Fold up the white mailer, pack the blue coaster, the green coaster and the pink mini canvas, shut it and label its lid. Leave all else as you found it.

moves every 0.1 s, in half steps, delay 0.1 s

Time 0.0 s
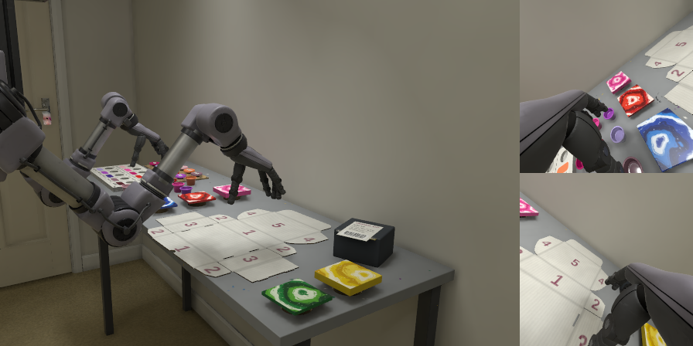C513 R496577522500600500583500556096t515488623i526605624m505606625r484606622l460602603e421583488 L408578626500600500417500444096t515512623i526395624m505394625r484394622l460398603e346590580

hold
R500496500 L500496500
R500488500e500488500 L500488500e500488500
R500474500e498474499 L500474500e498474499
R500462500e498462499 L500462500e498462499
R500454500e502456501 L500454500e502456501
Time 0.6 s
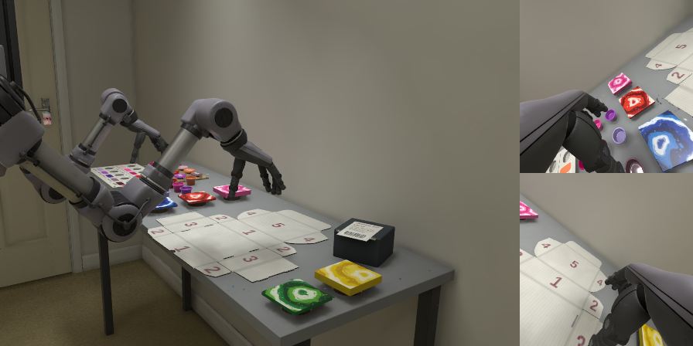C513 R496572521500600500583500556096t515488623i526605624m505606625r484606622l460602603e422578489 L408573626500600500417500444096t515512623i526395624m505394625r484394622l460398603e346585580

R500448500e505452504 L500448500e505454504
R500452500e503454503 L500452500e503456503
R500456500e500456500 L500456500e502456501
R500458500e500456500 L500456500e502456501
R500456500e502456501 L500456500e502456501
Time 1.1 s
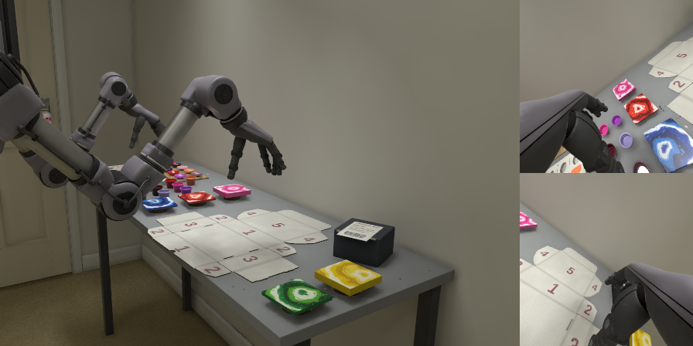C513 R496559521500600500583500556096t515488623i526605624m505606625r484606622l460602603e422566489 L408560626500600500417500444096t515512623i526395624m505394625r484394622l460398603e347573581

R502458501e500458500 L502460501e498460499
R500460500e498460499 L500462500e498460499
R500460500e498460499 L500460500e498458499
R500458500e500458500 L500456500e500458500
R500458500e500458500 L500458500e500458500
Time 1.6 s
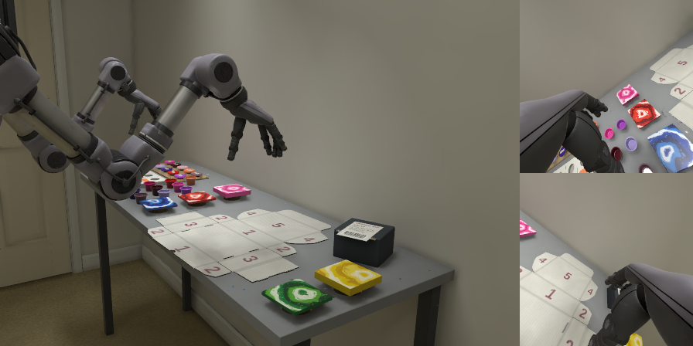C513 R496549522500600500583500556096t515488623i526605624m505606625r484606622l460602603e422556489 L408550626500600500417500444096t515512623i526395624m505394625r484394622l460398603e346564581

R500460500e500458500 L500460500e498458499
R500460500e498458499 L500460500e498458499
R500462500e498460499 L500462500e498460499
R500468500e496464499 L500468500e495464496
R500478500e495474496 L500478500e495472496
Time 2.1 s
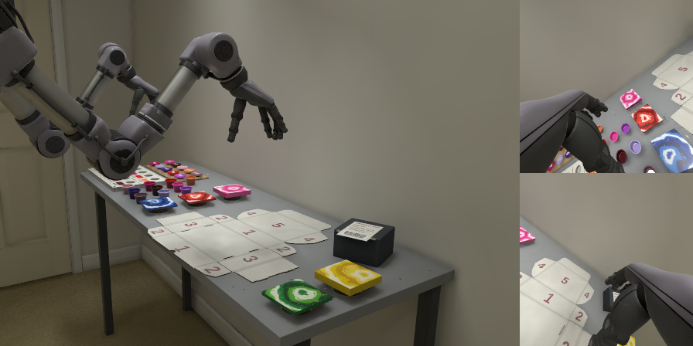C513 R496538522500600500583500556096t515488623i526605624m505606625r484606622l460602603e422545489 L408539626500600500417500444096t515512623i526395624m505394625r484394622l460398603e346552581

hold
hold
hold
hold
hold
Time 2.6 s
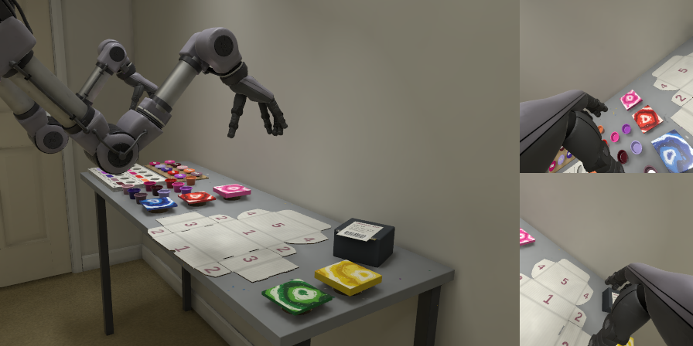C513 R496536521500600500583500556096t515488623i526605624m505606625r484606622l460602603e421542488 L408537626500600500417500444096t515512623i526395624m505394625r484394622l460398603e346549580

hold
Rm500491500r500498500
Rm500470494r502475500l502490504
Rm500447474r505445484l508461504
Ri500499500m500449453r504441458l512439482
Rm500469457r502461446l510448455
Rm500490474r500488463l504475457
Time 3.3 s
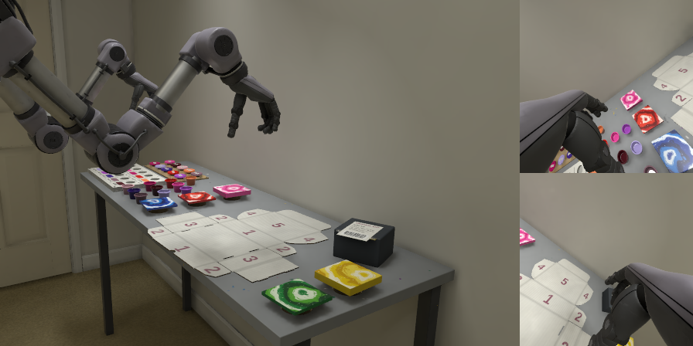C513 R496536522500600500583500556073t515488623i526604625m505548590r489545594l471550599e421542488 L408537626500600500417500444096t515512623i526395624m505394625r484394622l460398603e346549580

Ri500501500r500498484
Rr500500495l500500493
Rt500508501i501509496m500497494r500498495l500498495
Rt499515502i501507497m500499493r500499494l500500494
Rt498529503m500499493r500498494l500500494
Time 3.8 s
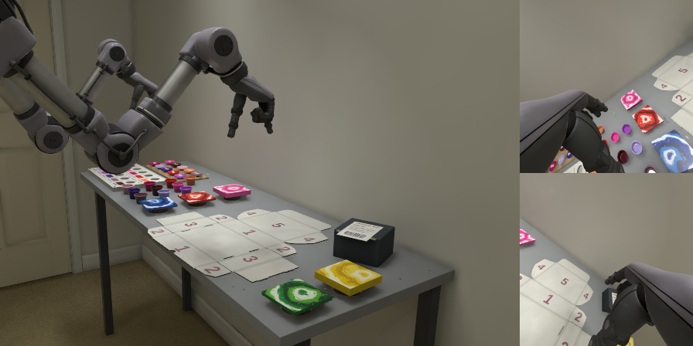C513 R496536522500600500583500556070t515489623i526607624m505543574r489540566l473537562e421542488 L408537626500600500417500444096t515512623i526395624m505394625r484394622l460398603e346549580

Rt498533501i501506497m500498494r500498494l500500495
Rt501536496i501506497
Rt505536491i501506497
Rt507534487i501506497m500500499
Rt507530483i501506497
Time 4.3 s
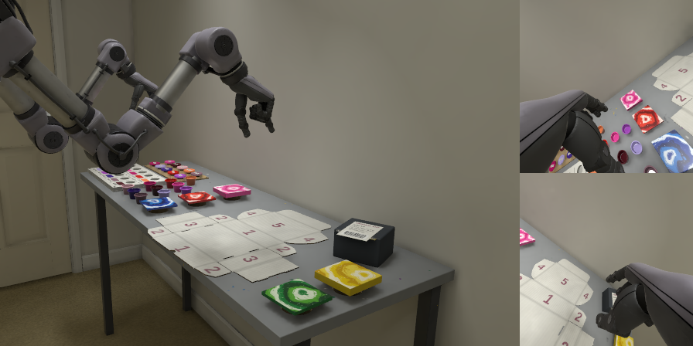C513 R496536522500600500583500556025t515536622i527612622m505540565r489537559l473536555e422542488 L408537626500600500417500444096t515512623i526395624m505394625r484394622l460398603e346549580

Rt507527479i501506497
Rt506523478i501506497
Rt505519480i501506496
Ri501506496
hold
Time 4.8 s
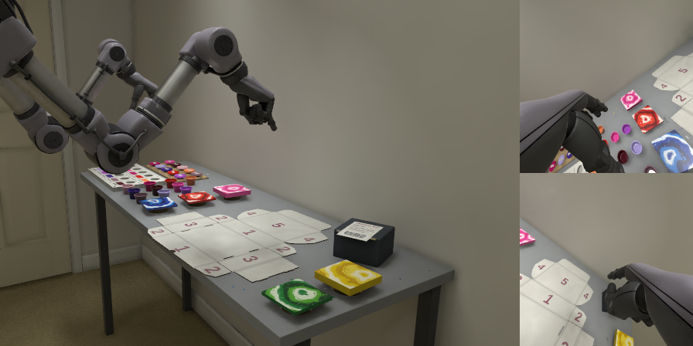C513 R496536522500600500583500556000t525577594i527619618m505541564r489537558l473536555e422542488 L408537626500600500417500444096t515512623i526395624m505394625r484394622l460398603e346549580

Ri500506496 Lt501500500i500499500
Ri501506496 Lt520488503i501493497m500496500r500499500
Lt550458495i502483492m500486497r499491497l499498499
Ri501506496 Lt559428477i504469479m500466488r498484494l498492494
Ri501505496 Lt535411458i503470478m500466485r497470483l497485488
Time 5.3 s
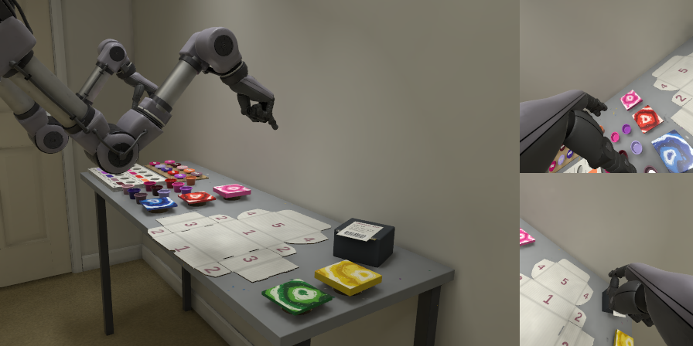C513 R496536522500600500583500556000t527583588i528624615m505541564r489537558l473536555e422542488 L408537626500600500417500444090t550490624i527385620m505385624r483389620l460397603e346549580

Ri501505496 Lt495421455m500471482l496484485
Ri501505496 Lt478451471r498485488l497488488
Li501495495m500491492r499492492
Ri501505496 Lt489493498i500496496m500496496r499493493
Ri501505496 Lt495497499l499497496 B501499500
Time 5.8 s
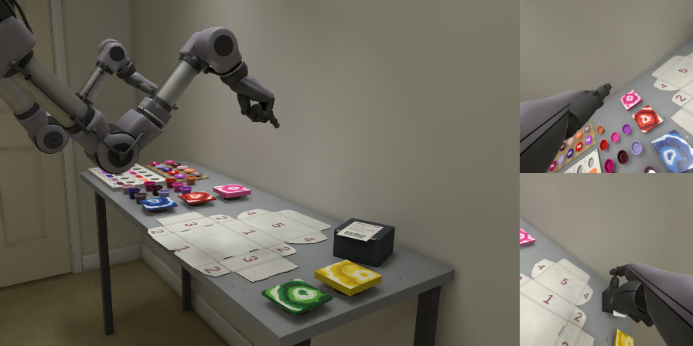C513 R496536522500600500583500556000t527583588i529629611m505541564r489537558l473536555e422542488 L408537626500600500417500444029t560399575i530361602m505349604r481361603l457383591e346549580

Ri501505495 Li500500499m500498497 B507493500
Ri501505495 Lt501500499i500500499m500497497 B518484500
Ri501505495 B530474501
Lt501500500i500496495 B538466501
Lt499500500m500499498 B542462501
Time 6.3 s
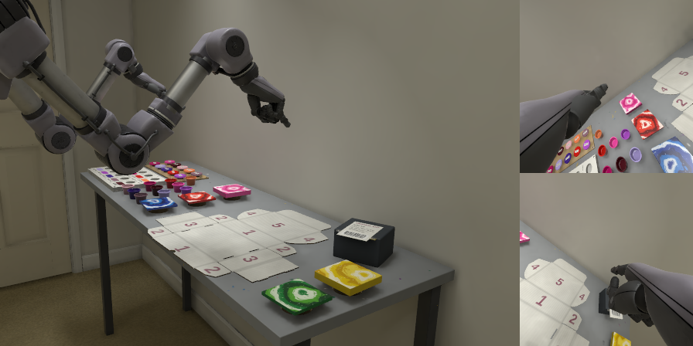C513 R508536520500600500583500556000t527583588i529634607m505541564r489537558l473536555e436542487 L419537625500600500417500444028t557396574i530361602m505346602r480355598l457382590e360549578

Ri501505495 Lm500500499 B542463501
Lm500501501 B537468501
Ri501505495 Lt499500500i500501500m500501501 B528475501
Ri501504495 Li500497496 B515486500
Ri501504495 Lt499499500
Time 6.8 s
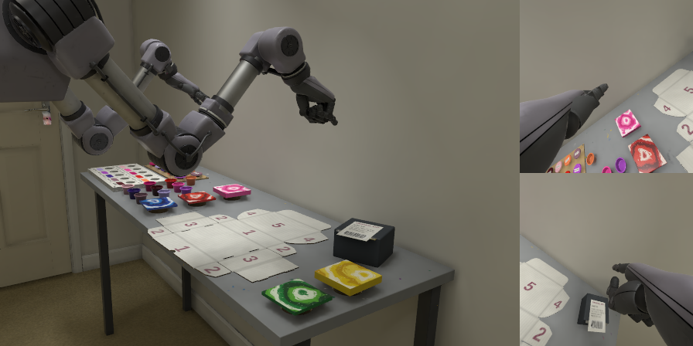C513 R533536517500600500583500556000t527583588i530640602m505541564r489537558l473536555e459542484 L445537621500600500417500444028t556397574i530361602m505347602r480355598l457382590e383549575

Ri501504495
hold
Ri501504495 Lt501500500i500501500
Ri501504495 Li500497496
Ri501504495 Lt499500500
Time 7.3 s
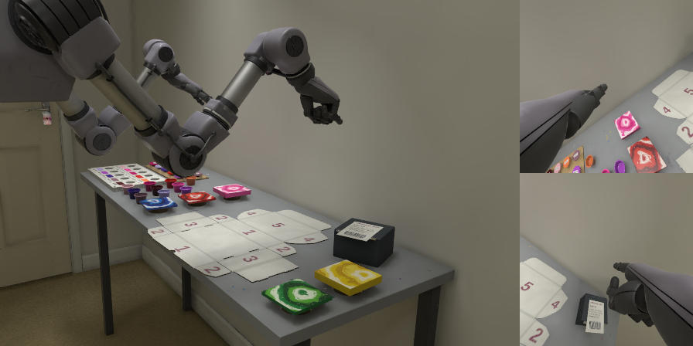C513 R533536517500600500583500556000t527583588i530642599m505541564r489537558l473536555e458542484 L445537621500600500417500444027t556396574i530361602m505347602r480355598l457382590e382549575

Ll499497497
Ri500501498 Lt499500500
Li500501500l500499499
Ri500499502 Lt501500500i500497496l500500499
R501516492497498503500i500498502 L497516490499502502500l500500499
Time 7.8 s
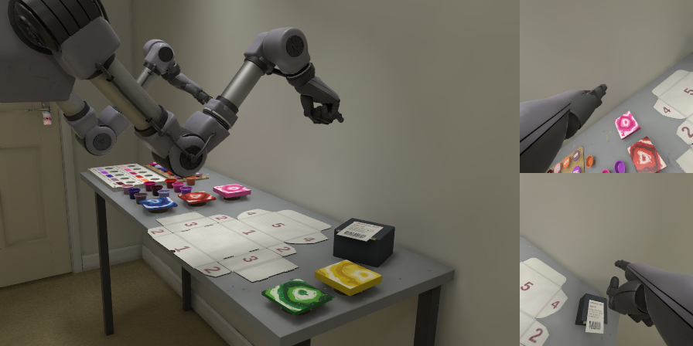C513 R533536517500600500583500556000t527583588i531645595m505541564r489537558l473536555e459542484 L445537621500600500417500444028t555396574i530360601m505347602r480355598l456380588e382549575

R501548477487494510500 L493546474498508506500l500500499
R496580462479490515500 L490576455494514509500l499497496
R487598456476488518500 L487594445492518516500
R478610457475486520500 L484604438490520520500i500501500
R469610458474486522500 L483604435489520522500i500497496
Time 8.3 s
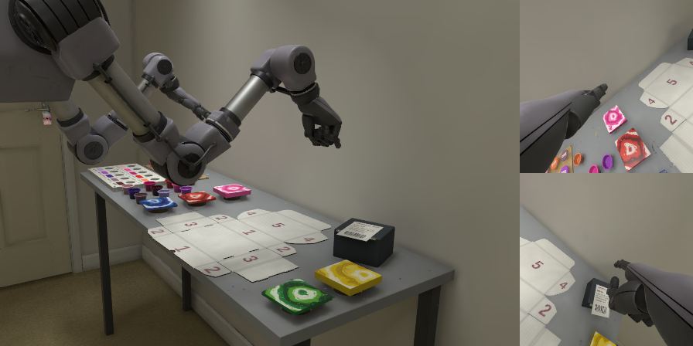C513 R532551510490599487578516560000t527583588i530643597m505541564r489537558l473536555e458546477 L442551613493600497413492452028t556396574i530359600m505347602r480355598l456381589e379555566

R460610459478486524500 L483604435489520522500
R454606458480484524500 L484604436489522523500
R452598459484484524500 L486600438489522523500
R449582467487486523500 L488590448490518520500i500501500
R451568476487488521500 L492578460493516519500i500497497
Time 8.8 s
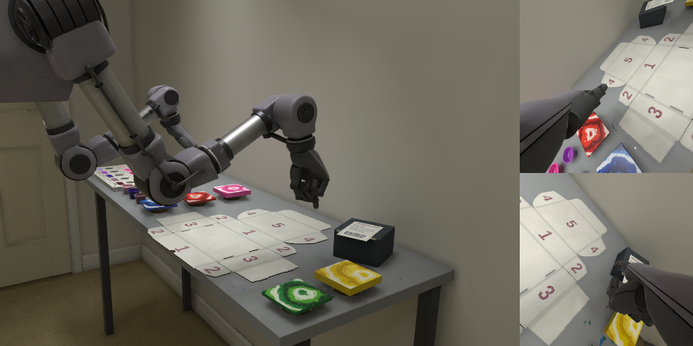C513 R520579498474590465563543564000t527583588i530643597m505541564r489537558l473536555e452554468 L437579596471595490409470471028t556396574i530359600m505347602r480355598l456381589e378561546

R465554486492490516500 L495562474498512516500
R481538495494492510500 L501542487502508512500
R493518497 L500520496i500500499
R497504501 L500504500499502502500i500500499
hold
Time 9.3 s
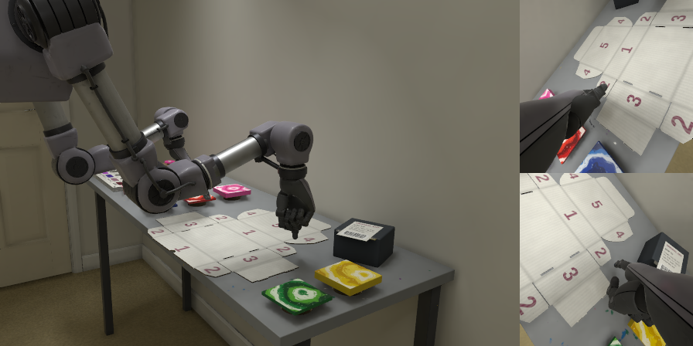C513 R512592493466583456551556565000t527583588i530643597m505541564r489537558l473536555e448556466 L436593589459591491411458481029t556396574i530358599m505347602r480355598l456381589e380562537

L500500500i500497496
R500512500 L497510501
R495540502 L497534503
R491556501 L494548504
R490552498 L493546502
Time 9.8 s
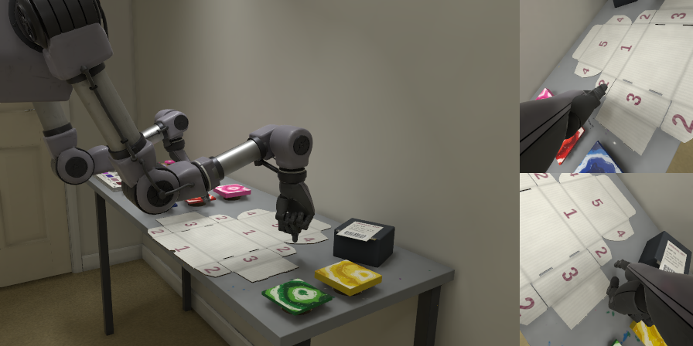C513 R512596494466583456551556565000t527583588i530643597m505541564r489537558l473536555e447557465 L435596590459591491411458481028t556396574i530360601m505347602r480355598l456381589e379562538

R491540496 L496538500
R488528493 L495532496
R480516486500502500500 L490526494
R470506477500504500500 L485514490503502499500
R461504474499506502500i500498503 L480506486500504500500
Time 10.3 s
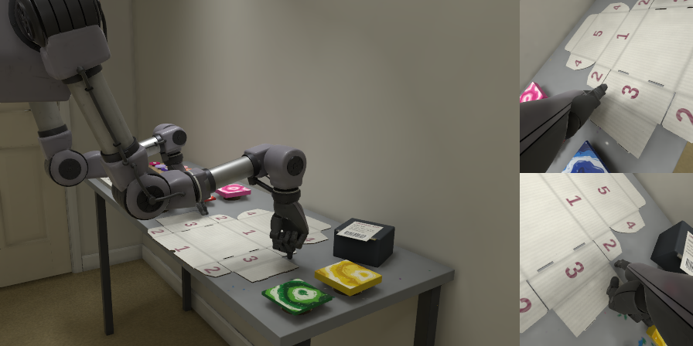C513 R508605492466583457552555565000t527583588i530644595m505541564r489537558l473536555e440559462 L433606589459591491411458481028t556396574i530360601m505346601r480355598l456381589e374563536

R458504470499506502500i500497505 L471504480499508502500
R468502477 L474502483499508502500m500502503
R482502486497502501500i499493508 Lm500503504
R493502495i499494507 Lm500504505
Ri500497503
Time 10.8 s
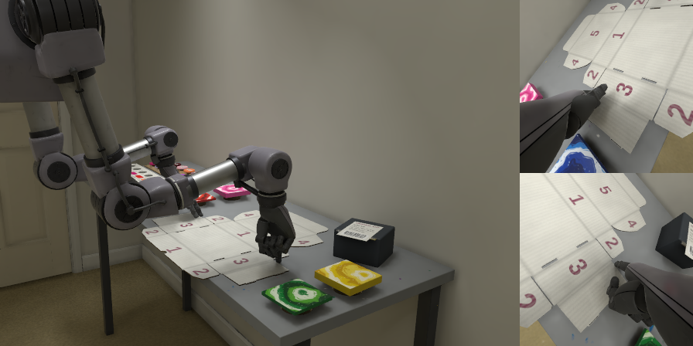C513 R501605487464584459555555563000t527583588i530644596m505541564r489537558l473536555e434562458 L429607586459591493410459485029t556396574i530360601m505344599r480355598l456381589e370564533

Ri500499500
R495494496500500504500i500502497 L500492500499502502500m500504504
R491474496505498504500i500501498 L509472504498506499500m500504505
R471472491519496501500i500500499 L528466507497516492500m500503504
R432494477540490503500i500499501 L550480509494532483500m500499499
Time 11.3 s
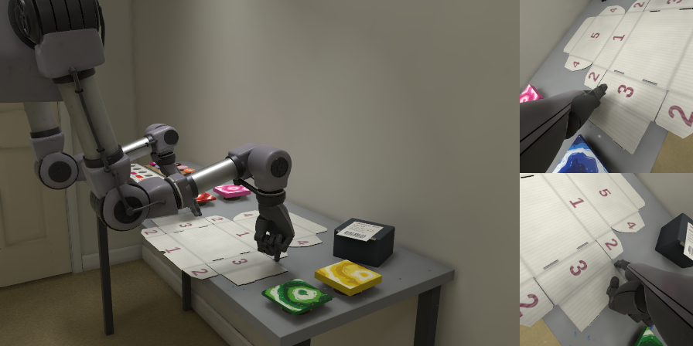C513 R499602487464585461554553566000t527583588i530644595m505541564r489537558l473536555e432563455 L430603586460591494409459489027t556396574i530360601m505348604r480355598l456380589e372564535

R395516461552486503500 L561498503494548478500m500498498
R380528455555486502500 L567506499494554476500m500498497
R379532463556488500500i500500501 L572508498497554475500
R375534468555488502500 L573508501498554473500
R378538476554486504500 L567510499496554473500
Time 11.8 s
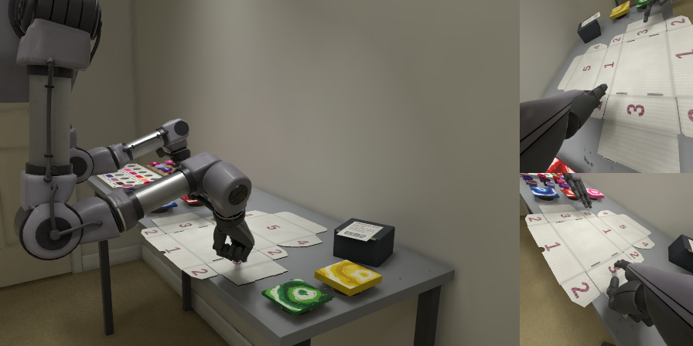C513 R471607479466594499544517588000t527583588i530644596m505541564r489537558l473536555e406560415 L448603587479598504408479532028t556396574i530360601m505347602r480355598l456380589e381561543

R379546485554486504500 L567512499496554473500
R389556499552486505500 L563516499498552473500
R400572514551486507500 L556520500497550475500
R421584531548488508500 L544526502496546477500
R451584547543494511500 L527534502497540480500
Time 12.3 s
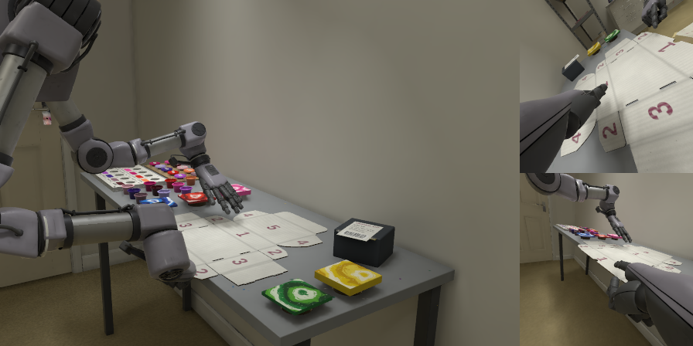C513 R443620479460586533532480593000t527583588i530643597m505541564r489537558l473536555e395552400 L465607587502600505429498570028t556396574i530360601m505347602r480355598l456380589e389557551

R478570556536496512500 L513542501498530484500
R507544552522498509500 L504548501
R531520542509500506500 L502550501
R543506534 L498550499
R537500525 L498540499
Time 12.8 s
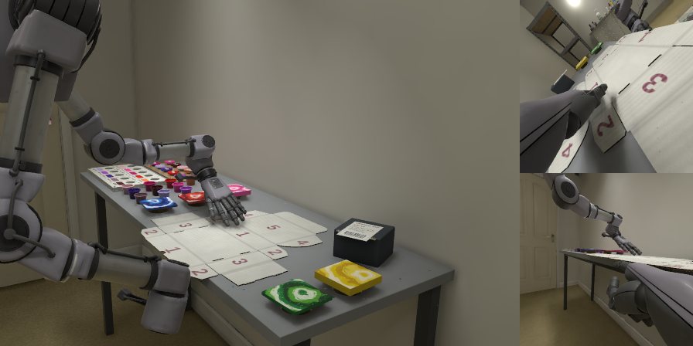C513 R439634492452571552532459585000t527583588i530643597m505541564r489537558l473536555e405560413 L469619587514599501446507584028t556396574i530359600m505347602r480355598l456380589e395552557

R519498512500500500500 L497530497504500501500i500501500
Ri500501498 L496520494i499504504m500503504r500501501
Ri501503495 Lr500501501
Ri501504494 Li499505505m500504505
R500486496 Li499506505m500505506r500500499
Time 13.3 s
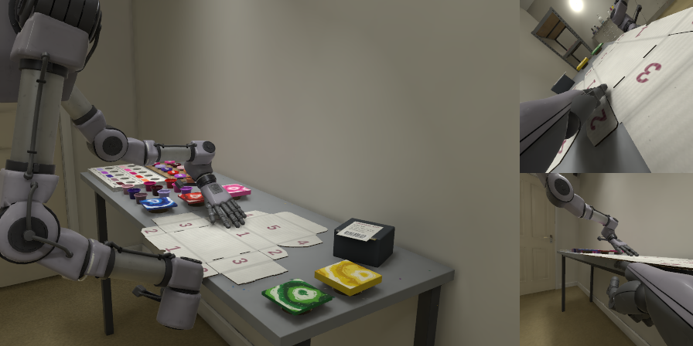C513 R444634496452571552531459585000t527583588i530643597m505541564r489537558l473536555e409561416 L469622588517598498446511584033t556396574i531354593m505343597r480355598l456380588e395551560

R499458491498502499500i501503496 Li499506506m500506507r500499499
R502434490496502500500i500502499 Li499506505r500500499
R506420496495500502500i500498504 Li499504504
R512418503495500502500i500496506 Li499505505m500506508r500501501
R516418508494500500500i499493508 Li499506506m500507509
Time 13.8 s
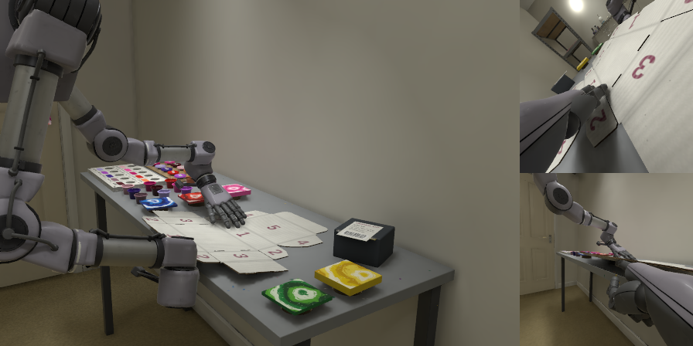C513 R445620495452572550532462587000t527583588i530644597m505541564r489537558l473536555e402558410 L469622588517598498446511583033t556396574i531354591m505343596r480355597l456380588e395551560

R523420513494500500500i500500499 Li499507508m500508510
R529422518496500500500i501504495 Li499507509m500510512
R537424521496500500500i501504495 Li499507509m500510512
R540430524496500500500i501504494 Li499507509m500511513
R541438527i501504495 Li499507509m500512513
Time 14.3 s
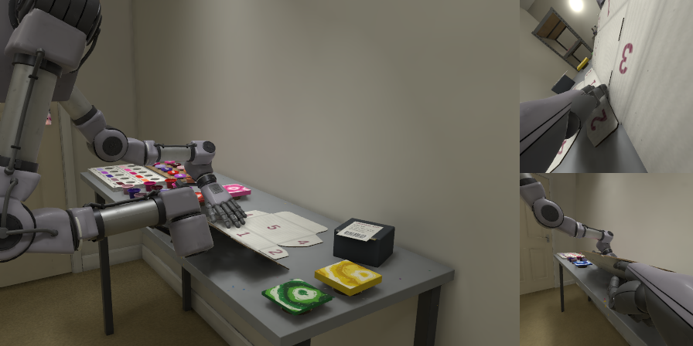C513 R452601499452575546532467589000t527583588i530642599m505541564r489537558l473536555e403558411 L470622588517598498446512584031t554395574i531355593m505343598r480355597l456380588e395551560

R541448527i501505493 Lt503502501i499508509m500512513
R523474513500500500500i501506492 Lm500512513
R488512491 Lt506503501i499508509m500512512
R459546473i501504496 Lt506502500i499508509m500512512
R449566465504500500500i500499502 Lt505502500i499507508m500512512
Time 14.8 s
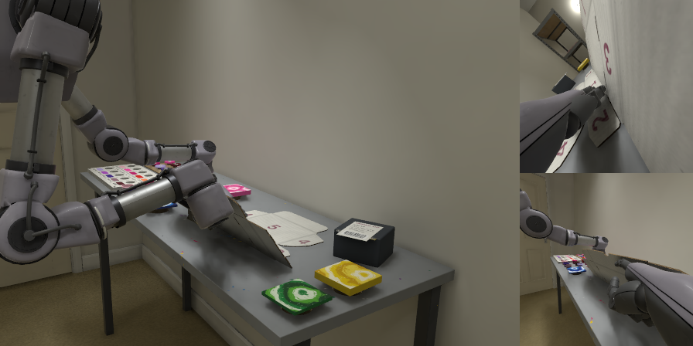C513 R457593502452575545532468589000t527583588i531646592m505541564r489537558l473536555e406560413 L470621587518598497447512584030t552395575i530356595m505345600r480355598l456380588e395551560

R452576468506500500500i500496506 Lt506502500i499509510m500512512
R461578474506500500500i499492510 Lt506502500m500513513
R453576471506500500500i499491509 L491500496
R432574454504500500500i500496504 L490460494t501500499i499510511m500514513
R443546439503500493500i500502497 L471438480505492509500t497499500i499508508
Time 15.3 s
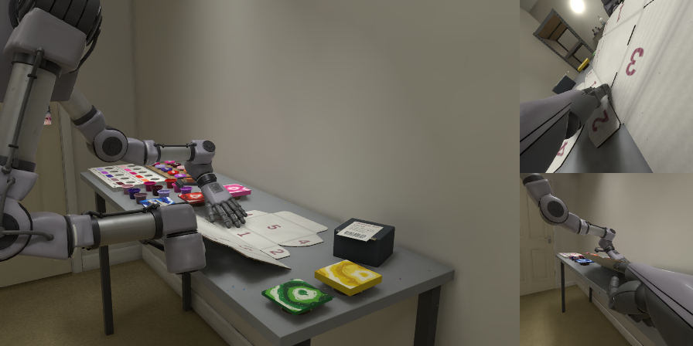C513 R444613494452573549532463587000t527583588i530638603m505541564r489537558l473536555e399556407 L470619587517599498446511584028t559398575i530360600m505350605r480355598l456380588e393553558

R497490430503502475500i501505494 L435444457494476504500i500499499m500502502l500501500
R556448430502500462500i501504495 L405462435484464502500i501495495m500493494
R585432437500498457500i500503497 L390472424480460501500t499499500i501493493m500491491
R606434460497498458500 L389474428478460500500i501495494m500491491l499496495
R617446486496498462500 L390480431477460499500
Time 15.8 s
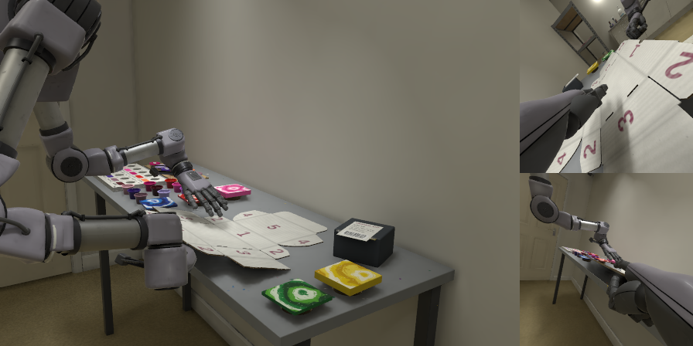C513 R453607477473583549520455587000t527583588i530643597m505541564r489537558l473536555e412543381 L449607573516598492426517565027t556396575i530359600m505351606r480355598l457382591e360564542

R624458506493498463500 L398496436479460498500t501500500l499496495
R629472521489500463500 L418522446482466497500t501500500
R634486531486500464500 L446544462486476497500
R629500542485502466500 L476556484494488498500t498499500
R626512552483502467500 L495564496t499500500
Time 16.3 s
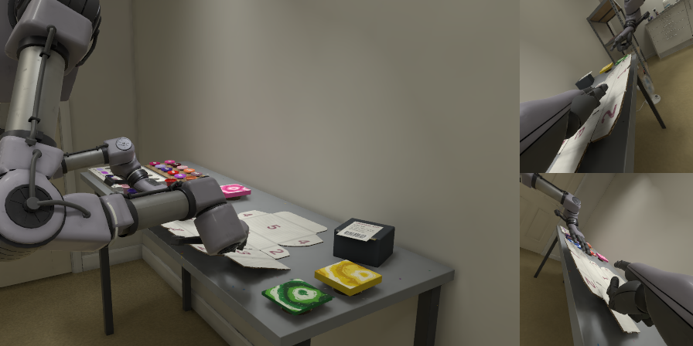C513 R487599480501591541504459591000t527583588i530643597m505541564r489537558l473536555e429550390 L428612559522596483412527538030t556396574i530357597m505346602r480355598l456380589e334562531

R623520559482502469500 L500566500
R621526565481502471500 L502564501
R617532563479502470500 L500560500
R609538560481502473500 L498546499
R597542553481502477500 L494536500i500501502l501503503
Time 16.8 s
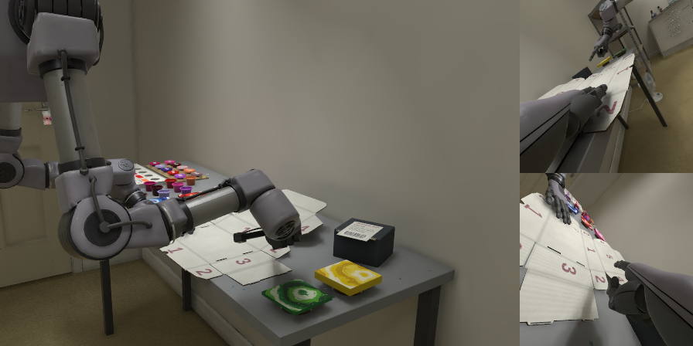C513 R520606495527593526495474596000t527583588i530643597m505541564r489537558l473536555e442561424 L429627559526595483413531538033t556396574i531355594m505342597r479352593l456377584e337562532

R585542546479502481500 L494528498i500502502m500504505r500504505l501503504
R563536538482502484500 Li500503504m500507508l501504504
R538526524487502489500 Lt499499500i499504505m500508509r501505506l501504504
R517514511 Li499506508m500509511r501506507l501504504
Lm500509511r501508510l501504504
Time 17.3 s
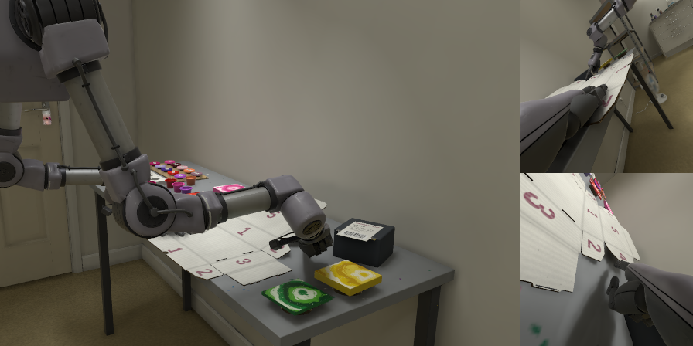C513 R538615504540591513494488599000t527583588i530643597m505541564r489537558l473536555e451560442 L430628559530594483414534538034t555396574i531353592m505342595r479351592l455376583e337562532

Lt501500500m500510512r501509510l501503502
Li499506508m500510512r501509511l501505503
Li499506508m500510512r501508509l500502500
Li499506507m500509511r501508509
Lm500511512r501509511
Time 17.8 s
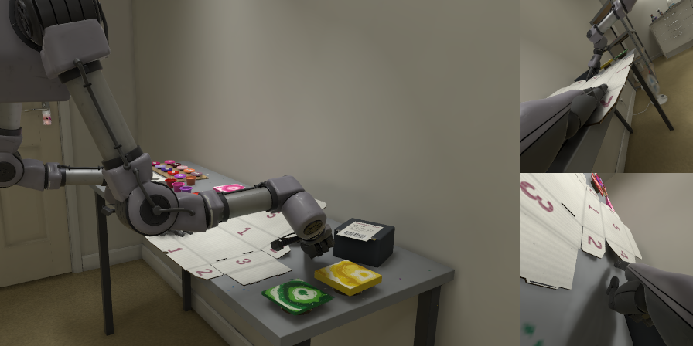C513 R538615504540591513494489599000t527583588i530643597m505541564r489537558l473536555e450560442 L430628559530594483414535538033t556396574i531354594m505343597r479352593l455377583e337562533

R497500497 Lt499500500i499507508m500511513r501509511
Li499508509m500512513r501510511
Li499508509m500513514r501510511l500501502
Li499507507m500512513r501510511l500501503
R500500500 Li499508508m500513514r501512513l500501503
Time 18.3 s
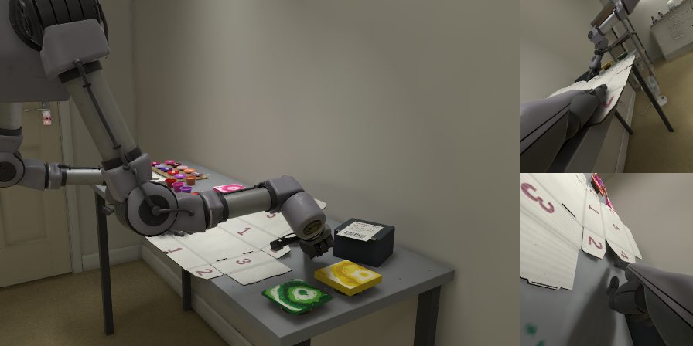C513 R538615504540591513494488599000t527583588i530643597m505541564r489537558l473536555e450560442 L430627559530593481414535538031t555396574i530356596m505344599r480353594l456378583e337562533

R501494503493496495500 Li499507506m500514514r501512513
R504486506485492490500 Li499508507r501513513
R505482509481490488500 Li499505504m500515514r501512512l500502502
R505482510481488488500 Li499506505
R503482510480488486500 Li500503502m500515514r501513512
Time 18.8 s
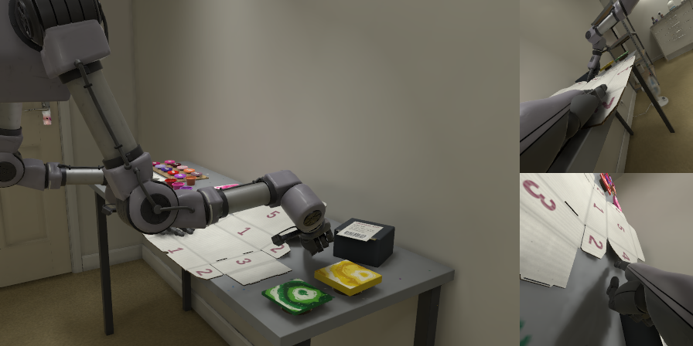C513 R539612506545589506488499599000t527583588i530643597m505541564r489537558l473536555e450560447 L430627559531593481415536538030t555396574i530357597m505345600r480354596l456378585e337562533

R503484508480490486500 Li500502501
R503484508480490486500 Li500502500l500502502
R505482509482488486500 Li500501499m500515515r502513513
R503482510482488486500 Li500500498
R503484508481490488500 Li500502500m500516516
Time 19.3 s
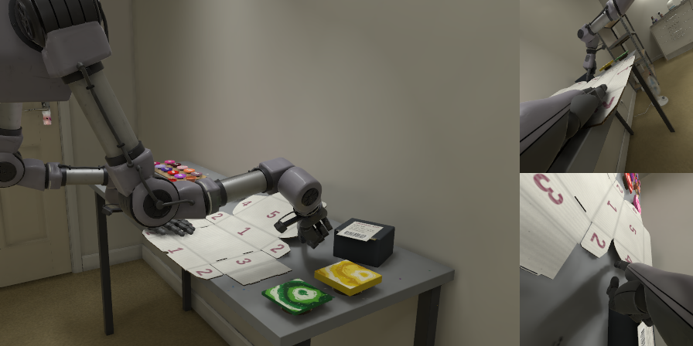C513 R541608508556583497479517596000t527583588i530643597m505541564r489537558l473536555e449559454 L430627559531593482415536538031t555396574i530356595m505345600r480354596l456378585e337562533

R503484510479490487500 Li500499497m500517517r502515515
R505484509480490486500 Li500502502m500518517
R503486508482490486500 Li500502503r502516516l501503503
R503486508482490486500 Li500499500l501503504
R503484508482490486500 Li500501502m500519518r502517516l501502503
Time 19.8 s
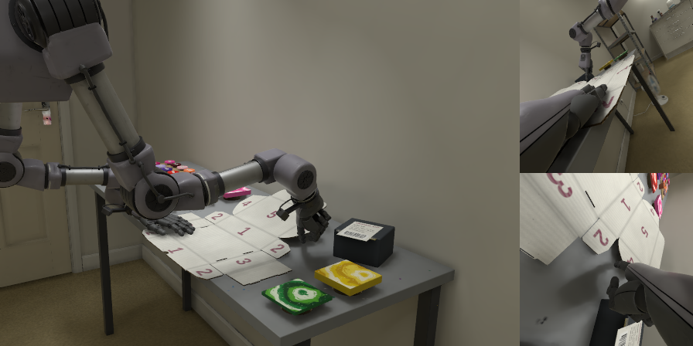C513 R543603510567573489473538588000t527583588i530643597m505541564r489537558l473536555e447557463 L430627559531593482415536538031t555396574i530356594m505345600r480354596l456378585e337562533

R503484510482490486500 Li500501503m500519518
R493488517485490488500 Li500503504m500520518
R483494528494494493500 Li499504505m500520518r502517516
R475500531504498495500 Li500501502m500520518
R473504530514500497500 Li500500501m500520518
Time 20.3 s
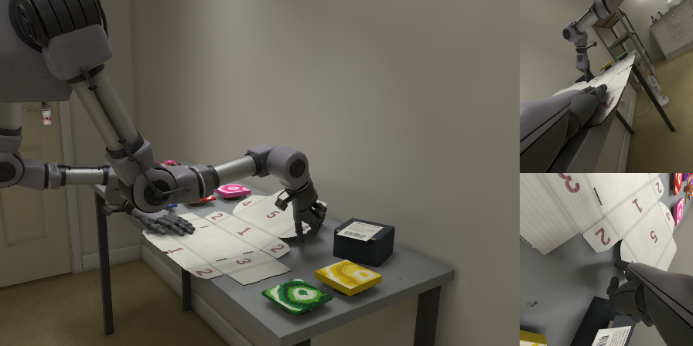C513 R542599515575565487471550581000t527583588i530642598m505541564r489537558l473536555e443556469 L430627559531593482415536538030t555396574i530357596m505346601r480355597l456379586e337562533

R474506522520500497500i500502497 Li500501502m500520518r502517515
R480506513525500497500i501504494
R482506508527500496500 Lm500521518
R484508507527500498500i501508490 Li500501501r502517515l500501501
R489508511523498507500i501508490
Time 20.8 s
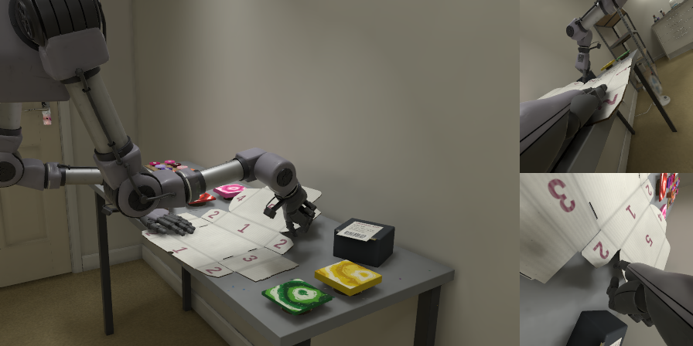C513 R537600520578563499473535590000t527583588i530641599m505541564r489537558l473536555e436559465 L430627560532593482414536536030t555396574i530356597m505346602r480356597l456379586e336562533

R494510515521494517500i501506492
R499512519518492526500i501505495 Li500501501l500500501
R503512520515492534500i500501499 Ll500499500
R506512522513490537500i500499502
R506514522513490537500 Li500501502l500500499
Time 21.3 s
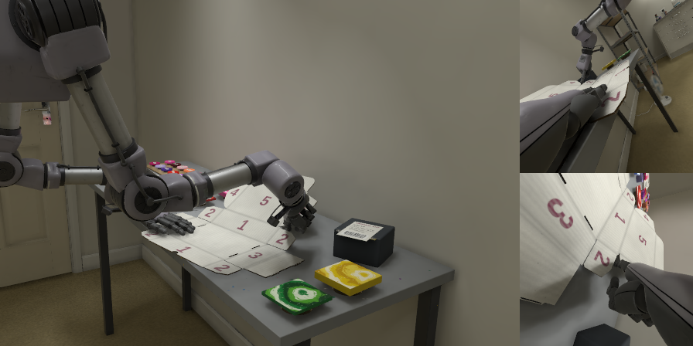C513 R536604526563576513463515592000t527583588i530643597m505541564r489537558l473536555e447557463 L430627560532593482414537535030t555396574i530357597m505347602r480356598l456378586e336562533

R507514520516490536500 Lr502516514
R507514520516490536500i501503497 Li500501501
R503510514515490534500i501506493
R494504509517490533500i501508490
R468498488523488524500i501505494 Lm500520518
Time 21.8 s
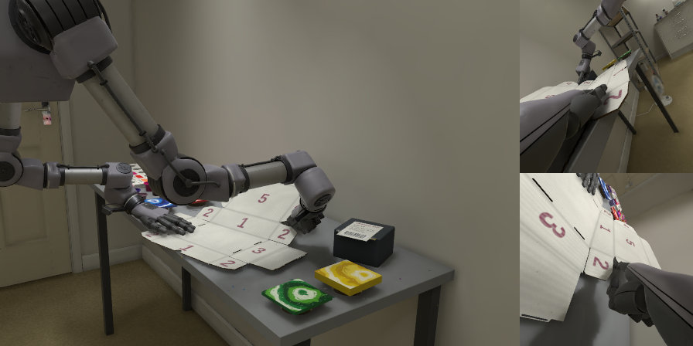C513 R537608531538588527453493588000t527583588i530641600m505541564r489537558l473536555e462551463 L431626560533593482414537535029t555396574i530357598m505347602r480356598l456379588e336562533

R442492468525484512500 Lr502515514l500498497
R421496454522478498500i501504495 Ll500498496
R412502450516474487500t500501497i500504495 Li500500499m500520517l500498496
R413510453507474481500t500500497i501504495 Li500500498r502514513l500498496
R413518459499474480500t500501498i501504495 Li500500498m500519516l500498495
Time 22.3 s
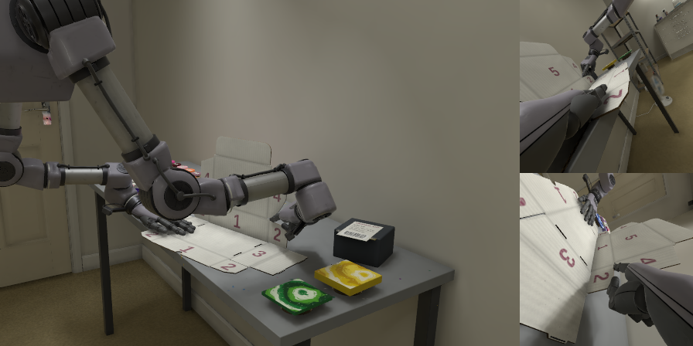C513 R523606523528583549439476575000t527583586i529636605m505541564r489537558l473536555e454558445 L431626560533593482414537535028t555396574i530358599m505348603r480357599l456379587e335562534

R426524471490478483500t500500501i501505495 Li500499497l499497494
R442524477485484488500i501509492 Li500499496r502513512l499497495
R461520485486490492500i502511490 Li500500497m500518516l500500501
R471522491491494496500 Li500501501l500501502
R493512506502500501500i502511490 Li500501503m500518516l501502504
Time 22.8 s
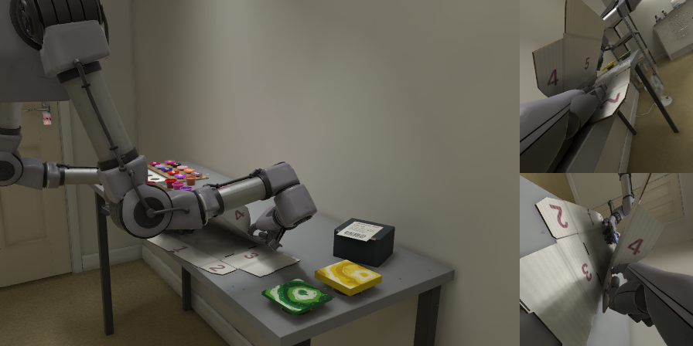C513 R513607517530582549428485568000t527583587i529630610m505541564r489537558l473536555e447561442 L430627560533593482414537536029t555396574i530357595m505347602r480356598l455376583e335562534

R516504519509506506500 Li500500502
R537500532505514509500i502511489
R548502536499518513500t499500500i501511489 Li500501502r502513512l500500499
R543516532495516513500t499497501i501510489 Lm500518516
R534528522493514508500t497493505i501510489 Li500501501
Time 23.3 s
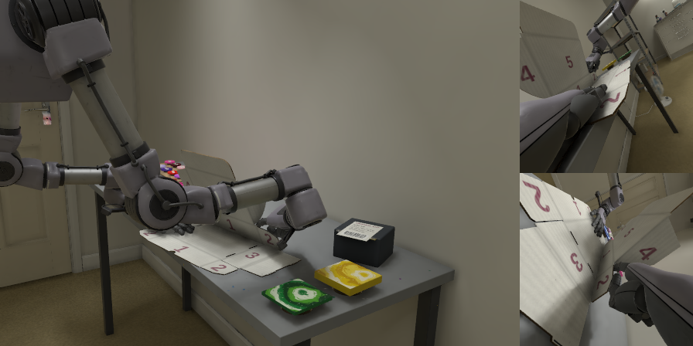C513 R520607523526582552436475572000t528586579i530637603m505541564r489537558l473536555e455558447 L430627560533593482414537535029t555396574i530357597m505347602r480355598l456378585e335562533

R518526509t498492507i501505494 Li500500501l500499499
R503520499t497492510i500504495
Rt497491514i500504494
Li500499499l500498497
Li500501500
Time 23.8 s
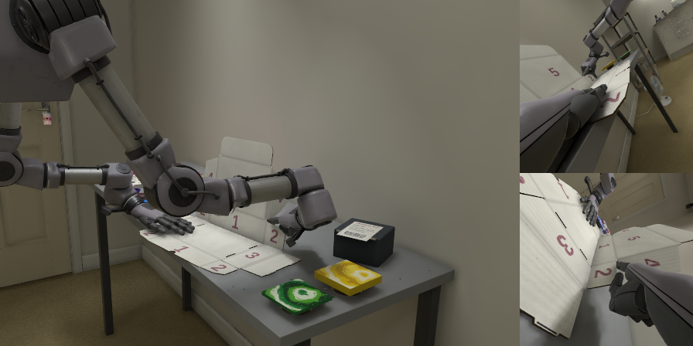C513 R526609527525584548441473577000t527581576i530644597m505540564r489537558l473536555e461554452 L430627560532593482414537536030t555396574i530356597m505347602r480355597l456377585e336562533

Li500501501
R490516494 Li500500499m500519516l500499498
Li500501500
Rt501505505 Li500501501l500500499
R494512489t502508504
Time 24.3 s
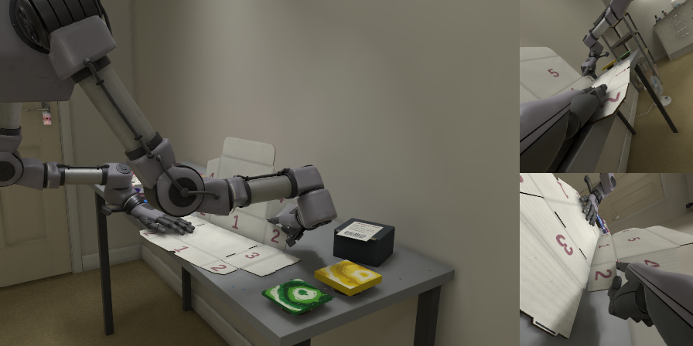C513 R526609527525584548442473577000t526579580i530643597m505540564r489537558l473536555e461554452 L430627560532593482414537536030t555396574i530357596m505347602r480355597l456378586e336562533

R507500471t503510502
R522484450t502509501i501504495
R532478440t500505501i500504494
R534476440498500499500t498498504 Ll500499498
R534476440t498494503i500502497 Lm500519517l500499497
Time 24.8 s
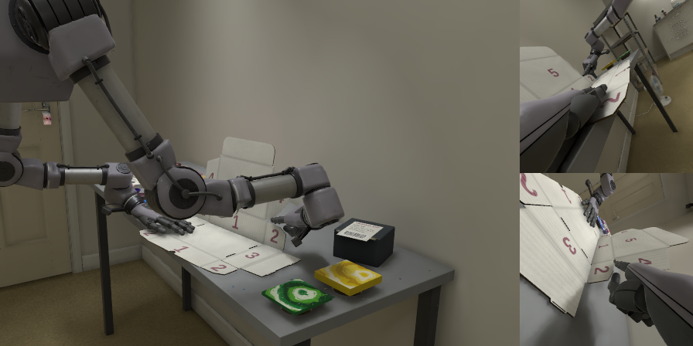C513 R531606518526584547442475577000t528590585i531647593m505541564r489537558l473536555e464553444 L430627560532593482414537536030t555396574i530357597m505347602r480355597l456379586e336562533

R525482452i500501499 Ll500499497
R512492475i500501500 Ll500499497
Ri500499501 Ll500498496
Ll499498495
R500500496 L500502496500500500500l499497494
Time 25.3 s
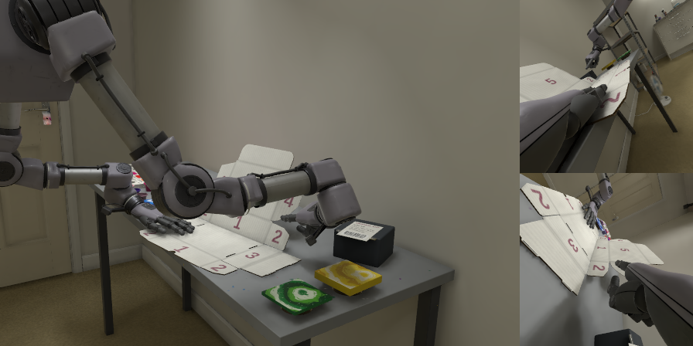C513 R535602511526584547442475577000t527585587i531645595m505540564r489537558l473536555e467552440 L430627560532593482414536536030t555396574i530357597m505346601r480355597l456378586e336562533

R500500496i500502497 Ll499497494
Lm500516513r501509509l500498497
Lm500512509r501507507
Lm500511508l500499499
L495514496m500509508r501506505
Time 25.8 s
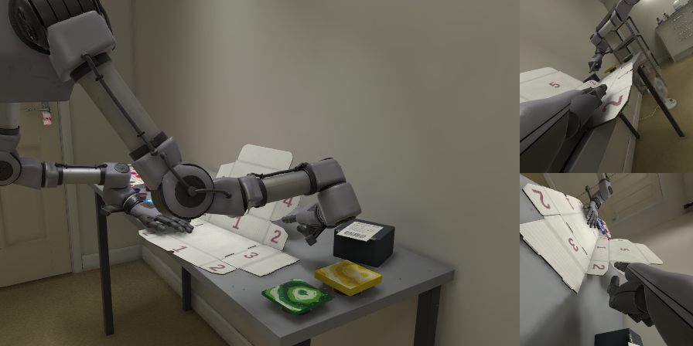C513 R535602510526584547442475577000t527585587i530644596m505540564r489537558l473536555e467552440 L431625560537591482416541535026t555396574i530357597m505354609r481362605l456377585e334561534

R502502494 L490528494503504525500m500509507r501504503
R504500491 L483546489504506538500m500510509r501503503
L484548487502506537500m500510509r501506506
R503500493 Li500501501m500514514r501507507
R500502494 Ll500501501
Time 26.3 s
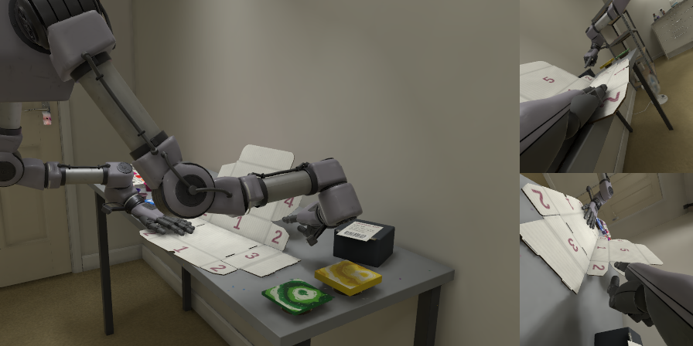C513 R536602510526584547442475577000t527585587i530644596m505540564r489537558l473536555e467551440 L429627560529594482413534536033t555396574i531354594m505343598r479352593l455375582e337562533

L490536487505504526500m500517518r501510511
Lm500518519r501511513
Lm500519520r502512513l501503504
Li499504506m500520520r502513514l501504505
Li499505506m500521521r502514515l501505506
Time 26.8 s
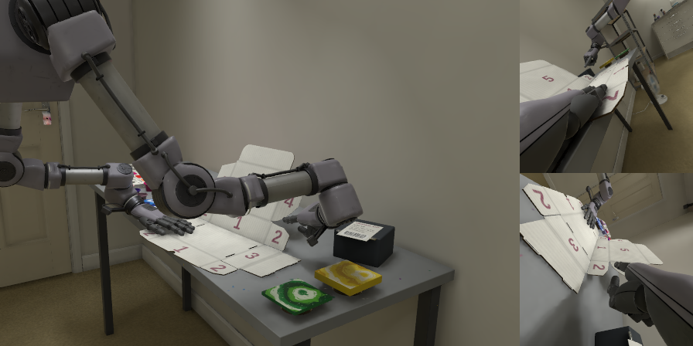C513 R536602510526584547442475577000t527585587i530644596m505540564r489537558l473536555e467552439 L429628560529594482413534536034t555396574i531353592m505342596r479351591l455375581e336562533

R500500494 Li499506507m500522522r502514515l501505506
R501502492 Li499507508r502514515l501506507
Li499507508m500523521r502514516
Li499507508m500524522r502515516l501506507
Li499508509m500524522r502516516l502507507
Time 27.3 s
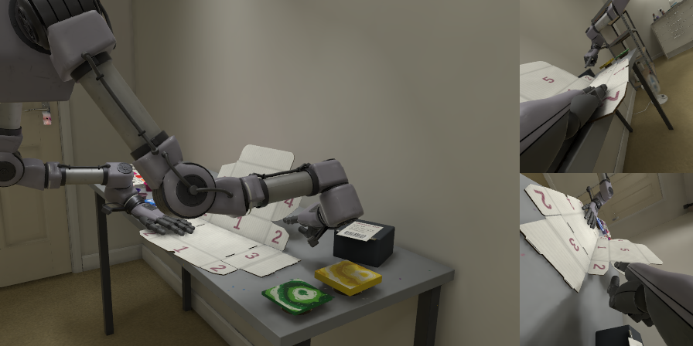C513 R536602509526584547442475577000t527585587i530644596m505540564r489537558l473536555e468551439 L429627560529594482414534537032t555396574i531355594m505344598r480352594l455377584e336562533

R498500495 Li499508509m500525522r502518518
R500498483 L483538483502504529500i499508509m500525522r502519518l502506507
R506490451 L472540474502508529500i499508509m500526522l502506507
R498488424499502504500 L463540464502514529500i499508509m500526522r502519518l502507507
R467496416498508510500 L453540456503518529500i499508508m500526522l501505505
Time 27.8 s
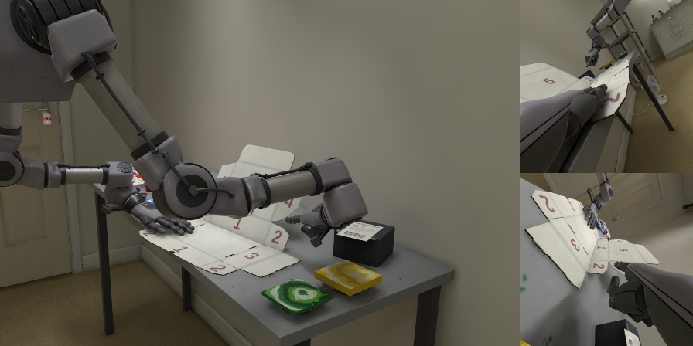C513 R538600501526585547442475578000t527585587i530644596m505540564r489537558l473536555e468551432 L429626559530594481415535539030t555396574i530357597m505346601r480355597l456379586e335562532

R437504419496514516500 L446542457503518529500r502519517
R427506424495516517500 L445544459504520527500r502518516
R426504426497516518500 L447542460506522528500
R426504426496516520500 L447542460506520528500i499506506
R429504425495516519500 L454536465507518526500
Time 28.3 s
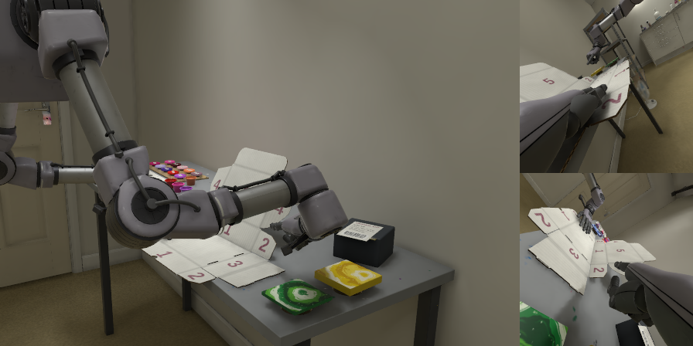C513 R521600482519590540458470586000t527585587i530644596m505540564r489537558l473536555e454551404 L422626552527594478418534546029t555396574i530358598m505346602r480355597l456379586e331561530

R430504427495516519500 L468522472l501504504
R431502430495514517500 L479506477i499505505r502518516
R439502437494512515500 L488492482
R454502452495510513500 L493482486i500502502m500522517r502516512l500499499
R475502475 L495478491i501496496m500517513r501511508l499496496
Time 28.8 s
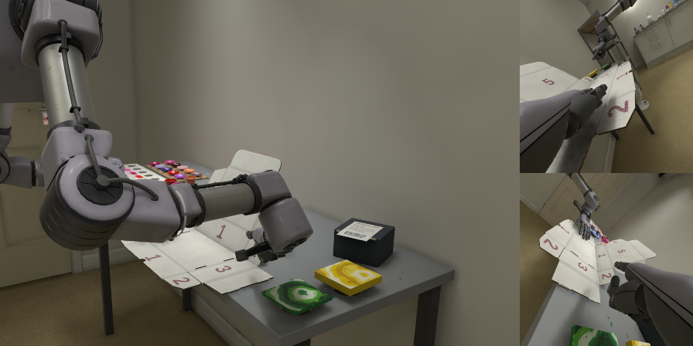C513 R504601465510594533474470592000t527585587i530645596m505540564r489537558l473536555e447538381 L420621548521595478418529550021t555396574i530363603m505357612r481366608l457383590e331560527

L495482496i501494494m500513509
L496490500m500506504r500499500l499497497
Lr499491493
Lm500498499r499486488
L498502499m500500499r499488489
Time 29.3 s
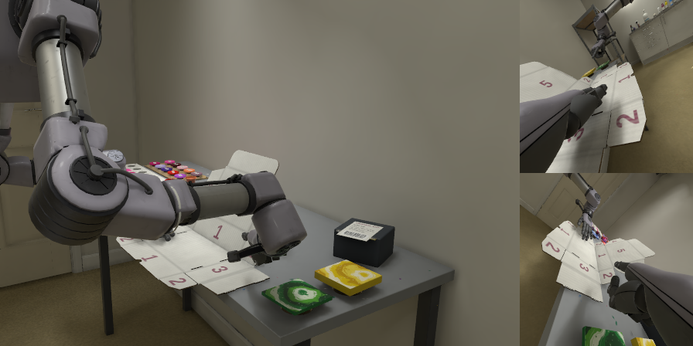C513 R503601464509594533475470592000t527585587i530645596m505540564r489537558l473536555e447537380 L420619548516597479418525552021t555396574i530357597m505363617r481363605l456378586e332561525

Lm500495496r499492492
hold
R501502503 L500502500m500493494
L500502500m500490491
R501502503 Lm500491491
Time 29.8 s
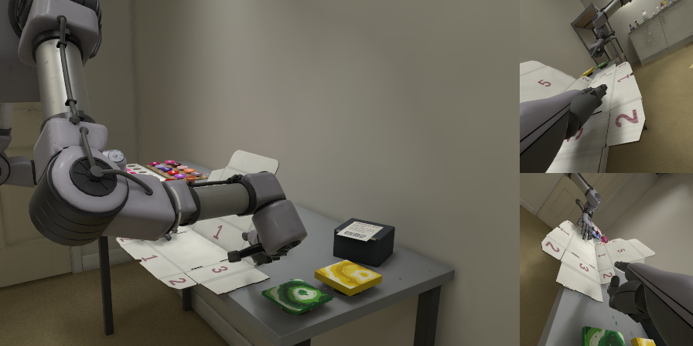C513 R503601464509594533475470592000t527585587i530645596m505540564r489537558l473536555e447537380 L419619548515597479418524552025t555396574i530357597m505356611r480355598l456378586e332561524

Lm500493492
R500500500 Lm500496496
hold
B494499500
Ri500501498 B482496500
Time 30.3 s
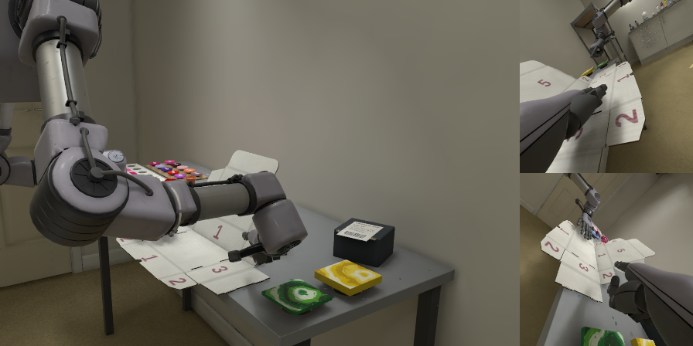C513 R504601465509594533475470592000t527585587i530645595m505540564r489537558l473536555e446538381 L419619548515597480418523552030t555396574i530357597m505346602r480355598l456378586e333561524

B466493500
B454490501
B448489501
Rt500499500 B448489501
B455490500
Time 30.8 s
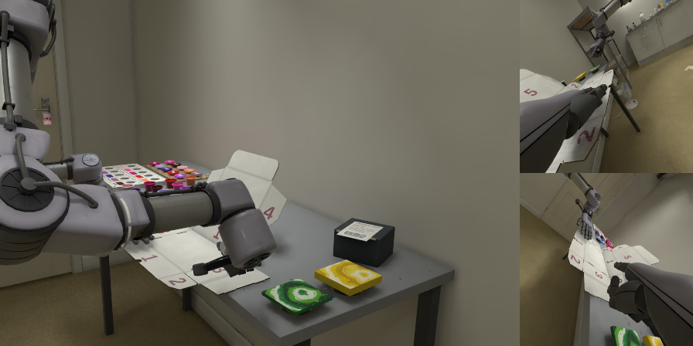C513 R486601447509594533475470592000t527585587i530643597m505540564r489537558l473536555e430538363 L402619530515597480418523552030t555396574i530357597m505346602r480355598l456378586e315561507

Ri500503496 B469493500
B486497500
hold
hold
hold
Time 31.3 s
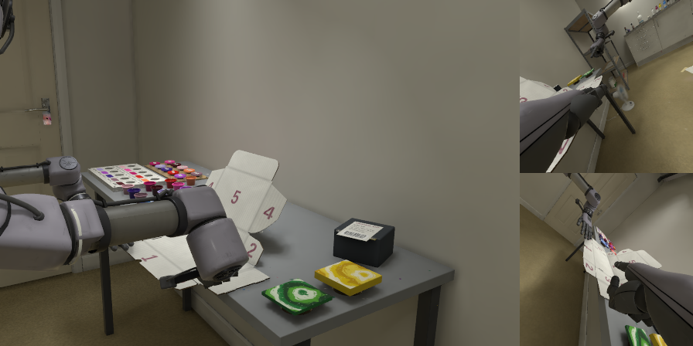C513 R481601441509594533475470592000t527584587i530645596m505540564r489537558l473536555e424538357 L396619524515597480418524552030t555396574i530357597m505346602r480355598l456378586e309561500

hold
hold
hold
R464520516503506514500 L527492524499506497500
R427542532507510526500 L557484551500512496500
R406556547510514534500 L576480573501516498500
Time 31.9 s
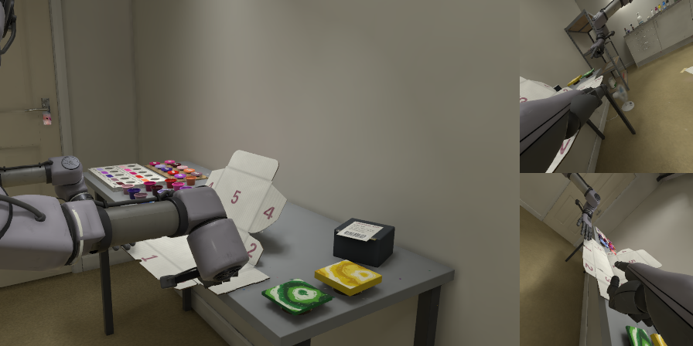C513 R478602442506594534477468592000t527584587i530645595m505540564r489537558l473536555e422540358 L399619525515597479419524553030t555396574i530357597m505346602r480355598l456378586e312562503

R398562546508516540500 L587482573501518498500
R391566547507518542500 L595484576501518498500
R390564551509518542500 L592486577502518501500
R393562553510516540500 L584492572502518501500
R396560556508516540500 L575500560503518499500
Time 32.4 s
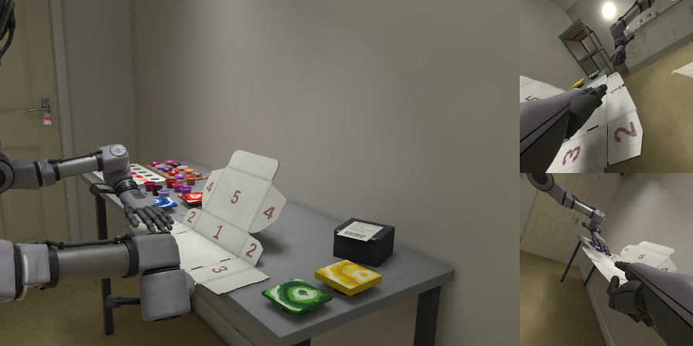C513 R449619455479588543505457590000t527584587i531645595m505540564r489537558l473536555e400553371 L421614545513597477429525566030t555396574i530357597m505346602r480355598l456378586e339563523

R402556564506516539500i500501499 L550518541503514499500
R413550569502514537500 L524538520502510501500
R438540566501510530500 L509550506
R470526559499508523500 L504552501
R507510548 L500552500
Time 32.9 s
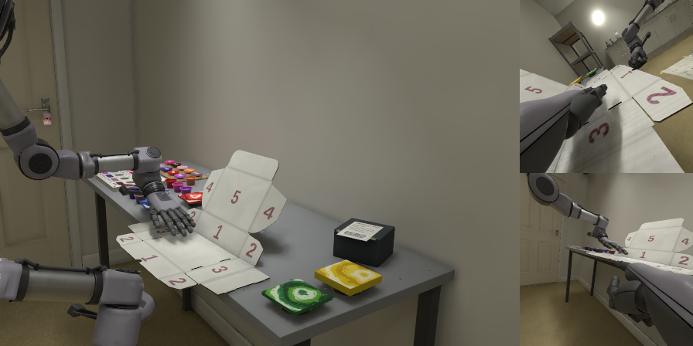C513 R423633474456574551533460586000t527584587i531646594m505540564r489537558l473536555e384562395 L433622555510597477437524574030t555396574i530357597m505346602r480355598l456378586e360557534

R532498534499502504500 L498546499m500499499
R529496518 L496538499
Lm500505506r501506507
Ri500501499 L495522496506498511500i500504505m500506508r501507509
Ri500499500 Lm500507509r501508510
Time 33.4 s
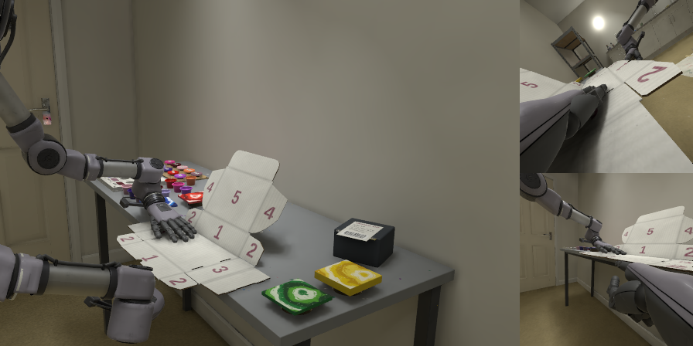C513 R427633481454572552536462585000t527584587i531646594m505540564r489537558l473536555e387563400 L434627555516595474439530574035t555396574i531352591m505340594r479350590l455375582e362555537

Li499505506m500507508r501509511l501504505
Li499507509m500507509r501510512
Ri500503496 Li499508510m500508510r501510513l501505506
R499498497 Li499508510m500510511r501511513l501505506
R500498496 Lm500510512r501510511l501505506
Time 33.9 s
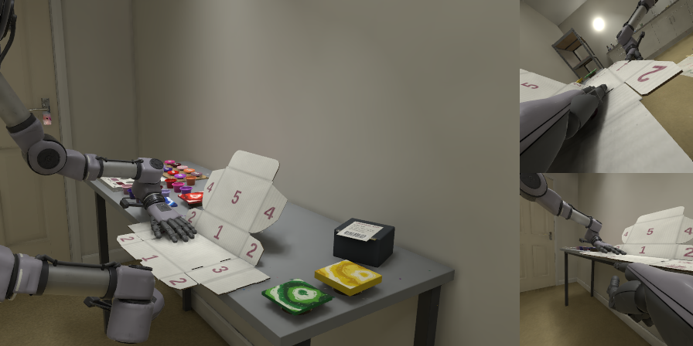C513 R428633481454573552536462585000t527584587i530643598m505540564r489537558l473536555e387563399 L434627555517595474440531574034t555396574i531353592m505341595r479351592l455376583e362555537

Ri500501498 Li499508509m500511512r501510511l501505506
Lr501510511l501505505
Li499508509m500511512r501511512l501505505
Ri500503497 Li499509510m500511512r501512513
R501486496 Li499509510m500512513r501513513
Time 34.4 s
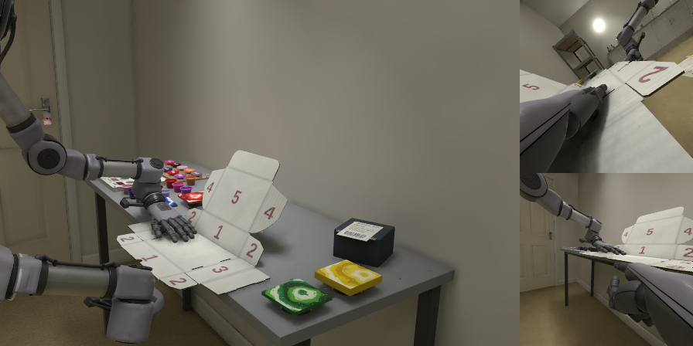C513 R428633480454573552536462585000t527584587i530643597m505540564r489537558l473536555e387563399 L434627555517595473440532574032t555396574i531355595m505344598r480353594l456378585e362555537

R509464493496498500500i500502497 Li499509510r501513513
R519446497493496502500i500500499 Li499509509m500512513r502513513
R526438506491496501500 Lm500513514r502513513l501504504
R535438516489496500500i500502497 Lm500514514
R546444525489494500500i501505494 Li499509509m500515515r502514513l501503503
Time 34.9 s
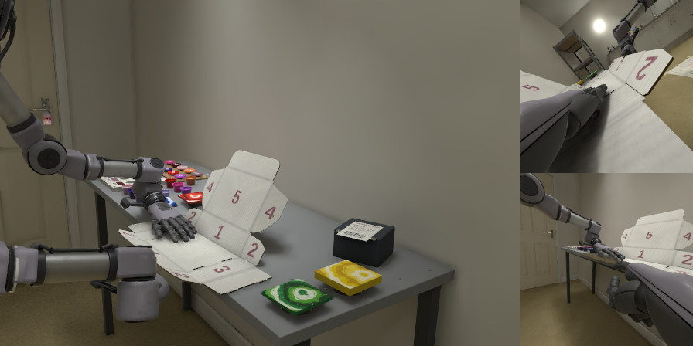C513 R431624480453575546534467588000t527584587i530641600m505540564r489537558l473536555e385562398 L435626555518595473440532574031t555396574i530356596m505345599r480354596l456379587e362555537

R551456529487490499500i501508490 Lr502514513l501502503
R548468525483486500500i501509488 Lm500515515r502514513
R545478522478484500500i501510488 Lm500515515r502514513l500501502
R546484520478484500500i501508490 Lr502514514
R544490519480486501500i501506493 Lm500516515
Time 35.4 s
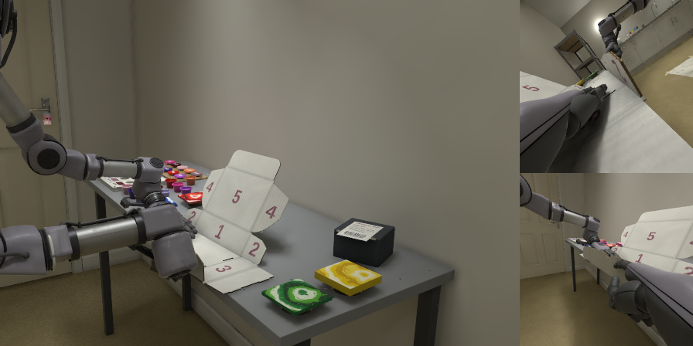C513 R443614485449581527523482596000t527584587i530644596m505540564r489537558l473536555e397565410 L435626555518595473440533573030t555396574i530357597m505345600r480355597l456379587e362555537

R541496516481488499500i501504494
R528502511486492499500i500503497
Ri500501500 Lm500517516l500501501
Ri500496505
R500502500i499493509
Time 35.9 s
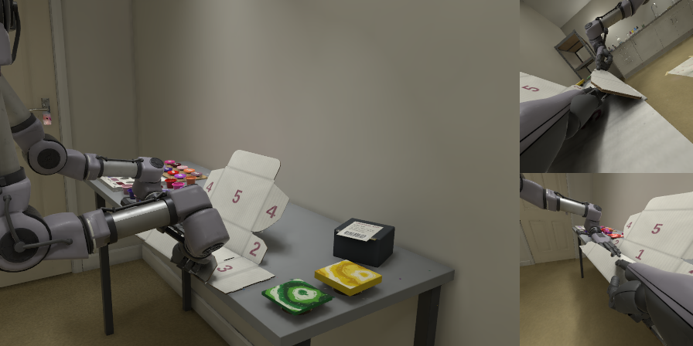C513 R451613487448584514514493599000t527584587i531647593m505540564r489537558l473536554e404565418 L435626555518594473440533573030t555396574i530357597m505346601r480355597l456379587e362555537

R485502494506506502500i499492509 Ll500501500
R459504484516514502500i499492508 Lm500517516
R439512474523520502500i500499501
R433522474527522502500i500502497 Lm500518516l500500499
R440526477525520501500i501507492 Li499507508r502515514l500501500
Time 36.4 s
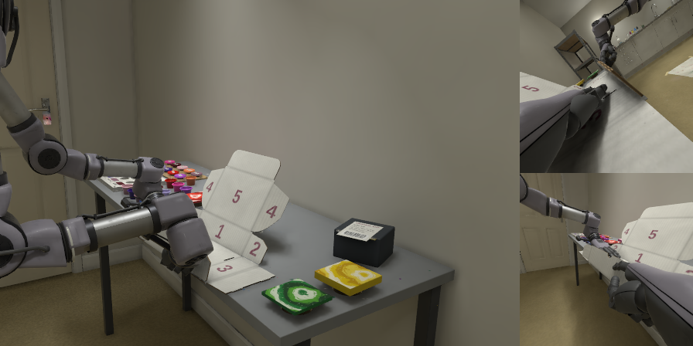C513 R443614484450581530524480595000t527584587i530639602m505540564r489537558l473536555e393564406 L435626555518594473440533573030t555396574i530357597m505346601r480355597l456379586e362555537

R447530477519514501500i501506492 Ll500501501
R464524482510508502500i500503496 Lm500518517l500499500
R482514491506504502500i500500501 Li499507507
Ri500498502 Li499506507m500519517l500500501
Ri500498502 Ll500499499
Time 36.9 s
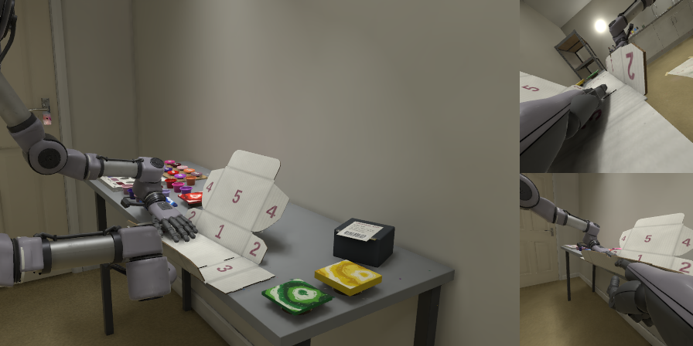C513 R434619481452576544533469589000t527584587i531645595m505540564r489537558l473536555e386563399 L435626555518594472440533573030t555396574i530357598m505346601r480355597l456379586e362555537

Ri500499501 Li499506506
Li499507507
Li499506506
R494502498
R492502499 Lm500519516
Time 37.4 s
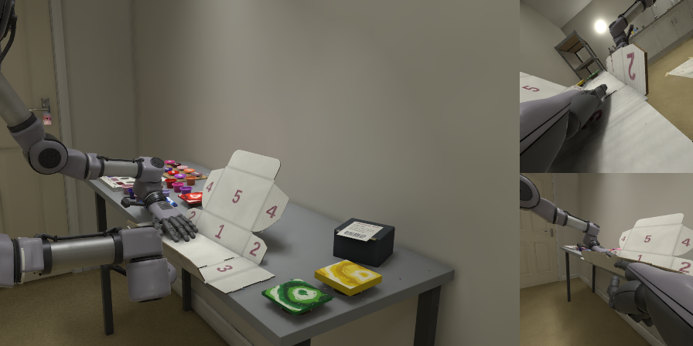C513 R434619481452576544533469589000t527584587i530643597m505540564r489537558l473536555e386563399 L435626555518594472440533573029t555396574i530358599m505347602r480356598l456378585e362555538

Li499505504
R496502499 Li499505504r502514512
Li500504503
R495500496 Li500503502
R489498485 L491532505512504518500i500502500
R484498474 L500532511512510518500i500501499m500518516r502514513
R488498480 L506530513514512518500i500501499
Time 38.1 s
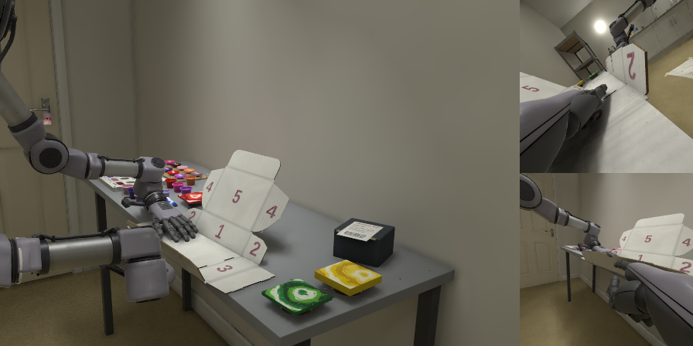C513 R432619479452576544533469589000t527584587i530643597m505540564r489537558l473536555e385562396 L436626555517594472442533575030t555396574i530357597m505346601r480355597l456378585e367552540

L506528513514510518500i500502500
L503526508512504520500i500500498m500520519
L499526504i500499498m500521519
Li500502503
Li500499500m500522519r502516515
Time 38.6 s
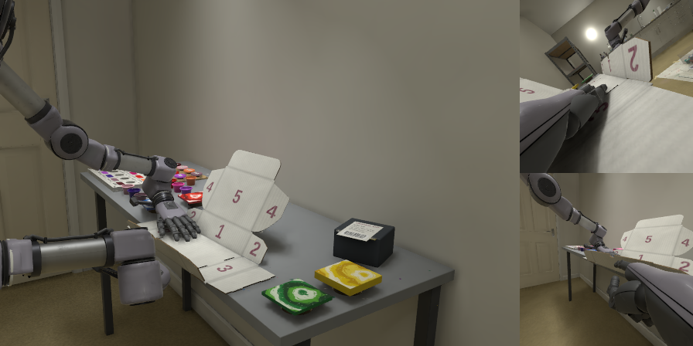C513 R431618478452576544533469589000t527584587i530643597m505540564r489537558l473536555e384562395 L438626557515594471450533580031t555396574i530356594m505345600r480355596l456378585e374546544

Li500499501m500522520
Li500501503m500523520r502516515
R503500499 Lr502516516
Li500501501
R503500499 Li500501502m500524520r502517516
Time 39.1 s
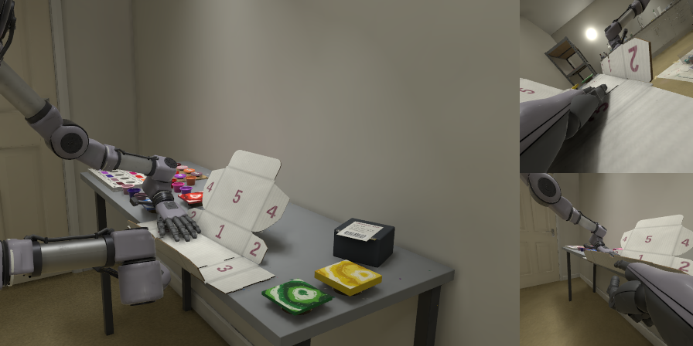C513 R432618478452576544533469589000t527584587i530643597m505540564r489537558l473536555e384562395 L438626557515594471450533580031t555396574i530356596m505345600r480355597l456378585e374546544

Lm500524520r502515515
R501500498 Li500502503m500524521r502515514
Li500501501m500524520
R507498492497498490500 Li500502502r502515514
R522494483493494474500 Li500501501m500525521
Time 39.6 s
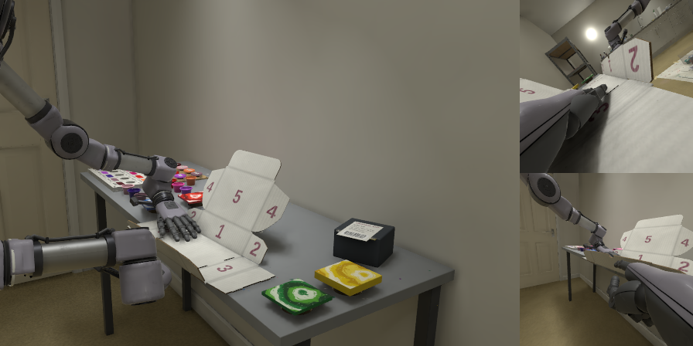C513 R432618478453576544533469589000t527584587i530643597m505540564r489537558l473536555e385562395 L438626557515594471450533580031t555396574i530356596m505346601r480355597l456378585e374546544

R536492475490490460500 Lr502516514
R541490471489490451500 Li500502501
R542490469488490448500
R542492469486490447500 Li500502502r502516514
R543492472486490449500 Lm500525521
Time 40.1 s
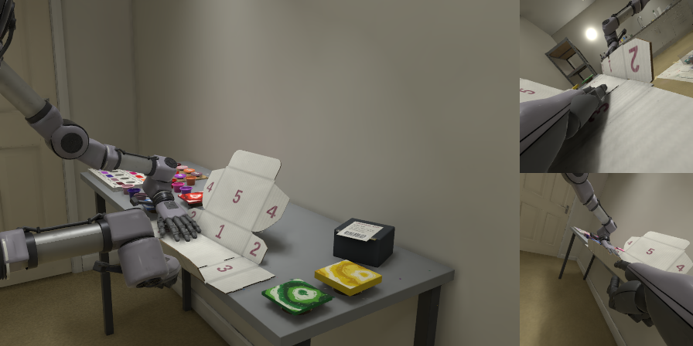C513 R443617471484593533512468594000t527584587i530643597m505540564r489537558l473536555e384561392 L438626557515594470450533580030t555396574i530357596m505346601r480356598l456378585e374546544

R545492473486488449500 Li500501501
R545494473486488449500 Li500502502
R547494473486490449500 Lm500526521
R550494477485490447500
R551494479484490448500
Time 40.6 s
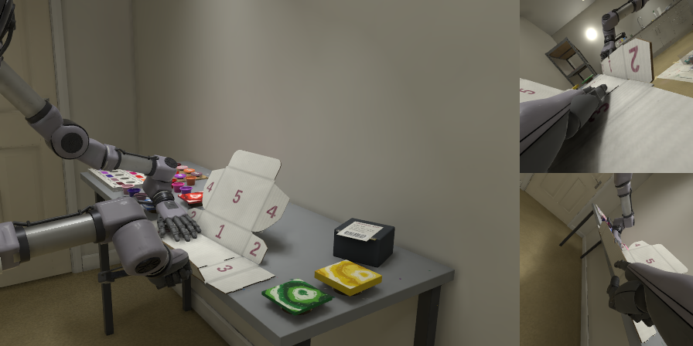C513 R459614463532593520487483598000t527584587i530643597m505540564r489537558l473536555e380560391 L438626557515594470450533580030t555396574i530357597m505346602r480356598l456378585e374546544

R551492479483490450500 Li500502502
R549492479484490453500 Li500502503r502515514
R546494486489490461500
R545494494492490476500
R548490504497486486500 Lr502515514
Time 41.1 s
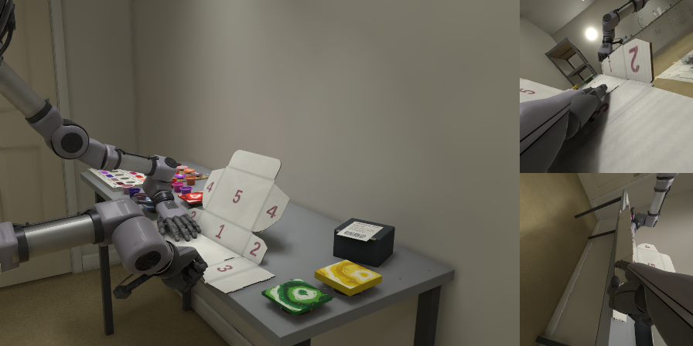C513 R474612459562577515475501597000t527584587i530643597m505540564r489537558l473536555e382560391 L438626557515594470450533580030t555396574i530357597m505346602r480356598l456378585e374546544

R548488515498480495500 Lm500526520
R547488523500478500500
R544490530500476500500
R539492537500476500500i500499501 Lr502514513
R533492541500476500500i500498502
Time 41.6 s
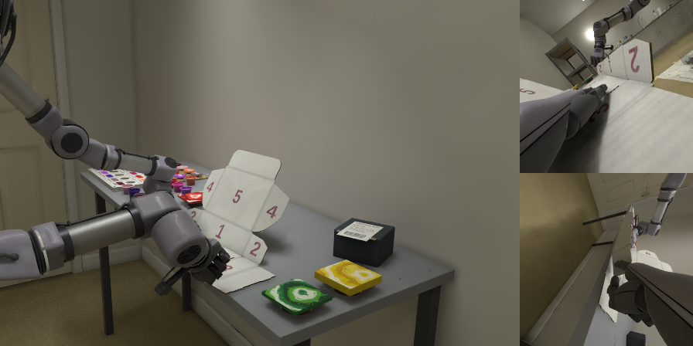C513 R486609466560575528455503589000t527584587i530644596m505540564r489537558l473536555e400562393 L438626557515594470450533580029t555396574i530357597m505347602r480356598l456378585e374546544

R526494543502478501500
R520494542502478501500
R513494544500478500500
R507492543499478502500i500501499 Lm500525521
R499492540499478502500i500503497
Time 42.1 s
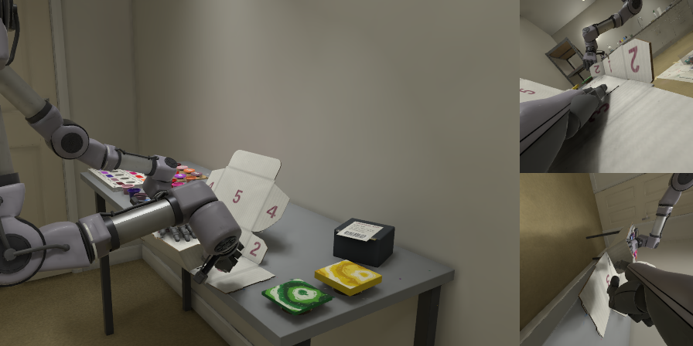C513 R490607477553575539439503579000t527584587i530642598m505540564r489537558l473536555e410563401 L438626557515594470450533580029t555396574i530357597m505347602r480356598l456378585e374546544

R497492540500476500500 Li500501502
R489494539500476500500i500504495
R483494536499476502500 Li500501501r502513513
R480498533499478502500i500502497 Li499504504m500526521
R481502531500478500500i500500499 Li499505505
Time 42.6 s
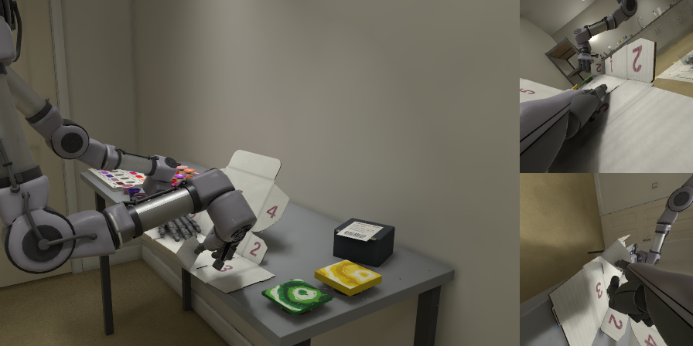C513 R488605488543575550423503563000t527584587i531645595m505540564r489537558l473536555e416563412 L438626557515594470450533580030t555396574i530357597m505346602r480355598l456378585e374546544

R479506531500476500500i500498502 Li500501501r502512512
R477510525499476502500i500497504 Li500501500r502512512
R477510521499478502500i499496505 Li500500499
R476512516500478500500i499496505 Li500501499
R483510510500484500500i500497504 Li500501499m500526520r501512511
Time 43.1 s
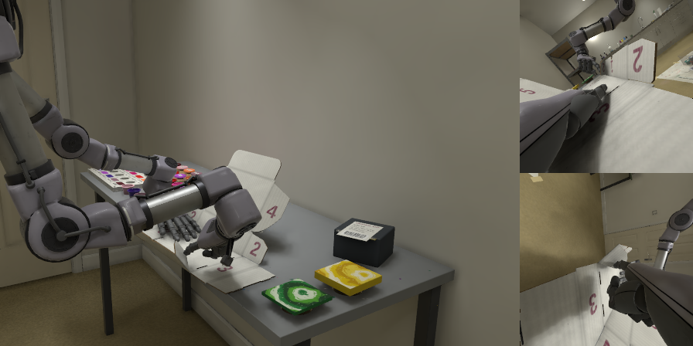C513 R481608496530575558410502543000t527584587i530640600m505540564r489537558l473536555e419562423 L438626557515594470450533580029t555396574i530357598m505347602r480355598l456378585e374546544

R490506503500492500500i500499502 Li500501498
Ri500503497 Li500500498r501511510
R500500500i501507492 Li500500497m500525520r502512510
Ri501504495 Li500501499r502513511
Ri501504495 Li500501499m500526521
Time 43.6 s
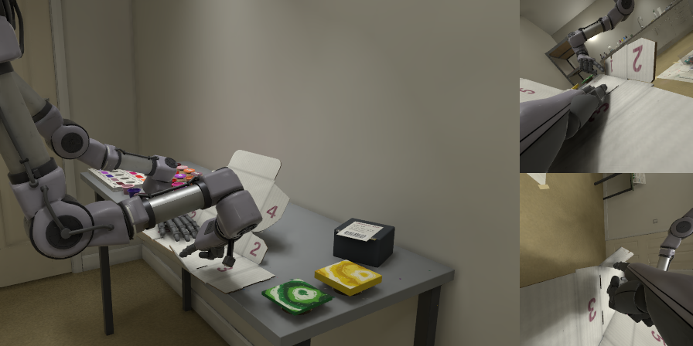C513 R480608497528575560408502540000t527584587i530644597m505540564r489537558l473536555e420562424 L438626557515594470450533580030t555396574i530357595m505346601r480355597l456378585e374546544

Ri500504494 Li500501502r502514513
R506498491500508500500 Li500500502r502515513
R521490480500522500500i500503494
R530488469500532500500i500499500
R531488459500536500500i499495506 Li500501502m500527521r502514513
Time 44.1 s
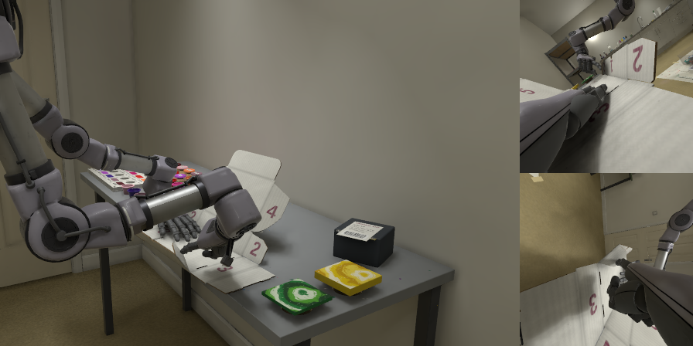C513 R483607494534575556413502550000t527584587i531647591m505540564r489537558l473536555e419562421 L438626557515594470450533580030t555396574i530357596m505346601r480356597l456378585e374546544

R528494451500534500500i499496506 Li500500501
R526502446500534500500i499496506 Li500501502
R523508447498534499500i500499502
R525508452496530499500 Li500501501m500527521
R552506471491524501500i500501499 Lr502514513
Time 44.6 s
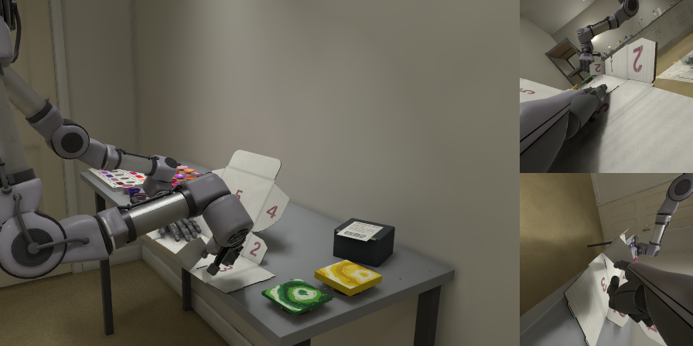C513 R491607481550576542433503574000t527584587i530642598m505540564r489537558l473536555e415563408 L438626557515594470450533580030t555396574i530357597m505347602r480356597l456378585e374546544

R594500496481514503500 Lm500527522
R626492518474508505500 Lr502514514
R633492527472506506500
R611498541468506509500 Lm500527522r502514514
R573506561465506512500 Li500501502r502513513
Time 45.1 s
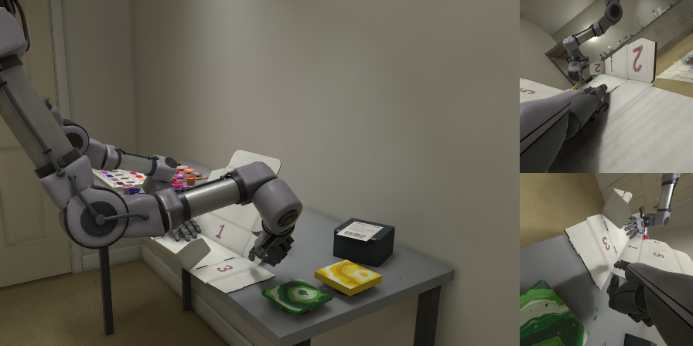C513 R519607482550584521441515580000t527584587i530643597m505540564r489537558l473536555e435557420 L438626557515594470450533580030t555396574i530357596m505346601r480355598l456378585e374546544

R529508569467500513500
R482504555472492511500
R457496528481488505500 Li500499500r502512512
R441490507490486503500i501507492 Li500501501m500528522r502513512
R444484489493486502500i501508490
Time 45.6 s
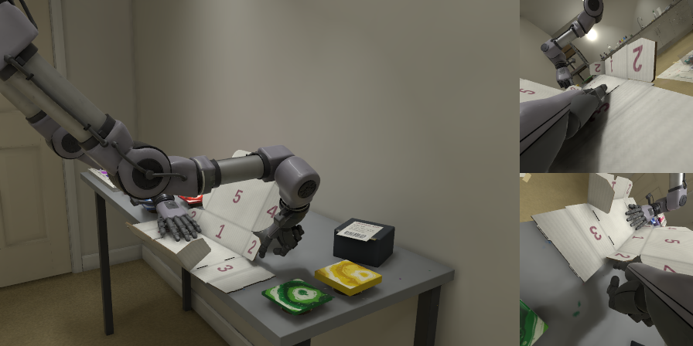C513 R519606493542591503435528571000t527584587i530643598m505540564r489537558l473536555e444545444 L438626557515594470450533580030t555396574i530356597m505346601r480355598l456378585e374546544

R451484487495486502500i501507490 Li500501502
R453492499497490507500i501504494
R461498506497498514500i500500499
R469502507496506520500i499495506 Li500501500r502512512
R477502510496512522500i499492510 Li500500499
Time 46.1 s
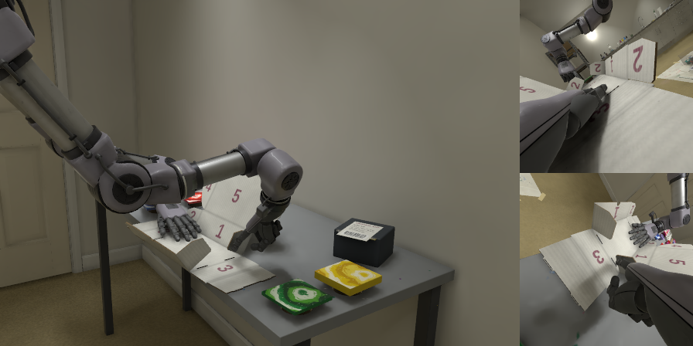C513 R508604493534594501430525567000t527584587i531645593m505540564r489537558l473536555e439549444 L438626557515594470449533580030t555396574i530356597m505346602r480355598l456378585e374546544

R481504510496512520500i499495507
R484504509497514518500i499496505 Li500501501r502512511
R484504507497514518500 Lr501511511
R486506509497516518500i500503497 Lr502512511
R487508510497516518500i501506493
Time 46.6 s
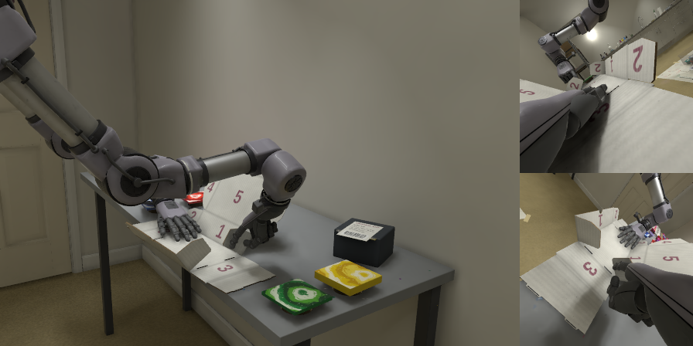C513 R502605495517598495435515575000t527584587i530639602m505540564r489537558l473536555e442546447 L438626557515594470449533580030t555396574i530357596m505346602r480355597l456378585e374546544

R489506511495514517500i501509489
R487508510498514516500i501509488 Li500501502
R483512510505518510500i501508489
R480518507510520508500i500503495
R482520508510520506500i500497504 Li500501501
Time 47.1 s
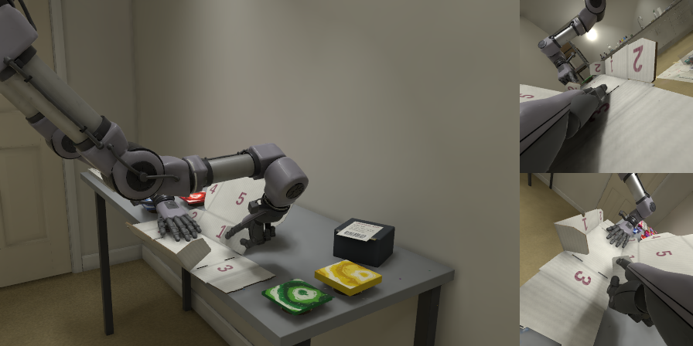C513 R499608498504600494445507583000t527584587i531650588m505540564r489537558l473536555e443545448 L438626557515594470450533580030t555396574i530357597m505346602r480356598l456378585e374546544

R486518509509520506500i499491512
R486516509507522503500i499491511 Lm500527521
R486514507504522501500i499491511
R487512506502522501500i499491509
R491508505500518500500i499495506
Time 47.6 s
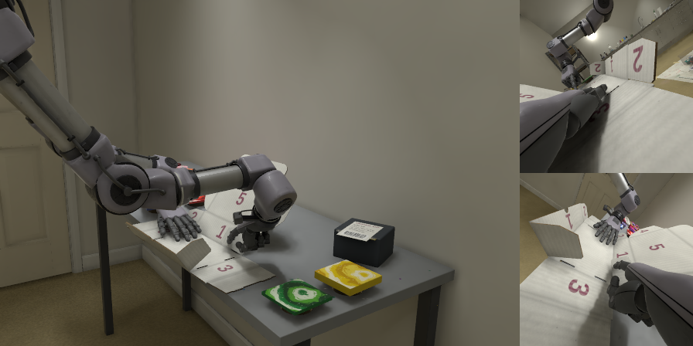C513 R495612501500600500462500592000t527584587i530640601m505540564r489537558l473536555e438550444 L438626557515594470449533580030t555396574i530357597m505346602r480355597l456378585e374546544

Ri500500499
Ri501508491
Ri501507492
Ri501510488
Ri501508489
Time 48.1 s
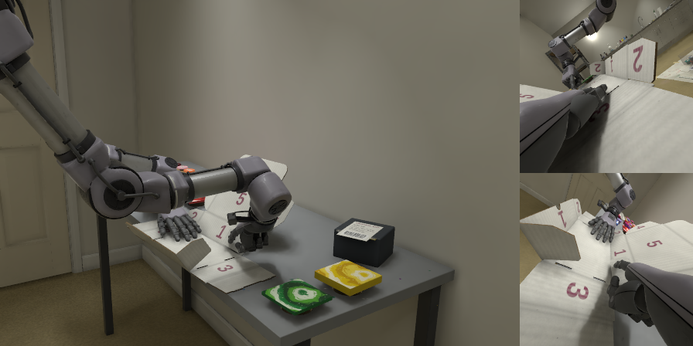C513 R494612501500600500467500594000t527584587i530644596m505540564r489537558l473536555e435551443 L438626557515594470449533580030t555396574i530357597m505346602r480355597l456378585e374546544

Lr502511511
Ri500501498
Ri499496507
Ri499496506
R505496498500490500500i499495507 Li500502502m500528522
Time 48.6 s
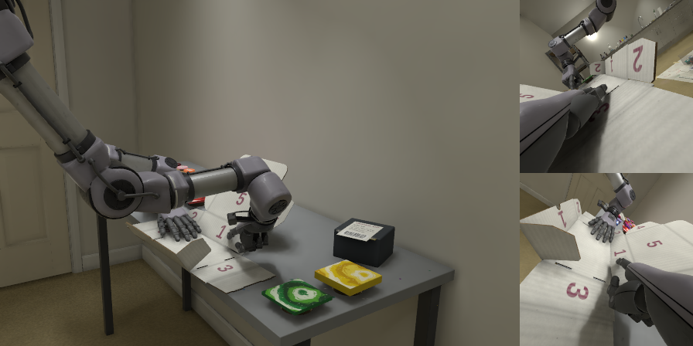C513 R494612501500600500467500594000t527584587i531647592m505540564r489537558l473536555e435551443 L438626557515594470449533580030t555396574i530356597m505346601r480355597l456378585e374546544

R517488500498474499500i499492509
R529476497493462497500i500500501
R533468487486460492500i501504495 Lr502512512
R528470477487464484500i501504495
R523478475495468474500i501504495
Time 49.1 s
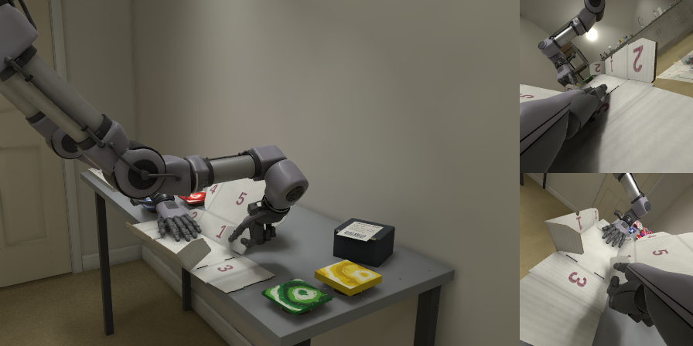C513 R501606499507600494441509580000t527584587i530643598m505540564r489537558l473536555e445543449 L438626557515594470449533580030t555396574i530357597m505346601r480355597l456378585e374546544

R520488476502470468500i501504495
R521494478504472467500
R523492479506486479500i500502497
R522492476507508498500i500499500
R518488477508526518500i500498502 Lm500529522
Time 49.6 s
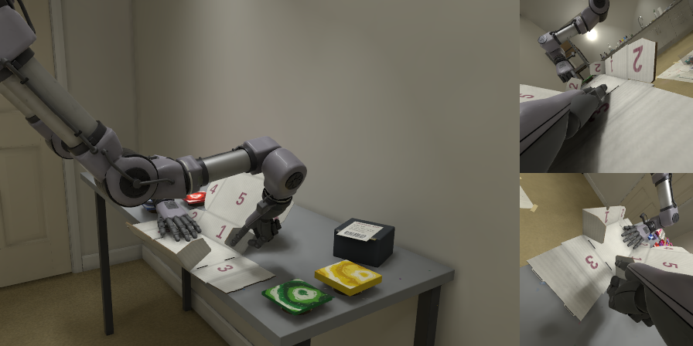C513 R507603494528596501431520569000t527584587i531646594m505540564r489537558l473536555e441547446 L438626557515594470449533580030t555396574i530357597m505346601r480355597l456378585e374546544

R508486480510540534500i500498503
R499484487512548541500
R493484491510550545500
R488484497510548545500i500500499
R484484502510548545500i500501498
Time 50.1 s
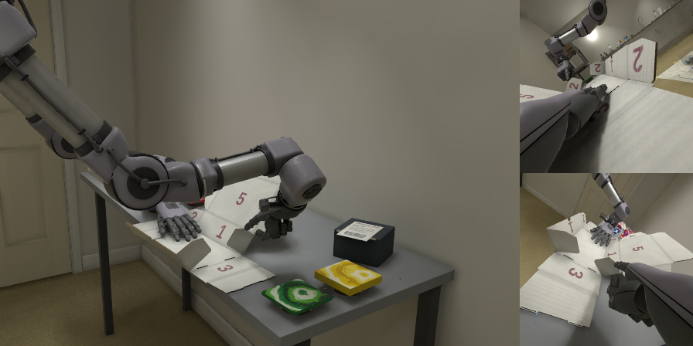C513 R507599490496600504461495592000t527584587i530644597m505540564r489537558l473536555e448546437 L438626557515594470449533580030t555396574i530357597m505347602r480355598l456378585e374546544

R479486505509548549500i500502497
R476488506509548549500i500504495
R477488510507546548500
R474490511507546548500i500503496 Lm500528522
R473490513508546550500i500500499
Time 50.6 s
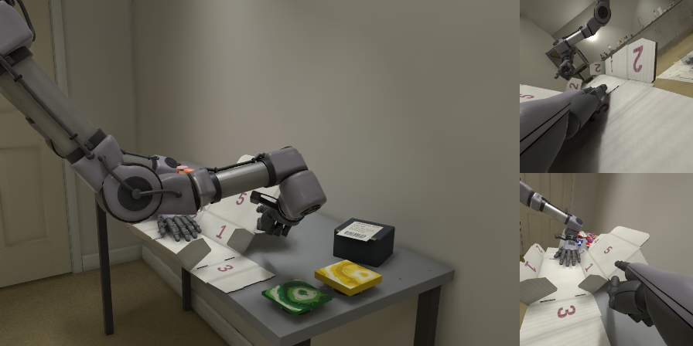C513 R499595494456587524515481597000t527584587i531646594m505540564r489537558l473536555e446550426 L438626557515594470449533580030t555396574i530357597m505347602r480355598l456378585e374546544

R472492511508544550500i500499501 Lr502512511
R474492511508546550500i500497503
R474494511509544549500
R471496512510544551500
R471494512510544551500 Li500502502
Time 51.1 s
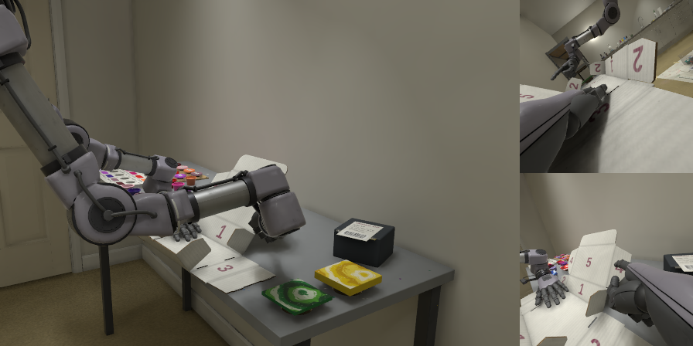C513 R492592498438562549555490583000t527584587i530643597m505540564r489537558l473536555e439555419 L438626557515594470449533580030t555396574i530357597m505346602r480356598l456378585e374546544

R471496512509542549500 Lr502511511
R474496511508538544500
R477496510509534538500
R483498506507526531500 Li500502503m500528522
R488498504505516519500
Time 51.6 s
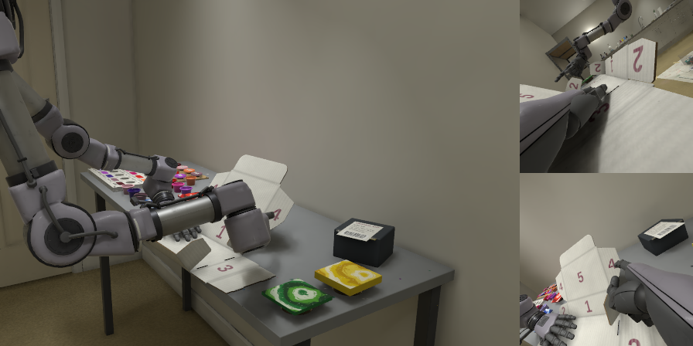C513 R486589502441532574580512558000t527584587i530643597m505540564r489537558l473536555e425561412 L438626557515594470449533580030t555396574i530357597m505346601r480355597l456378585e374546544

hold
R498500499499502502500 Li500502502
Li500501501
Lm500527522
Rt499498503i500499501 Li500502502
Rt495486517i499496505
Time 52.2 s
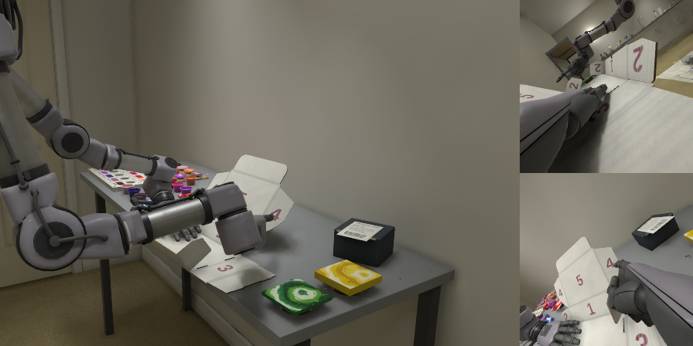C513 R485589503443527578582517554000t527584587i530643597m505540564r489537558l473536555e421562412 L438626557515594470449533580030t555396574i530357597m505346601r480355597l456378585e374546544

Rt493478525
Rt495477522i500496505 Lm500528522
Rt497475518i499496505
Rt498468516i499496505
Rt499466513i499494506
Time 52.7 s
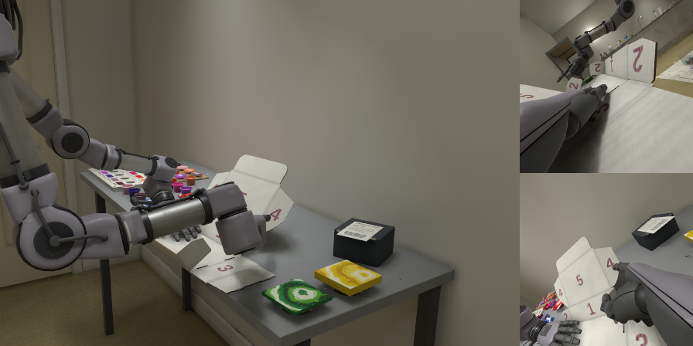C513 R485589503443528578582517554023t520551618i529637605m505541564r489537558l473536555e421562412 L438626557515594470449533580030t555396574i530357597m505346601r480355597l456378585e374546544

Rt500464509i499491508
Rt501462503i499491508 Lm500529522
Rt500462498i499490508
Rt498463493i499490507 Lr502512512
Rt497466488i499490506
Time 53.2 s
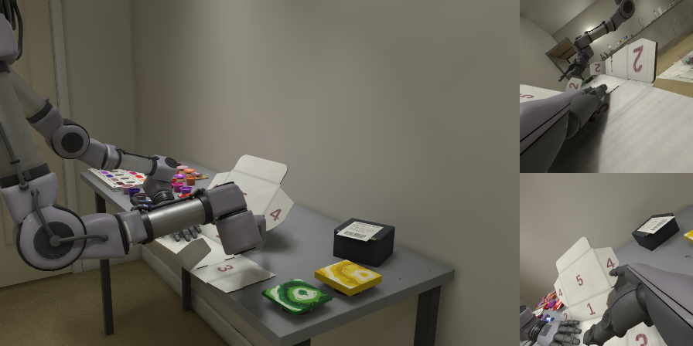C513 R485589503443528578582517554069t520499626i528625615m505541564r489537558l473536555e421562412 L438626557515594470449533580030t555396574i530357597m505346602r480355597l456378585e374546544

Rt498476489i499488506
Rt499486493i499490505
R504514512495502507500i499492504
R512534535486506518500i499493503
R506534545486506520500i499493503 Lr502512511
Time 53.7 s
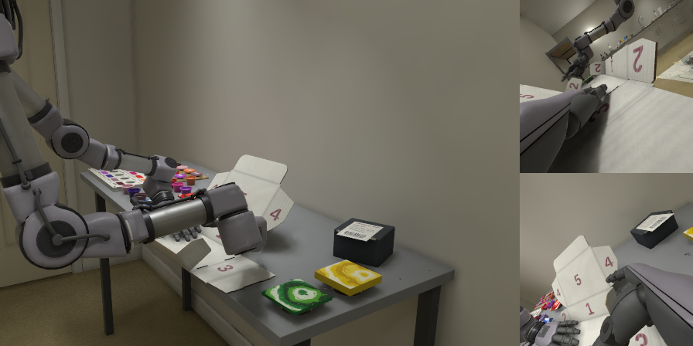C513 R486592506443527577582524552087t518472616i526608623m505541564r489537558l473536555e422562417 L438626557515594470449533579030t555396574i530357597m505347602r480355598l456378585e374546544

R488520542491504512500
R474516528493502506500 Lm500528522
R470516516496502505500
R472512500 Lr502511511
R475506488501500498500
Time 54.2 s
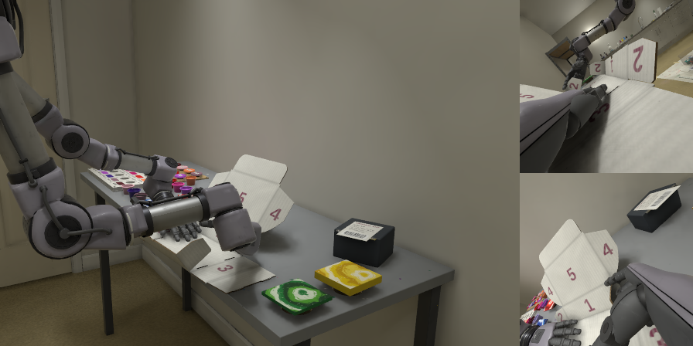C513 R481596513443527577581532549084t518473616i526603625m505541564r489537558l473536555e418562424 L438626557515594470449533580030t555396574i530357597m505347602r480356598l456378585e374546544

R474506479501498496500i500504499
R475506477i500506498
R475508477i500506498
R475510477
R475514477499500502500i500500499
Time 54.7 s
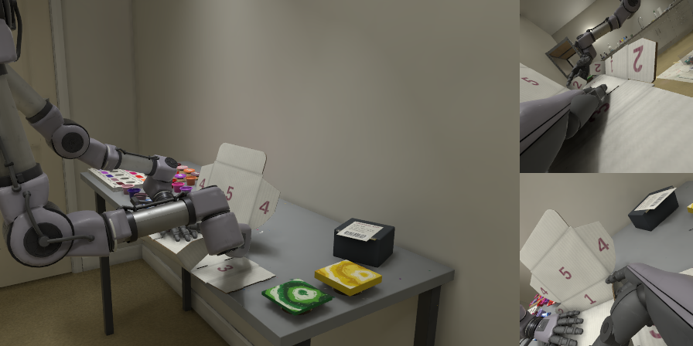C513 R476596509443528577582529549087t518472616i526608623m505541564r489537558l473536555e413564420 L438626557515594470449533580030t555396574i530357597m505346602r480355598l456378585e374546544

R476516478501498498500i500497501 Lm500528522
R480520479506494491500
R485522483513492484500i500498501 Li500501502
R492520488512494485500
Ri500499500m500499499
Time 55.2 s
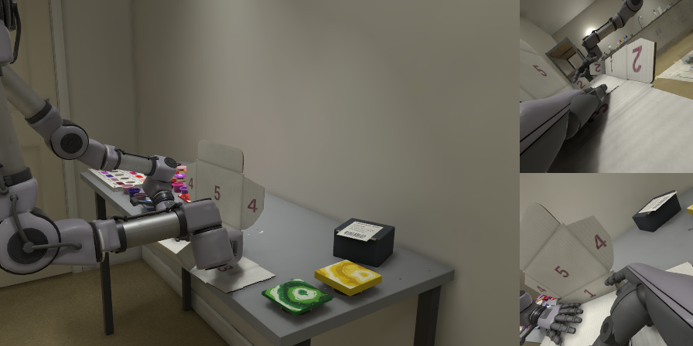C513 R472599505443528577582516555085t519472616i526604625m505540564r489537558l473536555e410564414 L438626557516594471449533580030t555396574i530356597m505346602r480355598l456378585e374547544

R498508493t497496497 L493528502513496520500i500504504
R498508495499500502500t497495496i500499500 Li499505505
R498508495 Li500504504
Rt497499499m500501500 L491530501i500501501
Rt497513507i500498500m500503507r500502506l500501504 Lm500527522
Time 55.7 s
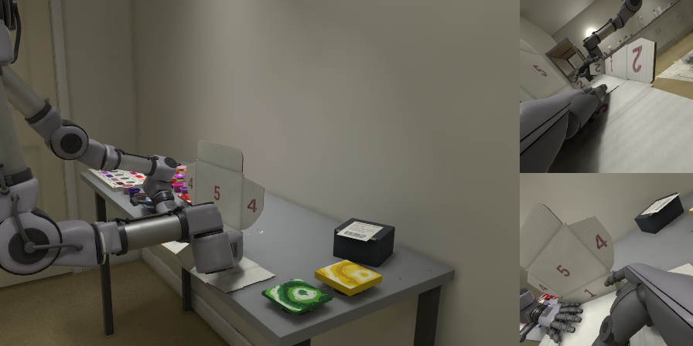C513 R472599505443528577582515555089t519466612i526601625m505540563r489537558l473536555e411564413 L438626557516594471450533580030t555396574i530357597m505346602r480355598l456378585e374547544

R498510495500500500500t496525512i499495500m500504511r500503508l500501505
R501510496503500499500t496527511i499492500 Li500502502r502511511
R503512499503500499500t496516506i499490500
R500512500t496504501 Lm500528522
R499512502501500498500t497507502i500495501r500500499l500500499 Li500502503
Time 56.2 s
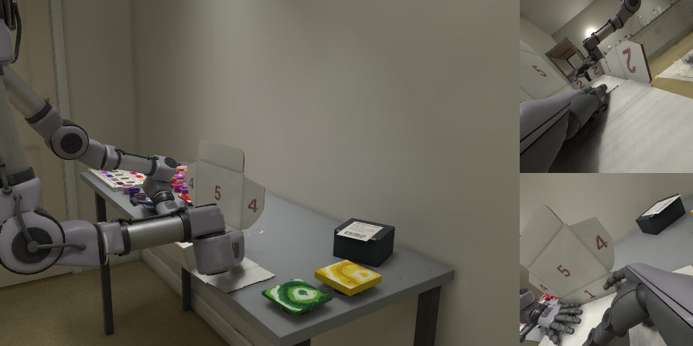C513 R473600505443528577582513556060t519491624i524590626m505543573r489540566l473537560e412564414 L438626557516594471450533580030t555396574i530356596m505346601r480355597l456378585e374547544

R499514502503498499500t497513502i500492500m500500497r500500497l500500498 Lm500529522
R496514505503498499500t496516502i499489500l500500497 Li500503503
R493514506503500499500t496511501m500500497r500500497 Li500502502
R491516507503500497500t496510499i499490499m500500497r500500497l500500498 Lm500529522
R489516506t497509498m500500497l500500498 Li500502503
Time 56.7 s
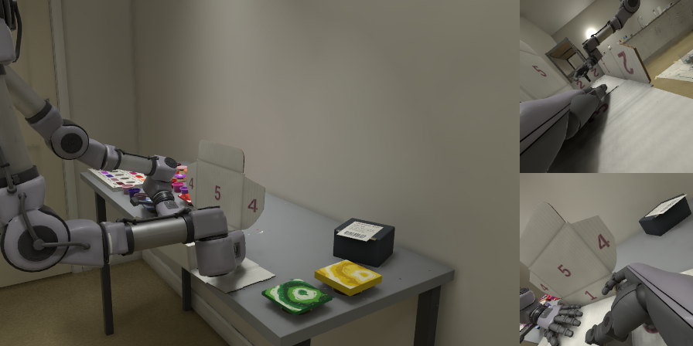C513 R473601508443528578582508557037t519509627i523578626m505544570r489540562l473537556e413564416 L438626557516594471450533580030t555396574i530356597m505346601r480355598l456378585e374547544

R486516507500498500500t497508498m500500497r500500497l500500498 Lm500528522
R484516509500498500500i500501500m500500497r500500497l500500498 Li500502502
R484516509t497499499i501505500m500500497l500501498
R482518508t497496500i501506501r500501498
R486516503t497495500i501506501m500501499r500502499l500501499 Li500503503r502511510
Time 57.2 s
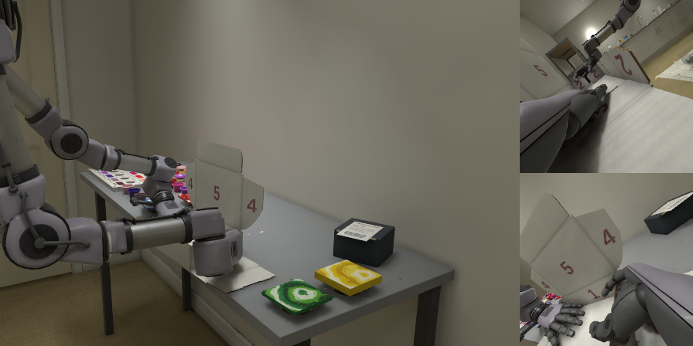C513 R471601511443528577581506558031t518515625i523578625m505544565r488540558l473538553e411564419 L438626557516594471450533580030t555396574i530357597m505347602r480355598l456378585e374547544

Rt497495500i500504500m500500502r500501501l500501501 Li500502501m500527522
R493514495t497496500i500503500m500500503r500500503
Ri500502500m500500504r500499504l500500502 Li500501500
Rt497497500i500502500m500500504l500499502 Li500501500r502512511
Rt498498500i500502500r500499503l500499503 Li500501500
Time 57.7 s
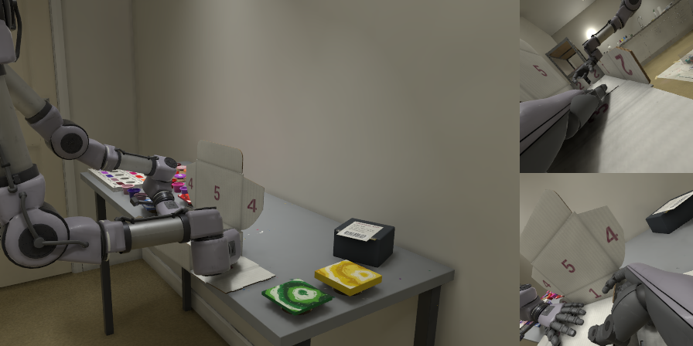C513 R470602512443529577581506558038t517510625i524583626m505544568r489541561l473539555e411564419 L438626557516594471450533580030t555396574i530357598m505346602r480356598l456378585e374546544

Rm500500503 Li500500499
R494516493t498498499l500500502 L492524499i500500498r502511511
R494520493m500500502r500500501 L495510496i500499497
R494522493r500500501 L497494492i500498495
Rm500501502 L499482491i501496493
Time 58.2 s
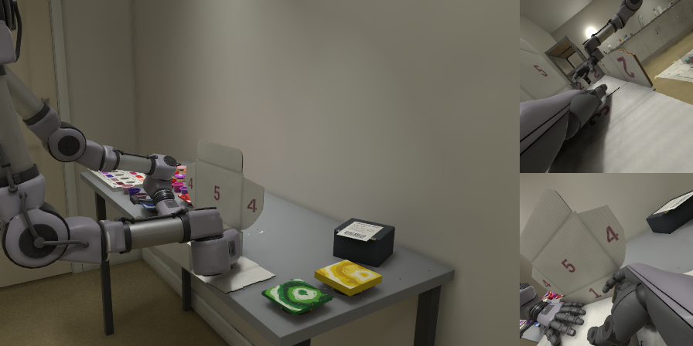C513 R470602512443529577581505558040t518509624i524584626m505543571r489540564l473538558e411564420 L438624557514595472448531580028t555396574i530357597m505350606r480360602l456379587e371549541

Rt497499500r500500501 L499472491i500497496m500525518
Rl500500501 L498470495i500501502r501506505l500498497
L488466502508496507500m500515509r500495495l500498497
R497520492 L465460512515490500500m500507504r499491492l500498498
L442452516520484493500m500497498r499491491l500499500
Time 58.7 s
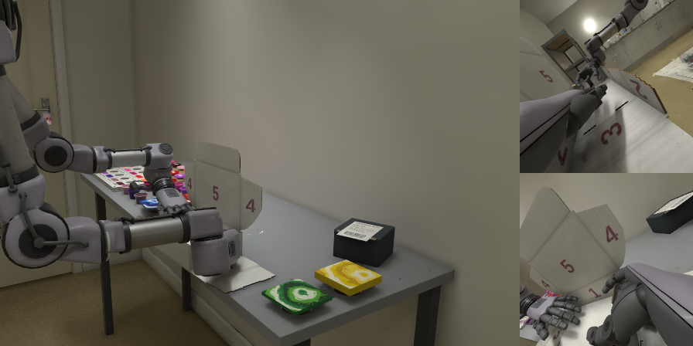C513 R470602512443529577581506558039t519509624i524583626m505543572r489540565l473538559e411564420 L436614558511597480444523580017t555396574i530356596m505373623r481362604l456377584e362556536

L425450511527478487500m500482488r499493493
L418450506533470483500m500480485l500501502
L408452498537462478500m500484487
L398456492543458474500m500491491
L393460488549458474500m500493493
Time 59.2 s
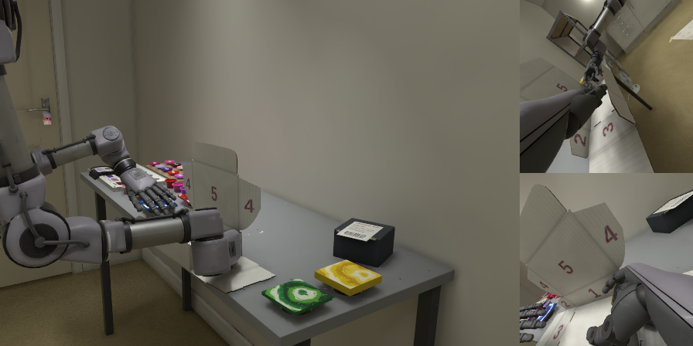C513 R470602512443529577581506558039t519509624i524583626m505543572r489540565l473538559e411564420 L417602561527596511428512568027t555396574i530357597m505352608r480355597l456378585e331563526

L397466483550464481500
L410474482547470489500
L426480486540476492500
L442486488530482495500
L468494494518490498500
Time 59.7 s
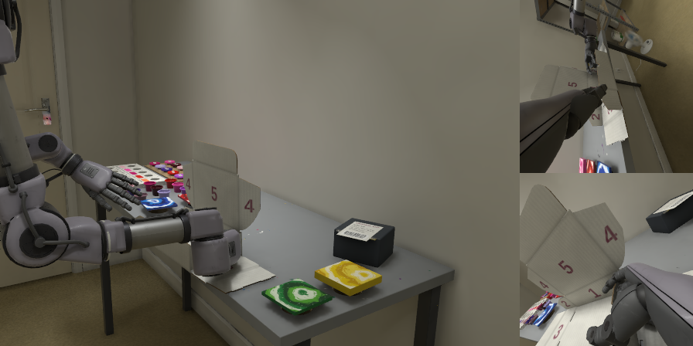C513 R470602512443529577581506558040t519509625i524583626m505543572r489540565l473538559e411564420 L393594559529577557411499546030t555396574i530357597m505346602r480355597l456378585e296554494

hold
hold
hold
Lt504504501m500506506r501508508l501504505
Lt502506502m500512512r501511511l502507507
Lt502506502m500512511r501512511l501505506
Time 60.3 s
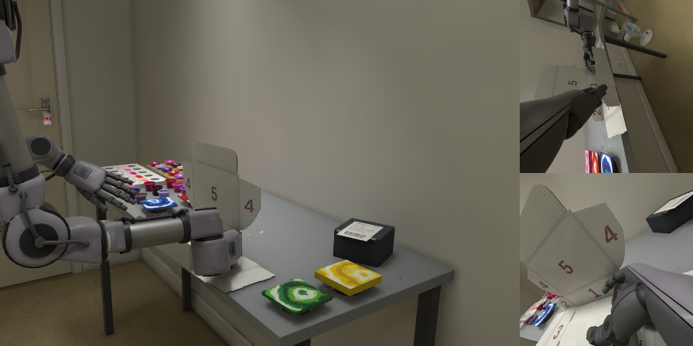C513 R470602512443529577581506558039t519509625i524583626m505543572r489540565l473538559e411564420 L392594559528575560411497545030t556398575i530357597m505349605r480359602l456380588e296554491

Lt501507502m500513510r501513510l501506506
Lt501508502m500514510r501513509l502510508
Lt500508501m500514509r501513508l502510508
Lt498508501m500515508r501514507l502511507
Lt495506500m500515507r501514506l502511506
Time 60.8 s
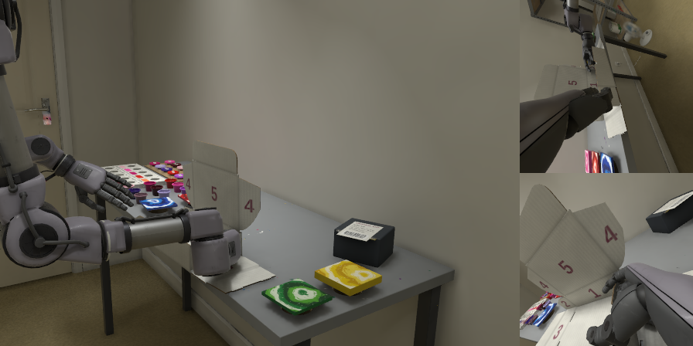C513 R470602512443529577581506558039t519509625i524583626m505543572r489540565l473538559e411564420 L392594559528575560411497545030t557408578i530357597m505369621r482377616l459392599e296554491

Lt494504500m500515506r501515505l502511506
Lt495502501m500516505r501515504l503512505
Lt496502502m500516504r501515503l503512504
Lt497501502m500516503r501515502l503512503
L501506498t497501502m500516502r501515501l503512502
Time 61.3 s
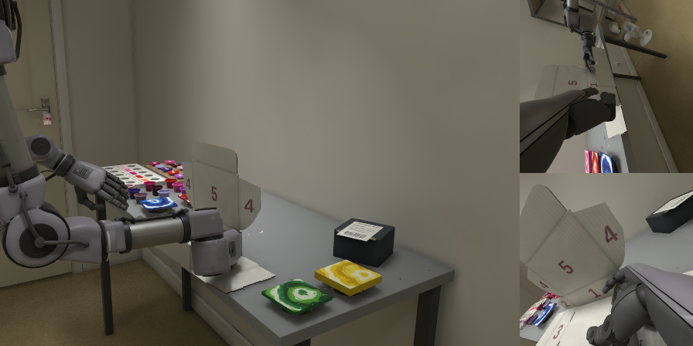C513 R470602512443529577581506558039t519509625i524583626m505543572r489540565l473538559e411564420 L392594559528575560411498545023t549414579i530357597m505396631r485403624l463411608e296554491

R495522491 L512538503t497501503m500516501r501515500l503512502
R495528491 L523570507m500516500r501515500l503512501
L527572513500502500500t497501502m500516499r501515499l503512500
L525560518500506500500t497501502m500516498r501514498l503512499
L524534527500514500500t497501502m500515497r501514497l503512499
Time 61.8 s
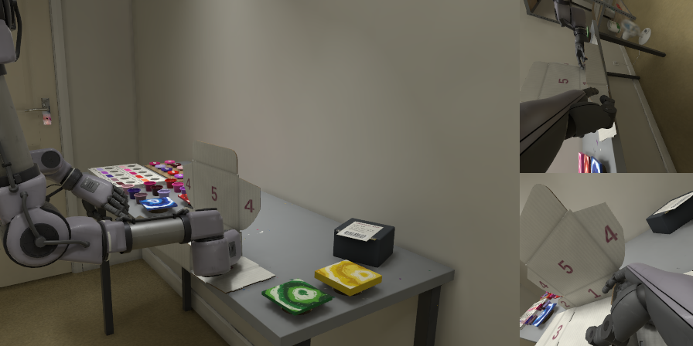C513 R470602512444530577581505558040t520508624i524583626m505543572r489540565l473538559e411564420 L397607561528575559411498546012t545416583i530357597m505421632r487427624l467430610e304558494

L527514536500522500500t497501502m500515496r501514496l502512498
L532504538500524500500t496500502m500515495r501514495l502512497
L539504532499524502500m500514494r501513494l502511496
L544504526497524501500t496500501i500502502m500514494r501513494l502511496
L545502522498524499500t496500501m500513493r501512493l502511495
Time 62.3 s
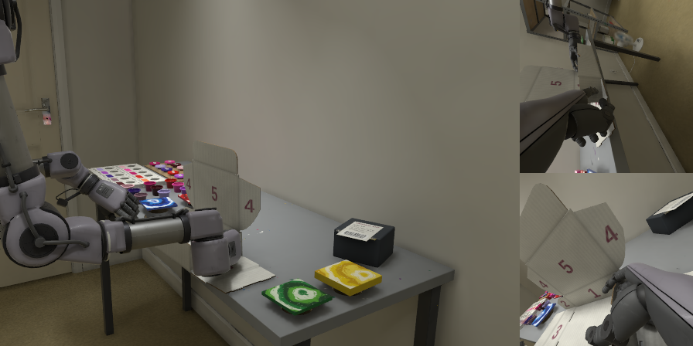C513 R470602512444530577582505558040t520508624i524583626m505543572r489540565l473538559e411564420 L407610570539575553422497562001t540417586i530356596m505445624r489448617l471449606e309561513

L545502516500524500500i500503503m500512492r501511492l502510494
L548502510500524500500t496500501m500512491r501511492l502510494
L547502501500522500500t496500501m500511491r501510491l502509493
L545502496500522500500t496500501i500499499m500510490r501509491l502509493
L543500489499524502500t496500500m500510490r501509490l502508492
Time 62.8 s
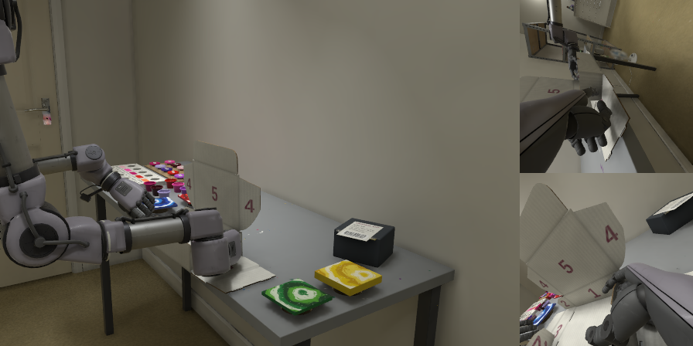C513 R470602512444530577582505558040t520508624i524583626m505543572r489540565l473538559e411564420 L420610573551575543438497578000t533417587i530359599m505464612r490466604l474464596e322563522

L540498486499524502500t496500500i500498498m500509490r501508490l501508492
L539498479498524499500t496500500m500506491r500507489l501506493
L536500475498524499500t496500500i500497497r500505491l501504494
L530500473500522500500i500496496m500501495r500503493l500502495
L526500472500522500500i501495495m500500495r500501494l500501496
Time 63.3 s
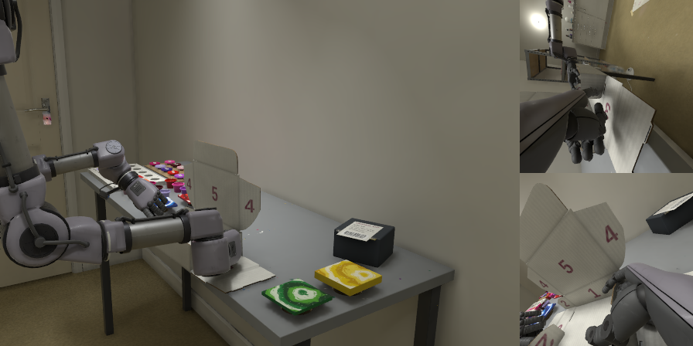C513 R470602512444530577582505558040t520508624i524583626m505543572r489540565l473538559e411564420 L431610568559575530457497590000t527417587i530358598m505474598r491477589l476474585e335563524

L521500469499524502500i501495494r500500495l500500496
L517500468497526501500m500500495r500500496l500500496
L510500469498524499500i500496494m500500495r500499496l500500496
L505502472500520500500i500496494m500500495r500499496l500500496
L503500482499512502500m500499496r500499496l500500496
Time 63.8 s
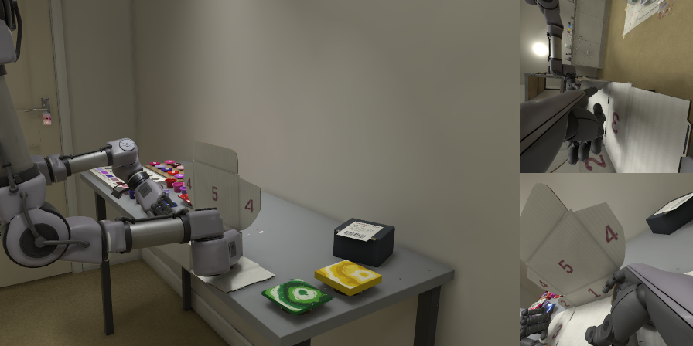C513 R470602512444530577582505558040t520508624i524583626m505543572r489540565l473538559e411564420 L437610560564575516478497598000t526417587i531353593m505474590r491477581l476475578e343563524

Li500496494m500499496r500499496l500500496
Li500497494m500499496r500499496l500500496
Lm500499496r500499496l500499496
L494502500500498500500i500499498m500499496r500499496l500499497
L488502515500486500500i499504505m500499496r500498496l500499497
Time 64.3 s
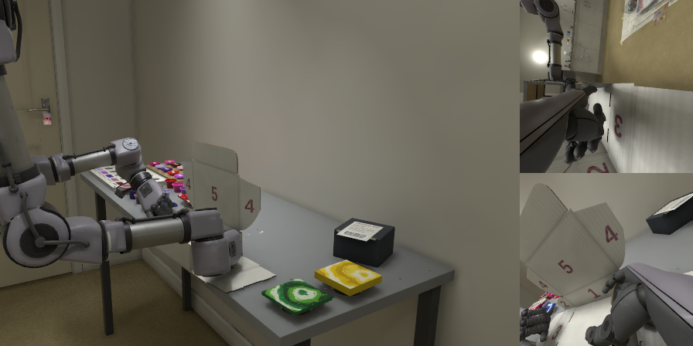C513 R470602512444530577582505558040t520508624i524583626m505543572r489540565l473538559e411564420 L437610559564576514481498598000t526417587i531353591m505473583r490475575l476474572e344563524

L479502531500472500500i499505507m500499496r500498496l500499497
L469502540500466500500i499505507m500498496r500498497l500499496
L461502538500464500500i499504505m500498496r500498497
L449504536500464500500i500501502m500498496r500498497l500499497
L444504532500464500500i500499499m500498496r500498497l500499497
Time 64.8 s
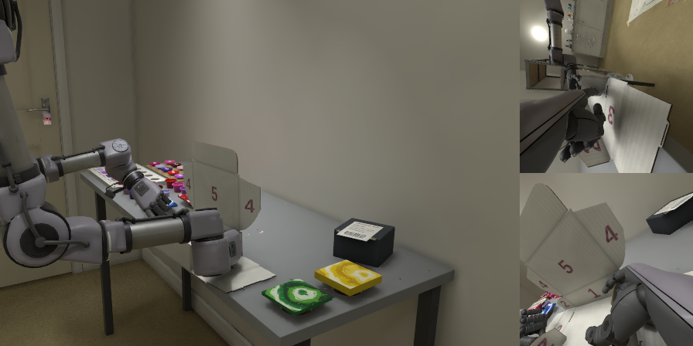C513 R470602512444530577581505558040t520508624i524583626m505543572r489540565l473538559e411564420 L432610567559576529459498591000t526417587i530358598m505470578r490472570l475473567e335563524

L452500535501468503500m500498496r500498497l500498497
L465496546501474509500m500498496r500498497l500498497
L494488580501484520500i500499499m500498496r500497497l500498497
L525484611499492530500m500498496r500497497l500498497
L552480624498494533500m500498496r500497497l500498497
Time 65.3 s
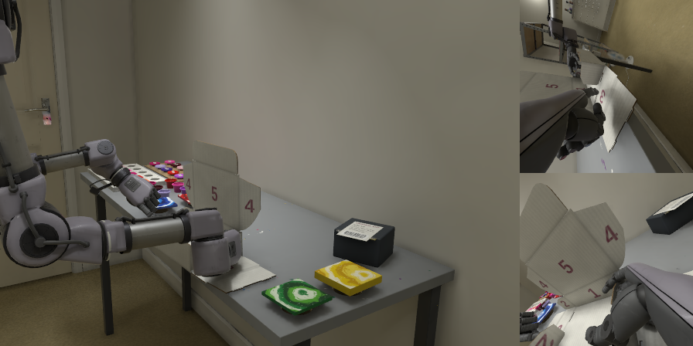C513 R470602512444530577581505558040t520508625i524584626m505543572r489540565l473538559e411564420 L421609581544579542437493577000t527416587i530357597m505468574r489469565l475471562e327562528

L564482605496494537500m500498496r500497497l500498497
L574488542495498539500m500498496r500497497l500498497
L569494482496502537500m500498496r500497497l500498497
L536500447500508526500m500498496l499498498
L497498447503514514500m500498496l499498498
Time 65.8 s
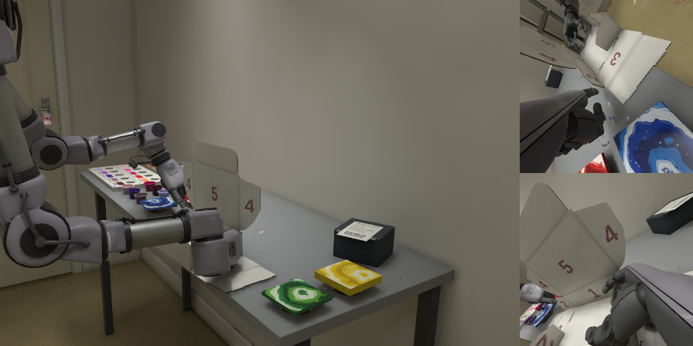C513 R470602512444530577582505558040t520508624i524583626m505543572r489540565l473538559e411564420 L439606598514591540441475577000t527416586i530357597m505466571r489463559l474467557e366552540

L480502447503518510500m500498496l499498498
L483502450500518506500m500497497l499498498
L487508452491508507500i500498497m500497497
L488512459484496509500i500496494m500497497
L495512464482492508500m500497497
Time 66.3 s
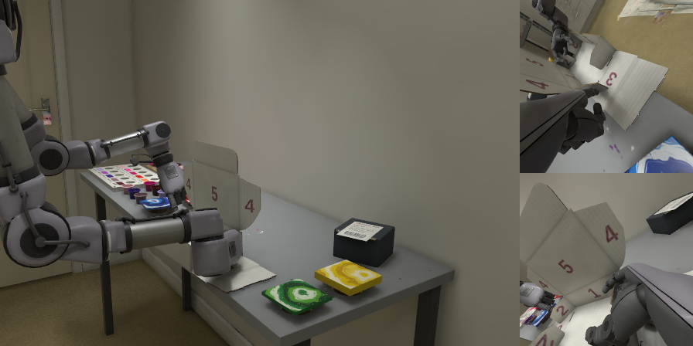C513 R470602512444530577581505558041t520508624i524584626m505543572r489540565l473538559e411564420 L435606587512592538452471583000t527416586i530358598m505463567r489463559l473464555e365555534

L498512467480490507500i501496494
L499512470480488507500i501495493
L500512472480486507500i501494494
L503512471482484508500i501496496
L504512474482484508500i500496497
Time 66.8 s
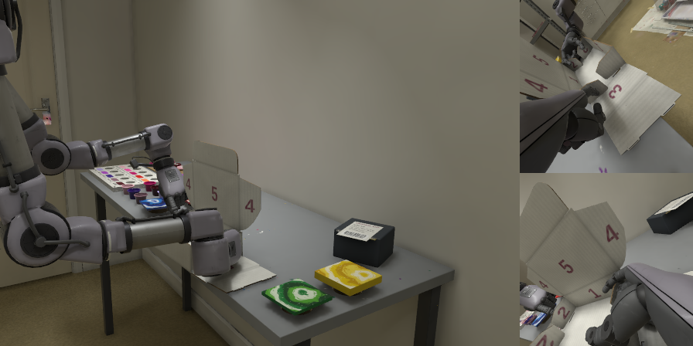C513 R470602513444530577581504558041t520508624i524584626m505543572r489540565l473538559e411564420 L434609579501598522444482581000t527416587i530359599m505460565r489463559l473464554e366555534

L506510474482486508500i501493492
R491526490 L506512474483484506500i501491488
L510514469485482500500i501493491
L511514468486480497500i501496495
Rt497503500i500496500r500500499l500500499 L510512474490480494500i501496495
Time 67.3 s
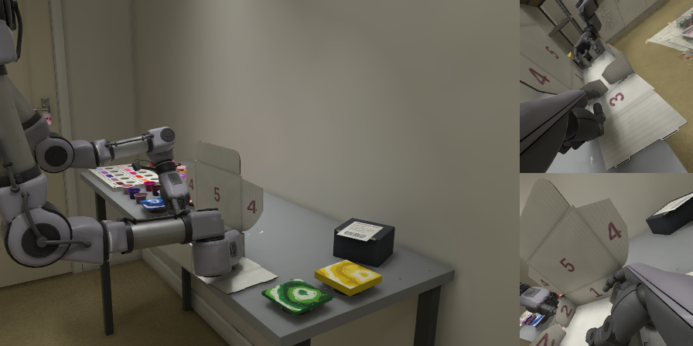C513 R471603512444530577582504558043t519507624i524587625m505544573r489540565l473538559e412564420 L436611573495600506433492574000t527416587i530360601m505460565r489463559l473464554e367554535

Rt496503500m500500499 L511512478493480491500
Rm500500498r500500498l500500498 L511512478495476491500i501495495
L510508480497476497500
Rt496501500i500498500 L508506484499476497500i501496495
Rt496500500 L505504487501478498500i501496495
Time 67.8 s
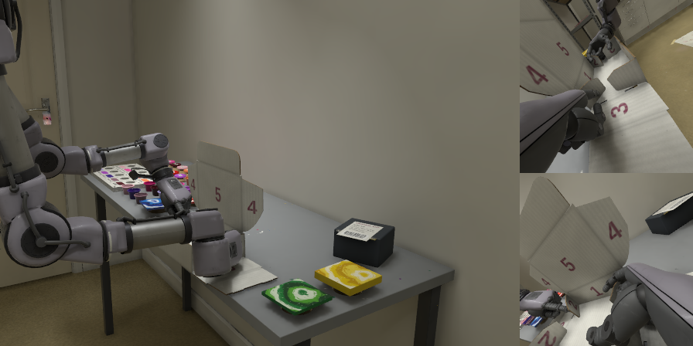C513 R471603512444530577582505558041t519508624i524586625m505544571r489540563l473538557e411564420 L439613568500600500420500560000t527416587i530359600m505460565r489463559l473464554e362558530

Rm500500501r500500501l500500501 L500502494500486500500i501496495
Rt496500500 Li500496494
Ri500498501 Li500496494
Rt496500500i500499501m500500501r500500501 L496502499i500497494
Li500500499
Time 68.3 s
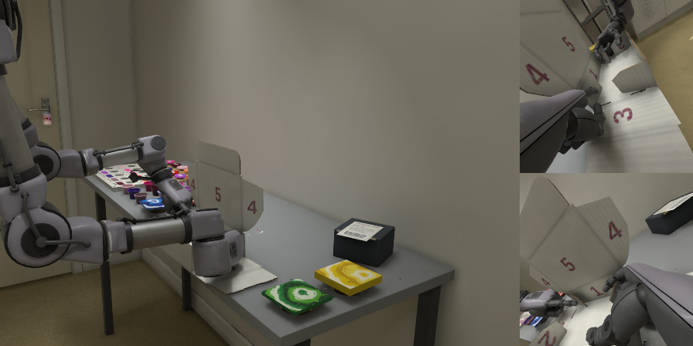C513 R471603512444530577582505558043t519508624i524587625m505544571r489540564l473538558e411564420 L439614567500600500415500553000t527416587i531355594m505460565r489463559l473464554e362558528

Rt496503500i499495500 Li500503504
Rt496508500i499490500m500500499r500500499l500500499 L494502498i499503506
Rt497513499i499486499m500500497r500500497l500500498 Li499504506
Rt497511500i499488500 L494502500i499504505
Rt496504500i499493500m500500497r500500497l500500498 Li499505505
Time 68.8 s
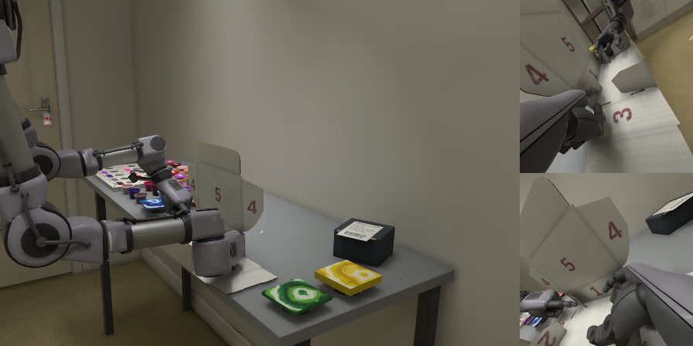C513 R471603512444530577582505557037t519512624i524584625m505544571r489540563l473538557e411564420 L439614567500600500415500553000t527416587i530357597m505460565r489463559l473464554e361558528

Rt496498500i500498500m500500497r500500497l500500498 Li500502502
Rt496496500i500500501m500500497r500501498 Li500499498
Rt496496500i500501501m500500499l500501499 Li501494493
Rr500501501l500501500 Li501491489
R487520490t496497500i500501500m500500502r500500502l500500501 L503502499500512500500i501492489
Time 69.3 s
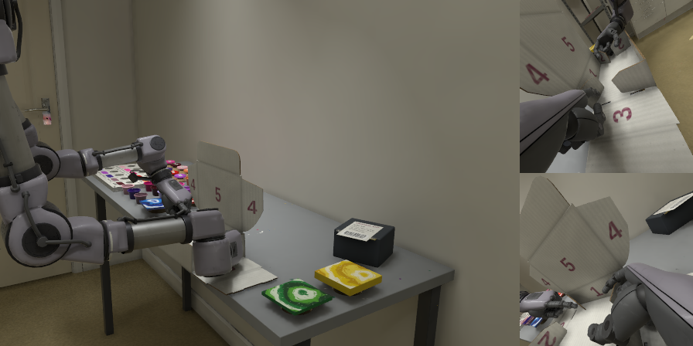C513 R471603512444530577582505558037t519512625i524584626m505544567r488541559l473538554e412564420 L439614567500600500415500553000t527416587i530359599m505460565r489463559l473464554e361558528

R487516490t496495500i500503500m500499503r500499504l500499503 L511500500500526500500i501494492
R488514491t496492500i500504500m500500505r500499505l500499504 L507494509502532505500i500498498
Ri500504500m500500505r500499505l500499504 L494490515509532510500i499504506
Rt496493499m500499504 L487488521513530510500i499508511
Rt496495499i500501500m500500504 L488488525517528507500i499510512
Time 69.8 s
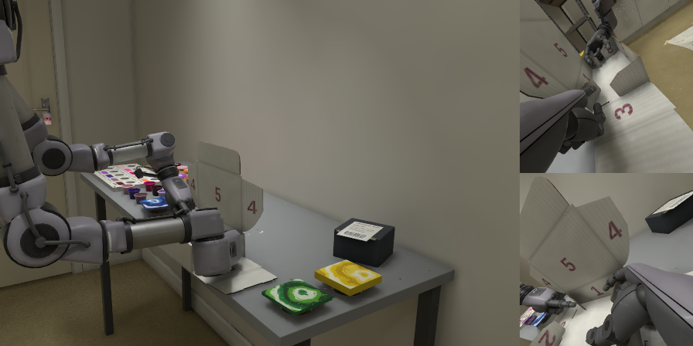C513 R471602512443529577581506558047t518505625i524591626m505544572r489540565l473537559e411564420 L440612570497600505430494572000t527416587i531353593m505460565r489463559l473464554e369554533

Rt495495499 L490488526522526500500i499509510
Rm500501503 L490488524524524492500i500502502
Rt494497499i500499500 L492490525525522491500i500497497
Rt497501500i500496501m500501500 L495488530525520491500i501495494
Rt497508500i499491500m500500497r500500498l500501499 L480492522516508487500
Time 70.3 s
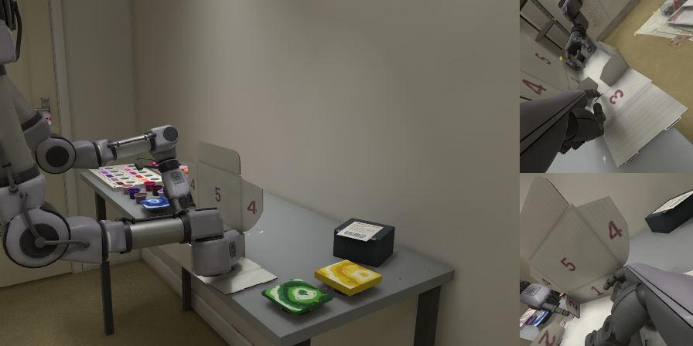C513 R470602512443529577582506558051t517501625i525592625m505543575r489540566l473537559e411564420 L438608578504597526448480583000t527416587i530359600m505460565r489463559l473464554e369554533

R492516493t498513500i499486500r500500497l500500497 L458502509503490486500
Rt498512500i499487500m500500497 L435510491488476487500
Rt498505500i500494501m500500497r500500497l500500498 L425514477476466484500
Rt498498500i500500501m500500497r500500497l500500498 L416516467469460481500
Rt497496500i500502500m500500497l500500498 L418518461467458480500
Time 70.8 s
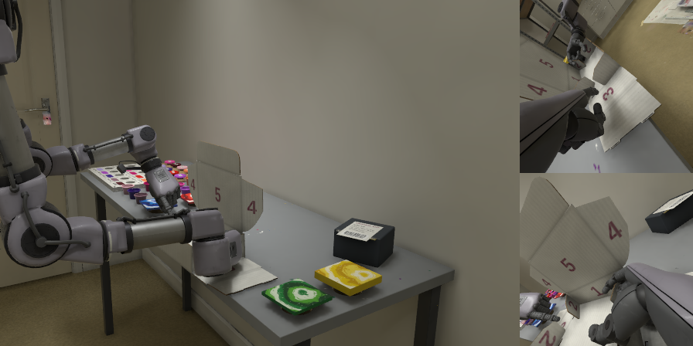C513 R471602512443529577581506558036t518513625i524583626m505543571r489540562l473538556e411564420 L425609577513597521432493573000t527416587i530357597m505460565r489463559l473464554e343561532

Rt497495500i500502500m500500497r500501498l500501498 L423518461466460482500
Rt498496500i500502500 L424520457468460483500
Rt498496500m500500499r500501500l500501501 L427524456468460483500
Ri500501500m500500501r500500502 L432530454467460485500
Rt498497500i500501500m500499502r500500503l500500502 L434538455467460485500
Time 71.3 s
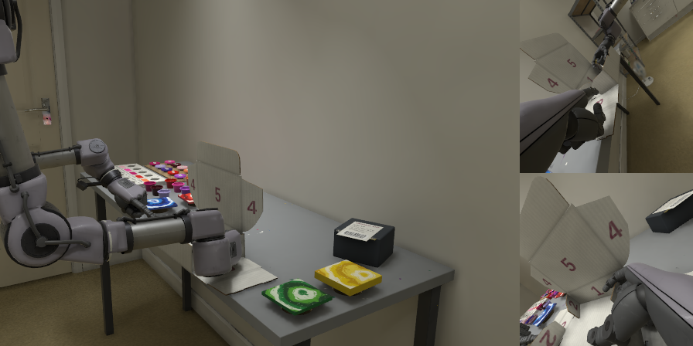C513 R471602512443529577581506558044t517507625i524587626m505544568r488541560l473538554e412564420 L408613567523597501413520544000t527416587i530357597m505460565r489463559l473464554e314559530

Rm500499503l500499502 L438544456469458486500
Rt498499500r500500502 L443548458470458488500
Rt498503500i500496500m500500501 L451550461470458488500
Rt498508499i499491500m500500498r500500499l500501499 L463550468471458491500
Rt498511499i499488500m500500497r500500497l500500498 L471548476472458493500
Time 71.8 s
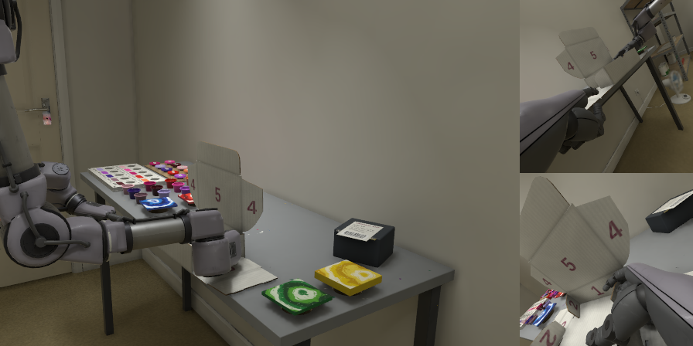C513 R470602512443529577581506558045t517505625i524588626m505543571r489541563l473538557e411564420 L393624555538591486408538500000t527416587i530357597m505460565r489463559l473464554e294553522

Rt498505499i500494500m500500497 L482542484474464494500
Rt498499500i500499500m500500497r500500497l500500498 L488532491479472498500
Rt497495500i500502500m500500497r500501497l500501498 L495518496487484499500
Rt497495500i500503500r500501498 L498508495494494500500
Rt498495500m500499500r500500501l500501500
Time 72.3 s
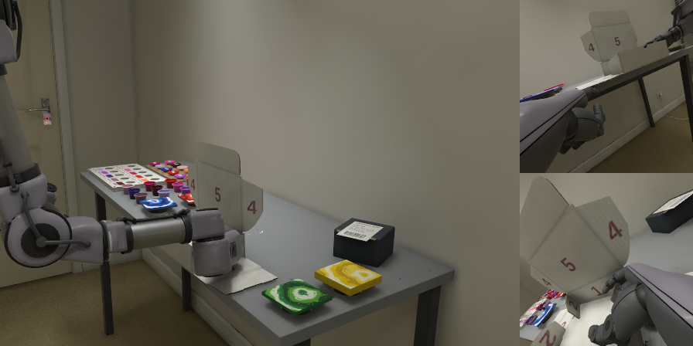C513 R471602512443529577581506558039t517510625i524584626m505544567r488541559l473539554e412564420 L390634551547586479415538465000t527416587i530357597m505460565r489463559l473464554e294554516

Rt498496500i500503500m500499502l500500502
R496502499500500500500m500499503r500499503
Rt498498500r500499503l500499502
Rm500500502l500499502
hold
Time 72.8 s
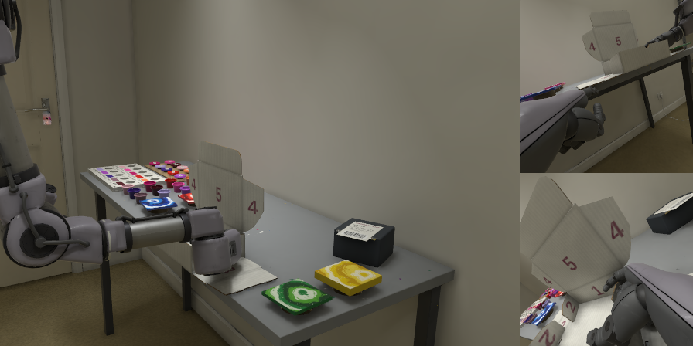C513 R470602512443530577581506558045t517505625i524588626m505543569r489540562l473538556e411564420 L390634551547586479415538465000t527416587i530357597m505460565r489463559l473464554e294554516

R500500500500500500500
hold
hold
R498502499
hold
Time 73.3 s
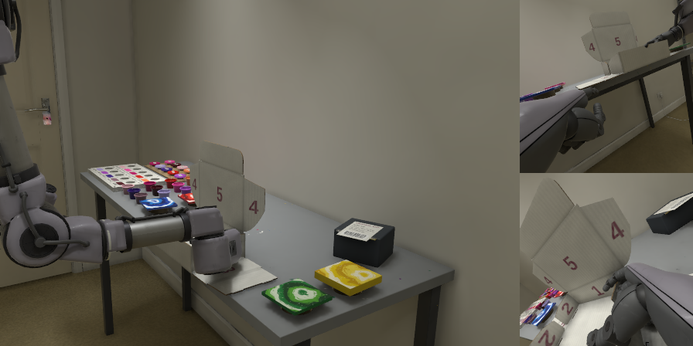C513 R471602512443530577581506558046t516505625i524588626m505543570r489540562l473538557e411564420 L390634551547586479415538465000t527416587i530357597m505460565r489463559l473464554e294554516

R500500500500500500500
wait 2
Rm500500501r500500501
R498504499
R495512496502500505500t499498500i500502500m500500502r500500502l500500501
R491518494503502508500t499495500i500504500m500500502r500500502l500500502
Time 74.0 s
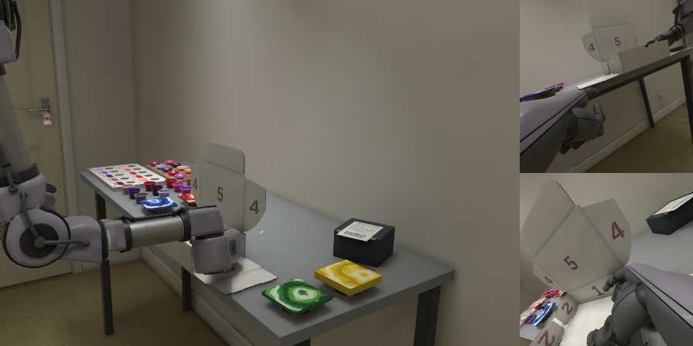C513 R471602512443530577581506558046t516505625i524588626m505543571r489540563l473538557e411564420 L390634551547586479415538465000t527416587i530357597m505460565r489463559l473464554e294554516

Rt499494499i501505500m500500502r500500502l500500502 L498502499
R494514493t498495499i501505500m500500503r500500502
Rt496496499i500504500m500501503l500500501
hold
Ri500502500
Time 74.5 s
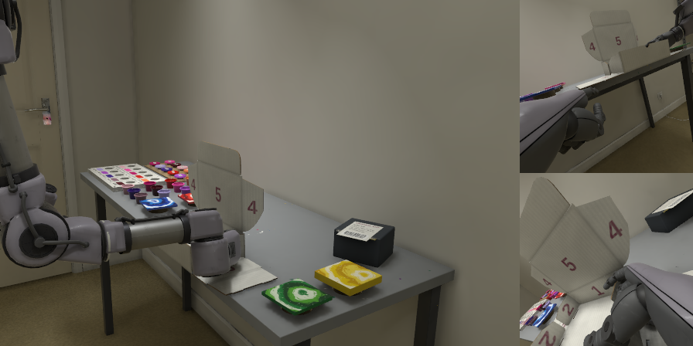C513 R470602512443529577582506557054t518499625i525594626m505543574r489540566l473538559e411564420 L390634551547586479415538465000t527416587i530357597m505460565r489463559l473464554e294554516

Rt494498499
hold
Rt496502500i500499500m500501500
Rt497508501i499493501m500500498r500500499l500500499
Rt498513501i499488501m500500497r500500497l500500497
Rt498510501m500500497
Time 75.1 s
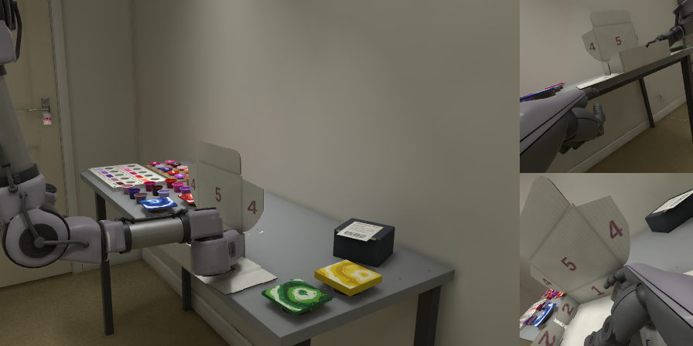C513 R470602512443529577582506557050t518503625i525593626m505543573r489540566l473538559e411564420 L390634551547586479415538465000t527416587i530357597m505460565r489463559l473464554e294554516

Rt498502500i500495500m500500497r500500497
Rt497496500i500500499m500500497r500500497l500500498
R491514494500500504500t497494500i500502500m500500497l500500498
Rt498495499i501503500m500500497r500501498
Rt498496499i500503500m500500499l500501499
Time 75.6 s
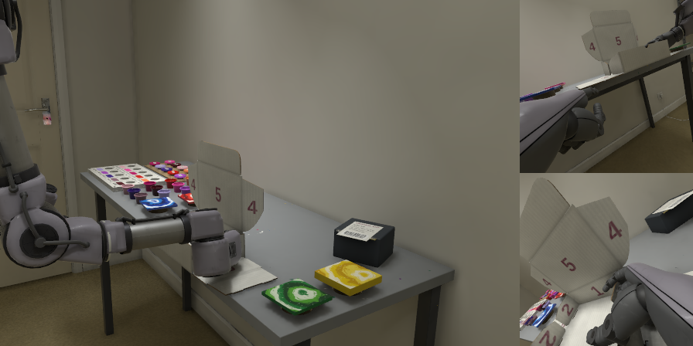C513 R470602512443529577581506558047t517505626i524588626m505544569r489540561l473538555e411564420 L390634551547586479415538465000t527416587i530357597m505460565r489463559l473464554e294554516

Rt498497499i500502500r500500501l500501501
Ri500502500m500499502
Rt498497500i500503500r500500502l500500502 L498500499
R491518494m500499503r500500502l500499502 L507500509
R493522495r500500502 L521498519
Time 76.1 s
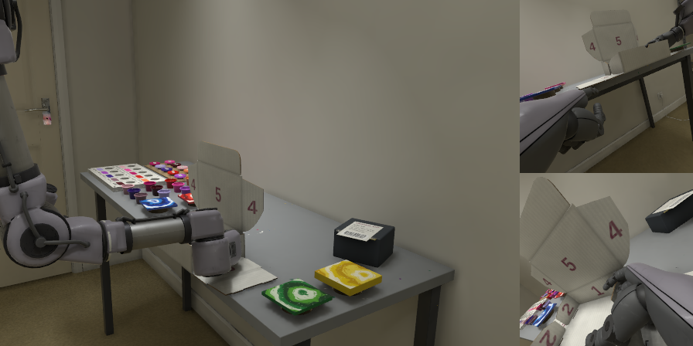C513 R470602512443529577581506558052t517501625i525592626m505544570r489541562l473538557e411564420 L390634552547586479415538465000t527416587i530357597m505460565r489463559l473464554e295554516

R494522493t498500500i500498500 L526498525
Rt498506500i500494500m500501500 L526496525
Rt497511500i499489500m500500497r500500497l500500498 L517478517
Rt497510500 L507454505
Rt497503500i500497500m500500497l500500498 L504436495i500499499
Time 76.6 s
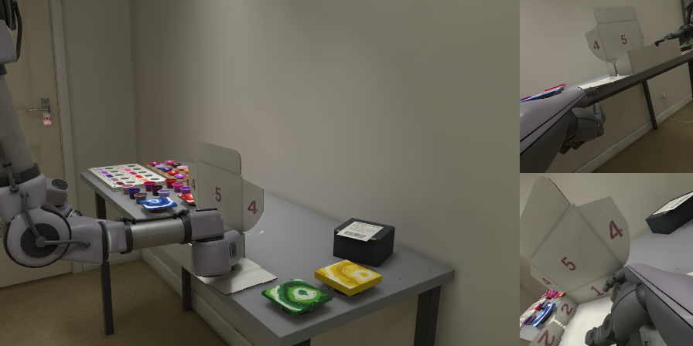C513 R471603512444530577582505558043t519507625i524586626m505543570r489541562l473538556e411564420 L396630558547586479414538465000t527416587i530358598m505460565r489463559l473464554e299556519

Rt497498500i501502500m500500497r500500497l500500498 L509432488i500498498
Rt497495500i501504500r500501498l500501498 L518426475i500497497
Rt497496500i501504500m500500499 L526424461i500497496
Rt497496499i501504500m500500501r500500501l500501500 L537430444i500497495
Rm500500502r500500503l500500502 L548438433
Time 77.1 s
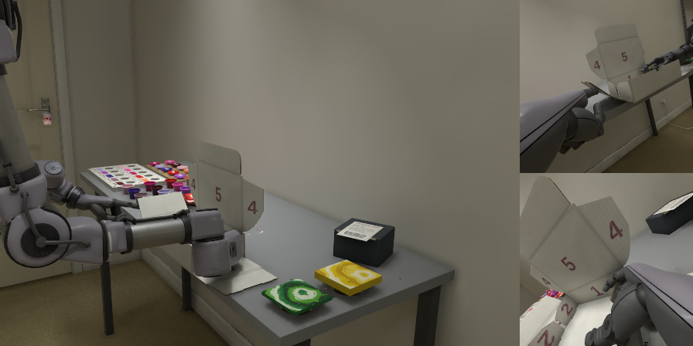C513 R471603512444530577582505558049t518503625i524589626m505544567r488541559l473539554e411564420 L403609550546586479414538465000t527416587i530356596m505460565r489463559l473464554e296555507

Rt497498500i500503500m500500503 L548456433i500498497
Rt497498500r500500503l500499502 L541474441i500499500
Ri500502500m500500503r500499502l500499502 L525488463i500503505
Rr500499502
Rt497502500i500498500 Li499507508
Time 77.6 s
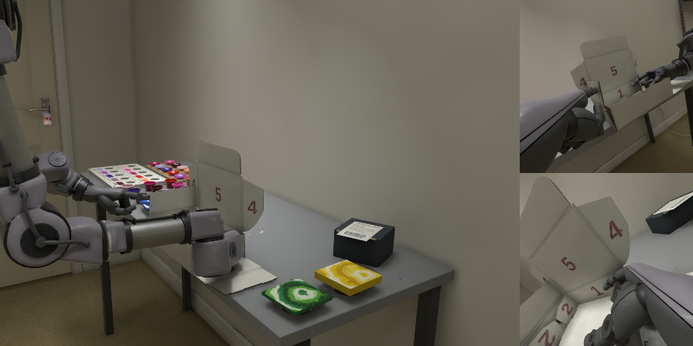C513 R471603512444530577582505558052t518501625i525592626m505543571r489540563l473538557e411564420 L412602538547586480415538464000t527416587i530356597m505460565r489463559l473464554e307558489

Rt497505500i500495500m500500499r500500499l500501499
Rt497506500i500494500m500500497r500500497l500500498 L494504500i500502502
Rt497502500i500497500 L474512518i500498497
Rt496499500i500501500m500500497r500501498l500501498 L452520541i501496495
Rt496497500i500504500m500500499l500501499 L445526552i500496494
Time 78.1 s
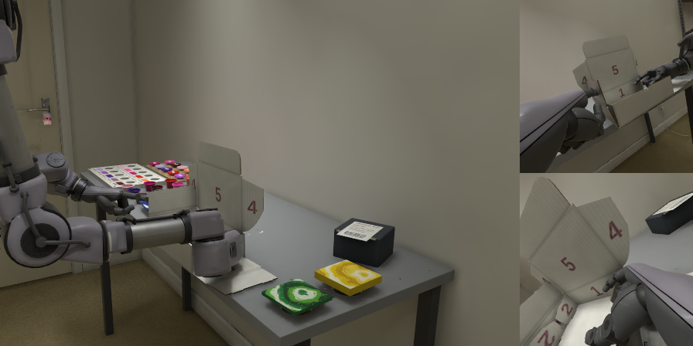C513 R471603512444530577582505558046t519504625i524587626m505544568r489540561l473538555e411564420 L407605543547586479415538465000t527416587i530357598m505460565r489463559l473464554e300557497

Rt496497500m500500501r500501500 L455530544i501496494
Ri500503500r500500502l500499501 L466534538
Rt496499499m500500502l500499502 L468536537502502501500i500499500
Rt497500500i500501500m500500502r500499502 L479530543505510504500i500502503
Rt497505500i500496500m500500501 L488520551510522508500i500503504
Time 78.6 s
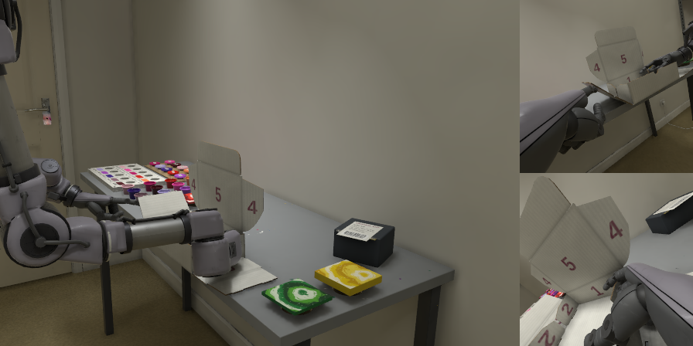C513 R471603512444530577582505558051t518501625i525591626m505544569r489541562l473538556e411564420 L398612553546586479414538466000t527416587i531353593m505460565r489463559l473464554e292553511

Rt497504500m500500498r500500498l500501499 L498504566517540511500i500503503
Rt497502500i500497500l500501498 L503490574523554513500
Rt496499500i500501500 L508478578523562511500
Rt496497500i500502500 L507474576522564509500
Ri500503500m500500501r500500501l500500501 L510470573522566504500
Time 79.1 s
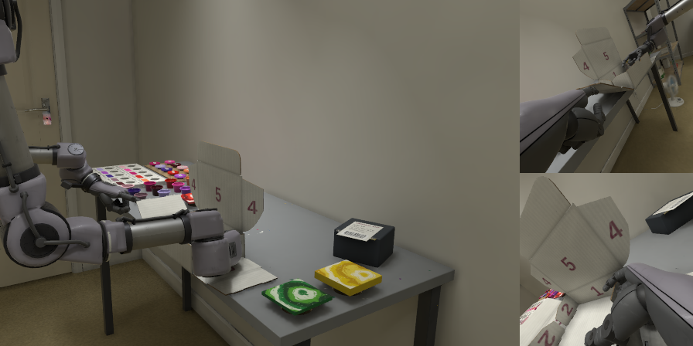C513 R471603512444530577582505558049t518503625i524589626m505544568r489541560l473539554e411564420 L399610574527594480407531519000t527416587i530357597m505460565r489463559l473464554e303550543

Rt496498500m500500502r500500502l500499502 L514468568521566502500
Rt497499499i500502499 L521466556517564500500
Rt497503500i500498500 L526468543513560501500
R492520493t497508500i500493500m500500499r500500499l500500499 L529476524508548501500
Rt497505500i500496500m500500497r500500497l500500498 L528482511508536501500
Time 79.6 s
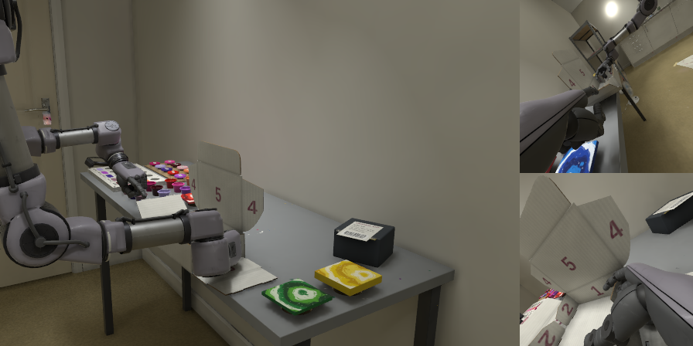C513 R471603512444530577582505557049t519502625i524590626m505544570r489541562l473538556e411564420 L404602588517597482430525567000t527416587i530357597m505460565r489463559l473464554e324549556

Rt497501500i500499500 L514492501506520502500
Rt496498499i500503500r500501498l500501498
Rt496497499i500504500m500499500r500500501l500501500
Rt496497500i500504500m500499501l500500501 L497502497
Rm500499502r500499503l500500502
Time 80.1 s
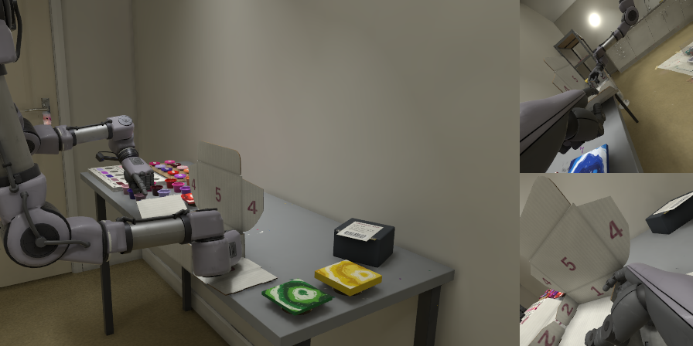C513 R471603512444530577582505558048t519504625i524589626m505544568r488541560l473539554e411564420 L407601589514597483439523576000t527416587i530357597m505460565r489463559l473464554e335548558

Rt496497500i500503500m500500503l500499502
Rr500500502l500500502
Ri500501500m500500502r500500502 L499502497
Rt497503500i500496500m500500501r500500501
Rt497507500i499493500m500500498r500501498l500500498
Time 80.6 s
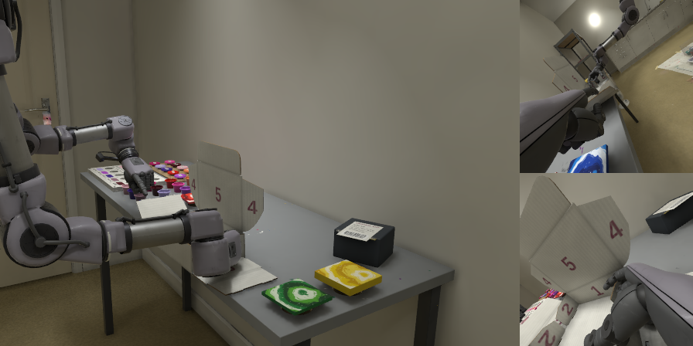C513 R471603512444530577582505558052t518501625i525592626m505543570r489541563l473538557e411564420 L407601589514597483439522576000t527416587i530357597m505460565r489463559l473464554e335548558

Rm500500497r500500497
Rt497502500i500498500m500500497r500500497
Rt496498500i500502500m500500497r500501497l500501498 L496502499
Rm500500498r500501499 Lt499502503i500502503m500500501
Rm500500499 Lt496515520i499510511m500503511r500499500
Lt492545537i498519518m500487543r500499503l500500501
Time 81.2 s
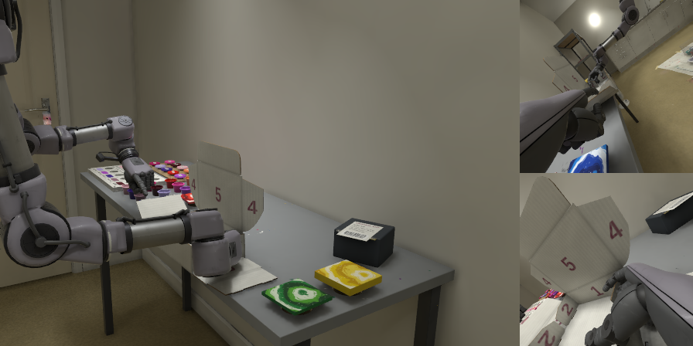C513 R471603512444530577582505558048t518503625i524588626m505544567r488542559l473539554e411564420 L407601589514597483439522576000t526417588i530358598m505460565r489463559l473464554e335548558

Lt488582534i497528521m500453558r500499504l500499503
Lt491579518i497527517m500441547r500499505l500499504
Lt497551503m500451520r500498504
Lt500526496i499510505m500474502r500498504l500499503
Lm500485500
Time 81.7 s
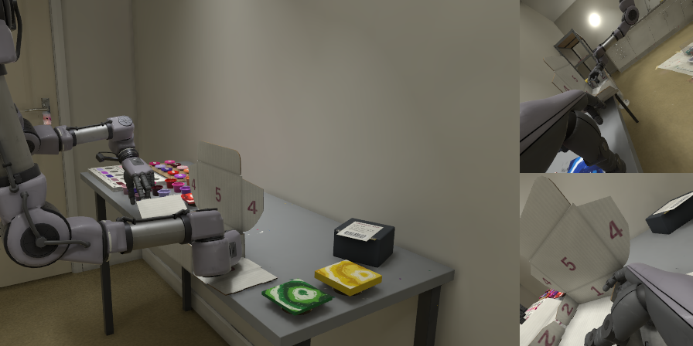C513 R471603512444530577582505558049t518503625i524589626m505544567r488542560l473539554e411564420 L407601589514597483438522576091t515504625i526391623m505405626r489461564l473463558e335548558

hold
Ri500501500m500499500r500499501l500499501 Lm500495500
Rt497499500i500502500m500500501
Ri500503500m500500502r500499502l500499502
Rt497498500l500500502
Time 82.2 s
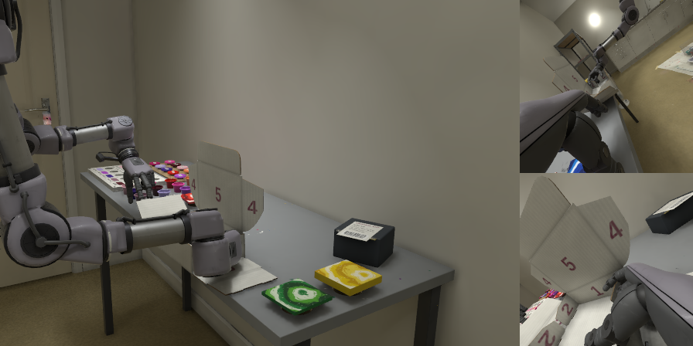C513 R471603512444530577582505558050t518502625i524590626m505544568r489541560l473538554e411564420 L407601589514597483438522576096t515512623i526396625m505394625r489460566l473462560e335548558

Rt497499499m500499502r500500502l500500502
Rt497501500i500499500
Rt497506500i500494500m500499500r500501500
Ri500495500m500500497r500501497l500500498
Rt497502500i500498500
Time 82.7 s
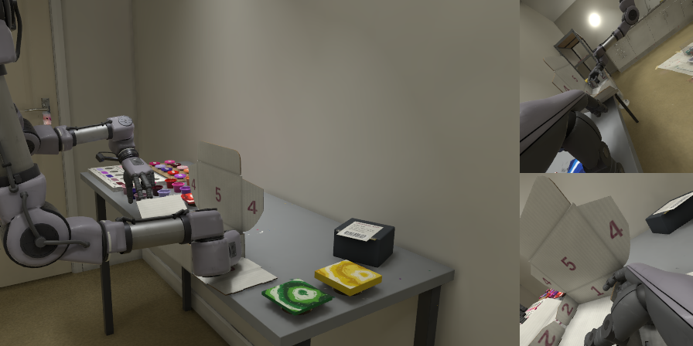C513 R471603512444530577582505557046t519505625i524588626m505543569r488541561l473538556e411564420 L407601589514597483438522576096t515512623i526396625m505394625r489460566l473462560e335548558

Rt496498499i500502500m500501498
Ri500503500r500499500
Rt496497500i500503500m500500501r500499502l500500501
Ri500503500m500499502
Rt496497500m500499503r500500503l500500502
Ri500502500l500500502
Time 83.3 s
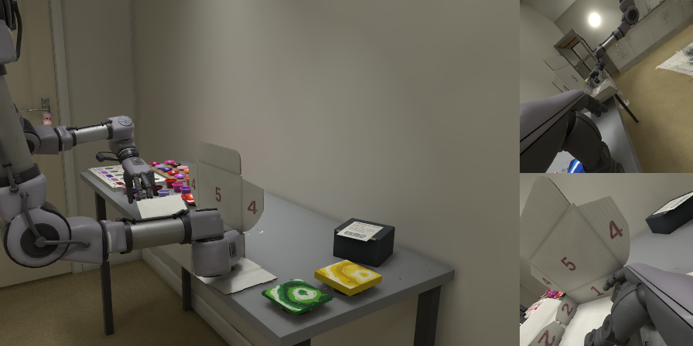C513 R471603512444530577582505558051t518501625i525591626m505544569r489541561l473538555e411564420 L407601589514597483438522576096t515512623i526396625m505394625r489460566l473462560e335548558

Rt497502500i500498500m500500502
Rt497507500i500493500m500501500r500500499l500500499
Rt497511500i499489500m500500497r500500497l500500498
Rt497506500i500494500
Rt496500500i500499500m500500497r500500497l500500498
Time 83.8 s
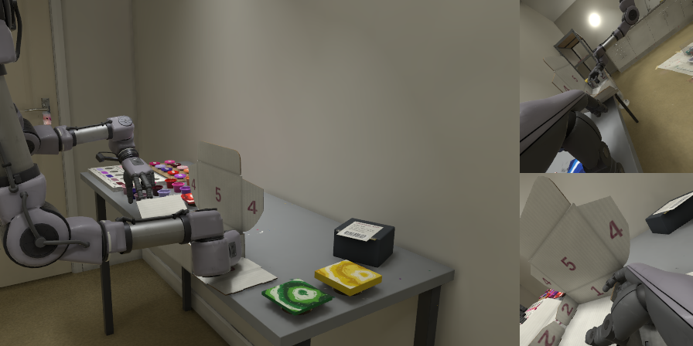C513 R471603512444530577582505557042t519507625i524586626m505544568r489541561l473538555e411564420 L407601589514597483438522576096t515512623i526396625m505394625r489460566l473462560e335548558

Rt496496500i500504500m500500497r500501498l500501498
Rt496496499i500505500m500500499
Rt497497499i501504500m500500501r500500501l500500501
Rt497497500i501504500r500499502
Rt497497500m500499503r500499503l500499502
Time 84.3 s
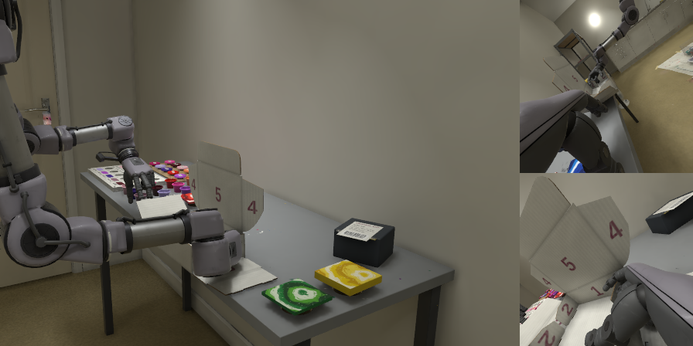C513 R471603512444530577582505558049t518503625i524590626m505544568r488541560l473539555e411564420 L407601589514597483438522576096t515512623i526396625m505394625r489460566l473462560e335548558

Rr500499503l500500502
Rm500500503
Rm500500502r500500502l500500502
Rt497500500
Ri500499500
Rt497501500
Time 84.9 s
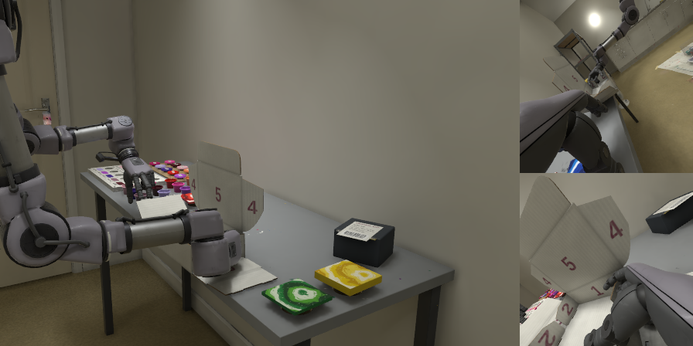C513 R470603512444530577582505558049t519502625i524591626m505543570r489541563l473538557e411564420 L407601589514597483438522576096t515512623i526396625m505394625r489460566l473462560e335548558

Rt497502500i500498500r500500499l500500499
Rm500500499
Rt496500500i500499500
Rt496499499i500501500
Rt496498499
Ri500502500m500500501r500500501
Rm500500502l500500501
hold
Rr500500501
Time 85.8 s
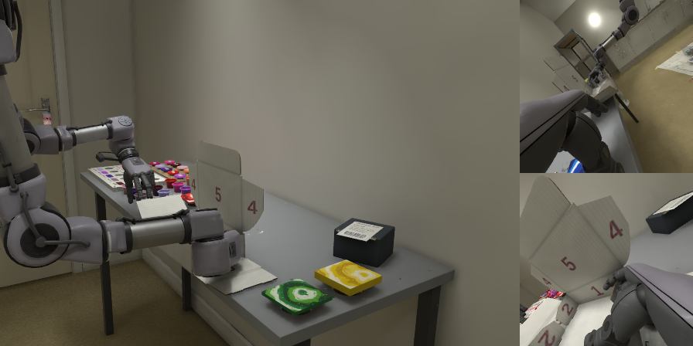C513 R471603512444530577582505558051t518502625i525592626m505543571r489540563l473538557e411564420 L407601589514597483438522576096t515512623i526396625m505394625r489460566l473462560e335548558

Rt496498500m500501502
Ri500501500l500500501
Rr500500501
hold
Rt497504500i500495500m500501500r500500499 L498500493t500494502i500501501m500501500
Rt497509500i499490500m500500497r500500497l500500498 L501500449498500499500t500491502i500505501m500505500
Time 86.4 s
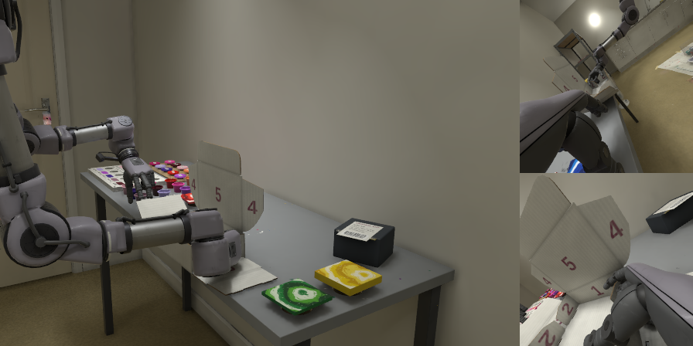C513 R470603512444530577582505558052t518501625i525593626m505543572r489540565l473538558e411564420 L407601588514597483438522576096t515511623i526396625m505394625r489460566l473462560e335548558

Rt497511500i499488500 L506498403497500497500t500488501i499508500m500508500
Rt497505500i500495500m500500497r500500497l500500498 L526490403491500494500t500488500i499509500m500510500
Rt496499500i500501501m500500497r500500497l500500498 L549474436487500490500t499491500i499510500m500511500
Rt496495500i500504501m500500497l500500498 L567466455485500488500t499492500i499510500m500511500
Rt496495500i500504500r500501499 L570468452485500488500t500496500i500504500m500510500
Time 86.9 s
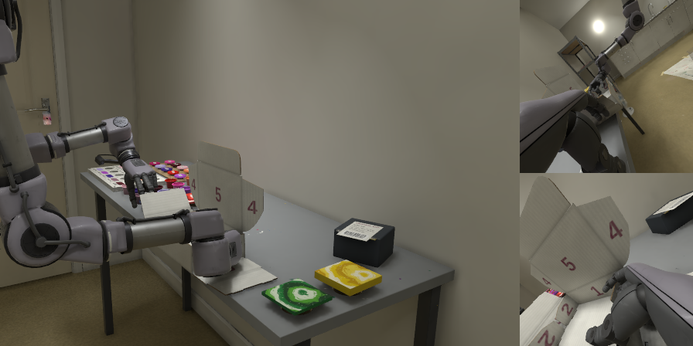C513 R471603512444530577582505558046t519505625i524588627m505544568r489541560l473538555e411564420 L417596569521595475440532573070t515495625i524411626m505409625r489460566l473462560e335555548

Ri500503500m500500501 L565474450487500490500t500496500i500503500m500504500
Rt497498499r500500502l500500501 L557482447487500490500t500499500
Rt497498499i500502499m500499503 L546494449488500491500t501488499i499507500m500505499r500500498l500500498
Rt497500500r500499503l500500502 L535506456492500493500t501476497i499513499m500511498r500500497l500500497
Rt497499500 L525514463493500495500t502471495i499515499m500514498r500500497
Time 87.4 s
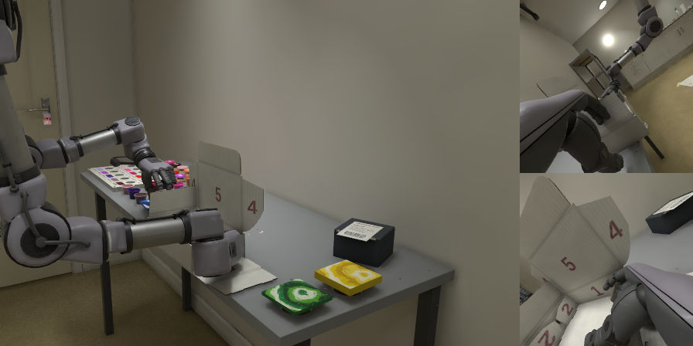C513 R471603512444530577582505558050t518502625i524591626m505543570r489541561l473538556e411564420 L432592556528589466444545570048t516482624i524419626m505420624r489460565l473462558e345558540

Ri500501500 L522520466493500495500t499509500i500496500m500495501r500500501l500500501
Rt497498499m500500501l500500501 L519524469493500495500m500488502
Ri500502500r500500501 L515528472495500496500i501487501m500485502
Rm500500502 L515532474i501487500m500490501
Rr500500501l500500501 L511534477i501489500m500496500
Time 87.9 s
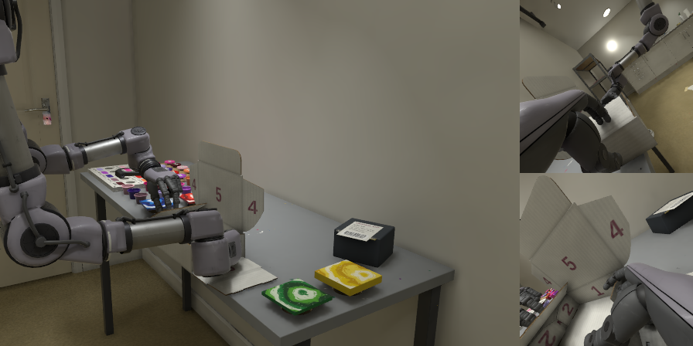C513 R471603512444530577582505558051t518501625i525592626m505543571r489540563l473538557e411564420 L437596549532586461446550567059t515489624i524419626m505413626r489460566l473462559e349559536

Rr500500501 L505524487i501493499m500502499
Li500497500m500504500
Rm500501501 L497506497i500501500m500505500
Li500504500
Rr500500501 Li500505500m500505500
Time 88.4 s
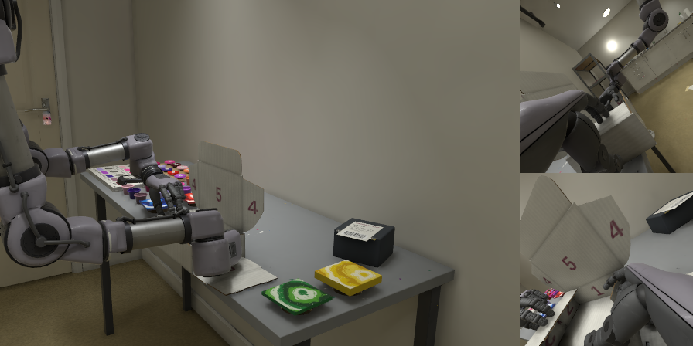C513 R471603512444530577581505558051t518501625i525593626m505543572r489540564l473538558e411564420 L439600547532586461446551567064t514491624i524412625m505412625r489460566l473462559e351559534

Lm500505500
L498508499506498502500t501497500i500503500m500501500
L504514500514494501500t501495500i500501500m500500501
Rl500499501 L508518497523492501500t500495500m500499500
Rm500500501 L505520493530492501500t500495500
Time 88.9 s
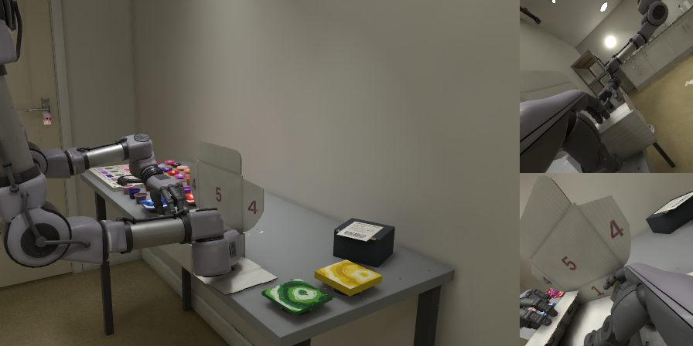C513 R470603512444530577581505558052t519501625i525593626m505543572r489540565l473538558e411564420 L441602547534589470444545570060t515487624i524413625m505412625r489460566l473462559e351560530

Rt496498500 L500520489531492504500
L497520490531492504500t500496500
L497518492530494501500
L497516492530494499500t500497500
L497512492528496500500t500497500
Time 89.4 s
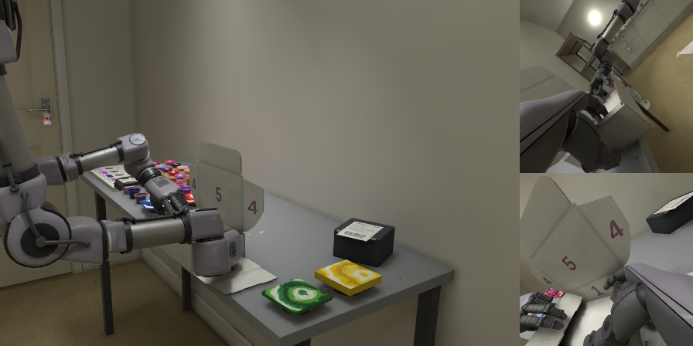C513 R470603512444530577581505558053t518500625i525593626m505543572r489540565l473537559e411564420 L441605546534594494439527575055t515483624i524413625m505412625r489460566l473462559e351563520

L497508492525496501500
L498508495523496501500t500498500
L496508494520498499500t500498500
L496506494515500500500
L495506496510500502500t500498500
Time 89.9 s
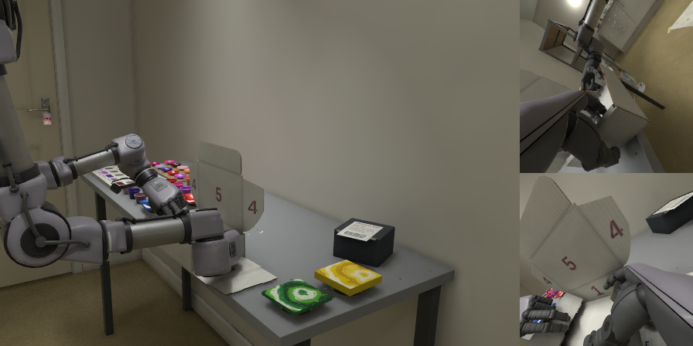C513 R470603512444530577581505558053t518500625i525593626m505543572r489540565l473537559e411564420 L441606546535593514437512577052t515479624i524413625m505412625r489460565l473462559e352563508

L496504499506500502500
Lt500498500
L494502500
hold
L495502502t500498500
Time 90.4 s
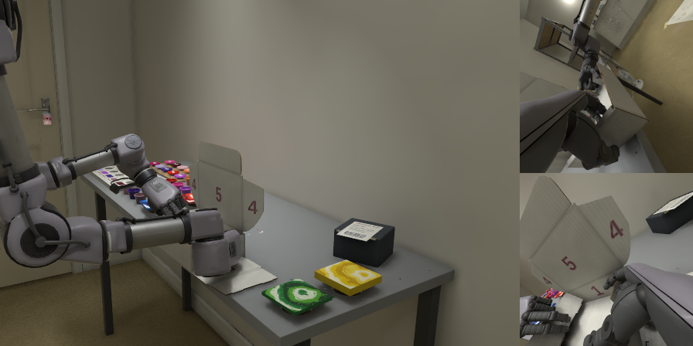C513 R470603512444530577581505558053t518500625i525593626m505543572r489540565l473537559e411564420 L441606546535592517437509577050t515477624i524413625m505412625r489460566l473462559e352563505

L495502502
L493502502i500502500
L492502503t500499500
Lt500499500
L494502504i500502500
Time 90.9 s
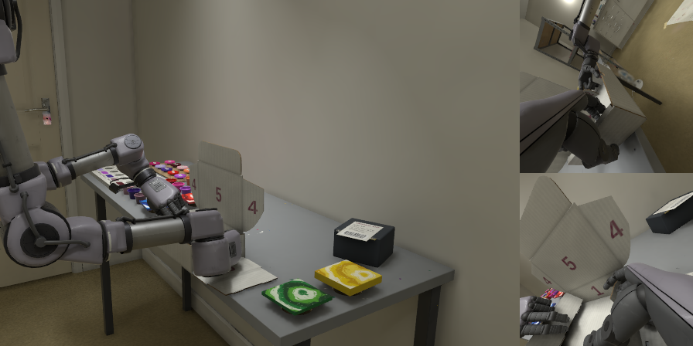C513 R470603512444530577581505558053t518500625i525593626m505543572r489540565l473537559e411564420 L441606547534592517437509577049t515475624i524411625m505412625r489460566l473462559e351564506

Lt500499500
L495502502
L495502502t500499500
hold
L496502500
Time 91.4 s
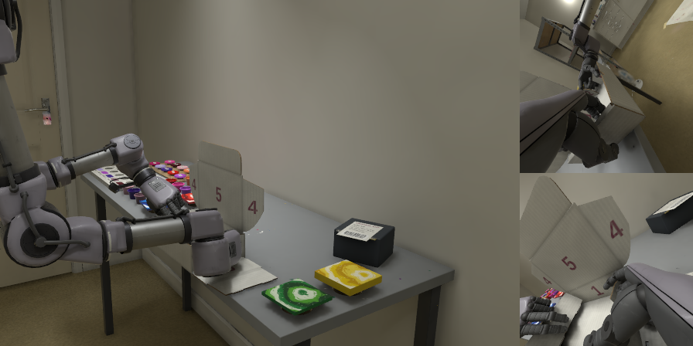C513 R470603512444530577581505558053t518500625i525593626m505543572r489540565l473537559e411564420 L440606548534592517437509577048t516474624i524410625m505412625r489460566l473462559e351564507

Lt499499500
hold
hold
Lt500499500
hold
Lt500499500
Lt500499500
hold
Lt500499500
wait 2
Lt500499500
Li500505501m500503500
Lt501497499i499506501m500504500r500500499l500500499
Lt501497499i499507501r500500498l500500498
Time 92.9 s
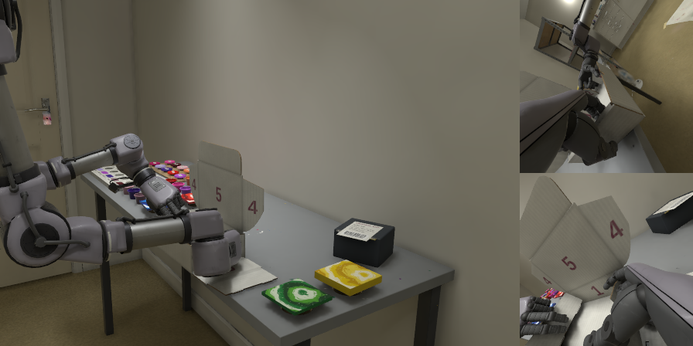C513 R470603512444530577581505558053t518500625i525593626m505543572r489540565l473537559e411564420 L440606548534592517437509577043t515470624i524411625m505414625r489460566l473462559e351564507

hold
Lr500500498
Lt500499500m500501500
hold
Lt500499500m500501500
Li500505500m500501500
Lt500499500
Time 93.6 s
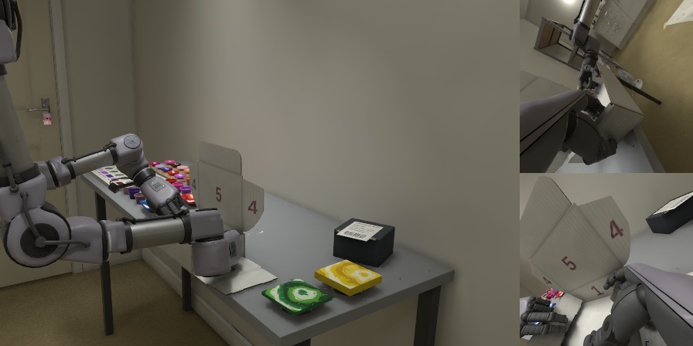C513 R470603512444530577581505558053t518500625i525593626m505543572r489540565l473537559e411564420 L440606548534592517437509577038t516467623i524414626m505416625r489460563l473462557e351564507

Lm500501500
Lm500501500
Lt500499500
Li500505500m500501500
hold
Lm500502500
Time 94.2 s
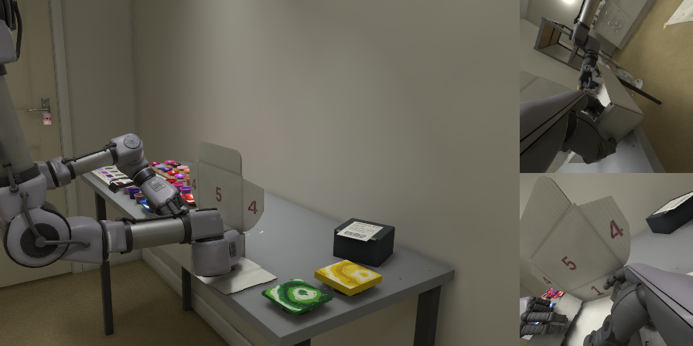C513 R470603512444530577581505558053t518500625i525593626m505543572r489540565l473537559e411564420 L440606548534592517437509577035t516466623i524415626m505417625r489460563l473462557e351564507

Lt500499500
hold
hold
Li500505500
hold
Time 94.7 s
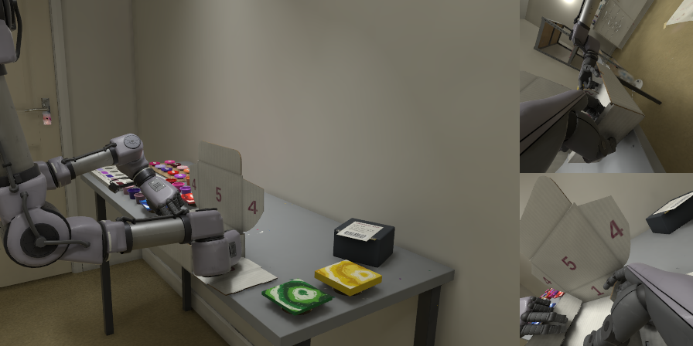C513 R470603512444530577581505558053t518500625i525593626m505543572r489540565l473537559e411564420 L440606548534592517437509577033t516465623i524416626m505418625r489460563l473462557e351564507

hold
hold
Lm500501500
hold
hold
Lt500499500
hold
hold
Lm500501500
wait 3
Li499512500m500509501
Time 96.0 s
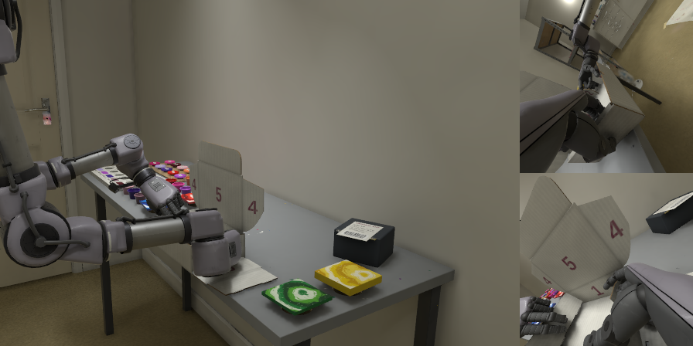C513 R470603512444530577581505558053t518500625i525593626m505543572r489540565l473537559e411564420 L440606548534592517437509577032t516465623i524417626m505419625r489460563l473462557e351564507

Li499511500
Lm500514497
Lm500514496
Li500505499m500514495
Li500505500m500513495
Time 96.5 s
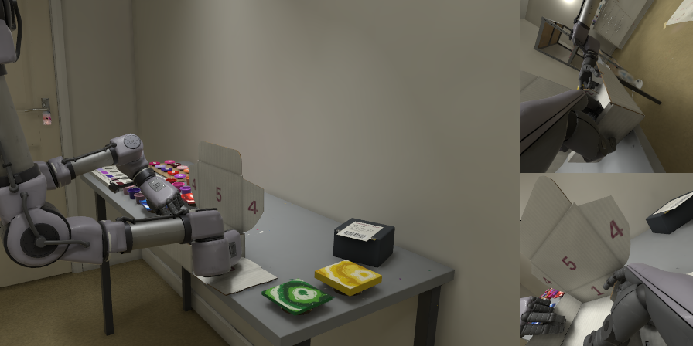C513 R471603512444530577581505558053t518500625i525593626m505543572r489540565l473537559e411564420 L440606548534592517437509577021t516465623i523427626m505430625r489460563l473462557e351564507

Lm500513495
Li500502500m500513494
L496500500m500513494
Lm500513494
Lm500512493
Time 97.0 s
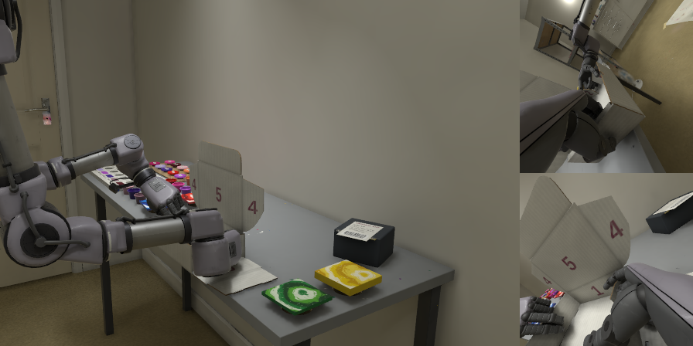C513 R471603512444530577581505558053t518500625i525593626m505543572r489540565l473537559e411564420 L440606548534592517437509577015t516465623i522431626m505438622r489460563l473462557e351564507

Lt500499499m500512493
Lt500498499
Lt499504501i500501500m500507497r500500503l500500502
Lt499505501i500504500m500493504
Li499505500
Li499506500
Lt500499500i500502499
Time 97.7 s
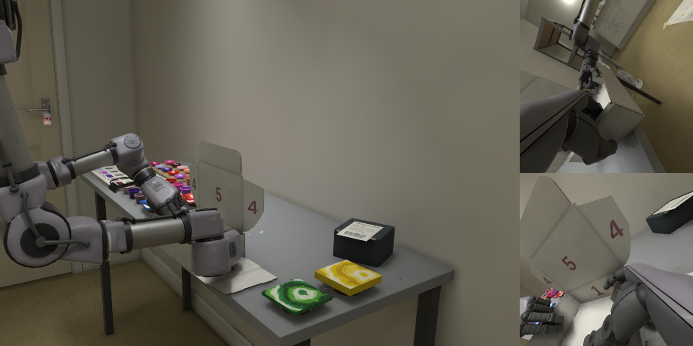C513 R470603512444530577581505558053t518500625i525593626m505543573r489540565l473537559e411564420 L440606548534592517437509577022t515470624i522433626m505432625r489460566l473462559e351564507

Lt501486496i499508497m500507498r500500499l500500499
L496502499t503473490i499514495m500513495r500500497l500500497
Lt504469486i499518494m500516494
Lt503475488r500500497
Lt503475488i499515495m500512495r500500497l500500498
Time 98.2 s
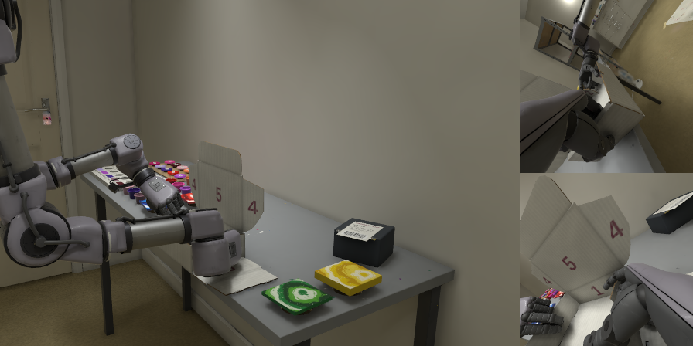C513 R470603512444530577581505558053t518500625i525593626m505543573r489540565l473537559e411564420 L440606548534592518437508577005t515459621i522440624m505439623r489459563l473462556e351564507

Lm500511495r500500497l500500498
Lt504475488i499513495m500512495r500500497l500500498
Lt504474487i499514495r500499497l500499498
L500500496497500501500t504477489i499513495m500511495l500499498
R493514491t496498500i500502500 L499498491492500510500t503481491i499510496m500509496r500499497l500499498
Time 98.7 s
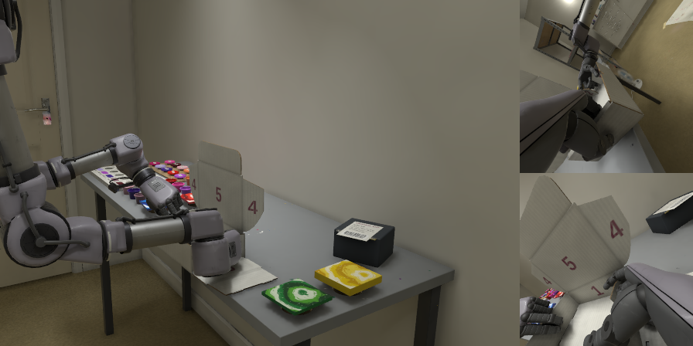C513 R470603512444530577582505558053t518500625i525593626m505543573r489540565l473537559e411564420 L440606548534592517437509577004t515459622i522441624m505439624r488459559l473462554e351564507

R493508491t497495500i501505500m500501501r500500501 L500496489487500516500t503483493i499509497m500507497l500499498
Rt497493499i501506500m500501502l500500501 L500502489t502486495i499507498m500506498r500499498
Ri501505500 L500508494496500505500t502487495m500505498r500499499l500499499
Rt497496499 L500510496t502487495i500506498l500499499
Lt502488496i500505498m500503499
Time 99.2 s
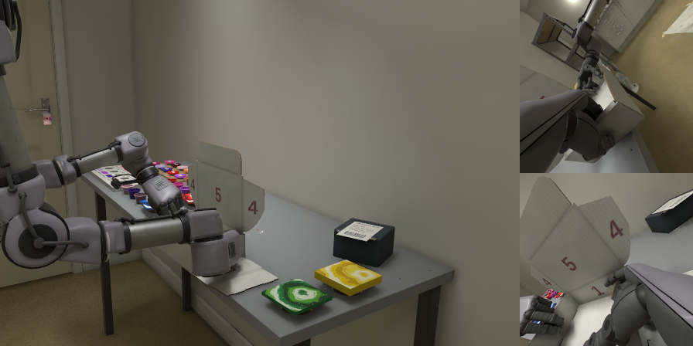C513 R470602512443529577581506558064t517493624i526602625m505543574r489540566l473537560e411564419 L439606547527596512437508577005t515460622i521441624m505440624r488457556l472460551e354563509

Lt502489496
Rt498499500i500497501
Rt499492498i501506498 Li500504499m500502499
Rt498486494i500505498
Rt498485493
Rt498487494i500503499
Rt498491496i500505498
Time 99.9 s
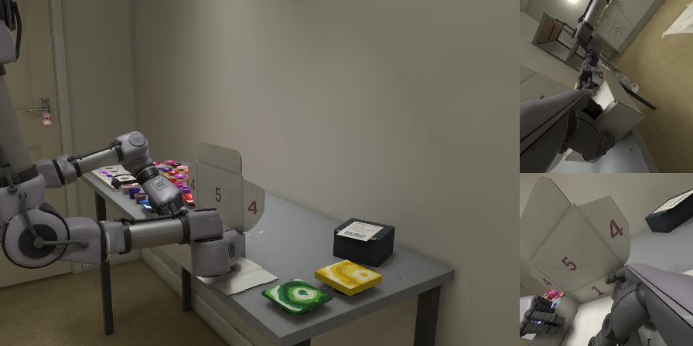C513 R470602512443529577582506557078t516482621i526607623m505544574r489540566l473537560e411564420 L439606547527596512437508577005t515460622i522441625m505439623r488457556l472460551e354563509

Rt499494497
R496510494t498498499
hold
hold
Lm500502500
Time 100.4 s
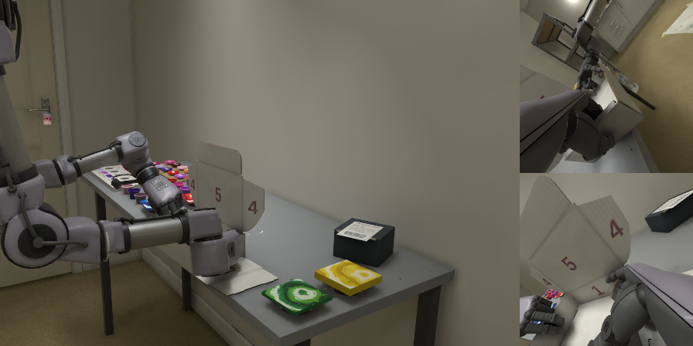C513 R470602512443529577582507558082t517479620i526610622m505544575r489540566l473537560e411564420 L439606547527596512437508577005t515460622i522441625m505439624r488457556l472460551e354563509

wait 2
L500514496
L500520496
L500524496t501490496
L498528495i500505498m500504498
L497528497
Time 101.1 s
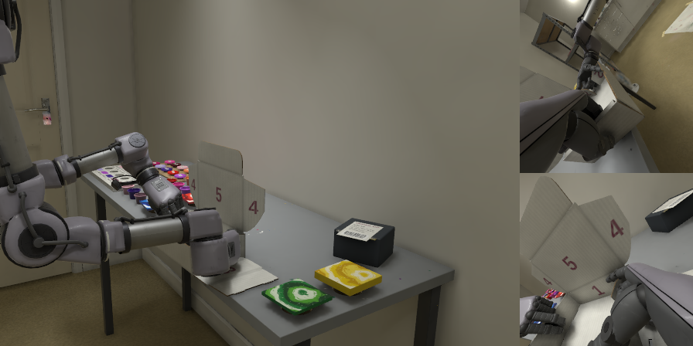C513 R470602512443529577581507558083t517479620i526610622m505544575r489540566l473537560e411564420 L440607547528595512437508577006t515461623i521442624m505440624r488457555l472460551e354563508

Lt501489497m500503499
hold
L497526497496500505500
hold
Lt502488496
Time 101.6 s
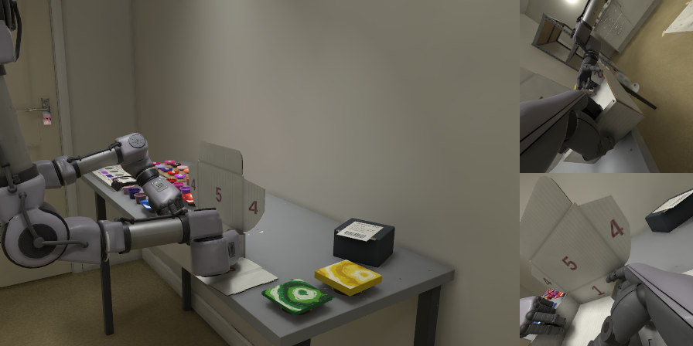C513 R470602512443529577581507558083t517479620i526610622m505544574r489540566l473537560e411564420 L440607547528595512437509577006t515462623i521443624m505441624r488457554l472460551e354563508

hold
hold
R496506494t498499499i500504498 L496520499t501492497i500502499m500501499r500500501
R496502494t499500500i500501500 L496516499494500504500t500498499i500501500m500501500
R498502495t500499500 L496510499491500505500t500501500i500499500m500499500
L496504500490500505500
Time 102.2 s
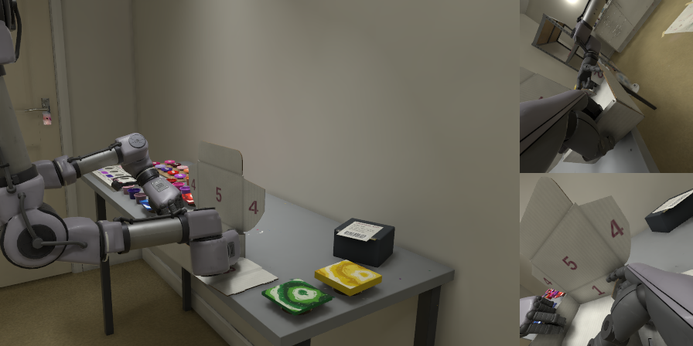C513 R470602512443529577582507557082t517481621i527612621m505544575r489540566l473537560e410564419 L440607547528595512438509578006t514463623i521442624m505441623r488457555l472460551e354563509

L496498500490500503500t500501500i500499500m500499500
Ri500501500 L497488501491500505500i500499500m500498500
L501466503486502509500t501503500i500497500m500497500r500500499
L504444506477504515500t501507500i501493500m500494500r500502503l500501503
Rt498509503i499492503 L506436507475504520500t501508501i501493501m500495501r500501505l501502505
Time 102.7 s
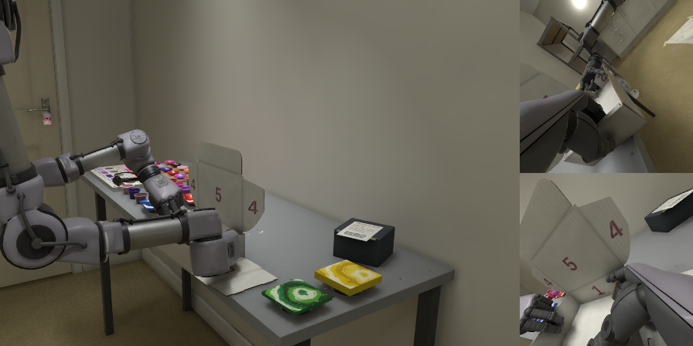C513 R470602511443528577581507558082t517481620i526611622m505544574r489540566l473537560e411564419 L439602546523597500438514577013t514466623i522439624m505438624r488457555l472460551e357562516

Rt498514504i499488504m500500499r500500499l500500499 L507442505477504521500r500501505l501502506
Rt498518505i499484505m500500497r500500497l500500497 L506464502486504514500m500498501r500501505l500501505
Rt499514504i499488503 Lr500501505l500501504
Rt499505502i500496501m500500497r500500497 Lt500501500i500499500r500501505
Rt499499500i500502500m500500497r500500497l500500498
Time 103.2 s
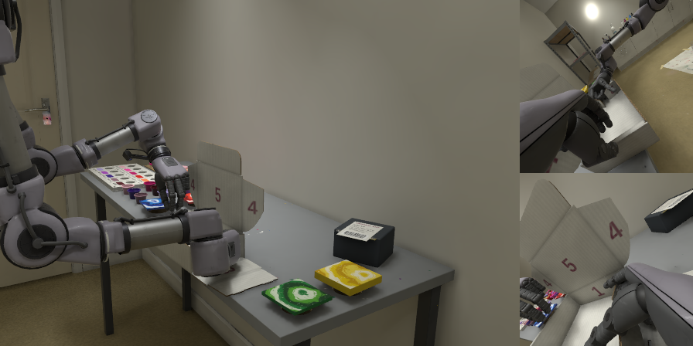C513 R470602511443528577582507557055t516498626i525594628m505543571r489540563l473537557e411564419 L440592547511599487438517577026t515473624i522433625m505433625r489459563l473462558e362559522

Rt500494499i501506499m500500497l500500498 Lr500501502
Rt500494498i501506498m500500497r500501498l500501498
Ri501505499m500500499
Rt499497499i500505499m500500501r500500501l500501501 L500500500
Rt499497499m500500502r500500502
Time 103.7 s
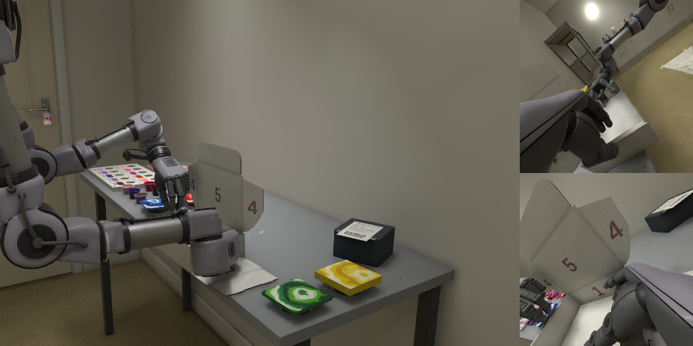C513 R470602512443528577581507558061t516494625i525597627m505544568r488541560l473538555e411564419 L440592547511599487438517577026t515474624i522432625m505433625r489460566l473463559e362559522

Rm500500503r500499503l500500502
Ri500503499
Rt499498500l500499502
Rm500500502r500500501 L497500497500498500500t500497500i500502500m500503500
Rr500500501 L493500491t500495500i500504500m500504500
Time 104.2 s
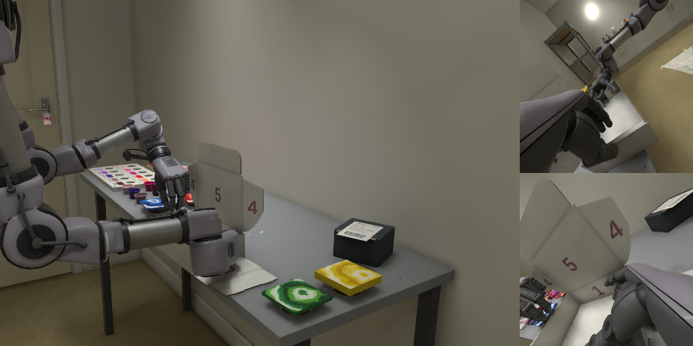C513 R470602511443528577581507558068t516490624i526602626m505544571r489540563l473538557e410564419 L440592547511599487438517577026t515474624i522432625m505433625r489460566l473463559e362559522

L491502490500496500500m500504500
Rr500500501 Lt500496500i500504500m500504500
Lt500496500i500504500m500504500
Lt500496500i500504500m500504500
Rm500500501 Lt500496500i500504500m500504500
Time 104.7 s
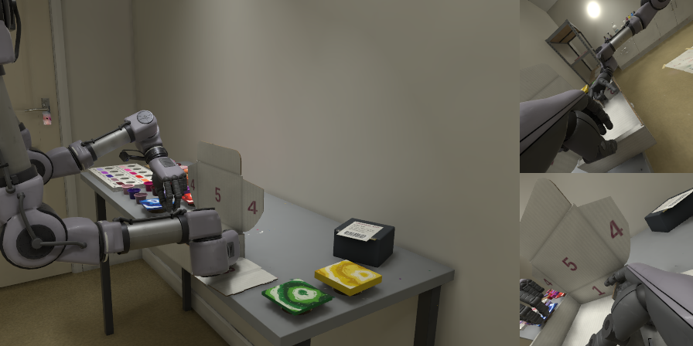C513 R469602511443528577581507558068t516490624i526602626m505544572r489540564l473537558e410564419 L439592546511599487436517575015t515468624i522438625m505438625r489460566l473463559e360560521

Lt500496500i500504500m500504500
Lt500496500i500504500m500504500
Rl500500501 Lt500496500i500504500m500504500
L500506500t500496500i500504500m500504500
L500516500t500496500i500504500m500505500
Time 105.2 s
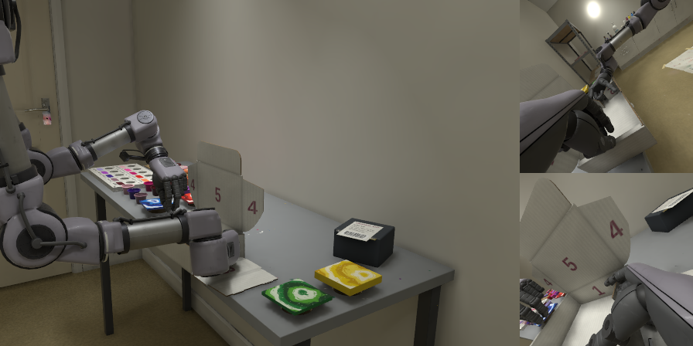C513 R469602511443528577581507558068t516490624i526602626m505544572r489540565l473537558e410564419 L439592546511599487436517575002t515461624i521444625m505445625r489460566l473463559e361560521

L498524499t500496500i500504500
L498526499t500495498i500502499m500502499
L499522497t502485494i499508497m500506496r500499498l500499498
L499522497t503474488i499514494m500513493r500500497l500500497
Lt504468483i499518492m500517491
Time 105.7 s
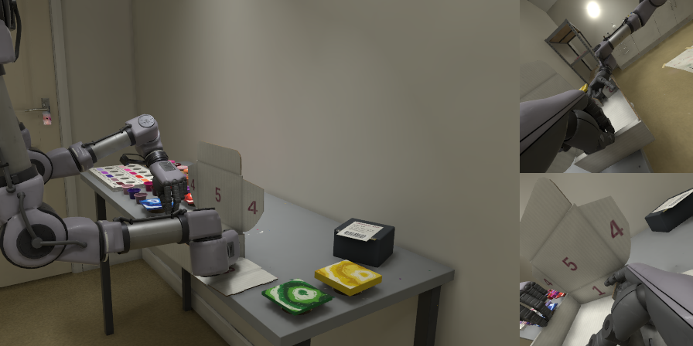C513 R469602512443528577581507558068t516490624i526602625m505544573r489540565l473537559e411564419 L439595546512599488437517575000t516457624i521447625m505447625r489460565l473462558e360560521

Lr500500497l500500498
Lr500500497l500500498
R505486487 Ll500500498
R515454474 Lr500500497l500500498
R533438449
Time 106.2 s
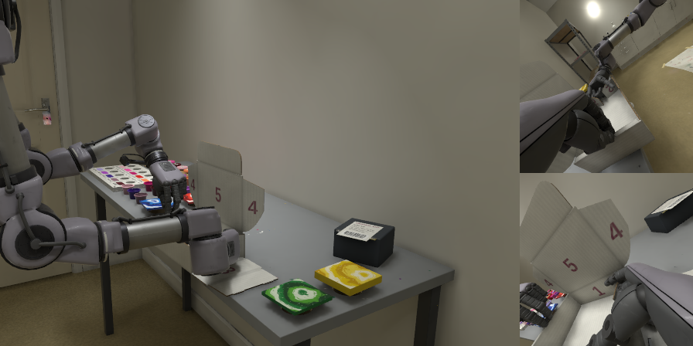C513 R470600510443528577582507557068t515490624i526603625m505544573r489540565l473537559e410564418 L439595546512598488437517575000t515456624i521448625m505447625r489460561l473463555e360560521

R552452417t500499500i500501500m500500501r500500501 Lr500499497l500499498
R542482398496498488500
R509512400488494465500r500500501
R478532408481492450500 Lr500499498l500499499
R469538410478490442500
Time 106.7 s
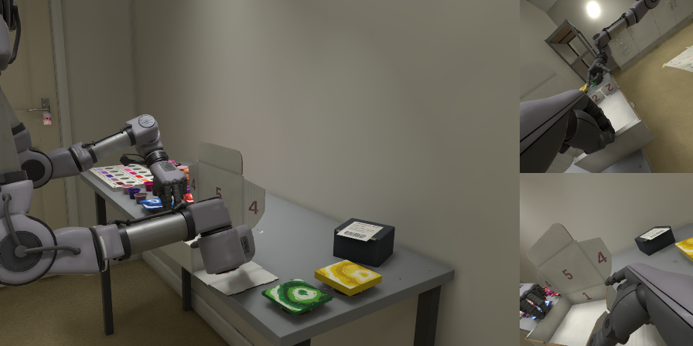C513 R477596485449546573580494560070t515489623i526604625m505544574r489540566l473537559e413561394 L439595546512598488437518575000t515456624i521449625m505447625r488459557l473461552e360560521

R468540408477490439500
R466540411478490442500
R466540411478492442500 Lr500499500l500499499
R471536422482492448500
R474530434485492457500
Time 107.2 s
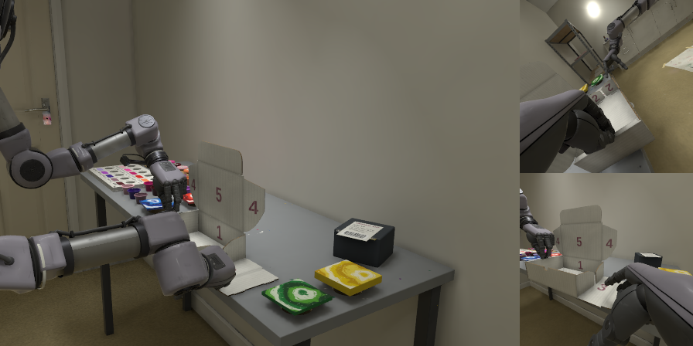C513 R470607462478580556564468570070t515489623i526604625m505544574r489540566l473537559e401554373 L439595546512598488437518575000t515456624i521449625m505447625r488457556l472460551e360560521

R480526447485494466500
R486518464492498477500
R493508484495498490500
hold
R500500500500500500500
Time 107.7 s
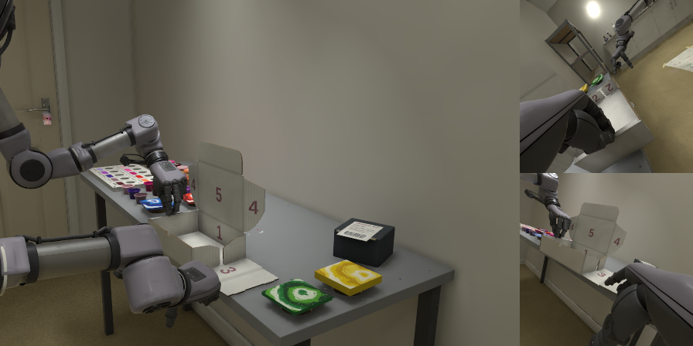C513 R467611454492586550555462574070t515489623i526604625m505544574r489540566l473537559e397551367 L439595546512598488437517575000t515456624i521449625m505447625r488457556l472460551e360560521

hold
R499500497
Rt498503500i500503499m500499496r500500497l500500497
Rt497514503
Rt495517503r500499497
Rt496518502i500503499m500499497r500499498l500499498
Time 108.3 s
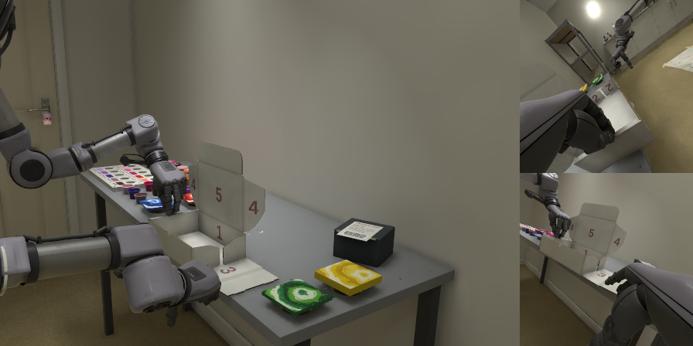C513 R467611454492586550555462574063t513496625i526606624m505543570r489540563l473537556e397551367 L439595546512598488437517575000t515456624i521449625m505447625r488457556l472460551e360560521

Rt499518501i500503499m500499497r500499498
Rt501518500i500503499m500499497r500499498
Rt503517499i500503499m500499497r500499498
Rt503517498i500503499m500499497r500499498
Rt503517497i500503499r500499498
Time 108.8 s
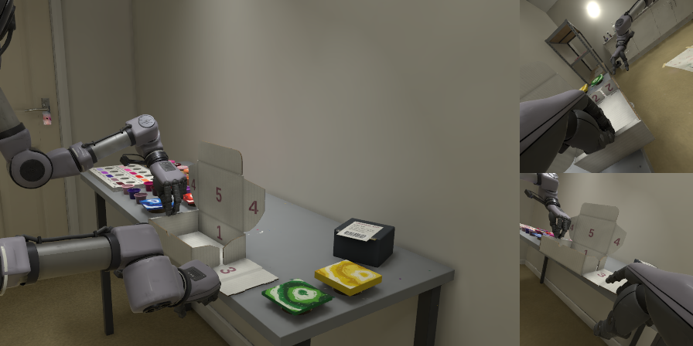C513 R467611454492586550555462574039t511521626i526609623m505542567r489539560l473537555e397551367 L439595546512598488437517575000t515456624i521449625m505447625r488457556l472460551e360560521

Rt503516496i500503499m500499498
Rt503516495i500503499
Rt503516494i500503499
Rt503515493i500503499
Rt503514492i500503498
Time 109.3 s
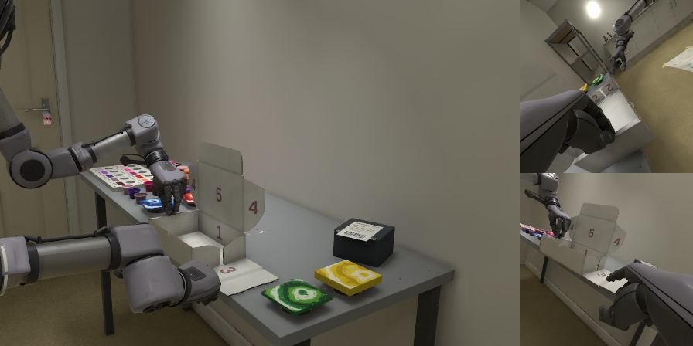C513 R467611454492586550555462574014t517548619i527614621m505540564r489538559l473537555e397551367 L439595546512598488437517575000t515456624i521449625m505447625r488457556l472460551e360560521

Rt503514492i500503499
R497500497t503512492
Rt503512492
Rt503511492i500503498
Rt503511492
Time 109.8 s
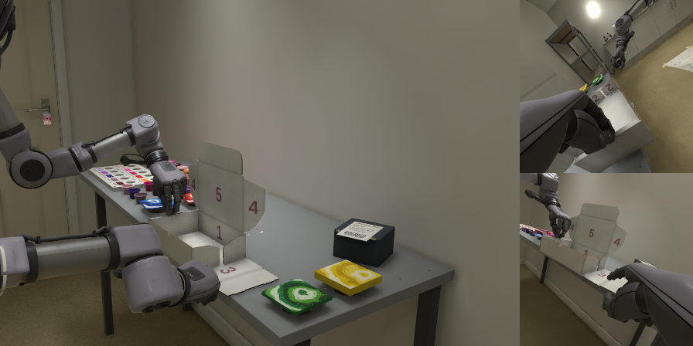C513 R467611454492586550555462574000t521566608i527617619m505541564r489538559l473537555e397551367 L439595546512598488437517575000t515456624i521449625m505447625r488457556l472460551e360560521

Rt502510492i500503498
R504498501497500501500t502508493i500504498
R528488515483496506500i500504497
R558474534463494511500t501504496i500503498 L499518497
R580462547450496513500i500503498 L499518497499502504500
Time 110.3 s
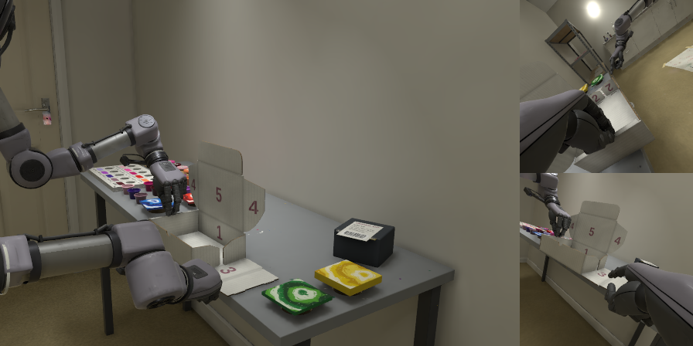C513 R469610455490588546555467577000t524577600i528622616m505541564r489538559l473537555e398552370 L439595546512598488437517575000t515456624i521449625m505447625r488457556l472460551e360560521

R587460552441498513500t500502497i500505497 L499518497
R585458551438500514500t500502497 L500516496
R582458549436502516500 L501516496
R576462547436500516500t500502498i500502498
R564472545440498515500t500502498i500502498 L501514498
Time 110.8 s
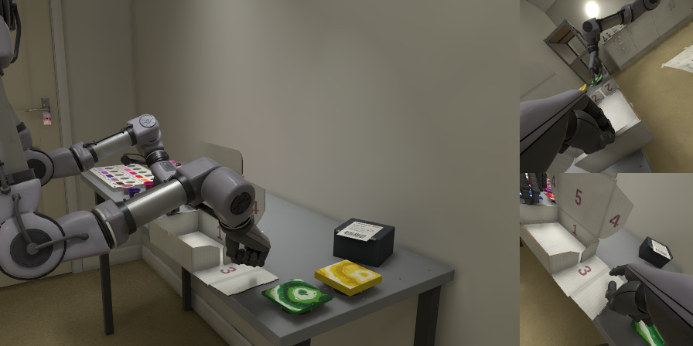C513 R492600467475596492555521581000t525579597i528627613m505541564r489538559l473537555e423561421 L440595546511599488437517576000t515456624i521449625m505447625r488457556l472460551e361560521

R548490536447498514500i500502498
R531508525458498509500i500505496
R513526511472498506500t500501498i500505496 L500512496
R501534503483498504500i500505496 L501512496
R492532493i500504496
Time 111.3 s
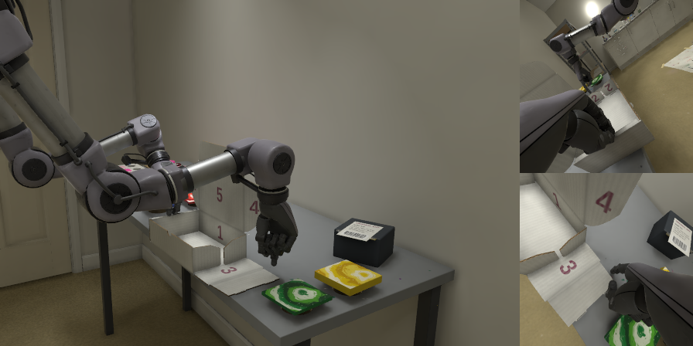C513 R501600473466584457550555567000t525580595i529632608m505541564r489538559l473537555e435552443 L440595546511599488437517576000t515457624i521449625m505447625r488457556l472460551e361560521

R485526488498500499500t500501498i500504496 L501510498497502501500
R477514482499504497500i500504496 L503510499498506499500
R471508480500506500500t500501498i500505495 L502510501500508500500
R471506480499508502500t500501498i500505495 L502510501499508502500
R475506482497506501500i500504495 L502510501499506502500
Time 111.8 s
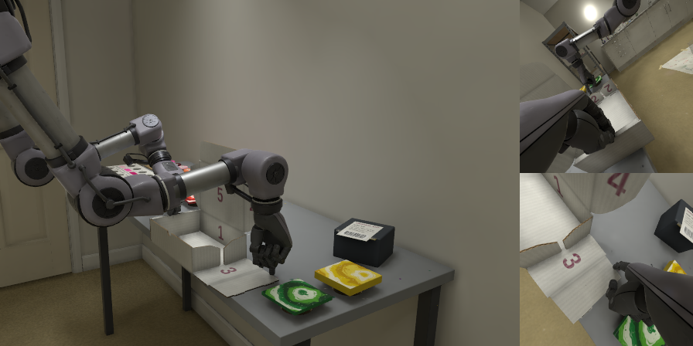C513 R496604469465584458553555564000t525581593i530642598m505541564r489538559l473537555e429556439 L440595546511598487441517579000t515457624i521449625m505448625r488457556l472460551e363559523

R483504489497504501500t500501498i500502497 L502510501500504500500
Rt500501498i500502498
R499502497499500504500i500498502
Rt500501498i499496506
Rt500501498
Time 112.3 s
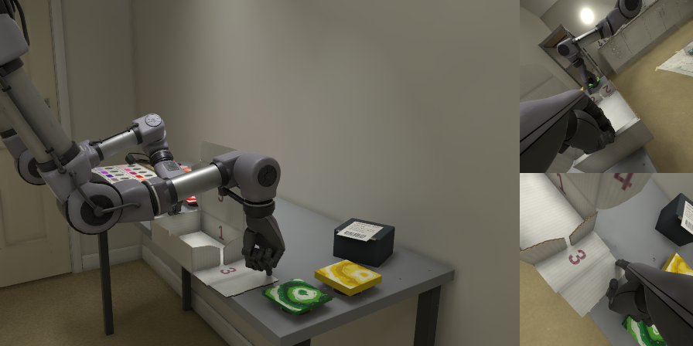C513 R494605468464583458555555563000t526581592i531647592m505541564r489538559l473537555e427557438 L441595547511598486443517580000t515457624i521449625m505448625r488457556l472460551e364559523

R495502496502500501500t500501498i499495506 L499512497
R482502486515498495500t501501498i500498502 L500522496
R466504472529496488500t500501498i500502498 L500530496
R453510460540496486500t500501498i500501499 L498532495
R449514456544496485500t500501498
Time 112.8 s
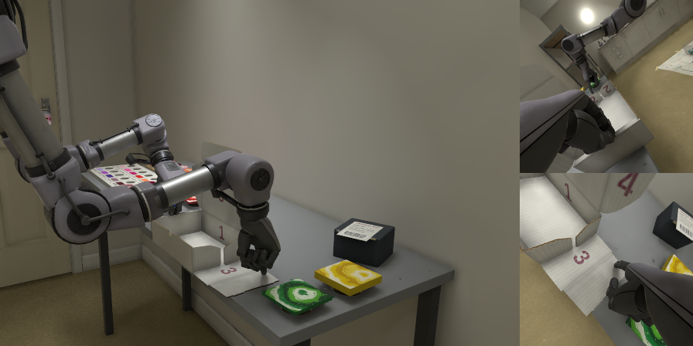C513 R489605465470591471557542571000t526582589i530645595m505541564r489538559l473537555e418562424 L441595547512598487443518580000t515456624i521449625m505447625r488457556l472460551e364558523

R444524452549494485500t500501498i500499501
R442534451551494486500t500501498
R441538453550494487500t500501498
R438542454550496487500t500501498i500499501
R440550455550498487500t500501498i500499501
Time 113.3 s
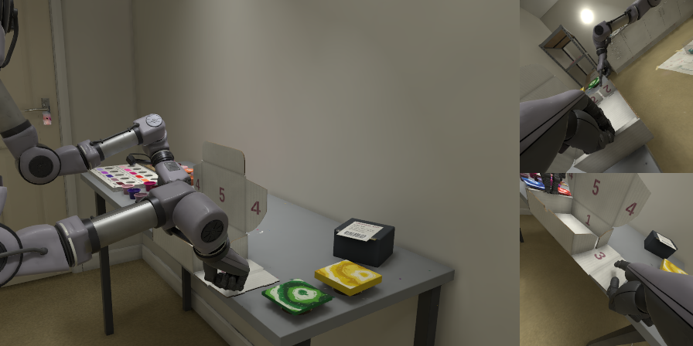C513 R475613455483598512555500584000t526582587i530644596m505541564r489538559l473537555e400560385 L442595547512598487443518580000t515456623i521449625m505447625r488457556l472460551e364559523

R443560454550500487500t500501498
R457572462543506489500t500501498
R474578473535512494500
R495560490522510498500
R512536503511506500500
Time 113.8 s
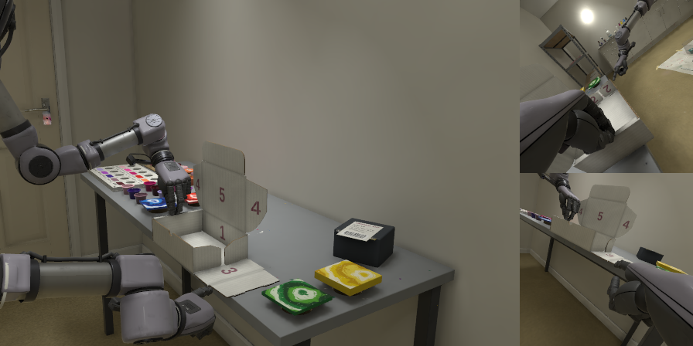C513 R464631448492588548557464574000t526583586i530643597m505541564r489538559l473537555e398554372 L442595547512598487443518580000t515456623i521449625m505447625r488457556l472460551e364559523

R524514516
R529500520
R525480514
R514462508
R512450509i500502498
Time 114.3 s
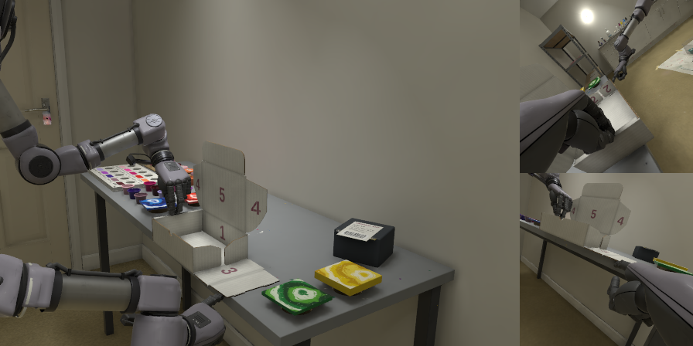C513 R470631453493586550557462573000t526583586i530641600m505541564r489538559l473537555e401556376 L442595547512598487443518580000t515456623i521449625m505447625r488457556l472460551e364559523

R513442516i500505495
R501438520i500505495
R485436522
R473436530
R468440539i500502498
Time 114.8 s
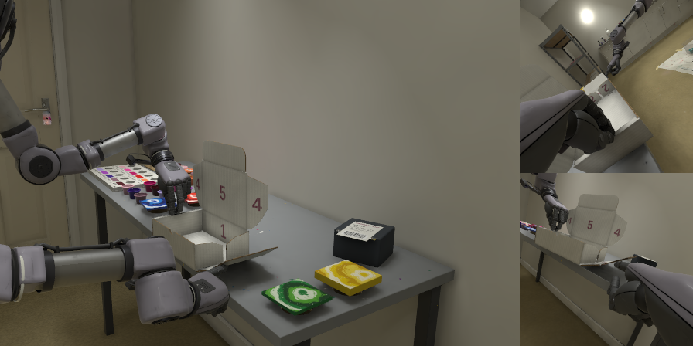C513 R471617457493586550558462573000t526583586i530644596m505541564r489538559l473537555e398555374 L442595547512598487443518580000t515456623i521449625m505447625r488457556l472460551e364559523

R459446550
R454454557
R455470553
R463482544i500502498
R478494524i500502498
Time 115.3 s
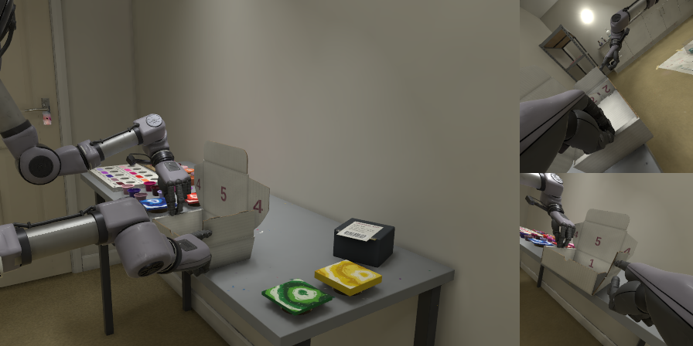C513 R460603472493586550558462572000t526583586i531645595m505541564r489538559l473537555e380559390 L442595547512598487443518580000t515456623i521449625m505447625r488457556l472460551e364559523

Ri500502498
R499500497500500500500i500502498
Ri500502498
Ri500502498
Ri500501499
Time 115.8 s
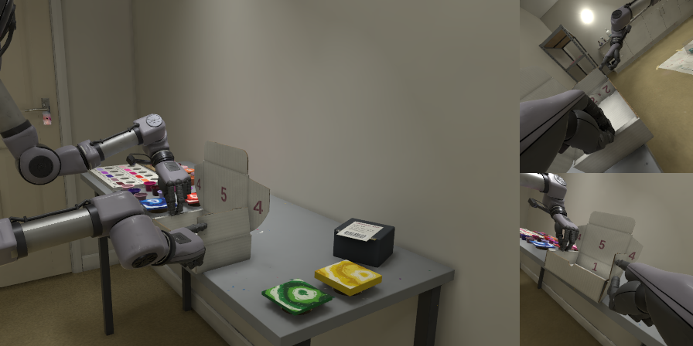C513 R458602474493586550558462572000t526583586i531648591m505541564r489538559l473537555e379560391 L442595547512598487443518580000t515456623i521449625m505447625r488457556l472460551e364559523

Ri500501499
R497502497i500498503
R495502496
hold
Ri500499501
Ri500501499
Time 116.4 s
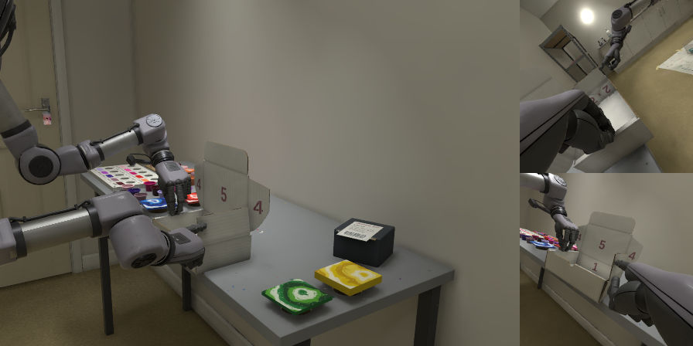C513 R458602474493586551558462572000t526583586i531647593m505541564r489538559l473537555e379559391 L442595547512598487443518580000t515456623i521449625m505447625r488457556l472460551e364559523

Ri500502498
R506508479
R522516449
R533524431i500499501
R533528438i499496505
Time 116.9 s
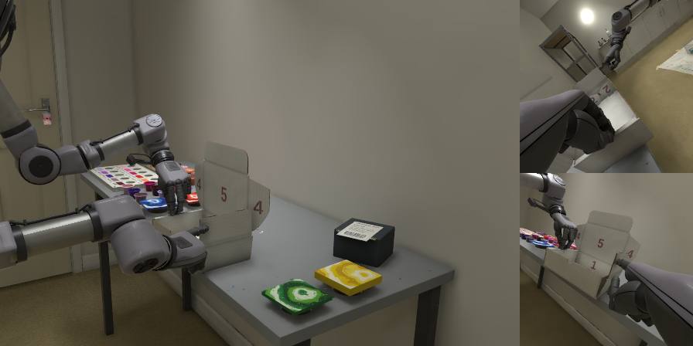C513 R461605468493586550558462572000t526583586i531648591m505541564r489538559l473537555e386557380 L442595547512598487443518580000t515456623i521449625m505447625r488457556l472460551e364559523

R528532451i499495506
R526538456i499495506
R531532460496494499500
R540518464491482494500i500500501
R554502466483466489500i500501499
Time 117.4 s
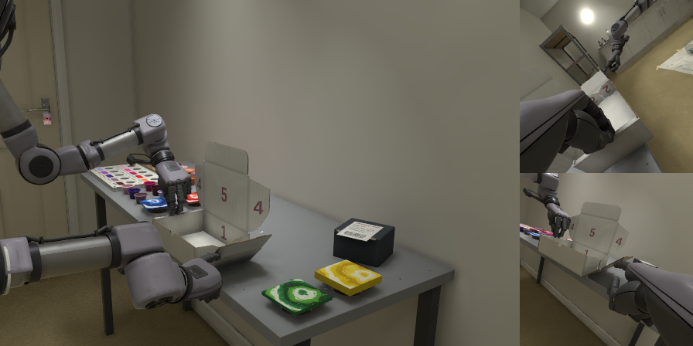C513 R470613456492587549555463575000t526583586i530642598m505541564r489538559l473537555e401553370 L442595547512598487443518580000t515456623i521449625m505447625r488457556l472460551e364559523

R566484470476450484500
R572472475474440479500i500502498
R570466480476438480500i500502498
R571468489481436482500
R571474500487434484500i500502498
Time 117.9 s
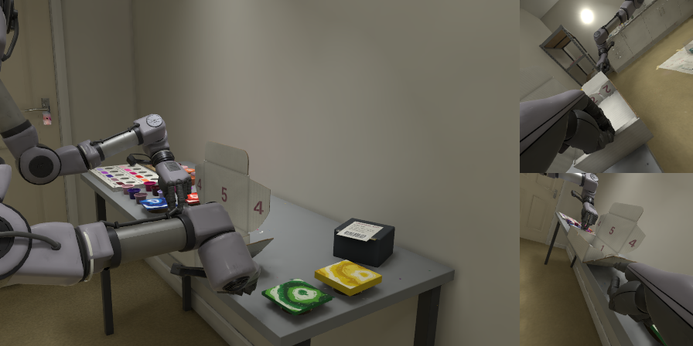C513 R487608449490595528512473596000t526583586i530643598m505541564r489538559l473537555e423550373 L442595547512598487443518580000t515456623i521449625m505447625r488457556l472460551e364559523

R565478510494434489500i500502498
R555480518501438492500
R541484522504448495500i500502498
R525486525504458495500
R510490519501472496500i500501499
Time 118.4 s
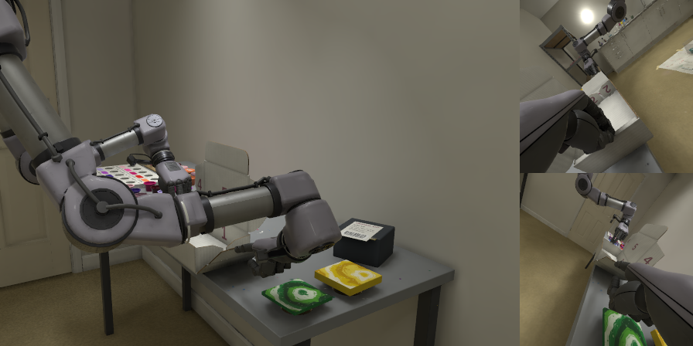C513 R503602452488597519456478587000t526583586i531645595m505541564r489538559l473537555e448548399 L442595547512598487443518580000t515456623i521449625m505447625r488457556l472460551e364559523

R503496508i500502498
R498502499
R497504497500500500500
Ri500502498
hold
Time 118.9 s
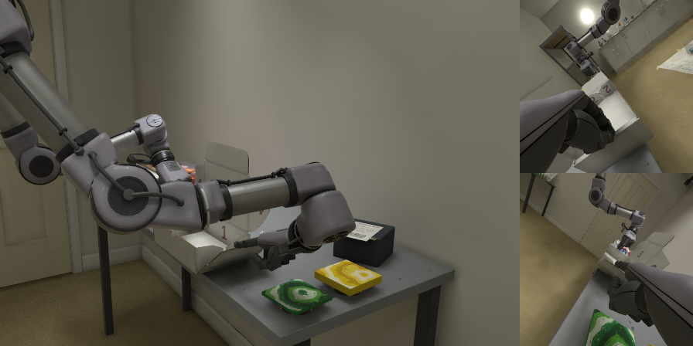C513 R505601455487597519445477580000t526583586i531646594m505541564r489538559l473537555e452546406 L442595547512598487443518580000t515456623i521449625m505447625r488457556l472460551e364559523

Rt500499501i500500501m500499501
Rt498490514i499490511m500496509r500500501
Rt492459537i498480521m500510541r500501503
Rt488421537i497471524m500541558r500501504l500500502
Rt491426525i497472518m500566550r500501505l500501504
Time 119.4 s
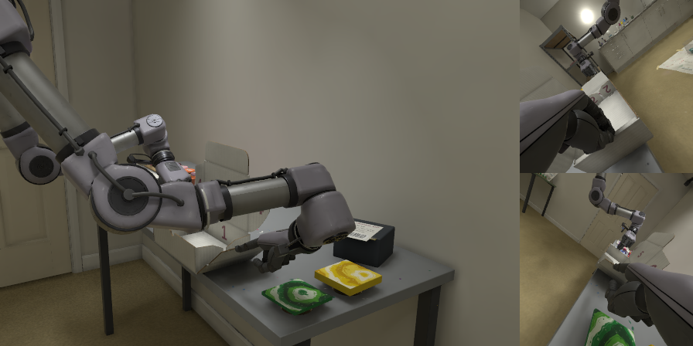C513 R505601455487597519445477580000t524572601i529636606m505537576r489538560l473537555e452546406 L442595547512598487443518580000t515456623i521449625m505447625r488457556l472460551e364559523

Rt496447505m500551523r500501505
Rt499472496i499488505m500526503r500501504l500501503
Rt500485496m500513499r500501502 Lt505470483i499515493
Ri500498501 Lt504471483i499514494
Rm500506500 Li499515493
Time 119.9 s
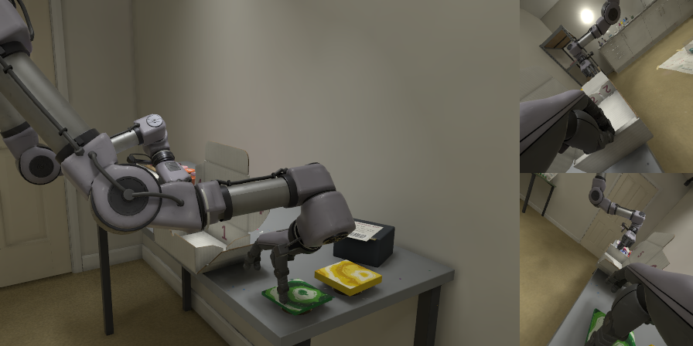C513 R505601455487597519445477580096t515491624i526605624m505603625r489540566l473538559e452546406 L442595547512598487443518580000t515456623i521449625m505447625r488457556l472460551e364559523

Lt505470483
Lt505471483i499514493
Lt505470483i499515492
hold
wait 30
R454494518495502496500t500509502i500497501m500497500
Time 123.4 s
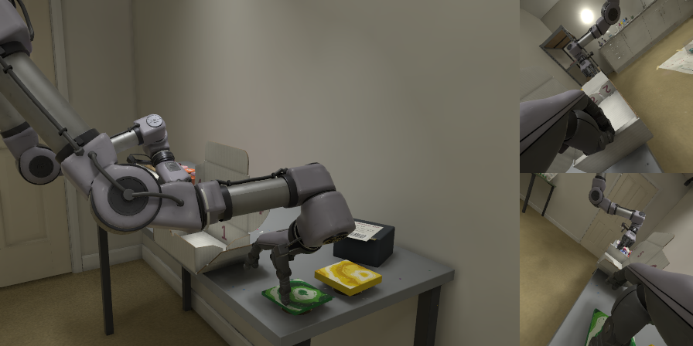C513 R505601455487597519445477580096t515488623i526606624m505606625r489540566l473538559e452546406 L442595547512598487443518580000t515456623i521449624m505447625r488457556l472460551e364559523

R417486541493502495500t500512502i499494501m500493500
R420484556505500504500t500514501i499491501m500491500 L490530494
R457480565518500514500t500512500i499490500m500490500
R471474573523500518500t500510500i499490500m500490500
R472472577520500514500t500504500i499490500m500489500
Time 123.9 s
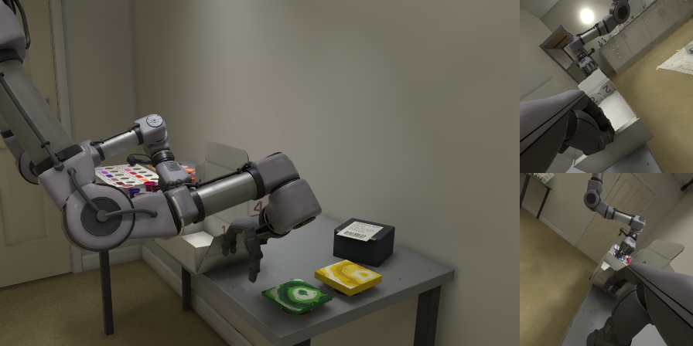C513 R490595471483595526447469579072t515506624i525593625m505593625r489540566l473538559e442553407 L442595547512598487443518580000t515456623i521449624m505447625r488457556l472460551e364559523

R468476576517500511500t500503500i500495500m500495500
R466484570513500510500i500496500m500495500
R465494555510500508500t500505500i501500500m500499500
R468504543509500506500t500513499i500496500m500496499r500501498l500500498
R472514534509500506500t501520498i499491500m500492499r500500497
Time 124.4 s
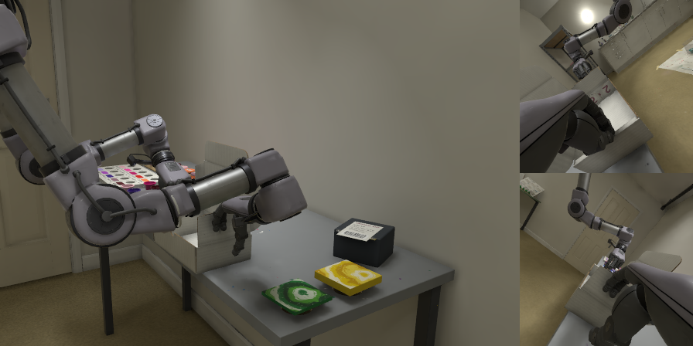C513 R482592489475590537450456574058t515512624i524586626m505584625r489540566l473538559e438555417 L442595547512598487443518580000t515456623i521449624m505447625r488457556l472460551e364559523

R473520530509500506500t500496500i500498500m500501500r500500501l500500501
R476526527507500505500i500503500r500500502
R479530522i501508500r500500502l500500501
R482532519i501509500
R483534515500502500500i501508500
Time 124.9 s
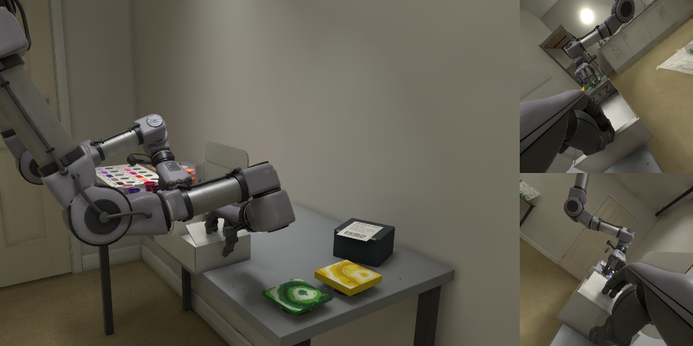C513 R477597496472587541451450572060t515509624i524585625m505584625r489540566l473538559e435556423 L442595547512598487443518580000t515456623i521449624m505447625r488457556l472460551e364558523

R489526506i500502500
Ri500499500m500501501
Ri500497500
hold
hold
R499510502495502490500t500503500i500497500
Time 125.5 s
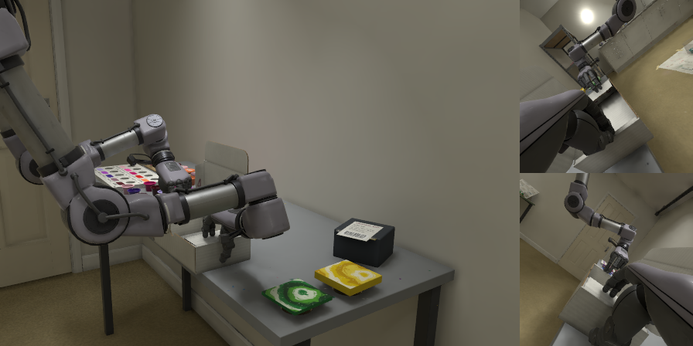C513 R476600498473586542452450572062t515508624i524585625m505586625r489540566l473538559e434557424 L442595547512598487443518580000t515456623i521449624m505447625r488457556l472460551e364559523

R501516509493506480500t500505500i499495500
R494520509492508476500i500499500
R491520505491508473500t500504500
R491518501489508472500t500504500i500501500
R489516500489506472500t500504500
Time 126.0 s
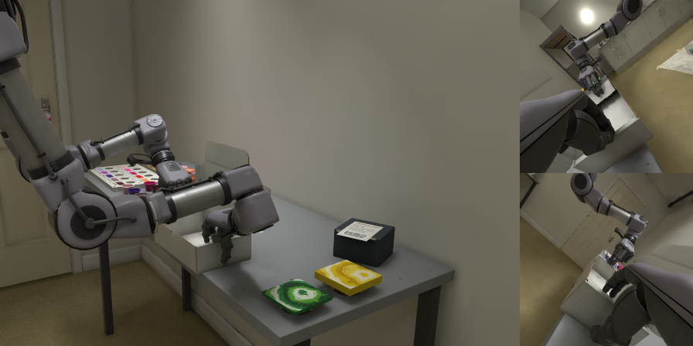C513 R476603500489592539448462577057t515513624i524585625m505586626r489540566l473538559e427559426 L442595547512598487443518580000t515456623i521449624m505447625r488457556l472460551e364558523

R489516500491506473500t500504500
R490514498491506473500t500503500
R492510499491504475500t500503500
R492508499492502477500t500503500
R493506497495502481500
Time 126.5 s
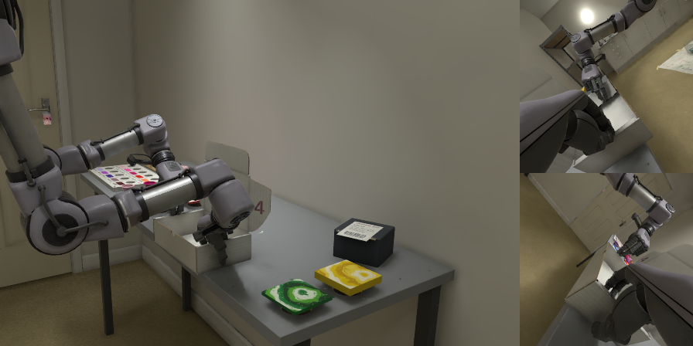C513 R476606501516594531445483582052t516519624i524586625m505586626r489540566l473538559e412562430 L442595547512598487443518580000t515456623i521449624m505447625r488457556l472460551e364558523

R493506497497502481500t499503500
R495506496496502488500
R497504497496500494500t500503500
Rt500503500
R498500495t500503500
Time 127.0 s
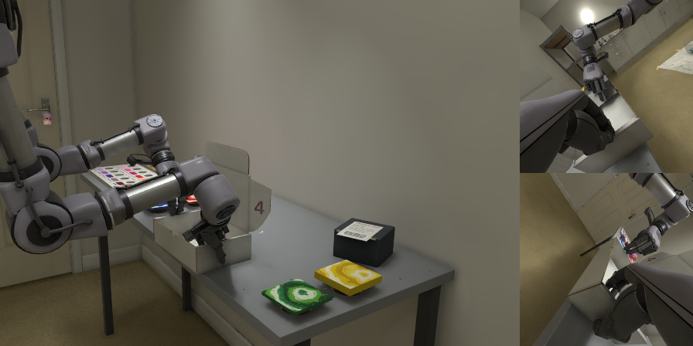C513 R475607500527592528445491583048t515522624i524586625m505586626r489540566l473538559e407563432 L442595547512598487443518580000t515456623i521449624m505447625r488457556l472460551e364559523

Rt500503500
R500502494t500503500
R500502494t500503500i500499500
R501500492
R501500492t500503500
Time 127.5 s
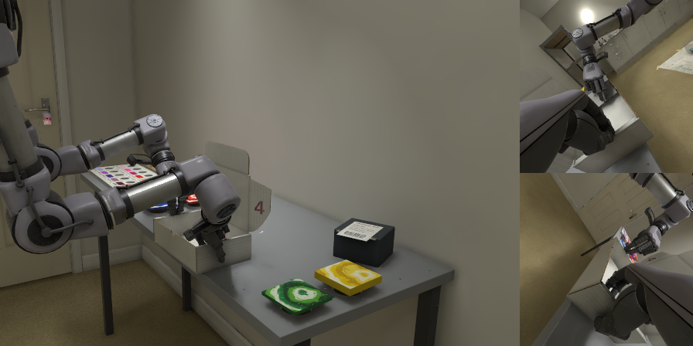C513 R476606500527592528444491583045t515527624i524588625m505586626r489540566l473538559e408563431 L442595547512598487443518580000t515456623i521449624m505447625r488457556l472460551e364559523

R501502492i500498501
R501502492t500503500
Rt500503500i500499500
R500502494i500501500
R500502494t500502500
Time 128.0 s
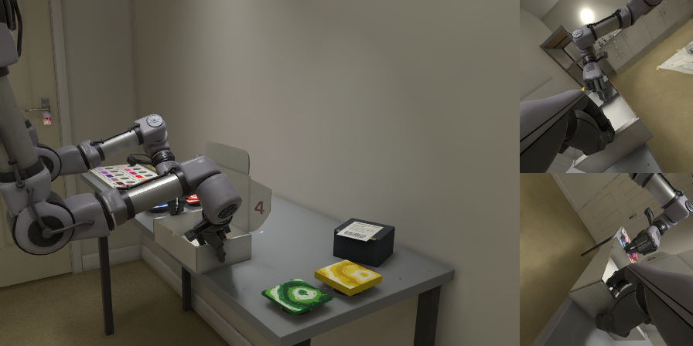C513 R476606499527592528444491583042t515531624i524590625m505586626r489540566l473538559e409563431 L442595547512598487443518580000t515456623i521449624m505447625r488457556l472460551e364559523

R500502494t500502500
Rm500500499
R498502495i500499500
R498502495t500502500
Rt500502500i500499500
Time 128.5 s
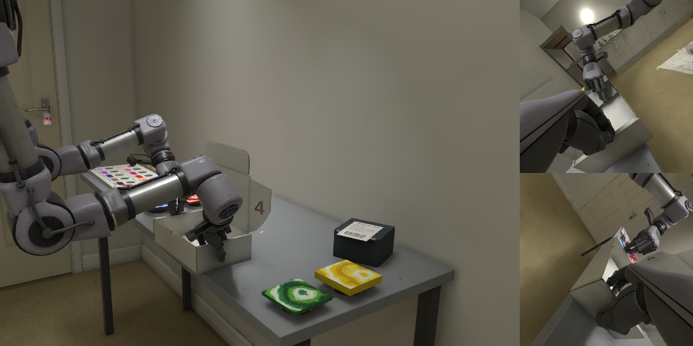C513 R477606499527592528444491583042t515534624i525593625m505588625r489540566l473538559e409563430 L442595547512598487443518580000t515456623i521449624m505447625r488457556l472460551e364559523

Rt500502500m500500501
Rt500502500
Rt500500499i500497500m500498500
Rt500505498i500495501m500495500r500500498l500500499
Rm500495499
Rr500500497l500500498
Ri500496500
Rt501506498
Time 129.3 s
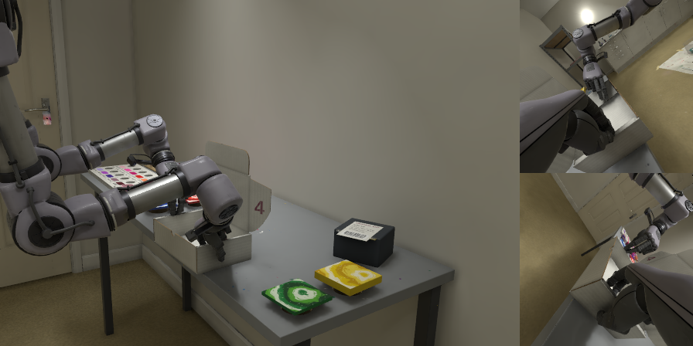C513 R477606498527592528444491583038t515535624i525591626m505586625r489540564l473538558e409563430 L442595547512598487443518580000t515456623i521449624m505447625r488457556l472460551e364559523

Rt501507498i500496500m500497500r500501499l500501499
Rt501508498i500496500r500501499l500501499
Rt501508497i500495500m500496499r500501498
Rt501509497i500495500m500495499l500500499
Rt501510496i500494500m500494499
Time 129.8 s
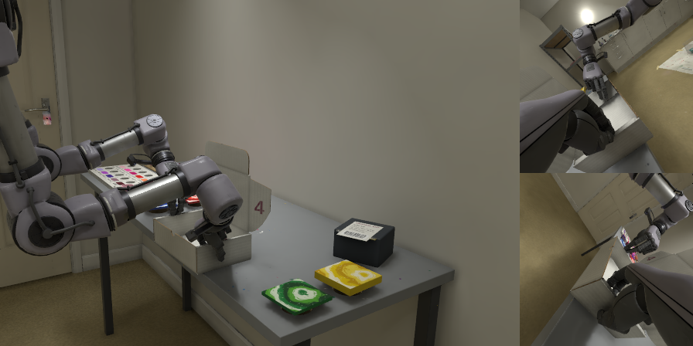C513 R477606498527592528444491583034t515537623i524589625m505584625r489541562l473539556e409563430 L442595547512598487443518580000t515456623i521449624m505447625r488457556l472460551e364559523

Rt502511496r500500499l500500499
Rt502512496i500495500m500495500l500500499
Rt502513496i500495501m500495500
Rt502514495i500495500m500494499r500500499l500500499
Rt502516495i500494500m500494499
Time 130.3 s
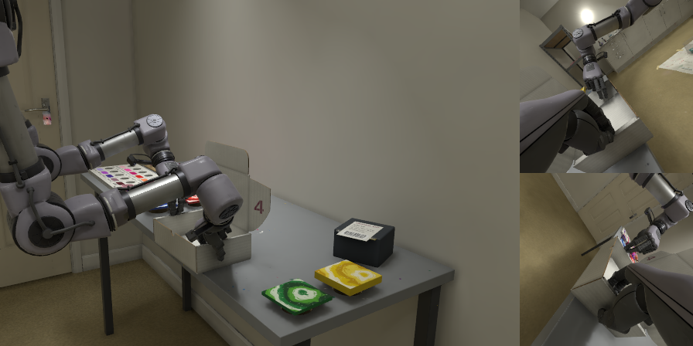C513 R477606498527592528444492583029t515539623i524585626m505581625r488541560l473538555e409563430 L442595547512598487443518580000t515456623i521449624m505447625r488457556l472460551e364559523

Rt502516494i500494500m500493499
Rt502518493i500494499m500493499l500501499
Rt503519492i500494499m500492498r500501499
Rt503521491i500494499m500492498
Rt503522491i500495499m500492498l500500499
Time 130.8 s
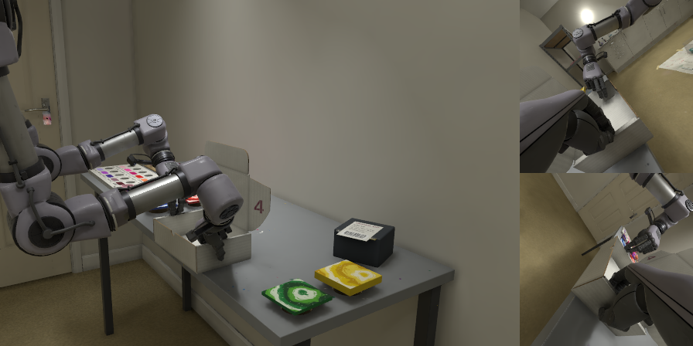C513 R477606498527592527444492583020t515542623i523578625m505576624r488542559l472539554e409563430 L442595547512598487443518580000t515456623i521449624m505447625r488457556l472460551e364559523

Rt504523491i500495500r500500499
Rt504524490i500495500m500492499
Rt504525488i500494499m500491498r500500499
R496502500509500506500t504525487l500501499
R499504497517500511500t505526486i500493499m500490497r500501499
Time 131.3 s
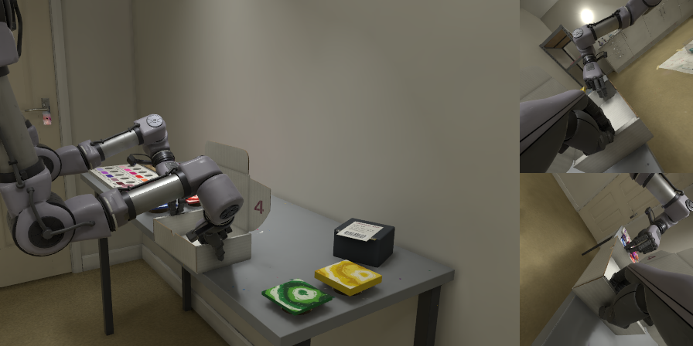C513 R478606497526592529445490583017t514543623i523577625m505575624r488542558l472539553e410563428 L442595547512598487443518580000t515456623i521449624m505447625r488457556l472460551e364559523

R498504495520500514500t505527486i500493499
R497500497520500514500i500492499m500488496
R496500499520500514500i500491499m500486496r500500499l500500499
R498500499522500515500t506526486
R496500499522500515500i500491499
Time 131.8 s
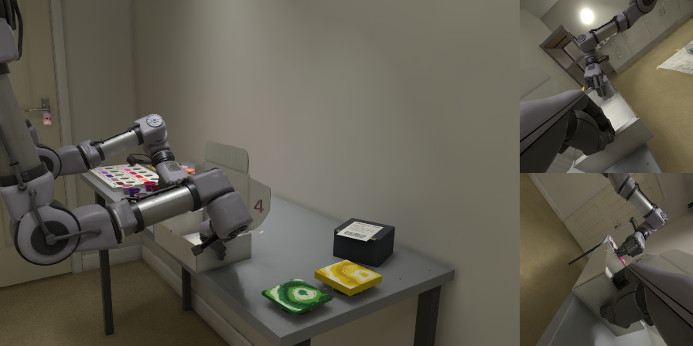C513 R478606497515588545447469579015t514546622i523576625m505576625r488543556l472540551e416563419 L442595547512598487443518580000t515456623i521449624m505447625r488457556l472460551e364559523

R496500499521500513500
R496500499513500510500
R497500501507500505500
Rt507524487i500491498m500484494
hold
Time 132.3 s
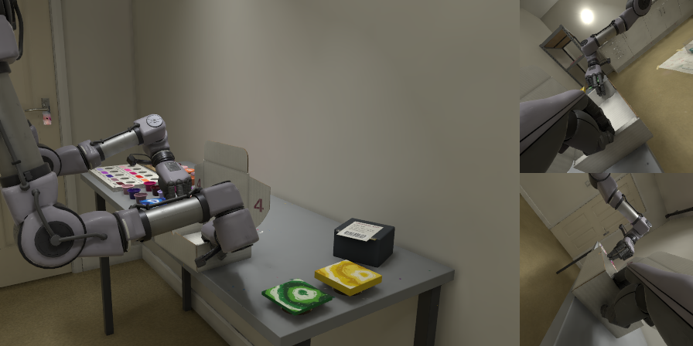C513 R478606497510584553449459575015t513546622i523576625m505577625r488543556l472540551e419562415 L442595547512598487443518580000t515456623i521449624m505447625r488457556l472460551e364559523

R495498502
R494500504493500495500
R491500505483500489500
R491500507478500485500
R491502507476502484500
R491502507474502483500
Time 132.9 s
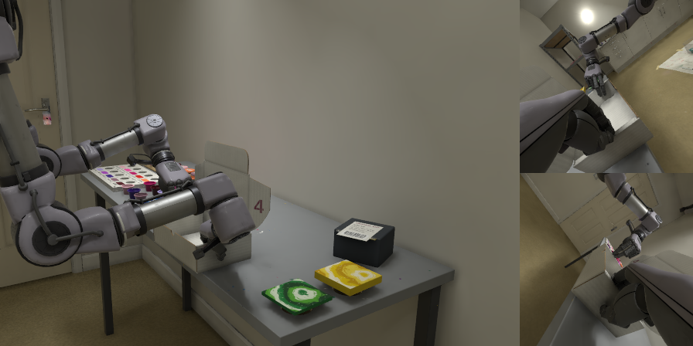C513 R478607497517589542446473580015t515545622i523575625m505575624r488543556l472540551e414563422 L442595547512598487443518580000t515456623i521449624m505447625r488457556l472460551e364559523

R491502507472500483500i500493499m499487496
R492504503483500489500
R493504502i500493499m499489497
R494504498506500507500
R497504497518500514500
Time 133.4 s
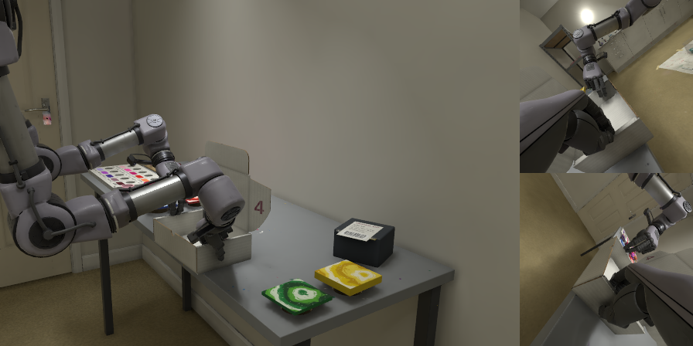C513 R478606497527592529444490582015t516544623i523575624m505573623r488543556l472540551e410563429 L442595547512598487443518580000t515456623i521449624m505447625r488457556l472460551e364558523

R498504495527500519500
R498502495529500520500
R498500495529500520500
R498498495527500519500
R497498497518502514500
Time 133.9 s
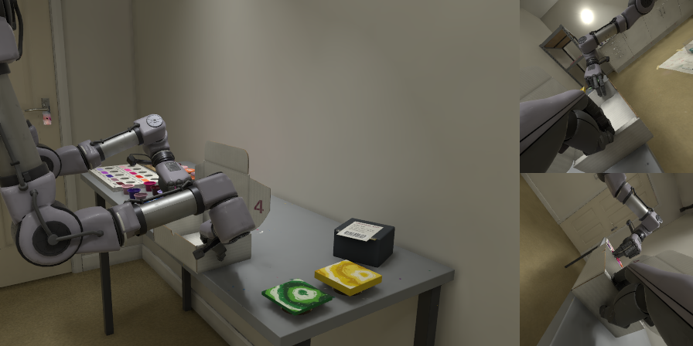C513 R478606497512586549448463577015t514545622i523575625m505576625r488543556l472540551e419563416 L442595547512598487443518580000t514456623i521449624m505447625r488457556l472460551e364559523

R498500499509502506500t506524488i501492499m499485495
R496500500
hold
R496500500502500501500
R498500499500500500500t507523488i501492498m499484494
R500500496497500497500i501492498m499484494
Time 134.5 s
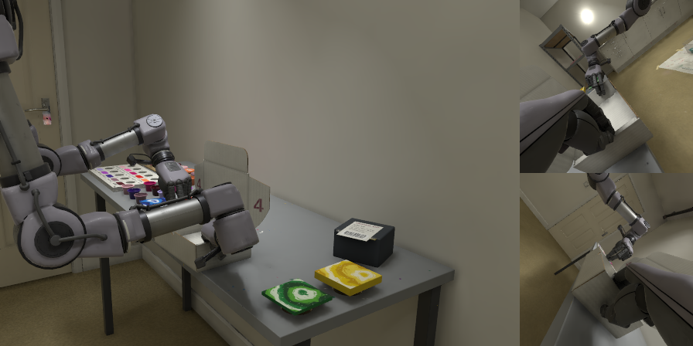C513 R478606497509584554450457575015t514546622i523576625m505577625r488543556l472540551e420562415 L442595547512598487443518580000t514456623i521449624m505447625r488457556l472460551e364559523

R500500494493500495500t507522489i501492499m499484494
R504502491493500495500i501491499m499484494
R504500489493502495500i501491499m499483494
R505502487491502494500t505521490i500488498m499480493
R505502487i500487498m499480493
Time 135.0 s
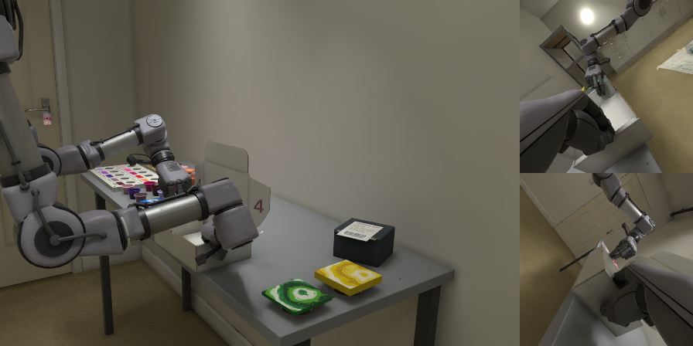C513 R478606496513586549448464577015t515548622i523578625m505579625r488543556l472540551e418563416 L442595547512598487443518580000t514456623i521449624m505447625r488457556l472460551e364559523

R505502487494500498500i500487498m499480493 L490530492
R506502485i500487498m499480493
Rt504519490i500487498m499479493
R505500487498502499500i500486498m499479493
Ri500486498m499479493
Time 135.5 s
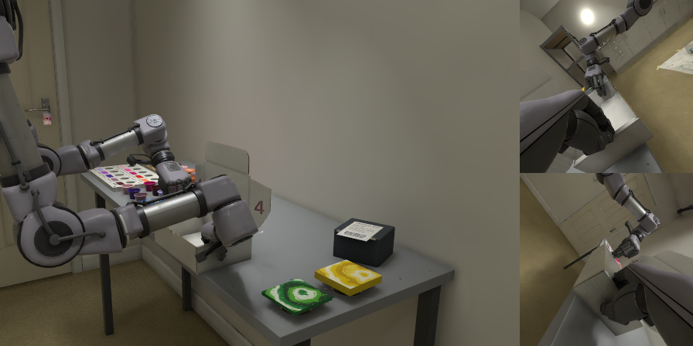C513 R479607496513587547447467578014t515549622i523578625m505579625r488543556l472540551e418563417 L442595547513598487443518580000t514456623i521449624m505447625r488457556l472460551e364559523

Rt504518491i500486498m499479493
Ri500486498m499479493
Ri500486498m499479493
R505502487i500486498m499479493
Rt504516492i501488498m499482494r500500499
R500500494497502497500t503510496i501491499m499486496
R496498499491502494500t502507497i501494499m499488496
R493498502485502488500t501505498i501496500m499490498
R492498503479502483500t501505498i501498500m499492498
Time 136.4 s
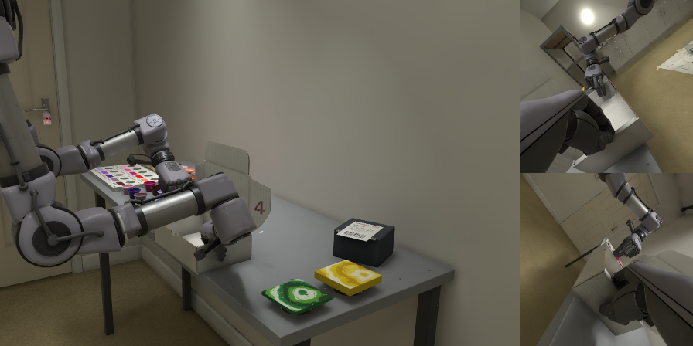C513 R478606496517589543446472579016t515547623i523578625m505577624r488543555l472540551e415563420 L442595547512598487443518580000t514456623i521449624m505447625r488457556l472460551e364559523

R490498503474502479500t501505498i501500500m499493498
R492500503471502476500t501505498i501501500m499496499
R492504503470500477500t500507498i501499500m499495499
R493504502473500481500i501499500m499496500
R494504500481500488500t500507498i501499500m499497500
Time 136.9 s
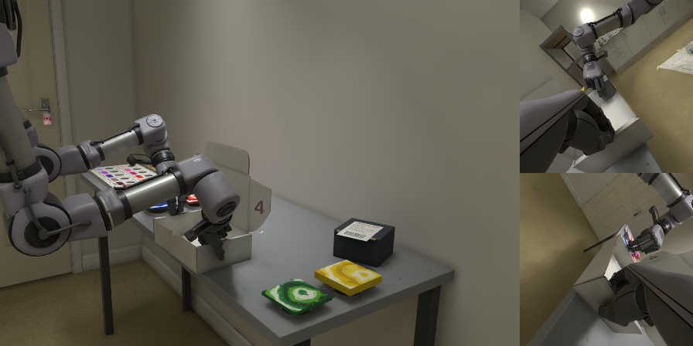C513 R478606497535591521444502583018t516544624i523579625m505575624r488543555l472540551e405562434 L442595547512598487443518580000t515456623i521449624m505447625r488457556l472460551e364559523

Ri501499500m499497500
Ri501499500m499497500
Ri501499500m499497500
Rt500510496i501498500m499496500r500500501
R498506495t501520491i500492499m499491498r500500502l500500501
Rt503530484i500486498m500485496
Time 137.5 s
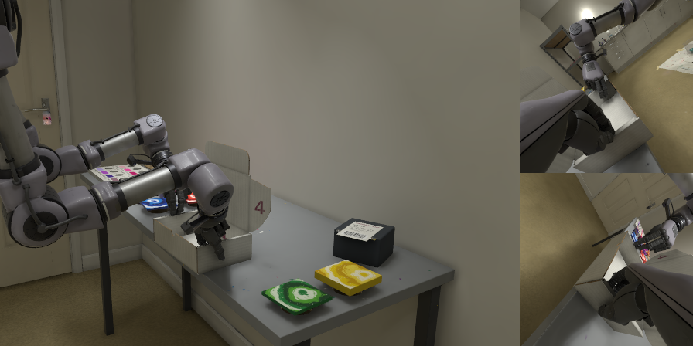C513 R478606497539591517444509583018t515544624i523579625m505576624r488543556l472540551e404562436 L442595547512598487443518580000t515456623i521449624m505447625r488457556l472460551e364559523

R498506493t504531483i500485498m500484495
R499506491i500486498m500483495r500500499
R499506491i500486498l500500499
R502506490t504529484i500486498
R503506488i500486498
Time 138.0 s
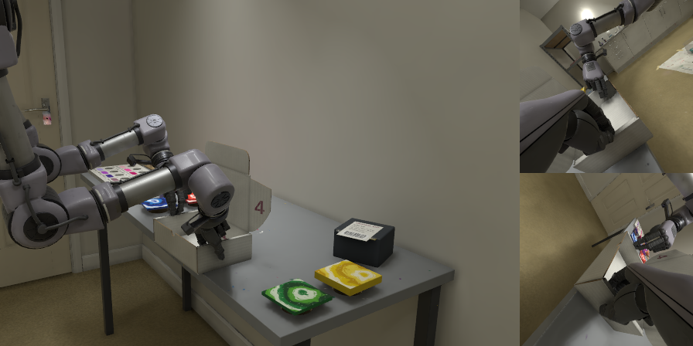C513 R478606497538591517444508583016t515546623i523578625m505576624r488543556l472540551e404562436 L442595547513598487443518580000t515456623i521449624m505447625r488457556l472460551e364559523

R503506488499502502500
R503506486505502504500t504527485i500485498
R503504486509500506500
R503504486510500508500
R503504488512500509500
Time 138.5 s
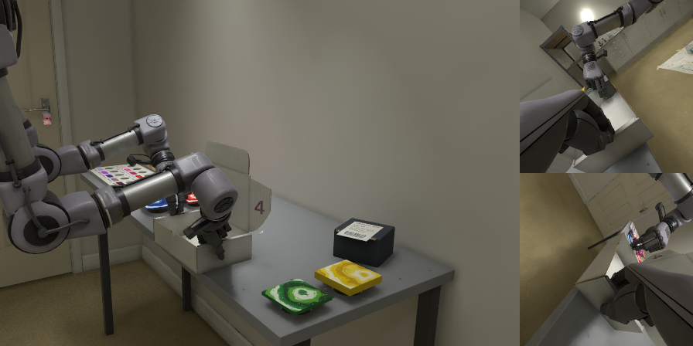C513 R479606496534591523444499583013t514549622i523578625m505576624r488543556l472540551e407563431 L442595547513598487443518580000t514456623i521449624m505447625r488457556l472460551e364559523

R502502490509500506500t504524487i500485497m499482495
R501502492
Rt505522488i500486497
hold
hold
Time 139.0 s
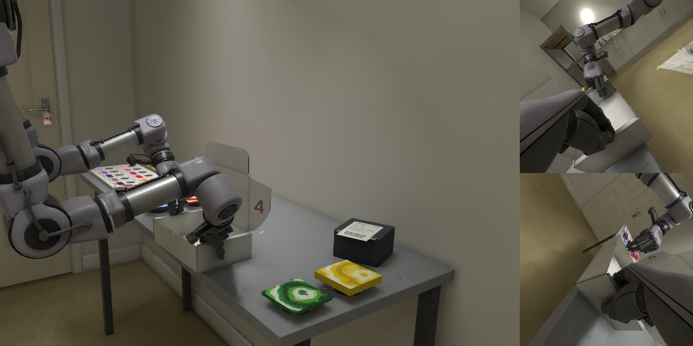C513 R479606496532591527444495583009t514551622i523576625m505575624r488543556l472540551e408563428 L442595547513598487443518580000t514456623i521449624m505447625r488457556l472460551e364559523

hold
Ri500488498
hold
hold
hold
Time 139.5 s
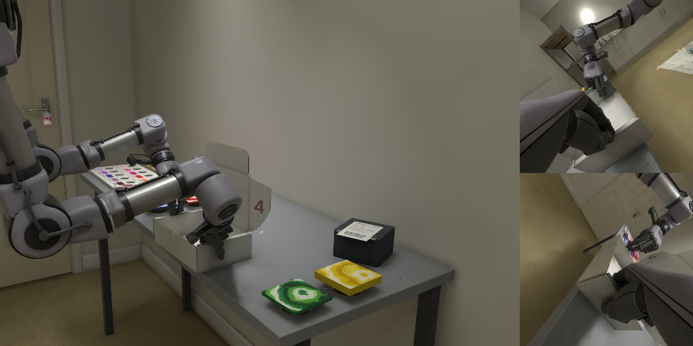C513 R479606496532591527444495583009t514551622i523575625m505575624r488543556l472540551e408563428 L442595547513598487443518580000t514456623i521449624m505447625r488457556l472460551e364559523

R501502492505500504500t504520489i500488498
R502500490510500508500i500488498
R503500488512502509500i500489498
R503500488512502509500i500489497m499483494
R503502488512500509500t504519490i500489497m499482494
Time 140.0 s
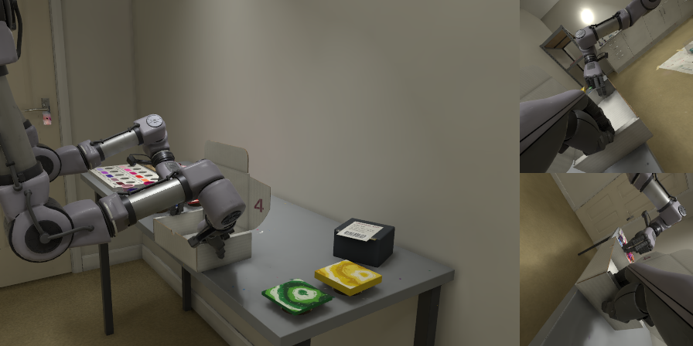C513 R479606495528590533445487582005t514553621i523572625m505574624r488543556l472540551e411564424 L442595547512598487443518580000t514456623i521449624m505447625r488457556l472460551e364559523

R502502490512500509500t505518491i499489498
R503500488510500508500
R502500490509500506500
hold
hold
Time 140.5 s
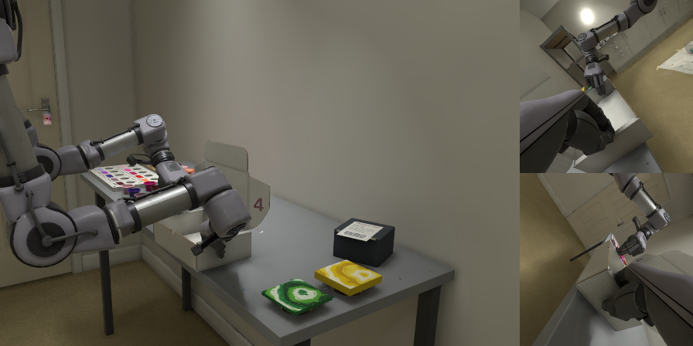C513 R479606495522589541445477580003t514555621i523572625m505574625r488543556l472540551e414563419 L442595547512598487443518580000t514456623i521449624m505447625r488457556l472460551e364559523

hold
R500500496493500502500
R497500501487500501500t506516491m499481493
R494500504485500500500
R493500506485500500500t506519491i499487497m500480493
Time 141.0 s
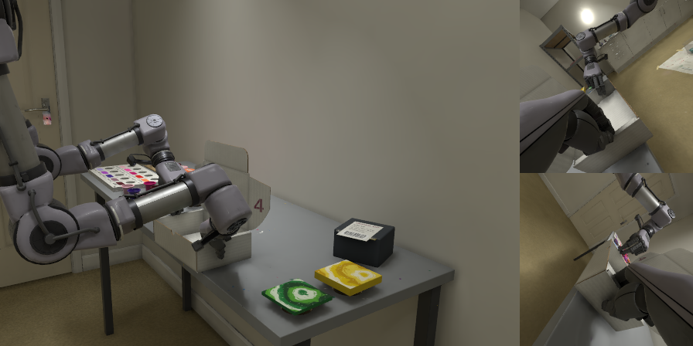C513 R479606495522592534445483582004t515552622i523571625m505572624r488543556l472540551e414563423 L442595547512598487443518580000t514456623i521449624m505447625r488457556l472460551e364559523

R493500508485500500500t506521490
R493502508485500500500t506523489m500483493
R492502510485500500500t506526487i499491497
R490500509488500502500
R491500505493500502500
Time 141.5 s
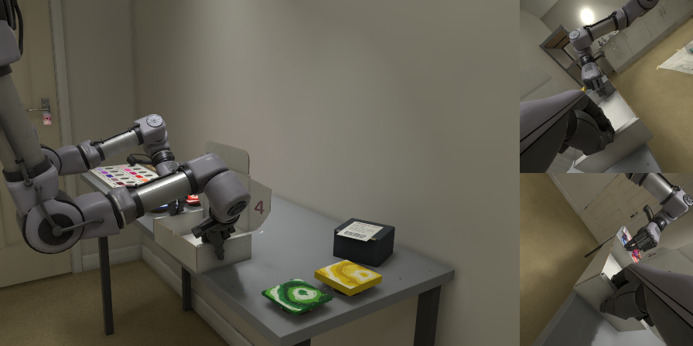C513 R479606496523595522445494583004t515549624i522568624m505568624r488543556l472540551e413562430 L442595547512598487443518580000t514456623i521449624m505447625r488457556l472460551e364559523

R491502505
Rt506528485m500487494
hold
Rt506525488i500494498m499488495
R492504503500500504500t505520491i500496499m499490496
R491508505t504518492i500498499m499492497
R492510503500498504500t504516493i500499499m499493497
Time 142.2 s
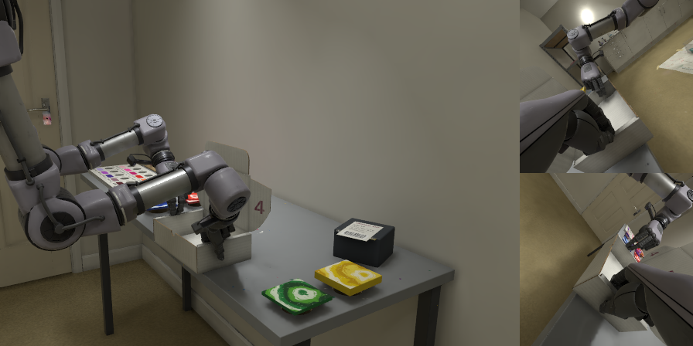C513 R478606497522596519445496583004t515549624i522567624m505568624r488543556l472540551e413562433 L442595547512598487443518580000t514456623i521449624m505447625r488457556l472460551e364559523

R490514503t504515494i501500500m499494498
R490518503t504514494m499495498
R490522503m499496498
R491528501t502517493m500497499
R491532501
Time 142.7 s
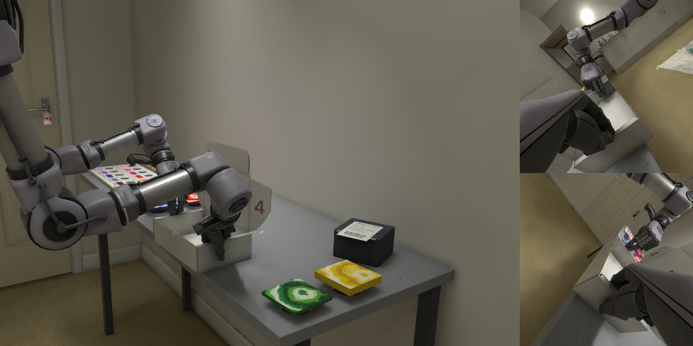C513 R479606497522595520444495583006t515547624i522568624m505568623r488542556l472540551e413562433 L442595547512598487443518580000t514456623i521449624m505447625r488457556l472460551e364558523

R489532500t502517493i500501500
hold
Rt502516493
hold
R489528500t502516494m500498500 L490528492
R489518500 L490520492
R493506502 L493510495
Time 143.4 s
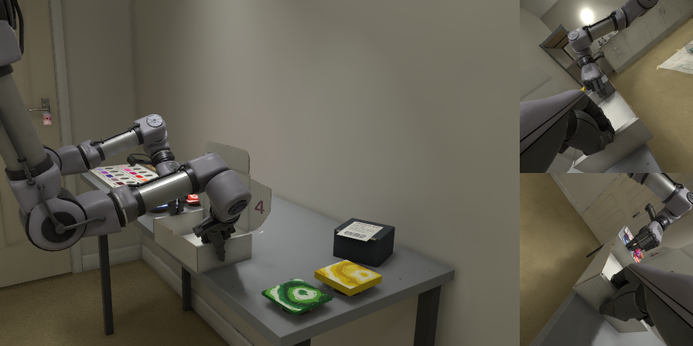C513 R479607497522595522444495582006t515547624i522569624m505568624r488543556l472540551e413562432 L442595547512598487443518580000t514456623i521449624m505447625r488457556l472460551e364559523

R507504516496502505500 L509508510
R524506533499504504500m500497499 L528508528499504504500
R536506544499504502500 L543508543499504502500
R540506546499504502500 L548508542
R538506545499504502500 L546508542500504500500
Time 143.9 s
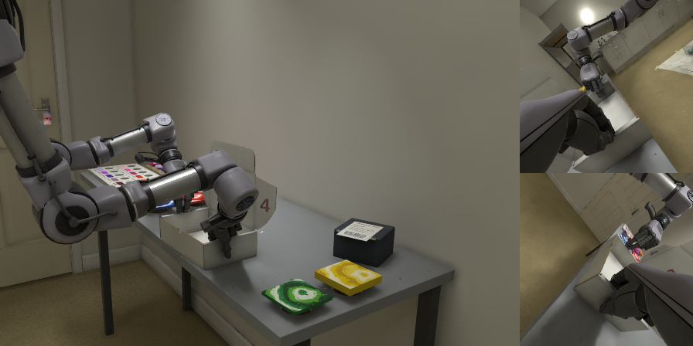C513 R484606503521596519446495584006t514548624i522569624m505569624r488543556l472540551e421558439 L448595554510599486444517581000t514456623i521449624m505448625r488457556l472460551e373553531

R536506544 L544508541500504500500
R533506541501504503500 L543508538500504500500
R528506533 L535508531
R514506518 L520508514
L507508503
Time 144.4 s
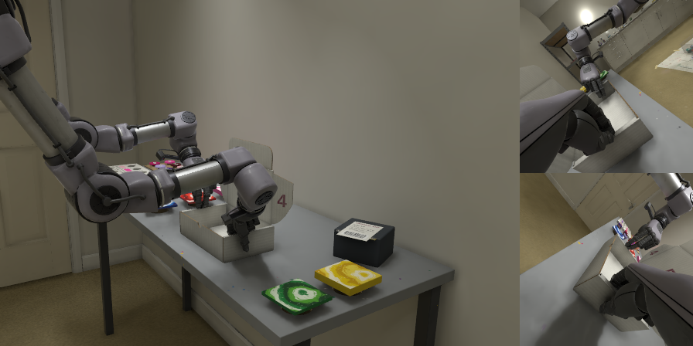C513 R493606512521596519448495585006t514548624i522569624m505569624r488543556l472540551e429553446 L458595563510599486446517582000t514456623i521449624m505448625r488457556l472460551e383543540

R497506503t502514494
hold
Rt502511496m500497499
R493504506502500505500t501504499m500499500
R493502508505498509500t500499500m500501500
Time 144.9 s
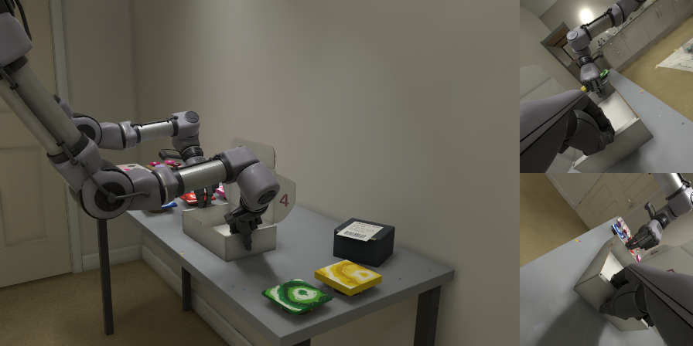C513 R494606513521596519448495585006t514548624i522569624m505569624r488543556l472540551e430553446 L459595564510599486446517582000t514456623i521449624m505448625r488457556l472460551e384541541

R492500510506496511500i500501500
R492494510505496509500t500501499i500502500m500502500 L500504496497500501500
R495458507504496506500m500502500 L499480497494494498500
R497420503504500506500t501504498i500504500m500504500 L494454500490488494500
R503400486506510517500t501496499i501508501m500507501r500499503l500499502 L473440515487480489500t506472485i499515493m500513492
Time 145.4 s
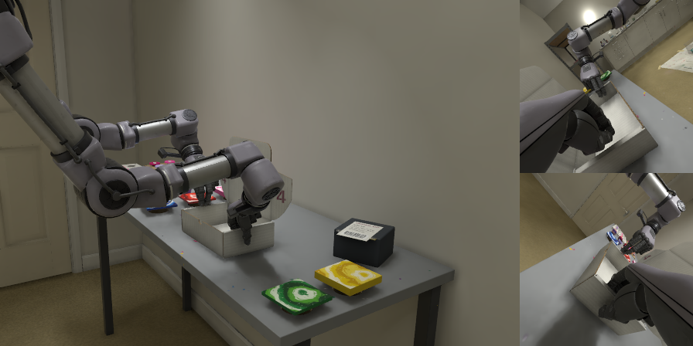C513 R492600515514596523446488583012t514544625i523571624m505571624r488543556l472540551e432552446 L459592564512598484443520580000t514454622i521449624m505450624r488457556l472460551e383542541

R506400468510520530500t501488500i501508501m500507501r500498506l501498505 L447438531485474488500t506471485m500514492
R513418439512518535500t500485500r500497507l501497506 L433448534485478488500
R515438418515514534500t500485500m500501500r500499506l500499505 L436456533487482489500
R515454418512510529500i500500501m500499500r500500504l500500504 L446466528488486491500t506472484i499517492m500515491
R510468437510506523500i500499500m500498500 L460476521491490494500
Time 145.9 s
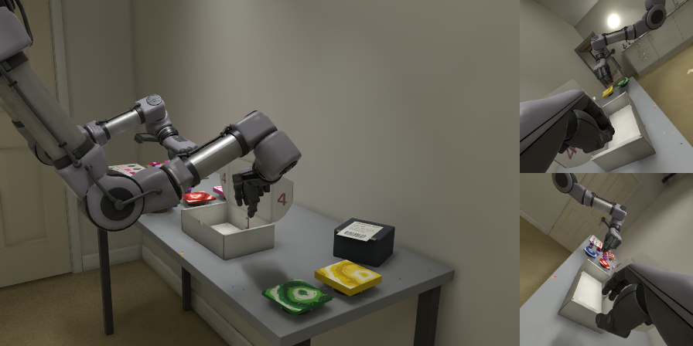C513 R495577499493594532465467588036t515527624i523579625m505578625r489540564l473538558e440553427 L445577571526594476432535564000t514453623i521448625m505450625r488457556l472460551e358551548

R506482468i500498500m500497500r500500502 L478486513t505478489i499514494m500512493r500499498l500499498
R504494489502500505500i500497500m500497500 L491494505t503487493i499509496m500507496
R500500500501500503500i500497500m500497500 Lt501495498i500504499m500503499r500499498
R500502500i500497500m500497500 Lt500502499i500501500m500499500
Ri500497500m500497500 Lt501501499m500499500r500501502l500501502
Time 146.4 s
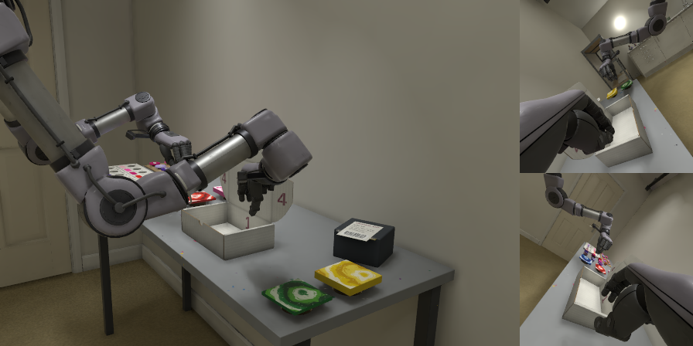C513 R495574495487593535468463587034t515525624i523576625m505573625r489540566l473538559e443553421 L442575573528593475431537562000t514456623i521447625m505449625r488456554l472459549e354551550

Ri500497500m500497500 Lt501500499i500501500r500502504l500501504
R502502501i500497500m500497500 Lr500502505l500502504
R504502501i500497500m500497500 Ll500501503
Ri500497500 Lr500500502l500501502
Ri500497500
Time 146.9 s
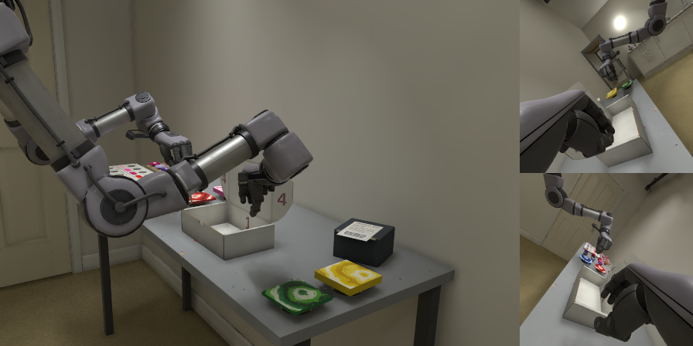C513 R496575496487593535468463587030t515525624i523571625m505569625r489540566l473538559e443552421 L442575573528593475431537562000t514457623i521447626m505449625r488458559l473461554e354551550

Lm500501500r500500501
hold
B500499495
Lt501498500 B502498482
Li500502499 B504495463
B505493448
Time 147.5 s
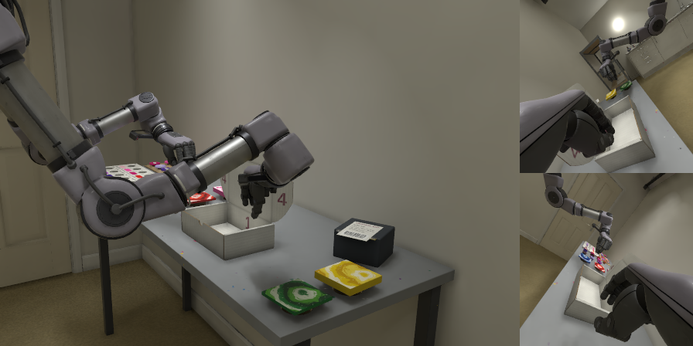C513 R498575488489593536472462589029t515525624i522569625m505569625r489540566l473538559e442552416 L449575568526593474434537566000t515457623i521447626m505449625r488458560l473461554e360551550

B505492441
Lm500501500 B505492440
Lt500497499 B505493449
B504495464
B502498484
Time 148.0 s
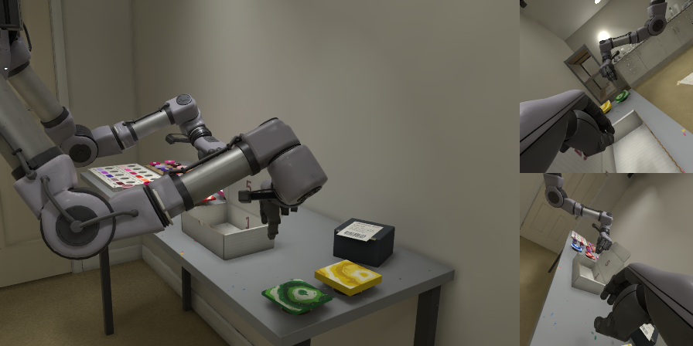C513 R507575458496593537490463592029t515525624i522569625m505569625r489540566l473538559e437552399 L474575546521593469448537577000t514457623i521447625m505449626r488458560l473461554e383551546

Lm500502499
hold
hold
hold
hold
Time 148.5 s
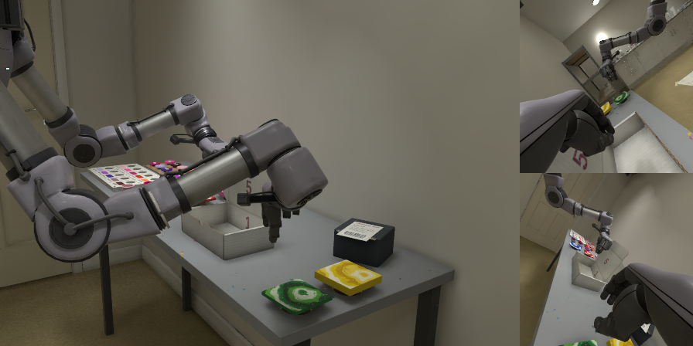C513 R507575458496593537490463592029t515525624i522569625m505569625r489540566l473538559e437552399 L474575546521593469449537577000t514457623i521447625m505449625r488458560l473461554e383551546

hold
Lt500505502i501492502m500497500r500501501
Lt499527504i503465502m500476503r500502511l500502505
Lt499553499i507434490m500445498r499485541l500499527
Lt501569486i507432478m500428485r496440551l494469549
Lt502552484m500443479r492409529l485424533
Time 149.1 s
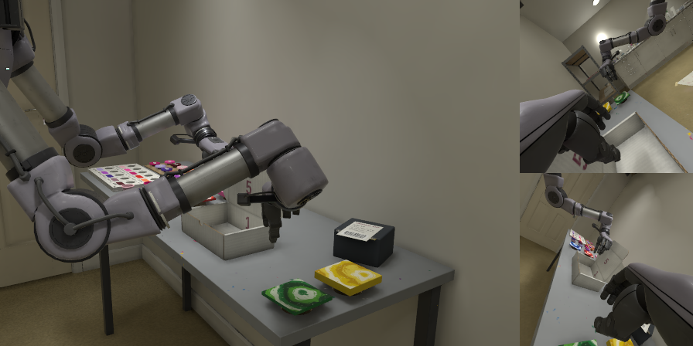C513 R507575458496593537490463592029t515525624i522569625m505569625r489540566l473538559e437552399 L474575546521593469449537577096t514504624i527388620m505399625r488446601l473461582e383551546

Lt502532484i502482486l482414499
Lt500516489i501494494m500490492
Lm500495495r499488493
Lt500504496m500497497r500495497
Lt500502498
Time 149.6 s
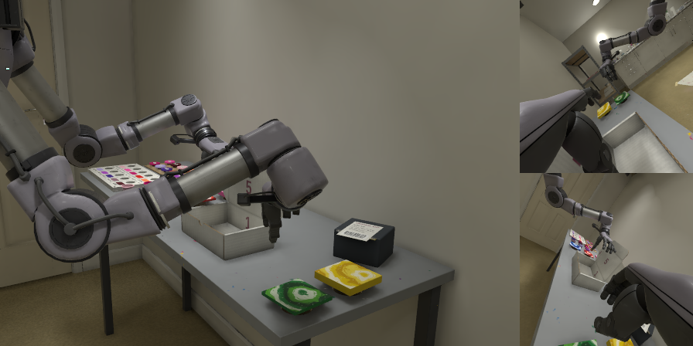C513 R507575458496593537490463592029t515525624i522569625m505569625r489540566l473538559e437552399 L474575546521593469449537577096t515536608i529368605m505368606r481369603l455375582e383551546

L497500503t500500499i500501501m500502501r500502501l500502502
L473502530507500503500t500495502i499505504m500506505r501506505l501505506
L445504562515502506500t500493506i499508507m500509508r501509508l502507509
L426504585519504505500t500490508i499510509m500510509r501510509l502508509
L417506596523504507500t500496506i499510509m500510509r501510508l502508508
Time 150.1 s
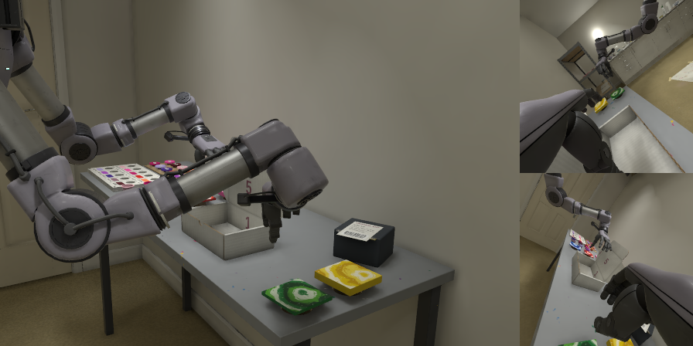C513 R507575458496593537490462592029t515525624i522569625m505569625r489540566l473538559e437552399 L464576558518596478449528581096t515530613i528375611m505375613r482376610l457382590e375549554

L412506598524502510500t500496504i500504504m500504504r501505504l501504504
L411508600524502510500t500497502i499504503m500504503r500504502l501503503
L411508600524504510500t499495501i500504502m500503501
L410508602524504510500t499485505i499509504m500506502r500501501
L412508598524502510500t499496502i500505502m500503501
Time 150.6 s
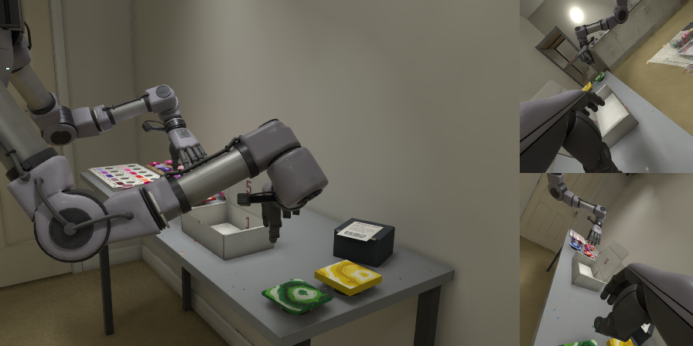C513 R507575458496593537490462592029t515525624i522569625m505569625r489540566l473538559e437552399 L442577583510599497450508586096t515523618i527383617m505382618r483382614l458387596e359541568

L411512600526502510500t500487505i500508504m500505502
L415518595526502510500t500507497i500496499m500497500
L425522582525502508500m500497499
L441536563523502507500t500510495
L460546540521502506500
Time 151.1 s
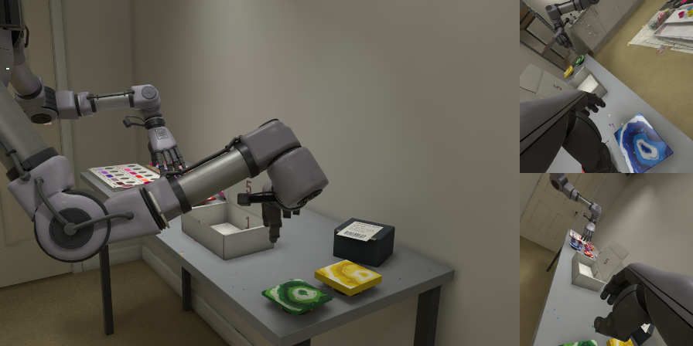C513 R507575458496593537490462592029t515525624i522569625m505569625r489540566l473538559e437552399 L418583610502598522452482586096t515522618i527384618m505383619r483382615l458388596e341526579

L483534515514502503500i500499499
L496512505
hold
L500500500
L499504497497500501500
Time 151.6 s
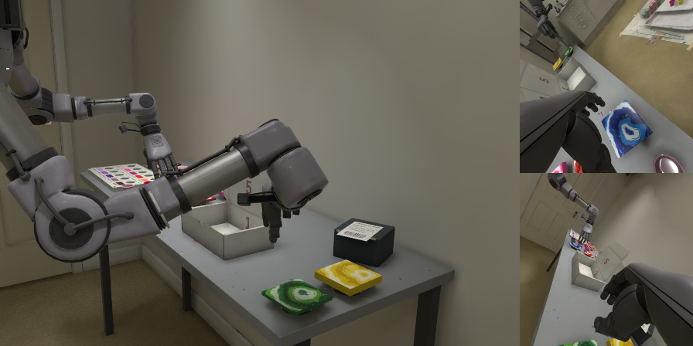C513 R507575458496593537490463592029t515525624i522569625m505569625r489540566l473538559e437552399 L416588612501596528453476585096t515523617i527383617m505382618r483382615l458388596e340528578

L499524491485500500500
L500546483470498501500
L500556478463498501500
L499556480466498499500
L498552488478498500500
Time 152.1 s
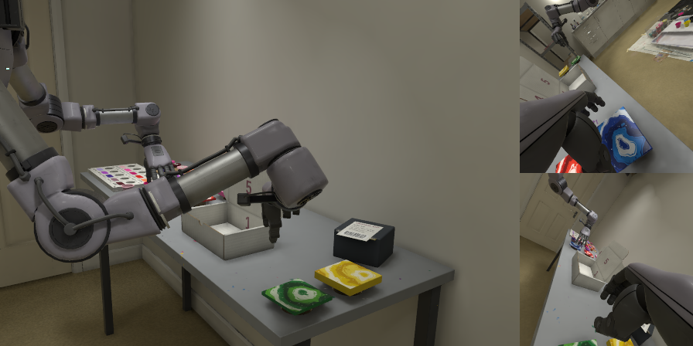C513 R507575458496593537490463592029t515525624i522569625m505569625r489540566l473538559e437552399 L416597608500600506452495588096t515523617i527383617m505382618r483382615l458388596e347533575

L500548496
L499542497
L500534500
L499518502
hold
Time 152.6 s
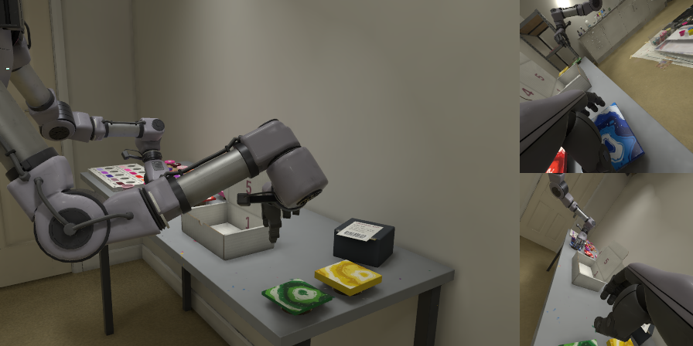C513 R507575458496593537490463592029t515525624i522569625m505569625r489540566l473538559e437552399 L415609606500600500451500587096t515523617i527383617m505382618r483382615l458388596e357538571

hold
L500500500
hold
hold
L501498503
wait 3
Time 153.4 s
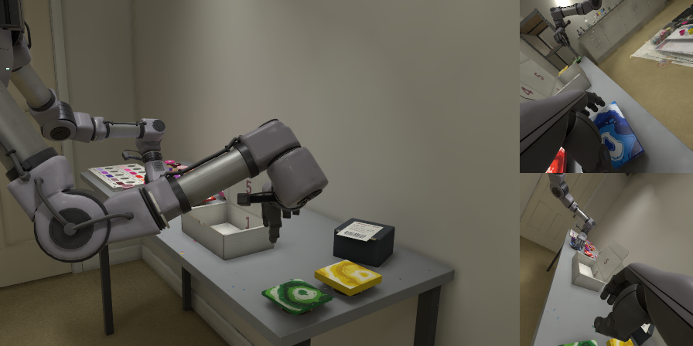C513 R507575458496593537490463592029t515525624i522569625m505569625r489540566l473538559e437552399 L416609607500600500451500587096t515523617i527383617m505382618r483382615l458388596e357538571

Lt500498501i500501501m500501501r500502501l500501501
Lt500495502i499505503m500504503r501505503l501505503
Lt500491504i499508505m500508505r501509505l502508505
Lt500490505i499510506m500510506r501510506l502509506
Lt500492504i499511505m500511504r501511504l502508506
Lt500497502i499511503m500511502r501511502l502508505
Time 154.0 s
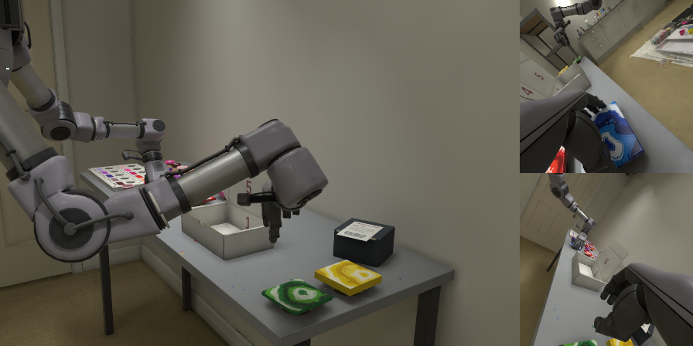C513 R507575458496593537490463592029t515525624i522569625m505569625r489540566l473538559e437552399 L416609607500600500451500587096t515514622i526391623m505391624r484392621l460396602e357538571

Lt500501500i500500499m500511501r501511500l502508504
Li500496499m500511501r500502500
Lt500492502i500505501m500500501r500501500l500501501
Lt500481505i499513504r500501500
Lt500473506i499517504m500501500r500504501
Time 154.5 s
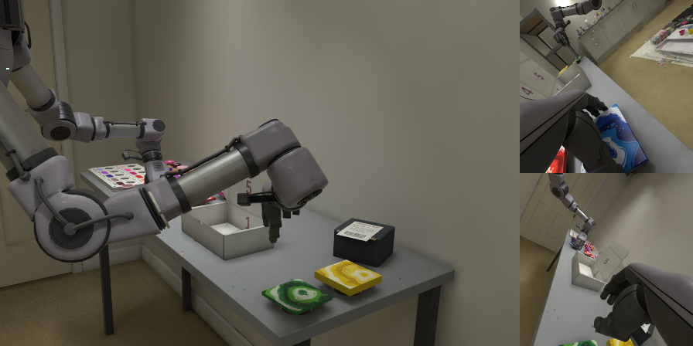C513 R507575458496593537490463592029t515525624i522569625m505569625r489540566l473538559e437552399 L415609607500600500451500587096t515515622i526398625m505400626r484400621l462407608e357538571

Lt500477505m500504500
Lm500505500
hold
Li499512502r500504501
hold
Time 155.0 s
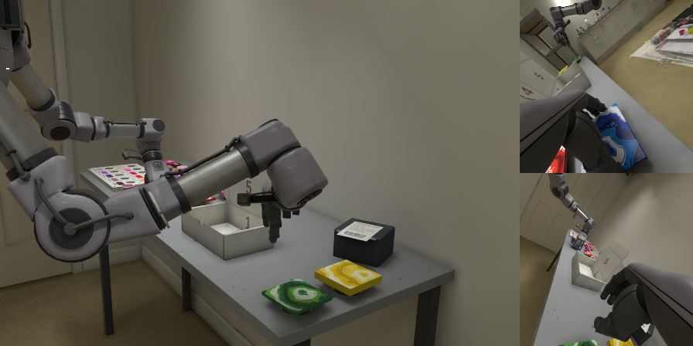C513 R507575458496593537490463592029t515525624i522569625m505569625r489540566l473538559e437552399 L415608607500600500451499587096t515512623i525400625m505399626r484399622l462406607e357538571

L501498498
L501494498
L501486498
L500476500
L499466502
L503456499
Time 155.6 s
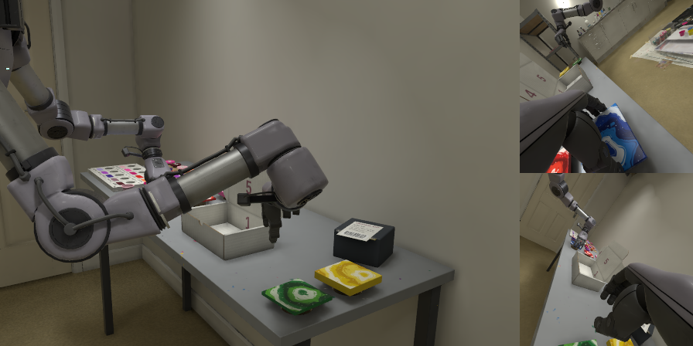C513 R507575458496593537490463592029t515525624i522569625m505569625r489540566l473538559e437552399 L416605606500600500451500587096t514512623i525400625m505399626r484399622l462406607e355537572

L521448478
L544446453
L568456426
L581470409498498499500
L588478403
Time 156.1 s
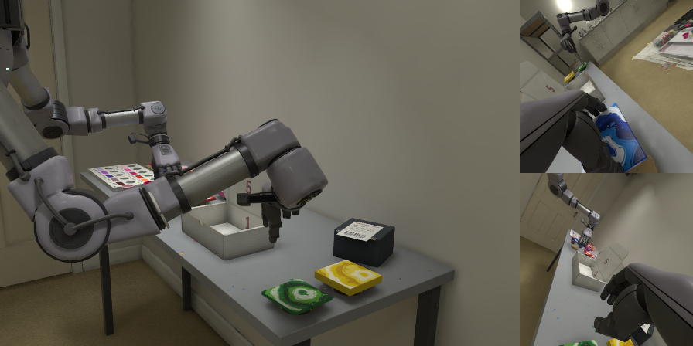C513 R507575458496593537490463592029t515525624i522569625m505569625r489540566l473538559e437552399 L429592592500600500451500587096t514512623i525400625m505399626r484399622l462406607e354539570

L585482405500498500500
L588484402500496500500
L587486399498496499500
L585488400498496499500
L585488400
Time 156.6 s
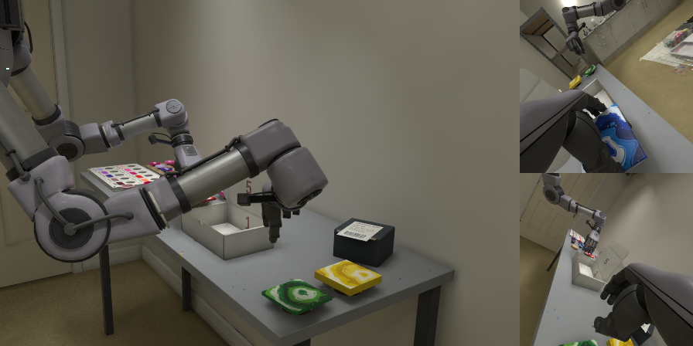C513 R507575458496593537490463592029t515525624i522569625m505569625r489540566l473538559e437552399 L449588569500600500449500586096t514512623i525400625m505399626r484399622l462406607e368550556

L585492405500496500500t502479504
L583494415500496500500
L576498427501496498500
L568504441501496498500
L554516461501494498500
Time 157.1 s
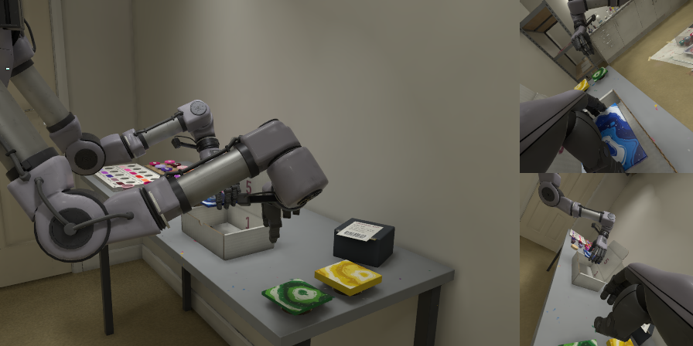C513 R507575458496593537490463592029t515525624i522569625m505569625r489540566l473538559e437552399 L471587546500600500445500584096t515511623i525399625m505399626r484399622l462406607e390554532

L543526478
L523520492500498500500
hold
L500500500
Lt500479504
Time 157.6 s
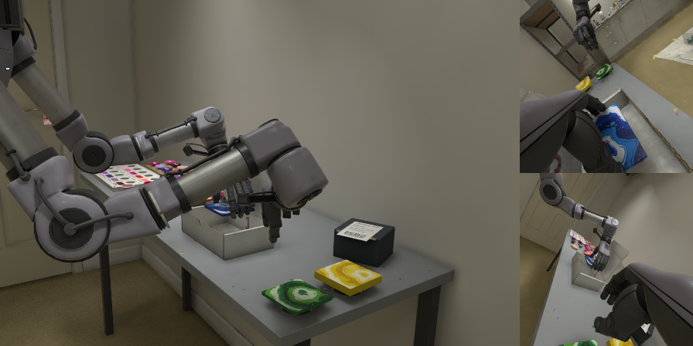C513 R507575458496593537490463592029t515525624i522569625m505569625r489540566l473538559e437552399 L479591541500600500443500582096t516511623i525399625m505399626r484399622l462406607e398551526

L499502502
L498518510
L496538516
L496556511
L499562504
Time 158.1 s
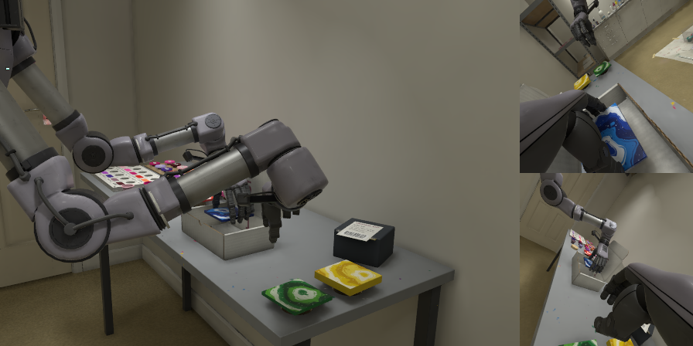C513 R507575458496593537490463592029t515525624i522569625m505569625r489540566l473538559e437552399 L478599544500600500443500582096t515511623i525399625m505399626r484399622l462406607e397551528

L500556500
L500542500
L500534500
L500526500
L502514501
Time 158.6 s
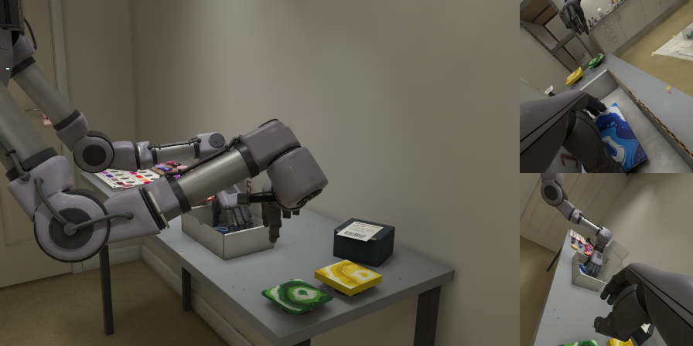C513 R507575458496593537490463592029t515525624i522569625m505569625r489540566l473538559e437552399 L478610544500600500443500582096t515511623i525399625m505399626r484399622l462406607e398551528

hold
L500502500
hold
Lt499484503i500510502m500504500r500503501
Lt500494502i500504501m500501500r500501500
L498500499t501500500i500499500m500499500r500499500
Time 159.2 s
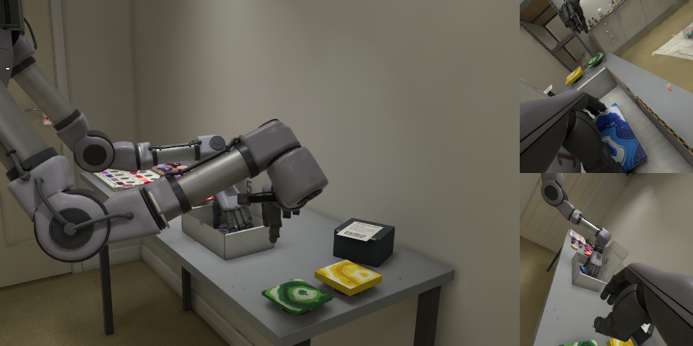C513 R507575458496593537490463592029t515525624i522569625m505569625r489540566l473538559e437552399 L478611544501600499443501582096t514512623i525399625m505399625r484399622l462406607e398551528

L500498500t501500500l500499500
Lt500501499m500499500
L500496500t500502499i500499500m500499500r500498500l500499499
Lt500503498i500497499m500497500r500497500l499498499
L500496500t500507496i501493497m500492498r499492498l499496498
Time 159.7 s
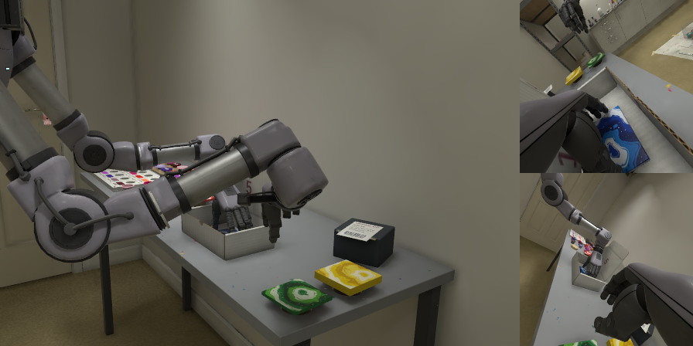C513 R507575458496593537490463592029t515525624i522569625m505569625r489540566l473538559e437552399 L478610544500600500443500582096t515513622i526397625m505398625r484397622l462406607e398551528

L500494500t500510495i501489494m500488495r499489495l497486492
L500480500t500513494i501487492m500488493r499488494l496482489
L500462500t500509497i501490494m500490494r499490494
L500438500
L500418500t500501500l499495496
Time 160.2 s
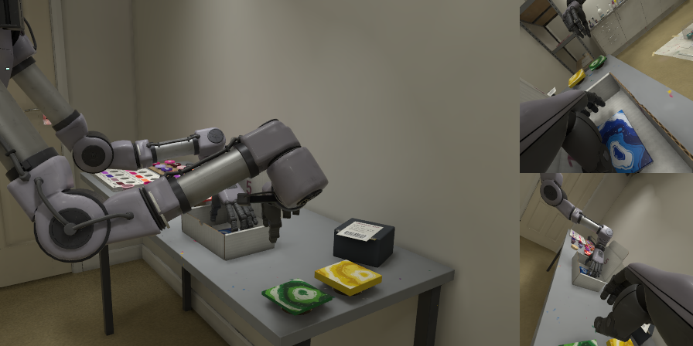C513 R507575458496593537490463592029t515525624i522569625m505569625r489540566l473538559e437552399 L478604544500600500443500582096t515526617i527383617m505382618r483382615l458390597e397551527

L500410500r500499499
L501412498
L495444485498502499500
L490484470496504499500
L488508465494504498500
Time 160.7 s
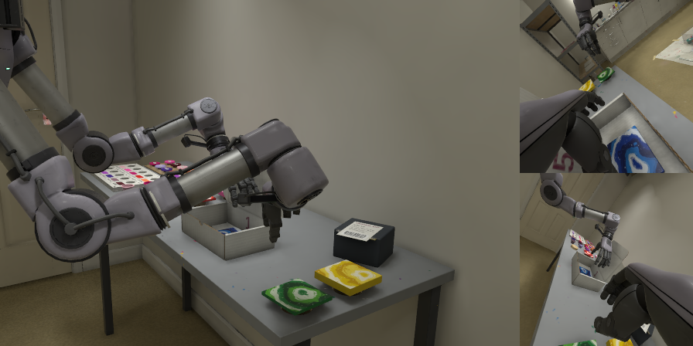C513 R507575458496593537490463592029t515525624i522569625m505569625r489540566l473538559e437552399 L477585540501600499444502583096t515526617i527382617m505381618r483381614l458386594e396552526

L492508471
L495504485
L498502495498500499500
hold
hold
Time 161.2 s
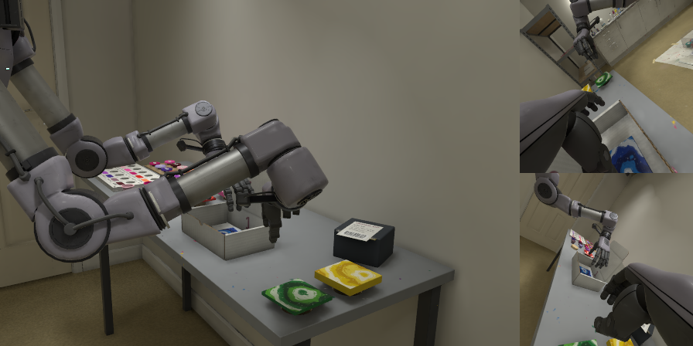C513 R507575458496593537490463592029t515525624i522569625m505569625r489540566l473538559e437552399 L476586536503600497445504584096t515526617i527382617m505381618r483381614l458386594e395554524

B500500501
B500502507
B500505519
B500508534
B500511547
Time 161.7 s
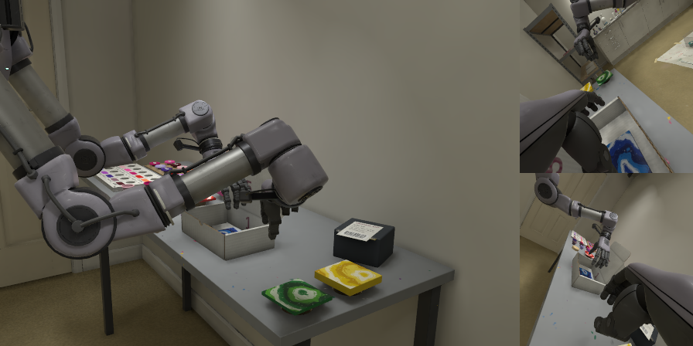C513 R506575464495593537487463592029t515525624i522569625m505569625r489540566l473538559e438552402 L472586542503600497442504581096t515526617i527382617m505381618r483381614l458386594e393554526

B500514559
B500516566
L500500500 B499518573
B499518572
B499517571
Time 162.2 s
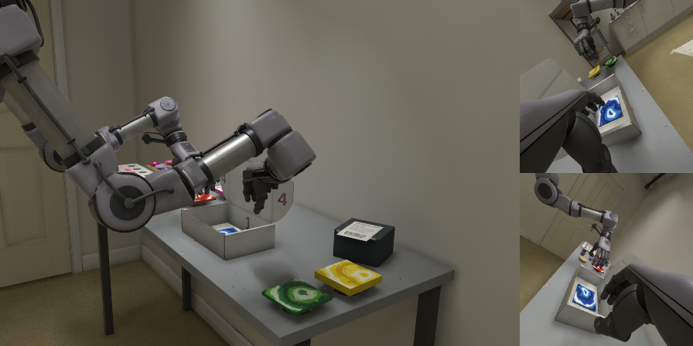C513 R496575505486593535466463586029t515525624i522569625m505569625r489540566l473538559e445552426 L445586572504600497425504566096t515526617i527382617m505381618r483381614l458386594e373554537

B500516566
B500514559
B500511549
B500508535
B500505520
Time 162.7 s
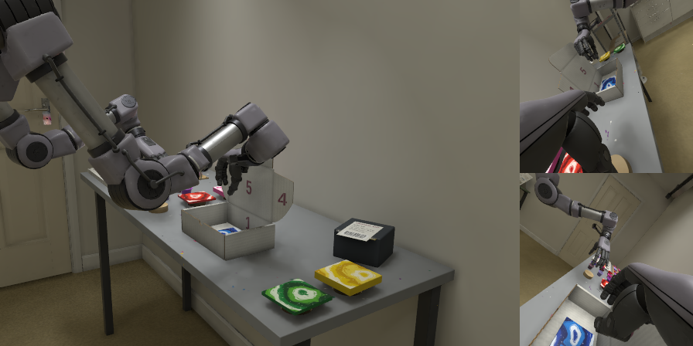C513 R477575541479593531447463576029t515525624i522569625m505569625r489540566l473538559e445552456 L412586595504600498412504547096t515526617i527382617m505381618r483381614l458386594e347554544

hold
hold
hold
hold
hold
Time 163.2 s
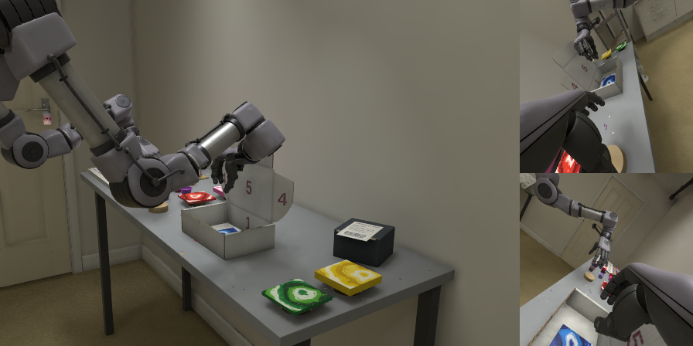C513 R476575542478593530446463575029t515525624i522569625m505569625r489540566l473538559e445552457 L411586596504600498411504546096t515526617i527382617m505381618r483381614l458386594e346554545

Rt500499500i500502500
Rt500488502i501516500m500508501r500500503l500500501
Rt499466500i504537495m500527499r500505521l500499512
Rt500451491i505552485m500548490r498538545l498515537
Rt501451481i505544481m500551483r494576539l489556542
Rt501468482m500539481r493582516l482586510
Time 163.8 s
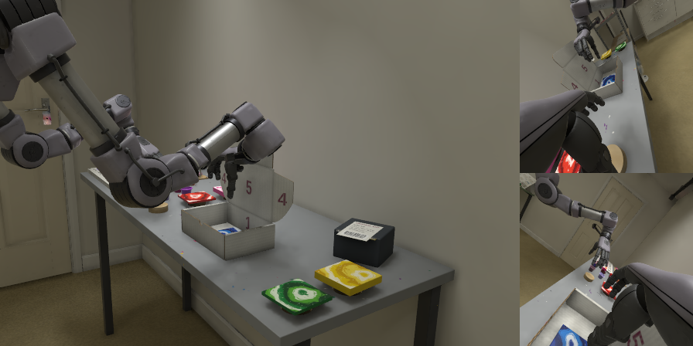C513 R476575542478593530446463575096t514486622i527613618m505604622r488556602l473541585e445552457 L411586596504600498411504546096t515526617i527382617m505381617r483381614l458386594e346554545

Ri501513490r495553495l485572486
Ri501506496r497525489
Rt500498498r499511493l498510490
R508500486499500497500t500503502i500498502m500497503r500500502l501497504
R526502450494500493500t500507506i499493506m500493507r501492507l502493509
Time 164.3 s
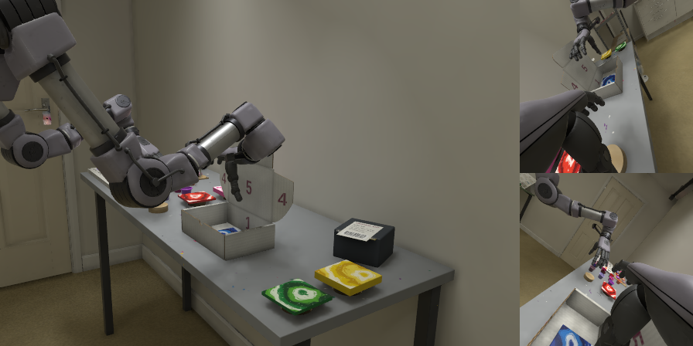C513 R476575542478593531446463575096t515463607i529632604m505633605r481630604l455624583e445552457 L411586596504600498411504546096t515526617i527382617m505381618r483381614l458386594e346554545

R545504414489500489500t500509508i499490508m500490509r501488510l502491510
R556504391486498486500t500510508i499489509m500489509r501495504l501495505
R560504386487498484500t500506504i499491507m500494504r500496504l501496503
R561504384487498484500t500503502i500496503m500494504r500497503l501497503
R561506382484500485500t500501501i500497503m500497502
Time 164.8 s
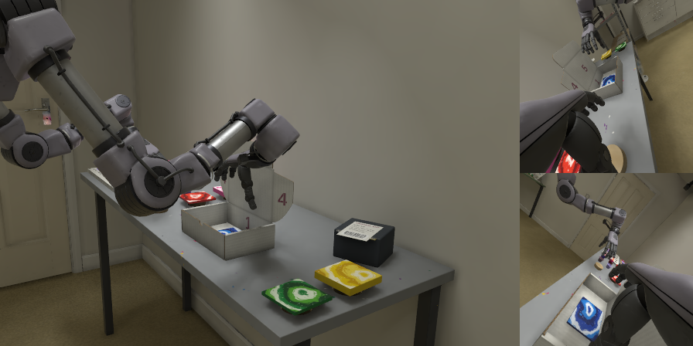C513 R488576520488597522442476578096t515474616i528620615m505621616r482621612l457615593e453549438 L411586596504600498411504546096t515526617i527382617m505381617r483381614l458386594e346554545

R561506382484500485500r500498501
R560506380483498483500t500501500
R560506380483498483500t500502501i500497501m500498501
R560508382483500483500t500497498i500500499m500500501
R560510382483500483500t500499500i500500499m500501500
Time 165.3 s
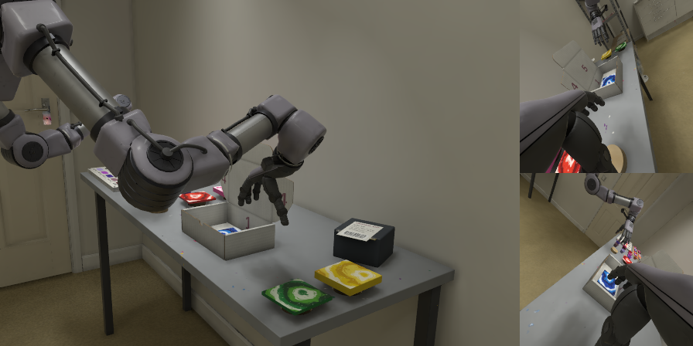C513 R507577484505600506439498579096t515476618i527616618m505617619r483618615l458612596e463532407 L411586596504600498411504546096t515526617i527382617m505381617r483381614l458386594e346554545

R557514387483500483500t500500499m500501500
R553520392483500483500t500501500
R545528408486500482500
R529542436488500482500
R517544464490500487500
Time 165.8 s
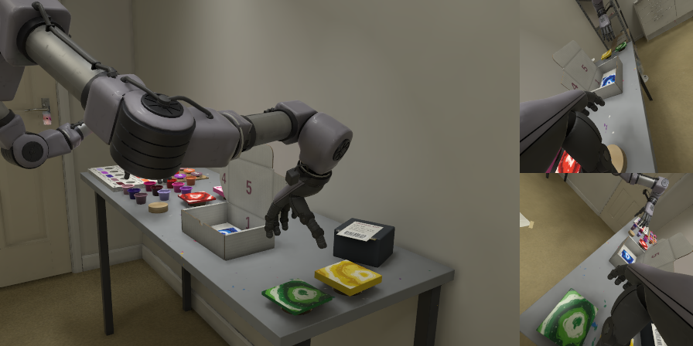C513 R520582458519598493440517578096t515476617i527617617m505618619r483618615l458612596e465520395 L411586596504600498411504546096t515526617i527382617m505381617r483381614l458386594e346554545

R505526487
R501506496499498497500
hold
hold
hold
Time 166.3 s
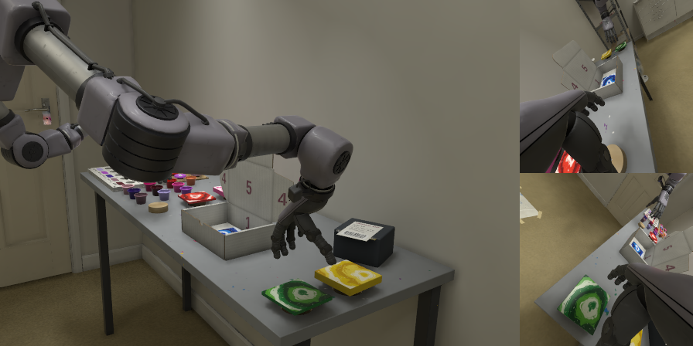C513 R523587453525596490441524577096t515476617i527617617m505618619r483618615l458612596e464521394 L411586596504600498411504546096t515526617i527382617m505381618r483381614l458386594e346554545

hold
R499500502
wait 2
R500498500
hold
R500502500
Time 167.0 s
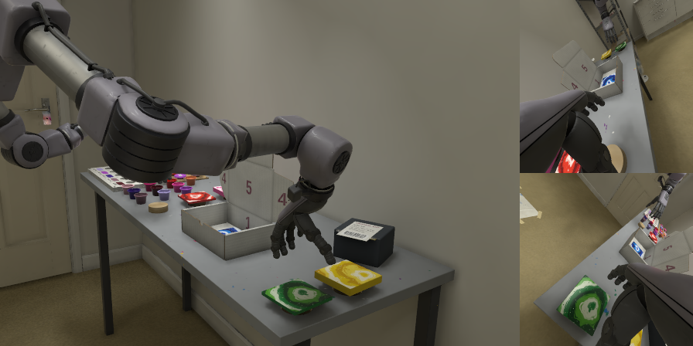C513 R523587453525596490441524577096t515476617i527617617m505618619r483618615l458612596e464521394 L411586596504600498411504546096t515526617i527382617m505381618r483381614l458386594e346554545

R493522502506502513500
R486546503511504528500
R483556506515502534500
R483556506515502532500
R488552504509502521500
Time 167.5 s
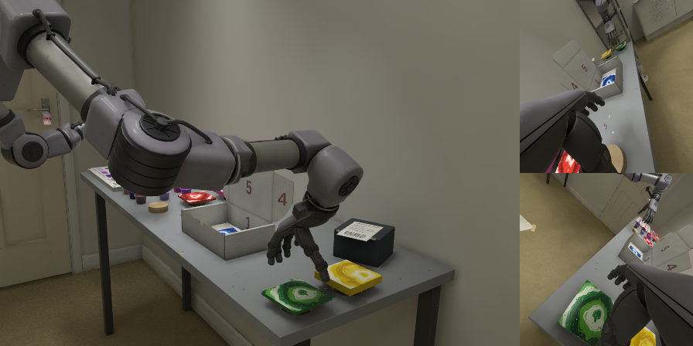C513 R519597454506600498439506579096t515476617i527617617m505618619r483618615l458612596e464531405 L411586596504600499411504546096t515526617i527382617m505381617r483381614l458386594e346554545

R493548502
R497542501
R500536500
R502520501
R500508500
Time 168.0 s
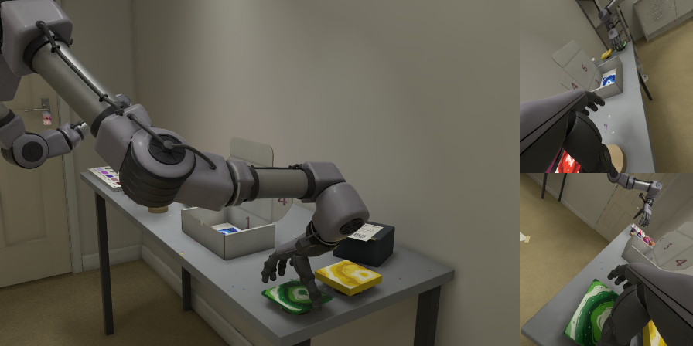C513 R517608455500600500440500580096t515476617i527617617m505618619r483618615l458612596e463536413 L411586596504600498411504546096t515526617i527382617m505381617r483381614l458386594e346554545

hold
R501500498
Rt500501501i500501500m500498501r500499501l500499501
Rt500505502i500498502m500494503r501495503l501496503
Rt500509504i499494504m500491505r501492505l502493505
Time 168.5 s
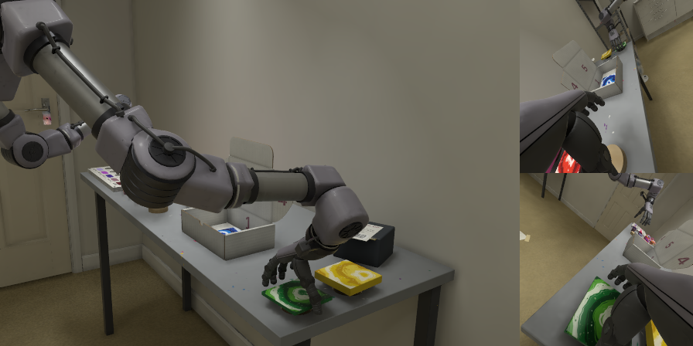C513 R517609455500600500440500580096t515477618i527617617m505616620r483617616l458611597e463536413 L411586596504600498411504546096t515526617i527382617m505381617r483381614l458386594e346554545

Rt500510505i499491506m500489505r501490506l502491506
Rt500508504i499489506m500489504r501489504l502491506
Rt500503502i499489505m500489502r501489502l502491505
Rt500501500i499489503m500490501r501489501l502492504
Ri499491501m500495500r501490500l501494503
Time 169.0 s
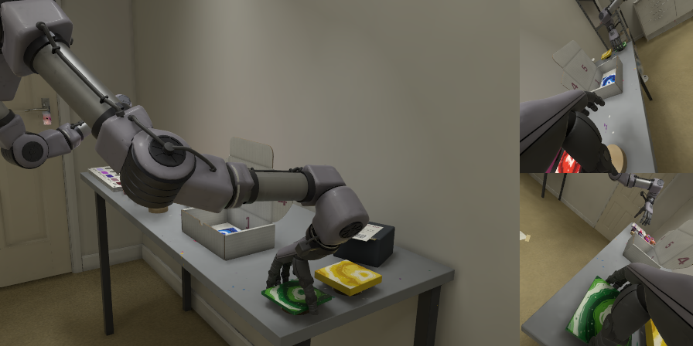C513 R517609455500600500440500580096t515486622i526604625m505601625r484602622l461598605e463536413 L411586596504600498411504546096t515526617i527382617m505381618r483381614l458386594e346554545

Rt500505502i500498501m500501500r500499500
Rt500515504i500498501m500501500r500499500
Rt500525506i500495502m500497501r500499500
Rt500524505i499490502
Rm500494500r500496501
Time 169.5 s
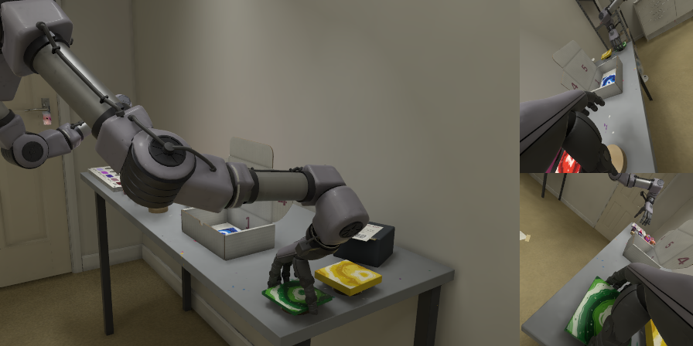C513 R518608454500600500440500580096t515488623i526602625m505600626r484600621l462594607e463536413 L411586596504600498411504546096t515526617i527382617m505381618r483381614l458386594e346554545

Rt500521504i499489502
Rr500495501
Rr500496501
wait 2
R499498502
R500494500
R500486500
R500478500
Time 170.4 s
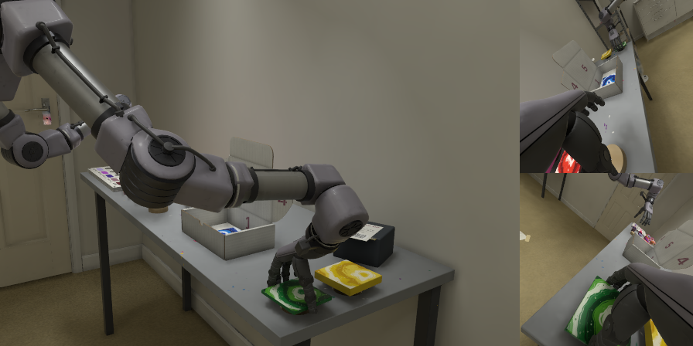C513 R517607454500600500440500580096t515488623i525601625m505600625r484600622l462594607e463535412 L411586596504600498411504546096t515526617i527382617m505381618r483381614l458386594e346554545

R500468500
R499458502
R491450522
R478446551500498500500
R462458580
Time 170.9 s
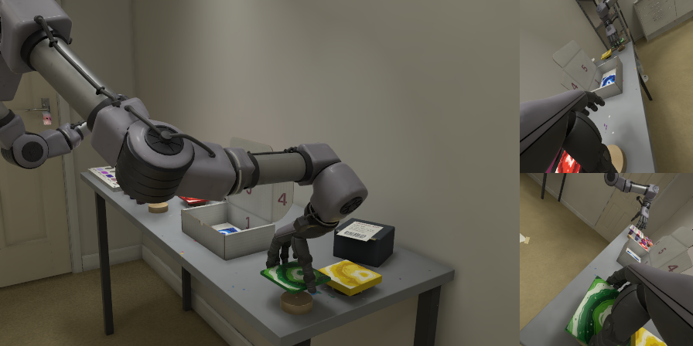C513 R515596460500600500439501579096t515488623i525601625m505600625r484600622l462594607e463532406 L411586596504600498411504546096t515526617i527382617m505381618r483381614l458386594e346554545

R454472600
R447480612
R446482614502500501500
R447484608
R447486608
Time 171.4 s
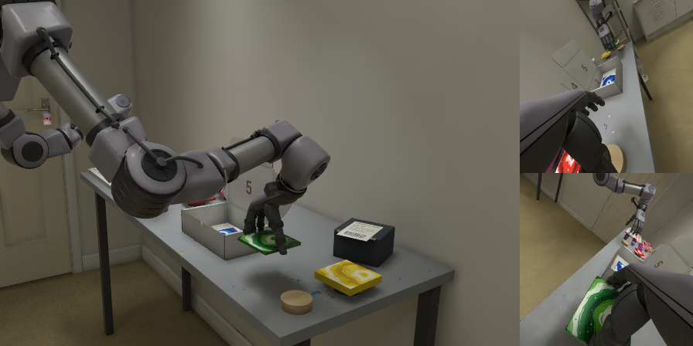C513 R503590485500600500439500579096t515488623i525601625m505600625r484600622l462594607e459541416 L411586596504600498411504546096t515526617i527382617m505381618r483381614l458386594e346554545

R445488612502502501500
R445490612
R443490611500502500500
R443490611500502500500
R449490609500502500500
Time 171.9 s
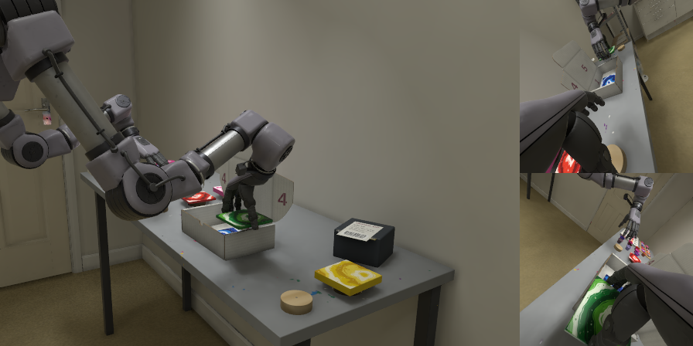C513 R486587517500600500440500580096t515488623i525601625m505600625r484600622l462594607e445554448 L411586596504600498411504546096t515526617i527382617m505381618r483381614l458386594e346554545

R455494603500502500500t502520504i500491502r499496501
R463500593501502498500
R472506581503502499500
R485516561502504501500t500520504i500491502m500494501r499497501
R496524543500504500500
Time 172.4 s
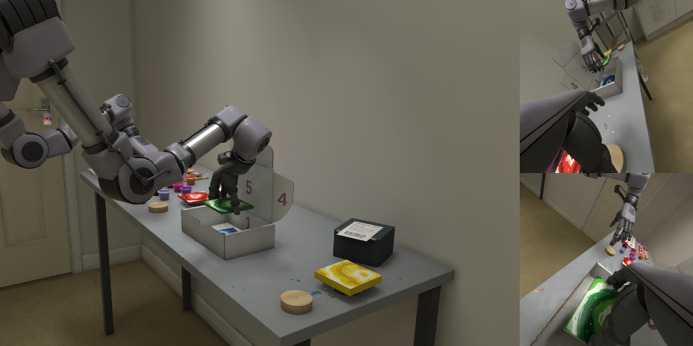C513 R478589540499600501442499582096t516488623i525601625m505600625r484600622l462594607e435552470 L411586596504600499411504546096t515526617i527382617m505381618r483381614l458386594e346554545

R501520524
Ri500491502r499498500
hold
R500500500
Ri500490502r499497501
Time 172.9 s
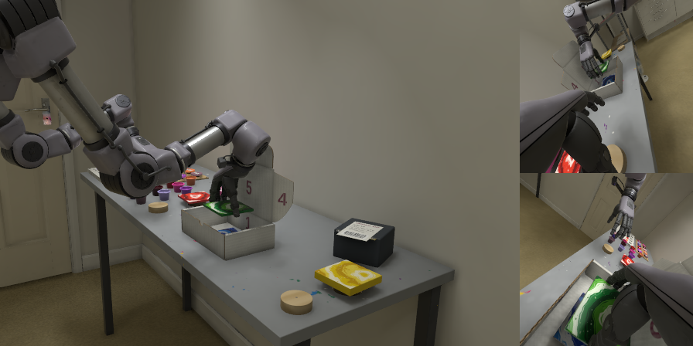C513 R478591544500600500443500582096t515489623i525601625m505600626r484601622l462594607e435551473 L411586596504600498411504546096t515526617i527382617m505381617r483381614l458386594e346554545

R500500500i500490502r499496501
R500518500i500491502r499496501
R501540503i500491502r499497500
R499554504i500491502r499497500
R499556502i500491502r499497500
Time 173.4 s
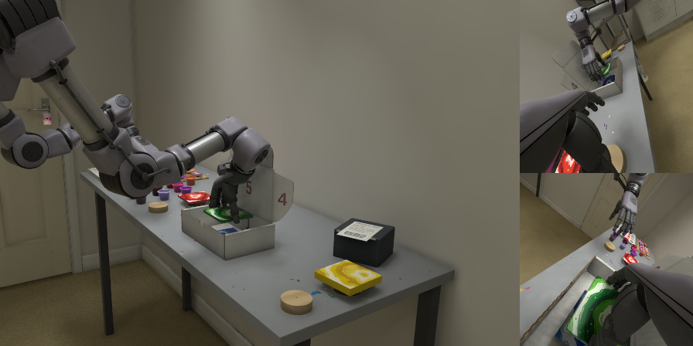C513 R478597544500600500443499582096t515489623i525601625m505600626r484601622l462594607e435551473 L411586596504600498411504546096t515526617i527382617m505381617r483381614l458386594e346554545

R500550500i500491502r499496501
R501540498i500491502r499496501
R502526501i500491502r499496501
R500522500i500491502r499497501
R500514500i500491502r499497501
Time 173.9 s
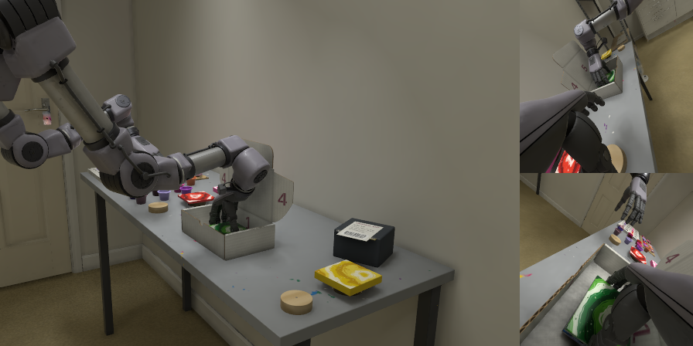C513 R478609544500600500443499582096t515489623i525601625m505600626r484601622l462594607e435551474 L411586596504600498411504546096t515526617i527382617m505381617r483381614l458386594e346554545

Ri500491502r499497501
Ri501491502r499498500
Ri501490502r499498500
Ri501490502r499498500
Ri501490502r499497501
Ri501491502r499496501
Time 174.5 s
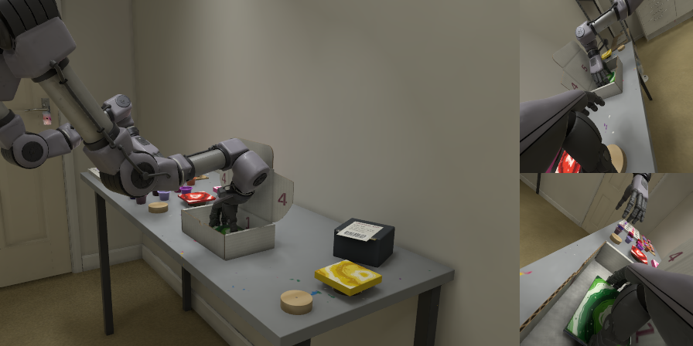C513 R478610544500600501443499582096t515489623i526601625m505601626r484601622l462594607e435551474 L411586596504600498411504546096t515526617i527382617m505381617r483381614l458386594e346554545

Ri501491502r499497501
Ri501491502r499497500
Ri501490502r499498500
Ri501490502r499498500
Ri501490502r499497501
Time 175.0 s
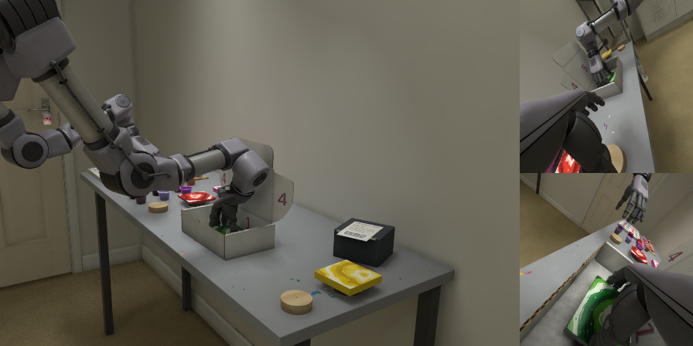C513 R478610544500600501443499582096t515489623i525601625m505601626r484601622l462594607e435551474 L411586596504600498411504546096t515526617i527382617m505381618r483381614l458386594e346554545

R502500501t500511502i500494501m500496500r499498500 L484500507
R502498501t500502500i500499500m500499500r500499500 L448502523503496499500
R500496500t500499500i500501500m500501500r500501500 L411502540504494500500
Rl500501500 L386504550504492500500
R500498500t500500499i500501500m500501500r500502500l500502499 L377502557505492498500
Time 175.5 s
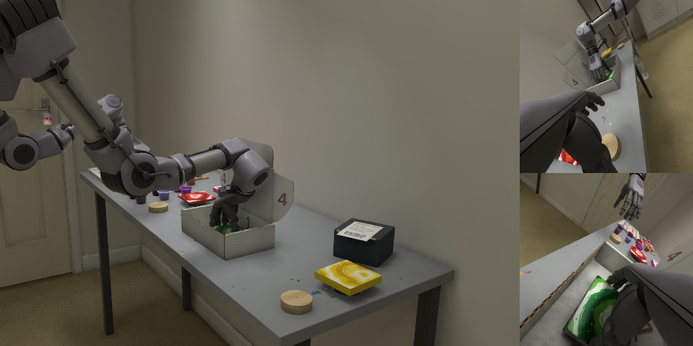C513 R478609544500600501443499582096t515487623i526602625m505601626r484601622l462594607e435551474 L401586600504600500410504544096t515526617i527382617m505381617r483381614l458386594e336555548

R500498500t500499499i500501500m500501500r500502500 L372502557505492498500
R500496500t500494497i500504499m500504500r500504500l499504498 L373502555506490500500
Rt500491496i501510495m500510496r499510496l499505498 L376502552506490500500
R500490500t500489495i501512493m500513494r499512494l497513493 L379502551504492500500
R498474499t500489495i501512492m500512493l496516490 L386502550504492500500
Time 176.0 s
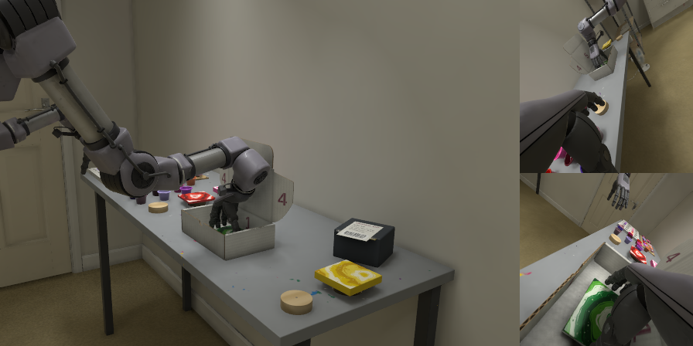C513 R478608544500600500443499582096t515481619i526609623m505608624r484609620l461597606e435551473 L364587616505600507407502536096t515526617i527382617m505381617r483381614l458386594e292546559

R500452500t500493497i501508495m500509495r499508495 L403500544504492500500
R503430499t500497499 L425500533504494500500
R502412501t499500500l499503497 L448500523504496501500
R500406500t500501500l499503497 L474502511502498501500
R491418490501498498500t500501500
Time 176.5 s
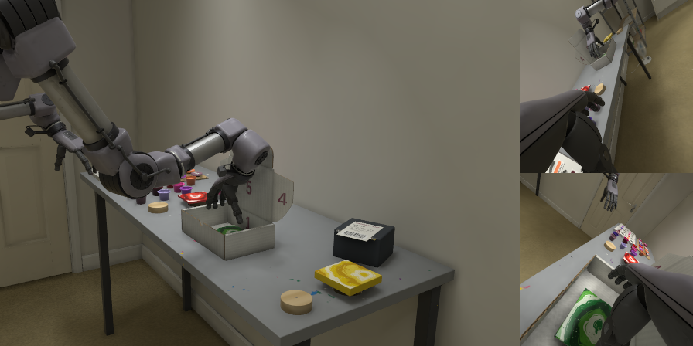C513 R478591544500600501443499582096t515474617i527619616m505619618r483619614l458610598e435551473 L343587625504599510405501530096t515526617i527382617m505381617r483381614l458386594e277534562

R465448465507494494500
R445478448510492491500
R443492448510492491500
R462494466507494492500
R482498484 L502498501
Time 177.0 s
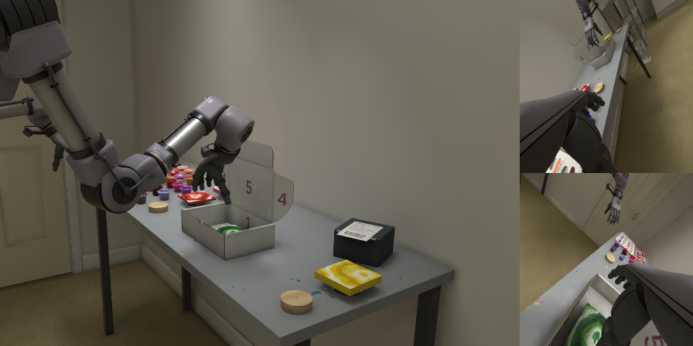C513 R468581535507599508439498579096t515475617i527619616m505620618r483619614l458610598e425559463 L343587625504599510405501530096t515526617i527382617m505381617r483381614l458386594e277534562

hold
hold
hold
hold
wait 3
B500500498
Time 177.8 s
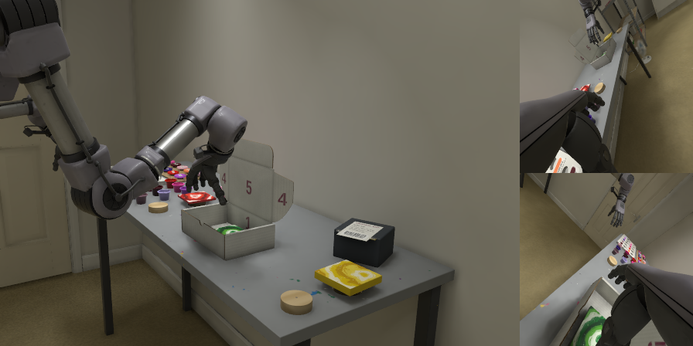C513 R467581534508599508438498579096t515475617i527619616m505620618r483619614l458610598e424559463 L343587625504599510405501530096t515526617i527382617m505381617r483381614l458386594e277534562

B503500491
B507501481
R501500503 B511501469
B514501459
B517501448
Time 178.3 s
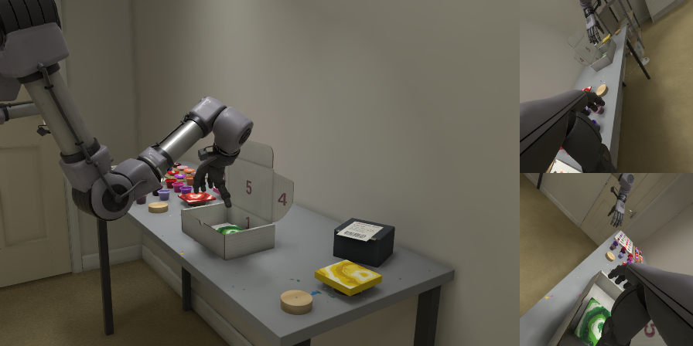C513 R473581529508599508444498583096t515475617i527619616m505620618r483619614l458610598e425559461 L355587629505599510407501537096t515526617i527382617m505381617r483381614l458386594e283534568

B521502439
B523502432
B525502427
B526502423
B527502420
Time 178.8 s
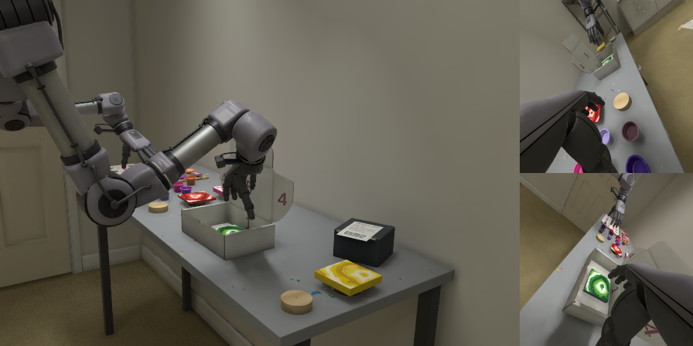C513 R494581505510599506468498595096t515475617i527619616m505620618r483619614l458610598e430559452 L407587632507599508420501561096t515526617i527382617m505381617r483381614l458386594e324534595

B527501420
B527501421
B526502425
B524502430
B522502436
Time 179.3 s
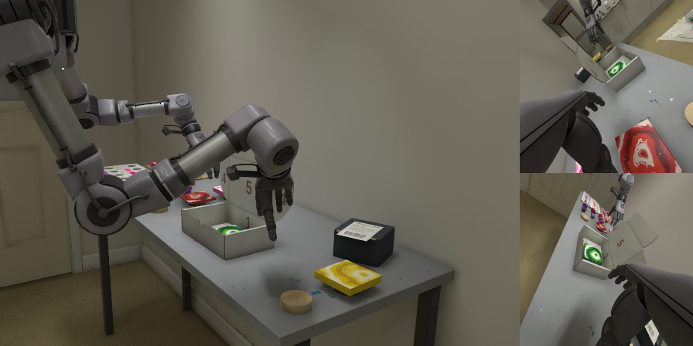C513 R508581474511599503496498600096t515475617i527619616m505620618r483619614l458610598e432559442 L462587621509599506441501581096t515526617i527382617m505381617r483381614l458386594e371534609

B519501444
B516501453
B512501463
B509501472
B505501484
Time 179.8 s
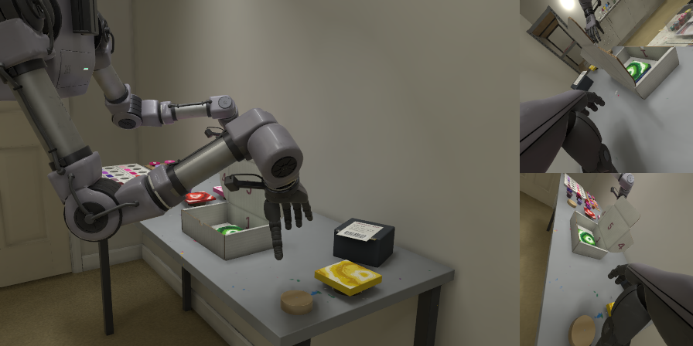C513 R512581456512599501512498599096t515475617i527619616m505620618r483619614l458610598e431559436 L489587608510599504454501589096t515526617i527382617m505381617r483381614l458386594e396534611

hold
hold
hold
hold
L483496543506498502500t500501499i500501501m500501501r500501501l500501501
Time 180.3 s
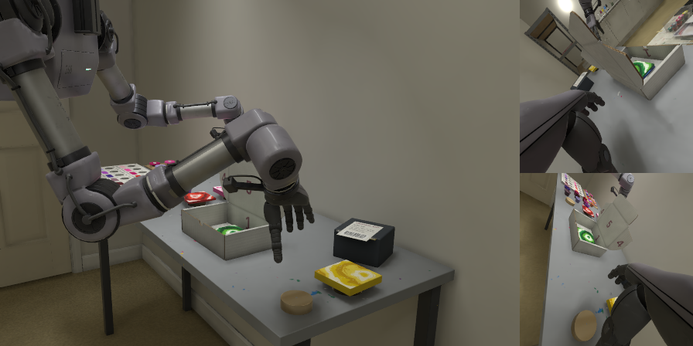C513 R512581454512599500514498599096t515475617i527619616m505620618r483619614l458610598e431559436 L492587607510599504456501590096t515526617i527382617m505381617r483381614l458386594e400534611

L466490587512496507500t500499500i500501500m500501500r500502501l500502501
L456486618516494508500t500496502i500503502m500502501
L453486624517494507500t500499500i500501500m500501500
L452488621519494507500t500498501
L452492616519494507500t500493503i500503501m500502501
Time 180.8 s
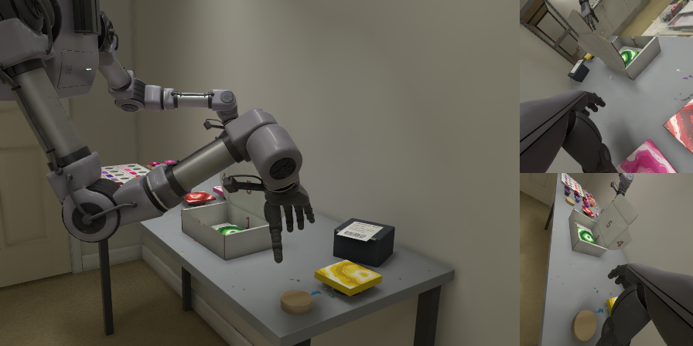C513 R512581454512599500514498599096t515475617i527619616m505620618r483619614l458610598e431559436 L480584636504598518452486587096t515524617i527384618m505382618r483382615l458388595e396518622

L463506589517494507500t500499500i500499500m500499500
L471518562513496505500t500498501i500500501m500501500
L484518530507498503500t500504498i500498499m500499500l500500501
L496506511
L502500501502500501500
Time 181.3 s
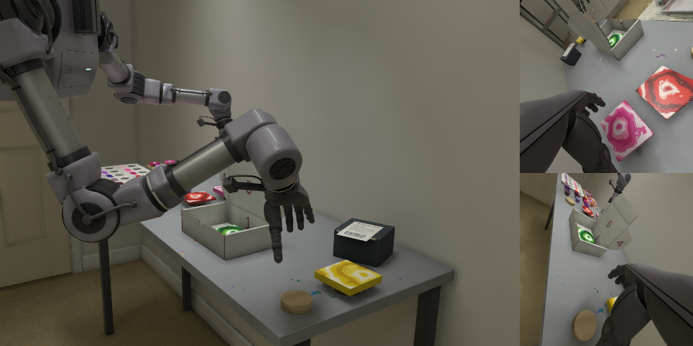C513 R512581454512599500514498599096t515475617i527619616m505620618r483619614l458610598e431559436 L474586651500596527450477583096t515523618i527384618m505382618r483382615l458387596e395516623

hold
hold
L499526491483496500500
L501550481467494498500
L502560473462494498500
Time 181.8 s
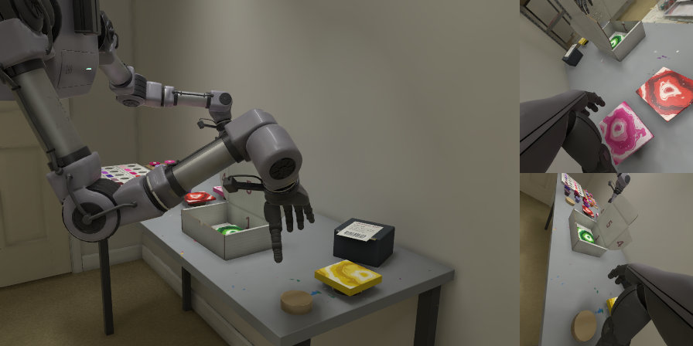C513 R512581454512599500514498599096t515475617i527619616m505620618r483619614l458610598e431559436 L474591648500599515448487584096t515524617i527383617m505382619r483382615l458388596e399521620

L502554477468496498500
L503552486481498499500
L502548494
L498542499499500502500
L500532500
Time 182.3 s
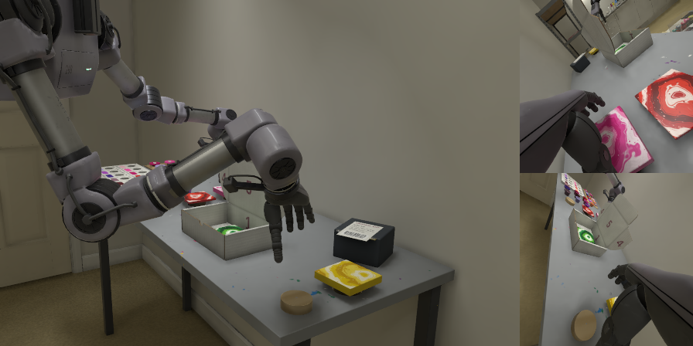C513 R512581454512599500514498599096t515475617i527619616m505620618r483619614l458610598e431559436 L474605644500600499446501584096t515524617i527383617m505382619r483382615l458388596e412529613

L502518501
hold
hold
hold
hold
hold
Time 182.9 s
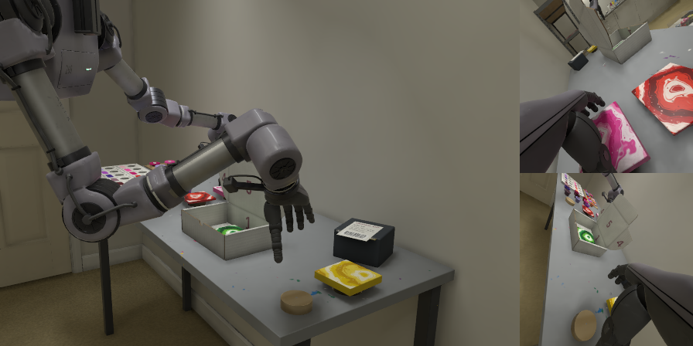C513 R512581454512599500514498599096t515475617i527619616m505620618r483619614l458610598e431559436 L475607644500600500446500584096t515524617i527383617m505382619r483382615l458388596e415529612

Lt500497501i500502502m500504503r500503502l501503502
Lt500493503i499506504m500507505r501506504l501506505
Lt500490505i499509506m500510506r501509506l502509506
Lt500490505i499511506m500511504r501510505l502509506
Lt500494503i499511505m500512502r501511503l502509505
Lt500498501i499511503m500512501r501511501l502508504
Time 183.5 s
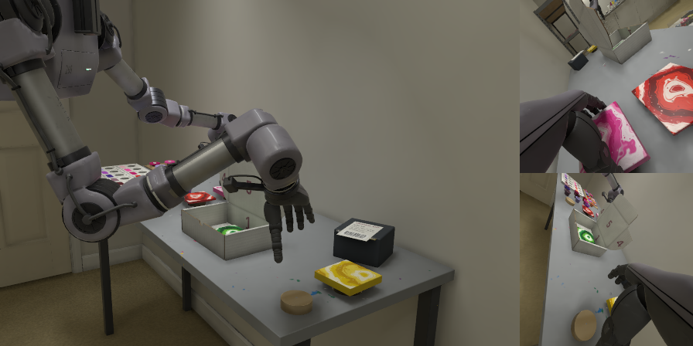C513 R512581454512599500514498599096t515475617i527619616m505620618r483619614l458610598e431559436 L475607644500600500446500584096t515515622i526393624m505396625r484395621l461399604e415529612

Li500501500m500511500r501510501l501506503
Lt500489503i500501500m500500501r500502501l500501501
Lt500479506i500501501m500499501r500501501
Lt500473506i500508503m500500501
Lt500478505i499510503m500505500
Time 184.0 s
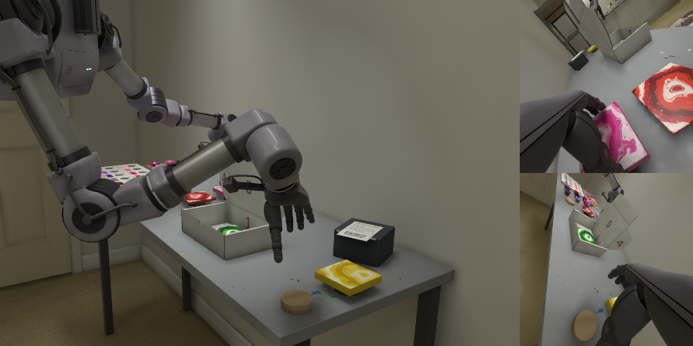C513 R512581454512599500514498599096t515475617i527619616m505620618r483619614l458610598e431559436 L474607645500600500446500584096t515513623i526394624m505397626r484398622l461403606e415529612

Lt500480504i499513503r500503501
Lm500507500r500504501
Li499511503m500506500
Lr500503501
L498500499
L498496499
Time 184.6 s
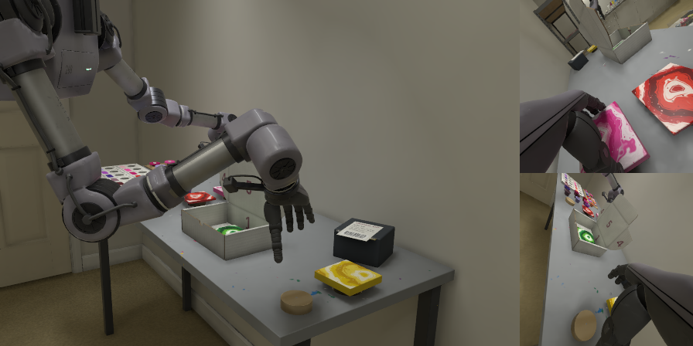C513 R512581454512599500514498599096t515475617i527619616m505620618r483619614l458610598e431559436 L475607645500600500446500584096t515512623i526395624m505397625r484397622l461403606e414529612

L500490500
L502480501
L499470502
L499462502
L497448492501508498500
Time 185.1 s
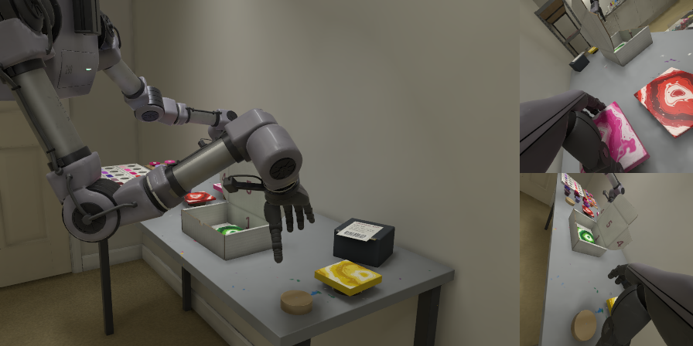C513 R512581454512599500514498599096t515475617i527619616m505620618r483619614l458610598e431559436 L474602645500600500446500584096t515512623i526395624m505397625r484397622l461403606e409527615

L489430479503522497500
L479418460503534499500
L473412442498542499500
L474410430493544502500
L476408420492546503500
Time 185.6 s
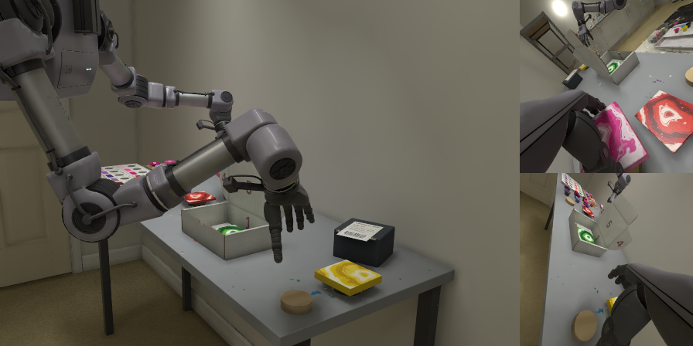C513 R512581454511599500514498599096t515475617i527619616m505620618r483619614l458610598e431559436 L470582635501600501470499596096t515512623i526395624m505397625r484397622l461403606e395512625

L480410410494542504500
L484418404498538506500
L486424398500536504500
L488432390502532501500
L481446385502526501500
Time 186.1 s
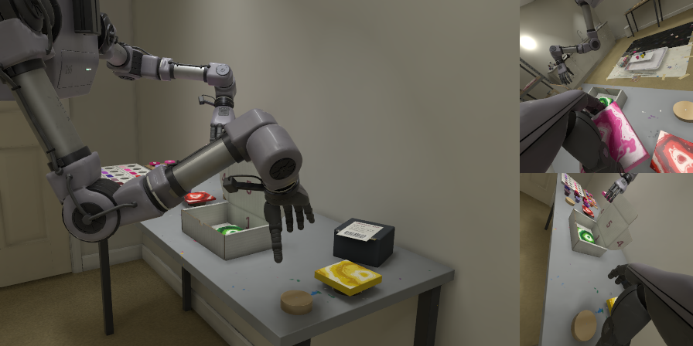C513 R512581454511599500514498599096t515475617i527619616m505620618r483619614l458610598e431559436 L466560609498600501506500600096t515512623i526395624m505397625r484397622l461403606e394492630

L474462380502522501500t500482504i499512503
L470484379500514500500
L470508381
L477530383498494499500
L495546393496480499500
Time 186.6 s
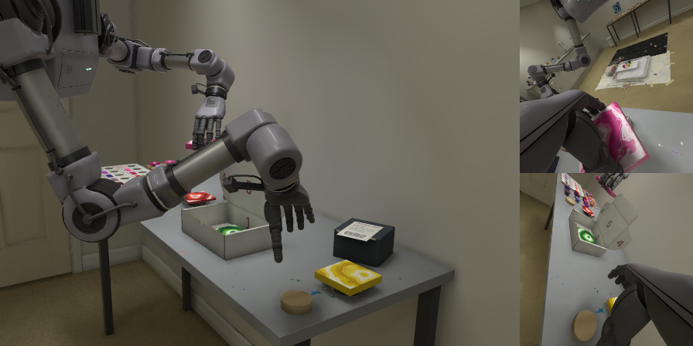C513 R512581454511599500514498599096t515475617i527619616m505620618r483619614l458610598e431559436 L459555581498600503520497598096t514513623i526396625m505397625r484397622l461403606e393495630

L512556399494468498500
L527558414494460498500
L539556427494456498500t502481504i499510503r500502500
L546556437494454498500
L548558448497456497500
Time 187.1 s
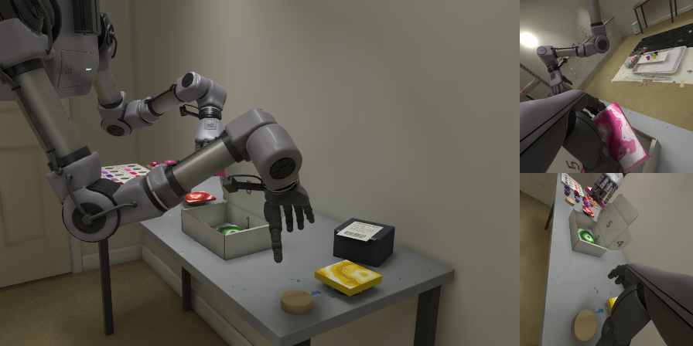C513 R512581454512599500514498599096t515475617i527619616m505620618r483619614l458610598e431559436 L464570554499600498486502599096t515512623i526395624m505397625r484397622l461403606e390550593

L547560458499458497500
L544562464500460500500
L538560474504464501500
L530554484506472500500i499513503r500503501
L522544494505478498500
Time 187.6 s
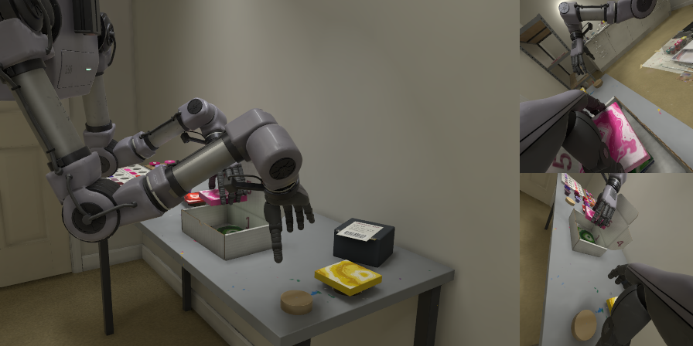C513 R512581454512599500514498599096t515475617i527619616m505620618r483619614l458610598e431559436 L475586544499600497451502587096t515512623i526395624m505397625r484397622l461403606e391564558

L515530500505484498500
hold
L502504501
hold
L500500500
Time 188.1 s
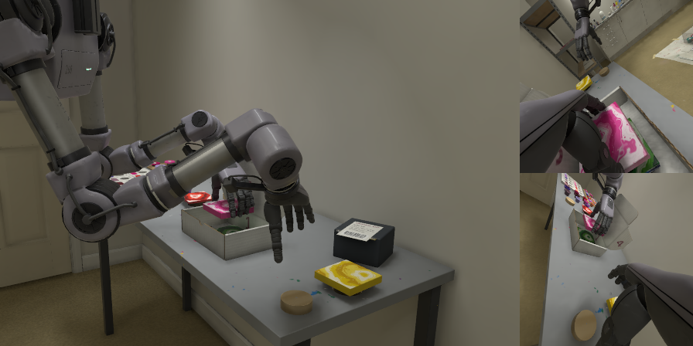C513 R512581454512599500514498599096t515475617i527619616m505620618r483619614l458610598e431559436 L478591544500600500443500582096t515512623i526396625m505397625r484397622l461403606e391565553

L501512498
L501540498500498500500
L501558498
L501558498500498500500
L500548500
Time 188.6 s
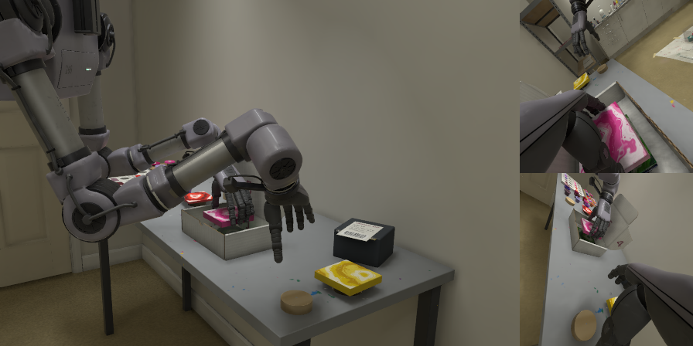C513 R512581454511599500514498599096t515475617i527619616m505620618r483619614l458610598e431559436 L478600543500600500443500582096t515512623i526396625m505397625r484397622l461403606e389565551

L500536500
L500524500
hold
hold
hold
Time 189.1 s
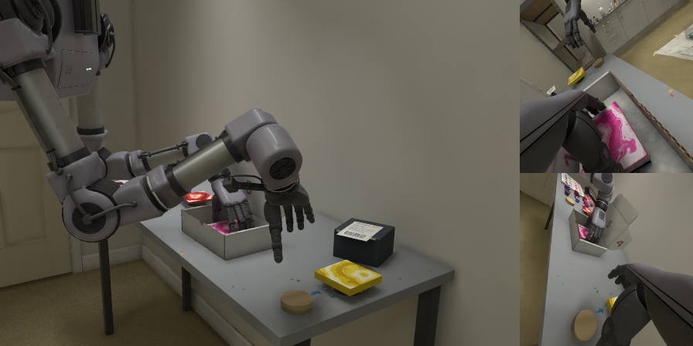C513 R512581454512599500514498599096t515475617i527619616m505620618r483619614l458610598e431559436 L478607543500600500442500582096t515512623i526396625m505398625r484397622l461403606e388565551

Lt500485504i499508503m500505501r500501500
L500498500t500495501i500503501m500502500
Lt501500500i500501500m500499500r500499500
L500498500t500499500i500501500l500499500
L500496500t500499501i500499500m500499500r500499500
L500496500m500499500r500499500l500498499
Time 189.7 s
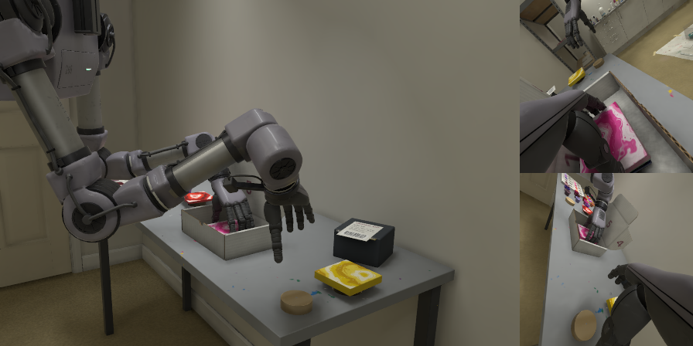C513 R512581454512599500514498599096t515475617i527619616m505620618r483619614l458610598e431559436 L478607543500600500442500582096t515515622i526395624m505396625r484396622l461403606e388565551

L500496500t500501500i500498500m500497500r500497500l499497499
L500494500t500504498i500496498m500494499r499494498l499494497
L500480500t500506496i501491495m500491496r499491495l499494496
L500460500t500507495i501490494m500490494r499490494l498489493
L500434500t500509496i501488493m500490493r499493495l497488491
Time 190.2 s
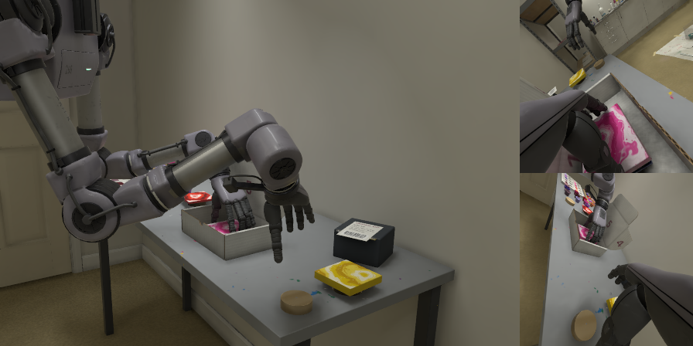C513 R512581454512599500514498599096t515475617i527619616m505620618r483619614l458610598e431559436 L478604543500600500442500582096t515519620i526393624m505390624r484390620l460398603e388565551

L502416501i501495496r499493495
L502408501i501495496r500496498
L499414497t500502499i500496496
L491448486498502499500i500497497
L483486472494502498500t500499500
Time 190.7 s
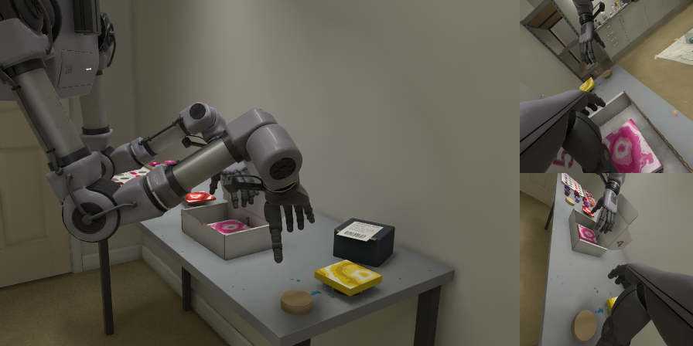C513 R512581454512599500514498599096t515475617i527619616m505620618r483619614l458610598e431559436 L478583543500600500442500582096t515527616i527383618m505380617r483380614l458388596e393565553

L482506469494502500500
L485506477496502500500
L492504488
hold
hold
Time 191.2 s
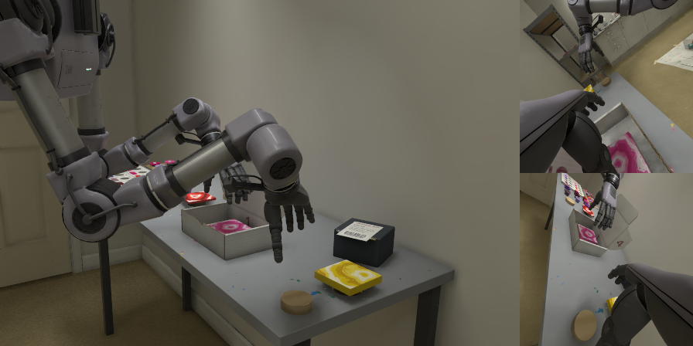C513 R512581454512599500514498599096t515475617i527619616m505620618r483619614l458610598e431559436 L475582537501600496444504582096t515526617i527382616m505380617r483380614l458388596e390565546

hold
hold
Lt500497502i500503503m500502502r500501500
Lt500492504i499508506m500506505r500504503l500499500
Lt500488506i499507506m500511507r501509505l501504503
Lt500489504i499510505m500511506r501510506l502507505
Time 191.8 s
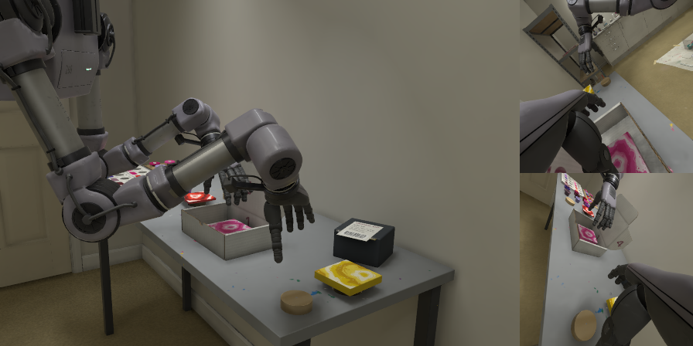C513 R512581454512599500514498599096t515475617i527619616m505620618r483619614l458610598e431559436 L474582537501600496444504583096t515522619i527386620m505384620r483383615l458388596e390565546

Lt500493503i499507503m500508504r501509505l501505504
Ll501503503
Ll501504503
hold
Ri500499501
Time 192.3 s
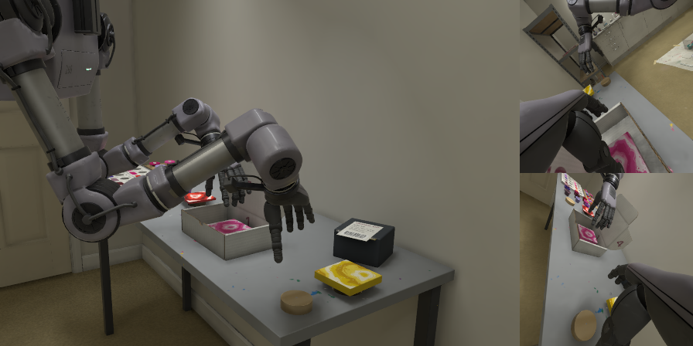C513 R512581454512599500514498599096t515475617i527619616m505620618r483619614l458610598e431559436 L474582537501600496444504583096t515513623i526396625m505394625r484393621l460396602e390565546

Rt500502501i500496503m500498501r500499500
Rt500506504i499492506m500494504r500496503l500501499
Rt500511505i498486507m500489506r501492505l501498502
Rt500511505i499490505m500489506r501493505l501494504
Rr501492505l501494504
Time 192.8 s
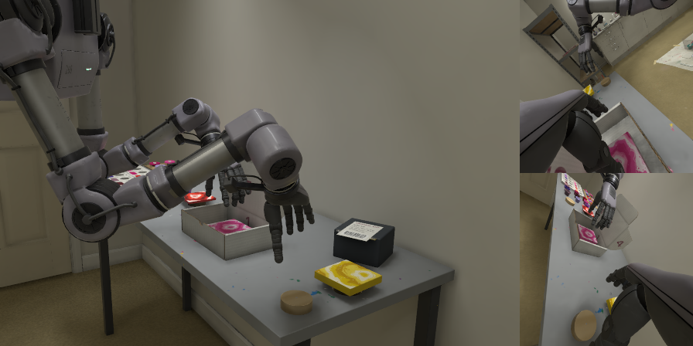C513 R512581454512599500514498599096t515484622i526606624m505610623r483613618l459607600e431559436 L474582537501600496444504583096t515512623i526396625m505394625r484393622l460398603e390565546

Rr501494504l501495503
Rm500499501
hold
Rr500499500 B498499503
B491496513
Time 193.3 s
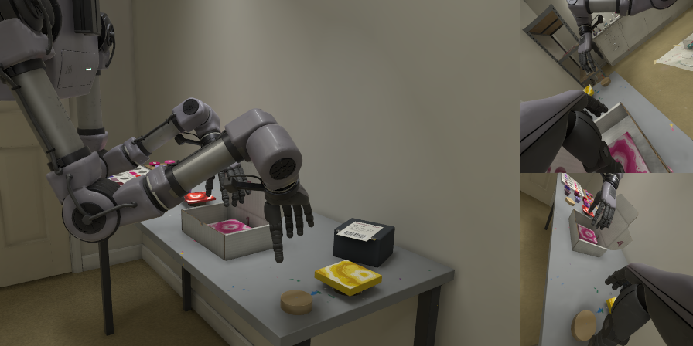C513 R512581454512599500514498599096t515488623i526606624m505607625r484607622l460602603e431559436 L474582537501600496444504582096t515512623i526396625m505394625r484393622l460398603e390565546

B482492527
L496500499 B474487541
B466482553
B460479563
B456476569
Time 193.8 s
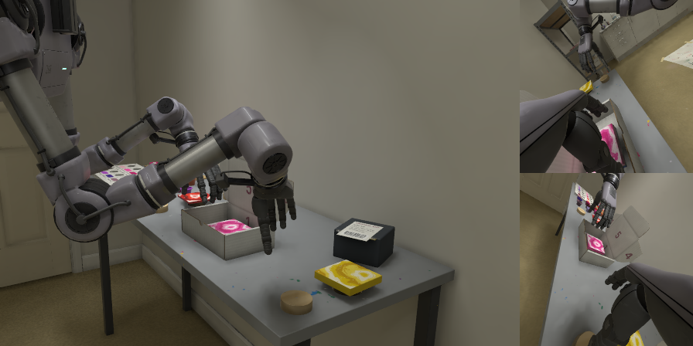C513 R502581466511599502498498600096t515488623i526606624m505607625r484606622l460602603e425559435 L452582542502600496431504572096t515512623i526396625m505394625r484393622l460398603e367565537

B453474574
B453474575
B454476573
B458477567
B462480560
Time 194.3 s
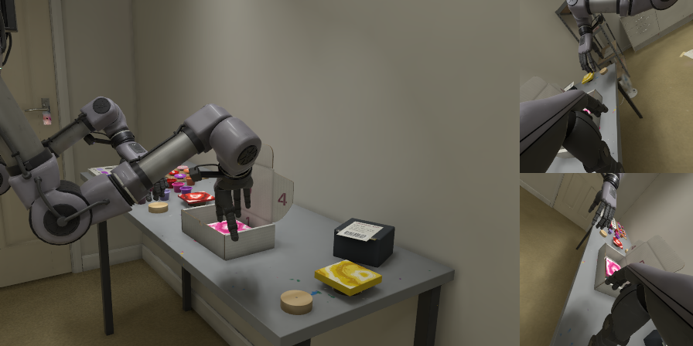C513 R481581482510599505471498596096t515488623i526606624m505607625r484606622l460602603e415559431 L412582541503600497414504551096t515512623i526396625m505394625r484393622l460398603e332565514

B469484549
B477488537
B485492524
hold
hold
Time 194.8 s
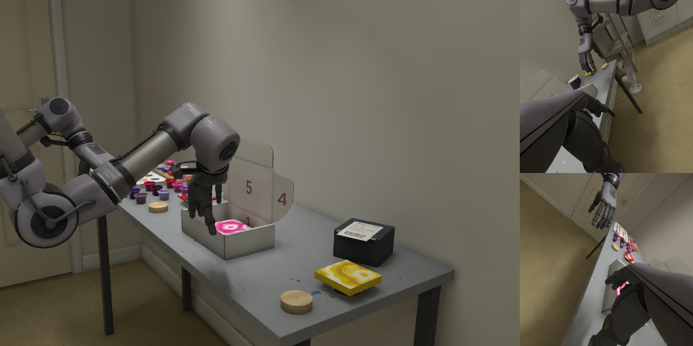C513 R470581486510599506459498591096t515488623i526606624m505607625r484606622l460602603e412559428 L395582537503600497408504540096t515512623i526396625m505394625r484393622l460398603e319565500

hold
hold
hold
hold
hold
hold
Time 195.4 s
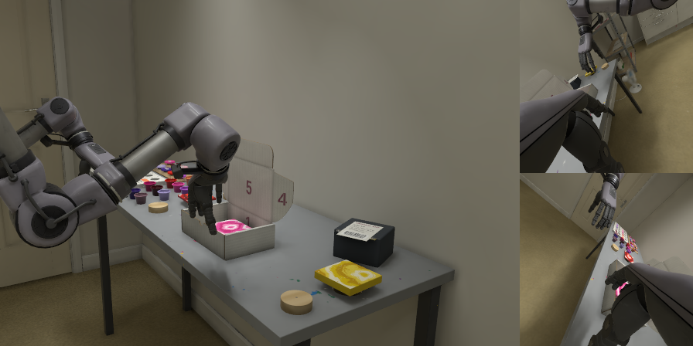C513 R471581486510599506460498591096t515488623i526606624m505607625r484606622l460602603e412559428 L395582537503600498409504540096t515512623i526396625m505394625r484393622l460398603e319565500

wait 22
R522480515500518506500t500506501i499494501m500498500r500498500l500499501 L532484521497486501500t500494501i500501500m500502500r500502500l500501501
R544462530497538512500t500509501i499491501m500494500r500495500l501496502 L566466545492472503500t500491501i500505500m500505500r501506500l501504502
R565444543496552516500t500512501i499489501m500491500r501492500l501494503 L591452564490464505500t500488501i499507500m500508500r501509500l501506503
R566444545496558520500t500511500i499490500m500490500r501490500l502492504 L594448567490462505500t499489500i499509499m500510500r501510500l502507503
R568444546496560520500t500511500i499490500m500489500r501489500 L598448567490460505500t499489500i499509499m500511500r501510500l501506503
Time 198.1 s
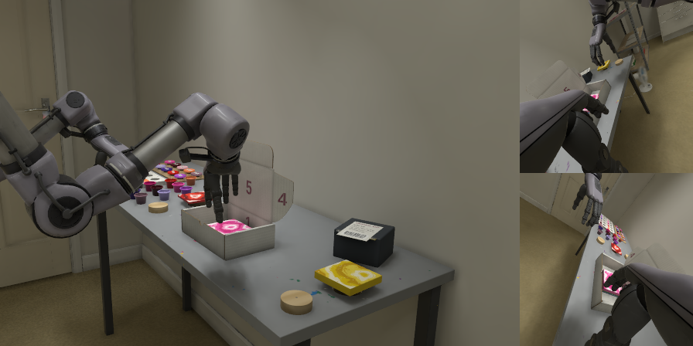C513 R480572493501600502488498599084t515499624i525595625m505600625r484600622l461598605e421553436 L409575547501600492402503521085t516502624i525404626m505400625r485401622l462404606e338563510

R567444548497558518500t500511500i499489500m500489500r501489500l501495502 L600448567490458505500t500489500i499510500m500511500r501511500l501507502
R564444549498558516500t500511500i499489500m500489500r501489500l501495502 L600446567490456505500t500489500i499510500m500511500r501511500l502507501
R563446548498560516500i499490500m500489500r501489500l502493502 L601446566491456505500i499511500m500511500r501511500l502509501
R562452550498560516500t500505500i500495500m500489500r501489500l502491501 L604450563494456504500t500495500i500505500m500511500r501511500l501505500
R559458553498560516500t500503500i500496500m500495500r500495500l502490501 L605452561496454505500t500497500i500505500m500505500r500505500l501505500
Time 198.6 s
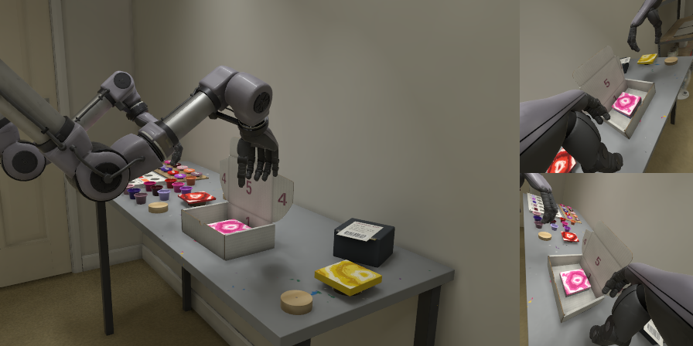C513 R497558506485599504542503591052t515514624i523579625m505583625r486582622l463588609e431540450 L436561565501598482402498482053t515487624i524419625m505417625r486417622l464417610e365550521

R556474559496560516500t500503500m500496500r500496500l501496500 L609458560495452507500t500497500i500503500m500504500r500504500l501504500
R552490559492558514500t500504500i500496500m500499500l501496500 L608470558494452509500t500498500i500502500m500501500l501504500
R542506557489554511500t499499500i500499500l500500499 L605492550493452512500t500492499i500505499m500503499
R533516554488548508500t500501500m500499500l501497500 L597510543493456512500t500499500i500501500m500501500
R522522541490538505500t500499500i500502500 L576522530493466512500t500495500i500503500m500502500
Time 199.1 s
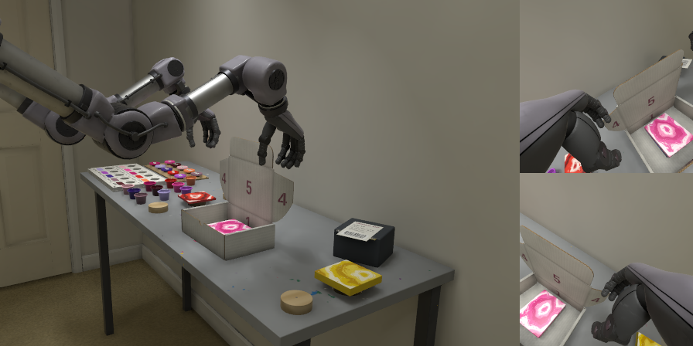C513 R509553520475596508578515561044t515517624i523575625m505578625r487577622l465579609e436527461 L462553578501597476417488446045t515483624i523423625m505423625r487423622l466423609e384533528

R514520529492530503500i500501500 L554524521494474510500t500503501i500498501m500500501
R507512516 L528516511498484506500
R500506506498506499500 Lt500503500m500499500
L501504498
R498502499
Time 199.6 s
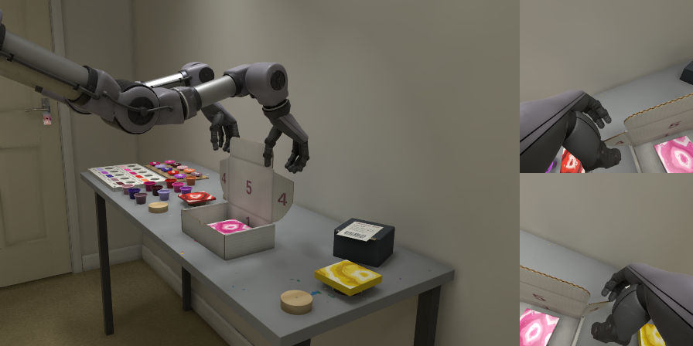C513 R513557526474596508589521540045t515516624i523577625m505577625r487577622l466578610e437518467 L474557583499596472430479431045t515483625i523423626m505423626r487423622l466423609e392517532

L500502500500500500500
hold
R502500501
hold
hold
hold
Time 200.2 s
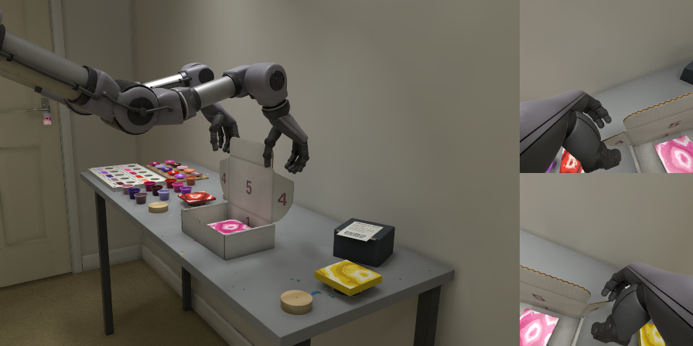C513 R513557526474596508589521541045t515516624i523577625m505577625r487577622l466578610e438518467 L474557583499596472430479431045t515483624i523423626m505423625r487423622l466423609e392517532

R510514506t500502500i500498500m500498500r500498500 L505514504t500498500i500503500m500502500r500502500l500501500
R519528512t500505500i500495500m500495500r500495500l501496500 L508528507t500495500i499506500m500505500r500505500l501505500
R513536510m500495500r500495500 L507536505m500505500
R503538503t500504500i500495500m500495500r500494500 L502536501t500495500i499506500m500505500r500505500l501505500
R498538499t500504500i500495500m500495500r500494500l501496500 L498536499t500496500i499506500m500505500r500505500l501505500
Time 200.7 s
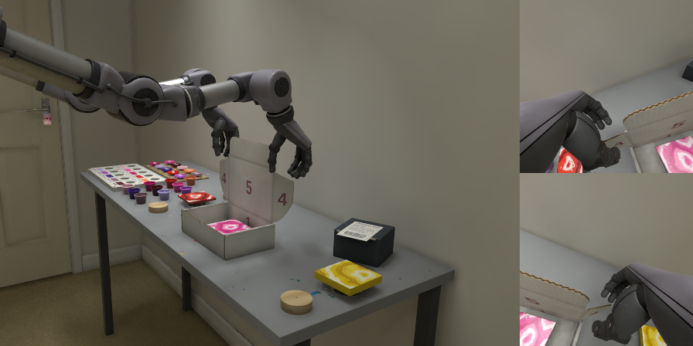C513 R515563528474596508589521541036t515521624i523572625m505572625r487572622l466574610e440514467 L475563584499596472430479431036t515479624i523429626m505427625r487427622l467427609e393516533

R498530499t500504500i500495500m500499500r500494500l501496500 L498530499t500496500i499506500m500505500r500505500l501505500
R498520499t500504500i500495500m500501500r501494500l501496500 L498520499t500496500i499506500m500505500r500505500l501505500
R495514496t500504500i500495500r501494500l501496500 L498514499t500496500i499507500m500505500r500505500l501505500
R495508496t500504500i500495500r501494500l501495500 L498506499t500496500i499507500m500505500r500505500l501505500
R494502498t500505500i500495500r501494500l501495500 L498502499t500496500i499507500m500505500r500505500l501505500
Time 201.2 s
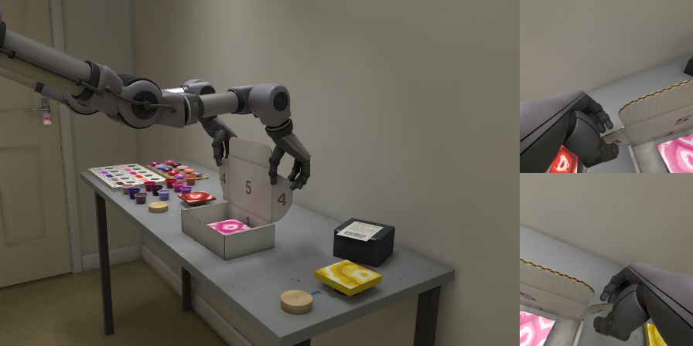C513 R515569527474596508589521541027t515526624i522565625m505571625r488563622l467569610e439516467 L475569584499596472430479431022t515473624i522438626m505435625r488435622l468435609e392517533

R494498498t500505500i500495500r501494500l501494500 L498500499t500495500i499507500m500505500r500505500l501505500
R493500497t500505500i499495500r501494500l501494500 L498500499t500495500i499507499m500505500r500505500l501505500
R493502495t499504500i499495500r501494500l501494500 L499500497t500495500i499506499m500506500r500505500l501505500
Rt499505500i499494500r501494499l501494500 L499500497t500495500m500506500r500505500l501505500
R496500499t500505500i500499500l501494500 Lt500495500m500506500r500505500l501506500
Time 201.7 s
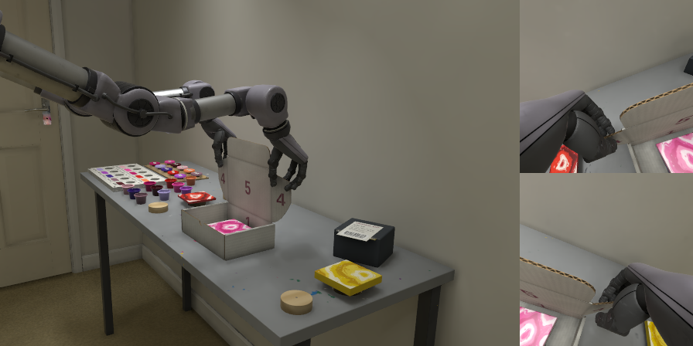C513 R513569527474596509589521541018t515532624i521559626m505572625r489555622l469560610e438519466 L474569583499596472430479431007t515467625i521448625m505442626r488442622l470441609e392518532

Rt500505500l501493500 Lt500499500m500503500r500501500l501505500
Rt500505500r500499500 Lt501492498i500503499m500501499r500502499l501506500
Rt500505500 Lt502484494i499507497m500502498r500503499
Rt500505500 Lt502479492i499509496m500504497
Rt500503499i500496499m500498500r500505500l499506500 Lt502481492r500504499
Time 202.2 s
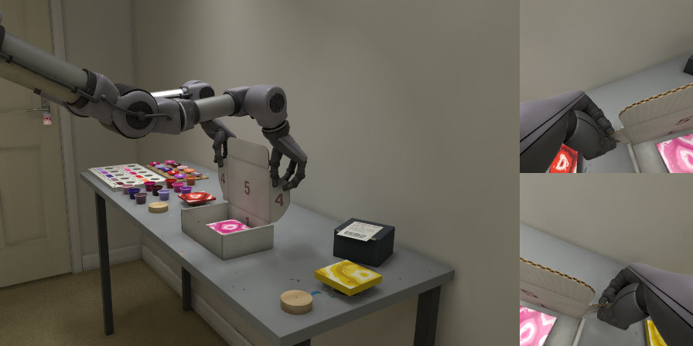C513 R513569526474596508589521541009t515540625i521558626m505571625r489552622l471552610e437520466 L474569583499596472430479431000t515463624i521451625m505446625r488444622l471450610e392519532

Rt501508497i499492498m500496499 Li499510496m500506498r500504498l500501500
Rt502512495i499490497m500495499 Lt502482493i499511496
Rr500501500 Lm500505498
Ri499491497m500496499r500499499l500499500
hold
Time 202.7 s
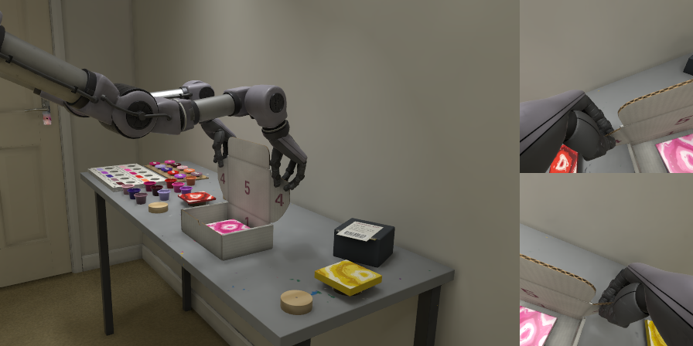C513 R513569527474596509589521541004t515544623i521556626m505569625r488556622l470558610e437520466 L474569583499596472430479431000t514463624i521451625m505448625r489446621l472451610e392519532

R498498499i499491497
hold
hold
hold
R493498497500524500500t502512495i499490496r500500501 L498498499500502500500
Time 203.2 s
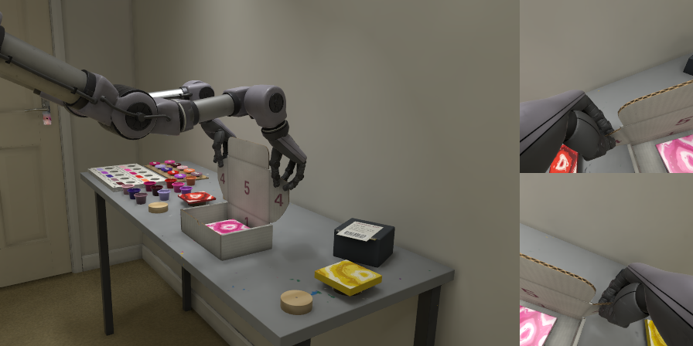C513 R513569526474596509589521541003t515544623i521556626m505568625r489555621l470557610e437520466 L474569583499596472430479431000t514463624i521451625m505448625r489446621l472451610e392519532

R486498492500548500500m500496499
R481500493500558500500t503514495i499489496
R484500496500558500500t504516494m500495499
R486498499500558500500t505516493i499489496m500495498r500499499
R484500502500556500500t506517493m500494498r500498499 Lt504481493r500502499
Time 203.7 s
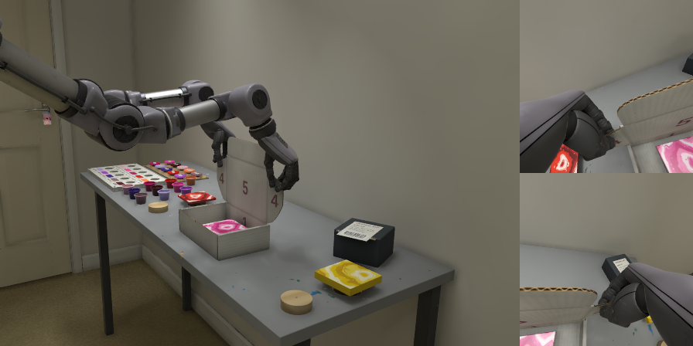C513 R510569525480596519598521499002t513544623i521554626m505569626r488555622l470557610e430526467 L474569583499596472430479432000t514463624i521451625m505448625r489446621l472451610e391519532

R483500504500556500500t506516493m500493498
R483500506500558500500
R484500509500556500500
R484500509500552500500t506515494i499487495 L504500495500496500500
R488500508502534501500 L499500491500478500500
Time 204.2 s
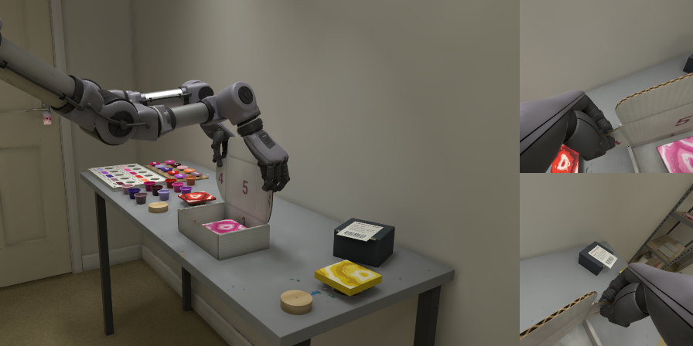C513 R506569526493596526585520451001t513546623i521555626m505569625r489555621l470557610e426524472 L473569584499596472430479432000t514463624i521451625m505448625r489446621l472451610e391519533

R493500506501508503500 L495500485498456499500i499511495r500501500
R502500501499476502500 L493500480498444499500
R511500500499450502500 L495500479498444499500
R513502499501438503500 L498500478500444500500t506482494r500503499
R514500501502436501500t506513494i499485494 L500500478500442500500
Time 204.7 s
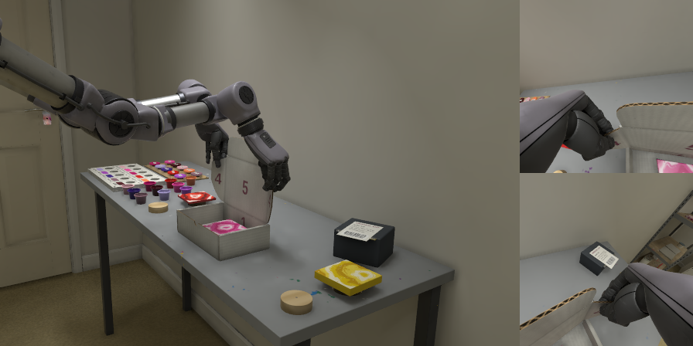C513 R508569525487596524592521468001t514546623i521556626m505568625r489554621l470557610e427525471 L471569581511596475468480407000t513463624i521451625m505447625r488444622l472451610e391525524

R514500503500436500500 L500502478498442499500
R513500505500440500500 L500502478498444499500i499513495
R507500505502462501500 L502502479500444500500
R501500503 L504502480500448500500
R499498504500496500500 L504502484498466499500
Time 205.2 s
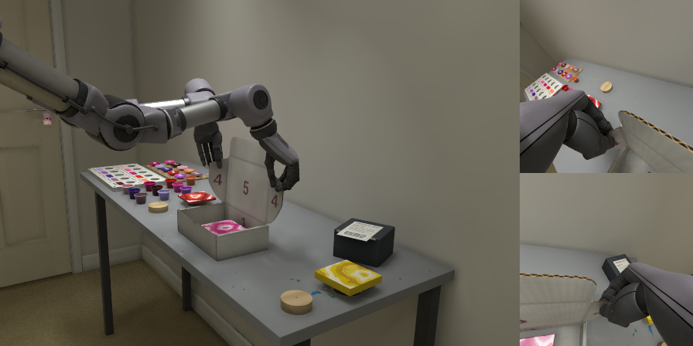C513 R510569525479596518598521506001t514545623i521556626m505568625r489554621l470557610e430525467 L471569578522596483514480403000t514462624i521451625m505448625r489446621l472451610e393523520

Rr500501501 L504504491498492499500
L503504503500530500500
L504504512500564500500
L507504516497578501500
L509502516498576499500
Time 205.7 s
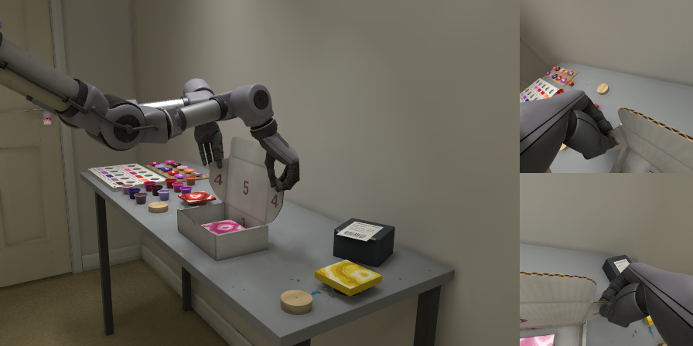C513 R510569525479596518598521506001t514545623i521555626m505568625r489554622l470557610e431525467 L471569579518596479494480402000t515463624i521450625m505448625r489447621l472451610e393524520

L507502509500550500500t506482493i499514494m500503499
hold
hold
hold
R501496498500490500500t503507498i499493498m500497499
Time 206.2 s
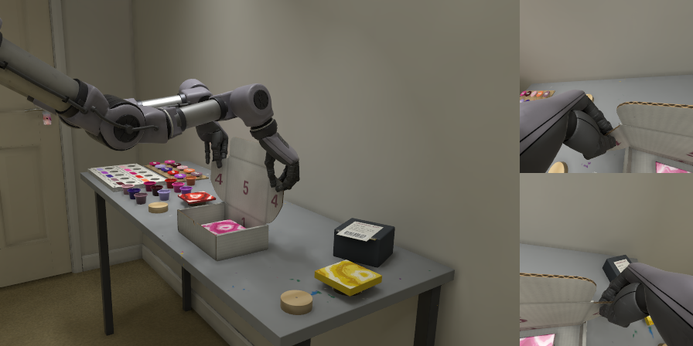C513 R510569525479596518598520507001t514545623i521555626m505568625r489554622l470557610e431525467 L472569581511596475467479408000t515463624i521451625m505448625r489447621l472451610e391525524

R503494497500482500500t501500500i500499500m500499500
R509494499500474500500t500499500i500501500m500501500l500501500
R512492503500470500500m500501500r500502500
R510490506500470500500t500500499i500501500m500501500l500502500
R505492509500472500500t500499500m500501500r500503500l500502500
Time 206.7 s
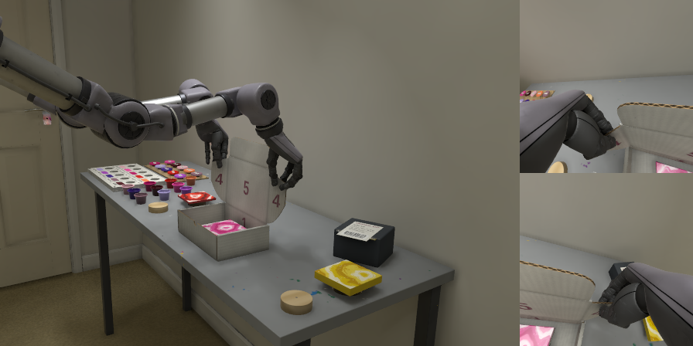C513 R512568525475596512594521529006t514543623i521558627m505570626r489555622l470558610e434523466 L472569580511596474467479408000t515463624i521451625m505448625r489447621l472451610e391525524

R501496509500478500500t500495500i500504499m500505499r500505500l499505500
R498500510500488500500t501486501i501513499m500509499r499510500l499506500
R496504511500494500500t501484501i501514498m500509500r499516500l498509500
R494506510i501508499m500505500r499515500
Rt500493500i500501499m500500501r499513500l499505500 Lt504482493i499514493m500502499r500501499
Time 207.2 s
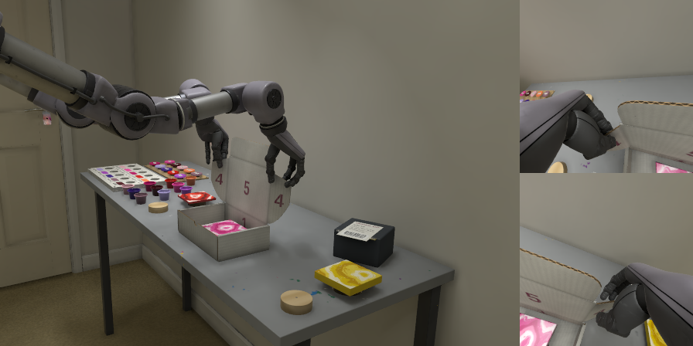C513 R512567528474596509590520539032t515528624i523571625m505579625r487568621l468567610e436520467 L472569580511596475467479408000t515463624i521451625m505448625r489447621l472451610e391525524

R497504501t500497500i500498500m500498500r499508500
Rm500497500
Rm500496499r500504501
Rr500502501 Li499515493r500500501
Rm500496499
Rm500495499r500501501
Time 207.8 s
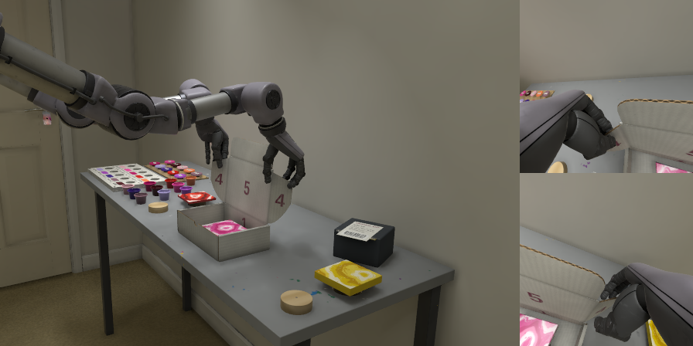C513 R511567528474596509590520539034t515525624i522569625m505579625r487573621l467569610e436520467 L472569580511596474467479408000t515463624i521450625m505448625r489447621l472451610e391525524

Rr500500502 Lt504483494r500502499
Rr500500502
Rm500495499r500499501
hold
Rr500499500
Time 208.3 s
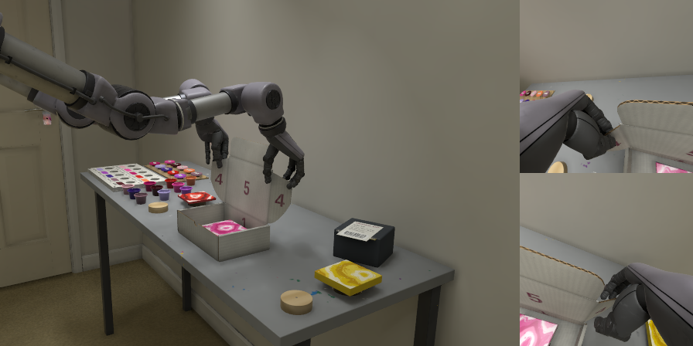C513 R512568528474596509590520539033t515525624i522569625m505577625r487571622l467569610e436520467 L472569580511596474467479408000t515463624i521451625m505448625r489447621l472451610e391525524

Rr500499500
Rr500499500
Rr500499500
Rr500499500
Lm500501499
Rr500499499
Rr500498499
hold
Rm500496500
hold
Rm500497500
R497500501t500495501i500505501m500503500r500506500l499506500
R496492499t500491501i501508501m500509500r499508500l498509500
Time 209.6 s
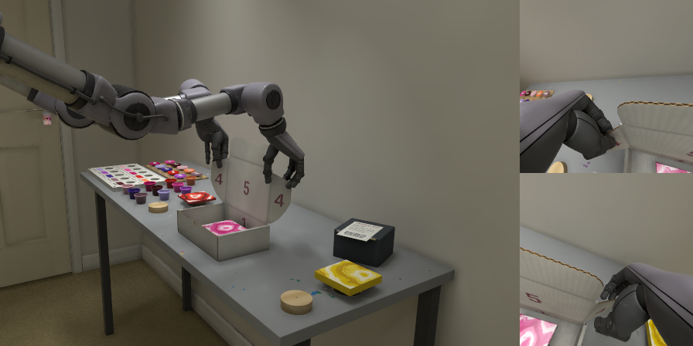C513 R512568528474596509590520539032t515525624i522569625m505576626r487568621l467569610e436520467 L472569580511596474467479408000t515463624i521451625m505448625r489447621l472451610e391525524

R495484496t500488500i501511500m500512500r499510501l498511500 Lt505483494m500501501r500502499
R500478500m500512499r499512500
R507478505m500507499r499512500
R512480509m500501500r499510499
R512484509m500497500r499507500
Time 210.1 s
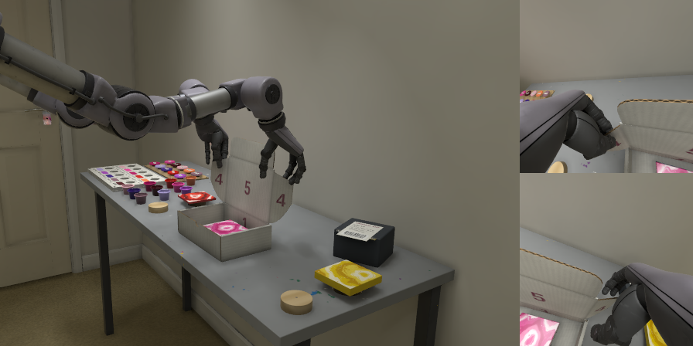C513 R512563528474596509590520539058t515513624i524581625m505591625r486584621l465581610e437518467 L472569580511596474467479408000t515463624i521451625m505448626r489447621l472451610e391525524

R507492505m500496500r500498500
Rm500496500r501495501
Rm500497500r501494500
Rm500497500
R502506501500498500500t500502500i500498500
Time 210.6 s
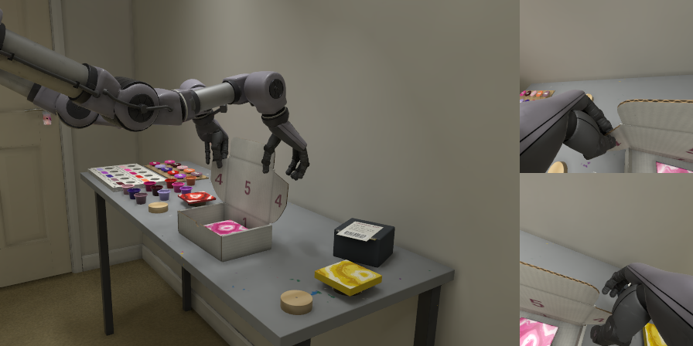C513 R513562529474596509590521539056t515512624i524581625m505586625r486583622l465581610e438516468 L472569580511596474467479408000t515463624i521451625m505448626r489447621l472451610e391525524

R509518504500490500500t500505500i500495500m500495500r500496500l501497499
R514528503500486500500m500495500r500495500
R508530501t500504500i500495500m500495500l501497500
R500528500t500504500i500496500m500495500r500495500l501495500
R496522499t500504500i500496500m500495500r500495500l501494500
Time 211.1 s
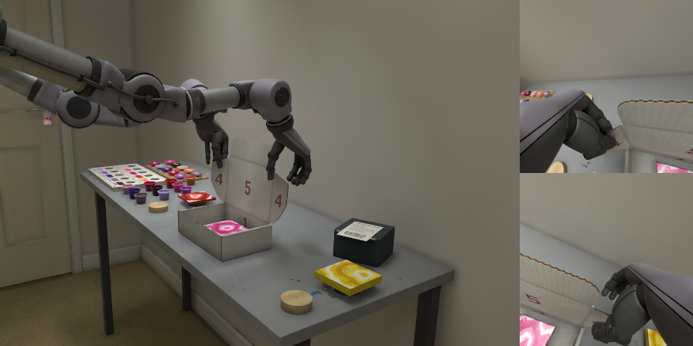C513 R515567530473596507587521545046t515517624i523576625m505580625r487577621l465578609e440512468 L472569580511596474467479408000t515463624i521451625m505448626r489447621l472451610e391525524

R499514497t500504500i500496500m500495500r500495500
R498508499t500504500i500496500m500495500r500495500l501495500
R498502499t500504500i500496500m500495500r500495500l501495500
Rt500504500i500496500m500495500r500496500l501495500
R498500499t500504500i500496500m500495500r500496500l501495500 Lt504483494i499515493m500502499
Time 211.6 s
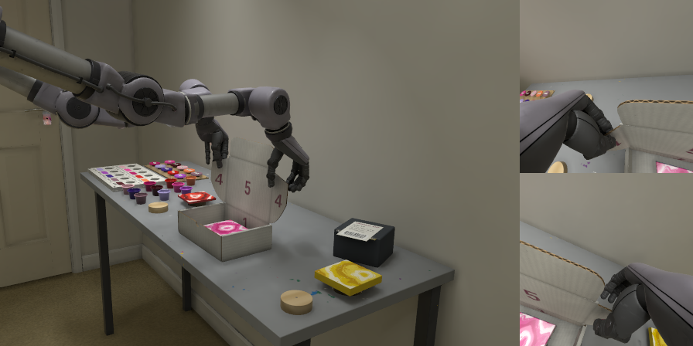C513 R514570529473596508587521545032t515523624i522569625m505571625r487569621l467569609e440514467 L472569580511596474467479408000t515463624i521451625m505448626r489447621l472451610e391525524

R496500499t500504500i500496500m500495500r500496500l501495500
Rt500504500i500496500m500495500r500496500l501496500
R499500497t500505500i500496500m500495500r500496500l501496500
R499500497t500505500i500496500m500495500r500496500l501496500
Rt500505500i500496500m500495500r500496500l501496500
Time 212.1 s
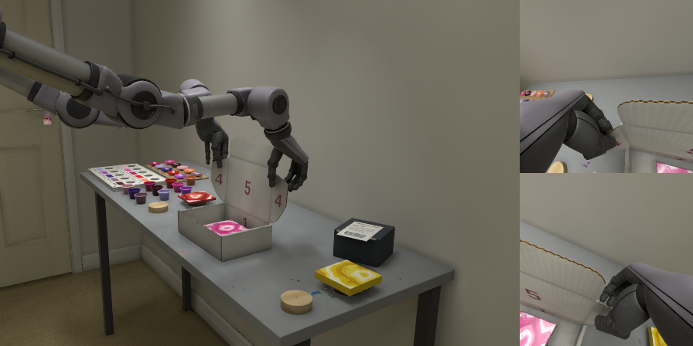C513 R514570529473596508587521545021t515528624i522564625m505564625r488564621l469563609e439515467 L472569580511596474467479408000t515463624i521451625m505448626r489447621l472451610e391525524

R498500499t500505500i500496500m500495500r500496500l501495500
Rt500505500i500496500m500495500r500496500l501495500
R498500499t500505500i500496500m500495500r500495500l501495500
Rt500505500i500495500m500495500r500495500l501495500
R498500499t500500499i500495500m500495500r500495500
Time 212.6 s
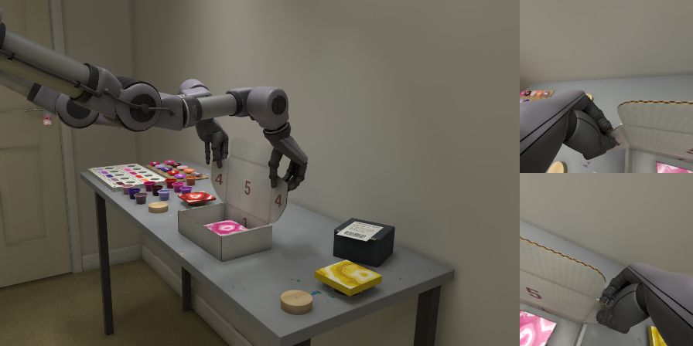C513 R513570529473596508587521545006t515535625i521557625m505556625r488557622l470555609e439517467 L472569580511596474467479408000t515463624i521451625m505448626r489447621l472451610e391525524

Rt500500499i500495500m500495500r500501500
Rt501505499i500499500m500500499r500499500l500498500
Rt501513497i500497498m500499499r500498499
R498500499t502520494i500494497m500498498
R495500496500502500500t502521492i499492496m500494497r500497499l500499500
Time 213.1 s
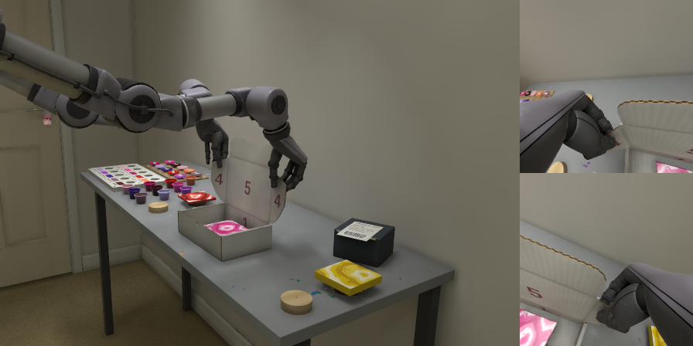C513 R513570528473596508587521545000t515538624i521552625m505554625r489555622l471551609e438517467 L472569580511596474467479408000t515463624i521451625m505448626r489447621l472451610e391525524

R494500493500512500500r500497499
R492500493500530500500i499491496m500493497r500497499l500499500
R491500494500542500500t502518493r500497499
R491500494500544500500
R491500496500544500500
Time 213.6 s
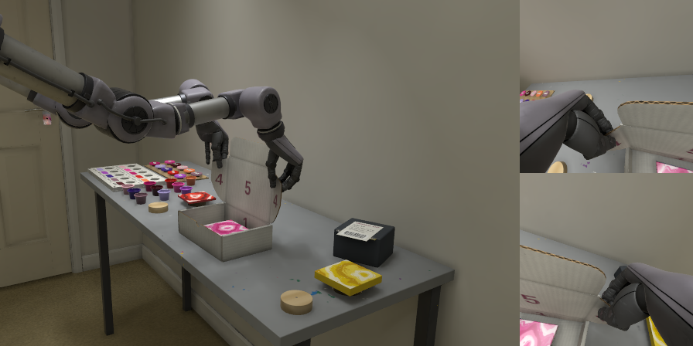C513 R511570527476596514595520524000t515540624i521552624m505553625r489554622l471550609e433523467 L472569580511596474467479408000t515463624i521451625m505448626r489447621l472451610e391525524

R490500498499544502500
R490500498499544502500
R489500500500544500500
R489500500500544500500
R490500503500544500500
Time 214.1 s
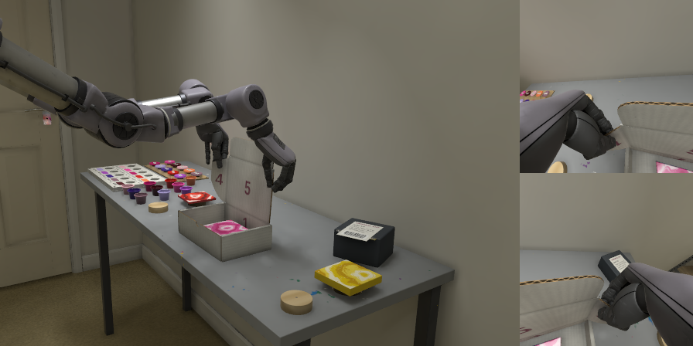C513 R509570527483596522597520484000t515540624i521552624m505553625r489554622l471550609e428524470 L472569580511596474467479408000t515463624i521451625m505448626r489447621l472451610e391525524

R490500505500544500500
R490500505500544500500
R490500505499544502500
R490500505501544503500
R491500505502534501500
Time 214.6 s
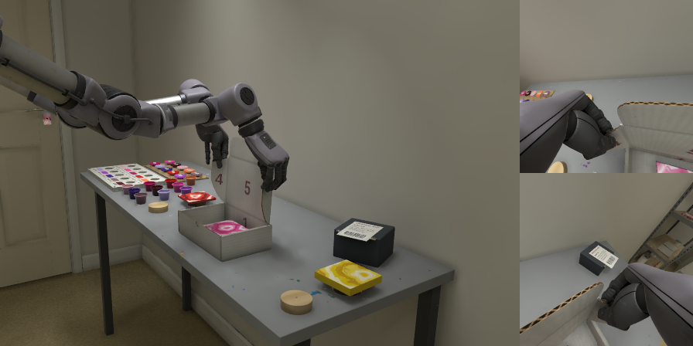C513 R507570527492596526585520451000t514540624i521552624m505554625r489554622l471550609e428520473 L472569580511596474467479408000t515463624i521451625m505448626r489447621l472451610e391525524

R494500504500518500500
hold
hold
R504500500502476501500
R509500499502452501500
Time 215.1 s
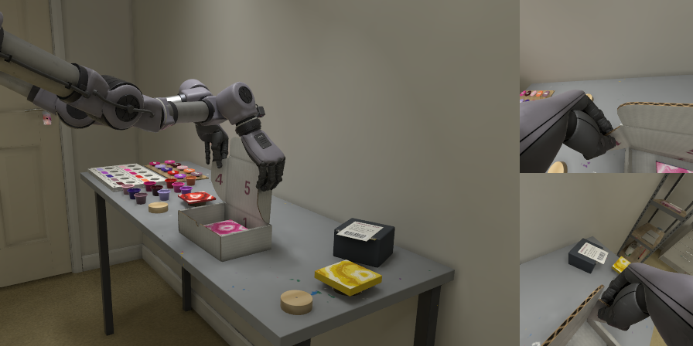C513 R506570528497596527575520437000t514540624i521552624m505553625r489554621l471550609e428516475 L472569580511596474467479408000t515463624i521451625m505448626r489447621l472451610e391525524

R510500495500442500500
R512500496500440500500
R513500499500440500500
R513500501502446501500
R509500499502466501500
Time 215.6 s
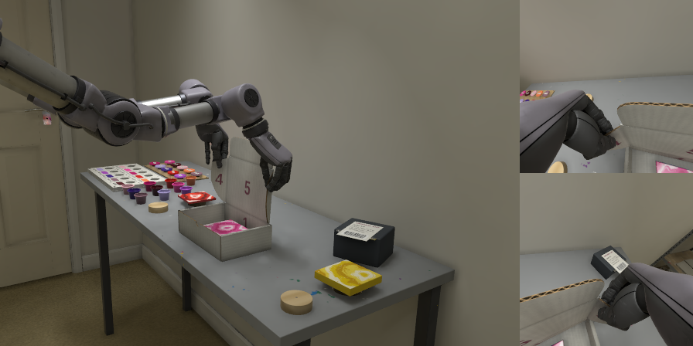C513 R509570527484596522596520482000t514540624i521552624m505553625r489554621l471550609e428524470 L472569580511596474467479408000t515463624i521451625m505448626r489447621l472451610e391525524

hold
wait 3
Rt502514495i499493498m500495498 Lt503488496i499511495
Rt501505498i500498499m500498499r500499500 Lt501496499i500504499m500501500r500501500
Rt500499500i500501500m500501500r500501500 Lt500501500i500499500m500499500r500499500
R500500500l500501500 Ll500499500
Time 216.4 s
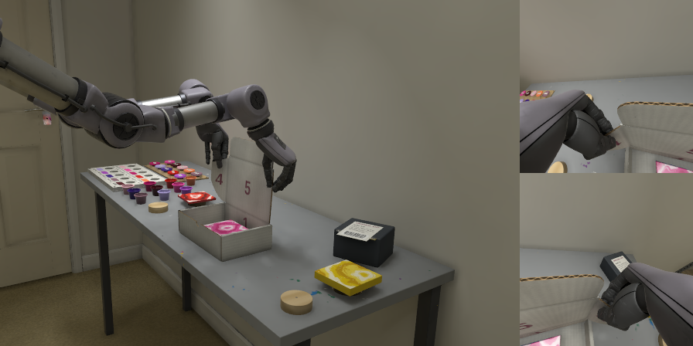C513 R510570527480596520598521496000t515539624i521552625m505553625r489554621l471550609e430525469 L472569580511596474467479408000t515464624i521451625m505448626r489447621l472451610e391525524

Ri500501500m500501500r500502500l500502500 Li500499500m500498500r500498500l500498500
Rt500500499i500501500m500501500 Lt501500500i500495501
Rt500498500i500503500m500503500r500503500l499504500 Lt501502500i501494501m500496500r500497500l499496500
Rt500494500i501507501m500508500r499507500l499505500 Lt501505499i501487499m500492499r499493500l499493500
Rt501490500i501511501m500511500r499508500l497514500 Lt501509499i502480498m500489500r499491500l497486500
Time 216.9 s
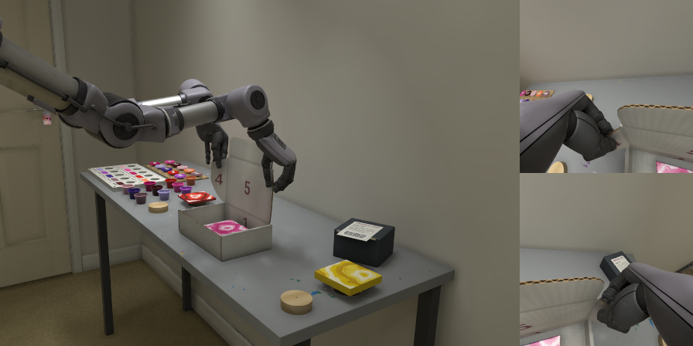C513 R510570527480596520598521496003t514536624i521554624m505555625r488556622l471552609e430524469 L472569580511596474467479408004t515467625i521450625m505445626r489445621l471449610e391525524

Rt501489500i501513501m500512500r499512500l497515500 Lt500510500i502483499m500488500r499488501l496483500
Rt500491500i501510500m500509500r499510500 Lt500509500i501487500m500490500r499489501
Rt500495500l498508500 Lt499504500
Ri500503500 Lr500497500l499496500
Lt500499500
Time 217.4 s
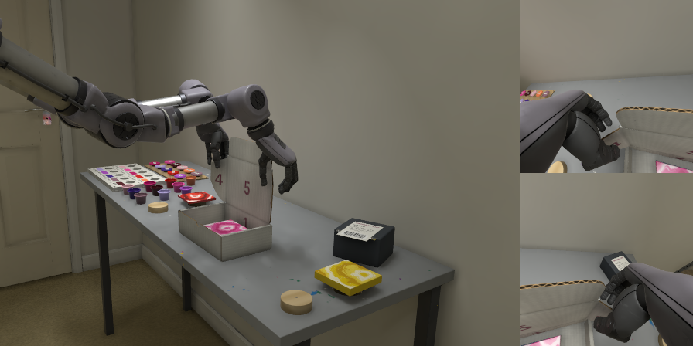C513 R510570527480596520598521496031t515524624i523570625m505570625r487571622l467570609e430524469 L472569580511596474467479408034t515478624i523429625m505430625r487429622l467430610e391525524

Ll500499500
hold
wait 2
R500486500 L500486500
R500472500 L500472500
R503456499 L499456502
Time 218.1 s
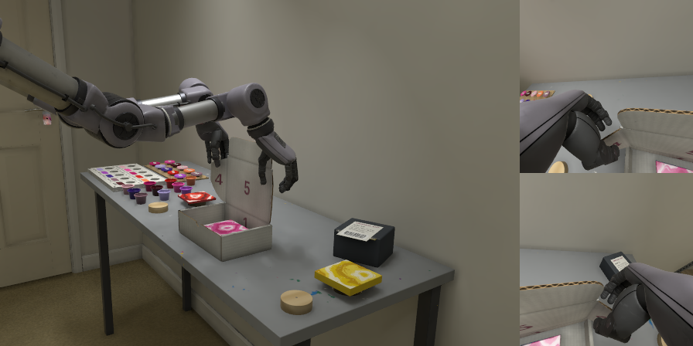C513 R509568527480596520598521496032t515523624i523571626m505570625r487571622l467572609e430524469 L472567580511596474467479408033t515477624i523429625m505429625r487429622l467429610e391524524

R505450493 L495448507
R511448478 L482448519
R518454460 L469456531
R525470443 L455472543
R527486437 L448488550501504498500
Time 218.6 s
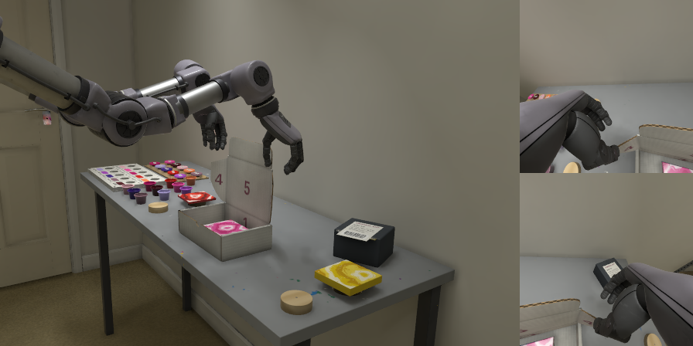C513 R513555519481596520598521496032t515523624i523571626m505570625r487571622l467572609e432524466 L466554586511596475467479408033t515477624i523429625m505429625r487429622l467429610e390524528

R518496455 L439508545511516494500
R506498485 L436526531521530489500
L441534520524534488500
L446530517523532490500
L461520512518524492500
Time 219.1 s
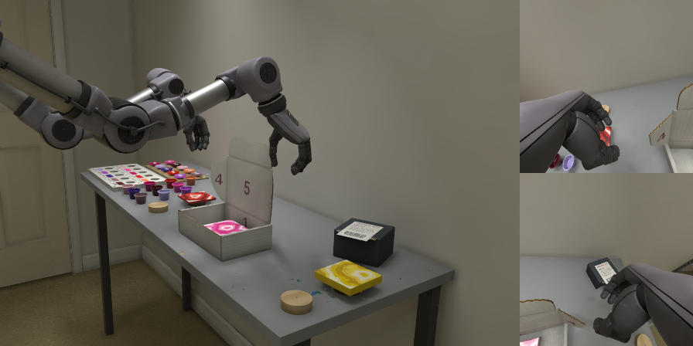C513 R516554514480596520598521496032t515523624i523571626m505570625r487571622l467572609e434526464 L452559595514598486447496415033t515477624i523429625m505429625r487429622l467429610e378538529

L470516510513518494500
L483510506508510497500
R500500500
hold
hold
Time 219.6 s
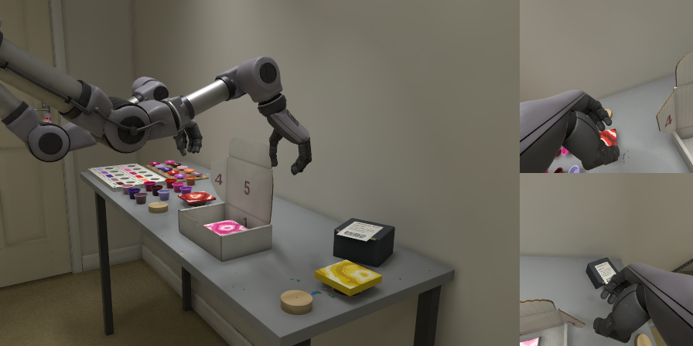C513 R516554514480596520598521496032t515523624i523571626m505570625r487571622l467572609e434526464 L446562597517598493438505422033t515477624i523429625m505429625r487429622l467429610e369546529

Lt508494501i501493501m500505501r500505500l501506500
Lt509491500i501491501m500508497r501508498l502507499
Lt510481495i501491501m500508497r501508498l502507499
Lt509481493i501491500m500508497r501508497l501507499
Lt508481492i501491500m500508496r501508497l501507499
Lt507482490i501491500m500508496r501508497l501507498
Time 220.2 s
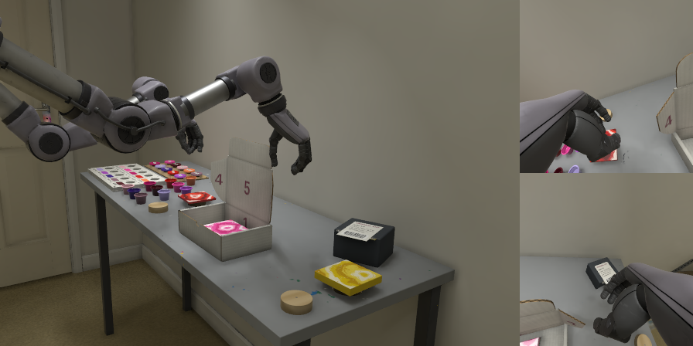C513 R516554514480596520598521496032t515523624i523571626m505570625r487571622l467572609e434526464 L446562597517598493438505422015t528458620i524417626m505439622r488440619l469438609e369545529

Lt506483489i501491499m500508496r501507497l501507498
Lt505484488i501491499m500507496r501507496l501507498
Lt503485488i501491499m500507496r501507496l501507498
Lt503488490i501491498m500507495r501507496l501507497
Lt503491492i501491498m500507495r501507496l501506497
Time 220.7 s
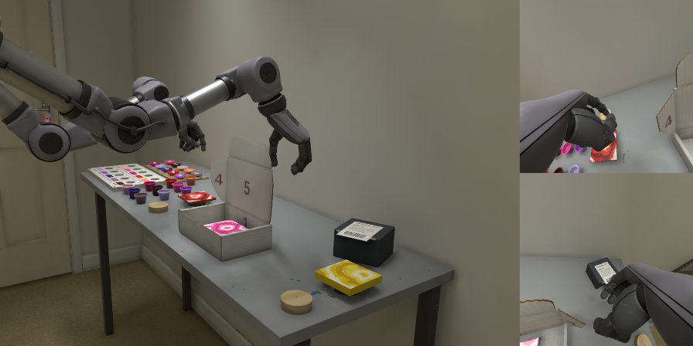C513 R516554514480596520598521496032t515523624i523571626m505570625r487571622l467572609e434526464 L446562597517598493438505422000t536435605i525404625m505450616r489450614l471448606e369545529

Lt503492494i501491498m500506495r500507495l501506497
Rt508506501i501506500m500496501r500495500l501494500 Lt502493495i501491497m500506494r500506495l501506497
Rt509509500i501509501m500492497r501492498l502493499 Lt502493496i501492497m500506495r500506495l501506496
Rt510519495i501509501m500492497r501492498l502493499 Lt502494496i501492497m500506495r500506495l501506496
Rt509519493i501509500m500492497r501492497l501493499 Lt502495496i501492496m500505494r500506495l501506496
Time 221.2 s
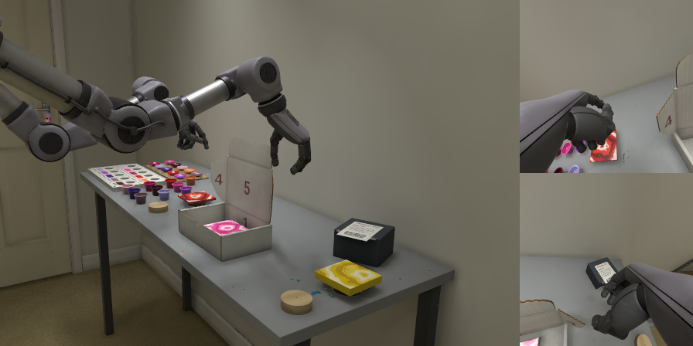C513 R516554514480596520598521496027t522529625i523577626m505565624r488565621l468566609e434526464 L446562597517598493438505422000t540421595i527389621m505461607r490461606l473459600e369545529

Rt508519492i501509500m500492496r501492497l501493499 Lt501497496i501492496m500505494r500505494l501505496
Rt507518490i501509500m500492496r501492497l501493498 Lt501498496i501492496m500505494r500505494l501505496
Rt506517489i501509500m500493496r501493497l501493498 Lt502499497i501492496m500505494r500505494l501505496
Rt505516488i501509499m500493496r501493496l501493498 Lt501499497i501493496m500504494r500505494l501505495
Rt503515487i501509498m500493495r501493496l501493498 Lt500499495i500497498m500504494r500504494l501505495
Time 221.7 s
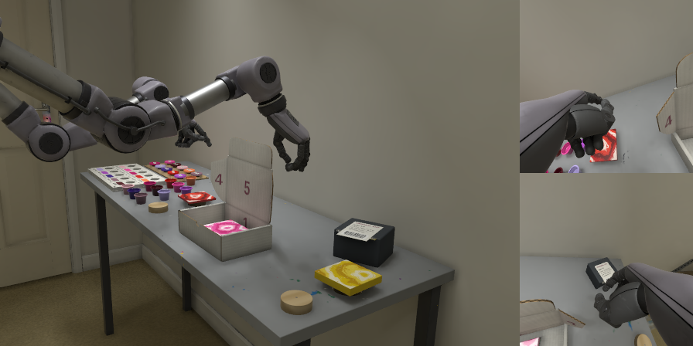C513 R516554514480596520598521496000t534558611i524591626m505553618r489554616l470556607e434526464 L446562597517598493438505422000t543417589i528376615m505469598r490470597l475467594e369545529

Rt503512489i501509498m500493495r501493496l501493497 Lt500499495i500497497m500504493r500504494l501505495
Rt503510492i501509498m500493495r501493496l501494497 Lt502500498i500497498m500503494r500504494l501504495
Rt503508495i501509498m500494495r500493495l501494497 Lt502500498m500502495r500504494l501504495
Rt502507496i501509498m500494495r500494495l501494497 Lt502500498i501496496m500500496r500503494
Rt502507495i501509497m500494494r500494495l501494496 Lr500502495l500501497 B501501499
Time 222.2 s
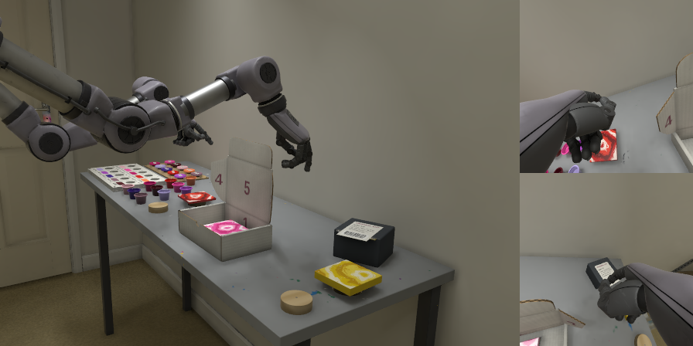C513 R516554514480596520598521496000t539575597i526605623m505543610r489543609l472546602e434526464 L446562597517598493438505422000t545416584i529370611m505474589r491476588l476474586e369545529

Rt502506496i501508497m500494495r500494495l501494496 Lt501500497i500497497m500500497r500501496 B509504494
Rt502504496i501507496m500495494r500494495l501494496 Lt501499497i500497497m500500497r500500497l500500498 B522509484
Rt502502497i501507497m500495494r500495494l501495496 Lm500499497r500500497l500501498 B534514477
Rt502501496i501507496m500495494r500495494l501495496 Lt501499498l500501497 B536515476
Ri501507496m500495494r500495494l501495496 Lt501499498m500499498r500499497 B528513480
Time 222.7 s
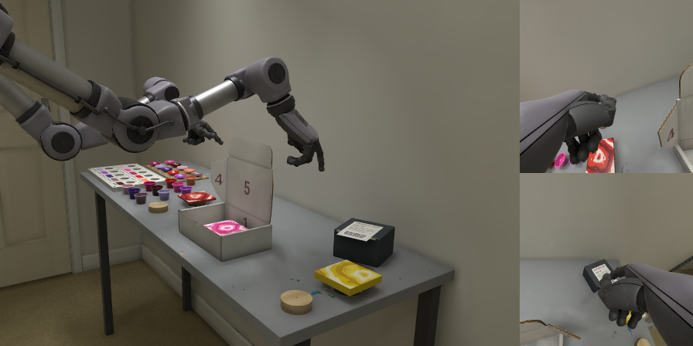C513 R523554514481596521598521492000t542582592i527617619m505535602r490535602l474537597e439526467 L457562600516598492435505424000t546416580i529371611m505473584r491477582l476475583e377545535

Rt501501497i500503498m500496494r500495494l501495495 Lm500499497l500500498 B513506491
Rt500501495i501505497m500496494r500496494l501495495 Lt501499498r500499498l500500498
Rt500501495i501505496m500496493r500496494l501495495 Lm500499497r500499497l500500498
Rt502500498m500497494r500496494l501496495 Lt501500498m500499497l500500498
Rt501500498i500504497m500498495r500496494l501496495 Lt501500498r500499497l500500498
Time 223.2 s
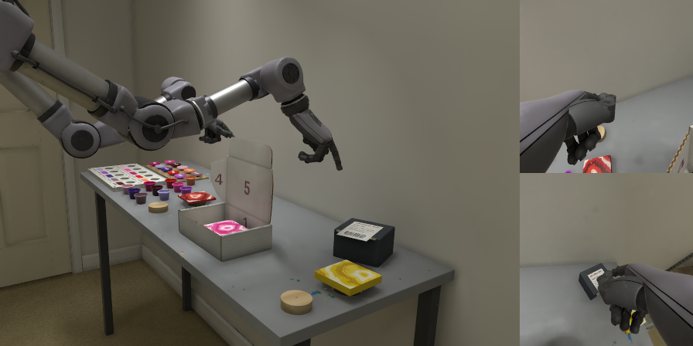C513 R529554515482596522597521489000t543584584i528626613m505528592r490527591l475529589e444526471 L466562603516598492432505427000t548414577i529371611m505471580r490476577l476475579e384545541

Rt501500498i501507495m500499496r500497494l500497496 Lm500499497r500499497l500500498
Rt501500498i501507495m500500497r500498495l500498496 Lt501499498l500500498
Rt501501497m500500497r500499496 Lm500499497r500499498l500500498
Ri500503497r500500496l500500498 Lm500499498r500499498
Rt501501497i500503497m500501497l500500498 Lt501499498m500499498r500499498l500500498
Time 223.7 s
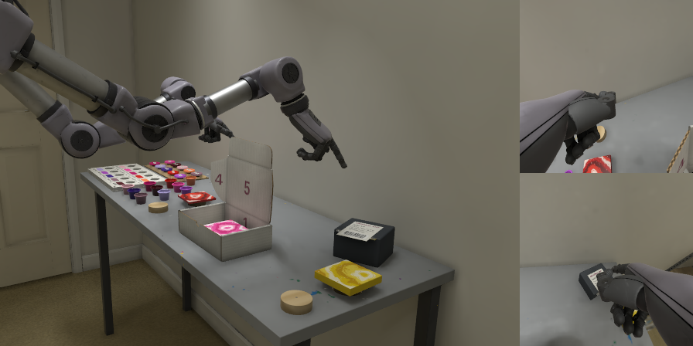C513 R529554515482596522597521489000t545584582i529634607m505526586r491523584l476525583e444526471 L466562603516598492432505427000t549414575i529371611m505470576r490474574l476475576e384545541

R500502500501498498500r500500497l500500498 L500502500500502500500m500499498r500499498
R503518497502482490500t501501498i500503497m500501498r500500497l500500498 L499512502506508496500m500499498r500499498l500499498
R507536494504466480500t501501498i500503497m500501498l500500498 L499526504512516492500t501499498m500499498r500499498
R508550490505456472500m500501497r500501498l500500498 L496540505516524491500m500498498r500499498l500499498
R510554491504450467500t501500498i500502497r500501498l500500498 L497546507520530488500t501499498r500499498l500500498
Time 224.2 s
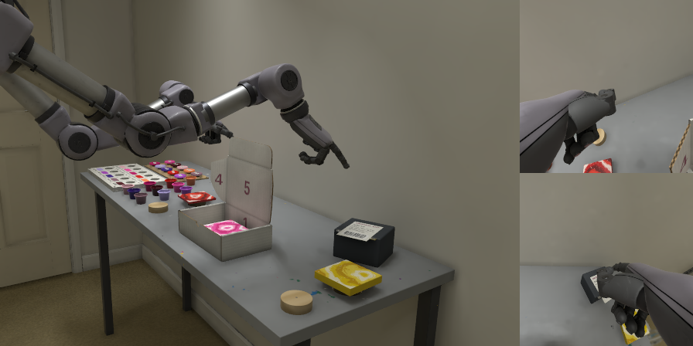C513 R530559514488597521599511506000t547585578i530639602m505528582r490523579l476525579e441534467 L466566604519598496427511433000t551412572i529371611m505468573r490473570l476474573e379549541

R510556491505448465500t501500498i500502497m500501497r500501498l500500498 L497548507520532487500t501499498m500498498r500499498l500500498
R508556490505448465500i500502497r500501498l500500498 L495548507520530487500m500499498r500499498l500500498
R508558490506448464500t501501498i500503496m500501497r500501498l500500498 L495550507521530485500t501499498m500499498r500499498l500499498
R508556490506450464500r500501498l500500498 L497548507521530485500m500499498r500499498
R506558490506450464500t501501499m500501498r500501497l500500498 L497548507520530487500t501499498m500498498r500499498l500499498
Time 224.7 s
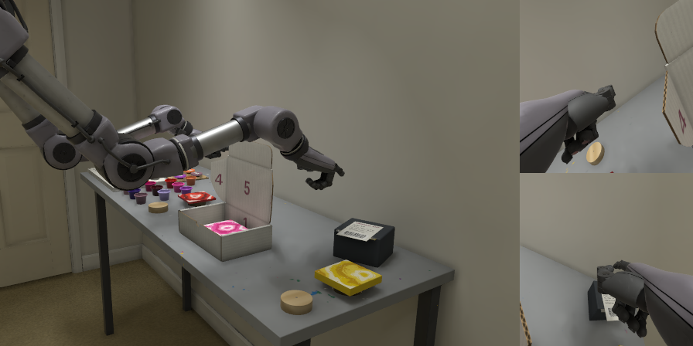C513 R533574512509597524583480552000t549586575i530642598m505529578r490525575l476525576e436545454 L466579606531595508414532461000t552411569i529371611m505466570r490471567l476474570e368554543

R507558488506452464500t501501499m500501498l500500498 L498542506520526488500r500498498l500499498
R506556490505454465500t501501499i500500501m500501498r500501497l500500498 L496538505517522490500t500499498m500498498l500499498
R504550489504460469500t501501499m500501498l500500498 L496534505514518491500m500498498r500498498l500499498
R503538493504468474500t501501498i500501500m500501498r500501498l500500498 L499528504512516492500l500499498
R502528494503476482500m500501498r500501498l500500498 L497522501511514494500m500498498r500498498l500499498
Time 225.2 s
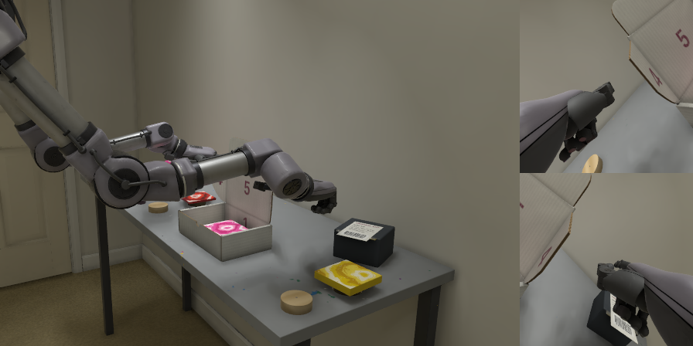C513 R535587510526591533549458576000t550587574i530643597m505531575r490526571l476525573e438548444 L465588608542590515411544484000t553410567i529371611m505463567r489469564l475473567e363555546

R501516496502486490500t501500498m500501498r500501498 L497514501l500499498
Rt501500498i500502497m500501498r500501498l500501498 Lm500498498r500498498l500499498
R500502500t501501498m500502498r500501498 Ll500499498
Rt501501498i500502497r500501498l500501498 Lm500499499r500498498l500499498
Rm500502498r500501498l500501498 Ll500499498
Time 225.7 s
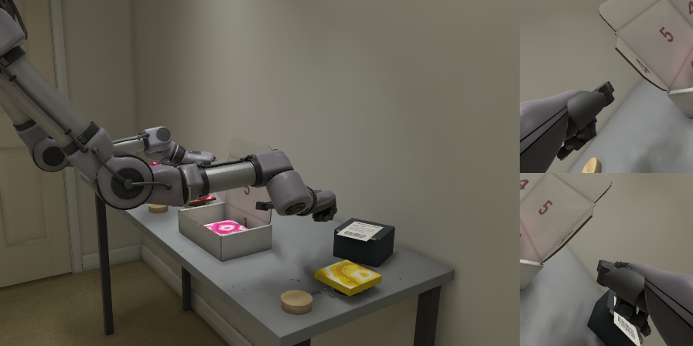C513 R536591509530588538536453581000t552588571i530644597m505533571r490528568l476526570e441547441 L465591608545588516412547492000t553410566i529371611m505460564r489466561l475471563e361555547

Rt501501498r500502498 Lr500498498l500499498
Rm500501498l500501498 Ll500499498
Rt500501498m500502498r500502498l500501498 Lr500498499l500499498
Rt500501498l500501498 Ll500499498
Rm500502498r500501498l500501498 Ll500499498
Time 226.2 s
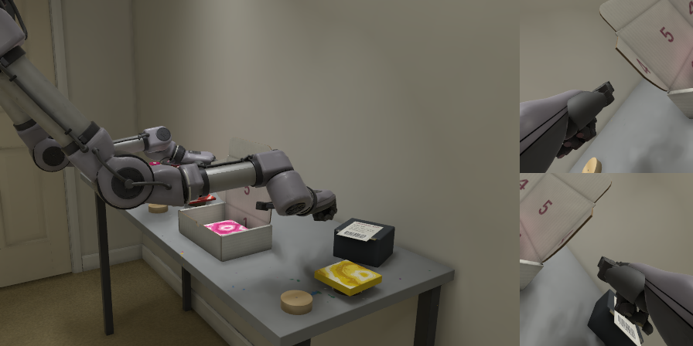C513 R536591509530588538536453581000t553590568i530644597m505535569r490530566l475527567e441547441 L465591608545588516412547492000t553410566i529371611m505460564r489463559l474469560e361555547

Rm500502498r500502498l500501498 Ll500499499
Rl500501498 Ll500499499
Rm500502498r500502498l500501498 Ll500499499
Rr500502498l500501498 Ll500499499
Rm500502498l500501498 Ll500499499
Rr500502498l500501498 Ll500499499
Rl500501498 Ll500499499
Rr500502498l500501498 Ll500499499
Rl500501498 Ll500499499
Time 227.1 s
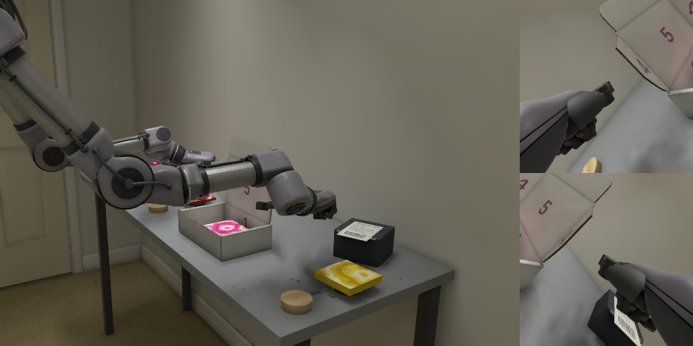C513 R536591509530588538536453581000t553590567i530644596m505540564r489537559l474531559e441547441 L465591608545588516412547492000t553410566i529370611m505460564r489463559l474466556e361555547

Rr500502499l500501498 Ll500499499
Rl500501498 Ll500498499
Rl500501499
Rl500501499 Ll500498499
Rl500501499
Rl500501499
Rl500501499
Rl500501499
Rl500501499
Rl500501499
Rl500501499
Rl500502499
hold
Rl500502499
Ri500502497l500501499
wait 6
Lt517505501
Lt519505501
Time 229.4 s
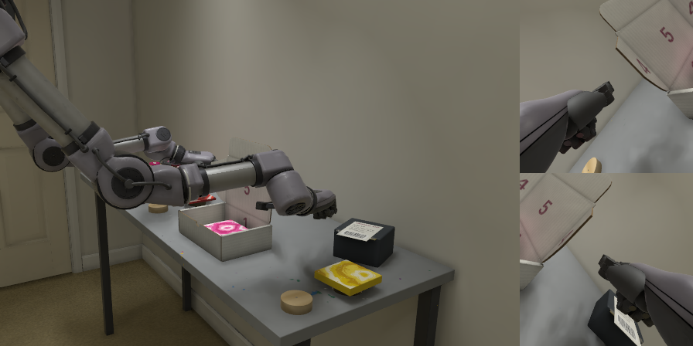C513 R536591509530588538536453581000t553590567i530644596m505540564r489538559l473536555e441547441 L465591608545588516412547492000t555410567i529370611m505460564r489463559l473463555e361555547

Lt519506500
Lt518508499
Lt517509498
Lt515509498
Lt511508498
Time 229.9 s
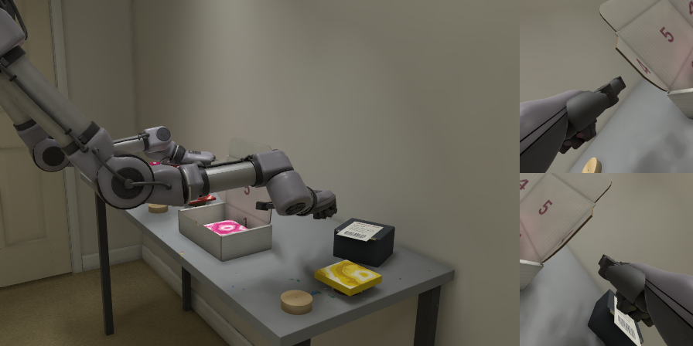C513 R536591509530588538536453581000t553590567i530644596m505540564r489538559l473536555e441547441 L465591608545588516412547492000t583420566i529370611m505460564r489463559l473463555e361555547

hold
Lt504503499
hold
Lt501500500
hold
Lt493494502i500503502
Lt488490503i499507505
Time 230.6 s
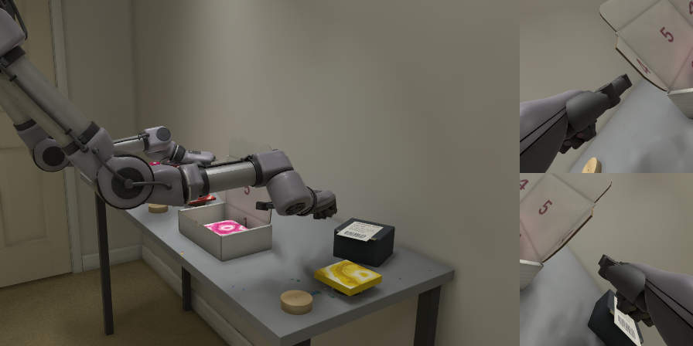C513 R536591509530588538536453581000t553590567i530644596m505540564r489538559l473536555e441547441 L465591608545588516412547492000t591426565i529371611m505460564r489463559l473463555e361555547

Lt487490503i499507505
Lt486491502i499507504
Lt487492502
Lt489494501i500503502
Lt492496501i500498499
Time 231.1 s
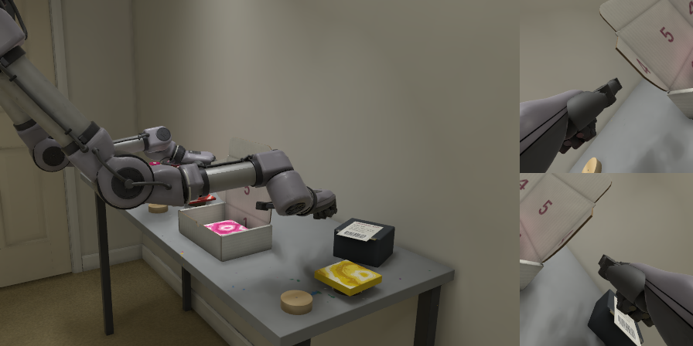C513 R536591509530588538536453581000t553590567i530644596m505540564r489538559l473536555e441547441 L465591608545588516412547492000t572413568i527385620m505460564r489463559l473463555e361555547

Lt494498500
Lt496499500i500499500
Lt497500500
Lt497500500
Lt497500500
hold
Lt498499500i501494497
Lt498499500i500497498
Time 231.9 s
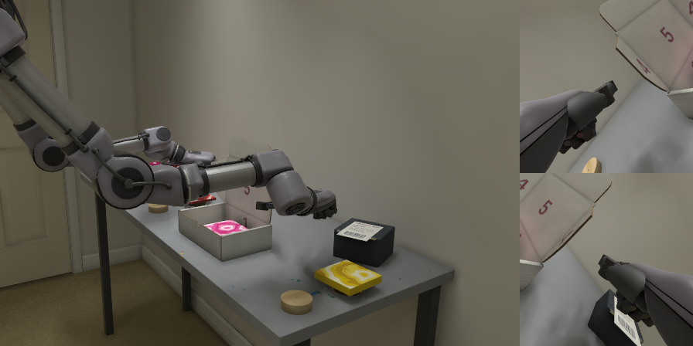C513 R536591509530588538536453581000t553590567i530644596m505540564r489538559l473536555e441547441 L465591608545588516412547492000t562410569i527383619m505460564r489463559l473463555e361555547

Li500497498
Li500497498
Li500496497
Li501495497
Li501495497
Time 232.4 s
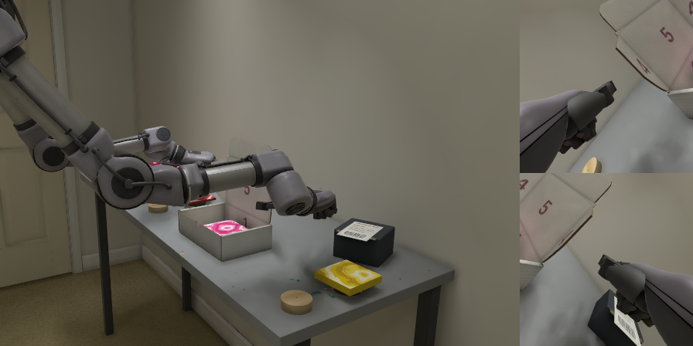C513 R536591509530588538536453581000t553590567i530644596m505540564r489538559l473536555e441547441 L465591608545588516412547492000t561409569i528376615m505460564r489463559l473463555e361555547

Li501495496
hold
Li500497498
Ri500502497
Li500497498
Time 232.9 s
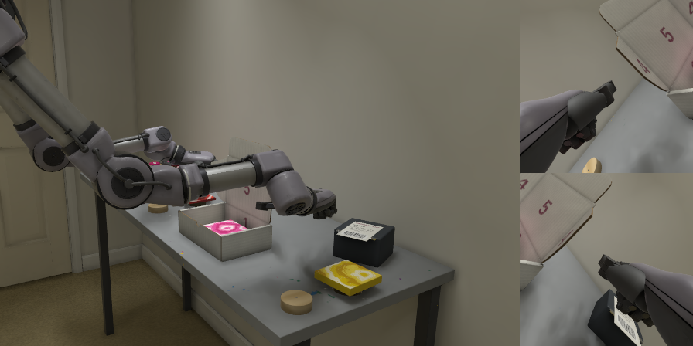C513 R536591509530588538536453581000t553590567i530645596m505540564r489538559l473536555e441547441 L465591608545588516412547492000t561409569i528372612m505460564r489463559l473463555e361555547

Li500497497
Li500497498
Lt499498500i500496497m500501506r500500501
Lt499493503i501492493m500496534r501502518l500502506
Lt498490505i501490490m500455561r499478553l499495532
Lt498491505i501493493m500396539r494423556l492457549
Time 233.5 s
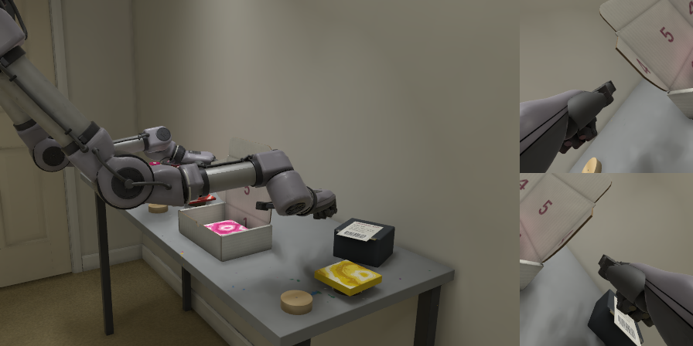C513 R536591509530588538536453581000t553590567i530644596m505540564r489538559l473536555e441547441 L465591608545588516412547492000t561405570i529365606m505462584r489465569l473465558e361555547

Lt495493503i501496495m500392505r491392518l483418528
Lt494496501i500499499m500429478l484423503
Lt496498500l491457485
Li501496494m500494493r499490491l497485487
Lt502502499i500497497m500503503r501505505l501502502
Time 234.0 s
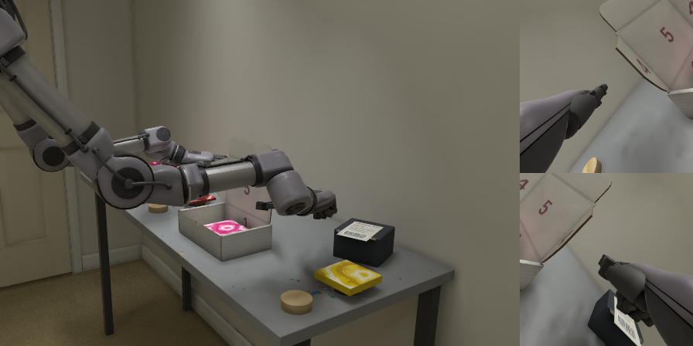C513 R536591509530588538536453581000t553590567i530644596m505540564r489538559l473536555e441547441 L465591608545588516412547492026t555396574i530361602m505349605r480358600l457384592e361555547

Li500497497m500507507l500502502
Lt504502499i500497497r501507506l500502502
Lt504503499i500498497m500507507r501507506l501506505
Lt502503499i500498497m500508506r501507506
Lt502503499i500498497m500508506r501508505l501506505
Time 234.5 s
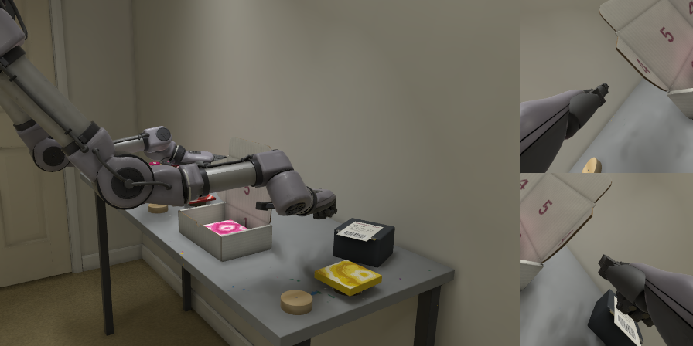C513 R536591509530588538536453581000t553590567i530644596m505540564r489538559l473536555e441547441 L465591608545588516412547492027t559399573i530357598m505357613r481367608l458387594e361555547

Lt501503499i500500499m500508506r501508505l501506504
Lt501503499i500501501m500508505r501508505l501506504
Lt501504499m500508505r501508504l501506504
Lt501504498m500509505r501508504l501507504
Lt501504498m500509504r501508504l501507503
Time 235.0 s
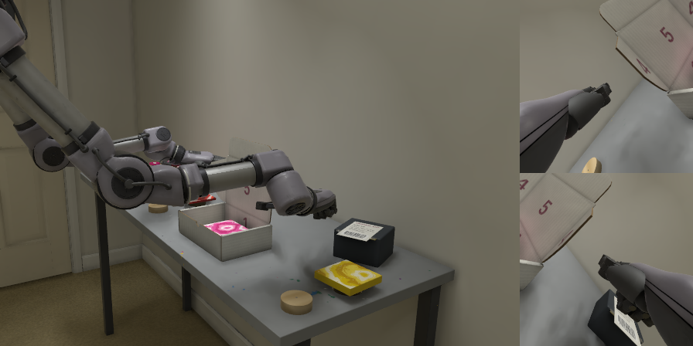C513 R536591509530588538536453581000t553590567i530644596m505540564r489538559l473536555e441547441 L465591608545588516412547492025t560403572i530357597m505369621r482378615l460395600e361555547

Lt501504498m500509504r501508504l501507503
Lt498503498m500509504r501509503l502507503
R497500501 L501500498t498502498m500509503r501509503l502507503
R487500501500504500500 L504500489500502500500m500509503r501509503l502507502
R473500502500506500500 L508500480t498501499m500509503r501509502l502507502
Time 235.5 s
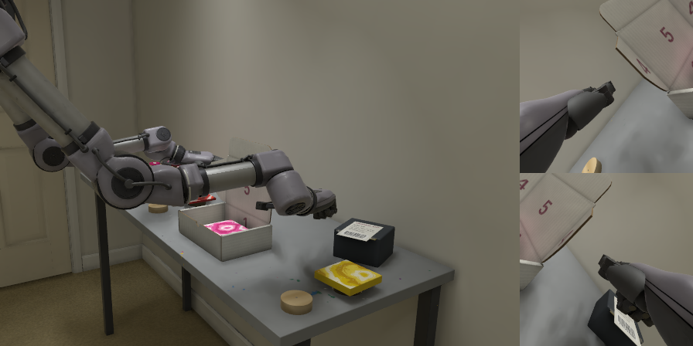C513 R535591509530588537537453580000t553590567i530645596m505540564r489538559l473536555e439548441 L465591608545588516412547492023t559408568i530357597m505384628r484393621l462407606e362555546

R467500502500506500500 L506500474t498501500m500509502r501509502l502507502
R468500500500506500500 L501500475t497500500m500509502r501509502l502507501
R468500500 L494500476500502500500m500510502r501509501l502507501
R470500499 L490498477m500510501r501509501l502507501
R481500499 L491500484500500500500m500510501r501509501l502507501
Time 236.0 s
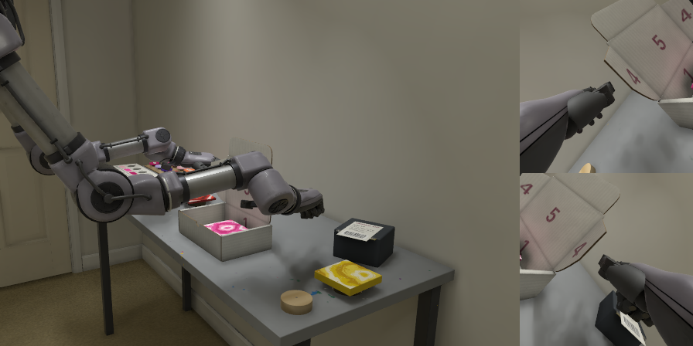C513 R527591510531588536540453579000t553590567i530645596m505540564r489538559l473536555e429554440 L466591601545588516412547493016t555409568i530357597m505399631r485407624l465418608e360557542

Lm500510501r501509500l502507500
R500500500i500502497 Lm500509500r501509500l502507500
Lm500509500r501509500l502507500
Lm500509500r501509499l501507500
Lm500509499r501509499l501507499
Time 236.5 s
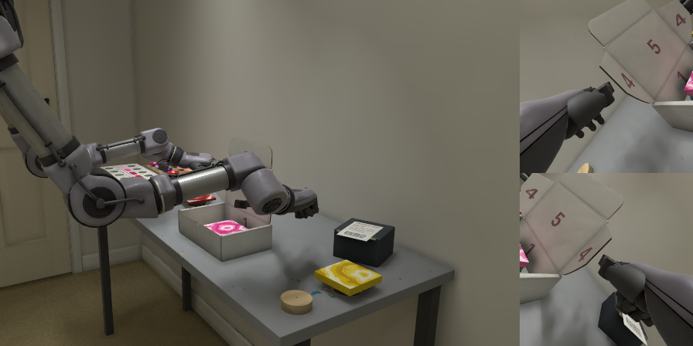C513 R525591509531588536540453579000t553590567i530645596m505540564r489538559l473536555e428555440 L465591600545588516412547493009t555409568i530357597m505412632r486419624l467428609e360558541

R496500505 L498498495m500509499r501509499l501507499
R491498512500496500500 L495498485500498500500m500509499r501508498l501507499
R484496513499494497500 L492498477500496500500m500509498r501508498l501507499
R480496507497496497500 L491498475502498501500m500509498r501508498l501507498
R476498501497496497500 L491498475504502500500t500501500m500509498r501508497l501507498
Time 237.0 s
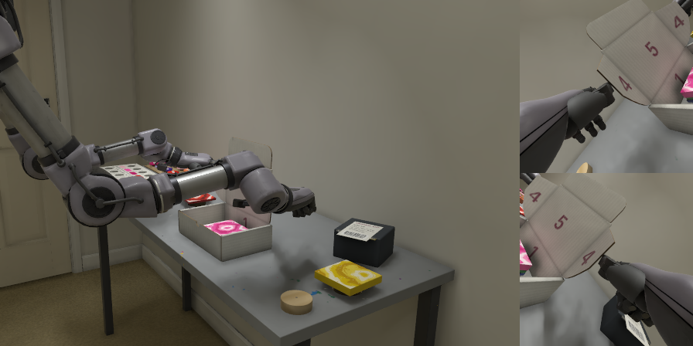C513 R523590511531588536538453580000t552590567i530645596m505540564r489538559l473536555e426555441 L464590597545588517412547491001t555408568i530357597m505428630r488434622l469440607e358559536

R478496502498496495500t501499500 L492496477506504500500t501501499m500509497r501508497l501507498
R484494502498496495500t503498500 L494496483506504502500t501502499m500509497r501508497l501507498
R488494504499494497500t505497500 L497494486504504501500t502501499m500508497r501508497l501506497
R490494503499494497500t505497499 L500494489504506500500m500508496r501507496l501506497
R490496503499494497500t504497499 L500494489504506500500m500508496r501507496l501506497
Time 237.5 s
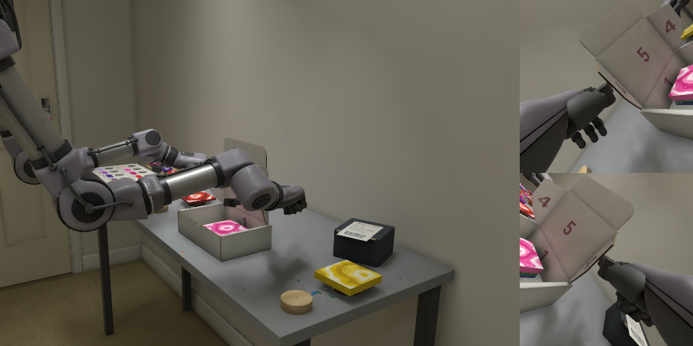C513 R518589512533587536532454582000t555588567i530645596m505540564r489538559l473536555e423557441 L462589592545587519411546497000t555410567i530357597m505441626r489447617l471451603e356561533

R490496503499496497500t501499499 L499496491504504501500t499499501m500508496r501507496l501506497
Rt497501499 Lt500498501m500508496r501507496l501506496
Rt492503499 Lt500498502m500508495r501507495l501506496
Rt489504500 L500500500500500500500m500507495r500507495l501506496
Rt488503500 Lm500507495r500506495l501505496
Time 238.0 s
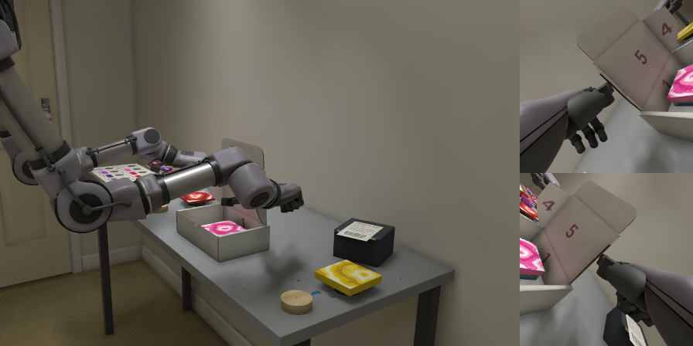C513 R517589512533587536530454583000t551589565i530645596m505540564r489538559l473536555e422557441 L462589590545587519411546500000t554408568i530357597m505454619r489458610l473460598e356561532

Rt490502500 Lt502502499m500507495r500506495l501505496
Rt497500500 Lt506503498m500507495r500506495l501505496
Rt505498501 Lm500506494r500506494l501505495
Rt509497501 L500500500t506503498m500506494r500505494l501505495
Rt511497502 Lt503502498m500506494r500505494l501504495
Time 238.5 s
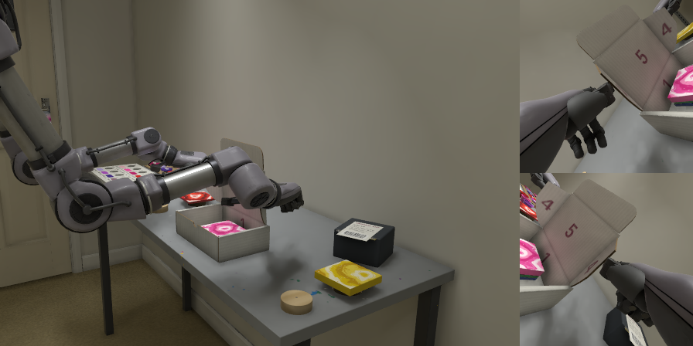C513 R517589512533587536530454583000t544590566i530645595m505540564r489538559l473536555e422557441 L462589590545587519411546500000t558410567i530357597m505464610r490467602l475468591e356561532

Rt512497501 Lt499501499m500506494r500505494l501504495
Rt512497499 Lt494498501m500505494r500505494l501504495
Rt509499498 Lt489497502m500505494r500504494l501504495
Rt502500498i500502497 Lt486497501m500503495r500504494l500502496
Rt494503498 Lt491498501m500502496r500504494l500501497
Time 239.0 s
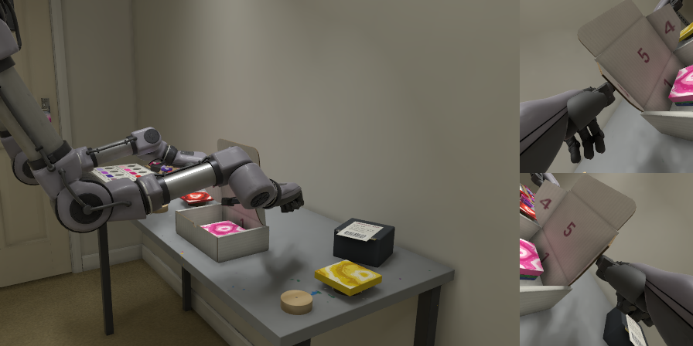C513 R517589512533587536530454583000t559587566i531645595m505540564r489538559l473536555e422557441 L462589590545587519411546500000t551409567i530357597m505473601r491474592l476474583e356561532

Rt490503500 Lt499501500m500501497r500503494l500500498
Lt506503499m500501497l500500498
Rt495501502 Lt506502498m500500497r500500497l500500498
Lt506502498m500500497r500500498l500500498
Lt505502497m500500497r500500498l500500498
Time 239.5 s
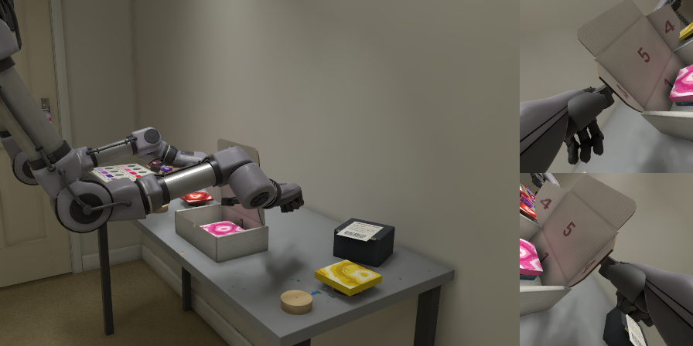C513 R517589512533587536530454583000t548590566i530645595m505540564r489538559l473536555e422557441 L462589591545587519411546500000t550410566i530357597m505474596r491478585l476475580e356561532

Rt499499501 Lt505502497m500500497r500500498l500500498
Lt505503498m500500497r500499498l500500498
Lt501502500m500500497r500499498l500500498
Rt501501499 Lt497501502m500500497r500499498l500500498
Lt492499502m500500497r500500497l500500498
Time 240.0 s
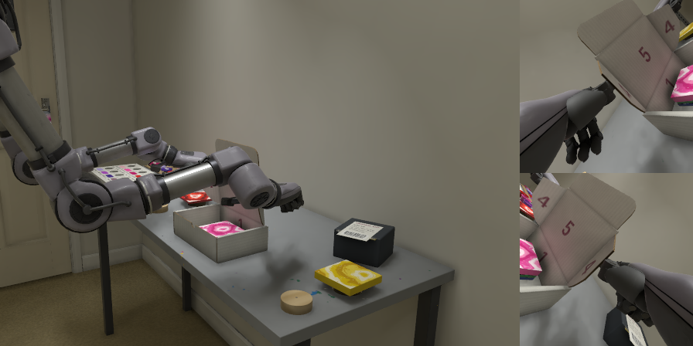C513 R517589512533587536530454583000t547589567i531645595m505540564r489538559l473536555e422557441 L462589591545587519411546500000t554413564i530357597m505474591r491477582l476475576e356561532

Lt489497501r500500497l500500498
Rt500501499 Lt489496501m500500497l500500498
Rt500500499 Lt493496501m500499498r500499498l500500498
Lt500498501m500499498r500499498l500500498
Lt510500500m500499498r500499498l500500498
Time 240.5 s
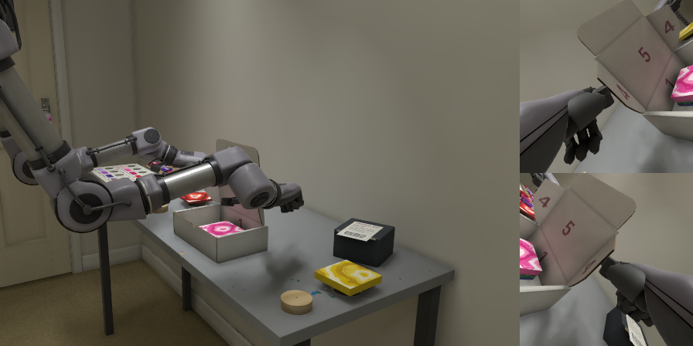C513 R517589512533587536530454583000t547591565i531645595m505540564r489538559l473536555e422557441 L462589590545587519411546500000t541409566i530357597m505474587r490476578l476475573e356561532

R496498500499498497500t500499501 L501498496502502501500t515501500m500500497r500499498
R488494504498496495500 L502494490504506500500t514502499m500500497r500499498l500499498
R483492504498494495500 L501492486504508500500t510502498m500499497r500499498
R481490505498492495500t500499501 L500492485506508500500t505503498r500499498l500499498
R485490505497492492500t501500501 L501492486506508500500t505504499m500499498r500499498l500499498
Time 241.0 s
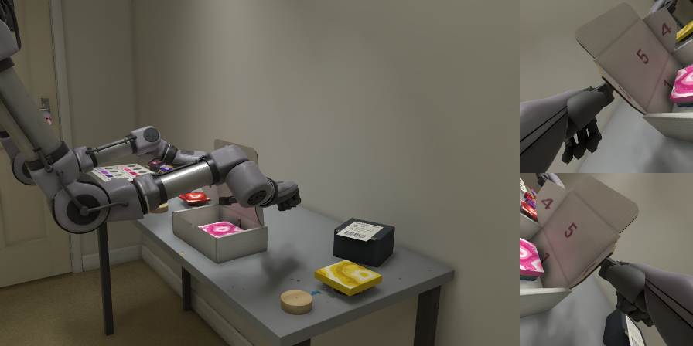C513 R515588513535587536526454585000t547590566i531645595m505540564r489538559l473536555e421558441 L462588589546587520411546504000t555410566i530357597m505473583r490475575l476474571e356561532

R489492506498492493500t501500500 L503492488506510500500t503504501m500499498r500499498
R493494508498492495500 L504492491506510500500t499502502m500499497r500499498l500499498
R497494507498490495500t502501499 L505492493504508500500t494499502r500499498l500499498
R497492507498490495500t502501499 L507494494504508500500t493499501m500499497r500499498l500499498
R497494507498492495500 L507494494506510500500t496499500r500499498l500499498
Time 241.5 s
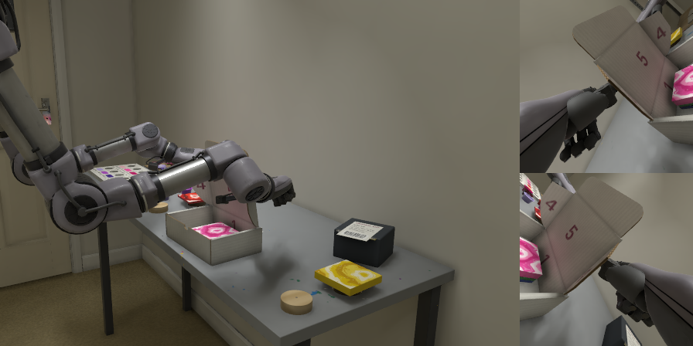C513 R513585514536585538516455588000t547590566i531645595m505540564r489538559l473536555e421558441 L463585586548585520412546515000t554413567i530357597m505471579r490473571l475473567e357561532

R499494508500492496500t501500499 L506494496506508500500t497499499m500499498r500499498l500499498
R501494509501492496500 L507494498505508498500t498498498m500499498r500499498l500499498
R503494510502492494500t500499500 L509496499503508497500t497498498m500499498r500499498l500499498
R505496510502492494500t500499501 L510496502504508495500m500499498r500499498l500499498
R506496511502492494500 L513494501504508495500m500499498r500499498l500499498
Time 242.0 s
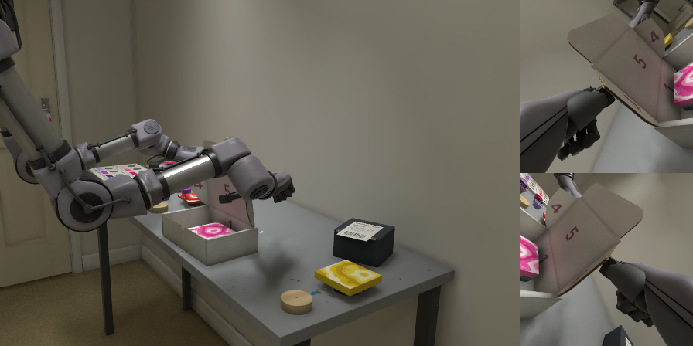C513 R513584517537584541508454588000t547591565i531645595m505540564r489538559l473536555e423557442 L465584585550584520414546523000t550411565i530357597m505470576r490472569l475471564e358560534

R507496509502492494500t501499502 L514494501504508495500m500499498r500499498l500499498
R507496509504492495500 L514496501504508495500t499501501m500499498r500499498l500499498
R506496511504492495500 L512496503504508495500m500499498r500498498l500499498
R506496511502492494500t500500499 L512496503504508495500t500501501m500499498l500499498
R506496511502492494500t500501499 L512496503504508495500t500500501m500498498r500498498l500499498
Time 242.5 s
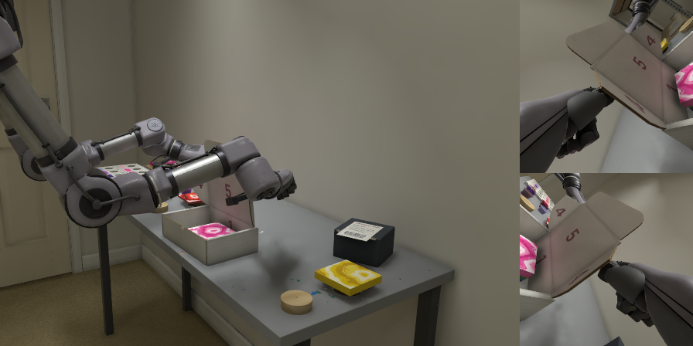C513 R515582520538580546498451587000t548589567i531645595m505540564r489538559l473536555e427555442 L469582586556580519419549532000t548411566i530357597m505468572r490469565l474470561e360559538

R506496511504492495500 L514496503504510495500l500499498
R505496510504492495500t500501499 L514496503504510495500t500499500m500498498r500498498l500499498
R505496509t500501499 L510498502501506496500t500500499l500499499
R503500503501498498500t500500499 L503498499501502498500m500499498r500498498l500499499
L500500500m500498498l500499499
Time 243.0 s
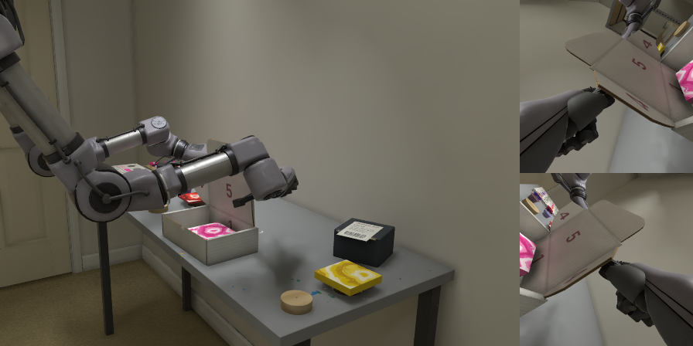C513 R516581523538578550491449586000t548591566i531646594m505540564r489538559l473536555e430553443 L473581586560578518423551539000t548411566i530357597m505465570r489467563l474468558e362557541

Rt500499501 Lr500498498l500499499
Lm500498498l500499499
Lm500498498r500498498l500499499
Ll500498499
R498502499 Lm500498498r500498499
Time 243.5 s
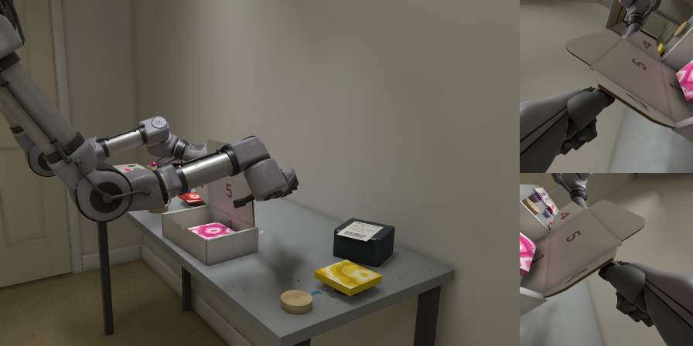C513 R516581523538577551490449585000t547590566i531646594m505540564r489538559l473536555e431553443 L473581586561578518423551539000t548411565i530357597m505462566r489464559l474466556e362557541

Lr500499499l500498499
Rt500500499 Lm500498498l500499499
Ll500499499
Rt501501499
hold
hold
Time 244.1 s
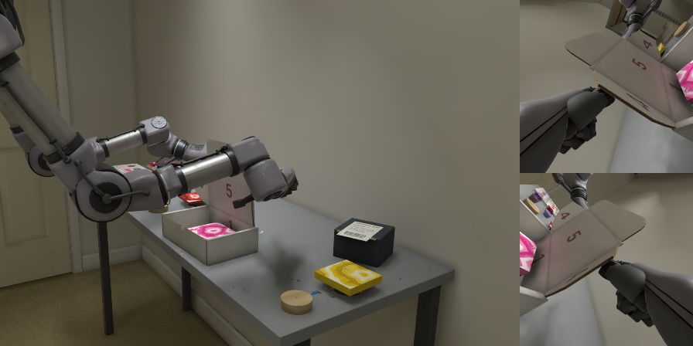C513 R516582523538577551490449585000t547590565i531646594m505540564r489538559l473536555e430553442 L473581586561578518423551539000t548411565i530357597m505460564r489463559l473464555e362557541

R515500474 L479500522
R530500445t500499501 L456500547
R535502421 L433504560
R531506405 L416508559
R504518396496494505500 L399516538496506505500
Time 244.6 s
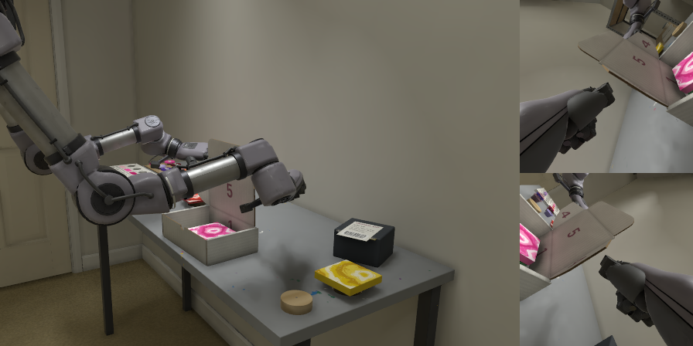C513 R521582513538577550490449586000t548590566i531646594m505540564r489538559l473536555e434553435 L464581594561578518423551539000t548411565i530357597m505460564r489463559l473464555e354557548

R472528397492486510500 L389528508494512510500
R439538405486478514500 L385538474491520518500
R413546421481474516500 L391546444489524522500
R395550435478472517500 L398548425492526525500
R386554446476470516500 L409552410493526528500
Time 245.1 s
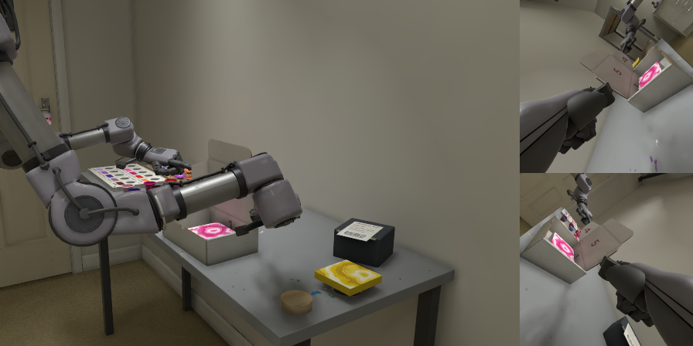C513 R508591485522586546480458589000t548590566i531646594m505540564r489538559l473536555e430555409 L433591591551586504423543548000t548411565i530357597m505460564r489463559l473464555e323555555

R385554459476470516500 L426552400493526528500
R387556470474470516500 L438556396495526530500
R398562492471476514500 L459562402496520533500
R413568513468484515500 L482568414498514533500
R444558527471494512500 L505560438498504532500
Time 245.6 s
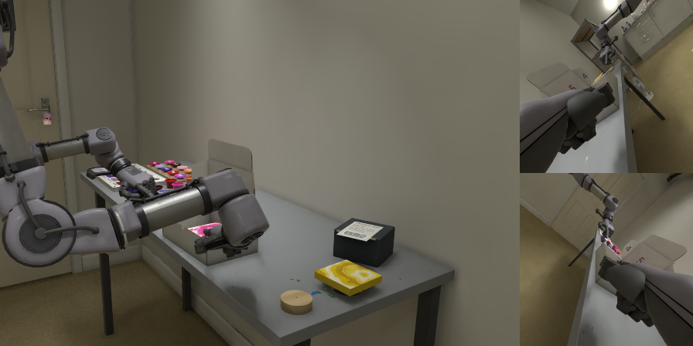C513 R480605476502596529464473590000t548590566i531646594m505540564r489538559l473536555e419560408 L415605567529596493426527562000t548411565i530357597m505460564r489463559l473464555e319559543

R472542532477502508500 L519544462499498525500
R503522531 L529524492499498514500
R521506528495502502500 L533508515500500506500
R531500525 L535500525
R530500523500502500500 L535498525500502500500
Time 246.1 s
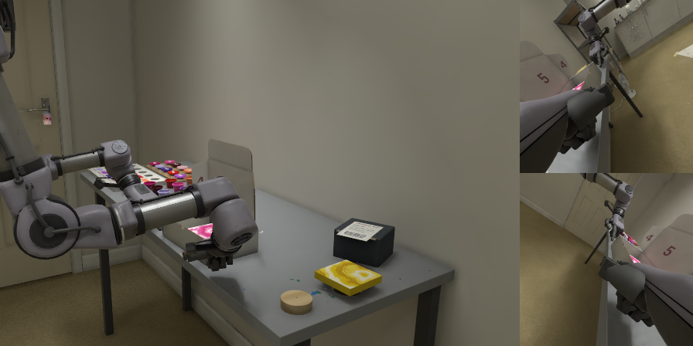C513 R475615483495599513465486592000t548590566i531646594m505540564r489538559l473536555e416562424 L419615559511599491423514562000t548411565i530357597m505460564r489463559l473464555e334564533

R527500519 L534498524
R529498520501502498500i500502497 L535498527500502500500i500499499
R529498520500504500500 L535500527
R528500522500504500500 L535500525500502500500
R528498522i500502497 L535500525
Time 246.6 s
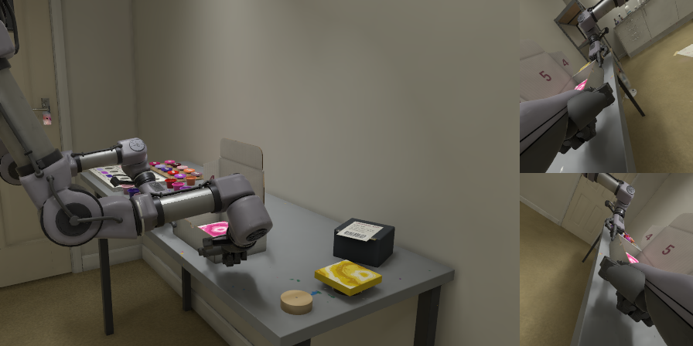C513 R483615489495599513467486593000t548590566i531646593m505540564r489538559l473536555e424558431 L429615567510599490425514564000t548411565i530357597m505460564r489463559l473464555e348561540

R523498518500502500500 L530498523503502499500
R503500503 L508498507
R485500490i500502497 L487500490500500500500
R481502488i500502497 L481502488
R493500495500502500500i500501499
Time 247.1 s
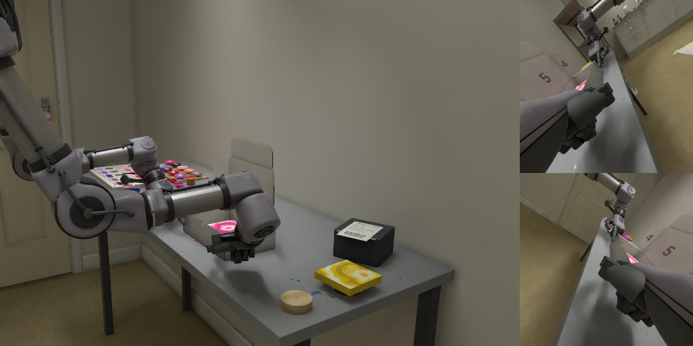C513 R484615490495599513467486593000t548590566i531647592m505540564r489538559l473536555e424558432 L432615568510599491426514565000t548411565i530356596m505460564r489463559l473464555e349560541

Ri500500501
hold
hold
hold
R504470478513506494500 L476476518499492487500
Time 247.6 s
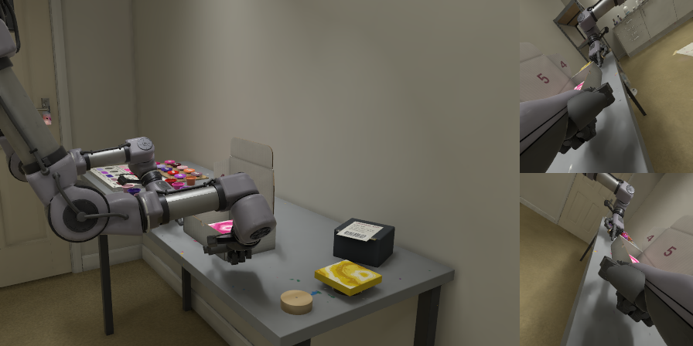C513 R484615490495599513468486594000t548590566i531646594m505540564r489538559l473536555e424558432 L432615568511599491426514565000t548411565i530356596m505460564r489463559l473464555e349560541

R512442459527516491500 L457452537500482474500
R527438463529532492500 L469444550498466473500
R560442485524548494500 L509444564497452475500i500500501
R585448508519556495500 L544448573498444478500
R591458521517560496500 L560458571498442482500
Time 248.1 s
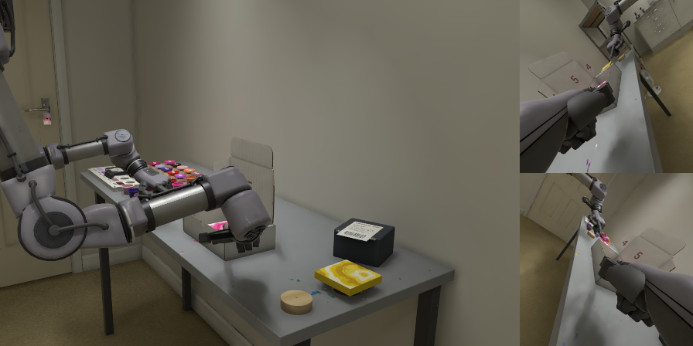C513 R491603485506595530488471595000t548590566i531646594m505540564r489538559l473536555e421560415 L428604579530595495416528546000t548411565i530356596m505460564r489463559l473464555e331560547

R590464538517558496500 L578460565498442482500i500499499
R589464552516556493500 L589460557500444483500i500499498
R576466564512550492500 L592462539502452484500i500498498
R555472567508540490500 L584470520505462487500i500498497
R539480560506530491500 L569476510506470491500i500498497
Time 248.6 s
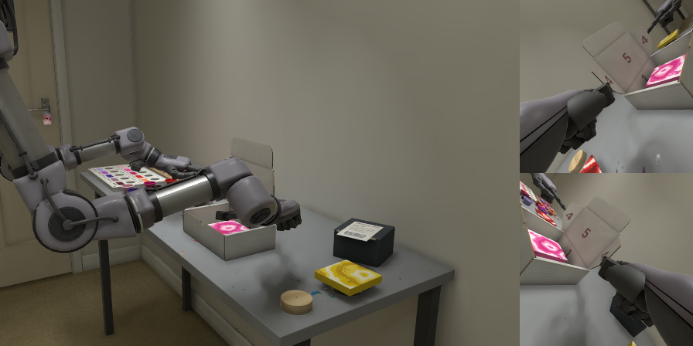C513 R515593495526590535533457584000t548590566i531646594m505540564r489538559l473536555e422560426 L449593595542590512409542502000t548411565i530356597m505460564r489463559l473464555e344561541

R526486549503522493500 L554482504504478495500i500500499
R512492529500512496500 L530492501503488497500i500502503
L511498500
Li500502502
Li500499499
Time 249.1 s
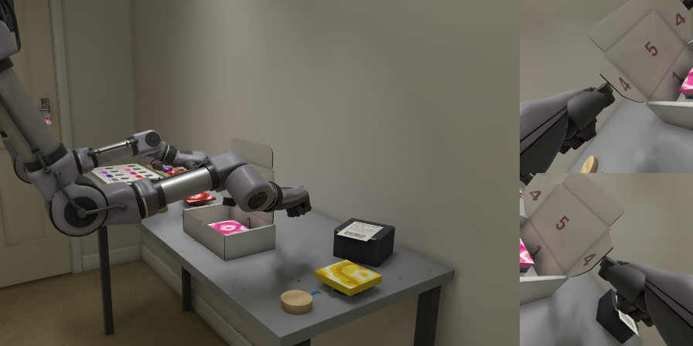C513 R521589505536588532544454577000t548590566i531646594m505540564r489538559l473536555e421558439 L460589597544587521412547488000t548411565i530356596m505460564r489463559l473464555e356561535

R499500502 L501500498i500499498
R495500507 L506500491i500501500
R490500513 L510500487i500501501
R489500517501500498500 L510500485502500501500i500501501
R489498517499500497500 L511498483
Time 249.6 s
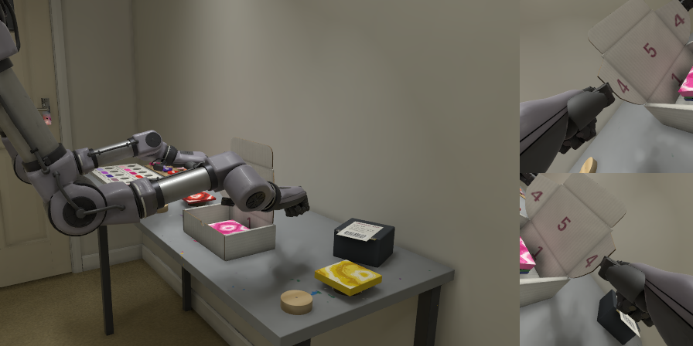C513 R520589507536588532544454577000t548590566i531646594m505540564r489538559l473536555e420558440 L461589596544587521412547488000t548411565i530357596m505460564r489463559l473464555e357561533

R488498515 L509498482502500501500
R485498516t501500499 L510500480
R485500516498498499500t501501499 L510500480502502501500
R488500515 L507500481
R494500509499498497500 L504500489502502501500t502500501
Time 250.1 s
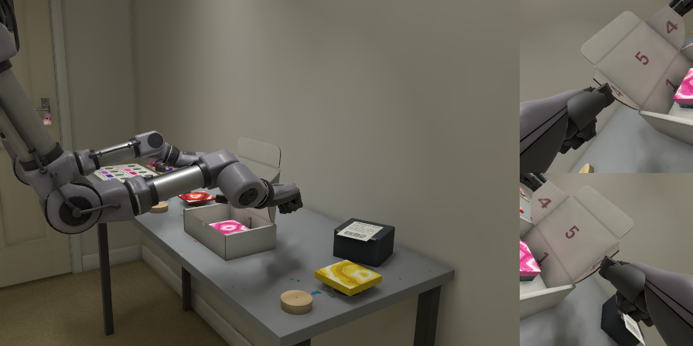C513 R517589511537587532543454577000t546590565i531646594m505540564r489538559l473536555e416558444 L464589591544587522412547489000t546411565i530357597m505460564r489463559l473464555e359561529

hold
R499500502500500500500t501499502
hold
Lt502500500
R499500502498498499500 L503502499501502503500
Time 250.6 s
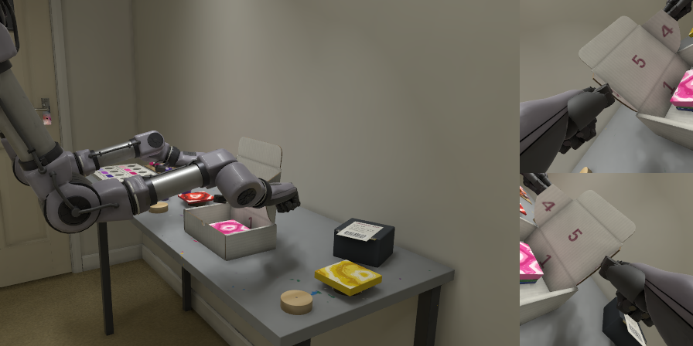C513 R516589512537587532542453578000t546590567i531646594m505540564r489538559l473536555e416558444 L464588590544587522412547491000t546411566i530357597m505460564r489463559l473464555e359561528

R497500501498496499500 L504500495501504503500t502499499
R497500503498496499500t502500499 L504500495502504501500
R497500503498496499500 L504498495502504501500
R497500503499496497500 L501498496502504501500
R499500504499494497500t501501499 L504498495502504501500t501501501
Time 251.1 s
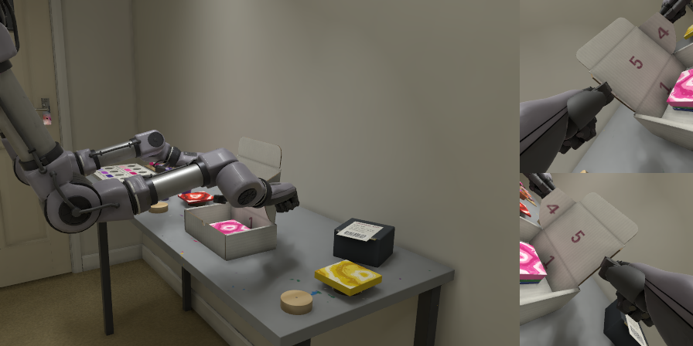C513 R515589513536587533540454579000t546590566i531646594m505540564r489538559l473536555e416558444 L465589589544587521412546494000t547410565i530357597m505460564r489463559l473464555e359561528

R497500503t501501499 L502498494502506501500
R499498504498496499500 L504498495502506501500t501501502
R496498505499494497500 L503500497502504501500
R498498506t501499502 L504500495502504501500
R498498506498496499500 L505500493502504501500
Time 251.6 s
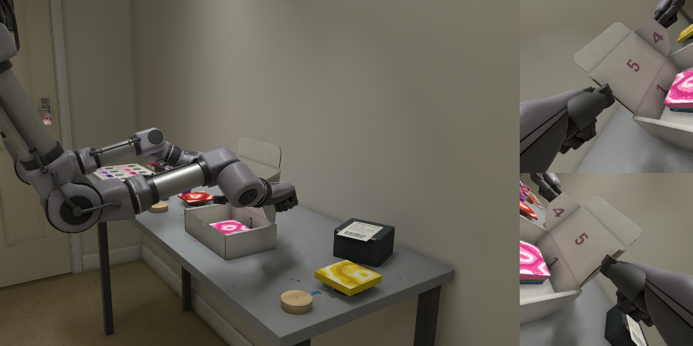C513 R514589514536587534535454582000t546591565i531646594m505540564r489538559l473536555e417558444 L465588588545587520411546499000t546411566i530357597m505460564r489463559l473464555e359560529

R498500506498494499500 L504500495502504501500t502499499
R498500506 L504498495502504501500
R498500506499496497500 L506498496504504501500
R497498507499496497500i500502498 L506496496504504501500t502499499
R498498506499496497500t502500499i500502497 L505496498503504499500
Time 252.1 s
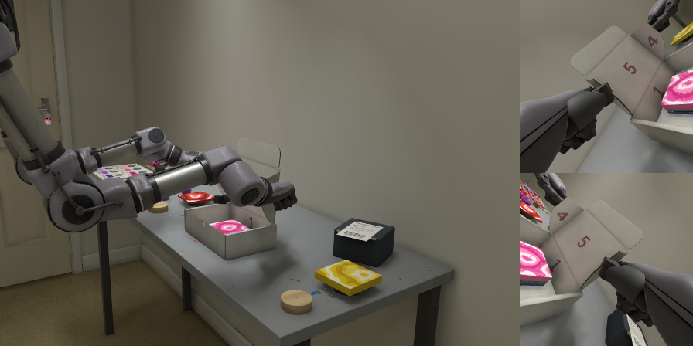C513 R514588515536587535530454583000t546590567i531645595m505540564r489538559l473536555e418558444 L467588587546587520411546504000t547410565i530357597m505460564r489463559l473464555e360560530

R497498507499494497500 L506498496503506499500t501500500
R496498509497494497500i500502497 L507498494504506501500t501501501
R496496511497494497500t501501499 L507498492506506502500
R492496514497494497500i500502497 L508498490t500501502i500496496
Ri500502497 Li501495494
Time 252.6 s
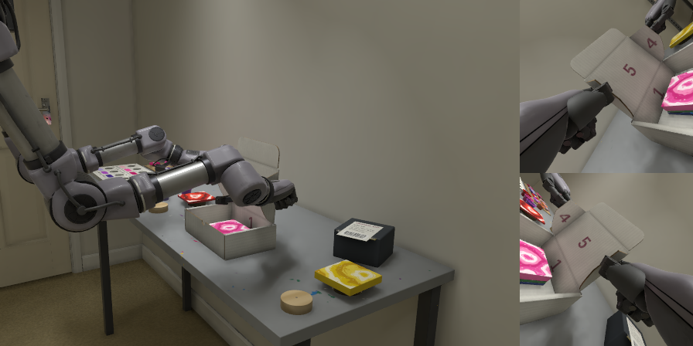C513 R514588515536586536528453584000t547590565i530643598m505540564r489538559l473536555e419558444 L467587587548586520412547507000t548411565i530361601m505460564r489463559l473464555e360560531

Li501494493
Rt500499502i500500501 L503500497505504504500t501499499i500497496
Li501496495
Ri500498502 Li501495494
R499502504i500500499 Lt501499499
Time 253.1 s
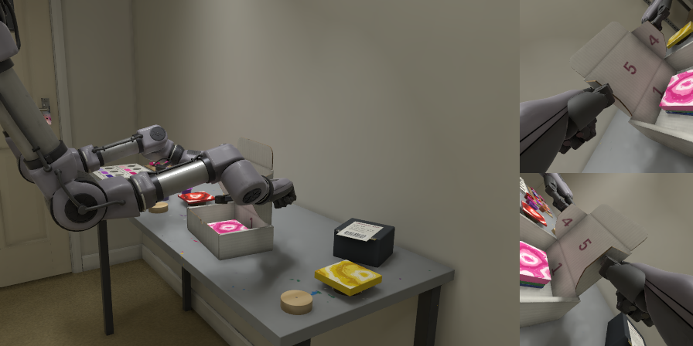C513 R513587517536586537526453584000t547590566i530644597m505540564r489538559l473536555e419557444 L468587586547586520412546508000t547410565i530358598m505460564r489463559l473464555e361560531

Ri500502497
Ri500503496 Lt501500500
hold
L502498494502500501500
R494500504496506499500 L501498492502494501500
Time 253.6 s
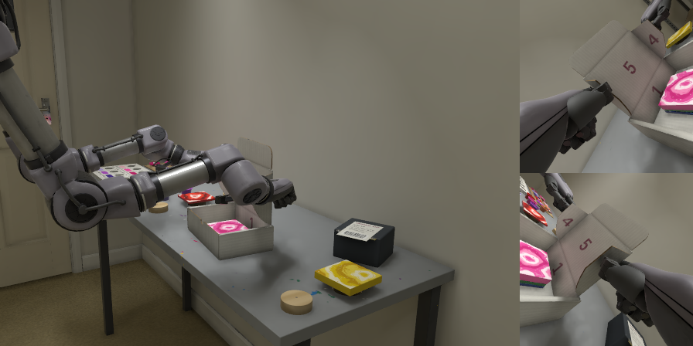C513 R514587516536586536526453585000t546590566i530643597m505540564r489538559l473536555e419557444 L468587586546586520411546508000t547410565i530357597m505460564r489463559l473464555e361560530

R492500503497512497500 L498498488503490499500
R490500503500514496500 L496500488503488499500
R488502502500514494500 L496502488504488495500
R487502499502510490500 L496502488508492490500
R486504499504506484500 L492506488510496487500
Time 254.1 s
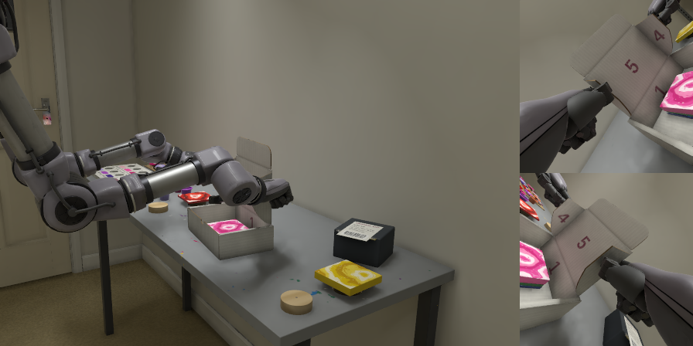C513 R512587516542584534533451581000t546590566i530644596m505540564r489538559l473536555e414559446 L467588584547585526413548499000t547410565i530357597m505460564r489463559l473464555e361561524

R486504499506504479500 L490510487511498483500
R484506496507502477500 L489512489514500480500
R484508496510498476500 L488514491515504478500
R486508497508496473500 L490516492516506476500
R486512499508496473500 L490518494518506477500
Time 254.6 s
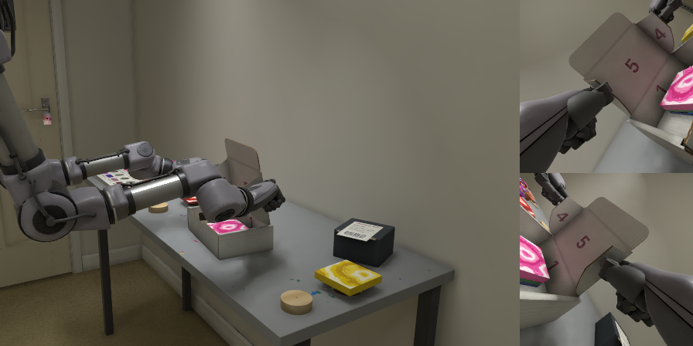C513 R509588515556572541524439576000t546590566i530644596m505540564r489538559l473536555e406561442 L465590583560572533422563504000t547410565i530357597m505460564r489463559l473464555e353563521

R486512497508496475500 L490518494517506479500
R490508498504498484500 L493510495t501500501i500500501
Lt501501501
Lt501501502i500503503
L499504497504502501500i500499499
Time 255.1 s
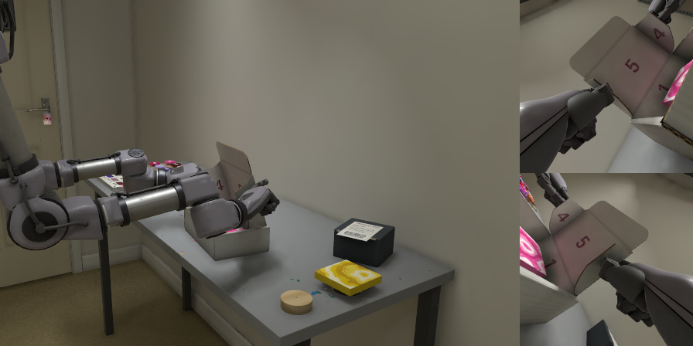C513 R508589514564562546514432572000t546590566i530644595m505540564r489538559l473536555e405563436 L464592583570561537431572510000t547411566i530357597m505460564r489463559l473464555e347564525

Li500498497
Lt501500500
hold
R493504502497500497500 L495504496
R488508497498500495500 L490506494504500500500t501499499
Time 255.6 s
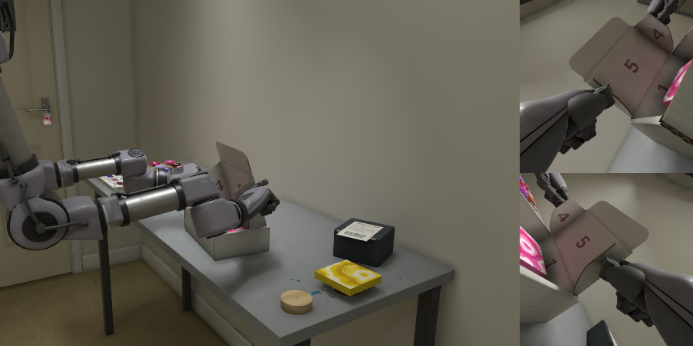C513 R508589514564561546513432572000t546590566i530644595m505540564r489538559l473536555e405563435 L463592582570561537431572511000t547411567i530357598m505460564r489463559l473464555e346564525

R481512495500502494500 L483512489
R477514493501502492500 L479514487503500499500t501499499
R477516493502500490500 L477516487t501500499
R478518491502500490500 L479518487504502500500t501500499
R480518492499500491500 L481518488505502498500
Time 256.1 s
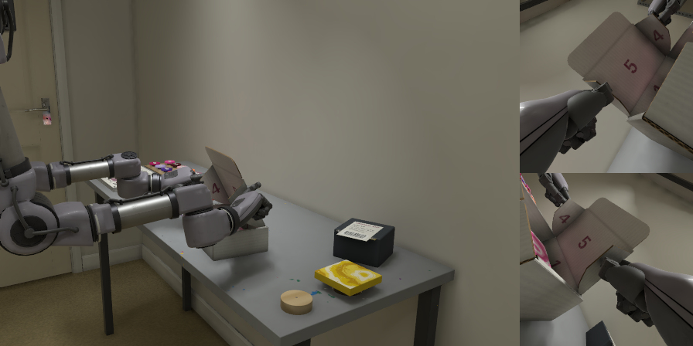C513 R504591512568556548509429570000t546590567i531645594m505540564r489538559l473536555e402564431 L459595580571559538433573511000t547410565i530357598m505460564r489463559l473464555e341564525

R483516493499500491500 L485518490
R487514495501500492500 L487516490
R488514497500500494500 L488514491
R488512497500500496500 L490512492504500500500
hold
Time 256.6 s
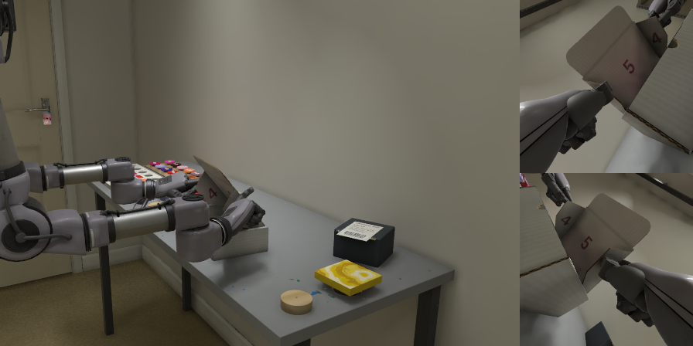C513 R501594510570551549506427568000t546590567i531645594m505540564r489538559l473536555e401564426 L456597579572557539435575512000t548410565i530357598m505460564r489463559l473464555e337564526

hold
hold
R494506498495500496500 L496506499506504502500
R491506494493498495500 L494508500509508504500
R490506494490496494500 L492506503515512506500
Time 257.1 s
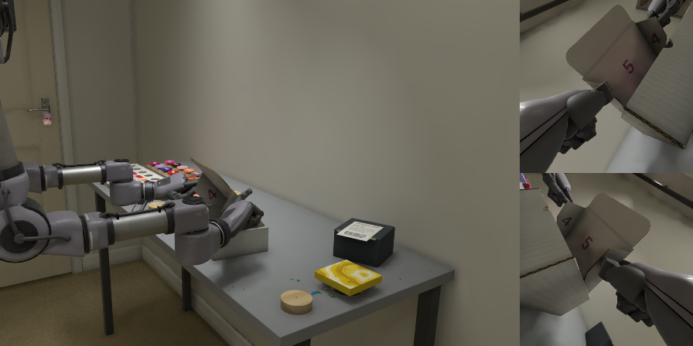C513 R500595510571551549504428569000t546590567i531645594m505540564r489538559l473536555e401564426 L455598579573556539435575514000t548410565i530357598m505460564r489463559l473464555e336564527

R494502493487496490500 L494500509521514506500
R497498492484494487500 L499496513525518508500t500501502i500497497
R497496492482492486500t502500499i500498503 L503492514529522509500
R496496494480492486500t502501499 L504490512529524507500i500497497
R496496494479492483500i500498503 L505488510531524508500i500498497
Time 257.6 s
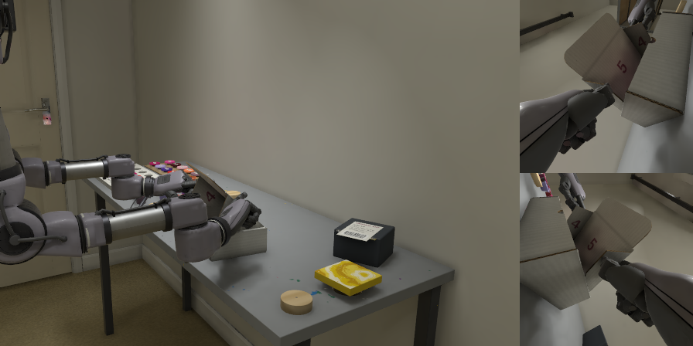C513 R500594508572550548494436577000t547590566i530644596m505540564r489538559l473536555e400565424 L455597582576553538435567537000t548411566i530359600m505460564r489463559l473464555e336563534

R496498494481492484500t501501499i500498503 L503490508529522507500t501500499
R497502497485496490500 L504494501521514506500i500497497
Rt500499500i500500499 Li500497497
Rt500499501i500502497
Li500497497
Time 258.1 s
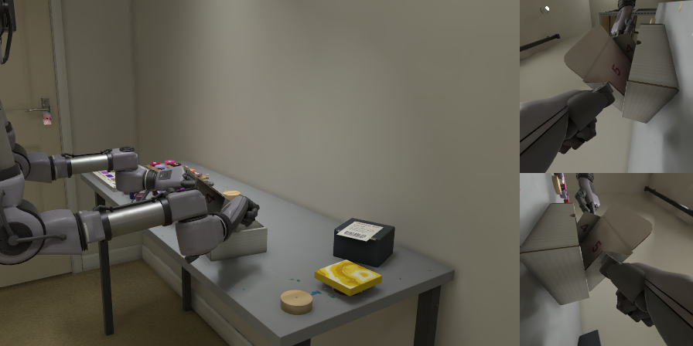C513 R499592507574549547485444582000t548591565i530641600m505540564r489538559l473536555e400565424 L456594584579550536439557554000t548411565i530361603m505460564r489463559l473464555e337562540

R500500500500500500500i500503497 L500500500500500500500
hold
R500500500
Ri500502497 Li500497497
hold
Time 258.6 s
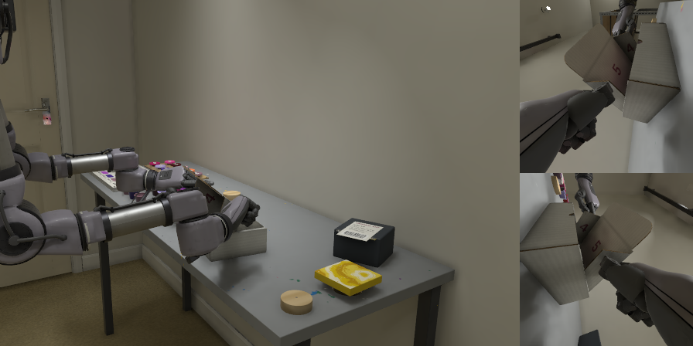C513 R499592506573549547485444581000t548590566i530643598m505540564r489538559l473536555e400565424 L456594585579550536439558554000t549411565i530360601m505460564r489463559l473464555e337562540

R498500499497500497500 L499500497504502501500
R496502500492500493500i500502497 L500500496511506504500
R494502500487498490500i500502497 L501498496519512505500
R494500498483494489500i500501498 L504494500523518507500
R495498496485494490500i500500499 L506494500523516507500i500497497
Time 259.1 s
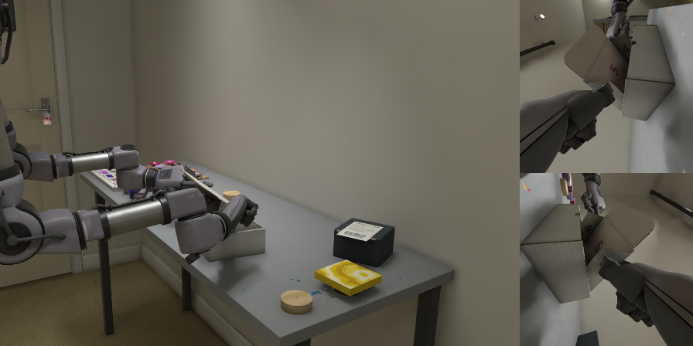C513 R499592506575548545481450584000t547590566i530644595m505540564r489538559l473536555e399565424 L456593585580549536441551562000t549411565i530361602m505460564r489463559l473464555e338562541

R498500499490498492500i500499502 Li500497497
Ri500498503 L501502496506504502500
Li500497497
Ri500497504 L501500496
R501502503498500499500 L498502495502498501500
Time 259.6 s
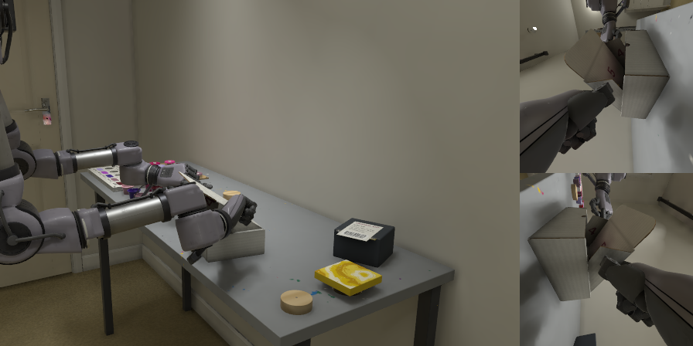C513 R499592506576547545477455586000t548589566i530643597m505540564r489538559l473536555e399565425 L457593585581548534444545570000t549411565i530362603m505460564r489463559l473464555e339561543

R508502507498496499500 L496502494502494501500
R515502512498494499500 L494502493502490501500
R522502515498492499500 L490502492502488501500
R523502518500490500500i500502497 L488502491502488501500
R522500520500490500500 L488502491504488501500
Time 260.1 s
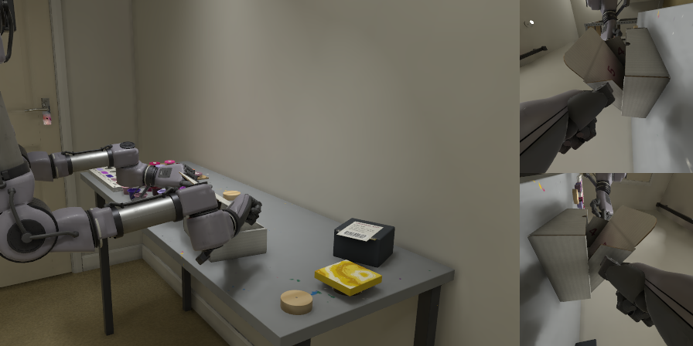C513 R503592509572547551470455584000t547589566i530641599m505540564r489538559l473536555e407564425 L455592584578548541439545564000t549411565i530362603m505460564r489463559l473464555e337562538

R521500519498490499500 L490502494502488501500
R519500518498492499500i500502497 L490502494502490501500
R514500514498496499500i500502497 L492502493502492501500
R506500507499498502500
hold
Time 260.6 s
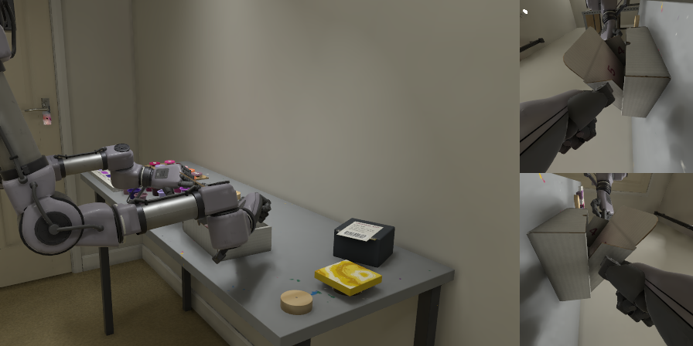C513 R506592512567548556463455582000t547589566i530644595m505540564r489538559l473536555e415562427 L453592584574548547434546559000t549411565i530362603m505460564r489463559l473464555e334563533

hold
L499502497
R498502499497502501500 L501502498503502503500
R493504491493502502500 L501500498502506507500
R488506480490500505500 L501500496501512513500
R482508474484498509500i500498503 L501502496501516520500
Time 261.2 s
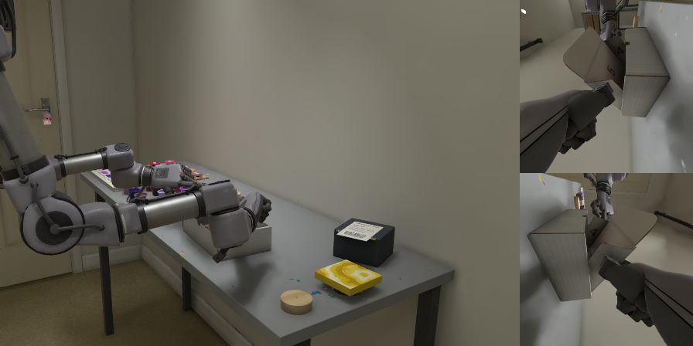C513 R506592511567550555464457583000t546590566i531645594m505540564r489538559l473536555e414562426 L453592584574550545434543561000t549411565i530361602m505460564r489463559l473464555e336563534

R479508470481498510500 L500506496499518523500i500497497
R477508472479498511500i500498503 L498510495499520525500i500498497
R478510474479498511500i500498503 L498514495499520523500i500498497
R486506486i500498503 L498510495499512514500i500497497
R496502494i500499501 L499506497i500497497
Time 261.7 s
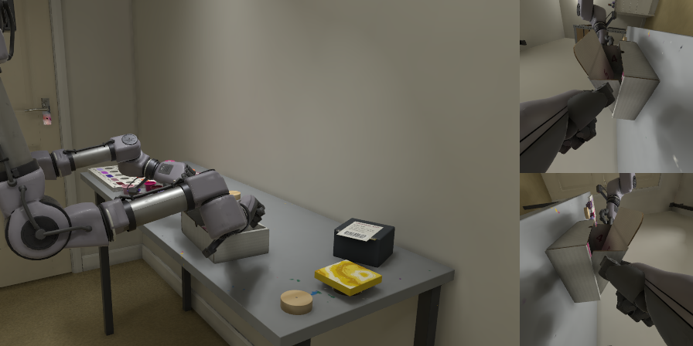C513 R501595504561564547465468588000t548590566i530643598m505540564r489538559l473536555e410563425 L453594582570563533437533571000t549411565i530359600m505460564r489463559l473464555e340562538

Ri500502498
Li500498497
Ri500502497 L500500500500500500500i500498497
R498500499i500502497
R496504494495498502500i500502497 L501504498500506506500
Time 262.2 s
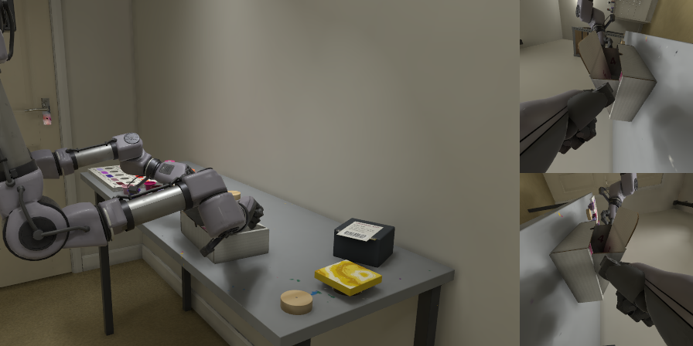C513 R500595503560565546466469588000t548590566i530643597m505540564r489538559l473536555e409563425 L453595582569565531438532571000t549411565i530357597m505460564r489463559l473464555e341562539

R491508490489496506500i500503497 L499508497501510513500
R491512490482492512500 L494512498501512520500
R492516488477490515500i500502497 L490516498502514527500
R495514490475488514500i500502497 L488516502502512529500
R497512492478490513500 L492514503500510526500i500497497
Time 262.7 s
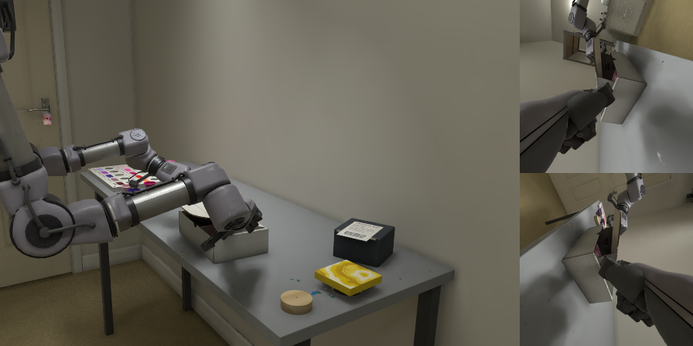C513 R498598500550578539462480590000t548590566i531646593m505540564r489538559l473536555e413562427 L451598581559577524441521578000t549411565i530356596m505460564r489463559l473464555e347561541

R498508495486494507500i500499501 L493510502502506518500
Ri500497504 Li500498497
R499502497i499494507 Li500498497
Ri499494507 Li500501501
Ri499494507 Li500503504
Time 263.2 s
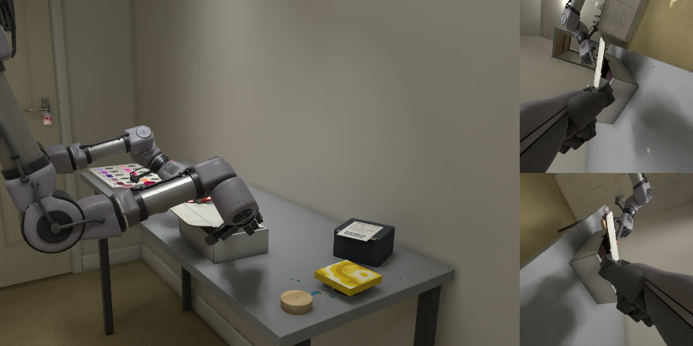C513 R498599500546581535460483590000t548590566i530645595m505540564r489538559l473536555e414562429 L450600582553582523441516579000t549411565i531352591m505460564r489463559l473464555e349560542

Ri499494507 Li499506507
L503500499i499506507
R500502500498500499500 Li499506507
Ri500497503
Ri500499501
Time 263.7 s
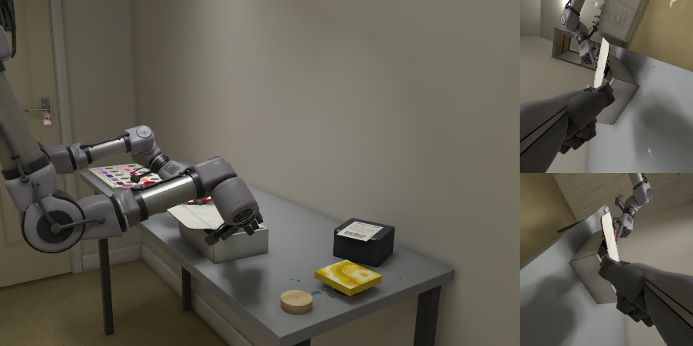C513 R498599500546581535460484590000t548590566i530641599m505540564r489538559l473536555e415562429 L450600581553582523441516579000t549411565i530358598m505460564r489463559l473464555e349560542

Ri500501499 Li500502502
Ri500503497 Li500500501
R506484491i500503496 L494486509i500499498
R514456475 L486458525i500498497
R524442460 L478442541i500498497
R530446452i500499501 L472446549i500498497
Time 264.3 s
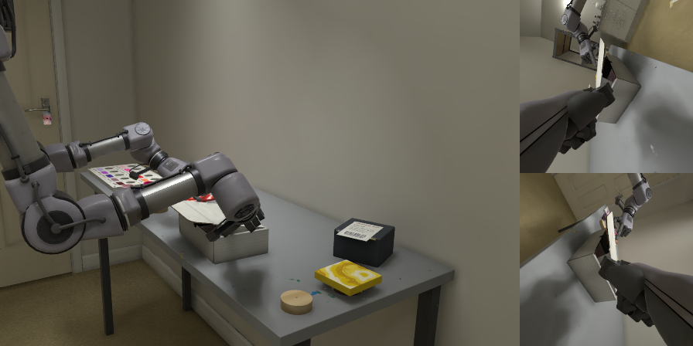C513 R500594496546581535460484590000t548590566i530645595m505540564r489538559l473536555e417561424 L448594585553582523441516579000t549411565i530357597m505460564r489463559l473464555e346559547

R526448450501504509500 L493456545497502501500i500499500
R515444461503510520500 L542468525496506505500i500501501
R509444471502514527500 L572474509495508507500
R507454483501512524500 L572478496495508507500i500501501
R500472489500508517500 L556482494497508507500
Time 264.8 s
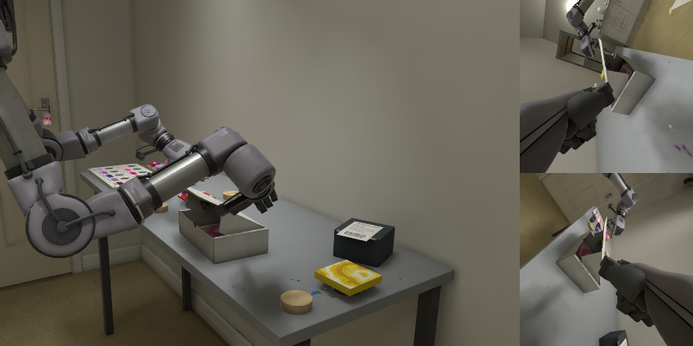C513 R504579485537587533470478593000t548590566i530643596m505540564r489538559l473536555e426558414 L455584592551584518444516581000t549411565i530357597m505460564r489463559l473464555e360552554

R500488496 L543484493497506507500
L530488495498504506500
hold
hold
hold
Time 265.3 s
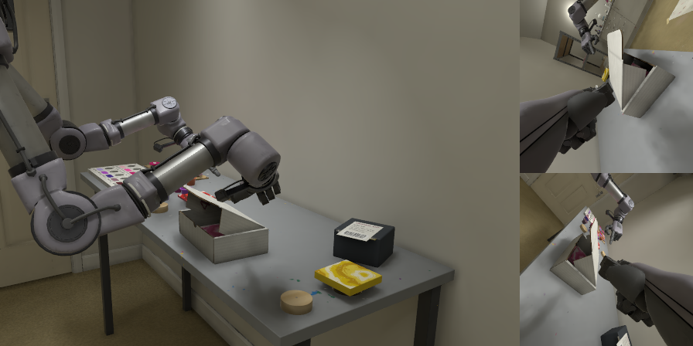C513 R504577485533589532473477593000t548590566i530643596m505540564r489538559l473536555e427557413 L464581591548586515447516583000t549411565i530356597m505460564r489463559l473464555e369548554

hold
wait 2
L499502502
hold
L499500502
hold
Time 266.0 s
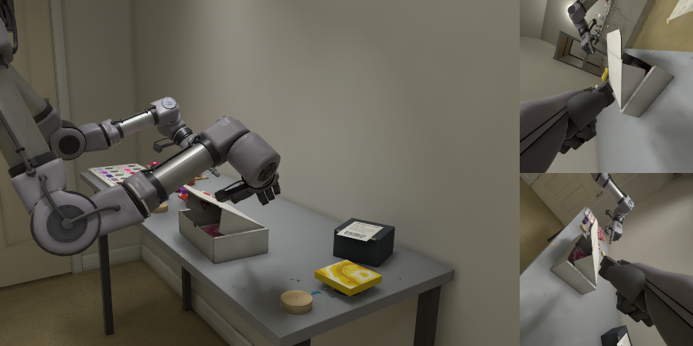C513 R504577485533589532473477593000t548590566i530643596m505540564r489538559l473536555e427557413 L463581591548586515447515583000t549411565i530356597m505460564r489463559l473464555e369549554

hold
B501501499
B506506489
B514513475
B518518467
B516516471
B508508486
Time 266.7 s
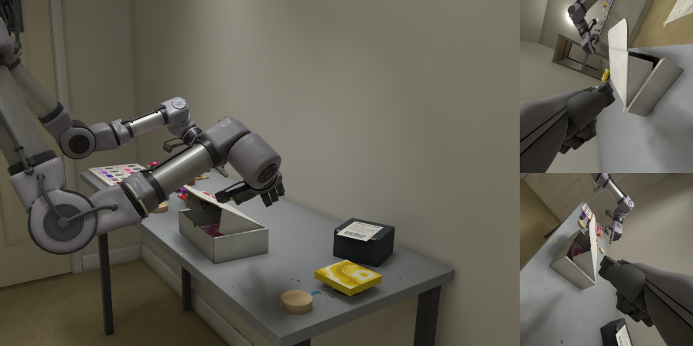C513 R507577482535589529480477595000t548590566i530643596m505540564r489538559l473536555e425557416 L474581591549586511453515587000t549411565i530356597m505460564r489463559l473464555e378548562

R497502497500500500500
hold
hold
hold
hold
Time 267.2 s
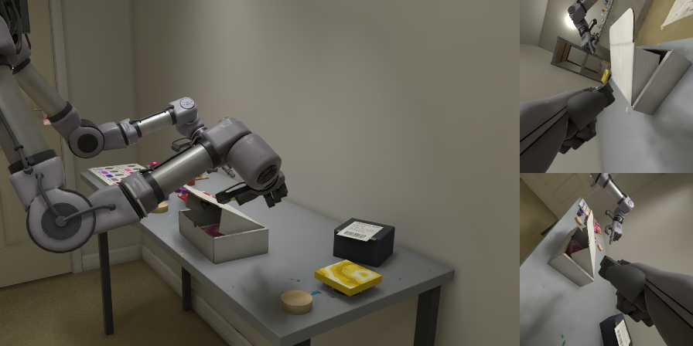C513 R508577481536589529481477595000t548590566i530643596m505540564r489538559l473536555e425557416 L476581591549586510454515588000t549411565i530356597m505460564r489463559l473464555e379549562

R495496502499502502500 L501500496
R469480514500506517500 L514504480504504506500
R438462527500512532500 L530508458507508509500
R416448538500518543500 L544508438510510513500
R403442544502522550500 L548510428513512516500
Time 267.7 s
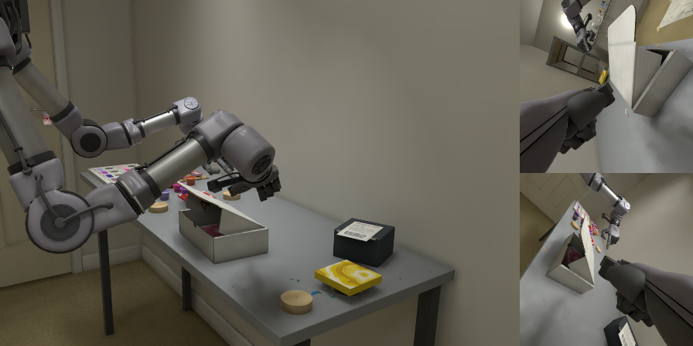C513 R501573484527592528488475596000t548590566i530643596m505540564r489538559l473536555e423558419 L479582586547588511456512589000t549411565i530356597m505460564r489463559l473464555e383548559

R401442543500522554500 L547510430515512517500
R402444541500522554500 L544510431515512517500
R414456537499520551500 L538512442511510515500
R427474532499518547500 L532514452510510513500
R452496524497516540500 L523518464513508511500
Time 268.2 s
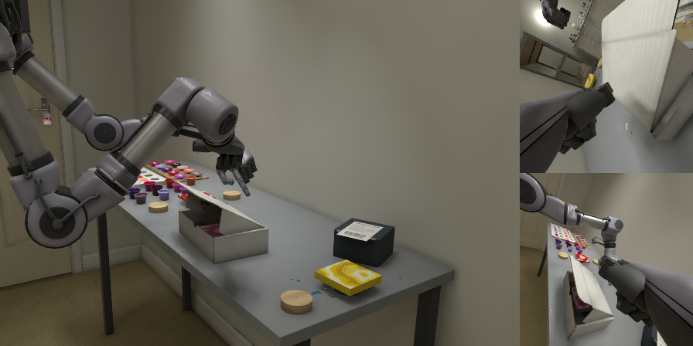C513 R472558495484595526523478595000t548590566i530643596m505540564r489538559l473536555e412562439 L491586567534592518467494594000t549411565i530356597m505460564r489463559l473464555e402539543

R476516512497512529500 L511522477512506509500
R490514505499508514500 L505514487507502505500
hold
R500500500500500500500 L499500502
hold
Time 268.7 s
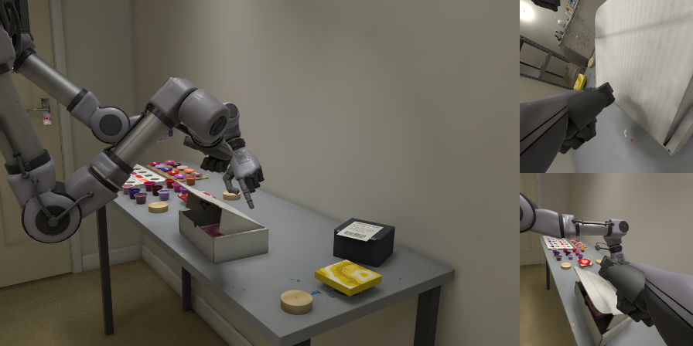C513 R466560498470591527534484593000t548590566i530643596m505540564r489538559l473536555e409562441 L494589563530593523471486595000t549411565i530356597m505460564r489463559l473464555e405536539

hold
Rt501503502m500499505r500499501
Rt503508505m500504534r501498519l500499506
Rt506512507m500545561r499522553l500504530
Rt505511506m500604539r494577556l492540549
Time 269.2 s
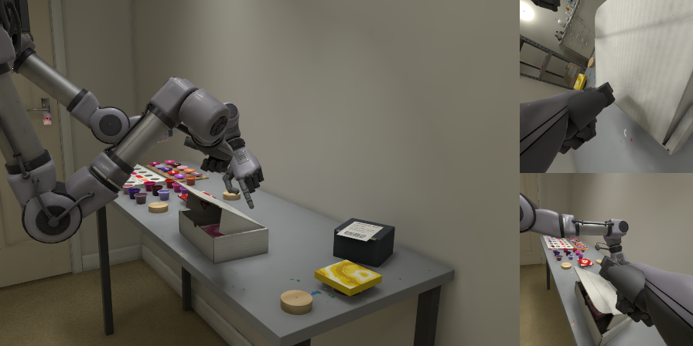C513 R466560498470591527533484593000t550593568i530643596m505538573r489536563l473536556e409562441 L494589563530593523470486595000t549411565i530356597m505460564r489463559l473464555e405536540

Rm500609504r491608518l484579530
Rl484577505
Rt501500500i500500501m500514491r497530486l490546486
Rt502497503i499496505m500494504r500503498
Rt500491510i498485514m500449521r503476515l501498502
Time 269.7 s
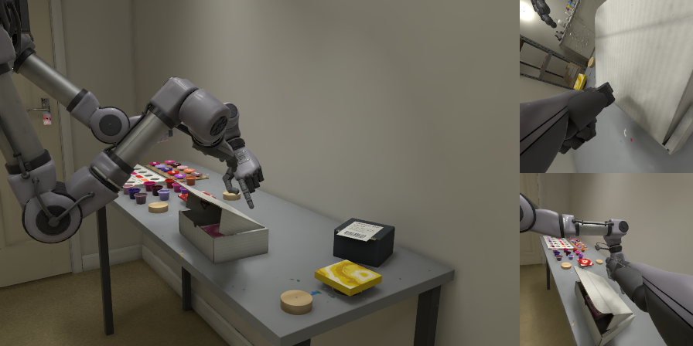C513 R466560498470591527533484593027t555604574i530644597m505647608r481638604l457616592e409562441 L494589563530593523470486595000t549411565i530356597m505460564r489463559l473464555e405536540

Rt493484516i498481516m500406496r507425508l509459513
Rt482480517i497477516m500405457r508403470l516424492
Rt479483511i498484510m500442442r505427444l514429460
Rt486489506m500484460
Ri499494504
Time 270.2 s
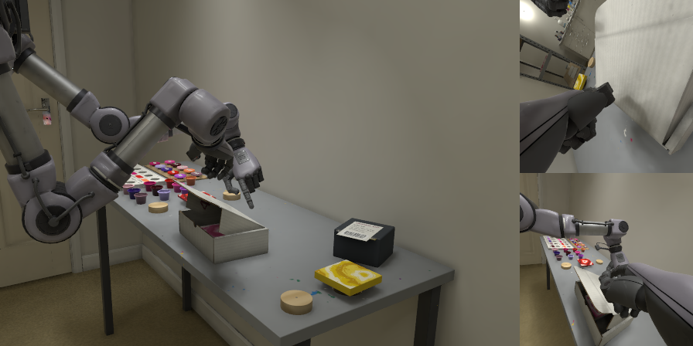C513 R466560498470591527533484593000t538582594i527617618m505540575r489537574l473537573e409562441 L494589563530593523470486595000t549411565i530356597m505460564r489463559l473464555e405536540

Rt497498500i499494503m500500493r500500493l500500493
R498506499m500501495r500501494l500500495 L500504500
R491528496l500501496 L498526499
R483552493t499500500 L496548499
R480558490 L496554499
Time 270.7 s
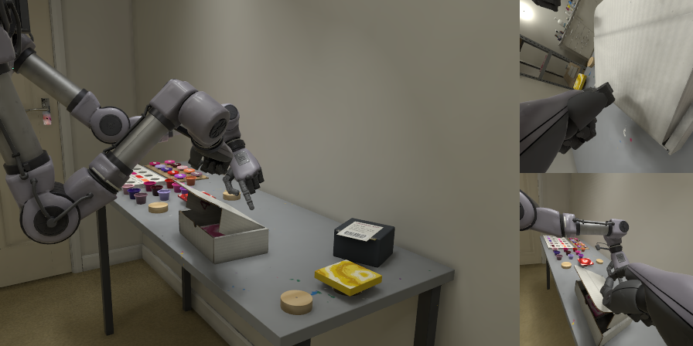C513 R465564497470591527533484593000t533578594i526610621m505540564r489537559l473536555e405563439 L494593563530593523470486595000t549411565i530356597m505460564r489463559l473464555e405536540

R484548492500502500500 L500546500
R493526495 L496532499502502501500i500503504
R495510496 L491524494
Li499505507
hold
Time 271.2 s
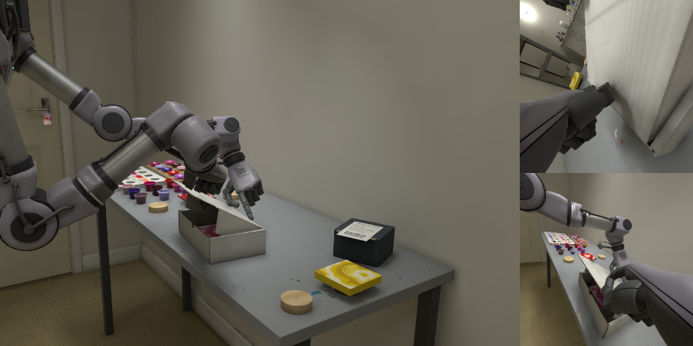C513 R462572496470591527534484593000t533578594i526610621m505540564r489537558l473536555e400564437 L494600563530593520470489595000t549411565i531350587m505460564r489463559l473464555e406535542

hold
Li499505508
hold
R498498499
Li499505508
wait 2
R483530495500504500500
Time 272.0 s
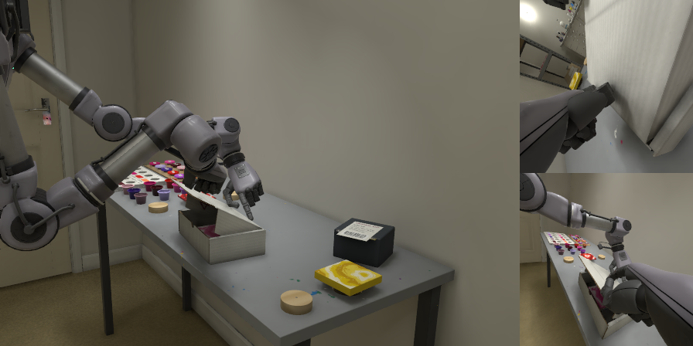C513 R462571496470591527534484593000t533578594i526610621m505540564r489537558l473536555e400564437 L494600563531593520470489595000t549411565i531350587m505460564r489463559l473464555e406535542

R469558490500508500500
R464572488
R471572486
R477576487
R480574490
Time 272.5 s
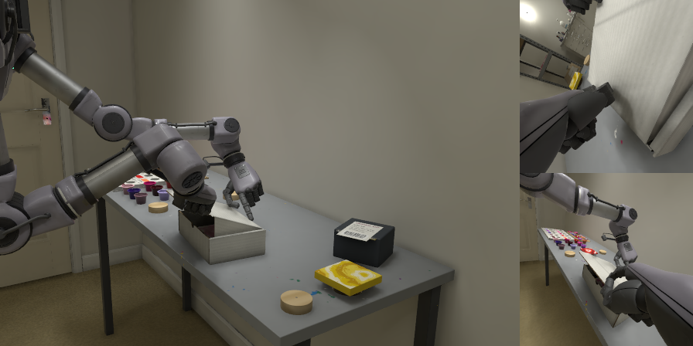C513 R456585494471591528537484591000t533578594i526610621m505540564r489537558l473536555e389565434 L494600563530593520470489595000t549411565i531350587m505460564r489463559l473464555e406535542

R486564492
R491552496
R496546499
R498540499i500498501
R497536497
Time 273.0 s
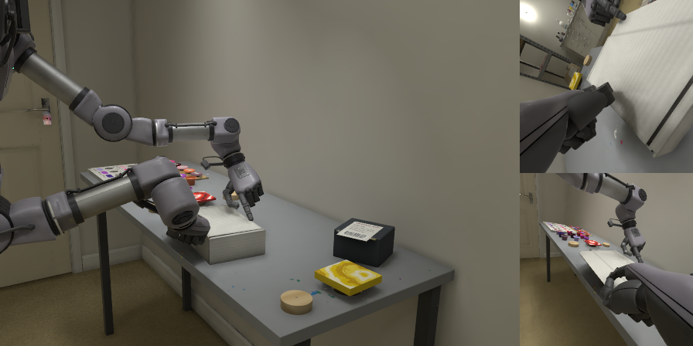C513 R454601492471591529537483591000t533578594i527612621m505540564r489537558l473536555e385565430 L494600563530593520471489595000t549411565i531350587m505460564r489463559l473464555e405535542

R494540498i500496502
R491542496
R489540496
R498532499
R511518504i499491504
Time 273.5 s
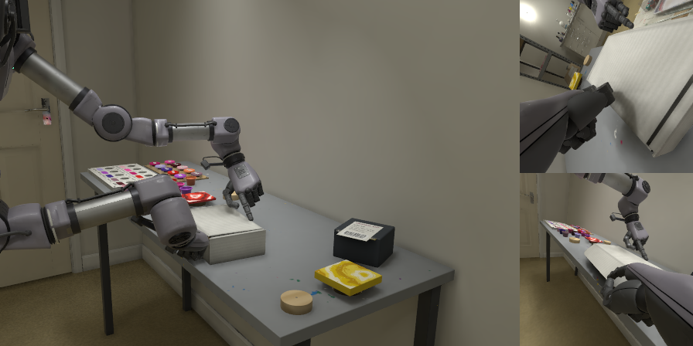C513 R453609492471591530537481591000t533578594i527616619m505540564r489537558l473536555e384565428 L494600563531593520471489595000t549411565i531350587m505460564r489463559l473464555e405535542

R517498507i499491503
R517482507i499492503
R519472507i499494502
R520470508i500497501
R515478506i500498500
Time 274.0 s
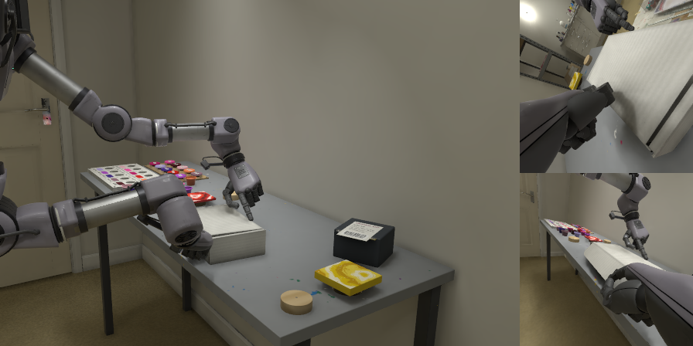C513 R456607494471591528536483592000t533578594i526603624m505540564r489537558l473536555e388565431 L494600563530593520470489595000t549411565i531350587m505460564r489463559l473464555e406535542

Ri500501500
Ri500503499
Ri501505499
R500500500500504500500i501506498
R491508496508512501500i501507498 L496512500
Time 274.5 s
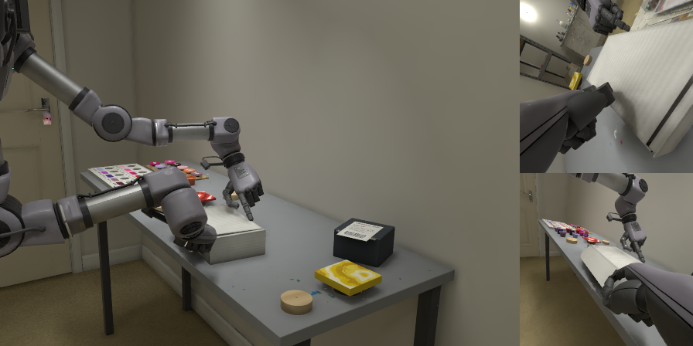C513 R457605494471591528537483592000t533578594i525600624m505540564r489537558l473536555e389565431 L494600563530593520470489595000t549411565i531350587m505460564r489463559l473464555e406535542

R477518493514522501500i501508497 L496514500
R467528491519528501500i501508497
R461536495523532502500i501509497 L494514500
R462538498523534502500i501506498
R466538499521532502500i500503499
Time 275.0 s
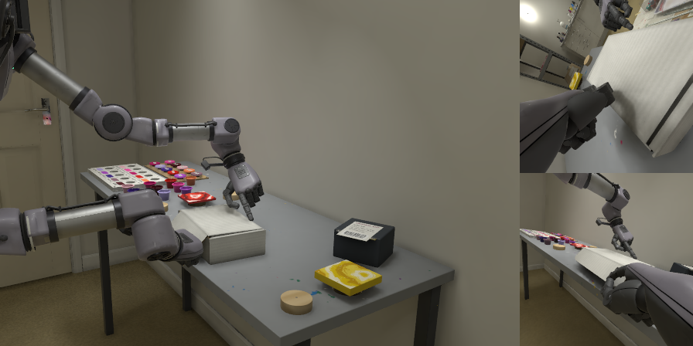C513 R450612494480584551558468575000t533578594i527616619m505540564r489537558l473536555e373563422 L494600563531593520471490595000t549411565i531350587m505460564r489463559l473464555e406535542

R475536503516526502500i500500499
R488532504513520501500i500499500
R505520509506512500500
R519504512i499495503
R523498513
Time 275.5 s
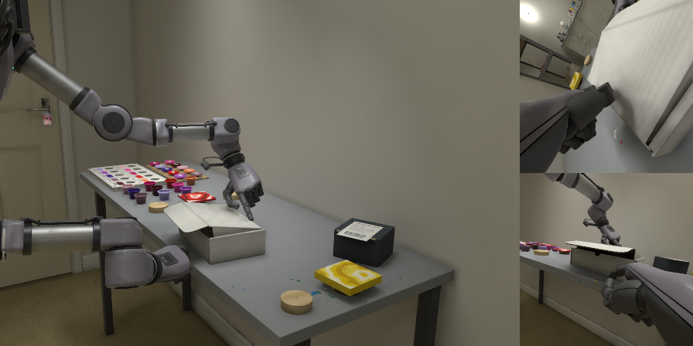C513 R449618496488578561568462562000t533578594i527615619m505540564r489537558l473536555e369562422 L494600563531593520470490595000t549411565i531350587m505460564r489463559l473464555e406535542

R518498509
R509494504i500498501
R500492500
R498490499
R502488501
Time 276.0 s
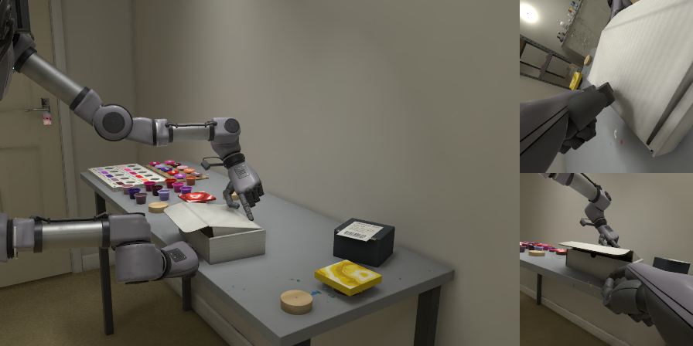C513 R451617498487578561568462563000t533578594i526610621m505540564r489537558l473536555e371563424 L494600563531593520470490595000t549411565i531350587m505460564r489463559l473464555e406535542

R502492501
hold
R496500499
hold
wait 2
R481502493502502501500
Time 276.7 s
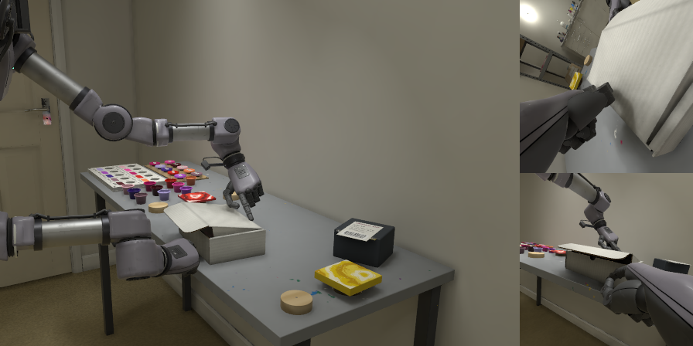C513 R452615498488578561568462563000t533578594i526610621m505540564r489537558l473536555e371563424 L494600563531593520470490595000t549411565i531350587m505460564r489463559l473464555e406535542

R465500486499502502500
R455492478496498500500
R456480474494492500500
R472466474489482500500
R494454483485478500500
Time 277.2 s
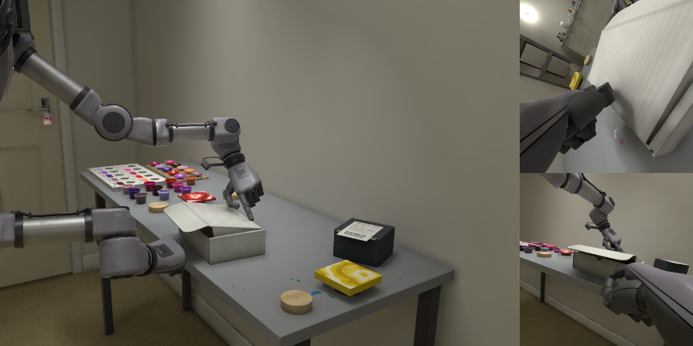C513 R444613494486579559567463564000t533578594i526610621m505540564r489537558l473536555e363560421 L494600563531593520470490595000t549411565i531350587m505460564r489463559l473464555e406535542

R513456494485480500500
R520470504489486500500
R523484507
R520494508
R518500509
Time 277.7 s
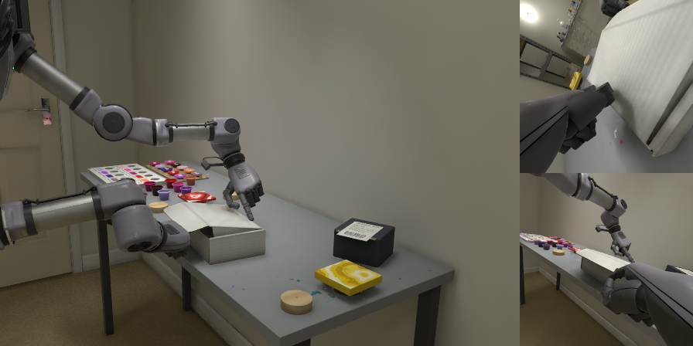C513 R447604492479585548557470577000t533578594i526610622m505540564r489537558l473536555e370562423 L494600563531593520470489595000t549411565i531350587m505460564r489463559l473464555e406535542

R518502509
R520500510
R518498509
R520498510
R516498508
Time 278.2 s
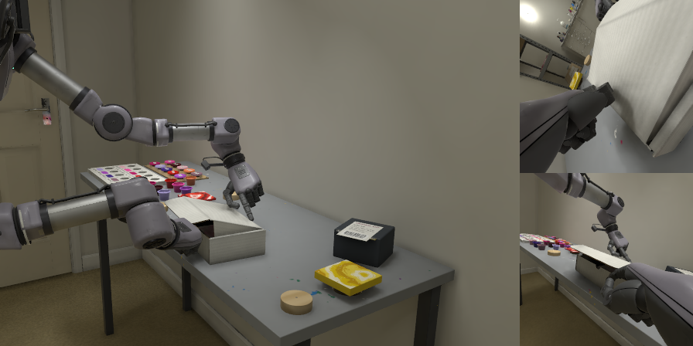C513 R452604495479585548557471577000t533578594i526610622m505540564r489537558l473536555e375564426 L494600563531593520470490595000t549411565i531350587m505460564r489463559l473464555e406535542

R510498506
hold
hold
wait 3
R497502497
hold
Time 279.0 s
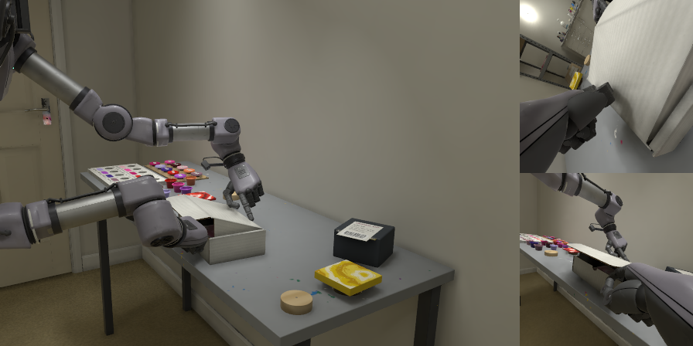C513 R454603496479585548557470577000t533578594i526610622m505540564r489537558l473536555e376564427 L494600563531593520470490595000t549411565i531350587m505460564r489463559l473464555e406535542

hold
hold
R476500490497496501500
R455498482496492500500
R451490476494490500500
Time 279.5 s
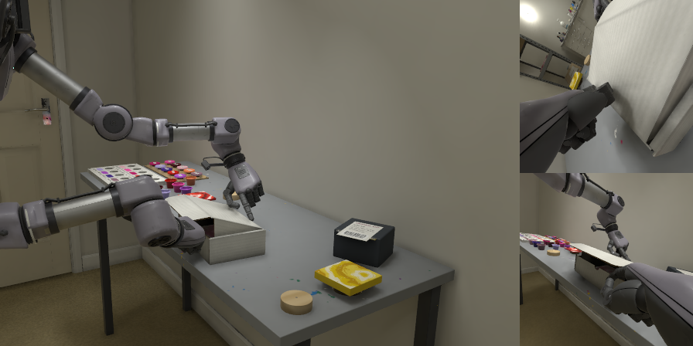C513 R450603494478586546555472579000t533578594i526610622m505540564r489537558l473536555e373563426 L494600563531593520470489595000t549411565i531350587m505460564r489463559l473464555e406535542

R462478476494490500500
R479466483493490502500
R495458491493490502500
R506466500496492500500
R507484503
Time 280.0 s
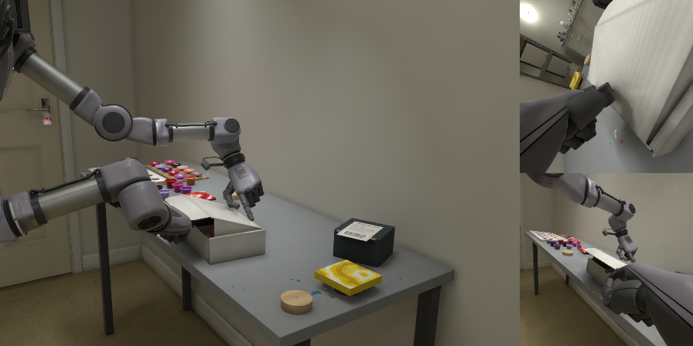C513 R446595491474588539548476584000t533578594i526610622m505540564r489537558l473536555e372563426 L494600563531593520470489595000t549411565i531350587m505460564r489463559l473464555e406535542

R503496503
hold
hold
R507498505498500499500
R516498508
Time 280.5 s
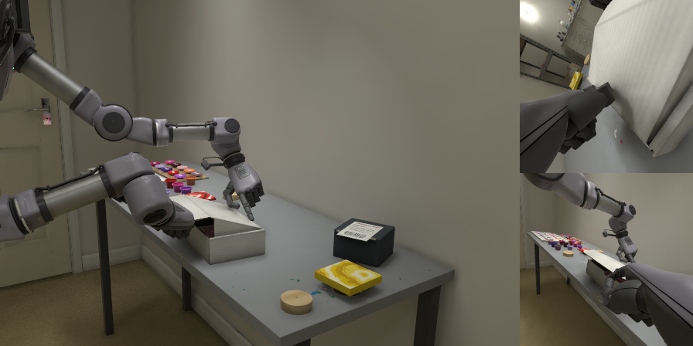C513 R447594492474588539547477585000t533578594i526610622m505540564r489537558l473536555e373563427 L494600563531593520470489595000t549411565i531350587m505460564r489463559l473464555e406535542

R517498511498498499500
R514500508
R516502508500502500500
R519504512502506501500i500502499
R521504513504508501500
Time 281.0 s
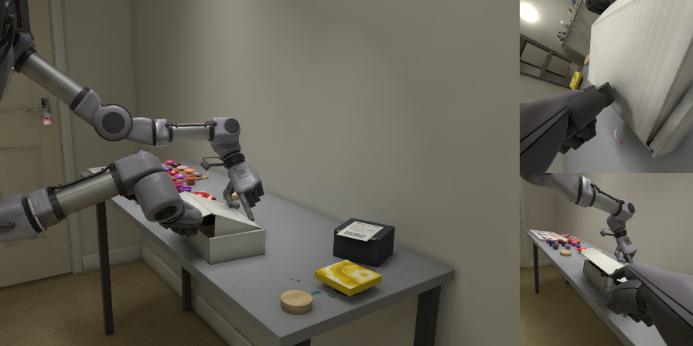C513 R451594494474589538547477585000t533578594i526607623m505540564r489537558l473536555e377564429 L494600563531593520470490595000t549411565i531350587m505460564r489463559l473464555e406535542

R519504512
R514502508502504501500
Ri501505498
Ri501506497
Ri501507497
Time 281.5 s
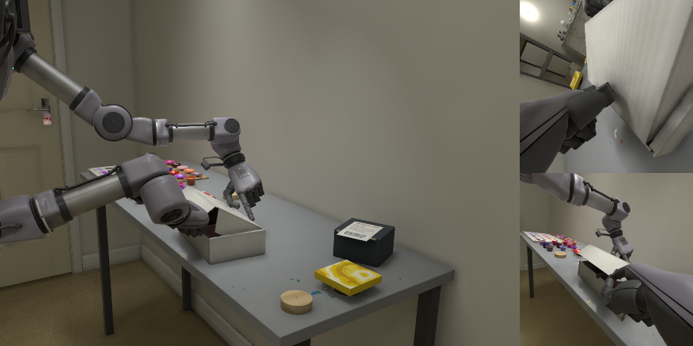C513 R454595496475588541549475583000t533578594i526605623m505540564r489537558l473536555e379564430 L494600563530593520469490595000t549411565i531350587m505460564r489463559l473464555e406535542

Ri501508497
Ri501509497
Ri501508497
Ri501508497
R500502500i501506497
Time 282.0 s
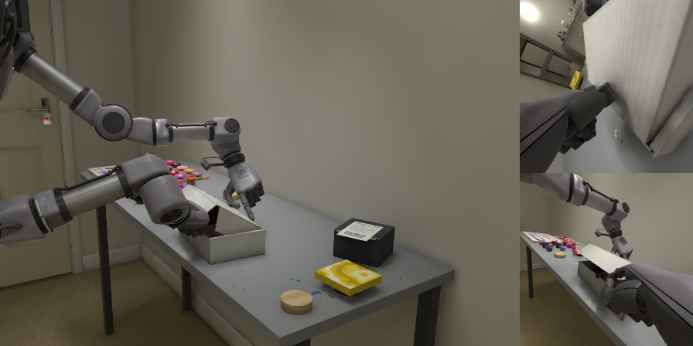C513 R454594496475588541550475583000t533578594i526610621m505540564r489537558l473536555e379564430 L494600563531593520469490595000t549411565i531350587m505460564r489463559l473464555e406535542

R504502501
R510504506
R519504512
R523506513
R525508514 L493514497
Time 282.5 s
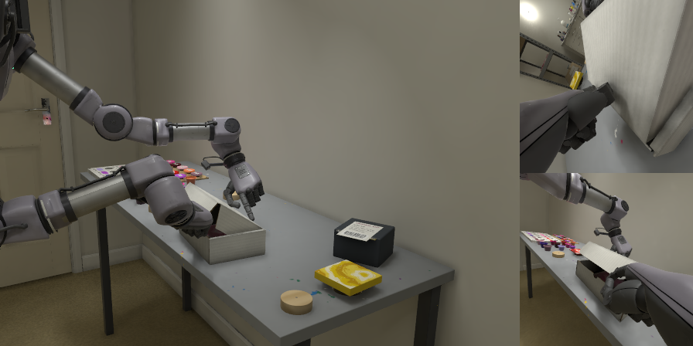C513 R457595498475588541550475583000t533578594i526610621m505540564r489537558l473536555e381564431 L494600563530593520470489595000t548411565i531350588m505460564r489463559l473464555e406535542

R525510512498500499500 Lt501500501i499505507
R526510510496498500500
R524510510496496500500 Li499505507
R522512509496494500500
R516516502494492500500i500504499
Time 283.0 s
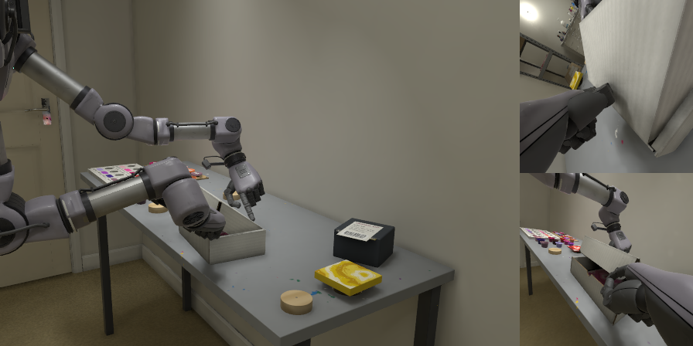C513 R464599500474589538547477585000t533578594i527612620m505540564r489537558l473536555e391565434 L494600563530593520470489595000t548411566i531352591m505460564r489463559l473464555e406534542

R513518499492490499500 Lt501500500i500499500
R510520495489488500500i500501500 Li500499498
R509518495489488500500i500499500 Li500498497
R504508495i500499500 Lt501500499
R500502496497498501500i500499500
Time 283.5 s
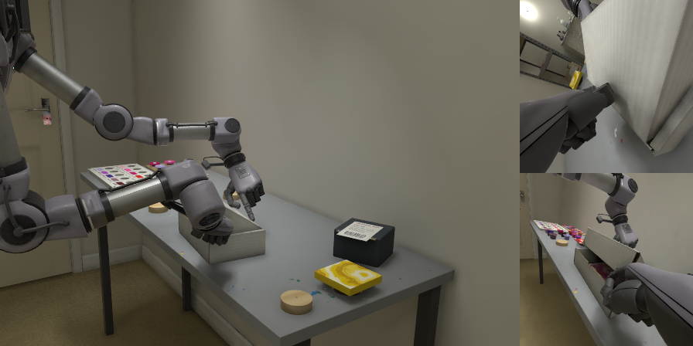C513 R466603500471591529538483591000t533578594i527612621m505540564r489537558l473536555e397564436 L494600564530593521469489594000t548411566i531350588m505460564r489463559l473464555e406535542

Li500501502
Li499504506
R497502501i500499500 Lt500500501i499505508
R491500505
R488500508 L493500495
R491500507 L500464494506508502500i499505508
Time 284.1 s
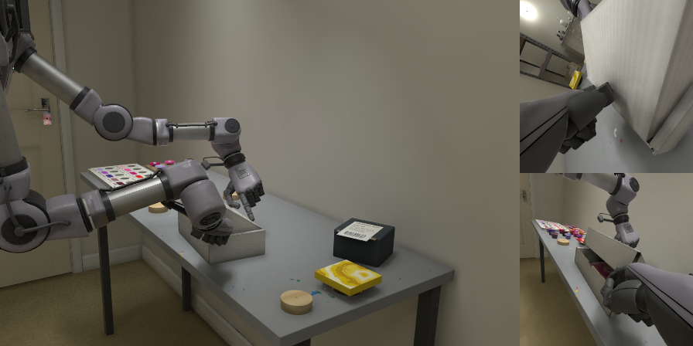C513 R465602500471591529538483591000t533578594i526609621m505540564r489537558l473536555e396564437 L494600564530593520470489595000t548411566i531350588m505460564r489463559l473464555e406535542

L498436495502506505500i499505507
L474446500486490518500
R500500500498498499500i500501500 L461478502480482522500i500501501
Li500500499
R500500500500500500500
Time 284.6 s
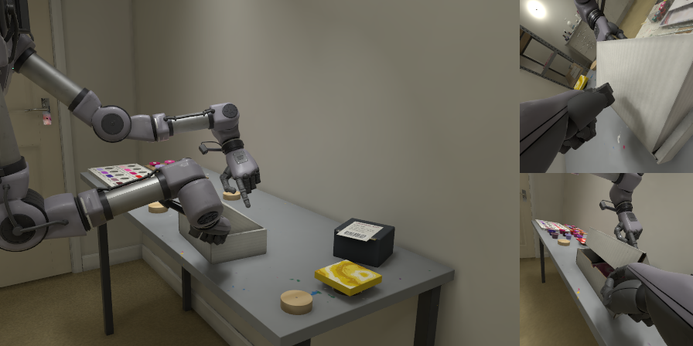C513 R464602500471591528537484591000t533578594i527611621m505540564r489537558l473536555e396564438 L488590563519597514465493594000t548411566i530356597m505460564r489463559l473464555e404536542

L502500501500500500500i500501501
L500500500i500501501
hold
hold
R502500501 L493500502497496503500
Ri500499500 L484498502490490509500
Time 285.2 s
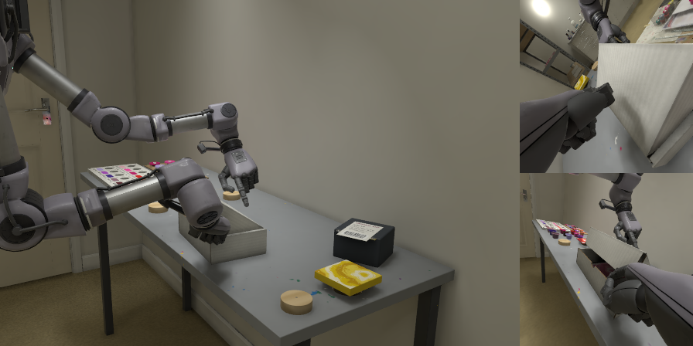C513 R464602500471591528538484591000t533578594i527611621m505540564r489537558l473536555e396564438 L488590563519597514465493594000t548411566i530357597m505460564r489463559l473464555e404536542

R501500503 L460496504479478520500
L439494506469468531500
L426496507462462537500
L425496509460462536500
R500500500i500500501 L423496510463466533500
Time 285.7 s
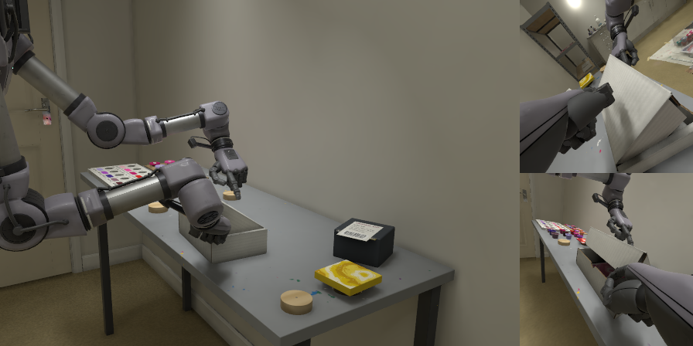C513 R465602501471591529538484591000t533578594i526610621m505540564r489537558l473536555e396564438 L474589563494599490442505581000t548411566i530357597m505460564r489463559l473464555e395543549

L421494514469470529500
L420494522482482519500
Ri500499500 L423496527493494508500
Ri500498500 L444508521
L468522511
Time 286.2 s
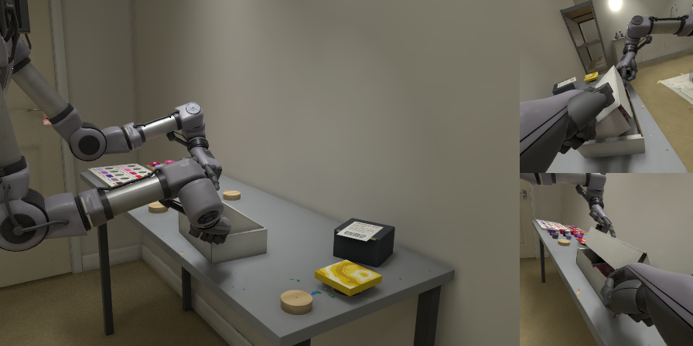C513 R465602501471591529538483591000t533578594i526611622m505540564r489537558l473536555e396564438 L454588567481594471428507569000t548411566i530357597m505460564r489463559l473464555e381550555

Ri500500499 L485526500
Ri500499500 L486524497
L485526494
L486528492i500502503
L488528491
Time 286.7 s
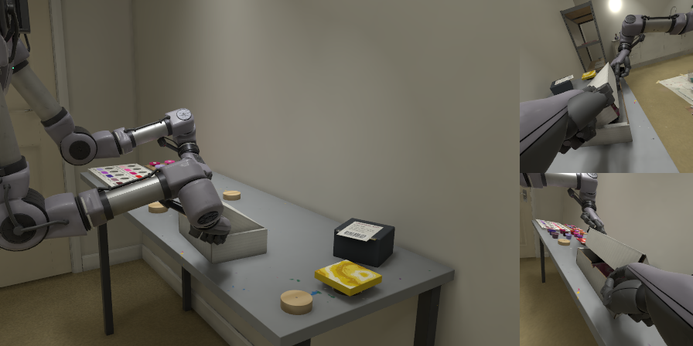C513 R465603501471591528538484591000t533578594i526609621m505540564r489537558l473536555e396564438 L448594567482593469427508568000t548411566i531353592m505460564r489463559l473464555e375553556

Ri500501500 L490526492
L493518495i500503505
Li499504506
L499504497i499506507
Li499505507
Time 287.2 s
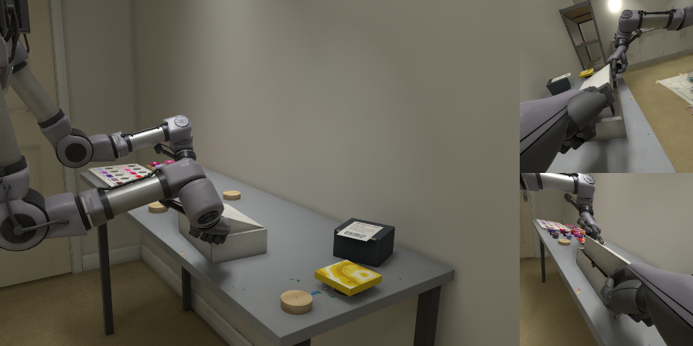C513 R465602501471591528538484591000t533578594i526609622m505540564r489537558l473536555e396564438 L446597567482593469427508568000t548411566i531352591m505460564r489463559l473464555e374554555

hold
Li499506507
L501504496502498501500i499504505
L501504496502494501500i500503504
Ri500502499 L500506496503492503500i499505506
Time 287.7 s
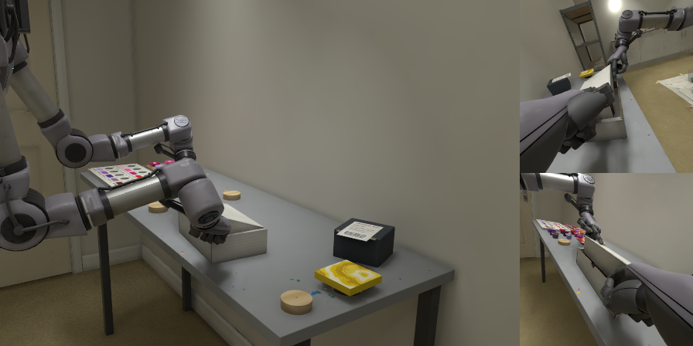C513 R465602501471591528538484591000t533578594i526610622m505540564r489537558l473536555e396564438 L447597566483593468426509567000t548411566i531354594m505460564r489463559l473464555e373555555

L497512497503496503500
R504496500500498500500 L497516497i499504505
R512492498500492500500 L497516497i499505506
R512484498500492500500 L497516497
R503478497 L495516496i499506507
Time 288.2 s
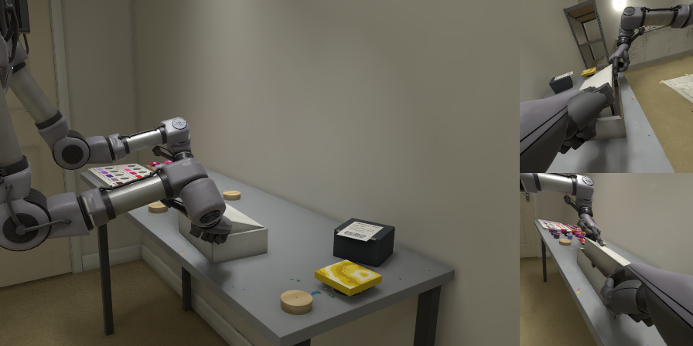C513 R466602500470592527534484593000t533578594i526610622m505540564r489537558l473536555e399564438 L447599566484593468425509565000t548411566i531353592m505460564r489463559l473464555e372555554

R490472494 L493518497
R481472488 L494518498i499506507
R472466485 L496520499i499506507
R461460480i500499500 L496524499
R452450475 L496526499i499506506
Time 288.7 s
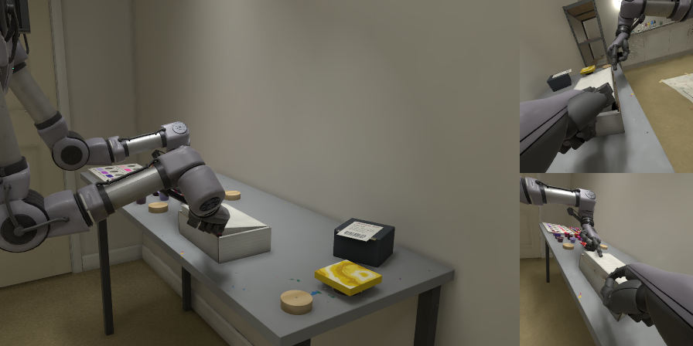C513 R462593498470592527534484593000t533578594i527611621m505540564r489537558l473536555e394565436 L446603565483593469425508565000t548411566i530356596m505460564r489463559l473464555e372556553

R451442472 L498524499i499505506
R463452479 L500518500i499504505
R481476488 Li499505505
L498508499i500504504
Li500503503
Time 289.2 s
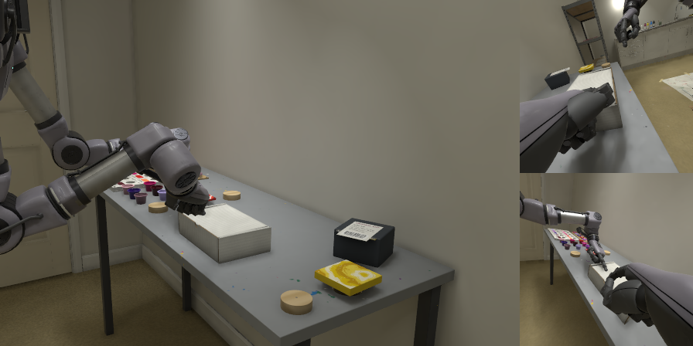C513 R453583493470592527534484593000t533578594i526610621m505540564r489537558l473536555e388565433 L445607565484593468425510566000t548411566i530356596m505460564r489463559l473464555e372555553

Li499505506
Li499505506
L501504498
R502500501 Li499506507
hold
R502500501
Li499506507
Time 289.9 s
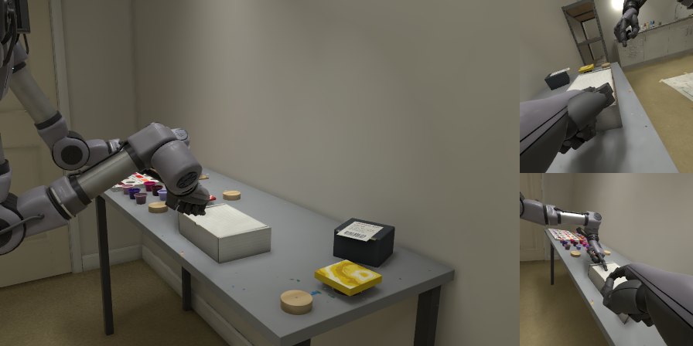C513 R453583493470591527534484593000t533578594i526610621m505540564r489537558l473536555e388565434 L445607565484593468425510566000t548411566i531355595m505460564r489463559l473464555e372555553

hold
L498500499
L497466501
L495428507
L486418525i500501501
L475430542i500497497
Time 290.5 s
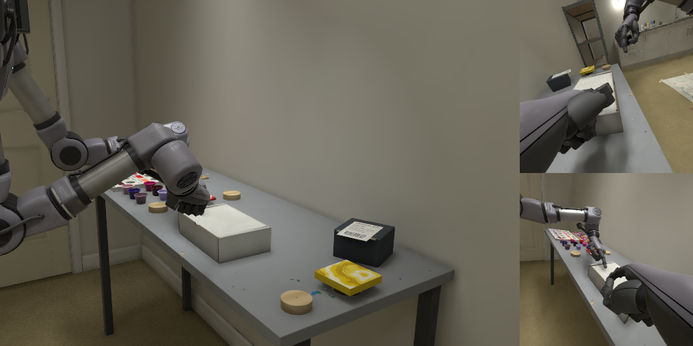C513 R453583493470591527534484593000t533578594i526610621m505540564r489537558l473536555e388565434 L445597566483594469425508565000t548411566i530361602m505460564r489463559l473464555e369556556

L472448543i500496496
L478460534
L487478516i500499498
Li500498497
L500500500i500499498
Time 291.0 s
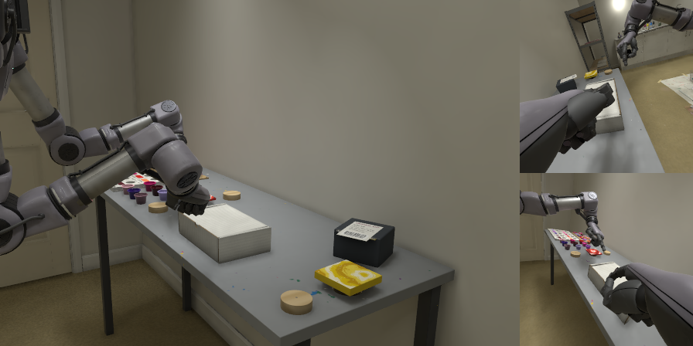C513 R453583493470591527534484593000t533578594i526610621m505540564r489537558l473536555e388565434 L439586574482594470425507565000t548411566i530357598m505460564r489463559l473464555e365554563

Li500500499
Li500501501
hold
Rt500498502 Li500500501
Rt499484515i500499501m500498512r500500501
Rt493453531i500497503m500510540r500501503l500500501
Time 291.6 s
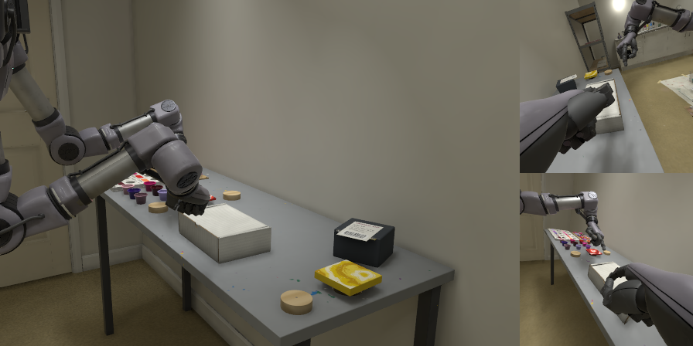C513 R453583493470591527534484593000t533577595i526610621m505540564r489537558l473536555e388565434 L439586574482593469425507565000t548411566i530357597m505460564r489463559l473464555e365554563

Rt488426528i499495503m500541557r500501504l500500502
Rt486432516m500565547r500501505l500501504
Rt488451500i500498501m500557522r500501504l500501504
Rt493475495r500502504
Rt497489497m500511499
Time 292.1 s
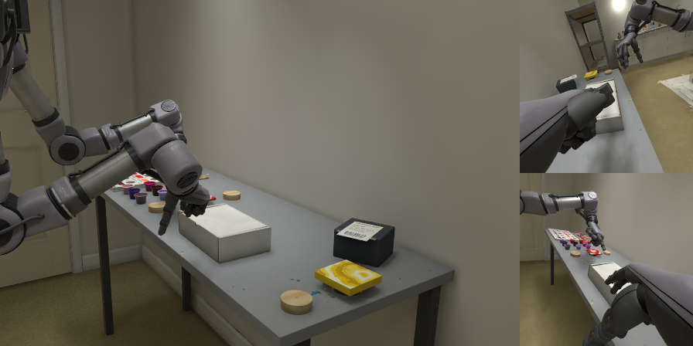C513 R453583493470591527534484593096t516492624i526606624m505603626r489539565l473537559e388565434 L439586574482593469425507565000t548411566i530357597m505460564r489463559l473464555e365554563

hold
hold
Lt505489506m500497533r500498532l500497527
Lt506485508m500457562r498460561l493463550
Lt505488507m500398544r492403545l483417530
Lm500391507r491395509
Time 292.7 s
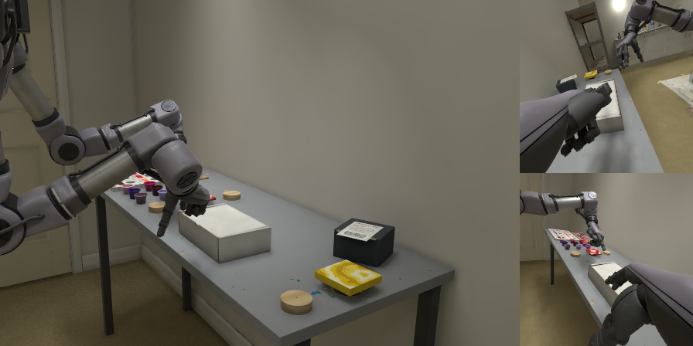C513 R453583493470591527534484593096t516488623i526606624m505606625r489540566l473537560e388565434 L439586574482593469425507565000t554401571i530357597m505458597r489462591l473462583e365554563

hold
Lt499499500l497487490
Lm500493493r499494493l499495495
Ll499496496
Lt501500500
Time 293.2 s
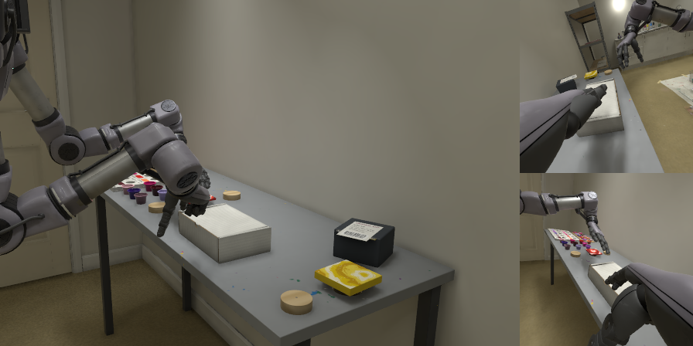C513 R453583493470591527534484593096t516488623i526606624m505606625r489540566l473537560e388565434 L439586574482593469425507565029t555396574i530357597m505348603r480357599l456381588e365554563

Lm500499499 B503499499
Ll500499499 B514497497
Ll500499499 B530495495
Lt501500500 B543492493
B550490491
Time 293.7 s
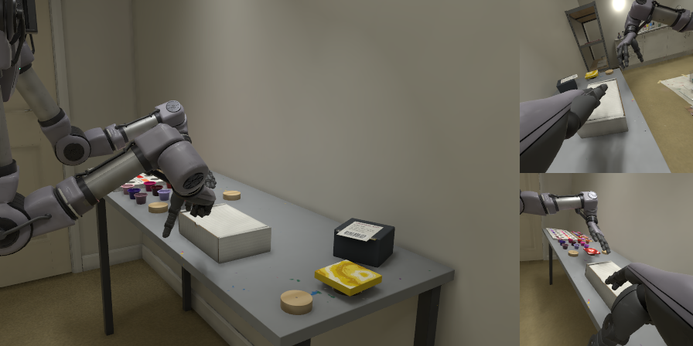C513 R459583493470591527535484592096t516488623i526606624m505606625r489540566l473537560e394565435 L445587575482593469425507566030t556396574i530357597m505347602r480356598l456379586e372554565

B550490491
Lt499500500 B543492492
B531494495
B513498498
hold
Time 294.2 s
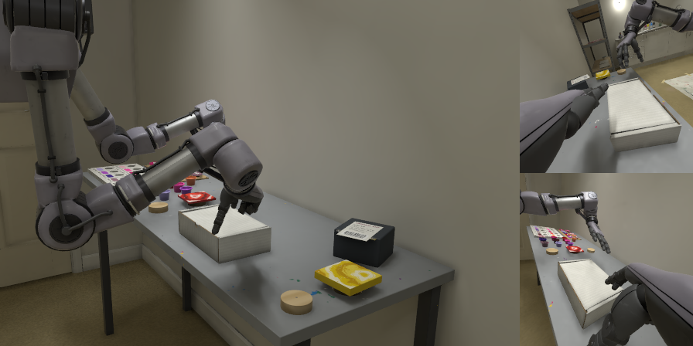C513 R485583497471591528537484591096t516488623i526606624m505606625r489540566l473537560e417565440 L473586579481594470427507568030t557397574i530357597m505346602r480356598l456378585e399554571

Lt497499500
Lt500500501
Lt501500500
Lt501500500
hold
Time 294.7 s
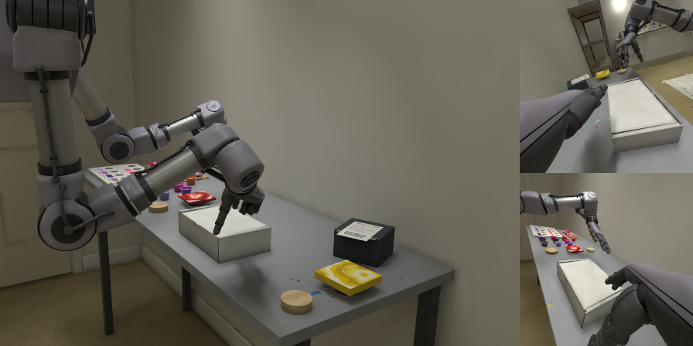C513 R483583497471591528537484591096t516488623i526606624m505606625r489540566l473537560e416565440 L472586579481593470427507568030t557396574i530357597m505346602r480356598l456378585e398554571

Lt501500500
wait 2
R537496499504506489500t499502501i500497501m500497500 Lt499500500
R576492498510514480500t499506501i499493501m500493500
R605488494513518473500t500509501i499490501m500490500 Lt498499500
R614488493516520470500t500511501i499490500m500489500
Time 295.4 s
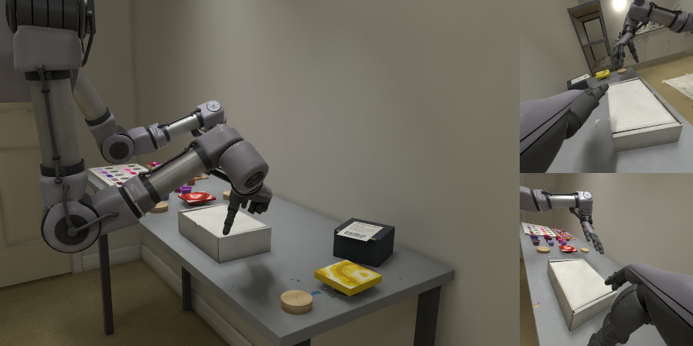C513 R491582497479592532540478589096t515490624i526603625m505603625r489540566l473537560e420565437 L472586579481593470427507568031t558397574i530357597m505346602r480356598l456378585e398554571

R619488493517520468500t500511501i499490500m500489500 Lt498499500
R621490492518522466500i499490500m500489500
R621490492517522468500i499490500m500489500 Lt501500500
R617490492517522468500t500501498i499489500m500489500 Lt500501500
R608488493515520472500t500504499i499489500m500489500 Lt499500500
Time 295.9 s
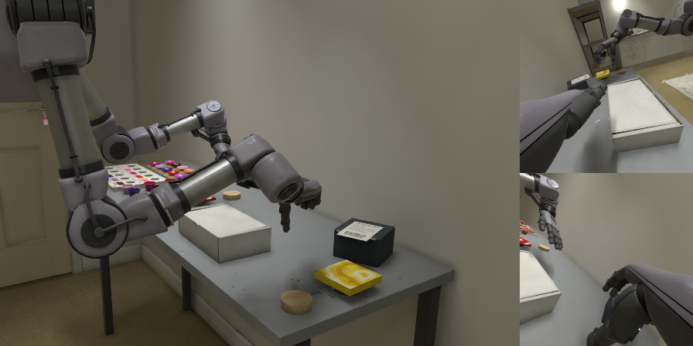C513 R527579496514587548546451575065t515504625i524585625m505584625r489540566l473537560e438563427 L472586579481593470427507568030t556396574i530357597m505346602r480356598l456378585e398554571

R592490495512518475500t500508499i499489500m500489500 Lt497499500
R572494496511514478500t500510500i499490500m500490500 Lt493497500
R555496496508512484500t500511500i499495500m500495500 Lt499500500
R531498497t500511500i500496500m500496500 Lt501500500
Rt500511500 Lt503501500
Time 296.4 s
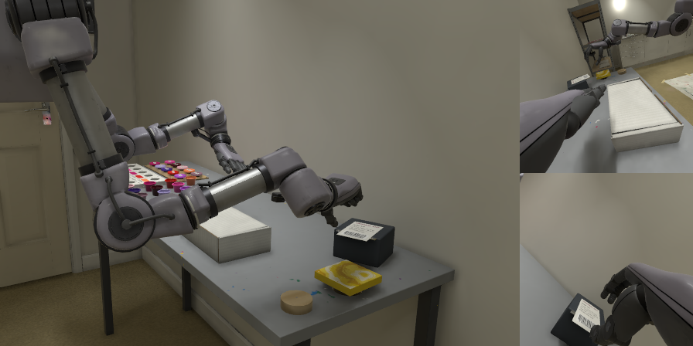C513 R548576495536577553544436563039t515516625i523570626m505570625r489540566l473537560e446560428 L472586579481593470427507568029t553395574i530357597m505346602r480356598l456378585e398554571

Rt500503499i500496499m500496499r500500499
Rt500499500i500499500m500499500r500499500
Rt500501500m500501500r500499500
Rt500504500i500499500m500499500r500499500
R500516500507500494500t500501500i500501500m500501500r500501500
R496546499518498486500t500501500i500501500r500501500
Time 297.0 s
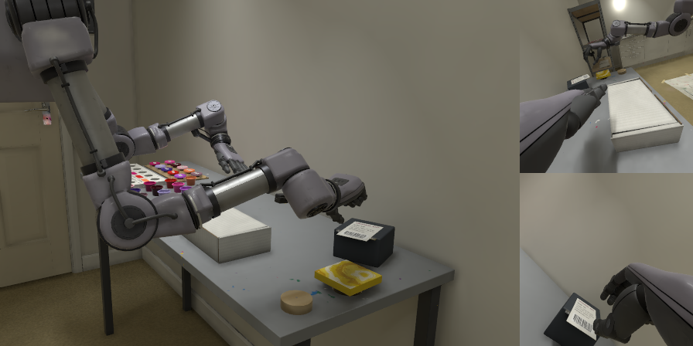C513 R549576495536577553544436563030t515523624i522568625m505568625r489539566l473537560e446560428 L472586579481593470427507568029t555396574i530357597m505346602r480356598l456378585e398554571

R496564499526498482500t500501500
R502564501527500481500
R510554508524500484500
R514542514518500488500
R518530520512500492500
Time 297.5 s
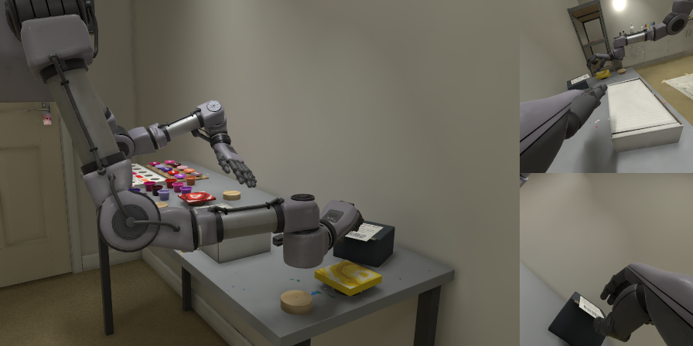C513 R550591497546557568532418547029t515525624i522569625m505569625r489540566l473537560e452558424 L472586579481593470427507568029t555396574i530357597m505346602r480356598l456378585e398554571

R521520530506500496500
R523514535
R520508531
R515506521
R508502512
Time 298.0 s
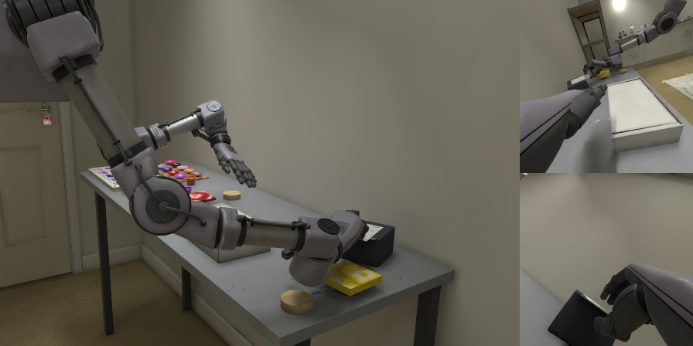C513 R555595504548553570530415544029t515525624i522569625m505569625r489540566l473537560e461554433 L472586579481594470427507568029t555396574i530357597m505346602r480356598l456378585e398554571

hold
hold
hold
Rt500502500i500497500m500498500
Rt500505500i500495500m500496500
Rm500496500
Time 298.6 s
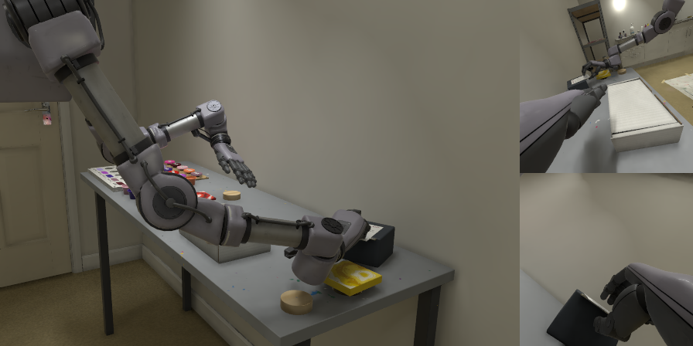C513 R556595505548553570530415544027t515526624i522568625m505568625r489540566l473537560e461554433 L472586579481593470427507568029t555396574i530357597m505346602r480356598l456378585e398554571

Rt500504500i500495500m500495500
Rt500504500i500495500m500495500
Ri500495500m500495500
Rt500504500i499495500m500495500
Rt500504500i499495500m500495500
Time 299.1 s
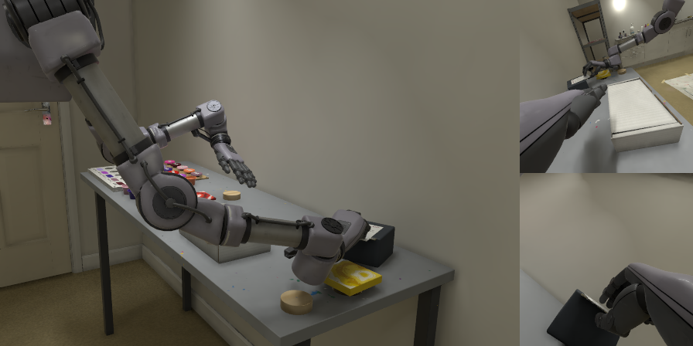C513 R556595505548553570530415544013t515532624i522560625m505560625r489540566l473537560e461554433 L472586579481593470427507568029t555396574i530357597m505346602r480356598l456378585e398554571

Rt500504500i499494500m500495500
Rt500504500i499494500m500495500
Rt500504500i499495500m500495500
Rt500505500i500499499m500497500
Rt500504499i500496499m500498499
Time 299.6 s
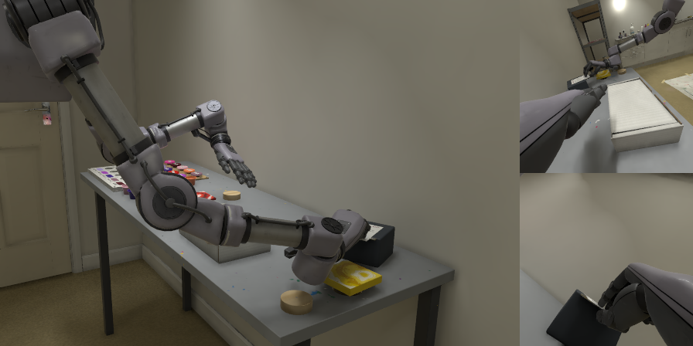C513 R556595505548553570530415544003t515536625i521554626m505554626r489540566l473537560e461554433 L472586579481593470427507568029t555396574i530357597m505346602r480356598l456378585e398554571

Rt501510496i499494497m500496497r500500497l500500498
Rt501514494i499490496m500493495
Rm500493496r500500497l500500497
Rt501510496m500493496r500500497
Rt501509497r500500497l500500498
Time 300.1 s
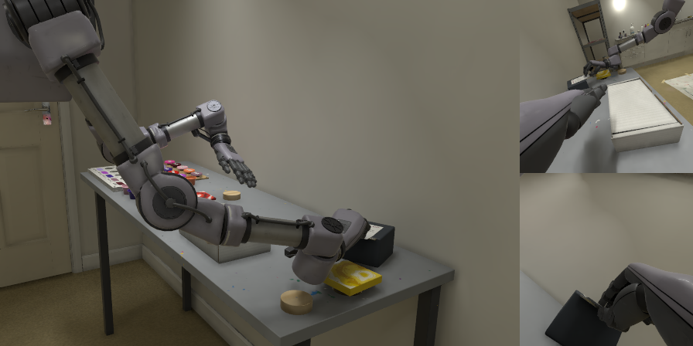C513 R556595505548553570530415544000t515540623i521553626m505554625r489540563l473537557e461554433 L472586579481593470427507568029t555396574i530357597m505346602r480356598l456378585e398554571

Rl500500498
Rm500493497r500500497l500500498
hold
R499500497r500501497l500501498
R499484497
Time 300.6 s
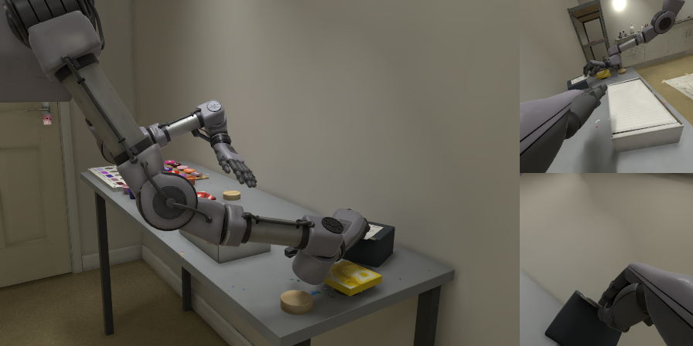C513 R556595505548553570530415543000t515540623i521553625m505554625r489540559l473537554e461554433 L472586579481593470427507568029t555396574i530357597m505346602r480356598l456378585e398554571

R499468497497500503500
R497454497494500504500r500501499l500501498
R499442497494500504500
R501432503494500504500
R500424500491500505500
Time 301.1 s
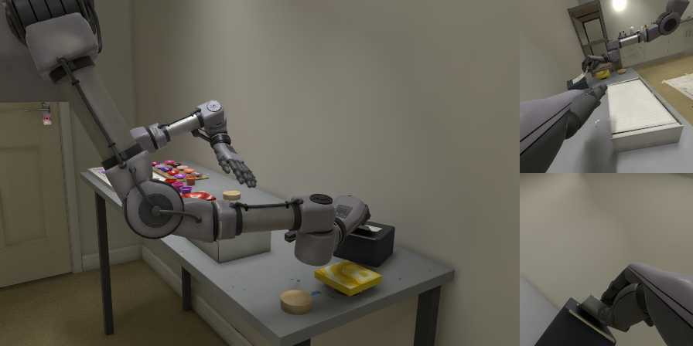C513 R556586505547556568532417546000t515540623i521551625m505551624r488542557l473539552e455557431 L472586579481593470427507568029t555396574i530357597m505346602r480356598l456378585e398554571

R495414491488500508500m500496498r500501499l500501499
R492426488488502508500
R497458492
hold
hold
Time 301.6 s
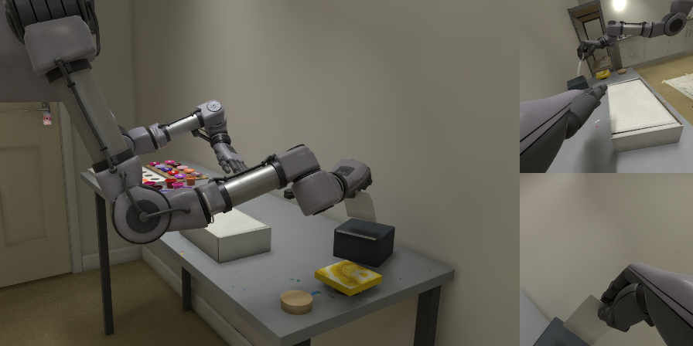C513 R555567503544564563536423553000t515540623i521551625m505551624r488543556l472540550e450559432 L472586579481593470427507568029t555396574i530357597m505346602r480356598l456378585e398554571

hold
hold
R500500500
B493499505
B479498514
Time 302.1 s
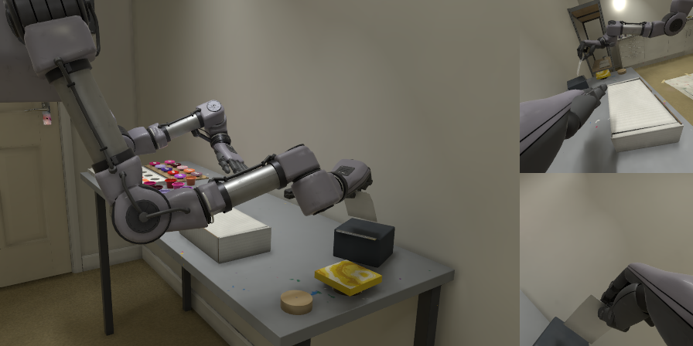C513 R555568503544564563536423553000t515540623i521551625m505551624r488543556l472540550e450559431 L472586579481593470427507568029t555396574i530357597m505346602r480356598l456378585e397554570

B464497525
R493506497499500502500 B453495533
B446494537
B448494535
R502498501 B456495530
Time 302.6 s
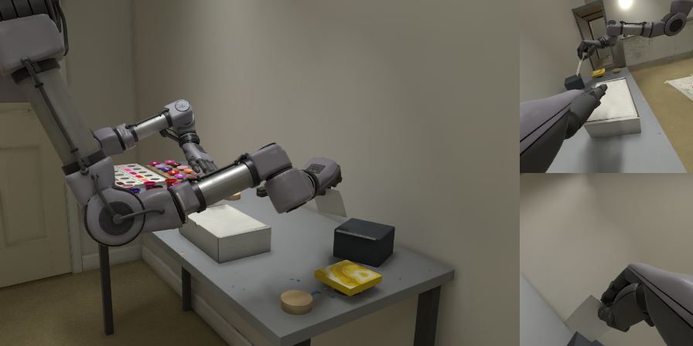C513 R532568509536565567531424557000t515540623i521551625m505551624r488543556l472540550e434559426 L442586576484593468420507560029t555396574i530357597m505346602r480356598l456378585e365554558

B470497521
B486499510
hold
hold
hold
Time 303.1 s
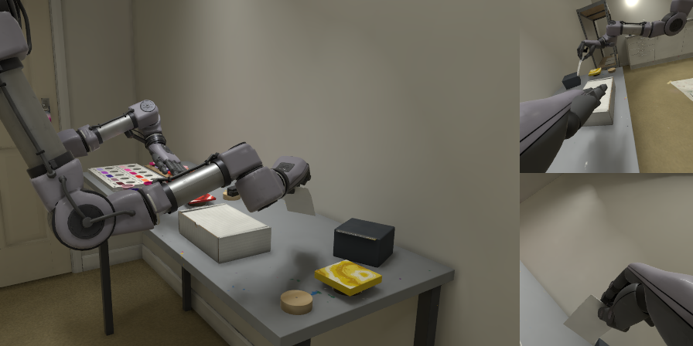C513 R521568511533564569528423558000t515540623i521551625m505551624r488543556l472540550e429559424 L427586573486594467417507556029t555396574i530357597m505346602r480356598l456378585e355554553

hold
hold
hold
R473500519496482500500 L507504503501502492500
R444500538494464500500 L516510504502502484500
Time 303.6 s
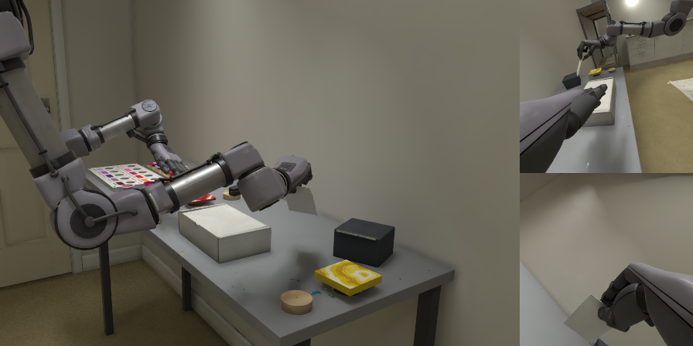C513 R521568512532565569527424559000t515540623i521551625m505551624r488543556l472540550e430559425 L428586573487594467417508556029t555396574i530357597m505346602r480356598l456378585e355554553

R428500551491454501500 L520514508504504478500
R426500552491450501500 L521516506505504476500
R424500556491448501500 L523516507503504475500
R422500555491446501500 L523518507504504474500
R422500557491446501500 L522516509506504474500
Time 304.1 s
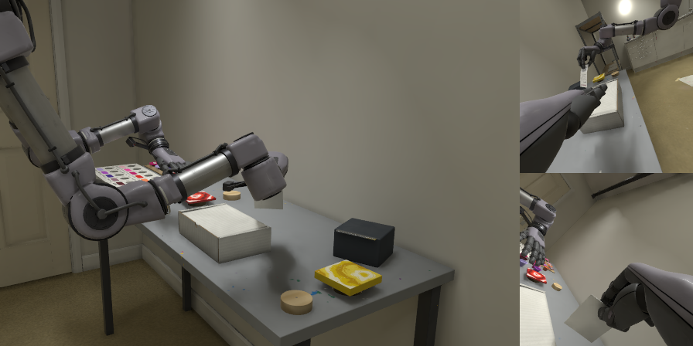C513 R502568524505570571502429570000t515540623i521551625m505551624r488543556l472540550e432557432 L433590575503595470422521559029t555396574i530357597m505346602r480356598l456378585e354554553

R422500557492446499500 L521516506505502476500
R422500555492448499500 L519514505504502480500
R426500551491452501500 L515512506503502482500
R438498542493458502500 L513510505502502484500
R450498534494468500500 L511510504503502488500
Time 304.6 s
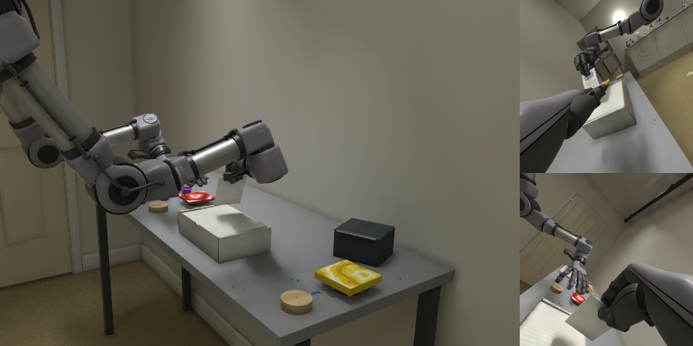C513 R481569538474575561468434568000t515540623i521551625m505551624r488543556l472540550e436550450 L440594577522594474429534562029t555396574i530357597m505346602r480356598l456378585e354554554

R474500518496482499500 L508504501503502493500
R491500507
hold
hold
hold
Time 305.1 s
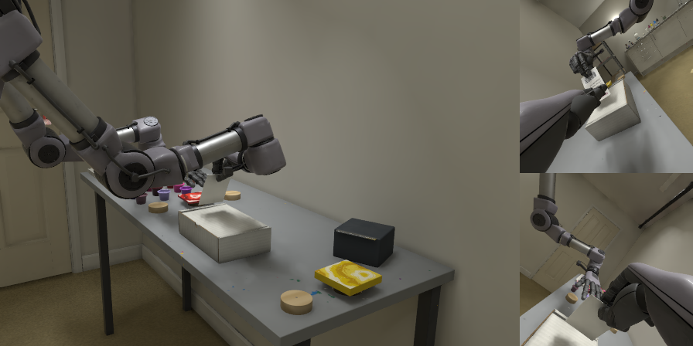C513 R474569542465577554458436564000t515540623i521551625m505551624r488543556l472540550e437546458 L442595577528593475432537563029t555396574i530357597m505346602r480356598l456378585e354554554

hold
hold
R502500501
hold
hold
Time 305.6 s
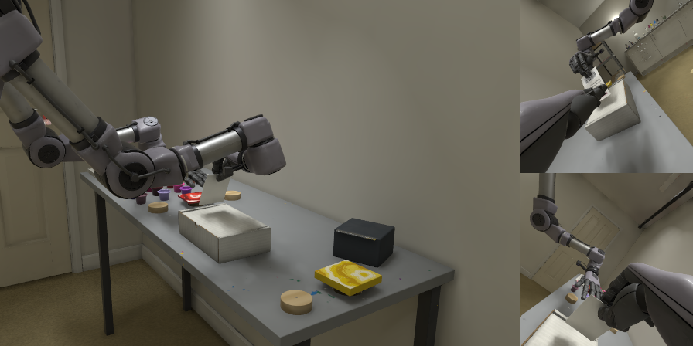C513 R474569542465577554458436564000t515540623i521551625m505551624r488543556l472540550e437546458 L441595577527593475432537563029t555396574i530357597m505346602r480356598l456378585e354554554

hold
R497526501
R498552499498502499500
R505554487494502498500
R517544474493502495500 L502502494
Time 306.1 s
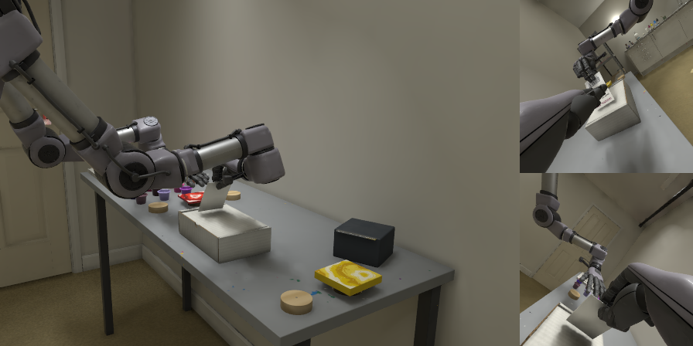C513 R474577541466578553458437566000t515540623i521551625m505551624r488543556l472540550e437546457 L441595577527593475432537563029t555396574i530357597m505346602r480356598l456378585e354554554

R521540469491500494500 L521510468
R519542469490500494500t502510497m500497499 L537520444
R520540471488500493500 L537536444498502499500
R516538476490500494500 L527550459
R509524488493500495500 L520556471500500500500
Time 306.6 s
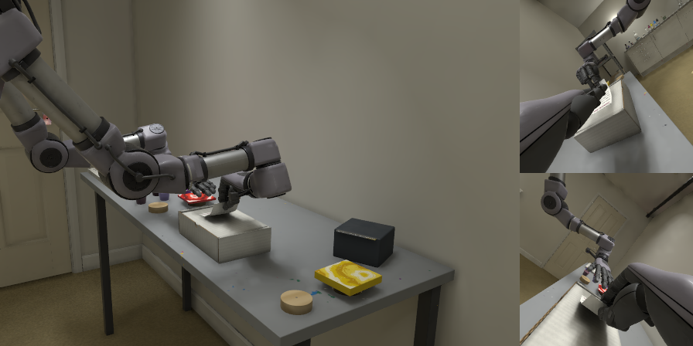C513 R479587534470583546455445570000t515540623i521551625m505552625r488543556l472540550e440546455 L448601567527593474433538564029t555396574i530357597m505346602r480356598l456378585e359556547

L517554474
L512546481
L510538487
L512526481
L513520473i500501501l500500501
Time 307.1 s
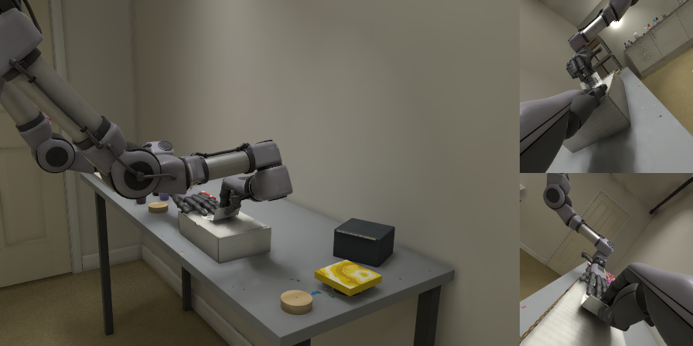C513 R480589533472585545454447571000t515540623i521551625m505552625r488543556l472540550e441546454 L452612562529592474433539563032t555396574i531355595m505344599r480353595l456378584e366555543

L510516476
Li500503503m500504504r500503504
Lm500504505r500504505l500501501
Li500504504m500505506
Lr501505506l500501501
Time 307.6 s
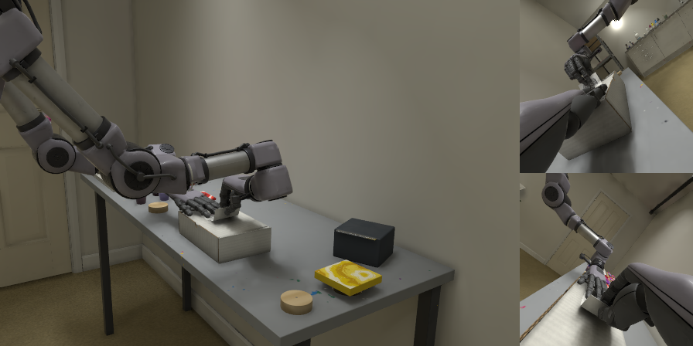C513 R480589533472585545454447571000t515540623i521551625m505552625r488543556l472540550e441546454 L454613559531591473434541563031t555396574i530355595m505344599r480353595l456377585e366555541

Lm500506507l500502502
R499500497 Lr501505506l500501500
Li500503504m500506507r501505506
R500502496 Lm500506507r501505506
Li500504504l500500499
Rt501510496m500495497 Li499504505m500507507l500500499
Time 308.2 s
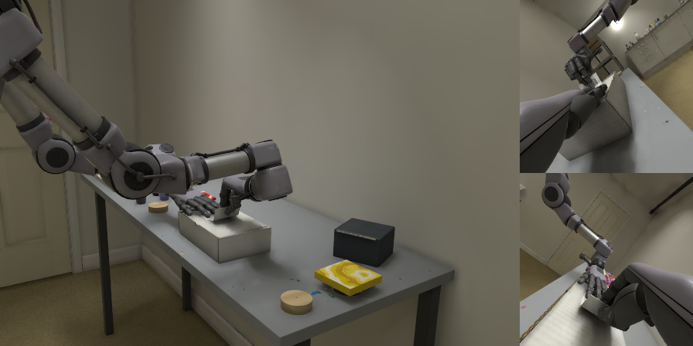C513 R480589533472585545454447571000t515540623i521551625m505552625r488543556l472540550e441546454 L455612559531591473434541563030t555396574i530356596m505345600r480354596l456378586e366555541

Lr501506506l500500498
Rt501505498i500496499m500498499 Li499504505m500507507l500499497
Rt501500500i500500501m500500501 Lr501505505l500498496
Rt500499500i500501500m500501500 Lm500507507r501505506l499498495
Rm500501500 Ll499497494
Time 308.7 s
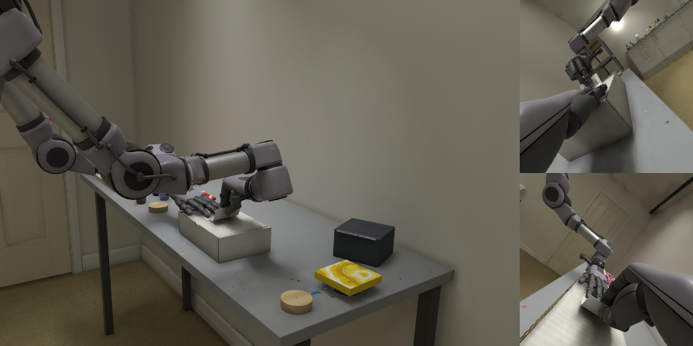C513 R480589533472585545454447571000t515540624i521552626m505553625r488543556l472540550e441546454 L455612559531591473434542563030t555396574i530356597m505346601r480355597l456378586e366555541

Rt500499500i500503500m500501500 Lm500507508r501506506l499497494
Rt500499500i500502500m500502500 Lm500508508r501506506
Rt500494500i501505500m500506500 Lm500508509l500499498
Rt500489500i501510500m500510500r500498505l500499504
Rt500483500i501513500m500512500r500499505l501498506 Ll500499499
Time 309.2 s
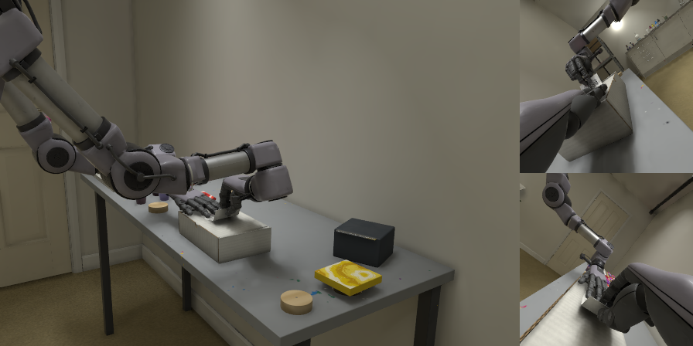C513 R480589533472585545454447571005t515536623i521555625m505557625r488543556l472540551e441546454 L455612559531591472434542563030t555396574i530357597m505346601r480355597l455377584e366555541

Rt501483500i501511500m500510500r500499505l501498507 Li499504505l500499499
Rt501486500r500499505 Lr501506507
Rt500498500r500499505l500500503 Ll500499499
R499500497t499505501i500501500m500501501r500499504l500500502
Rt499507501 Li499505505
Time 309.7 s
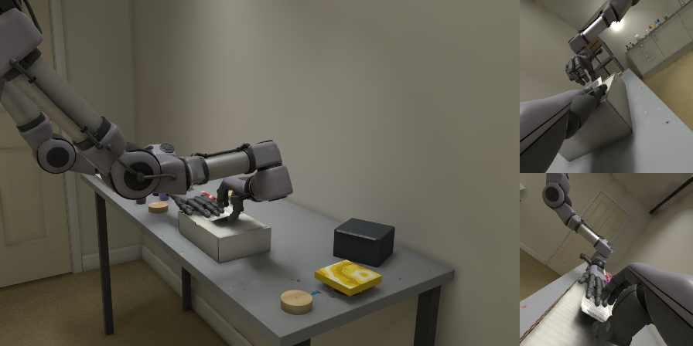C513 R480589533472585545454447571035t515518624i522568625m505568625r489541564l473538558e440546454 L455612559531591472434542563030t555396574i530356597m505346601r480355597l455376583e366555541

R500500496
R502500494t500503500 Lm500509509
R508502484 Li499504504
R520504467 Lr501507506
R528502451
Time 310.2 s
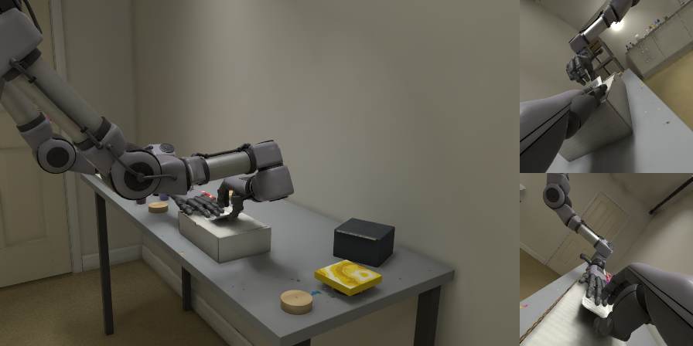C513 R481589530472585545454447571029t515525624i522568625m505569626r489540565l473538559e442546452 L455612559531591472434542563029t555396574i530357597m505347602r480355597l455376583e366555541

R534492442
R538480437 Lr501508508
R541470434 Lr501507507
R532474446 Lr501507508
R516486470
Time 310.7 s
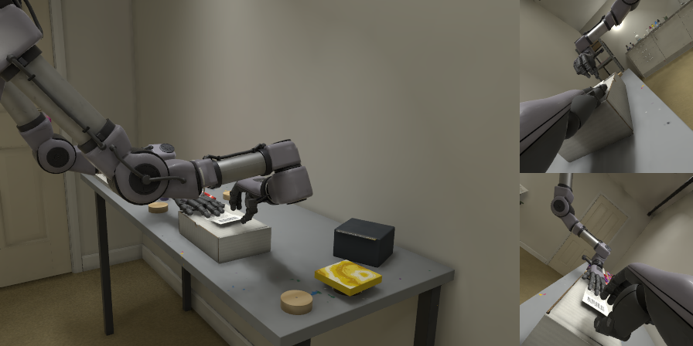C513 R490586516472585545454447572028t515525624i522568625m505569626r489540565l473538559e447546443 L455612559531591472434542563029t555396574i530357597m505347602r480356597l455376583e366555541

hold
Lr501506507
Li500503503
Lr501506506
Lm500508509
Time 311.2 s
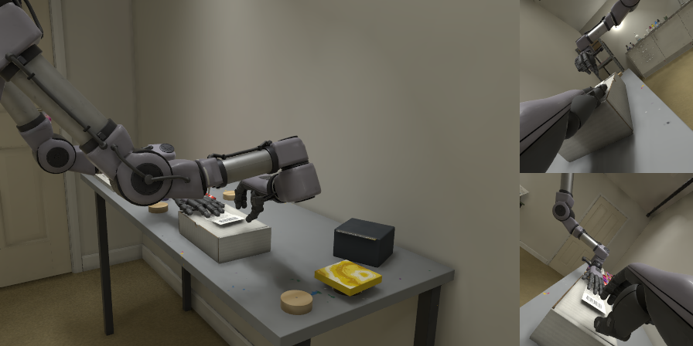C513 R492584513472585545454447571028t515525624i522568625m505569626r489540565l473538559e449545441 L455612559532591472434542563029t555396574i530357597m505347602r480355598l455376583e366555541

R498502499 Li499503504r501506506
Lm500508509
Lm500508508
Lm500509509
hold
R498502495498504499500
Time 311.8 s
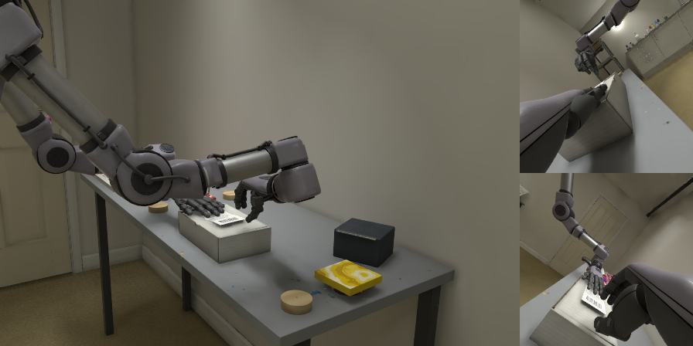C513 R492584513472585545454447571028t515525624i522568625m505569626r489540565l473538559e449545441 L455612559531591472434542563030t555396574i530357597m505346602r480355597l455376583e366555541

R501512481494522498500
R505524465490544498500
R507532455488558497500
R507534455489562496500 Lr501506507
R503544465491552496500
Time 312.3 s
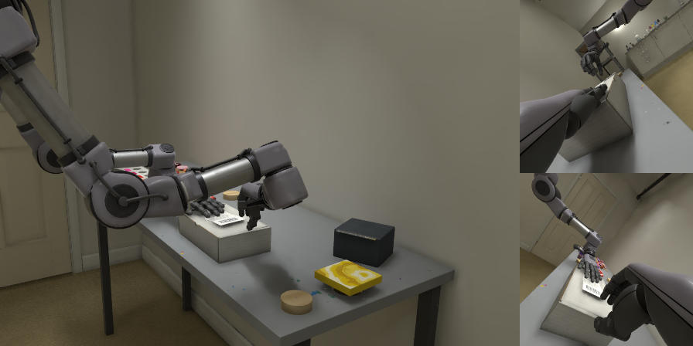C513 R494588507485588545475453585028t515525624i522568625m505569626r489540565l473538559e439554430 L455612559531591472434542563029t555396574i530357597m505346602r480355597l455376583e366555541

R500556478493536497500
R497558497496518499500 Lr501506506
R493554506
R488538515 Lr501505506
R486522520 L494516493r501506506
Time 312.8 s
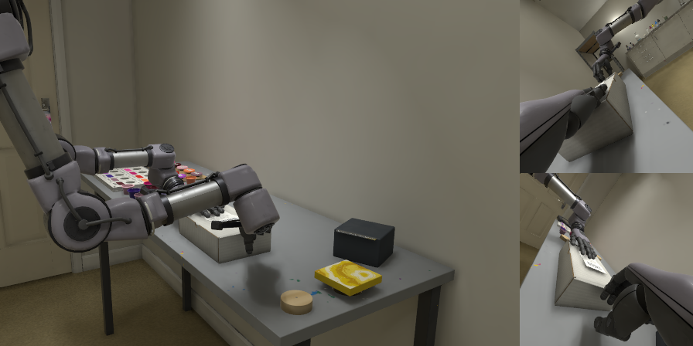C513 R495603503499591542499458591028t515525624i522568625m505569626r489540565l473538559e426560426 L455612559531591472434542563029t555396574i530357597m505346602r480355597l455376583e366555541

R490510513 L504516480
R494504504 L515516463i499504503r501507507
Ri500505501 L521516452r501506506
Ri501506501 L521516452
Ri501507502 L521514452i499504504r501505505
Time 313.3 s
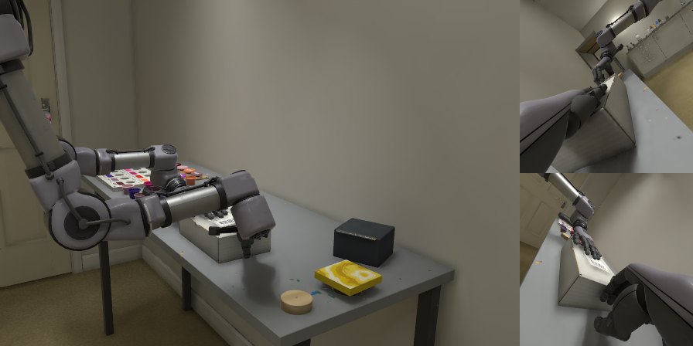C513 R494604506500591543499457590026t515525624i522564624m505569626r489540565l473538559e425560427 L459612552532591472434543562029t555396574i530358597m505347602r480356598l455376583e369556536

Ri501507502 L521514452m500508508
Ri501508501 L520514454
L519514458m500508507
Ri501508501 L508514473m500507507r501504505
Ri501508501
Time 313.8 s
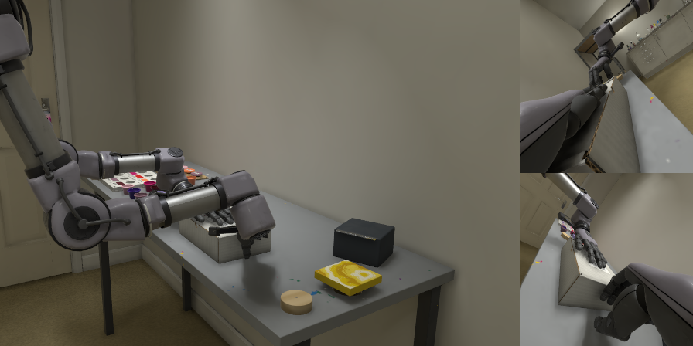C513 R494604505500591542499458591027t515525624i522566625m505569626r489540565l473538559e425560427 L466612542531591472434542562028t555396574i530359598m505348603r480356598l455376583e373556529

R494502504500500500500i501508501 Lm500508507r501504504
Ri501508501 L495514496i500503504m500507507
R494496500i501509501 L495508496r501504504
R497468480 L490480503
R502434456 L482448512i500501502m500506506
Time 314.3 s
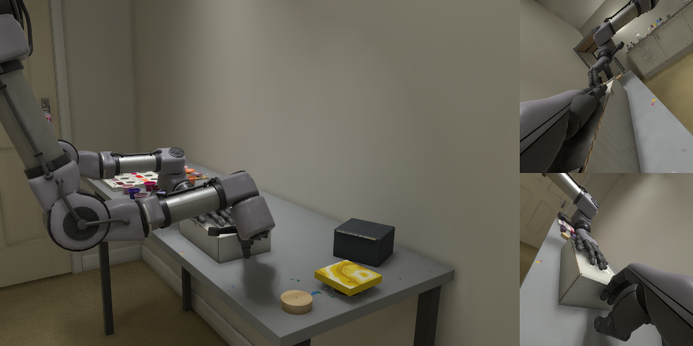C513 R493603505500590543500457590029t515525624i522569626m505569626r489540565l473538559e425561425 L465611542531591472434541562027t555396574i530359599m505349604r480357599l455376583e373556528

R502410447i500501500 L467430534i500498498m500503503r500499499
R496404455i500495499 L451430554i500496496m500495496r500496496
R492414467i499494499 L443436562m500494494
R492438476 L452446552m500494494
R497464486i500498500 L464456542r500499499
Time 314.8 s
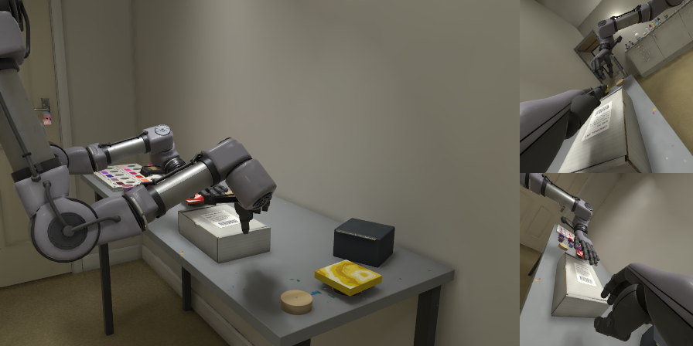C513 R493581493500591542499458591029t515525624i523570625m505569626r489540565l473538559e427559411 L454594553528593475433538564028t555396574i530357598m505349605r480356598l455376583e363559535

Ri500499500 L473470530
L483484517
hold
hold
hold
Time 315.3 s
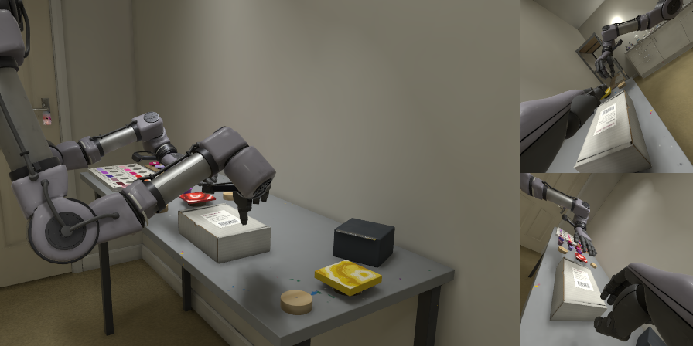C513 R492578492500591542499458591029t515525624i522569625m505569626r489540565l473538559e427559410 L449589558527593474433538564029t555396574i530357597m505346602r480355598l455376583e359559539

hold
hold
R502500501
hold
R502498501
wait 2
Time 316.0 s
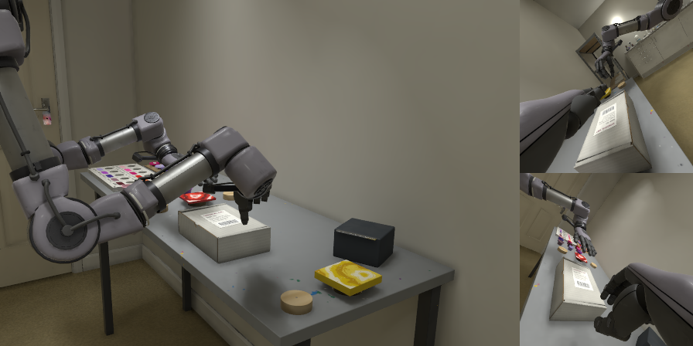C513 R493578492499591542499458591029t515525624i522569625m505569626r489540565l473538559e427559410 L450589558527593474433538564029t555396574i530357597m505346602r480355598l455376583e359558539

hold
hold
hold
hold
hold
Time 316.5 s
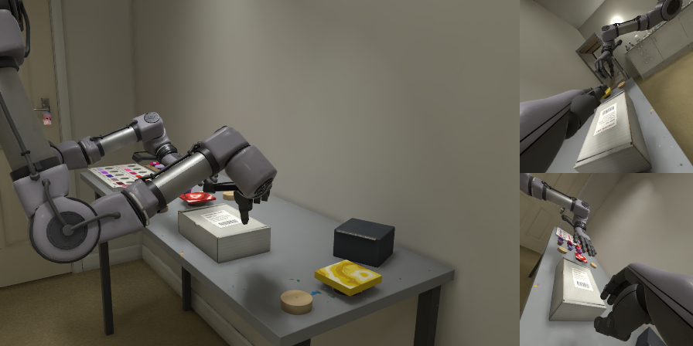C513 R493578492500591542499458591029t515525624i522569625m505569626r489540565l473538559e428559410 L450589558527593474433538564029t555396574i530357597m505346602r480355598l455376583e359558539

hold
hold
hold
hold
hold
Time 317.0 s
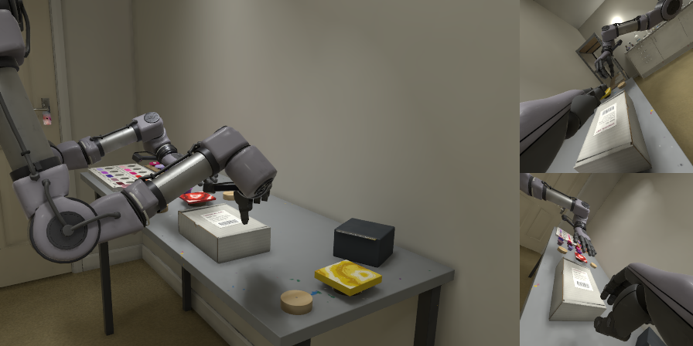C513 R493578492500591542499458591029t515525624i522569625m505569626r489540565l473538559e428559410 L450589558527593474433538564029t555396574i530357597m505346602r480355598l455376583e359558539

done
